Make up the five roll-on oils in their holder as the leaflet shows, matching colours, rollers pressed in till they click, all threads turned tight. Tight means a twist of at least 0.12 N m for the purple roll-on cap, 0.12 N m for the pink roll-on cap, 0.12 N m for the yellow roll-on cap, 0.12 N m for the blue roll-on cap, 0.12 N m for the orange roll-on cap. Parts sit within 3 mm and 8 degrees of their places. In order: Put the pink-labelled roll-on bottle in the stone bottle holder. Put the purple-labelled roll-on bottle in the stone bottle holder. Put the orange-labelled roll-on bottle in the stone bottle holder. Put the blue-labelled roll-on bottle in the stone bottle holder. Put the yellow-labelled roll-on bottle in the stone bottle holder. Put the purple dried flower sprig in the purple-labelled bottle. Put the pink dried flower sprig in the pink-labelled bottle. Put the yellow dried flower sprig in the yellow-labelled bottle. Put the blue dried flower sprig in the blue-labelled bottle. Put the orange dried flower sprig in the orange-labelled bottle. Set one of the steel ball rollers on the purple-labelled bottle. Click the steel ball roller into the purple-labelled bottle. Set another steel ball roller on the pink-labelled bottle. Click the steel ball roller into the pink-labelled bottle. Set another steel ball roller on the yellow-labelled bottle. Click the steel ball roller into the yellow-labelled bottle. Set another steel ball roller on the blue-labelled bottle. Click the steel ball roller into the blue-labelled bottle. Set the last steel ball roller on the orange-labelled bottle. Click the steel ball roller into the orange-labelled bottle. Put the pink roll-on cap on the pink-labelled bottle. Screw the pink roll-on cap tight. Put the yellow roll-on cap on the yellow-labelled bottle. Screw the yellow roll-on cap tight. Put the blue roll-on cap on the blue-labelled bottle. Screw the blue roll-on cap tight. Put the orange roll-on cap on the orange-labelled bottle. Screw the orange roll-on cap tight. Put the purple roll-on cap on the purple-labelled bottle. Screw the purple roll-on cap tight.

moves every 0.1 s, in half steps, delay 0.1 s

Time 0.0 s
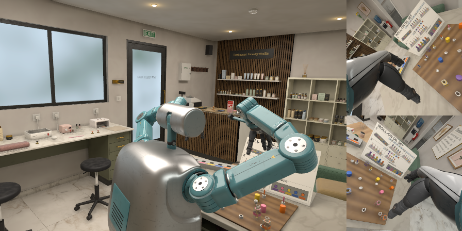C509 R594575491500600500586500552096t515488623i521606624m504606625e593551411 L533584569500600500414500448096t515512623i521394624m504394625e458566596

hold
R500496500 L500496500
R498486500e504498504 L498486500e508498503
R498474498e505492508 L498474498e512492503
R498462498e502480506 L498462498e512480501
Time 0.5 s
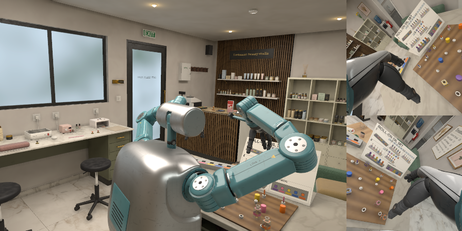C509 R594573491500600500586500552096t515488623i521606624m504606625e593551412 L532582569500600500414500448096t515512623i521394624m504394625e459566596

R498454498e497472508 L498454498e512472499
R498450500e495468508 L500450500e512470499
R500454502500500498500e496468506 L500456500e508470499
R500458500e496466502 L500460500e504470498
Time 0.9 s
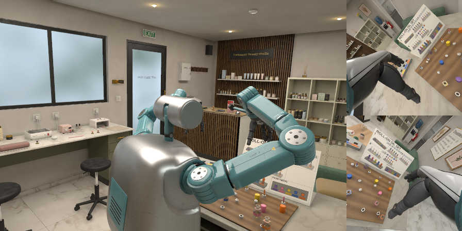C509 R593563490500600500586500552096t515488623i521606624m504606625e592546413 L532572569500600500414500448096t515512623i521394624m504394625e461560596

R500456500e494464502 L500456500e502466496
R500462500e494466502 L500460500e502468496
R500466500e496470500 L500464500e502470498
R500462500e496466500 L500462500e502468498
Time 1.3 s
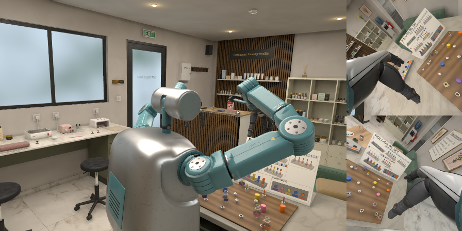C509 R593555490501600500586499552096t515488623i521606624m504606625e591539414 L532564569500600500414500448096t515512623i521394624m504394625e462554596

R500456500e494462500 L500458500e502464496
R500460500e494464502 L500460500e502466496
R502464500e496468502 L502464500e502470496
R502466502e496468500 L502466500e502472498
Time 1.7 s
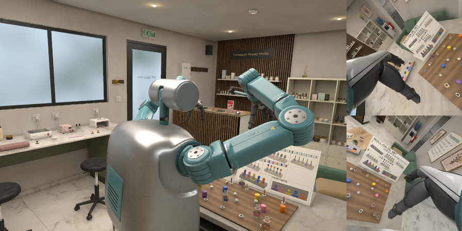C509 R593546490501600500586499552096t515488623i521606624m504606625e590531414 L532555569500600500414500448096t515512623i521394624m504394625e463547595

R500464500e496466500 L500464500e502470498
R500460500e496464502 L500460500e504468498
R500460500e496464502 L500460500e504468496
R502464500500500502500e496466502 L502462502e504470498
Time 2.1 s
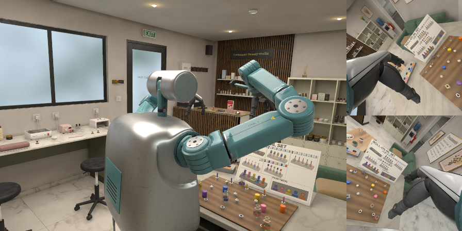C509 R594538490501600500586499552096t515488623i521606624m504606625e589524414 L532547569500600500414500448096t515512623i521394624m504394625e463540594

R502464500e498468502 L502464502e506472498
R502466502e498466500 L502466500e506474498
R500474502e500472500 L500474500e504478498
R500488500 L500486500e506494500
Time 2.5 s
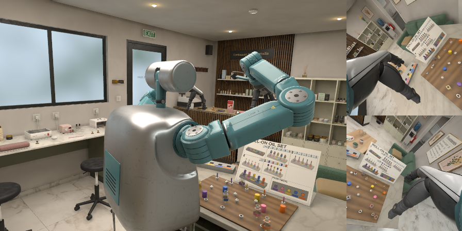C509 R594531491500600500586500552096t515488623i521606624m504606625e589517415 L533540569500600500414500448096t515512623i521394624m504394625e465534594

Le508504501
R502500500
hold
hold
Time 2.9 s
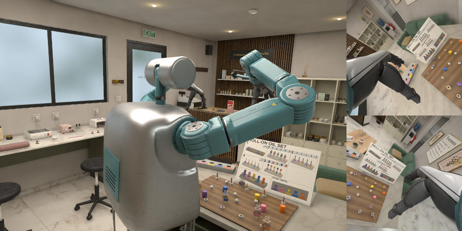C509 R594530491500600500586500552096t515488623i521606624m504606625e589515414 L533539569500600500414500448096t515512623i521394624m504394625e466533594

hold
hold
R500502504502500502500
R495504510506500506500
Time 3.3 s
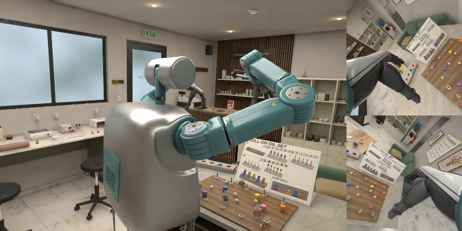C509 R594530491500600500586500552096t515488623i521606624m504606625e589515415 L533539569500600500414500448096t515512623i521394624m504394625e466533594

R487510517511500513500
R480514527517502519500e504510500
R473516536522504528500e506516498
R466516546527504538500e506516500
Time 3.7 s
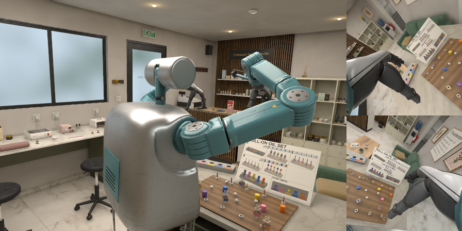C509 R590532495489599509586505551096t515488623i521606624m504606625e589517415 L533539569500600500414500448096t515512623i521394624m504394625e466533594

R458516551530506548500e508522501
R450512556534510559500e510530499
R443504558537514569500e510532499
R443492560538520579500e510536497
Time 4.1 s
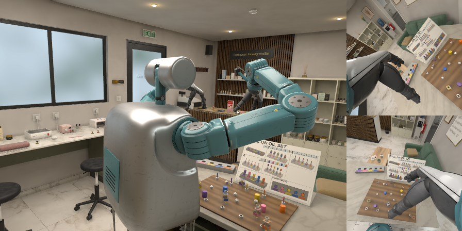C509 R579535507456584531583525549096t515488623i521606624m504606625e591521415 L533539569500600500414500448096t515512623i521394624m504394625e466533594

R445478558537524591500e510540495
R452464554534528603500e510544497
R466450552529530615500e508544495
R488440547527532624500e508546495
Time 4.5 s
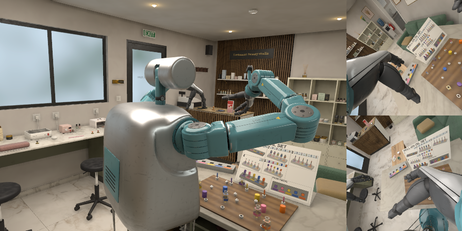C509 R567527520424530558561564547096t515488623i521606624m504606625e593529415 L533539569500600500414500448096t515512623i521394624m504394625e466533594

R515434541522534634500e507550492
R542434531517534642500e505550490
R566446525513530649500e504556496
R587468523510526653500e502556496
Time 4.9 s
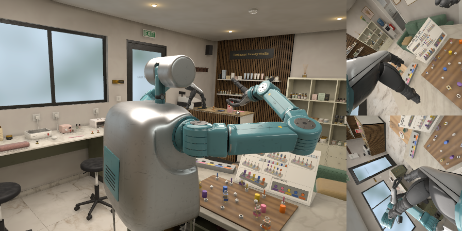C509 R573511529451453573494586550096t515488623i521606624m504606625e594538414 L532539569500600500414500448096t515512623i521394624m504394625e465533594

R596496523508524651500e500552498
R594530523503522645500e498546500
R587566523498520636500e498544504
R580598524490522628500e497536508
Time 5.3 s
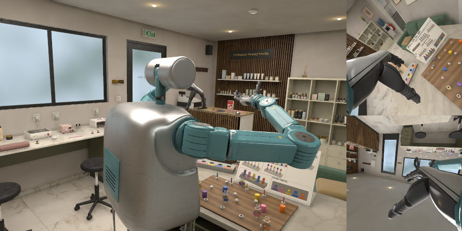C509 R595511534528439574430539560096t515488623i521606624m504606625e595549414 L533539569500600500414500448096t515512623i521394624m504394625e466533594

R573632522483524621500e497532510
R557658514475528614500e495534508
R538676503469530610500e495532508 L500500500
R517688491464530608500e493532508
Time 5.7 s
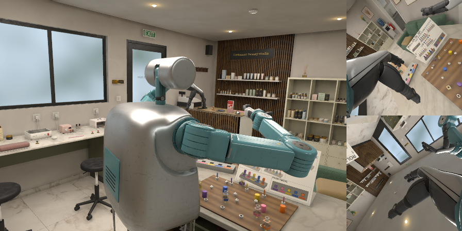C509 R611542537573496568432485572096t515488623i521606624m504606625e594556416 L533539569500600500414500448096t515512623i521394624m504394625e466533594

R500688478460534605500e493534510
R490672469462538601500
R487644465467544594500
R489610467476548582500
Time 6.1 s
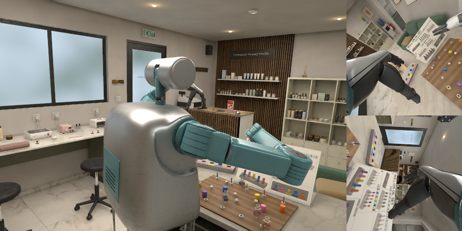C509 R610582531564565541473470591096t515488623i521606624m504606625e592564418 L533539569500600500414500448096t515512623i521394624m504394625e466534594

R492582471480548573500e488532525
R494564475485548565500e486534527
R494552477488546557500e488526525
R492542479488540547500e488524521
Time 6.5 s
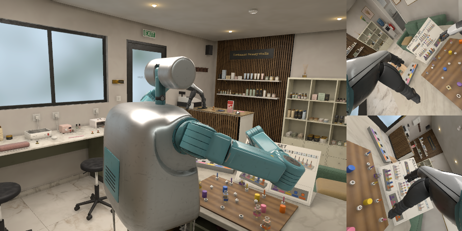C509 R607601524530594513520481596096t515488623i521606624m504606625e590571423 L533539569500600500414500448096t515512623i521394624m504394625e466533594

R489532483489534539500e488522519
R489526485492528531500
R491520489492520523500
R493512491495514516500
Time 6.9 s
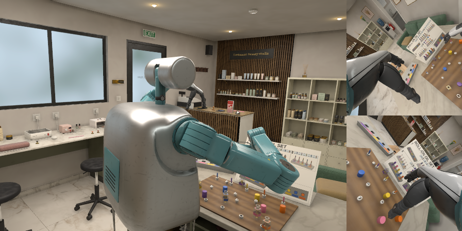C509 R604608520505600502545496589096t515488623i521606624m504606625e588575426 L533539569500600500414500448096t515512623i521394624m504394625e466533594

R496506496
hold
R500500500500500500500
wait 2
B500503500
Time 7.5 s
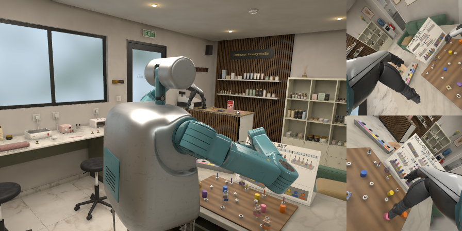C509 R603609519500600500549500587096t515488623i521606624m504606625e587576427 L533539569500600500414500448096t515512623i521394624m504394625e466533594

B499512500
B497526500
B496541500
B495551500
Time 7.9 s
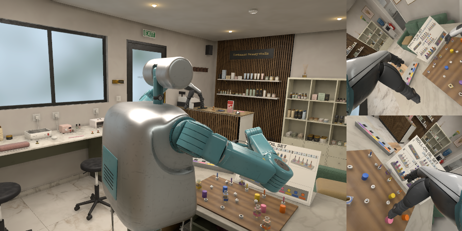C509 R599609525500600500549500587096t515488623i521606624m504606625e584576431 L529539574500600500414500448096t515512623i521394624m504394625e463533598

B494557500
B494559499
B494556499
B495549500
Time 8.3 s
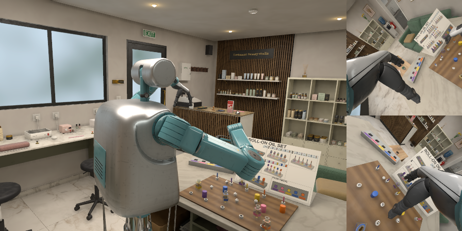C509 R584609545500600500549500587096t515488623i521606624m504606625e570576450 L513539595500600500414500449096t515512623i521394624m504394625e448533617

B496538500
B498525500
B499511500
hold
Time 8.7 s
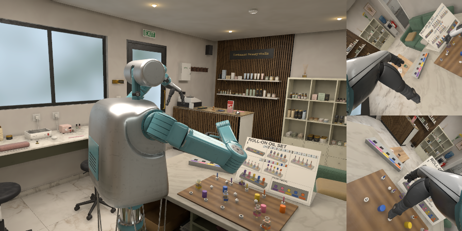C509 R574609558500600500549500587096t515488623i521606624m504606625e559576464 L504539608500600500414500448096t515512623i521394624m504394625e438533631

B500499500
B500501500
B500504500
B499505500
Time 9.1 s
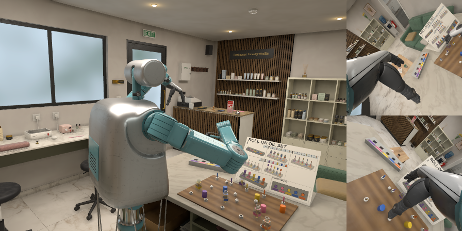C509 R575609557500600500549500587096t515488623i521606624m504606625e559576465 L504539607500600500414500449096t515512623i521394624m504394625e438533632

B499506500
B499506500
B500507500
B500507500
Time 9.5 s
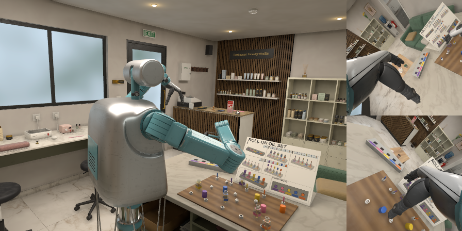C509 R573609559500600500549500587096t515488623i521606624m504606625e557576467 L503539609500600500414500449096t515512623i521394624m504394625e436533634

B499508500
B499508500
B499509500
B499510500
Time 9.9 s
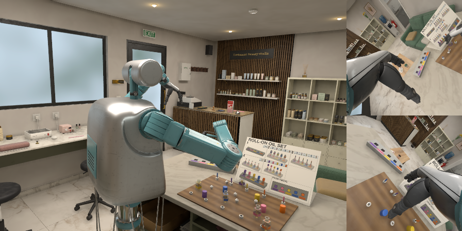C509 R571609562500600500549500587096t515488623i521606624m504606625e555576469 L501539612500600500414500448096t515512623i521394624m504394625e434533636

B499510500
B499510500
B499510500
B499510500
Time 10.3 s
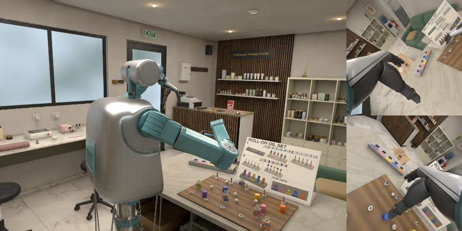C509 R568609566500600500549500587096t515488623i521606624m504606625e553576473 L498539615500600500414500448096t515512623i521394624m504394625e432533640

B499511500
B499511500
B499511500
B499510500
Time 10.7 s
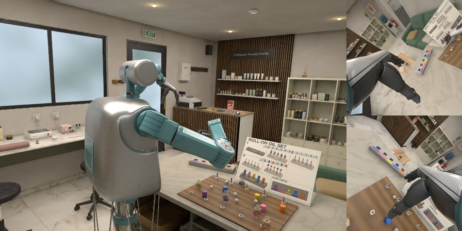C509 R566609570500600500549500587096t515488623i521606624m504606625e550576477 L495539619500600500414500448096t515512623i521394624m504394625e429533644

B499510500
B499510500
B499510500
B499509500
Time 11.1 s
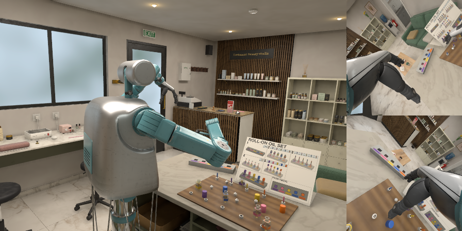C509 R563609573500600500549500587096t515488623i521606624m504606625e547576480 L493539623500600500414500448096t515512623i521394624m504394625e426533647

B499508500
B499508500
B499507500
B499506500
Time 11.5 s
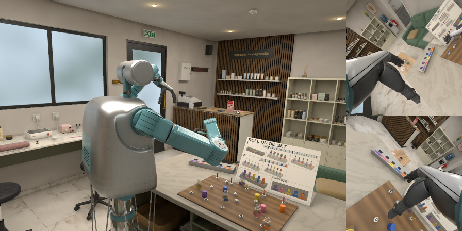C509 R561609576500600500549500587096t515488623i521606624m504606625e545576483 L490539626500600500414500449096t515512623i521394624m504394625e424533650

B500506500
B500505499
B500504499
B499503500
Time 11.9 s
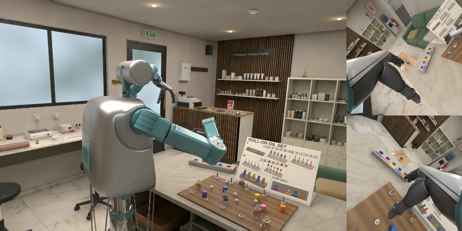C509 R559609578500600500549500587096t515488623i521606624m504606625e544576485 L489539628500600500414500449096t515512623i521394624m504394625e422533652

hold
hold
hold
hold
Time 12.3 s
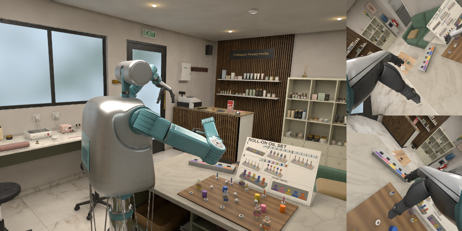C509 R559609578500600500549500587096t515488623i521606624m504606625e543576486 L488539628500600500414500449096t515512623i521394624m504394625e422533653

hold
hold
hold
hold
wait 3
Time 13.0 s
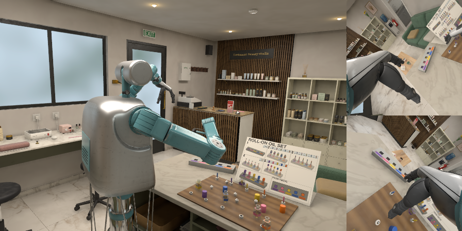C509 R559609578500600500549500587096t515488623i521606624m504606625e543576486 L489539628500600500414500449096t515512623i521394624m504394625e422533653

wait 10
R510506479500504500500t500504501i500496501m500495500
R522510454500508500500t500510501i500490501m500490500
R534516426500512500500t500511501i500488501m500488500
R541520411500514500500t500512500i500488500m500488500
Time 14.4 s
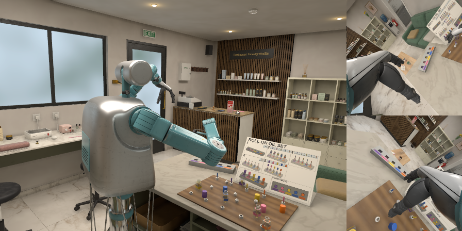C509 R561610574500600500552500586095t515492624i521601625m504602625e543576482 L489539628500600500414500449096t515512623i521394624m504394625e422533653

R544524403500516500500t500512500i500489500m500488500
R544524403500516500500t500512500i500489500m500488500
R544522403500516500500t500514500i500488500m500488500
R546522403500516500500t500506500i500493500
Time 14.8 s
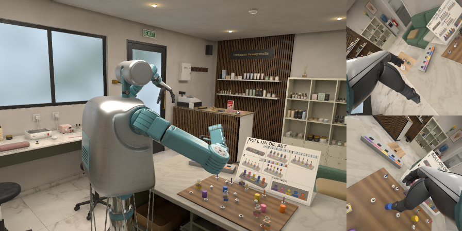C509 R570614555500600500561499580065t515507624i521586626m504587625e542577464 L489539628500600500414500449096t515512623i521394624m504394625e422533653

R546524401500516500500t500510500i500495500m500497500e484482423
R544524401498516502500t500499500m500498500
R544524401498516502500t500503500i500496500m500496500
R544522403500516500500t500506499i500494499m500496499
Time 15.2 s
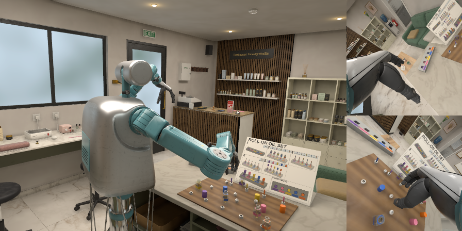C509 R579619534500600500569500572047t515517624i521578626m504580625e538574448 L489539628500600500414500449096t515512623i521394624m504394625e422533653

R546524403500516500500t501521496i500486497m500493498
R546524403500516500500t500501500i500498500m500499500
R546524401500516500500i500504501
R544524403500516500500
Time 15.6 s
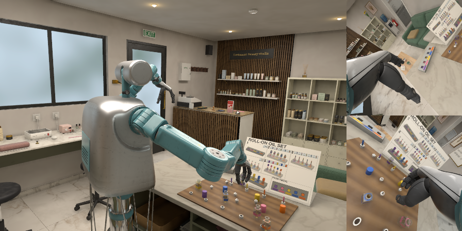C509 R589624514500600500577500564027t516528623i521568624m504574624e534571436 L489539628500600500414500449096t515512623i521394624m504394625e422533653

R541528407500514500500
R539536417500512500500
R527540440498510500500
R515536467498506498500
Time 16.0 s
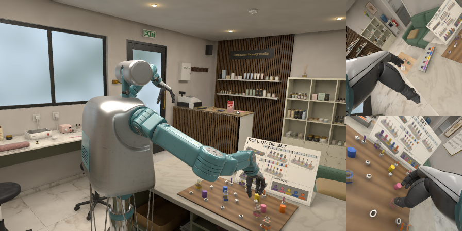C509 R598630495499600501583500555042t515518624i521575626m504575625e530567428 L489539628500600500414500449096t515512623i521394624m504394625e422533653

R505522486
hold
hold
hold
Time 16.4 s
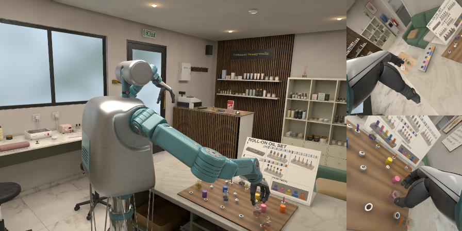C509 R600635490500600500585500553042t515518624i521576626m504575625e529568428 L489539628500600500414500449096t515512623i521394624m504394625e422533653

R500514502
R500528502500502500500
R500538502
R502538500
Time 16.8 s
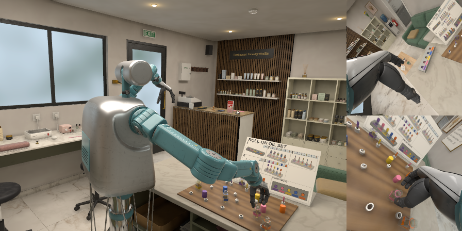C509 R600639490500600500585500552042t515518624i521576626m504575625e529570429 L489539628500600500414500449096t515512623i521394624m504394625e422533653

R500534500
R498528500
R500516500
hold
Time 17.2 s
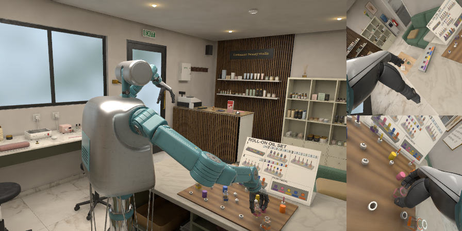C509 R600645490500600500585500552042t515518624i521576626m504575625e529573431 L489539628500600500414500449096t515512623i521394624m504394625e422533653

hold
Rt500503500i500497500m500497500
Rt500505500i500495500m500495500
Rt500505500i500495500
Rt500505500i500494500m500495500
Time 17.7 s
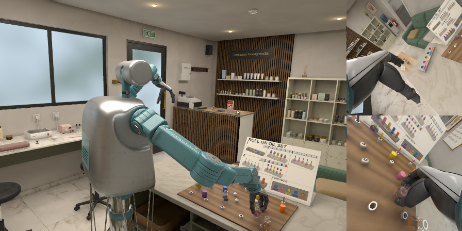C509 R600645490500600500585500552036t515521624i521572626m504572625e529573431 L489539628500600500414500449096t515512623i521394624m504394625e422533653

Rt500504500i500494500m500495500
Rt500504500i500494500m500495500
Rt500504500i500494500m500495500
Rt500504500i500494500m500495500
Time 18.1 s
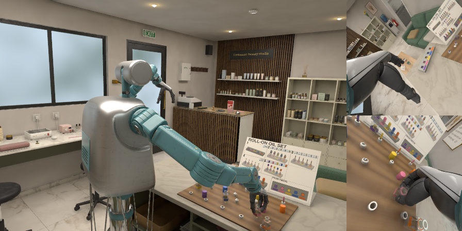C509 R600645490500600500585500552025t515526624i521566626m504566625e529573431 L489539628500600500414500449096t515512623i521394624m504394625e422533653

Rt500499500i500499500m500495500
Rt500503499i500497499m500500499
Rt500508498i500495498m500500499
hold
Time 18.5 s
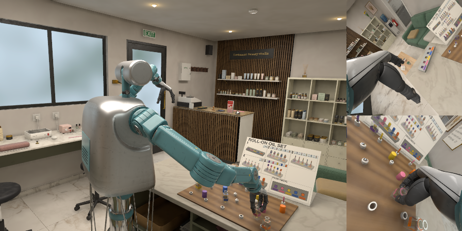C509 R600645490500600500585500552023t515525624i521564626m504564625e529573431 L489539628500600500414500449096t515512623i521394624m504394625e422533653

R500498500m500498500
R500484500
R500468500t501507499
R500450500m500498499
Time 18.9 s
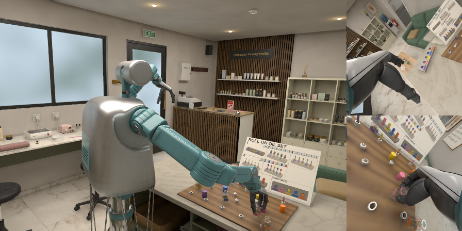C509 R600643490500600500585500552022t515527624i521564625m504565626e529573431 L489539628500600500414500449096t515512623i521394624m504394625e422533653

R500440500e503468486
R500432500e503466486
R500430500e501466486
R500442500
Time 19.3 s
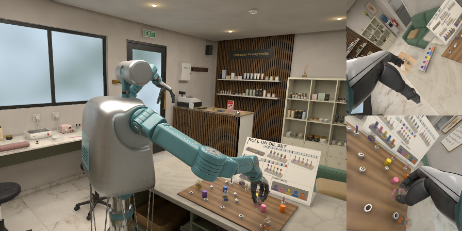C509 R600631490501600500585500552022t515527625i521564625m504565625e529567428 L489539628500600500414500449096t515512623i521394624m504394625e422533653

R500458500
R500478502
hold
hold
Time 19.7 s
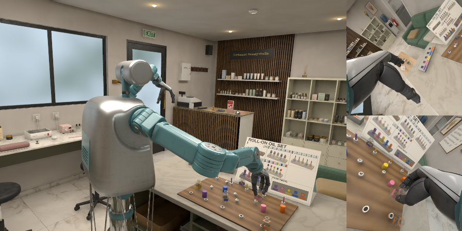C509 R600623490500600500585500552022t515527625i521564625m504565625e529563426 L489539628500600500414500449096t515512623i521394624m504394625e422533653

hold
B500500506
B500500516
R500500500 B500500528
B500500539
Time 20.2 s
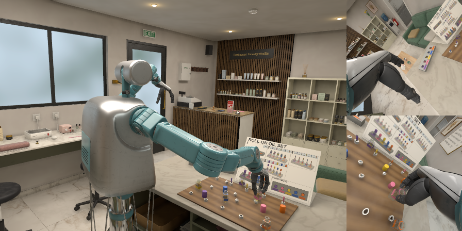C509 R600623494500600500584500554022t515527625i521564625m504565625e531563428 L486539629500600500415500447096t515512623i521394624m504394625e419533653

B500501549
B500501557
B501501565
B501500571
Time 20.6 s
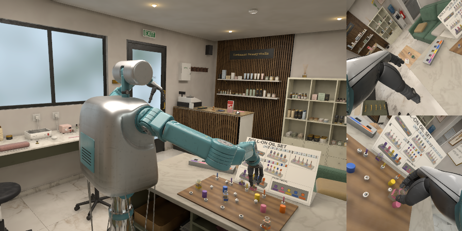C509 R603623518500600500576500566022t515527625i521564625m504565625e543563443 L471539635500600500424500435096t515512623i521394624m504394625e401533649

Rt502507498 B500500575
B500501577
B500501578
B500501577
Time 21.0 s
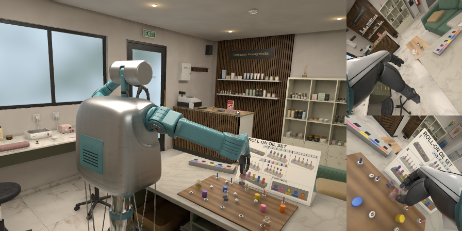C509 R599624555500600500559500581022t516527624i521564625m504565625e558563469 L445539640500600500440500420096t515512623i521394624m504394625e373533638

B500500574
B501500569
B501500563
B500501556
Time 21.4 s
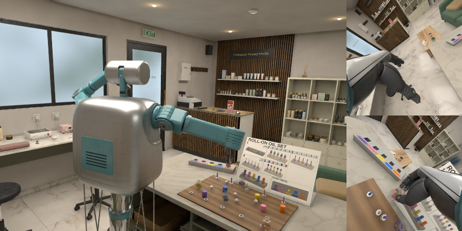C509 R588623591500600500539500592022t516527624i521564625m504565625e567563498 L418539640500600500460500409096t515512623i521394624m504394625e349533621

B500501547
B500501537
B500500526
B500500514
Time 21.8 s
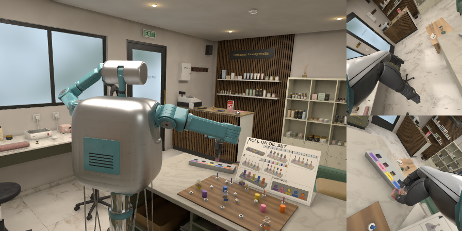C509 R576623613500600500525500597022t516527624i521564625m504565625e569563518 L400539636500600500473500404096t515512623i521394624m504394625e335533608

hold
hold
hold
hold
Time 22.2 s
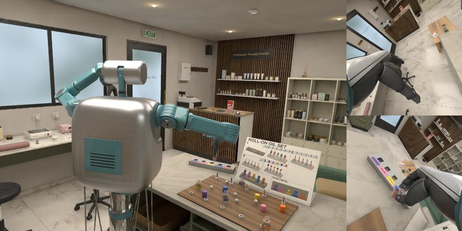C509 R573623617500600500523500597022t516527624i521564625m504565625e569563521 L398539635500600500476500403096t515512623i521394624m504394625e333533605

R492498523500506498500
R482498551500512496500
R470500578500516494500
R465500596499520492500
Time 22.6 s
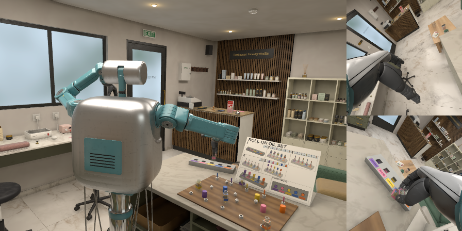C509 R572623621501600500527499596022t516527624i521564625m504565625e568566526 L398539635500600500476500403096t515512623i521394624m504394625e333533605

R462500605499524490500
R462502605499524490500
R465518594499522490500t500507499
R470536576499518492500
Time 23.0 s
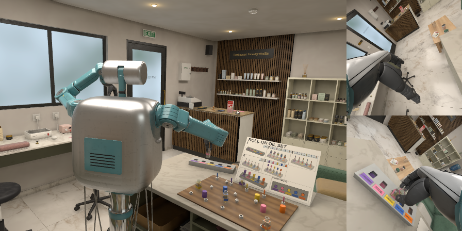C509 R565624642507600499542498591022t516527624i521564625m504565625e558575548 L398539635500600500476500403096t515512623i521394624m504394625e333533605

R482546547500512494500
R492544519
R500530504
hold
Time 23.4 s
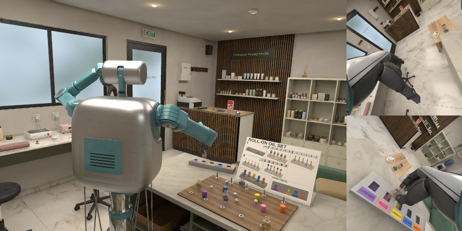C509 R560632653510599497550497587022t516527625i521564625m504565625e548579560 L398539635500600500476500403096t515512623i521394624m504394625e333533605

hold
hold
hold
R500508498498496500500
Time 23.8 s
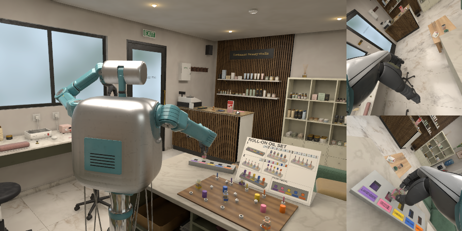C509 R560633653511599497550497587022t516527625i521564625m504565625e548579560 L398539635500600500476500403096t515512623i521394624m504394625e333533605

R500514498498494500500
R498518498498494500500
R498514500
R500514500
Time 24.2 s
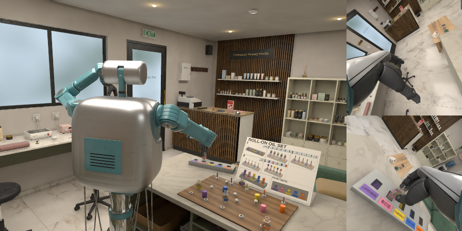C509 R560636653511599497547498588022t516527625i521564625m504565625e548580560 L398539635500600500476500403096t515512623i521394624m504394625e333533605

R500518500
R500522500
R500520500
R500512500
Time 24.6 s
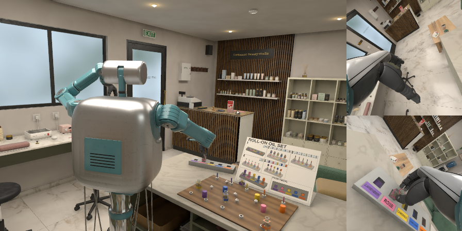C509 R560640653511599497546498589022t516527625i521564625m504565625e546581560 L398539635500600500476500403096t515512623i521394624m504394625e333533605

hold
hold
hold
Re494508500
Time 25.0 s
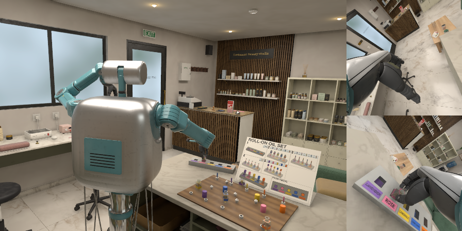C509 R560641653511599497546498589022t516527625i521564625m504565625e546582560 L398539635500600500476500403096t515512623i521394624m504394625e333533605

Re484522497
Re478532498
Re474534498
Re470532500
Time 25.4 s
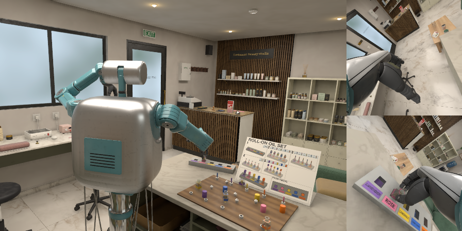C509 R560641653511599497546498589022t516527625i521564625m504565625e543585560 L398539635500600500476500403096t515512623i521394624m504394625e333533605

Re468530502
Re466528503
Re465526505
Re463524507
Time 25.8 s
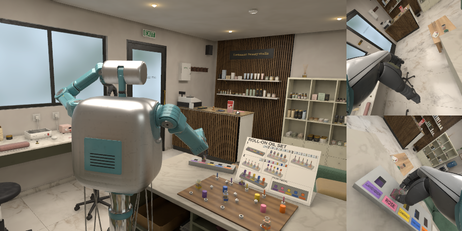C509 R560641653511599497546498589022t516527625i521564625m504565625e537592560 L398539635500600500476500403096t515512623i521394624m504394625e333533605

Rt499507498e469518506
hold
hold
hold
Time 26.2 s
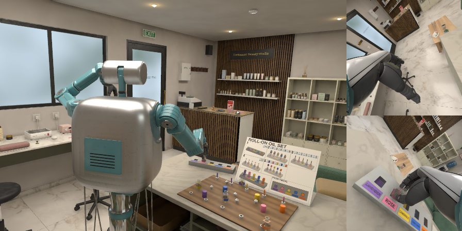C509 R560641653511599497546498589022t515527624i521564625m504565625e531595561 L398539635500600500476500403096t515512623i521394624m504394625e333533605

R500502500t500503500i500498500m500499500
Rt500500501i500501500m500501500
Rt500499500
Rt500498500i500502500m500502500
Rt500498499i500502500m500503500
R500500500t500496500i500503500m500504500
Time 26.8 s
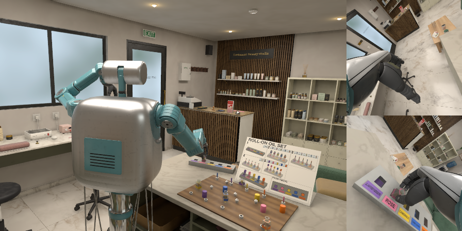C509 R560641653511599496546498589026t515525625i521566626m504566625e531595561 L398539635500600500476500403096t515512623i521394624m504394625e333533605

Rt500495500i500507500m500506500
Rt500497500
Rt500498500
hold
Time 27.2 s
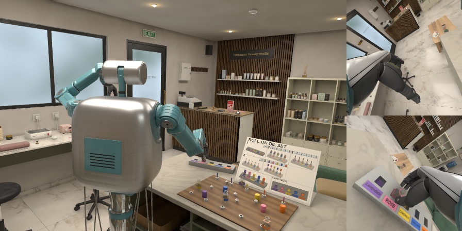C509 R560641653511599496546498589036t515521624i521572626m504572625e531595561 L398539635500600500476500403096t515512623i521394624m504394625e333533605

hold
hold
R502484498
R505458492500502500500t500501500
R514440471500504500500t500497500i500503500m500503500
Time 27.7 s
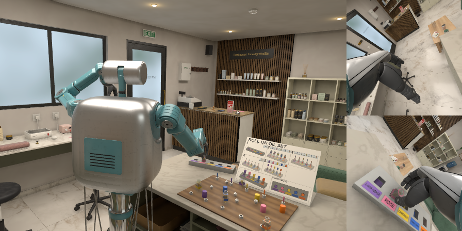C509 R561639652511599497546498589037t515521624i521573626m504573625e531595561 L398539635500600500476500403096t515512623i521394624m504394625e333533605

R529436442502508502500
R543452417502512504500
R552474402500514504500t500499500
R554492396500514504500
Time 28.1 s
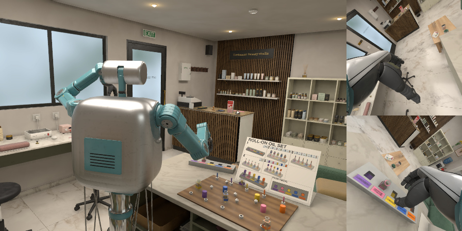C509 R567628640509600497552497585042t515518624i522576626m504575625e538597552 L398539635500600500476500403096t515512623i521394624m504394625e333533605

R554500394500514504500
R554502394502514504500
R554502396502514504500
R554500396500516504500
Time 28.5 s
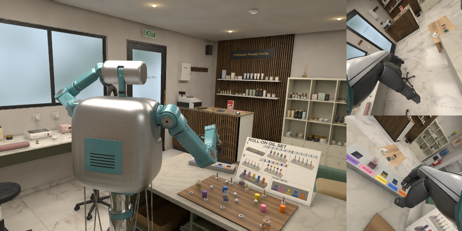C509 R578627618507600498560498580042t515518624i521576626m504576625e544600534 L398539635500600500476500403096t515512623i521394624m504394625e333533605

R554500396500516504500
R554500396502514504500
R554500396502514504500
R554502396500514504500
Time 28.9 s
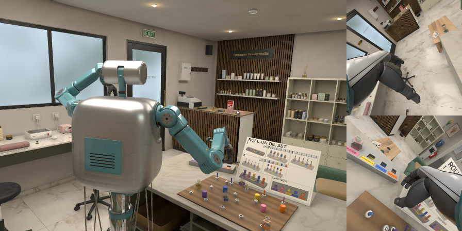C509 R589627596503600499568499573042t515518624i521576626m504576625e547600516 L398539635500600500476500403096t515512623i521394624m504394625e333533605

R554502396500514504500
R552508398502514502500
R550518402502514502500
R538530423500512502500
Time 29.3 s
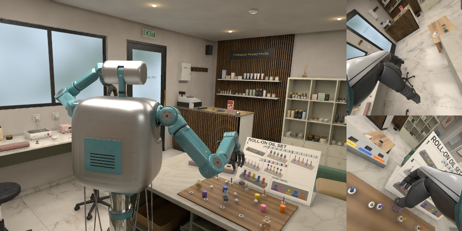C509 R601628575501600500575499566042t515518624i521576626m504576625e546599500 L398539635500600500476500403096t515512623i521394624m504394625e333533605

R524538454
R510532481500502500500
R502516494500502500500
hold
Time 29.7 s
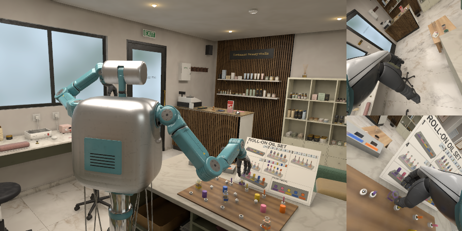C509 R605635566500600500578500562042t515518624i521576626m504576625e542600495 L398539635500600500476500403096t515512623i521394624m504394625e333533605

R500500500
hold
R500504500
R500516502
R500528502
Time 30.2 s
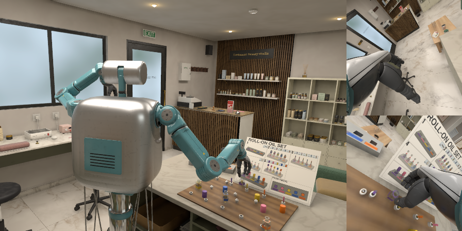C509 R605635566500600500579500562042t515518624i521576626m504576625e542600495 L398539635500600500476500403096t515512623i521394624m504394625e333533605

R500536504
R500538504
R500534502
R500526500
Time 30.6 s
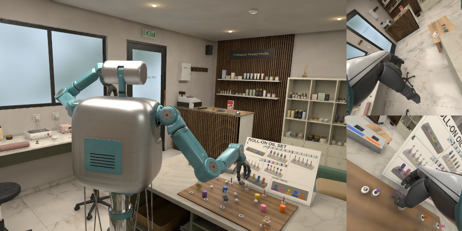C509 R605643566500600500579500562042t515518624i521576626m504576625e540602496 L398539635500600500476500403096t515512623i521394624m504394625e333533605

R500514502500498500500
hold
R500500500
Rt500504500i500496500m500497500
Rt500506500i500494500m500495500
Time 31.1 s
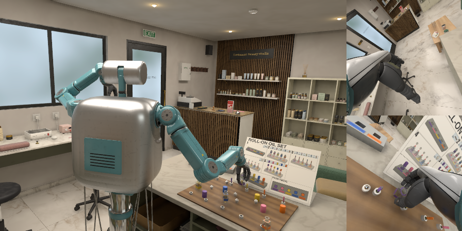C509 R605645566500600500578500563042t515518624i521576626m504576625e540602496 L398539635500600500476500403096t515512623i521394624m504394625e333533605

Ri500494500m500495500
Rt500505500i500494500m500495500
Rt500504500i500494500m500495500
Rt500504500i500494500m500495500
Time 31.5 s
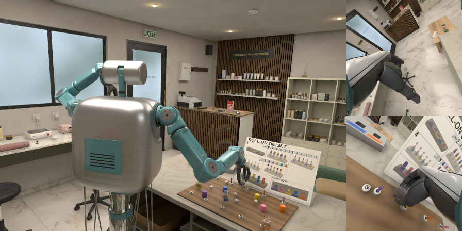C509 R605645566500600500578500563031t515524624i521569626m504570625e540602496 L398539635500600500476500403096t515512623i521394624m504394625e333533605

Rt500504500i500493500m500495500
Rt500505500i500498500m500495500
Rt500500499m500495500
Rt500504499i499495499m500499500
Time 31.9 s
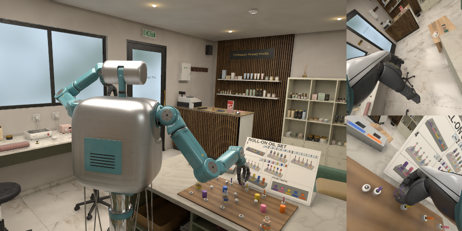C509 R605645566500600500578500563023t515526625i522564626m504565626e540602496 L398539635500600500476500403096t515512623i521394624m504394625e333533605

Rt501508498i499492498m500499499
hold
R500496500t501509498m500498499
R500478500
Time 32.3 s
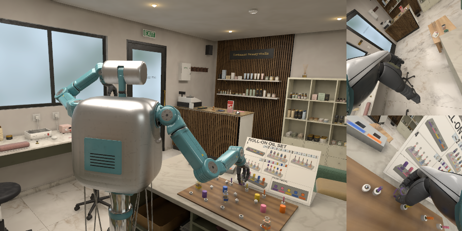C509 R605645566500600500578500563022t515526625i521563626m504564625e540602496 L398539635500600500476500403096t515512623i521394624m504394625e333533605

R500456500
R500434500
R500424500
R500432500
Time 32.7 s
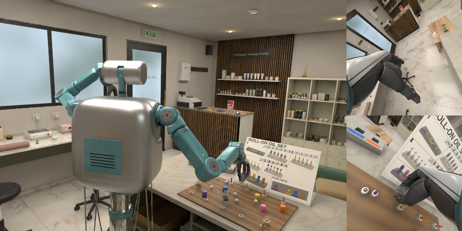C509 R605637566500600500578500563022t515527624i521563626m504564625e542601495 L398539635500600500476500403096t515512623i521394624m504394625e333533605

R500450500
R500474500
hold
hold
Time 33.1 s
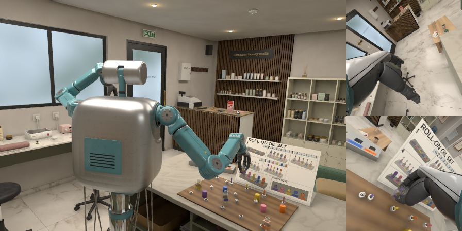C509 R605627566500600500578500563022t515527624i521563626m504564625e545598495 L398539635500600500476500403096t515512623i521394624m504394625e333533605

R500498504
R491484517500498500500
R479472535500496500500
R461472563500492500500
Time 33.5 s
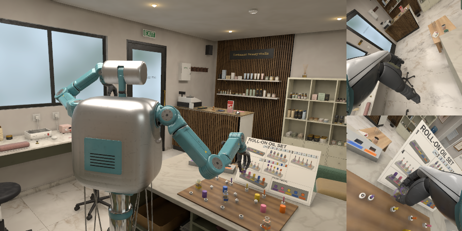C509 R604626568500600500578500563022t515527624i521563626m504564625e545597496 L398539635500600500476500403096t515512623i521394624m504394625e333533605

R447482586500490500500
R440492598500488500500
R438498598502488500500
R438500598502488500500
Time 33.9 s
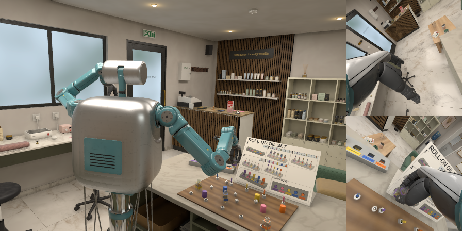C509 R594622584500600500573500568022t515527624i521563626m504564625e549597504 L398539635500600500476500403096t515512623i521394624m504394625e333533605

R440498600502488500500
R440498600502486500500
R438500598500486502500
R438500598500488500500
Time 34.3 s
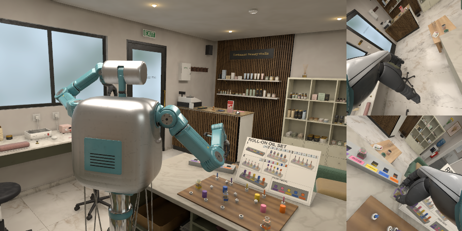C509 R582621604500600500567500574022t515527624i521563626m504564625e549598519 L398539635500600500476500403096t515512623i521394624m504394625e333533605

R438498600502488500500
R438498600502488500500t500508498
R438500598502488500500
R440500598502488500500
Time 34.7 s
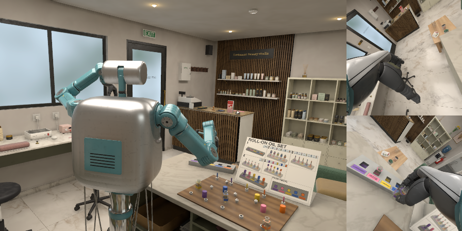C509 R569621625500600500560500580022t515527624i521563626m504564625e545598537 L398539635500600500476500403096t515512623i521394624m504394625e333533605

R440500598502486500500
R440504598502486500500
R440514596502488500500
R447536584502490500500
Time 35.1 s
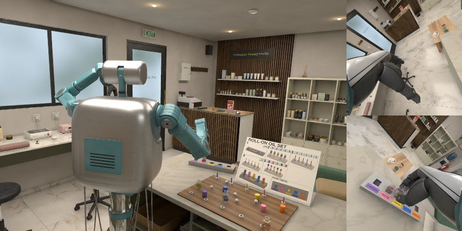C509 R556622645500600500552500585022t514527624i521563626m504564625e538595555 L398539635500600500476500403096t515512623i521394624m504394625e333533605

R459558567500492500500
R475564538
R489554515502498500500
R498532502
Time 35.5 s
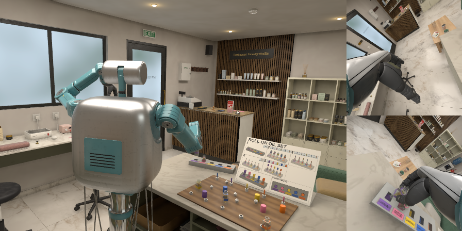C509 R547632660500600500548501588022t514527624i521563626m504564625e529592566 L398539635500600500476500403096t515512623i521394624m504394625e333533605

hold
hold
hold
hold
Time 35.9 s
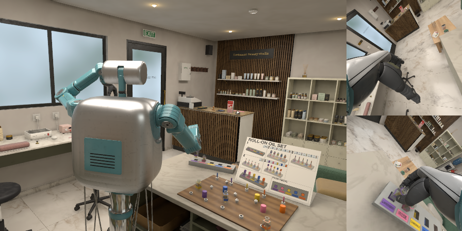C509 R547636660500600501547500588022t514527624i521563626m504564625e528593566 L398539635500600500476500403096t515512623i521394624m504394625e333533605

hold
R502500500
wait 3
R498506500500502498500
R498514500502504498500
R498518500502504498500
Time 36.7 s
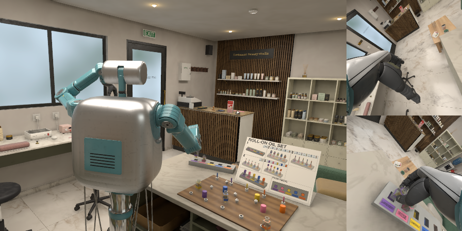C509 R547636660500600501548499588022t514527624i521563626m504564625e528593566 L398539635500600500476500403096t515512623i521394624m504394625e333533605

R500516500
R498516500
R498518500
R500520500
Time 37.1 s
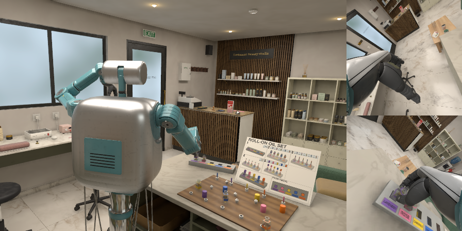C509 R547640660501600502549498587022t514527624i521563626m504564625e527594565 L398539635500600500476500403096t515512623i521394624m504394625e333533605

R500518500
R500512500
hold
hold
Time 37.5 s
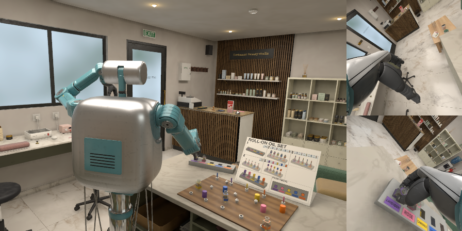C509 R547643660501600502549498587022t514527624i521563626m504564625e526595565 L398539635500600500476500403096t515512623i521394624m504394625e333533605

R500500500t501506499i500496499
Rt500502500i500498500m500499500
Rt500499500i500501500m500501500
Rt500499500i500501500m500502500
Rt500498500i500502500m500502500
Rt500498500i500503500m500503500
Rt500494500i500507500m500506500
Rt501495500i500508499m500507500
Rt501497500m500505500
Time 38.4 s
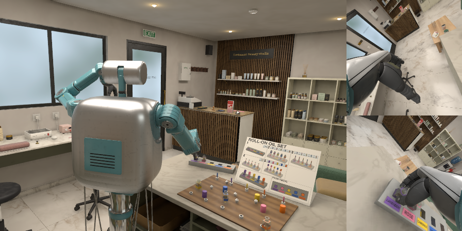C509 R547643660501600502549498587030t514523624i521567626m504568626e526595565 L398539635500600500476500403096t515512623i521394624m504394625e333533605

Rt501500500
R500496500i500501500
R500474496
R505450486500504500500t500498500i500502500m500502500
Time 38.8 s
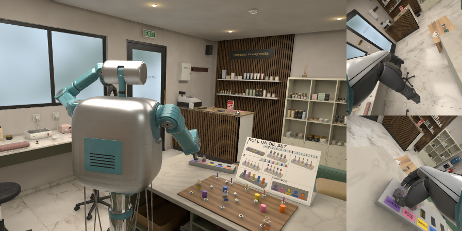C509 R547643660501600502549498587038t515520624i521573625m504573626e526595565 L398539635500600500476500403096t515512623i521394624m504394625e333533605

R511436463500512500500
R517434435498520500500
R525450412498526500500
R530470398498530502500
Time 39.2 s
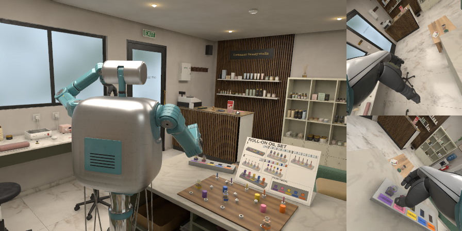C509 R549631653501600502556498583041t515519624i521575625m504575626e530597560 L398539635500600500476500403096t515512623i521394624m504394625e333533605

R530488392498534502500
R531496390498534500500
R531502390498534500500
R533502388498534502500
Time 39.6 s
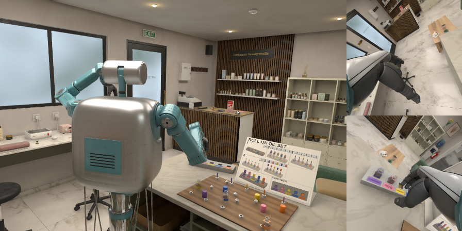C509 R555627631501600502573498568041t515519624i521575625m504575626e534604544 L398539635500600500476500403096t515512623i521394624m504394625e333533605

R533502388498534502500
R531502390498534500500
R531502390498534500500e504508422
R531502390498534500500e502504422
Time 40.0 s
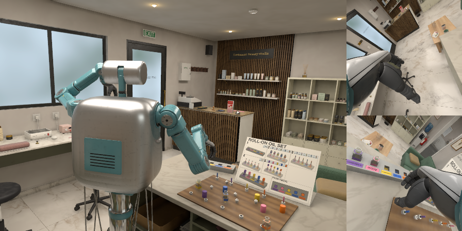C509 R561627608501600501587498549041t515519624i521575625m504575626e536608528 L398539635500600500476500403096t515512623i521394624m504394625e333533605

R533502388498534500500
R531502388498536500500
R531502390498536502500
R531502390498534502500
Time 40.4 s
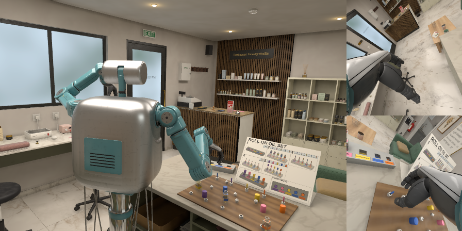C509 R568627585501600501596498527041t515519624i521575625m504575626e535609512 L398539635500600500476500403096t515512623i521394624m504394625e333533605

R533502388498534500500
R531502388498534500500
R531502390498534500500e475494436
R531502390498534500500e473492440
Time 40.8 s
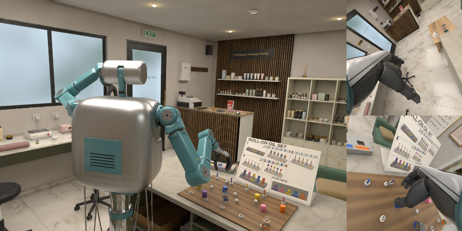C509 R574627562501600501600499503041t515519624i521575625m504575626e529609497 L398539635500600500476500403096t515512623i521394624m504394625e333533605

R531502390498534500500e468492445
R531500390498534500500e466492451
R531502390500534500500e467492457
R530502392500534500500e469492461
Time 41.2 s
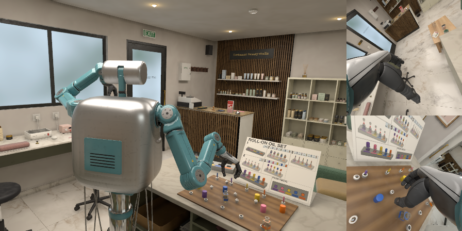C509 R581627539501600500598500479041t515519624i521575625m504575626e523607486 L398539635500600500476500403096t515512623i521394624m504394625e333533605

R530500392498534500500
R530500392498534500500
R531502390498532500500
R531500390498532500500
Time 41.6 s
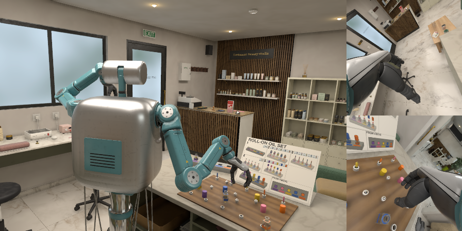C509 R587627517500600500589500455041t515519624i521575625m504575626e517606479 L398539635500600500476500403096t515512623i521394624m504394625e333533605

R530500392498534500500e492488477
R528500392500534500500e498486480
R531502390500534498500e501486482
R530506392498532500500
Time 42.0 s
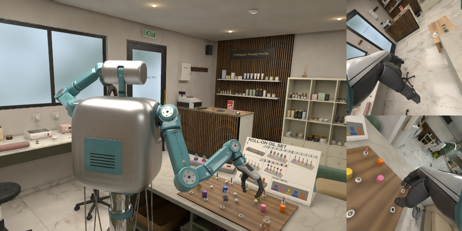C509 R594627494500600500576501435041t515519624i521575625m504575626e515603474 L398539635500600500476500403096t515512623i521394624m504394625e333533605

R530514396498532500500
R525524406498530500500
R519532433498520498500
R511534465498510498500
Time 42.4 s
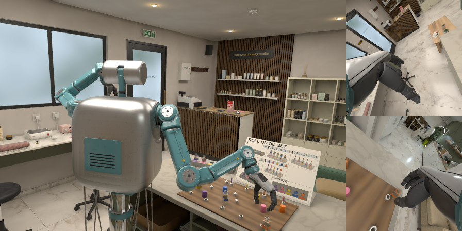C509 R600630472499600500559501420041t515519624i521575625m504575626e517601472 L398539635500600500476500403096t515512623i521394624m504394625e333533605

R503524486
R500510498500502500500
hold
hold
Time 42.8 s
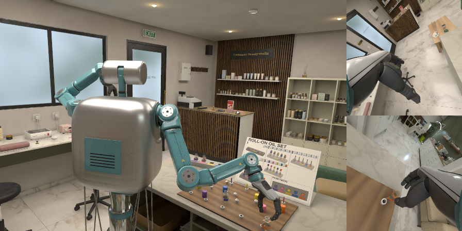C509 R601635467500600500555500417041t515519624i521575625m504575626e517602473 L398539635500600500476500403096t515512623i521394624m504394625e333533605

hold
hold
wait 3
R500512500
R502528500
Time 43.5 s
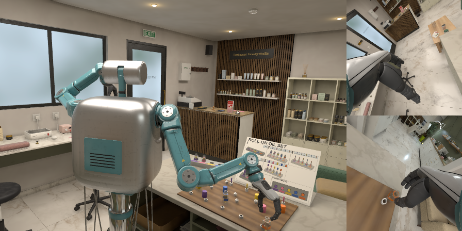C509 R601635467500600500555500417041t515519624i521575625m504575626e517602473 L398539635500600500476500403096t515512623i521394624m504394625e333533605

R502538502
R502538502
R502534500
R500528500
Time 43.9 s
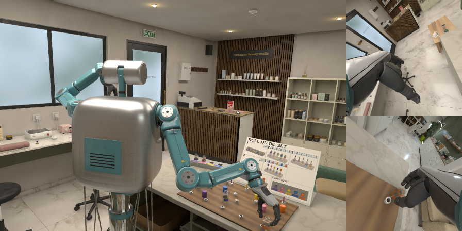C509 R602643468500600500555500417041t515519624i521575625m504575626e516604475 L398539635500600500476500403096t515512623i521394624m504394625e333533605

R500516500
hold
hold
Rt500504500i500497500m500496500
Rt500506500i500495500m500494500
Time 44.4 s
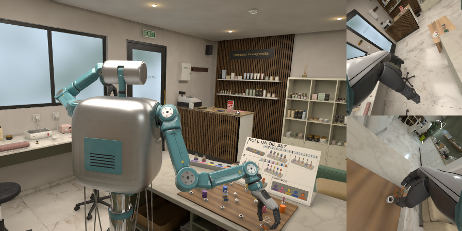C509 R602646468500600500555500417041t515519624i521575625m504575626e516604476 L398539635500600500476500403096t515512623i521394624m504394625e333533605

hold
Rt500505500i500495500m500494500
Rt500504500i500495500m500494500
Rt500504500i500495500m500494500
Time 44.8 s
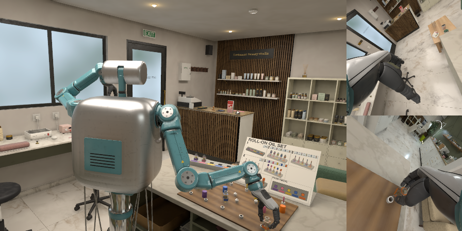C509 R602645468500600500555500417030t515524624i521570625m504569626e516604476 L398539635500600500476500403096t515512623i521394624m504394625e333533605

Rt500504500i500495500m500494499
Rt500502500i500495500m500499499
Ri500499499m500498499
Rt501506498i500498499m500497499
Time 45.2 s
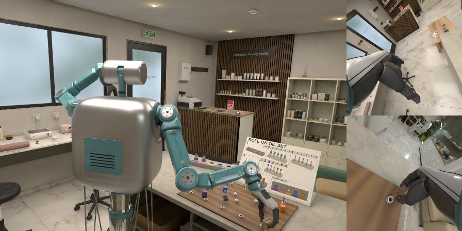C509 R602645468500600500555500417023t515526625i521565626m504564626e516604476 L398539635500600500476500403096t515512623i521394624m504394625e333533605

R500498500t501508498i500497499
R500484500e503492490
R500464500i500496499
R500446500
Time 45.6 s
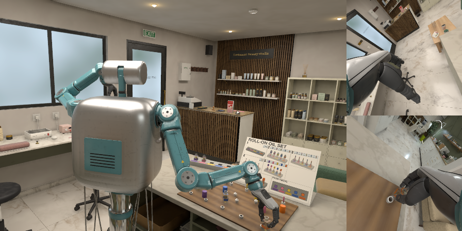C509 R602644468500600500555500417022t515528624i521565625m504564626e516604475 L398539635500600500476500403096t515512623i521394624m504394625e333533605

R500436500m501496499
R500426500
R500422500
R500436500
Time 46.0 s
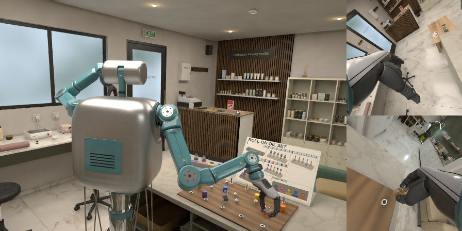C509 R602631468500600500555500417022t516527624i521565625m504564626e518601473 L398539635500600500476500403096t515512623i521394624m504394625e333533605

R500454500
R500478500
hold
hold
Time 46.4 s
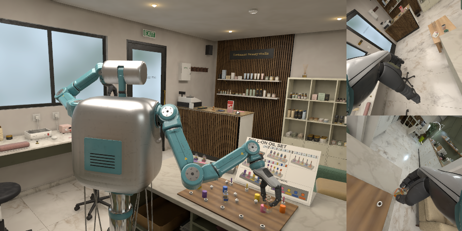C509 R602621468500600500555500417022t516527624i521565625m504564626e521599471 L398539635500600500476500403096t515512623i521394624m504394625e333533605

hold
R500498500
B501501504
B503504518
B505507536
R498498502 B506511551
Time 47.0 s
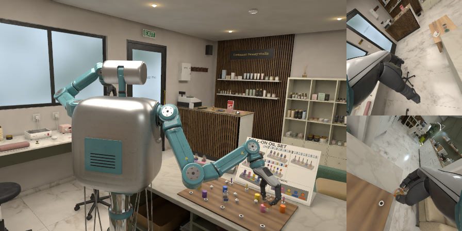C509 R602622472500600500557501418022t516527624i521565625m504564626e522599474 L395539635500600500478500402096t515512623i521394624m504394625e331533604

B508513559
B508513559
B507510552
B505507538
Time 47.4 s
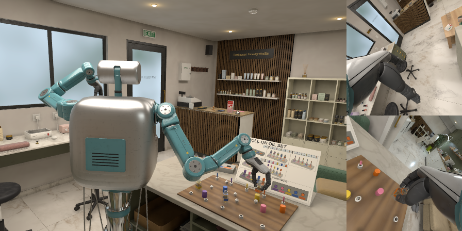C509 R604621504500600500570500428022t516527624i521565625m504564626e525599493 L372539631500600500494500400096t515512623i521394624m504394625e314533589

B502504519
hold
hold
hold
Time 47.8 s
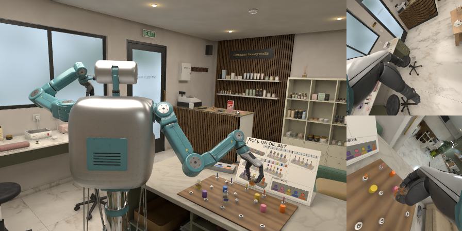C509 R603621519500600500575500434022t516527624i521565625m505564626e525599501 L363539628500600500502500400096t515512623i521394624m504394625e308533582

hold
hold
hold
hold
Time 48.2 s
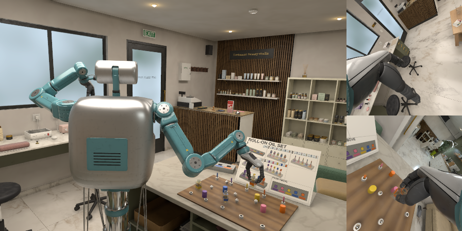C509 R603621518500600500575500434022t516527624i521565625m505564626e525599501 L363539628500600500501500400096t515512623i521394624m504394625e308533582

R500500524500488500500
R500500552500476500500
R500498580500462500500
R498498598500454502500
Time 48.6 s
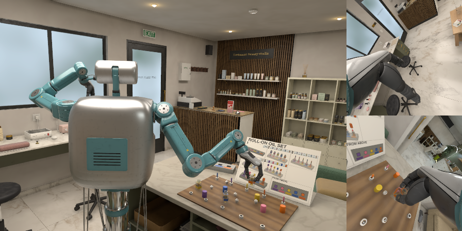C509 R603621525500600500582500442022t516527624i521565625m505564626e525599501 L363539628500600500501500400096t515512623i521394624m504394625e308533582

R498500606500450502500e519496514
R496500610500448500500e523492514
R490500608500448500500
R486498607500448500500
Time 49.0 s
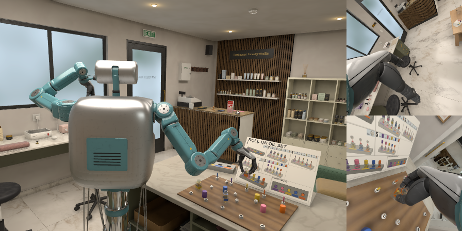C509 R603621547499600499597500475022t516527624i521565625m505564626e529598505 L364539628500600500501500400096t515512623i521394624m504394625e308533582

R482498607500448500500
R478500607500450502500
R472500606500450502500e528490524
R472500604500450500500e528486524
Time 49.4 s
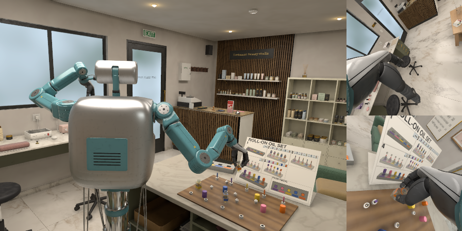C509 R598621569499600498599501512022t516527624i521565625m505564626e534597510 L363539628500600500501500400096t515512623i521394624m504394625e308533582

R476498604502450500500e532486531
R484498607502450500500
R492500608500448500500
R502500608500448500500
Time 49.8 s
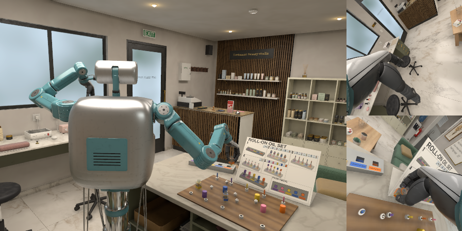C509 R594621592500600497588501547022t516527624i521565625m505564626e541594517 L363539628500600500502500400096t515512623i521394624m504394625e308533582

R512500607500448500500
R522500606502450500500
R528506604502450500500
R530518601502452500500
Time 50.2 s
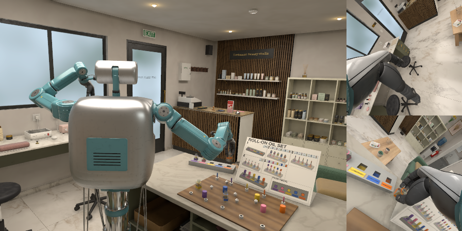C509 R596622614501600496565502576022t516527624i521565625m505564626e550587530 L363539628500600500501500400096t515512623i521394624m504394625e308533582

R529538587502460498500
R523556566502470498500
R513558539502482500500
R505548518502492500500
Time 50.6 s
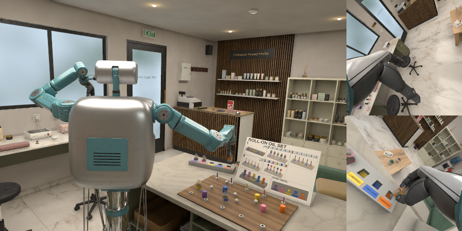C509 R601631630502600497543502590022t516527624i521565625m505564626e554581546 L363539628500600500502500400096t515512623i521394624m504394625e308533582

R502528504
hold
R500502500
hold
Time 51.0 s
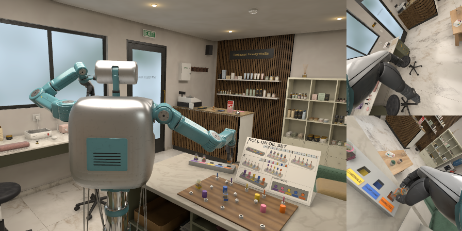C509 R602636631502600497541501591022t516527624i521565625m505564626e553583550 L363539628500600500501500400096t515512623i521394624m504394625e308533582

hold
R498508500
R498514498498498500500
R498518498
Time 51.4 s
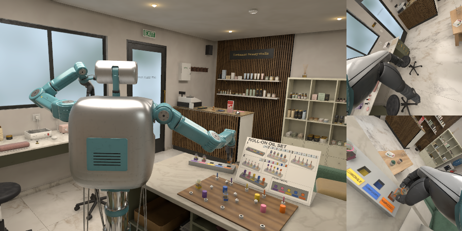C509 R601637631502600497541501591022t516527624i521565625m505564626e553583550 L363539628500600500501500400096t515512623i521394624m504394625e308533582

R500514500
R500516500
R500518500
R498522500
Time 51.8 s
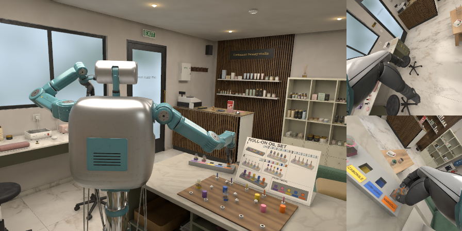C509 R601640631502600497540502591022t516527624i521565625m505564626e552584551 L363539628500600500501500400096t515512623i521394624m504394625e308533582

R498522500
R500514500
Rt499507498
hold
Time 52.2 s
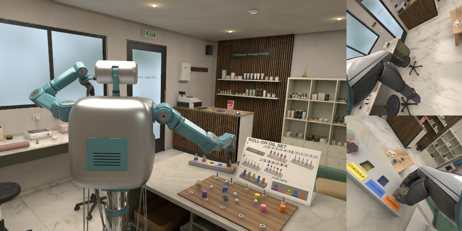C509 R601644631503600497540502591022t516527624i521565625m505564626e551586552 L363539628500600500501500400096t515512623i521394624m504394625e308533582

hold
Rt500505499i500498500m500497499
R500502500t500502500i500499500m500499500
Rt500499500i500501500m500501500
Rt500499500i500502500m500502500
Rt500498500i500502500m500502500
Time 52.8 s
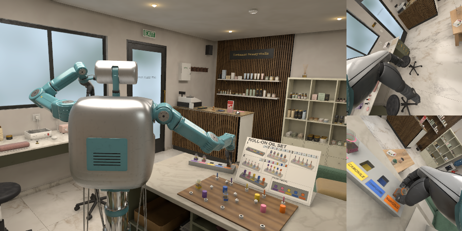C509 R601644631503600497540502591024t515526624i522565625m504565626e551586552 L363539628500600500501500400096t515512623i521394624m504394625e308533582

Rt500498500i500503500m500503500
Rt500495500i500506500m500507500
Rm500507500
Rm500505499
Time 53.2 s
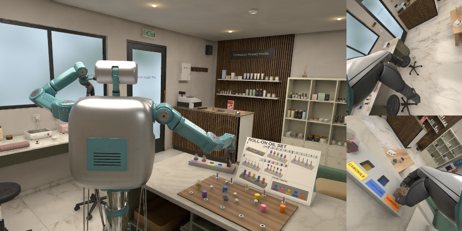C509 R601644631503600497540502591032t515523624i522570625m504570626e551586552 L363539628500600500501500400096t515512623i521394624m504394625e308533582

hold
R500496500
R500476496500502500500
R499452490500504500500t500498500i500503500m500502500
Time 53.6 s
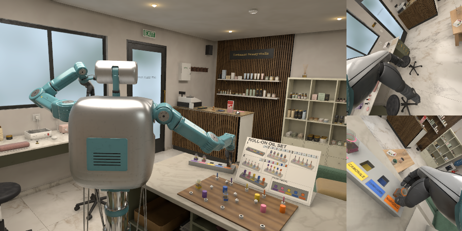C509 R601643631502600497540502591037t515521624i522572625m504573625e551586552 L363539628500600500501500400096t515512623i521394624m504394625e308533582

R490432467500510500500t500497500m500503500
R482430442500520500500
R474448418500526500500
R471472402502532502500
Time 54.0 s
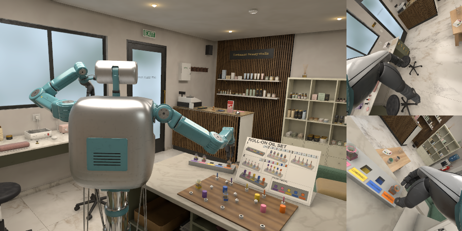C509 R599630623503600497550501587042t515518624i522575625m504576625e554582541 L363539628500600500501500400096t515512623i521394624m504394625e308533582

R470490393500536502500
R470496391500536502500
R470500389500536502500
R470502389500536502500
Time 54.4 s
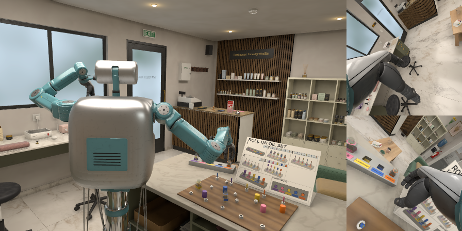C509 R593627601501600498569501572043t515518624i522575625m504576625e548588521 L363539628500600500501500400096t515512623i521394624m504394625e308533582

R470502391500536502500
R470502391500536500500
R468504391498536500500
R468504389498536502500
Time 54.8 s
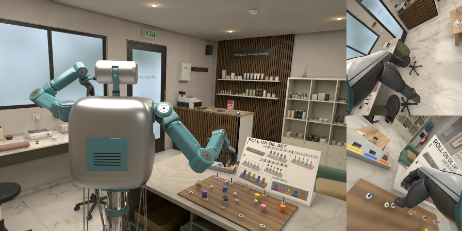C509 R587627579501600499585500552043t515518624i522575625m504576625e534594505 L363539628500600500501500400096t515512623i521394624m504394625e308533582

R468502389500536502500
R468502391500536502500
R468502391500536500500
R468502393500536500500e415492453
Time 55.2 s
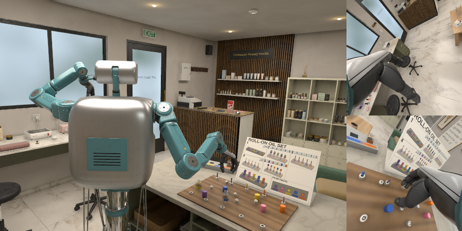C509 R580627556500600499596500529043t515518624i522575625m504576625e518596492 L363539628500600500501500400096t515512623i521394624m504394625e308533582

R468504393500536500500e415488457
R470506393500536500500
R472514398500534500500e420478466
R473524408500530500500e437454457
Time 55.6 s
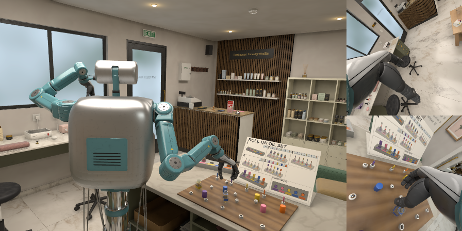C509 R574628534500600500600500503043t515518624i522575625m504576625e500594483 L363539628500600500502500400096t515512623i521394624m504394625e308533582

R481534434500522502500e463454463
R491536465500512502500e484470477
R497524488500504500500e495488492
Re498496496
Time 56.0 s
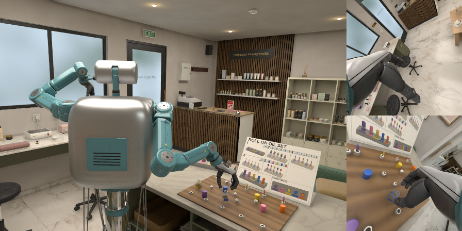C509 R570635522500600500599500490043t515518624i522575625m504576625e491586476 L363539628500600500502500400096t515512623i521394624m504394625e308533582

hold
hold
hold
R502514502e506494496
R502528502e513486493
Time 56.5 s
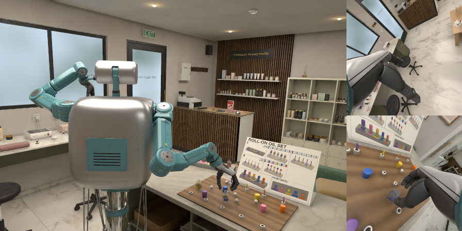C509 R570635522500600500599500490043t515518624i522575625m504576625e490586476 L363539628500600500501500400096t515512623i521394624m504394625e308533582

R502536502e515486493
R502538502e514490495
R500534502e508500501
R500526500e502506504
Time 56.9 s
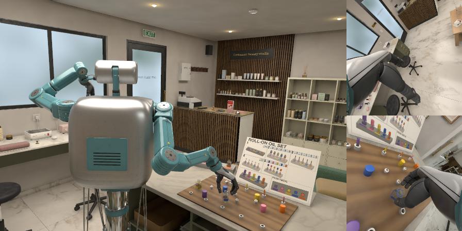C509 R571642522500600500599500490043t515518624i522575625m504576625e493584475 L363539628500600500501500400096t515512623i521394624m504394625e308533582

R500516502e500506504
hold
hold
Rt500504500i499497500m500498500
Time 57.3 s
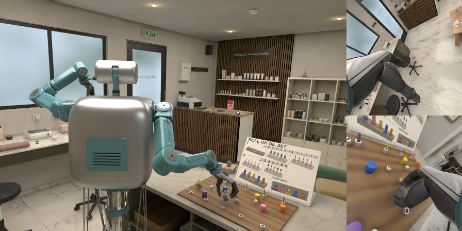C509 R571646523500600500599500490043t515518624i522575625m504576625e493584475 L363539628500600500501500400096t515512623i521394624m504394625e308533582

Rt500506500i499495500m500495500
hold
Rt500505500i500495500m500495500
Rt500504500i500495500m500495500
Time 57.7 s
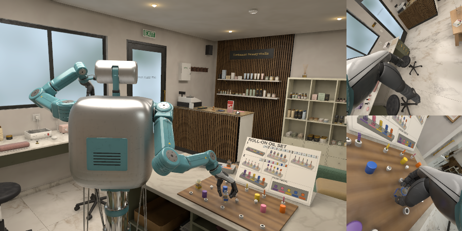C509 R571645523500600500599500490033t515523624i521571625m504571625e493584475 L363539628500600500501500400096t515512623i521394624m504394625e308533582

Rt500504500i500495500
Rt500504500i500495500m500495500
Rt500504500i500495500m500495500
Rt500499500i501500500
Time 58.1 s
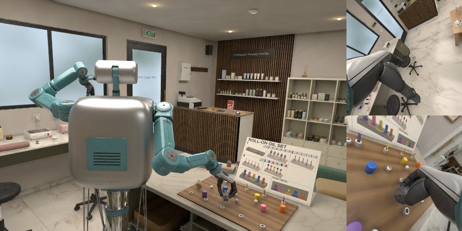C509 R571645523500600500599500490024t515527624i521566626m504566625e493584475 L363539628500600500501500400096t515512623i521394624m504394625e308533582

Rt500502500i500498500m499500500
Rt501507498i500496499m500500499
Rt501509498
R500496500i500495498m500497499
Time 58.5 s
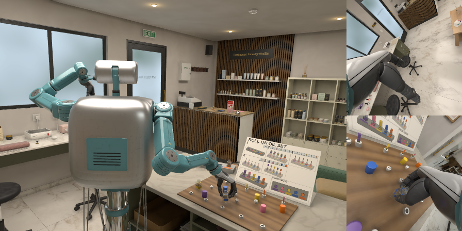C509 R571645523500600500599500490023t515527624i521565626m504566625e493584475 L363539628500600500501500400096t515512623i521394624m504394625e308533582

R500480500i500494498
R500458500
R500438498e503482490
R500424500e501488492
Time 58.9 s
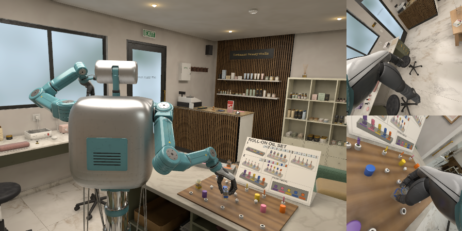C509 R571640523500600500599500490022t515528624i521565625m504565625e494583474 L363539628500600500501500400096t515512623i521394624m504394625e308533582

R500432500e502490494
R500448500e502496498
R502472498e502500502
R500490500
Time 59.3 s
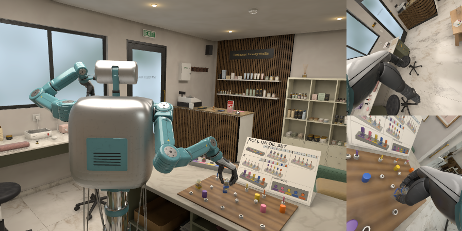C509 R571627523500600500599500490022t515528624i521565625m504565625e494581473 L363539628500600500501500400096t515512623i521394624m504394625e308533582

hold
hold
R503486518500496500500e512512507
R507472541500488500500e527528518
R513472571500478500500e545548538
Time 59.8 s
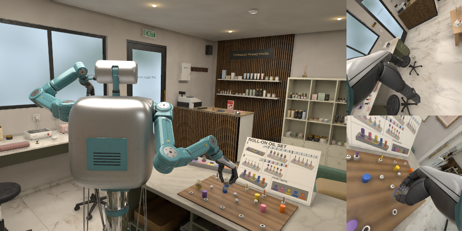C509 R571626524500600500600500491022t515528624i521565625m504565625e495582474 L363539628500600500502500400096t515512623i521394624m504394625e308533582

R515482593498472500500e565544543
R518492608498470500500
R518498610498468502500
R516500610500468500500
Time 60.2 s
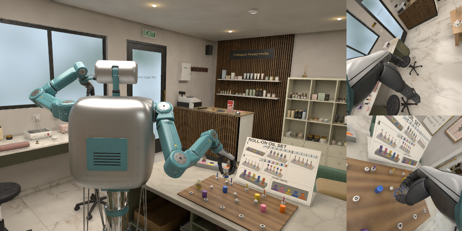C509 R574622542500600499600500509022t515528624i521565625m504565625e507590482 L363539628500600500501500400096t515512623i521394624m504394625e308533582

R516498610500466500500
R516498610500466500500e582500554
R517500612500468500500e580496558
R515500612500468500500e575494564
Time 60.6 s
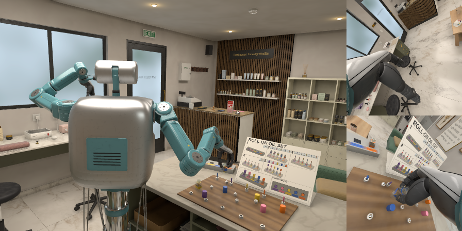C509 R577621565500600498595501533022t515528624i521565625m504565625e525591492 L363539628500600500501500400096t515512623i521394624m504394625e308533582

R516498610500468500500e569492568
R516498610500468500500e565486569
R518498610502466500500
R518500610502466500500
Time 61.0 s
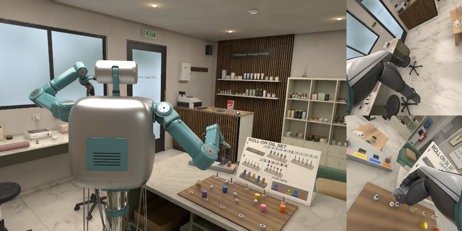C509 R580622588500600497585501553022t515528624i521565625m504565625e540589507 L363539628500600500501500400096t515512623i521394624m504394625e308533582

R516500610500468500500
R515500612500468500500
R515500612502466500500
R514506609502466500500
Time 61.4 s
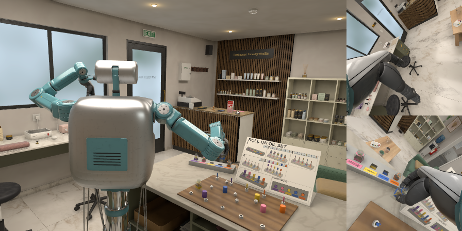C509 R584622611501600497570502572022t515528624i521565625m504565625e551584524 L363539628500600500502500400096t515512623i521394624m504394625e308533582

R514516605502468498500
R515538591502474498500
R512558573502480500500
R505562544502486500500
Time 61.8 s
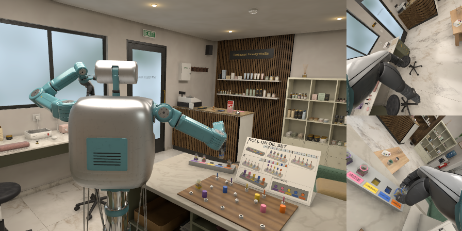C509 R587626632502600497552502585022t515528624i521565625m504565625e557577542 L363539628500600500502500400096t515512623i521394624m504394625e308533582

R498552522t499507498i499495499
R498532506
hold
hold
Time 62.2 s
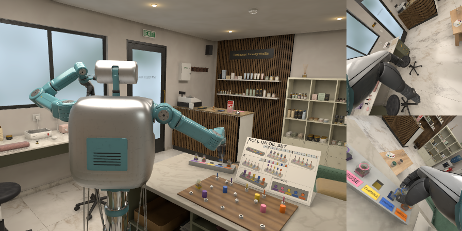C509 R588636638502600497547502588022t515528624i521565625m504565625e554581549 L363539628500600500501500400096t515512623i521394624m504394625e308533582

hold
R496508500504500500500
R496514500506502500500
R496516502
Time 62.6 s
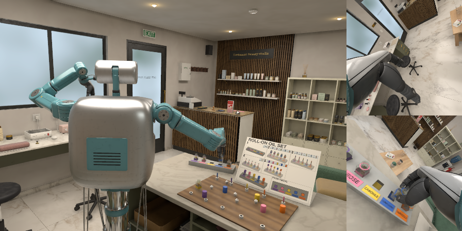C509 R588636638502600498547501588022t514528624i521564625m504565625e554581549 L363539628500600500501500400096t515512623i521394624m504394625e308533582

R498514502
R498516502
R500518500
R500520500t502507499m501497499
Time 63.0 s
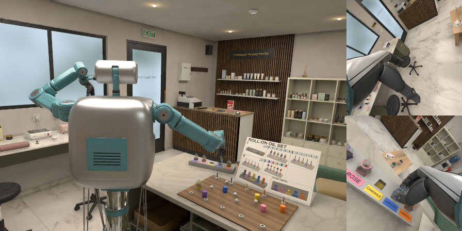C509 R587640638502600500547499588022t514528624i521564625m504565625e553583549 L363539628500600500501500400096t515512623i521394624m504394625e308533582

R500520500
R500514500
hold
hold
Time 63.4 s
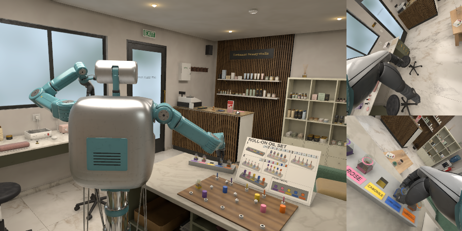C509 R587643639502600500547499588022t515527624i521564625m505565625e551585549 L363539628500600500501500400096t515512623i521394624m504394625e308533582

Rt501506499i500497499m500498499
Rt500502500i500499500m500499500
Rt500499500i500501500m500501500
Rt500498500i500501500m500501500
Rt500498500i500502500m500502500
Rt500497500i500503500m500503500
Rt500495500i500506500m500506500
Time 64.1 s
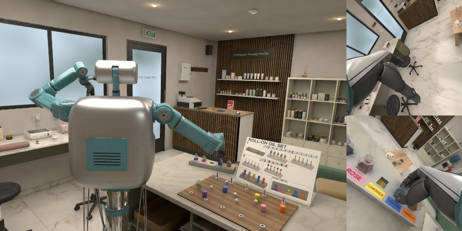C509 R587644638502600500547499588026t515525625i521566626m505567625e551585549 L363539628500600500501500400096t515512623i521394624m504394625e308533582

R500500500i500506500
Rm500504500
hold
hold
Rt501500500
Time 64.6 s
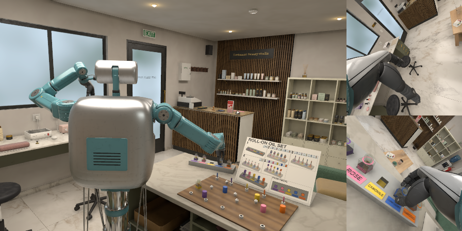C509 R587644638502600500547499588037t514521625i521573626m505573625e551585549 L363539628500600500501500400096t515512623i521394624m504394625e308533582

R500496500
R500474498
R499448490500502500500t500498500i500502500m500502500
R496430468500504500500t500497500i500503500m500503500
R491428441500508500500
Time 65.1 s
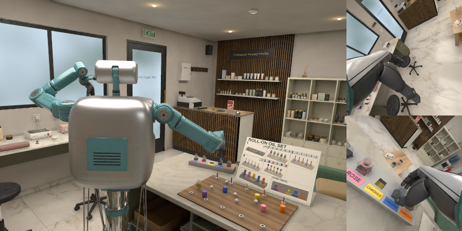C509 R587639638502600500548499588037t515521625i521573626m505573625e553583547 L363539628500600500501500400096t515512623i521394624m504394625e308533582

R482448416500510502500
R480474398500514502500
R481494388498516502500
R483500384498516502500
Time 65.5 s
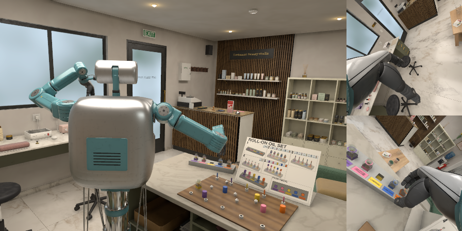C509 R584628622502600501554499584042t515518625i521576626m505576625e555579530 L363539628500600500501500400096t515512623i521394624m504394625e308533582

R483500384498516502500
R483500384500516502500
R481502384500516500500
R481502384498516500500
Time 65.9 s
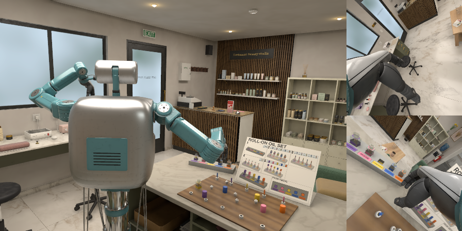C509 R580627598501600501563499578043t515518625i521576626m505576625e545584509 L363539628500600500501500400096t515512623i521394624m504394625e308533582

R481502386498516502500e424510418
R481502388498516502500e411518429
R483502388500516502500e398528444
R484500394500516502500e397528458
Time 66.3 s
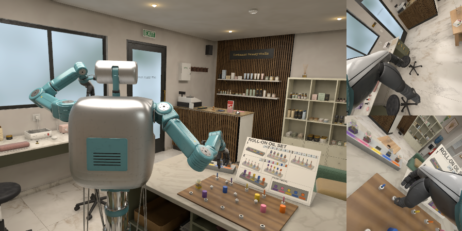C509 R576627575501600500572499570043t515518625i521576626m505576625e529587491 L363539628500600500501500400096t515512623i521394624m504394625e308533582

R484502417500512502500e418522474
R488502443498508500500e445510484
R494502471
hold
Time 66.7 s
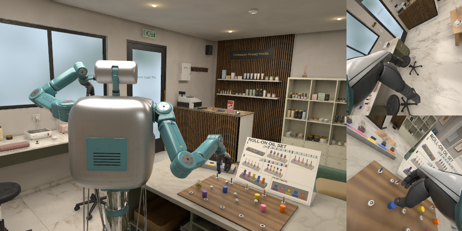C509 R573627557500600501577499563043t515518625i521576626m505576625e511592484 L363539628500600500502500400096t515512623i521394624m504394625e308533582

hold
hold
B503503497
B510512488
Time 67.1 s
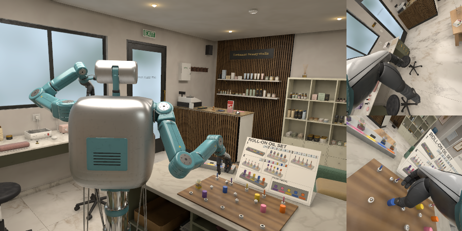C509 R573628555500600500578500563043t515518625i521576626m505576625e510591484 L363539628500600500501500400096t515512623i521394624m504394625e308533582

B517522479
B519525477
B514518484
hold
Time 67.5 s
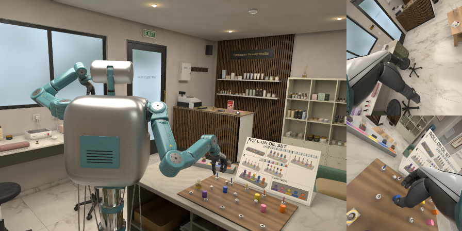C509 R565627555501600500581500558043t515518625i521576626m505576625e500591486 L359539639500600500496500400096t515512623i521394624m504394625e304533594

hold
B500499500
B501501498
R496496504500500500500 B502503497
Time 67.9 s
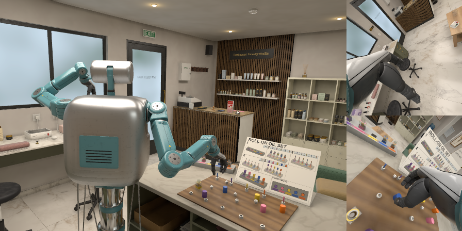C509 R566628554500600500582500558043t515518625i521576626m505576625e498591486 L361538639500600500495500400096t515512623i521394624m504394625e302533597

B503504497
B504505496
B504505495
B504505495
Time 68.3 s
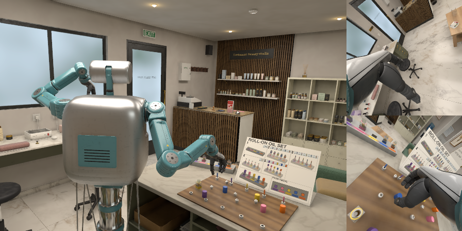C509 R564628553500600500582500557043t515518625i521576626m505576625e496591487 L360539641500600500494500400096t515512623i521394624m504394625e302533600

R498500502 B505506494
B505507494
B505507494
B506507493
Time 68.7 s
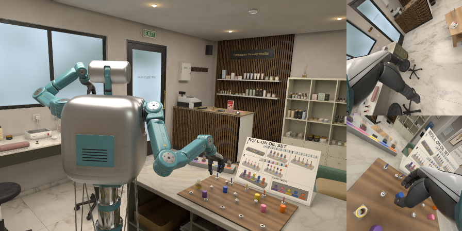C509 R561628553500600500583500556043t515518625i521576626m505576625e493591488 L359539644500600500492500400096t515512623i521394624m504394625e300533604

B506508492
B506508492
B506508493
B507508493
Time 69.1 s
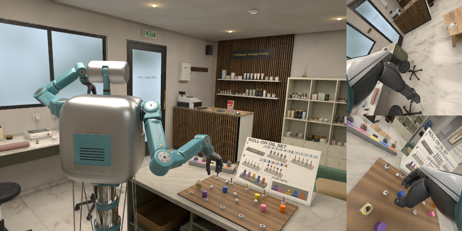C509 R558627553500600500584500554043t515518625i521576626m505576625e488591489 L358539649500600500490500400096t515512623i521394624m504394625e299533609

B507508492
B507509492
B506509492
B506508492
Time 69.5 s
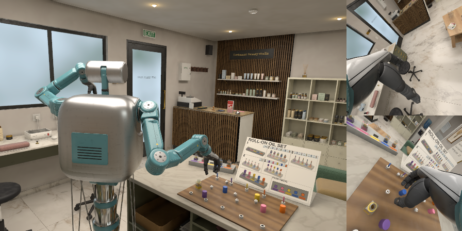C509 R555628553500600500586500552043t515518625i521576626m505576625e484591490 L358539653500600500488500401096t515512623i521394624m504394625e297533615

B506508492
B506508493
B506508493
B506507493
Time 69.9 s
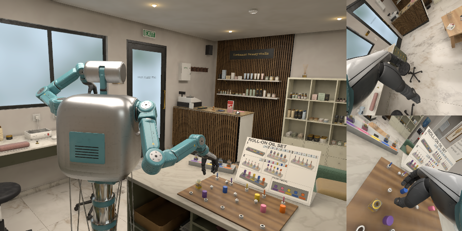C509 R552628553500600500587500550043t515518625i521576626m505576625e479591492 L357539657500600500485500401096t515512623i521394624m504394625e295533621

B506507493
B505506494
B505506495
B504505495
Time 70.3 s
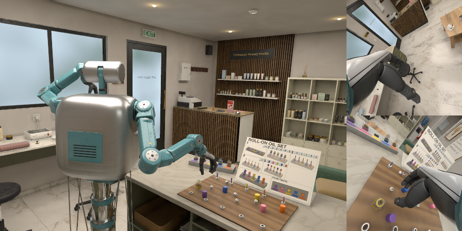C509 R550627552500600500588500548043t515518625i521576626m505576625e475591493 L356539661500600500483500401096t515512623i521394624m504394625e294533626

B504505495
B503504496
B503504497
B502503497
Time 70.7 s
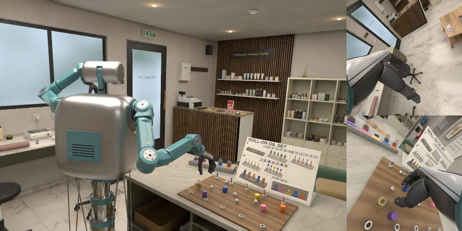C509 R548627552500600500588500547043t515518625i521576626m505576625e473591494 L356539664500600500482500402096t515512623i521394624m504394625e293533629

B502502498
hold
B500499500
B496494505
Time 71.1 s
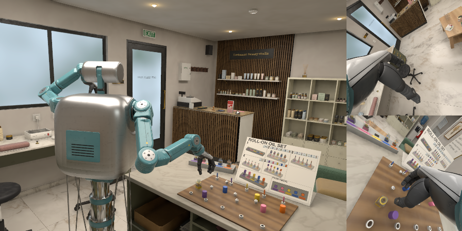C509 R547627552500600500589500546043t515518625i521576626m505576625e471591494 L356539664500600500482500402096t515512623i521394624m504394625e293533631

B494490509
hold
hold
hold
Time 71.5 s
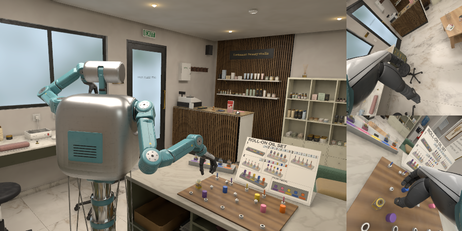C509 R550628552500600500588500548043t515518625i521576626m505576625e475591494 L357538661500600500483500401096t515512623i521394624m504394625e294533627

hold
hold
hold
hold
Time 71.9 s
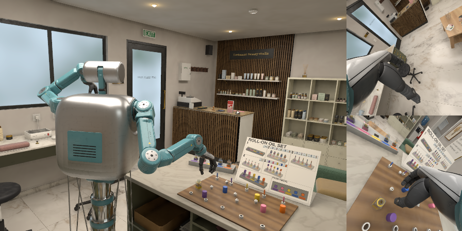C509 R550628552500600500588500548043t515518625i521576626m505576625e475591494 L357539661500600500483500401096t515512623i521394624m504394625e294533627

hold
hold
hold
hold
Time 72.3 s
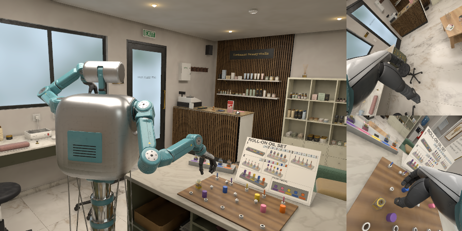C509 R550627552500600500588500548043t515518625i521576626m505576625e475591494 L357539662500600500483500401096t515512623i521394624m504394625e294533627

hold
hold
hold
hold
hold
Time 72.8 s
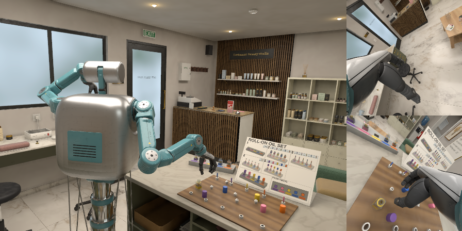C509 R550628552500600500588500548043t515518625i521576626m505576625e475591494 L357539662500600500483500401096t515512623i521394624m504394625e294533627

hold
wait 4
B502505496
B508516486
B514527475
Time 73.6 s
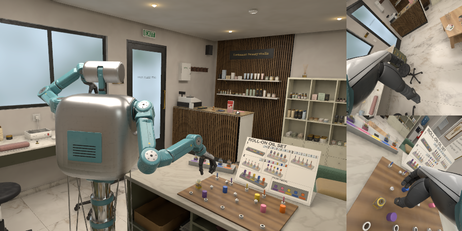C509 R549628552500600500588500547043t515518625i521576626m505576625e474591494 L357539663500600500482500402096t515512623i521394624m504394625e294533628

B516530471
B513524478
B507512491
hold
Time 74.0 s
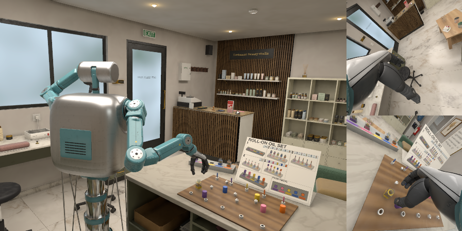C509 R537627549500600500592500540043t515518625i521576626m505576625e459591496 L354539674500600500475500403096t515512623i521394624m504394625e290533643

hold
B498495504
B496491510
hold
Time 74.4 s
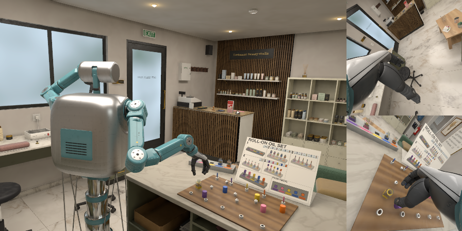C509 R539627550500600500591500541043t515518625i521576626m505576625e460591496 L354539673500600500476500403096t515512623i521394624m504394625e290533643

hold
hold
hold
hold
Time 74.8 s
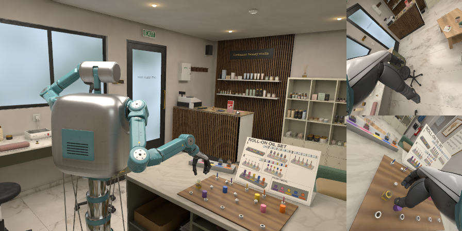C509 R540627550500600500591500542043t515518625i521576626m505576625e462591496 L355539672500600500477500403096t515512623i521394624m504394625e290533641

hold
hold
hold
hold
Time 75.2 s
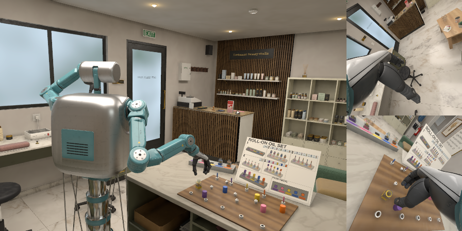C509 R540628550500600500591500542043t515518625i521576626m505576625e462591496 L355539671500600500477500403096t515512623i521394624m504394625e290533641

hold
hold
hold
hold
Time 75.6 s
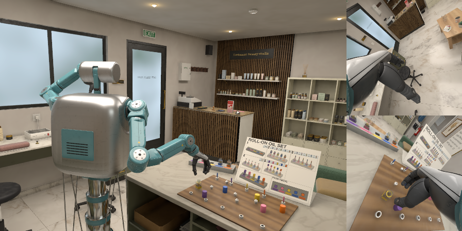C509 R540628550500600500591500542043t515518625i521576626m505576625e462591496 L355539671500600500477500403096t515512623i521394624m504394625e290533641

hold
hold
R497512510500502500500
R494524520
R495534518500502500500
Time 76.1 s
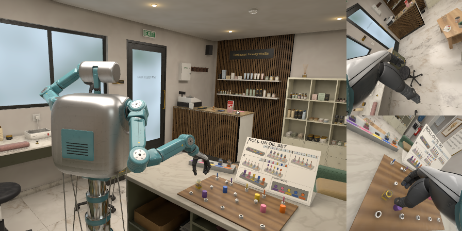C509 R540628550500600500591500541043t515518625i521576626m505576625e462592496 L355539671500600500477500403096t515512623i521394624m504394625e290533641

R497536508
R500526500
hold
hold
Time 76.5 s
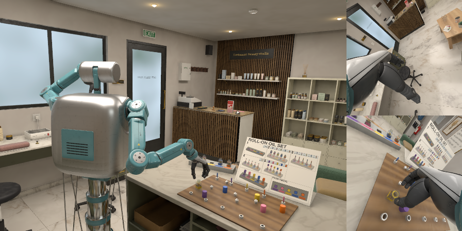C509 R539635553500600500591500541043t515518625i521576626m505576625e460595499 L355539671500600500477500403096t515512623i521394624m504394625e290533641

hold
hold
hold
R500500502
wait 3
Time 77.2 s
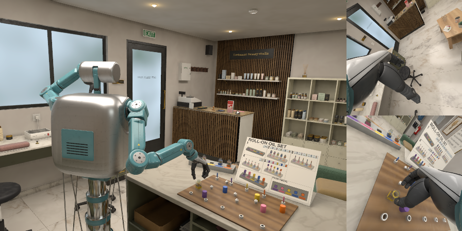C509 R539635553500600500591500541043t515518625i521576626m505576625e460595499 L355539671500600500477500403096t515512623i521394624m504394625e290533641

R500512500
R500528502
R498536502500498500500
R498538502
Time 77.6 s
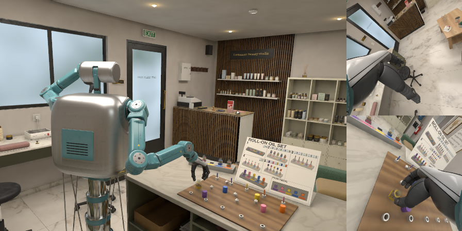C509 R539639553500600500591500541043t515518625i521576626m505576625e460596500 L355539671500600500477500403096t515512623i521394624m504394625e290533641

R500534500
R500528502
R500516502
hold
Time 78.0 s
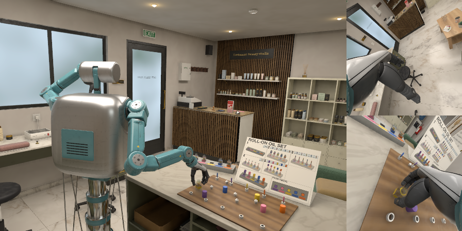C509 R539645553500600500591500542043t515518625i521576626m505576625e458598501 L355539671500600500477500403096t515512623i521394624m504394625e290533641

hold
Rt500504500i500497500m500497500
Rt500506500i500494500m500495500
Rt500506500
Rt500505500i500494500m500495500
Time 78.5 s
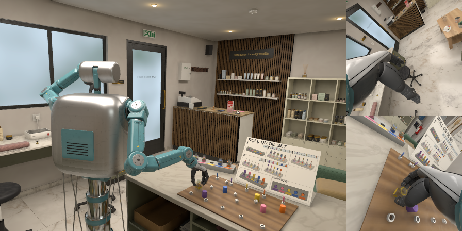C509 R539645553500600500591500542035t515522625i521572626m505572625e458598502 L355539671500600500477500403096t515512623i521394624m504394625e290533641

Rt500505500i500494500m500495500
Rt500504500i500494500m500495500
Rt500504500i500494500m500495500
Rt500502500i500499500m500495500
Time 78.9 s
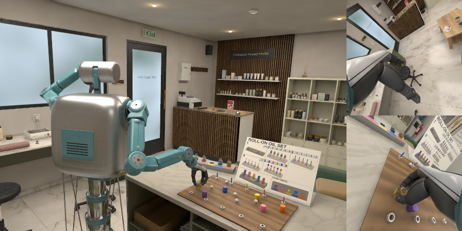C509 R539645553500600500591500541024t515527625i521566626m505567625e458598502 L355539671500600500477500403096t515512623i521394624m504394625e290533641

Rt500500499m499495500
Rt500505499i500496499m500500499
Rt500509498i500493498m500500499
hold
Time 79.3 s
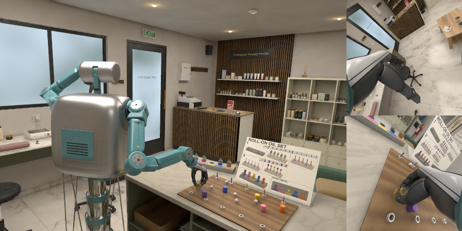C509 R539645553500600500591500541023t515526624i521565626m504565625e458598502 L355539671500600500477500403096t515512623i521394624m504394625e290533641

R500496500m500498499
R500482500t501507498
R500464500
R500448500
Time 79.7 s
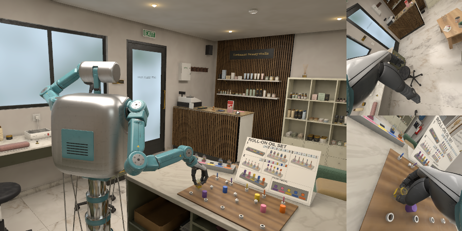C509 R539643553500600500591500541022t514527624i521564626m504565625e458598501 L355539671500600500477500403096t515512623i521394624m504394625e290533641

R500436500
R500426500
R500424502
R500438500
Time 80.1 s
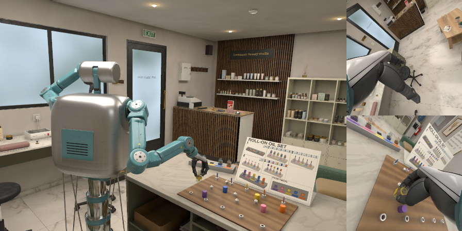C509 R539629553500600500591500541022t515527624i521564625m504565625e461594498 L355539671500600500477500403096t515512623i521394624m504394625e290533641

R500456500
R500476500
hold
hold
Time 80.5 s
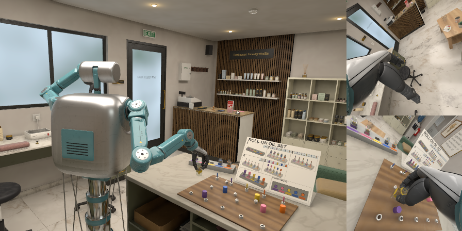C509 R539621553500600500591500541022t515527624i521564625m504565625e465591496 L355539671500600500477500403096t515512623i521394624m504394625e290533641

Rt502507499
hold
B498498501
B493489500
B485476499
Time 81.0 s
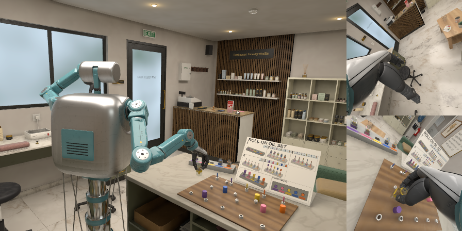C509 R539621553500600500591500542022t515527624i521564625m504565625e465591496 L355539671500600500477500403096t515512623i521394624m504394625e290533640

B478463498
B472455498
B469451498
B469451498
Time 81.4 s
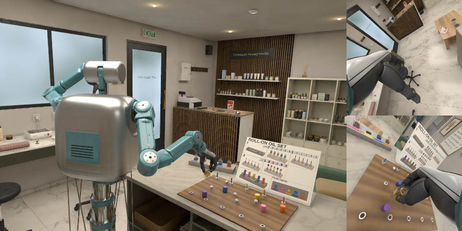C509 R551621541500600500591500541022t515527624i521564625m504565625e477591484 L367539659500600500477500403096t515512623i521394624m504394625e302533629

B472454498
B476461498
B482471499
B490483499
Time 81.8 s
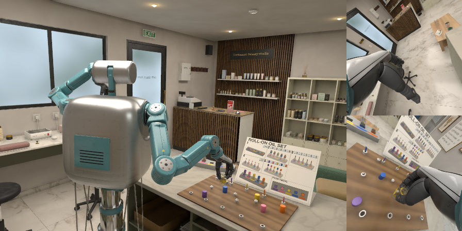C509 R568622523500600500591500541022t515527624i521564625m504565625e493591466 L385539642500600500476500403096t515512623i521394624m504394625e319533613

hold
hold
hold
hold
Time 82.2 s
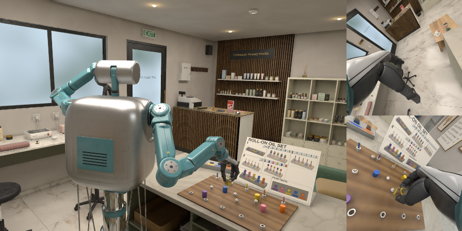C509 R571621519500600500591500540022t515527624i521564625m504565625e496591463 L388539639500600500476500403096t515512623i521394624m504394625e323533610

hold
hold
hold
R500498528500496500500
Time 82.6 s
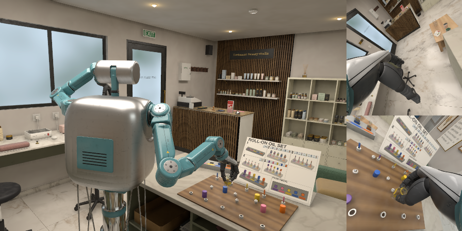C509 R571622519500600500591500540022t515527624i521564625m504565625e496591463 L388539639500600500476500403096t515512623i521394624m504394625e323533610

R502500556500492500500
R503500587500488500500
R504500607500484500500
R503498617500482500500
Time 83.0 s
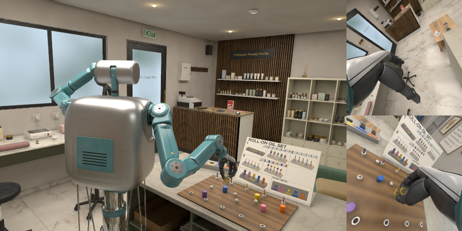C509 R571622530500600500589500545022t515527624i521564625m504565625e503593467 L388539639500600500476500403096t515512623i521394624m504394625e323533610

R503498617500484500500
R503498617500484500500
R503498617502482500500
R503500617502482500500
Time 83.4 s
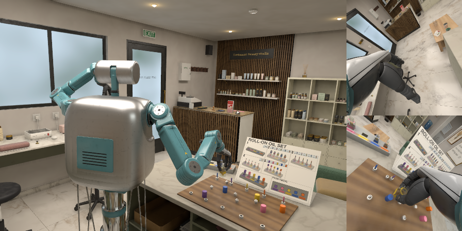C509 R572622554500600499583501556022t515527624i521564625m504565625e521596479 L388539639500600500476500403096t515512623i521394624m504394625e323533610

R503500617500482500500
R503498617500484500500
R503498617502484500500
R503500617502482500500
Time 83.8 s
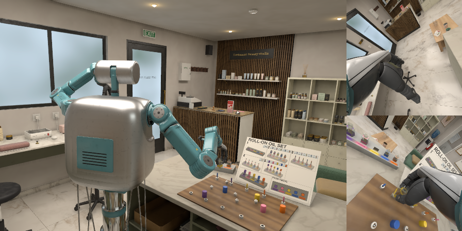C509 R573621578500600499576501566022t515527624i521564625m504565625e536595496 L388539639500600500476500403096t515512623i521394624m504394625e323533610

R503500619502482500500
R503500619502482500500
R503498619504482500500
R501500618504482500500
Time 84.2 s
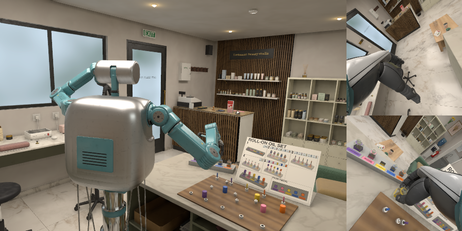C509 R573622603500600499567501574022t515527624i521564625m504565625e544593516 L388539639500600500476500403096t515512623i521394624m504394625e323533610

R499500620502482500500
R501506620502482500500
R501516616502482500500
R498540604502484500500
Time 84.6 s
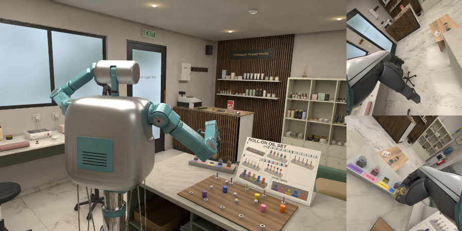C509 R574622627500600499557501582022t515527624i521564625m504565625e543590539 L388539639500600500476500403096t515512623i521394624m504394625e323533610

R497558586502486500500
R496562554
R496552526504496500500
R497532508
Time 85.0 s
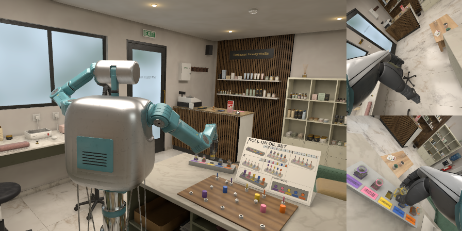C509 R574632644499600498550502587022t515527625i521564625m504565625e538588556 L388539640500600500476500403096t515512623i521394624m504394625e323533610

R496514504
hold
R498500502
hold
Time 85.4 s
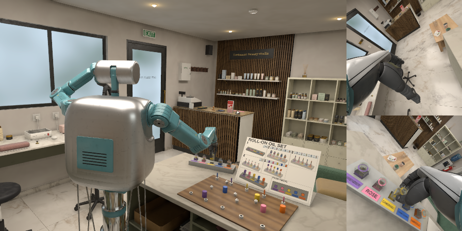C509 R574636645499600500549501587022t515527625i521564625m504565625e536588557 L388539639500600500476500403096t515512623i521394624m504394625e323533610

R500504500500498500500
R500512500500496500500
R500518502500494502500
R500520500
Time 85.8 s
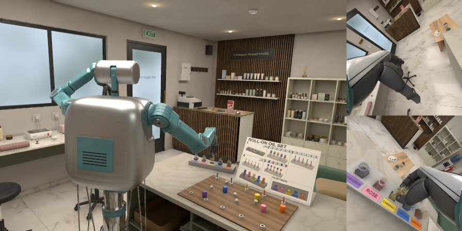C509 R574637645499600500548500588022t515527625i521564625m504565625e536589557 L388539639500600500476500403096t515512623i521394624m504394625e323533610

R500522500
R500526498
R500522500
hold
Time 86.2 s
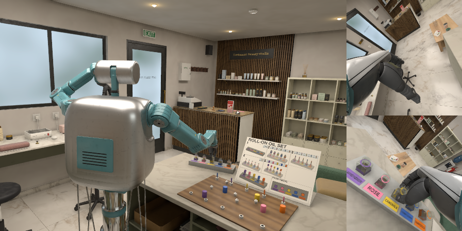C509 R574642645498600500547501588022t515527625i521564625m504565625e535589558 L388539639500600500476500403096t515512623i521394624m504394625e323533610

hold
hold
R500500500t500504499i500497499m500499500
Rt501500500i500499500m500499500
Rt500499500i500501500m500501500
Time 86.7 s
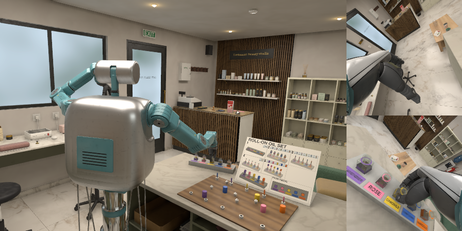C509 R574643645499600500547501588022t515527625i521564625m504565625e535589558 L388539639500600500476500403096t515512623i521394624m504394625e323533610

Rt500498500i500502500m500502500
Rt500498500i500503500m500503500
Rt500497500i500503500m500504500
Rt500495500i500507500m500506500
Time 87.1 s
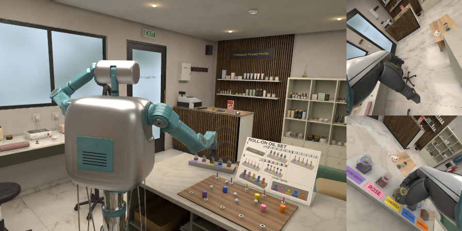C509 R574643646499600500547501588026t515525625i521566626m504567625e535589558 L388539639500600500476500403096t515512623i521394624m504394625e323533610

Rt500496500
hold
hold
hold
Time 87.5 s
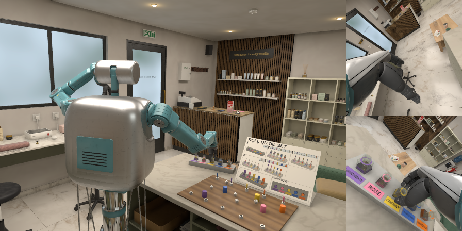C509 R574643646499600500547501588037t515520625i521573626m504573625e535589558 L388539639500600500476500403096t515512623i521394624m504394625e323533610

hold
R500492500
R500476500
R500460500
R500448500
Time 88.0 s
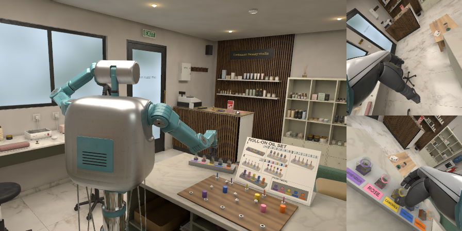C509 R574640645499600500547501588037t515520625i521573626m504573625e535589558 L388539639500600500476500403096t515512623i521394624m504394625e323533610

R500448500
R500458500498500500500
R498474500
hold
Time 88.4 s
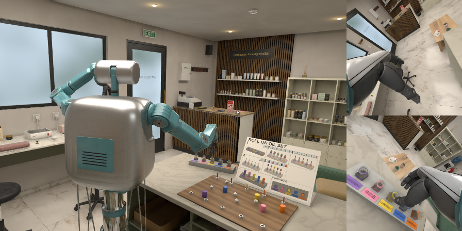C509 R574631645499600499547501588037t515520625i521573626m504573625e537587557 L388539639500600500476500403096t515512623i521394624m504394625e323533610

hold
hold
Rt500499500i500502500m500501500
Rt500492501i501510502m500506501
Rt500481501i501518502m501516502
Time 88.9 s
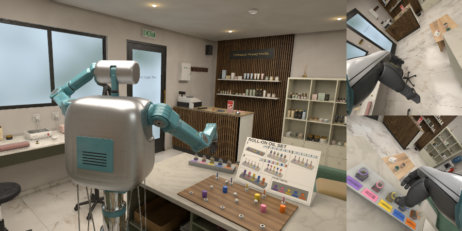C509 R574630645499600499547501588038t515520625i521574626m504573625e538587557 L388539639500600500476500403096t515512623i521394624m504394625e323533610

Rt500473499i502527499m502526501
Rt500474497i502523496m502527499
Rt500483497i501515497m501519498
hold
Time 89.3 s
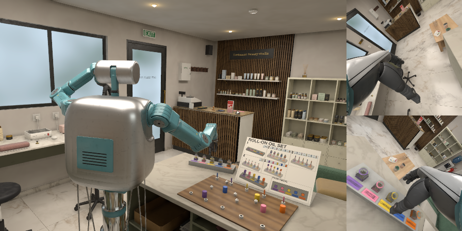C509 R574630645499600499547501588093t515493624i523602625m506600626e538587557 L388539639500600500476500403096t515512623i521394624m504394625e323533610

hold
hold
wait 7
R505490482502504500500t500511502i500492501m500494500
R511482459502506500500t500517502i500486501m500488500
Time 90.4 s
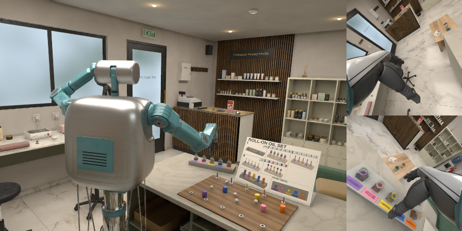C509 R574630645499600499547501588096t515487623i523606624m506606625e538587557 L388539639500600500476500403096t515512623i521394624m504394625e323533610

R517486431502510498500t500516501i500486500m500488500
R521494411502514498500t500512500i500489500m500488500
R522498401502516498500t500510500i500488500m500488500
R524500400502516498500t500513500i501487500m500488500
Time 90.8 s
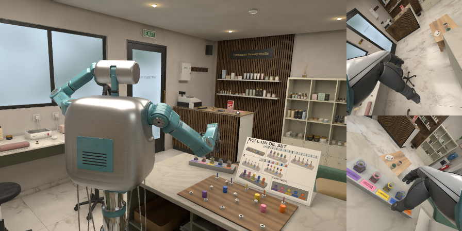C509 R577627633500600501553499585072t515505624i523590625m506593625e542590544 L388539639500600500476500403096t515512623i521394624m504394625e323533610

R524502398502516498500t500513500i501488500m500488500
R524502398500516500500t500511500i500488500m500488500
R522500399500516500500t500509500i500488500m500488500
R524500400502518498500t500509500i500488500m500488500
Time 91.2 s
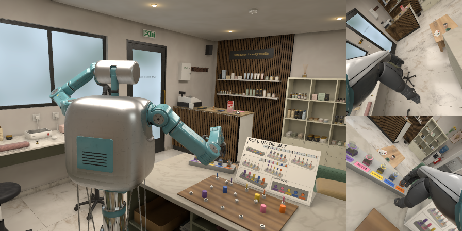C509 R582627612502600503562497578043t515518625i524575625m506578625e545592522 L388539639500600500476500403096t515512623i521394624m504394625e323533610

R524502398502518498500t500509500i500495500m501489500
R524502400500516498500t500504500i500496500m501495500
R521502403500516498500t500504500m500496500
R521502409500516498500t500503499i500496500
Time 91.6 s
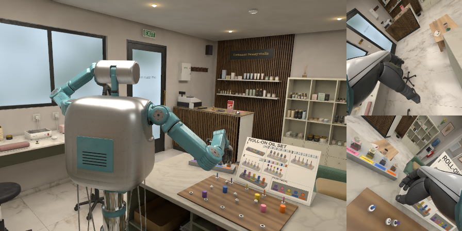C509 R587627591503600504571494570023t515528625i524565625m507565625e543591504 L388539639500600500476500403096t515512623i521394624m504394625e323533610

R518502427500512498500t500502500i500499500
R512500451500508498500
R506500476
R503500492
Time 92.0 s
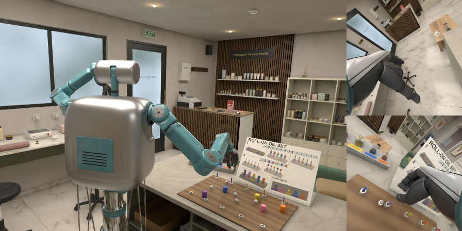C509 R591627575505600505577493563018t515530624i524563625m506564625e537592493 L388539639500600500476500403096t515512623i521394624m504394625e323533610

hold
hold
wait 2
B497499502
B488494508
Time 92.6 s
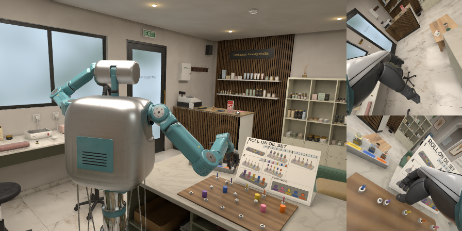C509 R591627574505600505577493563019t515530625i524563625m506564625e537592492 L388539639500600500476500403096t515512623i521394624m504394625e323533610

B480490514
B480490514
B489495507
hold
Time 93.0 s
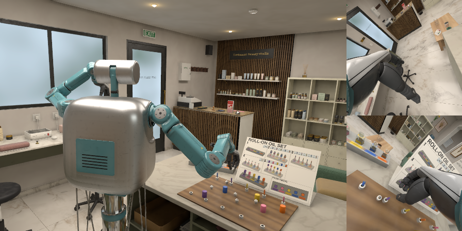C509 R591627571505600505575492566019t515530625i524563625m506564625e540592489 L386538629500600500479500402096t515512623i521394624m504394625e322533599

hold
hold
hold
hold
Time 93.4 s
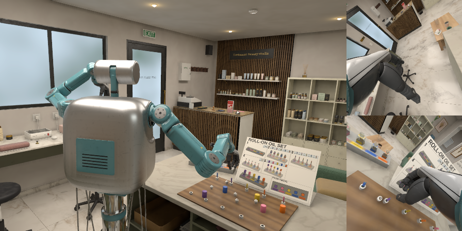C509 R591627572505600505575493566019t515530625i524563625m506564625e540592488 L386539630500600500479500402096t515512623i521394624m504394625e322533598

hold
hold
hold
hold
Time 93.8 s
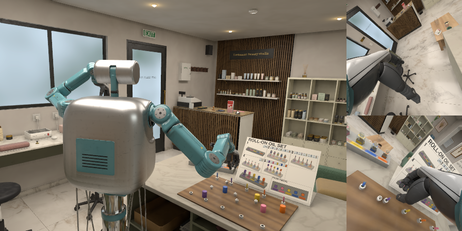C509 R591627572505600505575493566019t515530625i524563625m506564625e540592488 L386539630500600500479500402096t515512623i521394624m504394625e322533598

hold
R500524500
R498548500
R498566500
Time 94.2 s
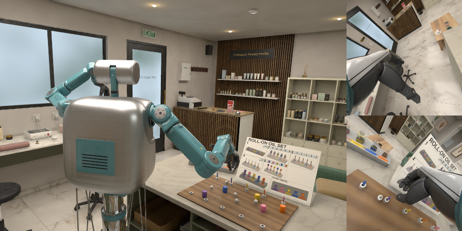C509 R591631572505600505575493566019t515530625i524563625m506564625e539592488 L386539630500600500479500402096t515512623i521394624m504394625e322533598

R500570500500500500500
R500562500
R500544500
R498524500
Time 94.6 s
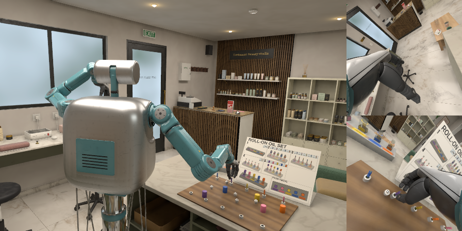C509 R591644572505600505575493566019t515530625i524563625m506564625e536596490 L386539630500600500479500402096t515512623i521394624m504394625e322533598

R500508500
hold
Rt500503500i500497500m500497500
Rt500506500i500495500m500495500
Ri500495500
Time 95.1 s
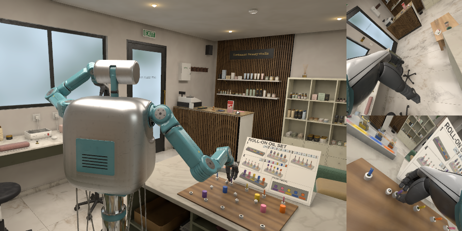C509 R591646572505600505575493566018t515530625i524563626m506563625e535598490 L386539630500600500479500402096t515512623i521394624m504394625e322533598

Rt500506500i500494500m500495500
Rt500505500i500494500m500495500
Rt500505500i500494500m500495500
Rt500506500i500494500m500495500
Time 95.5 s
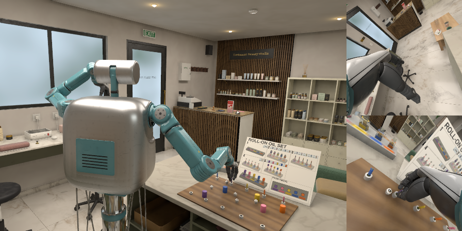C509 R591646572505600505575493565005t515537625i524556626m506557625e535597490 L386539630500600500479500402096t515512623i521394624m504394625e322533598

Rt500504500i500497500
R500498500t500503499i499498499m500499499
R500484500
R500468500
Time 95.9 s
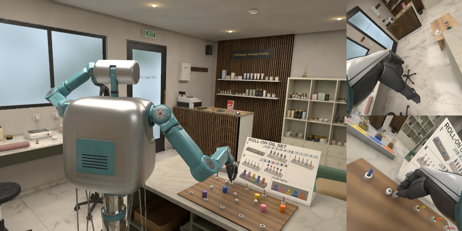C509 R591645572505600505575493566000t515540625i524552626m506554626e535597490 L386539630500600500479500402096t515512623i521394624m504394625e322533598

R500454500
R500448500t500502499
R500452500
R500462500
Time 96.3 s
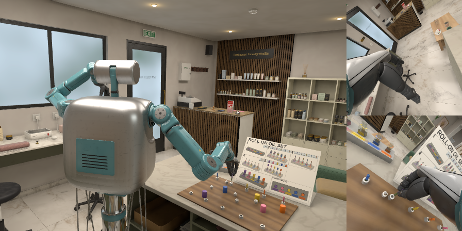C509 R591637572505600505575493565000t515540625i524553626m506555625e537595489 L386539630500600500479500402096t515512623i521394624m504394625e322533598

R500480500
hold
hold
R497476508500498500500
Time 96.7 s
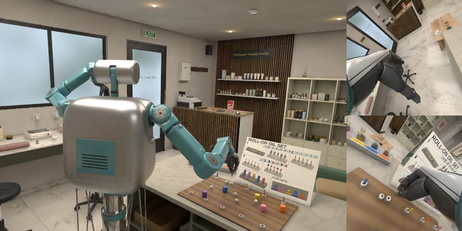C509 R591632572505600505575493565000t515540624i524553626m506555625e538594488 L386539630500600500479500402096t515512623i521394624m504394625e322533598

R490454519500496500500
R476448546500490500500
R462460573500484500500
R455476593500478500500e538480555
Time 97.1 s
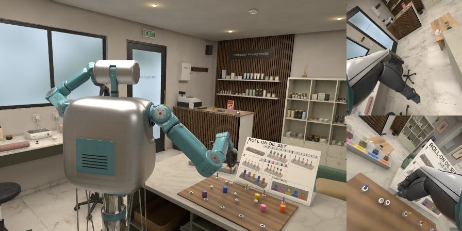C509 R589625576505600505573493568000t515540624i524553626m506555625e541592491 L386539630500600500479500402096t515512623i521394624m504394625e322533598

R452490599500476500500
R450498598500476500500
R450498598500476500500
R450500600500478500500
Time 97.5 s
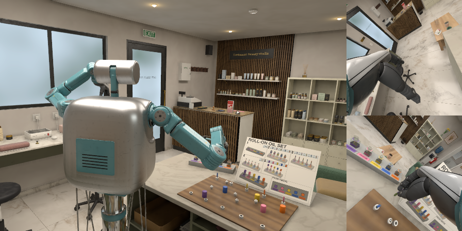C509 R579622596504600505561493579000t515540624i524553626m506555625e548588504 L386539630500600500479500402096t515512623i521394624m504394625e322533598

R450500600502478502500
R448500600502476502500
R448500600502476500500
R448500600502476500500
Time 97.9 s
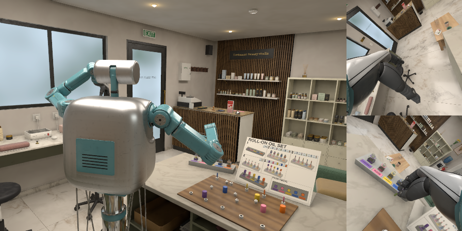C509 R568621617503600505547494588000t515540624i524553626m506555625e548590522 L386539630500600500479500402096t515512623i521394624m504394625e322533598

R448500600502476500500
R448500600502476500500
R450500600502478500500
R450502596502478500500
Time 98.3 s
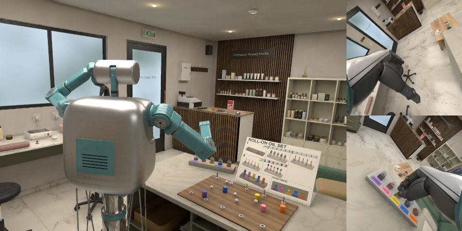C509 R557622638502600506532494595000t515540624i524553626m506555625e542590541 L386539630500600500479500402096t515512623i521394624m504394625e322533598

R455506591502478500500
R465512569500484500500
R477516544500490500500
R488514519
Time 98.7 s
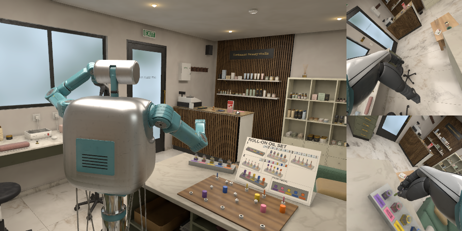C509 R548623656501600506518494598000t515540624i524553626m506555625e534586559 L386539630500600500479500402096t515512623i521394624m504394625e322533598

hold
hold
hold
hold
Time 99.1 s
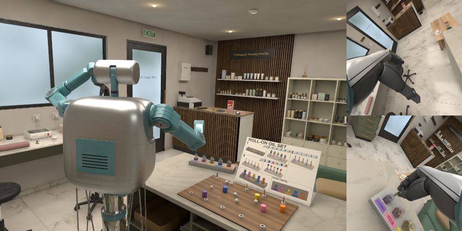C509 R546624659501600507516493599000t515540624i524553626m506555625e533586561 L386539630500600500479500402096t515512623i521394624m504394625e322533598

hold
hold
R502502498
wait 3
R500512502
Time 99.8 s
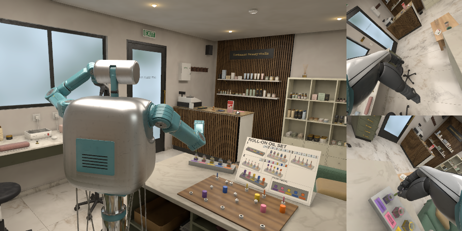C509 R547625658501600507516493599000t515540624i524553626m506555625e533586561 L386539630500600500479500402096t515512623i521394624m504394625e322533598

R500524504
R500532502
R500534502
R500534500
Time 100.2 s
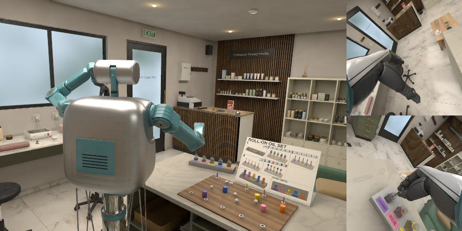C509 R547630659501600506516494599000t515540624i524553626m506555625e532586561 L386539630500600500479500402096t515512623i521394624m504394625e322533598

R500530500
R500518500502500498500
R500508500
hold
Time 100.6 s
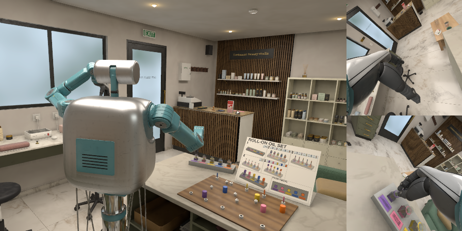C509 R547635659501600507516493598000t515540624i524553626m506555625e530588561 L386539630500600500479500402096t515512623i521394624m504394625e322533598

hold
Rt500501500i500500499m500500499
Rt500497500i500504500m500503500
Rt500493500i501509500m500507500
Rt500491500m500507501
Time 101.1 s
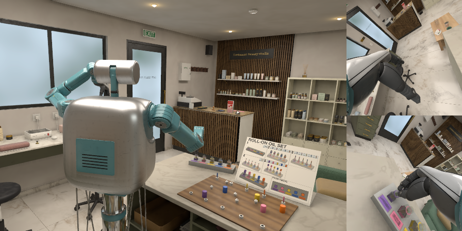C509 R547635659501600507516493598000t515540624i524554625m506555625e530588561 L386539630500600500479500402096t515512623i521394624m504394625e322533598

Rt500493500i500507500m500506500
Ri499503500m500502500
hold
hold
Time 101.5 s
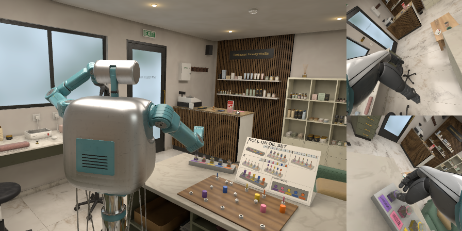C509 R547635659501600507516493598016t515532624i524562625m506562625e530588561 L386539630500600500479500402096t515512623i521394624m504394625e322533598

R504490494500502500500t500498500i500501500m500502500
R513472483500504500500
R529462458500512500500
R547466431500520500500
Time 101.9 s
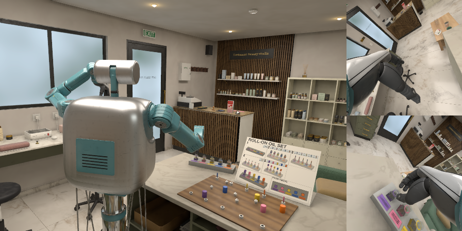C509 R548632657501600507517493598018t515530624i524563625m506564625e532588559 L386539630500600500479500402096t515512623i521394624m504394625e322533598

R561480414498524500500
R565490409498526502500
R565498407500526502500
R565500407500526500500
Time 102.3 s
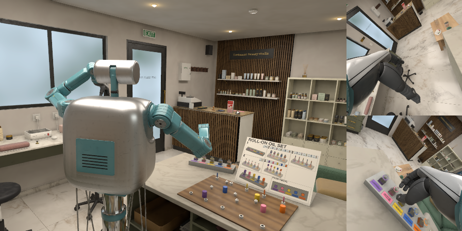C509 R559627641502600507533493594019t515529624i524563625m506564625e540591544 L386539630500600500479500402096t515512623i521394624m504394625e322533598

R565500407500528500500
R565500407498528500500
R563502407498526500500
R563502407498526500500
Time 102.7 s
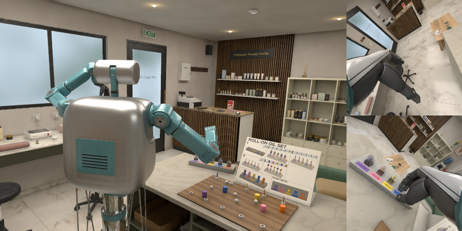C509 R573627622504600507551493586019t515529624i524563625m506564625e546591527 L386539630500600500479500402096t515512623i521394624m504394625e322533598

R565500407500526500500
R565500407500528500500
R565500407500528500500
R565500407498528500500
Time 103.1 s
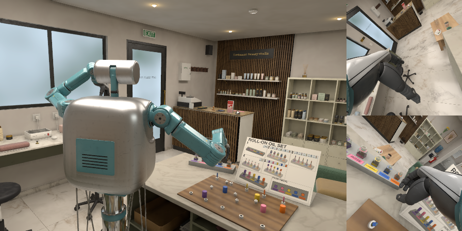C509 R587627602505600506566492575019t515529624i524563625m506564625e549588511 L386539630500600500479500402096t515512623i521394624m504394625e322533598

R563502407498526500500
R563500407498526500500
R565500407498528500500
R565502407498528500500
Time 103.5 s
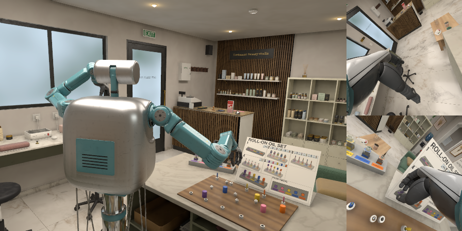C509 R601627583505600505579493561019t515529624i524563625m506564625e549586499 L386539630500600500479500402096t515512623i521394624m504394625e322533598

R565502407500528500500
R565500407500526500500
R565500407498526500500
R563502407498528500500
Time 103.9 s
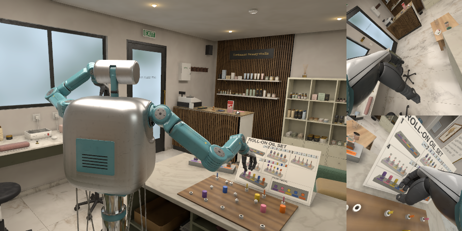C509 R614627563506600504590493544019t515529624i524563625m506564625e546586492 L386539630500600500479500402096t515512623i521394624m504394625e322533598

R563502407498528498500
R565500407498528498500
R565500407498526500500
R565504407500526500500
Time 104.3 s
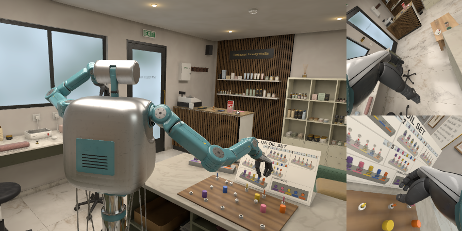C509 R628628543506600502597493525019t515529624i524563625m506564625e546585489 L386539630500600500479500402096t515512623i521394624m504394625e322533598

R563516411500526498500
R559530416498524498500
R545540435498520498500
R527544464498512498500
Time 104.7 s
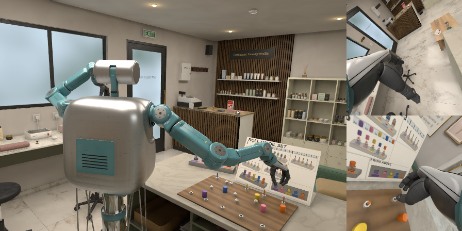C509 R641631524506600501600494507019t515529624i524563625m506564625e548582491 L386539630500600500479500402096t515512623i521394624m504394625e322533598

R511534485
R504516496
R500504500500500500500
hold
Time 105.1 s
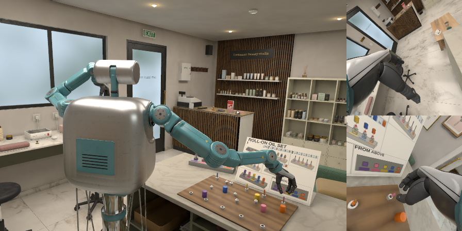C509 R645637519507600500600493502019t515529624i524563625m506564625e549582494 L386539630500600500479500402096t515512623i521394624m504394625e322533598

hold
R500518502
R500536504
R500542504
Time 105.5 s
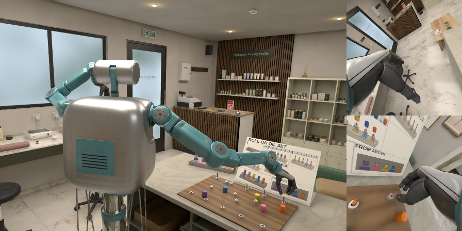C509 R645640520507600500600493502019t515529624i524563625m506564625e549583494 L386539630500600500479500402096t515512623i521394624m504394625e322533598

R502534504
R500522502
hold
hold
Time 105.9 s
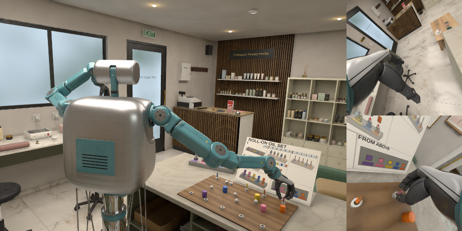C509 R645646520507600500600493502019t515529624i524563625m506564625e550584498 L386539630500600500479500402096t515512623i521394624m504394625e322533598

Rt500503500i500497500m500498500
Rt500505500i500495500m500495500
Rt500505500
Rt500505500i500495500m500495500
Rt500504500i500495500m500495500
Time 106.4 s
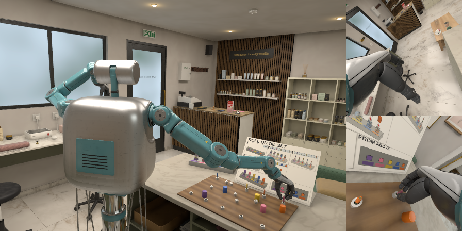C509 R645646520507600500600493502012t515533624i524560625m506561625e550584498 L386539630500600500479500402096t515512623i521394624m504394625e322533598

Rt500504500i500495500m500495500
Rt500504500i500494500m500495500
Rt500504500i500495500m500495500
Rt500505500m500495500
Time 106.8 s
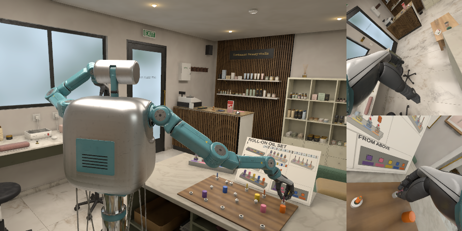C509 R645646520507600500600493502002t515538624i524554626m506555625e550584498 L386539630500600500479500402096t515512623i521394624m504394625e322533598

Rt500502499i499498499m500500499
R500498500i499499499
R500484500m500501499
R500468500t500503499i500498499m500498500
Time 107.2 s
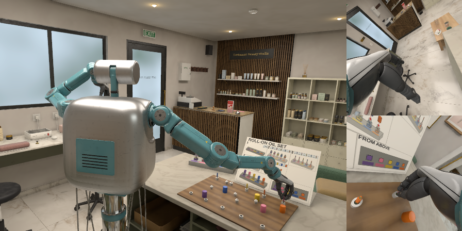C509 R645646520507600500600493502000t515539624i524552626m506554625e549584498 L386539630500600500479500402096t515512623i521394624m504394625e322533598

R500452500
R500446500e504480476
R500452500e504482480
R500464500e503488486
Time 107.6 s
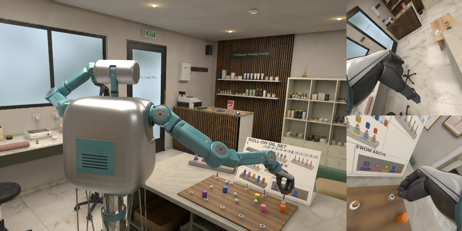C509 R645637520507600500600493502000t515539624i524552625m506553626e550582494 L386539630500600500479500402096t515512623i521394624m504394625e322533598

R500480500
hold
hold
hold
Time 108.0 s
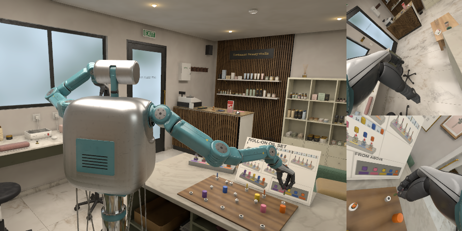C509 R645632520507600500600493502000t515539624i524552625m506553626e550580492 L386539630500600500479500402096t515512623i521394624m504394625e322533598

R495478508
R488458521500496500500
R470452546500490500500
R454460571500484500500
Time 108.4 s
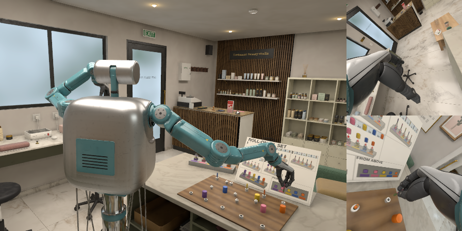C509 R644628522507600500600493503000t515539624i524552625m506553626e550580491 L386539630500600500479500402096t515512623i521394624m504394625e322533598

R445476586500480500500
R441488594500478502500
R440496596500478502500
R441500594500478502500e501502508
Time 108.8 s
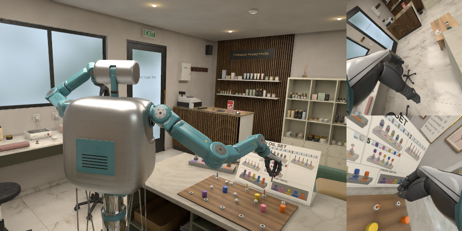C509 R633622539507600501598493516000t515539624i524552625m506553626e548582490 L386539630500600500479500402096t515512623i521394624m504394625e322533598

R441502594502478502500
R441500594502478500500
R441500594502478500500
R441500594500478500500
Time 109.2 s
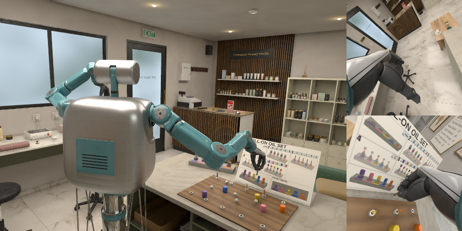C509 R621622558507600502595493531000t515539624i524552625m506553626e549583493 L386539630500600500479500402096t515512623i521394624m504394625e322533598

R441500594500478502500
R441500594502478502500
R441498594502478500500
R441498594502478500500
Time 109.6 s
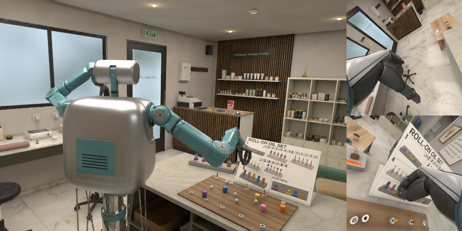C509 R608622578506600503589493546000t515539624i524552625m506553626e551583500 L386539630500600500479500402096t515512623i521394624m504394625e322533598

R441500594500478500500
R441500594500478502500
R441500594502478502500
R443500594502478500500
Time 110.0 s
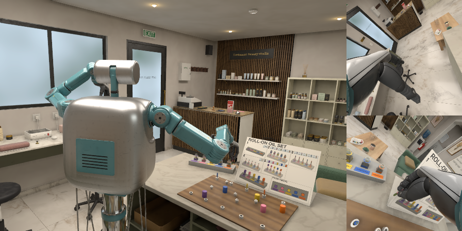C509 R595622597506600503580493559000t515539624i524552625m506553626e552584511 L386539630500600500479500402096t515512623i521394624m504394625e322533598

R443500594502478500500
R441500594502478500500
R441500594500478500500
R441500592500478500500
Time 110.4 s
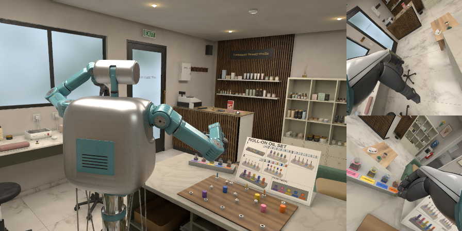C509 R583622617505600505570493571000t515539624i524552625m506553626e549587526 L386539630500600500479500402096t515512623i521394624m504394625e322533598

R441500594502478500500
R441500594502478500500
R443504590500480500500
R445508584500482500500
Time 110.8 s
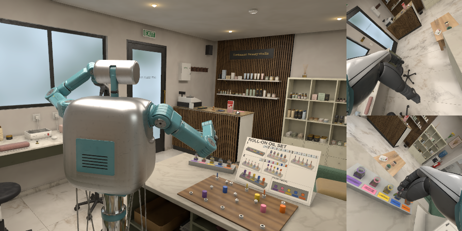C509 R570622637504600505558493581000t515539624i524552625m506553626e543588543 L386539630500600500479500402096t515512623i521394624m504394625e322533598

R457512565502486500500
R473514542502490500500
R488510519
hold
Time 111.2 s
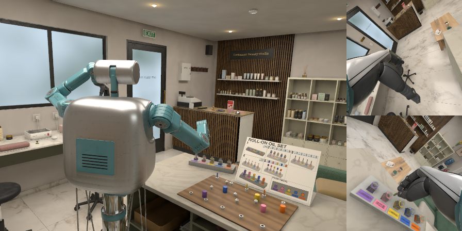C509 R561624651503600506549494587000t515539624i524552625m506553626e537587555 L386539630500600500479500402096t515512623i521394624m504394625e322533598

hold
R500512500
R500524502
R500534502
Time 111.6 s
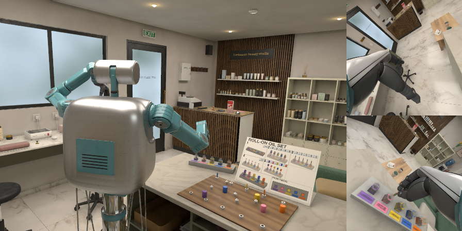C509 R561625651503600506549493587000t515539624i524552625m506553626e536587556 L386539630500600500479500402096t515512623i521394624m504394625e322533598

R500536500
R500534500
R500532500
R500520500
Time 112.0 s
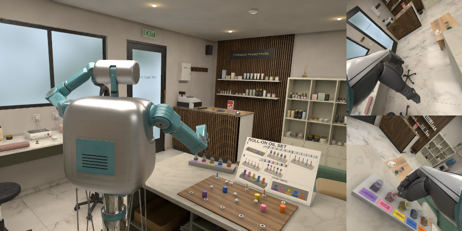C509 R561632652503600506549493587000t515539624i524552625m506553626e534589556 L386539630500600500479500402096t515512623i521394624m504394625e322533598

hold
hold
hold
Rt500502499i499499500m500500499
Rt500498500i500504501m500504500
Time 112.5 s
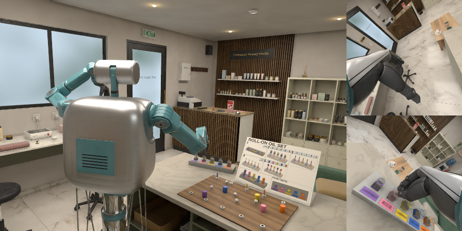C509 R561635652503600506549493587000t515539624i524552625m506553626e534589556 L386539630500600500479500402096t515512623i521394624m504394625e322533598

Rt500494500i500509500m500508500
Rt500492500i500510500m500508500
Ri500508499m500507500
Ri500504500m500503500
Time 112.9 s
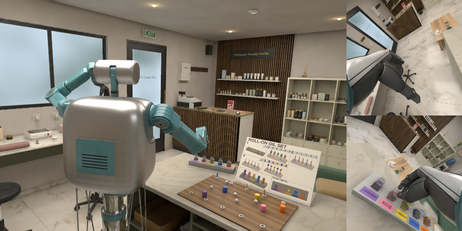C509 R561635652503600506549493587009t515535624i524558625m506560625e534589556 L386539630500600500479500402096t515512623i521394624m504394625e322533598

hold
hold
R504490494t500498500i500501500m500501500
R509470483500502500500
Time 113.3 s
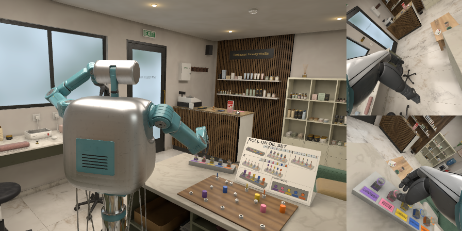C509 R561635652503600506549493587016t515531624i524563625m506563625e534589556 L386539630500600500479500402096t515512623i521394624m504394625e322533598

R521462458500508500500
R534468426500516500500
R545480407500520500500e545506415
R550492400500520500500
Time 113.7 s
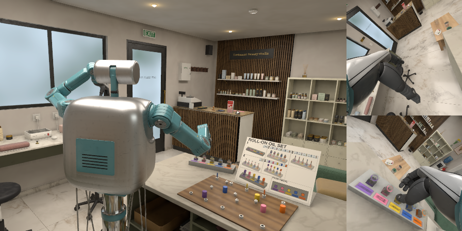C509 R565628643504600506554493584019t515530624i524563625m506564625e539590548 L386539630500600500479500402096t515512623i521394624m504394625e322533598

R550498400500520502500
R550500400498520502500
R550500400498522500500
R550502398498522500500
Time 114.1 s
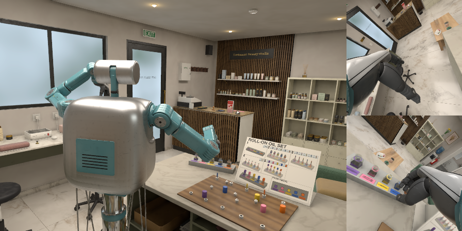C509 R575627622504600506565493575019t515529624i524563625m506564625e547590529 L386539630500600500479500402096t515512623i521394624m504394625e322533598

R550502398500520500500
R550500398500520500500
R550500400498522500500
R550500400498522500500
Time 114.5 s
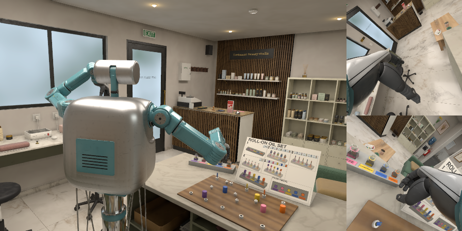C509 R586627601505600505576492565019t515529624i524563625m506564625e551586510 L386539630500600500479500402096t515512623i521394624m504394625e322533598

R550500400498520500500
R548502399498520500500
R550504398498522500500
R550504398500522500500
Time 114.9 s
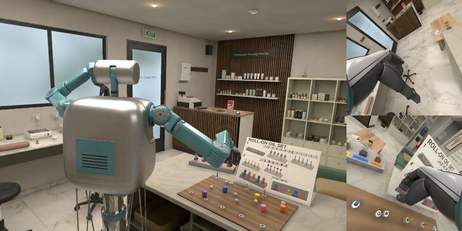C509 R597627580506600504585493553019t515529624i524563625m506564625e550583495 L386539630500600500479500402096t515512623i521394624m504394625e322533598

R548514403500520500500
R543532411498518500500
R533544430498516500500
R519546459
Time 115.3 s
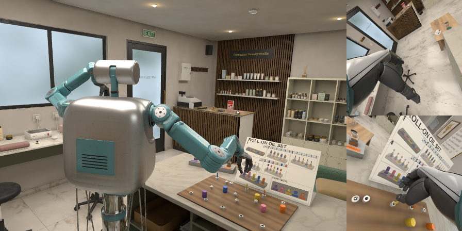C509 R607630560506600503592493540019t515529624i524563625m506564625e544585485 L386539630500600500479500402096t515512623i521394624m504394625e322533598

R507536485
R502518496
hold
hold
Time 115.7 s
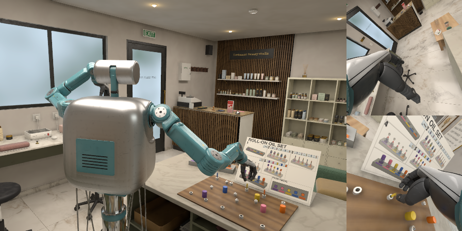C509 R609638554506600503593493536019t515529624i524563625m506564625e541587484 L386539630500600500479500402096t515512623i521394624m504394625e322533598

hold
R498518502e502500504
R498534504
R500540504
R498536502500502500500
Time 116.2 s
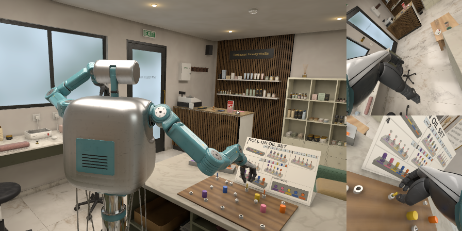C509 R609641555507600503593493536019t515529624i524563625m506564625e541588485 L386539630500600500479500402096t515512623i521394624m504394625e322533598

R498522502
hold
hold
Rt500502500i500497500m500497500
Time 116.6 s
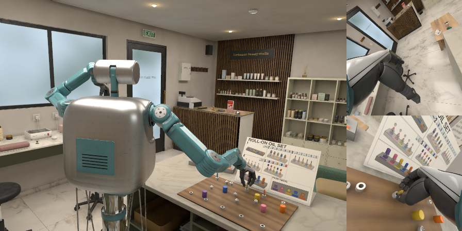C509 R609646555507600502593493536019t515529624i524563625m506564625e540590486 L386539630500600500479500402096t515512623i521394624m504394625e322533598

Rt500504500i500495500m500495500
Rm500495500
Rt500504500i500495500m500495500
Rt500503500i500495500m500495500
Rt500503500i500495500m500495500
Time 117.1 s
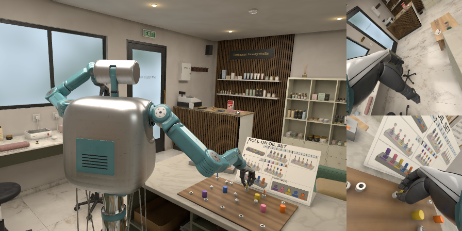C509 R609646555507600503593493536010t515533624i524559625m506558625e540590486 L386539630500600500479500402096t515512623i521394624m504394625e322533598

Rt500503501i500494500m500495500
Rt500504501i500495500m500495500
Rt500504500
Rm500499499
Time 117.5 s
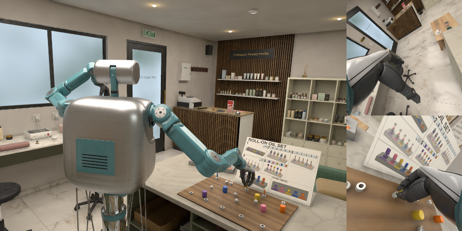C509 R609646555507600503593493536001t515536625i524553626m506553626e540590486 L386539630500600500479500402096t515512623i521394624m504394625e322533598

R500498500t500504499i499497499m500499499
R500484500t500503499
R500468500t500504499i499496499m500498500
R500454498
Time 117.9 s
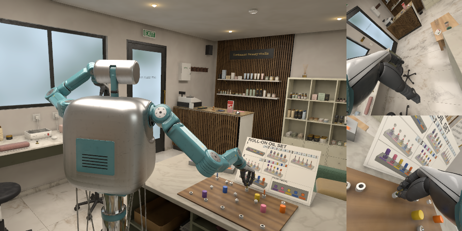C509 R609644555507600503593493536000t515538625i525552626m506551625e541589486 L386539630500600500479500402096t515512623i521394624m504394625e322533598

R500446500
R502452500
R500464500
R500480500
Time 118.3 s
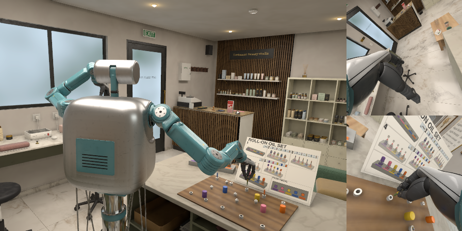C509 R609635555507600503593493536000t515538625i525551626m506550626e542586484 L386539630500600500479500402096t515512623i521394624m504394625e322533598

hold
hold
hold
R497478508500498500500
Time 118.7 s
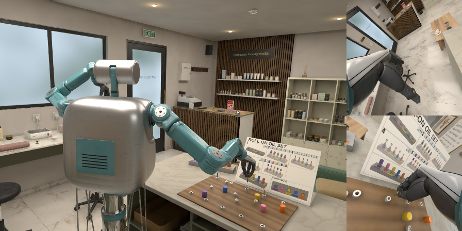C509 R609632555507600503593493536000t515538625i525551626m506550626e542585484 L386539630500600500479500402096t515512623i521394624m504394625e322533598

R492456519500496500500e516480501
R482448547500488500500
R472458574500482500500
R465474594500480500500
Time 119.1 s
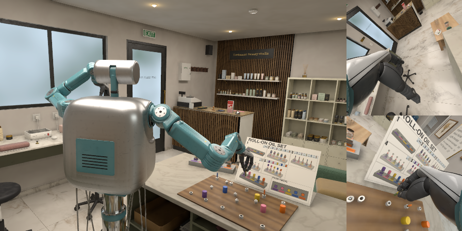C509 R606624562507600503591493541000t514538625i525550626m506550626e545582485 L386539630500600500479500402096t515512623i521394624m504394625e322533598

R462490601500478502500
R462498603500476502500
R462498603500476500500e531476561
R460500601502478500500
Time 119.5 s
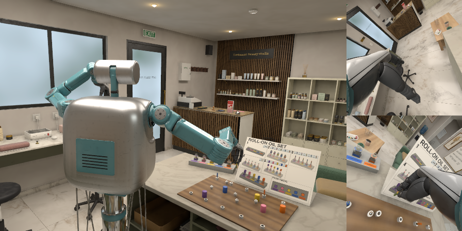C509 R598622583506600503583494555000t514538625i525550626m506550626e552578496 L386539630500600500479500402096t515512623i521394624m504394625e322533598

R460500601502478500500
R462500603502476500500
R462500603502476500500
R460500605502476500500
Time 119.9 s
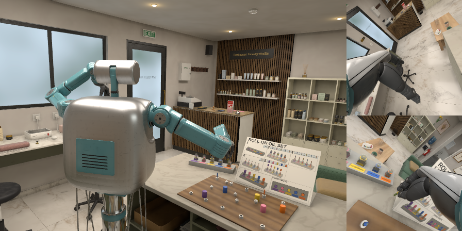C509 R590622604505600504573493568000t514538625i525550626m506550626e556577511 L386539630500600500479500402096t515512623i521394624m504394625e322533598

R460500605502476500500
R460498605502476500500
R460500603502476500500
R460502599502478500500
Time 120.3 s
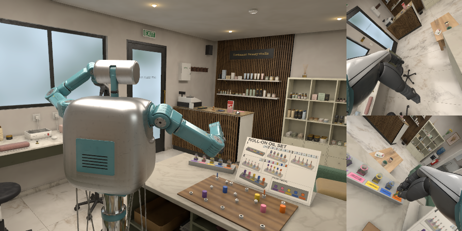C509 R582622625504600505561494579000t514538625i525550626m506550626e551583530 L386539630500600500479500402096t515512623i521394624m504394625e322533598

R463506591500480500500
R473512570500484500500
R482516547502488498500
R492514521
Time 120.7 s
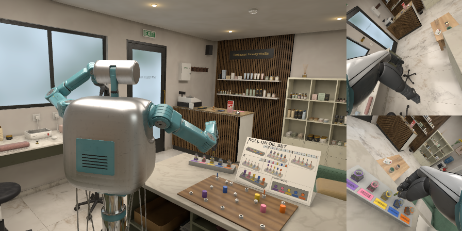C509 R575623642503600505550494587000t514538625i525550626m506550626e545583547 L386539630500600500479500402096t515512623i521394624m504394625e322533598

hold
hold
hold
hold
R498512502
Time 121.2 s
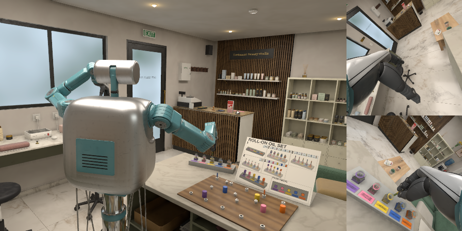C509 R574625644504600506548493587000t514538625i525550626m506550626e543583549 L386539630500600500479500402096t515512623i521394624m504394625e322533598

R498524502
R498532502
R500534500
R500534500
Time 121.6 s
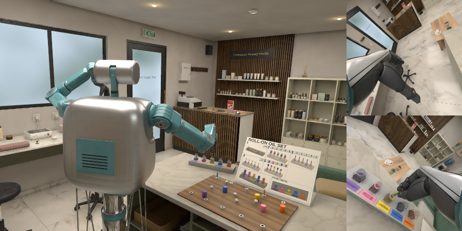C509 R574629644504600506548493587000t514538625i525550626m506550626e542584550 L386539630500600500479500402096t515512623i521394624m504394625e322533598

R500532500
R500520502
hold
R500500500
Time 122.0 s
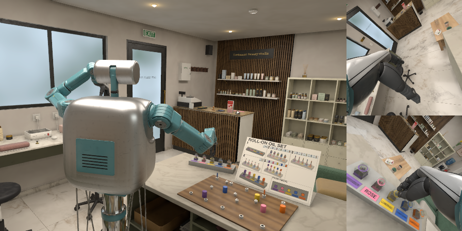C509 R574635644503600506548493587000t514538625i525550626m506550626e541586550 L386539630500600500479500402096t515512623i521394624m504394625e322533598

hold
hold
Rt501503499i499499499m500500499
Rt501499499i501507501m500505499
Rt501495500i500506500m500510500
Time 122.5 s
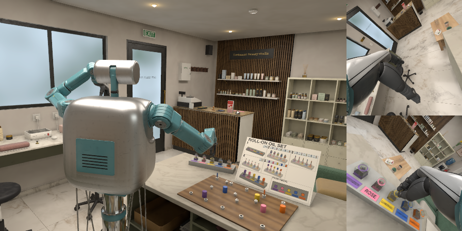C509 R574635644504600506548493587000t514538625i524550626m506551625e541586550 L386539630500600500479500402096t515512623i521394624m504394625e322533598

Rt501494500i500508500m500511501
Rt500494500i500510499m500509500
Ri500509499m500504500
Ri500505500
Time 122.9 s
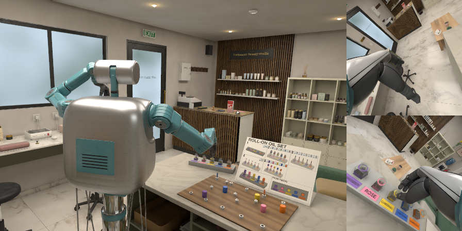C509 R574635644504600506548493587013t515532624i524559625m506562625e541586550 L386539630500600500479500402096t515512623i521394624m504394625e322533598

hold
R500488496t500498500i500501500m500501500
R501468488
R501460462500504500500
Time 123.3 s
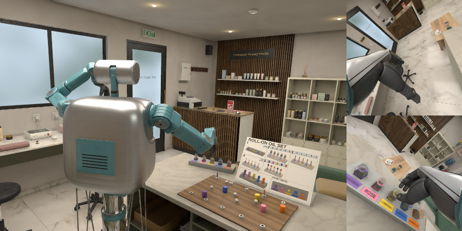C509 R574633644504600506548493587017t515531624i524563625m506563625e541586550 L386539630500600500479500402096t515512623i521394624m504394625e322533598

R499468430500508502500
R499484404500510502500
R498494394500510500500
R498500392498510500500
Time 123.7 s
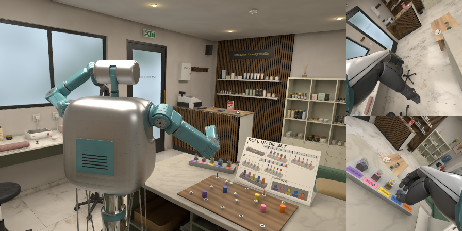C509 R574627629504600507553492584019t515530624i524563625m506564625e547587536 L386539630500600500479500402096t515512623i521394624m504394625e322533598

R498500392498510502500
R498500392498510502500e528456392
R498500390500510502500e524446394
R498512398500508502500
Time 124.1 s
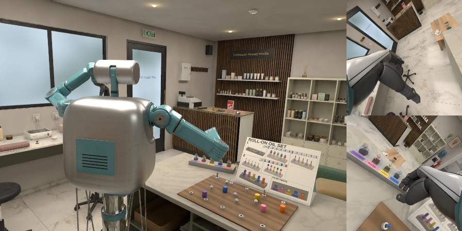C509 R574627606505600506559492581019t515530624i524563625m506564625e553582513 L386539630500600500479500402096t515512623i521394624m504394625e322533598

R497534411498508502500
R499546438498506500500
R499548466
R501534488
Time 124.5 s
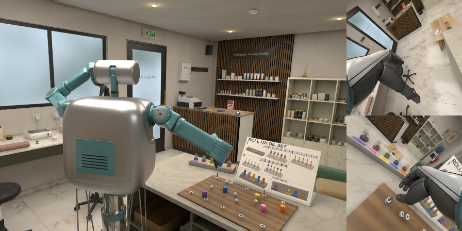C509 R573634590504600506562493578019t515530624i524563625m506564625e553578496 L386539630500600500479500402096t515512623i521394624m504394625e322533598

R500518498
hold
hold
R500500498
hold
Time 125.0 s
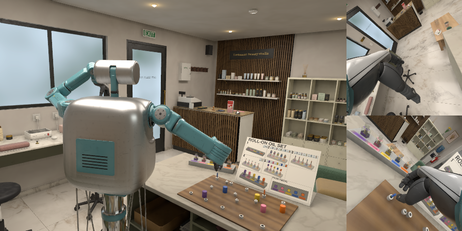C509 R573637589505600505563493578019t515530624i524563625m506564625e552580495 L386539630500600500479500402096t515512623i521394624m504394625e322533598

R500500500
R500504500
R500518500
R498534500
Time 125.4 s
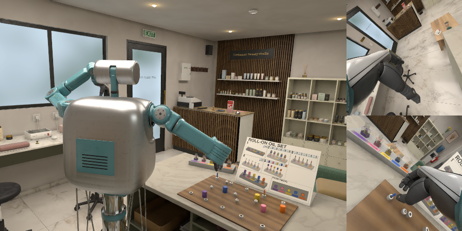C509 R574638589505600505563493578019t515530624i524563625m506564625e552580495 L386539630500600500479500402096t515512623i521394624m504394625e322533598

R498538502
R498534502
R500522500
hold
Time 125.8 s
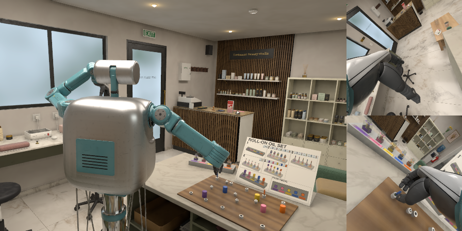C509 R573645589504600505563493578019t515530624i524563625m506564625e549584496 L386539630500600500479500402096t515512623i521394624m504394625e322533598

hold
Rt500503500i500498500m500498500
Rt500505500i500495500m500495500
hold
Rt500504500i500495500m500495500
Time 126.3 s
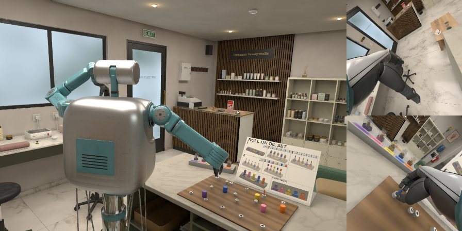C509 R573646589505600505563493578015t515532624i524562625m506562625e549585496 L386539630500600500479500402096t515512623i521394624m504394625e322533598

Rt500504500i500495500m500495500
Rt500504500i500495500m500495500
Rt500504500i499495500m500495500
Rt500504500i499495500m500495500
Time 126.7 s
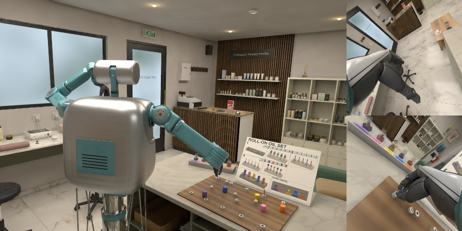C509 R573646589504600505563493578004t515536624i524556625m506556625e549585496 L386539630500600500479500402096t515512623i521394624m504394625e322533598

R500496500t500504500
R500484500t500502499i500499499m500500499
R500468500
R500454500m500501499
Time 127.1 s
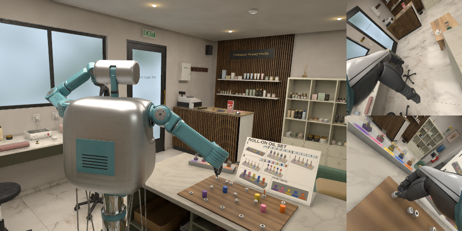C509 R573644589504600505563493578000t515538625i524553626m507552626e549584496 L386539630500600500479500402096t515512623i521394624m504394625e322533598

R500448500t500503499i499497499m500498500
R500452500
R500464500e512474497
R500480500
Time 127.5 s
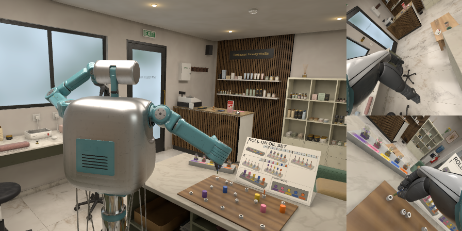C509 R573635589505600506563493578000t515539624i524553625m507552625e552579495 L386539630500600500479500402096t515512623i521394624m504394625e322533598

hold
hold
hold
R502474504
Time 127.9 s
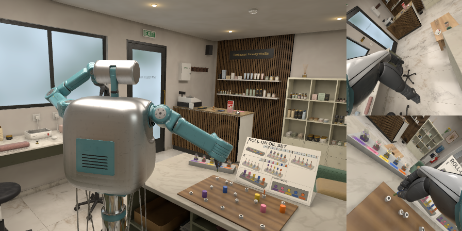C509 R573632589504600505563493578000t515538624i524553625m507552625e553577495 L386539630500600500479500402096t515512623i521394624m504394625e322533598

R505452514
R513450543500496500500
R523460572500492500500
R531476587500490500500e514504581
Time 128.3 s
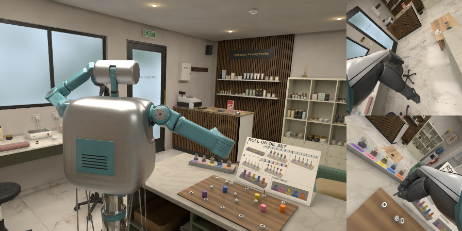C509 R575624595504600506561493579000t515538624i524553625m507552625e556573498 L386539630500600500479500402096t515512623i521394624m504394625e322533598

R533490589500490500500e495536586
R529500594500490500500
R530500603502490500500
R532502607502488500500
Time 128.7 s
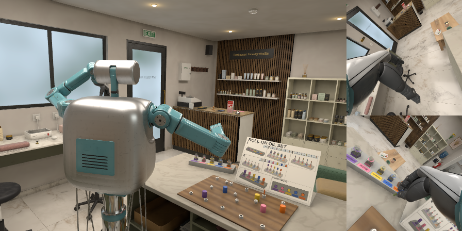C509 R582622614504600505556494583000t515538624i524553625m507552625e556577517 L386539630500600500479500402096t515512623i521394624m504394625e322533598

R532504607502488500500
R525508590500490498500
R515518561500494498500
R508520533502496498500
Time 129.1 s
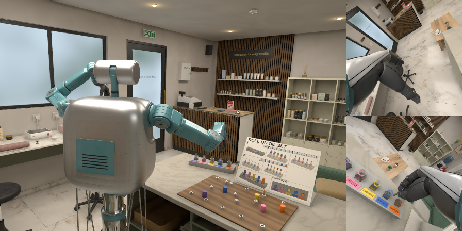C509 R588622634503600505549494587000t515538624i524553625m507552625e550580541 L386539630500600500479500402096t515512623i521394624m504394625e322533598

R503514512
hold
hold
hold
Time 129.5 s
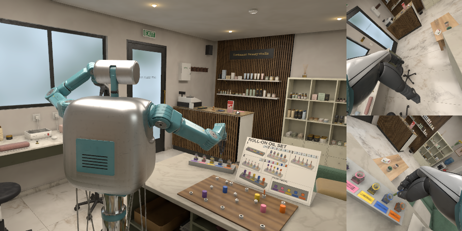C509 R588624637503600506548493587000t515538624i524553625m507552625e548580546 L386539630500600500479500402096t515512623i521394624m504394625e322533598

R500512502
R500524502
R498532502
R498536502
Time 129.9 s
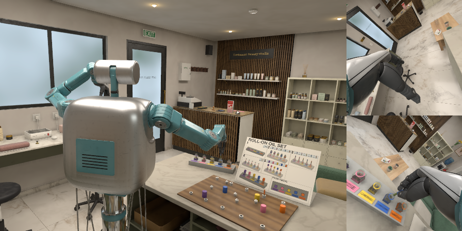C509 R588628637503600506548493587000t515538624i524553625m507552625e547580546 L386539630500600500479500402096t515512623i521394624m504394625e322533598

R500536502
R500532500
R500518500
hold
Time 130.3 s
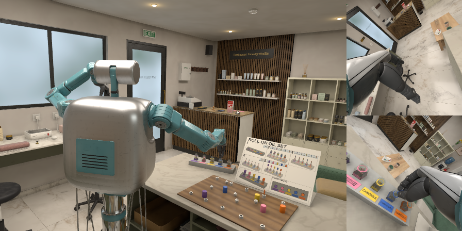C509 R588635637503600506548493587000t515538624i524553625m507552625e545582548 L386539630500600500479500402096t515512623i521394624m504394625e322533598

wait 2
R500500500
hold
Re492508503
R500500502e483514511
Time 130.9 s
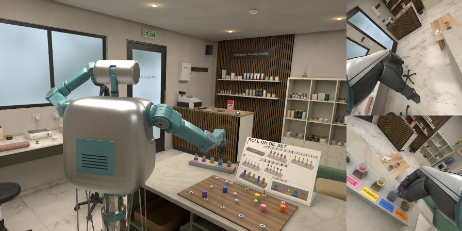C509 R588635637503600506548493587000t515538624i524553625m507552625e545582548 L386539630500600500479500402096t515512623i521394624m504394625e322533598

Re479518512
Re477520512
Re477520512
Re477516514
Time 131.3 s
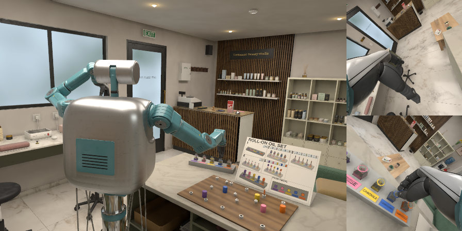C509 R588635638503600507548493587000t515538624i524553625m507552625e541586550 L386539630500600500479500402096t515512623i521394624m504394625e322533598

R500500500
hold
hold
hold
Ri500499500m500500499
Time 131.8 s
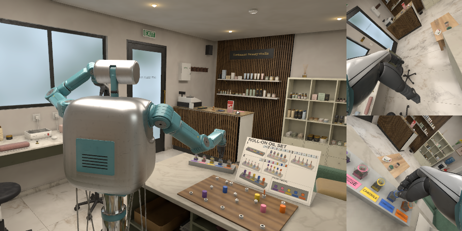C509 R588635638503600506548493587000t515538624i524553625m507552625e538588552 L386539630500600500479500402096t515512623i521394624m504394625e322533598

Rt500499500i500503500m500504500
Rt500495500i501508500m500509500
Rt500493500i500510500m500510500
Rm500508500
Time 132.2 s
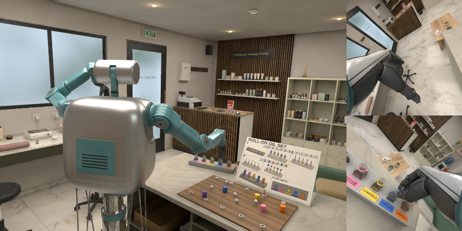C509 R588635638503600506548493587006t515536624i524557625m507557625e538588552 L386539630500600500479500402096t515512623i521394624m504394625e322533598

Ri499504500m500504500
hold
hold
R499492492500502500500t500498500i500501500m500501500
R496472478500504500500
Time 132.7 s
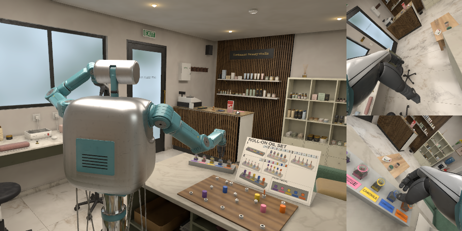C509 R588635638503600506548493587016t515532624i523563625m507563625e538588552 L386539630500600500479500402096t515512623i521394624m504394625e322533598

R494462451500508500500
R490466419500512500500
R486480395498516500500e504544398
R487490385498520502500
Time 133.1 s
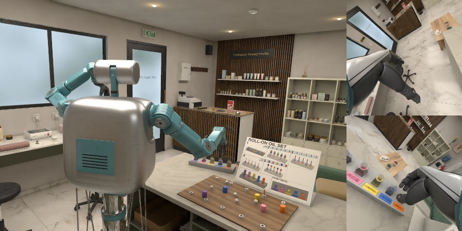C509 R587629628504600507553492584019t515530624i524564625m507564625e540593540 L386539630500600500479500402096t515512623i521394624m504394625e322533598

R493498383500520502500
R507500382500520500500
R523502385498522502500
R543502391498522502500
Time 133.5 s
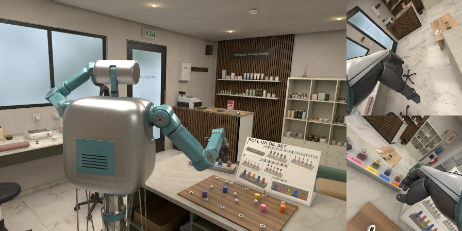C509 R586627604505600506564492576019t515530624i524564625m507564625e539600518 L386539630500600500479500402096t515512623i521394624m504394625e322533598

R558502398498522502500
R572502405498522500500
R577500412498520500500
R577500412498520500500
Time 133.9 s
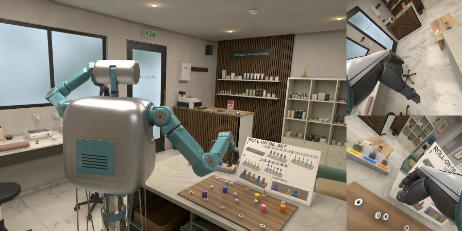C509 R597627583505600505575493565019t515530624i524564625m507564625e539599505 L386539630500600500479500402096t515512623i521394624m504394625e322533598

R573500409500522500500
R570502405500522500500
R564502403500522498500
R558502398498522498500
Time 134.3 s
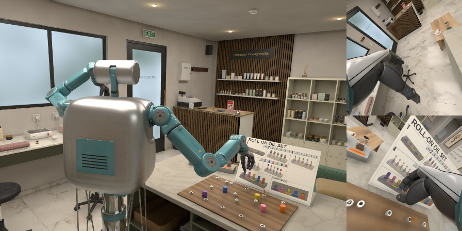C509 R612627564505600504584493553019t515530624i524564625m507564625e540597499 L386539630500600500479500402096t515512623i521394624m504394625e322533598

R552512400498522500500
R547528405498520500500
R538542425500516500500
R524546454
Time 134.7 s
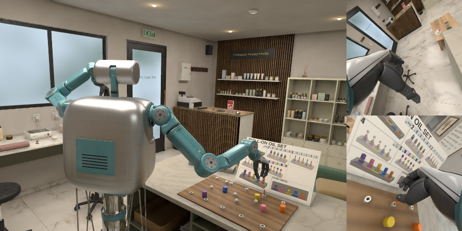C509 R624630543506600503591493540019t515530624i524564625m507564625e539595493 L386539630500600500479500402096t515512623i521394624m504394625e322533598

R510538481498504498500
hold
R500506500
R500500500500500500500
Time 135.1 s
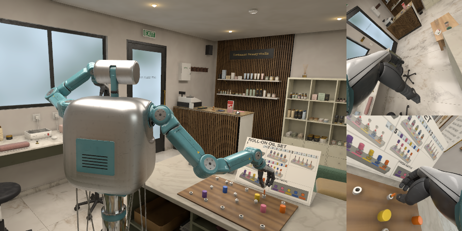C509 R627637537506600502593493536019t515530624i524564625m507564625e538596493 L386539630500600500479500402096t515512623i521394624m504394625e322533598

hold
R500502502
R500516502
R498532502
R498540502
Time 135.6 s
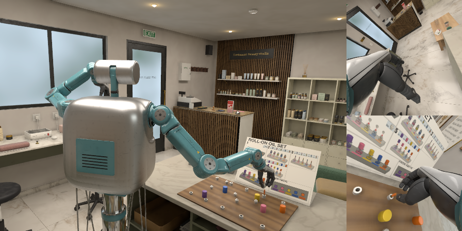C509 R627639537506600502593493536019t515530624i524564625m507564625e538597493 L386539630500600500479500402096t515512623i521394624m504394625e322533598

R498536504
R500522502
hold
R500502500
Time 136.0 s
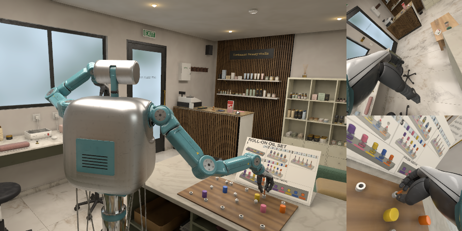C509 R627646537506600502593493536019t515530624i524564625m507564625e537598495 L386539630500600500479500402096t515512623i521394624m504394625e322533598

Rt500502500i500498500m500498500
Rt500505500i500495500m500495500
hold
Rt500504500i500495500m500495500
Rt500504500i500495500m500495500
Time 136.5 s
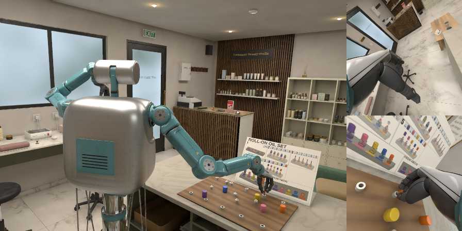C509 R627646537506600502593493536010t515534624i524559625m507560625e537598495 L386539630500600500479500402096t515512623i521394624m504394625e322533598

Rt500504500i500495500m500495500
Rt500504500i500494500m500495500
Rt500504500i500494500m500495500
Rt500504500m500496500
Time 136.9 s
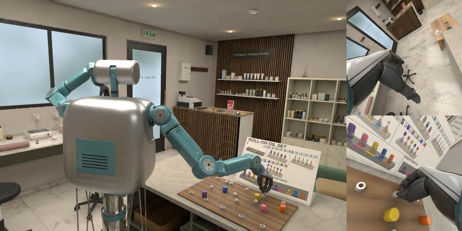C509 R627646537506600502593493536001t515538624i524554626m507554625e537598495 L386539630500600500479500402096t515512623i521394624m504394625e322533598

Rt500502499i499498499m500499499
R500498500
R500486500
R500468500
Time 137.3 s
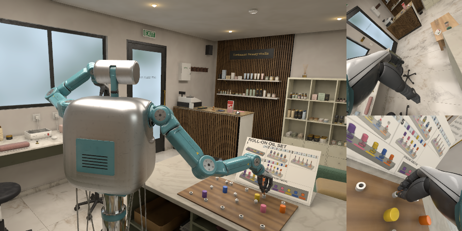C509 R627645537506600502593493536000t515538624i524553626m507553625e537598495 L386539630500600500479500402096t515512623i521394624m504394625e322533598

R500454500
R500448500
R500452500
R500462500
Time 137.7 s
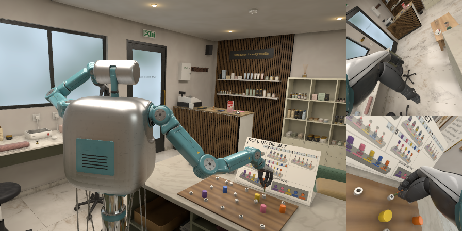C509 R627636537507600502593493536000t515538624i523553626m507553625e538597493 L386539630500600500479500402096t515512623i521394624m504394625e322533598

R500478500
hold
R500498500
hold
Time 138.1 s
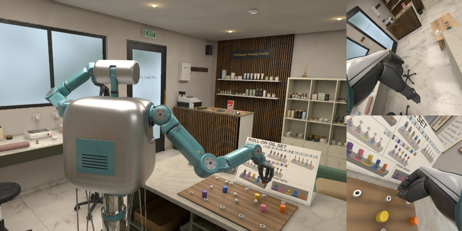C509 R627632537507600502593493536000t515538624i523553626m507553625e539595492 L386539630500600500479500402096t515512623i521394624m504394625e322533598

R500500500
R498490504
R495468512
R486450531500494500500
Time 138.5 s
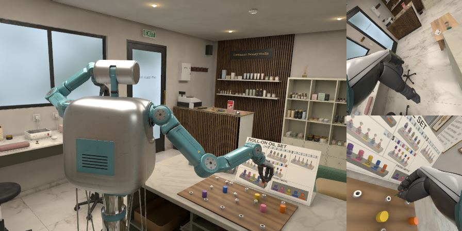C509 R626630538506600502593493536000t515538624i523553626m507553625e539595492 L386539630500600500479500402096t515512623i521394624m504394625e322533598

R467452560500486500500
R453466587500482500500
R446484598500478500500
R444494600500474502500
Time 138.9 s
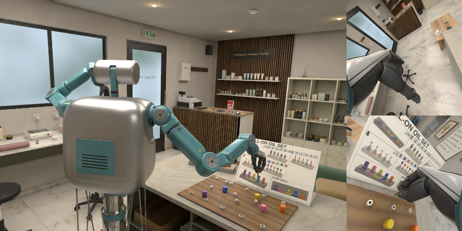C509 R619622552507600503589493545000t515538624i523553626m507553625e540594494 L386539630500600500479500402096t515512623i521394624m504394625e322533598

R442498600502472502500
R438498598502472500500
R436498595500470500500
R436498595500468500500
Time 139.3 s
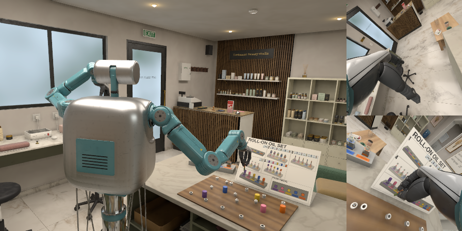C509 R606621572506600504579493562000t515538624i523553626m507553625e541595500 L386539630500600500479500402096t515512623i521394624m504394625e322533598

R442498600502468500500
R454500605502474502500
R471500610502480502500
R491500614500486500500
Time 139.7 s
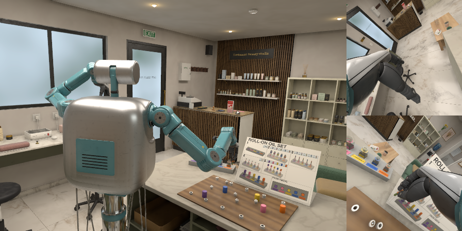C509 R595621593504600505564493576000t515538624i523553626m507553625e544595509 L386539630500600500479500402096t515512623i521394624m504394625e322533598

R511500613
R524502610502500500500
R532506609502504500500
R529510594
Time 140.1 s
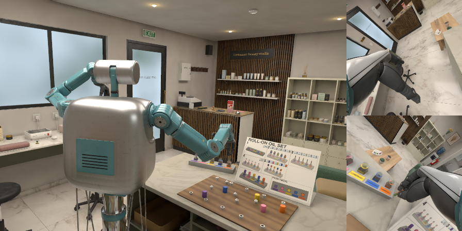C509 R598622617504600505561494579000t515538624i523553626m507553625e546590530 L386539630500600500479500402096t515512623i521394624m504394625e322533598

R521516570
R511518541502502498500
R505512516
hold
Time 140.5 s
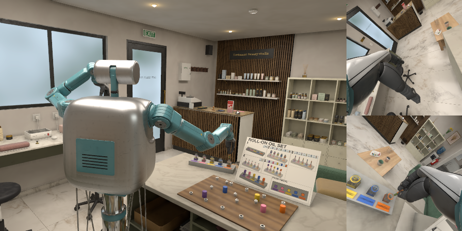C509 R601624630504600505563494578000t515538624i523553626m507553625e544583548 L386539630500600500479500402096t515512623i521394624m504394625e322533598

hold
hold
R500512502
R498524502
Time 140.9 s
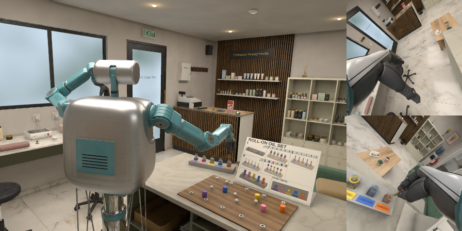C509 R601625630504600506563493578000t515538624i523553626m507553625e544583549 L386539630500600500479500402096t515512623i521394624m504394625e322533598

R498532502
R500536502
R502534502
R502532500
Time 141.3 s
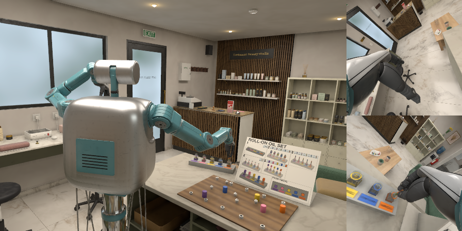C509 R601632630504600505563493578000t515538624i523553626m507553625e543584550 L386539630500600500479500402096t515512623i521394624m504394625e322533598

R500520500
hold
hold
hold
Rt500501500i500499500
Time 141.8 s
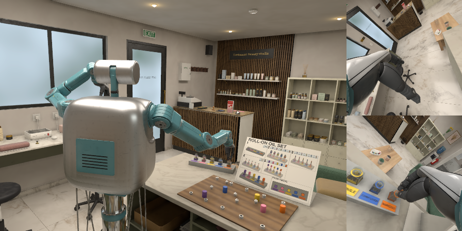C509 R601635630504600506563493578000t515538624i523553626m507553625e542584551 L386539630500600500479500402096t515512623i521394624m504394625e322533598

Rt499500500i500499500
Rt500499500i500501500m500501500
Rt500498500i500502500m500502500
Rt500497500i500503500m500503500
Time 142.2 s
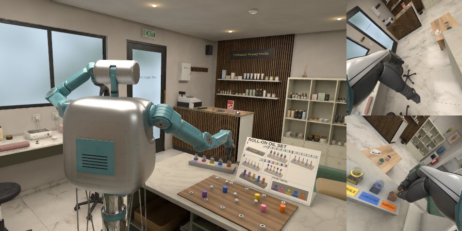C509 R601635630504600506563493578001t515537624i524553626m507554625e542585551 L386539630500600500479500402096t515512623i521394624m504394625e322533598

Rt500497500i500504500m500504500
Rt500495500i500508500m500507500
Rt501497500
hold
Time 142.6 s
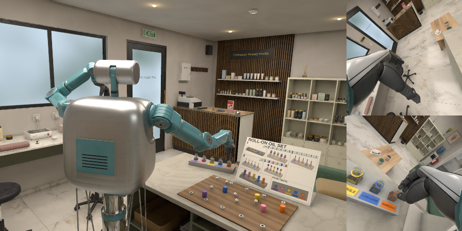C509 R601635630504600506563493578011t514533624i524559626m507559625e542584551 L386539630500600500479500402096t515512623i521394624m504394625e322533598

hold
R498490494t500495500i500504499m500505500
R493470485500502500500t500492500i500507499m500508500
R483462463500506502500t500492500
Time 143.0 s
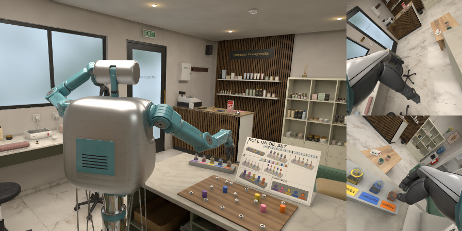C509 R601633629505600505563493578018t515530624i524564625m507564625e542585550 L386539630500600500479500402096t515512623i521394624m504394625e322533598

R469468433498508502500i500505500
R461480411498510502500
R456492400498512502500
R456498400498514502500
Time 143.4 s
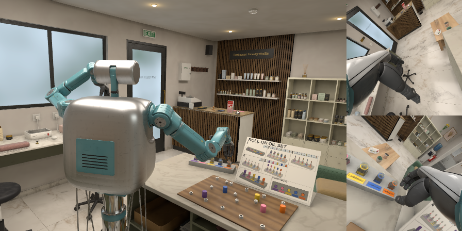C509 R595627615505600505568493573031t515524624i524570625m507570625e544592534 L386539630500600500479500402096t515512623i521394624m504394625e322533598

R456502400498514504500
R456502400498514504500
R454502400498512504500
R454502400498512502500
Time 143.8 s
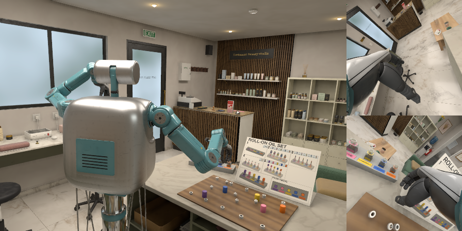C509 R585627594504600504574495567031t515524624i524570625m507570625e541598512 L386539630500600500479500402096t515512623i521394624m504394625e322533598

R456502398498514502500
R456502398498514504500
R456502400496514504500
R457502402496512504500
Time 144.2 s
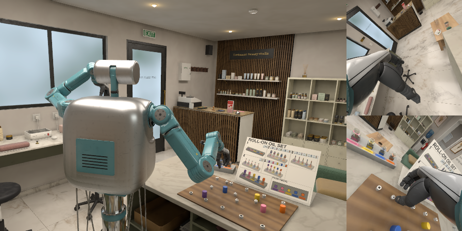C509 R576627574503600503580496560031t515524624i524570625m507570625e533601494 L386539630500600500479500402096t515512623i521394624m504394625e322533598

R457502404498512502500
R462502417498510502500
R473502438498508502500
R485502463498506502500
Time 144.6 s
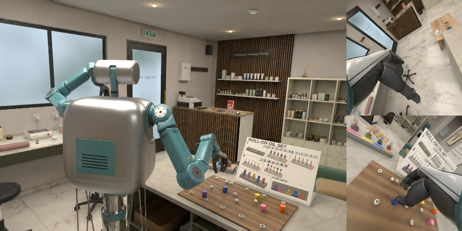C509 R568627555502600502585497553031t515524624i524570625m507570625e520602479 L386539630500600500479500402096t515512623i521394624m504394625e322533598

R495502484
hold
R500500500
hold
hold
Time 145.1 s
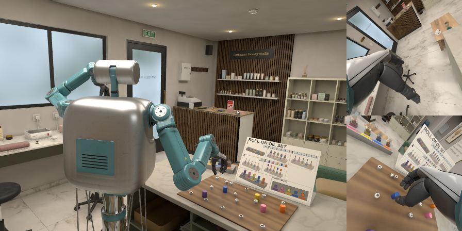C509 R566627552502600501586498551031t515524624i524570625m507570625e516601475 L386539630500600500479500402096t515512623i521394624m504394625e322533598

hold
B502504500
B507513500
B513521500
B513522500
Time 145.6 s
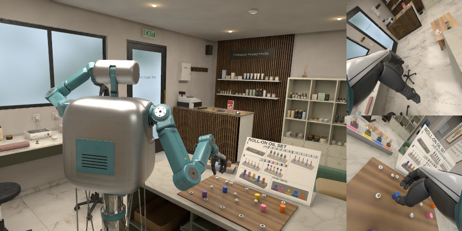C509 R565628553501600501586498552031t515524624i524570625m507570625e514601477 L385538631500600500479500402096t515512623i521394624m504394625e320533600

B508514500
hold
hold
hold
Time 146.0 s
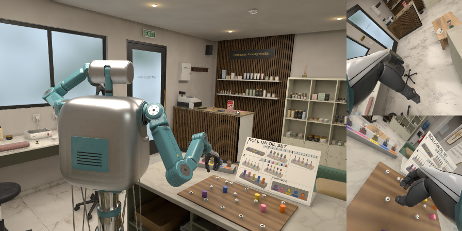C509 R558627559502600501586498551031t515524624i524570625m507570625e509602482 L378539638500600500479500402096t515512623i521394624m504394625e314533605

hold
hold
hold
hold
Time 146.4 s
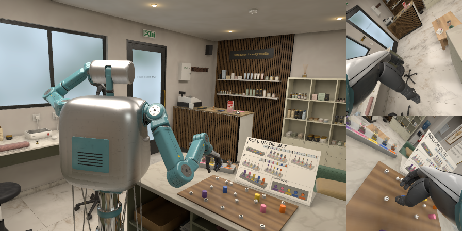C509 R559627559502600501586498552031t515524624i524570625m507570625e509601482 L378539637500600500479500402096t515512623i521394624m504394625e315533605

hold
hold
hold
R500522500
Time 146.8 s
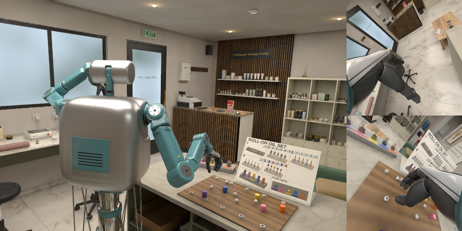C509 R559627558502600501586498552031t515524624i524570625m507570625e509601482 L379539637500600500479500402096t515512623i521394624m504394625e315533605

R500546500
R498566502
R498576502
R498574502
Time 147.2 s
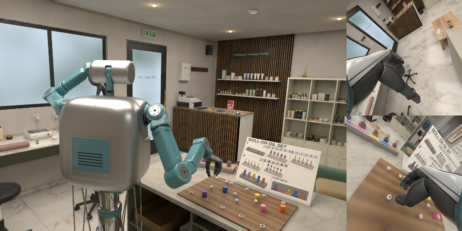C509 R559635559501600501586498552031t515524624i524570625m507570625e506603482 L379539637500600500479500402096t515512623i521394624m504394625e315533605

R498568502
R500554502
R500540500
R500520500
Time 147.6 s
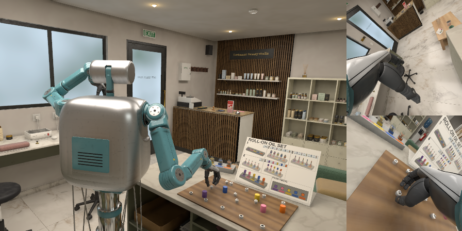C509 R559650559501600501586498551031t515524624i524570625m507570625e501606483 L379539637500600500479500402096t515512623i521394624m504394625e315533605

hold
hold
R500500500t500503500i500498500m500498500
Rt500505500i500496500m500496500
hold
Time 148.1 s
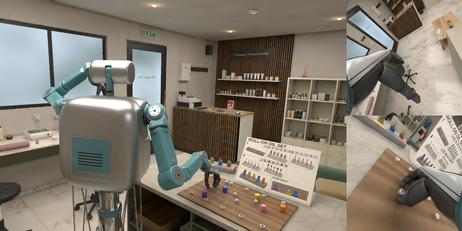C509 R559652559502600501586498552029t515525624i524569625m507569625e500606483 L379539637500600500479500402096t515512623i521394624m504394625e315533605

Rt500504500i500496500m500496500
Rt500503500i500496500m500496500
Rt500503500i500496500m500496500
Rt500503500i500496500m500496500
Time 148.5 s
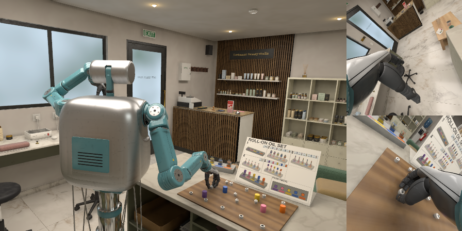C509 R559652559502600501586498552019t515530624i524564625m507564625e500606483 L379539637500600500479500402096t515512623i521394624m504394625e315533605

Rt500503500i500496500m500496500
Rt500504500i500496500m500496500
Ri500496500m500495500
Rt499499500i500496500m500501500
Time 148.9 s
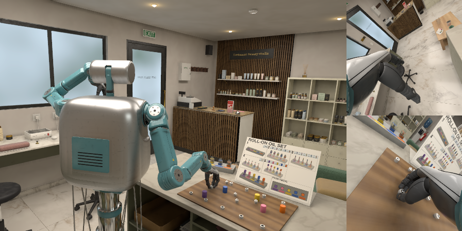C509 R559652559502600501586498551012t516532624i524559625m507560625e500606483 L379539637500600500479500402096t515512623i521394624m504394625e315533605

Ri500495500
Rt500503499i500499500m499498499
Rt501509498i499499499m499495499
R500498500t501510498
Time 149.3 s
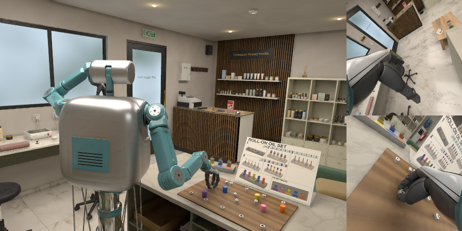C509 R559652559502600501586498552012t515532624i524557626m506560625e500606483 L379539637500600500479500402096t515512623i521394624m504394625e315533605

R500486500t501509498i499498499m500495499
R500472500i500497499m500495498
R500462500
R500458500m500494497
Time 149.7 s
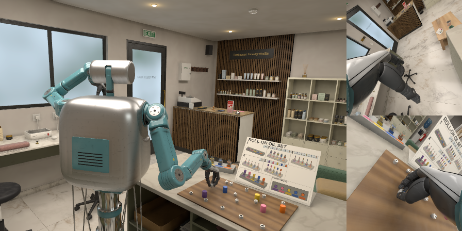C509 R559648559502600501586498552010t516534624i524558625m506560626e500606483 L379539637500600500479500402096t515512623i521394624m504394625e315533605

R500462500
R500470500
R500484500
hold
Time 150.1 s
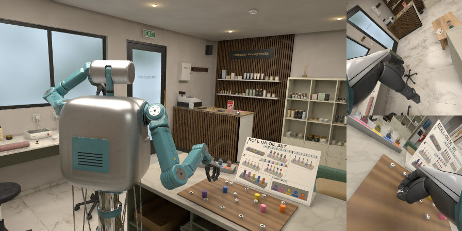C509 R559641559502600501586498552008t516534624i524557625m506559625e503605482 L379539637500600500479500402096t515512623i521394624m504394625e315533605

R500500500
hold
hold
R500474506500498500500
R499448518500496500500e534490507
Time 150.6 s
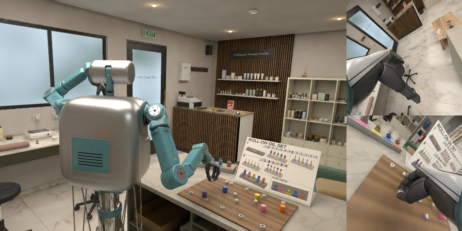C509 R559641559502600501586498551009t516534624i524557625m507559625e503605482 L379539637500600500479500402096t515512623i521394624m504394625e315533605

R494438550500490500500e556494528
R492446580500484500500
R488466603500480500500
R487486611500478500500
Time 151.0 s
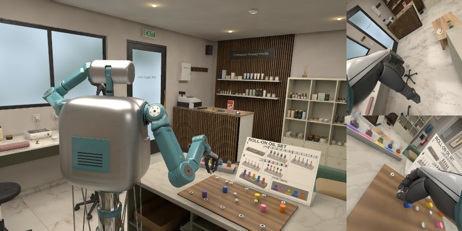C509 R558630568502600501582498557009t516534624i524557625m507559625e513604488 L379539636500600500479500402096t515512623i521394624m504394625e315533605

R487496615500478500500t499508497
R487498615500476500500t499509497i499497499
R487500617502476500500t499511497m500494498
R485500617502476502500t499511497i499496499
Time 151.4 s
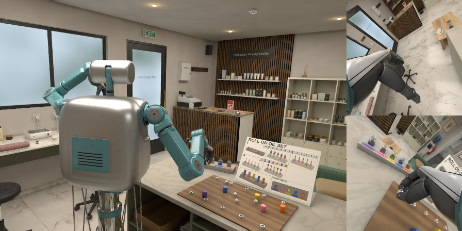C509 R555628592502600500572498570009t516534624i524557625m507559625e524605507 L379539637500600500479500402096t515512623i521394624m504394625e315533605

R485500617502476502500m499493497
R485500617502476500500
R485500617502476500500
R485500617502476500500
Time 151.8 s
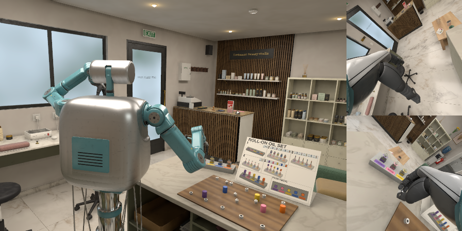C509 R552628616501600501559499581009t516534624i524557625m506559626e528603527 L379539637500600500479500402096t515512623i521394624m504394625e315533605

R485500617502476500500
R483502617502476500500
R483504615502476500500
R484506609502478500500
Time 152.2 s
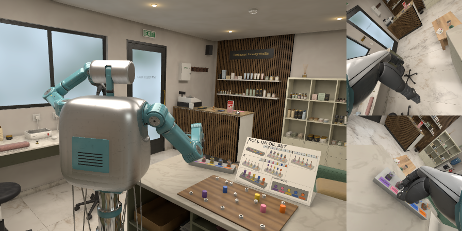C509 R549628640501600500545499590009t516534624i524557625m506559625e527598549 L379539637500600500479500402096t515512623i521394624m504394625e315533605

R487512585504484500500
R490516557504488500500
R494514528
hold
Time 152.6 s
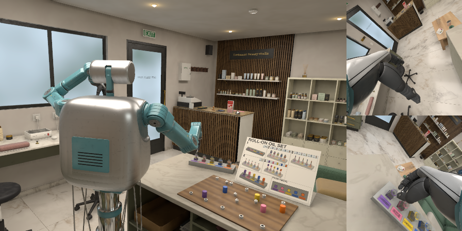C509 R547630658500600501533499594009t516534624i524557625m506559625e523591565 L379539637500600500479500402096t515512623i521394624m504394625e315533605

Rt499507498i499498499m500494497
hold
hold
R502508502500500498500m500495498
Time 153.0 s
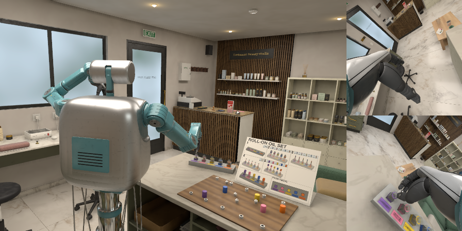C509 R546631659500600502532498595009t515534624i523557625m506559625e522591566 L379539637500600500479500402096t515512623i521394624m504394625e315533605

R504514502502500496500
R502516502502500496500
R500514500
R500514500
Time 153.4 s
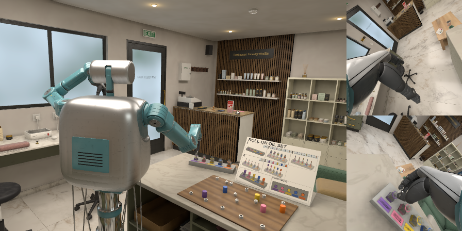C509 R547633660502600503532497595009t515534624i523557625m506559625e522591565 L379539637500600500479500402096t515512623i521394624m504394625e315533605

R500518500
Rt499509497m500494498
Rt499511497i500497499m500494498
hold
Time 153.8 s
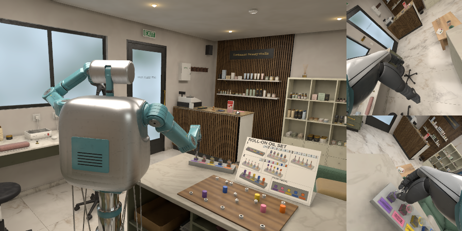C509 R547635660503600503532496595009t515533624i523557625m506559625e521592565 L379539636500600500479500402096t515512623i521394624m504394625e315533605

Rt499509497
Rt499508497i499498499m500494497
Rt499507498
Rt500504499i500499500m500497499
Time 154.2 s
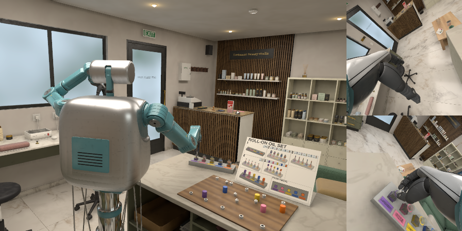C509 R547635660503600503532496595009t515534624i524557625m506559625e521592565 L379539637500600500479500402096t515512623i521394624m504394625e315533605

Rt500501500i501500500m500500501
Rt500499500i500501500m500501500
Rt500499500i500502500m500502500
Rt500498500i500503500m500502499
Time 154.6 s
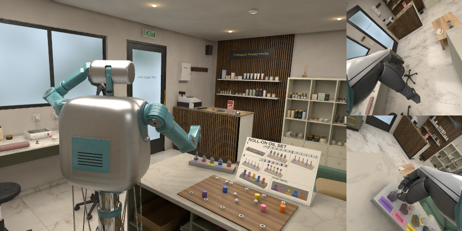C509 R547635660503600503532496595011t515532624i524557625m506560626e521592565 L379539637500600500479500402096t515512623i521394624m504394625e315533605

Rt500498500i500503500m500503500
Rt500495500i500506500m500505500
Rt500497500m500504500
Ri500504501
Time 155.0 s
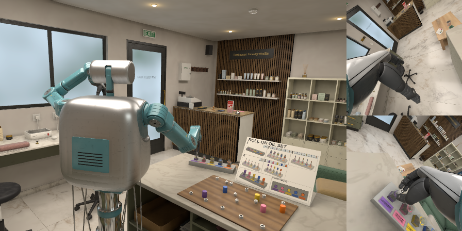C509 R547636660503600503532496595017t515530624i524561625m506563626e521592565 L379539637500600500479500402096t515512623i521394624m504394625e315533605

Ri500502501
R500498500
R500496500
R500492500498500502500
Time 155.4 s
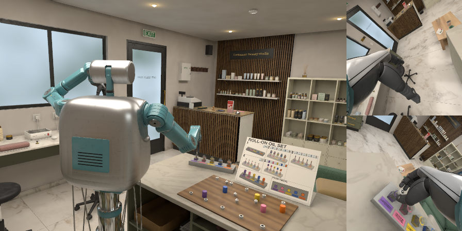C509 R547635660503600503532496595023t515528624i524565626m506566625e521592565 L379539637500600500479500402096t515512623i521394624m504394625e315533605

R500490498496500504500
R500490496496500506500t500506500i500494500m500495500
R502492498
R502494500i500493500m500495500
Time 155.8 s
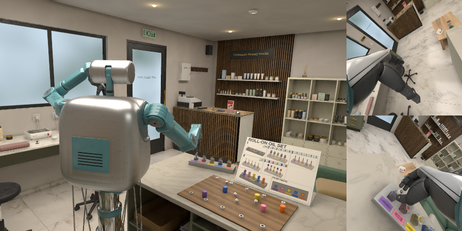C509 R547633659500600501532499595018t515530624i524563626m506564626e522591566 L379539637500600500479500402096t515512623i521394624m504394625e315533605

R500496500t500505500i500493500m500494500
Rt500504500i500493500m500495500
R500502500t500504500i500493499m500494500
R500508500t500505500i500494499m500494500
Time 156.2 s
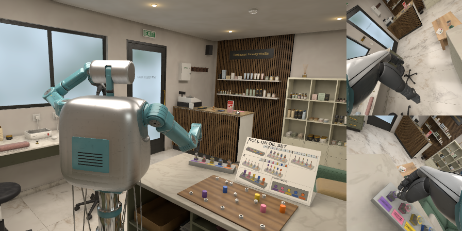C509 R547633659500600501532500595005t515536625i524555626m506557626e522590566 L379539637500600500479500402096t515512623i521394624m504394625e315533605

R500516500t500503500m500500499
R498522498498500500500t501513495i498494497m499493496
R498526498t501511496i498495498
R498528498t501505498i499498499m500495498
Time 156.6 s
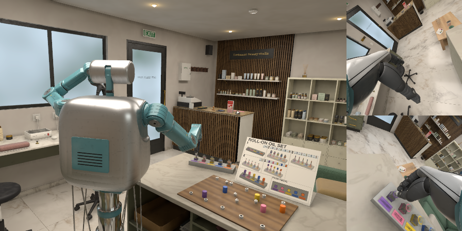C509 R547633659500600501532499595001t515538624i524550625m506557626e522590567 L378539636500600500479500402096t515512623i521394624m504394625e315533605

R500528498
R500520496t501502499i500499500m500497499
R498510496t500501500i500500499m499500500
R498504496t499500500i500501500m499501500
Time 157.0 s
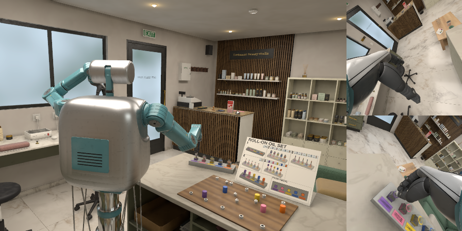C509 R547634659500600501532499595001t515537624i524551625m506557626e521590567 L378539636500600500479500402096t515512623i521394624m504394625e315533605

R500502498t500499500i500502500m500502500
R500502498t500498500i500503500m500503500
Rt500496500i500503500m500503500
R500508500t501490501i500512500m500508500
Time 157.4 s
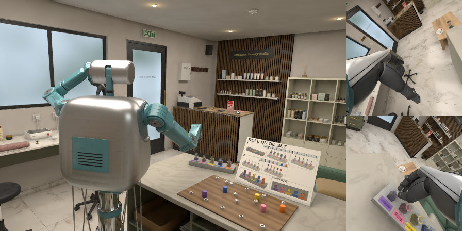C509 R547634659500600500532500595005t514536624i524553625m506559626e522590567 L379539637500600500479500402096t515512623i521394624m504394625e315533605

R500514500t501491500i500516500
R500514500t501501500i500508500m501498499
R500508500i500499501m501494500
Rt500506500i500493500
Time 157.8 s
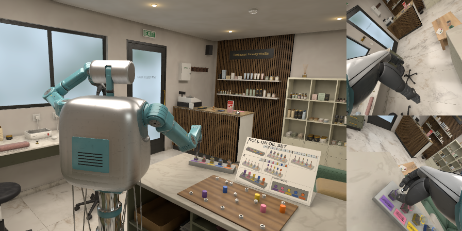C509 R547636659500600500532500595019t515530624i524565625m506563625e521591567 L379539637500600500479500402096t515512623i521394624m504394625e315533605

hold
R500496500t501507498i499498499m500496498
R500492500t501514495i499497498m499493496
R500490500t501513496
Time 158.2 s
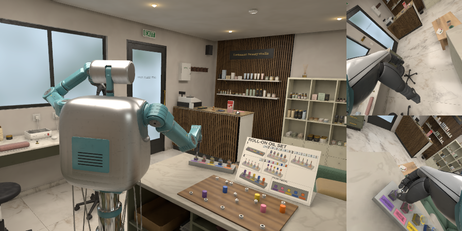C509 R547636659500600500532500595011t515534624i524560625m507560626e521591567 L379539637500600500479500402096t515512623i521394624m504394625e315533605

R500492500i499496499
Ri499495499m500493497
Rt500512496m500492497
hold
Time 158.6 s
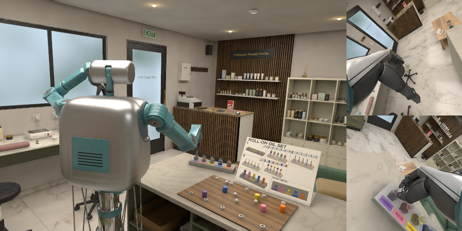C509 R547635659500600500532500595009t516535624i524560625m506560625e521590566 L379539637500600500479500402096t515512623i521394624m504394625e315533605

Rt500511496m500493497
Rt500512496m500492497
R500504500t500513496i499495498
R500510500t500510497i499496499m500493498
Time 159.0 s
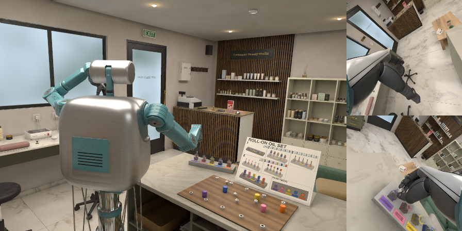C509 R547635659500600500532500595009t515535624i524560625m507560625e521590566 L379539637500600500479500402096t515512623i521394624m504394625e315533605

Rt500503499i500499500m500498499
Rt500499500i500501500m500501500
R500500500t500499500i500501500
Rt500498500i500502500m500502500
Rt500498500i500503500m500502500
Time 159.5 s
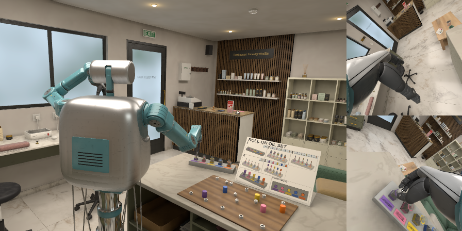C509 R547636659500600500532500595013t515533624i524561625m507561626e521591567 L379539637500600500479500402096t515512623i521394624m504394625e315533605

Rt500494500i500506500m500507499
Rt500492500i500507500m500508499
hold
Rm500503500
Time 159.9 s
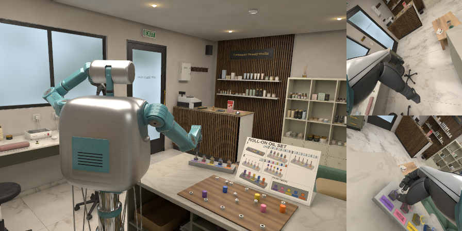C509 R547636659500600500532500595023t515529624i524566625m507567625e521591567 L379539637500600500479500402096t515512623i521394624m504394625e315533605

R500496500
R502476496
R505454486t500499500i500501500
R517444461500502500500
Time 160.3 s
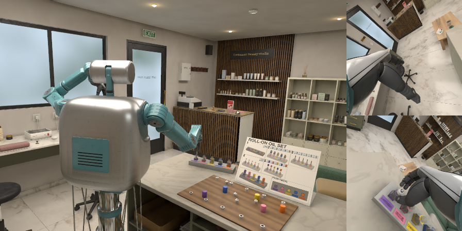C509 R547634659500600500532500595030t515525624i524569625m507570625e522590566 L379539637500600500479500402096t515512623i521394624m504394625e315533605

R529446436500504500500
R539466417500506500500
R543486405500506500500
R546498399500506500500
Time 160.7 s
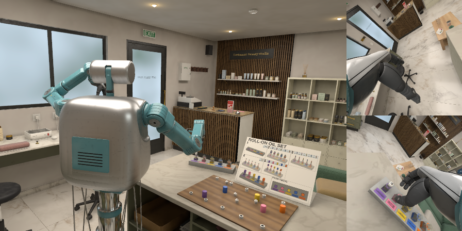C509 R552624647500600501535499594031t515524624i524570625m507570625e528593556 L379539637500600500479500402096t515512623i521394624m504394625e315533605

R546500399500506500500
R546500401500506502500
R546500401500506502500
R546500401498506500500
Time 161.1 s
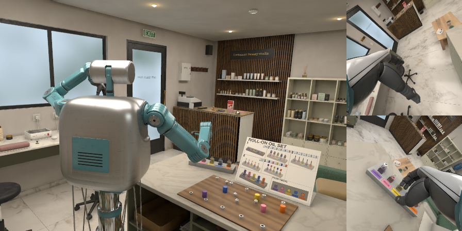C509 R562623627500600501539498592031t515524624i524570625m507570625e535595536 L379539637500600500479500402096t515512623i521394624m504394625e315533605

R544502401498506500500
R544500401500506500500
R546500401500506500500
R546500401498506500500
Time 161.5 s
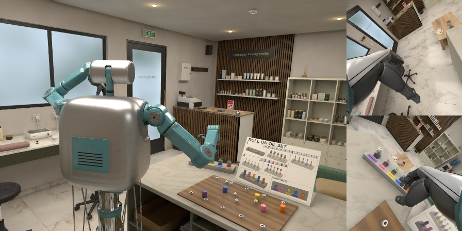C509 R571623606500600502543498590031t515524624i524570625m507570625e537594518 L379539637500600500479500402096t515512623i521394624m504394625e315533605

R544504403498506500500
R541520407500506500500
R539538415
R531564434498504500500
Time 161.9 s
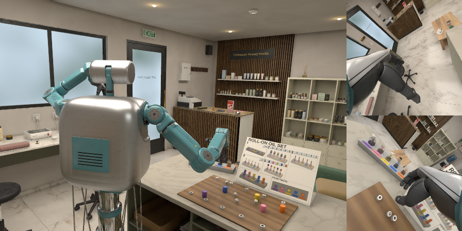C509 R580625586501600502546498589031t515524624i524570625m507570625e535594503 L379539637500600500479500402096t515512623i521394624m504394625e315533605

R519580457
R510572479
R503552492
R500528500
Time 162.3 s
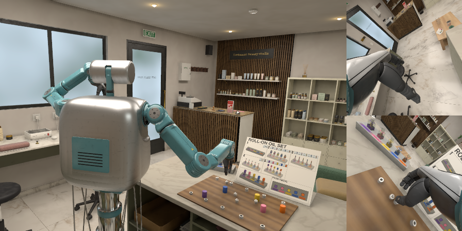C509 R585639576500600502548498588031t515524624i524570625m507570625e530597498 L379539637500600500479500402096t515512623i521394624m504394625e315533605

R500510500
hold
hold
hold
R500520502
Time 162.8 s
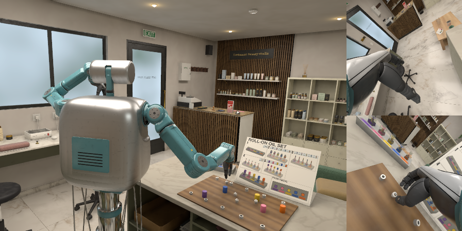C509 R585642576501600501548499588031t515524624i524570625m507570625e529598498 L379539637500600500479500402096t515512623i521394624m504394625e315533605

R500540502
R500548500
R500542500
R500526500
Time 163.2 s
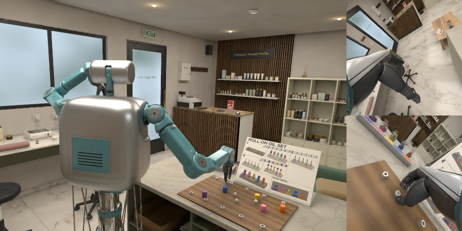C509 R585649576501600501548499588031t515524624i524570625m507570625e528599500 L379539637500600500479500402096t515512623i521394624m504394625e315533605

hold
hold
Rt500502500i500498500m500498500
Rt500504500i500496500m500495500
hold
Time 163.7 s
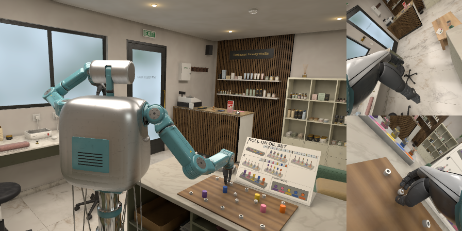C509 R585652576501600501548499588029t515525624i524569625m507569625e527600500 L379539637500600500479500402096t515512623i521394624m504394625e315533605

Rt500504500i500496500m500495500
Rt500503500i500496500m500495500
Rt500503500i500496500m500495500
Rt500503500i500496500m500495500
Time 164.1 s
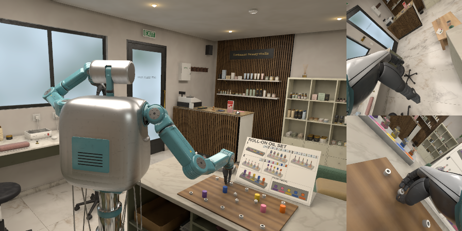C509 R585652576501600501548499588019t515529624i524564625m507563625e527600500 L379539637500600500479500402096t515512623i521394624m504394625e315533605

Rt500503500i500496500m500495500
Rt500503500i500496500m500495500
Rt500501500i500496500m499500500
Rt500499500i500495500m500501500
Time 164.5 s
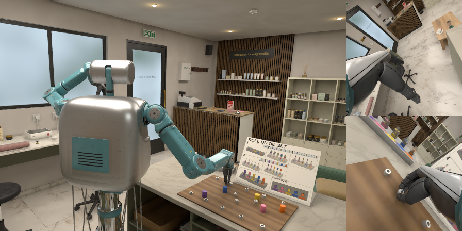C509 R585652576501600501548499588012t515531624i524559625m507558626e527600500 L379539637500600500479500402096t515512623i521394624m504394625e315533605

Ri500495500
R500502500t500503499i500499499m500498499
Rt501508498i499499499m500495498
R500498500i499500499
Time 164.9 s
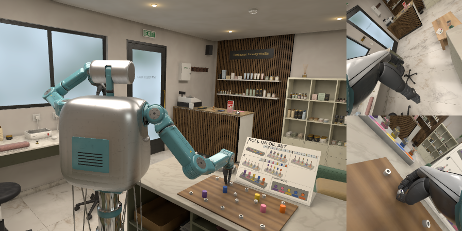C509 R585652576501600501548499588012t515531624i524557625m507559625e527600500 L379539637500600500479500402096t515512623i521394624m504394625e315533605

R500486500m500497499
R500472500t500507499i499497499
R500462500t500508498m499496499
R500458500
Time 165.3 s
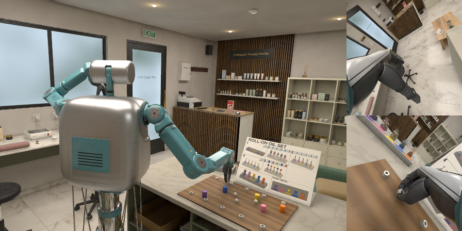C509 R585648576501600501548499588011t516532624i523558625m507558625e527599500 L379539637500600500479500402096t515512623i521394624m504394625e315533605

R500462500t500507498
R500470500i500496499m500496498
R500482500
R500494500
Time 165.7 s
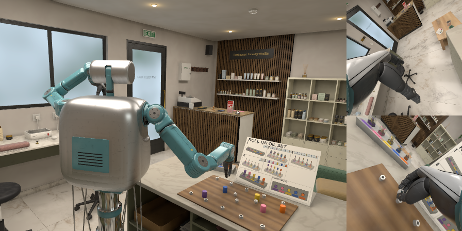C509 R585641576501600501548498588010t516533624i524558625m506558625e529597498 L379539637500600500479500402096t515512623i521394624m504394625e315533605

hold
hold
R500474502
R497448508
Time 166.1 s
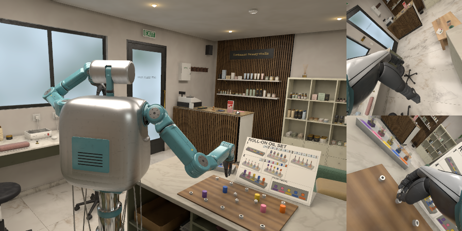C509 R585641576501600501548499588010t516533624i524558625m506558625e529597498 L379539637500600500479500402096t515512623i521394624m504394625e315533605

R490426529
R482424555500496500500
R476446582500494500500
R470474600500494500500e527494568
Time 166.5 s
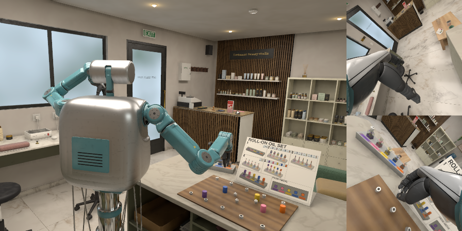C509 R583626584501600501547498588010t516533624i524558625m506558625e534594501 L379539637500600500479500402096t515512623i521394624m504394625e315533605

R468492608500494500500
R466498608500492500500t500508498m500495498
R466500608500492500500t500509497i499495498
R465500610502492500500t500511497
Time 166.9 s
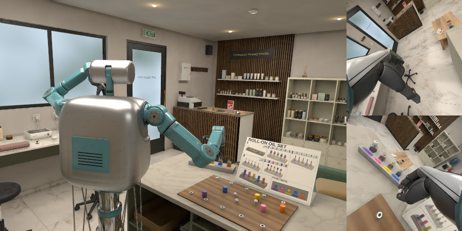C509 R576624606501600500542499591010t516533624i524558625m507558625e539592516 L379539637500600500479500402096t515512623i521394624m504394625e315533605

R463500612502492498500m499494498
R463500610500492498500
R463500610500492500500
R465502610502492500500
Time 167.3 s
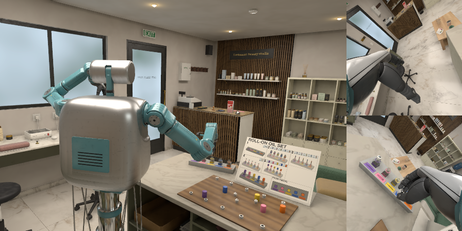C509 R568624628501600500537500593009t515533624i524557625m506557626e538592536 L379539637500600500479500402096t515512623i521394624m504394625e315533605

R466510608502494500500
R466520598502494498500
R477530568
R487536537500496498500
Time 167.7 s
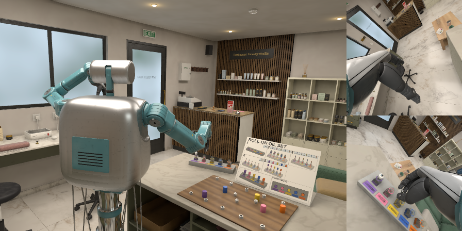C509 R561627649501600500533499594009t515533624i524557625m506557626e531588557 L379539637500600500479500402096t515512623i521394624m504394625e315533605

R495526514500498500500
Rt500508498i499496499
Rt500506498i499497499m500496498
hold
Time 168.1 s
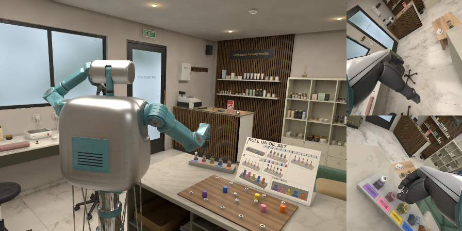C509 R561631652502600500532499595009t515533624i524557625m506557626e529588562 L379539637500600500479500402096t515512623i521394624m504394625e315533605

Rt500507498
R500504500502500498500
R500512500504500496500
R500516500504500496500
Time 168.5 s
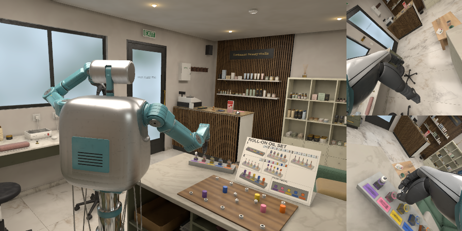C509 R561631652502600501532498595010t515532624i524557625m506557625e528588561 L379539637500600500479500402096t515512623i521394624m504394625e315533605

R500514500
R502512500
R500514500
R500512500
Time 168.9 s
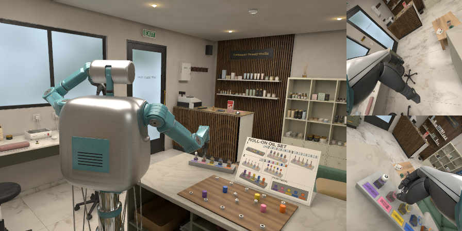C509 R561634652504600503532496595010t515532624i524557625m506557625e528590560 L379539637500600500479500402096t515512623i521394624m504394625e315533605

hold
R500500500
hold
hold
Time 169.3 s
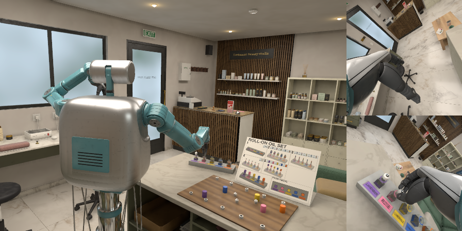C509 R561635652504600503532496595010t515532624i524557625m506557625e528590560 L379539637500600500479500402096t515512623i521394624m504394625e315533605

Rt500506498i499498499m500497498
Rt500502500i500499500m500499500
Rt500499500i500501500m500501500
Rt500499500i500501500m500501500
Rt500498500i500502500m500502500
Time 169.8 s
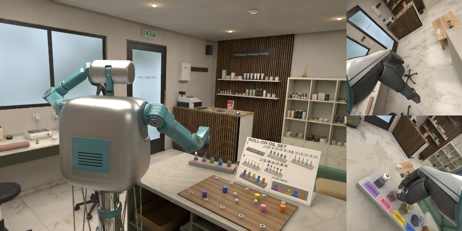C509 R561635652504600503532496595011t515531624i524558625m506558626e528590560 L379539637500600500479500402096t515512623i521394624m504394625e315533605

Rt500498500i500503500m500503500
Rt500495500i500506500m500506500
Rt500497500m500506500
Rt500499500i500504500
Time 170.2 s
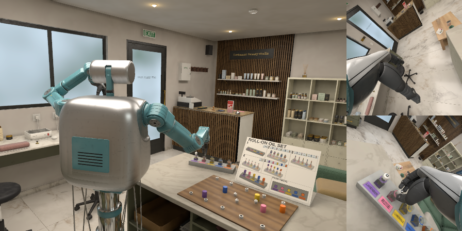C509 R561635652504600503532496595017t515529624i524561625m506561625e528590560 L379539637500600500479500402096t515512623i521394624m504394625e315533605

Ri500502500
hold
R500498500
R500494500
R500490498498500504500
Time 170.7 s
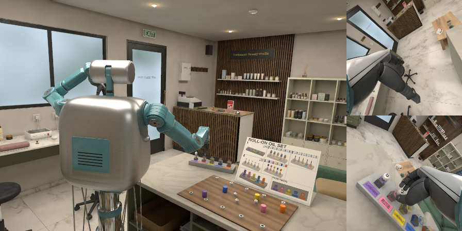C509 R561635652504600503532496595023t515528624i524565625m506566626e528590560 L379539637500600500479500402096t515512623i521394624m504394625e315533605

R502490498495500508500t500503500i500498500m500497500
R502492498496500506500t500505500i500496500m500495500
R500492500t500505500m500495500
Rt500505500i500496500m500494500
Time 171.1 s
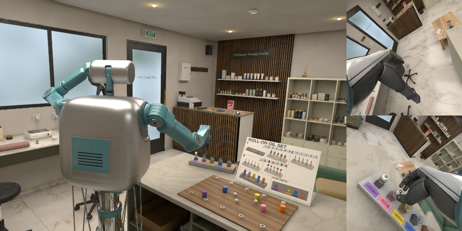C509 R561633652500600500532500595019t515530624i524564625m506563626e528588562 L379539637500600500479500402096t515512623i521394624m504394625e315533605

Rt500504500i500496500m500495500
Rt500504500i500496500m500494500
R500504500t500504500i500496500m500494500
R500512500t500504500i500496500m500494500
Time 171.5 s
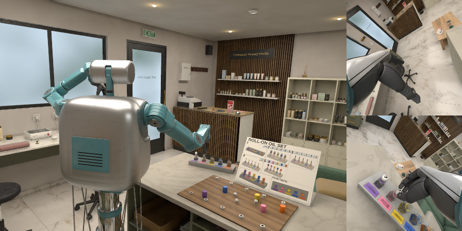C509 R561633652500600500532500595008t515535624i524559625m506557626e528588562 L379539637500600500479500402096t515512623i521394624m504394625e315533605

R500518500t500501500i500495500m500499499
R498522498t500499500i500495500
R498528498
Rt501508498i499498499m500494498
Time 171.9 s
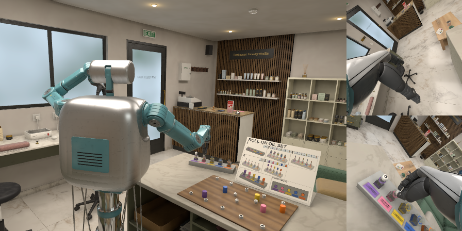C509 R561634652501600501532499595004t515536625i524555626m506555626e528588562 L378539636500600500479500402096t515512623i521394624m504394625e315533605

Rt501507498i499499499m500496499
R498514496t500502500i500500499m500499500
R498506496t500499500i501500500m500501499
R498502498t500497500i500501500m500501499
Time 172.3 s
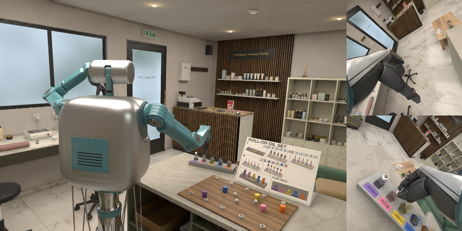C509 R561634652501600501532499595003t515537624i524555625m506556626e528588562 L378539636500600500479500402096t515512623i521394624m504394625e315533605

R498500498t500496500i500502500m500502499
Rt500496500i500503500m500503500
R500504500t500494500i500507500m500507500
R500510500t500494500i499511500m500508500
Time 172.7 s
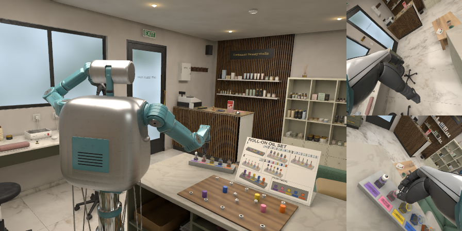C509 R561634652500600500532500595009t515533624i524557625m506558625e528588561 L379539637500600500479500402096t515512623i521394624m504394625e315533605

R500514500t500503500i499502500m500499500
R500510500i500497500
R500504500m500495500
hold
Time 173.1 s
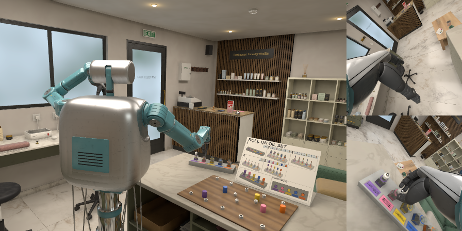C509 R561636652500600500532500595014t515532624i524562626m506561625e528589562 L379539637500600500479500402096t515512623i521394624m504394625e315533605

R500500500t501505499i499498499m500498499
R500496500t501510497i499496498m500496498
R500490500t501512496i499495498m500495497
Rt501509497i499496499m500496498
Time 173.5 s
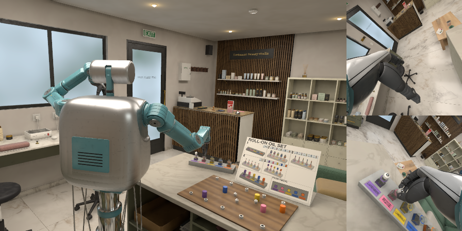C509 R561636652500600500532500595010t515534624i524560625m506559625e528589562 L379539637500600500479500402096t515512623i521394624m504394625e315533605

Rt501509497i499495499m500495498
R500498500t501510497i499494498m500494498
hold
hold
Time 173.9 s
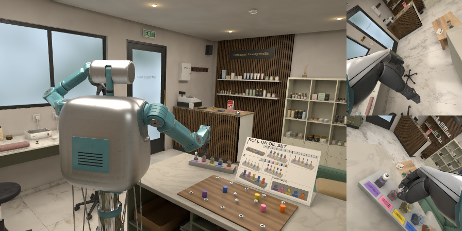C509 R561635652500600500532500595009t515535624i524560625m507559625e528588562 L379539637500600500479500402096t515512623i521394624m504394625e315533605

Rt501510497i499495499m499495498
R500500500t501509497i499496499
R500504500t501508498
R500510500t500506499i499497499m500497499
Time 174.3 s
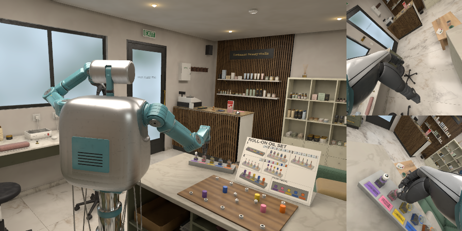C509 R561635652500600500532500595009t515535624i524560625m506559625e528588562 L379539637500600500479500402096t515512623i521394624m504394625e315533605

Rt500502500i500499500m500499500
Rt500500499i500501500m500501500
Rt500499500i500502500m500502500
Rt500498500i500502500m500502500
Rt500498500i500503500m500503500
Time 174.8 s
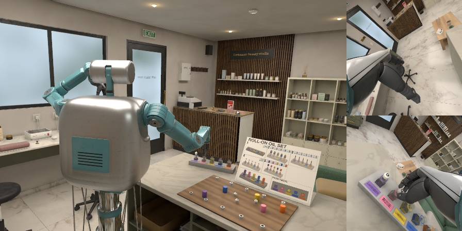C509 R561636652500600500532500595012t515533624i524561626m506560625e528589562 L379539637500600500479500402096t515512623i521394624m504394625e315533605

Rt500495500i500505500m500506500
Rt500492500i500507500m500508500
hold
hold
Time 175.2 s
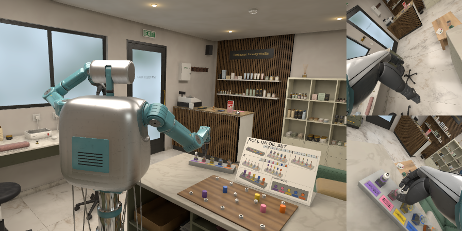C509 R561636652500600500532500595022t515529624i524566626m506566625e528589562 L379539637500600500479500402096t515512623i521394624m504394625e315533605

hold
hold
R500496500i499500500
R502476494500502500500
R506452480500504500500i500501500m500501500
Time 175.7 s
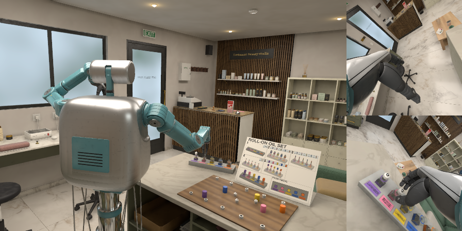C509 R561636652500600500532500595030t515524624i524569626m506569625e528589562 L379539637500600500479500402096t515512623i521394624m504394625e315533605

R512444449500512500500
R518450417500518500500
R526468398500522500500
R527484390500524502500
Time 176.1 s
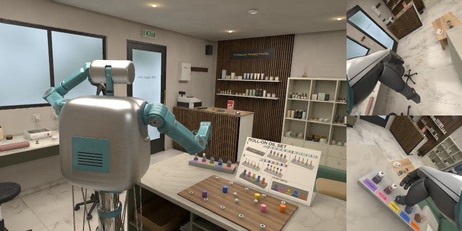C509 R563625642501600501539499592031t515524624i524570626m506570625e533591552 L379539637500600500479500402096t515512623i521394624m504394625e315533605

R527496386500526502500
R529500384500526500500
R529502384498526500500e502512402
R529502384498526500500
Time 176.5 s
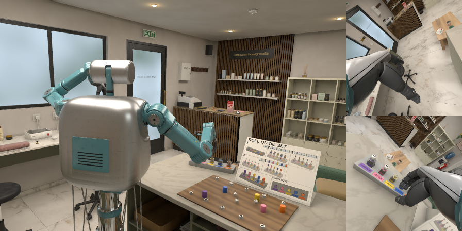C509 R569623619501600501555498583031t515524624i524570626m506570625e537594530 L379539637500600500479500402096t515512623i521394624m504394625e315533605

R527502384498526502500
R529502386500526500500
R529502386500526500500
R529502384498526500500
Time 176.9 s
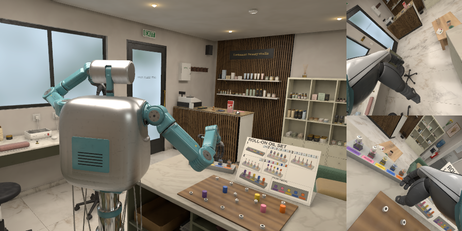C509 R574623595501600502569498572031t515524624i524570626m506570625e535596511 L379539637500600500479500402096t515512623i521394624m504394625e315533605

R529502384498526500500
R529502384498526500500
R527502384498526500500
R527504384498526500500
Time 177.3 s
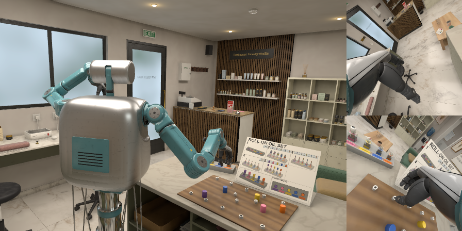C509 R580623572501600501581498558031t515524624i524570626m506570625e527598495 L379539637500600500479500402096t515512623i521394624m504394625e315533605

R527518386500526500500
R526534394500524500500
R521560415498520500500
R515578439498514500500
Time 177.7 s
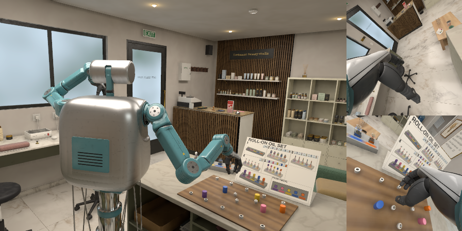C509 R586627548501600502590498543031t515524624i524570626m506570625e517599485 L379539637500600500479500402096t515512623i521394624m504394625e315533605

R509576467498508500500
R503558486
R500532498
hold
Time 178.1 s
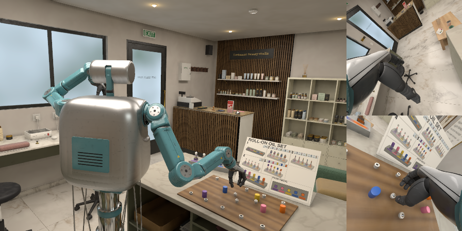C509 R588641540501600500593499536031t515524624i524570626m506570625e510602484 L379539637500600500479500402096t515512623i521394624m504394625e315533605

hold
hold
R500520500
R500540500
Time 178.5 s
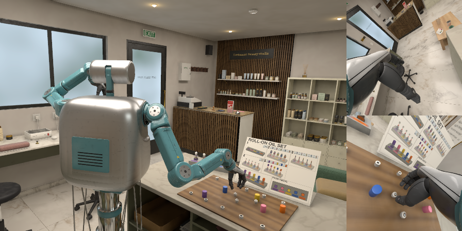C509 R588642540502600500593498536031t515524624i524570626m506570625e510603484 L379539637500600500479500402096t515512623i521394624m504394625e315533605

R500548502
R500542502
R500526502
R500510500
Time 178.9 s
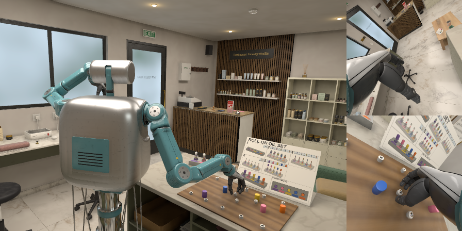C509 R588651540501600500593499536031t515524624i524570626m506570625e508605486 L379539637500600500479500402096t515512623i521394624m504394625e315533605

hold
Rt500503500i500496500m500497500
Rt500505500i500494500m500495500
Rt500505500i500494500m500495500
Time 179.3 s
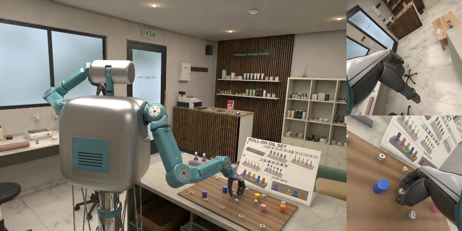C509 R588652540502600500593498536030t515524624i524570626m506570625e508605486 L379539637500600500479500402096t515512623i521394624m504394625e315533605

Rt500505500i500493500m500495500
Rt500504500i500494500m500495500
Rt500504500i500493500m500495500
Rt500504500i499493500m500495500
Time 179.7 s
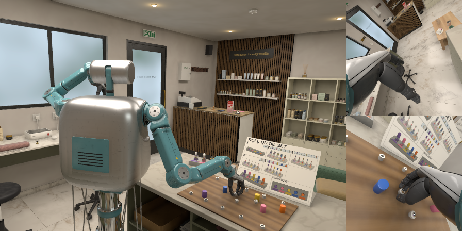C509 R588652540502600500593498536017t515530624i524562626m506564626e508605486 L379539637500600500479500402096t515512623i521394624m504394625e315533605

Rt500504500i499493500m500494500
Rt500500499i499498499m500494500
Rt501505498i499497498m500498498
Rt501510497i499496498m500498498
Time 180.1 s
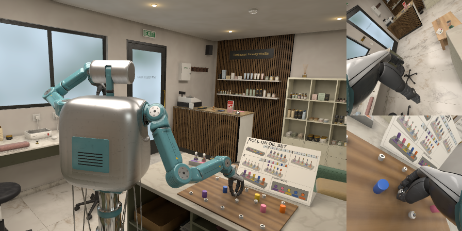C509 R588652540502600500593498536011t515532625i524556627m506559626e508605486 L379539637500600500479500402096t515512623i521394624m504394625e315533605

Rt501513496i499495498m500498497
R500498500t501510498i499496499m500498499
R500486500t501508498i499495498m500497498
R500472500m500496498
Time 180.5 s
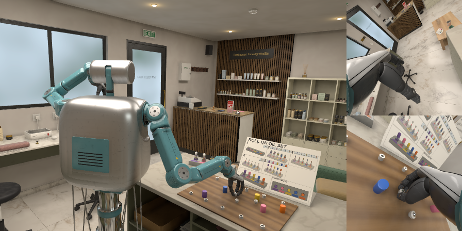C509 R588652540502600500593498536009t515534624i524557626m506560625e508605486 L379539637500600500479500402096t515512623i521394624m504394625e315533605

R500460500
R500456500
R500462500
R500472500t501509498
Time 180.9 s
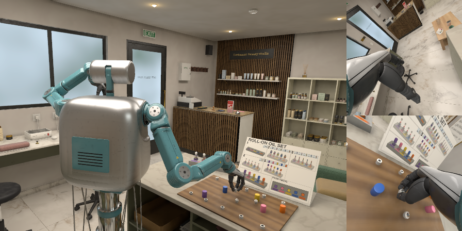C509 R588645540502600500593498536009t515533624i524556625m506559625e509603484 L379539637500600500479500402096t515512623i521394624m504394625e315533605

R500484500
hold
Rt501509497
hold
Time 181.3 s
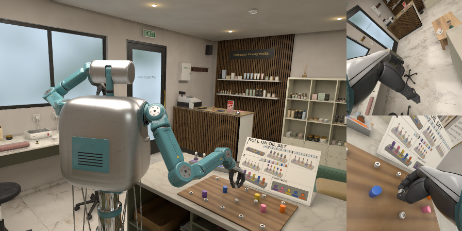C509 R588641540502600500593498536009t515533624i524556625m506559625e510602484 L379539637500600500479500402096t515512623i521394624m504394625e315533605

hold
R500474504
R499446512
R495428536500494500500
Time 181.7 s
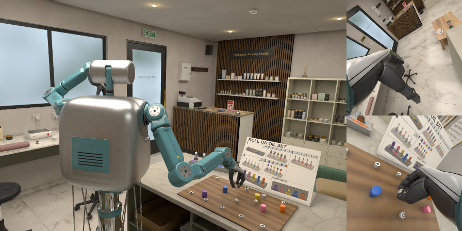C509 R588639540502600500593498536009t515533624i524556625m506559625e510602484 L379539637500600500479500402096t515512623i521394624m504394625e315533605

R491428562500488502500
R489448587500482502500
R488472603500480502500e557488543
R485490611500480502500
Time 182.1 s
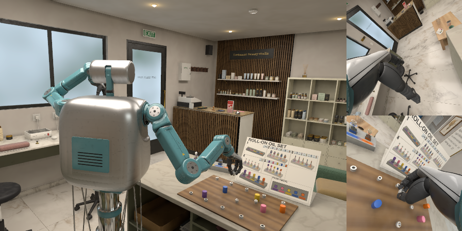C509 R586626552501600501590499543009t515533624i524556625m506559625e519599488 L379539637500600500479500402096t515512623i521394624m504394625e315533605

R485496613500478502500t501510497i499494498m500495498
R485500615500478500500t501512496
R485500615502478500500
R485500613502478500500t501511497
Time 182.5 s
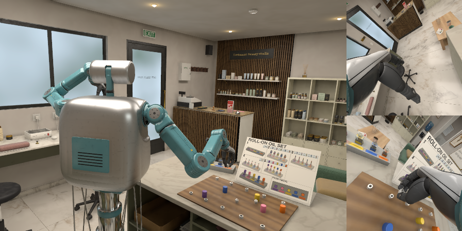C509 R583624575500600500582500557009t515534624i524556625m507559625e530597500 L379539637500600500479500402096t515512623i521394624m504394625e315533605

R485498613502478502500
R485500613500478502500
R485500615500478502500
R485500615502478500500
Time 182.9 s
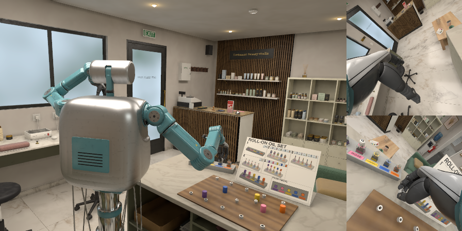C509 R580624599499600499573501569009t515534624i524556625m507559625e537594517 L379539637500600500479500402096t515512623i521394624m504394625e315533605

R483500615502478500500
R483500617502476502500
R483502617502476502500
R483510613502478500500
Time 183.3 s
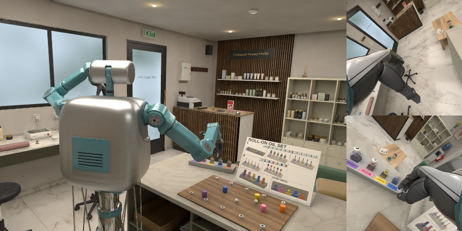C509 R577624622498600498561502579009t515534624i524556625m507559625e538591538 L379539637500600500479500402096t515512623i521394624m504394625e315533605

R484520603502480500500
R488530575502486500500
R491534543502492500500
R495524518
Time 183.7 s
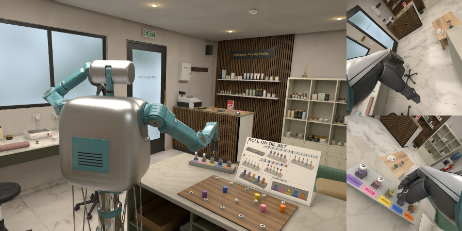C509 R574628643498600498550503587009t515534624i524556625m507559625e534586557 L379539637500600500479500402096t515512623i521394624m504394625e315533605

R498510506t501510497i499495498
Rt501508498i499496499m499496499
hold
hold
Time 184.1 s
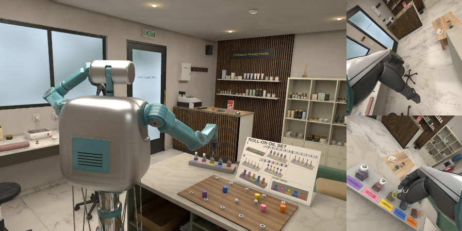C509 R574631645498600499548502587009t515534624i524556625m506560625e532586559 L379539637500600500479500402096t515512623i521394624m504394625e315533605

R498508500502500496500
R498514500506500494500
R498516500504500494500
R500514498
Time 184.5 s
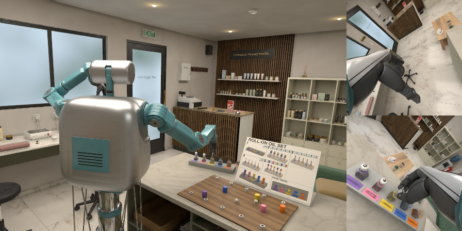C509 R574632645500600501548499587009t515534624i524557626m506560625e532587558 L379539637500600500479500402096t515512623i521394624m504394625e315533605

R500512500
R500512500
R500508500
R500504500
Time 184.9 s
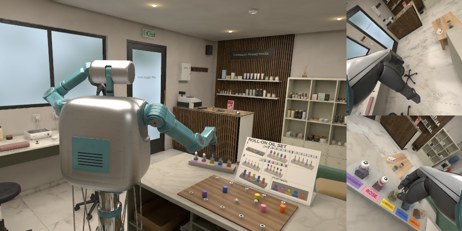C509 R574635645501600501549498587009t515534624i524557626m506560625e531588558 L379539637500600500479500402096t515512623i521394624m504394625e315533605

hold
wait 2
Rt501504499i499498499m500498499
Rt500499500i500499500m500499500
Ri500501500m500501500
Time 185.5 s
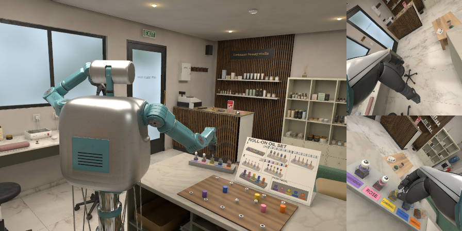C509 R574636645501600501548498587009t515534624i524557626m506560625e531588558 L379539637500600500479500402096t515512623i521394624m504394625e315533605

Rt500499500i500502500m500502500
Rt500498500i500503500m500503500
Rt500497500i500503500m500503500
Rt500495500i500508500m500505500
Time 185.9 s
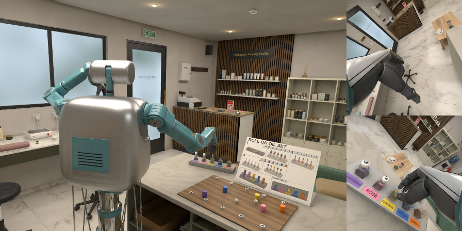C509 R574636645501600501548498587013t515532624i524559626m506562626e531588558 L379539637500600500479500402096t515512623i521394624m504394625e315533605

Rt500497500i500506500m500503500
hold
Rm501500500
R500498500
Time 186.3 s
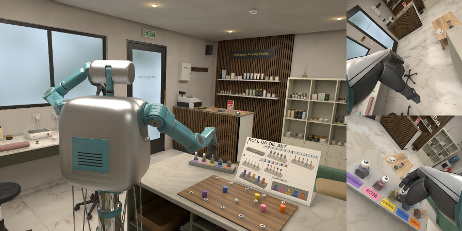C509 R574635645501600501548498587023t515528624i524565626m506566626e531588558 L379539637500600500479500402096t515512623i521394624m504394625e315533605

R500496500
R502492500
R504490500498500502500
R504490500t501505500i499493500m500494500
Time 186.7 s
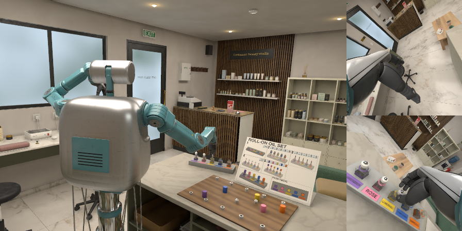C509 R574634645501600501548498587023t515528624i524565626m507565626e531588558 L379539637500600500479500402096t515512623i521394624m504394625e315533605

R502492500498500502500
R500494498t500505500i500493499m500494499
R500496498t500505500i500492499m500494499
Rt500504500m500494500
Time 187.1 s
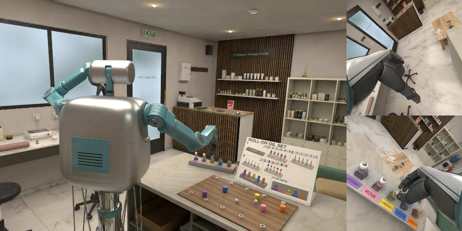C509 R574633645500600500548500587011t515532624i524558626m507559625e532587558 L379539637500600500479500402096t515512623i521394624m504394625e315533605

R500502500t500504500i500495500
R500508500t500505500i500495500m500501500
R500516500t500505500
R498524500t500506498i499497499m499496499
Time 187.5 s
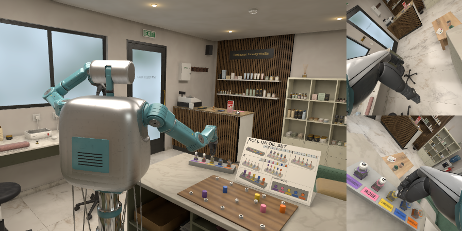C509 R574633645500600500549499587002t515537625i524552626m507556625e532587558 L379539637500600500479500402096t515512623i521394624m504394625e315533605

R498528500
R500528498t501505498i499499499
R500526498m500495497
R498520498t501503500m500498499
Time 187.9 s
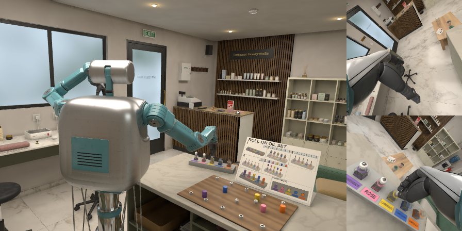C509 R574634645501600501549499587001t514537624i524551625m506556626e532587559 L378539636500600500479500402096t515512623i521394624m504394625e315533605

R498510496t500501500i500500501m500501500
R500504498t500499500i500501500m500501500
R500502498t500498500i500502500m500502500
R500502498t500497500i500503499m500503500
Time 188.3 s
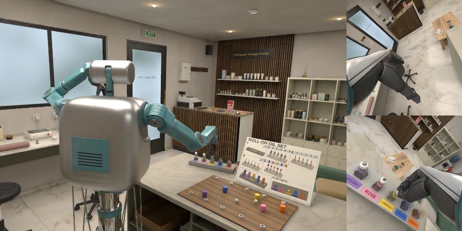C509 R574633645500600500548500587002t514537624i524551626m506557626e532587559 L379539637500600500479500402096t515512623i521394624m504394625e315533605

R500504498t500497500i501505500m500504500
R500510498t501491500i501515499m500508500
R500514500i501517498
R500514500t501501500i500509499m500498500
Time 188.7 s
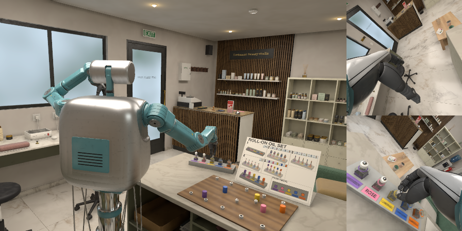C509 R574635645500600500549500587015t515531624i524559625m506563626e532587559 L379539637500600500479500402096t515512623i521394624m504394625e315533605

R500508502t500506500i500498500
Ri500493501
R500500500m500498499
R500496500t501507498i499501500m500495498
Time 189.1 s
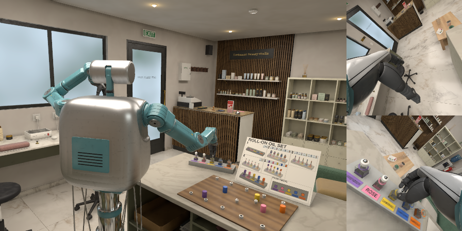C509 R574636645500600500548500587012t515533625i524561625m506560626e531587559 L379539637500600500479500402096t515512623i521394624m504394625e315533605

R500490500t501511496i499500499m500493497
R500488500
Rt500509497i499497498m500493497
Rt500511497i499496499m500491497
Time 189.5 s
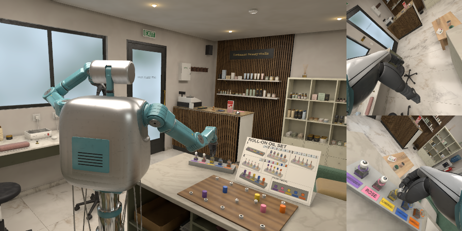C509 R574635645500600500548500587010t516536624i524562625m506560626e532587559 L379539637500600500479500402096t515512623i521394624m504394625e315533605

Rt501514496i499495499m499490496
Rt501517494i499494498m499489495
Ri499493498m499488495
R500504500t501515495i499495498m500489495
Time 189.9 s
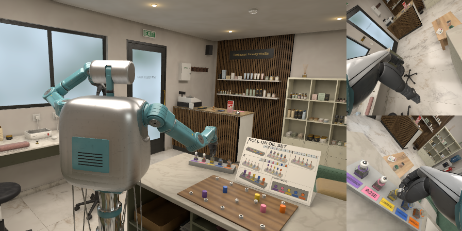C509 R574635645500600500548500587009t516536624i523561624m506559626e532587559 L379539637500600500479500402096t515512623i521394624m504394625e315533605

R500510500t500510497i500496499m500492497
Rt500504499i500499500m500497499
Rt500499500i500501500m500501500
Rt500499500m500502500
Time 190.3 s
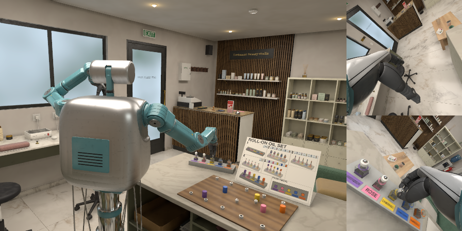C509 R574636645500600500548500587010t516535624i524561625m506560626e531587559 L379539637500600500479500402096t515512623i521394624m504394625e315533605

R500500500t500498500i500502500m500502500
Rt500498500i500503500m500502500
Rt500493499i500506500m499507499
Rt500492500i500508500m500508499
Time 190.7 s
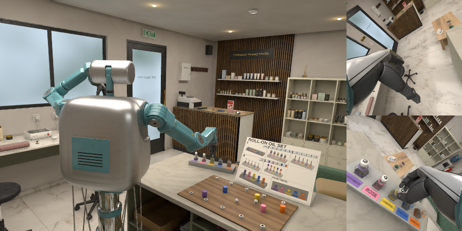C509 R574636645500600500548500587015t515533624i524564625m506562626e531587559 L379539637500600500479500402096t515512623i521394624m504394625e315533605

Rt500493500i500505500
Ri500502501
R500496498t500498500i500499501
R500476494
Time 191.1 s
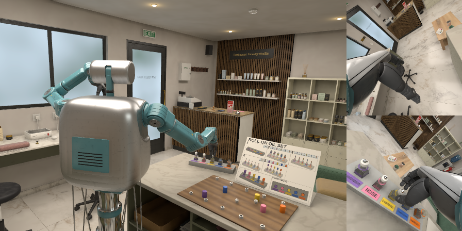C509 R574636645500600500548500587030t515525624i524570625m506570625e531587559 L379539637500600500479500402096t515512623i521394624m504394625e315533605

R501454482500504500500t500499500i500499500
R506444452500510500500t500499500i500501500
R508450420500516500500i500501500
R510466398500520500500
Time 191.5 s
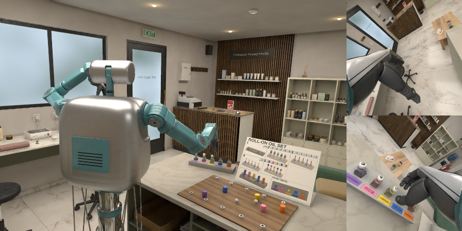C509 R575627638501600500552500585030t515524624i524570626m506570625e534588553 L379539637500600500479500402096t515512623i521394624m504394625e315533605

R508484390500522502500
R509496386500524502500
R509500386500524500500
R511500386500524500500
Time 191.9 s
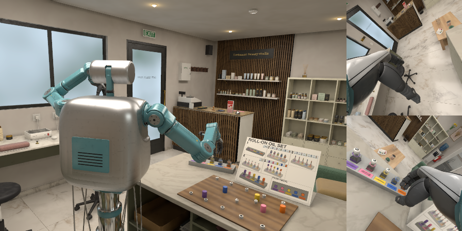C509 R577623616501600501566499576031t515524624i524570626m506570625e538592532 L379539637500600500479500402096t515512623i521394624m504394625e315533605

R511500386498524502500
R511502386498524502500
R511502386498524500500
R511502384498524500500
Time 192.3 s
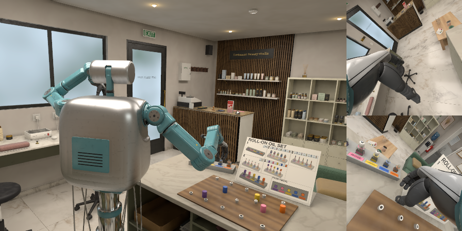C509 R579623592501600501577499564031t515524624i524570626m506570625e537594512 L379539637500600500479500402096t515512623i521394624m504394625e315533605

R511502384498524500500
R509504384500524500500
R509502384500524500500
R511502384498524500500
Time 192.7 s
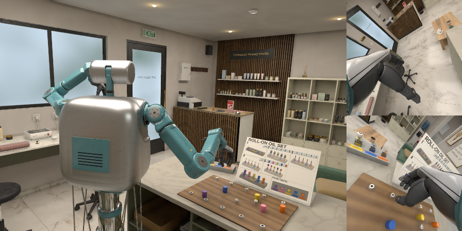C509 R581623569501600502587498550031t515524624i524570626m506570625e528597496 L379539637500600500479500402096t515512623i521394624m504394625e315533605

R511502386498524500500
R511504386498524500500
R511506388498522500500
R510518390500522500500
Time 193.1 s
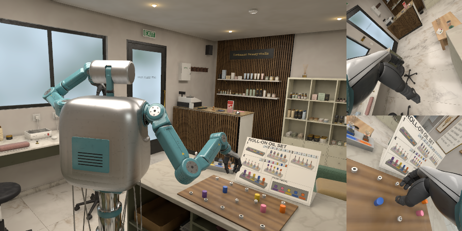C509 R584624545502600501594498534031t515524624i524570626m506570625e517598483 L379539637500600500479500402096t515512623i521394624m504394625e315533605

R508534398500522500500
R506560418498518500500
R504578442498512500500
R502574468
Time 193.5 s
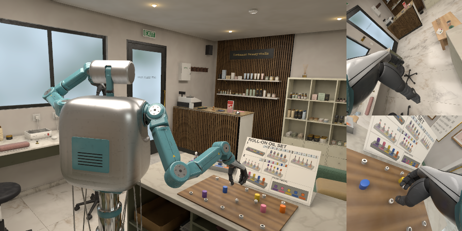C509 R585633526502600501598498521031t515524624i524570626m506570625e505599477 L379539637500600500479500402096t515512623i521394624m504394625e315533605

R501554488500502500500
R500528498
hold
R500502500
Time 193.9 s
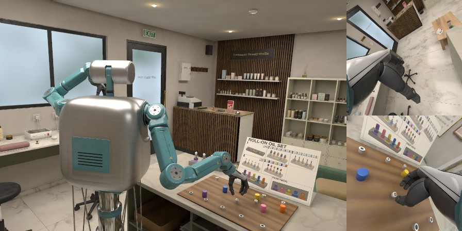C509 R585642523502600501598498520031t515524624i524570626m506570625e501602477 L379539637500600500479500402096t515512623i521394624m504394625e315533605

hold
hold
R500520502
R500540502
R500548502
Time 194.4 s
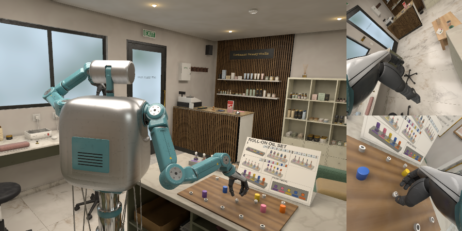C509 R585645523501600501598499519031t515524624i524570626m506570625e500602478 L379539637500600500479500402096t515512623i521394624m504394625e315533605

R502542502
R500526502
R500510500
hold
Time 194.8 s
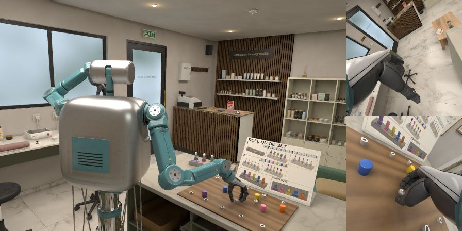C509 R586652524501600501598498520031t515524624i524570626m506570625e499604480 L379539637500600500479500402096t515512623i521394624m504394625e315533605

Rt500502500i500496500m500497500
Rt500504500i500494500m500495500
hold
Rt500504500i500494500m500495500
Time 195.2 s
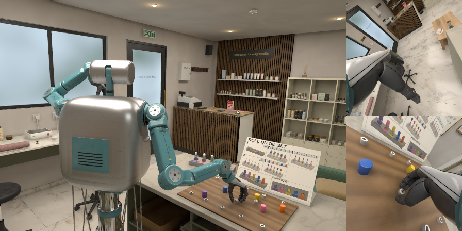C509 R586652523502600501598498520025t515526624i524566626m506567625e499604480 L379539637500600500479500402096t515512623i521394624m504394625e315533605

Rt500503500i500494500m500495500
Rt500503500i500494500m500495500
Rt500503500i500494500m500495500
Rt500504500i500494500m500495500
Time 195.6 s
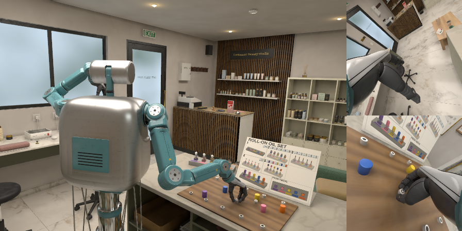C509 R586652523502600501598498520015t515530624i524559626m506561625e499604480 L379539637500600500479500402096t515512623i521394624m504394625e315533605

Rt500504500i500494499m500495500
Rt499500500i500496499m500499499
Rt500504499m500498499
Rt501510497i499496498m500497497
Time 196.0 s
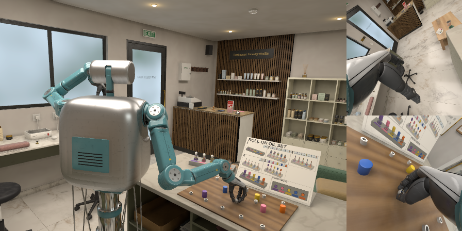C509 R586652523502600501598498520011t515530625i524555626m506558625e499604480 L379539637500600500479500402096t515512623i521394624m504394625e315533605

R500498500t502513496i498496498m500495498
R500486500i498495498
R500472500t501512497i498494498m500494498
R500462500t501511497
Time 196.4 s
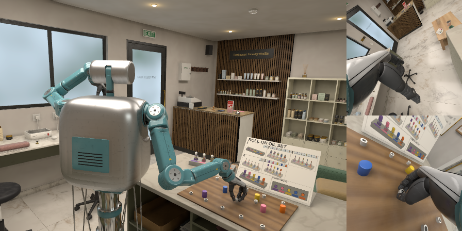C509 R586650523502600501598498520009t515533624i524555625m506558625e499604480 L379539637500600500479500402096t515512623i521394624m504394625e315533605

R500458500
R500462500
R500470500
R500482500e507490492
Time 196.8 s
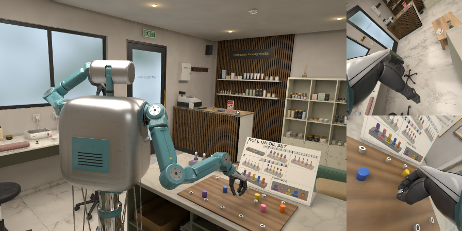C509 R586642523502600501598498520009t515532624i524555625m507558625e500602478 L379539637500600500479500402096t515512623i521394624m504394625e315533605

hold
hold
hold
R500476504
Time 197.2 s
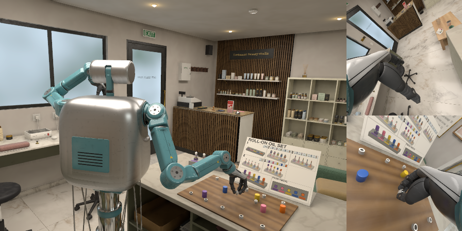C509 R585641523502600501598498520009t515532624i524555625m507558625e501601477 L379539637500600500479500402096t515512623i521394624m504394625e315533605

R501450512500498500500
R501430534500494500500
R501428560500490500500
R503446587500486500500
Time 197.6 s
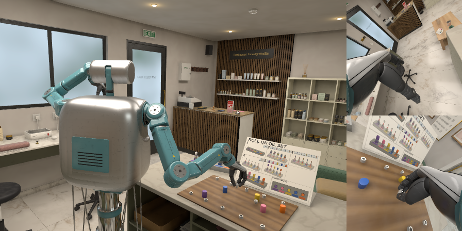C509 R586630528502600501597498522009t515532624i524555625m507558625e505599477 L379539637500600500479500402096t515512623i521394624m504394625e315533605

R504470603498482502500
R504488609498480502500
R504496611500480500500
R501498612502480500500e558492555
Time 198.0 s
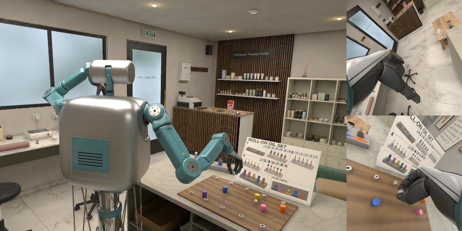C509 R586625549501600500594499535009t515532624i524555625m507558625e518598485 L379539637500600500479500402096t515512623i521394624m504394625e315533605

R501498612500480500500
R504500611500480500500
R503500613500480502500
R503500613502480502500
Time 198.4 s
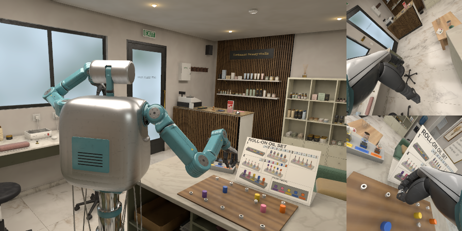C509 R587624573501600499588500548009t515532624i524555625m507558625e530596497 L379539637500600500479500402096t515512623i521394624m504394625e315533605

R501500612502480500500
R501500612502480500500
R503498613500480500500
R503498613502480500500
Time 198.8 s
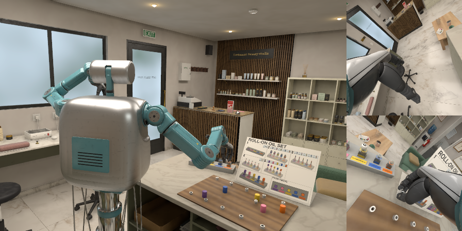C509 R587624596500600499580501560009t515532624i524555625m507558625e538593514 L379539637500600500479500402096t515512623i521394624m504394625e315533605

R501500612502480500500
R501502612502480500500
R501504614502480500500
R499512612502480500500
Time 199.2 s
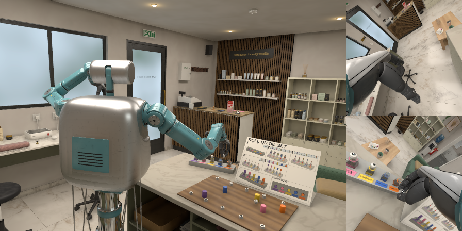C509 R588624619500600498571501570009t515532624i524555625m507558625e540589535 L379539637500600500479500402096t515512623i521394624m504394625e315533605

R498520602502482500500
R498528572502486498500
R499532542i499495498
R499524518
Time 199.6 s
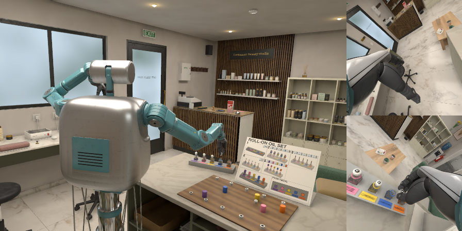C509 R588629637500600499563501577009t515532624i524555625m507558625e537583555 L379539637500600500479500402096t515512623i521394624m504394625e315533605

R497510508
R498502502
hold
hold
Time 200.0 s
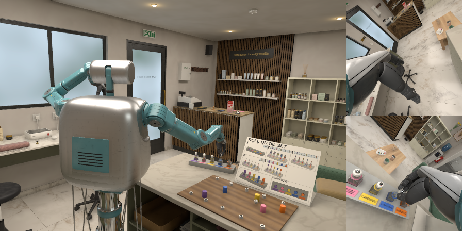C509 R588631638500600499563500578009t515532624i524555625m507558625e535583558 L379539637500600500479500402096t515512623i521394624m504394625e315533605

R500508500500498498500
R500514500
R498516500500500498500
R500514502
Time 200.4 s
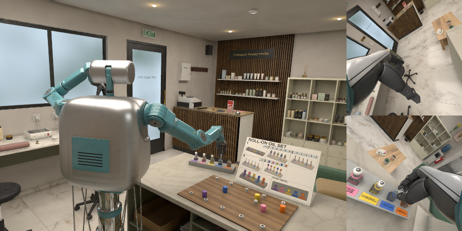C509 R588633638501600499562500578009t515532624i524555625m507558625e535584557 L379539637500600500479500402096t515512623i521394624m504394625e315533605

R500514502
R500512500
hold
R500504500
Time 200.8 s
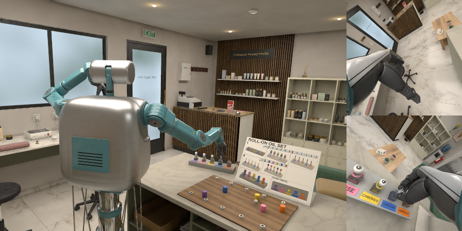C509 R588635638502600499563499578009t515532624i524555625m507558625e534584558 L379539637500600500479500402096t515512623i521394624m504394625e315533605

hold
hold
hold
R500488500
R500480500
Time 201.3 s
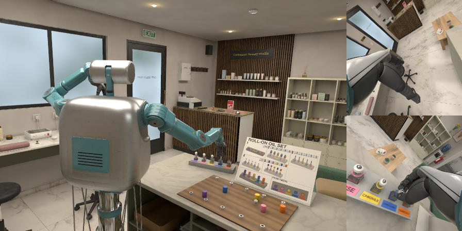C509 R588636638502600499563499578009t515532624i524555625m507558625e534584558 L379539637500600500479500402096t515512623i521394624m504394625e315533605

R500476500
R500480500
R500488500
hold
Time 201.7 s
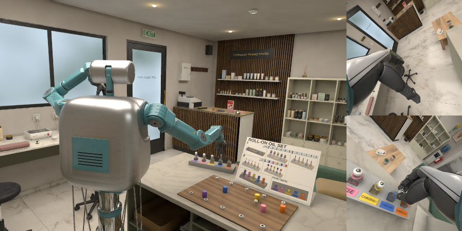C509 R588631638502600500563499578009t515532624i524555625m507558625e535584557 L379539637500600500479500402096t515512623i521394624m504394625e315533605

hold
R502508500498500502500
R502514498494500504500
R500514500
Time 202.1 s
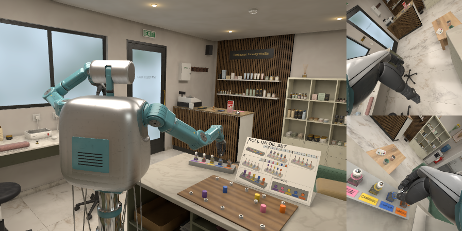C509 R588631638501600499563500578009t515532624i524555625m507558625e535583558 L379539637500600500479500402096t515512623i521394624m504394625e315533605

R500512500498500502500
R500514500
R500512500
R500508500
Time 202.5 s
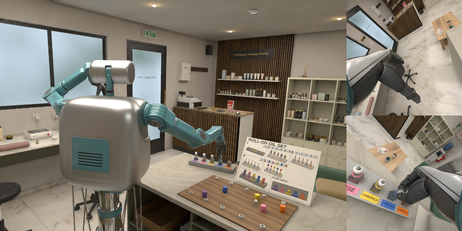C509 R588634638500600497563503578009t515532624i524555625m507558625e535582560 L379539637500600500479500402096t515512623i521394624m504394625e315533605

hold
Rt502512497i500496499m499493497
hold
hold
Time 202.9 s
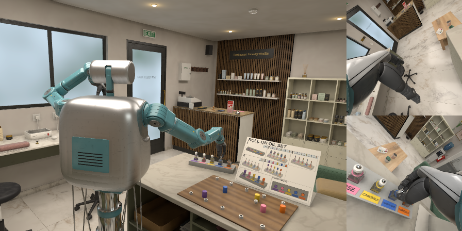C509 R588635638500600497563503578009t516533624i524555625m507558625e534583560 L379539637500600500479500402096t515512623i521394624m504394625e315533605

Rt500505498i499497499m500496498
Rt499499500i499500500m501500500
Rt499498500i499501500m501501500
Rt499498500i499502500m500502500
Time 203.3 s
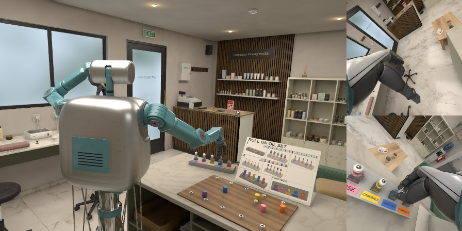C509 R588635638500600497563503578010t516532624i525556626m506558625e534583560 L379539637500600500479500402096t515512623i521394624m504394625e315533605

Rt500498500i500502500m500502500
Rt500498500i500503500m500503500
Rt500496500i500509500m500506500
Rt499497500
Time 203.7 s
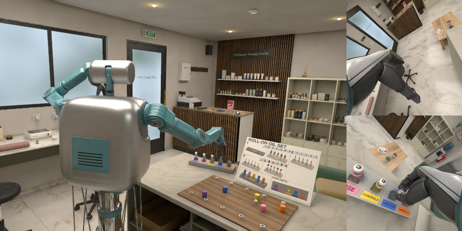C509 R588635638500600497563503578015t516530624i524558626m507561625e534583560 L379539637500600500479500402096t515512623i521394624m504394625e315533605

Rt499499500i500506500
hold
R500498500t500501500
R500496500
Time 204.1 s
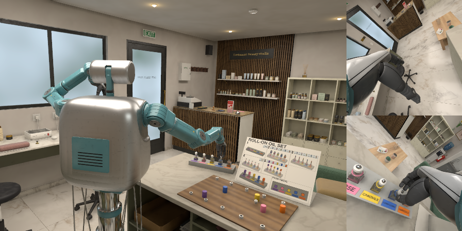C509 R588635638500600497563503578024t515527624i524566626m507566625e534583560 L379539637500600500479500402096t515512623i521394624m504394625e315533605

R500494500502500500500
R500490498506500500500
R500490496506500498500t500505500i500493500m500495500
R500492498
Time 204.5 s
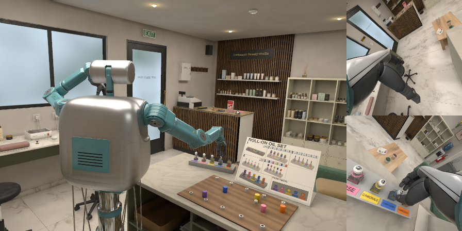C509 R588634638500600498563502578023t515528624i524566626m507566625e535583558 L379539637500600500479500402096t515512623i521394624m504394625e315533605

R500496500i500493499m500494500
Rt500504500i500493499m500494500
Rt500504500i500494500m500494500
Rt500504500m500494500
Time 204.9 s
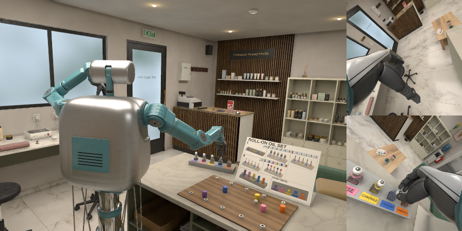C509 R588633638500600500563500578011t515533624i524558625m507560626e535584557 L379539637500600500479500402096t515512623i521394624m504394625e315533605

R500506500t500504500i500495500m500494500
R500514500t500504500m500499499
R498520500t500507497i499496498m499496497
R498526500t501512495i498495497m499494496
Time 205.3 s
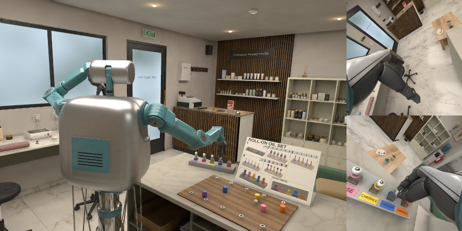C509 R588633638501600500563499578003t515536625i524553626m507555626e535584557 L379539637500600500479500402096t515512623i521394624m504394625e315533605

R498528498t501506498i499498499m500495498
R498526498m500496499
R498520498498500502500t501503500i500499500m500498500
R498510498t500501500i500499500m499500500
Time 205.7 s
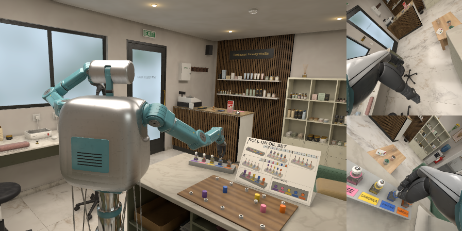C509 R588634638501600501563499578003t515536624i524552625m507556625e535584558 L378539636500600500479500402096t515512623i521394624m504394625e315533605

R498504498t500499500i500501500m500501500
R498500498t500498500i500502500m500502500
Rt500497500i500503500m500503500
R500504500t500496500i500503500m500503500
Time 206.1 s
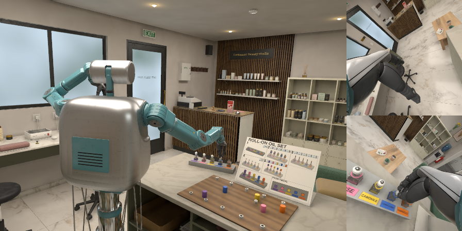C509 R588634638500600500563500578004t515535624i524553625m506557626e535584557 L379539637500600500479500402096t515512623i521394624m504394625e315533605

R500508500t500492500i500513500m500508500
R500512500t500494500i500515500
R500514500t500504500i500506500m500499500
R500508500i500496500
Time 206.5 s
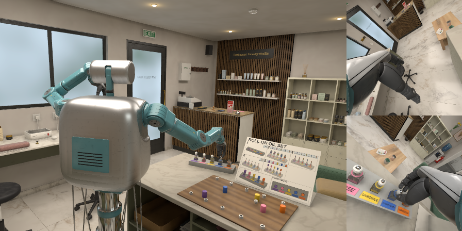C509 R588635638500600500563500578019t514529624i524564625m506563626e535584557 L379539637500600500479500402096t515512623i521394624m504394625e315533605

Rt501506500
Ri500495500
R500496500t501505498i499499499m500496498
R500490500t501511496i499497498m500494497
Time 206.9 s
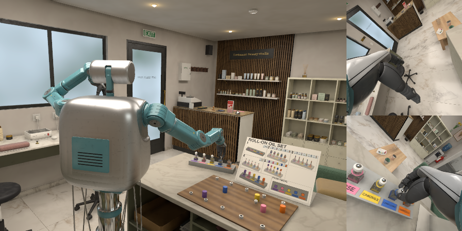C509 R588636638500600500563500578012t515533624i524561626m506560626e534584558 L379539637500600500479500402096t515512623i521394624m504394625e315533605

R500490500t501512496m500494497
R500494500i499495498
Rt501514496i499494498m500492497
Rt501515495i498493498m499492496
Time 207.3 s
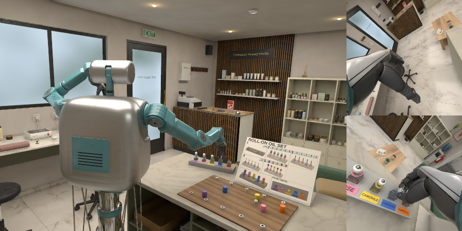C509 R588635638500600500563500578010t515535624i524561625m506559625e535584557 L379539637500600500479500402096t515512623i521394624m504394625e315533605

R500498500t501516494m499491496
hold
Rt501514495i499493498
hold
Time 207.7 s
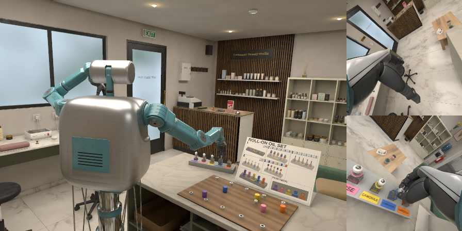C509 R588635638500600500563500578009t515536623i523561625m506559625e535584557 L379539637500600500479500402096t515512623i521394624m504394625e315533605

R500502500
R500508500t501512496i499494498m500492497
R500510502t500506498i499497499m500496498
Rt500501500i499500500m499500500
Rt500499500i500501500m500501500
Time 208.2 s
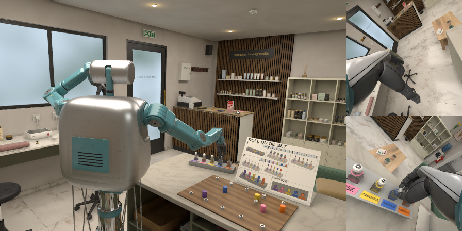C509 R588636638500600500563500578009t515536624i524561625m506559625e534584558 L379539637500600500479500402096t515512623i521394624m504394625e315533605

Rt500499500i500502500m500502500
Rt500498500i500502500m500502500
Rt500498500i500503500m500503500
Rt500492500i500507500m500509500
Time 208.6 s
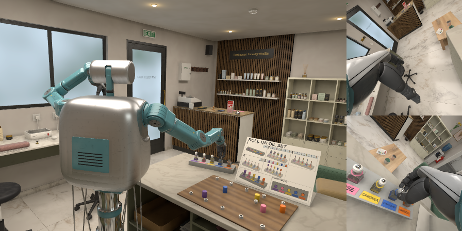C509 R588636638500600500563500578014t514533624i523563625m505562625e534584558 L379539637500600500479500402096t515512623i521394624m504394625e315533605

Rt501492500i500506500m501508500
Ri500504500
hold
Rt500498500
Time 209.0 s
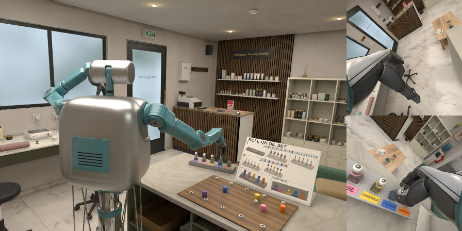C509 R588636638500600500563500578029t515526624i523569625m506570626e534584558 L379539637500600500479500402096t515512623i521394624m504394625e315533605

hold
R500488496
R501466490500502500500
R504448470500510500500
R511444441500518500500
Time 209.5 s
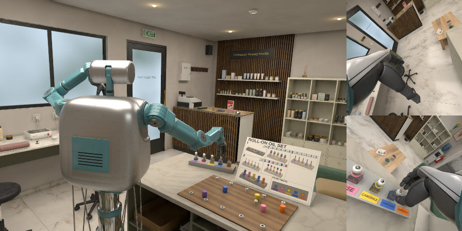C509 R588633637500600500563500577030t515524624i523569625m506570626e535584556 L379539637500600500479500402096t515512623i521394624m504394625e315533605

R517456415500526500500
R520474399500530500500
R520490393500532502500
R520498391500532502500
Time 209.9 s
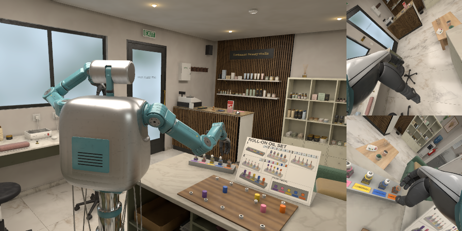C509 R591624621501600500575499566030t515524624i524569625m506570626e540588541 L379539637500600500479500402096t515512623i521394624m504394625e315533605

R520502391500534500500
R520502391500534500500
R522502391498534500500
R522500391498534500500
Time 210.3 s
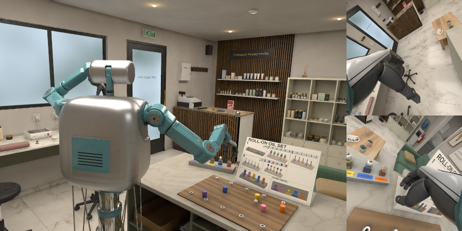C509 R595623599501600501589499546030t515524624i524569625m506570626e541590523 L379539637500600500479500402096t515512623i521394624m504394625e315533605

R520502391498534500500
R521502389498534500500
R520502391500532502500
R522502391500532500500
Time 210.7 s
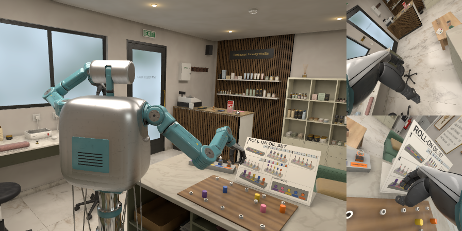C509 R600623577501600501597498524030t515524624i524569625m506570626e538592509 L379539637500600500479500402096t515512623i521394624m504394625e315533605

R520502391498534500500e478506452
R520502391498534500500e479502456
R520502391498534500500e479504460
R520502391498532500500
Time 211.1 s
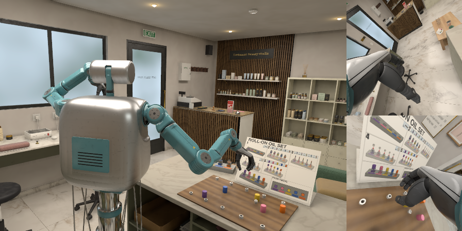C509 R604623554501600501600499500030t515524624i524569625m506570626e533594499 L379539637500600500479500402096t515512623i521394624m504394625e315533605

R520512395498532500500
R520528401498532500500
R517550415498526500500
R511572435498520500500
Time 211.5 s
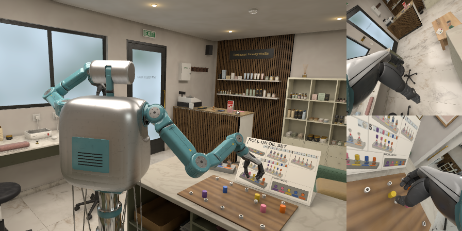C509 R609626532501600500597499477030t515524624i524569625m506570626e528596493 L379539637500600500479500402096t515512623i521394624m504394625e315533605

R507576460500512498500
R503564484500506498500
R500540496e494504502
hold
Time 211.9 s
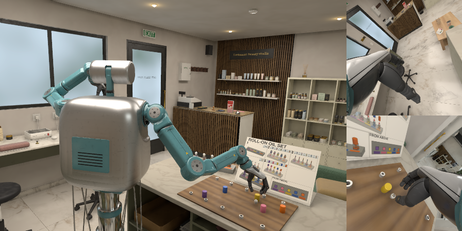C509 R610640523502600500595498468030t515524624i524569625m506570626e523599493 L379539637500600500479500402096t515512623i521394624m504394625e315533605

hold
R500500500
hold
R500504500
R500522500
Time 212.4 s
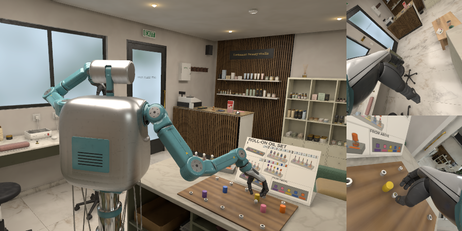C509 R610642523502600500595498468030t515524624i524569625m506570626e523599492 L379539637500600500479500402096t515512623i521394624m504394625e315533605

R500540502
R500548502
R500542500
R500526500
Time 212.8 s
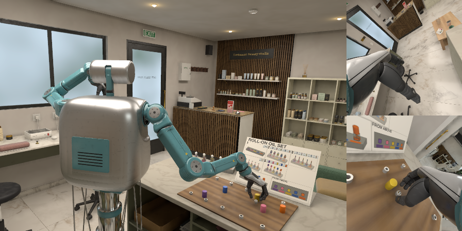C509 R610649523502600499595498468030t515524624i524569625m506570626e522601494 L379539637500600500479500402096t515512623i521394624m504394625e315533605

hold
hold
Rt500502500i500498500m500497499
Rt500504500i500496500m500494499
Ri500496500m500495500
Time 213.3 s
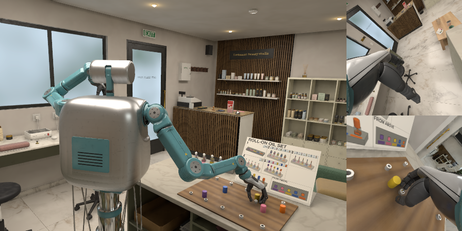C509 R610652523502600500595498468030t515524624i523569625m506570625e522601495 L379539637500600500479500402096t515512623i521394624m504394625e315533605

Rt500503500i500496500m500496500
Rt500503500i500496500m500496500
Ri500496500m500495500
Rt500503500i500496500
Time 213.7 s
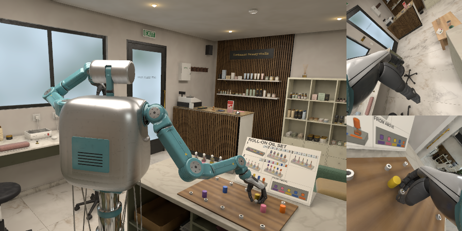C509 R610652523502600500595498468020t515529624i524564625m506564625e522601495 L379539637500600500479500402096t515512623i521394624m504394625e315533605

Rt500503500i500495500m500496500
Rt500503500i500495500m500495500
Rt500503500i500495500
Rt500498500i500495500m500501500
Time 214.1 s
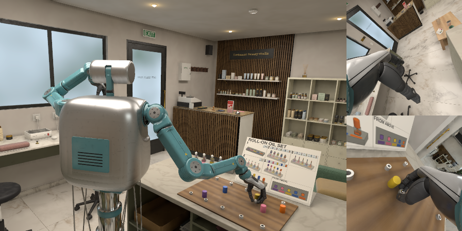C509 R610652523502600500595498468013t515531624i524559625m506559625e522601495 L379539637500600500479500402096t515512623i521394624m504394625e315533605

Ri500495500
Rt500504499i500499499m500497499
Rt501510498i499499499m500494499
R500496500
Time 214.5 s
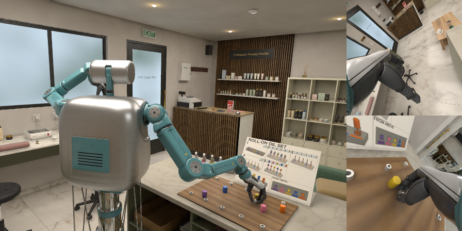C509 R610652523502600500595498468012t515529624i524555626m506559625e522601495 L379539637500600500479500402096t515512623i521394624m504394625e315533605

R500480500t500507498m500496498
R500462500i500497499
R500440500t500508498m500495497
R500424500
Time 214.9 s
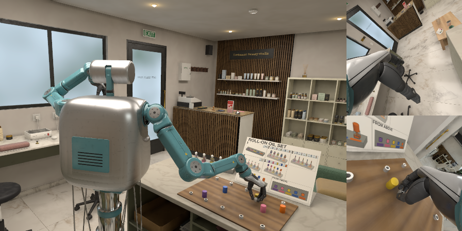C509 R610648523502600500595498468010t516532624i523556625m506558626e522601494 L379539637500600500479500402096t515512623i521394624m504394625e315533605

R500414500i499497499
R500414500t500509498m499494498e521474486
R500428500t500511497i499496498m499493497
R500448500
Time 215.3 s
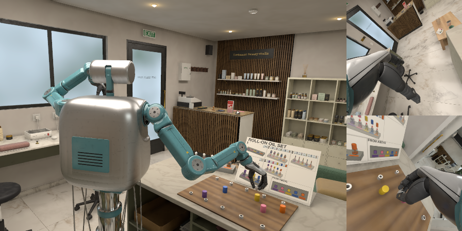C509 R610631523502600500595498468010t516532624i524556625m507558626e525597491 L379539637500600500479500402096t515512623i521394624m504394625e315533605

R500474500500500502500
R500490500
hold
hold
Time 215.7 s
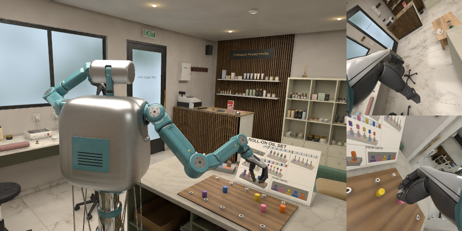C509 R610624523502600500595498468009t516533624i524556625m506558626e527595491 L379539637500600500479500402096t515512623i521394624m504394625e315533605

hold
B499499505
B497496518
B495493535
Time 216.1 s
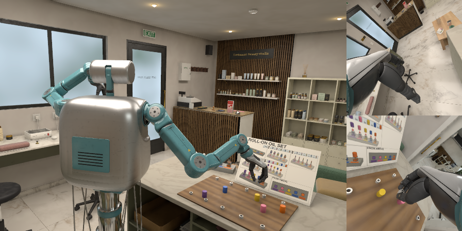C509 R610624525502600500595498469009t516533624i524556625m506558626e527595491 L378539636500600500480500402096t515512623i521394624m504394625e315533604

B493490550
B492488559
B492488560
B493489552
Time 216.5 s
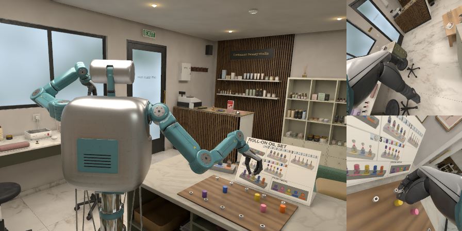C509 R612624550502600500599498484009t516533624i524556625m506558626e535595503 L365539624500600500496500400096t515512623i521394624m504394625e308533585

B494492538
B497496521
hold
hold
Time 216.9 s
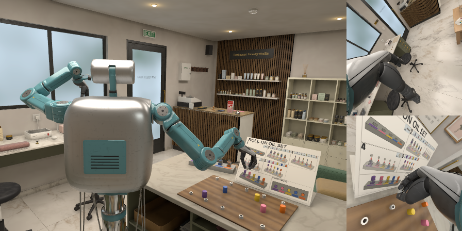C509 R612624566502600500600498494009t516533624i524556625m506558626e540595514 L358539615500600500505500400096t515512623i521394624m504394625e305533568

hold
hold
hold
hold
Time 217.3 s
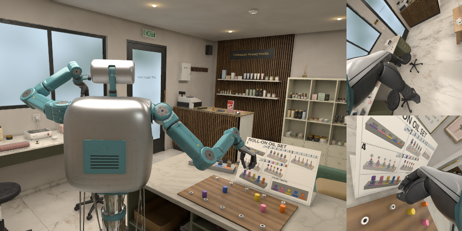C509 R611624566502600500600498493009t516533624i524556625m506558626e540595514 L358539616500600500505500400096t515512623i521394624m504394625e305533569

R498500504
R485498519500494500500
R471494540498486500500
R453492563498476500500
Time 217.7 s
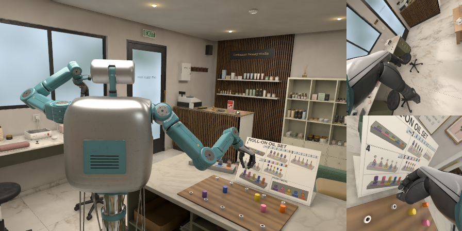C509 R609624569502600500600498496009t516533624i524556625m506558626e539595514 L358539616500600500505500400096t515512623i521394624m504394625e305533568

R442490580498470502500
R439492588498468502500
R441496592498466500500e514494529
R445504594498464500500e515492533
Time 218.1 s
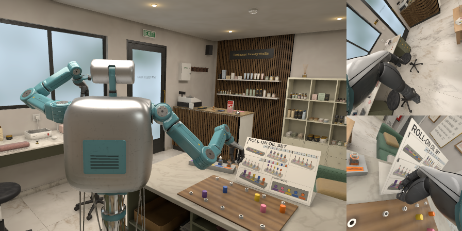C509 R598622585502600498598499517009t516533624i524556625m506558626e540595518 L358539616500600500505500400096t515512623i521394624m504394625e305533568

R450508596496464500500e517490541
R470508600498464500500t499511496i499497499m500492496e520484554
R494508604498464502500
R520508604498466502500
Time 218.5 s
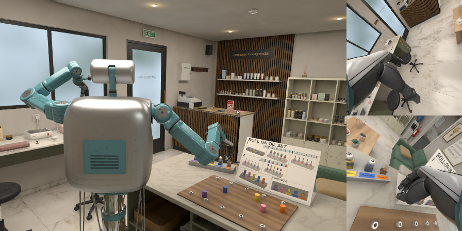C509 R589624605503600496591499542009t516533624i524556625m506558625e544593527 L358539616500600500505500400096t515512623i521394624m504394625e305533568

R540506599500468500500
R553510590500472498500
R554518578500476498500
R540528553502482498500
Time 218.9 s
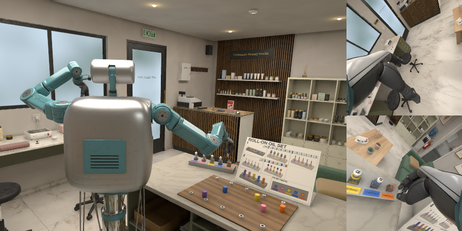C509 R597626625504600494579500561009t516532624i524556625m507558625e549586543 L358539616500600500505500400096t515512623i521394624m504394625e305533568

R522532530502490500500
R507524511
hold
hold
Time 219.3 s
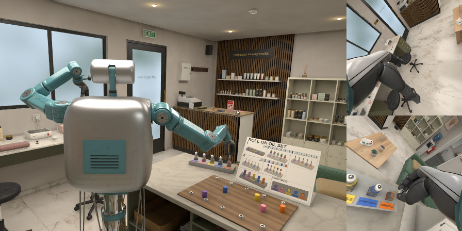C509 R601631631504600495575500566009t516532624i524556625m507558625e548584553 L358539616500600500505500400096t515512623i521394624m504394625e305533568

hold
R500510500504500498500
R500518500506500498500
R500522500
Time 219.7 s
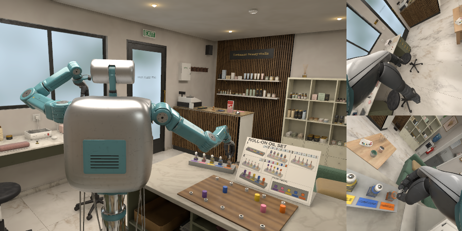C509 R602632631505600497575498566009t516532624i524556625m507558625e547584552 L358539616500600500505500400096t515512623i521394624m504394625e305533568

R500520500
hold
R500504500
hold
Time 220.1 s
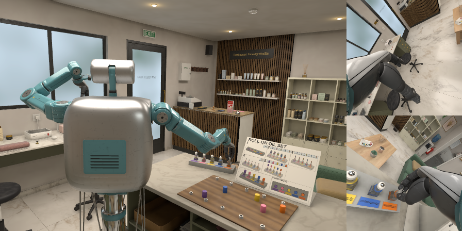C509 R602636631505600498575498566009t516532624i524556625m507558625e546586552 L358539616500600500505500400096t515512623i521394624m504394625e305533568

hold
Rt499508498i500498500m499494497
Rt500503499i500499500m500498499
Rt500499500i500501500m500501500
Rt500499500
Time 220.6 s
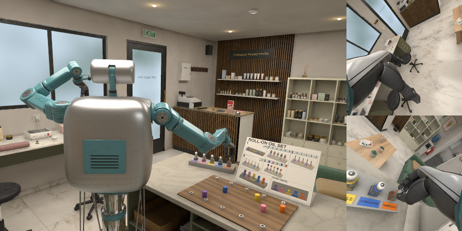C509 R602636631505600498575498566010t516532624i524556625m506558625e546586552 L358539616500600500505500400096t515512623i521394624m504394625e305533568

Rt500498500i500502500m500502500
Rt500498500i500503500m500502500
Rt500495500i500507500m500506500
Rt500496500i500507500m500506500
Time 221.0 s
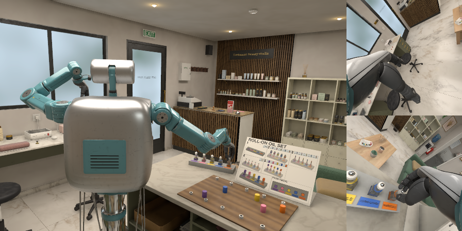C509 R602635631505600498575498566015t515529624i524558625m507561626e546586552 L358539616500600500505500400096t515512623i521394624m504394625e305533568

Rt500498500i500506500
Rt500501500
hold
R500496500
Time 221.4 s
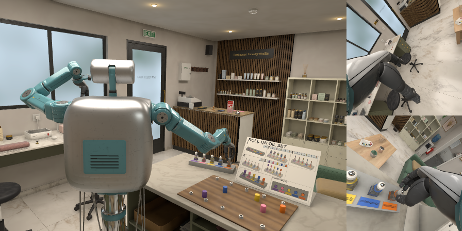C509 R602635631505600498575498566023t515527624i524565625m507566626e546586552 L358539616500600500505500400096t515512623i521394624m504394625e305533568

R500494500
R502492498502500506500
R502492494503500510500t500502501i500499501m500497500
R502490496503500508500t500504501i500496501m500494500
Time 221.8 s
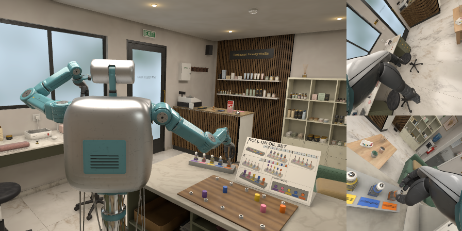C509 R602634631502600499575499566023t515528624i524565625m507566626e547585552 L358539616500600500505500400096t515512623i521394624m504394625e305533568

R500492498t500505500i500496500
Rt500506500i500493500m500494500
Rt500506500i500493500m500494500
Ri500494500m500494500
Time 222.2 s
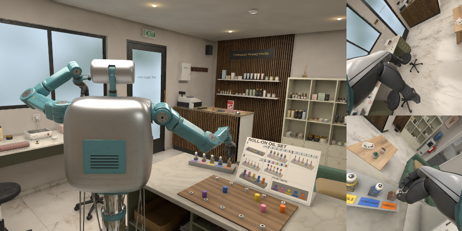C509 R602633630500600500575500566011t516533625i524560626m507559626e547585551 L358539616500600500505500400096t515512623i521394624m504394625e305533568

R500504500t499505500i500493500m500494500
R500512500i500493499m500499499
R500520500t501512495i499494497m499494496
R498524500t502518493i498493496m499491495
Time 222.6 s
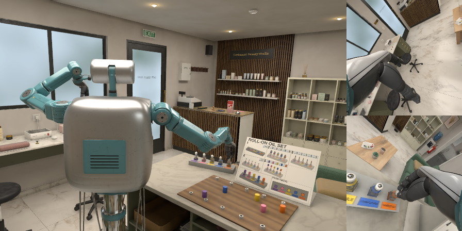C509 R602633631500600500575500566003t515536625i524553626m507556626e547585551 L358539616500600500505500400096t515512623i521394624m504394625e305533568

R498528500t502512495i498498498m499493497
R500528498t501506498i500501500m500495498
Rt501504499m500496498
R498516498t500502500m500499500
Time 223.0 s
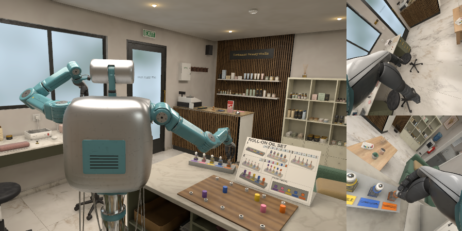C509 R602634631501600501575499566003t515537624i524552624m506557626e547585552 L358539616500600500505500400096t515512623i521394624m504394625e305533568

R498506498t500501500m500501500
R500502500t500499500i500501500m500501500
R500500500t500498500i500502500m500502500
R500502500t500497500i500503500m500503500
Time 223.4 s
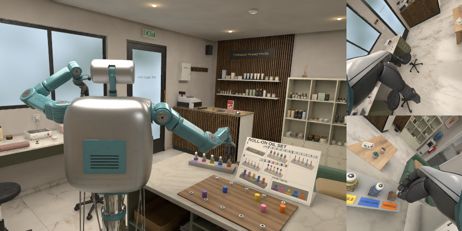C509 R602634631500600500575500566004t515536624i524553624m506558626e547585552 L358539616500600500505500400096t515512623i521394624m504394625e305533568

R500506500t500494500i501508500m500506500
R500512500t501491500i501512501m500507500
R500514500t501498500i500505501m500499500
R500510500t501506499i499499500m500496499
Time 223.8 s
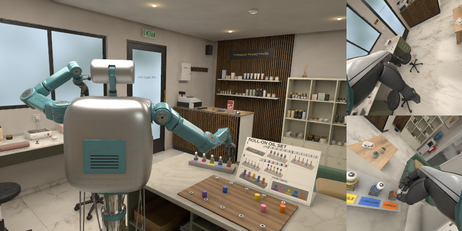C509 R602635630500600500575500566019t515529624i525562625m506564626e547585552 L358539616500600500505500400096t515512623i521394624m504394625e305533568

R500504500t501513498i498492499m500492498
Rt500504500i500497500m500498500
Rt500507498i499497499m500495498
R500494500t501516494i499494497m499491496
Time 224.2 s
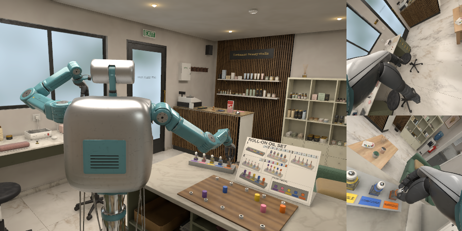C509 R602636630500600500575500566011t515533624i524560625m506560626e547585552 L358539616500600500505500400096t515512623i521394624m504394625e305533568

R500490500t502518493i498493497
R500490500t501516494m499491496
Ri499492498m500490496
Rt501516494i499491497
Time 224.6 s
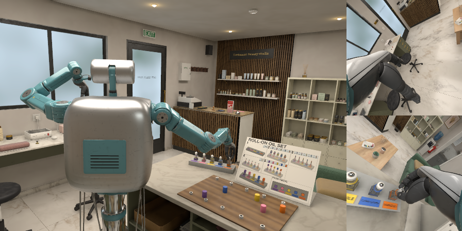C509 R602635630500600500575500566009t516536623i523560625m506559625e547585552 L358539616500600500505500400096t515512623i521394624m504394625e305533568

hold
Rt501515495i498493498
R500502500t500513496i498494498m500491496
R500508500t500512496m500492496
R500510500t500507498i500497499m500496498
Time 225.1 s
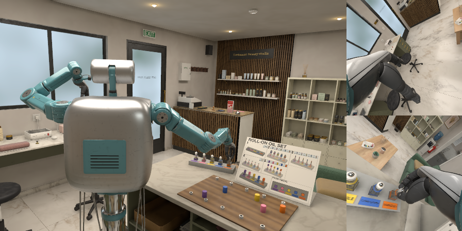C509 R602635630500600500575500566009t516535624i523559625m507559625e547585552 L358539616500600500505500400096t515512623i521394624m504394625e305533568

Rt500501500i501500500m499500500
Rt500499500i501501500m500501500
Ri500502500m500502500
Rt500498500i500502500m500502500
Ri500503500m500503500
Rt500491500i500508500m500509500
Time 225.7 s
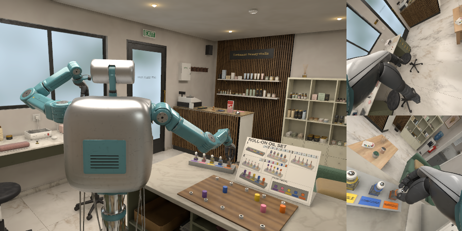C509 R602636630500600500575500566013t516533624i524561625m506562625e547585552 L358539616500600500505500400096t515512623i521394624m504394625e305533568

Rt500492500m500507500
hold
hold
hold
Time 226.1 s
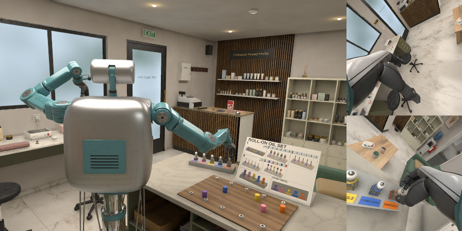C509 R602636630500600500575500566029t515525624i524568625m506569626e547585552 L358539616500600500505500400096t515512623i521394624m504394625e305533568

hold
R498486498
R497464492500498500500
R490446471t500495500i499505500m500505499
R480442442500504500500
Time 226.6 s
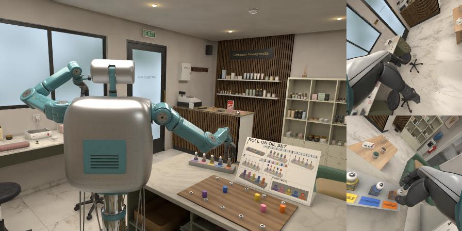C509 R601633630500600500575500566030t515524624i524569625m506569626e548585550 L358539616500600500505500400096t515512623i521394624m504394625e305533568

R468452419500512500500m500504500
R463470405500518500500
R464488397500522502500
R466498393498524502500
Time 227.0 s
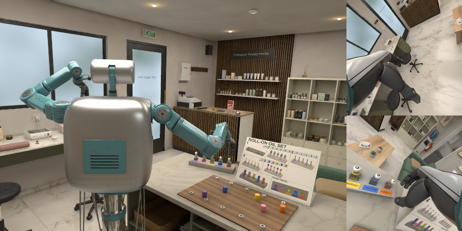C509 R596623615501600501579499561039t515520624i523574625m506574625e549587533 L358539616500600500505500400096t515512623i521394624m504394625e305533568

R474500390498526502500
R487502389498526500500
R501502388498526500500
R513504389498524502500
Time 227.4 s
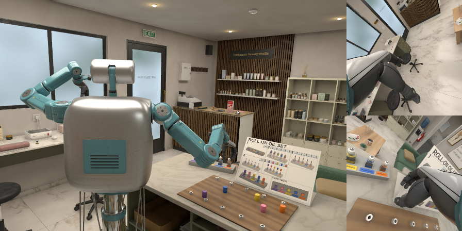C509 R590622593501600501589499546039t515519624i523574625m506574625e541593516 L358539616500600500505500400096t515512623i521394624m504394625e305533568

R527504390498524502500e469504439
R538504395498524500500e476498448
R546502399500522500500e479494456
R548502399500520500500
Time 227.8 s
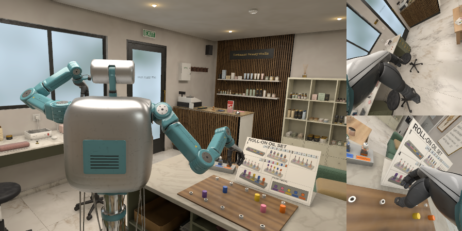C509 R595623570500600500595500530039t515519624i523574625m506574625e534595503 L358539616500600500505500400096t515512623i521394624m504394625e305533568

R546502397498520500500
R542502397498522500500
R536500396500522500500
R530502394500522500500
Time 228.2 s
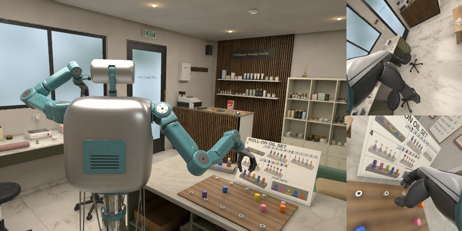C509 R605623549500600500599500516039t515519624i523574625m506574625e530594496 L358539616500600500505500400096t515512623i521394624m504394625e305533568

R522502391498522500500
R516504391498522500500
R512510391500522498500e473492466
R510524394500522498500
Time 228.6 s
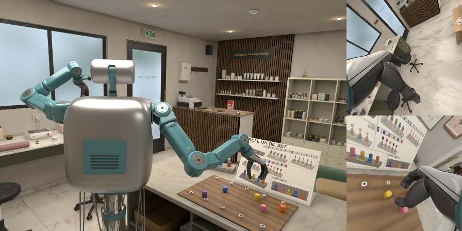C509 R610623526499600500600501500039t515519624i523574625m506574625e526593489 L358539616500600500505500400096t515512623i521394624m504394625e305533568

R507544406498518500500
R506568428498514500500
R504574454500510500500
R502562478
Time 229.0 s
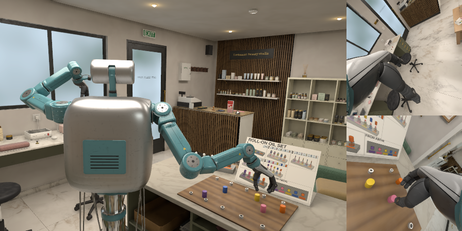C509 R612632507500600500599500487039t515519624i523574625m506574625e520593485 L358539616500600500505500400096t515512623i521394624m504394625e305533568

R498540494
R498518498
R500504500
hold
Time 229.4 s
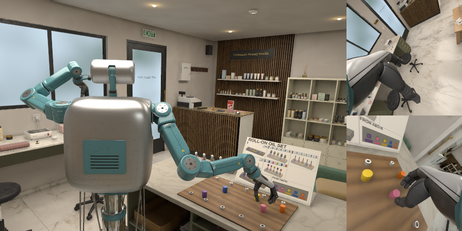C509 R612641504500600500599500485039t515519624i523574625m506574625e518596487 L358539616500600500505500400096t515512623i521394624m504394625e305533568

hold
R502518502
R502534504
R502540504
R502534502
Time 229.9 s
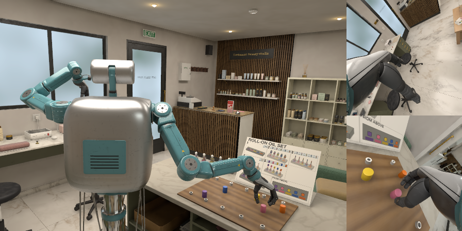C509 R613645504500600500599500485039t515519624i523574625m506574625e518597488 L358539616500600500505500400096t515512623i521394624m504394625e305533568

R502522502
hold
hold
Rt500503500i500498500m500497500
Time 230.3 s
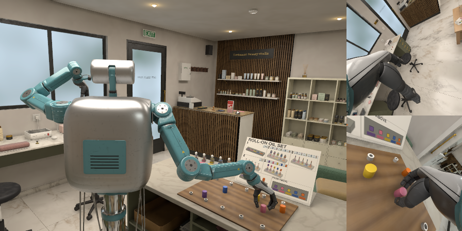C509 R613650505500600500599500485039t515519624i523574625m506574625e518598490 L358539616500600500505500400096t515512623i521394624m504394625e305533568

Rt500505500i500496500m500495500
Rm500495500
Rt500504500i500496500m500495500
Rt500503500i500496500m500495500
Rt500503500i500496500m500495500
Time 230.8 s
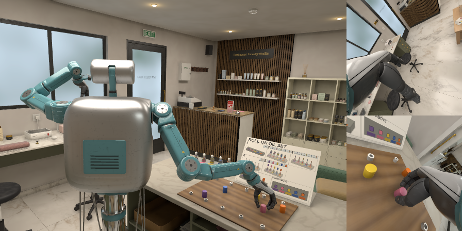C509 R613650505500600500599500485030t515524624i523570625m506569625e518598490 L358539616500600500505500400096t515512623i521394624m504394625e305533568

Rt500503500i500496500m500495500
Rt500503500i500496500m500495500
Rt500504500i500496500m500499500
Rt499499500i500496500
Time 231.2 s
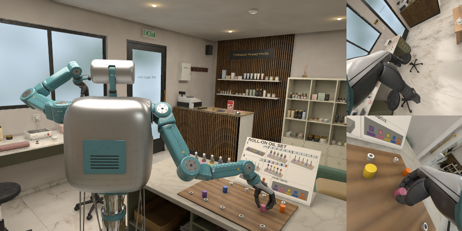C509 R613650505500600500599500485023t516527624i523565625m506564626e518598490 L358539616500600500505500400096t515512623i521394624m504394625e305533568

Ri500496500
Ri500496500
Ri500496500
Rt500505499i500500499m500498499
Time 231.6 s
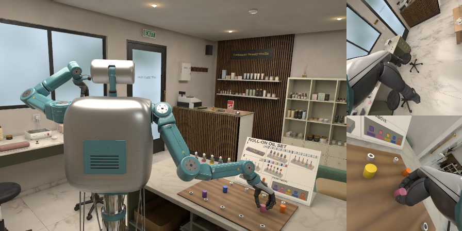C509 R613649505500600500599500485022t515525624i523561625m506564626e518598490 L358539616500600500505500400096t515512623i521394624m504394625e305533568

Rt501510498i500498499m500496498
Ri500499499
R500498500i499497500m500496499
R500486500t501508498i499496499m500495498
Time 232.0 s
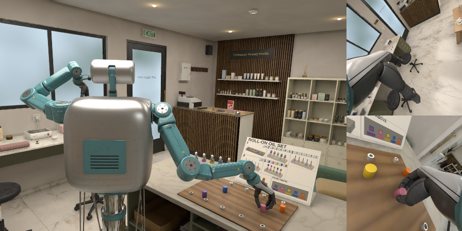C509 R613650505500600500599500485019t515528624i524561625m507563625e518598490 L358539616500600500505500400096t515512623i521394624m504394625e305533568

R500472498t501510498i499495498m500494498
R500460498
R500458500i499495498
R500462500t501511497i499495499m499494498
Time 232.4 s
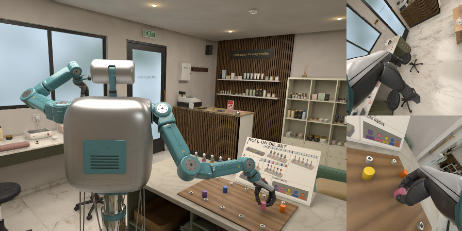C509 R613645505500600500599500485019t515528624i524560625m507563625e519597488 L358539616500600500505500400096t515512623i521394624m504394625e305533568

R500470500
R500484500
hold
R500500500
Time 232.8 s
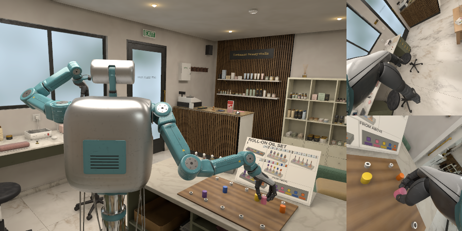C509 R613638505500600500599500485018t515528624i524561625m506563625e519595486 L358539616500600500505500400096t515512623i521394624m504394625e305533568

hold
hold
R500474504
R495448514500496500500
R487430537500484500500
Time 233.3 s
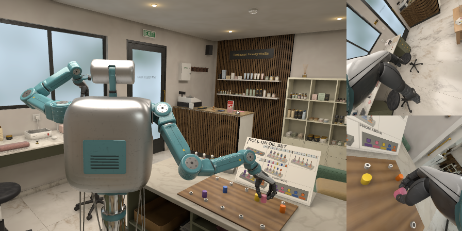C509 R613635505500600500599500485018t515528624i524561625m506563625e519595486 L358539616500600500505500400096t515512623i521394624m504394625e305533569

R477430562500472500500
R471448586500462500500i499494498
R466470602500456500500t501513497i499493498m500493498
R464488608500454500500t501514496m500492497
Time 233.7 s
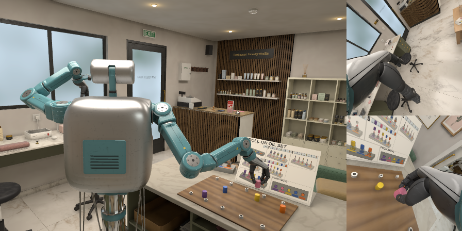C509 R608623519500600500600500506018t515528624i523560625m506563625e521591484 L358539616500600500505500400096t515512623i521394624m504394625e305533568

R462496607502454502500t501515496i499492497
R461500609502454502500
R463500610502452500500
R463500610502452500500t501513497i499495498m500494497
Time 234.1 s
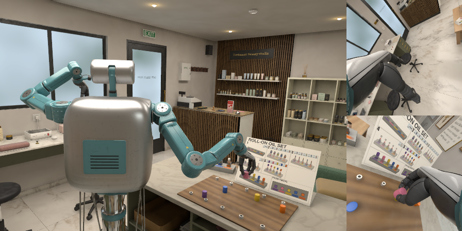C509 R600622542500600500592500539018t515528624i524560625m506562625e523592486 L358539616500600500505500400096t515512623i521394624m504394625e305533569

R461500609502454502500t502514496i499494498m500493497
R462500607502454502500t502515496e540488527
R464500608502454500500e542488533
R464500608500454500500i498493498
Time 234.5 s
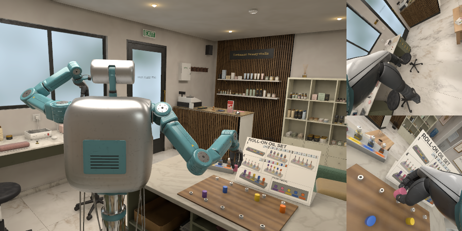C509 R591622565500600500574500568018t515528624i524560625m507562625e530591491 L358539616500600500505500400096t515512623i521394624m504394625e305533568

R464500608500454500500
R462500607502452500500
R462500607502452502500
R461498609502454502500
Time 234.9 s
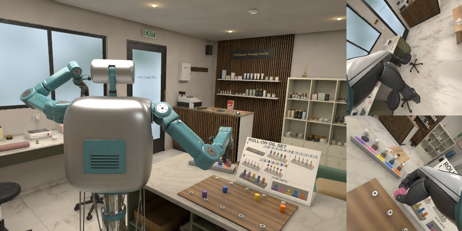C509 R583622587499600500547500589018t515528624i523560625m507562625e540588501 L358539616500600500505500400096t515512623i521394624m504394625e305533568

R463498610502454500500
R461500609502454500500
R462500607500454502500
R461500609502452502500
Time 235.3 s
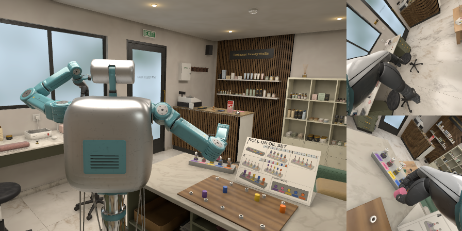C509 R575622610499600500515501599018t515528624i523560625m507562625e549583517 L358539616500600500505500400096t515512623i521394624m504394625e305533568

R464500608502454500500
R466500598502458500500
R471500586502464500500e505476595
R474502580502466502500
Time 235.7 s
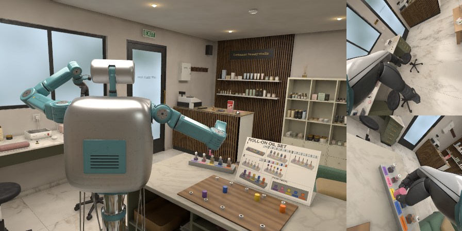C509 R568622631499600499483501599018t515528624i523560625m507562625e555576538 L358539616500600500505500400096t515512623i521394624m504394625e305533568

R474504580502466502500
R469506584502466500500
R473512570502470500500
R480516551500478500500
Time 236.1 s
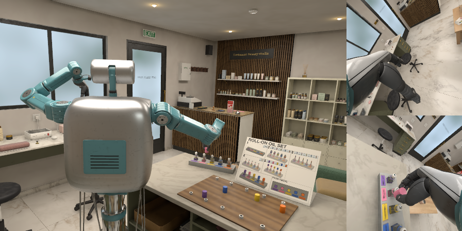C509 R562623648498600499460500592018t515528624i523560625m507562625e550576559 L358539616500600500505500400096t515512623i521394624m504394625e305533568

R490514527500488498500
hold
R500500502t501514497i499494498
Rt501510497i499495498m499495498
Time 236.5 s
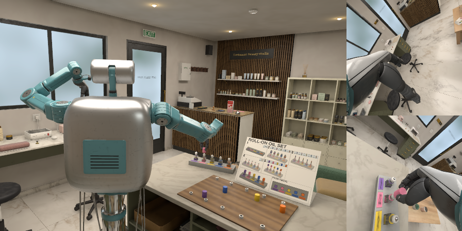C509 R560626652498600499453500588018t515528624i523560625m507562625e544575570 L358539616500600500505500400096t515512623i521394624m504394625e305533568

R500500500
R500504500
R500514498502500498500
R498524498502500496500
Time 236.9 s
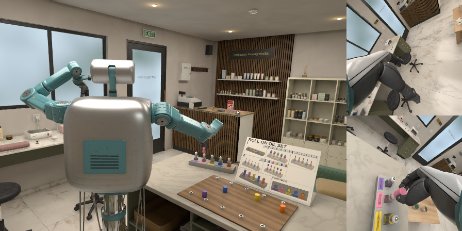C509 R560626653499600499453500588018t515528624i523560625m506562625e544575570 L358539616500600500505500400096t515512623i521394624m504394625e305533568

R500530500
R500528500
R500528500
R500522500500508500500
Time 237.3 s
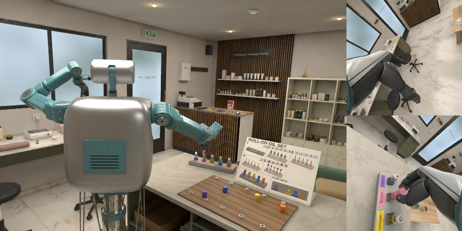C509 R560632652500600500453500588018t515528624i523560625m506562625e543578570 L358539616500600500505500400096t515512623i521394624m504394625e305533568

R500512502500530500500
R502508500498554500500t501513497m500495498
R502508500500572500500t501514497i499494499m500494498
R502506502500580500500t502516496i499493498m500493498e510522453
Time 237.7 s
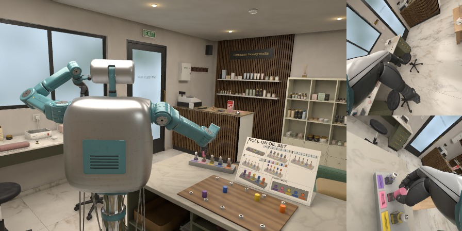C509 R560633653500600499477501597018t515528624i523560625m506562625e544580565 L358539616500600500505500400096t515512623i521394624m504394625e305533568

R500506502500584500500
R502508502500586500500
R502508500500586500500
R502506500500586500500
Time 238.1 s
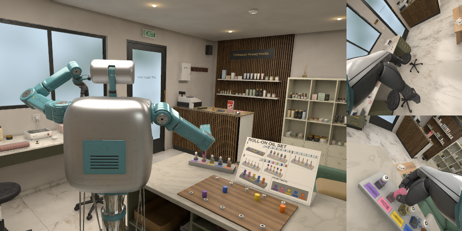C509 R561633653500600500536500593017t515528624i523559625m506562625e545584558 L358539616500600500505500400096t515512623i521394624m504394625e305533569

R502506500500586500500
R504506500500586498500
R504506500500586498500
R502506500500586498500
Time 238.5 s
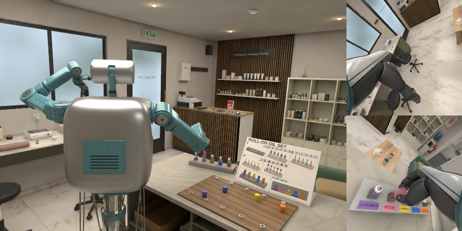C509 R561633653500600500583500556018t515528624i523559625m506562625e538590564 L358539616500600500505500400096t515512623i521394624m504394625e305533569

R502506498498586500500
R502506498498582500500
R502506498498572498500
R500504498498554498500t501509498i499496499m500496498
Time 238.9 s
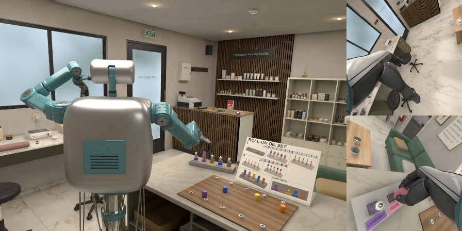C509 R562633653499600500600501501017t515528624i523559625m506562625e527589578 L358539616500600500505500400096t515512623i521394624m504394625e305533569

R500502498498530500500t500502500i500499500m500499500
R500502500500512500500t500499500i500501500m500501500
Rt500499500i500502500m500501500
Rt501499500i500503500m500502500
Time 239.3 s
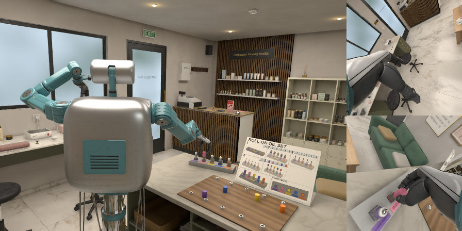C509 R562633653500600500598500482020t514526624i523560625m506563625e522585585 L358539616500600500505500400096t515512623i521394624m504394625e305533569

R502500500t501498500i500503500m500503500
Rt501495500i500508500m500508500
Ri500508500m500507500
hold
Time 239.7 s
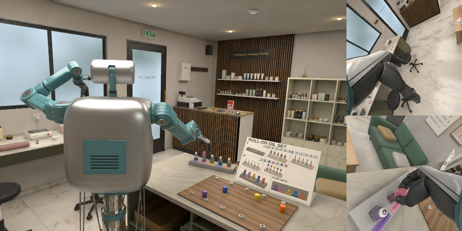C509 R562634653500600500598500482029t515523624i523566625m506568625e522585585 L358539616500600500505500400096t515512623i521394624m504394625e305533569

Rt501500500
R500500500500490500500t500502500
R498500500500464500500
R498500498500436500500t500501500
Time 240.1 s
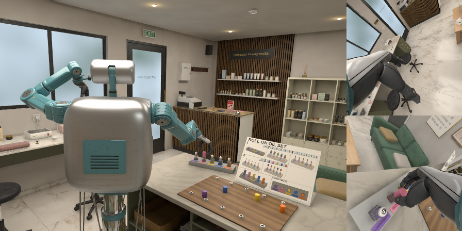C509 R562633653500600500599500487034t515522624i523570625m506571625e522585585 L358539616500600500505500400096t515512623i521394624m504394625e305533569

R498502498500414500500e558526418
R500500498500404500500
R498500498500400500500
R498500498500400502500
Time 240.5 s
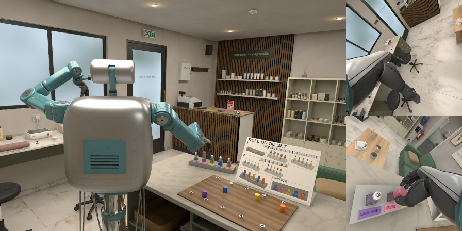C509 R561634652501600499588500547033t515523624i523570625m506571625e533591570 L358539616500600500505500400096t515512623i521394624m504394625e305533568

R498500500500400502500
R498500500502400502500
R500500498502402502500
R502498498502406502500
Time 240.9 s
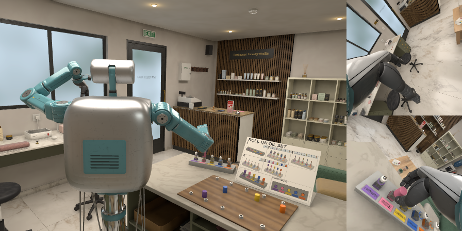C509 R561634652501600499535501594033t515523624i523570625m506571625e543586558 L358539616500600500505500400096t515512623i521394624m504394625e305533568

R502498500500410502500
R502498500500414502500t500502500i500499500m500498500
R502500500500422502500t500505500i500496500m500495500
R500500500502432500500
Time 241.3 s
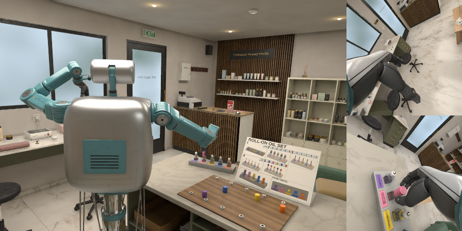C509 R561634652500600499473501596032t515523624i523570625m506570625e546581562 L358539616500600500505500400096t515512623i521394624m504394625e305533568

R498500502502454500500t500504500i500496500m500495500
R498498500500480500500t500504500i500496500m500495500
R500500500498494500500t500504500i500496500
R502500500500500498500t500502500i500499500m501500500
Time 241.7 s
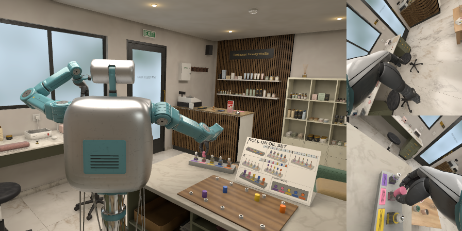C509 R561634652500600500448500586022t515528624i523565625m506565626e542577572 L358539616500600500505500400096t515512623i521394624m504394625e305533568

R500500500500520500500t501512497i500496499m500495498
R500502498498546500500t502524491i499490496m500489494
R500502498498566500500t503529488i498487495m499485493
R500500500502576500500t503525490i498488496m499487494
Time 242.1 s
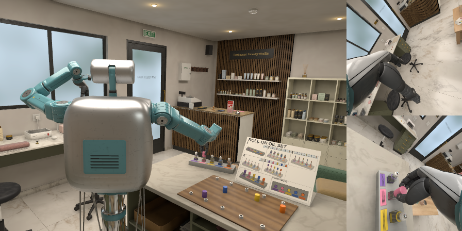C509 R561634652500600499467501594017t515531624i524564625m507564625e544579567 L358539616500600500505500400096t515512623i521394624m504394625e305533568

R500500502502582500500i498487496m499486494
R498500502502584500500t503524491
R498500502502586500500t503522492i498488497m500486495
R498500502500586500500t503521492m500487495
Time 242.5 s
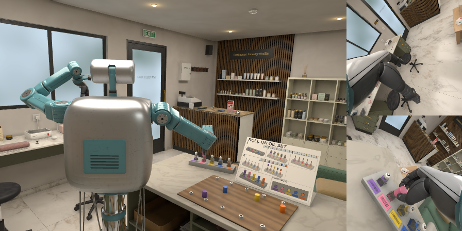C509 R561634652500600500524500597017t515532624i524563625m506564625e547582557 L358539616500600500505500400096t515512623i521394624m504394625e305533568

R500500502500586500500t503519493i498490497m500488496
R500500504500584500500t503517494i498491497m499490496
R502500502500584500500t503515495i498493497m499491496
R502502502500586500500t503514496i498494498m499491497e453512561
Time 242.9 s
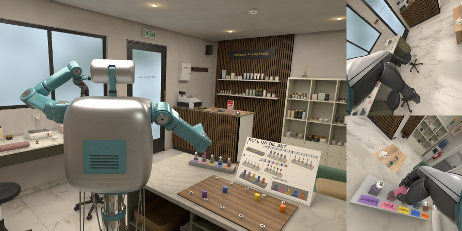C509 R561634652500600500575500566017t515531624i524563625m506563625e541588561 L358539616500600500505500400096t515512623i521394624m504394625e305533568

R500502500500586500500m500492497
R500500500498584500500t503517495i499492498m500491497
R500502500498576500500t502519494m500491496
R498502502498564500500t502515496i499493498m500492497
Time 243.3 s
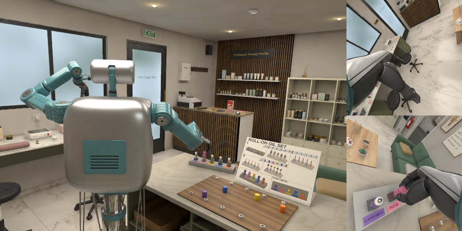C509 R561634653500600501599500512018t516530624i524563625m506563625e531589574 L358539616500600500505500400096t515512623i521394624m504394625e305533569

R498500500498540500500t501506499i499497499m500497499
R498500500498518500500t500499500i499501500m500501500
Rt500499500i500502500
R500500500500500500500t501498500i500503500m500502500
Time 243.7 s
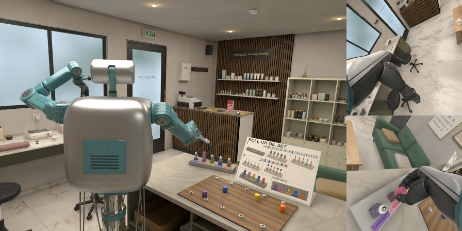C509 R561634653500600500599500487020t515529624i523564625m507564625e524586583 L358539616500600500505500400096t515512623i521394624m504394625e305533569

Rt501498500i500503500m500502500
Rt501495500i500505500m500506500
Rt500495500
hold
hold
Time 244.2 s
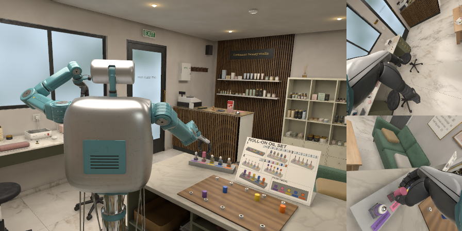C509 R561634653500600500599500487030t516524624i524569625m507569625e524586583 L358539616500600500505500400096t515512623i521394624m504394625e305533569

R500500500500472500500i500501500
R500500500500440500500
R500502498500418500500
R500500498500406500500e567506417
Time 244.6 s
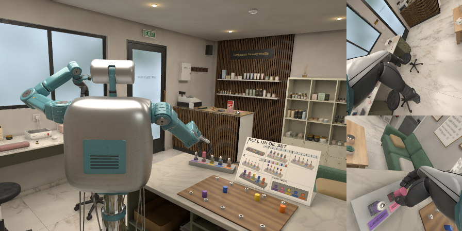C509 R561634653500600500600500507033t515523624i524571625m507571625e528588578 L358539616500600500505500400096t515512623i521394624m504394625e305533568

R498500498500400502500
R498500498500400502500
R500500498500400502500
R500500498502400502500
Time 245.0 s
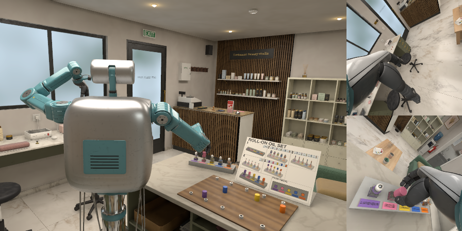C509 R561634652500600499572500569033t515523624i524571625m507571626e541588562 L358539616500600500505500400096t515512623i521394624m504394625e305533568

R500498500502404502500
R502498500502410502500e522464500
R504498500502414502500
R506500498500414502500
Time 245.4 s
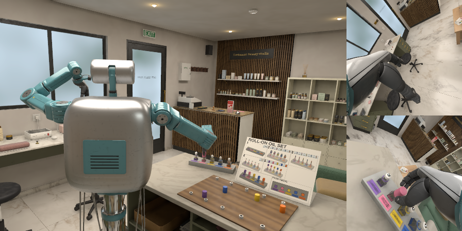C509 R560634652500600499512501599033t515523624i524571625m507571626e548581557 L358539616500600500505500400096t515512623i521394624m504394625e305533568

R502500500500418502500t500505500i500496500m500494500
R500500502500426500500i500491500
R498500502502442500500i500496500
R498498500502468500500t500504500i500496500m500495500
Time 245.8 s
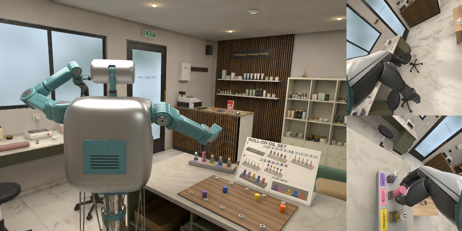C509 R561634652500600499456500590026t516526624i524567625m507567626e544577569 L358539616500600500505500400096t515512623i521394624m504394625e305533568

R498498498500488500500t500504500i500497500
R500500498498496498500t499500500i500499500m500499500
R502502500498510498500t500512496i499495498m500494497
R502502500498532498500t502524491i498490496m499489494
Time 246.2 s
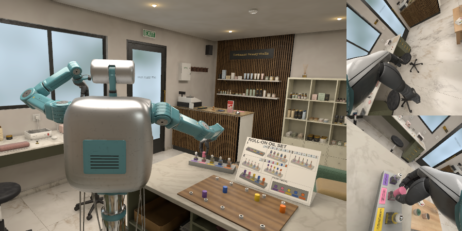C509 R561634652500600500443500582021t516527625i524564626m507564626e541574575 L358539616500600500505500400096t515512623i521394624m504394625e305533568

R502502500500556500500t503528490i498488496m499487494
R500500500502572500500
R498500500502580500500t503526490i498487496m499486494
R498500502502584500500t503525490
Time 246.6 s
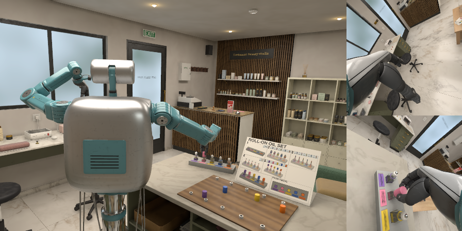C509 R561634652501600499474501597017t515531624i523563625m506563625e546579563 L358539616500600500505500400096t515512623i521394624m504394625e305533568

R498500502502584502500t503523491i499488496m500487494
R498500502500584502500t503521492i499489496m500488495
R500500502500586500500t503520493i499490497m500489496
R500500502500586500500t503519494i498491497
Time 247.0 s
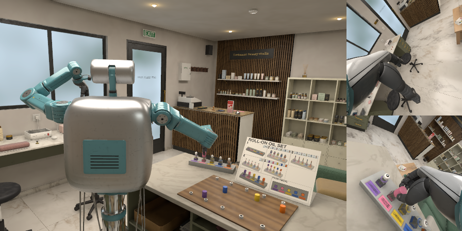C509 R561634652500600499533501594017t515531624i524563625m506563625e548580557 L358539616500600500505500400096t515512623i521394624m504394625e305533568

R500500502502586500500t503518494m500490496
R500500502500586500500
R500500502500586500500t503517495i498492498m500491496
R500500502498586500500
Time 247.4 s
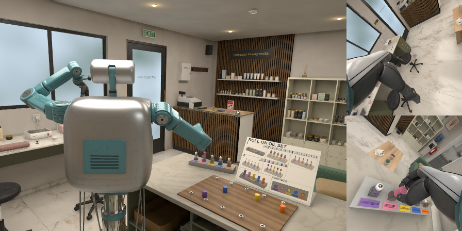C509 R561634652500600500581500558017t515530624i524563625m506563625e540586564 L358539616500600500505500400096t515512623i521394624m504394625e305533568

R500500502498580500500
R498502502498570500500
R498500500498552500500t502509497i499496498m500495498
R498500500498528500500t500501500i500499500m500499500
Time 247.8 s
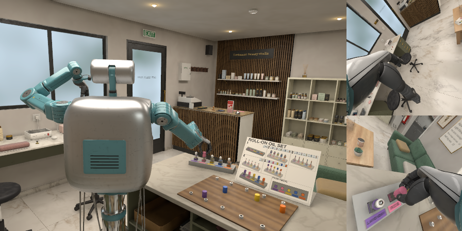C509 R561634653500600500600500506018t515530624i523563625m506563625e529587578 L358539616500600500505500400096t515512623i521394624m504394625e305533568

Rt500499500i500501500m500501500
R498500500500502500500t500499500i500502500m500502500
Rt500499500i500503500m500502500
Rt500498500i500503500m500503500
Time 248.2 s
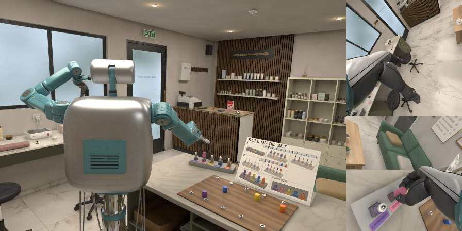C509 R561634653500600500600500493022t514528624i524565625m506565625e526586581 L358539616500600500505500400096t515512623i521394624m504394625e305533568

Rt501495500i500505500m500507500
Rm500506500
hold
Ri500502500
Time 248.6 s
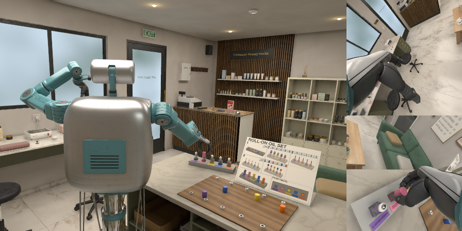C509 R561634653500600500600500493032t515523624i524570625m506571625e526586581 L358539616500600500505500400096t515512623i521394624m504394625e305533568

R500500500500498500500
R500500500500476500500
R502500500500448500500e542512449
R502500498500424500500
R500500498500412500500
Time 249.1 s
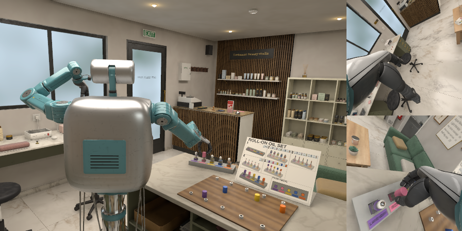C509 R561634653500600500599500511033t515523624i524571625m506572625e530587577 L358539616500600500505500400096t515512623i521394624m504394625e305533568

R500500498500406500500
R500500498500404502500
R500498498500404502500
R500498498502404502500
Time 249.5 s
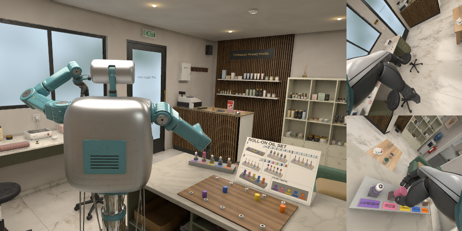C509 R561634652500600499572500569033t515523624i524571625m506572625e542586562 L358539616500600500505500400096t515512623i521394624m504394625e305533568

R500500498502408502500
R502498500502414502500e522462498
R504498500500418502500
R506496500500418500500
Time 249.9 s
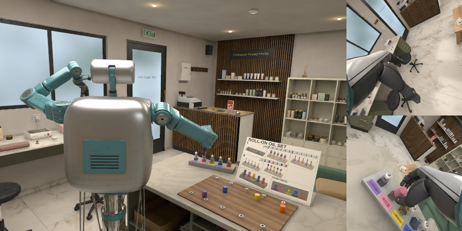C509 R560635652500600499515501599033t515523624i524571625m506572625e549579557 L358539616500600500505500400096t515512623i521394624m504394625e305533568

R502500500502420500500t500504500i500497500m501495500
R502498500502428500500i500491500
R500500500500442500500t500504500i500496500m500495500
R498500502500466500500t500504500i500496500m500495500
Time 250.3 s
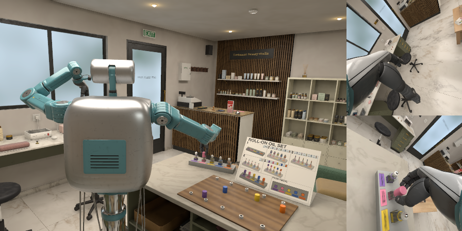C509 R561634652500600500460500592028t515525624i524568625m507568625e545577567 L358539616500600500505500400096t515512623i521394624m504394625e305533568

R498500500i500497500m500495500
R502500498500498500500t500503500
R502500498500508500500t501509498i499496499m500495498
R502502500500530500500t502523493i499491497m499490495
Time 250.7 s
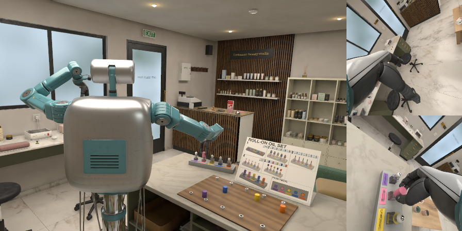C509 R561634652500600500447500585021t515527624i524564625m507564626e543575572 L358539616500600500505500400096t515512623i521394624m504394625e305533568

R502502500498552498500t503530488i498487495m499486493
R500500500498570500500t503526490i498488496m499488494
R498500500502580500500i498487496m499486495
R498500502502582500500t503523492i498488496m499487495
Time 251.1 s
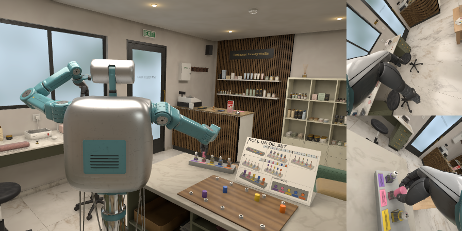C509 R561634652501600499477501597017t515531624i524563625m506563625e547577563 L358539616500600500505500400096t515512623i521394624m504394625e305533568

R498500502502582500500t503521493i498489496m500488495
R498500502502582502500t502518494i498490497m500489496
R500500502500584500500t502516495i499491497m500491496
R500500502500586500500t502514496i499493498m500492497
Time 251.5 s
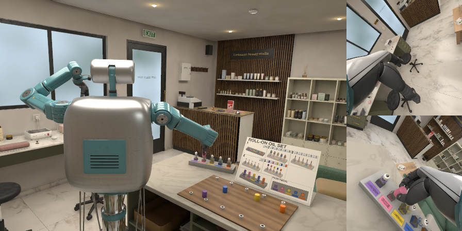C509 R561634652500600500535500594017t515530624i524563625m506563625e549578557 L358539616500600500505500400096t515512623i521394624m504394625e305533568

R500500502500586500500t502513496
R500500502500586500500m500493497
R500500502500586500500i499494498
R500500502500584500500
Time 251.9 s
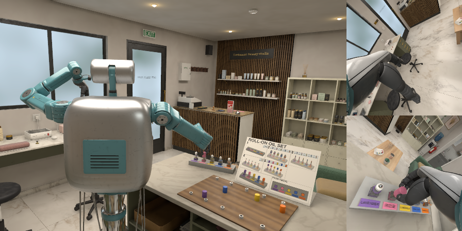C509 R561634652500600500582500557018t515530624i524562625m506563625e542585564 L358539616500600500505500400096t515512623i521394624m504394625e305533568

R500502502498582500500t503515496i499493498m500492497
R500502502498574500500
R498500502498558500500t502510497i499495499m500494498
R498500500498532500500t500503500i500499500m500499500
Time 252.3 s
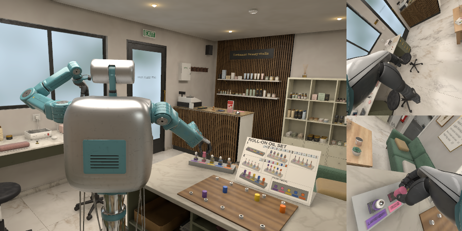C509 R561634653500600500600500503018t515530624i524562625m507563625e530585578 L358539616500600500505500400096t515512623i521394624m504394625e305533568

R498500500498512500500t500499500i500501500m500501500
Rt500499500i500502500m500502500
R498502500500500500500t500498500i500502500m500502500
Rt500498500i500503500m500502500
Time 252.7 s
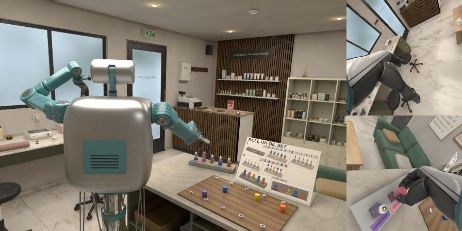C509 R561634653500600500599500489021t514528624i524564625m507565626e526584583 L358539616500600500505500400096t515512623i521394624m504394625e305533568

Rt501495500i500505500m499507500
Ri500505500m500506500
hold
Ri499502500m500501500
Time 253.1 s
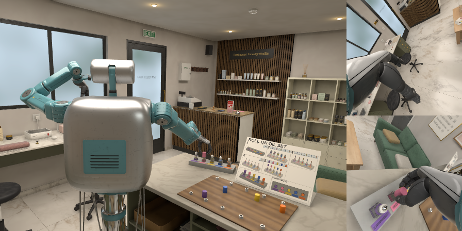C509 R561634653500600500599500489030t515524624i524568625m506570626e526584583 L358539616500600500505500400096t515512623i521394624m504394625e305533568

R500500500500480500500
R500500500500452500500e544512451
R502498498500426500500
R500500498500408500500
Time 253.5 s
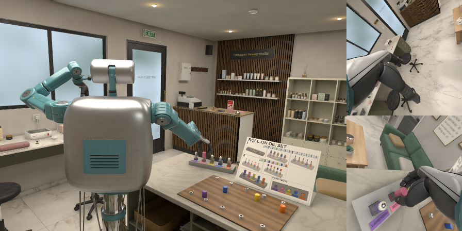C509 R561634653500600500600500504033t515523624i524570625m506571626e530585578 L358539616500600500505500400096t515512623i521394624m504394625e305533568

R500500498500400502500
R500500498500400502500
R500498498502400502500
R500498500502400502500
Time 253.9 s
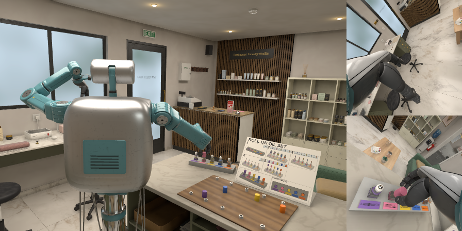C509 R561635652500600499575500566033t515523624i523570625m506571626e543584563 L358539616500600500505500400096t515512623i521394624m504394625e305533568

R500496500502404502500
R502498500502414500500e522464496
R504498500502418500500
R506498500500420502500
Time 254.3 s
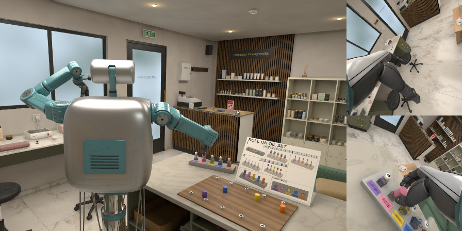C509 R560635652500600499517501599033t515523624i523570625m506571626e550577557 L358539616500600500505500400096t515512623i521394624m504394625e305533568

R502498500500420502500t500501500i500499500m500498499
R500498500502424500500t500505500i500495500m500494499
R500500500502430500500
R500500500500452500500i500495500m500495500
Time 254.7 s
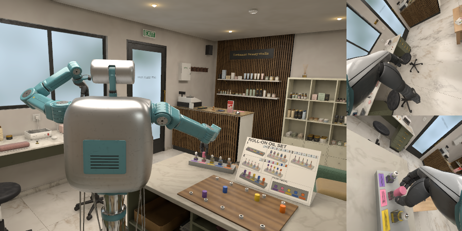C509 R561634652500600500462500592030t515524624i523569625m506569625e546576566 L358539616500600500505500400096t515512623i521394624m504394625e305533568

R498498500500476500500t500504500i500495500m500496500
Rt500504500m500496500
Rt500501500i500499500m500499500
R502502500498516498500t501515495i499493497m500494497
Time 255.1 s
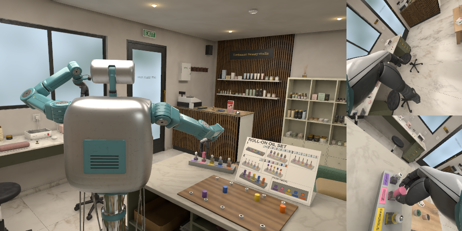C509 R561634652500600500442499581021t515528625i524564626m506564625e542573575 L358539616500600500505500400096t515512623i521394624m504394625e305533568

R502502502498538498500t503527490i498487495m500488495
R500502500500560500500t503528489i498487495m499488494
R500500498500574500500i498486496m499487495
R498500500502578500500t504525491
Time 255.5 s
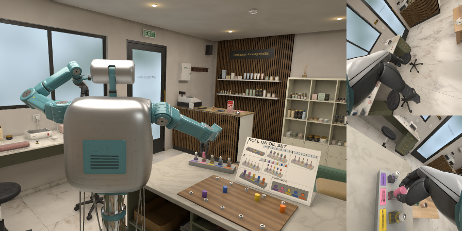C509 R561634652501600499463501593017t515531623i524563625m506563625e546576566 L358539616500600500505500400096t515512623i521394624m504394625e305533568

R498500502502580500500t504524491e515506461
R498500502502580500500t504522492i498488496m500489495
R498502502502584500500t503520493i498490496m500491496
R500502502500584500500t503517495i498491497m500492497
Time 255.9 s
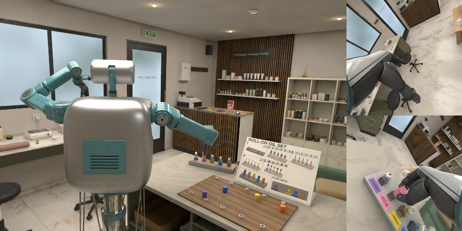C509 R561634652501600499519500598017t514531624i524562625m506563625e550577557 L358539616500600500505500400096t515512623i521394624m504394625e305533569

R500500502500586502500t503516495i498492497m500493497
R500500502500586500500t504515496
R500502502500586500500i499492498
R500502502500586500500t504516495
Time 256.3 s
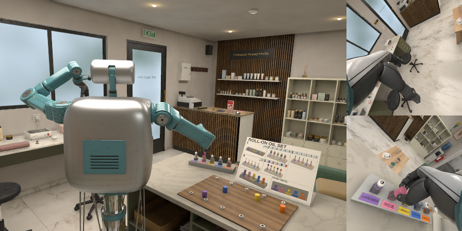C509 R561635652500600500571500570018t514530624i523563625m506563625e545583562 L358539616500600500505500400096t515512623i521394624m504394625e305533569

R500502502500586500500t503517495
R500502502498580500500
R500502502498568500500
R498500500498550500500t502508498i499496499m500496499
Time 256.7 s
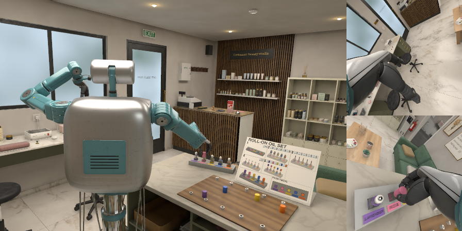C509 R561635653500600501598500518018t514530624i524562625m506563625e534586574 L358539616500600500505500400096t515512623i521394624m504394625e305533569

R498500500498526500500t501500500i500501500m500499500
Rt500499500m500501500
Rt500499500i500502500m500502500
Rt501498500i500502500m500502500
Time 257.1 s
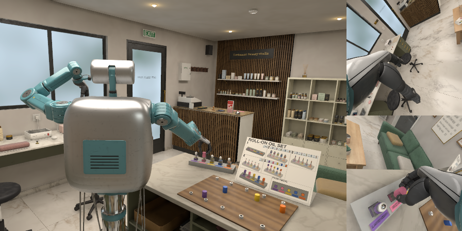C509 R561634653500600500600500495020t514528624i524564625m506564625e528585581 L358539616500600500505500400096t515512623i521394624m504394625e305533569

Rt501498500i500503500m500503500
Rt501495500i500506500m500506500
hold
hold
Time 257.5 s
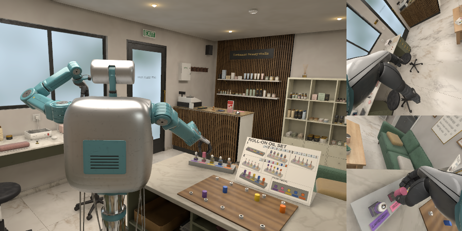C509 R561635653500600500600500495029t515525624i524568625m506569625e528585581 L358539616500600500505500400096t515512623i521394624m504394625e305533569

R500500500500474500500m500501500
R500500500500444500500
R502500496500422500500
R500500498500410500500e566490425
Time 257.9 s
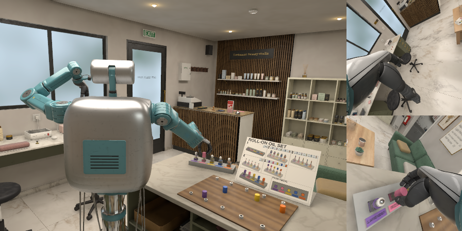C509 R561635653500600500598500520033t515523624i524571625m506571625e532586576 L358539616500600500505500400096t515512623i521394624m504394625e305533569

R500500498500404500500
R498500498500404502500
R500498498500404502500
R500498500500406502500
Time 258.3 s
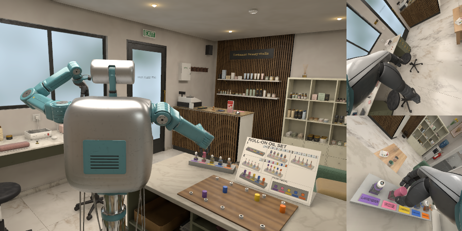C509 R560635652501600499563500577033t515523624i524571625m506571625e545583562 L358539616500600500505500400096t515512623i521394624m504394625e305533568

R502500500502412502500
R502500500502418502500e516472499
R504498498500420502500
R504496500500420502500
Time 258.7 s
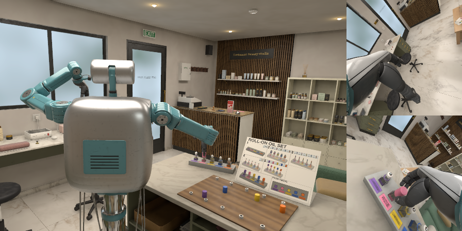C509 R561635652501600499506501600033t515523624i524571625m506571625e550577558 L358539616500600500505500400096t515512623i521394624m504394625e305533568

R502498500502422502500t500504500i500496500m500497500
R502500500502428500500t500505500i500494500m500495500
R500500500500442500500
R498500502500466500500t500504500i500494500m500495500
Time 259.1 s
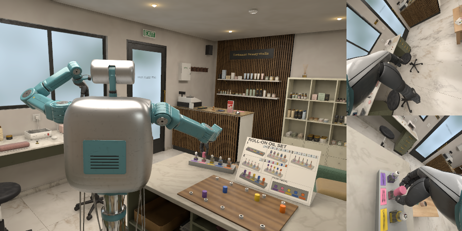C509 R561635652500600500455500589026t515526624i524567626m506568625e546576567 L358539616500600500505500400096t515512623i521394624m504394625e305533569

R498500500500486500500t500503500m500495500
Rt501500500i499498500m500498500
R502500500500506498500t501513497i498493498m500495498
R502502500500530498500t503524491i498488495m500491495
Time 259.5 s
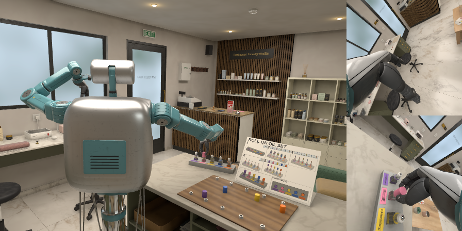C509 R561635652500600500446500584021t515527624i524563626m506564625e543574573 L358539616500600500505500400096t515512623i521394624m504394625e305533569

R502500500498554500500t503526491i498488495m499490495
R500500498500572500500t503526490i498486495m499488495
R498500500500580500500t503525491e522508444
R494500502502582500500t504524492e503526460
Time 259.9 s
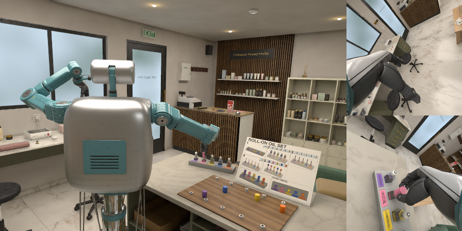C509 R561635652501600499483501599017t514531623i524563625m506563624e548576562 L358539616500600500505500400096t515512623i521394624m504394625e305533569

R496500504502586500500t504522492i498487496m500489496e483542481
R500500502502590500500t504520493i498489496m500490496
R502500502502592500500t504518494i498490497m500491497
R502500502500594500500t504516495i498491497m500492497
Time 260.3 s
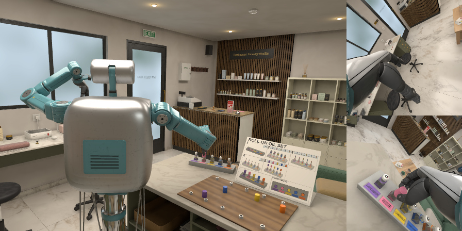C509 R561635652500600500544500590017t514531624i524562625m506563625e547583557 L358539616500600500505500400096t515512623i521394624m504394625e305533568

R500500502500594500500t504515496m500493498
R500500502500594500500t503514496i498492498
R500500502498592500500t503514496m500494498
R500502502498582500500t503514496
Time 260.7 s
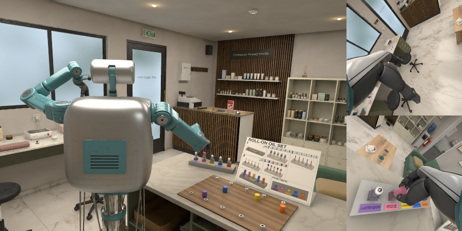C509 R561635652500600501590500544018t514530624i524562625m506563625e537589566 L358539616500600500505500400096t515512623i521394624m504394625e305533568

R498502502498570500500t503513497i499493498
R498500500498556500500
R498500500498544500500t505510497i499495498m500495498
R498500500498526500500t503504499i499499499m500498499
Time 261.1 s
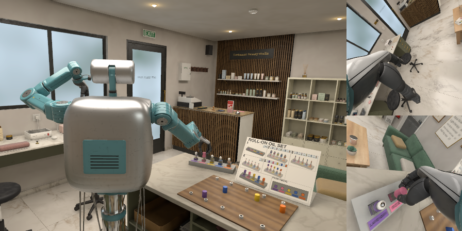C509 R561635653500600500600500499018t511530624i524561625m506564625e527588579 L358539616500600500505500400096t515512623i521394624m504394625e305533568

R500500500500512500500t501500500i500501500m500501500
Rt501499500i500502500
Rt502498500i500502500m500501500
Rt502498500i500503500m500502500
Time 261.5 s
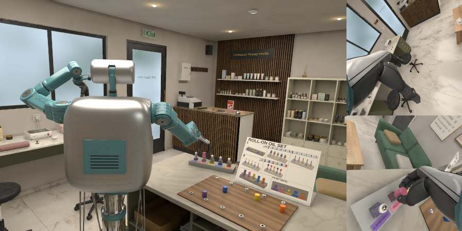C509 R561635653500600500600500490021t511528624i524563625m507565625e524586582 L358539616500600500505500400096t515512623i521394624m504394625e305533568

Rt502495500i500507500m500505500
Rt502495500i500507500m500505500
hold
Rt502499500
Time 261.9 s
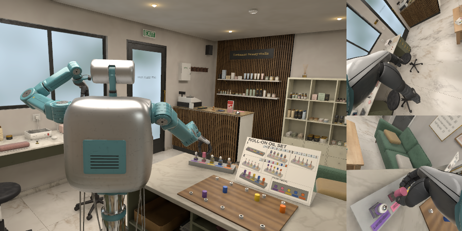C509 R561635653500600500600500490031t514523624i524570625m507570625e524586582 L358539616500600500505500400096t515512623i521394624m504394625e305533568

R498500500498490500500
R498500500500466500500
R500500498500442500500
R502500498500426500500
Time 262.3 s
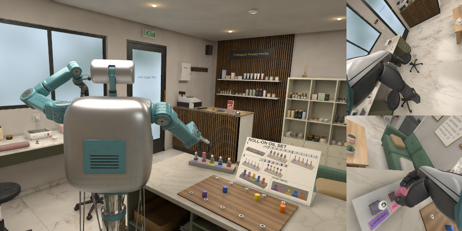C509 R560635653500600500600500506033t515523624i524571625m507571625e526588580 L358539616500600500505500400096t515512623i521394624m504394625e305533568

R502500498500424500500
R500500498500430500500e551494442
R500498500500448500500t500505500i500496500m500495500
R500500500500474502500i500491500
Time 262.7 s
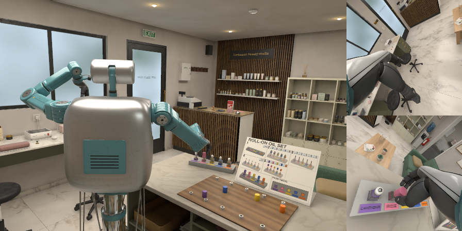C509 R561635652501600499584500554033t515523624i524571625m507571625e536589567 L358539616500600500505500400096t515512623i521394624m504394625e305533568

Ri500496500m500495500
R500500500502502500500t500503500i500495500m500495500
R500500500502504500500t500503500i500497500m500495500
R500500500500504500500t500499500i500499500m500499500
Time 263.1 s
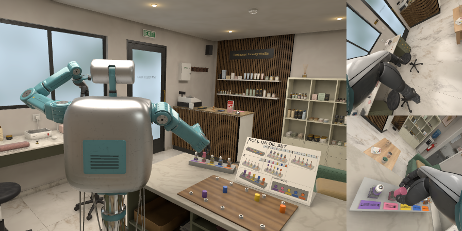C509 R561635652500600500581500559022t515527624i524564625m507565626e539589564 L358539616500600500505500400096t515512623i521394624m504394625e305533568

R500500502500510500500t501509498i499497499m499496498
R500500502500522500500t502519494i499493497m499492496
R500500502500532500500t502524492i498490497m499489495
R500500502500536500500
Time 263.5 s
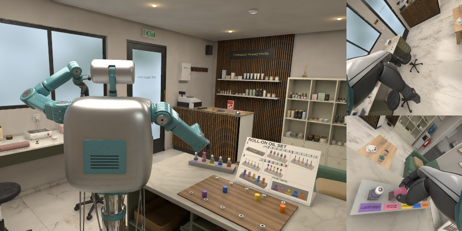C509 R561635653500600500587500550018t514530624i524562625m506563625e537589566 L358539616500600500505500400096t515512623i521394624m504394625e305533568

R500498502500536500500t505525491i498488496m500486494
R500498502500536500500t507527490i498488496m500485494
R500500502500538500500
R500500500498538500500t508526491i498491497m498485494
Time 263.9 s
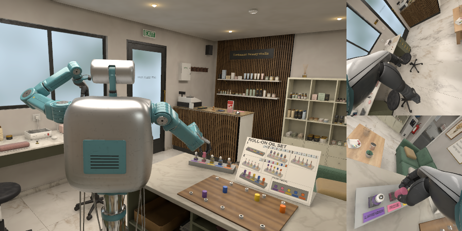C509 R561635653500600500597500526017t511530624i523559624m507564625e532590572 L358539616500600500505500400096t515512623i521394624m504394625e305533568

R500500500498530500500t508523492i499493498m498486494
R500500500500516498500t508520493i499495498m498488495
Rt508518494i499496498m499489495
R500500498500502500500t507516495i499497499m500490496
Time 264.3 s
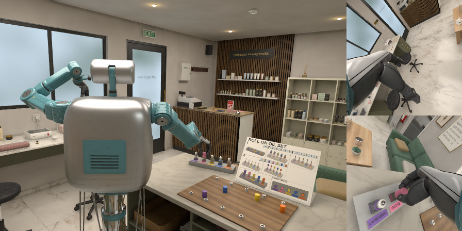C509 R561635653501600500600499509016t512530624i524559624m506565626e528588578 L358539616500600500505500400096t515512623i521394624m504394625e305533568

Rt507515496i499497499m500489495
Rt505512497i499497499m500491496
Rt502504499i500499499m499496499
Rt499500500i500500499m499500500
Rt500499500i500501500m499501500
Rt500499500i500502500m500502500
Rt500498500i500503501m500503500
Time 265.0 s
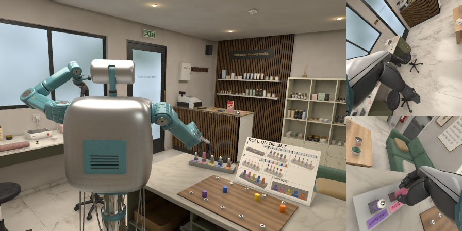C509 R561635653500600500600500508020t513528624i524561624m506566626e528588578 L358539616500600500505500400096t515512623i521394624m504394625e305533568

Rt501495500i500506501m500505500
Rt502492500i500511501m500506500
Rt502494500i500509500
Ri500506500
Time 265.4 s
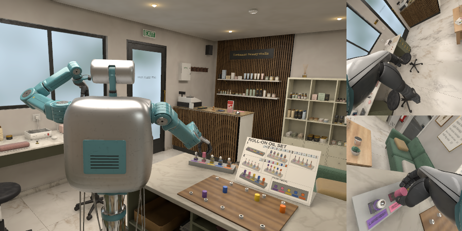C509 R561635653500600500600500508032t514523624i524569625m506572626e528588578 L358539616500600500505500400096t515512623i521394624m504394625e305533568

hold
Rm500500499
R500496500
R502478494
R507456485t500499500i500502500m500501500
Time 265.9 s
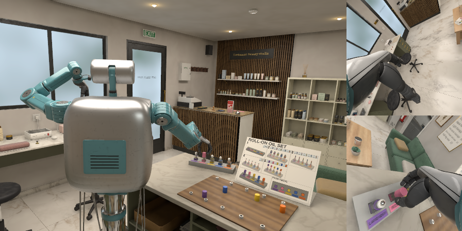C509 R561634653500600500600500508037t515521624i524572625m506573625e528588578 L358539616500600500505500400096t515512623i521394624m504394625e305533568

R519446457
R531448430e557498436
R541464409500502500500
R544482399
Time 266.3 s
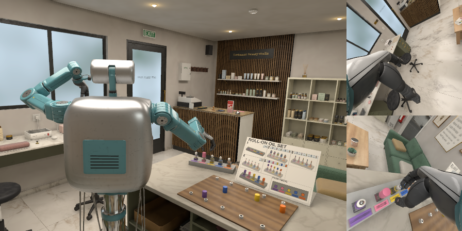C509 R565624643501600500600499508039t515520624i524574625m506574625e535588570 L358539616500600500505500400096t515512623i521394624m504394625e305533568

R544494395498502502500
R546498395498502502500
R546500395
R544500397
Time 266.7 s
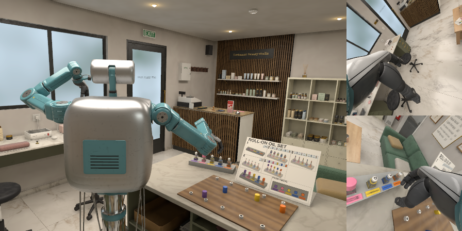C509 R575622621500600500600500507039t515520624i524574625m506574625e546588549 L358539616500600500505500400096t515512623i521394624m504394625e305533568

R544498397498502500500
R544500397
R544500397500504500500
R546500395e485502411
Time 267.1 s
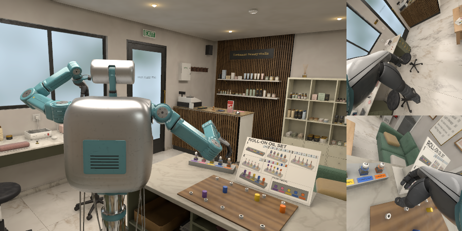C509 R584622600500600500600500506039t515520624i524574625m506574625e549587529 L358539616500600500505500400096t515512623i521394624m504394625e305533568

R546500395
R546500395498502500500
R546500397
R544500397
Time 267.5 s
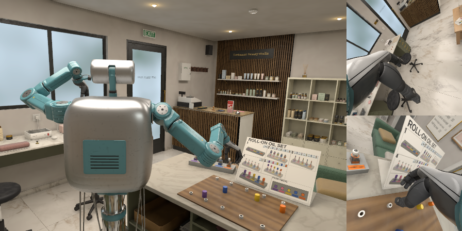C509 R594622578499600501600500505039t515520624i524574625m506574625e544588511 L358539616500600500505500400096t515512623i521394624m504394625e305533568

R544500395498502498500e471492436
R544502395e473488440
R544502397e472488446
R544506397500502500500e473490454
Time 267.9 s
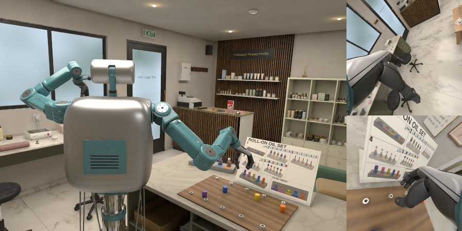C509 R603622556500600500600500504039t515520624i524574625m506574625e538587497 L358539616500600500505500400096t515512623i521394624m504394625e305533568

R544518399
R541534405500502500500
R532558424
R524578444
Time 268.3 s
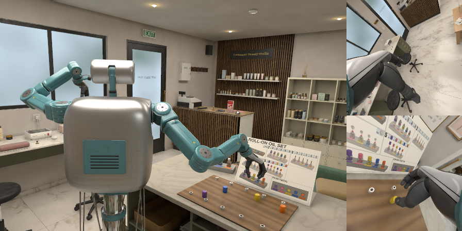C509 R612627536500600500600500503039t515520624i524574625m506574625e532586489 L358539616500600500505500400096t515512623i521394624m504394625e305533568

R512576469500502498500
R505558488
R500530498
R500512500
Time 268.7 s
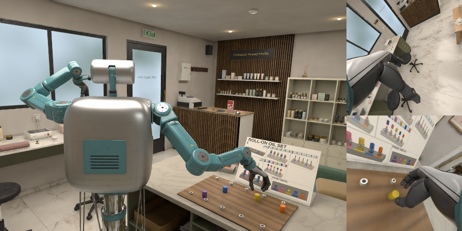C509 R615641530500600500600500502039t515520624i524574625m506574625e529590489 L358539616500600500505500400096t515512623i521394624m504394625e305533568

R500502500
hold
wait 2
R500516502
R502534502
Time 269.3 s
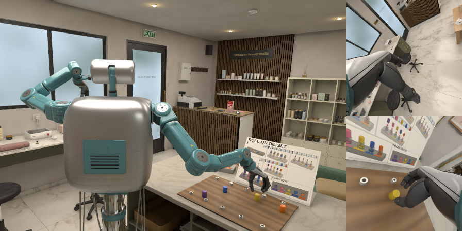C509 R615641530500600500600500502039t515520624i524574625m506574625e529590489 L358539616500600500505500400096t515512623i521394624m504394625e305533569

R502542502
R502536502
R500520502
hold
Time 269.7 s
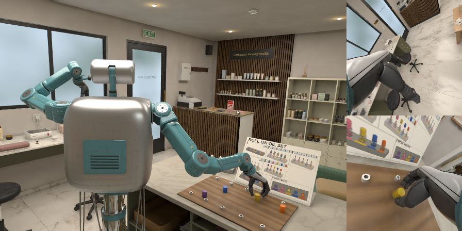C509 R615649530500600500600500502039t515520624i524574625m506574625e528593492 L358539616500600500505500400096t515512623i521394624m504394625e305533569

hold
R500500500t501502500i500498500m500498500
Rt501504500i500496500m500496500
Rm500496500
Rt500504500i500496500m500496500
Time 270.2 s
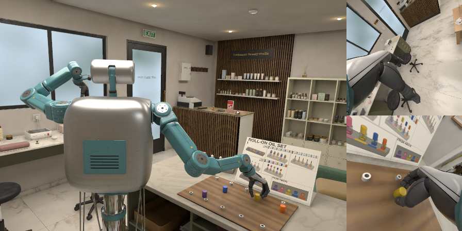C509 R615649531500600500600500502034t515522624i524572625m506571625e528593492 L358539616500600500505500400096t515512623i521394624m504394625e305533569

Rt500503500i500496500m500496500
Rt500503500i500496500m500496500
Rt500503500i500496500m500496500
Rt500503500i500496500m500496500
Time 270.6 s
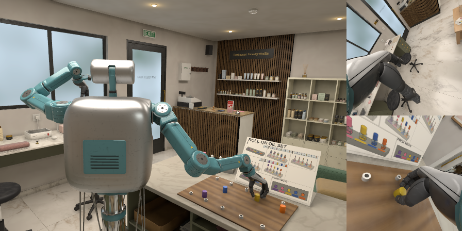C509 R615649531500600500600500502026t515526624i524567625m506567625e528593492 L358539616500600500505500400096t515512623i521394624m504394625e305533569

Rt500503500i500496500m500496500
Rt500503500i500496500m500495500
Rt500499500i500496500m500501500
Ri500496500m500501500
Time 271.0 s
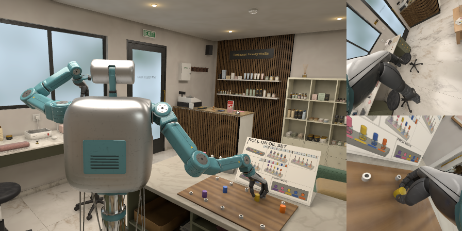C509 R615649531500600500600500502020t516527624i524563625m506563626e528593492 L358539616500600500505500400096t515512623i521394624m504394625e305533569

Rt500503499i500499500m500498499
Rt501510498i499498499m500494498
R500498500t501511498
R500480500t500509498m500496499
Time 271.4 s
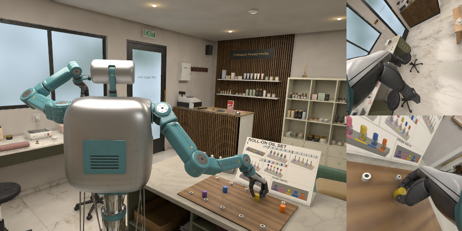C509 R615649531500600500600500502019t516528624i524562625m506563625e528593492 L358539616500600500505500400096t515512623i521394624m504394625e305533569

R500458500t500509498i500496499m500495499e507480485
R500436500t500510498m500494498
R500422500
R500410500
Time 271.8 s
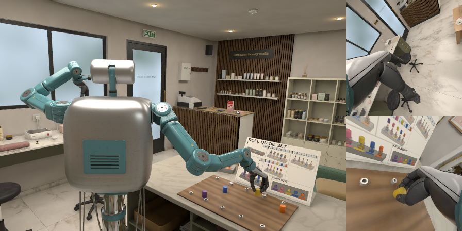C509 R615640531501600500600499502018t516529624i524562625m506563626e529590489 L358539616500600500505500400096t515512623i521394624m504394625e305533568

R500408502t500511497i499495498
R500424502t501512496m499493497e514482497
R500446500t501514496i498494498m499492497e508500507
R500472498t501515496e503506508
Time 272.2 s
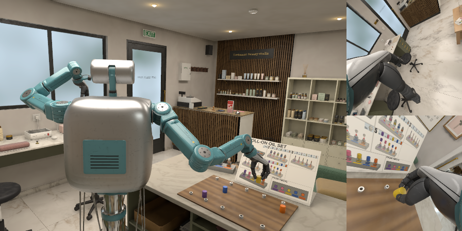C509 R615623531501600500600499502018t516529624i524562625m506562625e532585487 L358539616500600500505500400096t515512623i521394624m504394625e305533568

R500490500t501514496e502502504
Ri499493498e502500502
hold
hold
Rt500509498i500496499m500494498 B500500504
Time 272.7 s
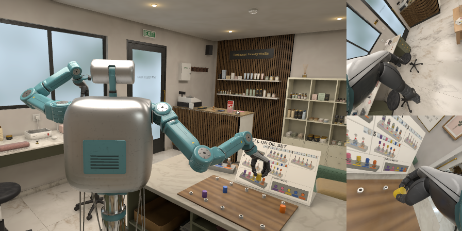C509 R615620531500600500600500502018t516529624i523562625m506562625e532585488 L358539616500600500505500400096t515512623i521394624m504394625e305533568

B500499518
B500499536
B499498551
B499498558
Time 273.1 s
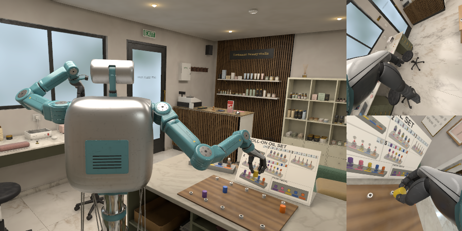C509 R614620544500600500600500509018t516529624i524562625m506562626e534585493 L352539611500600500513500401096t515512623i521394624m504394625e303533562

B499498559
B499498552
B499498539
B500499520
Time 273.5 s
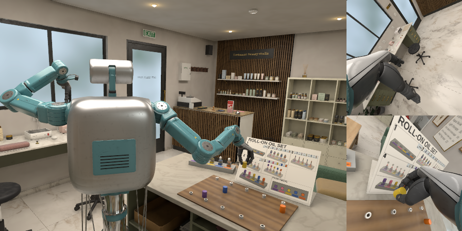C509 R608620575500600500597500526018t516529624i524562625m506562626e538585512 L339539597500600500529500404096t515512623i521394624m504394625e298533540

hold
hold
hold
hold
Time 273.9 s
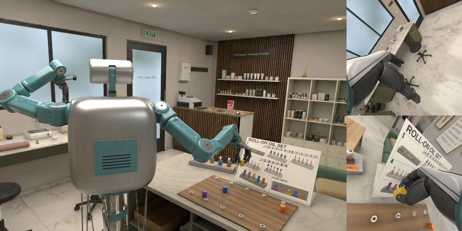C509 R607620578500600500596500527018t516529624i524562625m506562626e538585516 L337539595500600500531500405096t515512623i521394624m504394625e298533535

hold
hold
R483500515500486500500
R462500529500470500500
R442500546500452500500
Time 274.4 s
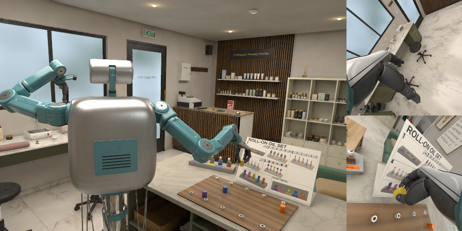C509 R606620579500600500595500531018t516529624i524562625m506562626e538585515 L337539595500600500531500405096t515512623i521394624m504394625e298533535

R429500559500440500500
R431500567500436500500t500511497m500494497
R440500574500434500500t500512497i499495499m500493497e508506521
R455500583500434500500t500514496i499494498m500492496e519506542
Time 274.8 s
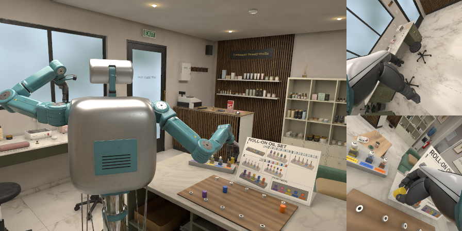C509 R593620591501600500576500565018t516529624i524562625m506562625e537585513 L337539595500600500531500405096t515512623i521394624m504394625e298533535

R469500590500434500500t500515496
R481500595500434500500
R488500597500434500500
R488498597500434500500
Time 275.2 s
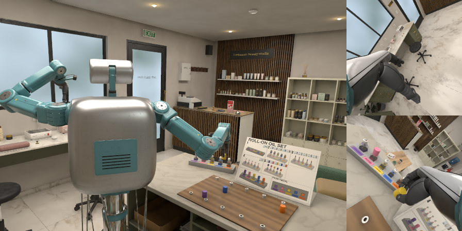C509 R585620609501600500538500593018t515529624i524561625m506562625e543583524 L337539595500600500531500405096t515512623i521394624m504394625e298533535

R485498595500434500500
R475500590502434500500
R469502586502434500500
R464506581502436500500
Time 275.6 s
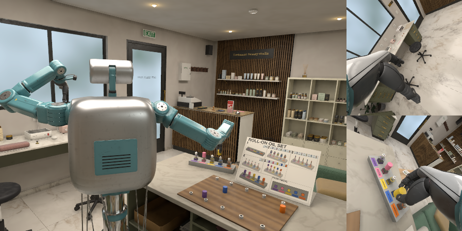C509 R582620629501600500491500600018t515529624i524561625m506562625e551577544 L337539595500600500531500405096t515512623i521394624m504394625e298533535

R464512575502440498500
R476520554500456498500
R488524531500474498500
R495520512
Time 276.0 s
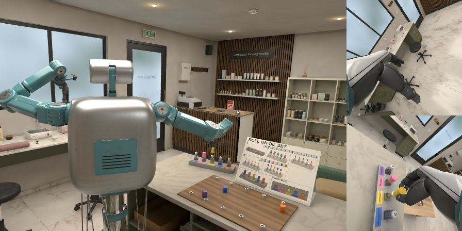C509 R575623644501600501451500587017t515529624i524561625m506562625e551571564 L337539595500600500531500405096t515512623i521394624m504394625e298533535

hold
hold
hold
R500512500500500502500
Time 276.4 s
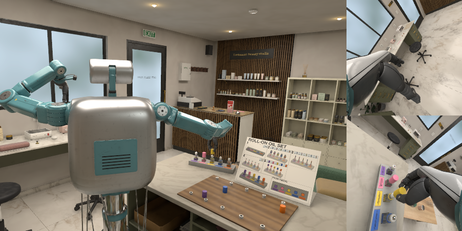C509 R574625645501600501448500585017t515529624i524561625m506562625e551571567 L337539595500600500531500405096t515512623i521394624m504394625e298533535

R500522500498500502500
R498528500
R500528500
R500528500
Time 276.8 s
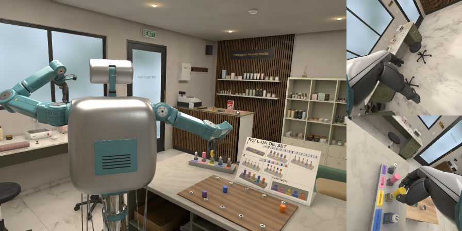C509 R574629645500600500448500585017t515529624i524561625m506562625e550572569 L337539595500600500531500405096t515512623i521394624m504394625e298533535

R500526500500504500500
R500518500500524500500
R502508500500548500500
R502508498498570500500t502515496
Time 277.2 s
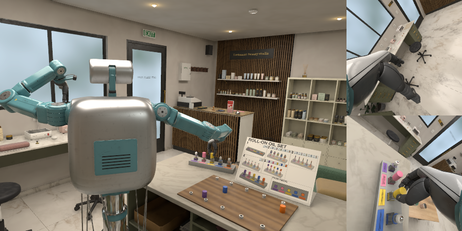C509 R574633645500600500453500588017t515529624i524561625m506562625e549574568 L337539595500600500531500405096t515512623i521394624m504394625e298533535

R502508498500582500500
R500508500502586500500e502514442
R500508498502586502500e495522461
R502508500500588502500e488526479
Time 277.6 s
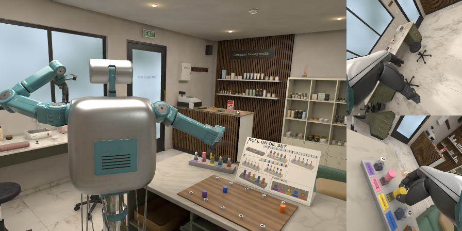C509 R574633645501600499505501600017t515529624i524561625m506562624e551576555 L337539595500600500531500405096t515512623i521394624m504394625e298533535

R502506500500588500500
R502506500500590498500
R502506500500590498500
R502506500500590500500
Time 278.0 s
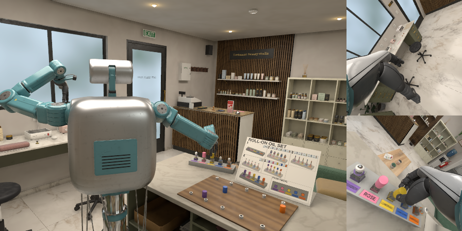C509 R574633645500600500563500578017t515529624i524561625m506562624e548582554 L337539595500600500531500405096t515512623i521394624m504394625e298533535

R504506498500590500500
R504506498500590500500
R502506498500590500500e470508576
R500506498498590500500
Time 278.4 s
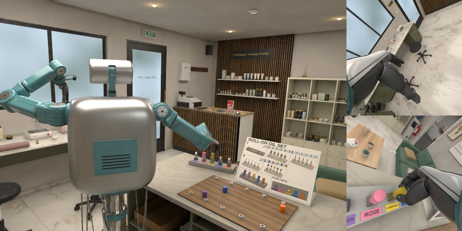C509 R575633645499600501597501525017t515529624i524561625m506562624e543587565 L337539595500600500531500405096t515512623i521394624m504394625e298533535

R502506498498590498500
R500506498498580498500
R500504498498568500500t502512497i499496499m500495499
R500504498498542500500t501505499i499498500m500498500
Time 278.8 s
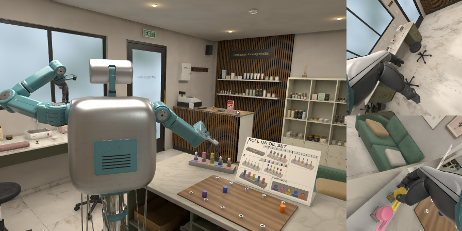C509 R575633645500600500594500465017t515529624i524561625m506562624e534587582 L337539595500600500531500405096t515512623i521394624m504394625e298533535

R500502498500518500500t500499500i500501500m500501500
R500502498500506498500i500501500
Rt500498500i500502500m500502500
R500502500t500498500i500503500m500502500
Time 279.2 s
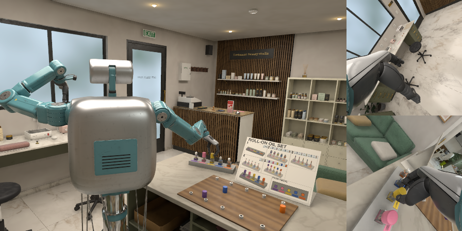C509 R575633645500600500585500448021t515527624i524562625m506563625e531585588 L337539595500600500531500405096t515512623i521394624m504394625e298533535

Rt500495500i500506500m500506500
Ri500506500m500506500
Ri500505500m500505500
Rt500499500i500503500
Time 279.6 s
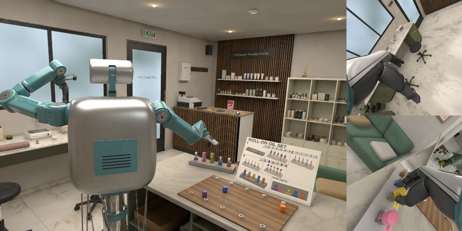C509 R575634645500600500585500447030t515523624i524567625m506568625e531585588 L337539595500600500531500405096t515512623i521394624m504394625e298533535

R500500500500486500500
R500500500500460500500m500501500e529506456
R500500500500434500500t500501500
R500500498500416502500
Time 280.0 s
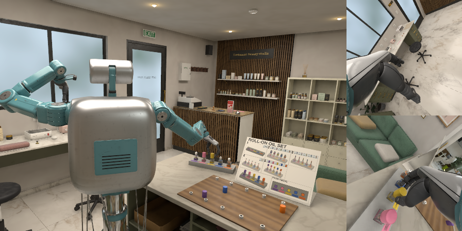C509 R575634645500600500591500458033t515522624i524570625m506570625e534586584 L337539595500600500531500405096t515512623i521394624m504394625e298533535

R500500500500406502500
R498498500500402500500
R498498500502402500500
R500498500502402502500
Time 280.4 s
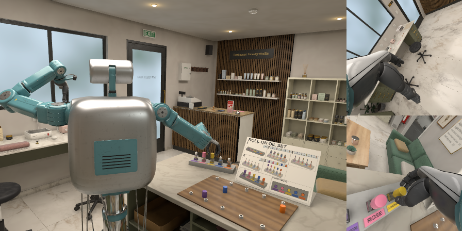C509 R575634645500600499598500522033t515523624i524570625m506571625e544585566 L337539595500600500531500405096t515512623i521394624m504394625e298533535

R500500500500402502500
R500500500500402500500
R502500500502406500500
R504498500502412502500
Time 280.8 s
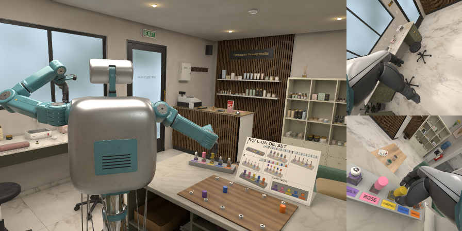C509 R574634645500600499559501580033t515523624i524570625m506571625e549580553 L337539595500600500531500405096t515512623i521394624m504394625e298533535

R504498500502418502500
R504498500502420500500
R502500500502418500500t500501500i500501500
R500500500500422500500t500505500i500496500m500496500
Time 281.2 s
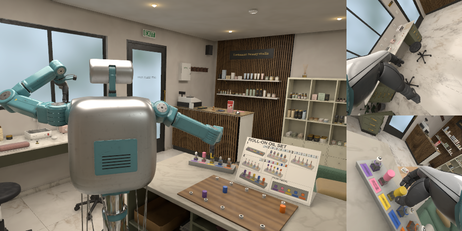C509 R574634645500600499503501600033t515523624i524570625m506571625e552575554 L337539595500600500531500405096t515512623i521394624m504394625e298533535

R500500502500430500500
R500498502500450500500t500505500m500496500
R500498500500474500500t500505500i500496500m500496500
Ri500496500m500496500
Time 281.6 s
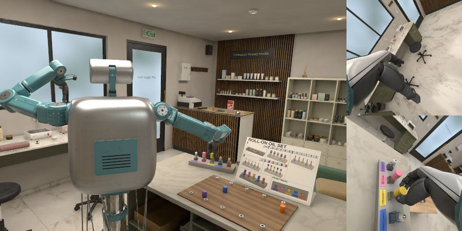C509 R574633645500600500456500590025t515527624i524567625m506567625e550573566 L337539595500600500531500405096t515512623i521394624m504394625e298533535

R500500498500498500500t500503500m500496500
R500500500500514500500t501506498i499498499m500498499
R500502502500538500500t502519494i498493498m500493497
R500502500500562500500t503528489i498489496m500489495
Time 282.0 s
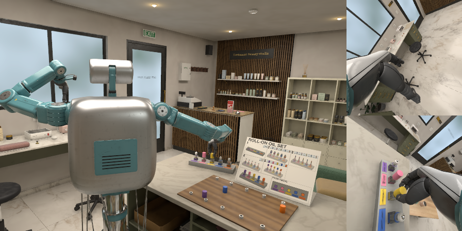C509 R574633645500600500455500589020t515529625i524564625m506565625e550573566 L337539595500600500531500405096t515512623i521394624m504394625e298533535

R500500498500576500500t503525491
R498500500500582500500i498488496m499488495e500516446
R498500502502586500500e485542465
R500500504502588500500t503522492i498489497
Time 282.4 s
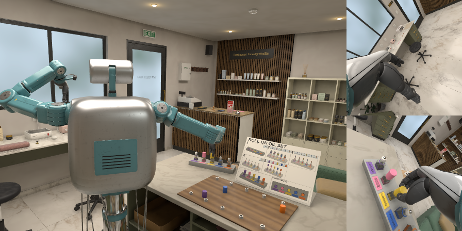C509 R574634644500600499504501600017t515532624i524564625m506564625e552575554 L337539595500600500531500405096t515512623i521394624m504394625e298533535

R500500502500590500500t502521492m500490496
R500500502500590500500i499490497
R502500502500590500500t502520493
R502500502500590500500t502519493i499491497m500491496
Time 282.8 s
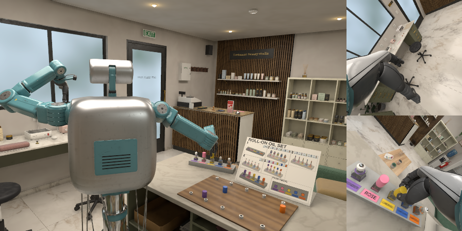C509 R574634645500600500562500578017t515532624i524564625m506564625e548582554 L337539595500600500531500405096t515512623i521394624m504394625e298533535

R500500502500590500500t502518494m500491497
R500502502500590500500
R502502500498588500500t502517494i498492498
R502500500498588500500
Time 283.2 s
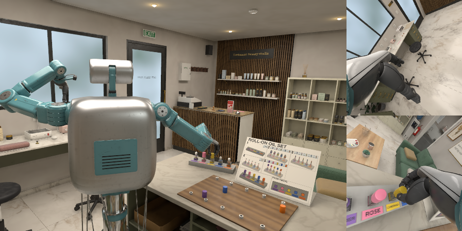C509 R574634645499600501597500526017t515532624i524564625m506564625e542588565 L337539595500600500531500405096t515512623i521394624m504394625e298533535

R500502500498588500500m500491497
R500502500498584500500
R500502500498574500500
R498500500498552500500t501508498i499496499m500496498
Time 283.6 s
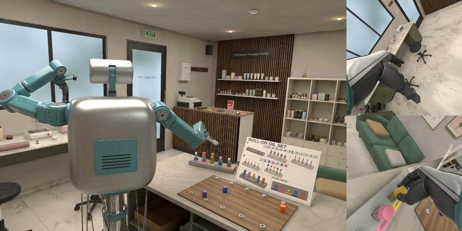C509 R575634645500600501593500464017t515532624i524564625m507564625e533588583 L337539595500600500531500405096t515512623i521394624m504394625e298533535

R498500500498526500500t500501500i500500501m499500500
R500500500t500499500i500501500m500501500
Rt500499500i500502500m500501500
Rt500498500i500502500m500502500
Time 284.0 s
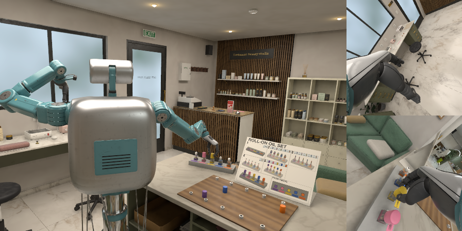C509 R575634645500600500582500443020t514530624i524565626m506566625e529585591 L337539595500600500531500405096t515512623i521394624m504394625e298533535

Rt500498500i500503500m500503500
Rt501493500i500505500m500506500
Rt501494500m500504500
Rm500502500
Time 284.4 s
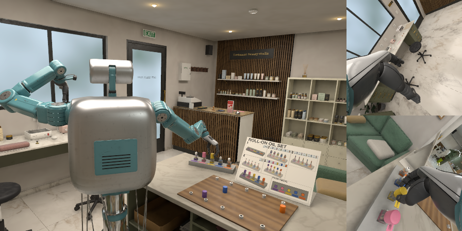C509 R574634645500600500582500443026t514527624i524568626m506569625e529585591 L337539595500600500531500405096t515512623i521394624m504394625e298533535

R500500500500496500500
R500500500500472500500
R500500500500444500500
R500500498502420500500
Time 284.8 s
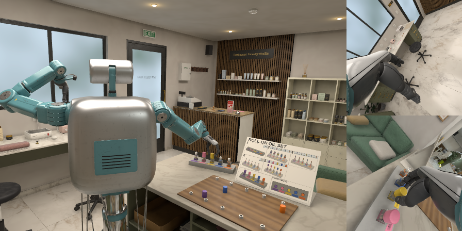C509 R574634646500600500586500449033t515523624i524571626m506571625e530586589 L337539595500600500531500405096t515512623i521394624m504394625e298533535

R500500498502408500500e556506402
R500500498500404500500
R498500500500402502500
R498500500500402502500
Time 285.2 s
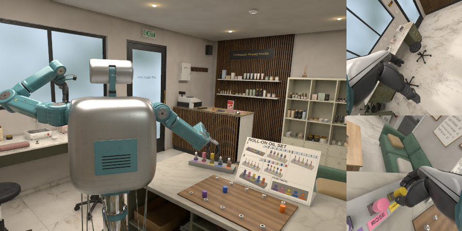C509 R574634645501600500600499509033t515523624i524571626m506571625e540588570 L337539595500600500531500405096t515512623i521394624m504394625e298533535

R500498500500402500500
R502498498502402500500
R502500498502404502500
R502500498502408502500
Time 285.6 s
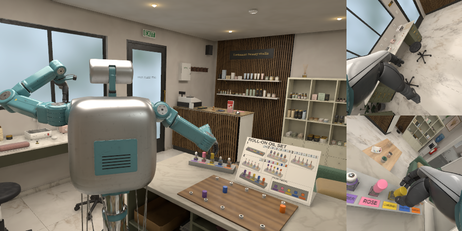C509 R574634645500600499569500572033t515523624i524571626m506571625e547584555 L337539595500600500531500405096t515512623i521394624m504394625e298533535

R504498500502412500500
R504498500502414500500
R504500500500416502500
R502500500500420502500t500505500i500494500m500495500
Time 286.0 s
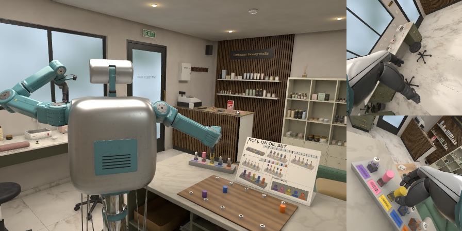C509 R574634645500600500511500599033t515523624i524571626m506571625e551577553 L337539595500600500531500405096t515512623i521394624m504394625e298533535

R500500502502426500500
R500500500502444500500t500505500i500494500m500495500
R502498500500470500500t500504500i500495500m500495500
Rt500504500m500496500
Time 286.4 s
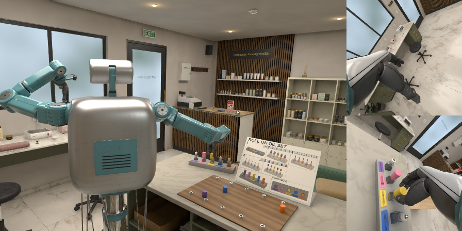C509 R574634645500600500462500592024t515527624i524566626m506566625e550575564 L337539595500600500531500405096t515512623i521394624m504394625e298533535

R500500500500496500500t500501500
R500500500500508500500t501511497i499494498m500495498
R500500500500534500500t502523492i498488496m499490495
R500502498498558498500t502526490i498487495m499489494
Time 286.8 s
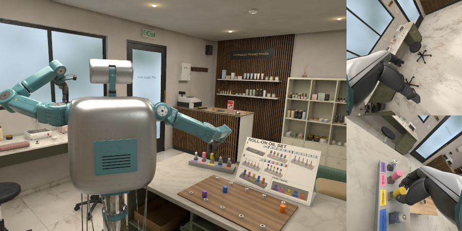C509 R574634645499600500459500591020t515528624i524563626m506564626e550575566 L337539595500600500531500405096t515512623i521394624m504394625e298533535

R500502498500574498500t502522492i498489496m499490495
R498500502500580500500t502520493m500490496e498516450
R498500502502584502500t502519494
R500500502500586502500t502518494i498489497e487528485
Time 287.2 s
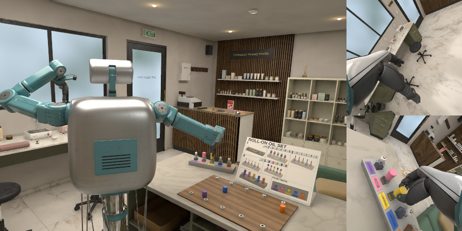C509 R574634645500600499506501600017t515531624i524562625m506563625e551576554 L337539595500600500531500405096t515512623i521394624m504394625e298533535

R500500502500586500500t502517495i498490497m500491497
R500500502500588498500
R500500502500590498500t502516495i498491497m500492497
R500500502500590500500t502515496i499492498
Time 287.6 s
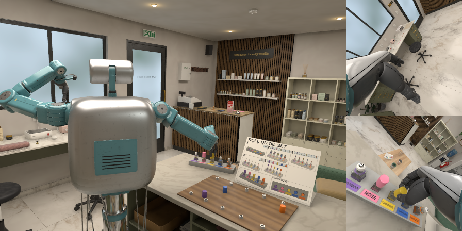C509 R574634645500600500562501578017t514530624i524562625m506563625e548582554 L337539595500600500531500405096t515512623i521394624m504394625e298533535

R502500502500590500500t502514496m500493498
R502502500500588500500t502513496i499493498
R500502500498588500500m500494498
R500502500498590500500t502512497
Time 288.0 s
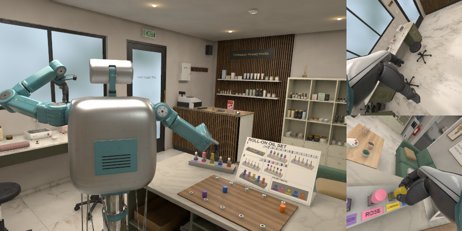C509 R574634645500600501597500526018t514530624i524562626m506563625e542587565 L337539595500600500531500405096t515512623i521394624m504394625e298533535

R500502502498590500500t503511497i499494498
R500502502498586500500
R500500500498576500500
R498500500498560502500t501508498i499496499m500497499
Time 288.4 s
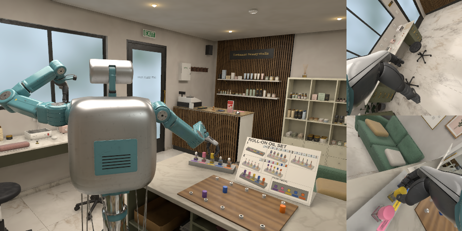C509 R575634646500600501593500463018t515529624i524562625m507563625e533588583 L337539595500600500531500405096t515512623i521394624m504394625e298533535

R498500500500534502500t500502500i500499500m500499500
R498500500500512500500t499499500i500501500m500501500
Rt500499500i500501500m500501500
Rt500498500i500502500m500502500
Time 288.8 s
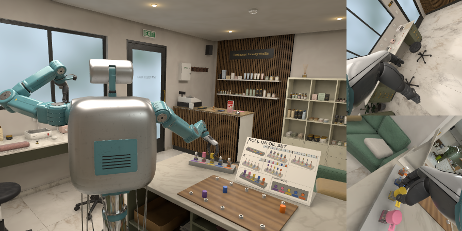C509 R574634646500600500579500439020t515528624i525563626m507564626e528584593 L337539595500600500531500405096t515512623i521394624m504394625e298533535

Rt500498500i500503500m500503500
Rt500494500i500508500m500507500
Rt501496500i499507500
Rm500504500
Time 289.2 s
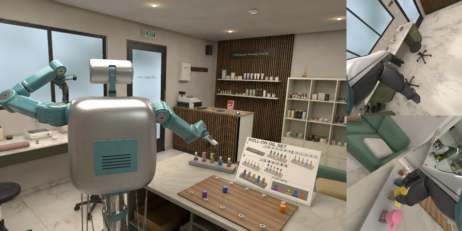C509 R574634646500600500579500439026t514525624i525566626m507568626e528584593 L337539595500600500531500405096t515512623i521394624m504394625e298533535

Ri499501500m500501500
hold
R502500498500492500500
R502500498500466500500
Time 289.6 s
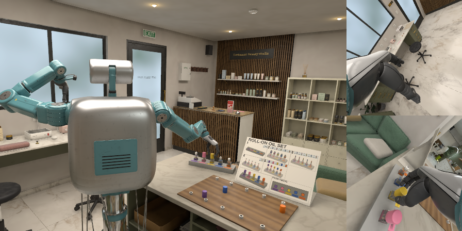C509 R574634646500600500579500439033t515523624i524571626m507571626e528584593 L337539595500600500531500405096t515512623i521394624m504394625e298533535

R500500500500436500500e540522429
R500500500500414500500
R498500498500404502500
R498500498500398502500
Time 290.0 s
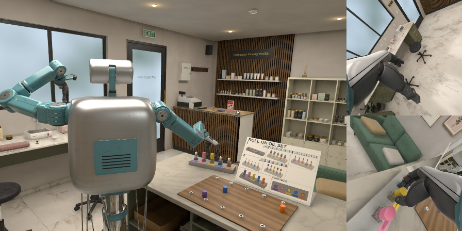C509 R575634646501600500597499475033t515523624i524571626m507571626e535588580 L337539595500600500531500405096t515512623i521394624m504394625e298533535

R500500500500398500500
R500498500502398500500
R500498500502398502500
R500498498502398502500
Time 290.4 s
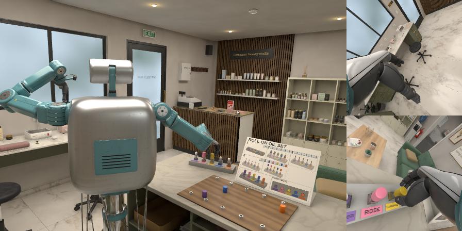C509 R574634645500600499589500546033t515523624i523571626m507571626e544586561 L337539595500600500531500405096t515512623i521394624m504394625e298533535

R502500498502400500500
R504500498502406500500
R504498500502414500500
R504498500502418502500
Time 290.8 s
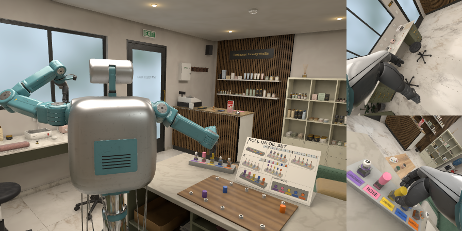C509 R574634645500600499537501593033t515523624i523571626m507571626e550579552 L337539595500600500531500405096t515512623i521394624m504394625e298533535

R504500500500418502500
R502500500500420500500t500505500i500494500m500495500
R500498502502426500500m500494500
R500498500502440500500t500505500i500494500m500494500
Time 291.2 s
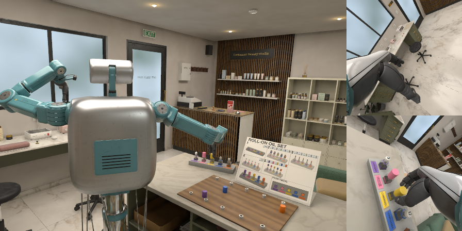C509 R574634645500600499479501598032t515523624i523570626m507571626e551575559 L337539595500600500531500405096t515512623i521394624m504394625e298533535

R500498500500466500500t500505500i500495500m500494500
Rt500504500
R500500500500496500500t500502499i500497499m500498499
R502500500500506500500t501514496i499492497m499494497
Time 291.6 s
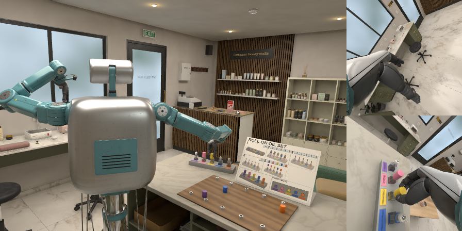C509 R574634645500600500453500588021t515528625i524564626m507564626e549574568 L337539595500600500531500405096t515512623i521394624m504394625e298533535

R502502500500530500500t502523492i498488496m499489495
R500502500498556500500t502521493i499490497m499491496e515500437
R500500498498574498500t502521493i498490497m500490496
R498500500500580500500t502519494e507506440
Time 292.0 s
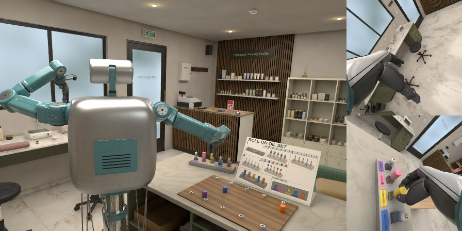C509 R575634645500600499471501596017t515530624i524562625m506563625e551574562 L337539595500600500531500405096t515512623i521394624m504394625e298533535

R498500502502584500500t502518495i498490497m500491497e489536457
R498502502502588500500t502517495i499491497
R500500502502590500500t502516495m499492497e480538494
R500500500500590500500t502514496i499492498m499493497
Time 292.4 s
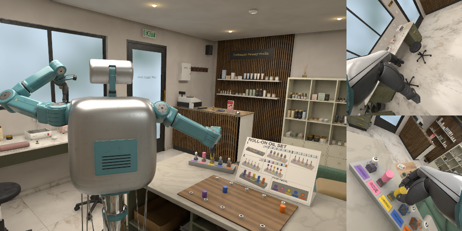C509 R574634645500600499530500595017t515530624i524562625m506563625e550579552 L337539595500600500531500405096t515512623i521394624m504394625e298533535

R500500502500590500500t502513496i498493498m500493497
R500500502500590500500
R502502502500590500500t502512497m500494498
R502502502498590500500t502512497i499494498
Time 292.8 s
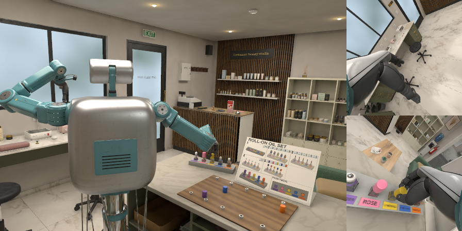C509 R574634645500600500581500559018t515530624i524562625m506563625e545585557 L337539595500600500531500405096t515512623i521394624m504394625e298533535

R500500502498588500500
R500502500498588500500
R500502500498590500500
R500500500498586500500
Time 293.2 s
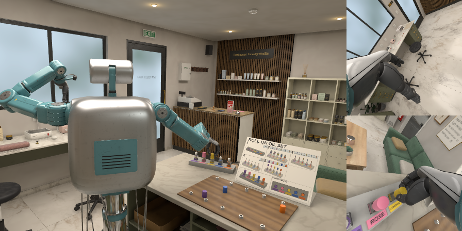C509 R575634645500600501600500499018t515529624i524562625m506563625e538589572 L337539595500600500531500405096t515512623i521394624m504394625e298533535

R498500500498576500500
R498500500498560502500t501508498i499496499m500496499
R498500500500534500500t500502500i500499500m500499500
R500500500500512500500t500499500i500501500m500501500
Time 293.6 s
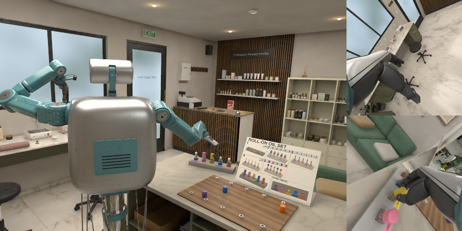C509 R575634645500600500585500448018t515529624i524562625m506563625e529586589 L337539595500600500531500405096t515512623i521394624m504394625e298533535

R500500500t500499500i500501500m500501500
Rt500498500i500502500m500502500
Rt500498500i500503500m500503500
Rt501494500i500508500m500507500
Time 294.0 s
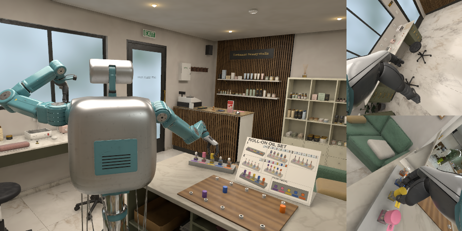C509 R575634645500600500582500443023t514527624i524564626m506565626e528585591 L337539595500600500531500405096t515512623i521394624m504394625e298533535

Rt501496500i500507500
Rm500504500
Ri500501500
R500500500500478500500
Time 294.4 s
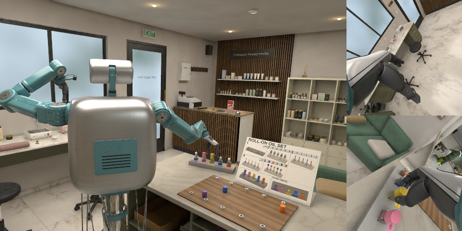C509 R574634646500600500582500443033t515523624i524571626m506571626e528585591 L337539595500600500531500405096t515512623i521394624m504394625e298533535

R500500500500448500500e533520440
R500500498500422500500
R500500498500404500500
R498500498500396500500
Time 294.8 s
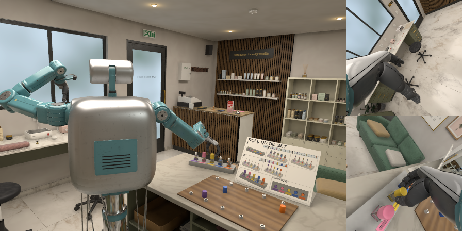C509 R575634645500600500598500481033t515523624i524571626m506571626e534588581 L337539595500600500531500405096t515512623i521394624m504394625e298533535

R498500498500394502500
R500500500500394502500
R500498500502394502500e538468425
R500498500502396500500
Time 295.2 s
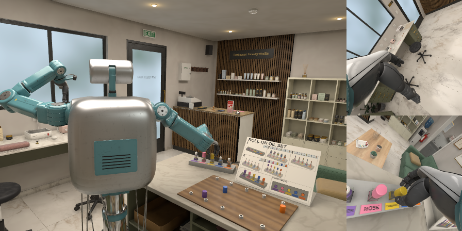C509 R574635645500600499584501554033t515523624i524571626m506571626e544587561 L337539595500600500531500405096t515512623i521394624m504394625e298533535

R502500498502398500500
R504500498502404502500
R504498500502410502500
R504498500502414500500
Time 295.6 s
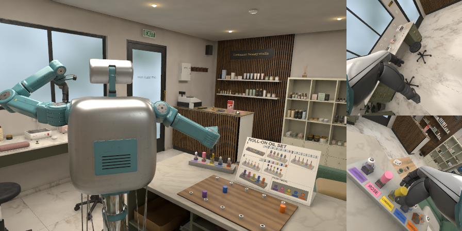C509 R574635645500600499527501596033t515523624i524571626m506571626e550578552 L337539595500600500531500405096t515512623i521394624m504394625e298533535

R504498500502416500500
R504500500500416500500t500501500i500499500m500499500
R502498500500424500500t500506500i500494500m500494500
R500498500500436502500
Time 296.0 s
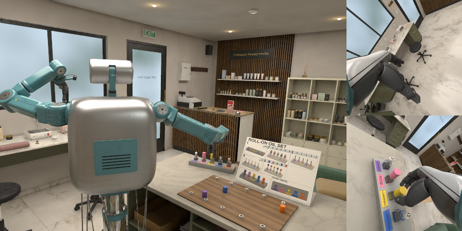C509 R574635645500600499468501595033t515523624i524570626m506571626e550575560 L337539595500600500531500405096t515512623i521394624m504394625e298533535

R500500500500446500500t500505500i500494500m500494500
R500498500502466500500t500505500i500495500m500495500
R500498500500486500500t500503499i500497499m500498499
R500500498498496500500t501513496i499494498m500494497
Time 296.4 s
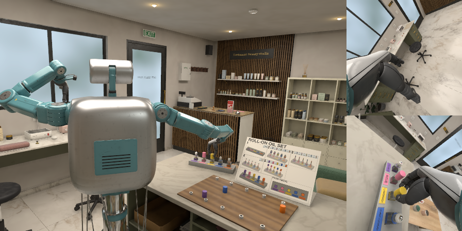C509 R574634645499600501440499580021t515528625i524564626m506564626e547572575 L337539595500600500531500405096t515512623i521394624m504394625e298533535

Rt502522492i498490496m500490495
R500502502500516498500t502522492i498490496
R500500502500538498500t502522493i498489497m499489496e515522439
R500500498500558500500
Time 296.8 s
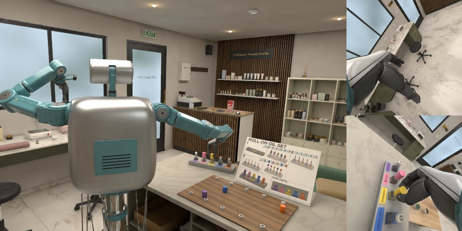C509 R574635645500600500445501584017t516531624i524563625m506564625e548573574 L337539595500600500531500405096t515512623i521394624m504394625e298533535

R502500498500574500500i498489497
R500500500502582500500t502520493
R498500502502584500500t502517494i499490496m500491496
R498500502502584500500t501515495i499491497m501492497e501506460
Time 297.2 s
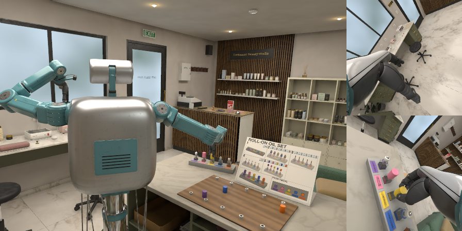C509 R574635645500600500495500600017t515531624i524563625m505563625e551576557 L337539595500600500531500405096t515512623i521394624m504394625e298533535

R498500502500584502500t501514496i499492498
R500500502500584502500t502514496m500493497
R502500502500586500500i498493498
R502500500500586498500t502513496
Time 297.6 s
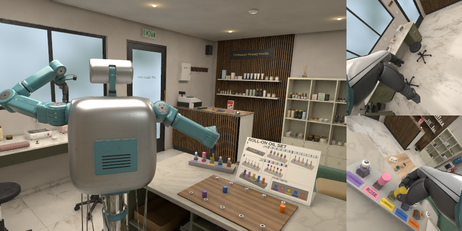C509 R574635645499600499552501585017t515530624i524562625m506563625e550578553 L337539595500600500531500405096t515512623i521394624m504394625e298533535

R502500502500586498500t502512496i499494498m500494498
R500500502500584500500
R500500502500584500500
R500500500500584500500t502514496m500493497
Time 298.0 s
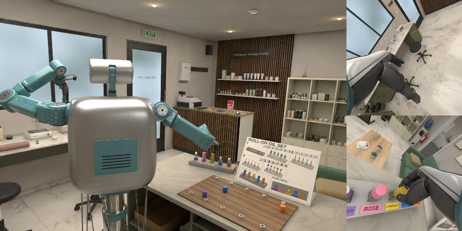C509 R574635645499600500592501540018t514530624i524562625m506564625e546584560 L337539595500600500531500405096t515512623i521394624m504394625e298533535

R500500500500584500500t503515496i498494498e470506576
R500500500500578500500t505516496
R502500500498570500500m499491497
R500500500498556500500t508516495i499494498
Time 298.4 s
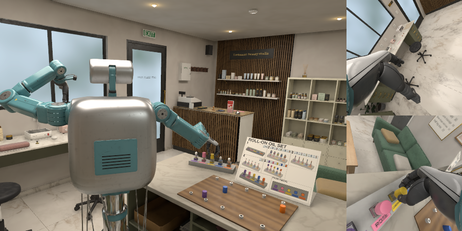C509 R574635646500600501599500484018t511530624i524561625m507565625e539586575 L337539595500600500531500405096t515512623i521394624m504394625e298533535

R500500500500542500500t509515496
R500500498500528500500t503507498i500498499m500495498
R500500498500514500500t497499500i500502501m500499500
Rt498498500i500503501m500500499
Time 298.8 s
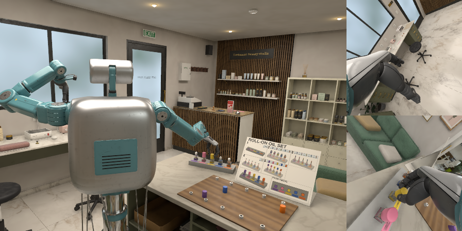C509 R574635646500600500591500458017t513530624i524560624m507566626e533586585 L337539595500600500531500405096t515512623i521394624m504394625e298533535

R500500498500502500500t499498500i500504501m500501500
Rt500498500i500503500m500502500
Rt500497500i500504500m500503500
Rt502495500i500507500m500505500
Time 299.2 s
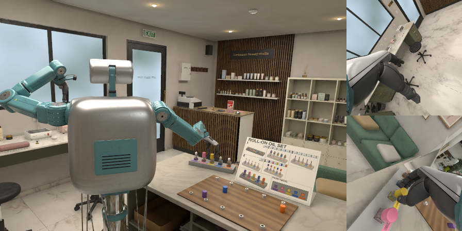C509 R575635645500600500590500456023t511527624i524564625m507567626e533586585 L337539595500600500531500405096t515512623i521394624m504394625e298533535

Rt503496500m500503499
Rt503497500
R500500500500494500500t502499500i500502500
R500500500500472500500t502500500
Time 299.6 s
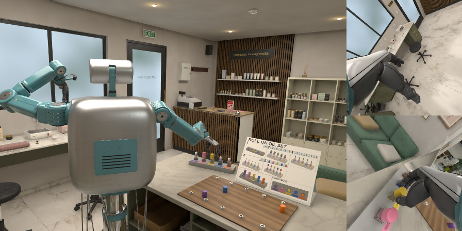C509 R574635645500600500590500457032t514523624i524570625m507571625e533586585 L337539595500600500531500405096t515512623i521394624m504394625e298533535

R500500500500448500500
R500500498500430500500e546496427
R498500498500424500500
R498498500500428500500
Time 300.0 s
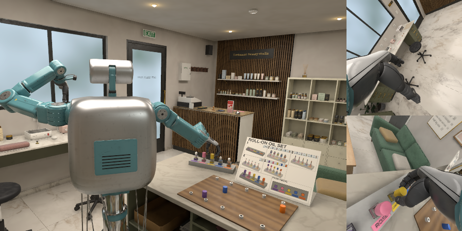C509 R575635645500600500600500495033t515523624i524571625m507571625e539586576 L337539595500600500531500405096t515512623i521394624m504394625e298533535

R498498502500442500500t500502500i500497500m500497500
R500500500500468500500t500508500i500495500m500496500
Rt500509500m500496500
Rt500503500i500495500m500496500
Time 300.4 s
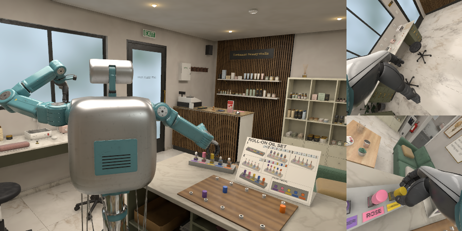C509 R574635645501600499596500528026t515527624i524567625m507568625e545584565 L337539595500600500531500405096t515512623i521394624m504394625e298533535

R500500502502502502500t500503500i500495500m500496500
R500500500502504500500t500498500m500495500
R500500500500506500500t500501500i500500499m499500500
R500500500500518500500t502516496i499494498m499495498
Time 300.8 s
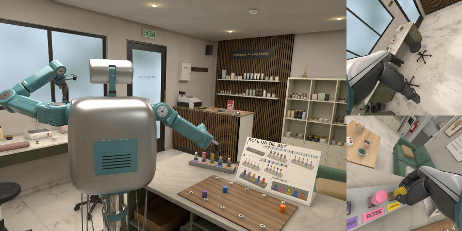C509 R574635645500600500596500527021t515527624i524563626m507564625e545584565 L337539595500600500531500405096t515512623i521394624m504394625e298533535

R500500502500530500500t503530489i498489496m499490495
R500500502500536500500t504533486i498485495m500486493
R500500502500538500500t504529488
R500500502500538500500t505527489i497484495m500484494
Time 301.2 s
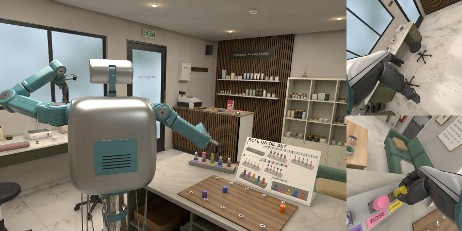C509 R574635646500600500600500506016t513533623i525563625m506565625e542585570 L337539595500600500531500405096t515512623i521394624m504394625e298533535

R502500502498536500500t506526490i497486495m499485494
R502500502498536500500t508524491i497488496m499486494
R500500500500534500500t509521492i498491497m499488495
R500500500500522500500t511518494i498493498m499489496
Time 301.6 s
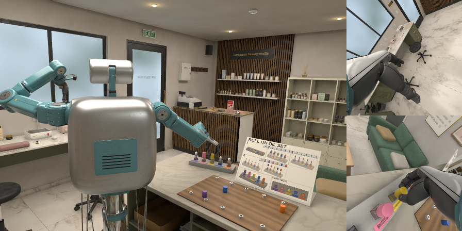C509 R574635646500600500598500480016t509532623i524561625m507566625e538586578 L337539595500600500531500405096t515512623i521394624m504394625e298533535

Rt512516495i498494498m499490496
Rt513515496i498495498
Rt513514496
Rt512513497i498495499m499491497
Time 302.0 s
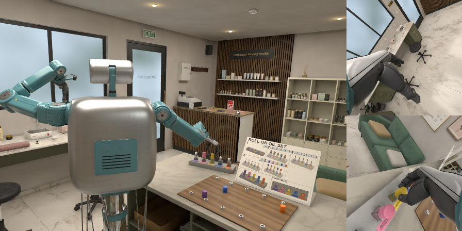C509 R574635646500600500597500474017t510531624i524561625m507566625e536586580 L337539595500600500531500405096t515512623i521394624m504394625e298533535

Rt505507499i499498500m499496499
Rt499500500i500499500m500501500
Rt497500499i501501500
Rt496499499i501502500m501502500
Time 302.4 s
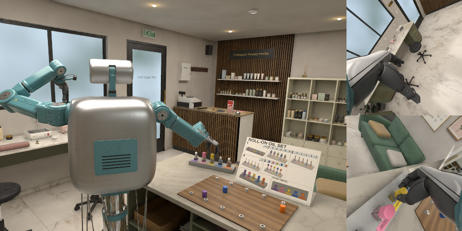C509 R575635646500600500597500474019t512530624i524561625m507567626e536586580 L337539595500600500531500405096t515512623i521394624m504394625e298533535

Rt498499499i500503500m500502500
Rt499497500i500504500m500503500
Rt502491500i500509500m500507500
Rt504492501m500505500
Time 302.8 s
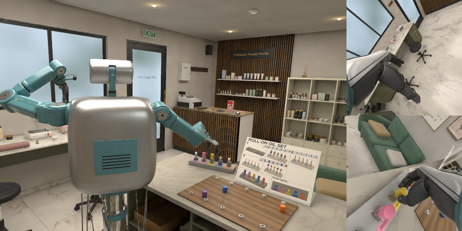C509 R575635646500600500596500474024t510528624i524565625m507570626e536586580 L337539595500600500531500405096t515512623i521394624m504394625e298533535

Rt504495501m500502500
Rt503499501i499503501m499499500
R500484496t502500500i499501500
R501462492500498500500e519486485
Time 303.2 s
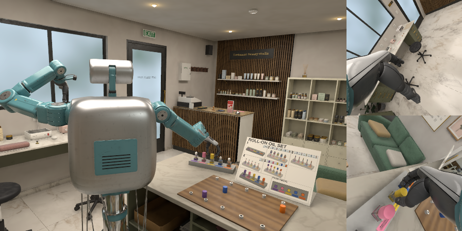C509 R574634646500600500596500474036t514521625i524572626m507573626e536586580 L337539595500600500531500405096t515512623i521394624m504394625e298533535

R502446468500494500500t501498500i500501500m500501500
R501444436500488500500i500502500
R501456410500482500500
R500478396500480502500m500501500
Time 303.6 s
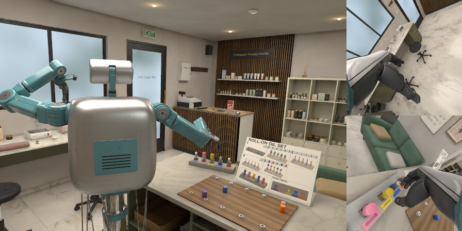C509 R575624637500600501598500480038t515520625i524573625m506573626e542584572 L337539595500600500531500405096t515512623i521394624m504394625e298533535

R503494388498480502500
R503500386498480500500
R503500386498478500500
R503500384498478500500e476506372
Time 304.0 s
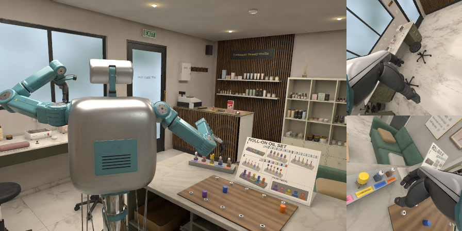C509 R575622614500600501600500495039t515519625i524574625m506574626e545588547 L337539595500600500531500405096t515512623i521394624m504394625e298533535

R503500386498480500500e470498373
R503500386500480500500e460490375
R503502388500480500500e445492379
R503500388500480500500e422508396
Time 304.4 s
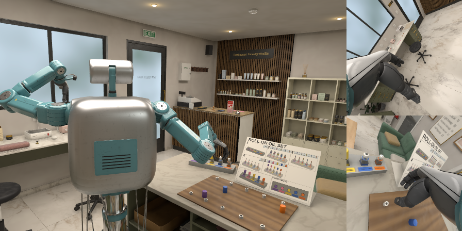C509 R576622591500600501599500510039t515519625i524574625m506574626e538588520 L337539595500600500531500405096t515512623i521394624m504394625e298533535

R503500388498480500500e406520413
R503502388498478500500e408502415
R502512392500478500500e414484419
R502526396500480500500e409492435
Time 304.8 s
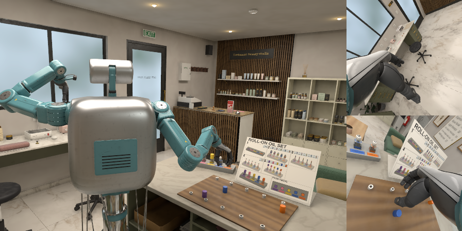C509 R576622567500600500597500526039t515519625i524574625m506574626e521589499 L337539595500600500531500405096t515512623i521394624m504394625e298533535

R501554414500484500500e425488452
R501578440500490500500e457472461
R501580464500494500500e486466471
R499564484e503478486
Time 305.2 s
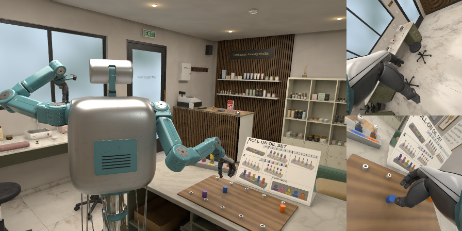C509 R577634551500600500594500535040t515519625i524574625m506574626e507585488 L337539595500600500531500405096t515512623i521394624m504394625e298533535

R498540496e506490496
hold
R500502500
hold
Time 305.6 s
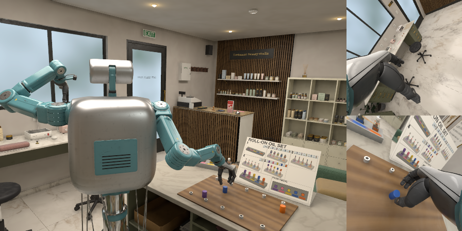C509 R577641550500600500593500536039t515519625i524574625m506574626e507582486 L337539595500600500531500405096t515512623i521394624m504394625e298533535

hold
R500518500
R502536502
R502542502
R502534502
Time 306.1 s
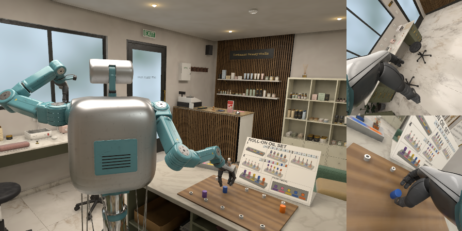C509 R577645550500600500593500536039t515519625i524574625m506574626e506584487 L337539595500600500531500405096t515512623i521394624m504394625e298533535

R500520500
hold
hold
R500500500t500504500i500498500m500497500
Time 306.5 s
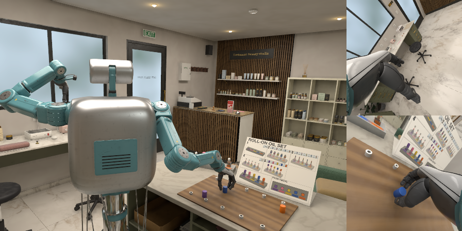C509 R577650550500600500593500536039t515519625i524574625m506574626e506586488 L337539595500600500531500405096t515512623i521394624m504394625e298533535

Rt500506500i500495500m500494500
hold
Rt500505500i500495500m500494500
Rt500505500i500495500m500494500
Rt500505500m500494500
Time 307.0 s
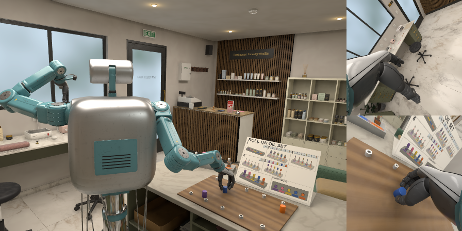C509 R577650550500600500593500536028t515525625i524569625m506568626e506586488 L337539595500600500531500405096t515512623i521394624m504394625e298533535

Rt500505500i500495500m500494500
Rt500500499i500495500m500499500
Ri500495500
Rt500503499i500500499m500498499
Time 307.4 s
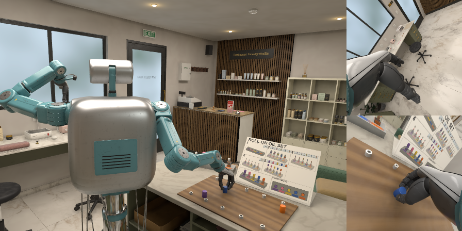C509 R577650550500600500593500536020t515528625i524564625m506563626e506586488 L337539595500600500531500405096t515512623i521394624m504394625e298533535

Rt501510498i499499499m500495498
Rt501515497i499497499m500493498
R500498500i499495499m500493497
R500486500
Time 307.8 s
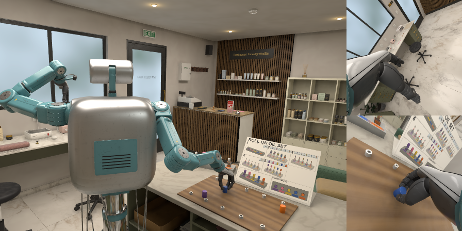C509 R577650550500600500593500536019t515530624i524564625m506563626e506586488 L337539595500600500531500405096t515512623i521394624m504394625e298533535

R500472500i499494498m499492497
R500462500
R500458500
R500462500t501513496
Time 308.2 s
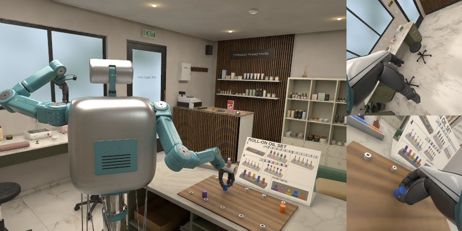C509 R577645550500600500593500536018t515530624i524563625m506563626e507584487 L337539595500600500531500405096t515512623i521394624m504394625e298533535

R500470502
R500484500m500492497
R500494500i499494499
Rt500514496i499493498
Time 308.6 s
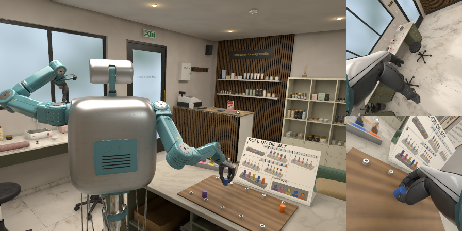C509 R577638550500600500593500536018t516530624i524564625m506562626e508581486 L337539595500600500531500405096t515512623i521394624m504394625e298533535

Ri499492498
hold
R500488502e498502500
R500464504500498500500e500502502
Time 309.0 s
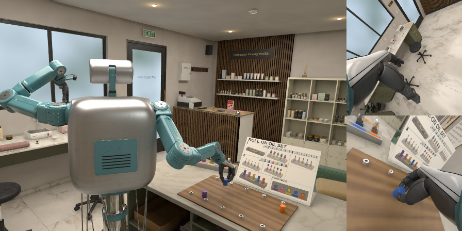C509 R577638551500600500593500536017t515530624i524564625m506562625e508581485 L337539595500600500531500405096t515512623i521394624m504394625e298533535

R503438516500492500500e508504505
R505420535500484500500e523512518
R508428557500474502500e538524533
R510452573500468502500e548532548
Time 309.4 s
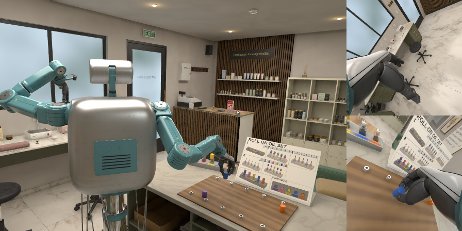C509 R577627554500600500591500541017t515530624i524564625m506562625e509582487 L337539595500600500531500405096t515512623i521394624m504394625e298533535

R514478581500464502500e552536558
R514492583500462500500e554524556
R513498585500462500500e556506548
R511500585500462500500
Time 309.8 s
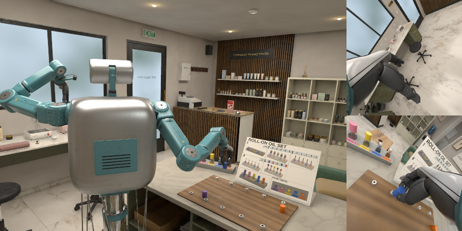C509 R580620570499600500578501563017t515530624i524564625m506562625e520588498 L337539595500600500531500405096t515512623i521394624m504394625e298533535

R511500585502462500500
R512500583502462500500t501515496i498491497
R514500583500462500500
R513498585500462500500
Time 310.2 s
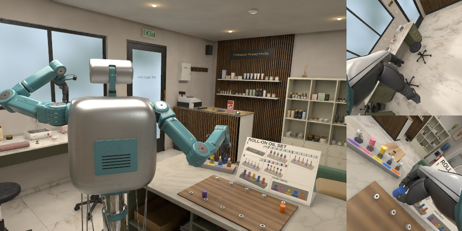C509 R582620588499600500558501582017t515530624i524564625m506562625e532587508 L337539595500600500531500405096t515512623i521394624m504394625e298533535

R511500585500462502500
R512500583500462502500
R512500583502462500500
R511500585502462500500
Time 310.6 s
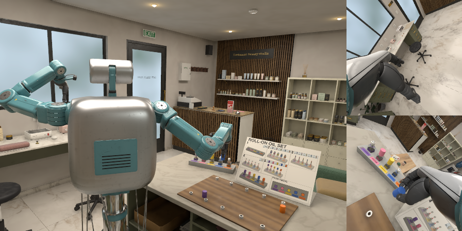C509 R584620606497600499533502594017t515530624i524564625m506561625e543583522 L337539595500600500531500405096t515512623i521394624m504394625e298533535

R511500585500462500500
R511500585500462500500
R512504583500462500500
R512510581500464500500
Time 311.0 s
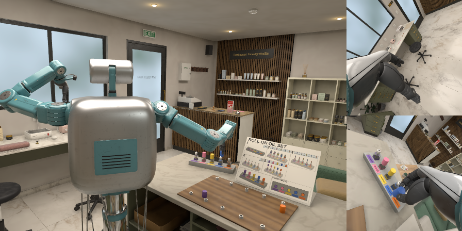C509 R587621623497600498505502600017t515530624i524564625m506561625e550578541 L337539595500600500531500405096t515512623i521394624m504394625e298533535

R511516567500470500500
R509524545502480500500
R506522523502488498500
R503512508500496498500
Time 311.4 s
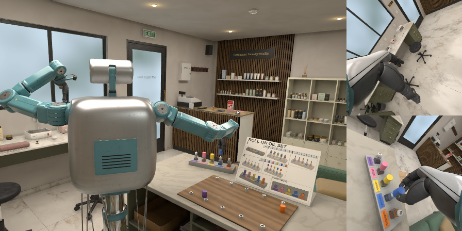C509 R589624637497600497483502599017t515530624i524564625m506561625e552571561 L337539595500600500531500405096t515512623i521394624m504394625e298533535

hold
hold
hold
R496512498502500498500
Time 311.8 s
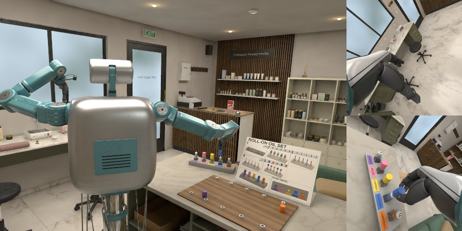C509 R589625638498600497482502598017t515530624i524564625m506561625e552571563 L337539595500600500531500405096t515512623i521394624m504394625e298533535

R494520496504500496500
R496526496504500496500
R500526498
R500526500
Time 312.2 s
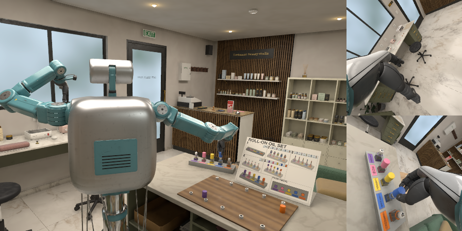C509 R588629638500600500482500598017t515530624i524564625m506561625e551574561 L337539595500600500531500405096t515512623i521394624m504394625e298533535

R500522500500504500500
R500514500500524500500
R500508498500546500500
R500506496500566500500
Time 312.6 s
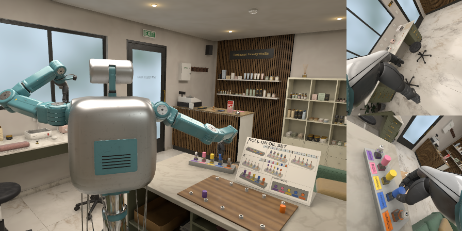C509 R589633638500600500488500599017t514530624i524563625m506561625e550576560 L337539595500600500531500405096t515512623i521394624m504394625e298533535

R500506496500578500500
R500506498500584500500
R500506498500586500500
R500506498500586500500
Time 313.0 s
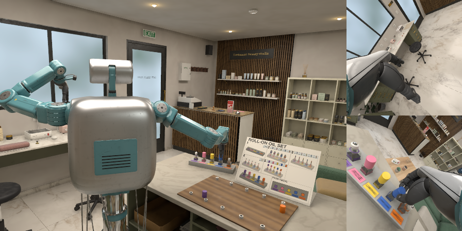C509 R588633638500600500539500592017t514530624i524563625m506561625e550578550 L337539595500600500531500405096t515512623i521394624m504394625e298533535

R500506498500586500500
R500506498500586500500e489516535
R500506498500586500500
R500504498500586500500
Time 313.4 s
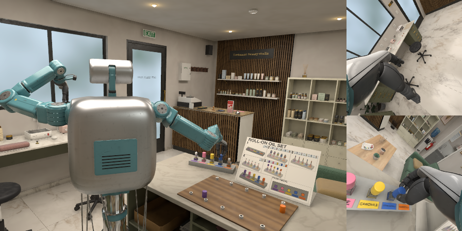C509 R588633637500600500584500554017t514530624i524563625m506561625e548582553 L337539595500600500531500405096t515512623i521394624m504394625e298533535

R500504500498586500500
R500504500498586500500
R498504498498584500500
R498504498498576500500
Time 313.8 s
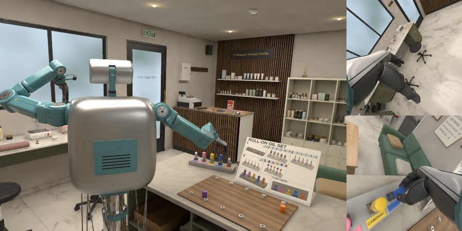C509 R588633637500600500600500496017t514530624i524563625m506561625e544584567 L337539595500600500531500405096t515512623i521394624m504394625e298533535

R498504500498562500500t502512497i499494498m500495498
R498502500500538500500t501504499i500498499m500498499
R500500498500516500500t500499500i500501500m500501500
Ri500501500m500501500
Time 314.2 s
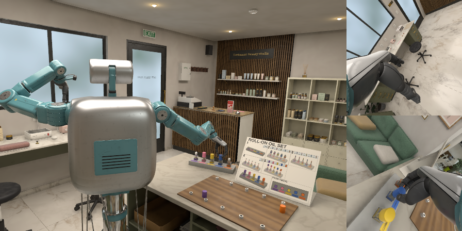C509 R588633637500600500589500454018t514529624i524563625m506562625e538583580 L337539595500600500531500405096t515512623i521394624m504394625e298533535

Rt500498500i500502500m500502500
R500500500t500498500i500503500m500503500
R500500500500502500500t500495500i500506500m500507500
Rt501495500i500506500m500507500
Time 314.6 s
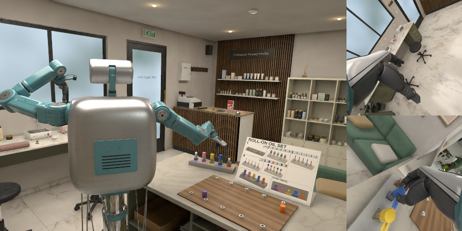C509 R588633637500600500588500453024t514526625i524566625m506564625e538583581 L337539595500600500531500405096t515512623i521394624m504394625e298533535

Ri500503500
Rt501499500i500501500
R500500500500484500500
R500500500500458500500m501501500
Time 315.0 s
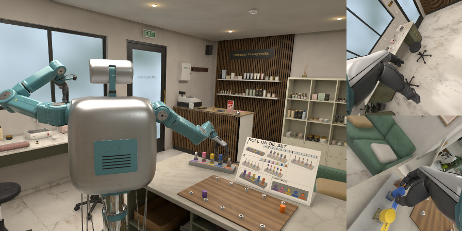C509 R588633637500600500588500453033t515522625i524571625m506571625e538583581 L337539595500600500531500405096t515512623i521394624m504394625e298533535

R500500500500434500500
R500500500500416500500e537498413
R500500500500408500500
R498500502502406500500
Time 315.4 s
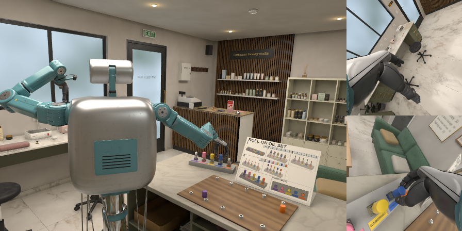C509 R588633637500600499600500502033t515523625i524571625m507571625e544584568 L337539595500600500531500405096t515512623i521394624m504394625e298533535

R500500500502406500500
R500500500500404500500
R500500500500406502500
R500500500500408502500
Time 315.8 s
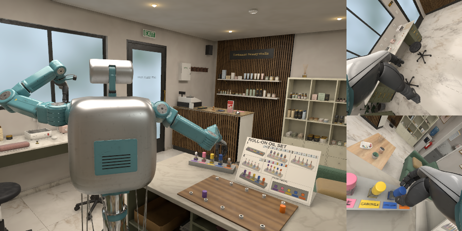C509 R587633637500600499576500565033t515523625i524571625m507571625e548582553 L337539595500600500531500405096t515512623i521394624m504394625e298533535

R502500500502410502500e519464489
R504500500502414500500
R504498500502420500500t500504500i500498501m500497500
R502498502502428500500t500506500i500493501m500495500
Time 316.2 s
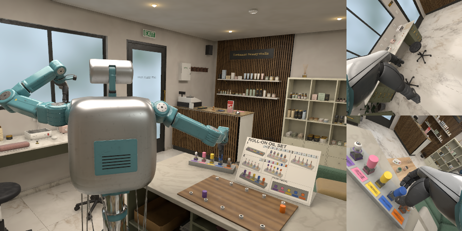C509 R588633637500600499523501597033t515523625i524571625m507571625e552575550 L337539595500600500531500405096t515512623i521394624m504394625e298533535

R500498502502438500500i500496500
R500500500500462500500t500505500i500493500m500495500
Rt500504500m500495500
R500502500500496500500t501504498i499497499m500498499
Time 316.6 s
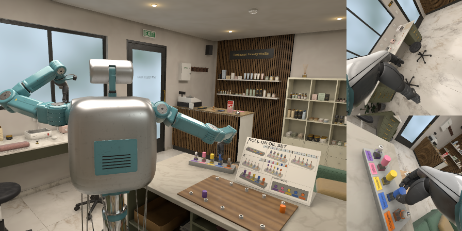C509 R588633638500600500487500599022t515528625i524564626m507566625e551574558 L337539595500600500531500405096t515512623i521394624m504394625e298533535

R500500500500502500500t502516495i499493497m499494497
R500500500500524500500t503525491i498489496m499490495
R500500500498550500500t502523492
R498500500500566500500t503524491i498488496m500489495
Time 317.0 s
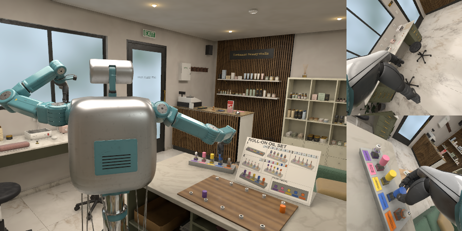C509 R588633638500600500498500600017t515531624i524563625m506565625e551575557 L337539595500600500531500405096t515512623i521394624m504394625e298533535

R498500500500576500500t503523492e497512464
R500500500500582500500t503522492m499490496
R502500502502584500500t503521492i498489496m499490496
R500500502502584500500t503519493i498490497m499491497
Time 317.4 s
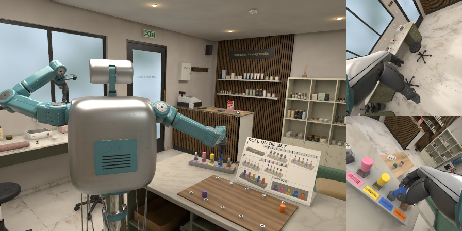C509 R588633638500600499550501587017t515531624i524562625m506564624e551576549 L337539595500600500531500405096t515512623i521394624m504394625e298533535

R500500502500586500500t503518494i498491497m500492497
R502500502500586500500
R502500502500584500500t503517494
R502500500500584500500
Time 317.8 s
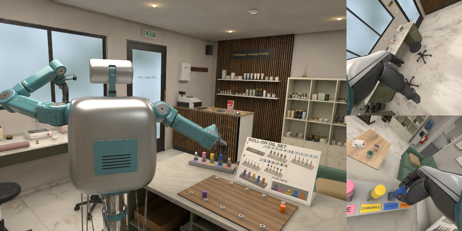C509 R588633638500600500591500542017t514531624i524563625m506565625e549581554 L337539595500600500531500405096t515512623i521394624m504394625e298533535

R502500500498584500500
R502502502498584500500
R500502502500582500500e473492584
R500500500500574500500t503519494
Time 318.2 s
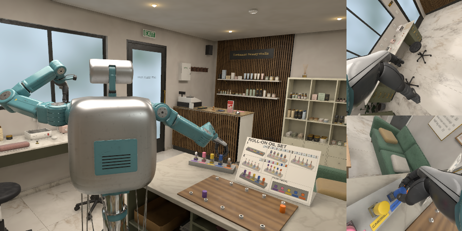C509 R588633638499600500599501483017t515531624i524562625m506565624e544582569 L337539595500600500531500405096t515512623i521394624m504394625e298533535

R502500500500562500500t502515496i499493498m500493498
R500500500498536500500t501505498i500498499m500498499
R498500500500514498500t500499500i500501500m500501500
Rt500499500i500501500m500501500
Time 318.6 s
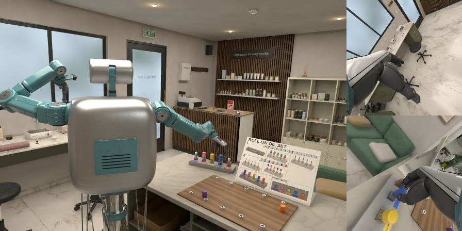C509 R588633638500600500586500449019t514530624i524563625m506565625e539580583 L337539595500600500531500405096t515512623i521394624m504394625e298533535

R500500500500500500500t500498500i500502500m500502500
Rt500498500i500503500m500502500
Rt501495500i500506500m500505500
Rt501495500
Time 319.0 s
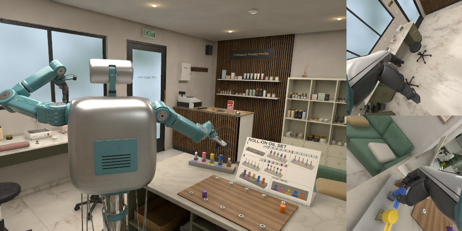C509 R588633638500600500586500448024t514528624i524566625m506567625e538580583 L337539595500600500531500405096t515512623i521394624m504394625e298533535

Rm500503500
R500500500500484500500
R500500500500456500500i500501500
R500500498500430500500
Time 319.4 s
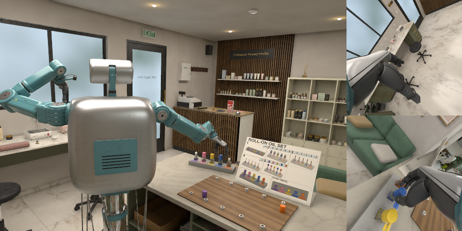C509 R588633638500600500590500456032t515523624i524570625m506571625e539581582 L337539595500600500531500405096t515512623i521394624m504394625e298533535

R500500498500412500500
R500498500500404500500
R498498500500402502500
R498500500500402502500
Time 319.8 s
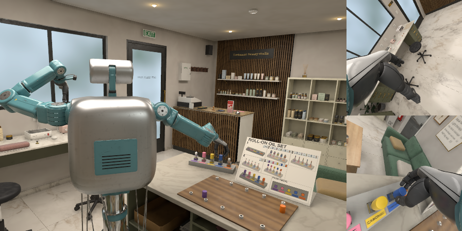C509 R588633638500600499598500518032t515523624i524571625m506571625e547580564 L337539595500600500531500405096t515512623i521394624m504394625e298533535

R500500498502400502500e519482433
R502500498502404500500
R502500498502410500500
R502502498502414500500
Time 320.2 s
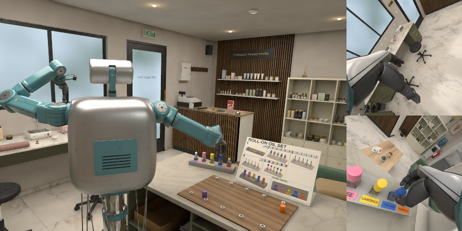C509 R588633638500600499564500577032t515523624i524571625m506571625e551577551 L337539595500600500531500405096t515512623i521394624m504394625e298533535

R502500498502416500500
R502500498500420500500
R500500500500424500500t500504500i500496500m500494500
R500502500500430500500m500491500
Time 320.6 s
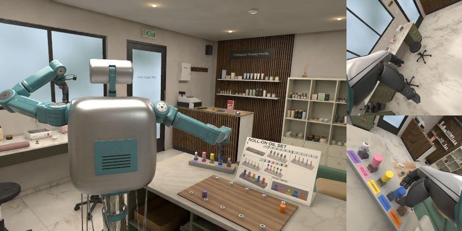C509 R588633637500600500510500599032t515523624i524571625m506571625e553573551 L337539595500600500531500405096t515512623i521394624m504394625e298533535

R500500500500450500500m500496500
R500498500500476500500t500503500i500496500m500496500
Ri500496500
R498500500500498500500t500503500m500497500
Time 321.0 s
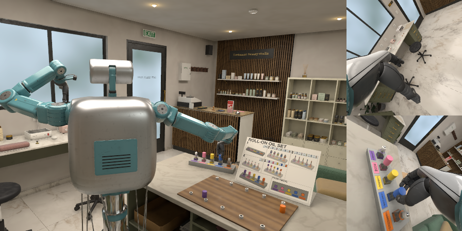C509 R588633638500600500481500598023t515527624i524566625m506565625e552573560 L337539595500600500531500405096t515512623i521394624m504394625e298533535

R500500500500516500500t501506499i499498500m500497499
R500500500500540500500t501515496i499495498m500494497e509498461
R500502498498560500500t502520493i498492497m500491496
R498502500500572500500t502520493i498491497m499490496e506496454
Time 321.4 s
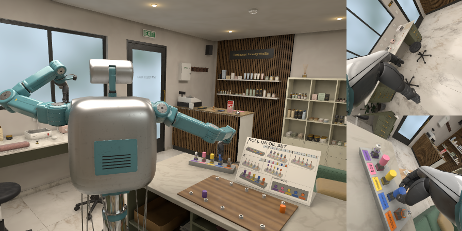C509 R588633638500600500499500600018t515530624i524563625m506564625e552573556 L337539595500600500531500405096t515512623i521394624m504394625e298533535

R498500502502578500500t503522492i498490497m499488495e495518465
R500500502502582500500t503524491i498488496m499487494
R500500502500586500500t504526490i498487496m500486494
R500500502500586500500t504527490i498486496m500484494
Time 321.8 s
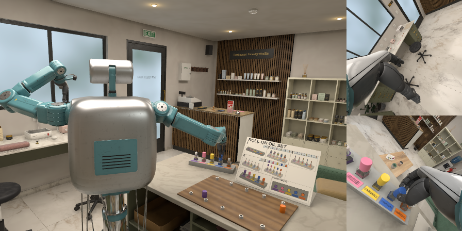C509 R588633638500600500552500585017t514531623i523563625m506563625e552575549 L337539595500600500531500405096t515512623i521394624m504394625e298533535

R502500502500586500500t504525490m500485494
R502500502500586500500t504524491i498488496m499486494
R500502502500586500500t503522492i499489496m499488495
R500502502500586500500t503519494i499491497m499489496
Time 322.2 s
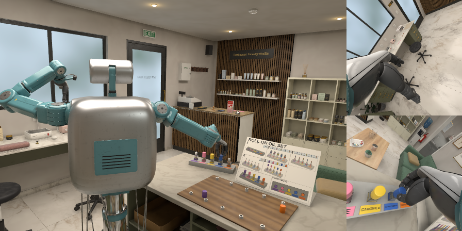C509 R588633638500600500592500540017t514531624i523562625m506563625e550578555 L337539595500600500531500405096t515512623i521394624m504394625e298533535

R500502502500584500500t503517495i499492498m500490496
R502502500498584502500t503516495i498493498
R500502500498578502500t503515496i498494498m500491497
R500502500498570500500t503513496i499495498m499492497
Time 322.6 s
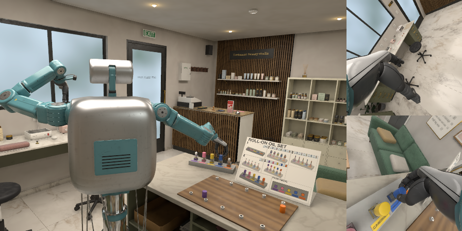C509 R588633638500600500598500481017t514530624i524562625m507563625e545581570 L337539595500600500531500405096t515512623i521394624m504394625e298533535

R498500500500548500500t501507498i500497499m500496498
R498500500500524500500t500501500i501500500m500500499
Rt500499500i500501500m500501500
Rt500499500i500502500m500502500
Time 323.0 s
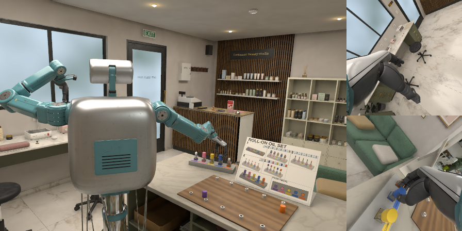C509 R588633638500600500589500454020t514529624i524563625m507564625e540580581 L337539595500600500531500405096t515512623i521394624m504394625e298533535

Rt500498500i500502500m500502500
Rt500497500i500503500m500503500
Rt501494500i500506500m500507500
Rt501496500m500505500
hold
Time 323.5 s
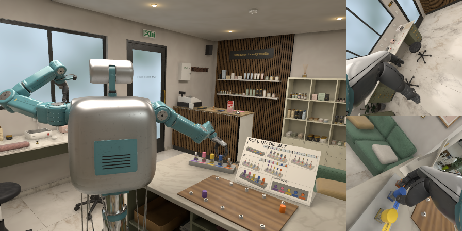C509 R588633638500600500589500454027t514525624i524567625m506568625e540580581 L337539595500600500531500405096t515512623i521394624m504394625e298533535

R500500500500494500500
R500500500500470500500
R500500498500442500500
R500500498500422502500
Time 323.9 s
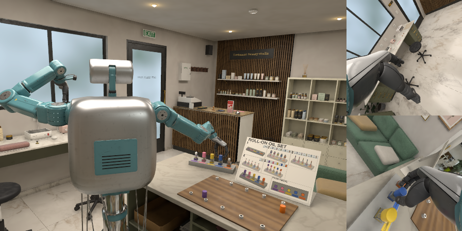C509 R588633638500600500592500461033t514523624i524570625m506571625e541581578 L337539595500600500531500405096t515512623i521394624m504394625e298533535

R500500498500410502500
R498500500500406500500
R498500500500406500500
R500500498500406500500e519484433
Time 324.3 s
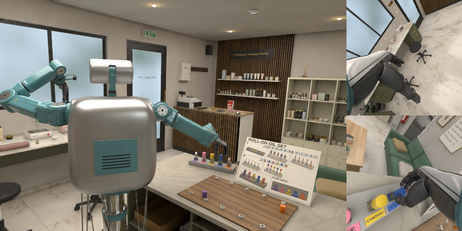C509 R588633638500600500598500522033t514523624i524570625m506571625e548579561 L337539595500600500531500405096t515512623i521394624m504394625e298533535

R500500498502406502500
R500500498502408502500
R502500498502412500500
R502500498500418500500e512470501
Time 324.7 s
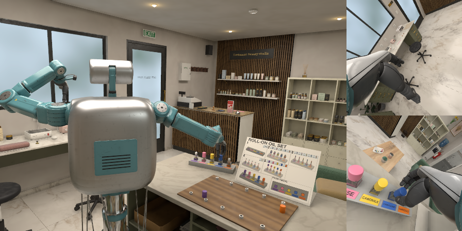C509 R587633638500600499562501578033t514523624i524570625m506571625e552576550 L337539595500600500531500405096t515512623i521394624m504394625e298533535

R502500498500424500500
R502500500500426500500t501505500i499496500m500495500
R500500500502432500500
R500498500502446500500i500496500
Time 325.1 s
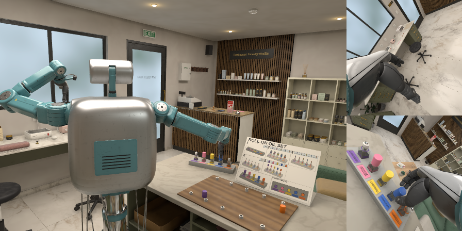C509 R588633637500600499511501599031t515524624i524570625m506570625e553572553 L337539595500600500531500405096t515512623i521394624m504394625e298533535

R500500500500470500500t500504500i500496500m500495500
R500500500500488500500i500496500m500495500
Rt500500501i500496500
R500500500500510500500t501511497i499496499m500496498
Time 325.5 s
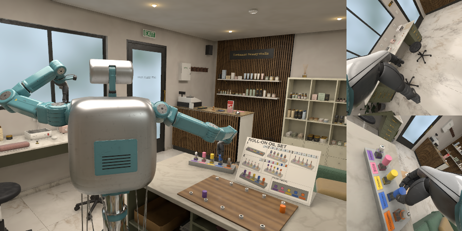C509 R588633638500600500485500599021t515528624i524565625m506565625e552573559 L337539595500600500531500405096t515512623i521394624m504394625e298533535

R500502500498532500500t502525491i498491497m499490495
R500502500498554500500t503531487i498489495m499488493
R498502500500570500500t503524491i499490496m499489495e499510456
R498500502502578500500t503524491i499487496m500486495e490528467
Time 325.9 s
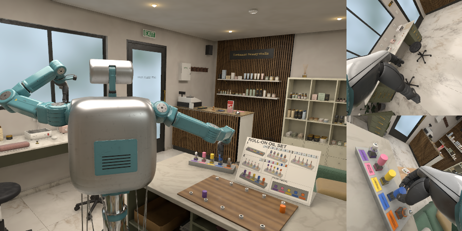C509 R588633638500600499506501600017t515531623i523563625m506564625e553572554 L337539595500600500531500405096t515512623i521394624m504394625e298533535

R500500502502582500500t503524491i498487496m500486495
R502500502500584500500
R500500502500586500500t503522492i498489497m499487495
R500500502500586500500t503520493i498490497m499489495
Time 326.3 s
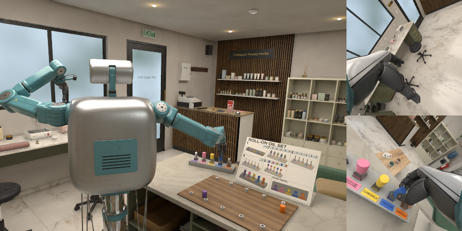C509 R588633638500600500559500581017t515531624i524563625m506564625e551577549 L337539595500600500531500405096t515512623i521394624m504394625e298533535

R502500502500584500500t502519494i498491497m499489496
R502502502500584500500t502517494i498492497m500490496
R502502502500586500500t502516495i499492498m500491497
R500502500498586500500i499493498
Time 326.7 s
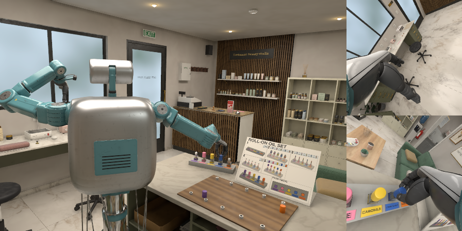C509 R588633638500600501594500533017t515531624i523562625m506563625e548581558 L337539595500600500531500405096t515512623i521394624m504394625e298533535

R500502500498584500500t503517495
R500502500498580502500e469494586
R500502500498572502500
R500500500498556500500t502510497i499496499m500494498
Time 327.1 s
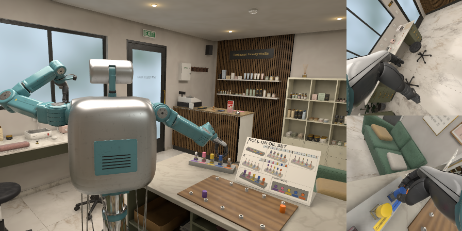C509 R588633638500600501597500474017t515531624i524563625m506564625e543582574 L337539595500600500531500405096t515512623i521394624m504394625e298533535

R500500500498532500500t500502500i500499500m500499500
Rt500499500i500501500m500501500
Rt500499500i500502500m500502500
Rt500499500i500502500m500502500
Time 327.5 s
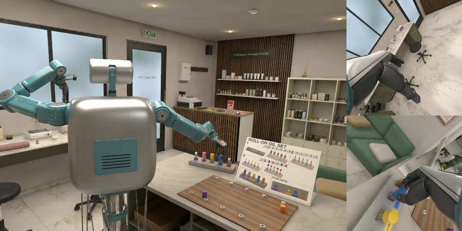C509 R588633638500600500586500450020t514529624i524563625m506564626e538580583 L337539595500600500531500405096t515512623i521394624m504394625e298533535

Rt500498500i500503500m500503500
Rt501494500i500505500m500506500
Rt501495500i500505500m500505500
Rm500503500
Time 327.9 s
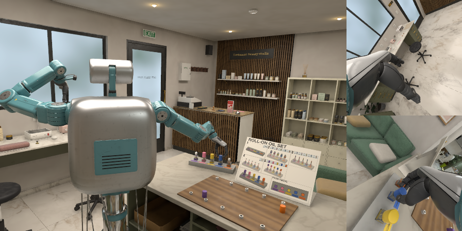C509 R588633638500600500587500450026t514527624i524567625m506568626e538580583 L337539595500600500531500405096t515512623i521394624m504394625e298533535

Ri500502500
R500500500502478500500
R500500498502450500500
R500500498500426500500
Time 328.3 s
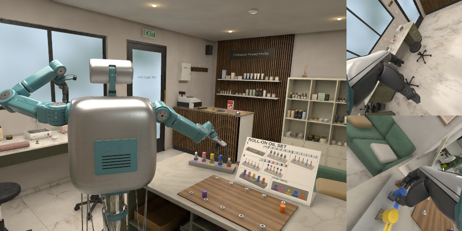C509 R588634639500600500589500455033t515523624i524571625m506571626e539581581 L337539595500600500531500405096t515512623i521394624m504394625e298533535

R500500498500414500500
R498500500500406502500
R498498500500404502500
R500500498500406500500
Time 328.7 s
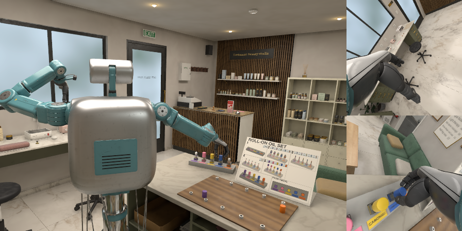C509 R588634638500600500599500512033t515523624i524571625m506571626e547580563 L337539595500600500531500405096t515512623i521394624m504394625e298533535

R500500498502406500500e519480437
R500502498502406502500
R500500498500408502500
R502500498500414500500
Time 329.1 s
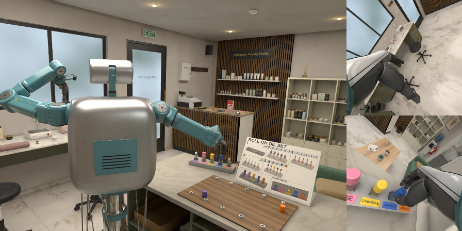C509 R587634638500600499569501573033t515523624i524571625m506571626e551576551 L337539595500600500531500405096t515512623i521394624m504394625e298533535

R502500498502422500500
R502500498502426500500t500504500i500497500m500496500
R502500500502430500500t500505500i500495500m500495500
R500500502502442500500m500495500
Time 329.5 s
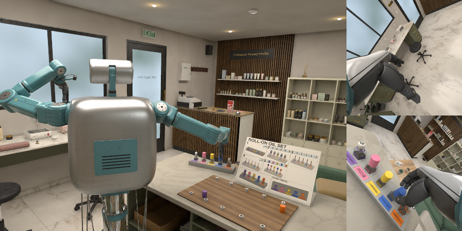C509 R588634637500600500518500598032t515524624i524570625m506571626e553573551 L337539595500600500531500405096t515512623i521394624m504394625e298533535

R500498502500466500500t500504500i500495500m500494500
R500500498498486500500t500504500i500495500
R500500498t500501500
R500500500500504500500t501509498i500497499m500496498
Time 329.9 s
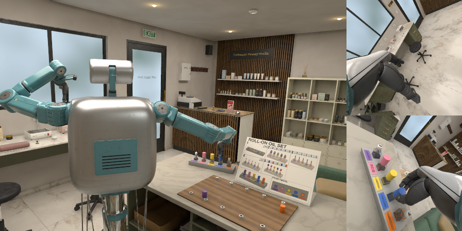C509 R588633638500600500490500600021t515528624i524564625m506565626e552573558 L337539595500600500531500405096t515512623i521394624m504394625e298533535

R500502500500526500500t502522493i499492497m500490495e506494474
R500502500500550500500t503528489i498489495m500487493e505496458
R498502500500570500500t502523492i498490497m500489495e495518458
R498500502500580500500i498489497m499488495e488530469
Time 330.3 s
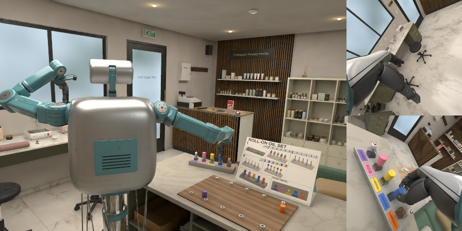C509 R588634638500600500508500600017t515531624i524563625m506563625e553573553 L337539595500600500531500405096t515512623i521394624m504394625e298533535

R500500502500584500500
R500500502500586500500t503520493i498490497
R500500502500586500500t503519494i499491497m500489496
R502500502500586500500t502517495i499492498m501490497
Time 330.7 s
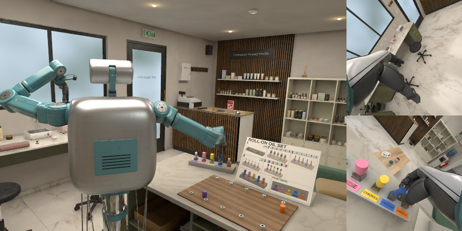C509 R588634638500600499561501579017t515531624i524562625m505563625e551578550 L337539595500600500531500405096t515512623i521394624m504394625e298533535

R502500502500584500500t502516495i499493498m501491497
R500500502500584498500t502515496m500492497
R500502500500584498500t502513496i498495498m499493497
R502502500500586500500t502512496
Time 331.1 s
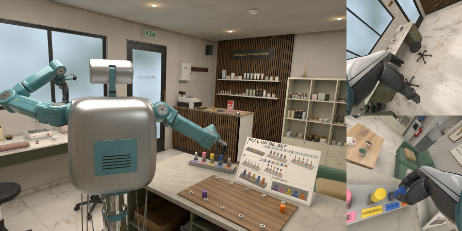C509 R588634638500600500595500530017t515530624i524562625m507564625e548582559 L337539595500600500531500405096t515512623i521394624m504394625e298533535

R502502502498586502500t502511497i499496499
R500502502498582502500t503513497e467492590
R500500500498572500500t503517495i499493498m500492497
R500500500500556500500t502511497i499495498m500494498
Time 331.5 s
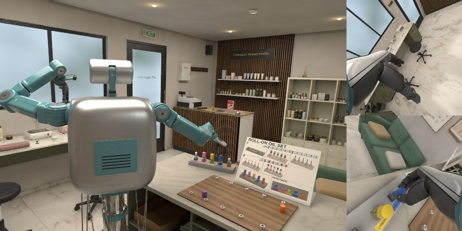C509 R588634638500600500596500470018t515530624i524562625m506563625e542582576 L337539595500600500531500405096t515512623i521394624m504394625e298533535

R498500500500532500500t500502499i500499499m500499499
R498500500500512500500t499499500i500501500m500501500
Rt500498500i500502500m500501500
Rt500498500i500502500m500502500
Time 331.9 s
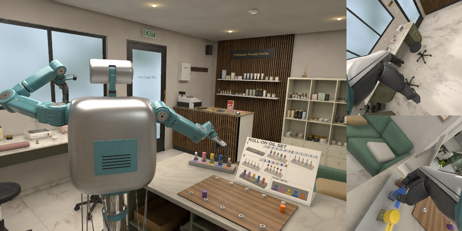C509 R588634638500600500584500446020t515529624i524563625m506564625e537580584 L337539595500600500531500405096t515512623i521394624m504394625e298533535

Rt500498500i500503500m500502500
Rt500495500i500506500m500506500
hold
hold
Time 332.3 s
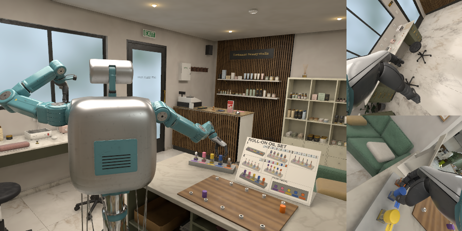C509 R588634638500600500584500446028t514525624i524568625m506569625e537580585 L337539595500600500531500405096t515512623i521394624m504394625e298533535

R502500500500474500500t501499500
R500500498500444500500
R500500498500422500500
R498500498500412502500
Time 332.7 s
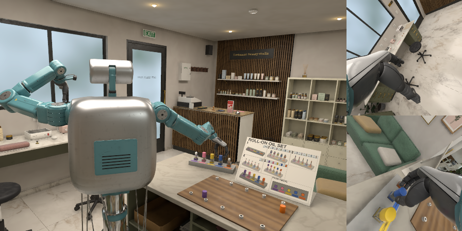C509 R588634638500600500595500469033t515523624i524570625m506571625e541582578 L337539595500600500531500405096t515512623i521394624m504394625e298533535

R498500500500408502500m501500500
R498500500500406500500
R500500498500406500500e524484426
R500500498502406500500
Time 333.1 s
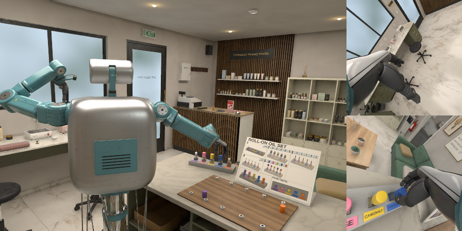C509 R588634638500600499594500535033t515523624i524570625m507571625e548581560 L337539595500600500531500405096t515512623i521394624m504394625e298533535

R500500498502406502500
R502502496500408502500
R502500498500414500500
R502500498502420500500e512472507
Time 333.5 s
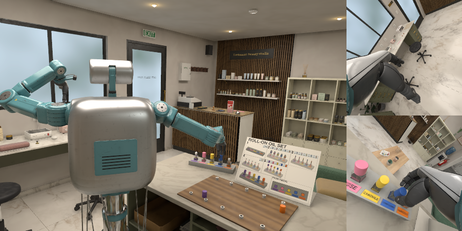C509 R587634638500600499551501586033t515523624i524570625m507571625e552576550 L337539595500600500531500405096t515512623i521394624m504394625e298533535

R502500498502422500500
R502502498500422500500
R500502500500422500500t500504500i500498500m500496500
R500500502500428500500t500505500i500496500m500495500
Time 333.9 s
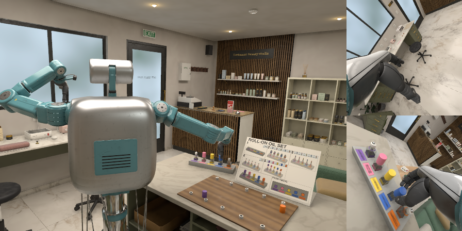C509 R588634637500600500498500600032t515523624i524570625m507571625e553573554 L337539595500600500531500405096t515512623i521394624m504394625e298533535

R500498502500442500500m500495500
R500496500500466500500t500504500i500496500m500495500
R500498498500486500500t500504500i500496500m500495500
Rt500501500
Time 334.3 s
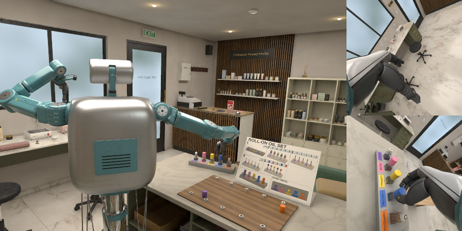C509 R588634638500600500464500593023t515528624i524566625m507565626e550571568 L337539595500600500531500405096t515512623i521394624m504394625e298533535

R500502500500506500500t500502499i500501500m500498499
R500504500498530500500t501516495i499495498m499492496e504520454
R500502500498554500500t503528490i498489497m499487494
R502500498500572500500t503531488i498487496m499485494
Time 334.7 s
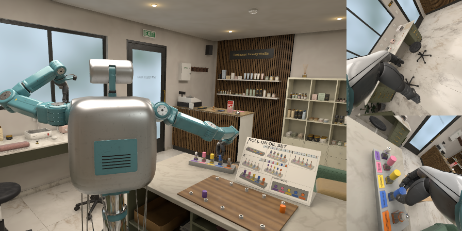C509 R588634638500600499477501597019t515530624i523563624m507564625e551572565 L337539595500600500531500405096t515512623i521394624m504394625e298533535

R500500500500580500500i498487496m499485493e501514430
R498500502502584500500t503528489e488534451
R498500502502588500500t502524491i499489496m499486494e480544472
R500500502500590500500t502522492i499490497m500487495
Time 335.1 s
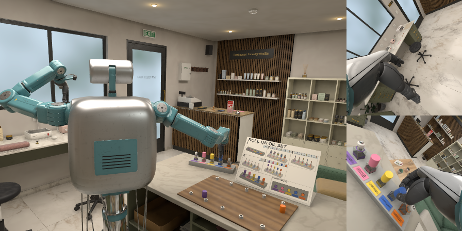C509 R588634638500600499533501595017t516531624i523563625m506564625e551577551 L337539595500600500531500405096t515512623i521394624m504394625e298533535

R502500502500592500500t502520493i499491497m500488496
R502500502500592500500t501519494i498493498m500489496
R500500502500592500500t501517494m499490496
R500500502500594500500t501516495i499494498
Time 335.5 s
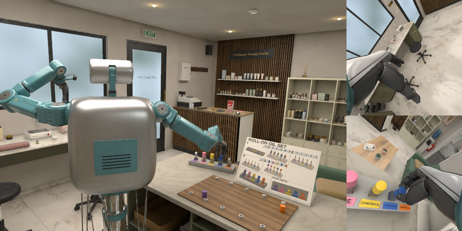C509 R588634638499600500583500555018t515531624i524563625m507564625e547584553 L337539595500600500531500405096t515512623i521394624m504394625e298533535

R502500502498592500500t501515495m499491496
R502500502498582500500
R502500500498572500500t504516495m499489496
R500500498498558500500i499496499
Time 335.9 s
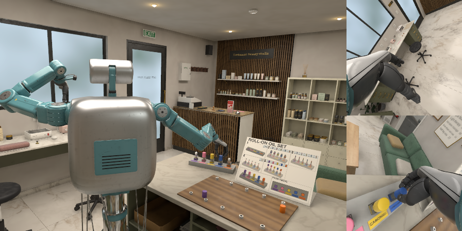C509 R588634639500600501600500497018t512531624i524561624m507565626e542587566 L337539595500600500531500405096t515512623i521394624m504394625e298533535

R500500498498544500500t506514496m499490496
R500498498500526500500t502505499i500499500m500496499
Rt500499500i500500499m501501500
Rt500499500i500501500m501502500
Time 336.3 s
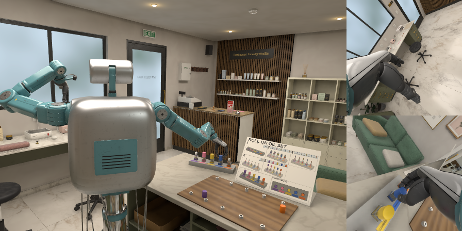C509 R588634638500600500596500471018t511530624i524562625m506564626e539586576 L337539595500600500531500405096t515512623i521394624m504394625e298533535

Rt501498500i500502500m500503500
Rt501498500i500502500m500503500
Rt501495500i500505500m500505500
Rt502495500i500506500
Rt503496501i500505501
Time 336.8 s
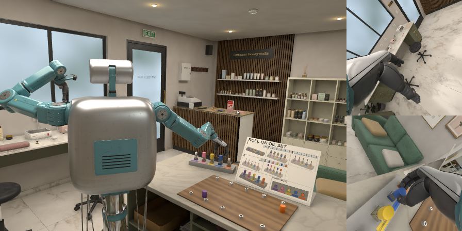C509 R588634638500600500596500471025t511527624i524565624m507569626e539586576 L337539595500600500531500405096t515512623i521394624m504394625e298533535

hold
R498500500500490500500i499502501
R498500500500466500500t501500500
R500502500500444500500
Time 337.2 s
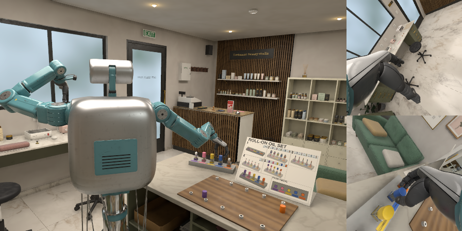C509 R588634638500600500596500473033t514522625i524570625m507571626e539586575 L337539595500600500531500405096t515512623i521394624m504394625e298533535

R500500498500428500500e530496428
R500500498500424500500
R500498500500430500500
R500500500500448500500t500506500i500495500m500494500
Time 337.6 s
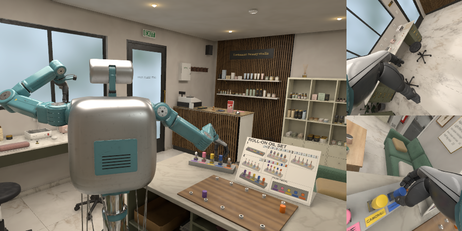C509 R588634638500600500598500520033t515523624i523571626m507571626e544586562 L337539595500600500531500405096t515512623i521394624m504394625e298533535

hold
Ri500494500m500494500
Rt500505500i500494500m500494500
Rt501505499i500497499m500497499
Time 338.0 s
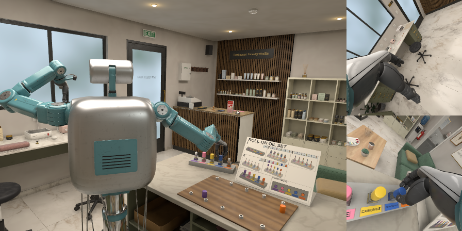C509 R588634638500600500591500542023t515528625i523566626m507566626e546585557 L337539595500600500531500405096t515512623i521394624m504394625e298533535

R500500500500504500500t502518494i499492497m499491496
R500500500500510500500t503528489i498488495m499487493
R500500502500522500500t503524491i499489497m499488495
R500500502500532500500i499489497m499487495
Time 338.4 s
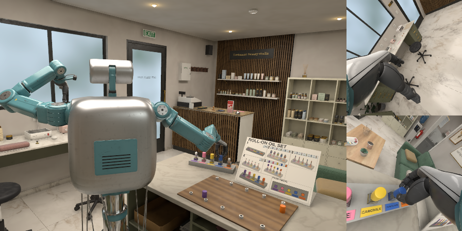C509 R588634638500600500592500539017t515531624i523563625m506564625e545585557 L337539595500600500531500405096t515512623i521394624m504394625e298533535

R500498502500536500500t504524491i498488496
R500500502500538500500m499486494
R500500502500538500500t506522492i498490496m500487494
R500498502500538500500t508520494i498492498m500488495
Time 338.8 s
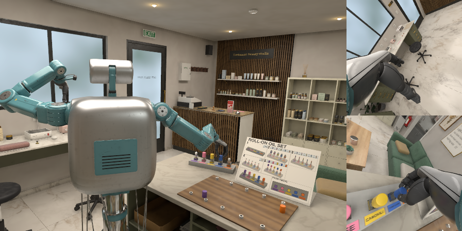C509 R588634638500600500599500515016t511532624i524562625m506564626e543586563 L337539595500600500531500405096t515512623i521394624m504394625e298533535

R502498502500538500500t509518494i499493498
R500498500500530500500i499494498m499488495e494494530
R500500500500516500500t511516495i499495498m499490496
Rt511515496i498496499
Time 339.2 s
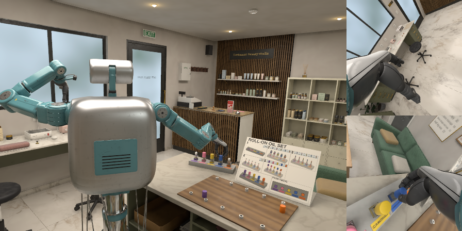C509 R588634639500600500600500490017t509531624i524561625m507565626e541586570 L337539595500600500531500405096t515512623i521394624m504394625e298533535

Rt512515496
hold
R500500500500502500500
R500500500500508500500t511515495i499495498
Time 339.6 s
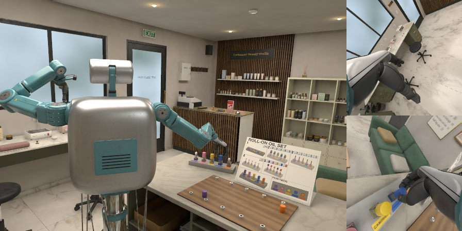C509 R588634639500600500599500489017t511531624i523562625m506565625e541586571 L337539595500600500531500405096t515512623i521394624m504394625e298533535

R500500502500516500500
hold
Rt510519494i499494498m500489495
R500498500500502500500t505521493i499493498m500486494
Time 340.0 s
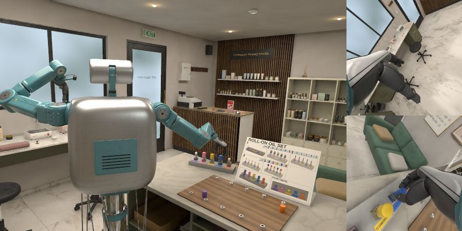C509 R588634639500600500598500482016t517531624i523560624m506565625e540586573 L337539595500600500531500405096t515512623i521394624m504394625e298533535

Rt504523492i499492497
hold
Rt502513496i499496499m499492497
Rt500501500i499500500m500499500
Rt500499500i500501500m500501500
Rt501498500i500502500m500501500
Rt501498500i500502500m500502500
Rt501498500i500503500m500502500
Rt499494500i500507500m500505499
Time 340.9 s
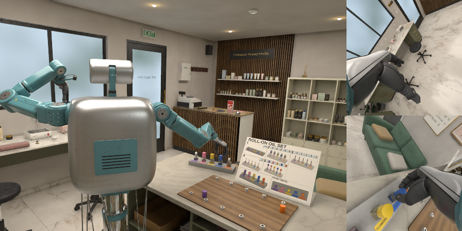C509 R588634639500600500598500481021t518529624i524563625m506567626e540586573 L337539595500600500531500405096t515512623i521394624m504394625e298533535

Ri500507500
Rt498495500i500506501
Rm500501500
hold
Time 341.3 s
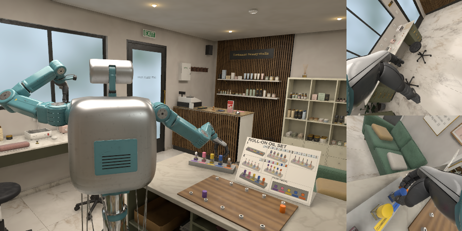C509 R588634639500600500598500481033t516523624i524570625m506572625e540586573 L337539595500600500531500405096t515512623i521394624m504394625e298533535

Rt499499500i500501500
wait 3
R500500496t500502500i500498500m500498500
R500502496500502500500t500507500i500492500m500493500
Rt500503500i500499500m500499500
R500500500500504500500t501515497i499493498m500494498
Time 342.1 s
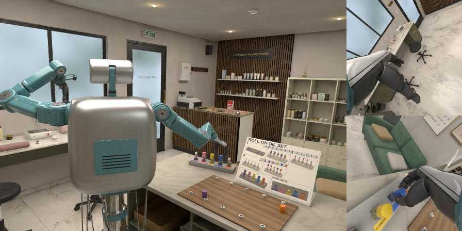C509 R588634638500600500598500481030t516524624i524569625m506569625e540586573 L337539595500600500531500405096t515512623i521394624m504394625e298533535

Rt499502500i500497500m500497500
R500500500500504500500t499502500
R500500500500514500500t500501500i500501500m500499500
R500500500500524500500t502518494i499494498m499493497
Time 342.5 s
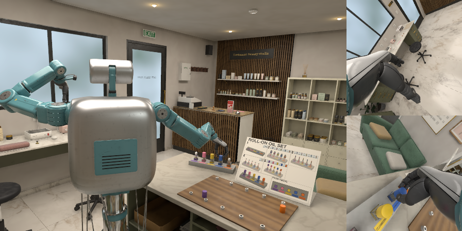C509 R588634638500600500598500478021t515529624i524564625m506566625e540586574 L337539595500600500531500405096t515512623i521394624m504394625e298533535

R500502500500528500500t504531487i498488495m499487494
R500500502500530500500t504534485i498485495m499484493
R502500500500530500500t504531487
R502500500500528500500t506531487i498485495m500483493
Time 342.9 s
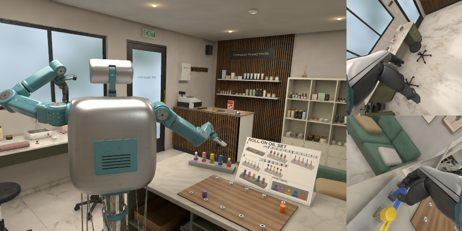C509 R588634639500600500592500461017t514533623i523563624m506566625e537585580 L337539595500600500531500405096t515512623i521394624m504394625e298533535

R500500500498518500500t507532485m500482492
Rt509531486i498488496m499483493
Rt509528488i498489496m498484493
Rt509526490i498491497m498485494
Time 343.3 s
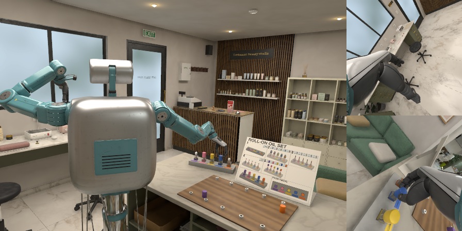C509 R588634639500600500586500449016t512532623i524561624m507566625e535583585 L337539595500600500531500405096t515512623i521394624m504394625e298533535

Rt509524490m499486494
Rt504513496i499495498m500493497
Rt499500500i500499500m501500500
Rt499499500i500501500m500501500
Rt500499500i500502500m500501500
Rt500499500i500502500m500502500
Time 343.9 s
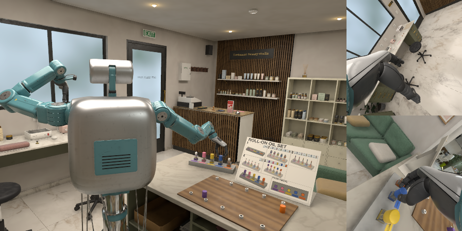C509 R588634639500600500586500449019t511530624i524562625m506567625e535583585 L337539595500600500531500405096t515512623i521394624m504394625e298533535

Rt500498500i500503500m500503500
Rt502491500i500508500m500507500
Rt503491500m500505500
Rt503494500i500506500m500502500
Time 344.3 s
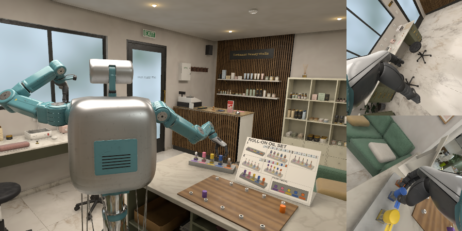C509 R588634639500600500586500449026t512527624i524566625m506571625e535583585 L337539595500600500531500405096t515512623i521394624m504394625e298533535

Rt502498501i500502501
R498486502500498500500i500501501
R492460503500494500500
R473444512502480500500t500498500i500502500m500501500
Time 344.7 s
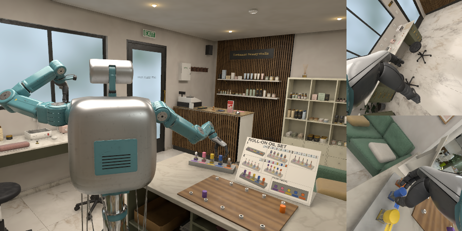C509 R588633639500600500586500449036t515521624i524572625m506573625e535583585 L337539595500600500531500405096t515512623i521394624m504394625e298533535

R440444525500460500500
R413460535500442500500e513516463
R399482540500432502500e507518464
R391496540498428502500e502518470
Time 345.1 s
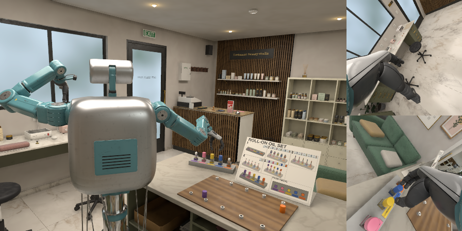C509 R577622643501600500596499473039t514519624i524574625m506574625e538585579 L337539595500600500531500405096t515512623i521394624m504394625e298533535

R389502538500428502500e500516476
R389502534500430502500
R389502532500432502500
R405502531500440502500
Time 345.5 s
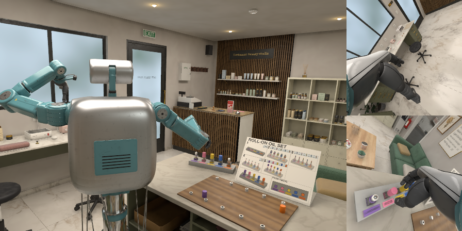C509 R555622651501600500597499523040t514519624i524574625m506574625e539588573 L337539595500600500531500405096t515512623i521394624m504394625e298533535

R432502529500454502500
R460500521500470502500
R483500511
hold
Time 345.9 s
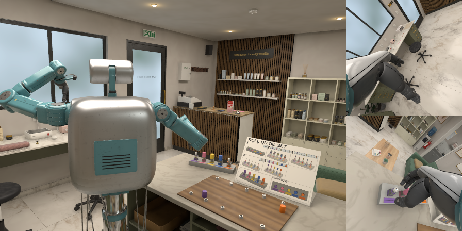C509 R540622656500600500584500554040t514519624i524574625m506574625e538589573 L337539595500600500531500405096t515512623i521394624m504394625e298533535

hold
hold
B500500496
B499499486
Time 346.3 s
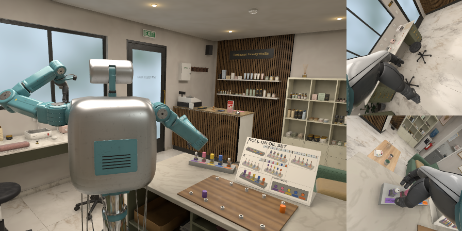C509 R539622656500600500583500555040t514519624i524574625m506574625e538589573 L337539595500600500531500405096t515512623i521394624m504394625e298533535

B497497472
B495496458
B494495446
B494494437
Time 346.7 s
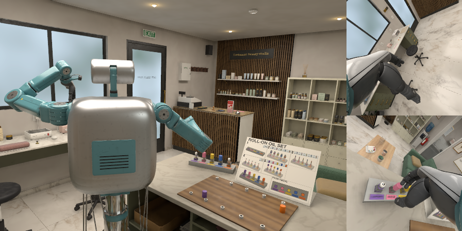C509 R554622644500600500588500547040t514519624i524574625m506574625e543589564 L347539602500600500521500402096t515512623i521394624m504394625e301533544

B493493431
B492493428
B492494428
B493494431
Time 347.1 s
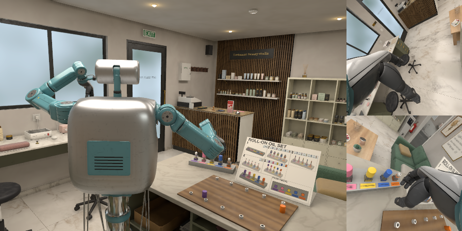C509 R581622613500600500596500527040t514519624i524574625m506574625e553589537 L370539616500600500500500400096t515512623i521394624m504394625e312533568

B494495438
B495495447
B496496459
B497497473
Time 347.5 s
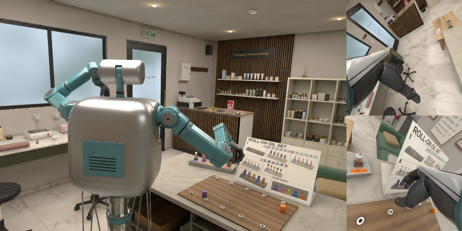C509 R598622582500600500600500510040t514519624i524574625m506574625e557589511 L391539623500600500482500402096t515512623i521394624m504394625e327533587

B498499487
B499499492
B500498484
B499496469
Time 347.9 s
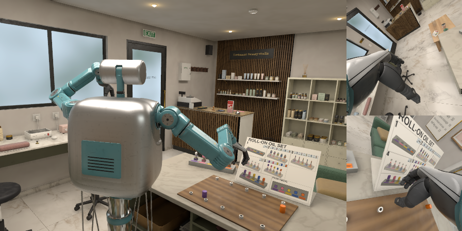C509 R601622574500600500600500505040t514519624i524574625m506574625e558589503 L396539624500600500478500402096t515512623i521394624m504394625e332533592

B498494454
B497492443
B497491435
B497491430
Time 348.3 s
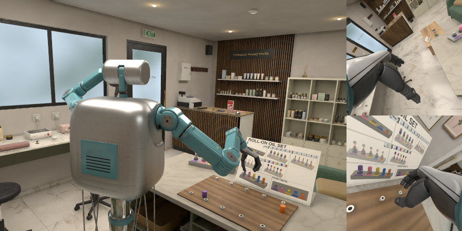C509 R611622547500600500600500490040t514519624i524574625m506574625e558589487 L416539627500600500464500407096t515512623i521394624m504394625e345533603

B497491427
B497491428
B497491433
B497492440
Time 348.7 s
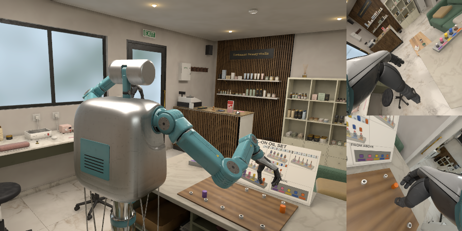C509 R618622506500600500595500469040t514519624i524574625m506574625e553589459 L444539626500600500444500417096t515512623i521394624m504394625e370533619

B498493450
B498495462
B499497476
hold
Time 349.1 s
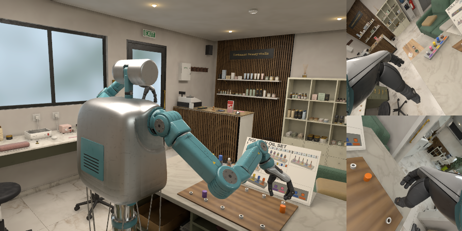C509 R618622479500600500590500456040t514519624i524574625m506574625e546589439 L463539622500600500433500425096t515512623i521394624m504394625e390533626

hold
hold
hold
hold
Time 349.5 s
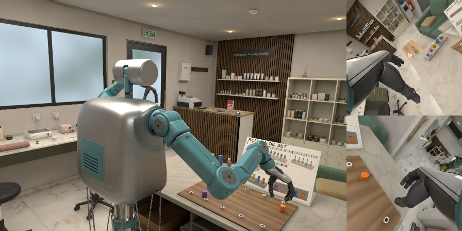C509 R617622479500600500590500456040t514519624i524574625m506574625e545589438 L463539622500600500433500426096t515512623i521394624m504394625e392533627

R509500511500492500500
R518500525500482500500
R529500538500472500500
R535500547500466500500
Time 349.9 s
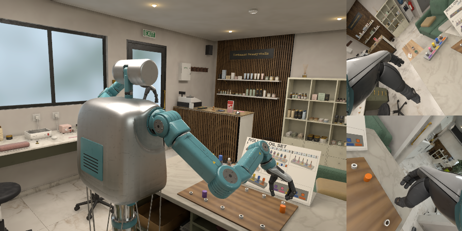C509 R620622482499600500593500463040t514519624i524574625m506574625e546588439 L463539622500600500433500426096t515512623i521394624m504394625e392533627

R538500551500462500500
R540500553500462498500
R540500553502462498500
R538502551502462500500
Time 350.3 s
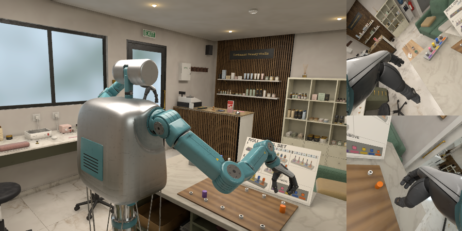C509 R628622493500600499599500489040t514519624i524574625m506574625e551586444 L463539622500600500433500426096t515512623i521394624m504394625e392533627

R538514551502462500500
R534532549500464498500
R525564536500474498500
R515586519502486498500
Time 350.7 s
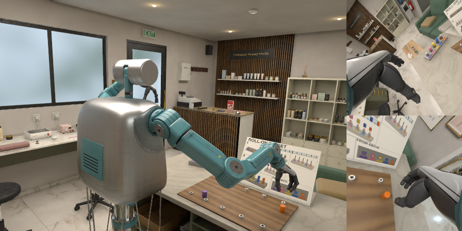C509 R635626503500600499599500515040t514519624i524574625m506574625e555585452 L463539622500600500433500426096t515512623i521394624m504394625e392533627

R505580508502494500500
R500558502
R498530500
R498512500
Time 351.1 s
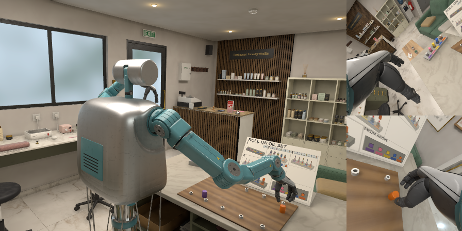C509 R637641504499600500598501520040t514519624i524574625m506574625e553589458 L463539622500600500433500426096t515512623i521394624m504394625e392533627

hold
hold
R500518500
R500536500
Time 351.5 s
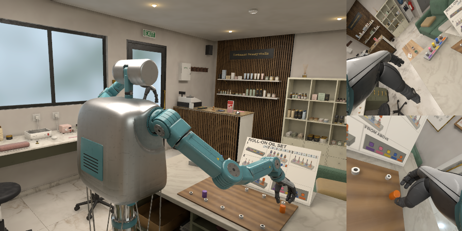C509 R637642504500600500598500519040t514519624i524574625m506574625e553590458 L463539622500600500433500426096t515512623i521394624m504394625e392533627

R500542500
R500534500
R500520500
hold
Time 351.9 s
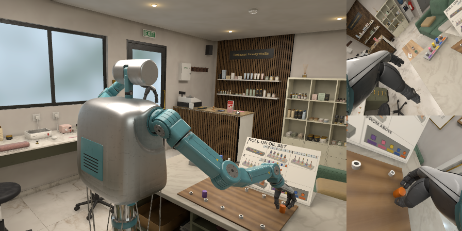C509 R637649504500600500598500519040t514519624i524574625m506574625e552591460 L463539622500600500433500426096t515512623i521394624m504394625e392533627

hold
Rt501503500i500497500m500498500
Rt501506500i500495500m500496500
Rm500496500
Rt500505500i500495500m500496500
Rt500504500i500495500m500496500
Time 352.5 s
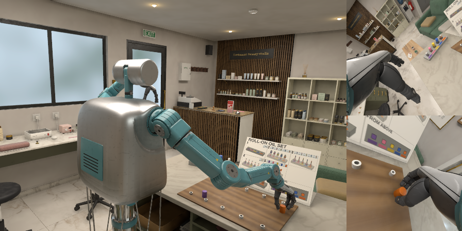C509 R637650505500600500598500519032t515524624i524570625m506571625e552592460 L463539622500600500433500426096t515512623i521394624m504394625e392533627

Rt500504500i500495500m500496500
Rt500504500i500495500m500496500
Rt500504500i500495500m500496500
Rt500504500i500495500m500496500
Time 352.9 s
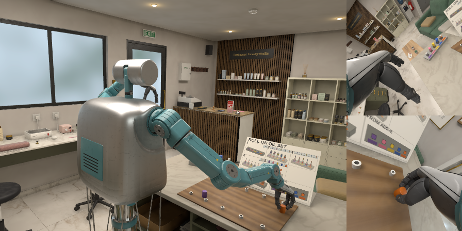C509 R637650504500600500598500519022t515528624i524565625m506566625e552592460 L463539622500600500433500426096t515512623i521394624m504394625e392533627

Rt500499500i499500500m500495500
Rt500506498i499498499m500498499
Rt501512496i499495498m500497498
R500498500t501516496i499494498m500497498
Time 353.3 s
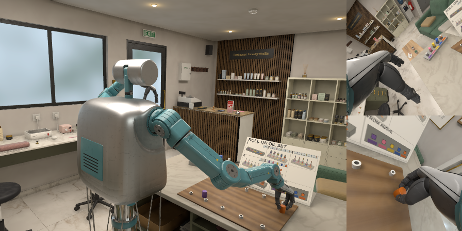C509 R637649504500600500598500519020t515527625i524563626m506563626e552592460 L463539622500600500433500426096t515512623i521394624m504394625e392533627

R500480500t501511497
R500458500m500495498
R500436500
R500422498
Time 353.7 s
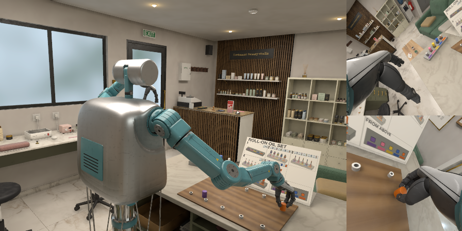C509 R637645505500600500598500519018t515530624i524563625m506564625e552591459 L463539622500600500433500426096t515512623i521394624m504394625e392533627

R500410500t501511497
R502408500t501512497i499493498
R500422500t501514496i499492498m500494498
R500444500m500493498
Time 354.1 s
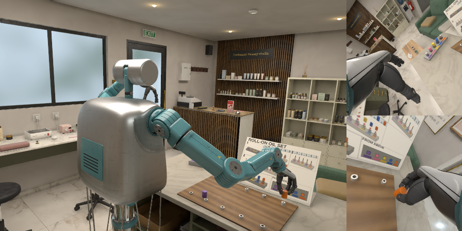C509 R637628504500600500598500519018t515530624i524563625m506564625e555586455 L463539622500600500433500426096t515512623i521394624m504394625e392533627

R500472500
R500490500t502514496
Rm500493497
hold
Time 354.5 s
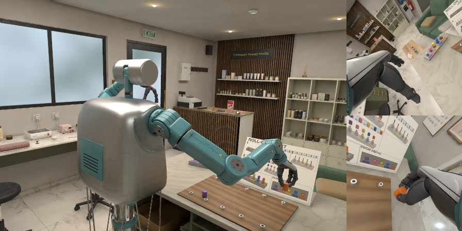C509 R637620504500600500598500519018t515530624i524562625m506564625e556584455 L463539622500600500433500426096t515512623i521394624m504394625e392533627

hold
B500502500
B500508500
R500500502 B500518500
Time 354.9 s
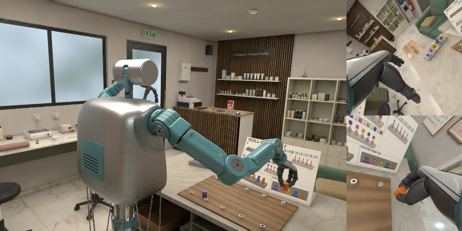C509 R636620504500600500598500519018t515530624i524562625m506564625e556584455 L463539622500600500433500426096t515512623i521394624m504394625e392533627

B500527500
B499536500
B499544501
B499550501
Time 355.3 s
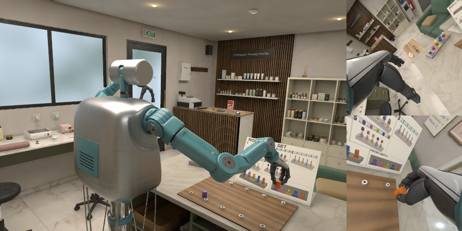C509 R629620512500600500598500519018t515530624i524562625m506564625e548584462 L455539629500600500433500426096t515512623i521394624m504394625e384533634

B500556500
B500561500
B499565500
B499568500
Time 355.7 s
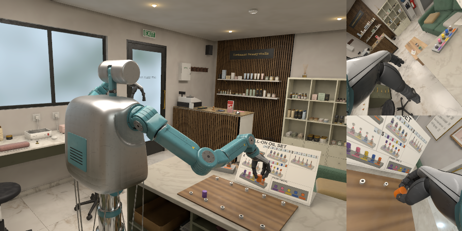C509 R611620528500600500598500519018t515530624i524562625m506564625e530584478 L437539645500600500433500426096t515512623i521394624m504394625e366533650

B499569500
B499569500
B499568500
B499565500
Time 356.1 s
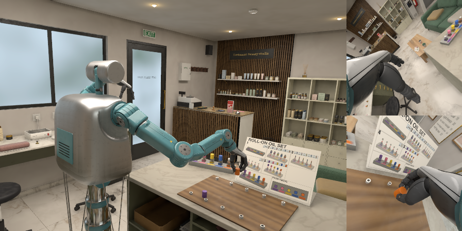C509 R588620548500600500598500519018t515530624i524562625m506564625e508584498 L414539665500600500433500426096t515512623i521394624m504394625e343533670

B499561500
B500557501
B500551501
B499544500
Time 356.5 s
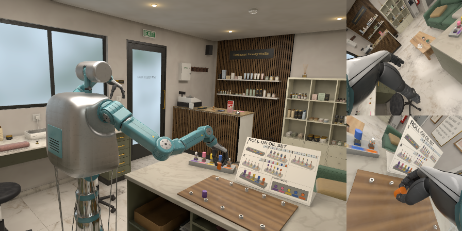C509 R567620566500600500598500520018t515530624i524562625m506564625e487584516 L393539683500600500433500426096t515512623i521394624m504394625e322533687

B499537500
B500528500
B500519500
B500510500
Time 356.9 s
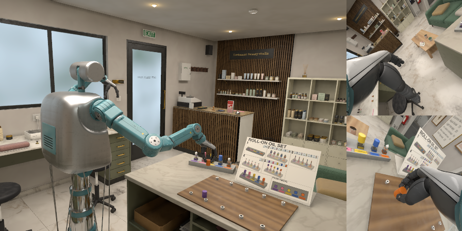C509 R554620577500600500598500520018t515530624i524562625m506564625e475584527 L380539694500600500433500426096t515512623i521394624m504394625e310533698

B502505500
B509509500
B518518500
B528528500
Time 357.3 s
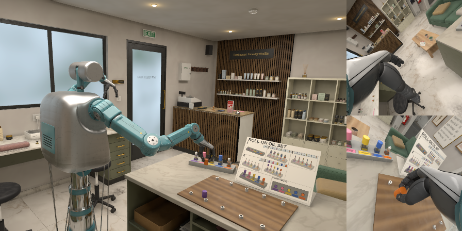C509 R553620580500600501598500520018t515530624i524562625m506564625e473584531 L379538697500600500433500426096t515512623i521394624m504394625e308533702

B536536500
B541541500
B543544500
B543544500
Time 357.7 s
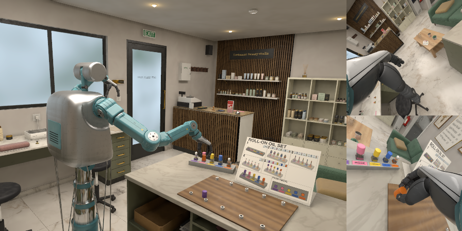C509 R552620601500600500598500520018t515530624i524562625m506564625e472584551 L378539718500600500433500426096t515512623i521394624m504394625e307533723

B541541500
B537537500
B530530500
B522522500
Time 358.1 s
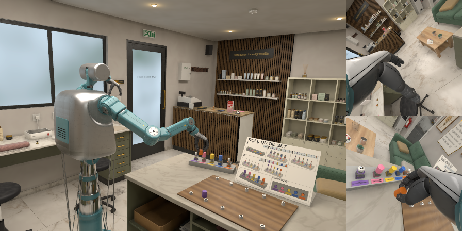C509 R550620627500600500598500520018t515530624i524562625m506564625e470584577 L377539745500600500433500426096t515512623i521394624m504394625e305533748

B512513500
B505504500
B507499500
B516499500
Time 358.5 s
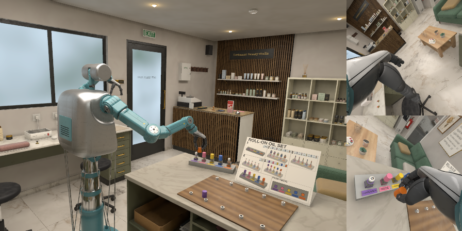C509 R550620637500600500598500520018t515530624i524562625m506564625e470584586 L376539754500600500433500426096t515512623i521394624m504394625e305533757

B527500500
B536500500
B545500500
B552500500
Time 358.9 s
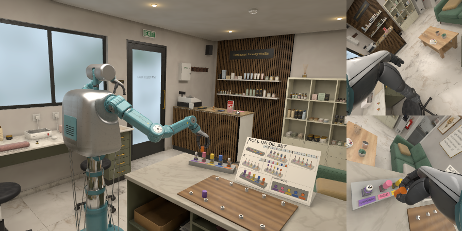C509 R557620643500600500598500520018t515530624i524562625m506564625e477584593 L383539761500600500433500426096t515512623i521394624m504394625e312533765

B558500500
B562500500
B566500500
B568500500
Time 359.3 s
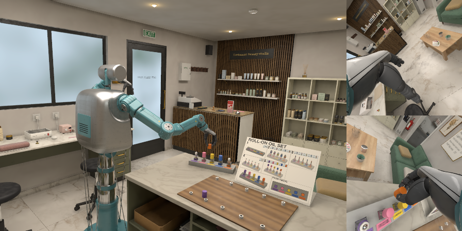C509 R574620662500600500598500520018t515530624i524562625m506564625e493584612 L400539779500600500433500426096t515512623i521394624m504394625e328533783

B568500500
B567499501
B564499501
B561500500
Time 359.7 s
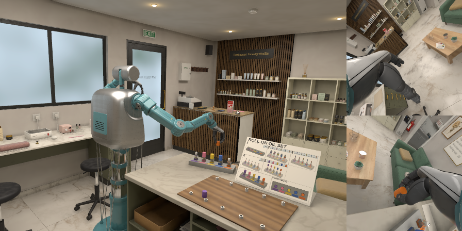C509 R594620684500600500598500520018t515530624i524562625m506564625e514584634 L420539801500600500433500426096t515512623i521394624m504394625e348533805

B556500499
B549500500
B542500500
B534500500
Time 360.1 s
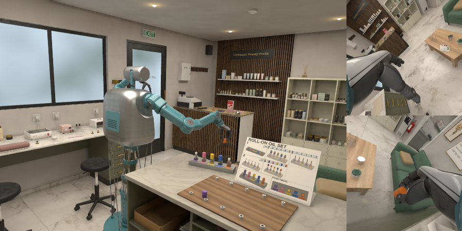C509 R610621703500600500598500520018t515530624i524562625m506564625e530584652 L437539820500600500433500426096t515512623i521394624m504394625e365533823

B524499500
B514499500
hold
hold
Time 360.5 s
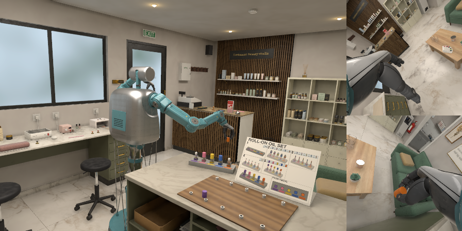C509 R618621711499600500598501520018t515530624i524562625m506564625e538584660 L445539828500600500433500426096t515512623i521394624m504394625e373533832

hold
hold
hold
R496500474500494500500
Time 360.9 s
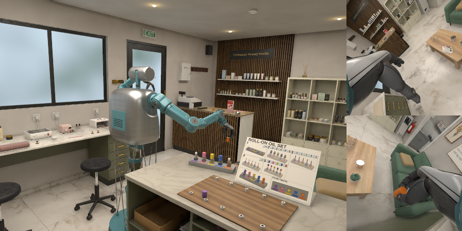C509 R618620710500600500598500520018t515530624i524562625m506564625e538584660 L444539827500600500433500426096t515512623i521394624m504394625e373533832

R488500443500488500500
R483500412500482500500
R478502398502478500500
R476500390502474498500
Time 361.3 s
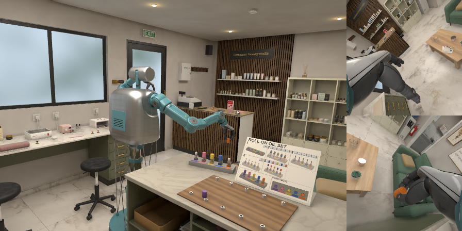C509 R616620700500600500596500527018t515530624i524562625m506563625e535582650 L444539828500600500433500426096t515512623i521394624m504394625e373533832

R477500388502474500500
R477498388500474500500
R477500386500476500500
R477500386500476500500
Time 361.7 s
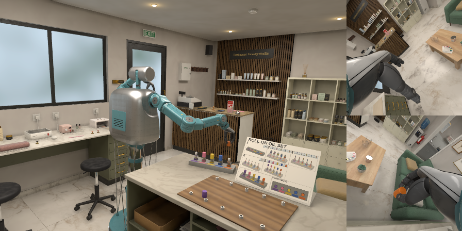C509 R611620677501600502590499545017t515530624i524562625m506563625e526577632 L444539828500600500433500426096t515512623i521394624m504394625e373533832

R477502384500474500500
R477502386500474500500
R477504386500474500500
R478506390500476500500
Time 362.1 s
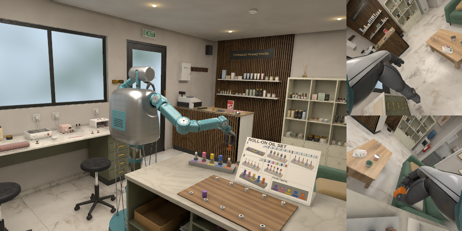C509 R606620653501600503580497560017t515530624i524562625m506563625e518578625 L444539828500600500433500426096t515512623i521394624m504394625e373533832

R478514398500478502500
R484524427500482502500
R491530455498488500500
R497520482
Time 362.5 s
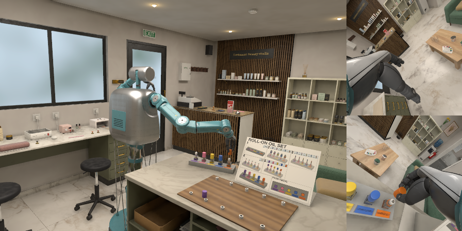C509 R602623633501600504569496572017t515530624i524562625m506563625e518576624 L444539828500600500433500426096t515512623i521394624m504394625e373533832

R498508496
R500502500
hold
hold
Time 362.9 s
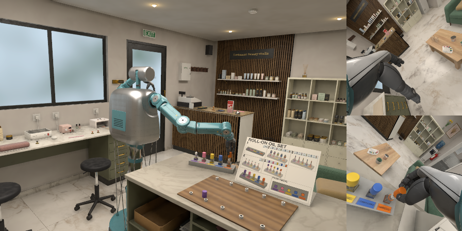C509 R602625631501600503568497573017t515530624i524562625m506563625e519576624 L444539828500600500433500426096t515512623i521394624m504394625e373533832

R500512502496500502500
R500522502494500502500
R500528502
R500530500498500500500
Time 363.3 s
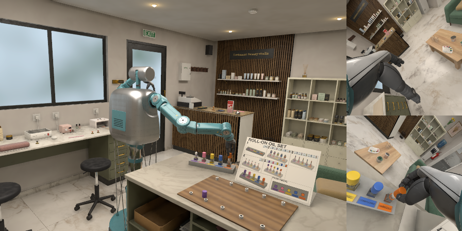C509 R602628631500600501568499573017t515530624i524562625m506563625e519577625 L444539828500600500433500426096t515512623i521394624m504394625e373533832

R500528500
R500524500500504500500
R500516500500526500500
R498512500500550502500
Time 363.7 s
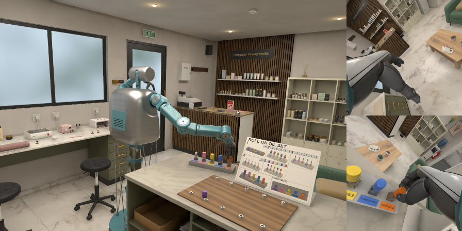C509 R602633631500600500569500573017t515530624i524562625m506563625e519579626 L444539828500600500433500426096t515512623i521394624m504394625e373533832

R498510498500570502500
R500510498500582500500
R500510498500588500500
R500510500500590500500
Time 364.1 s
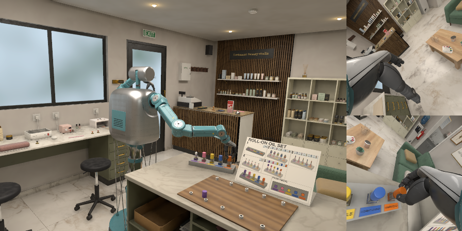C509 R602633631500600500593500536017t515530624i524562625m506563624e510583622 L444539828500600500433500426096t515512623i521394624m504394625e373533832

R500510500500590500500t503515496m499495498
R500510498500590500500
R500510498500590500500
R500508498500590500500
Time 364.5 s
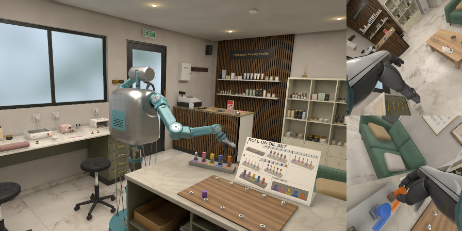C509 R602633631500600500596500474017t515530624i524562625m506563624e507589625 L444539828500600500433500426096t515512623i521394624m504394625e373533832

R500508498498590502500
R500510498498590502500
R500508498500590502500
R500508498500590500500
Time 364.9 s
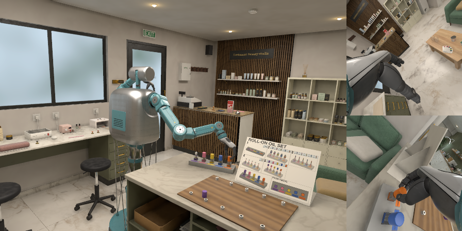C509 R602633631500600500562500422017t515530624i524562625m505563624e515593635 L444539828500600500433500426096t515512623i521394624m504394625e373533832

R500508498500590502500
R498508500498588502500
R498508500498580502500
R498508500500566502500t502511497i499494498m500497499
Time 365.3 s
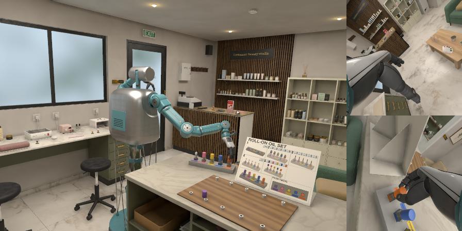C509 R602633630500600500504500400017t515530624i524562625m505563624e528591649 L444539828500600500433500426096t515512623i521394624m504394625e373533832

R498506500500540502500t501504499i500498499m500499499
R498504500500518500500t500499500i500501500m500501500
Rt500499500i500501500m500501500
Rt500498500i500502500m500502500
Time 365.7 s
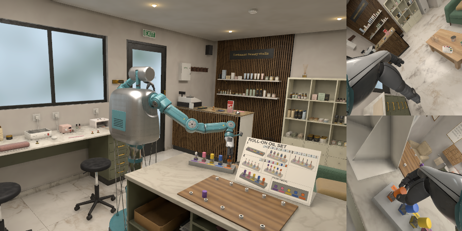C509 R602633630500600500472500404019t515529624i524562625m505564624e536585657 L444539828500600500433500426096t515512623i521394624m504394625e373533832

Rt501498500i500503500m500502500
Rt501495500i500508500m500506500
R500500498m500505501
Rt500497500m501504501
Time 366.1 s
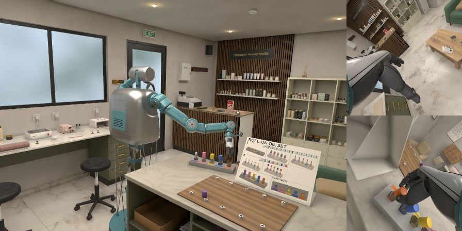C509 R602634630500600500472500404025t515526624i524566625m505566624e536585657 L444539828500600500433500426096t515512623i521394624m504394625e373533832

hold
R500500500500484500500
R500500502500456500500
R500500502500428500500m500501500
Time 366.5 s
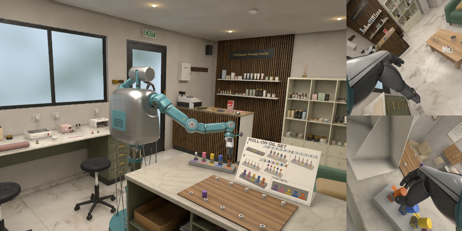C509 R602634630500600500475500403033t515523624i524571625m506570625e535586656 L444539828500600500433500426096t515512623i521394624m504394625e373533832

R500500500500410500500
R498500500500402500500e424522418
R498500500500400500500
R500500500500398500500
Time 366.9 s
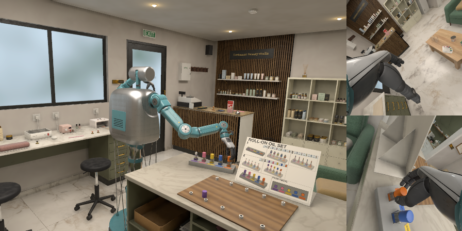C509 R602634631500600500534500406033t515523624i524571625m506571625e521593642 L444539828500600500433500426096t515512623i521394624m504394625e373533832

R500500500502398500500
R500500500502398500500
R500500500502398500500
R500500500502400500500
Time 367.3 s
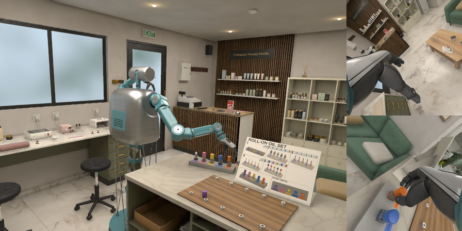C509 R602634631499600499589500454033t515523624i524571625m506571625e508592629 L444539828500600500433500426096t515512623i521394624m504394625e373533832

R500498498502402498500
R500498498502404498500
R502500496502404500500
R502500498502408500500t500504500i499496500m500496500
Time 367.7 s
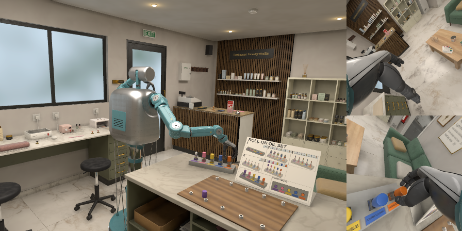C509 R601634631499600499597501524033t515523624i524571625m506571625e507584621 L444539828500600500433500426096t515512623i521394624m504394625e373533832

R502500500502418500500t500505500
R502498500502438500500i500495500m500496500
R500498500500466498500t500504500i500496500m500495500
Rt500504500i500496500
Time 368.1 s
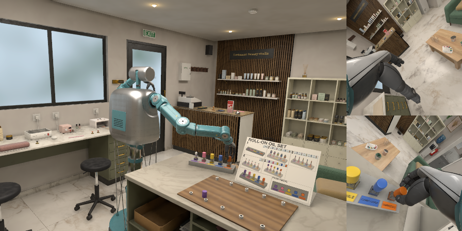C509 R602634631499600500569500573025t516527624i524567625m506568625e519578625 L444539828500600500433500426096t515512623i521394624m504394625e373533832

R498502500500496500500i500496500m500495500
R500500498500506502500t500509498i499496499m500496499
R502500500500532502500t502522492i499490497m500491496
R500502500500556500500t503530488i498487495m499487494
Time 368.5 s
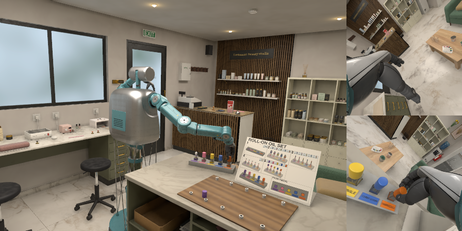C509 R602634631500600500566500575020t516529625i524564625m506564625e520577626 L444539828500600500433500426096t515512623i521394624m504394625e373533832

R498500500500574500500t503525490i498489496m499489494
R500500500500584500500t503524491i498488496m499487495
R502500502500588500500t503522492m500488495
R502500502500588498500t503521493i498489497m500489496
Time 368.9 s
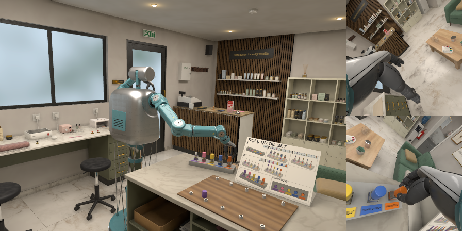C509 R602634631499600500593501536017t515532624i524563625m505564625e509581621 L444539828500600500433500426096t515512623i521394624m504394625e373533832

R502500502500588498500t502519493i498490497e490534519
R502500500500590500500t502518494i498491497m500490496
R502502500500590500500t502516495m500491497
R502502500500590500500i499492498
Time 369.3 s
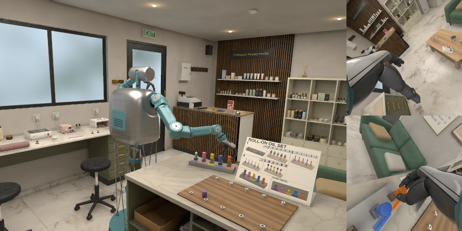C509 R602634631500600500597500474017t515531624i524563625m506564625e507587624 L444539828500600500433500426096t515512623i521394624m504394625e373533832

R502502500500590500500t502515495m500492497
R502502500500590502500i499493498
R502502500500590502500t502514496e562500557
R500502500500588502500
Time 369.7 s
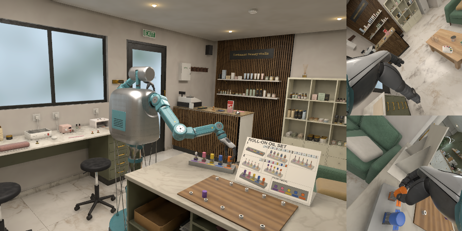C509 R602634631500600501562500421017t515531624i524563625m506564625e515592634 L444539828500600500433500426096t515512623i521394624m504394625e373533832

R500502498498588502500t503515496
R500502500500586502500
R500502500500576502500
R500502500500558502500t502510498i499496499m500495499
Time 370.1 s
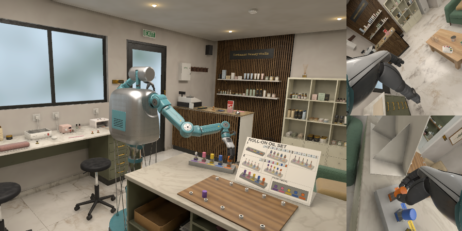C509 R603634631501600500504500400018t515530624i524562625m506563625e528589647 L444539828500600500433500426096t515512623i521394624m504394625e373533832

R498500500500532502500t500502500i500499500m500499500
Rt500499500i500501500m500501500
Rt500499500i500502500m500501500
Rt500498500i500502500m500502500
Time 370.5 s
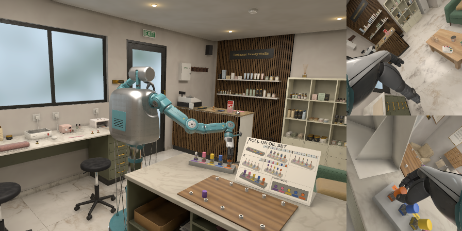C509 R602634631500600500477500403020t515529625i524563625m506564625e535585654 L444539828500600500433500426096t515512623i521394624m504394625e373533832

Rt500498500i500503500m500503500
Rt500494500i500506500m500506500
Rt501495500
hold
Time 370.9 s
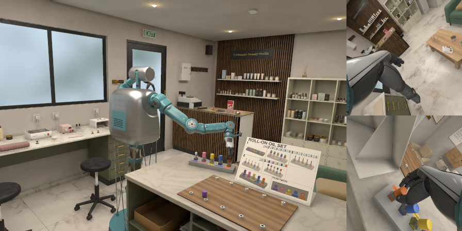C509 R602634631500600500477500403026t514526625i524567625m506568625e535585654 L444539828500600500433500426096t515512623i521394624m504394625e373533832

Rm500501500
hold
hold
R500500500500470500500
R498500500500438500500
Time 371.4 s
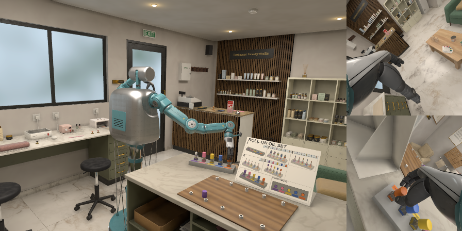C509 R602634631500600500479500402033t515523625i524571625m506571625e535585654 L444539828500600500433500426096t515512623i521394624m504394625e373533832

R496500500500414500500
R498500500502402500500e424516416
R500500500502396500500
R500500500502394500500
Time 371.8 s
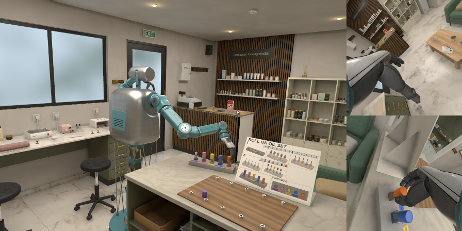C509 R602634631500600500541500409033t515523625i524571625m506571625e522591640 L444539828500600500433500426096t515512623i521394624m504394625e373533832

R498500500502394500500
R498500500500394500500
R500500498502394498500
R500500498502396498500
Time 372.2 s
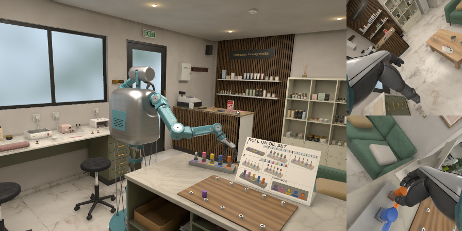C509 R601634631499600499593501463033t515523625i524571625m506571625e509589626 L444539828500600500433500426096t515512623i521394624m504394625e373533832

R500498496502400498500
R500498496502406500500
R502500496502408500500
R502502498502408500500
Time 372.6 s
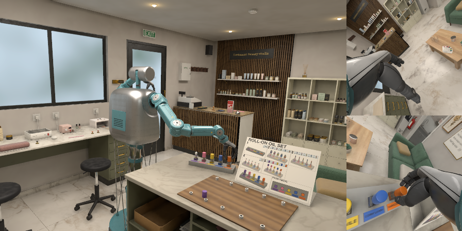C509 R601634631499600499594501533033t515523625i524571625m506571625e507581620 L444539828500600500433500426096t515512623i521394624m504394625e373533832

R502500500502412500500t500506500i500495500m500495500
R502498500500420500500
R500498500500440498500t500506500i500495500m500495500
R498498500500468498500t500505500i500495500m500495500
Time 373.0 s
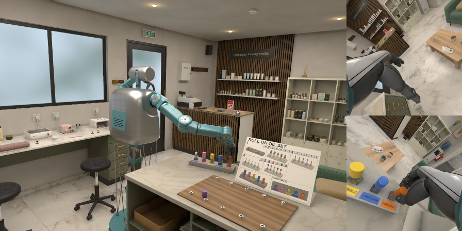C509 R602634631499600500559500580024t515527625i524566625m506567625e521575626 L444539828500600500433500426096t515512623i521394624m504394625e373533832

R498500500500488500500t500507498i499496499m500496499
R500500498t501520493i499491497m500491496
R502500500498510500500t503530487i498487495m499486493
R500502500498534500500t503526490i498488496m499487494
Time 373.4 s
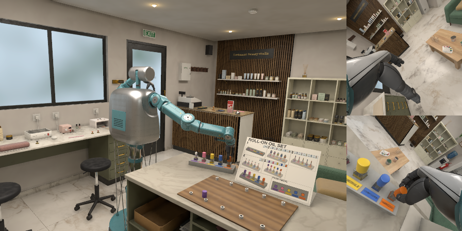C509 R602634631500600500552500585018t515531624i524563625m506565625e526573629 L444539828500600500433500426096t515512623i521394624m504394625e373533832

R498502500500558502500i498487496
R498500498500576500500t502523491
R502500500500584498500i498488496m500488495
R502500502500588498500t502521493i498490497m500489496
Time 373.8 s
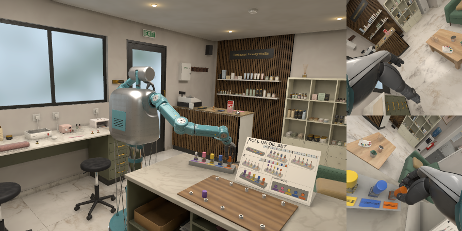C509 R601634630499600499583501555017t515532624i524563625m506564625e515577622 L444539828500600500433500426096t515512623i521394624m504394625e373533832

R500500502502588500500t502519493
R500500502502588500500t503518494i498491497m500490496
R502500502500590498500t503517494i498492497
R504500500500590498500t503516495i498492498m500491497
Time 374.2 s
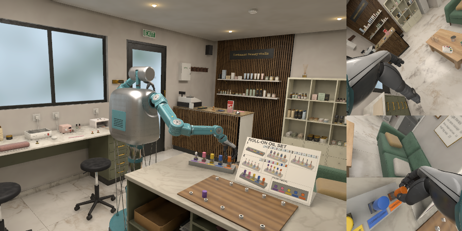C509 R601634631499600500600501496017t515531624i524563625m506564625e507580619 L444539828500600500433500426096t515512623i521394624m504394625e373533832

R504500500500590500500
R502500500500590500500
R502500500498590500500
R502500500500590502500
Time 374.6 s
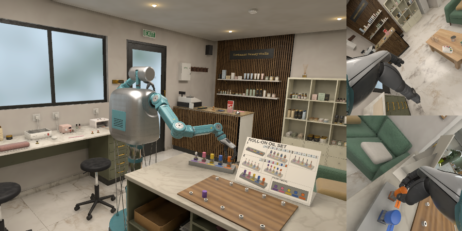C509 R602634631500600500578500437018t515531624i523563625m506564625e511586625 L444539828500600500433500426096t515512623i521394624m504394625e373533832

R502500500500588502500
R500500498500588502500
R500500500500584502500t502515496i499493498m500492497
R500500500500574502500
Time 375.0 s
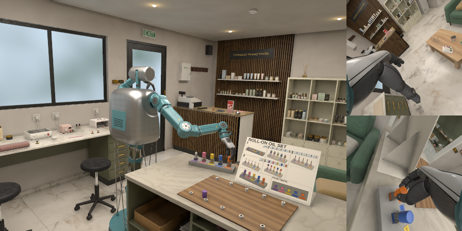C509 R602634631500600500525500403018t515531624i523563625m506564625e522588637 L444539828500600500433500426096t515512623i521394624m504394625e373533832

R500500500500556502500t501509498i499496499m500496499
R498500500500530502500t500501500i500499500m500499500
R498500500500510500500t500499500i500501500m500501500
Rt501499500i500502500m500501500
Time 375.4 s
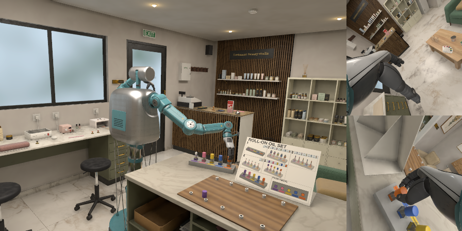C509 R602634631500600500493500400020t514529625i524563625m506565626e531586648 L444539828500600500433500426096t515512623i521394624m504394625e373533832

Rt501499500i500503500m500502500
Rt501498500i500503500m500503500
Rt500494500i500505500m500506500
Ri500505500
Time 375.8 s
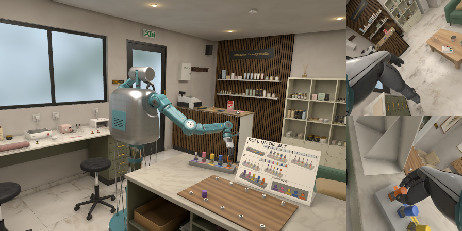C509 R602634631500600500492500400024t515528625i524566625m506568626e531586648 L444539828500600500433500426096t515512623i521394624m504394625e373533832

Rm500502500
R500500500500498500500
R500500500500474500500
R500500500500446500500e460508447
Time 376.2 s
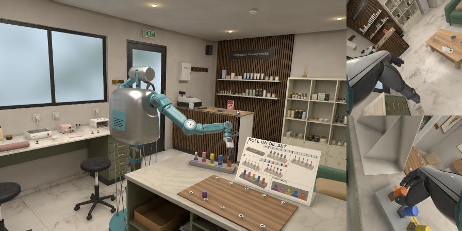C509 R602634631500600500495500400033t515523625i524571625m506571626e531586648 L444539828500600500433500426096t515512623i521394624m504394625e373533832

R498500500500424500500
R498500500500410500500
R498500500500404500500
R498500500502402500500
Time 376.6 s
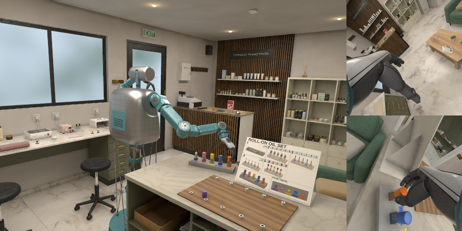C509 R602634631500600500550500413033t515523625i524571625m506571626e520588635 L444539828500600500433500426096t515512623i521394624m504394625e373533832

R498500500502402500500
R498498498500402500500
R498500498500402500500e467466455
R500500498502404500500
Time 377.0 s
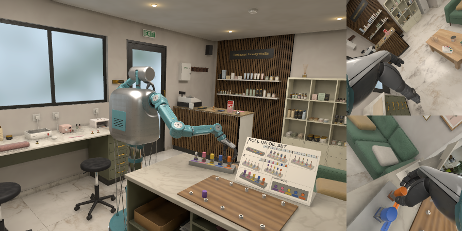C509 R602634631499600499594500467033t515523625i524571625m506571626e509585623 L444539828500600500433500426096t515512623i521394624m504394625e373533832

R500500498502408500500
R500498498502412498500
R500500498502414498500
R502500498502416500500
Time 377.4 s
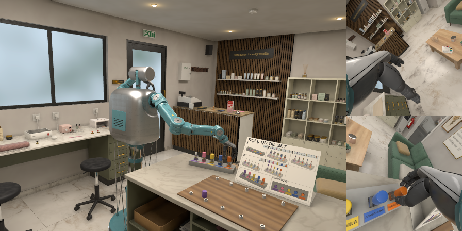C509 R601634631500600499595501531033t515523625i524571625m506571626e508577618 L444539828500600500433500426096t515512623i521394624m504394625e373533832

R502500498502418500500t500506500i500496500m500495500
R500500500500424500500t500507500i500495500m500494500
R500498500500440500500i500495500
R500498500500468500500t500505500i500495500m500495500
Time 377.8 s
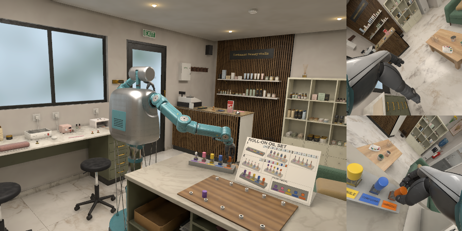C509 R601635631500600500564500577024t515528625i524567625m506566626e519575624 L444539828500600500433500426096t515512623i521394624m504394625e373533832

R500498500500488500500t501503499i500499500m500498499
Rt502515495i499494498m500493497
R500502500498508500500t503524491i498490496m500489495
R500502500498532500500t502522492
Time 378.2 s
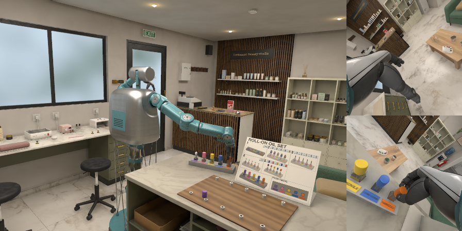C509 R601634631500600500556500583018t516531624i524564625m506565625e524573627 L444539828500600500433500426096t515512623i521394624m504394625e373533832

R500500500500556500500t501516495i499492498m500490496
R498500498500574500500t501517495i499491498e433504453
R500500500500582500500t502520493i499490497m499488495e441502461
R500500502500584498500t502522492
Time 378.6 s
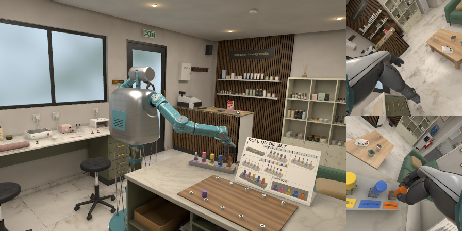C509 R601634630499600499585501552017t515531624i524564625m507564625e514575620 L444539828500600500433500426096t515512623i521394624m504394625e373533832

R502500502502582498500t502521492
R502500502502584500500t502520493i498492498m499489496e484516501
R502500502500588500500t503519494
R502500502500590498500m500490496
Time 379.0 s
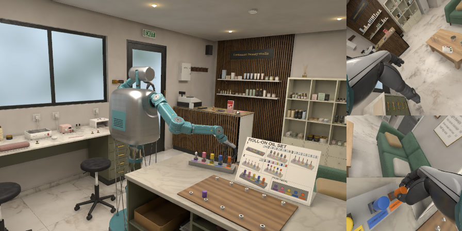C509 R602634631499600500600501495017t514532624i524563625m506564625e507576617 L444539828500600500433500426096t515512623i521394624m504394625e373533832

R502500500500590498500t503518494
R502500500500590500500t502517494i499492497
R502502500500590502500t502516495i499493498m500491497e553510542
R502502500500590502500
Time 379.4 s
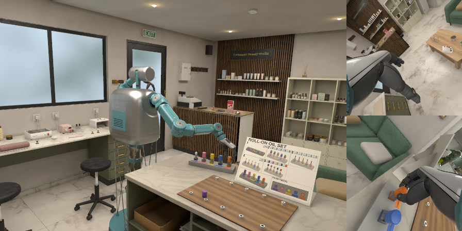C509 R602635631501600500577500437017t515531624i523563625m506564625e511583623 L444539828500600500433500426096t515512623i521394624m504394625e373533832

R502500498498590502500t502516495
R502502498500590502500
R502502500500586502500
R500500500500576502500
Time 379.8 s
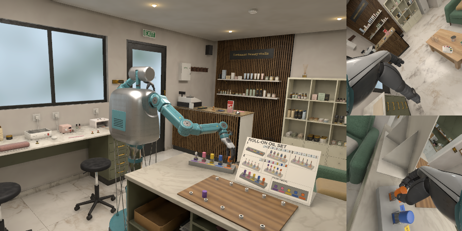C509 R603635631501600500524500403018t514531624i523563625m506564625e523584634 L444539828500600500433500426096t515512623i521394624m504394625e373533832

R498500500500562502500t502511497i499496499m500494498
R498500500500538502500t500503499i500499499m500498499
R498500502500516502500t500499500i500501500m500501500
Rt500499500i500501500m500501500
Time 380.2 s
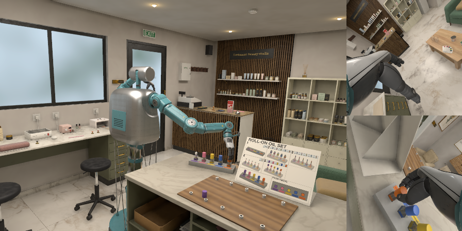C509 R603635631500600500488500401019t514530624i524564625m507565625e533583646 L444539828500600500433500426096t515512623i521394624m504394625e373533832

R500500500t500498500i500502500m500502500
Rt500498500i500503500m500502500
Rt501494500i500506500m500506500
Rm500505500
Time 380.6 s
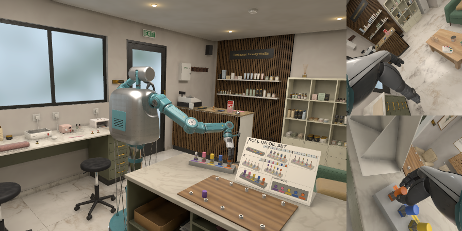C509 R602635631500600500487500401024t514528624i524567625m507567626e533583647 L444539828500600500433500426096t515512623i521394624m504394625e373533832

Ri500503500m500503500
hold
R500500500500482500500
R500500500500452500500
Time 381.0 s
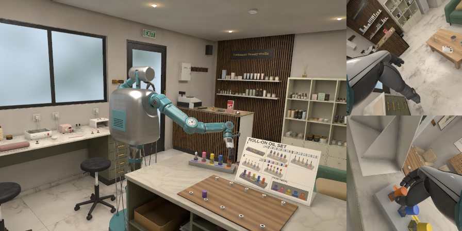C509 R603635631500600500488500401033t515523624i524571625m507571626e533583647 L444539828500600500433500426096t515512623i521394624m504394625e373533832

R498500500500426500500
R498500500502410500500
R498500500502402500500e430488416
R498500500502398500500
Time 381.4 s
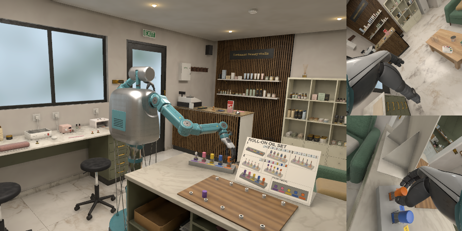C509 R602635631500600500542500409033t515523624i524571625m507571626e523584634 L444539828500600500433500426096t515512623i521394624m504394625e373533832

R498500500500398500500
R498500498502398500500
R498500498502400498500e459474459
R498500498502404498500
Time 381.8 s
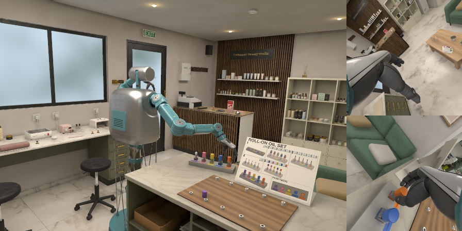C509 R602635631499600500592501461033t515523624i524571625m507571626e511580621 L444539828500600500433500426096t515512623i521394624m504394625e373533832

R498500496502410500500
R500500496502416500500
R502500496502422498500
R502500496500422500500
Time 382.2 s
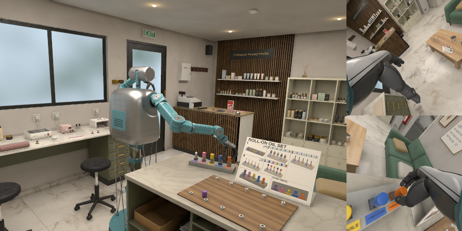C509 R601635631499600500597501524033t515523624i524571625m507571626e508574616 L444539828500600500433500426096t515512623i521394624m504394625e373533832

R500500498500416500500
R500500502502418500500t500505500i500496500m500494499
R500500502502424498500i500491500
R500498500500442498500t500505500i500496500m500495500
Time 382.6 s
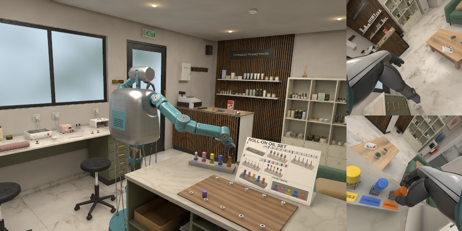C509 R601635631499600500569500573029t515525624i524569625m507569625e517573622 L444539828500600500433500426096t515512623i521394624m504394625e373533832

R500498498498468500500t500504500i500496500m500496500
R500498498498488500500t500504500i500497500m500496500
Rt500499500i500501500m500499500
R500502500500510502500t501510497i499496499m500495498
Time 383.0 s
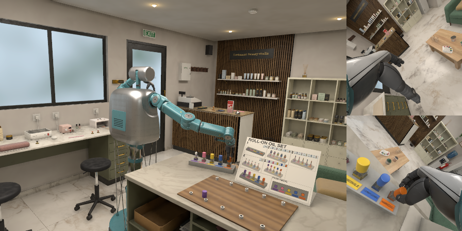C509 R601634630500600500552500586021t515528625i524564625m507565626e526571628 L444539828500600500433500426096t515512623i521394624m504394625e373533832

R500502500500532502500t502521493i499492497m499491496
R500502500500556500500t503527490i498488496m499488494
R498500500498572500500t503526490i498488496m499488494
R500500500500580498500t503521493i498490497m500489496
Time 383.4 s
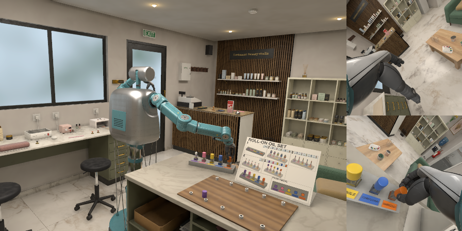C509 R601635630499600499573501568017t515531623i524563625m506564625e519573623 L444539828500600500433500426096t515512623i521394624m504394625e373533832

R502500502502580498500t503523491i498489496m500488495
R502500502502578498500e467496479
R500500502500576500500t503522492
R500500502500578500500t502521493i499490497m499489496
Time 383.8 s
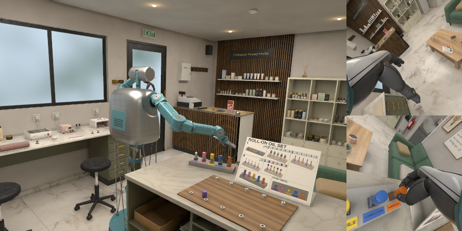C509 R602635631500600500598500519017t515531623i523563625m507564625e509572616 L444539828500600500433500426096t515512623i521394624m504394625e373533832

R502500500500580500500
R502500500500584498500t502520493i499491497m499490496
R502500500500586500500t503519493
R502500500500586500500t503518494i498492497m500491496
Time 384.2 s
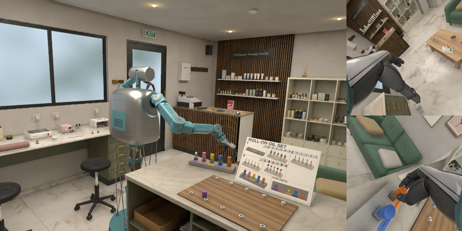C509 R602635631500600500592500462017t514531624i524563625m506564625e509576618 L444539828500600500433500426096t515512623i521394624m504394625e373533832

R504500500500586500500t503517494
R502500500500586500500
R502500500500584502500t503518494m499490496e560502551
R502500498500582502500t503520493i499491497
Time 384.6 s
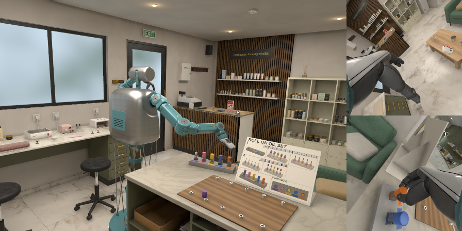C509 R602635631501600501554500416017t514531623i523563624m507564625e518580626 L444539828500600500433500426096t515512623i521394624m504394625e373533832

R500500498498576502500t504521492i499490497m499488495
R500500500500566502500t506522492
R500500500500550500500
R498498500500538500500t507516495i498494498m500490496
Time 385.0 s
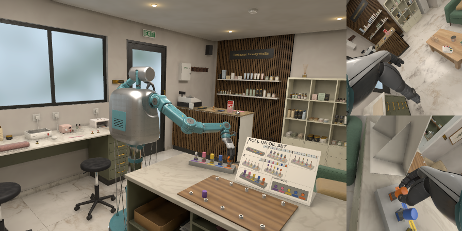C509 R603635631500600500506500400016t510531623i524561624m506565625e529581638 L444539828500600500433500426096t515512623i521394624m504394625e373533832

R498498500500522500500t503506499i499498500m500496499
R498498500500510502500t501500500i500501500m499500500
Rt501499500i500502500m499501500
R500500500500502500500t502498500i500503500m499501500
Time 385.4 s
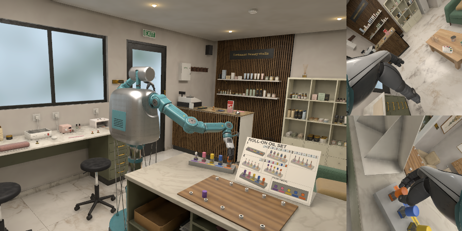C509 R602635631500600500493500400019t509530623i524562625m506566625e532581643 L444539828500600500433500426096t515512623i521394624m504394625e373533832

R500500500t502498500i500503500m500502500
Rt502495500i500505500m500504499
Rt503495500i500506500
Rt503496501i500505501m500502500
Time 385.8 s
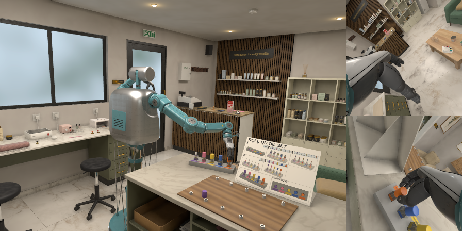C509 R602635631500600500492500400027t511526623i524566624m506569625e532581643 L444539828500600500433500426096t515512623i521394624m504394625e373533832

R500500500500486500500t503498501
R500500500500462500500
R500500500500440500500
R498500500500426500500
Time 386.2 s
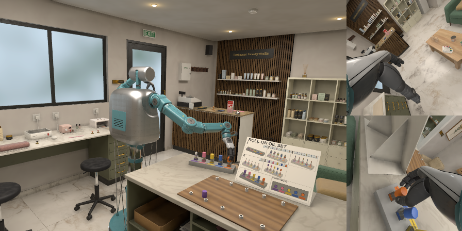C509 R602635631500600500510500400032t514523624i524570625m506571625e530581640 L444539828500600500433500426096t515512623i521394624m504394625e373533832

R498500500500424500500
R498498500500432500500i499501500
R500500500502452500500t501506500i499495500m500495500
R500500500502478500500
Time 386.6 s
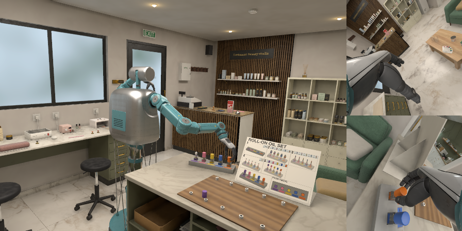C509 R602635631500600499557499418032t514523624i524571625m506571625e520579627 L444539828500600500433500426096t515512623i521394624m504394625e373533832

Ri500495500
R500500500500502500500t500505500i500494500m500495500
R500500500500504500500t500501500i500499500m501500500e504494500
Rt501514496i499494498m500494498
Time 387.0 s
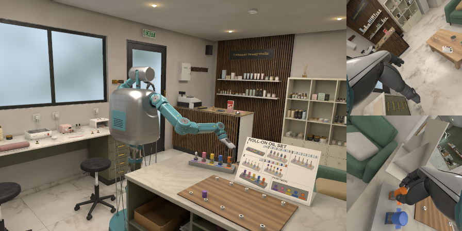C509 R602635631500600500561500421021t515529625i524564626m506565626e518579625 L444539828500600500433500426096t515512623i521394624m504394625e373533832

R500500500500510500500t503527489i498488495m500488494
R502500500500524500500t503530487i498486494m499485493
R502500500500534500500t502521492i499490497m499488495
R502500500500536500500t502518494i499491498
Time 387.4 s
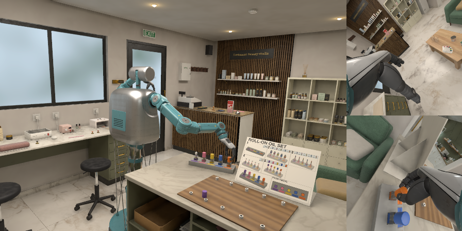C509 R602635631500600500551500414016t514532623i523562624m506565625e520579627 L444539828500600500433500426096t515512623i521394624m504394625e373533832

R502500500500536500500t504520493
R502500500500538500500t506522492i498491497m500486494
R500500500498538500500t508524491
R500500500498538500500t509523492
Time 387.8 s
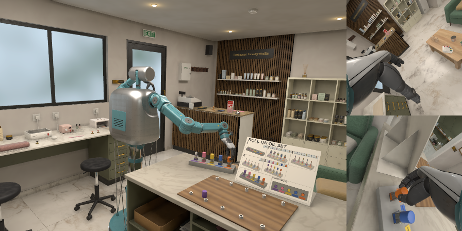C509 R603635631500600500527500404016t510532623i524560625m507566625e525580633 L444539828500600500433500426096t515512623i521394624m504394625e373533832

R500498500500530500500t510521493i499493498
hold
Rt511520493i499494498m498486495
Rt512519494i498495498m498487495
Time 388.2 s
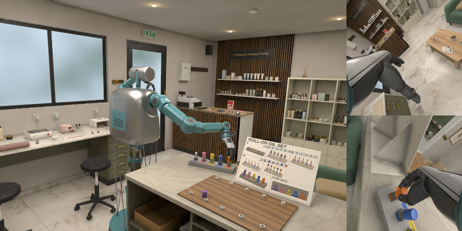C509 R603635631500600500511500401016t510532623i524560625m507566625e529580638 L444539828500600500433500426096t515512623i521394624m504394625e373533832

R500500500t512518494
Rt509513497i499496499m500491497
Rt502505499i500498500m500497499
Rt499500500i501500500m501501500
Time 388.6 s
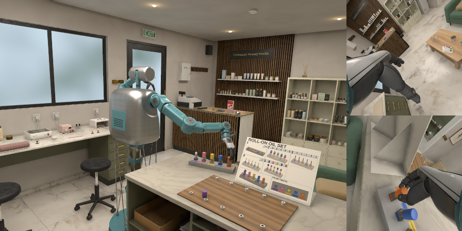C509 R603635631500600500512500401017t511531624i524561625m506566625e529580638 L444539828500600500433500426096t515512623i521394624m504394625e373533832

Rt499499500i500501500m500502500
Rt500499500i500502500m500502500
Rt500498500i500503500m500502500
Rt501494500i500507500m500505500
Rt503491500i500509500m500506500
Rt504493500i499507500m500503500
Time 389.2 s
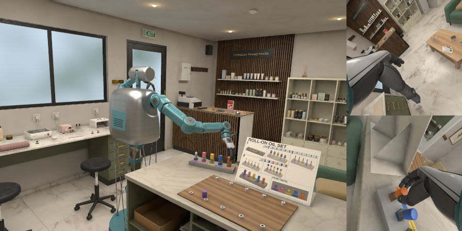C509 R603635631500600500511500401024t510528624i525565625m506570625e529580638 L444539828500600500433500426096t515512623i521394624m504394625e373533832

Rt504496500i499504500
R500496500
R498474496i500501500
R495452488500498500500t501499500i500502500m500501500
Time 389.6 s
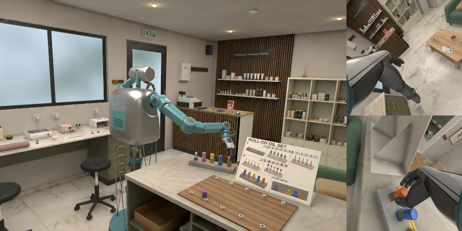C509 R603635631500600500511500401036t514521624i524572625m506573625e529580638 L444539828500600500433500426096t515512623i521394624m504394625e373533832

R483440463500488500500
R471446436500480502500
R463464413500472502500
R457486402500470500500
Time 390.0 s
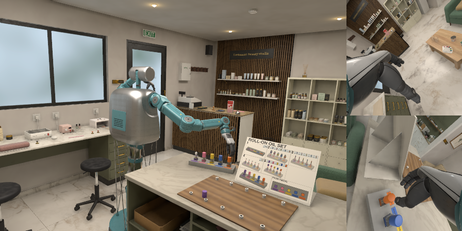C509 R600624624500600500518500402038t515520624i524573625m506574625e524576629 L444539828500600500433500426096t515512623i521394624m504394625e373533832

R454498396500468500500e416510445
R454500394500468500500e419504454
R456500394500468500500e423502462
R456500394498468500500e428500470
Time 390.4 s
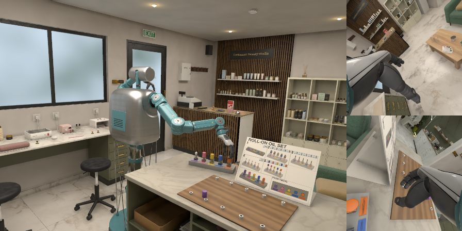C509 R591622603499600501541501409038t515520624i524574625m506574625e507578618 L444539828500600500433500426096t515512623i521394624m504394625e373533832

R454500396498470500500e436496475
R457498404498472498500
R466500423500476498500e465504491
R476500446500484500500e482510501
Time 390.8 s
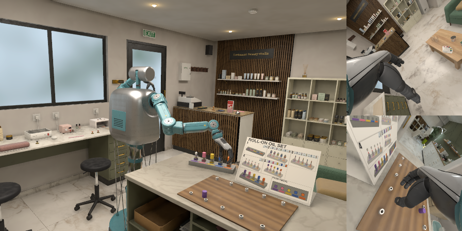C509 R582622581500600500560500420038t515520624i524574625m506574625e494577612 L444539828500600500433500426096t515512623i521394624m504394625e373533832

R488502473500492500500e494510504
hold
hold
hold
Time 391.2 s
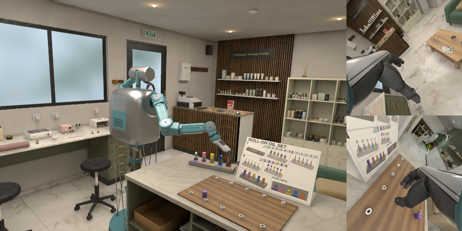C509 R578622574500600501566500425038t515520624i524574625m506574625e492579612 L444539828500600500433500426096t515512623i521394624m504394625e373533832

B496500500
B486500500
B472499500
R496500496500500500500 B458499500
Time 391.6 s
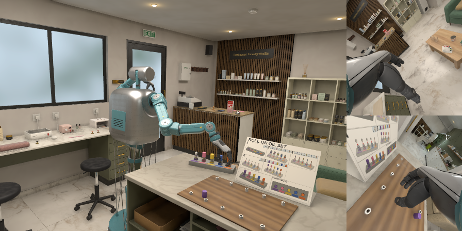C509 R577622573500600500566500425038t515520624i524574625m506574625e490579610 L443539827500600500433500426096t515512623i521394624m504394625e371533830

B448499500
B442499499
B440499499
B443499500
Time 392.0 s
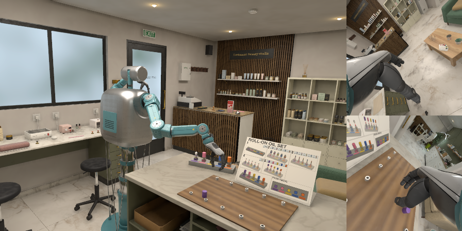C509 R563622556500600500566500425038t515520624i524574625m506574625e477579594 L429539810500600500433500426096t515512623i521394624m504394625e358533814

B449499500
B458499500
B470499500
B485500500
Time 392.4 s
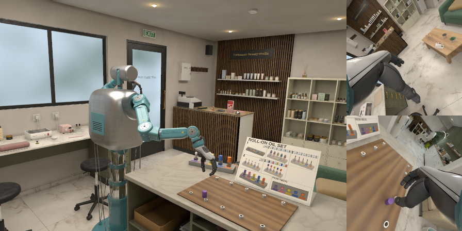C509 R548622538500600500566500425038t515520624i524574625m506574625e462579577 L414539792500600500433500426096t515512623i521394624m504394625e343533797

hold
hold
hold
R498500498
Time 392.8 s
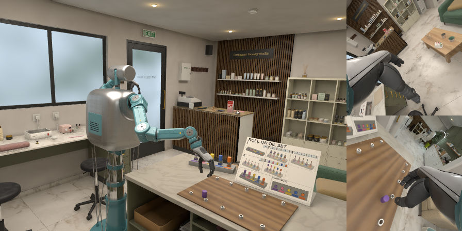C509 R546622536500600500566500425038t515520624i524574625m506574625e459579574 L412539790500600500433500426096t515512623i521394624m504394625e340533794

hold
hold
hold
R502524502
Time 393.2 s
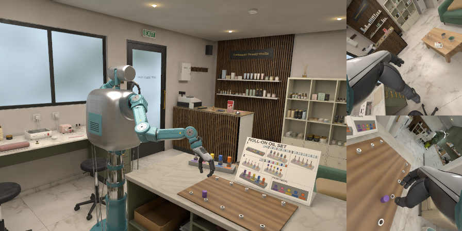C509 R545622536500600500566500425038t515520624i524574625m506574625e459579574 L412539790500600500433500426096t515512623i521394624m504394625e340533794

R500550500
R500574500
R502584502
R502582504
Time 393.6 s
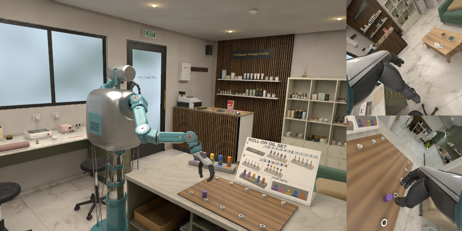C509 R546631536500600500566500425038t515520624i524574625m506574625e460582576 L412539790500600500433500426096t515512623i521394624m504394625e340533794

R502574502
R500560500
R500546500
R500524500
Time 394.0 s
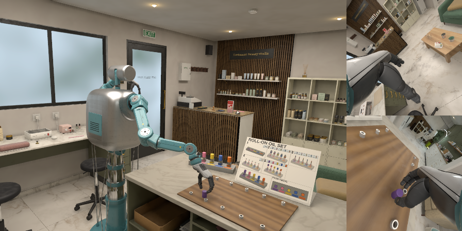C509 R546646537500600500566500425038t515520624i524574625m506574625e462587580 L412539790500600500433500426096t515512623i521394624m504394625e340533794

hold
R500500500
Rt500502501i500498501m500497500
Rt500504501i500496501m500495500
Ri500495500m500495500
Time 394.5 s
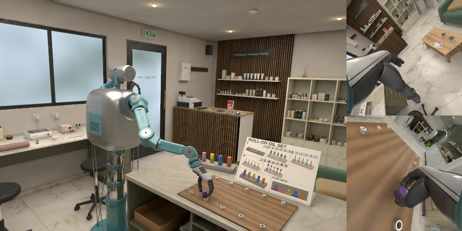C509 R546650537500600500566500425037t515521624i524573626m506572625e463588581 L412539790500600500433500426096t515512623i521394624m504394625e340533794

Rt500505500i500493500m500495500
Rt500506500i500493500m500495500
Rt500506500i500494500m500495500
Rt500505500i500493500m500495500
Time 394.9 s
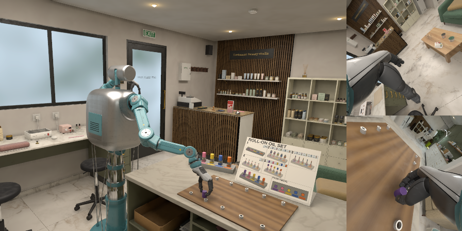C509 R546650537500600500566500425024t515527625i524565626m506566625e463588581 L412539790500600500433500426096t515512623i521394624m504394625e340533794

Ri500493500m500495500
Ri500498499m500499499
Rt500509497i499497498m500497498
Rt501516495i499495497m500495497
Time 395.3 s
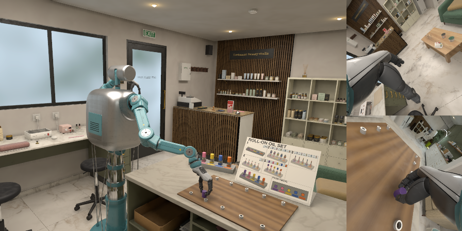C509 R546650537500600500566500425020t515527625i524561626m506564626e463588581 L412539790500600500433500426096t515512623i521394624m504394625e340533794

Rt502518494i498492497m500493497
R500498500m500492497
R500486500
R500472500t501515496
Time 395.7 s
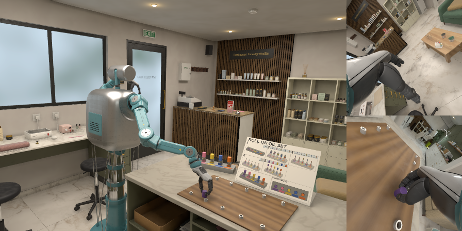C509 R546649537500600500566500425017t515530624i524562625m507564625e463588581 L412539790500600500433500426096t515512623i521394624m504394625e340533794

R500460500
R500458500
R500462500
R502470500
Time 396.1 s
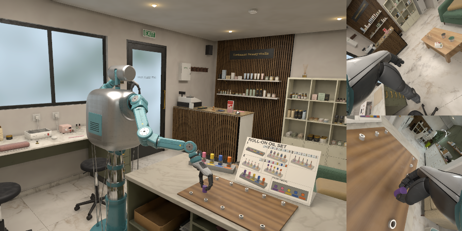C509 R546641537500600500566500425018t515530624i524562625m507564625e461586579 L412539790500600500433500426096t515512623i521394624m504394625e340533794

R502484500
R500494500
hold
hold
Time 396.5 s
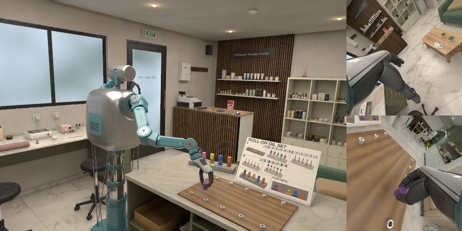C509 R546638537500600500566500425018t515530624i524562625m507564625e461585578 L412539790500600500433500426096t515512623i521394624m504394625e340533794

hold
hold
hold
R502500502
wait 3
R502474502500490500500
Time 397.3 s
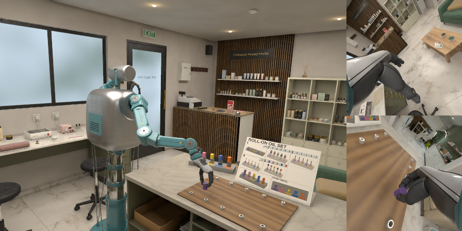C509 R546638537500600500566500424018t515530624i524562625m507564625e461585578 L412539790500600500433500426096t515512623i521394624m504394625e340533794

R507448511500476500500e488472479
R518430529500458500500
R532426551500444500500
R545442570500434500500
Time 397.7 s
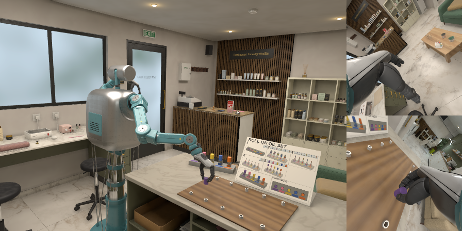C509 R548629540500600500577500436018t515530624i524562625m507564625e459580575 L412539790500600500433500426096t515512623i521394624m504394625e340533794

R554462584500430500500
R557482593500430500500
R559492599500432500500
R552500600502432500500
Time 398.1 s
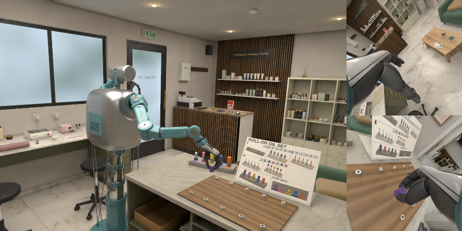C509 R558620556500600499598500480018t515530624i524562625m507564625e464575574 L412539790500600500433500426096t515512623i521394624m504394625e340533794

R544500602502430500500
R532500601500430500500
R522500600500430498500
R512500599500430498500
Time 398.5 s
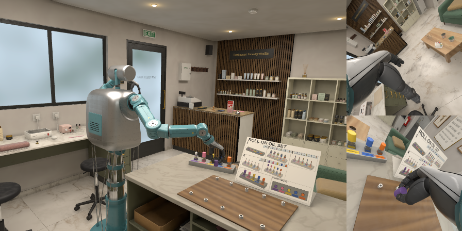C509 R567620578500600499596500529018t515530624i524562625m507564625e474574578 L412539790500600500433500426096t515512623i521394624m504394625e340533794

R504498599502430500500
R494500598502430500500
R488500597500428500500
R480500597500428500500e537484521
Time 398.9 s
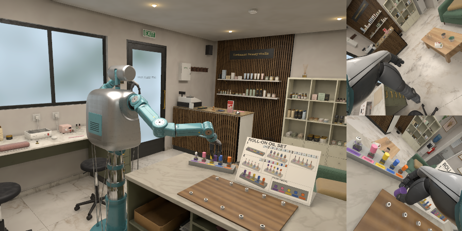C509 R569620598501600500569499572018t515530624i524562625m507564625e483573582 L412539790500600500433500426096t515512623i521394624m504394625e340533794

R478500599500430500500
R472500598502430500500
R470500598502430500500
R466500598502430500500
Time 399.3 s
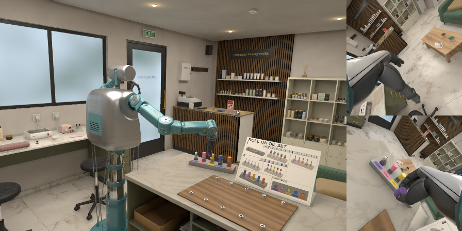C509 R564620619502600500525499597018t515530624i524562625m507564625e491570587 L412539790500600500433500426096t515512623i521394624m504394625e340533794

R462502597500430500500
R458502597500430502500
R457502595500430502500
R457508595502432500500
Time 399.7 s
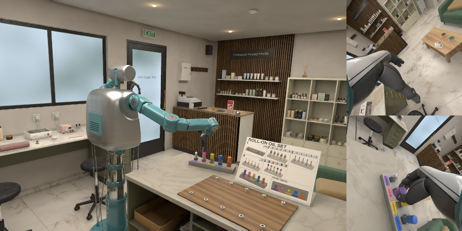C509 R556620639501600501474500597018t515530624i524562625m507564625e499568595 L412539790500600500433500426096t515512623i521394624m504394625e340533794

R459516589502436500500
R471522568502452500500
R483524545500470500500
R490516521500486500500
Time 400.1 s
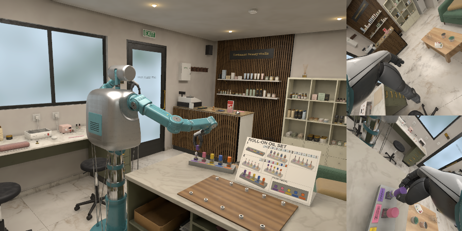C509 R548623657501600502435499576018t515530624i524562625m507564625e505573608 L412539790500600500433500426096t515512623i521394624m504394625e340533794

hold
R500500500
hold
hold
hold
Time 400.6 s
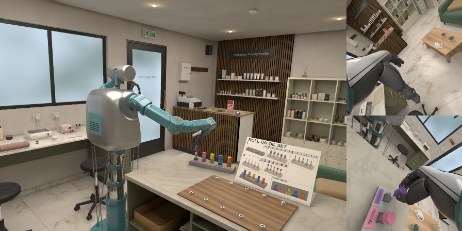C509 R547625660500600502431499572018t515530624i524562625m507564625e505575611 L412539790500600500433500426096t515512623i521394624m504394625e340533794

Re495518510
Re493532517
Re492536523
Re492534525
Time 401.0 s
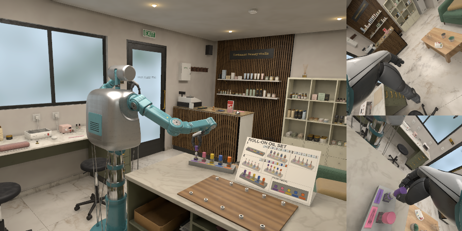C509 R547625660500600502431499572018t515530624i524562625m507564625e505578612 L412539790500600500433500426096t515512623i521394624m504394625e340533794

hold
Rt502516495i499492498m499492497
hold
hold
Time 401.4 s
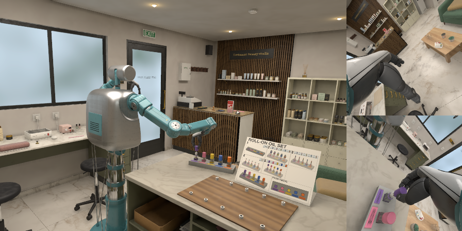C509 R547625660500600502431499572017t515530624i524562625m506564625e503582615 L412539790500600500433500426096t515512623i521394624m504394625e340533794

R498512498498498500500
R498524498496498502500
R498530498
R500528500e498500498
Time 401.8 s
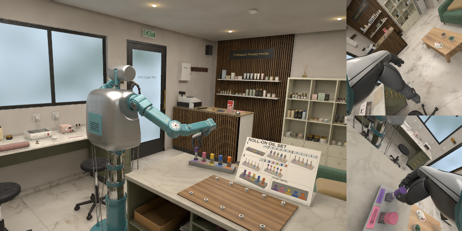C509 R547628659500600500430500572017t516530624i524562626m506564625e503583616 L412539790500600500433500426096t515512623i521394624m504394625e340533794

R500528500e498500498
R500524498500506498500
R498516500500526500500
R500506500500550500500
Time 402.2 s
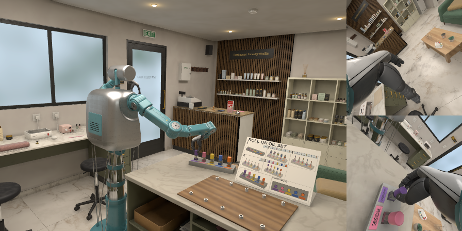C509 R547633659500600500433500574017t516530624i524562626m506564625e503584616 L412539790500600500433500426096t515512623i521394624m504394625e340533794

R500506500500570500500
R500506502500582500500
R500506502500588500500
R500504500500590500500
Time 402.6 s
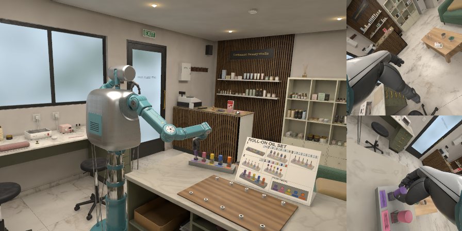C509 R547633659500600500477500597017t516530624i524562626m506563625e495587606 L411539790500600500433500426096t515512623i521394624m504394625e340533794

R500504500500590500500
R502504500502588500500e437538481
R502504500502588500500
R502504500500590500500
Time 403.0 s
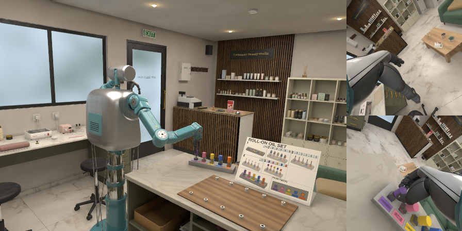C509 R547633659500600500539500592017t516530624i524562626m506563625e482594598 L411539790500600500433500426096t515512623i521394624m504394625e340533794

R502504500500590500500e452546522
R502504500500590500500
R502504500500590500500
R502504502500590500500
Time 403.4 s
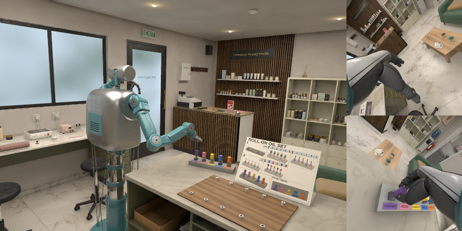C509 R547634659499600500586500551017t516530624i524562626m506563625e473603602 L411539790500600500433500426096t515512623i521394624m504394625e340533794

R502504502500590500500e477550590
R502504500498588500500
R500504500498580500500
R500504500498566500500t501511497i499494498m500494498
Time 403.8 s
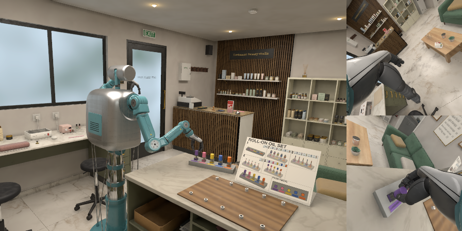C509 R547634660500600501600500491017t515530624i524562626m506564625e469612619 L411539790500600500433500426096t515512623i521394624m504394625e340533794

R500502500498540500500t500504499i500498499m500498499
R502500500498518500500t500499500i500501500m500501500
Rt500499500i500502500
R500500500t501499500i500502500m500502500
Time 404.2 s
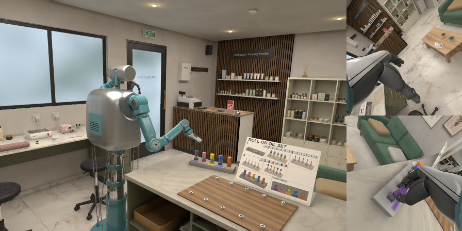C509 R547634660500600500594500467020t515528624i524562625m506565625e469614628 L412539790500600500433500426096t515512623i521394624m504394625e340533794

Rt501498500i500503500m500502500
Rt501495500i500507500m500506500
Rt500494500i500507500m500506500
Rt500496500m500504500
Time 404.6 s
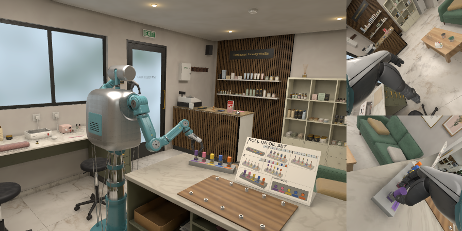C509 R547634660500600500594500467028t516525624i524567625m506569625e469614628 L412539790500600500433500426096t515512623i521394624m504394625e340533794

Ri499502500
R500500500500484500500
R500500500500454500500
R500500498502426500500
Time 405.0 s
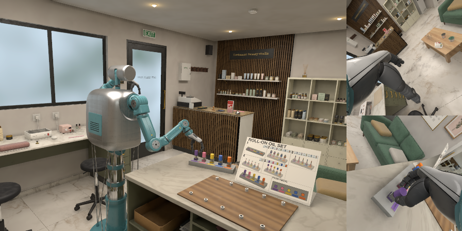C509 R547634660500600500597500475034t515522624i524571625m506571625e469614627 L412539790500600500433500426096t515512623i521394624m504394625e340533794

R500498498502408500500
R498498498500400500500
R498500500500396500500
R500500500502394500500
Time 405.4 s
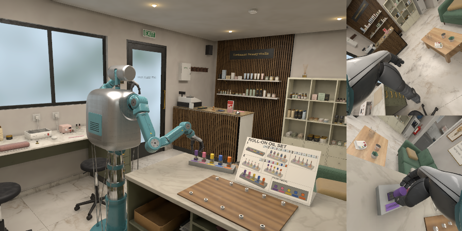C509 R547634659500600499592501539034t515522624i523571625m506571625e470608611 L412539790500600500433500426096t515512623i521394624m504394625e340533794

R500498498504394500500e546442445
R500498496502396500500
R500498498502396500500e565450493
R502498500502396500500
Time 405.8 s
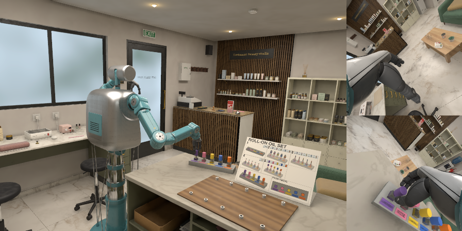C509 R547634659500600499540501591034t515522624i523571625m506571625e479597599 L412539790500600500433500426096t515512623i521394624m504394625e340533794

R502498500502396502500
R502498498500404500500t500506500i500495500m500495500
R502498498500416500500
R500498500500442500500i500495500
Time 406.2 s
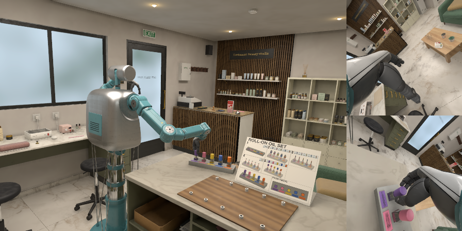C509 R547634659500600500471500596029t515525624i523569625m506569625e494587604 L412539790500600500433500426096t515512623i521394624m504394625e340533794

R500498500500472500500t500505500i500495500m500495500
R500500500500490500500t500504500i500496500m500495500
Rt500510498i500495499m500496499
R500502500500512500500t502523492i499490496m500491496
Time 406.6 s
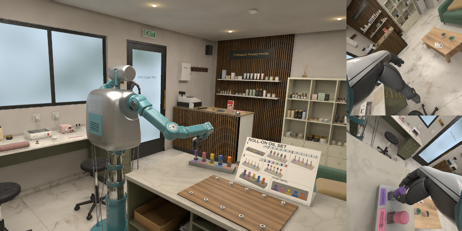C509 R547633659500600500452500588021t515528625i524564626m506564626e499585609 L412539790500600500433500426096t515512623i521394624m504394625e340533794

R500502500500536500500t503529488i498486495m500488494
R498502500500560500500t503524491i498489496m500490495
R498500500500576500500i498487496m499488495e443528456
R500500500500586500500t503521493i498488497
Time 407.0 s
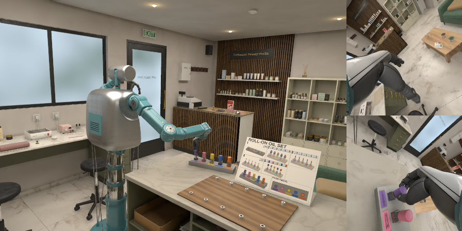C509 R547634659500600500480500598017t515532624i524564625m506564625e495587604 L412539790500600500433500426096t515512623i521394624m504394625e340533794

R500502500500588500500t503520493m500489496
R500502502500588500500t503519494i498489497m500490497
R500502502500588500500t503517495i498491497m500492497e444538494
R500502502500588500500t503515495i498492497m500493497
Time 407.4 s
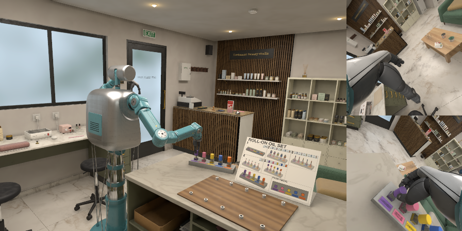C509 R547634659500600500542500591017t514531624i524563625m506564625e482593597 L412539790500600500433500426096t515512623i521394624m504394625e340533794

R500502502500588500500t503513496i498493498m500494498
R502502502500588500500t503512496i499494498e461550541
R502502502500590500500
R502502502500590500500t503514496i499493498
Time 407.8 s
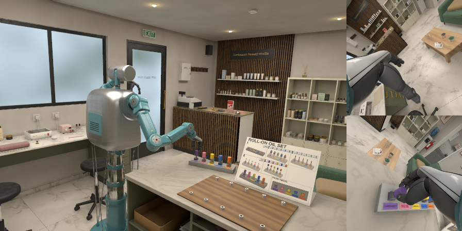C509 R547634659500600500588500548018t515530624i524563625m506564625e473602602 L412539790500600500433500426096t515512623i521394624m504394625e340533794

R502502502500588500500t504516496m500493498
R500502502500588500500t504518495i498492498m500492497
R500502502498588502500
R502502502498582502500t503516495
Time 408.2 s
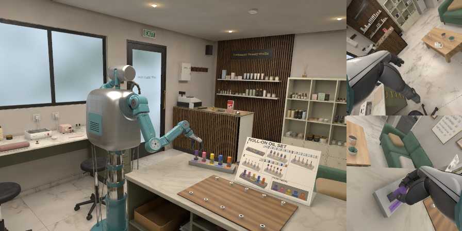C509 R547634660500600501599500486018t515531624i524563625m507564625e469611617 L412539790500600500433500426096t515512623i521394624m504394625e340533794

R502502502498572502500t503515495m499493497
R500502502498552500500t502508498i499496499m500497499
R500502502498526500500t500501500i501500500m501500500
R500502502500508502500t500499500i500501500m501501500
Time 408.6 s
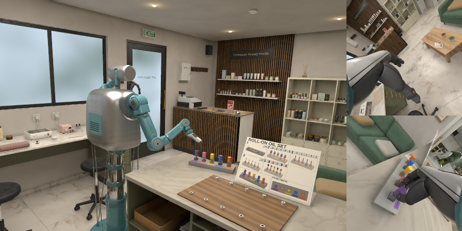C509 R547634660501600500583500445018t515530624i524563626m506564625e471614632 L412539790500600500433500426096t515512623i521394624m504394625e340533794

Rt500499500i500502500m500502500
R500502500t500498500i499502500m500502500
Rt500498500i500503500m500503500
Rt500494500i500506500m500506500
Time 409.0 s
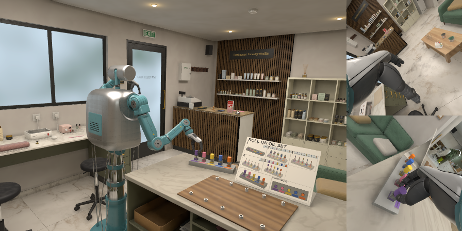C509 R547634660500600500582500443023t515528625i524566626m507566625e472613634 L412539790500600500433500426096t515512623i521394624m504394625e340533794

Rm500505500
Rt500496500
R500500500500496500500
R500500500500470500500
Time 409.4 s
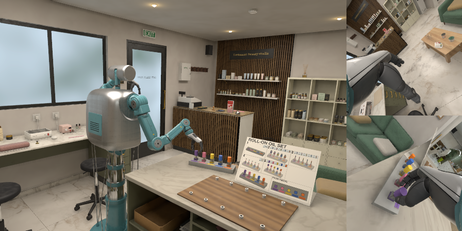C509 R547634660500600500583500444033t515523625i524571626m507571625e472613634 L412539790500600500433500426096t515512623i521394624m504394625e340533794

R500500500500442500500
R500498498500418500500e489488411
R498500498500404500500
R498500498500398500500
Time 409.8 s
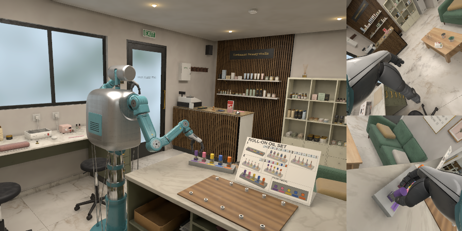C509 R547634660499600499599500485034t515523625i524571626m507571625e470612623 L412539790500600500433500426096t515512623i521394624m504394625e340533794

R500500500502398500500
R500498500502398500500
R500498498502398500500
R500498498502398500500
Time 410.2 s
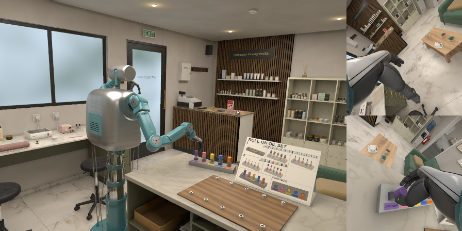C509 R547634660500600499583501555034t515522625i524571626m507571625e472604604 L412539790500600500433500426096t515512623i521394624m504394625e340533794

R500500498502398500500e552444472
R502500498502398500500
R502498500502398502500
R502498500502398502500
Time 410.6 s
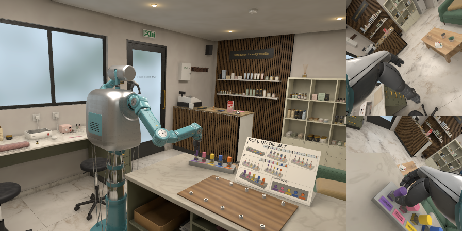C509 R547634659500600499525501597034t515522625i524571626m507571625e483592597 L412539790500600500433500426096t515512623i521394624m504394625e340533794

R502498498502400500500t500504500i500496500m499497500
R502498498502412500500t500506500i500494500m499495500
R500498498500430500500t500506500i500494500m500495500
R500500500500458500500t500505500i500493500m500495500
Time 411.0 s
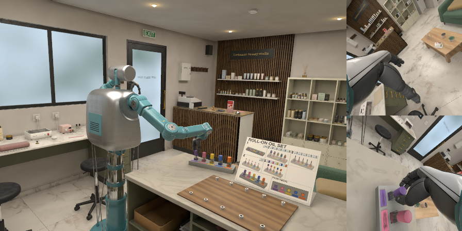C509 R547634659500600500459499591026t515526625i524567626m506568625e497584605 L412539790500600500433500426096t515512623i521394624m504394625e340533794

R500500500500482500500t500504500m500495500
Rt501509498i499495499m500496499
R500500500498502500500t502519494i498491497m500493497
R500502500498524500500t502523492i498490496m500491496
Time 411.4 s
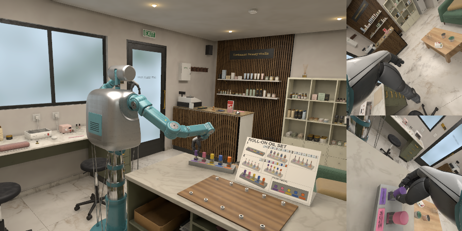C509 R547634659500600500448499585020t515529625i524563626m506564626e500583610 L412539790500600500433500426096t515512623i521394624m504394625e340533794

R500500500500550500500t502517494i499492497m500493497
R500500500500570500500t502514496i499491497e452522452
R500500500500582500500m499492497
R500502502500586500500t503516496m499491497
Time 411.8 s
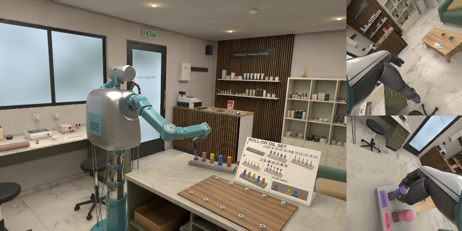C509 R547634659500600500483500599018t514531624i525563625m507564625e495585603 L412539790500600500433500426096t515512623i521394624m504394625e340533794

R500500502500588498500t503517495
R500500502500588498500t503517495m500492497
R500502502502588500500t503515496i498492498e444538492
R500502502502588500500t503514496m500494498
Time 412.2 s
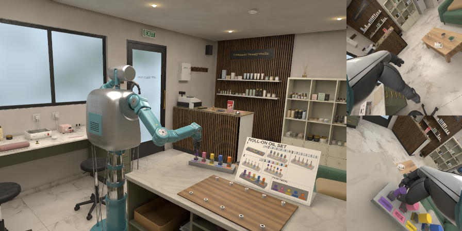C509 R547634659500600499544501590017t514531624i525562625m506564625e483590595 L412539790500600500433500426096t515512623i521394624m504394625e340533794

R500502502500588500500t503513496i498493498
R502502502500588500500t503512497
R502502502500590500500t503511497i499494498m500495498
R502502502500590500500e480554573
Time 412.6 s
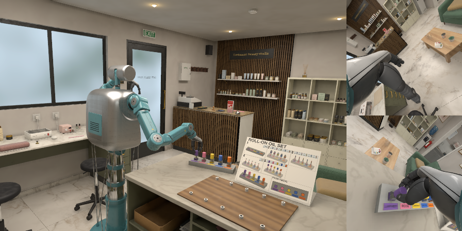C509 R547634660500600500589500546018t514530624i524562625m506564625e474600599 L412539790500600500433500426096t515512623i521394624m504394625e340533794

R502502502500588500500t503511497
R502502502500588502500
R500502502498586502500
R500502502498578502500
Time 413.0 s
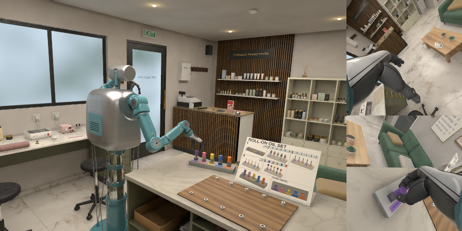C509 R547634660500600501599500484018t515530624i525562625m507564625e471609615 L412539790500600500433500426096t515512623i521394624m504394625e340533794

R500502504498564500500t502509498i499496499m500496499
R500502502498540500500t501503500i500499500m500499500
R500500502498516502500t500499500i500501500m500501500
Rt500499500i500501500m500501500
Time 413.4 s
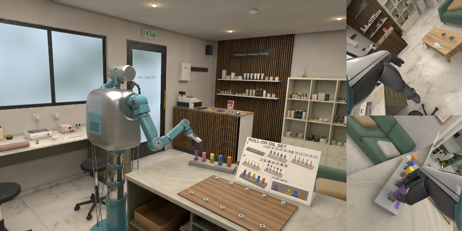C509 R547634660501600500585500448019t514529625i525563626m507564625e473612629 L412539790500600500433500426096t515512623i521394624m504394625e340533794

Rt500498500i500502500m500502500
R500502500500500500500t500498500i500503500m500503500
Rt501495500i500506500m500506500
Ri499506500
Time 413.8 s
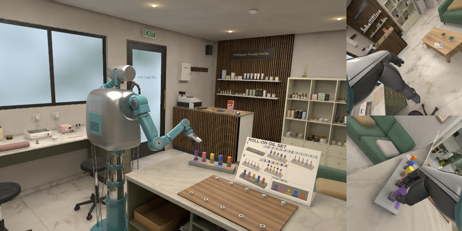C509 R547634660500600500585500448024t514527625i525566626m507567626e473612629 L412539790500600500433500426096t515512623i521394624m504394625e340533794

Rm500503500
hold
hold
hold
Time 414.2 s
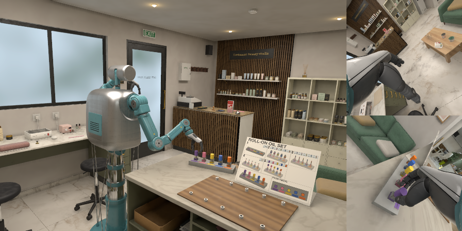C509 R547634660500600500585500448033t515523625i524571626m507571626e473612629 L412539790500600500433500426096t515512623i521394624m504394625e340533794

hold
hold
hold
hold
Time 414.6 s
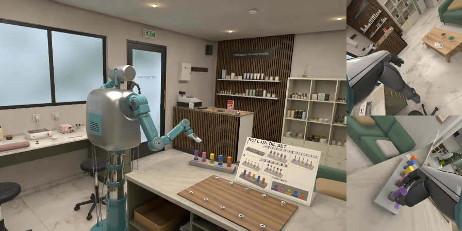C509 R547634660500600500585500448033t515523625i524571626m507571626e473612629 L412539790500600500433500426096t515512623i521394624m504394625e340533794

hold
R500500500500470500500
R500500500500440500500
R498500498500416500500e491480409
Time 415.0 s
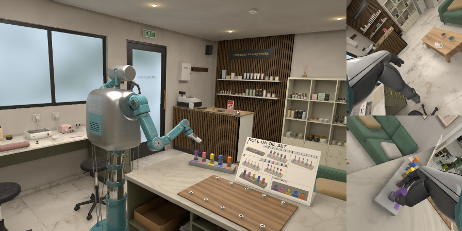C509 R547634660500600500592500460033t515523625i524571626m507571626e473612627 L412539790500600500433500426096t515512623i521394624m504394625e340533794

R498500498500404500500
R498498498502398500500
R500498500502398500500
R500498498502398500500
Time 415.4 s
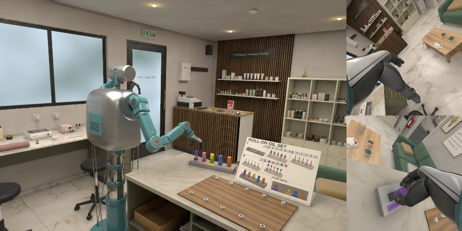C509 R547634660500600499596500527033t515523625i524571626m507571626e472606608 L412539790500600500433500426096t515512623i521394624m504394625e340533794

R500500498502398500500
R500498498502398500500e545436459
R500498498502398500500
R502498498502398500500e560456507
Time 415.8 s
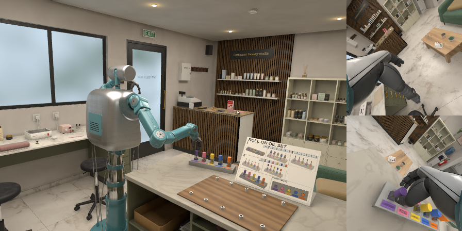C509 R547634660500600499554501584033t515523625i524571626m507571626e479593595 L412539790500600500433500426096t515512623i521394624m504394625e340533794

R502500498502398500500
R502500498500396500500
R502498498500400500500t500505500i500496500m500497500
R502496498500412500500t500507500i500494500m500494500
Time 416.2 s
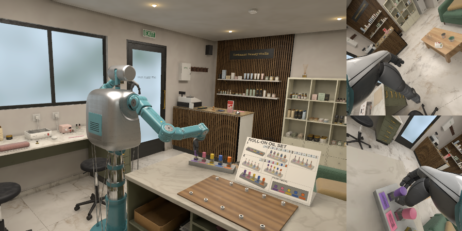C509 R547634659500600500483500599033t515523625i524571626m507571626e492585599 L412539790500600500433500426096t515512623i521394624m504394625e340533794

R500498498500430500500i500494500
R500500500500458500500t500506500i500494500m500494500
R500500500500482500500t500504499i500497499m500498499
Rt501513496i499493498m499494498
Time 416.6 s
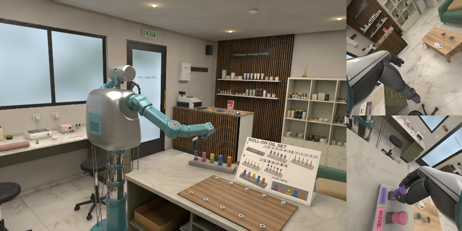C509 R547634659500600501444500583021t515529625i524564626m507565626e501582610 L412539790500600500433500426096t515512623i521394624m504394625e340533794

R500502500498502500500t502522492i498490497m499491496
R500502500500524500500t502520493
R500500502500548500500i498489497m500490496
R498500500500570500500t502517494
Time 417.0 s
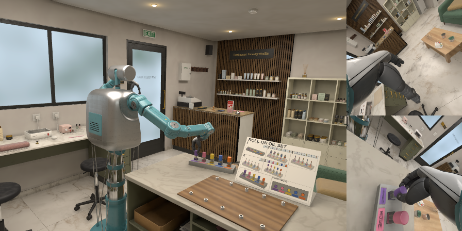C509 R547634659500600500453500588017t515532624i524564626m506564625e501582609 L412539790500600500433500426096t515512623i521394624m504394625e340533794

R498502500500582500500t502517495i499490497m500491497e446516442
R500502500500588500500t502517495
R500500502500588500500t502516495i499491497m500492497
R500500502500588500500i498492497m500493497e444524468
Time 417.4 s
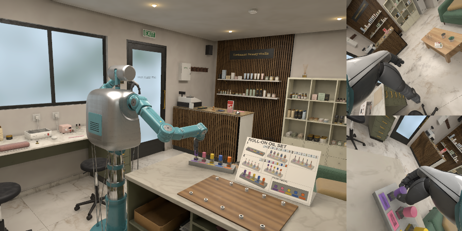C509 R547634659500600499509501600017t514531624i524563625m506564625e490585597 L412539790500600500433500426096t515512623i521394624m504394625e340533794

R500502502502588500500t503514496i498493498
R500502502502588500500i499494498m499494497
R500502502500588500500m499494498e459546515
R502502502500588500500
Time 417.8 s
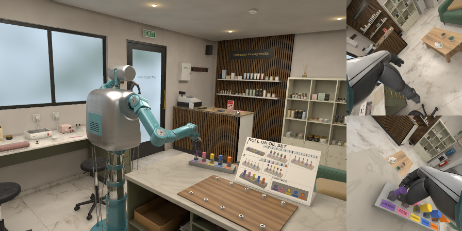C509 R547634659500600500566500575018t514531624i524563625m506564625e480590593 L412539790500600500433500426096t515512623i521394624m504394625e340533794

R502502502500590500500i498493498
R502502502500590500500
R502502502500588500500
R502502502500588500500
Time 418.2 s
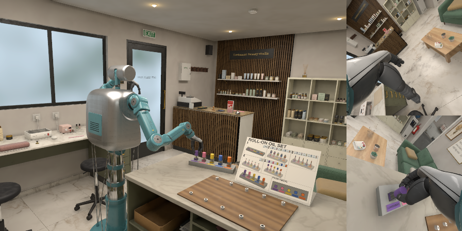C509 R547634660500600501598500521018t514531624i524563625m506564625e474601602 L412539790500600500433500426096t515512623i521394624m504394625e340533794

R502502504498588502500
R502502504498578502500
R500502502498564502500t502511497i499494498m500495498
R500502502498540500500t501504499i500498499m500498499
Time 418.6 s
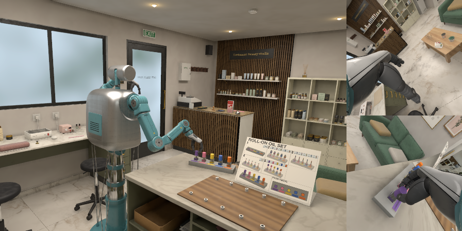C509 R547634660500600501593500463018t514531624i523563625m506564625e474609618 L412539790500600500433500426096t515512623i521394624m504394625e340533794

Rt500499500i500501500m500501500
Rt500499500i500501500m500501500
R500500500500500502500t500498500i500502500m500502500
Rt500498500i500503500m500503500
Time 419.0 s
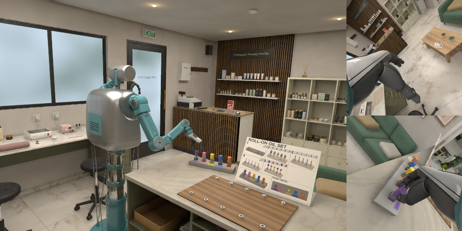C509 R547634660501600500588500452021t514529624i524565625m506566625e475611624 L412539790500600500433500426096t515512623i521394624m504394625e340533794

Rt501494500i500506500m500506500
hold
Rm500503500
hold
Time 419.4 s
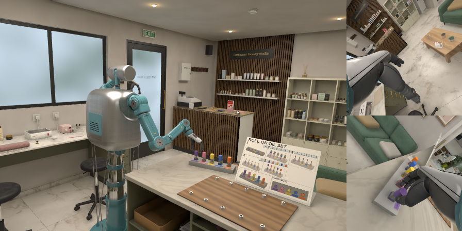C509 R547634660500600500588500452032t515524624i524570625m506571625e475611624 L412539790500600500433500426096t515512623i521394624m504394625e340533794

hold
R500500500500470500500
R498500500500438500500
R498500498500414500500
R498500498500402500500e496458399
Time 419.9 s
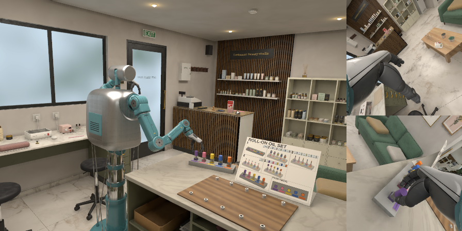C509 R547634660500600500596500471033t515523624i524571625m506571625e474609618 L412539790500600500433500426096t515512623i521394624m504394625e340533794

R498500498502396500500
R498500498502396500500
R500500498502396500500
R500498498502396500500
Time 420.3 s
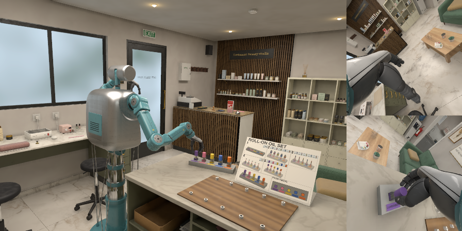C509 R547635660500600499591501542033t515523624i524571625m506571625e475599599 L412539790500600500433500426096t515512623i521394624m504394625e340533794

R502498498502396500500e548436472
R502498498502396500500
R502498500502396500500
R502498498502396500500e563474543
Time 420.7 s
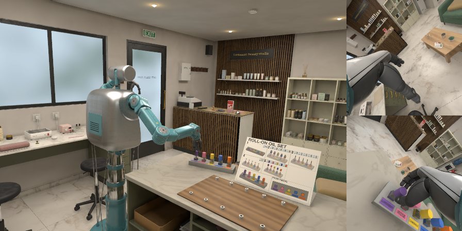C509 R547635659500600499538501592033t515523624i524571625m506571625e485586592 L412539790500600500433500426096t515512623i521394624m504394625e340533794

R502500498502396500500
R502500500502396500500
R502498498500396500500
R500498498498398500500t500503500i500497500m501497500
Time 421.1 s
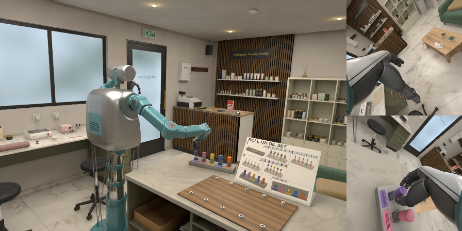C509 R547635659500600500465500594033t515523624i524571625m506571625e498581603 L412539790500600500433500426096t515512623i521394624m504394625e340533794

R500500500498410500500t500506500i500495500m501495500
R500500500498428500500
R500500500498458500500t500505500i500495500m500495500
R500500500498482500500t500504500i500495500m500495500
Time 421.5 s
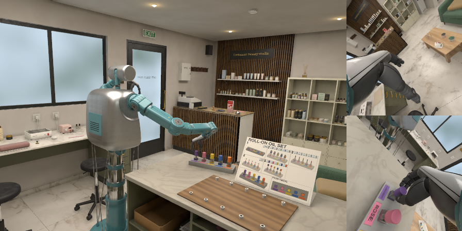C509 R547634659500600501416500554025t515527624i524567625m507567625e507579620 L412539790500600500433500426096t515512623i521394624m504394625e340533794

Rt501506498i500497499m499496499
R500502500500502500500t502520493i499491497m499491496
R500502500500522500500t504531487i498486495m499486493
R500500500500546500500t503528489i498487496m499487494
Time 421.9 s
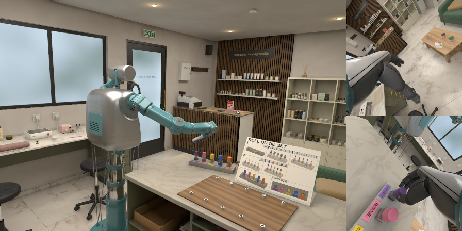C509 R547634659500600500412500548018t515530624i524564625m506564625e508578623 L412539790500600500433500426096t515512623i521394624m504394625e340533794

R500500500500568500500i498486495m500486494
R498500500500580500500t503526490i497487496m500487495
R498500500500584500500t503524491i498488496m500488495
R500500502500584500500t503522492i498489497m499489496
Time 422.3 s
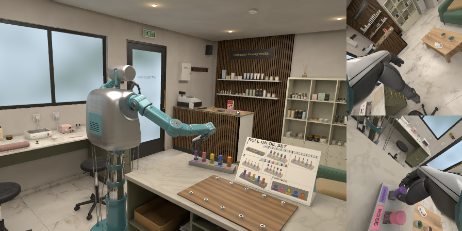C509 R547634659500600500441500580017t515532624i524563625m507564625e503580611 L412539790500600500433500426096t515512623i521394624m504394625e340533794

R500502502500584500500t503520493i498490497m499490496
R500502502502584500500t502518494i498491497
R500502500502584500500t502517495i498492498m500491497
R500502500500584500500t502516495i498493498m500492497e449514460
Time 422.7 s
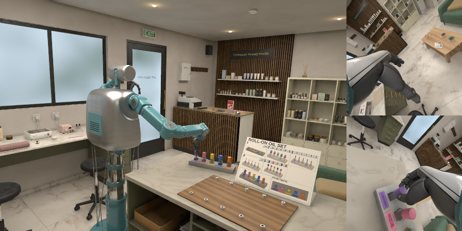C509 R547634659500600500497500600017t515531624i524563625m506564625e493581596 L412539790500600500433500426096t515512623i521394624m504394625e340533794

R500502502500584500500
R500502502500584500500t502515495
R500502502500584500500i499493498m500493497e460540501
R502502502500584500500m500492497
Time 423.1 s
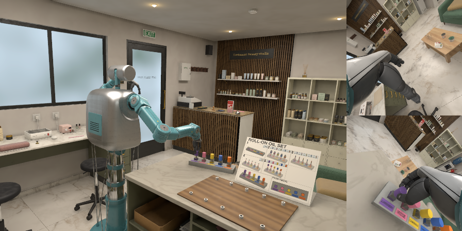C509 R547635659500600499554501584017t515531624i523563625m506564625e483584590 L412539790500600500433500426096t515512623i521394624m504394625e340533794

R502502502500586500500t502516495i499492498
R502502502500584500500t502518494i499492497m499491496
R502502502500574500500t503518494
R502502500500564500500
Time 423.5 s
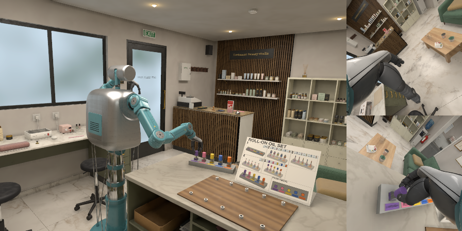C509 R547635660500600500592500539017t513531624i524563625m507564625e477595596 L412539790500600500433500426096t515512623i521394624m504394625e340533794

R502502500500552500500t507518495
R502502500498538500500t506514496i499495498m500492497
R500500500498522500500t503505499i499498500m500497499
R500500500500510500500t501500500i500501500m500501500
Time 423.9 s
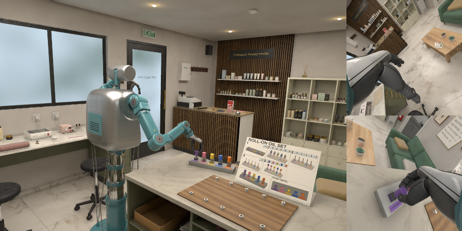C509 R547635660500600500600500502017t510531623i524562624m506565625e476602605 L412539790500600500433500426096t515512623i521394624m504394625e340533794

R500500500500504500500t502499500i500502500
Rt502498500i500503500m500501500
Rt502498500i500503500m500502500
Rt502495500i500505500m500505500
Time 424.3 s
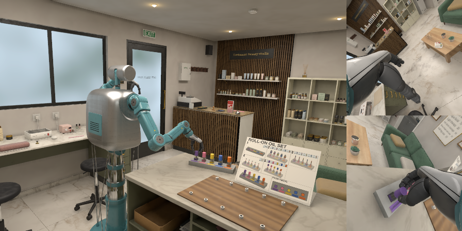C509 R547634660500600500600500497021t510529624i524564625m506567625e476603606 L412539790500600500433500426096t515512623i521394624m504394625e340533794

Rt504494501i500505501m500504500
hold
Ri499503501
Rt502499500
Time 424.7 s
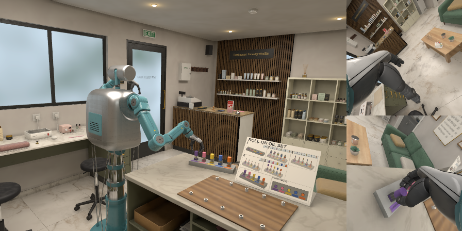C509 R547635660500600500600500497032t513523624i524569625m506571625e476603606 L412539790500600500433500426096t515512623i521394624m504394625e340533794

Rt501500500
hold
Rt500505500i500494500m500495500
hold
Rt500505500i500493500m500495500
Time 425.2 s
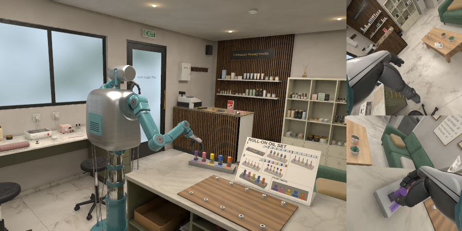C509 R547635660500600500600500497032t515523624i523570626m506570625e476603606 L412539790500600500433500426096t515512623i521394624m504394625e340533794

Rt500504500i500495500m500494500
Rt500504500
Rt501500500m500499500
Rt501512496i499493497m500495497
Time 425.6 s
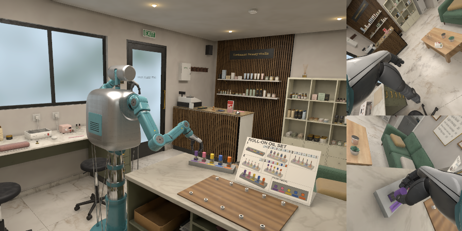C509 R547635660500600500600500497021t515528625i524563626m506564626e476603606 L412539790500600500433500426096t515512623i521394624m504394625e340533794

Rt502523492i498488496m499490495
Rt502526491i498488496m499488495
Rt501518495i499492498m499491497
R502500500500502500500t502516496
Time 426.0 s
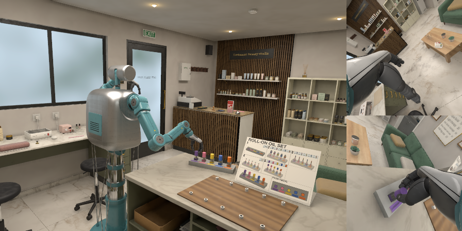C509 R547635660500600500600500497017t515530624i523560625m506564625e476603606 L412539790500600500433500426096t515512623i521394624m504394625e340533794

R502500500500504500500t502515496i499493498
R500500500500510500500t502513496i499494498m500492497
R500500502500524500500i499495498
R500500502500534500500
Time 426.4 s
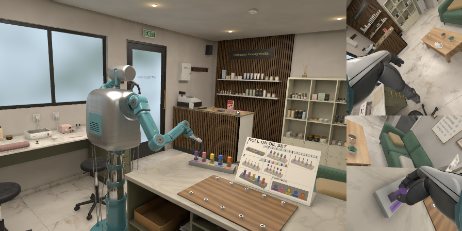C509 R547635660500600500600500492017t514530624i524560625m506564625e476603607 L412539790500600500433500426096t515512623i521394624m504394625e340533794

R502500502500536500500t503515496
R502500502500536500500
R502500502500538500500
R502500500500538500500t507516495i499495498m500491496
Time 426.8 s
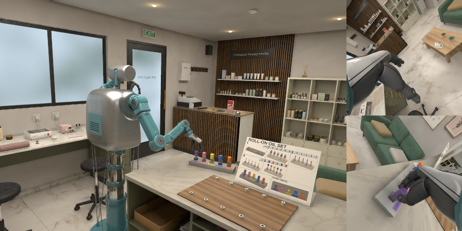C509 R547635660500600500594500467017t511530624i524559625m506564625e477607615 L412539790500600500433500426096t515512623i521394624m504394625e340533794

R502500500500538500500
R502500500498530500500
Rt505516495i499496499m499489496
R500500500500504500500t505518494i499495499m499487495
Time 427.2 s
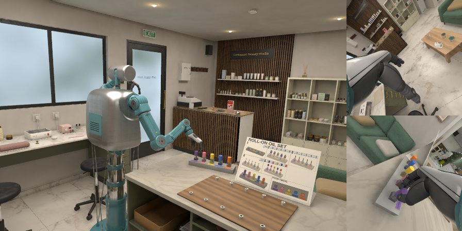C509 R548635661500600500584500446015t514531624i523558624m507565625e478609623 L412539790500600500433500426096t515512623i521394624m504394625e340533794

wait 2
Rt503509498i500498499m500493498
Rt500499500i500501500m500499500
Rm500501500
Rt500499500i500502500m500502500
Rt500499500i500503500m500502500
Rt500498500i500503500m500503500
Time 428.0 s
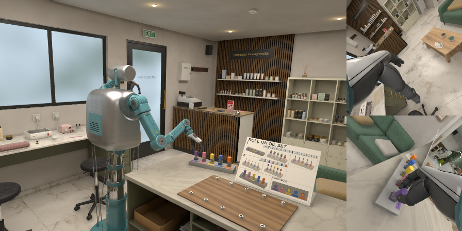C509 R548635661500600500584500445019t513529624i524559625m507567626e478609623 L412539790500600500433500426096t515512623i521394624m504394625e340533794

Rt501493500i500511500m500506499
Rm500504499
Ri500508501m500502500
Rt501498500i500504501
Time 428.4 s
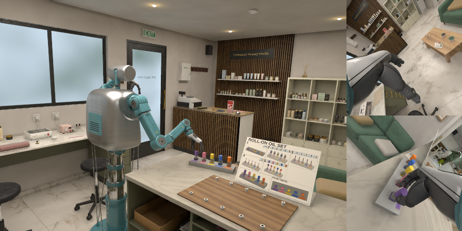C509 R548635661500600500584500445032t514523624i524569625m507572625e478609623 L412539790500600500433500426096t515512623i521394624m504394625e340533794

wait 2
R498500498t501506501i500495500m500494500
R498500496500502500500t500510501
Ri500495500m500494500
R498500500500502500500t500505500i500494500m500494500
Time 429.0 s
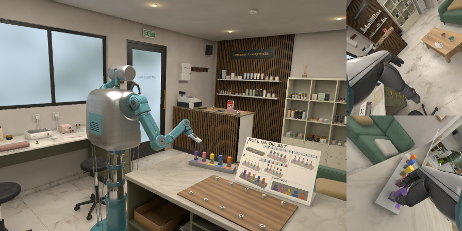C509 R548635660500600500584500445027t515526625i524568626m507568626e478609623 L412539790500600500433500426096t515512623i521394624m504394625e340533794

R498500500500502500500t500501499i500499500m500498499
R500500500500504500500t501513496i499494498m499493497
R502500500500514500500t503524491i499491497m499489495
R502500500500524500500t503526490i499490496m499488494
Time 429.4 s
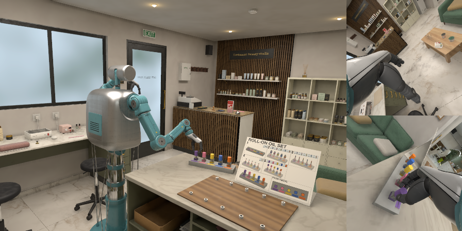C509 R547635660500600500582500443020t515529625i523564625m507566626e478609624 L412539790500600500433500426096t515512623i521394624m504394625e340533794

R502500500500530500500t503526490i499490497m499486494
R502498500500530500500t504525491
R500498500500530500500t505524491m500485494
R500500500500528500500i498493497
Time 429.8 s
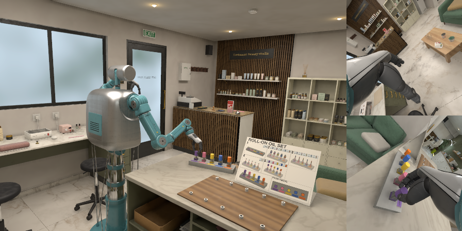C509 R548635660500600500570500429016t512532624i524561624m506566625e479609630 L412539790500600500433500426096t515512623i521394624m504394625e340533794

R500500500498518500500t507522492i498494498m500486495
Rt507521493i498495498
R500500500500502500500t507520494m499487495
Rt504516495i500497499
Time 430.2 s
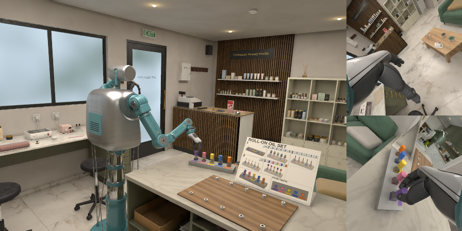C509 R548635660500600500561499420016t514533624i523560624m507566626e480609634 L412539790500600500433500426096t515512623i521394624m504394625e340533794

Rt504517494i500496499
Rt502509498i500498500m499493498
Rt499500500i499500500m499500500
Rt499499500i499501500m500501500
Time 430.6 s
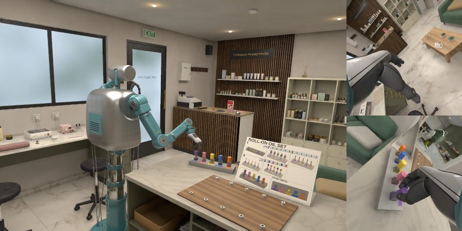C509 R548635660500600500560500420016t515532624i524560624m506567626e480609634 L412539790500600500433500426096t515512623i521394624m504394625e340533794

R500500500t500499500i499502500m500502500
Rt500499500i500503500m501502500
Rt501498500i500503500m500503500
Rt501490499i501509500m500507499
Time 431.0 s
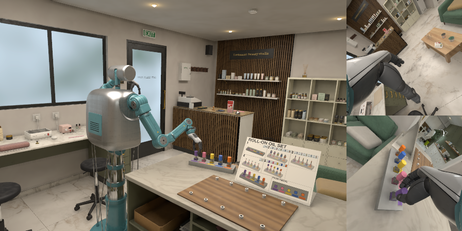C509 R548635660500600500560500420021t514530624i523563624m507569626e480609634 L412539790500600500433500426096t515512623i521394624m504394625e340533794

Rt501491500i501508501m500504500
Rm500501500
Ri500503501m500499500
R500486500e497504516
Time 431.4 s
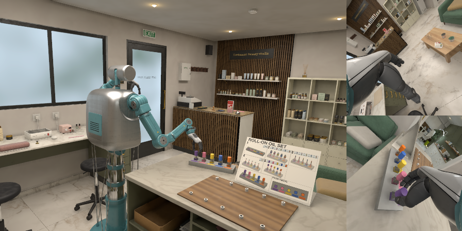C509 R548635660500600500560500420036t515521624i524571625m507573626e480609634 L412539790500600500433500426096t515512623i521394624m504394625e340533794

R500460500i500501500e482512555
R488434499t500496500i500505500m500504500e464518598
R470414496t500490500i500511500m500510500e454510625
R452408492t500485500i500516500m500515500e456498625
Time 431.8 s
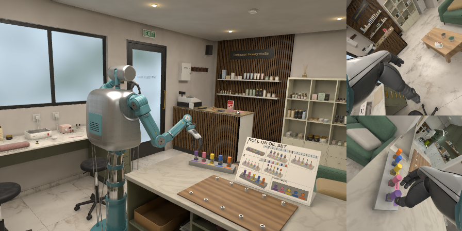C509 R546625660500600501560500420040t515519624i524574626m507575625e477611644 L412539790500600500433500426096t515512623i521394624m504394625e340533794

R441410489t500486500i500514500m500513500e461486613
R443424488t500491500e471480590
R457444491i500503500e483480563
R474466494e493486536
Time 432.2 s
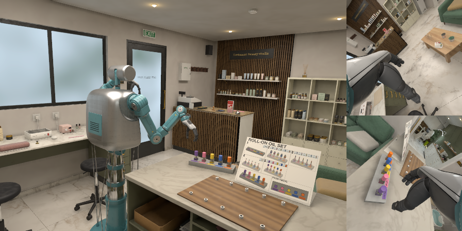C509 R535608658501600501560500420069t515505624i524589626m507589626e468610667 L412539790500600500433500426096t515512623i521394624m504394625e340533794

Re499492516
R498496500
hold
hold
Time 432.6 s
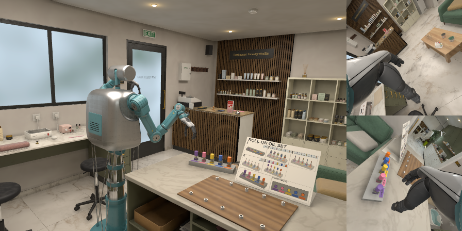C509 R533605657500600500560500420071t515504624i524590626m507589626e467608672 L412539790500600500433500426096t515512623i521394624m504394625e340533794

hold
hold
hold
hold
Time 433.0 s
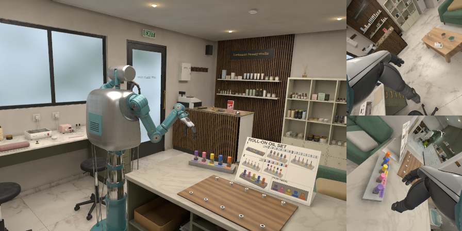C509 R533605657500600500560500420071t515504624i524590626m507589626e467608672 L412539790500600500433500426096t515512623i521394624m504394625e340533794

hold
hold
hold
hold
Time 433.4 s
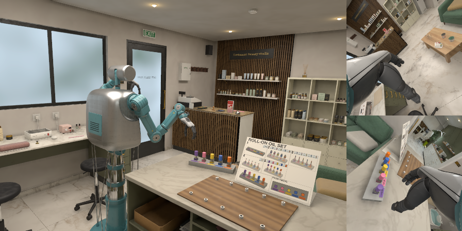C509 R533605657500600500560500420071t515504624i524590626m507589626e467608672 L412539790500600500433500426096t515512623i521394624m504394625e340533794

done
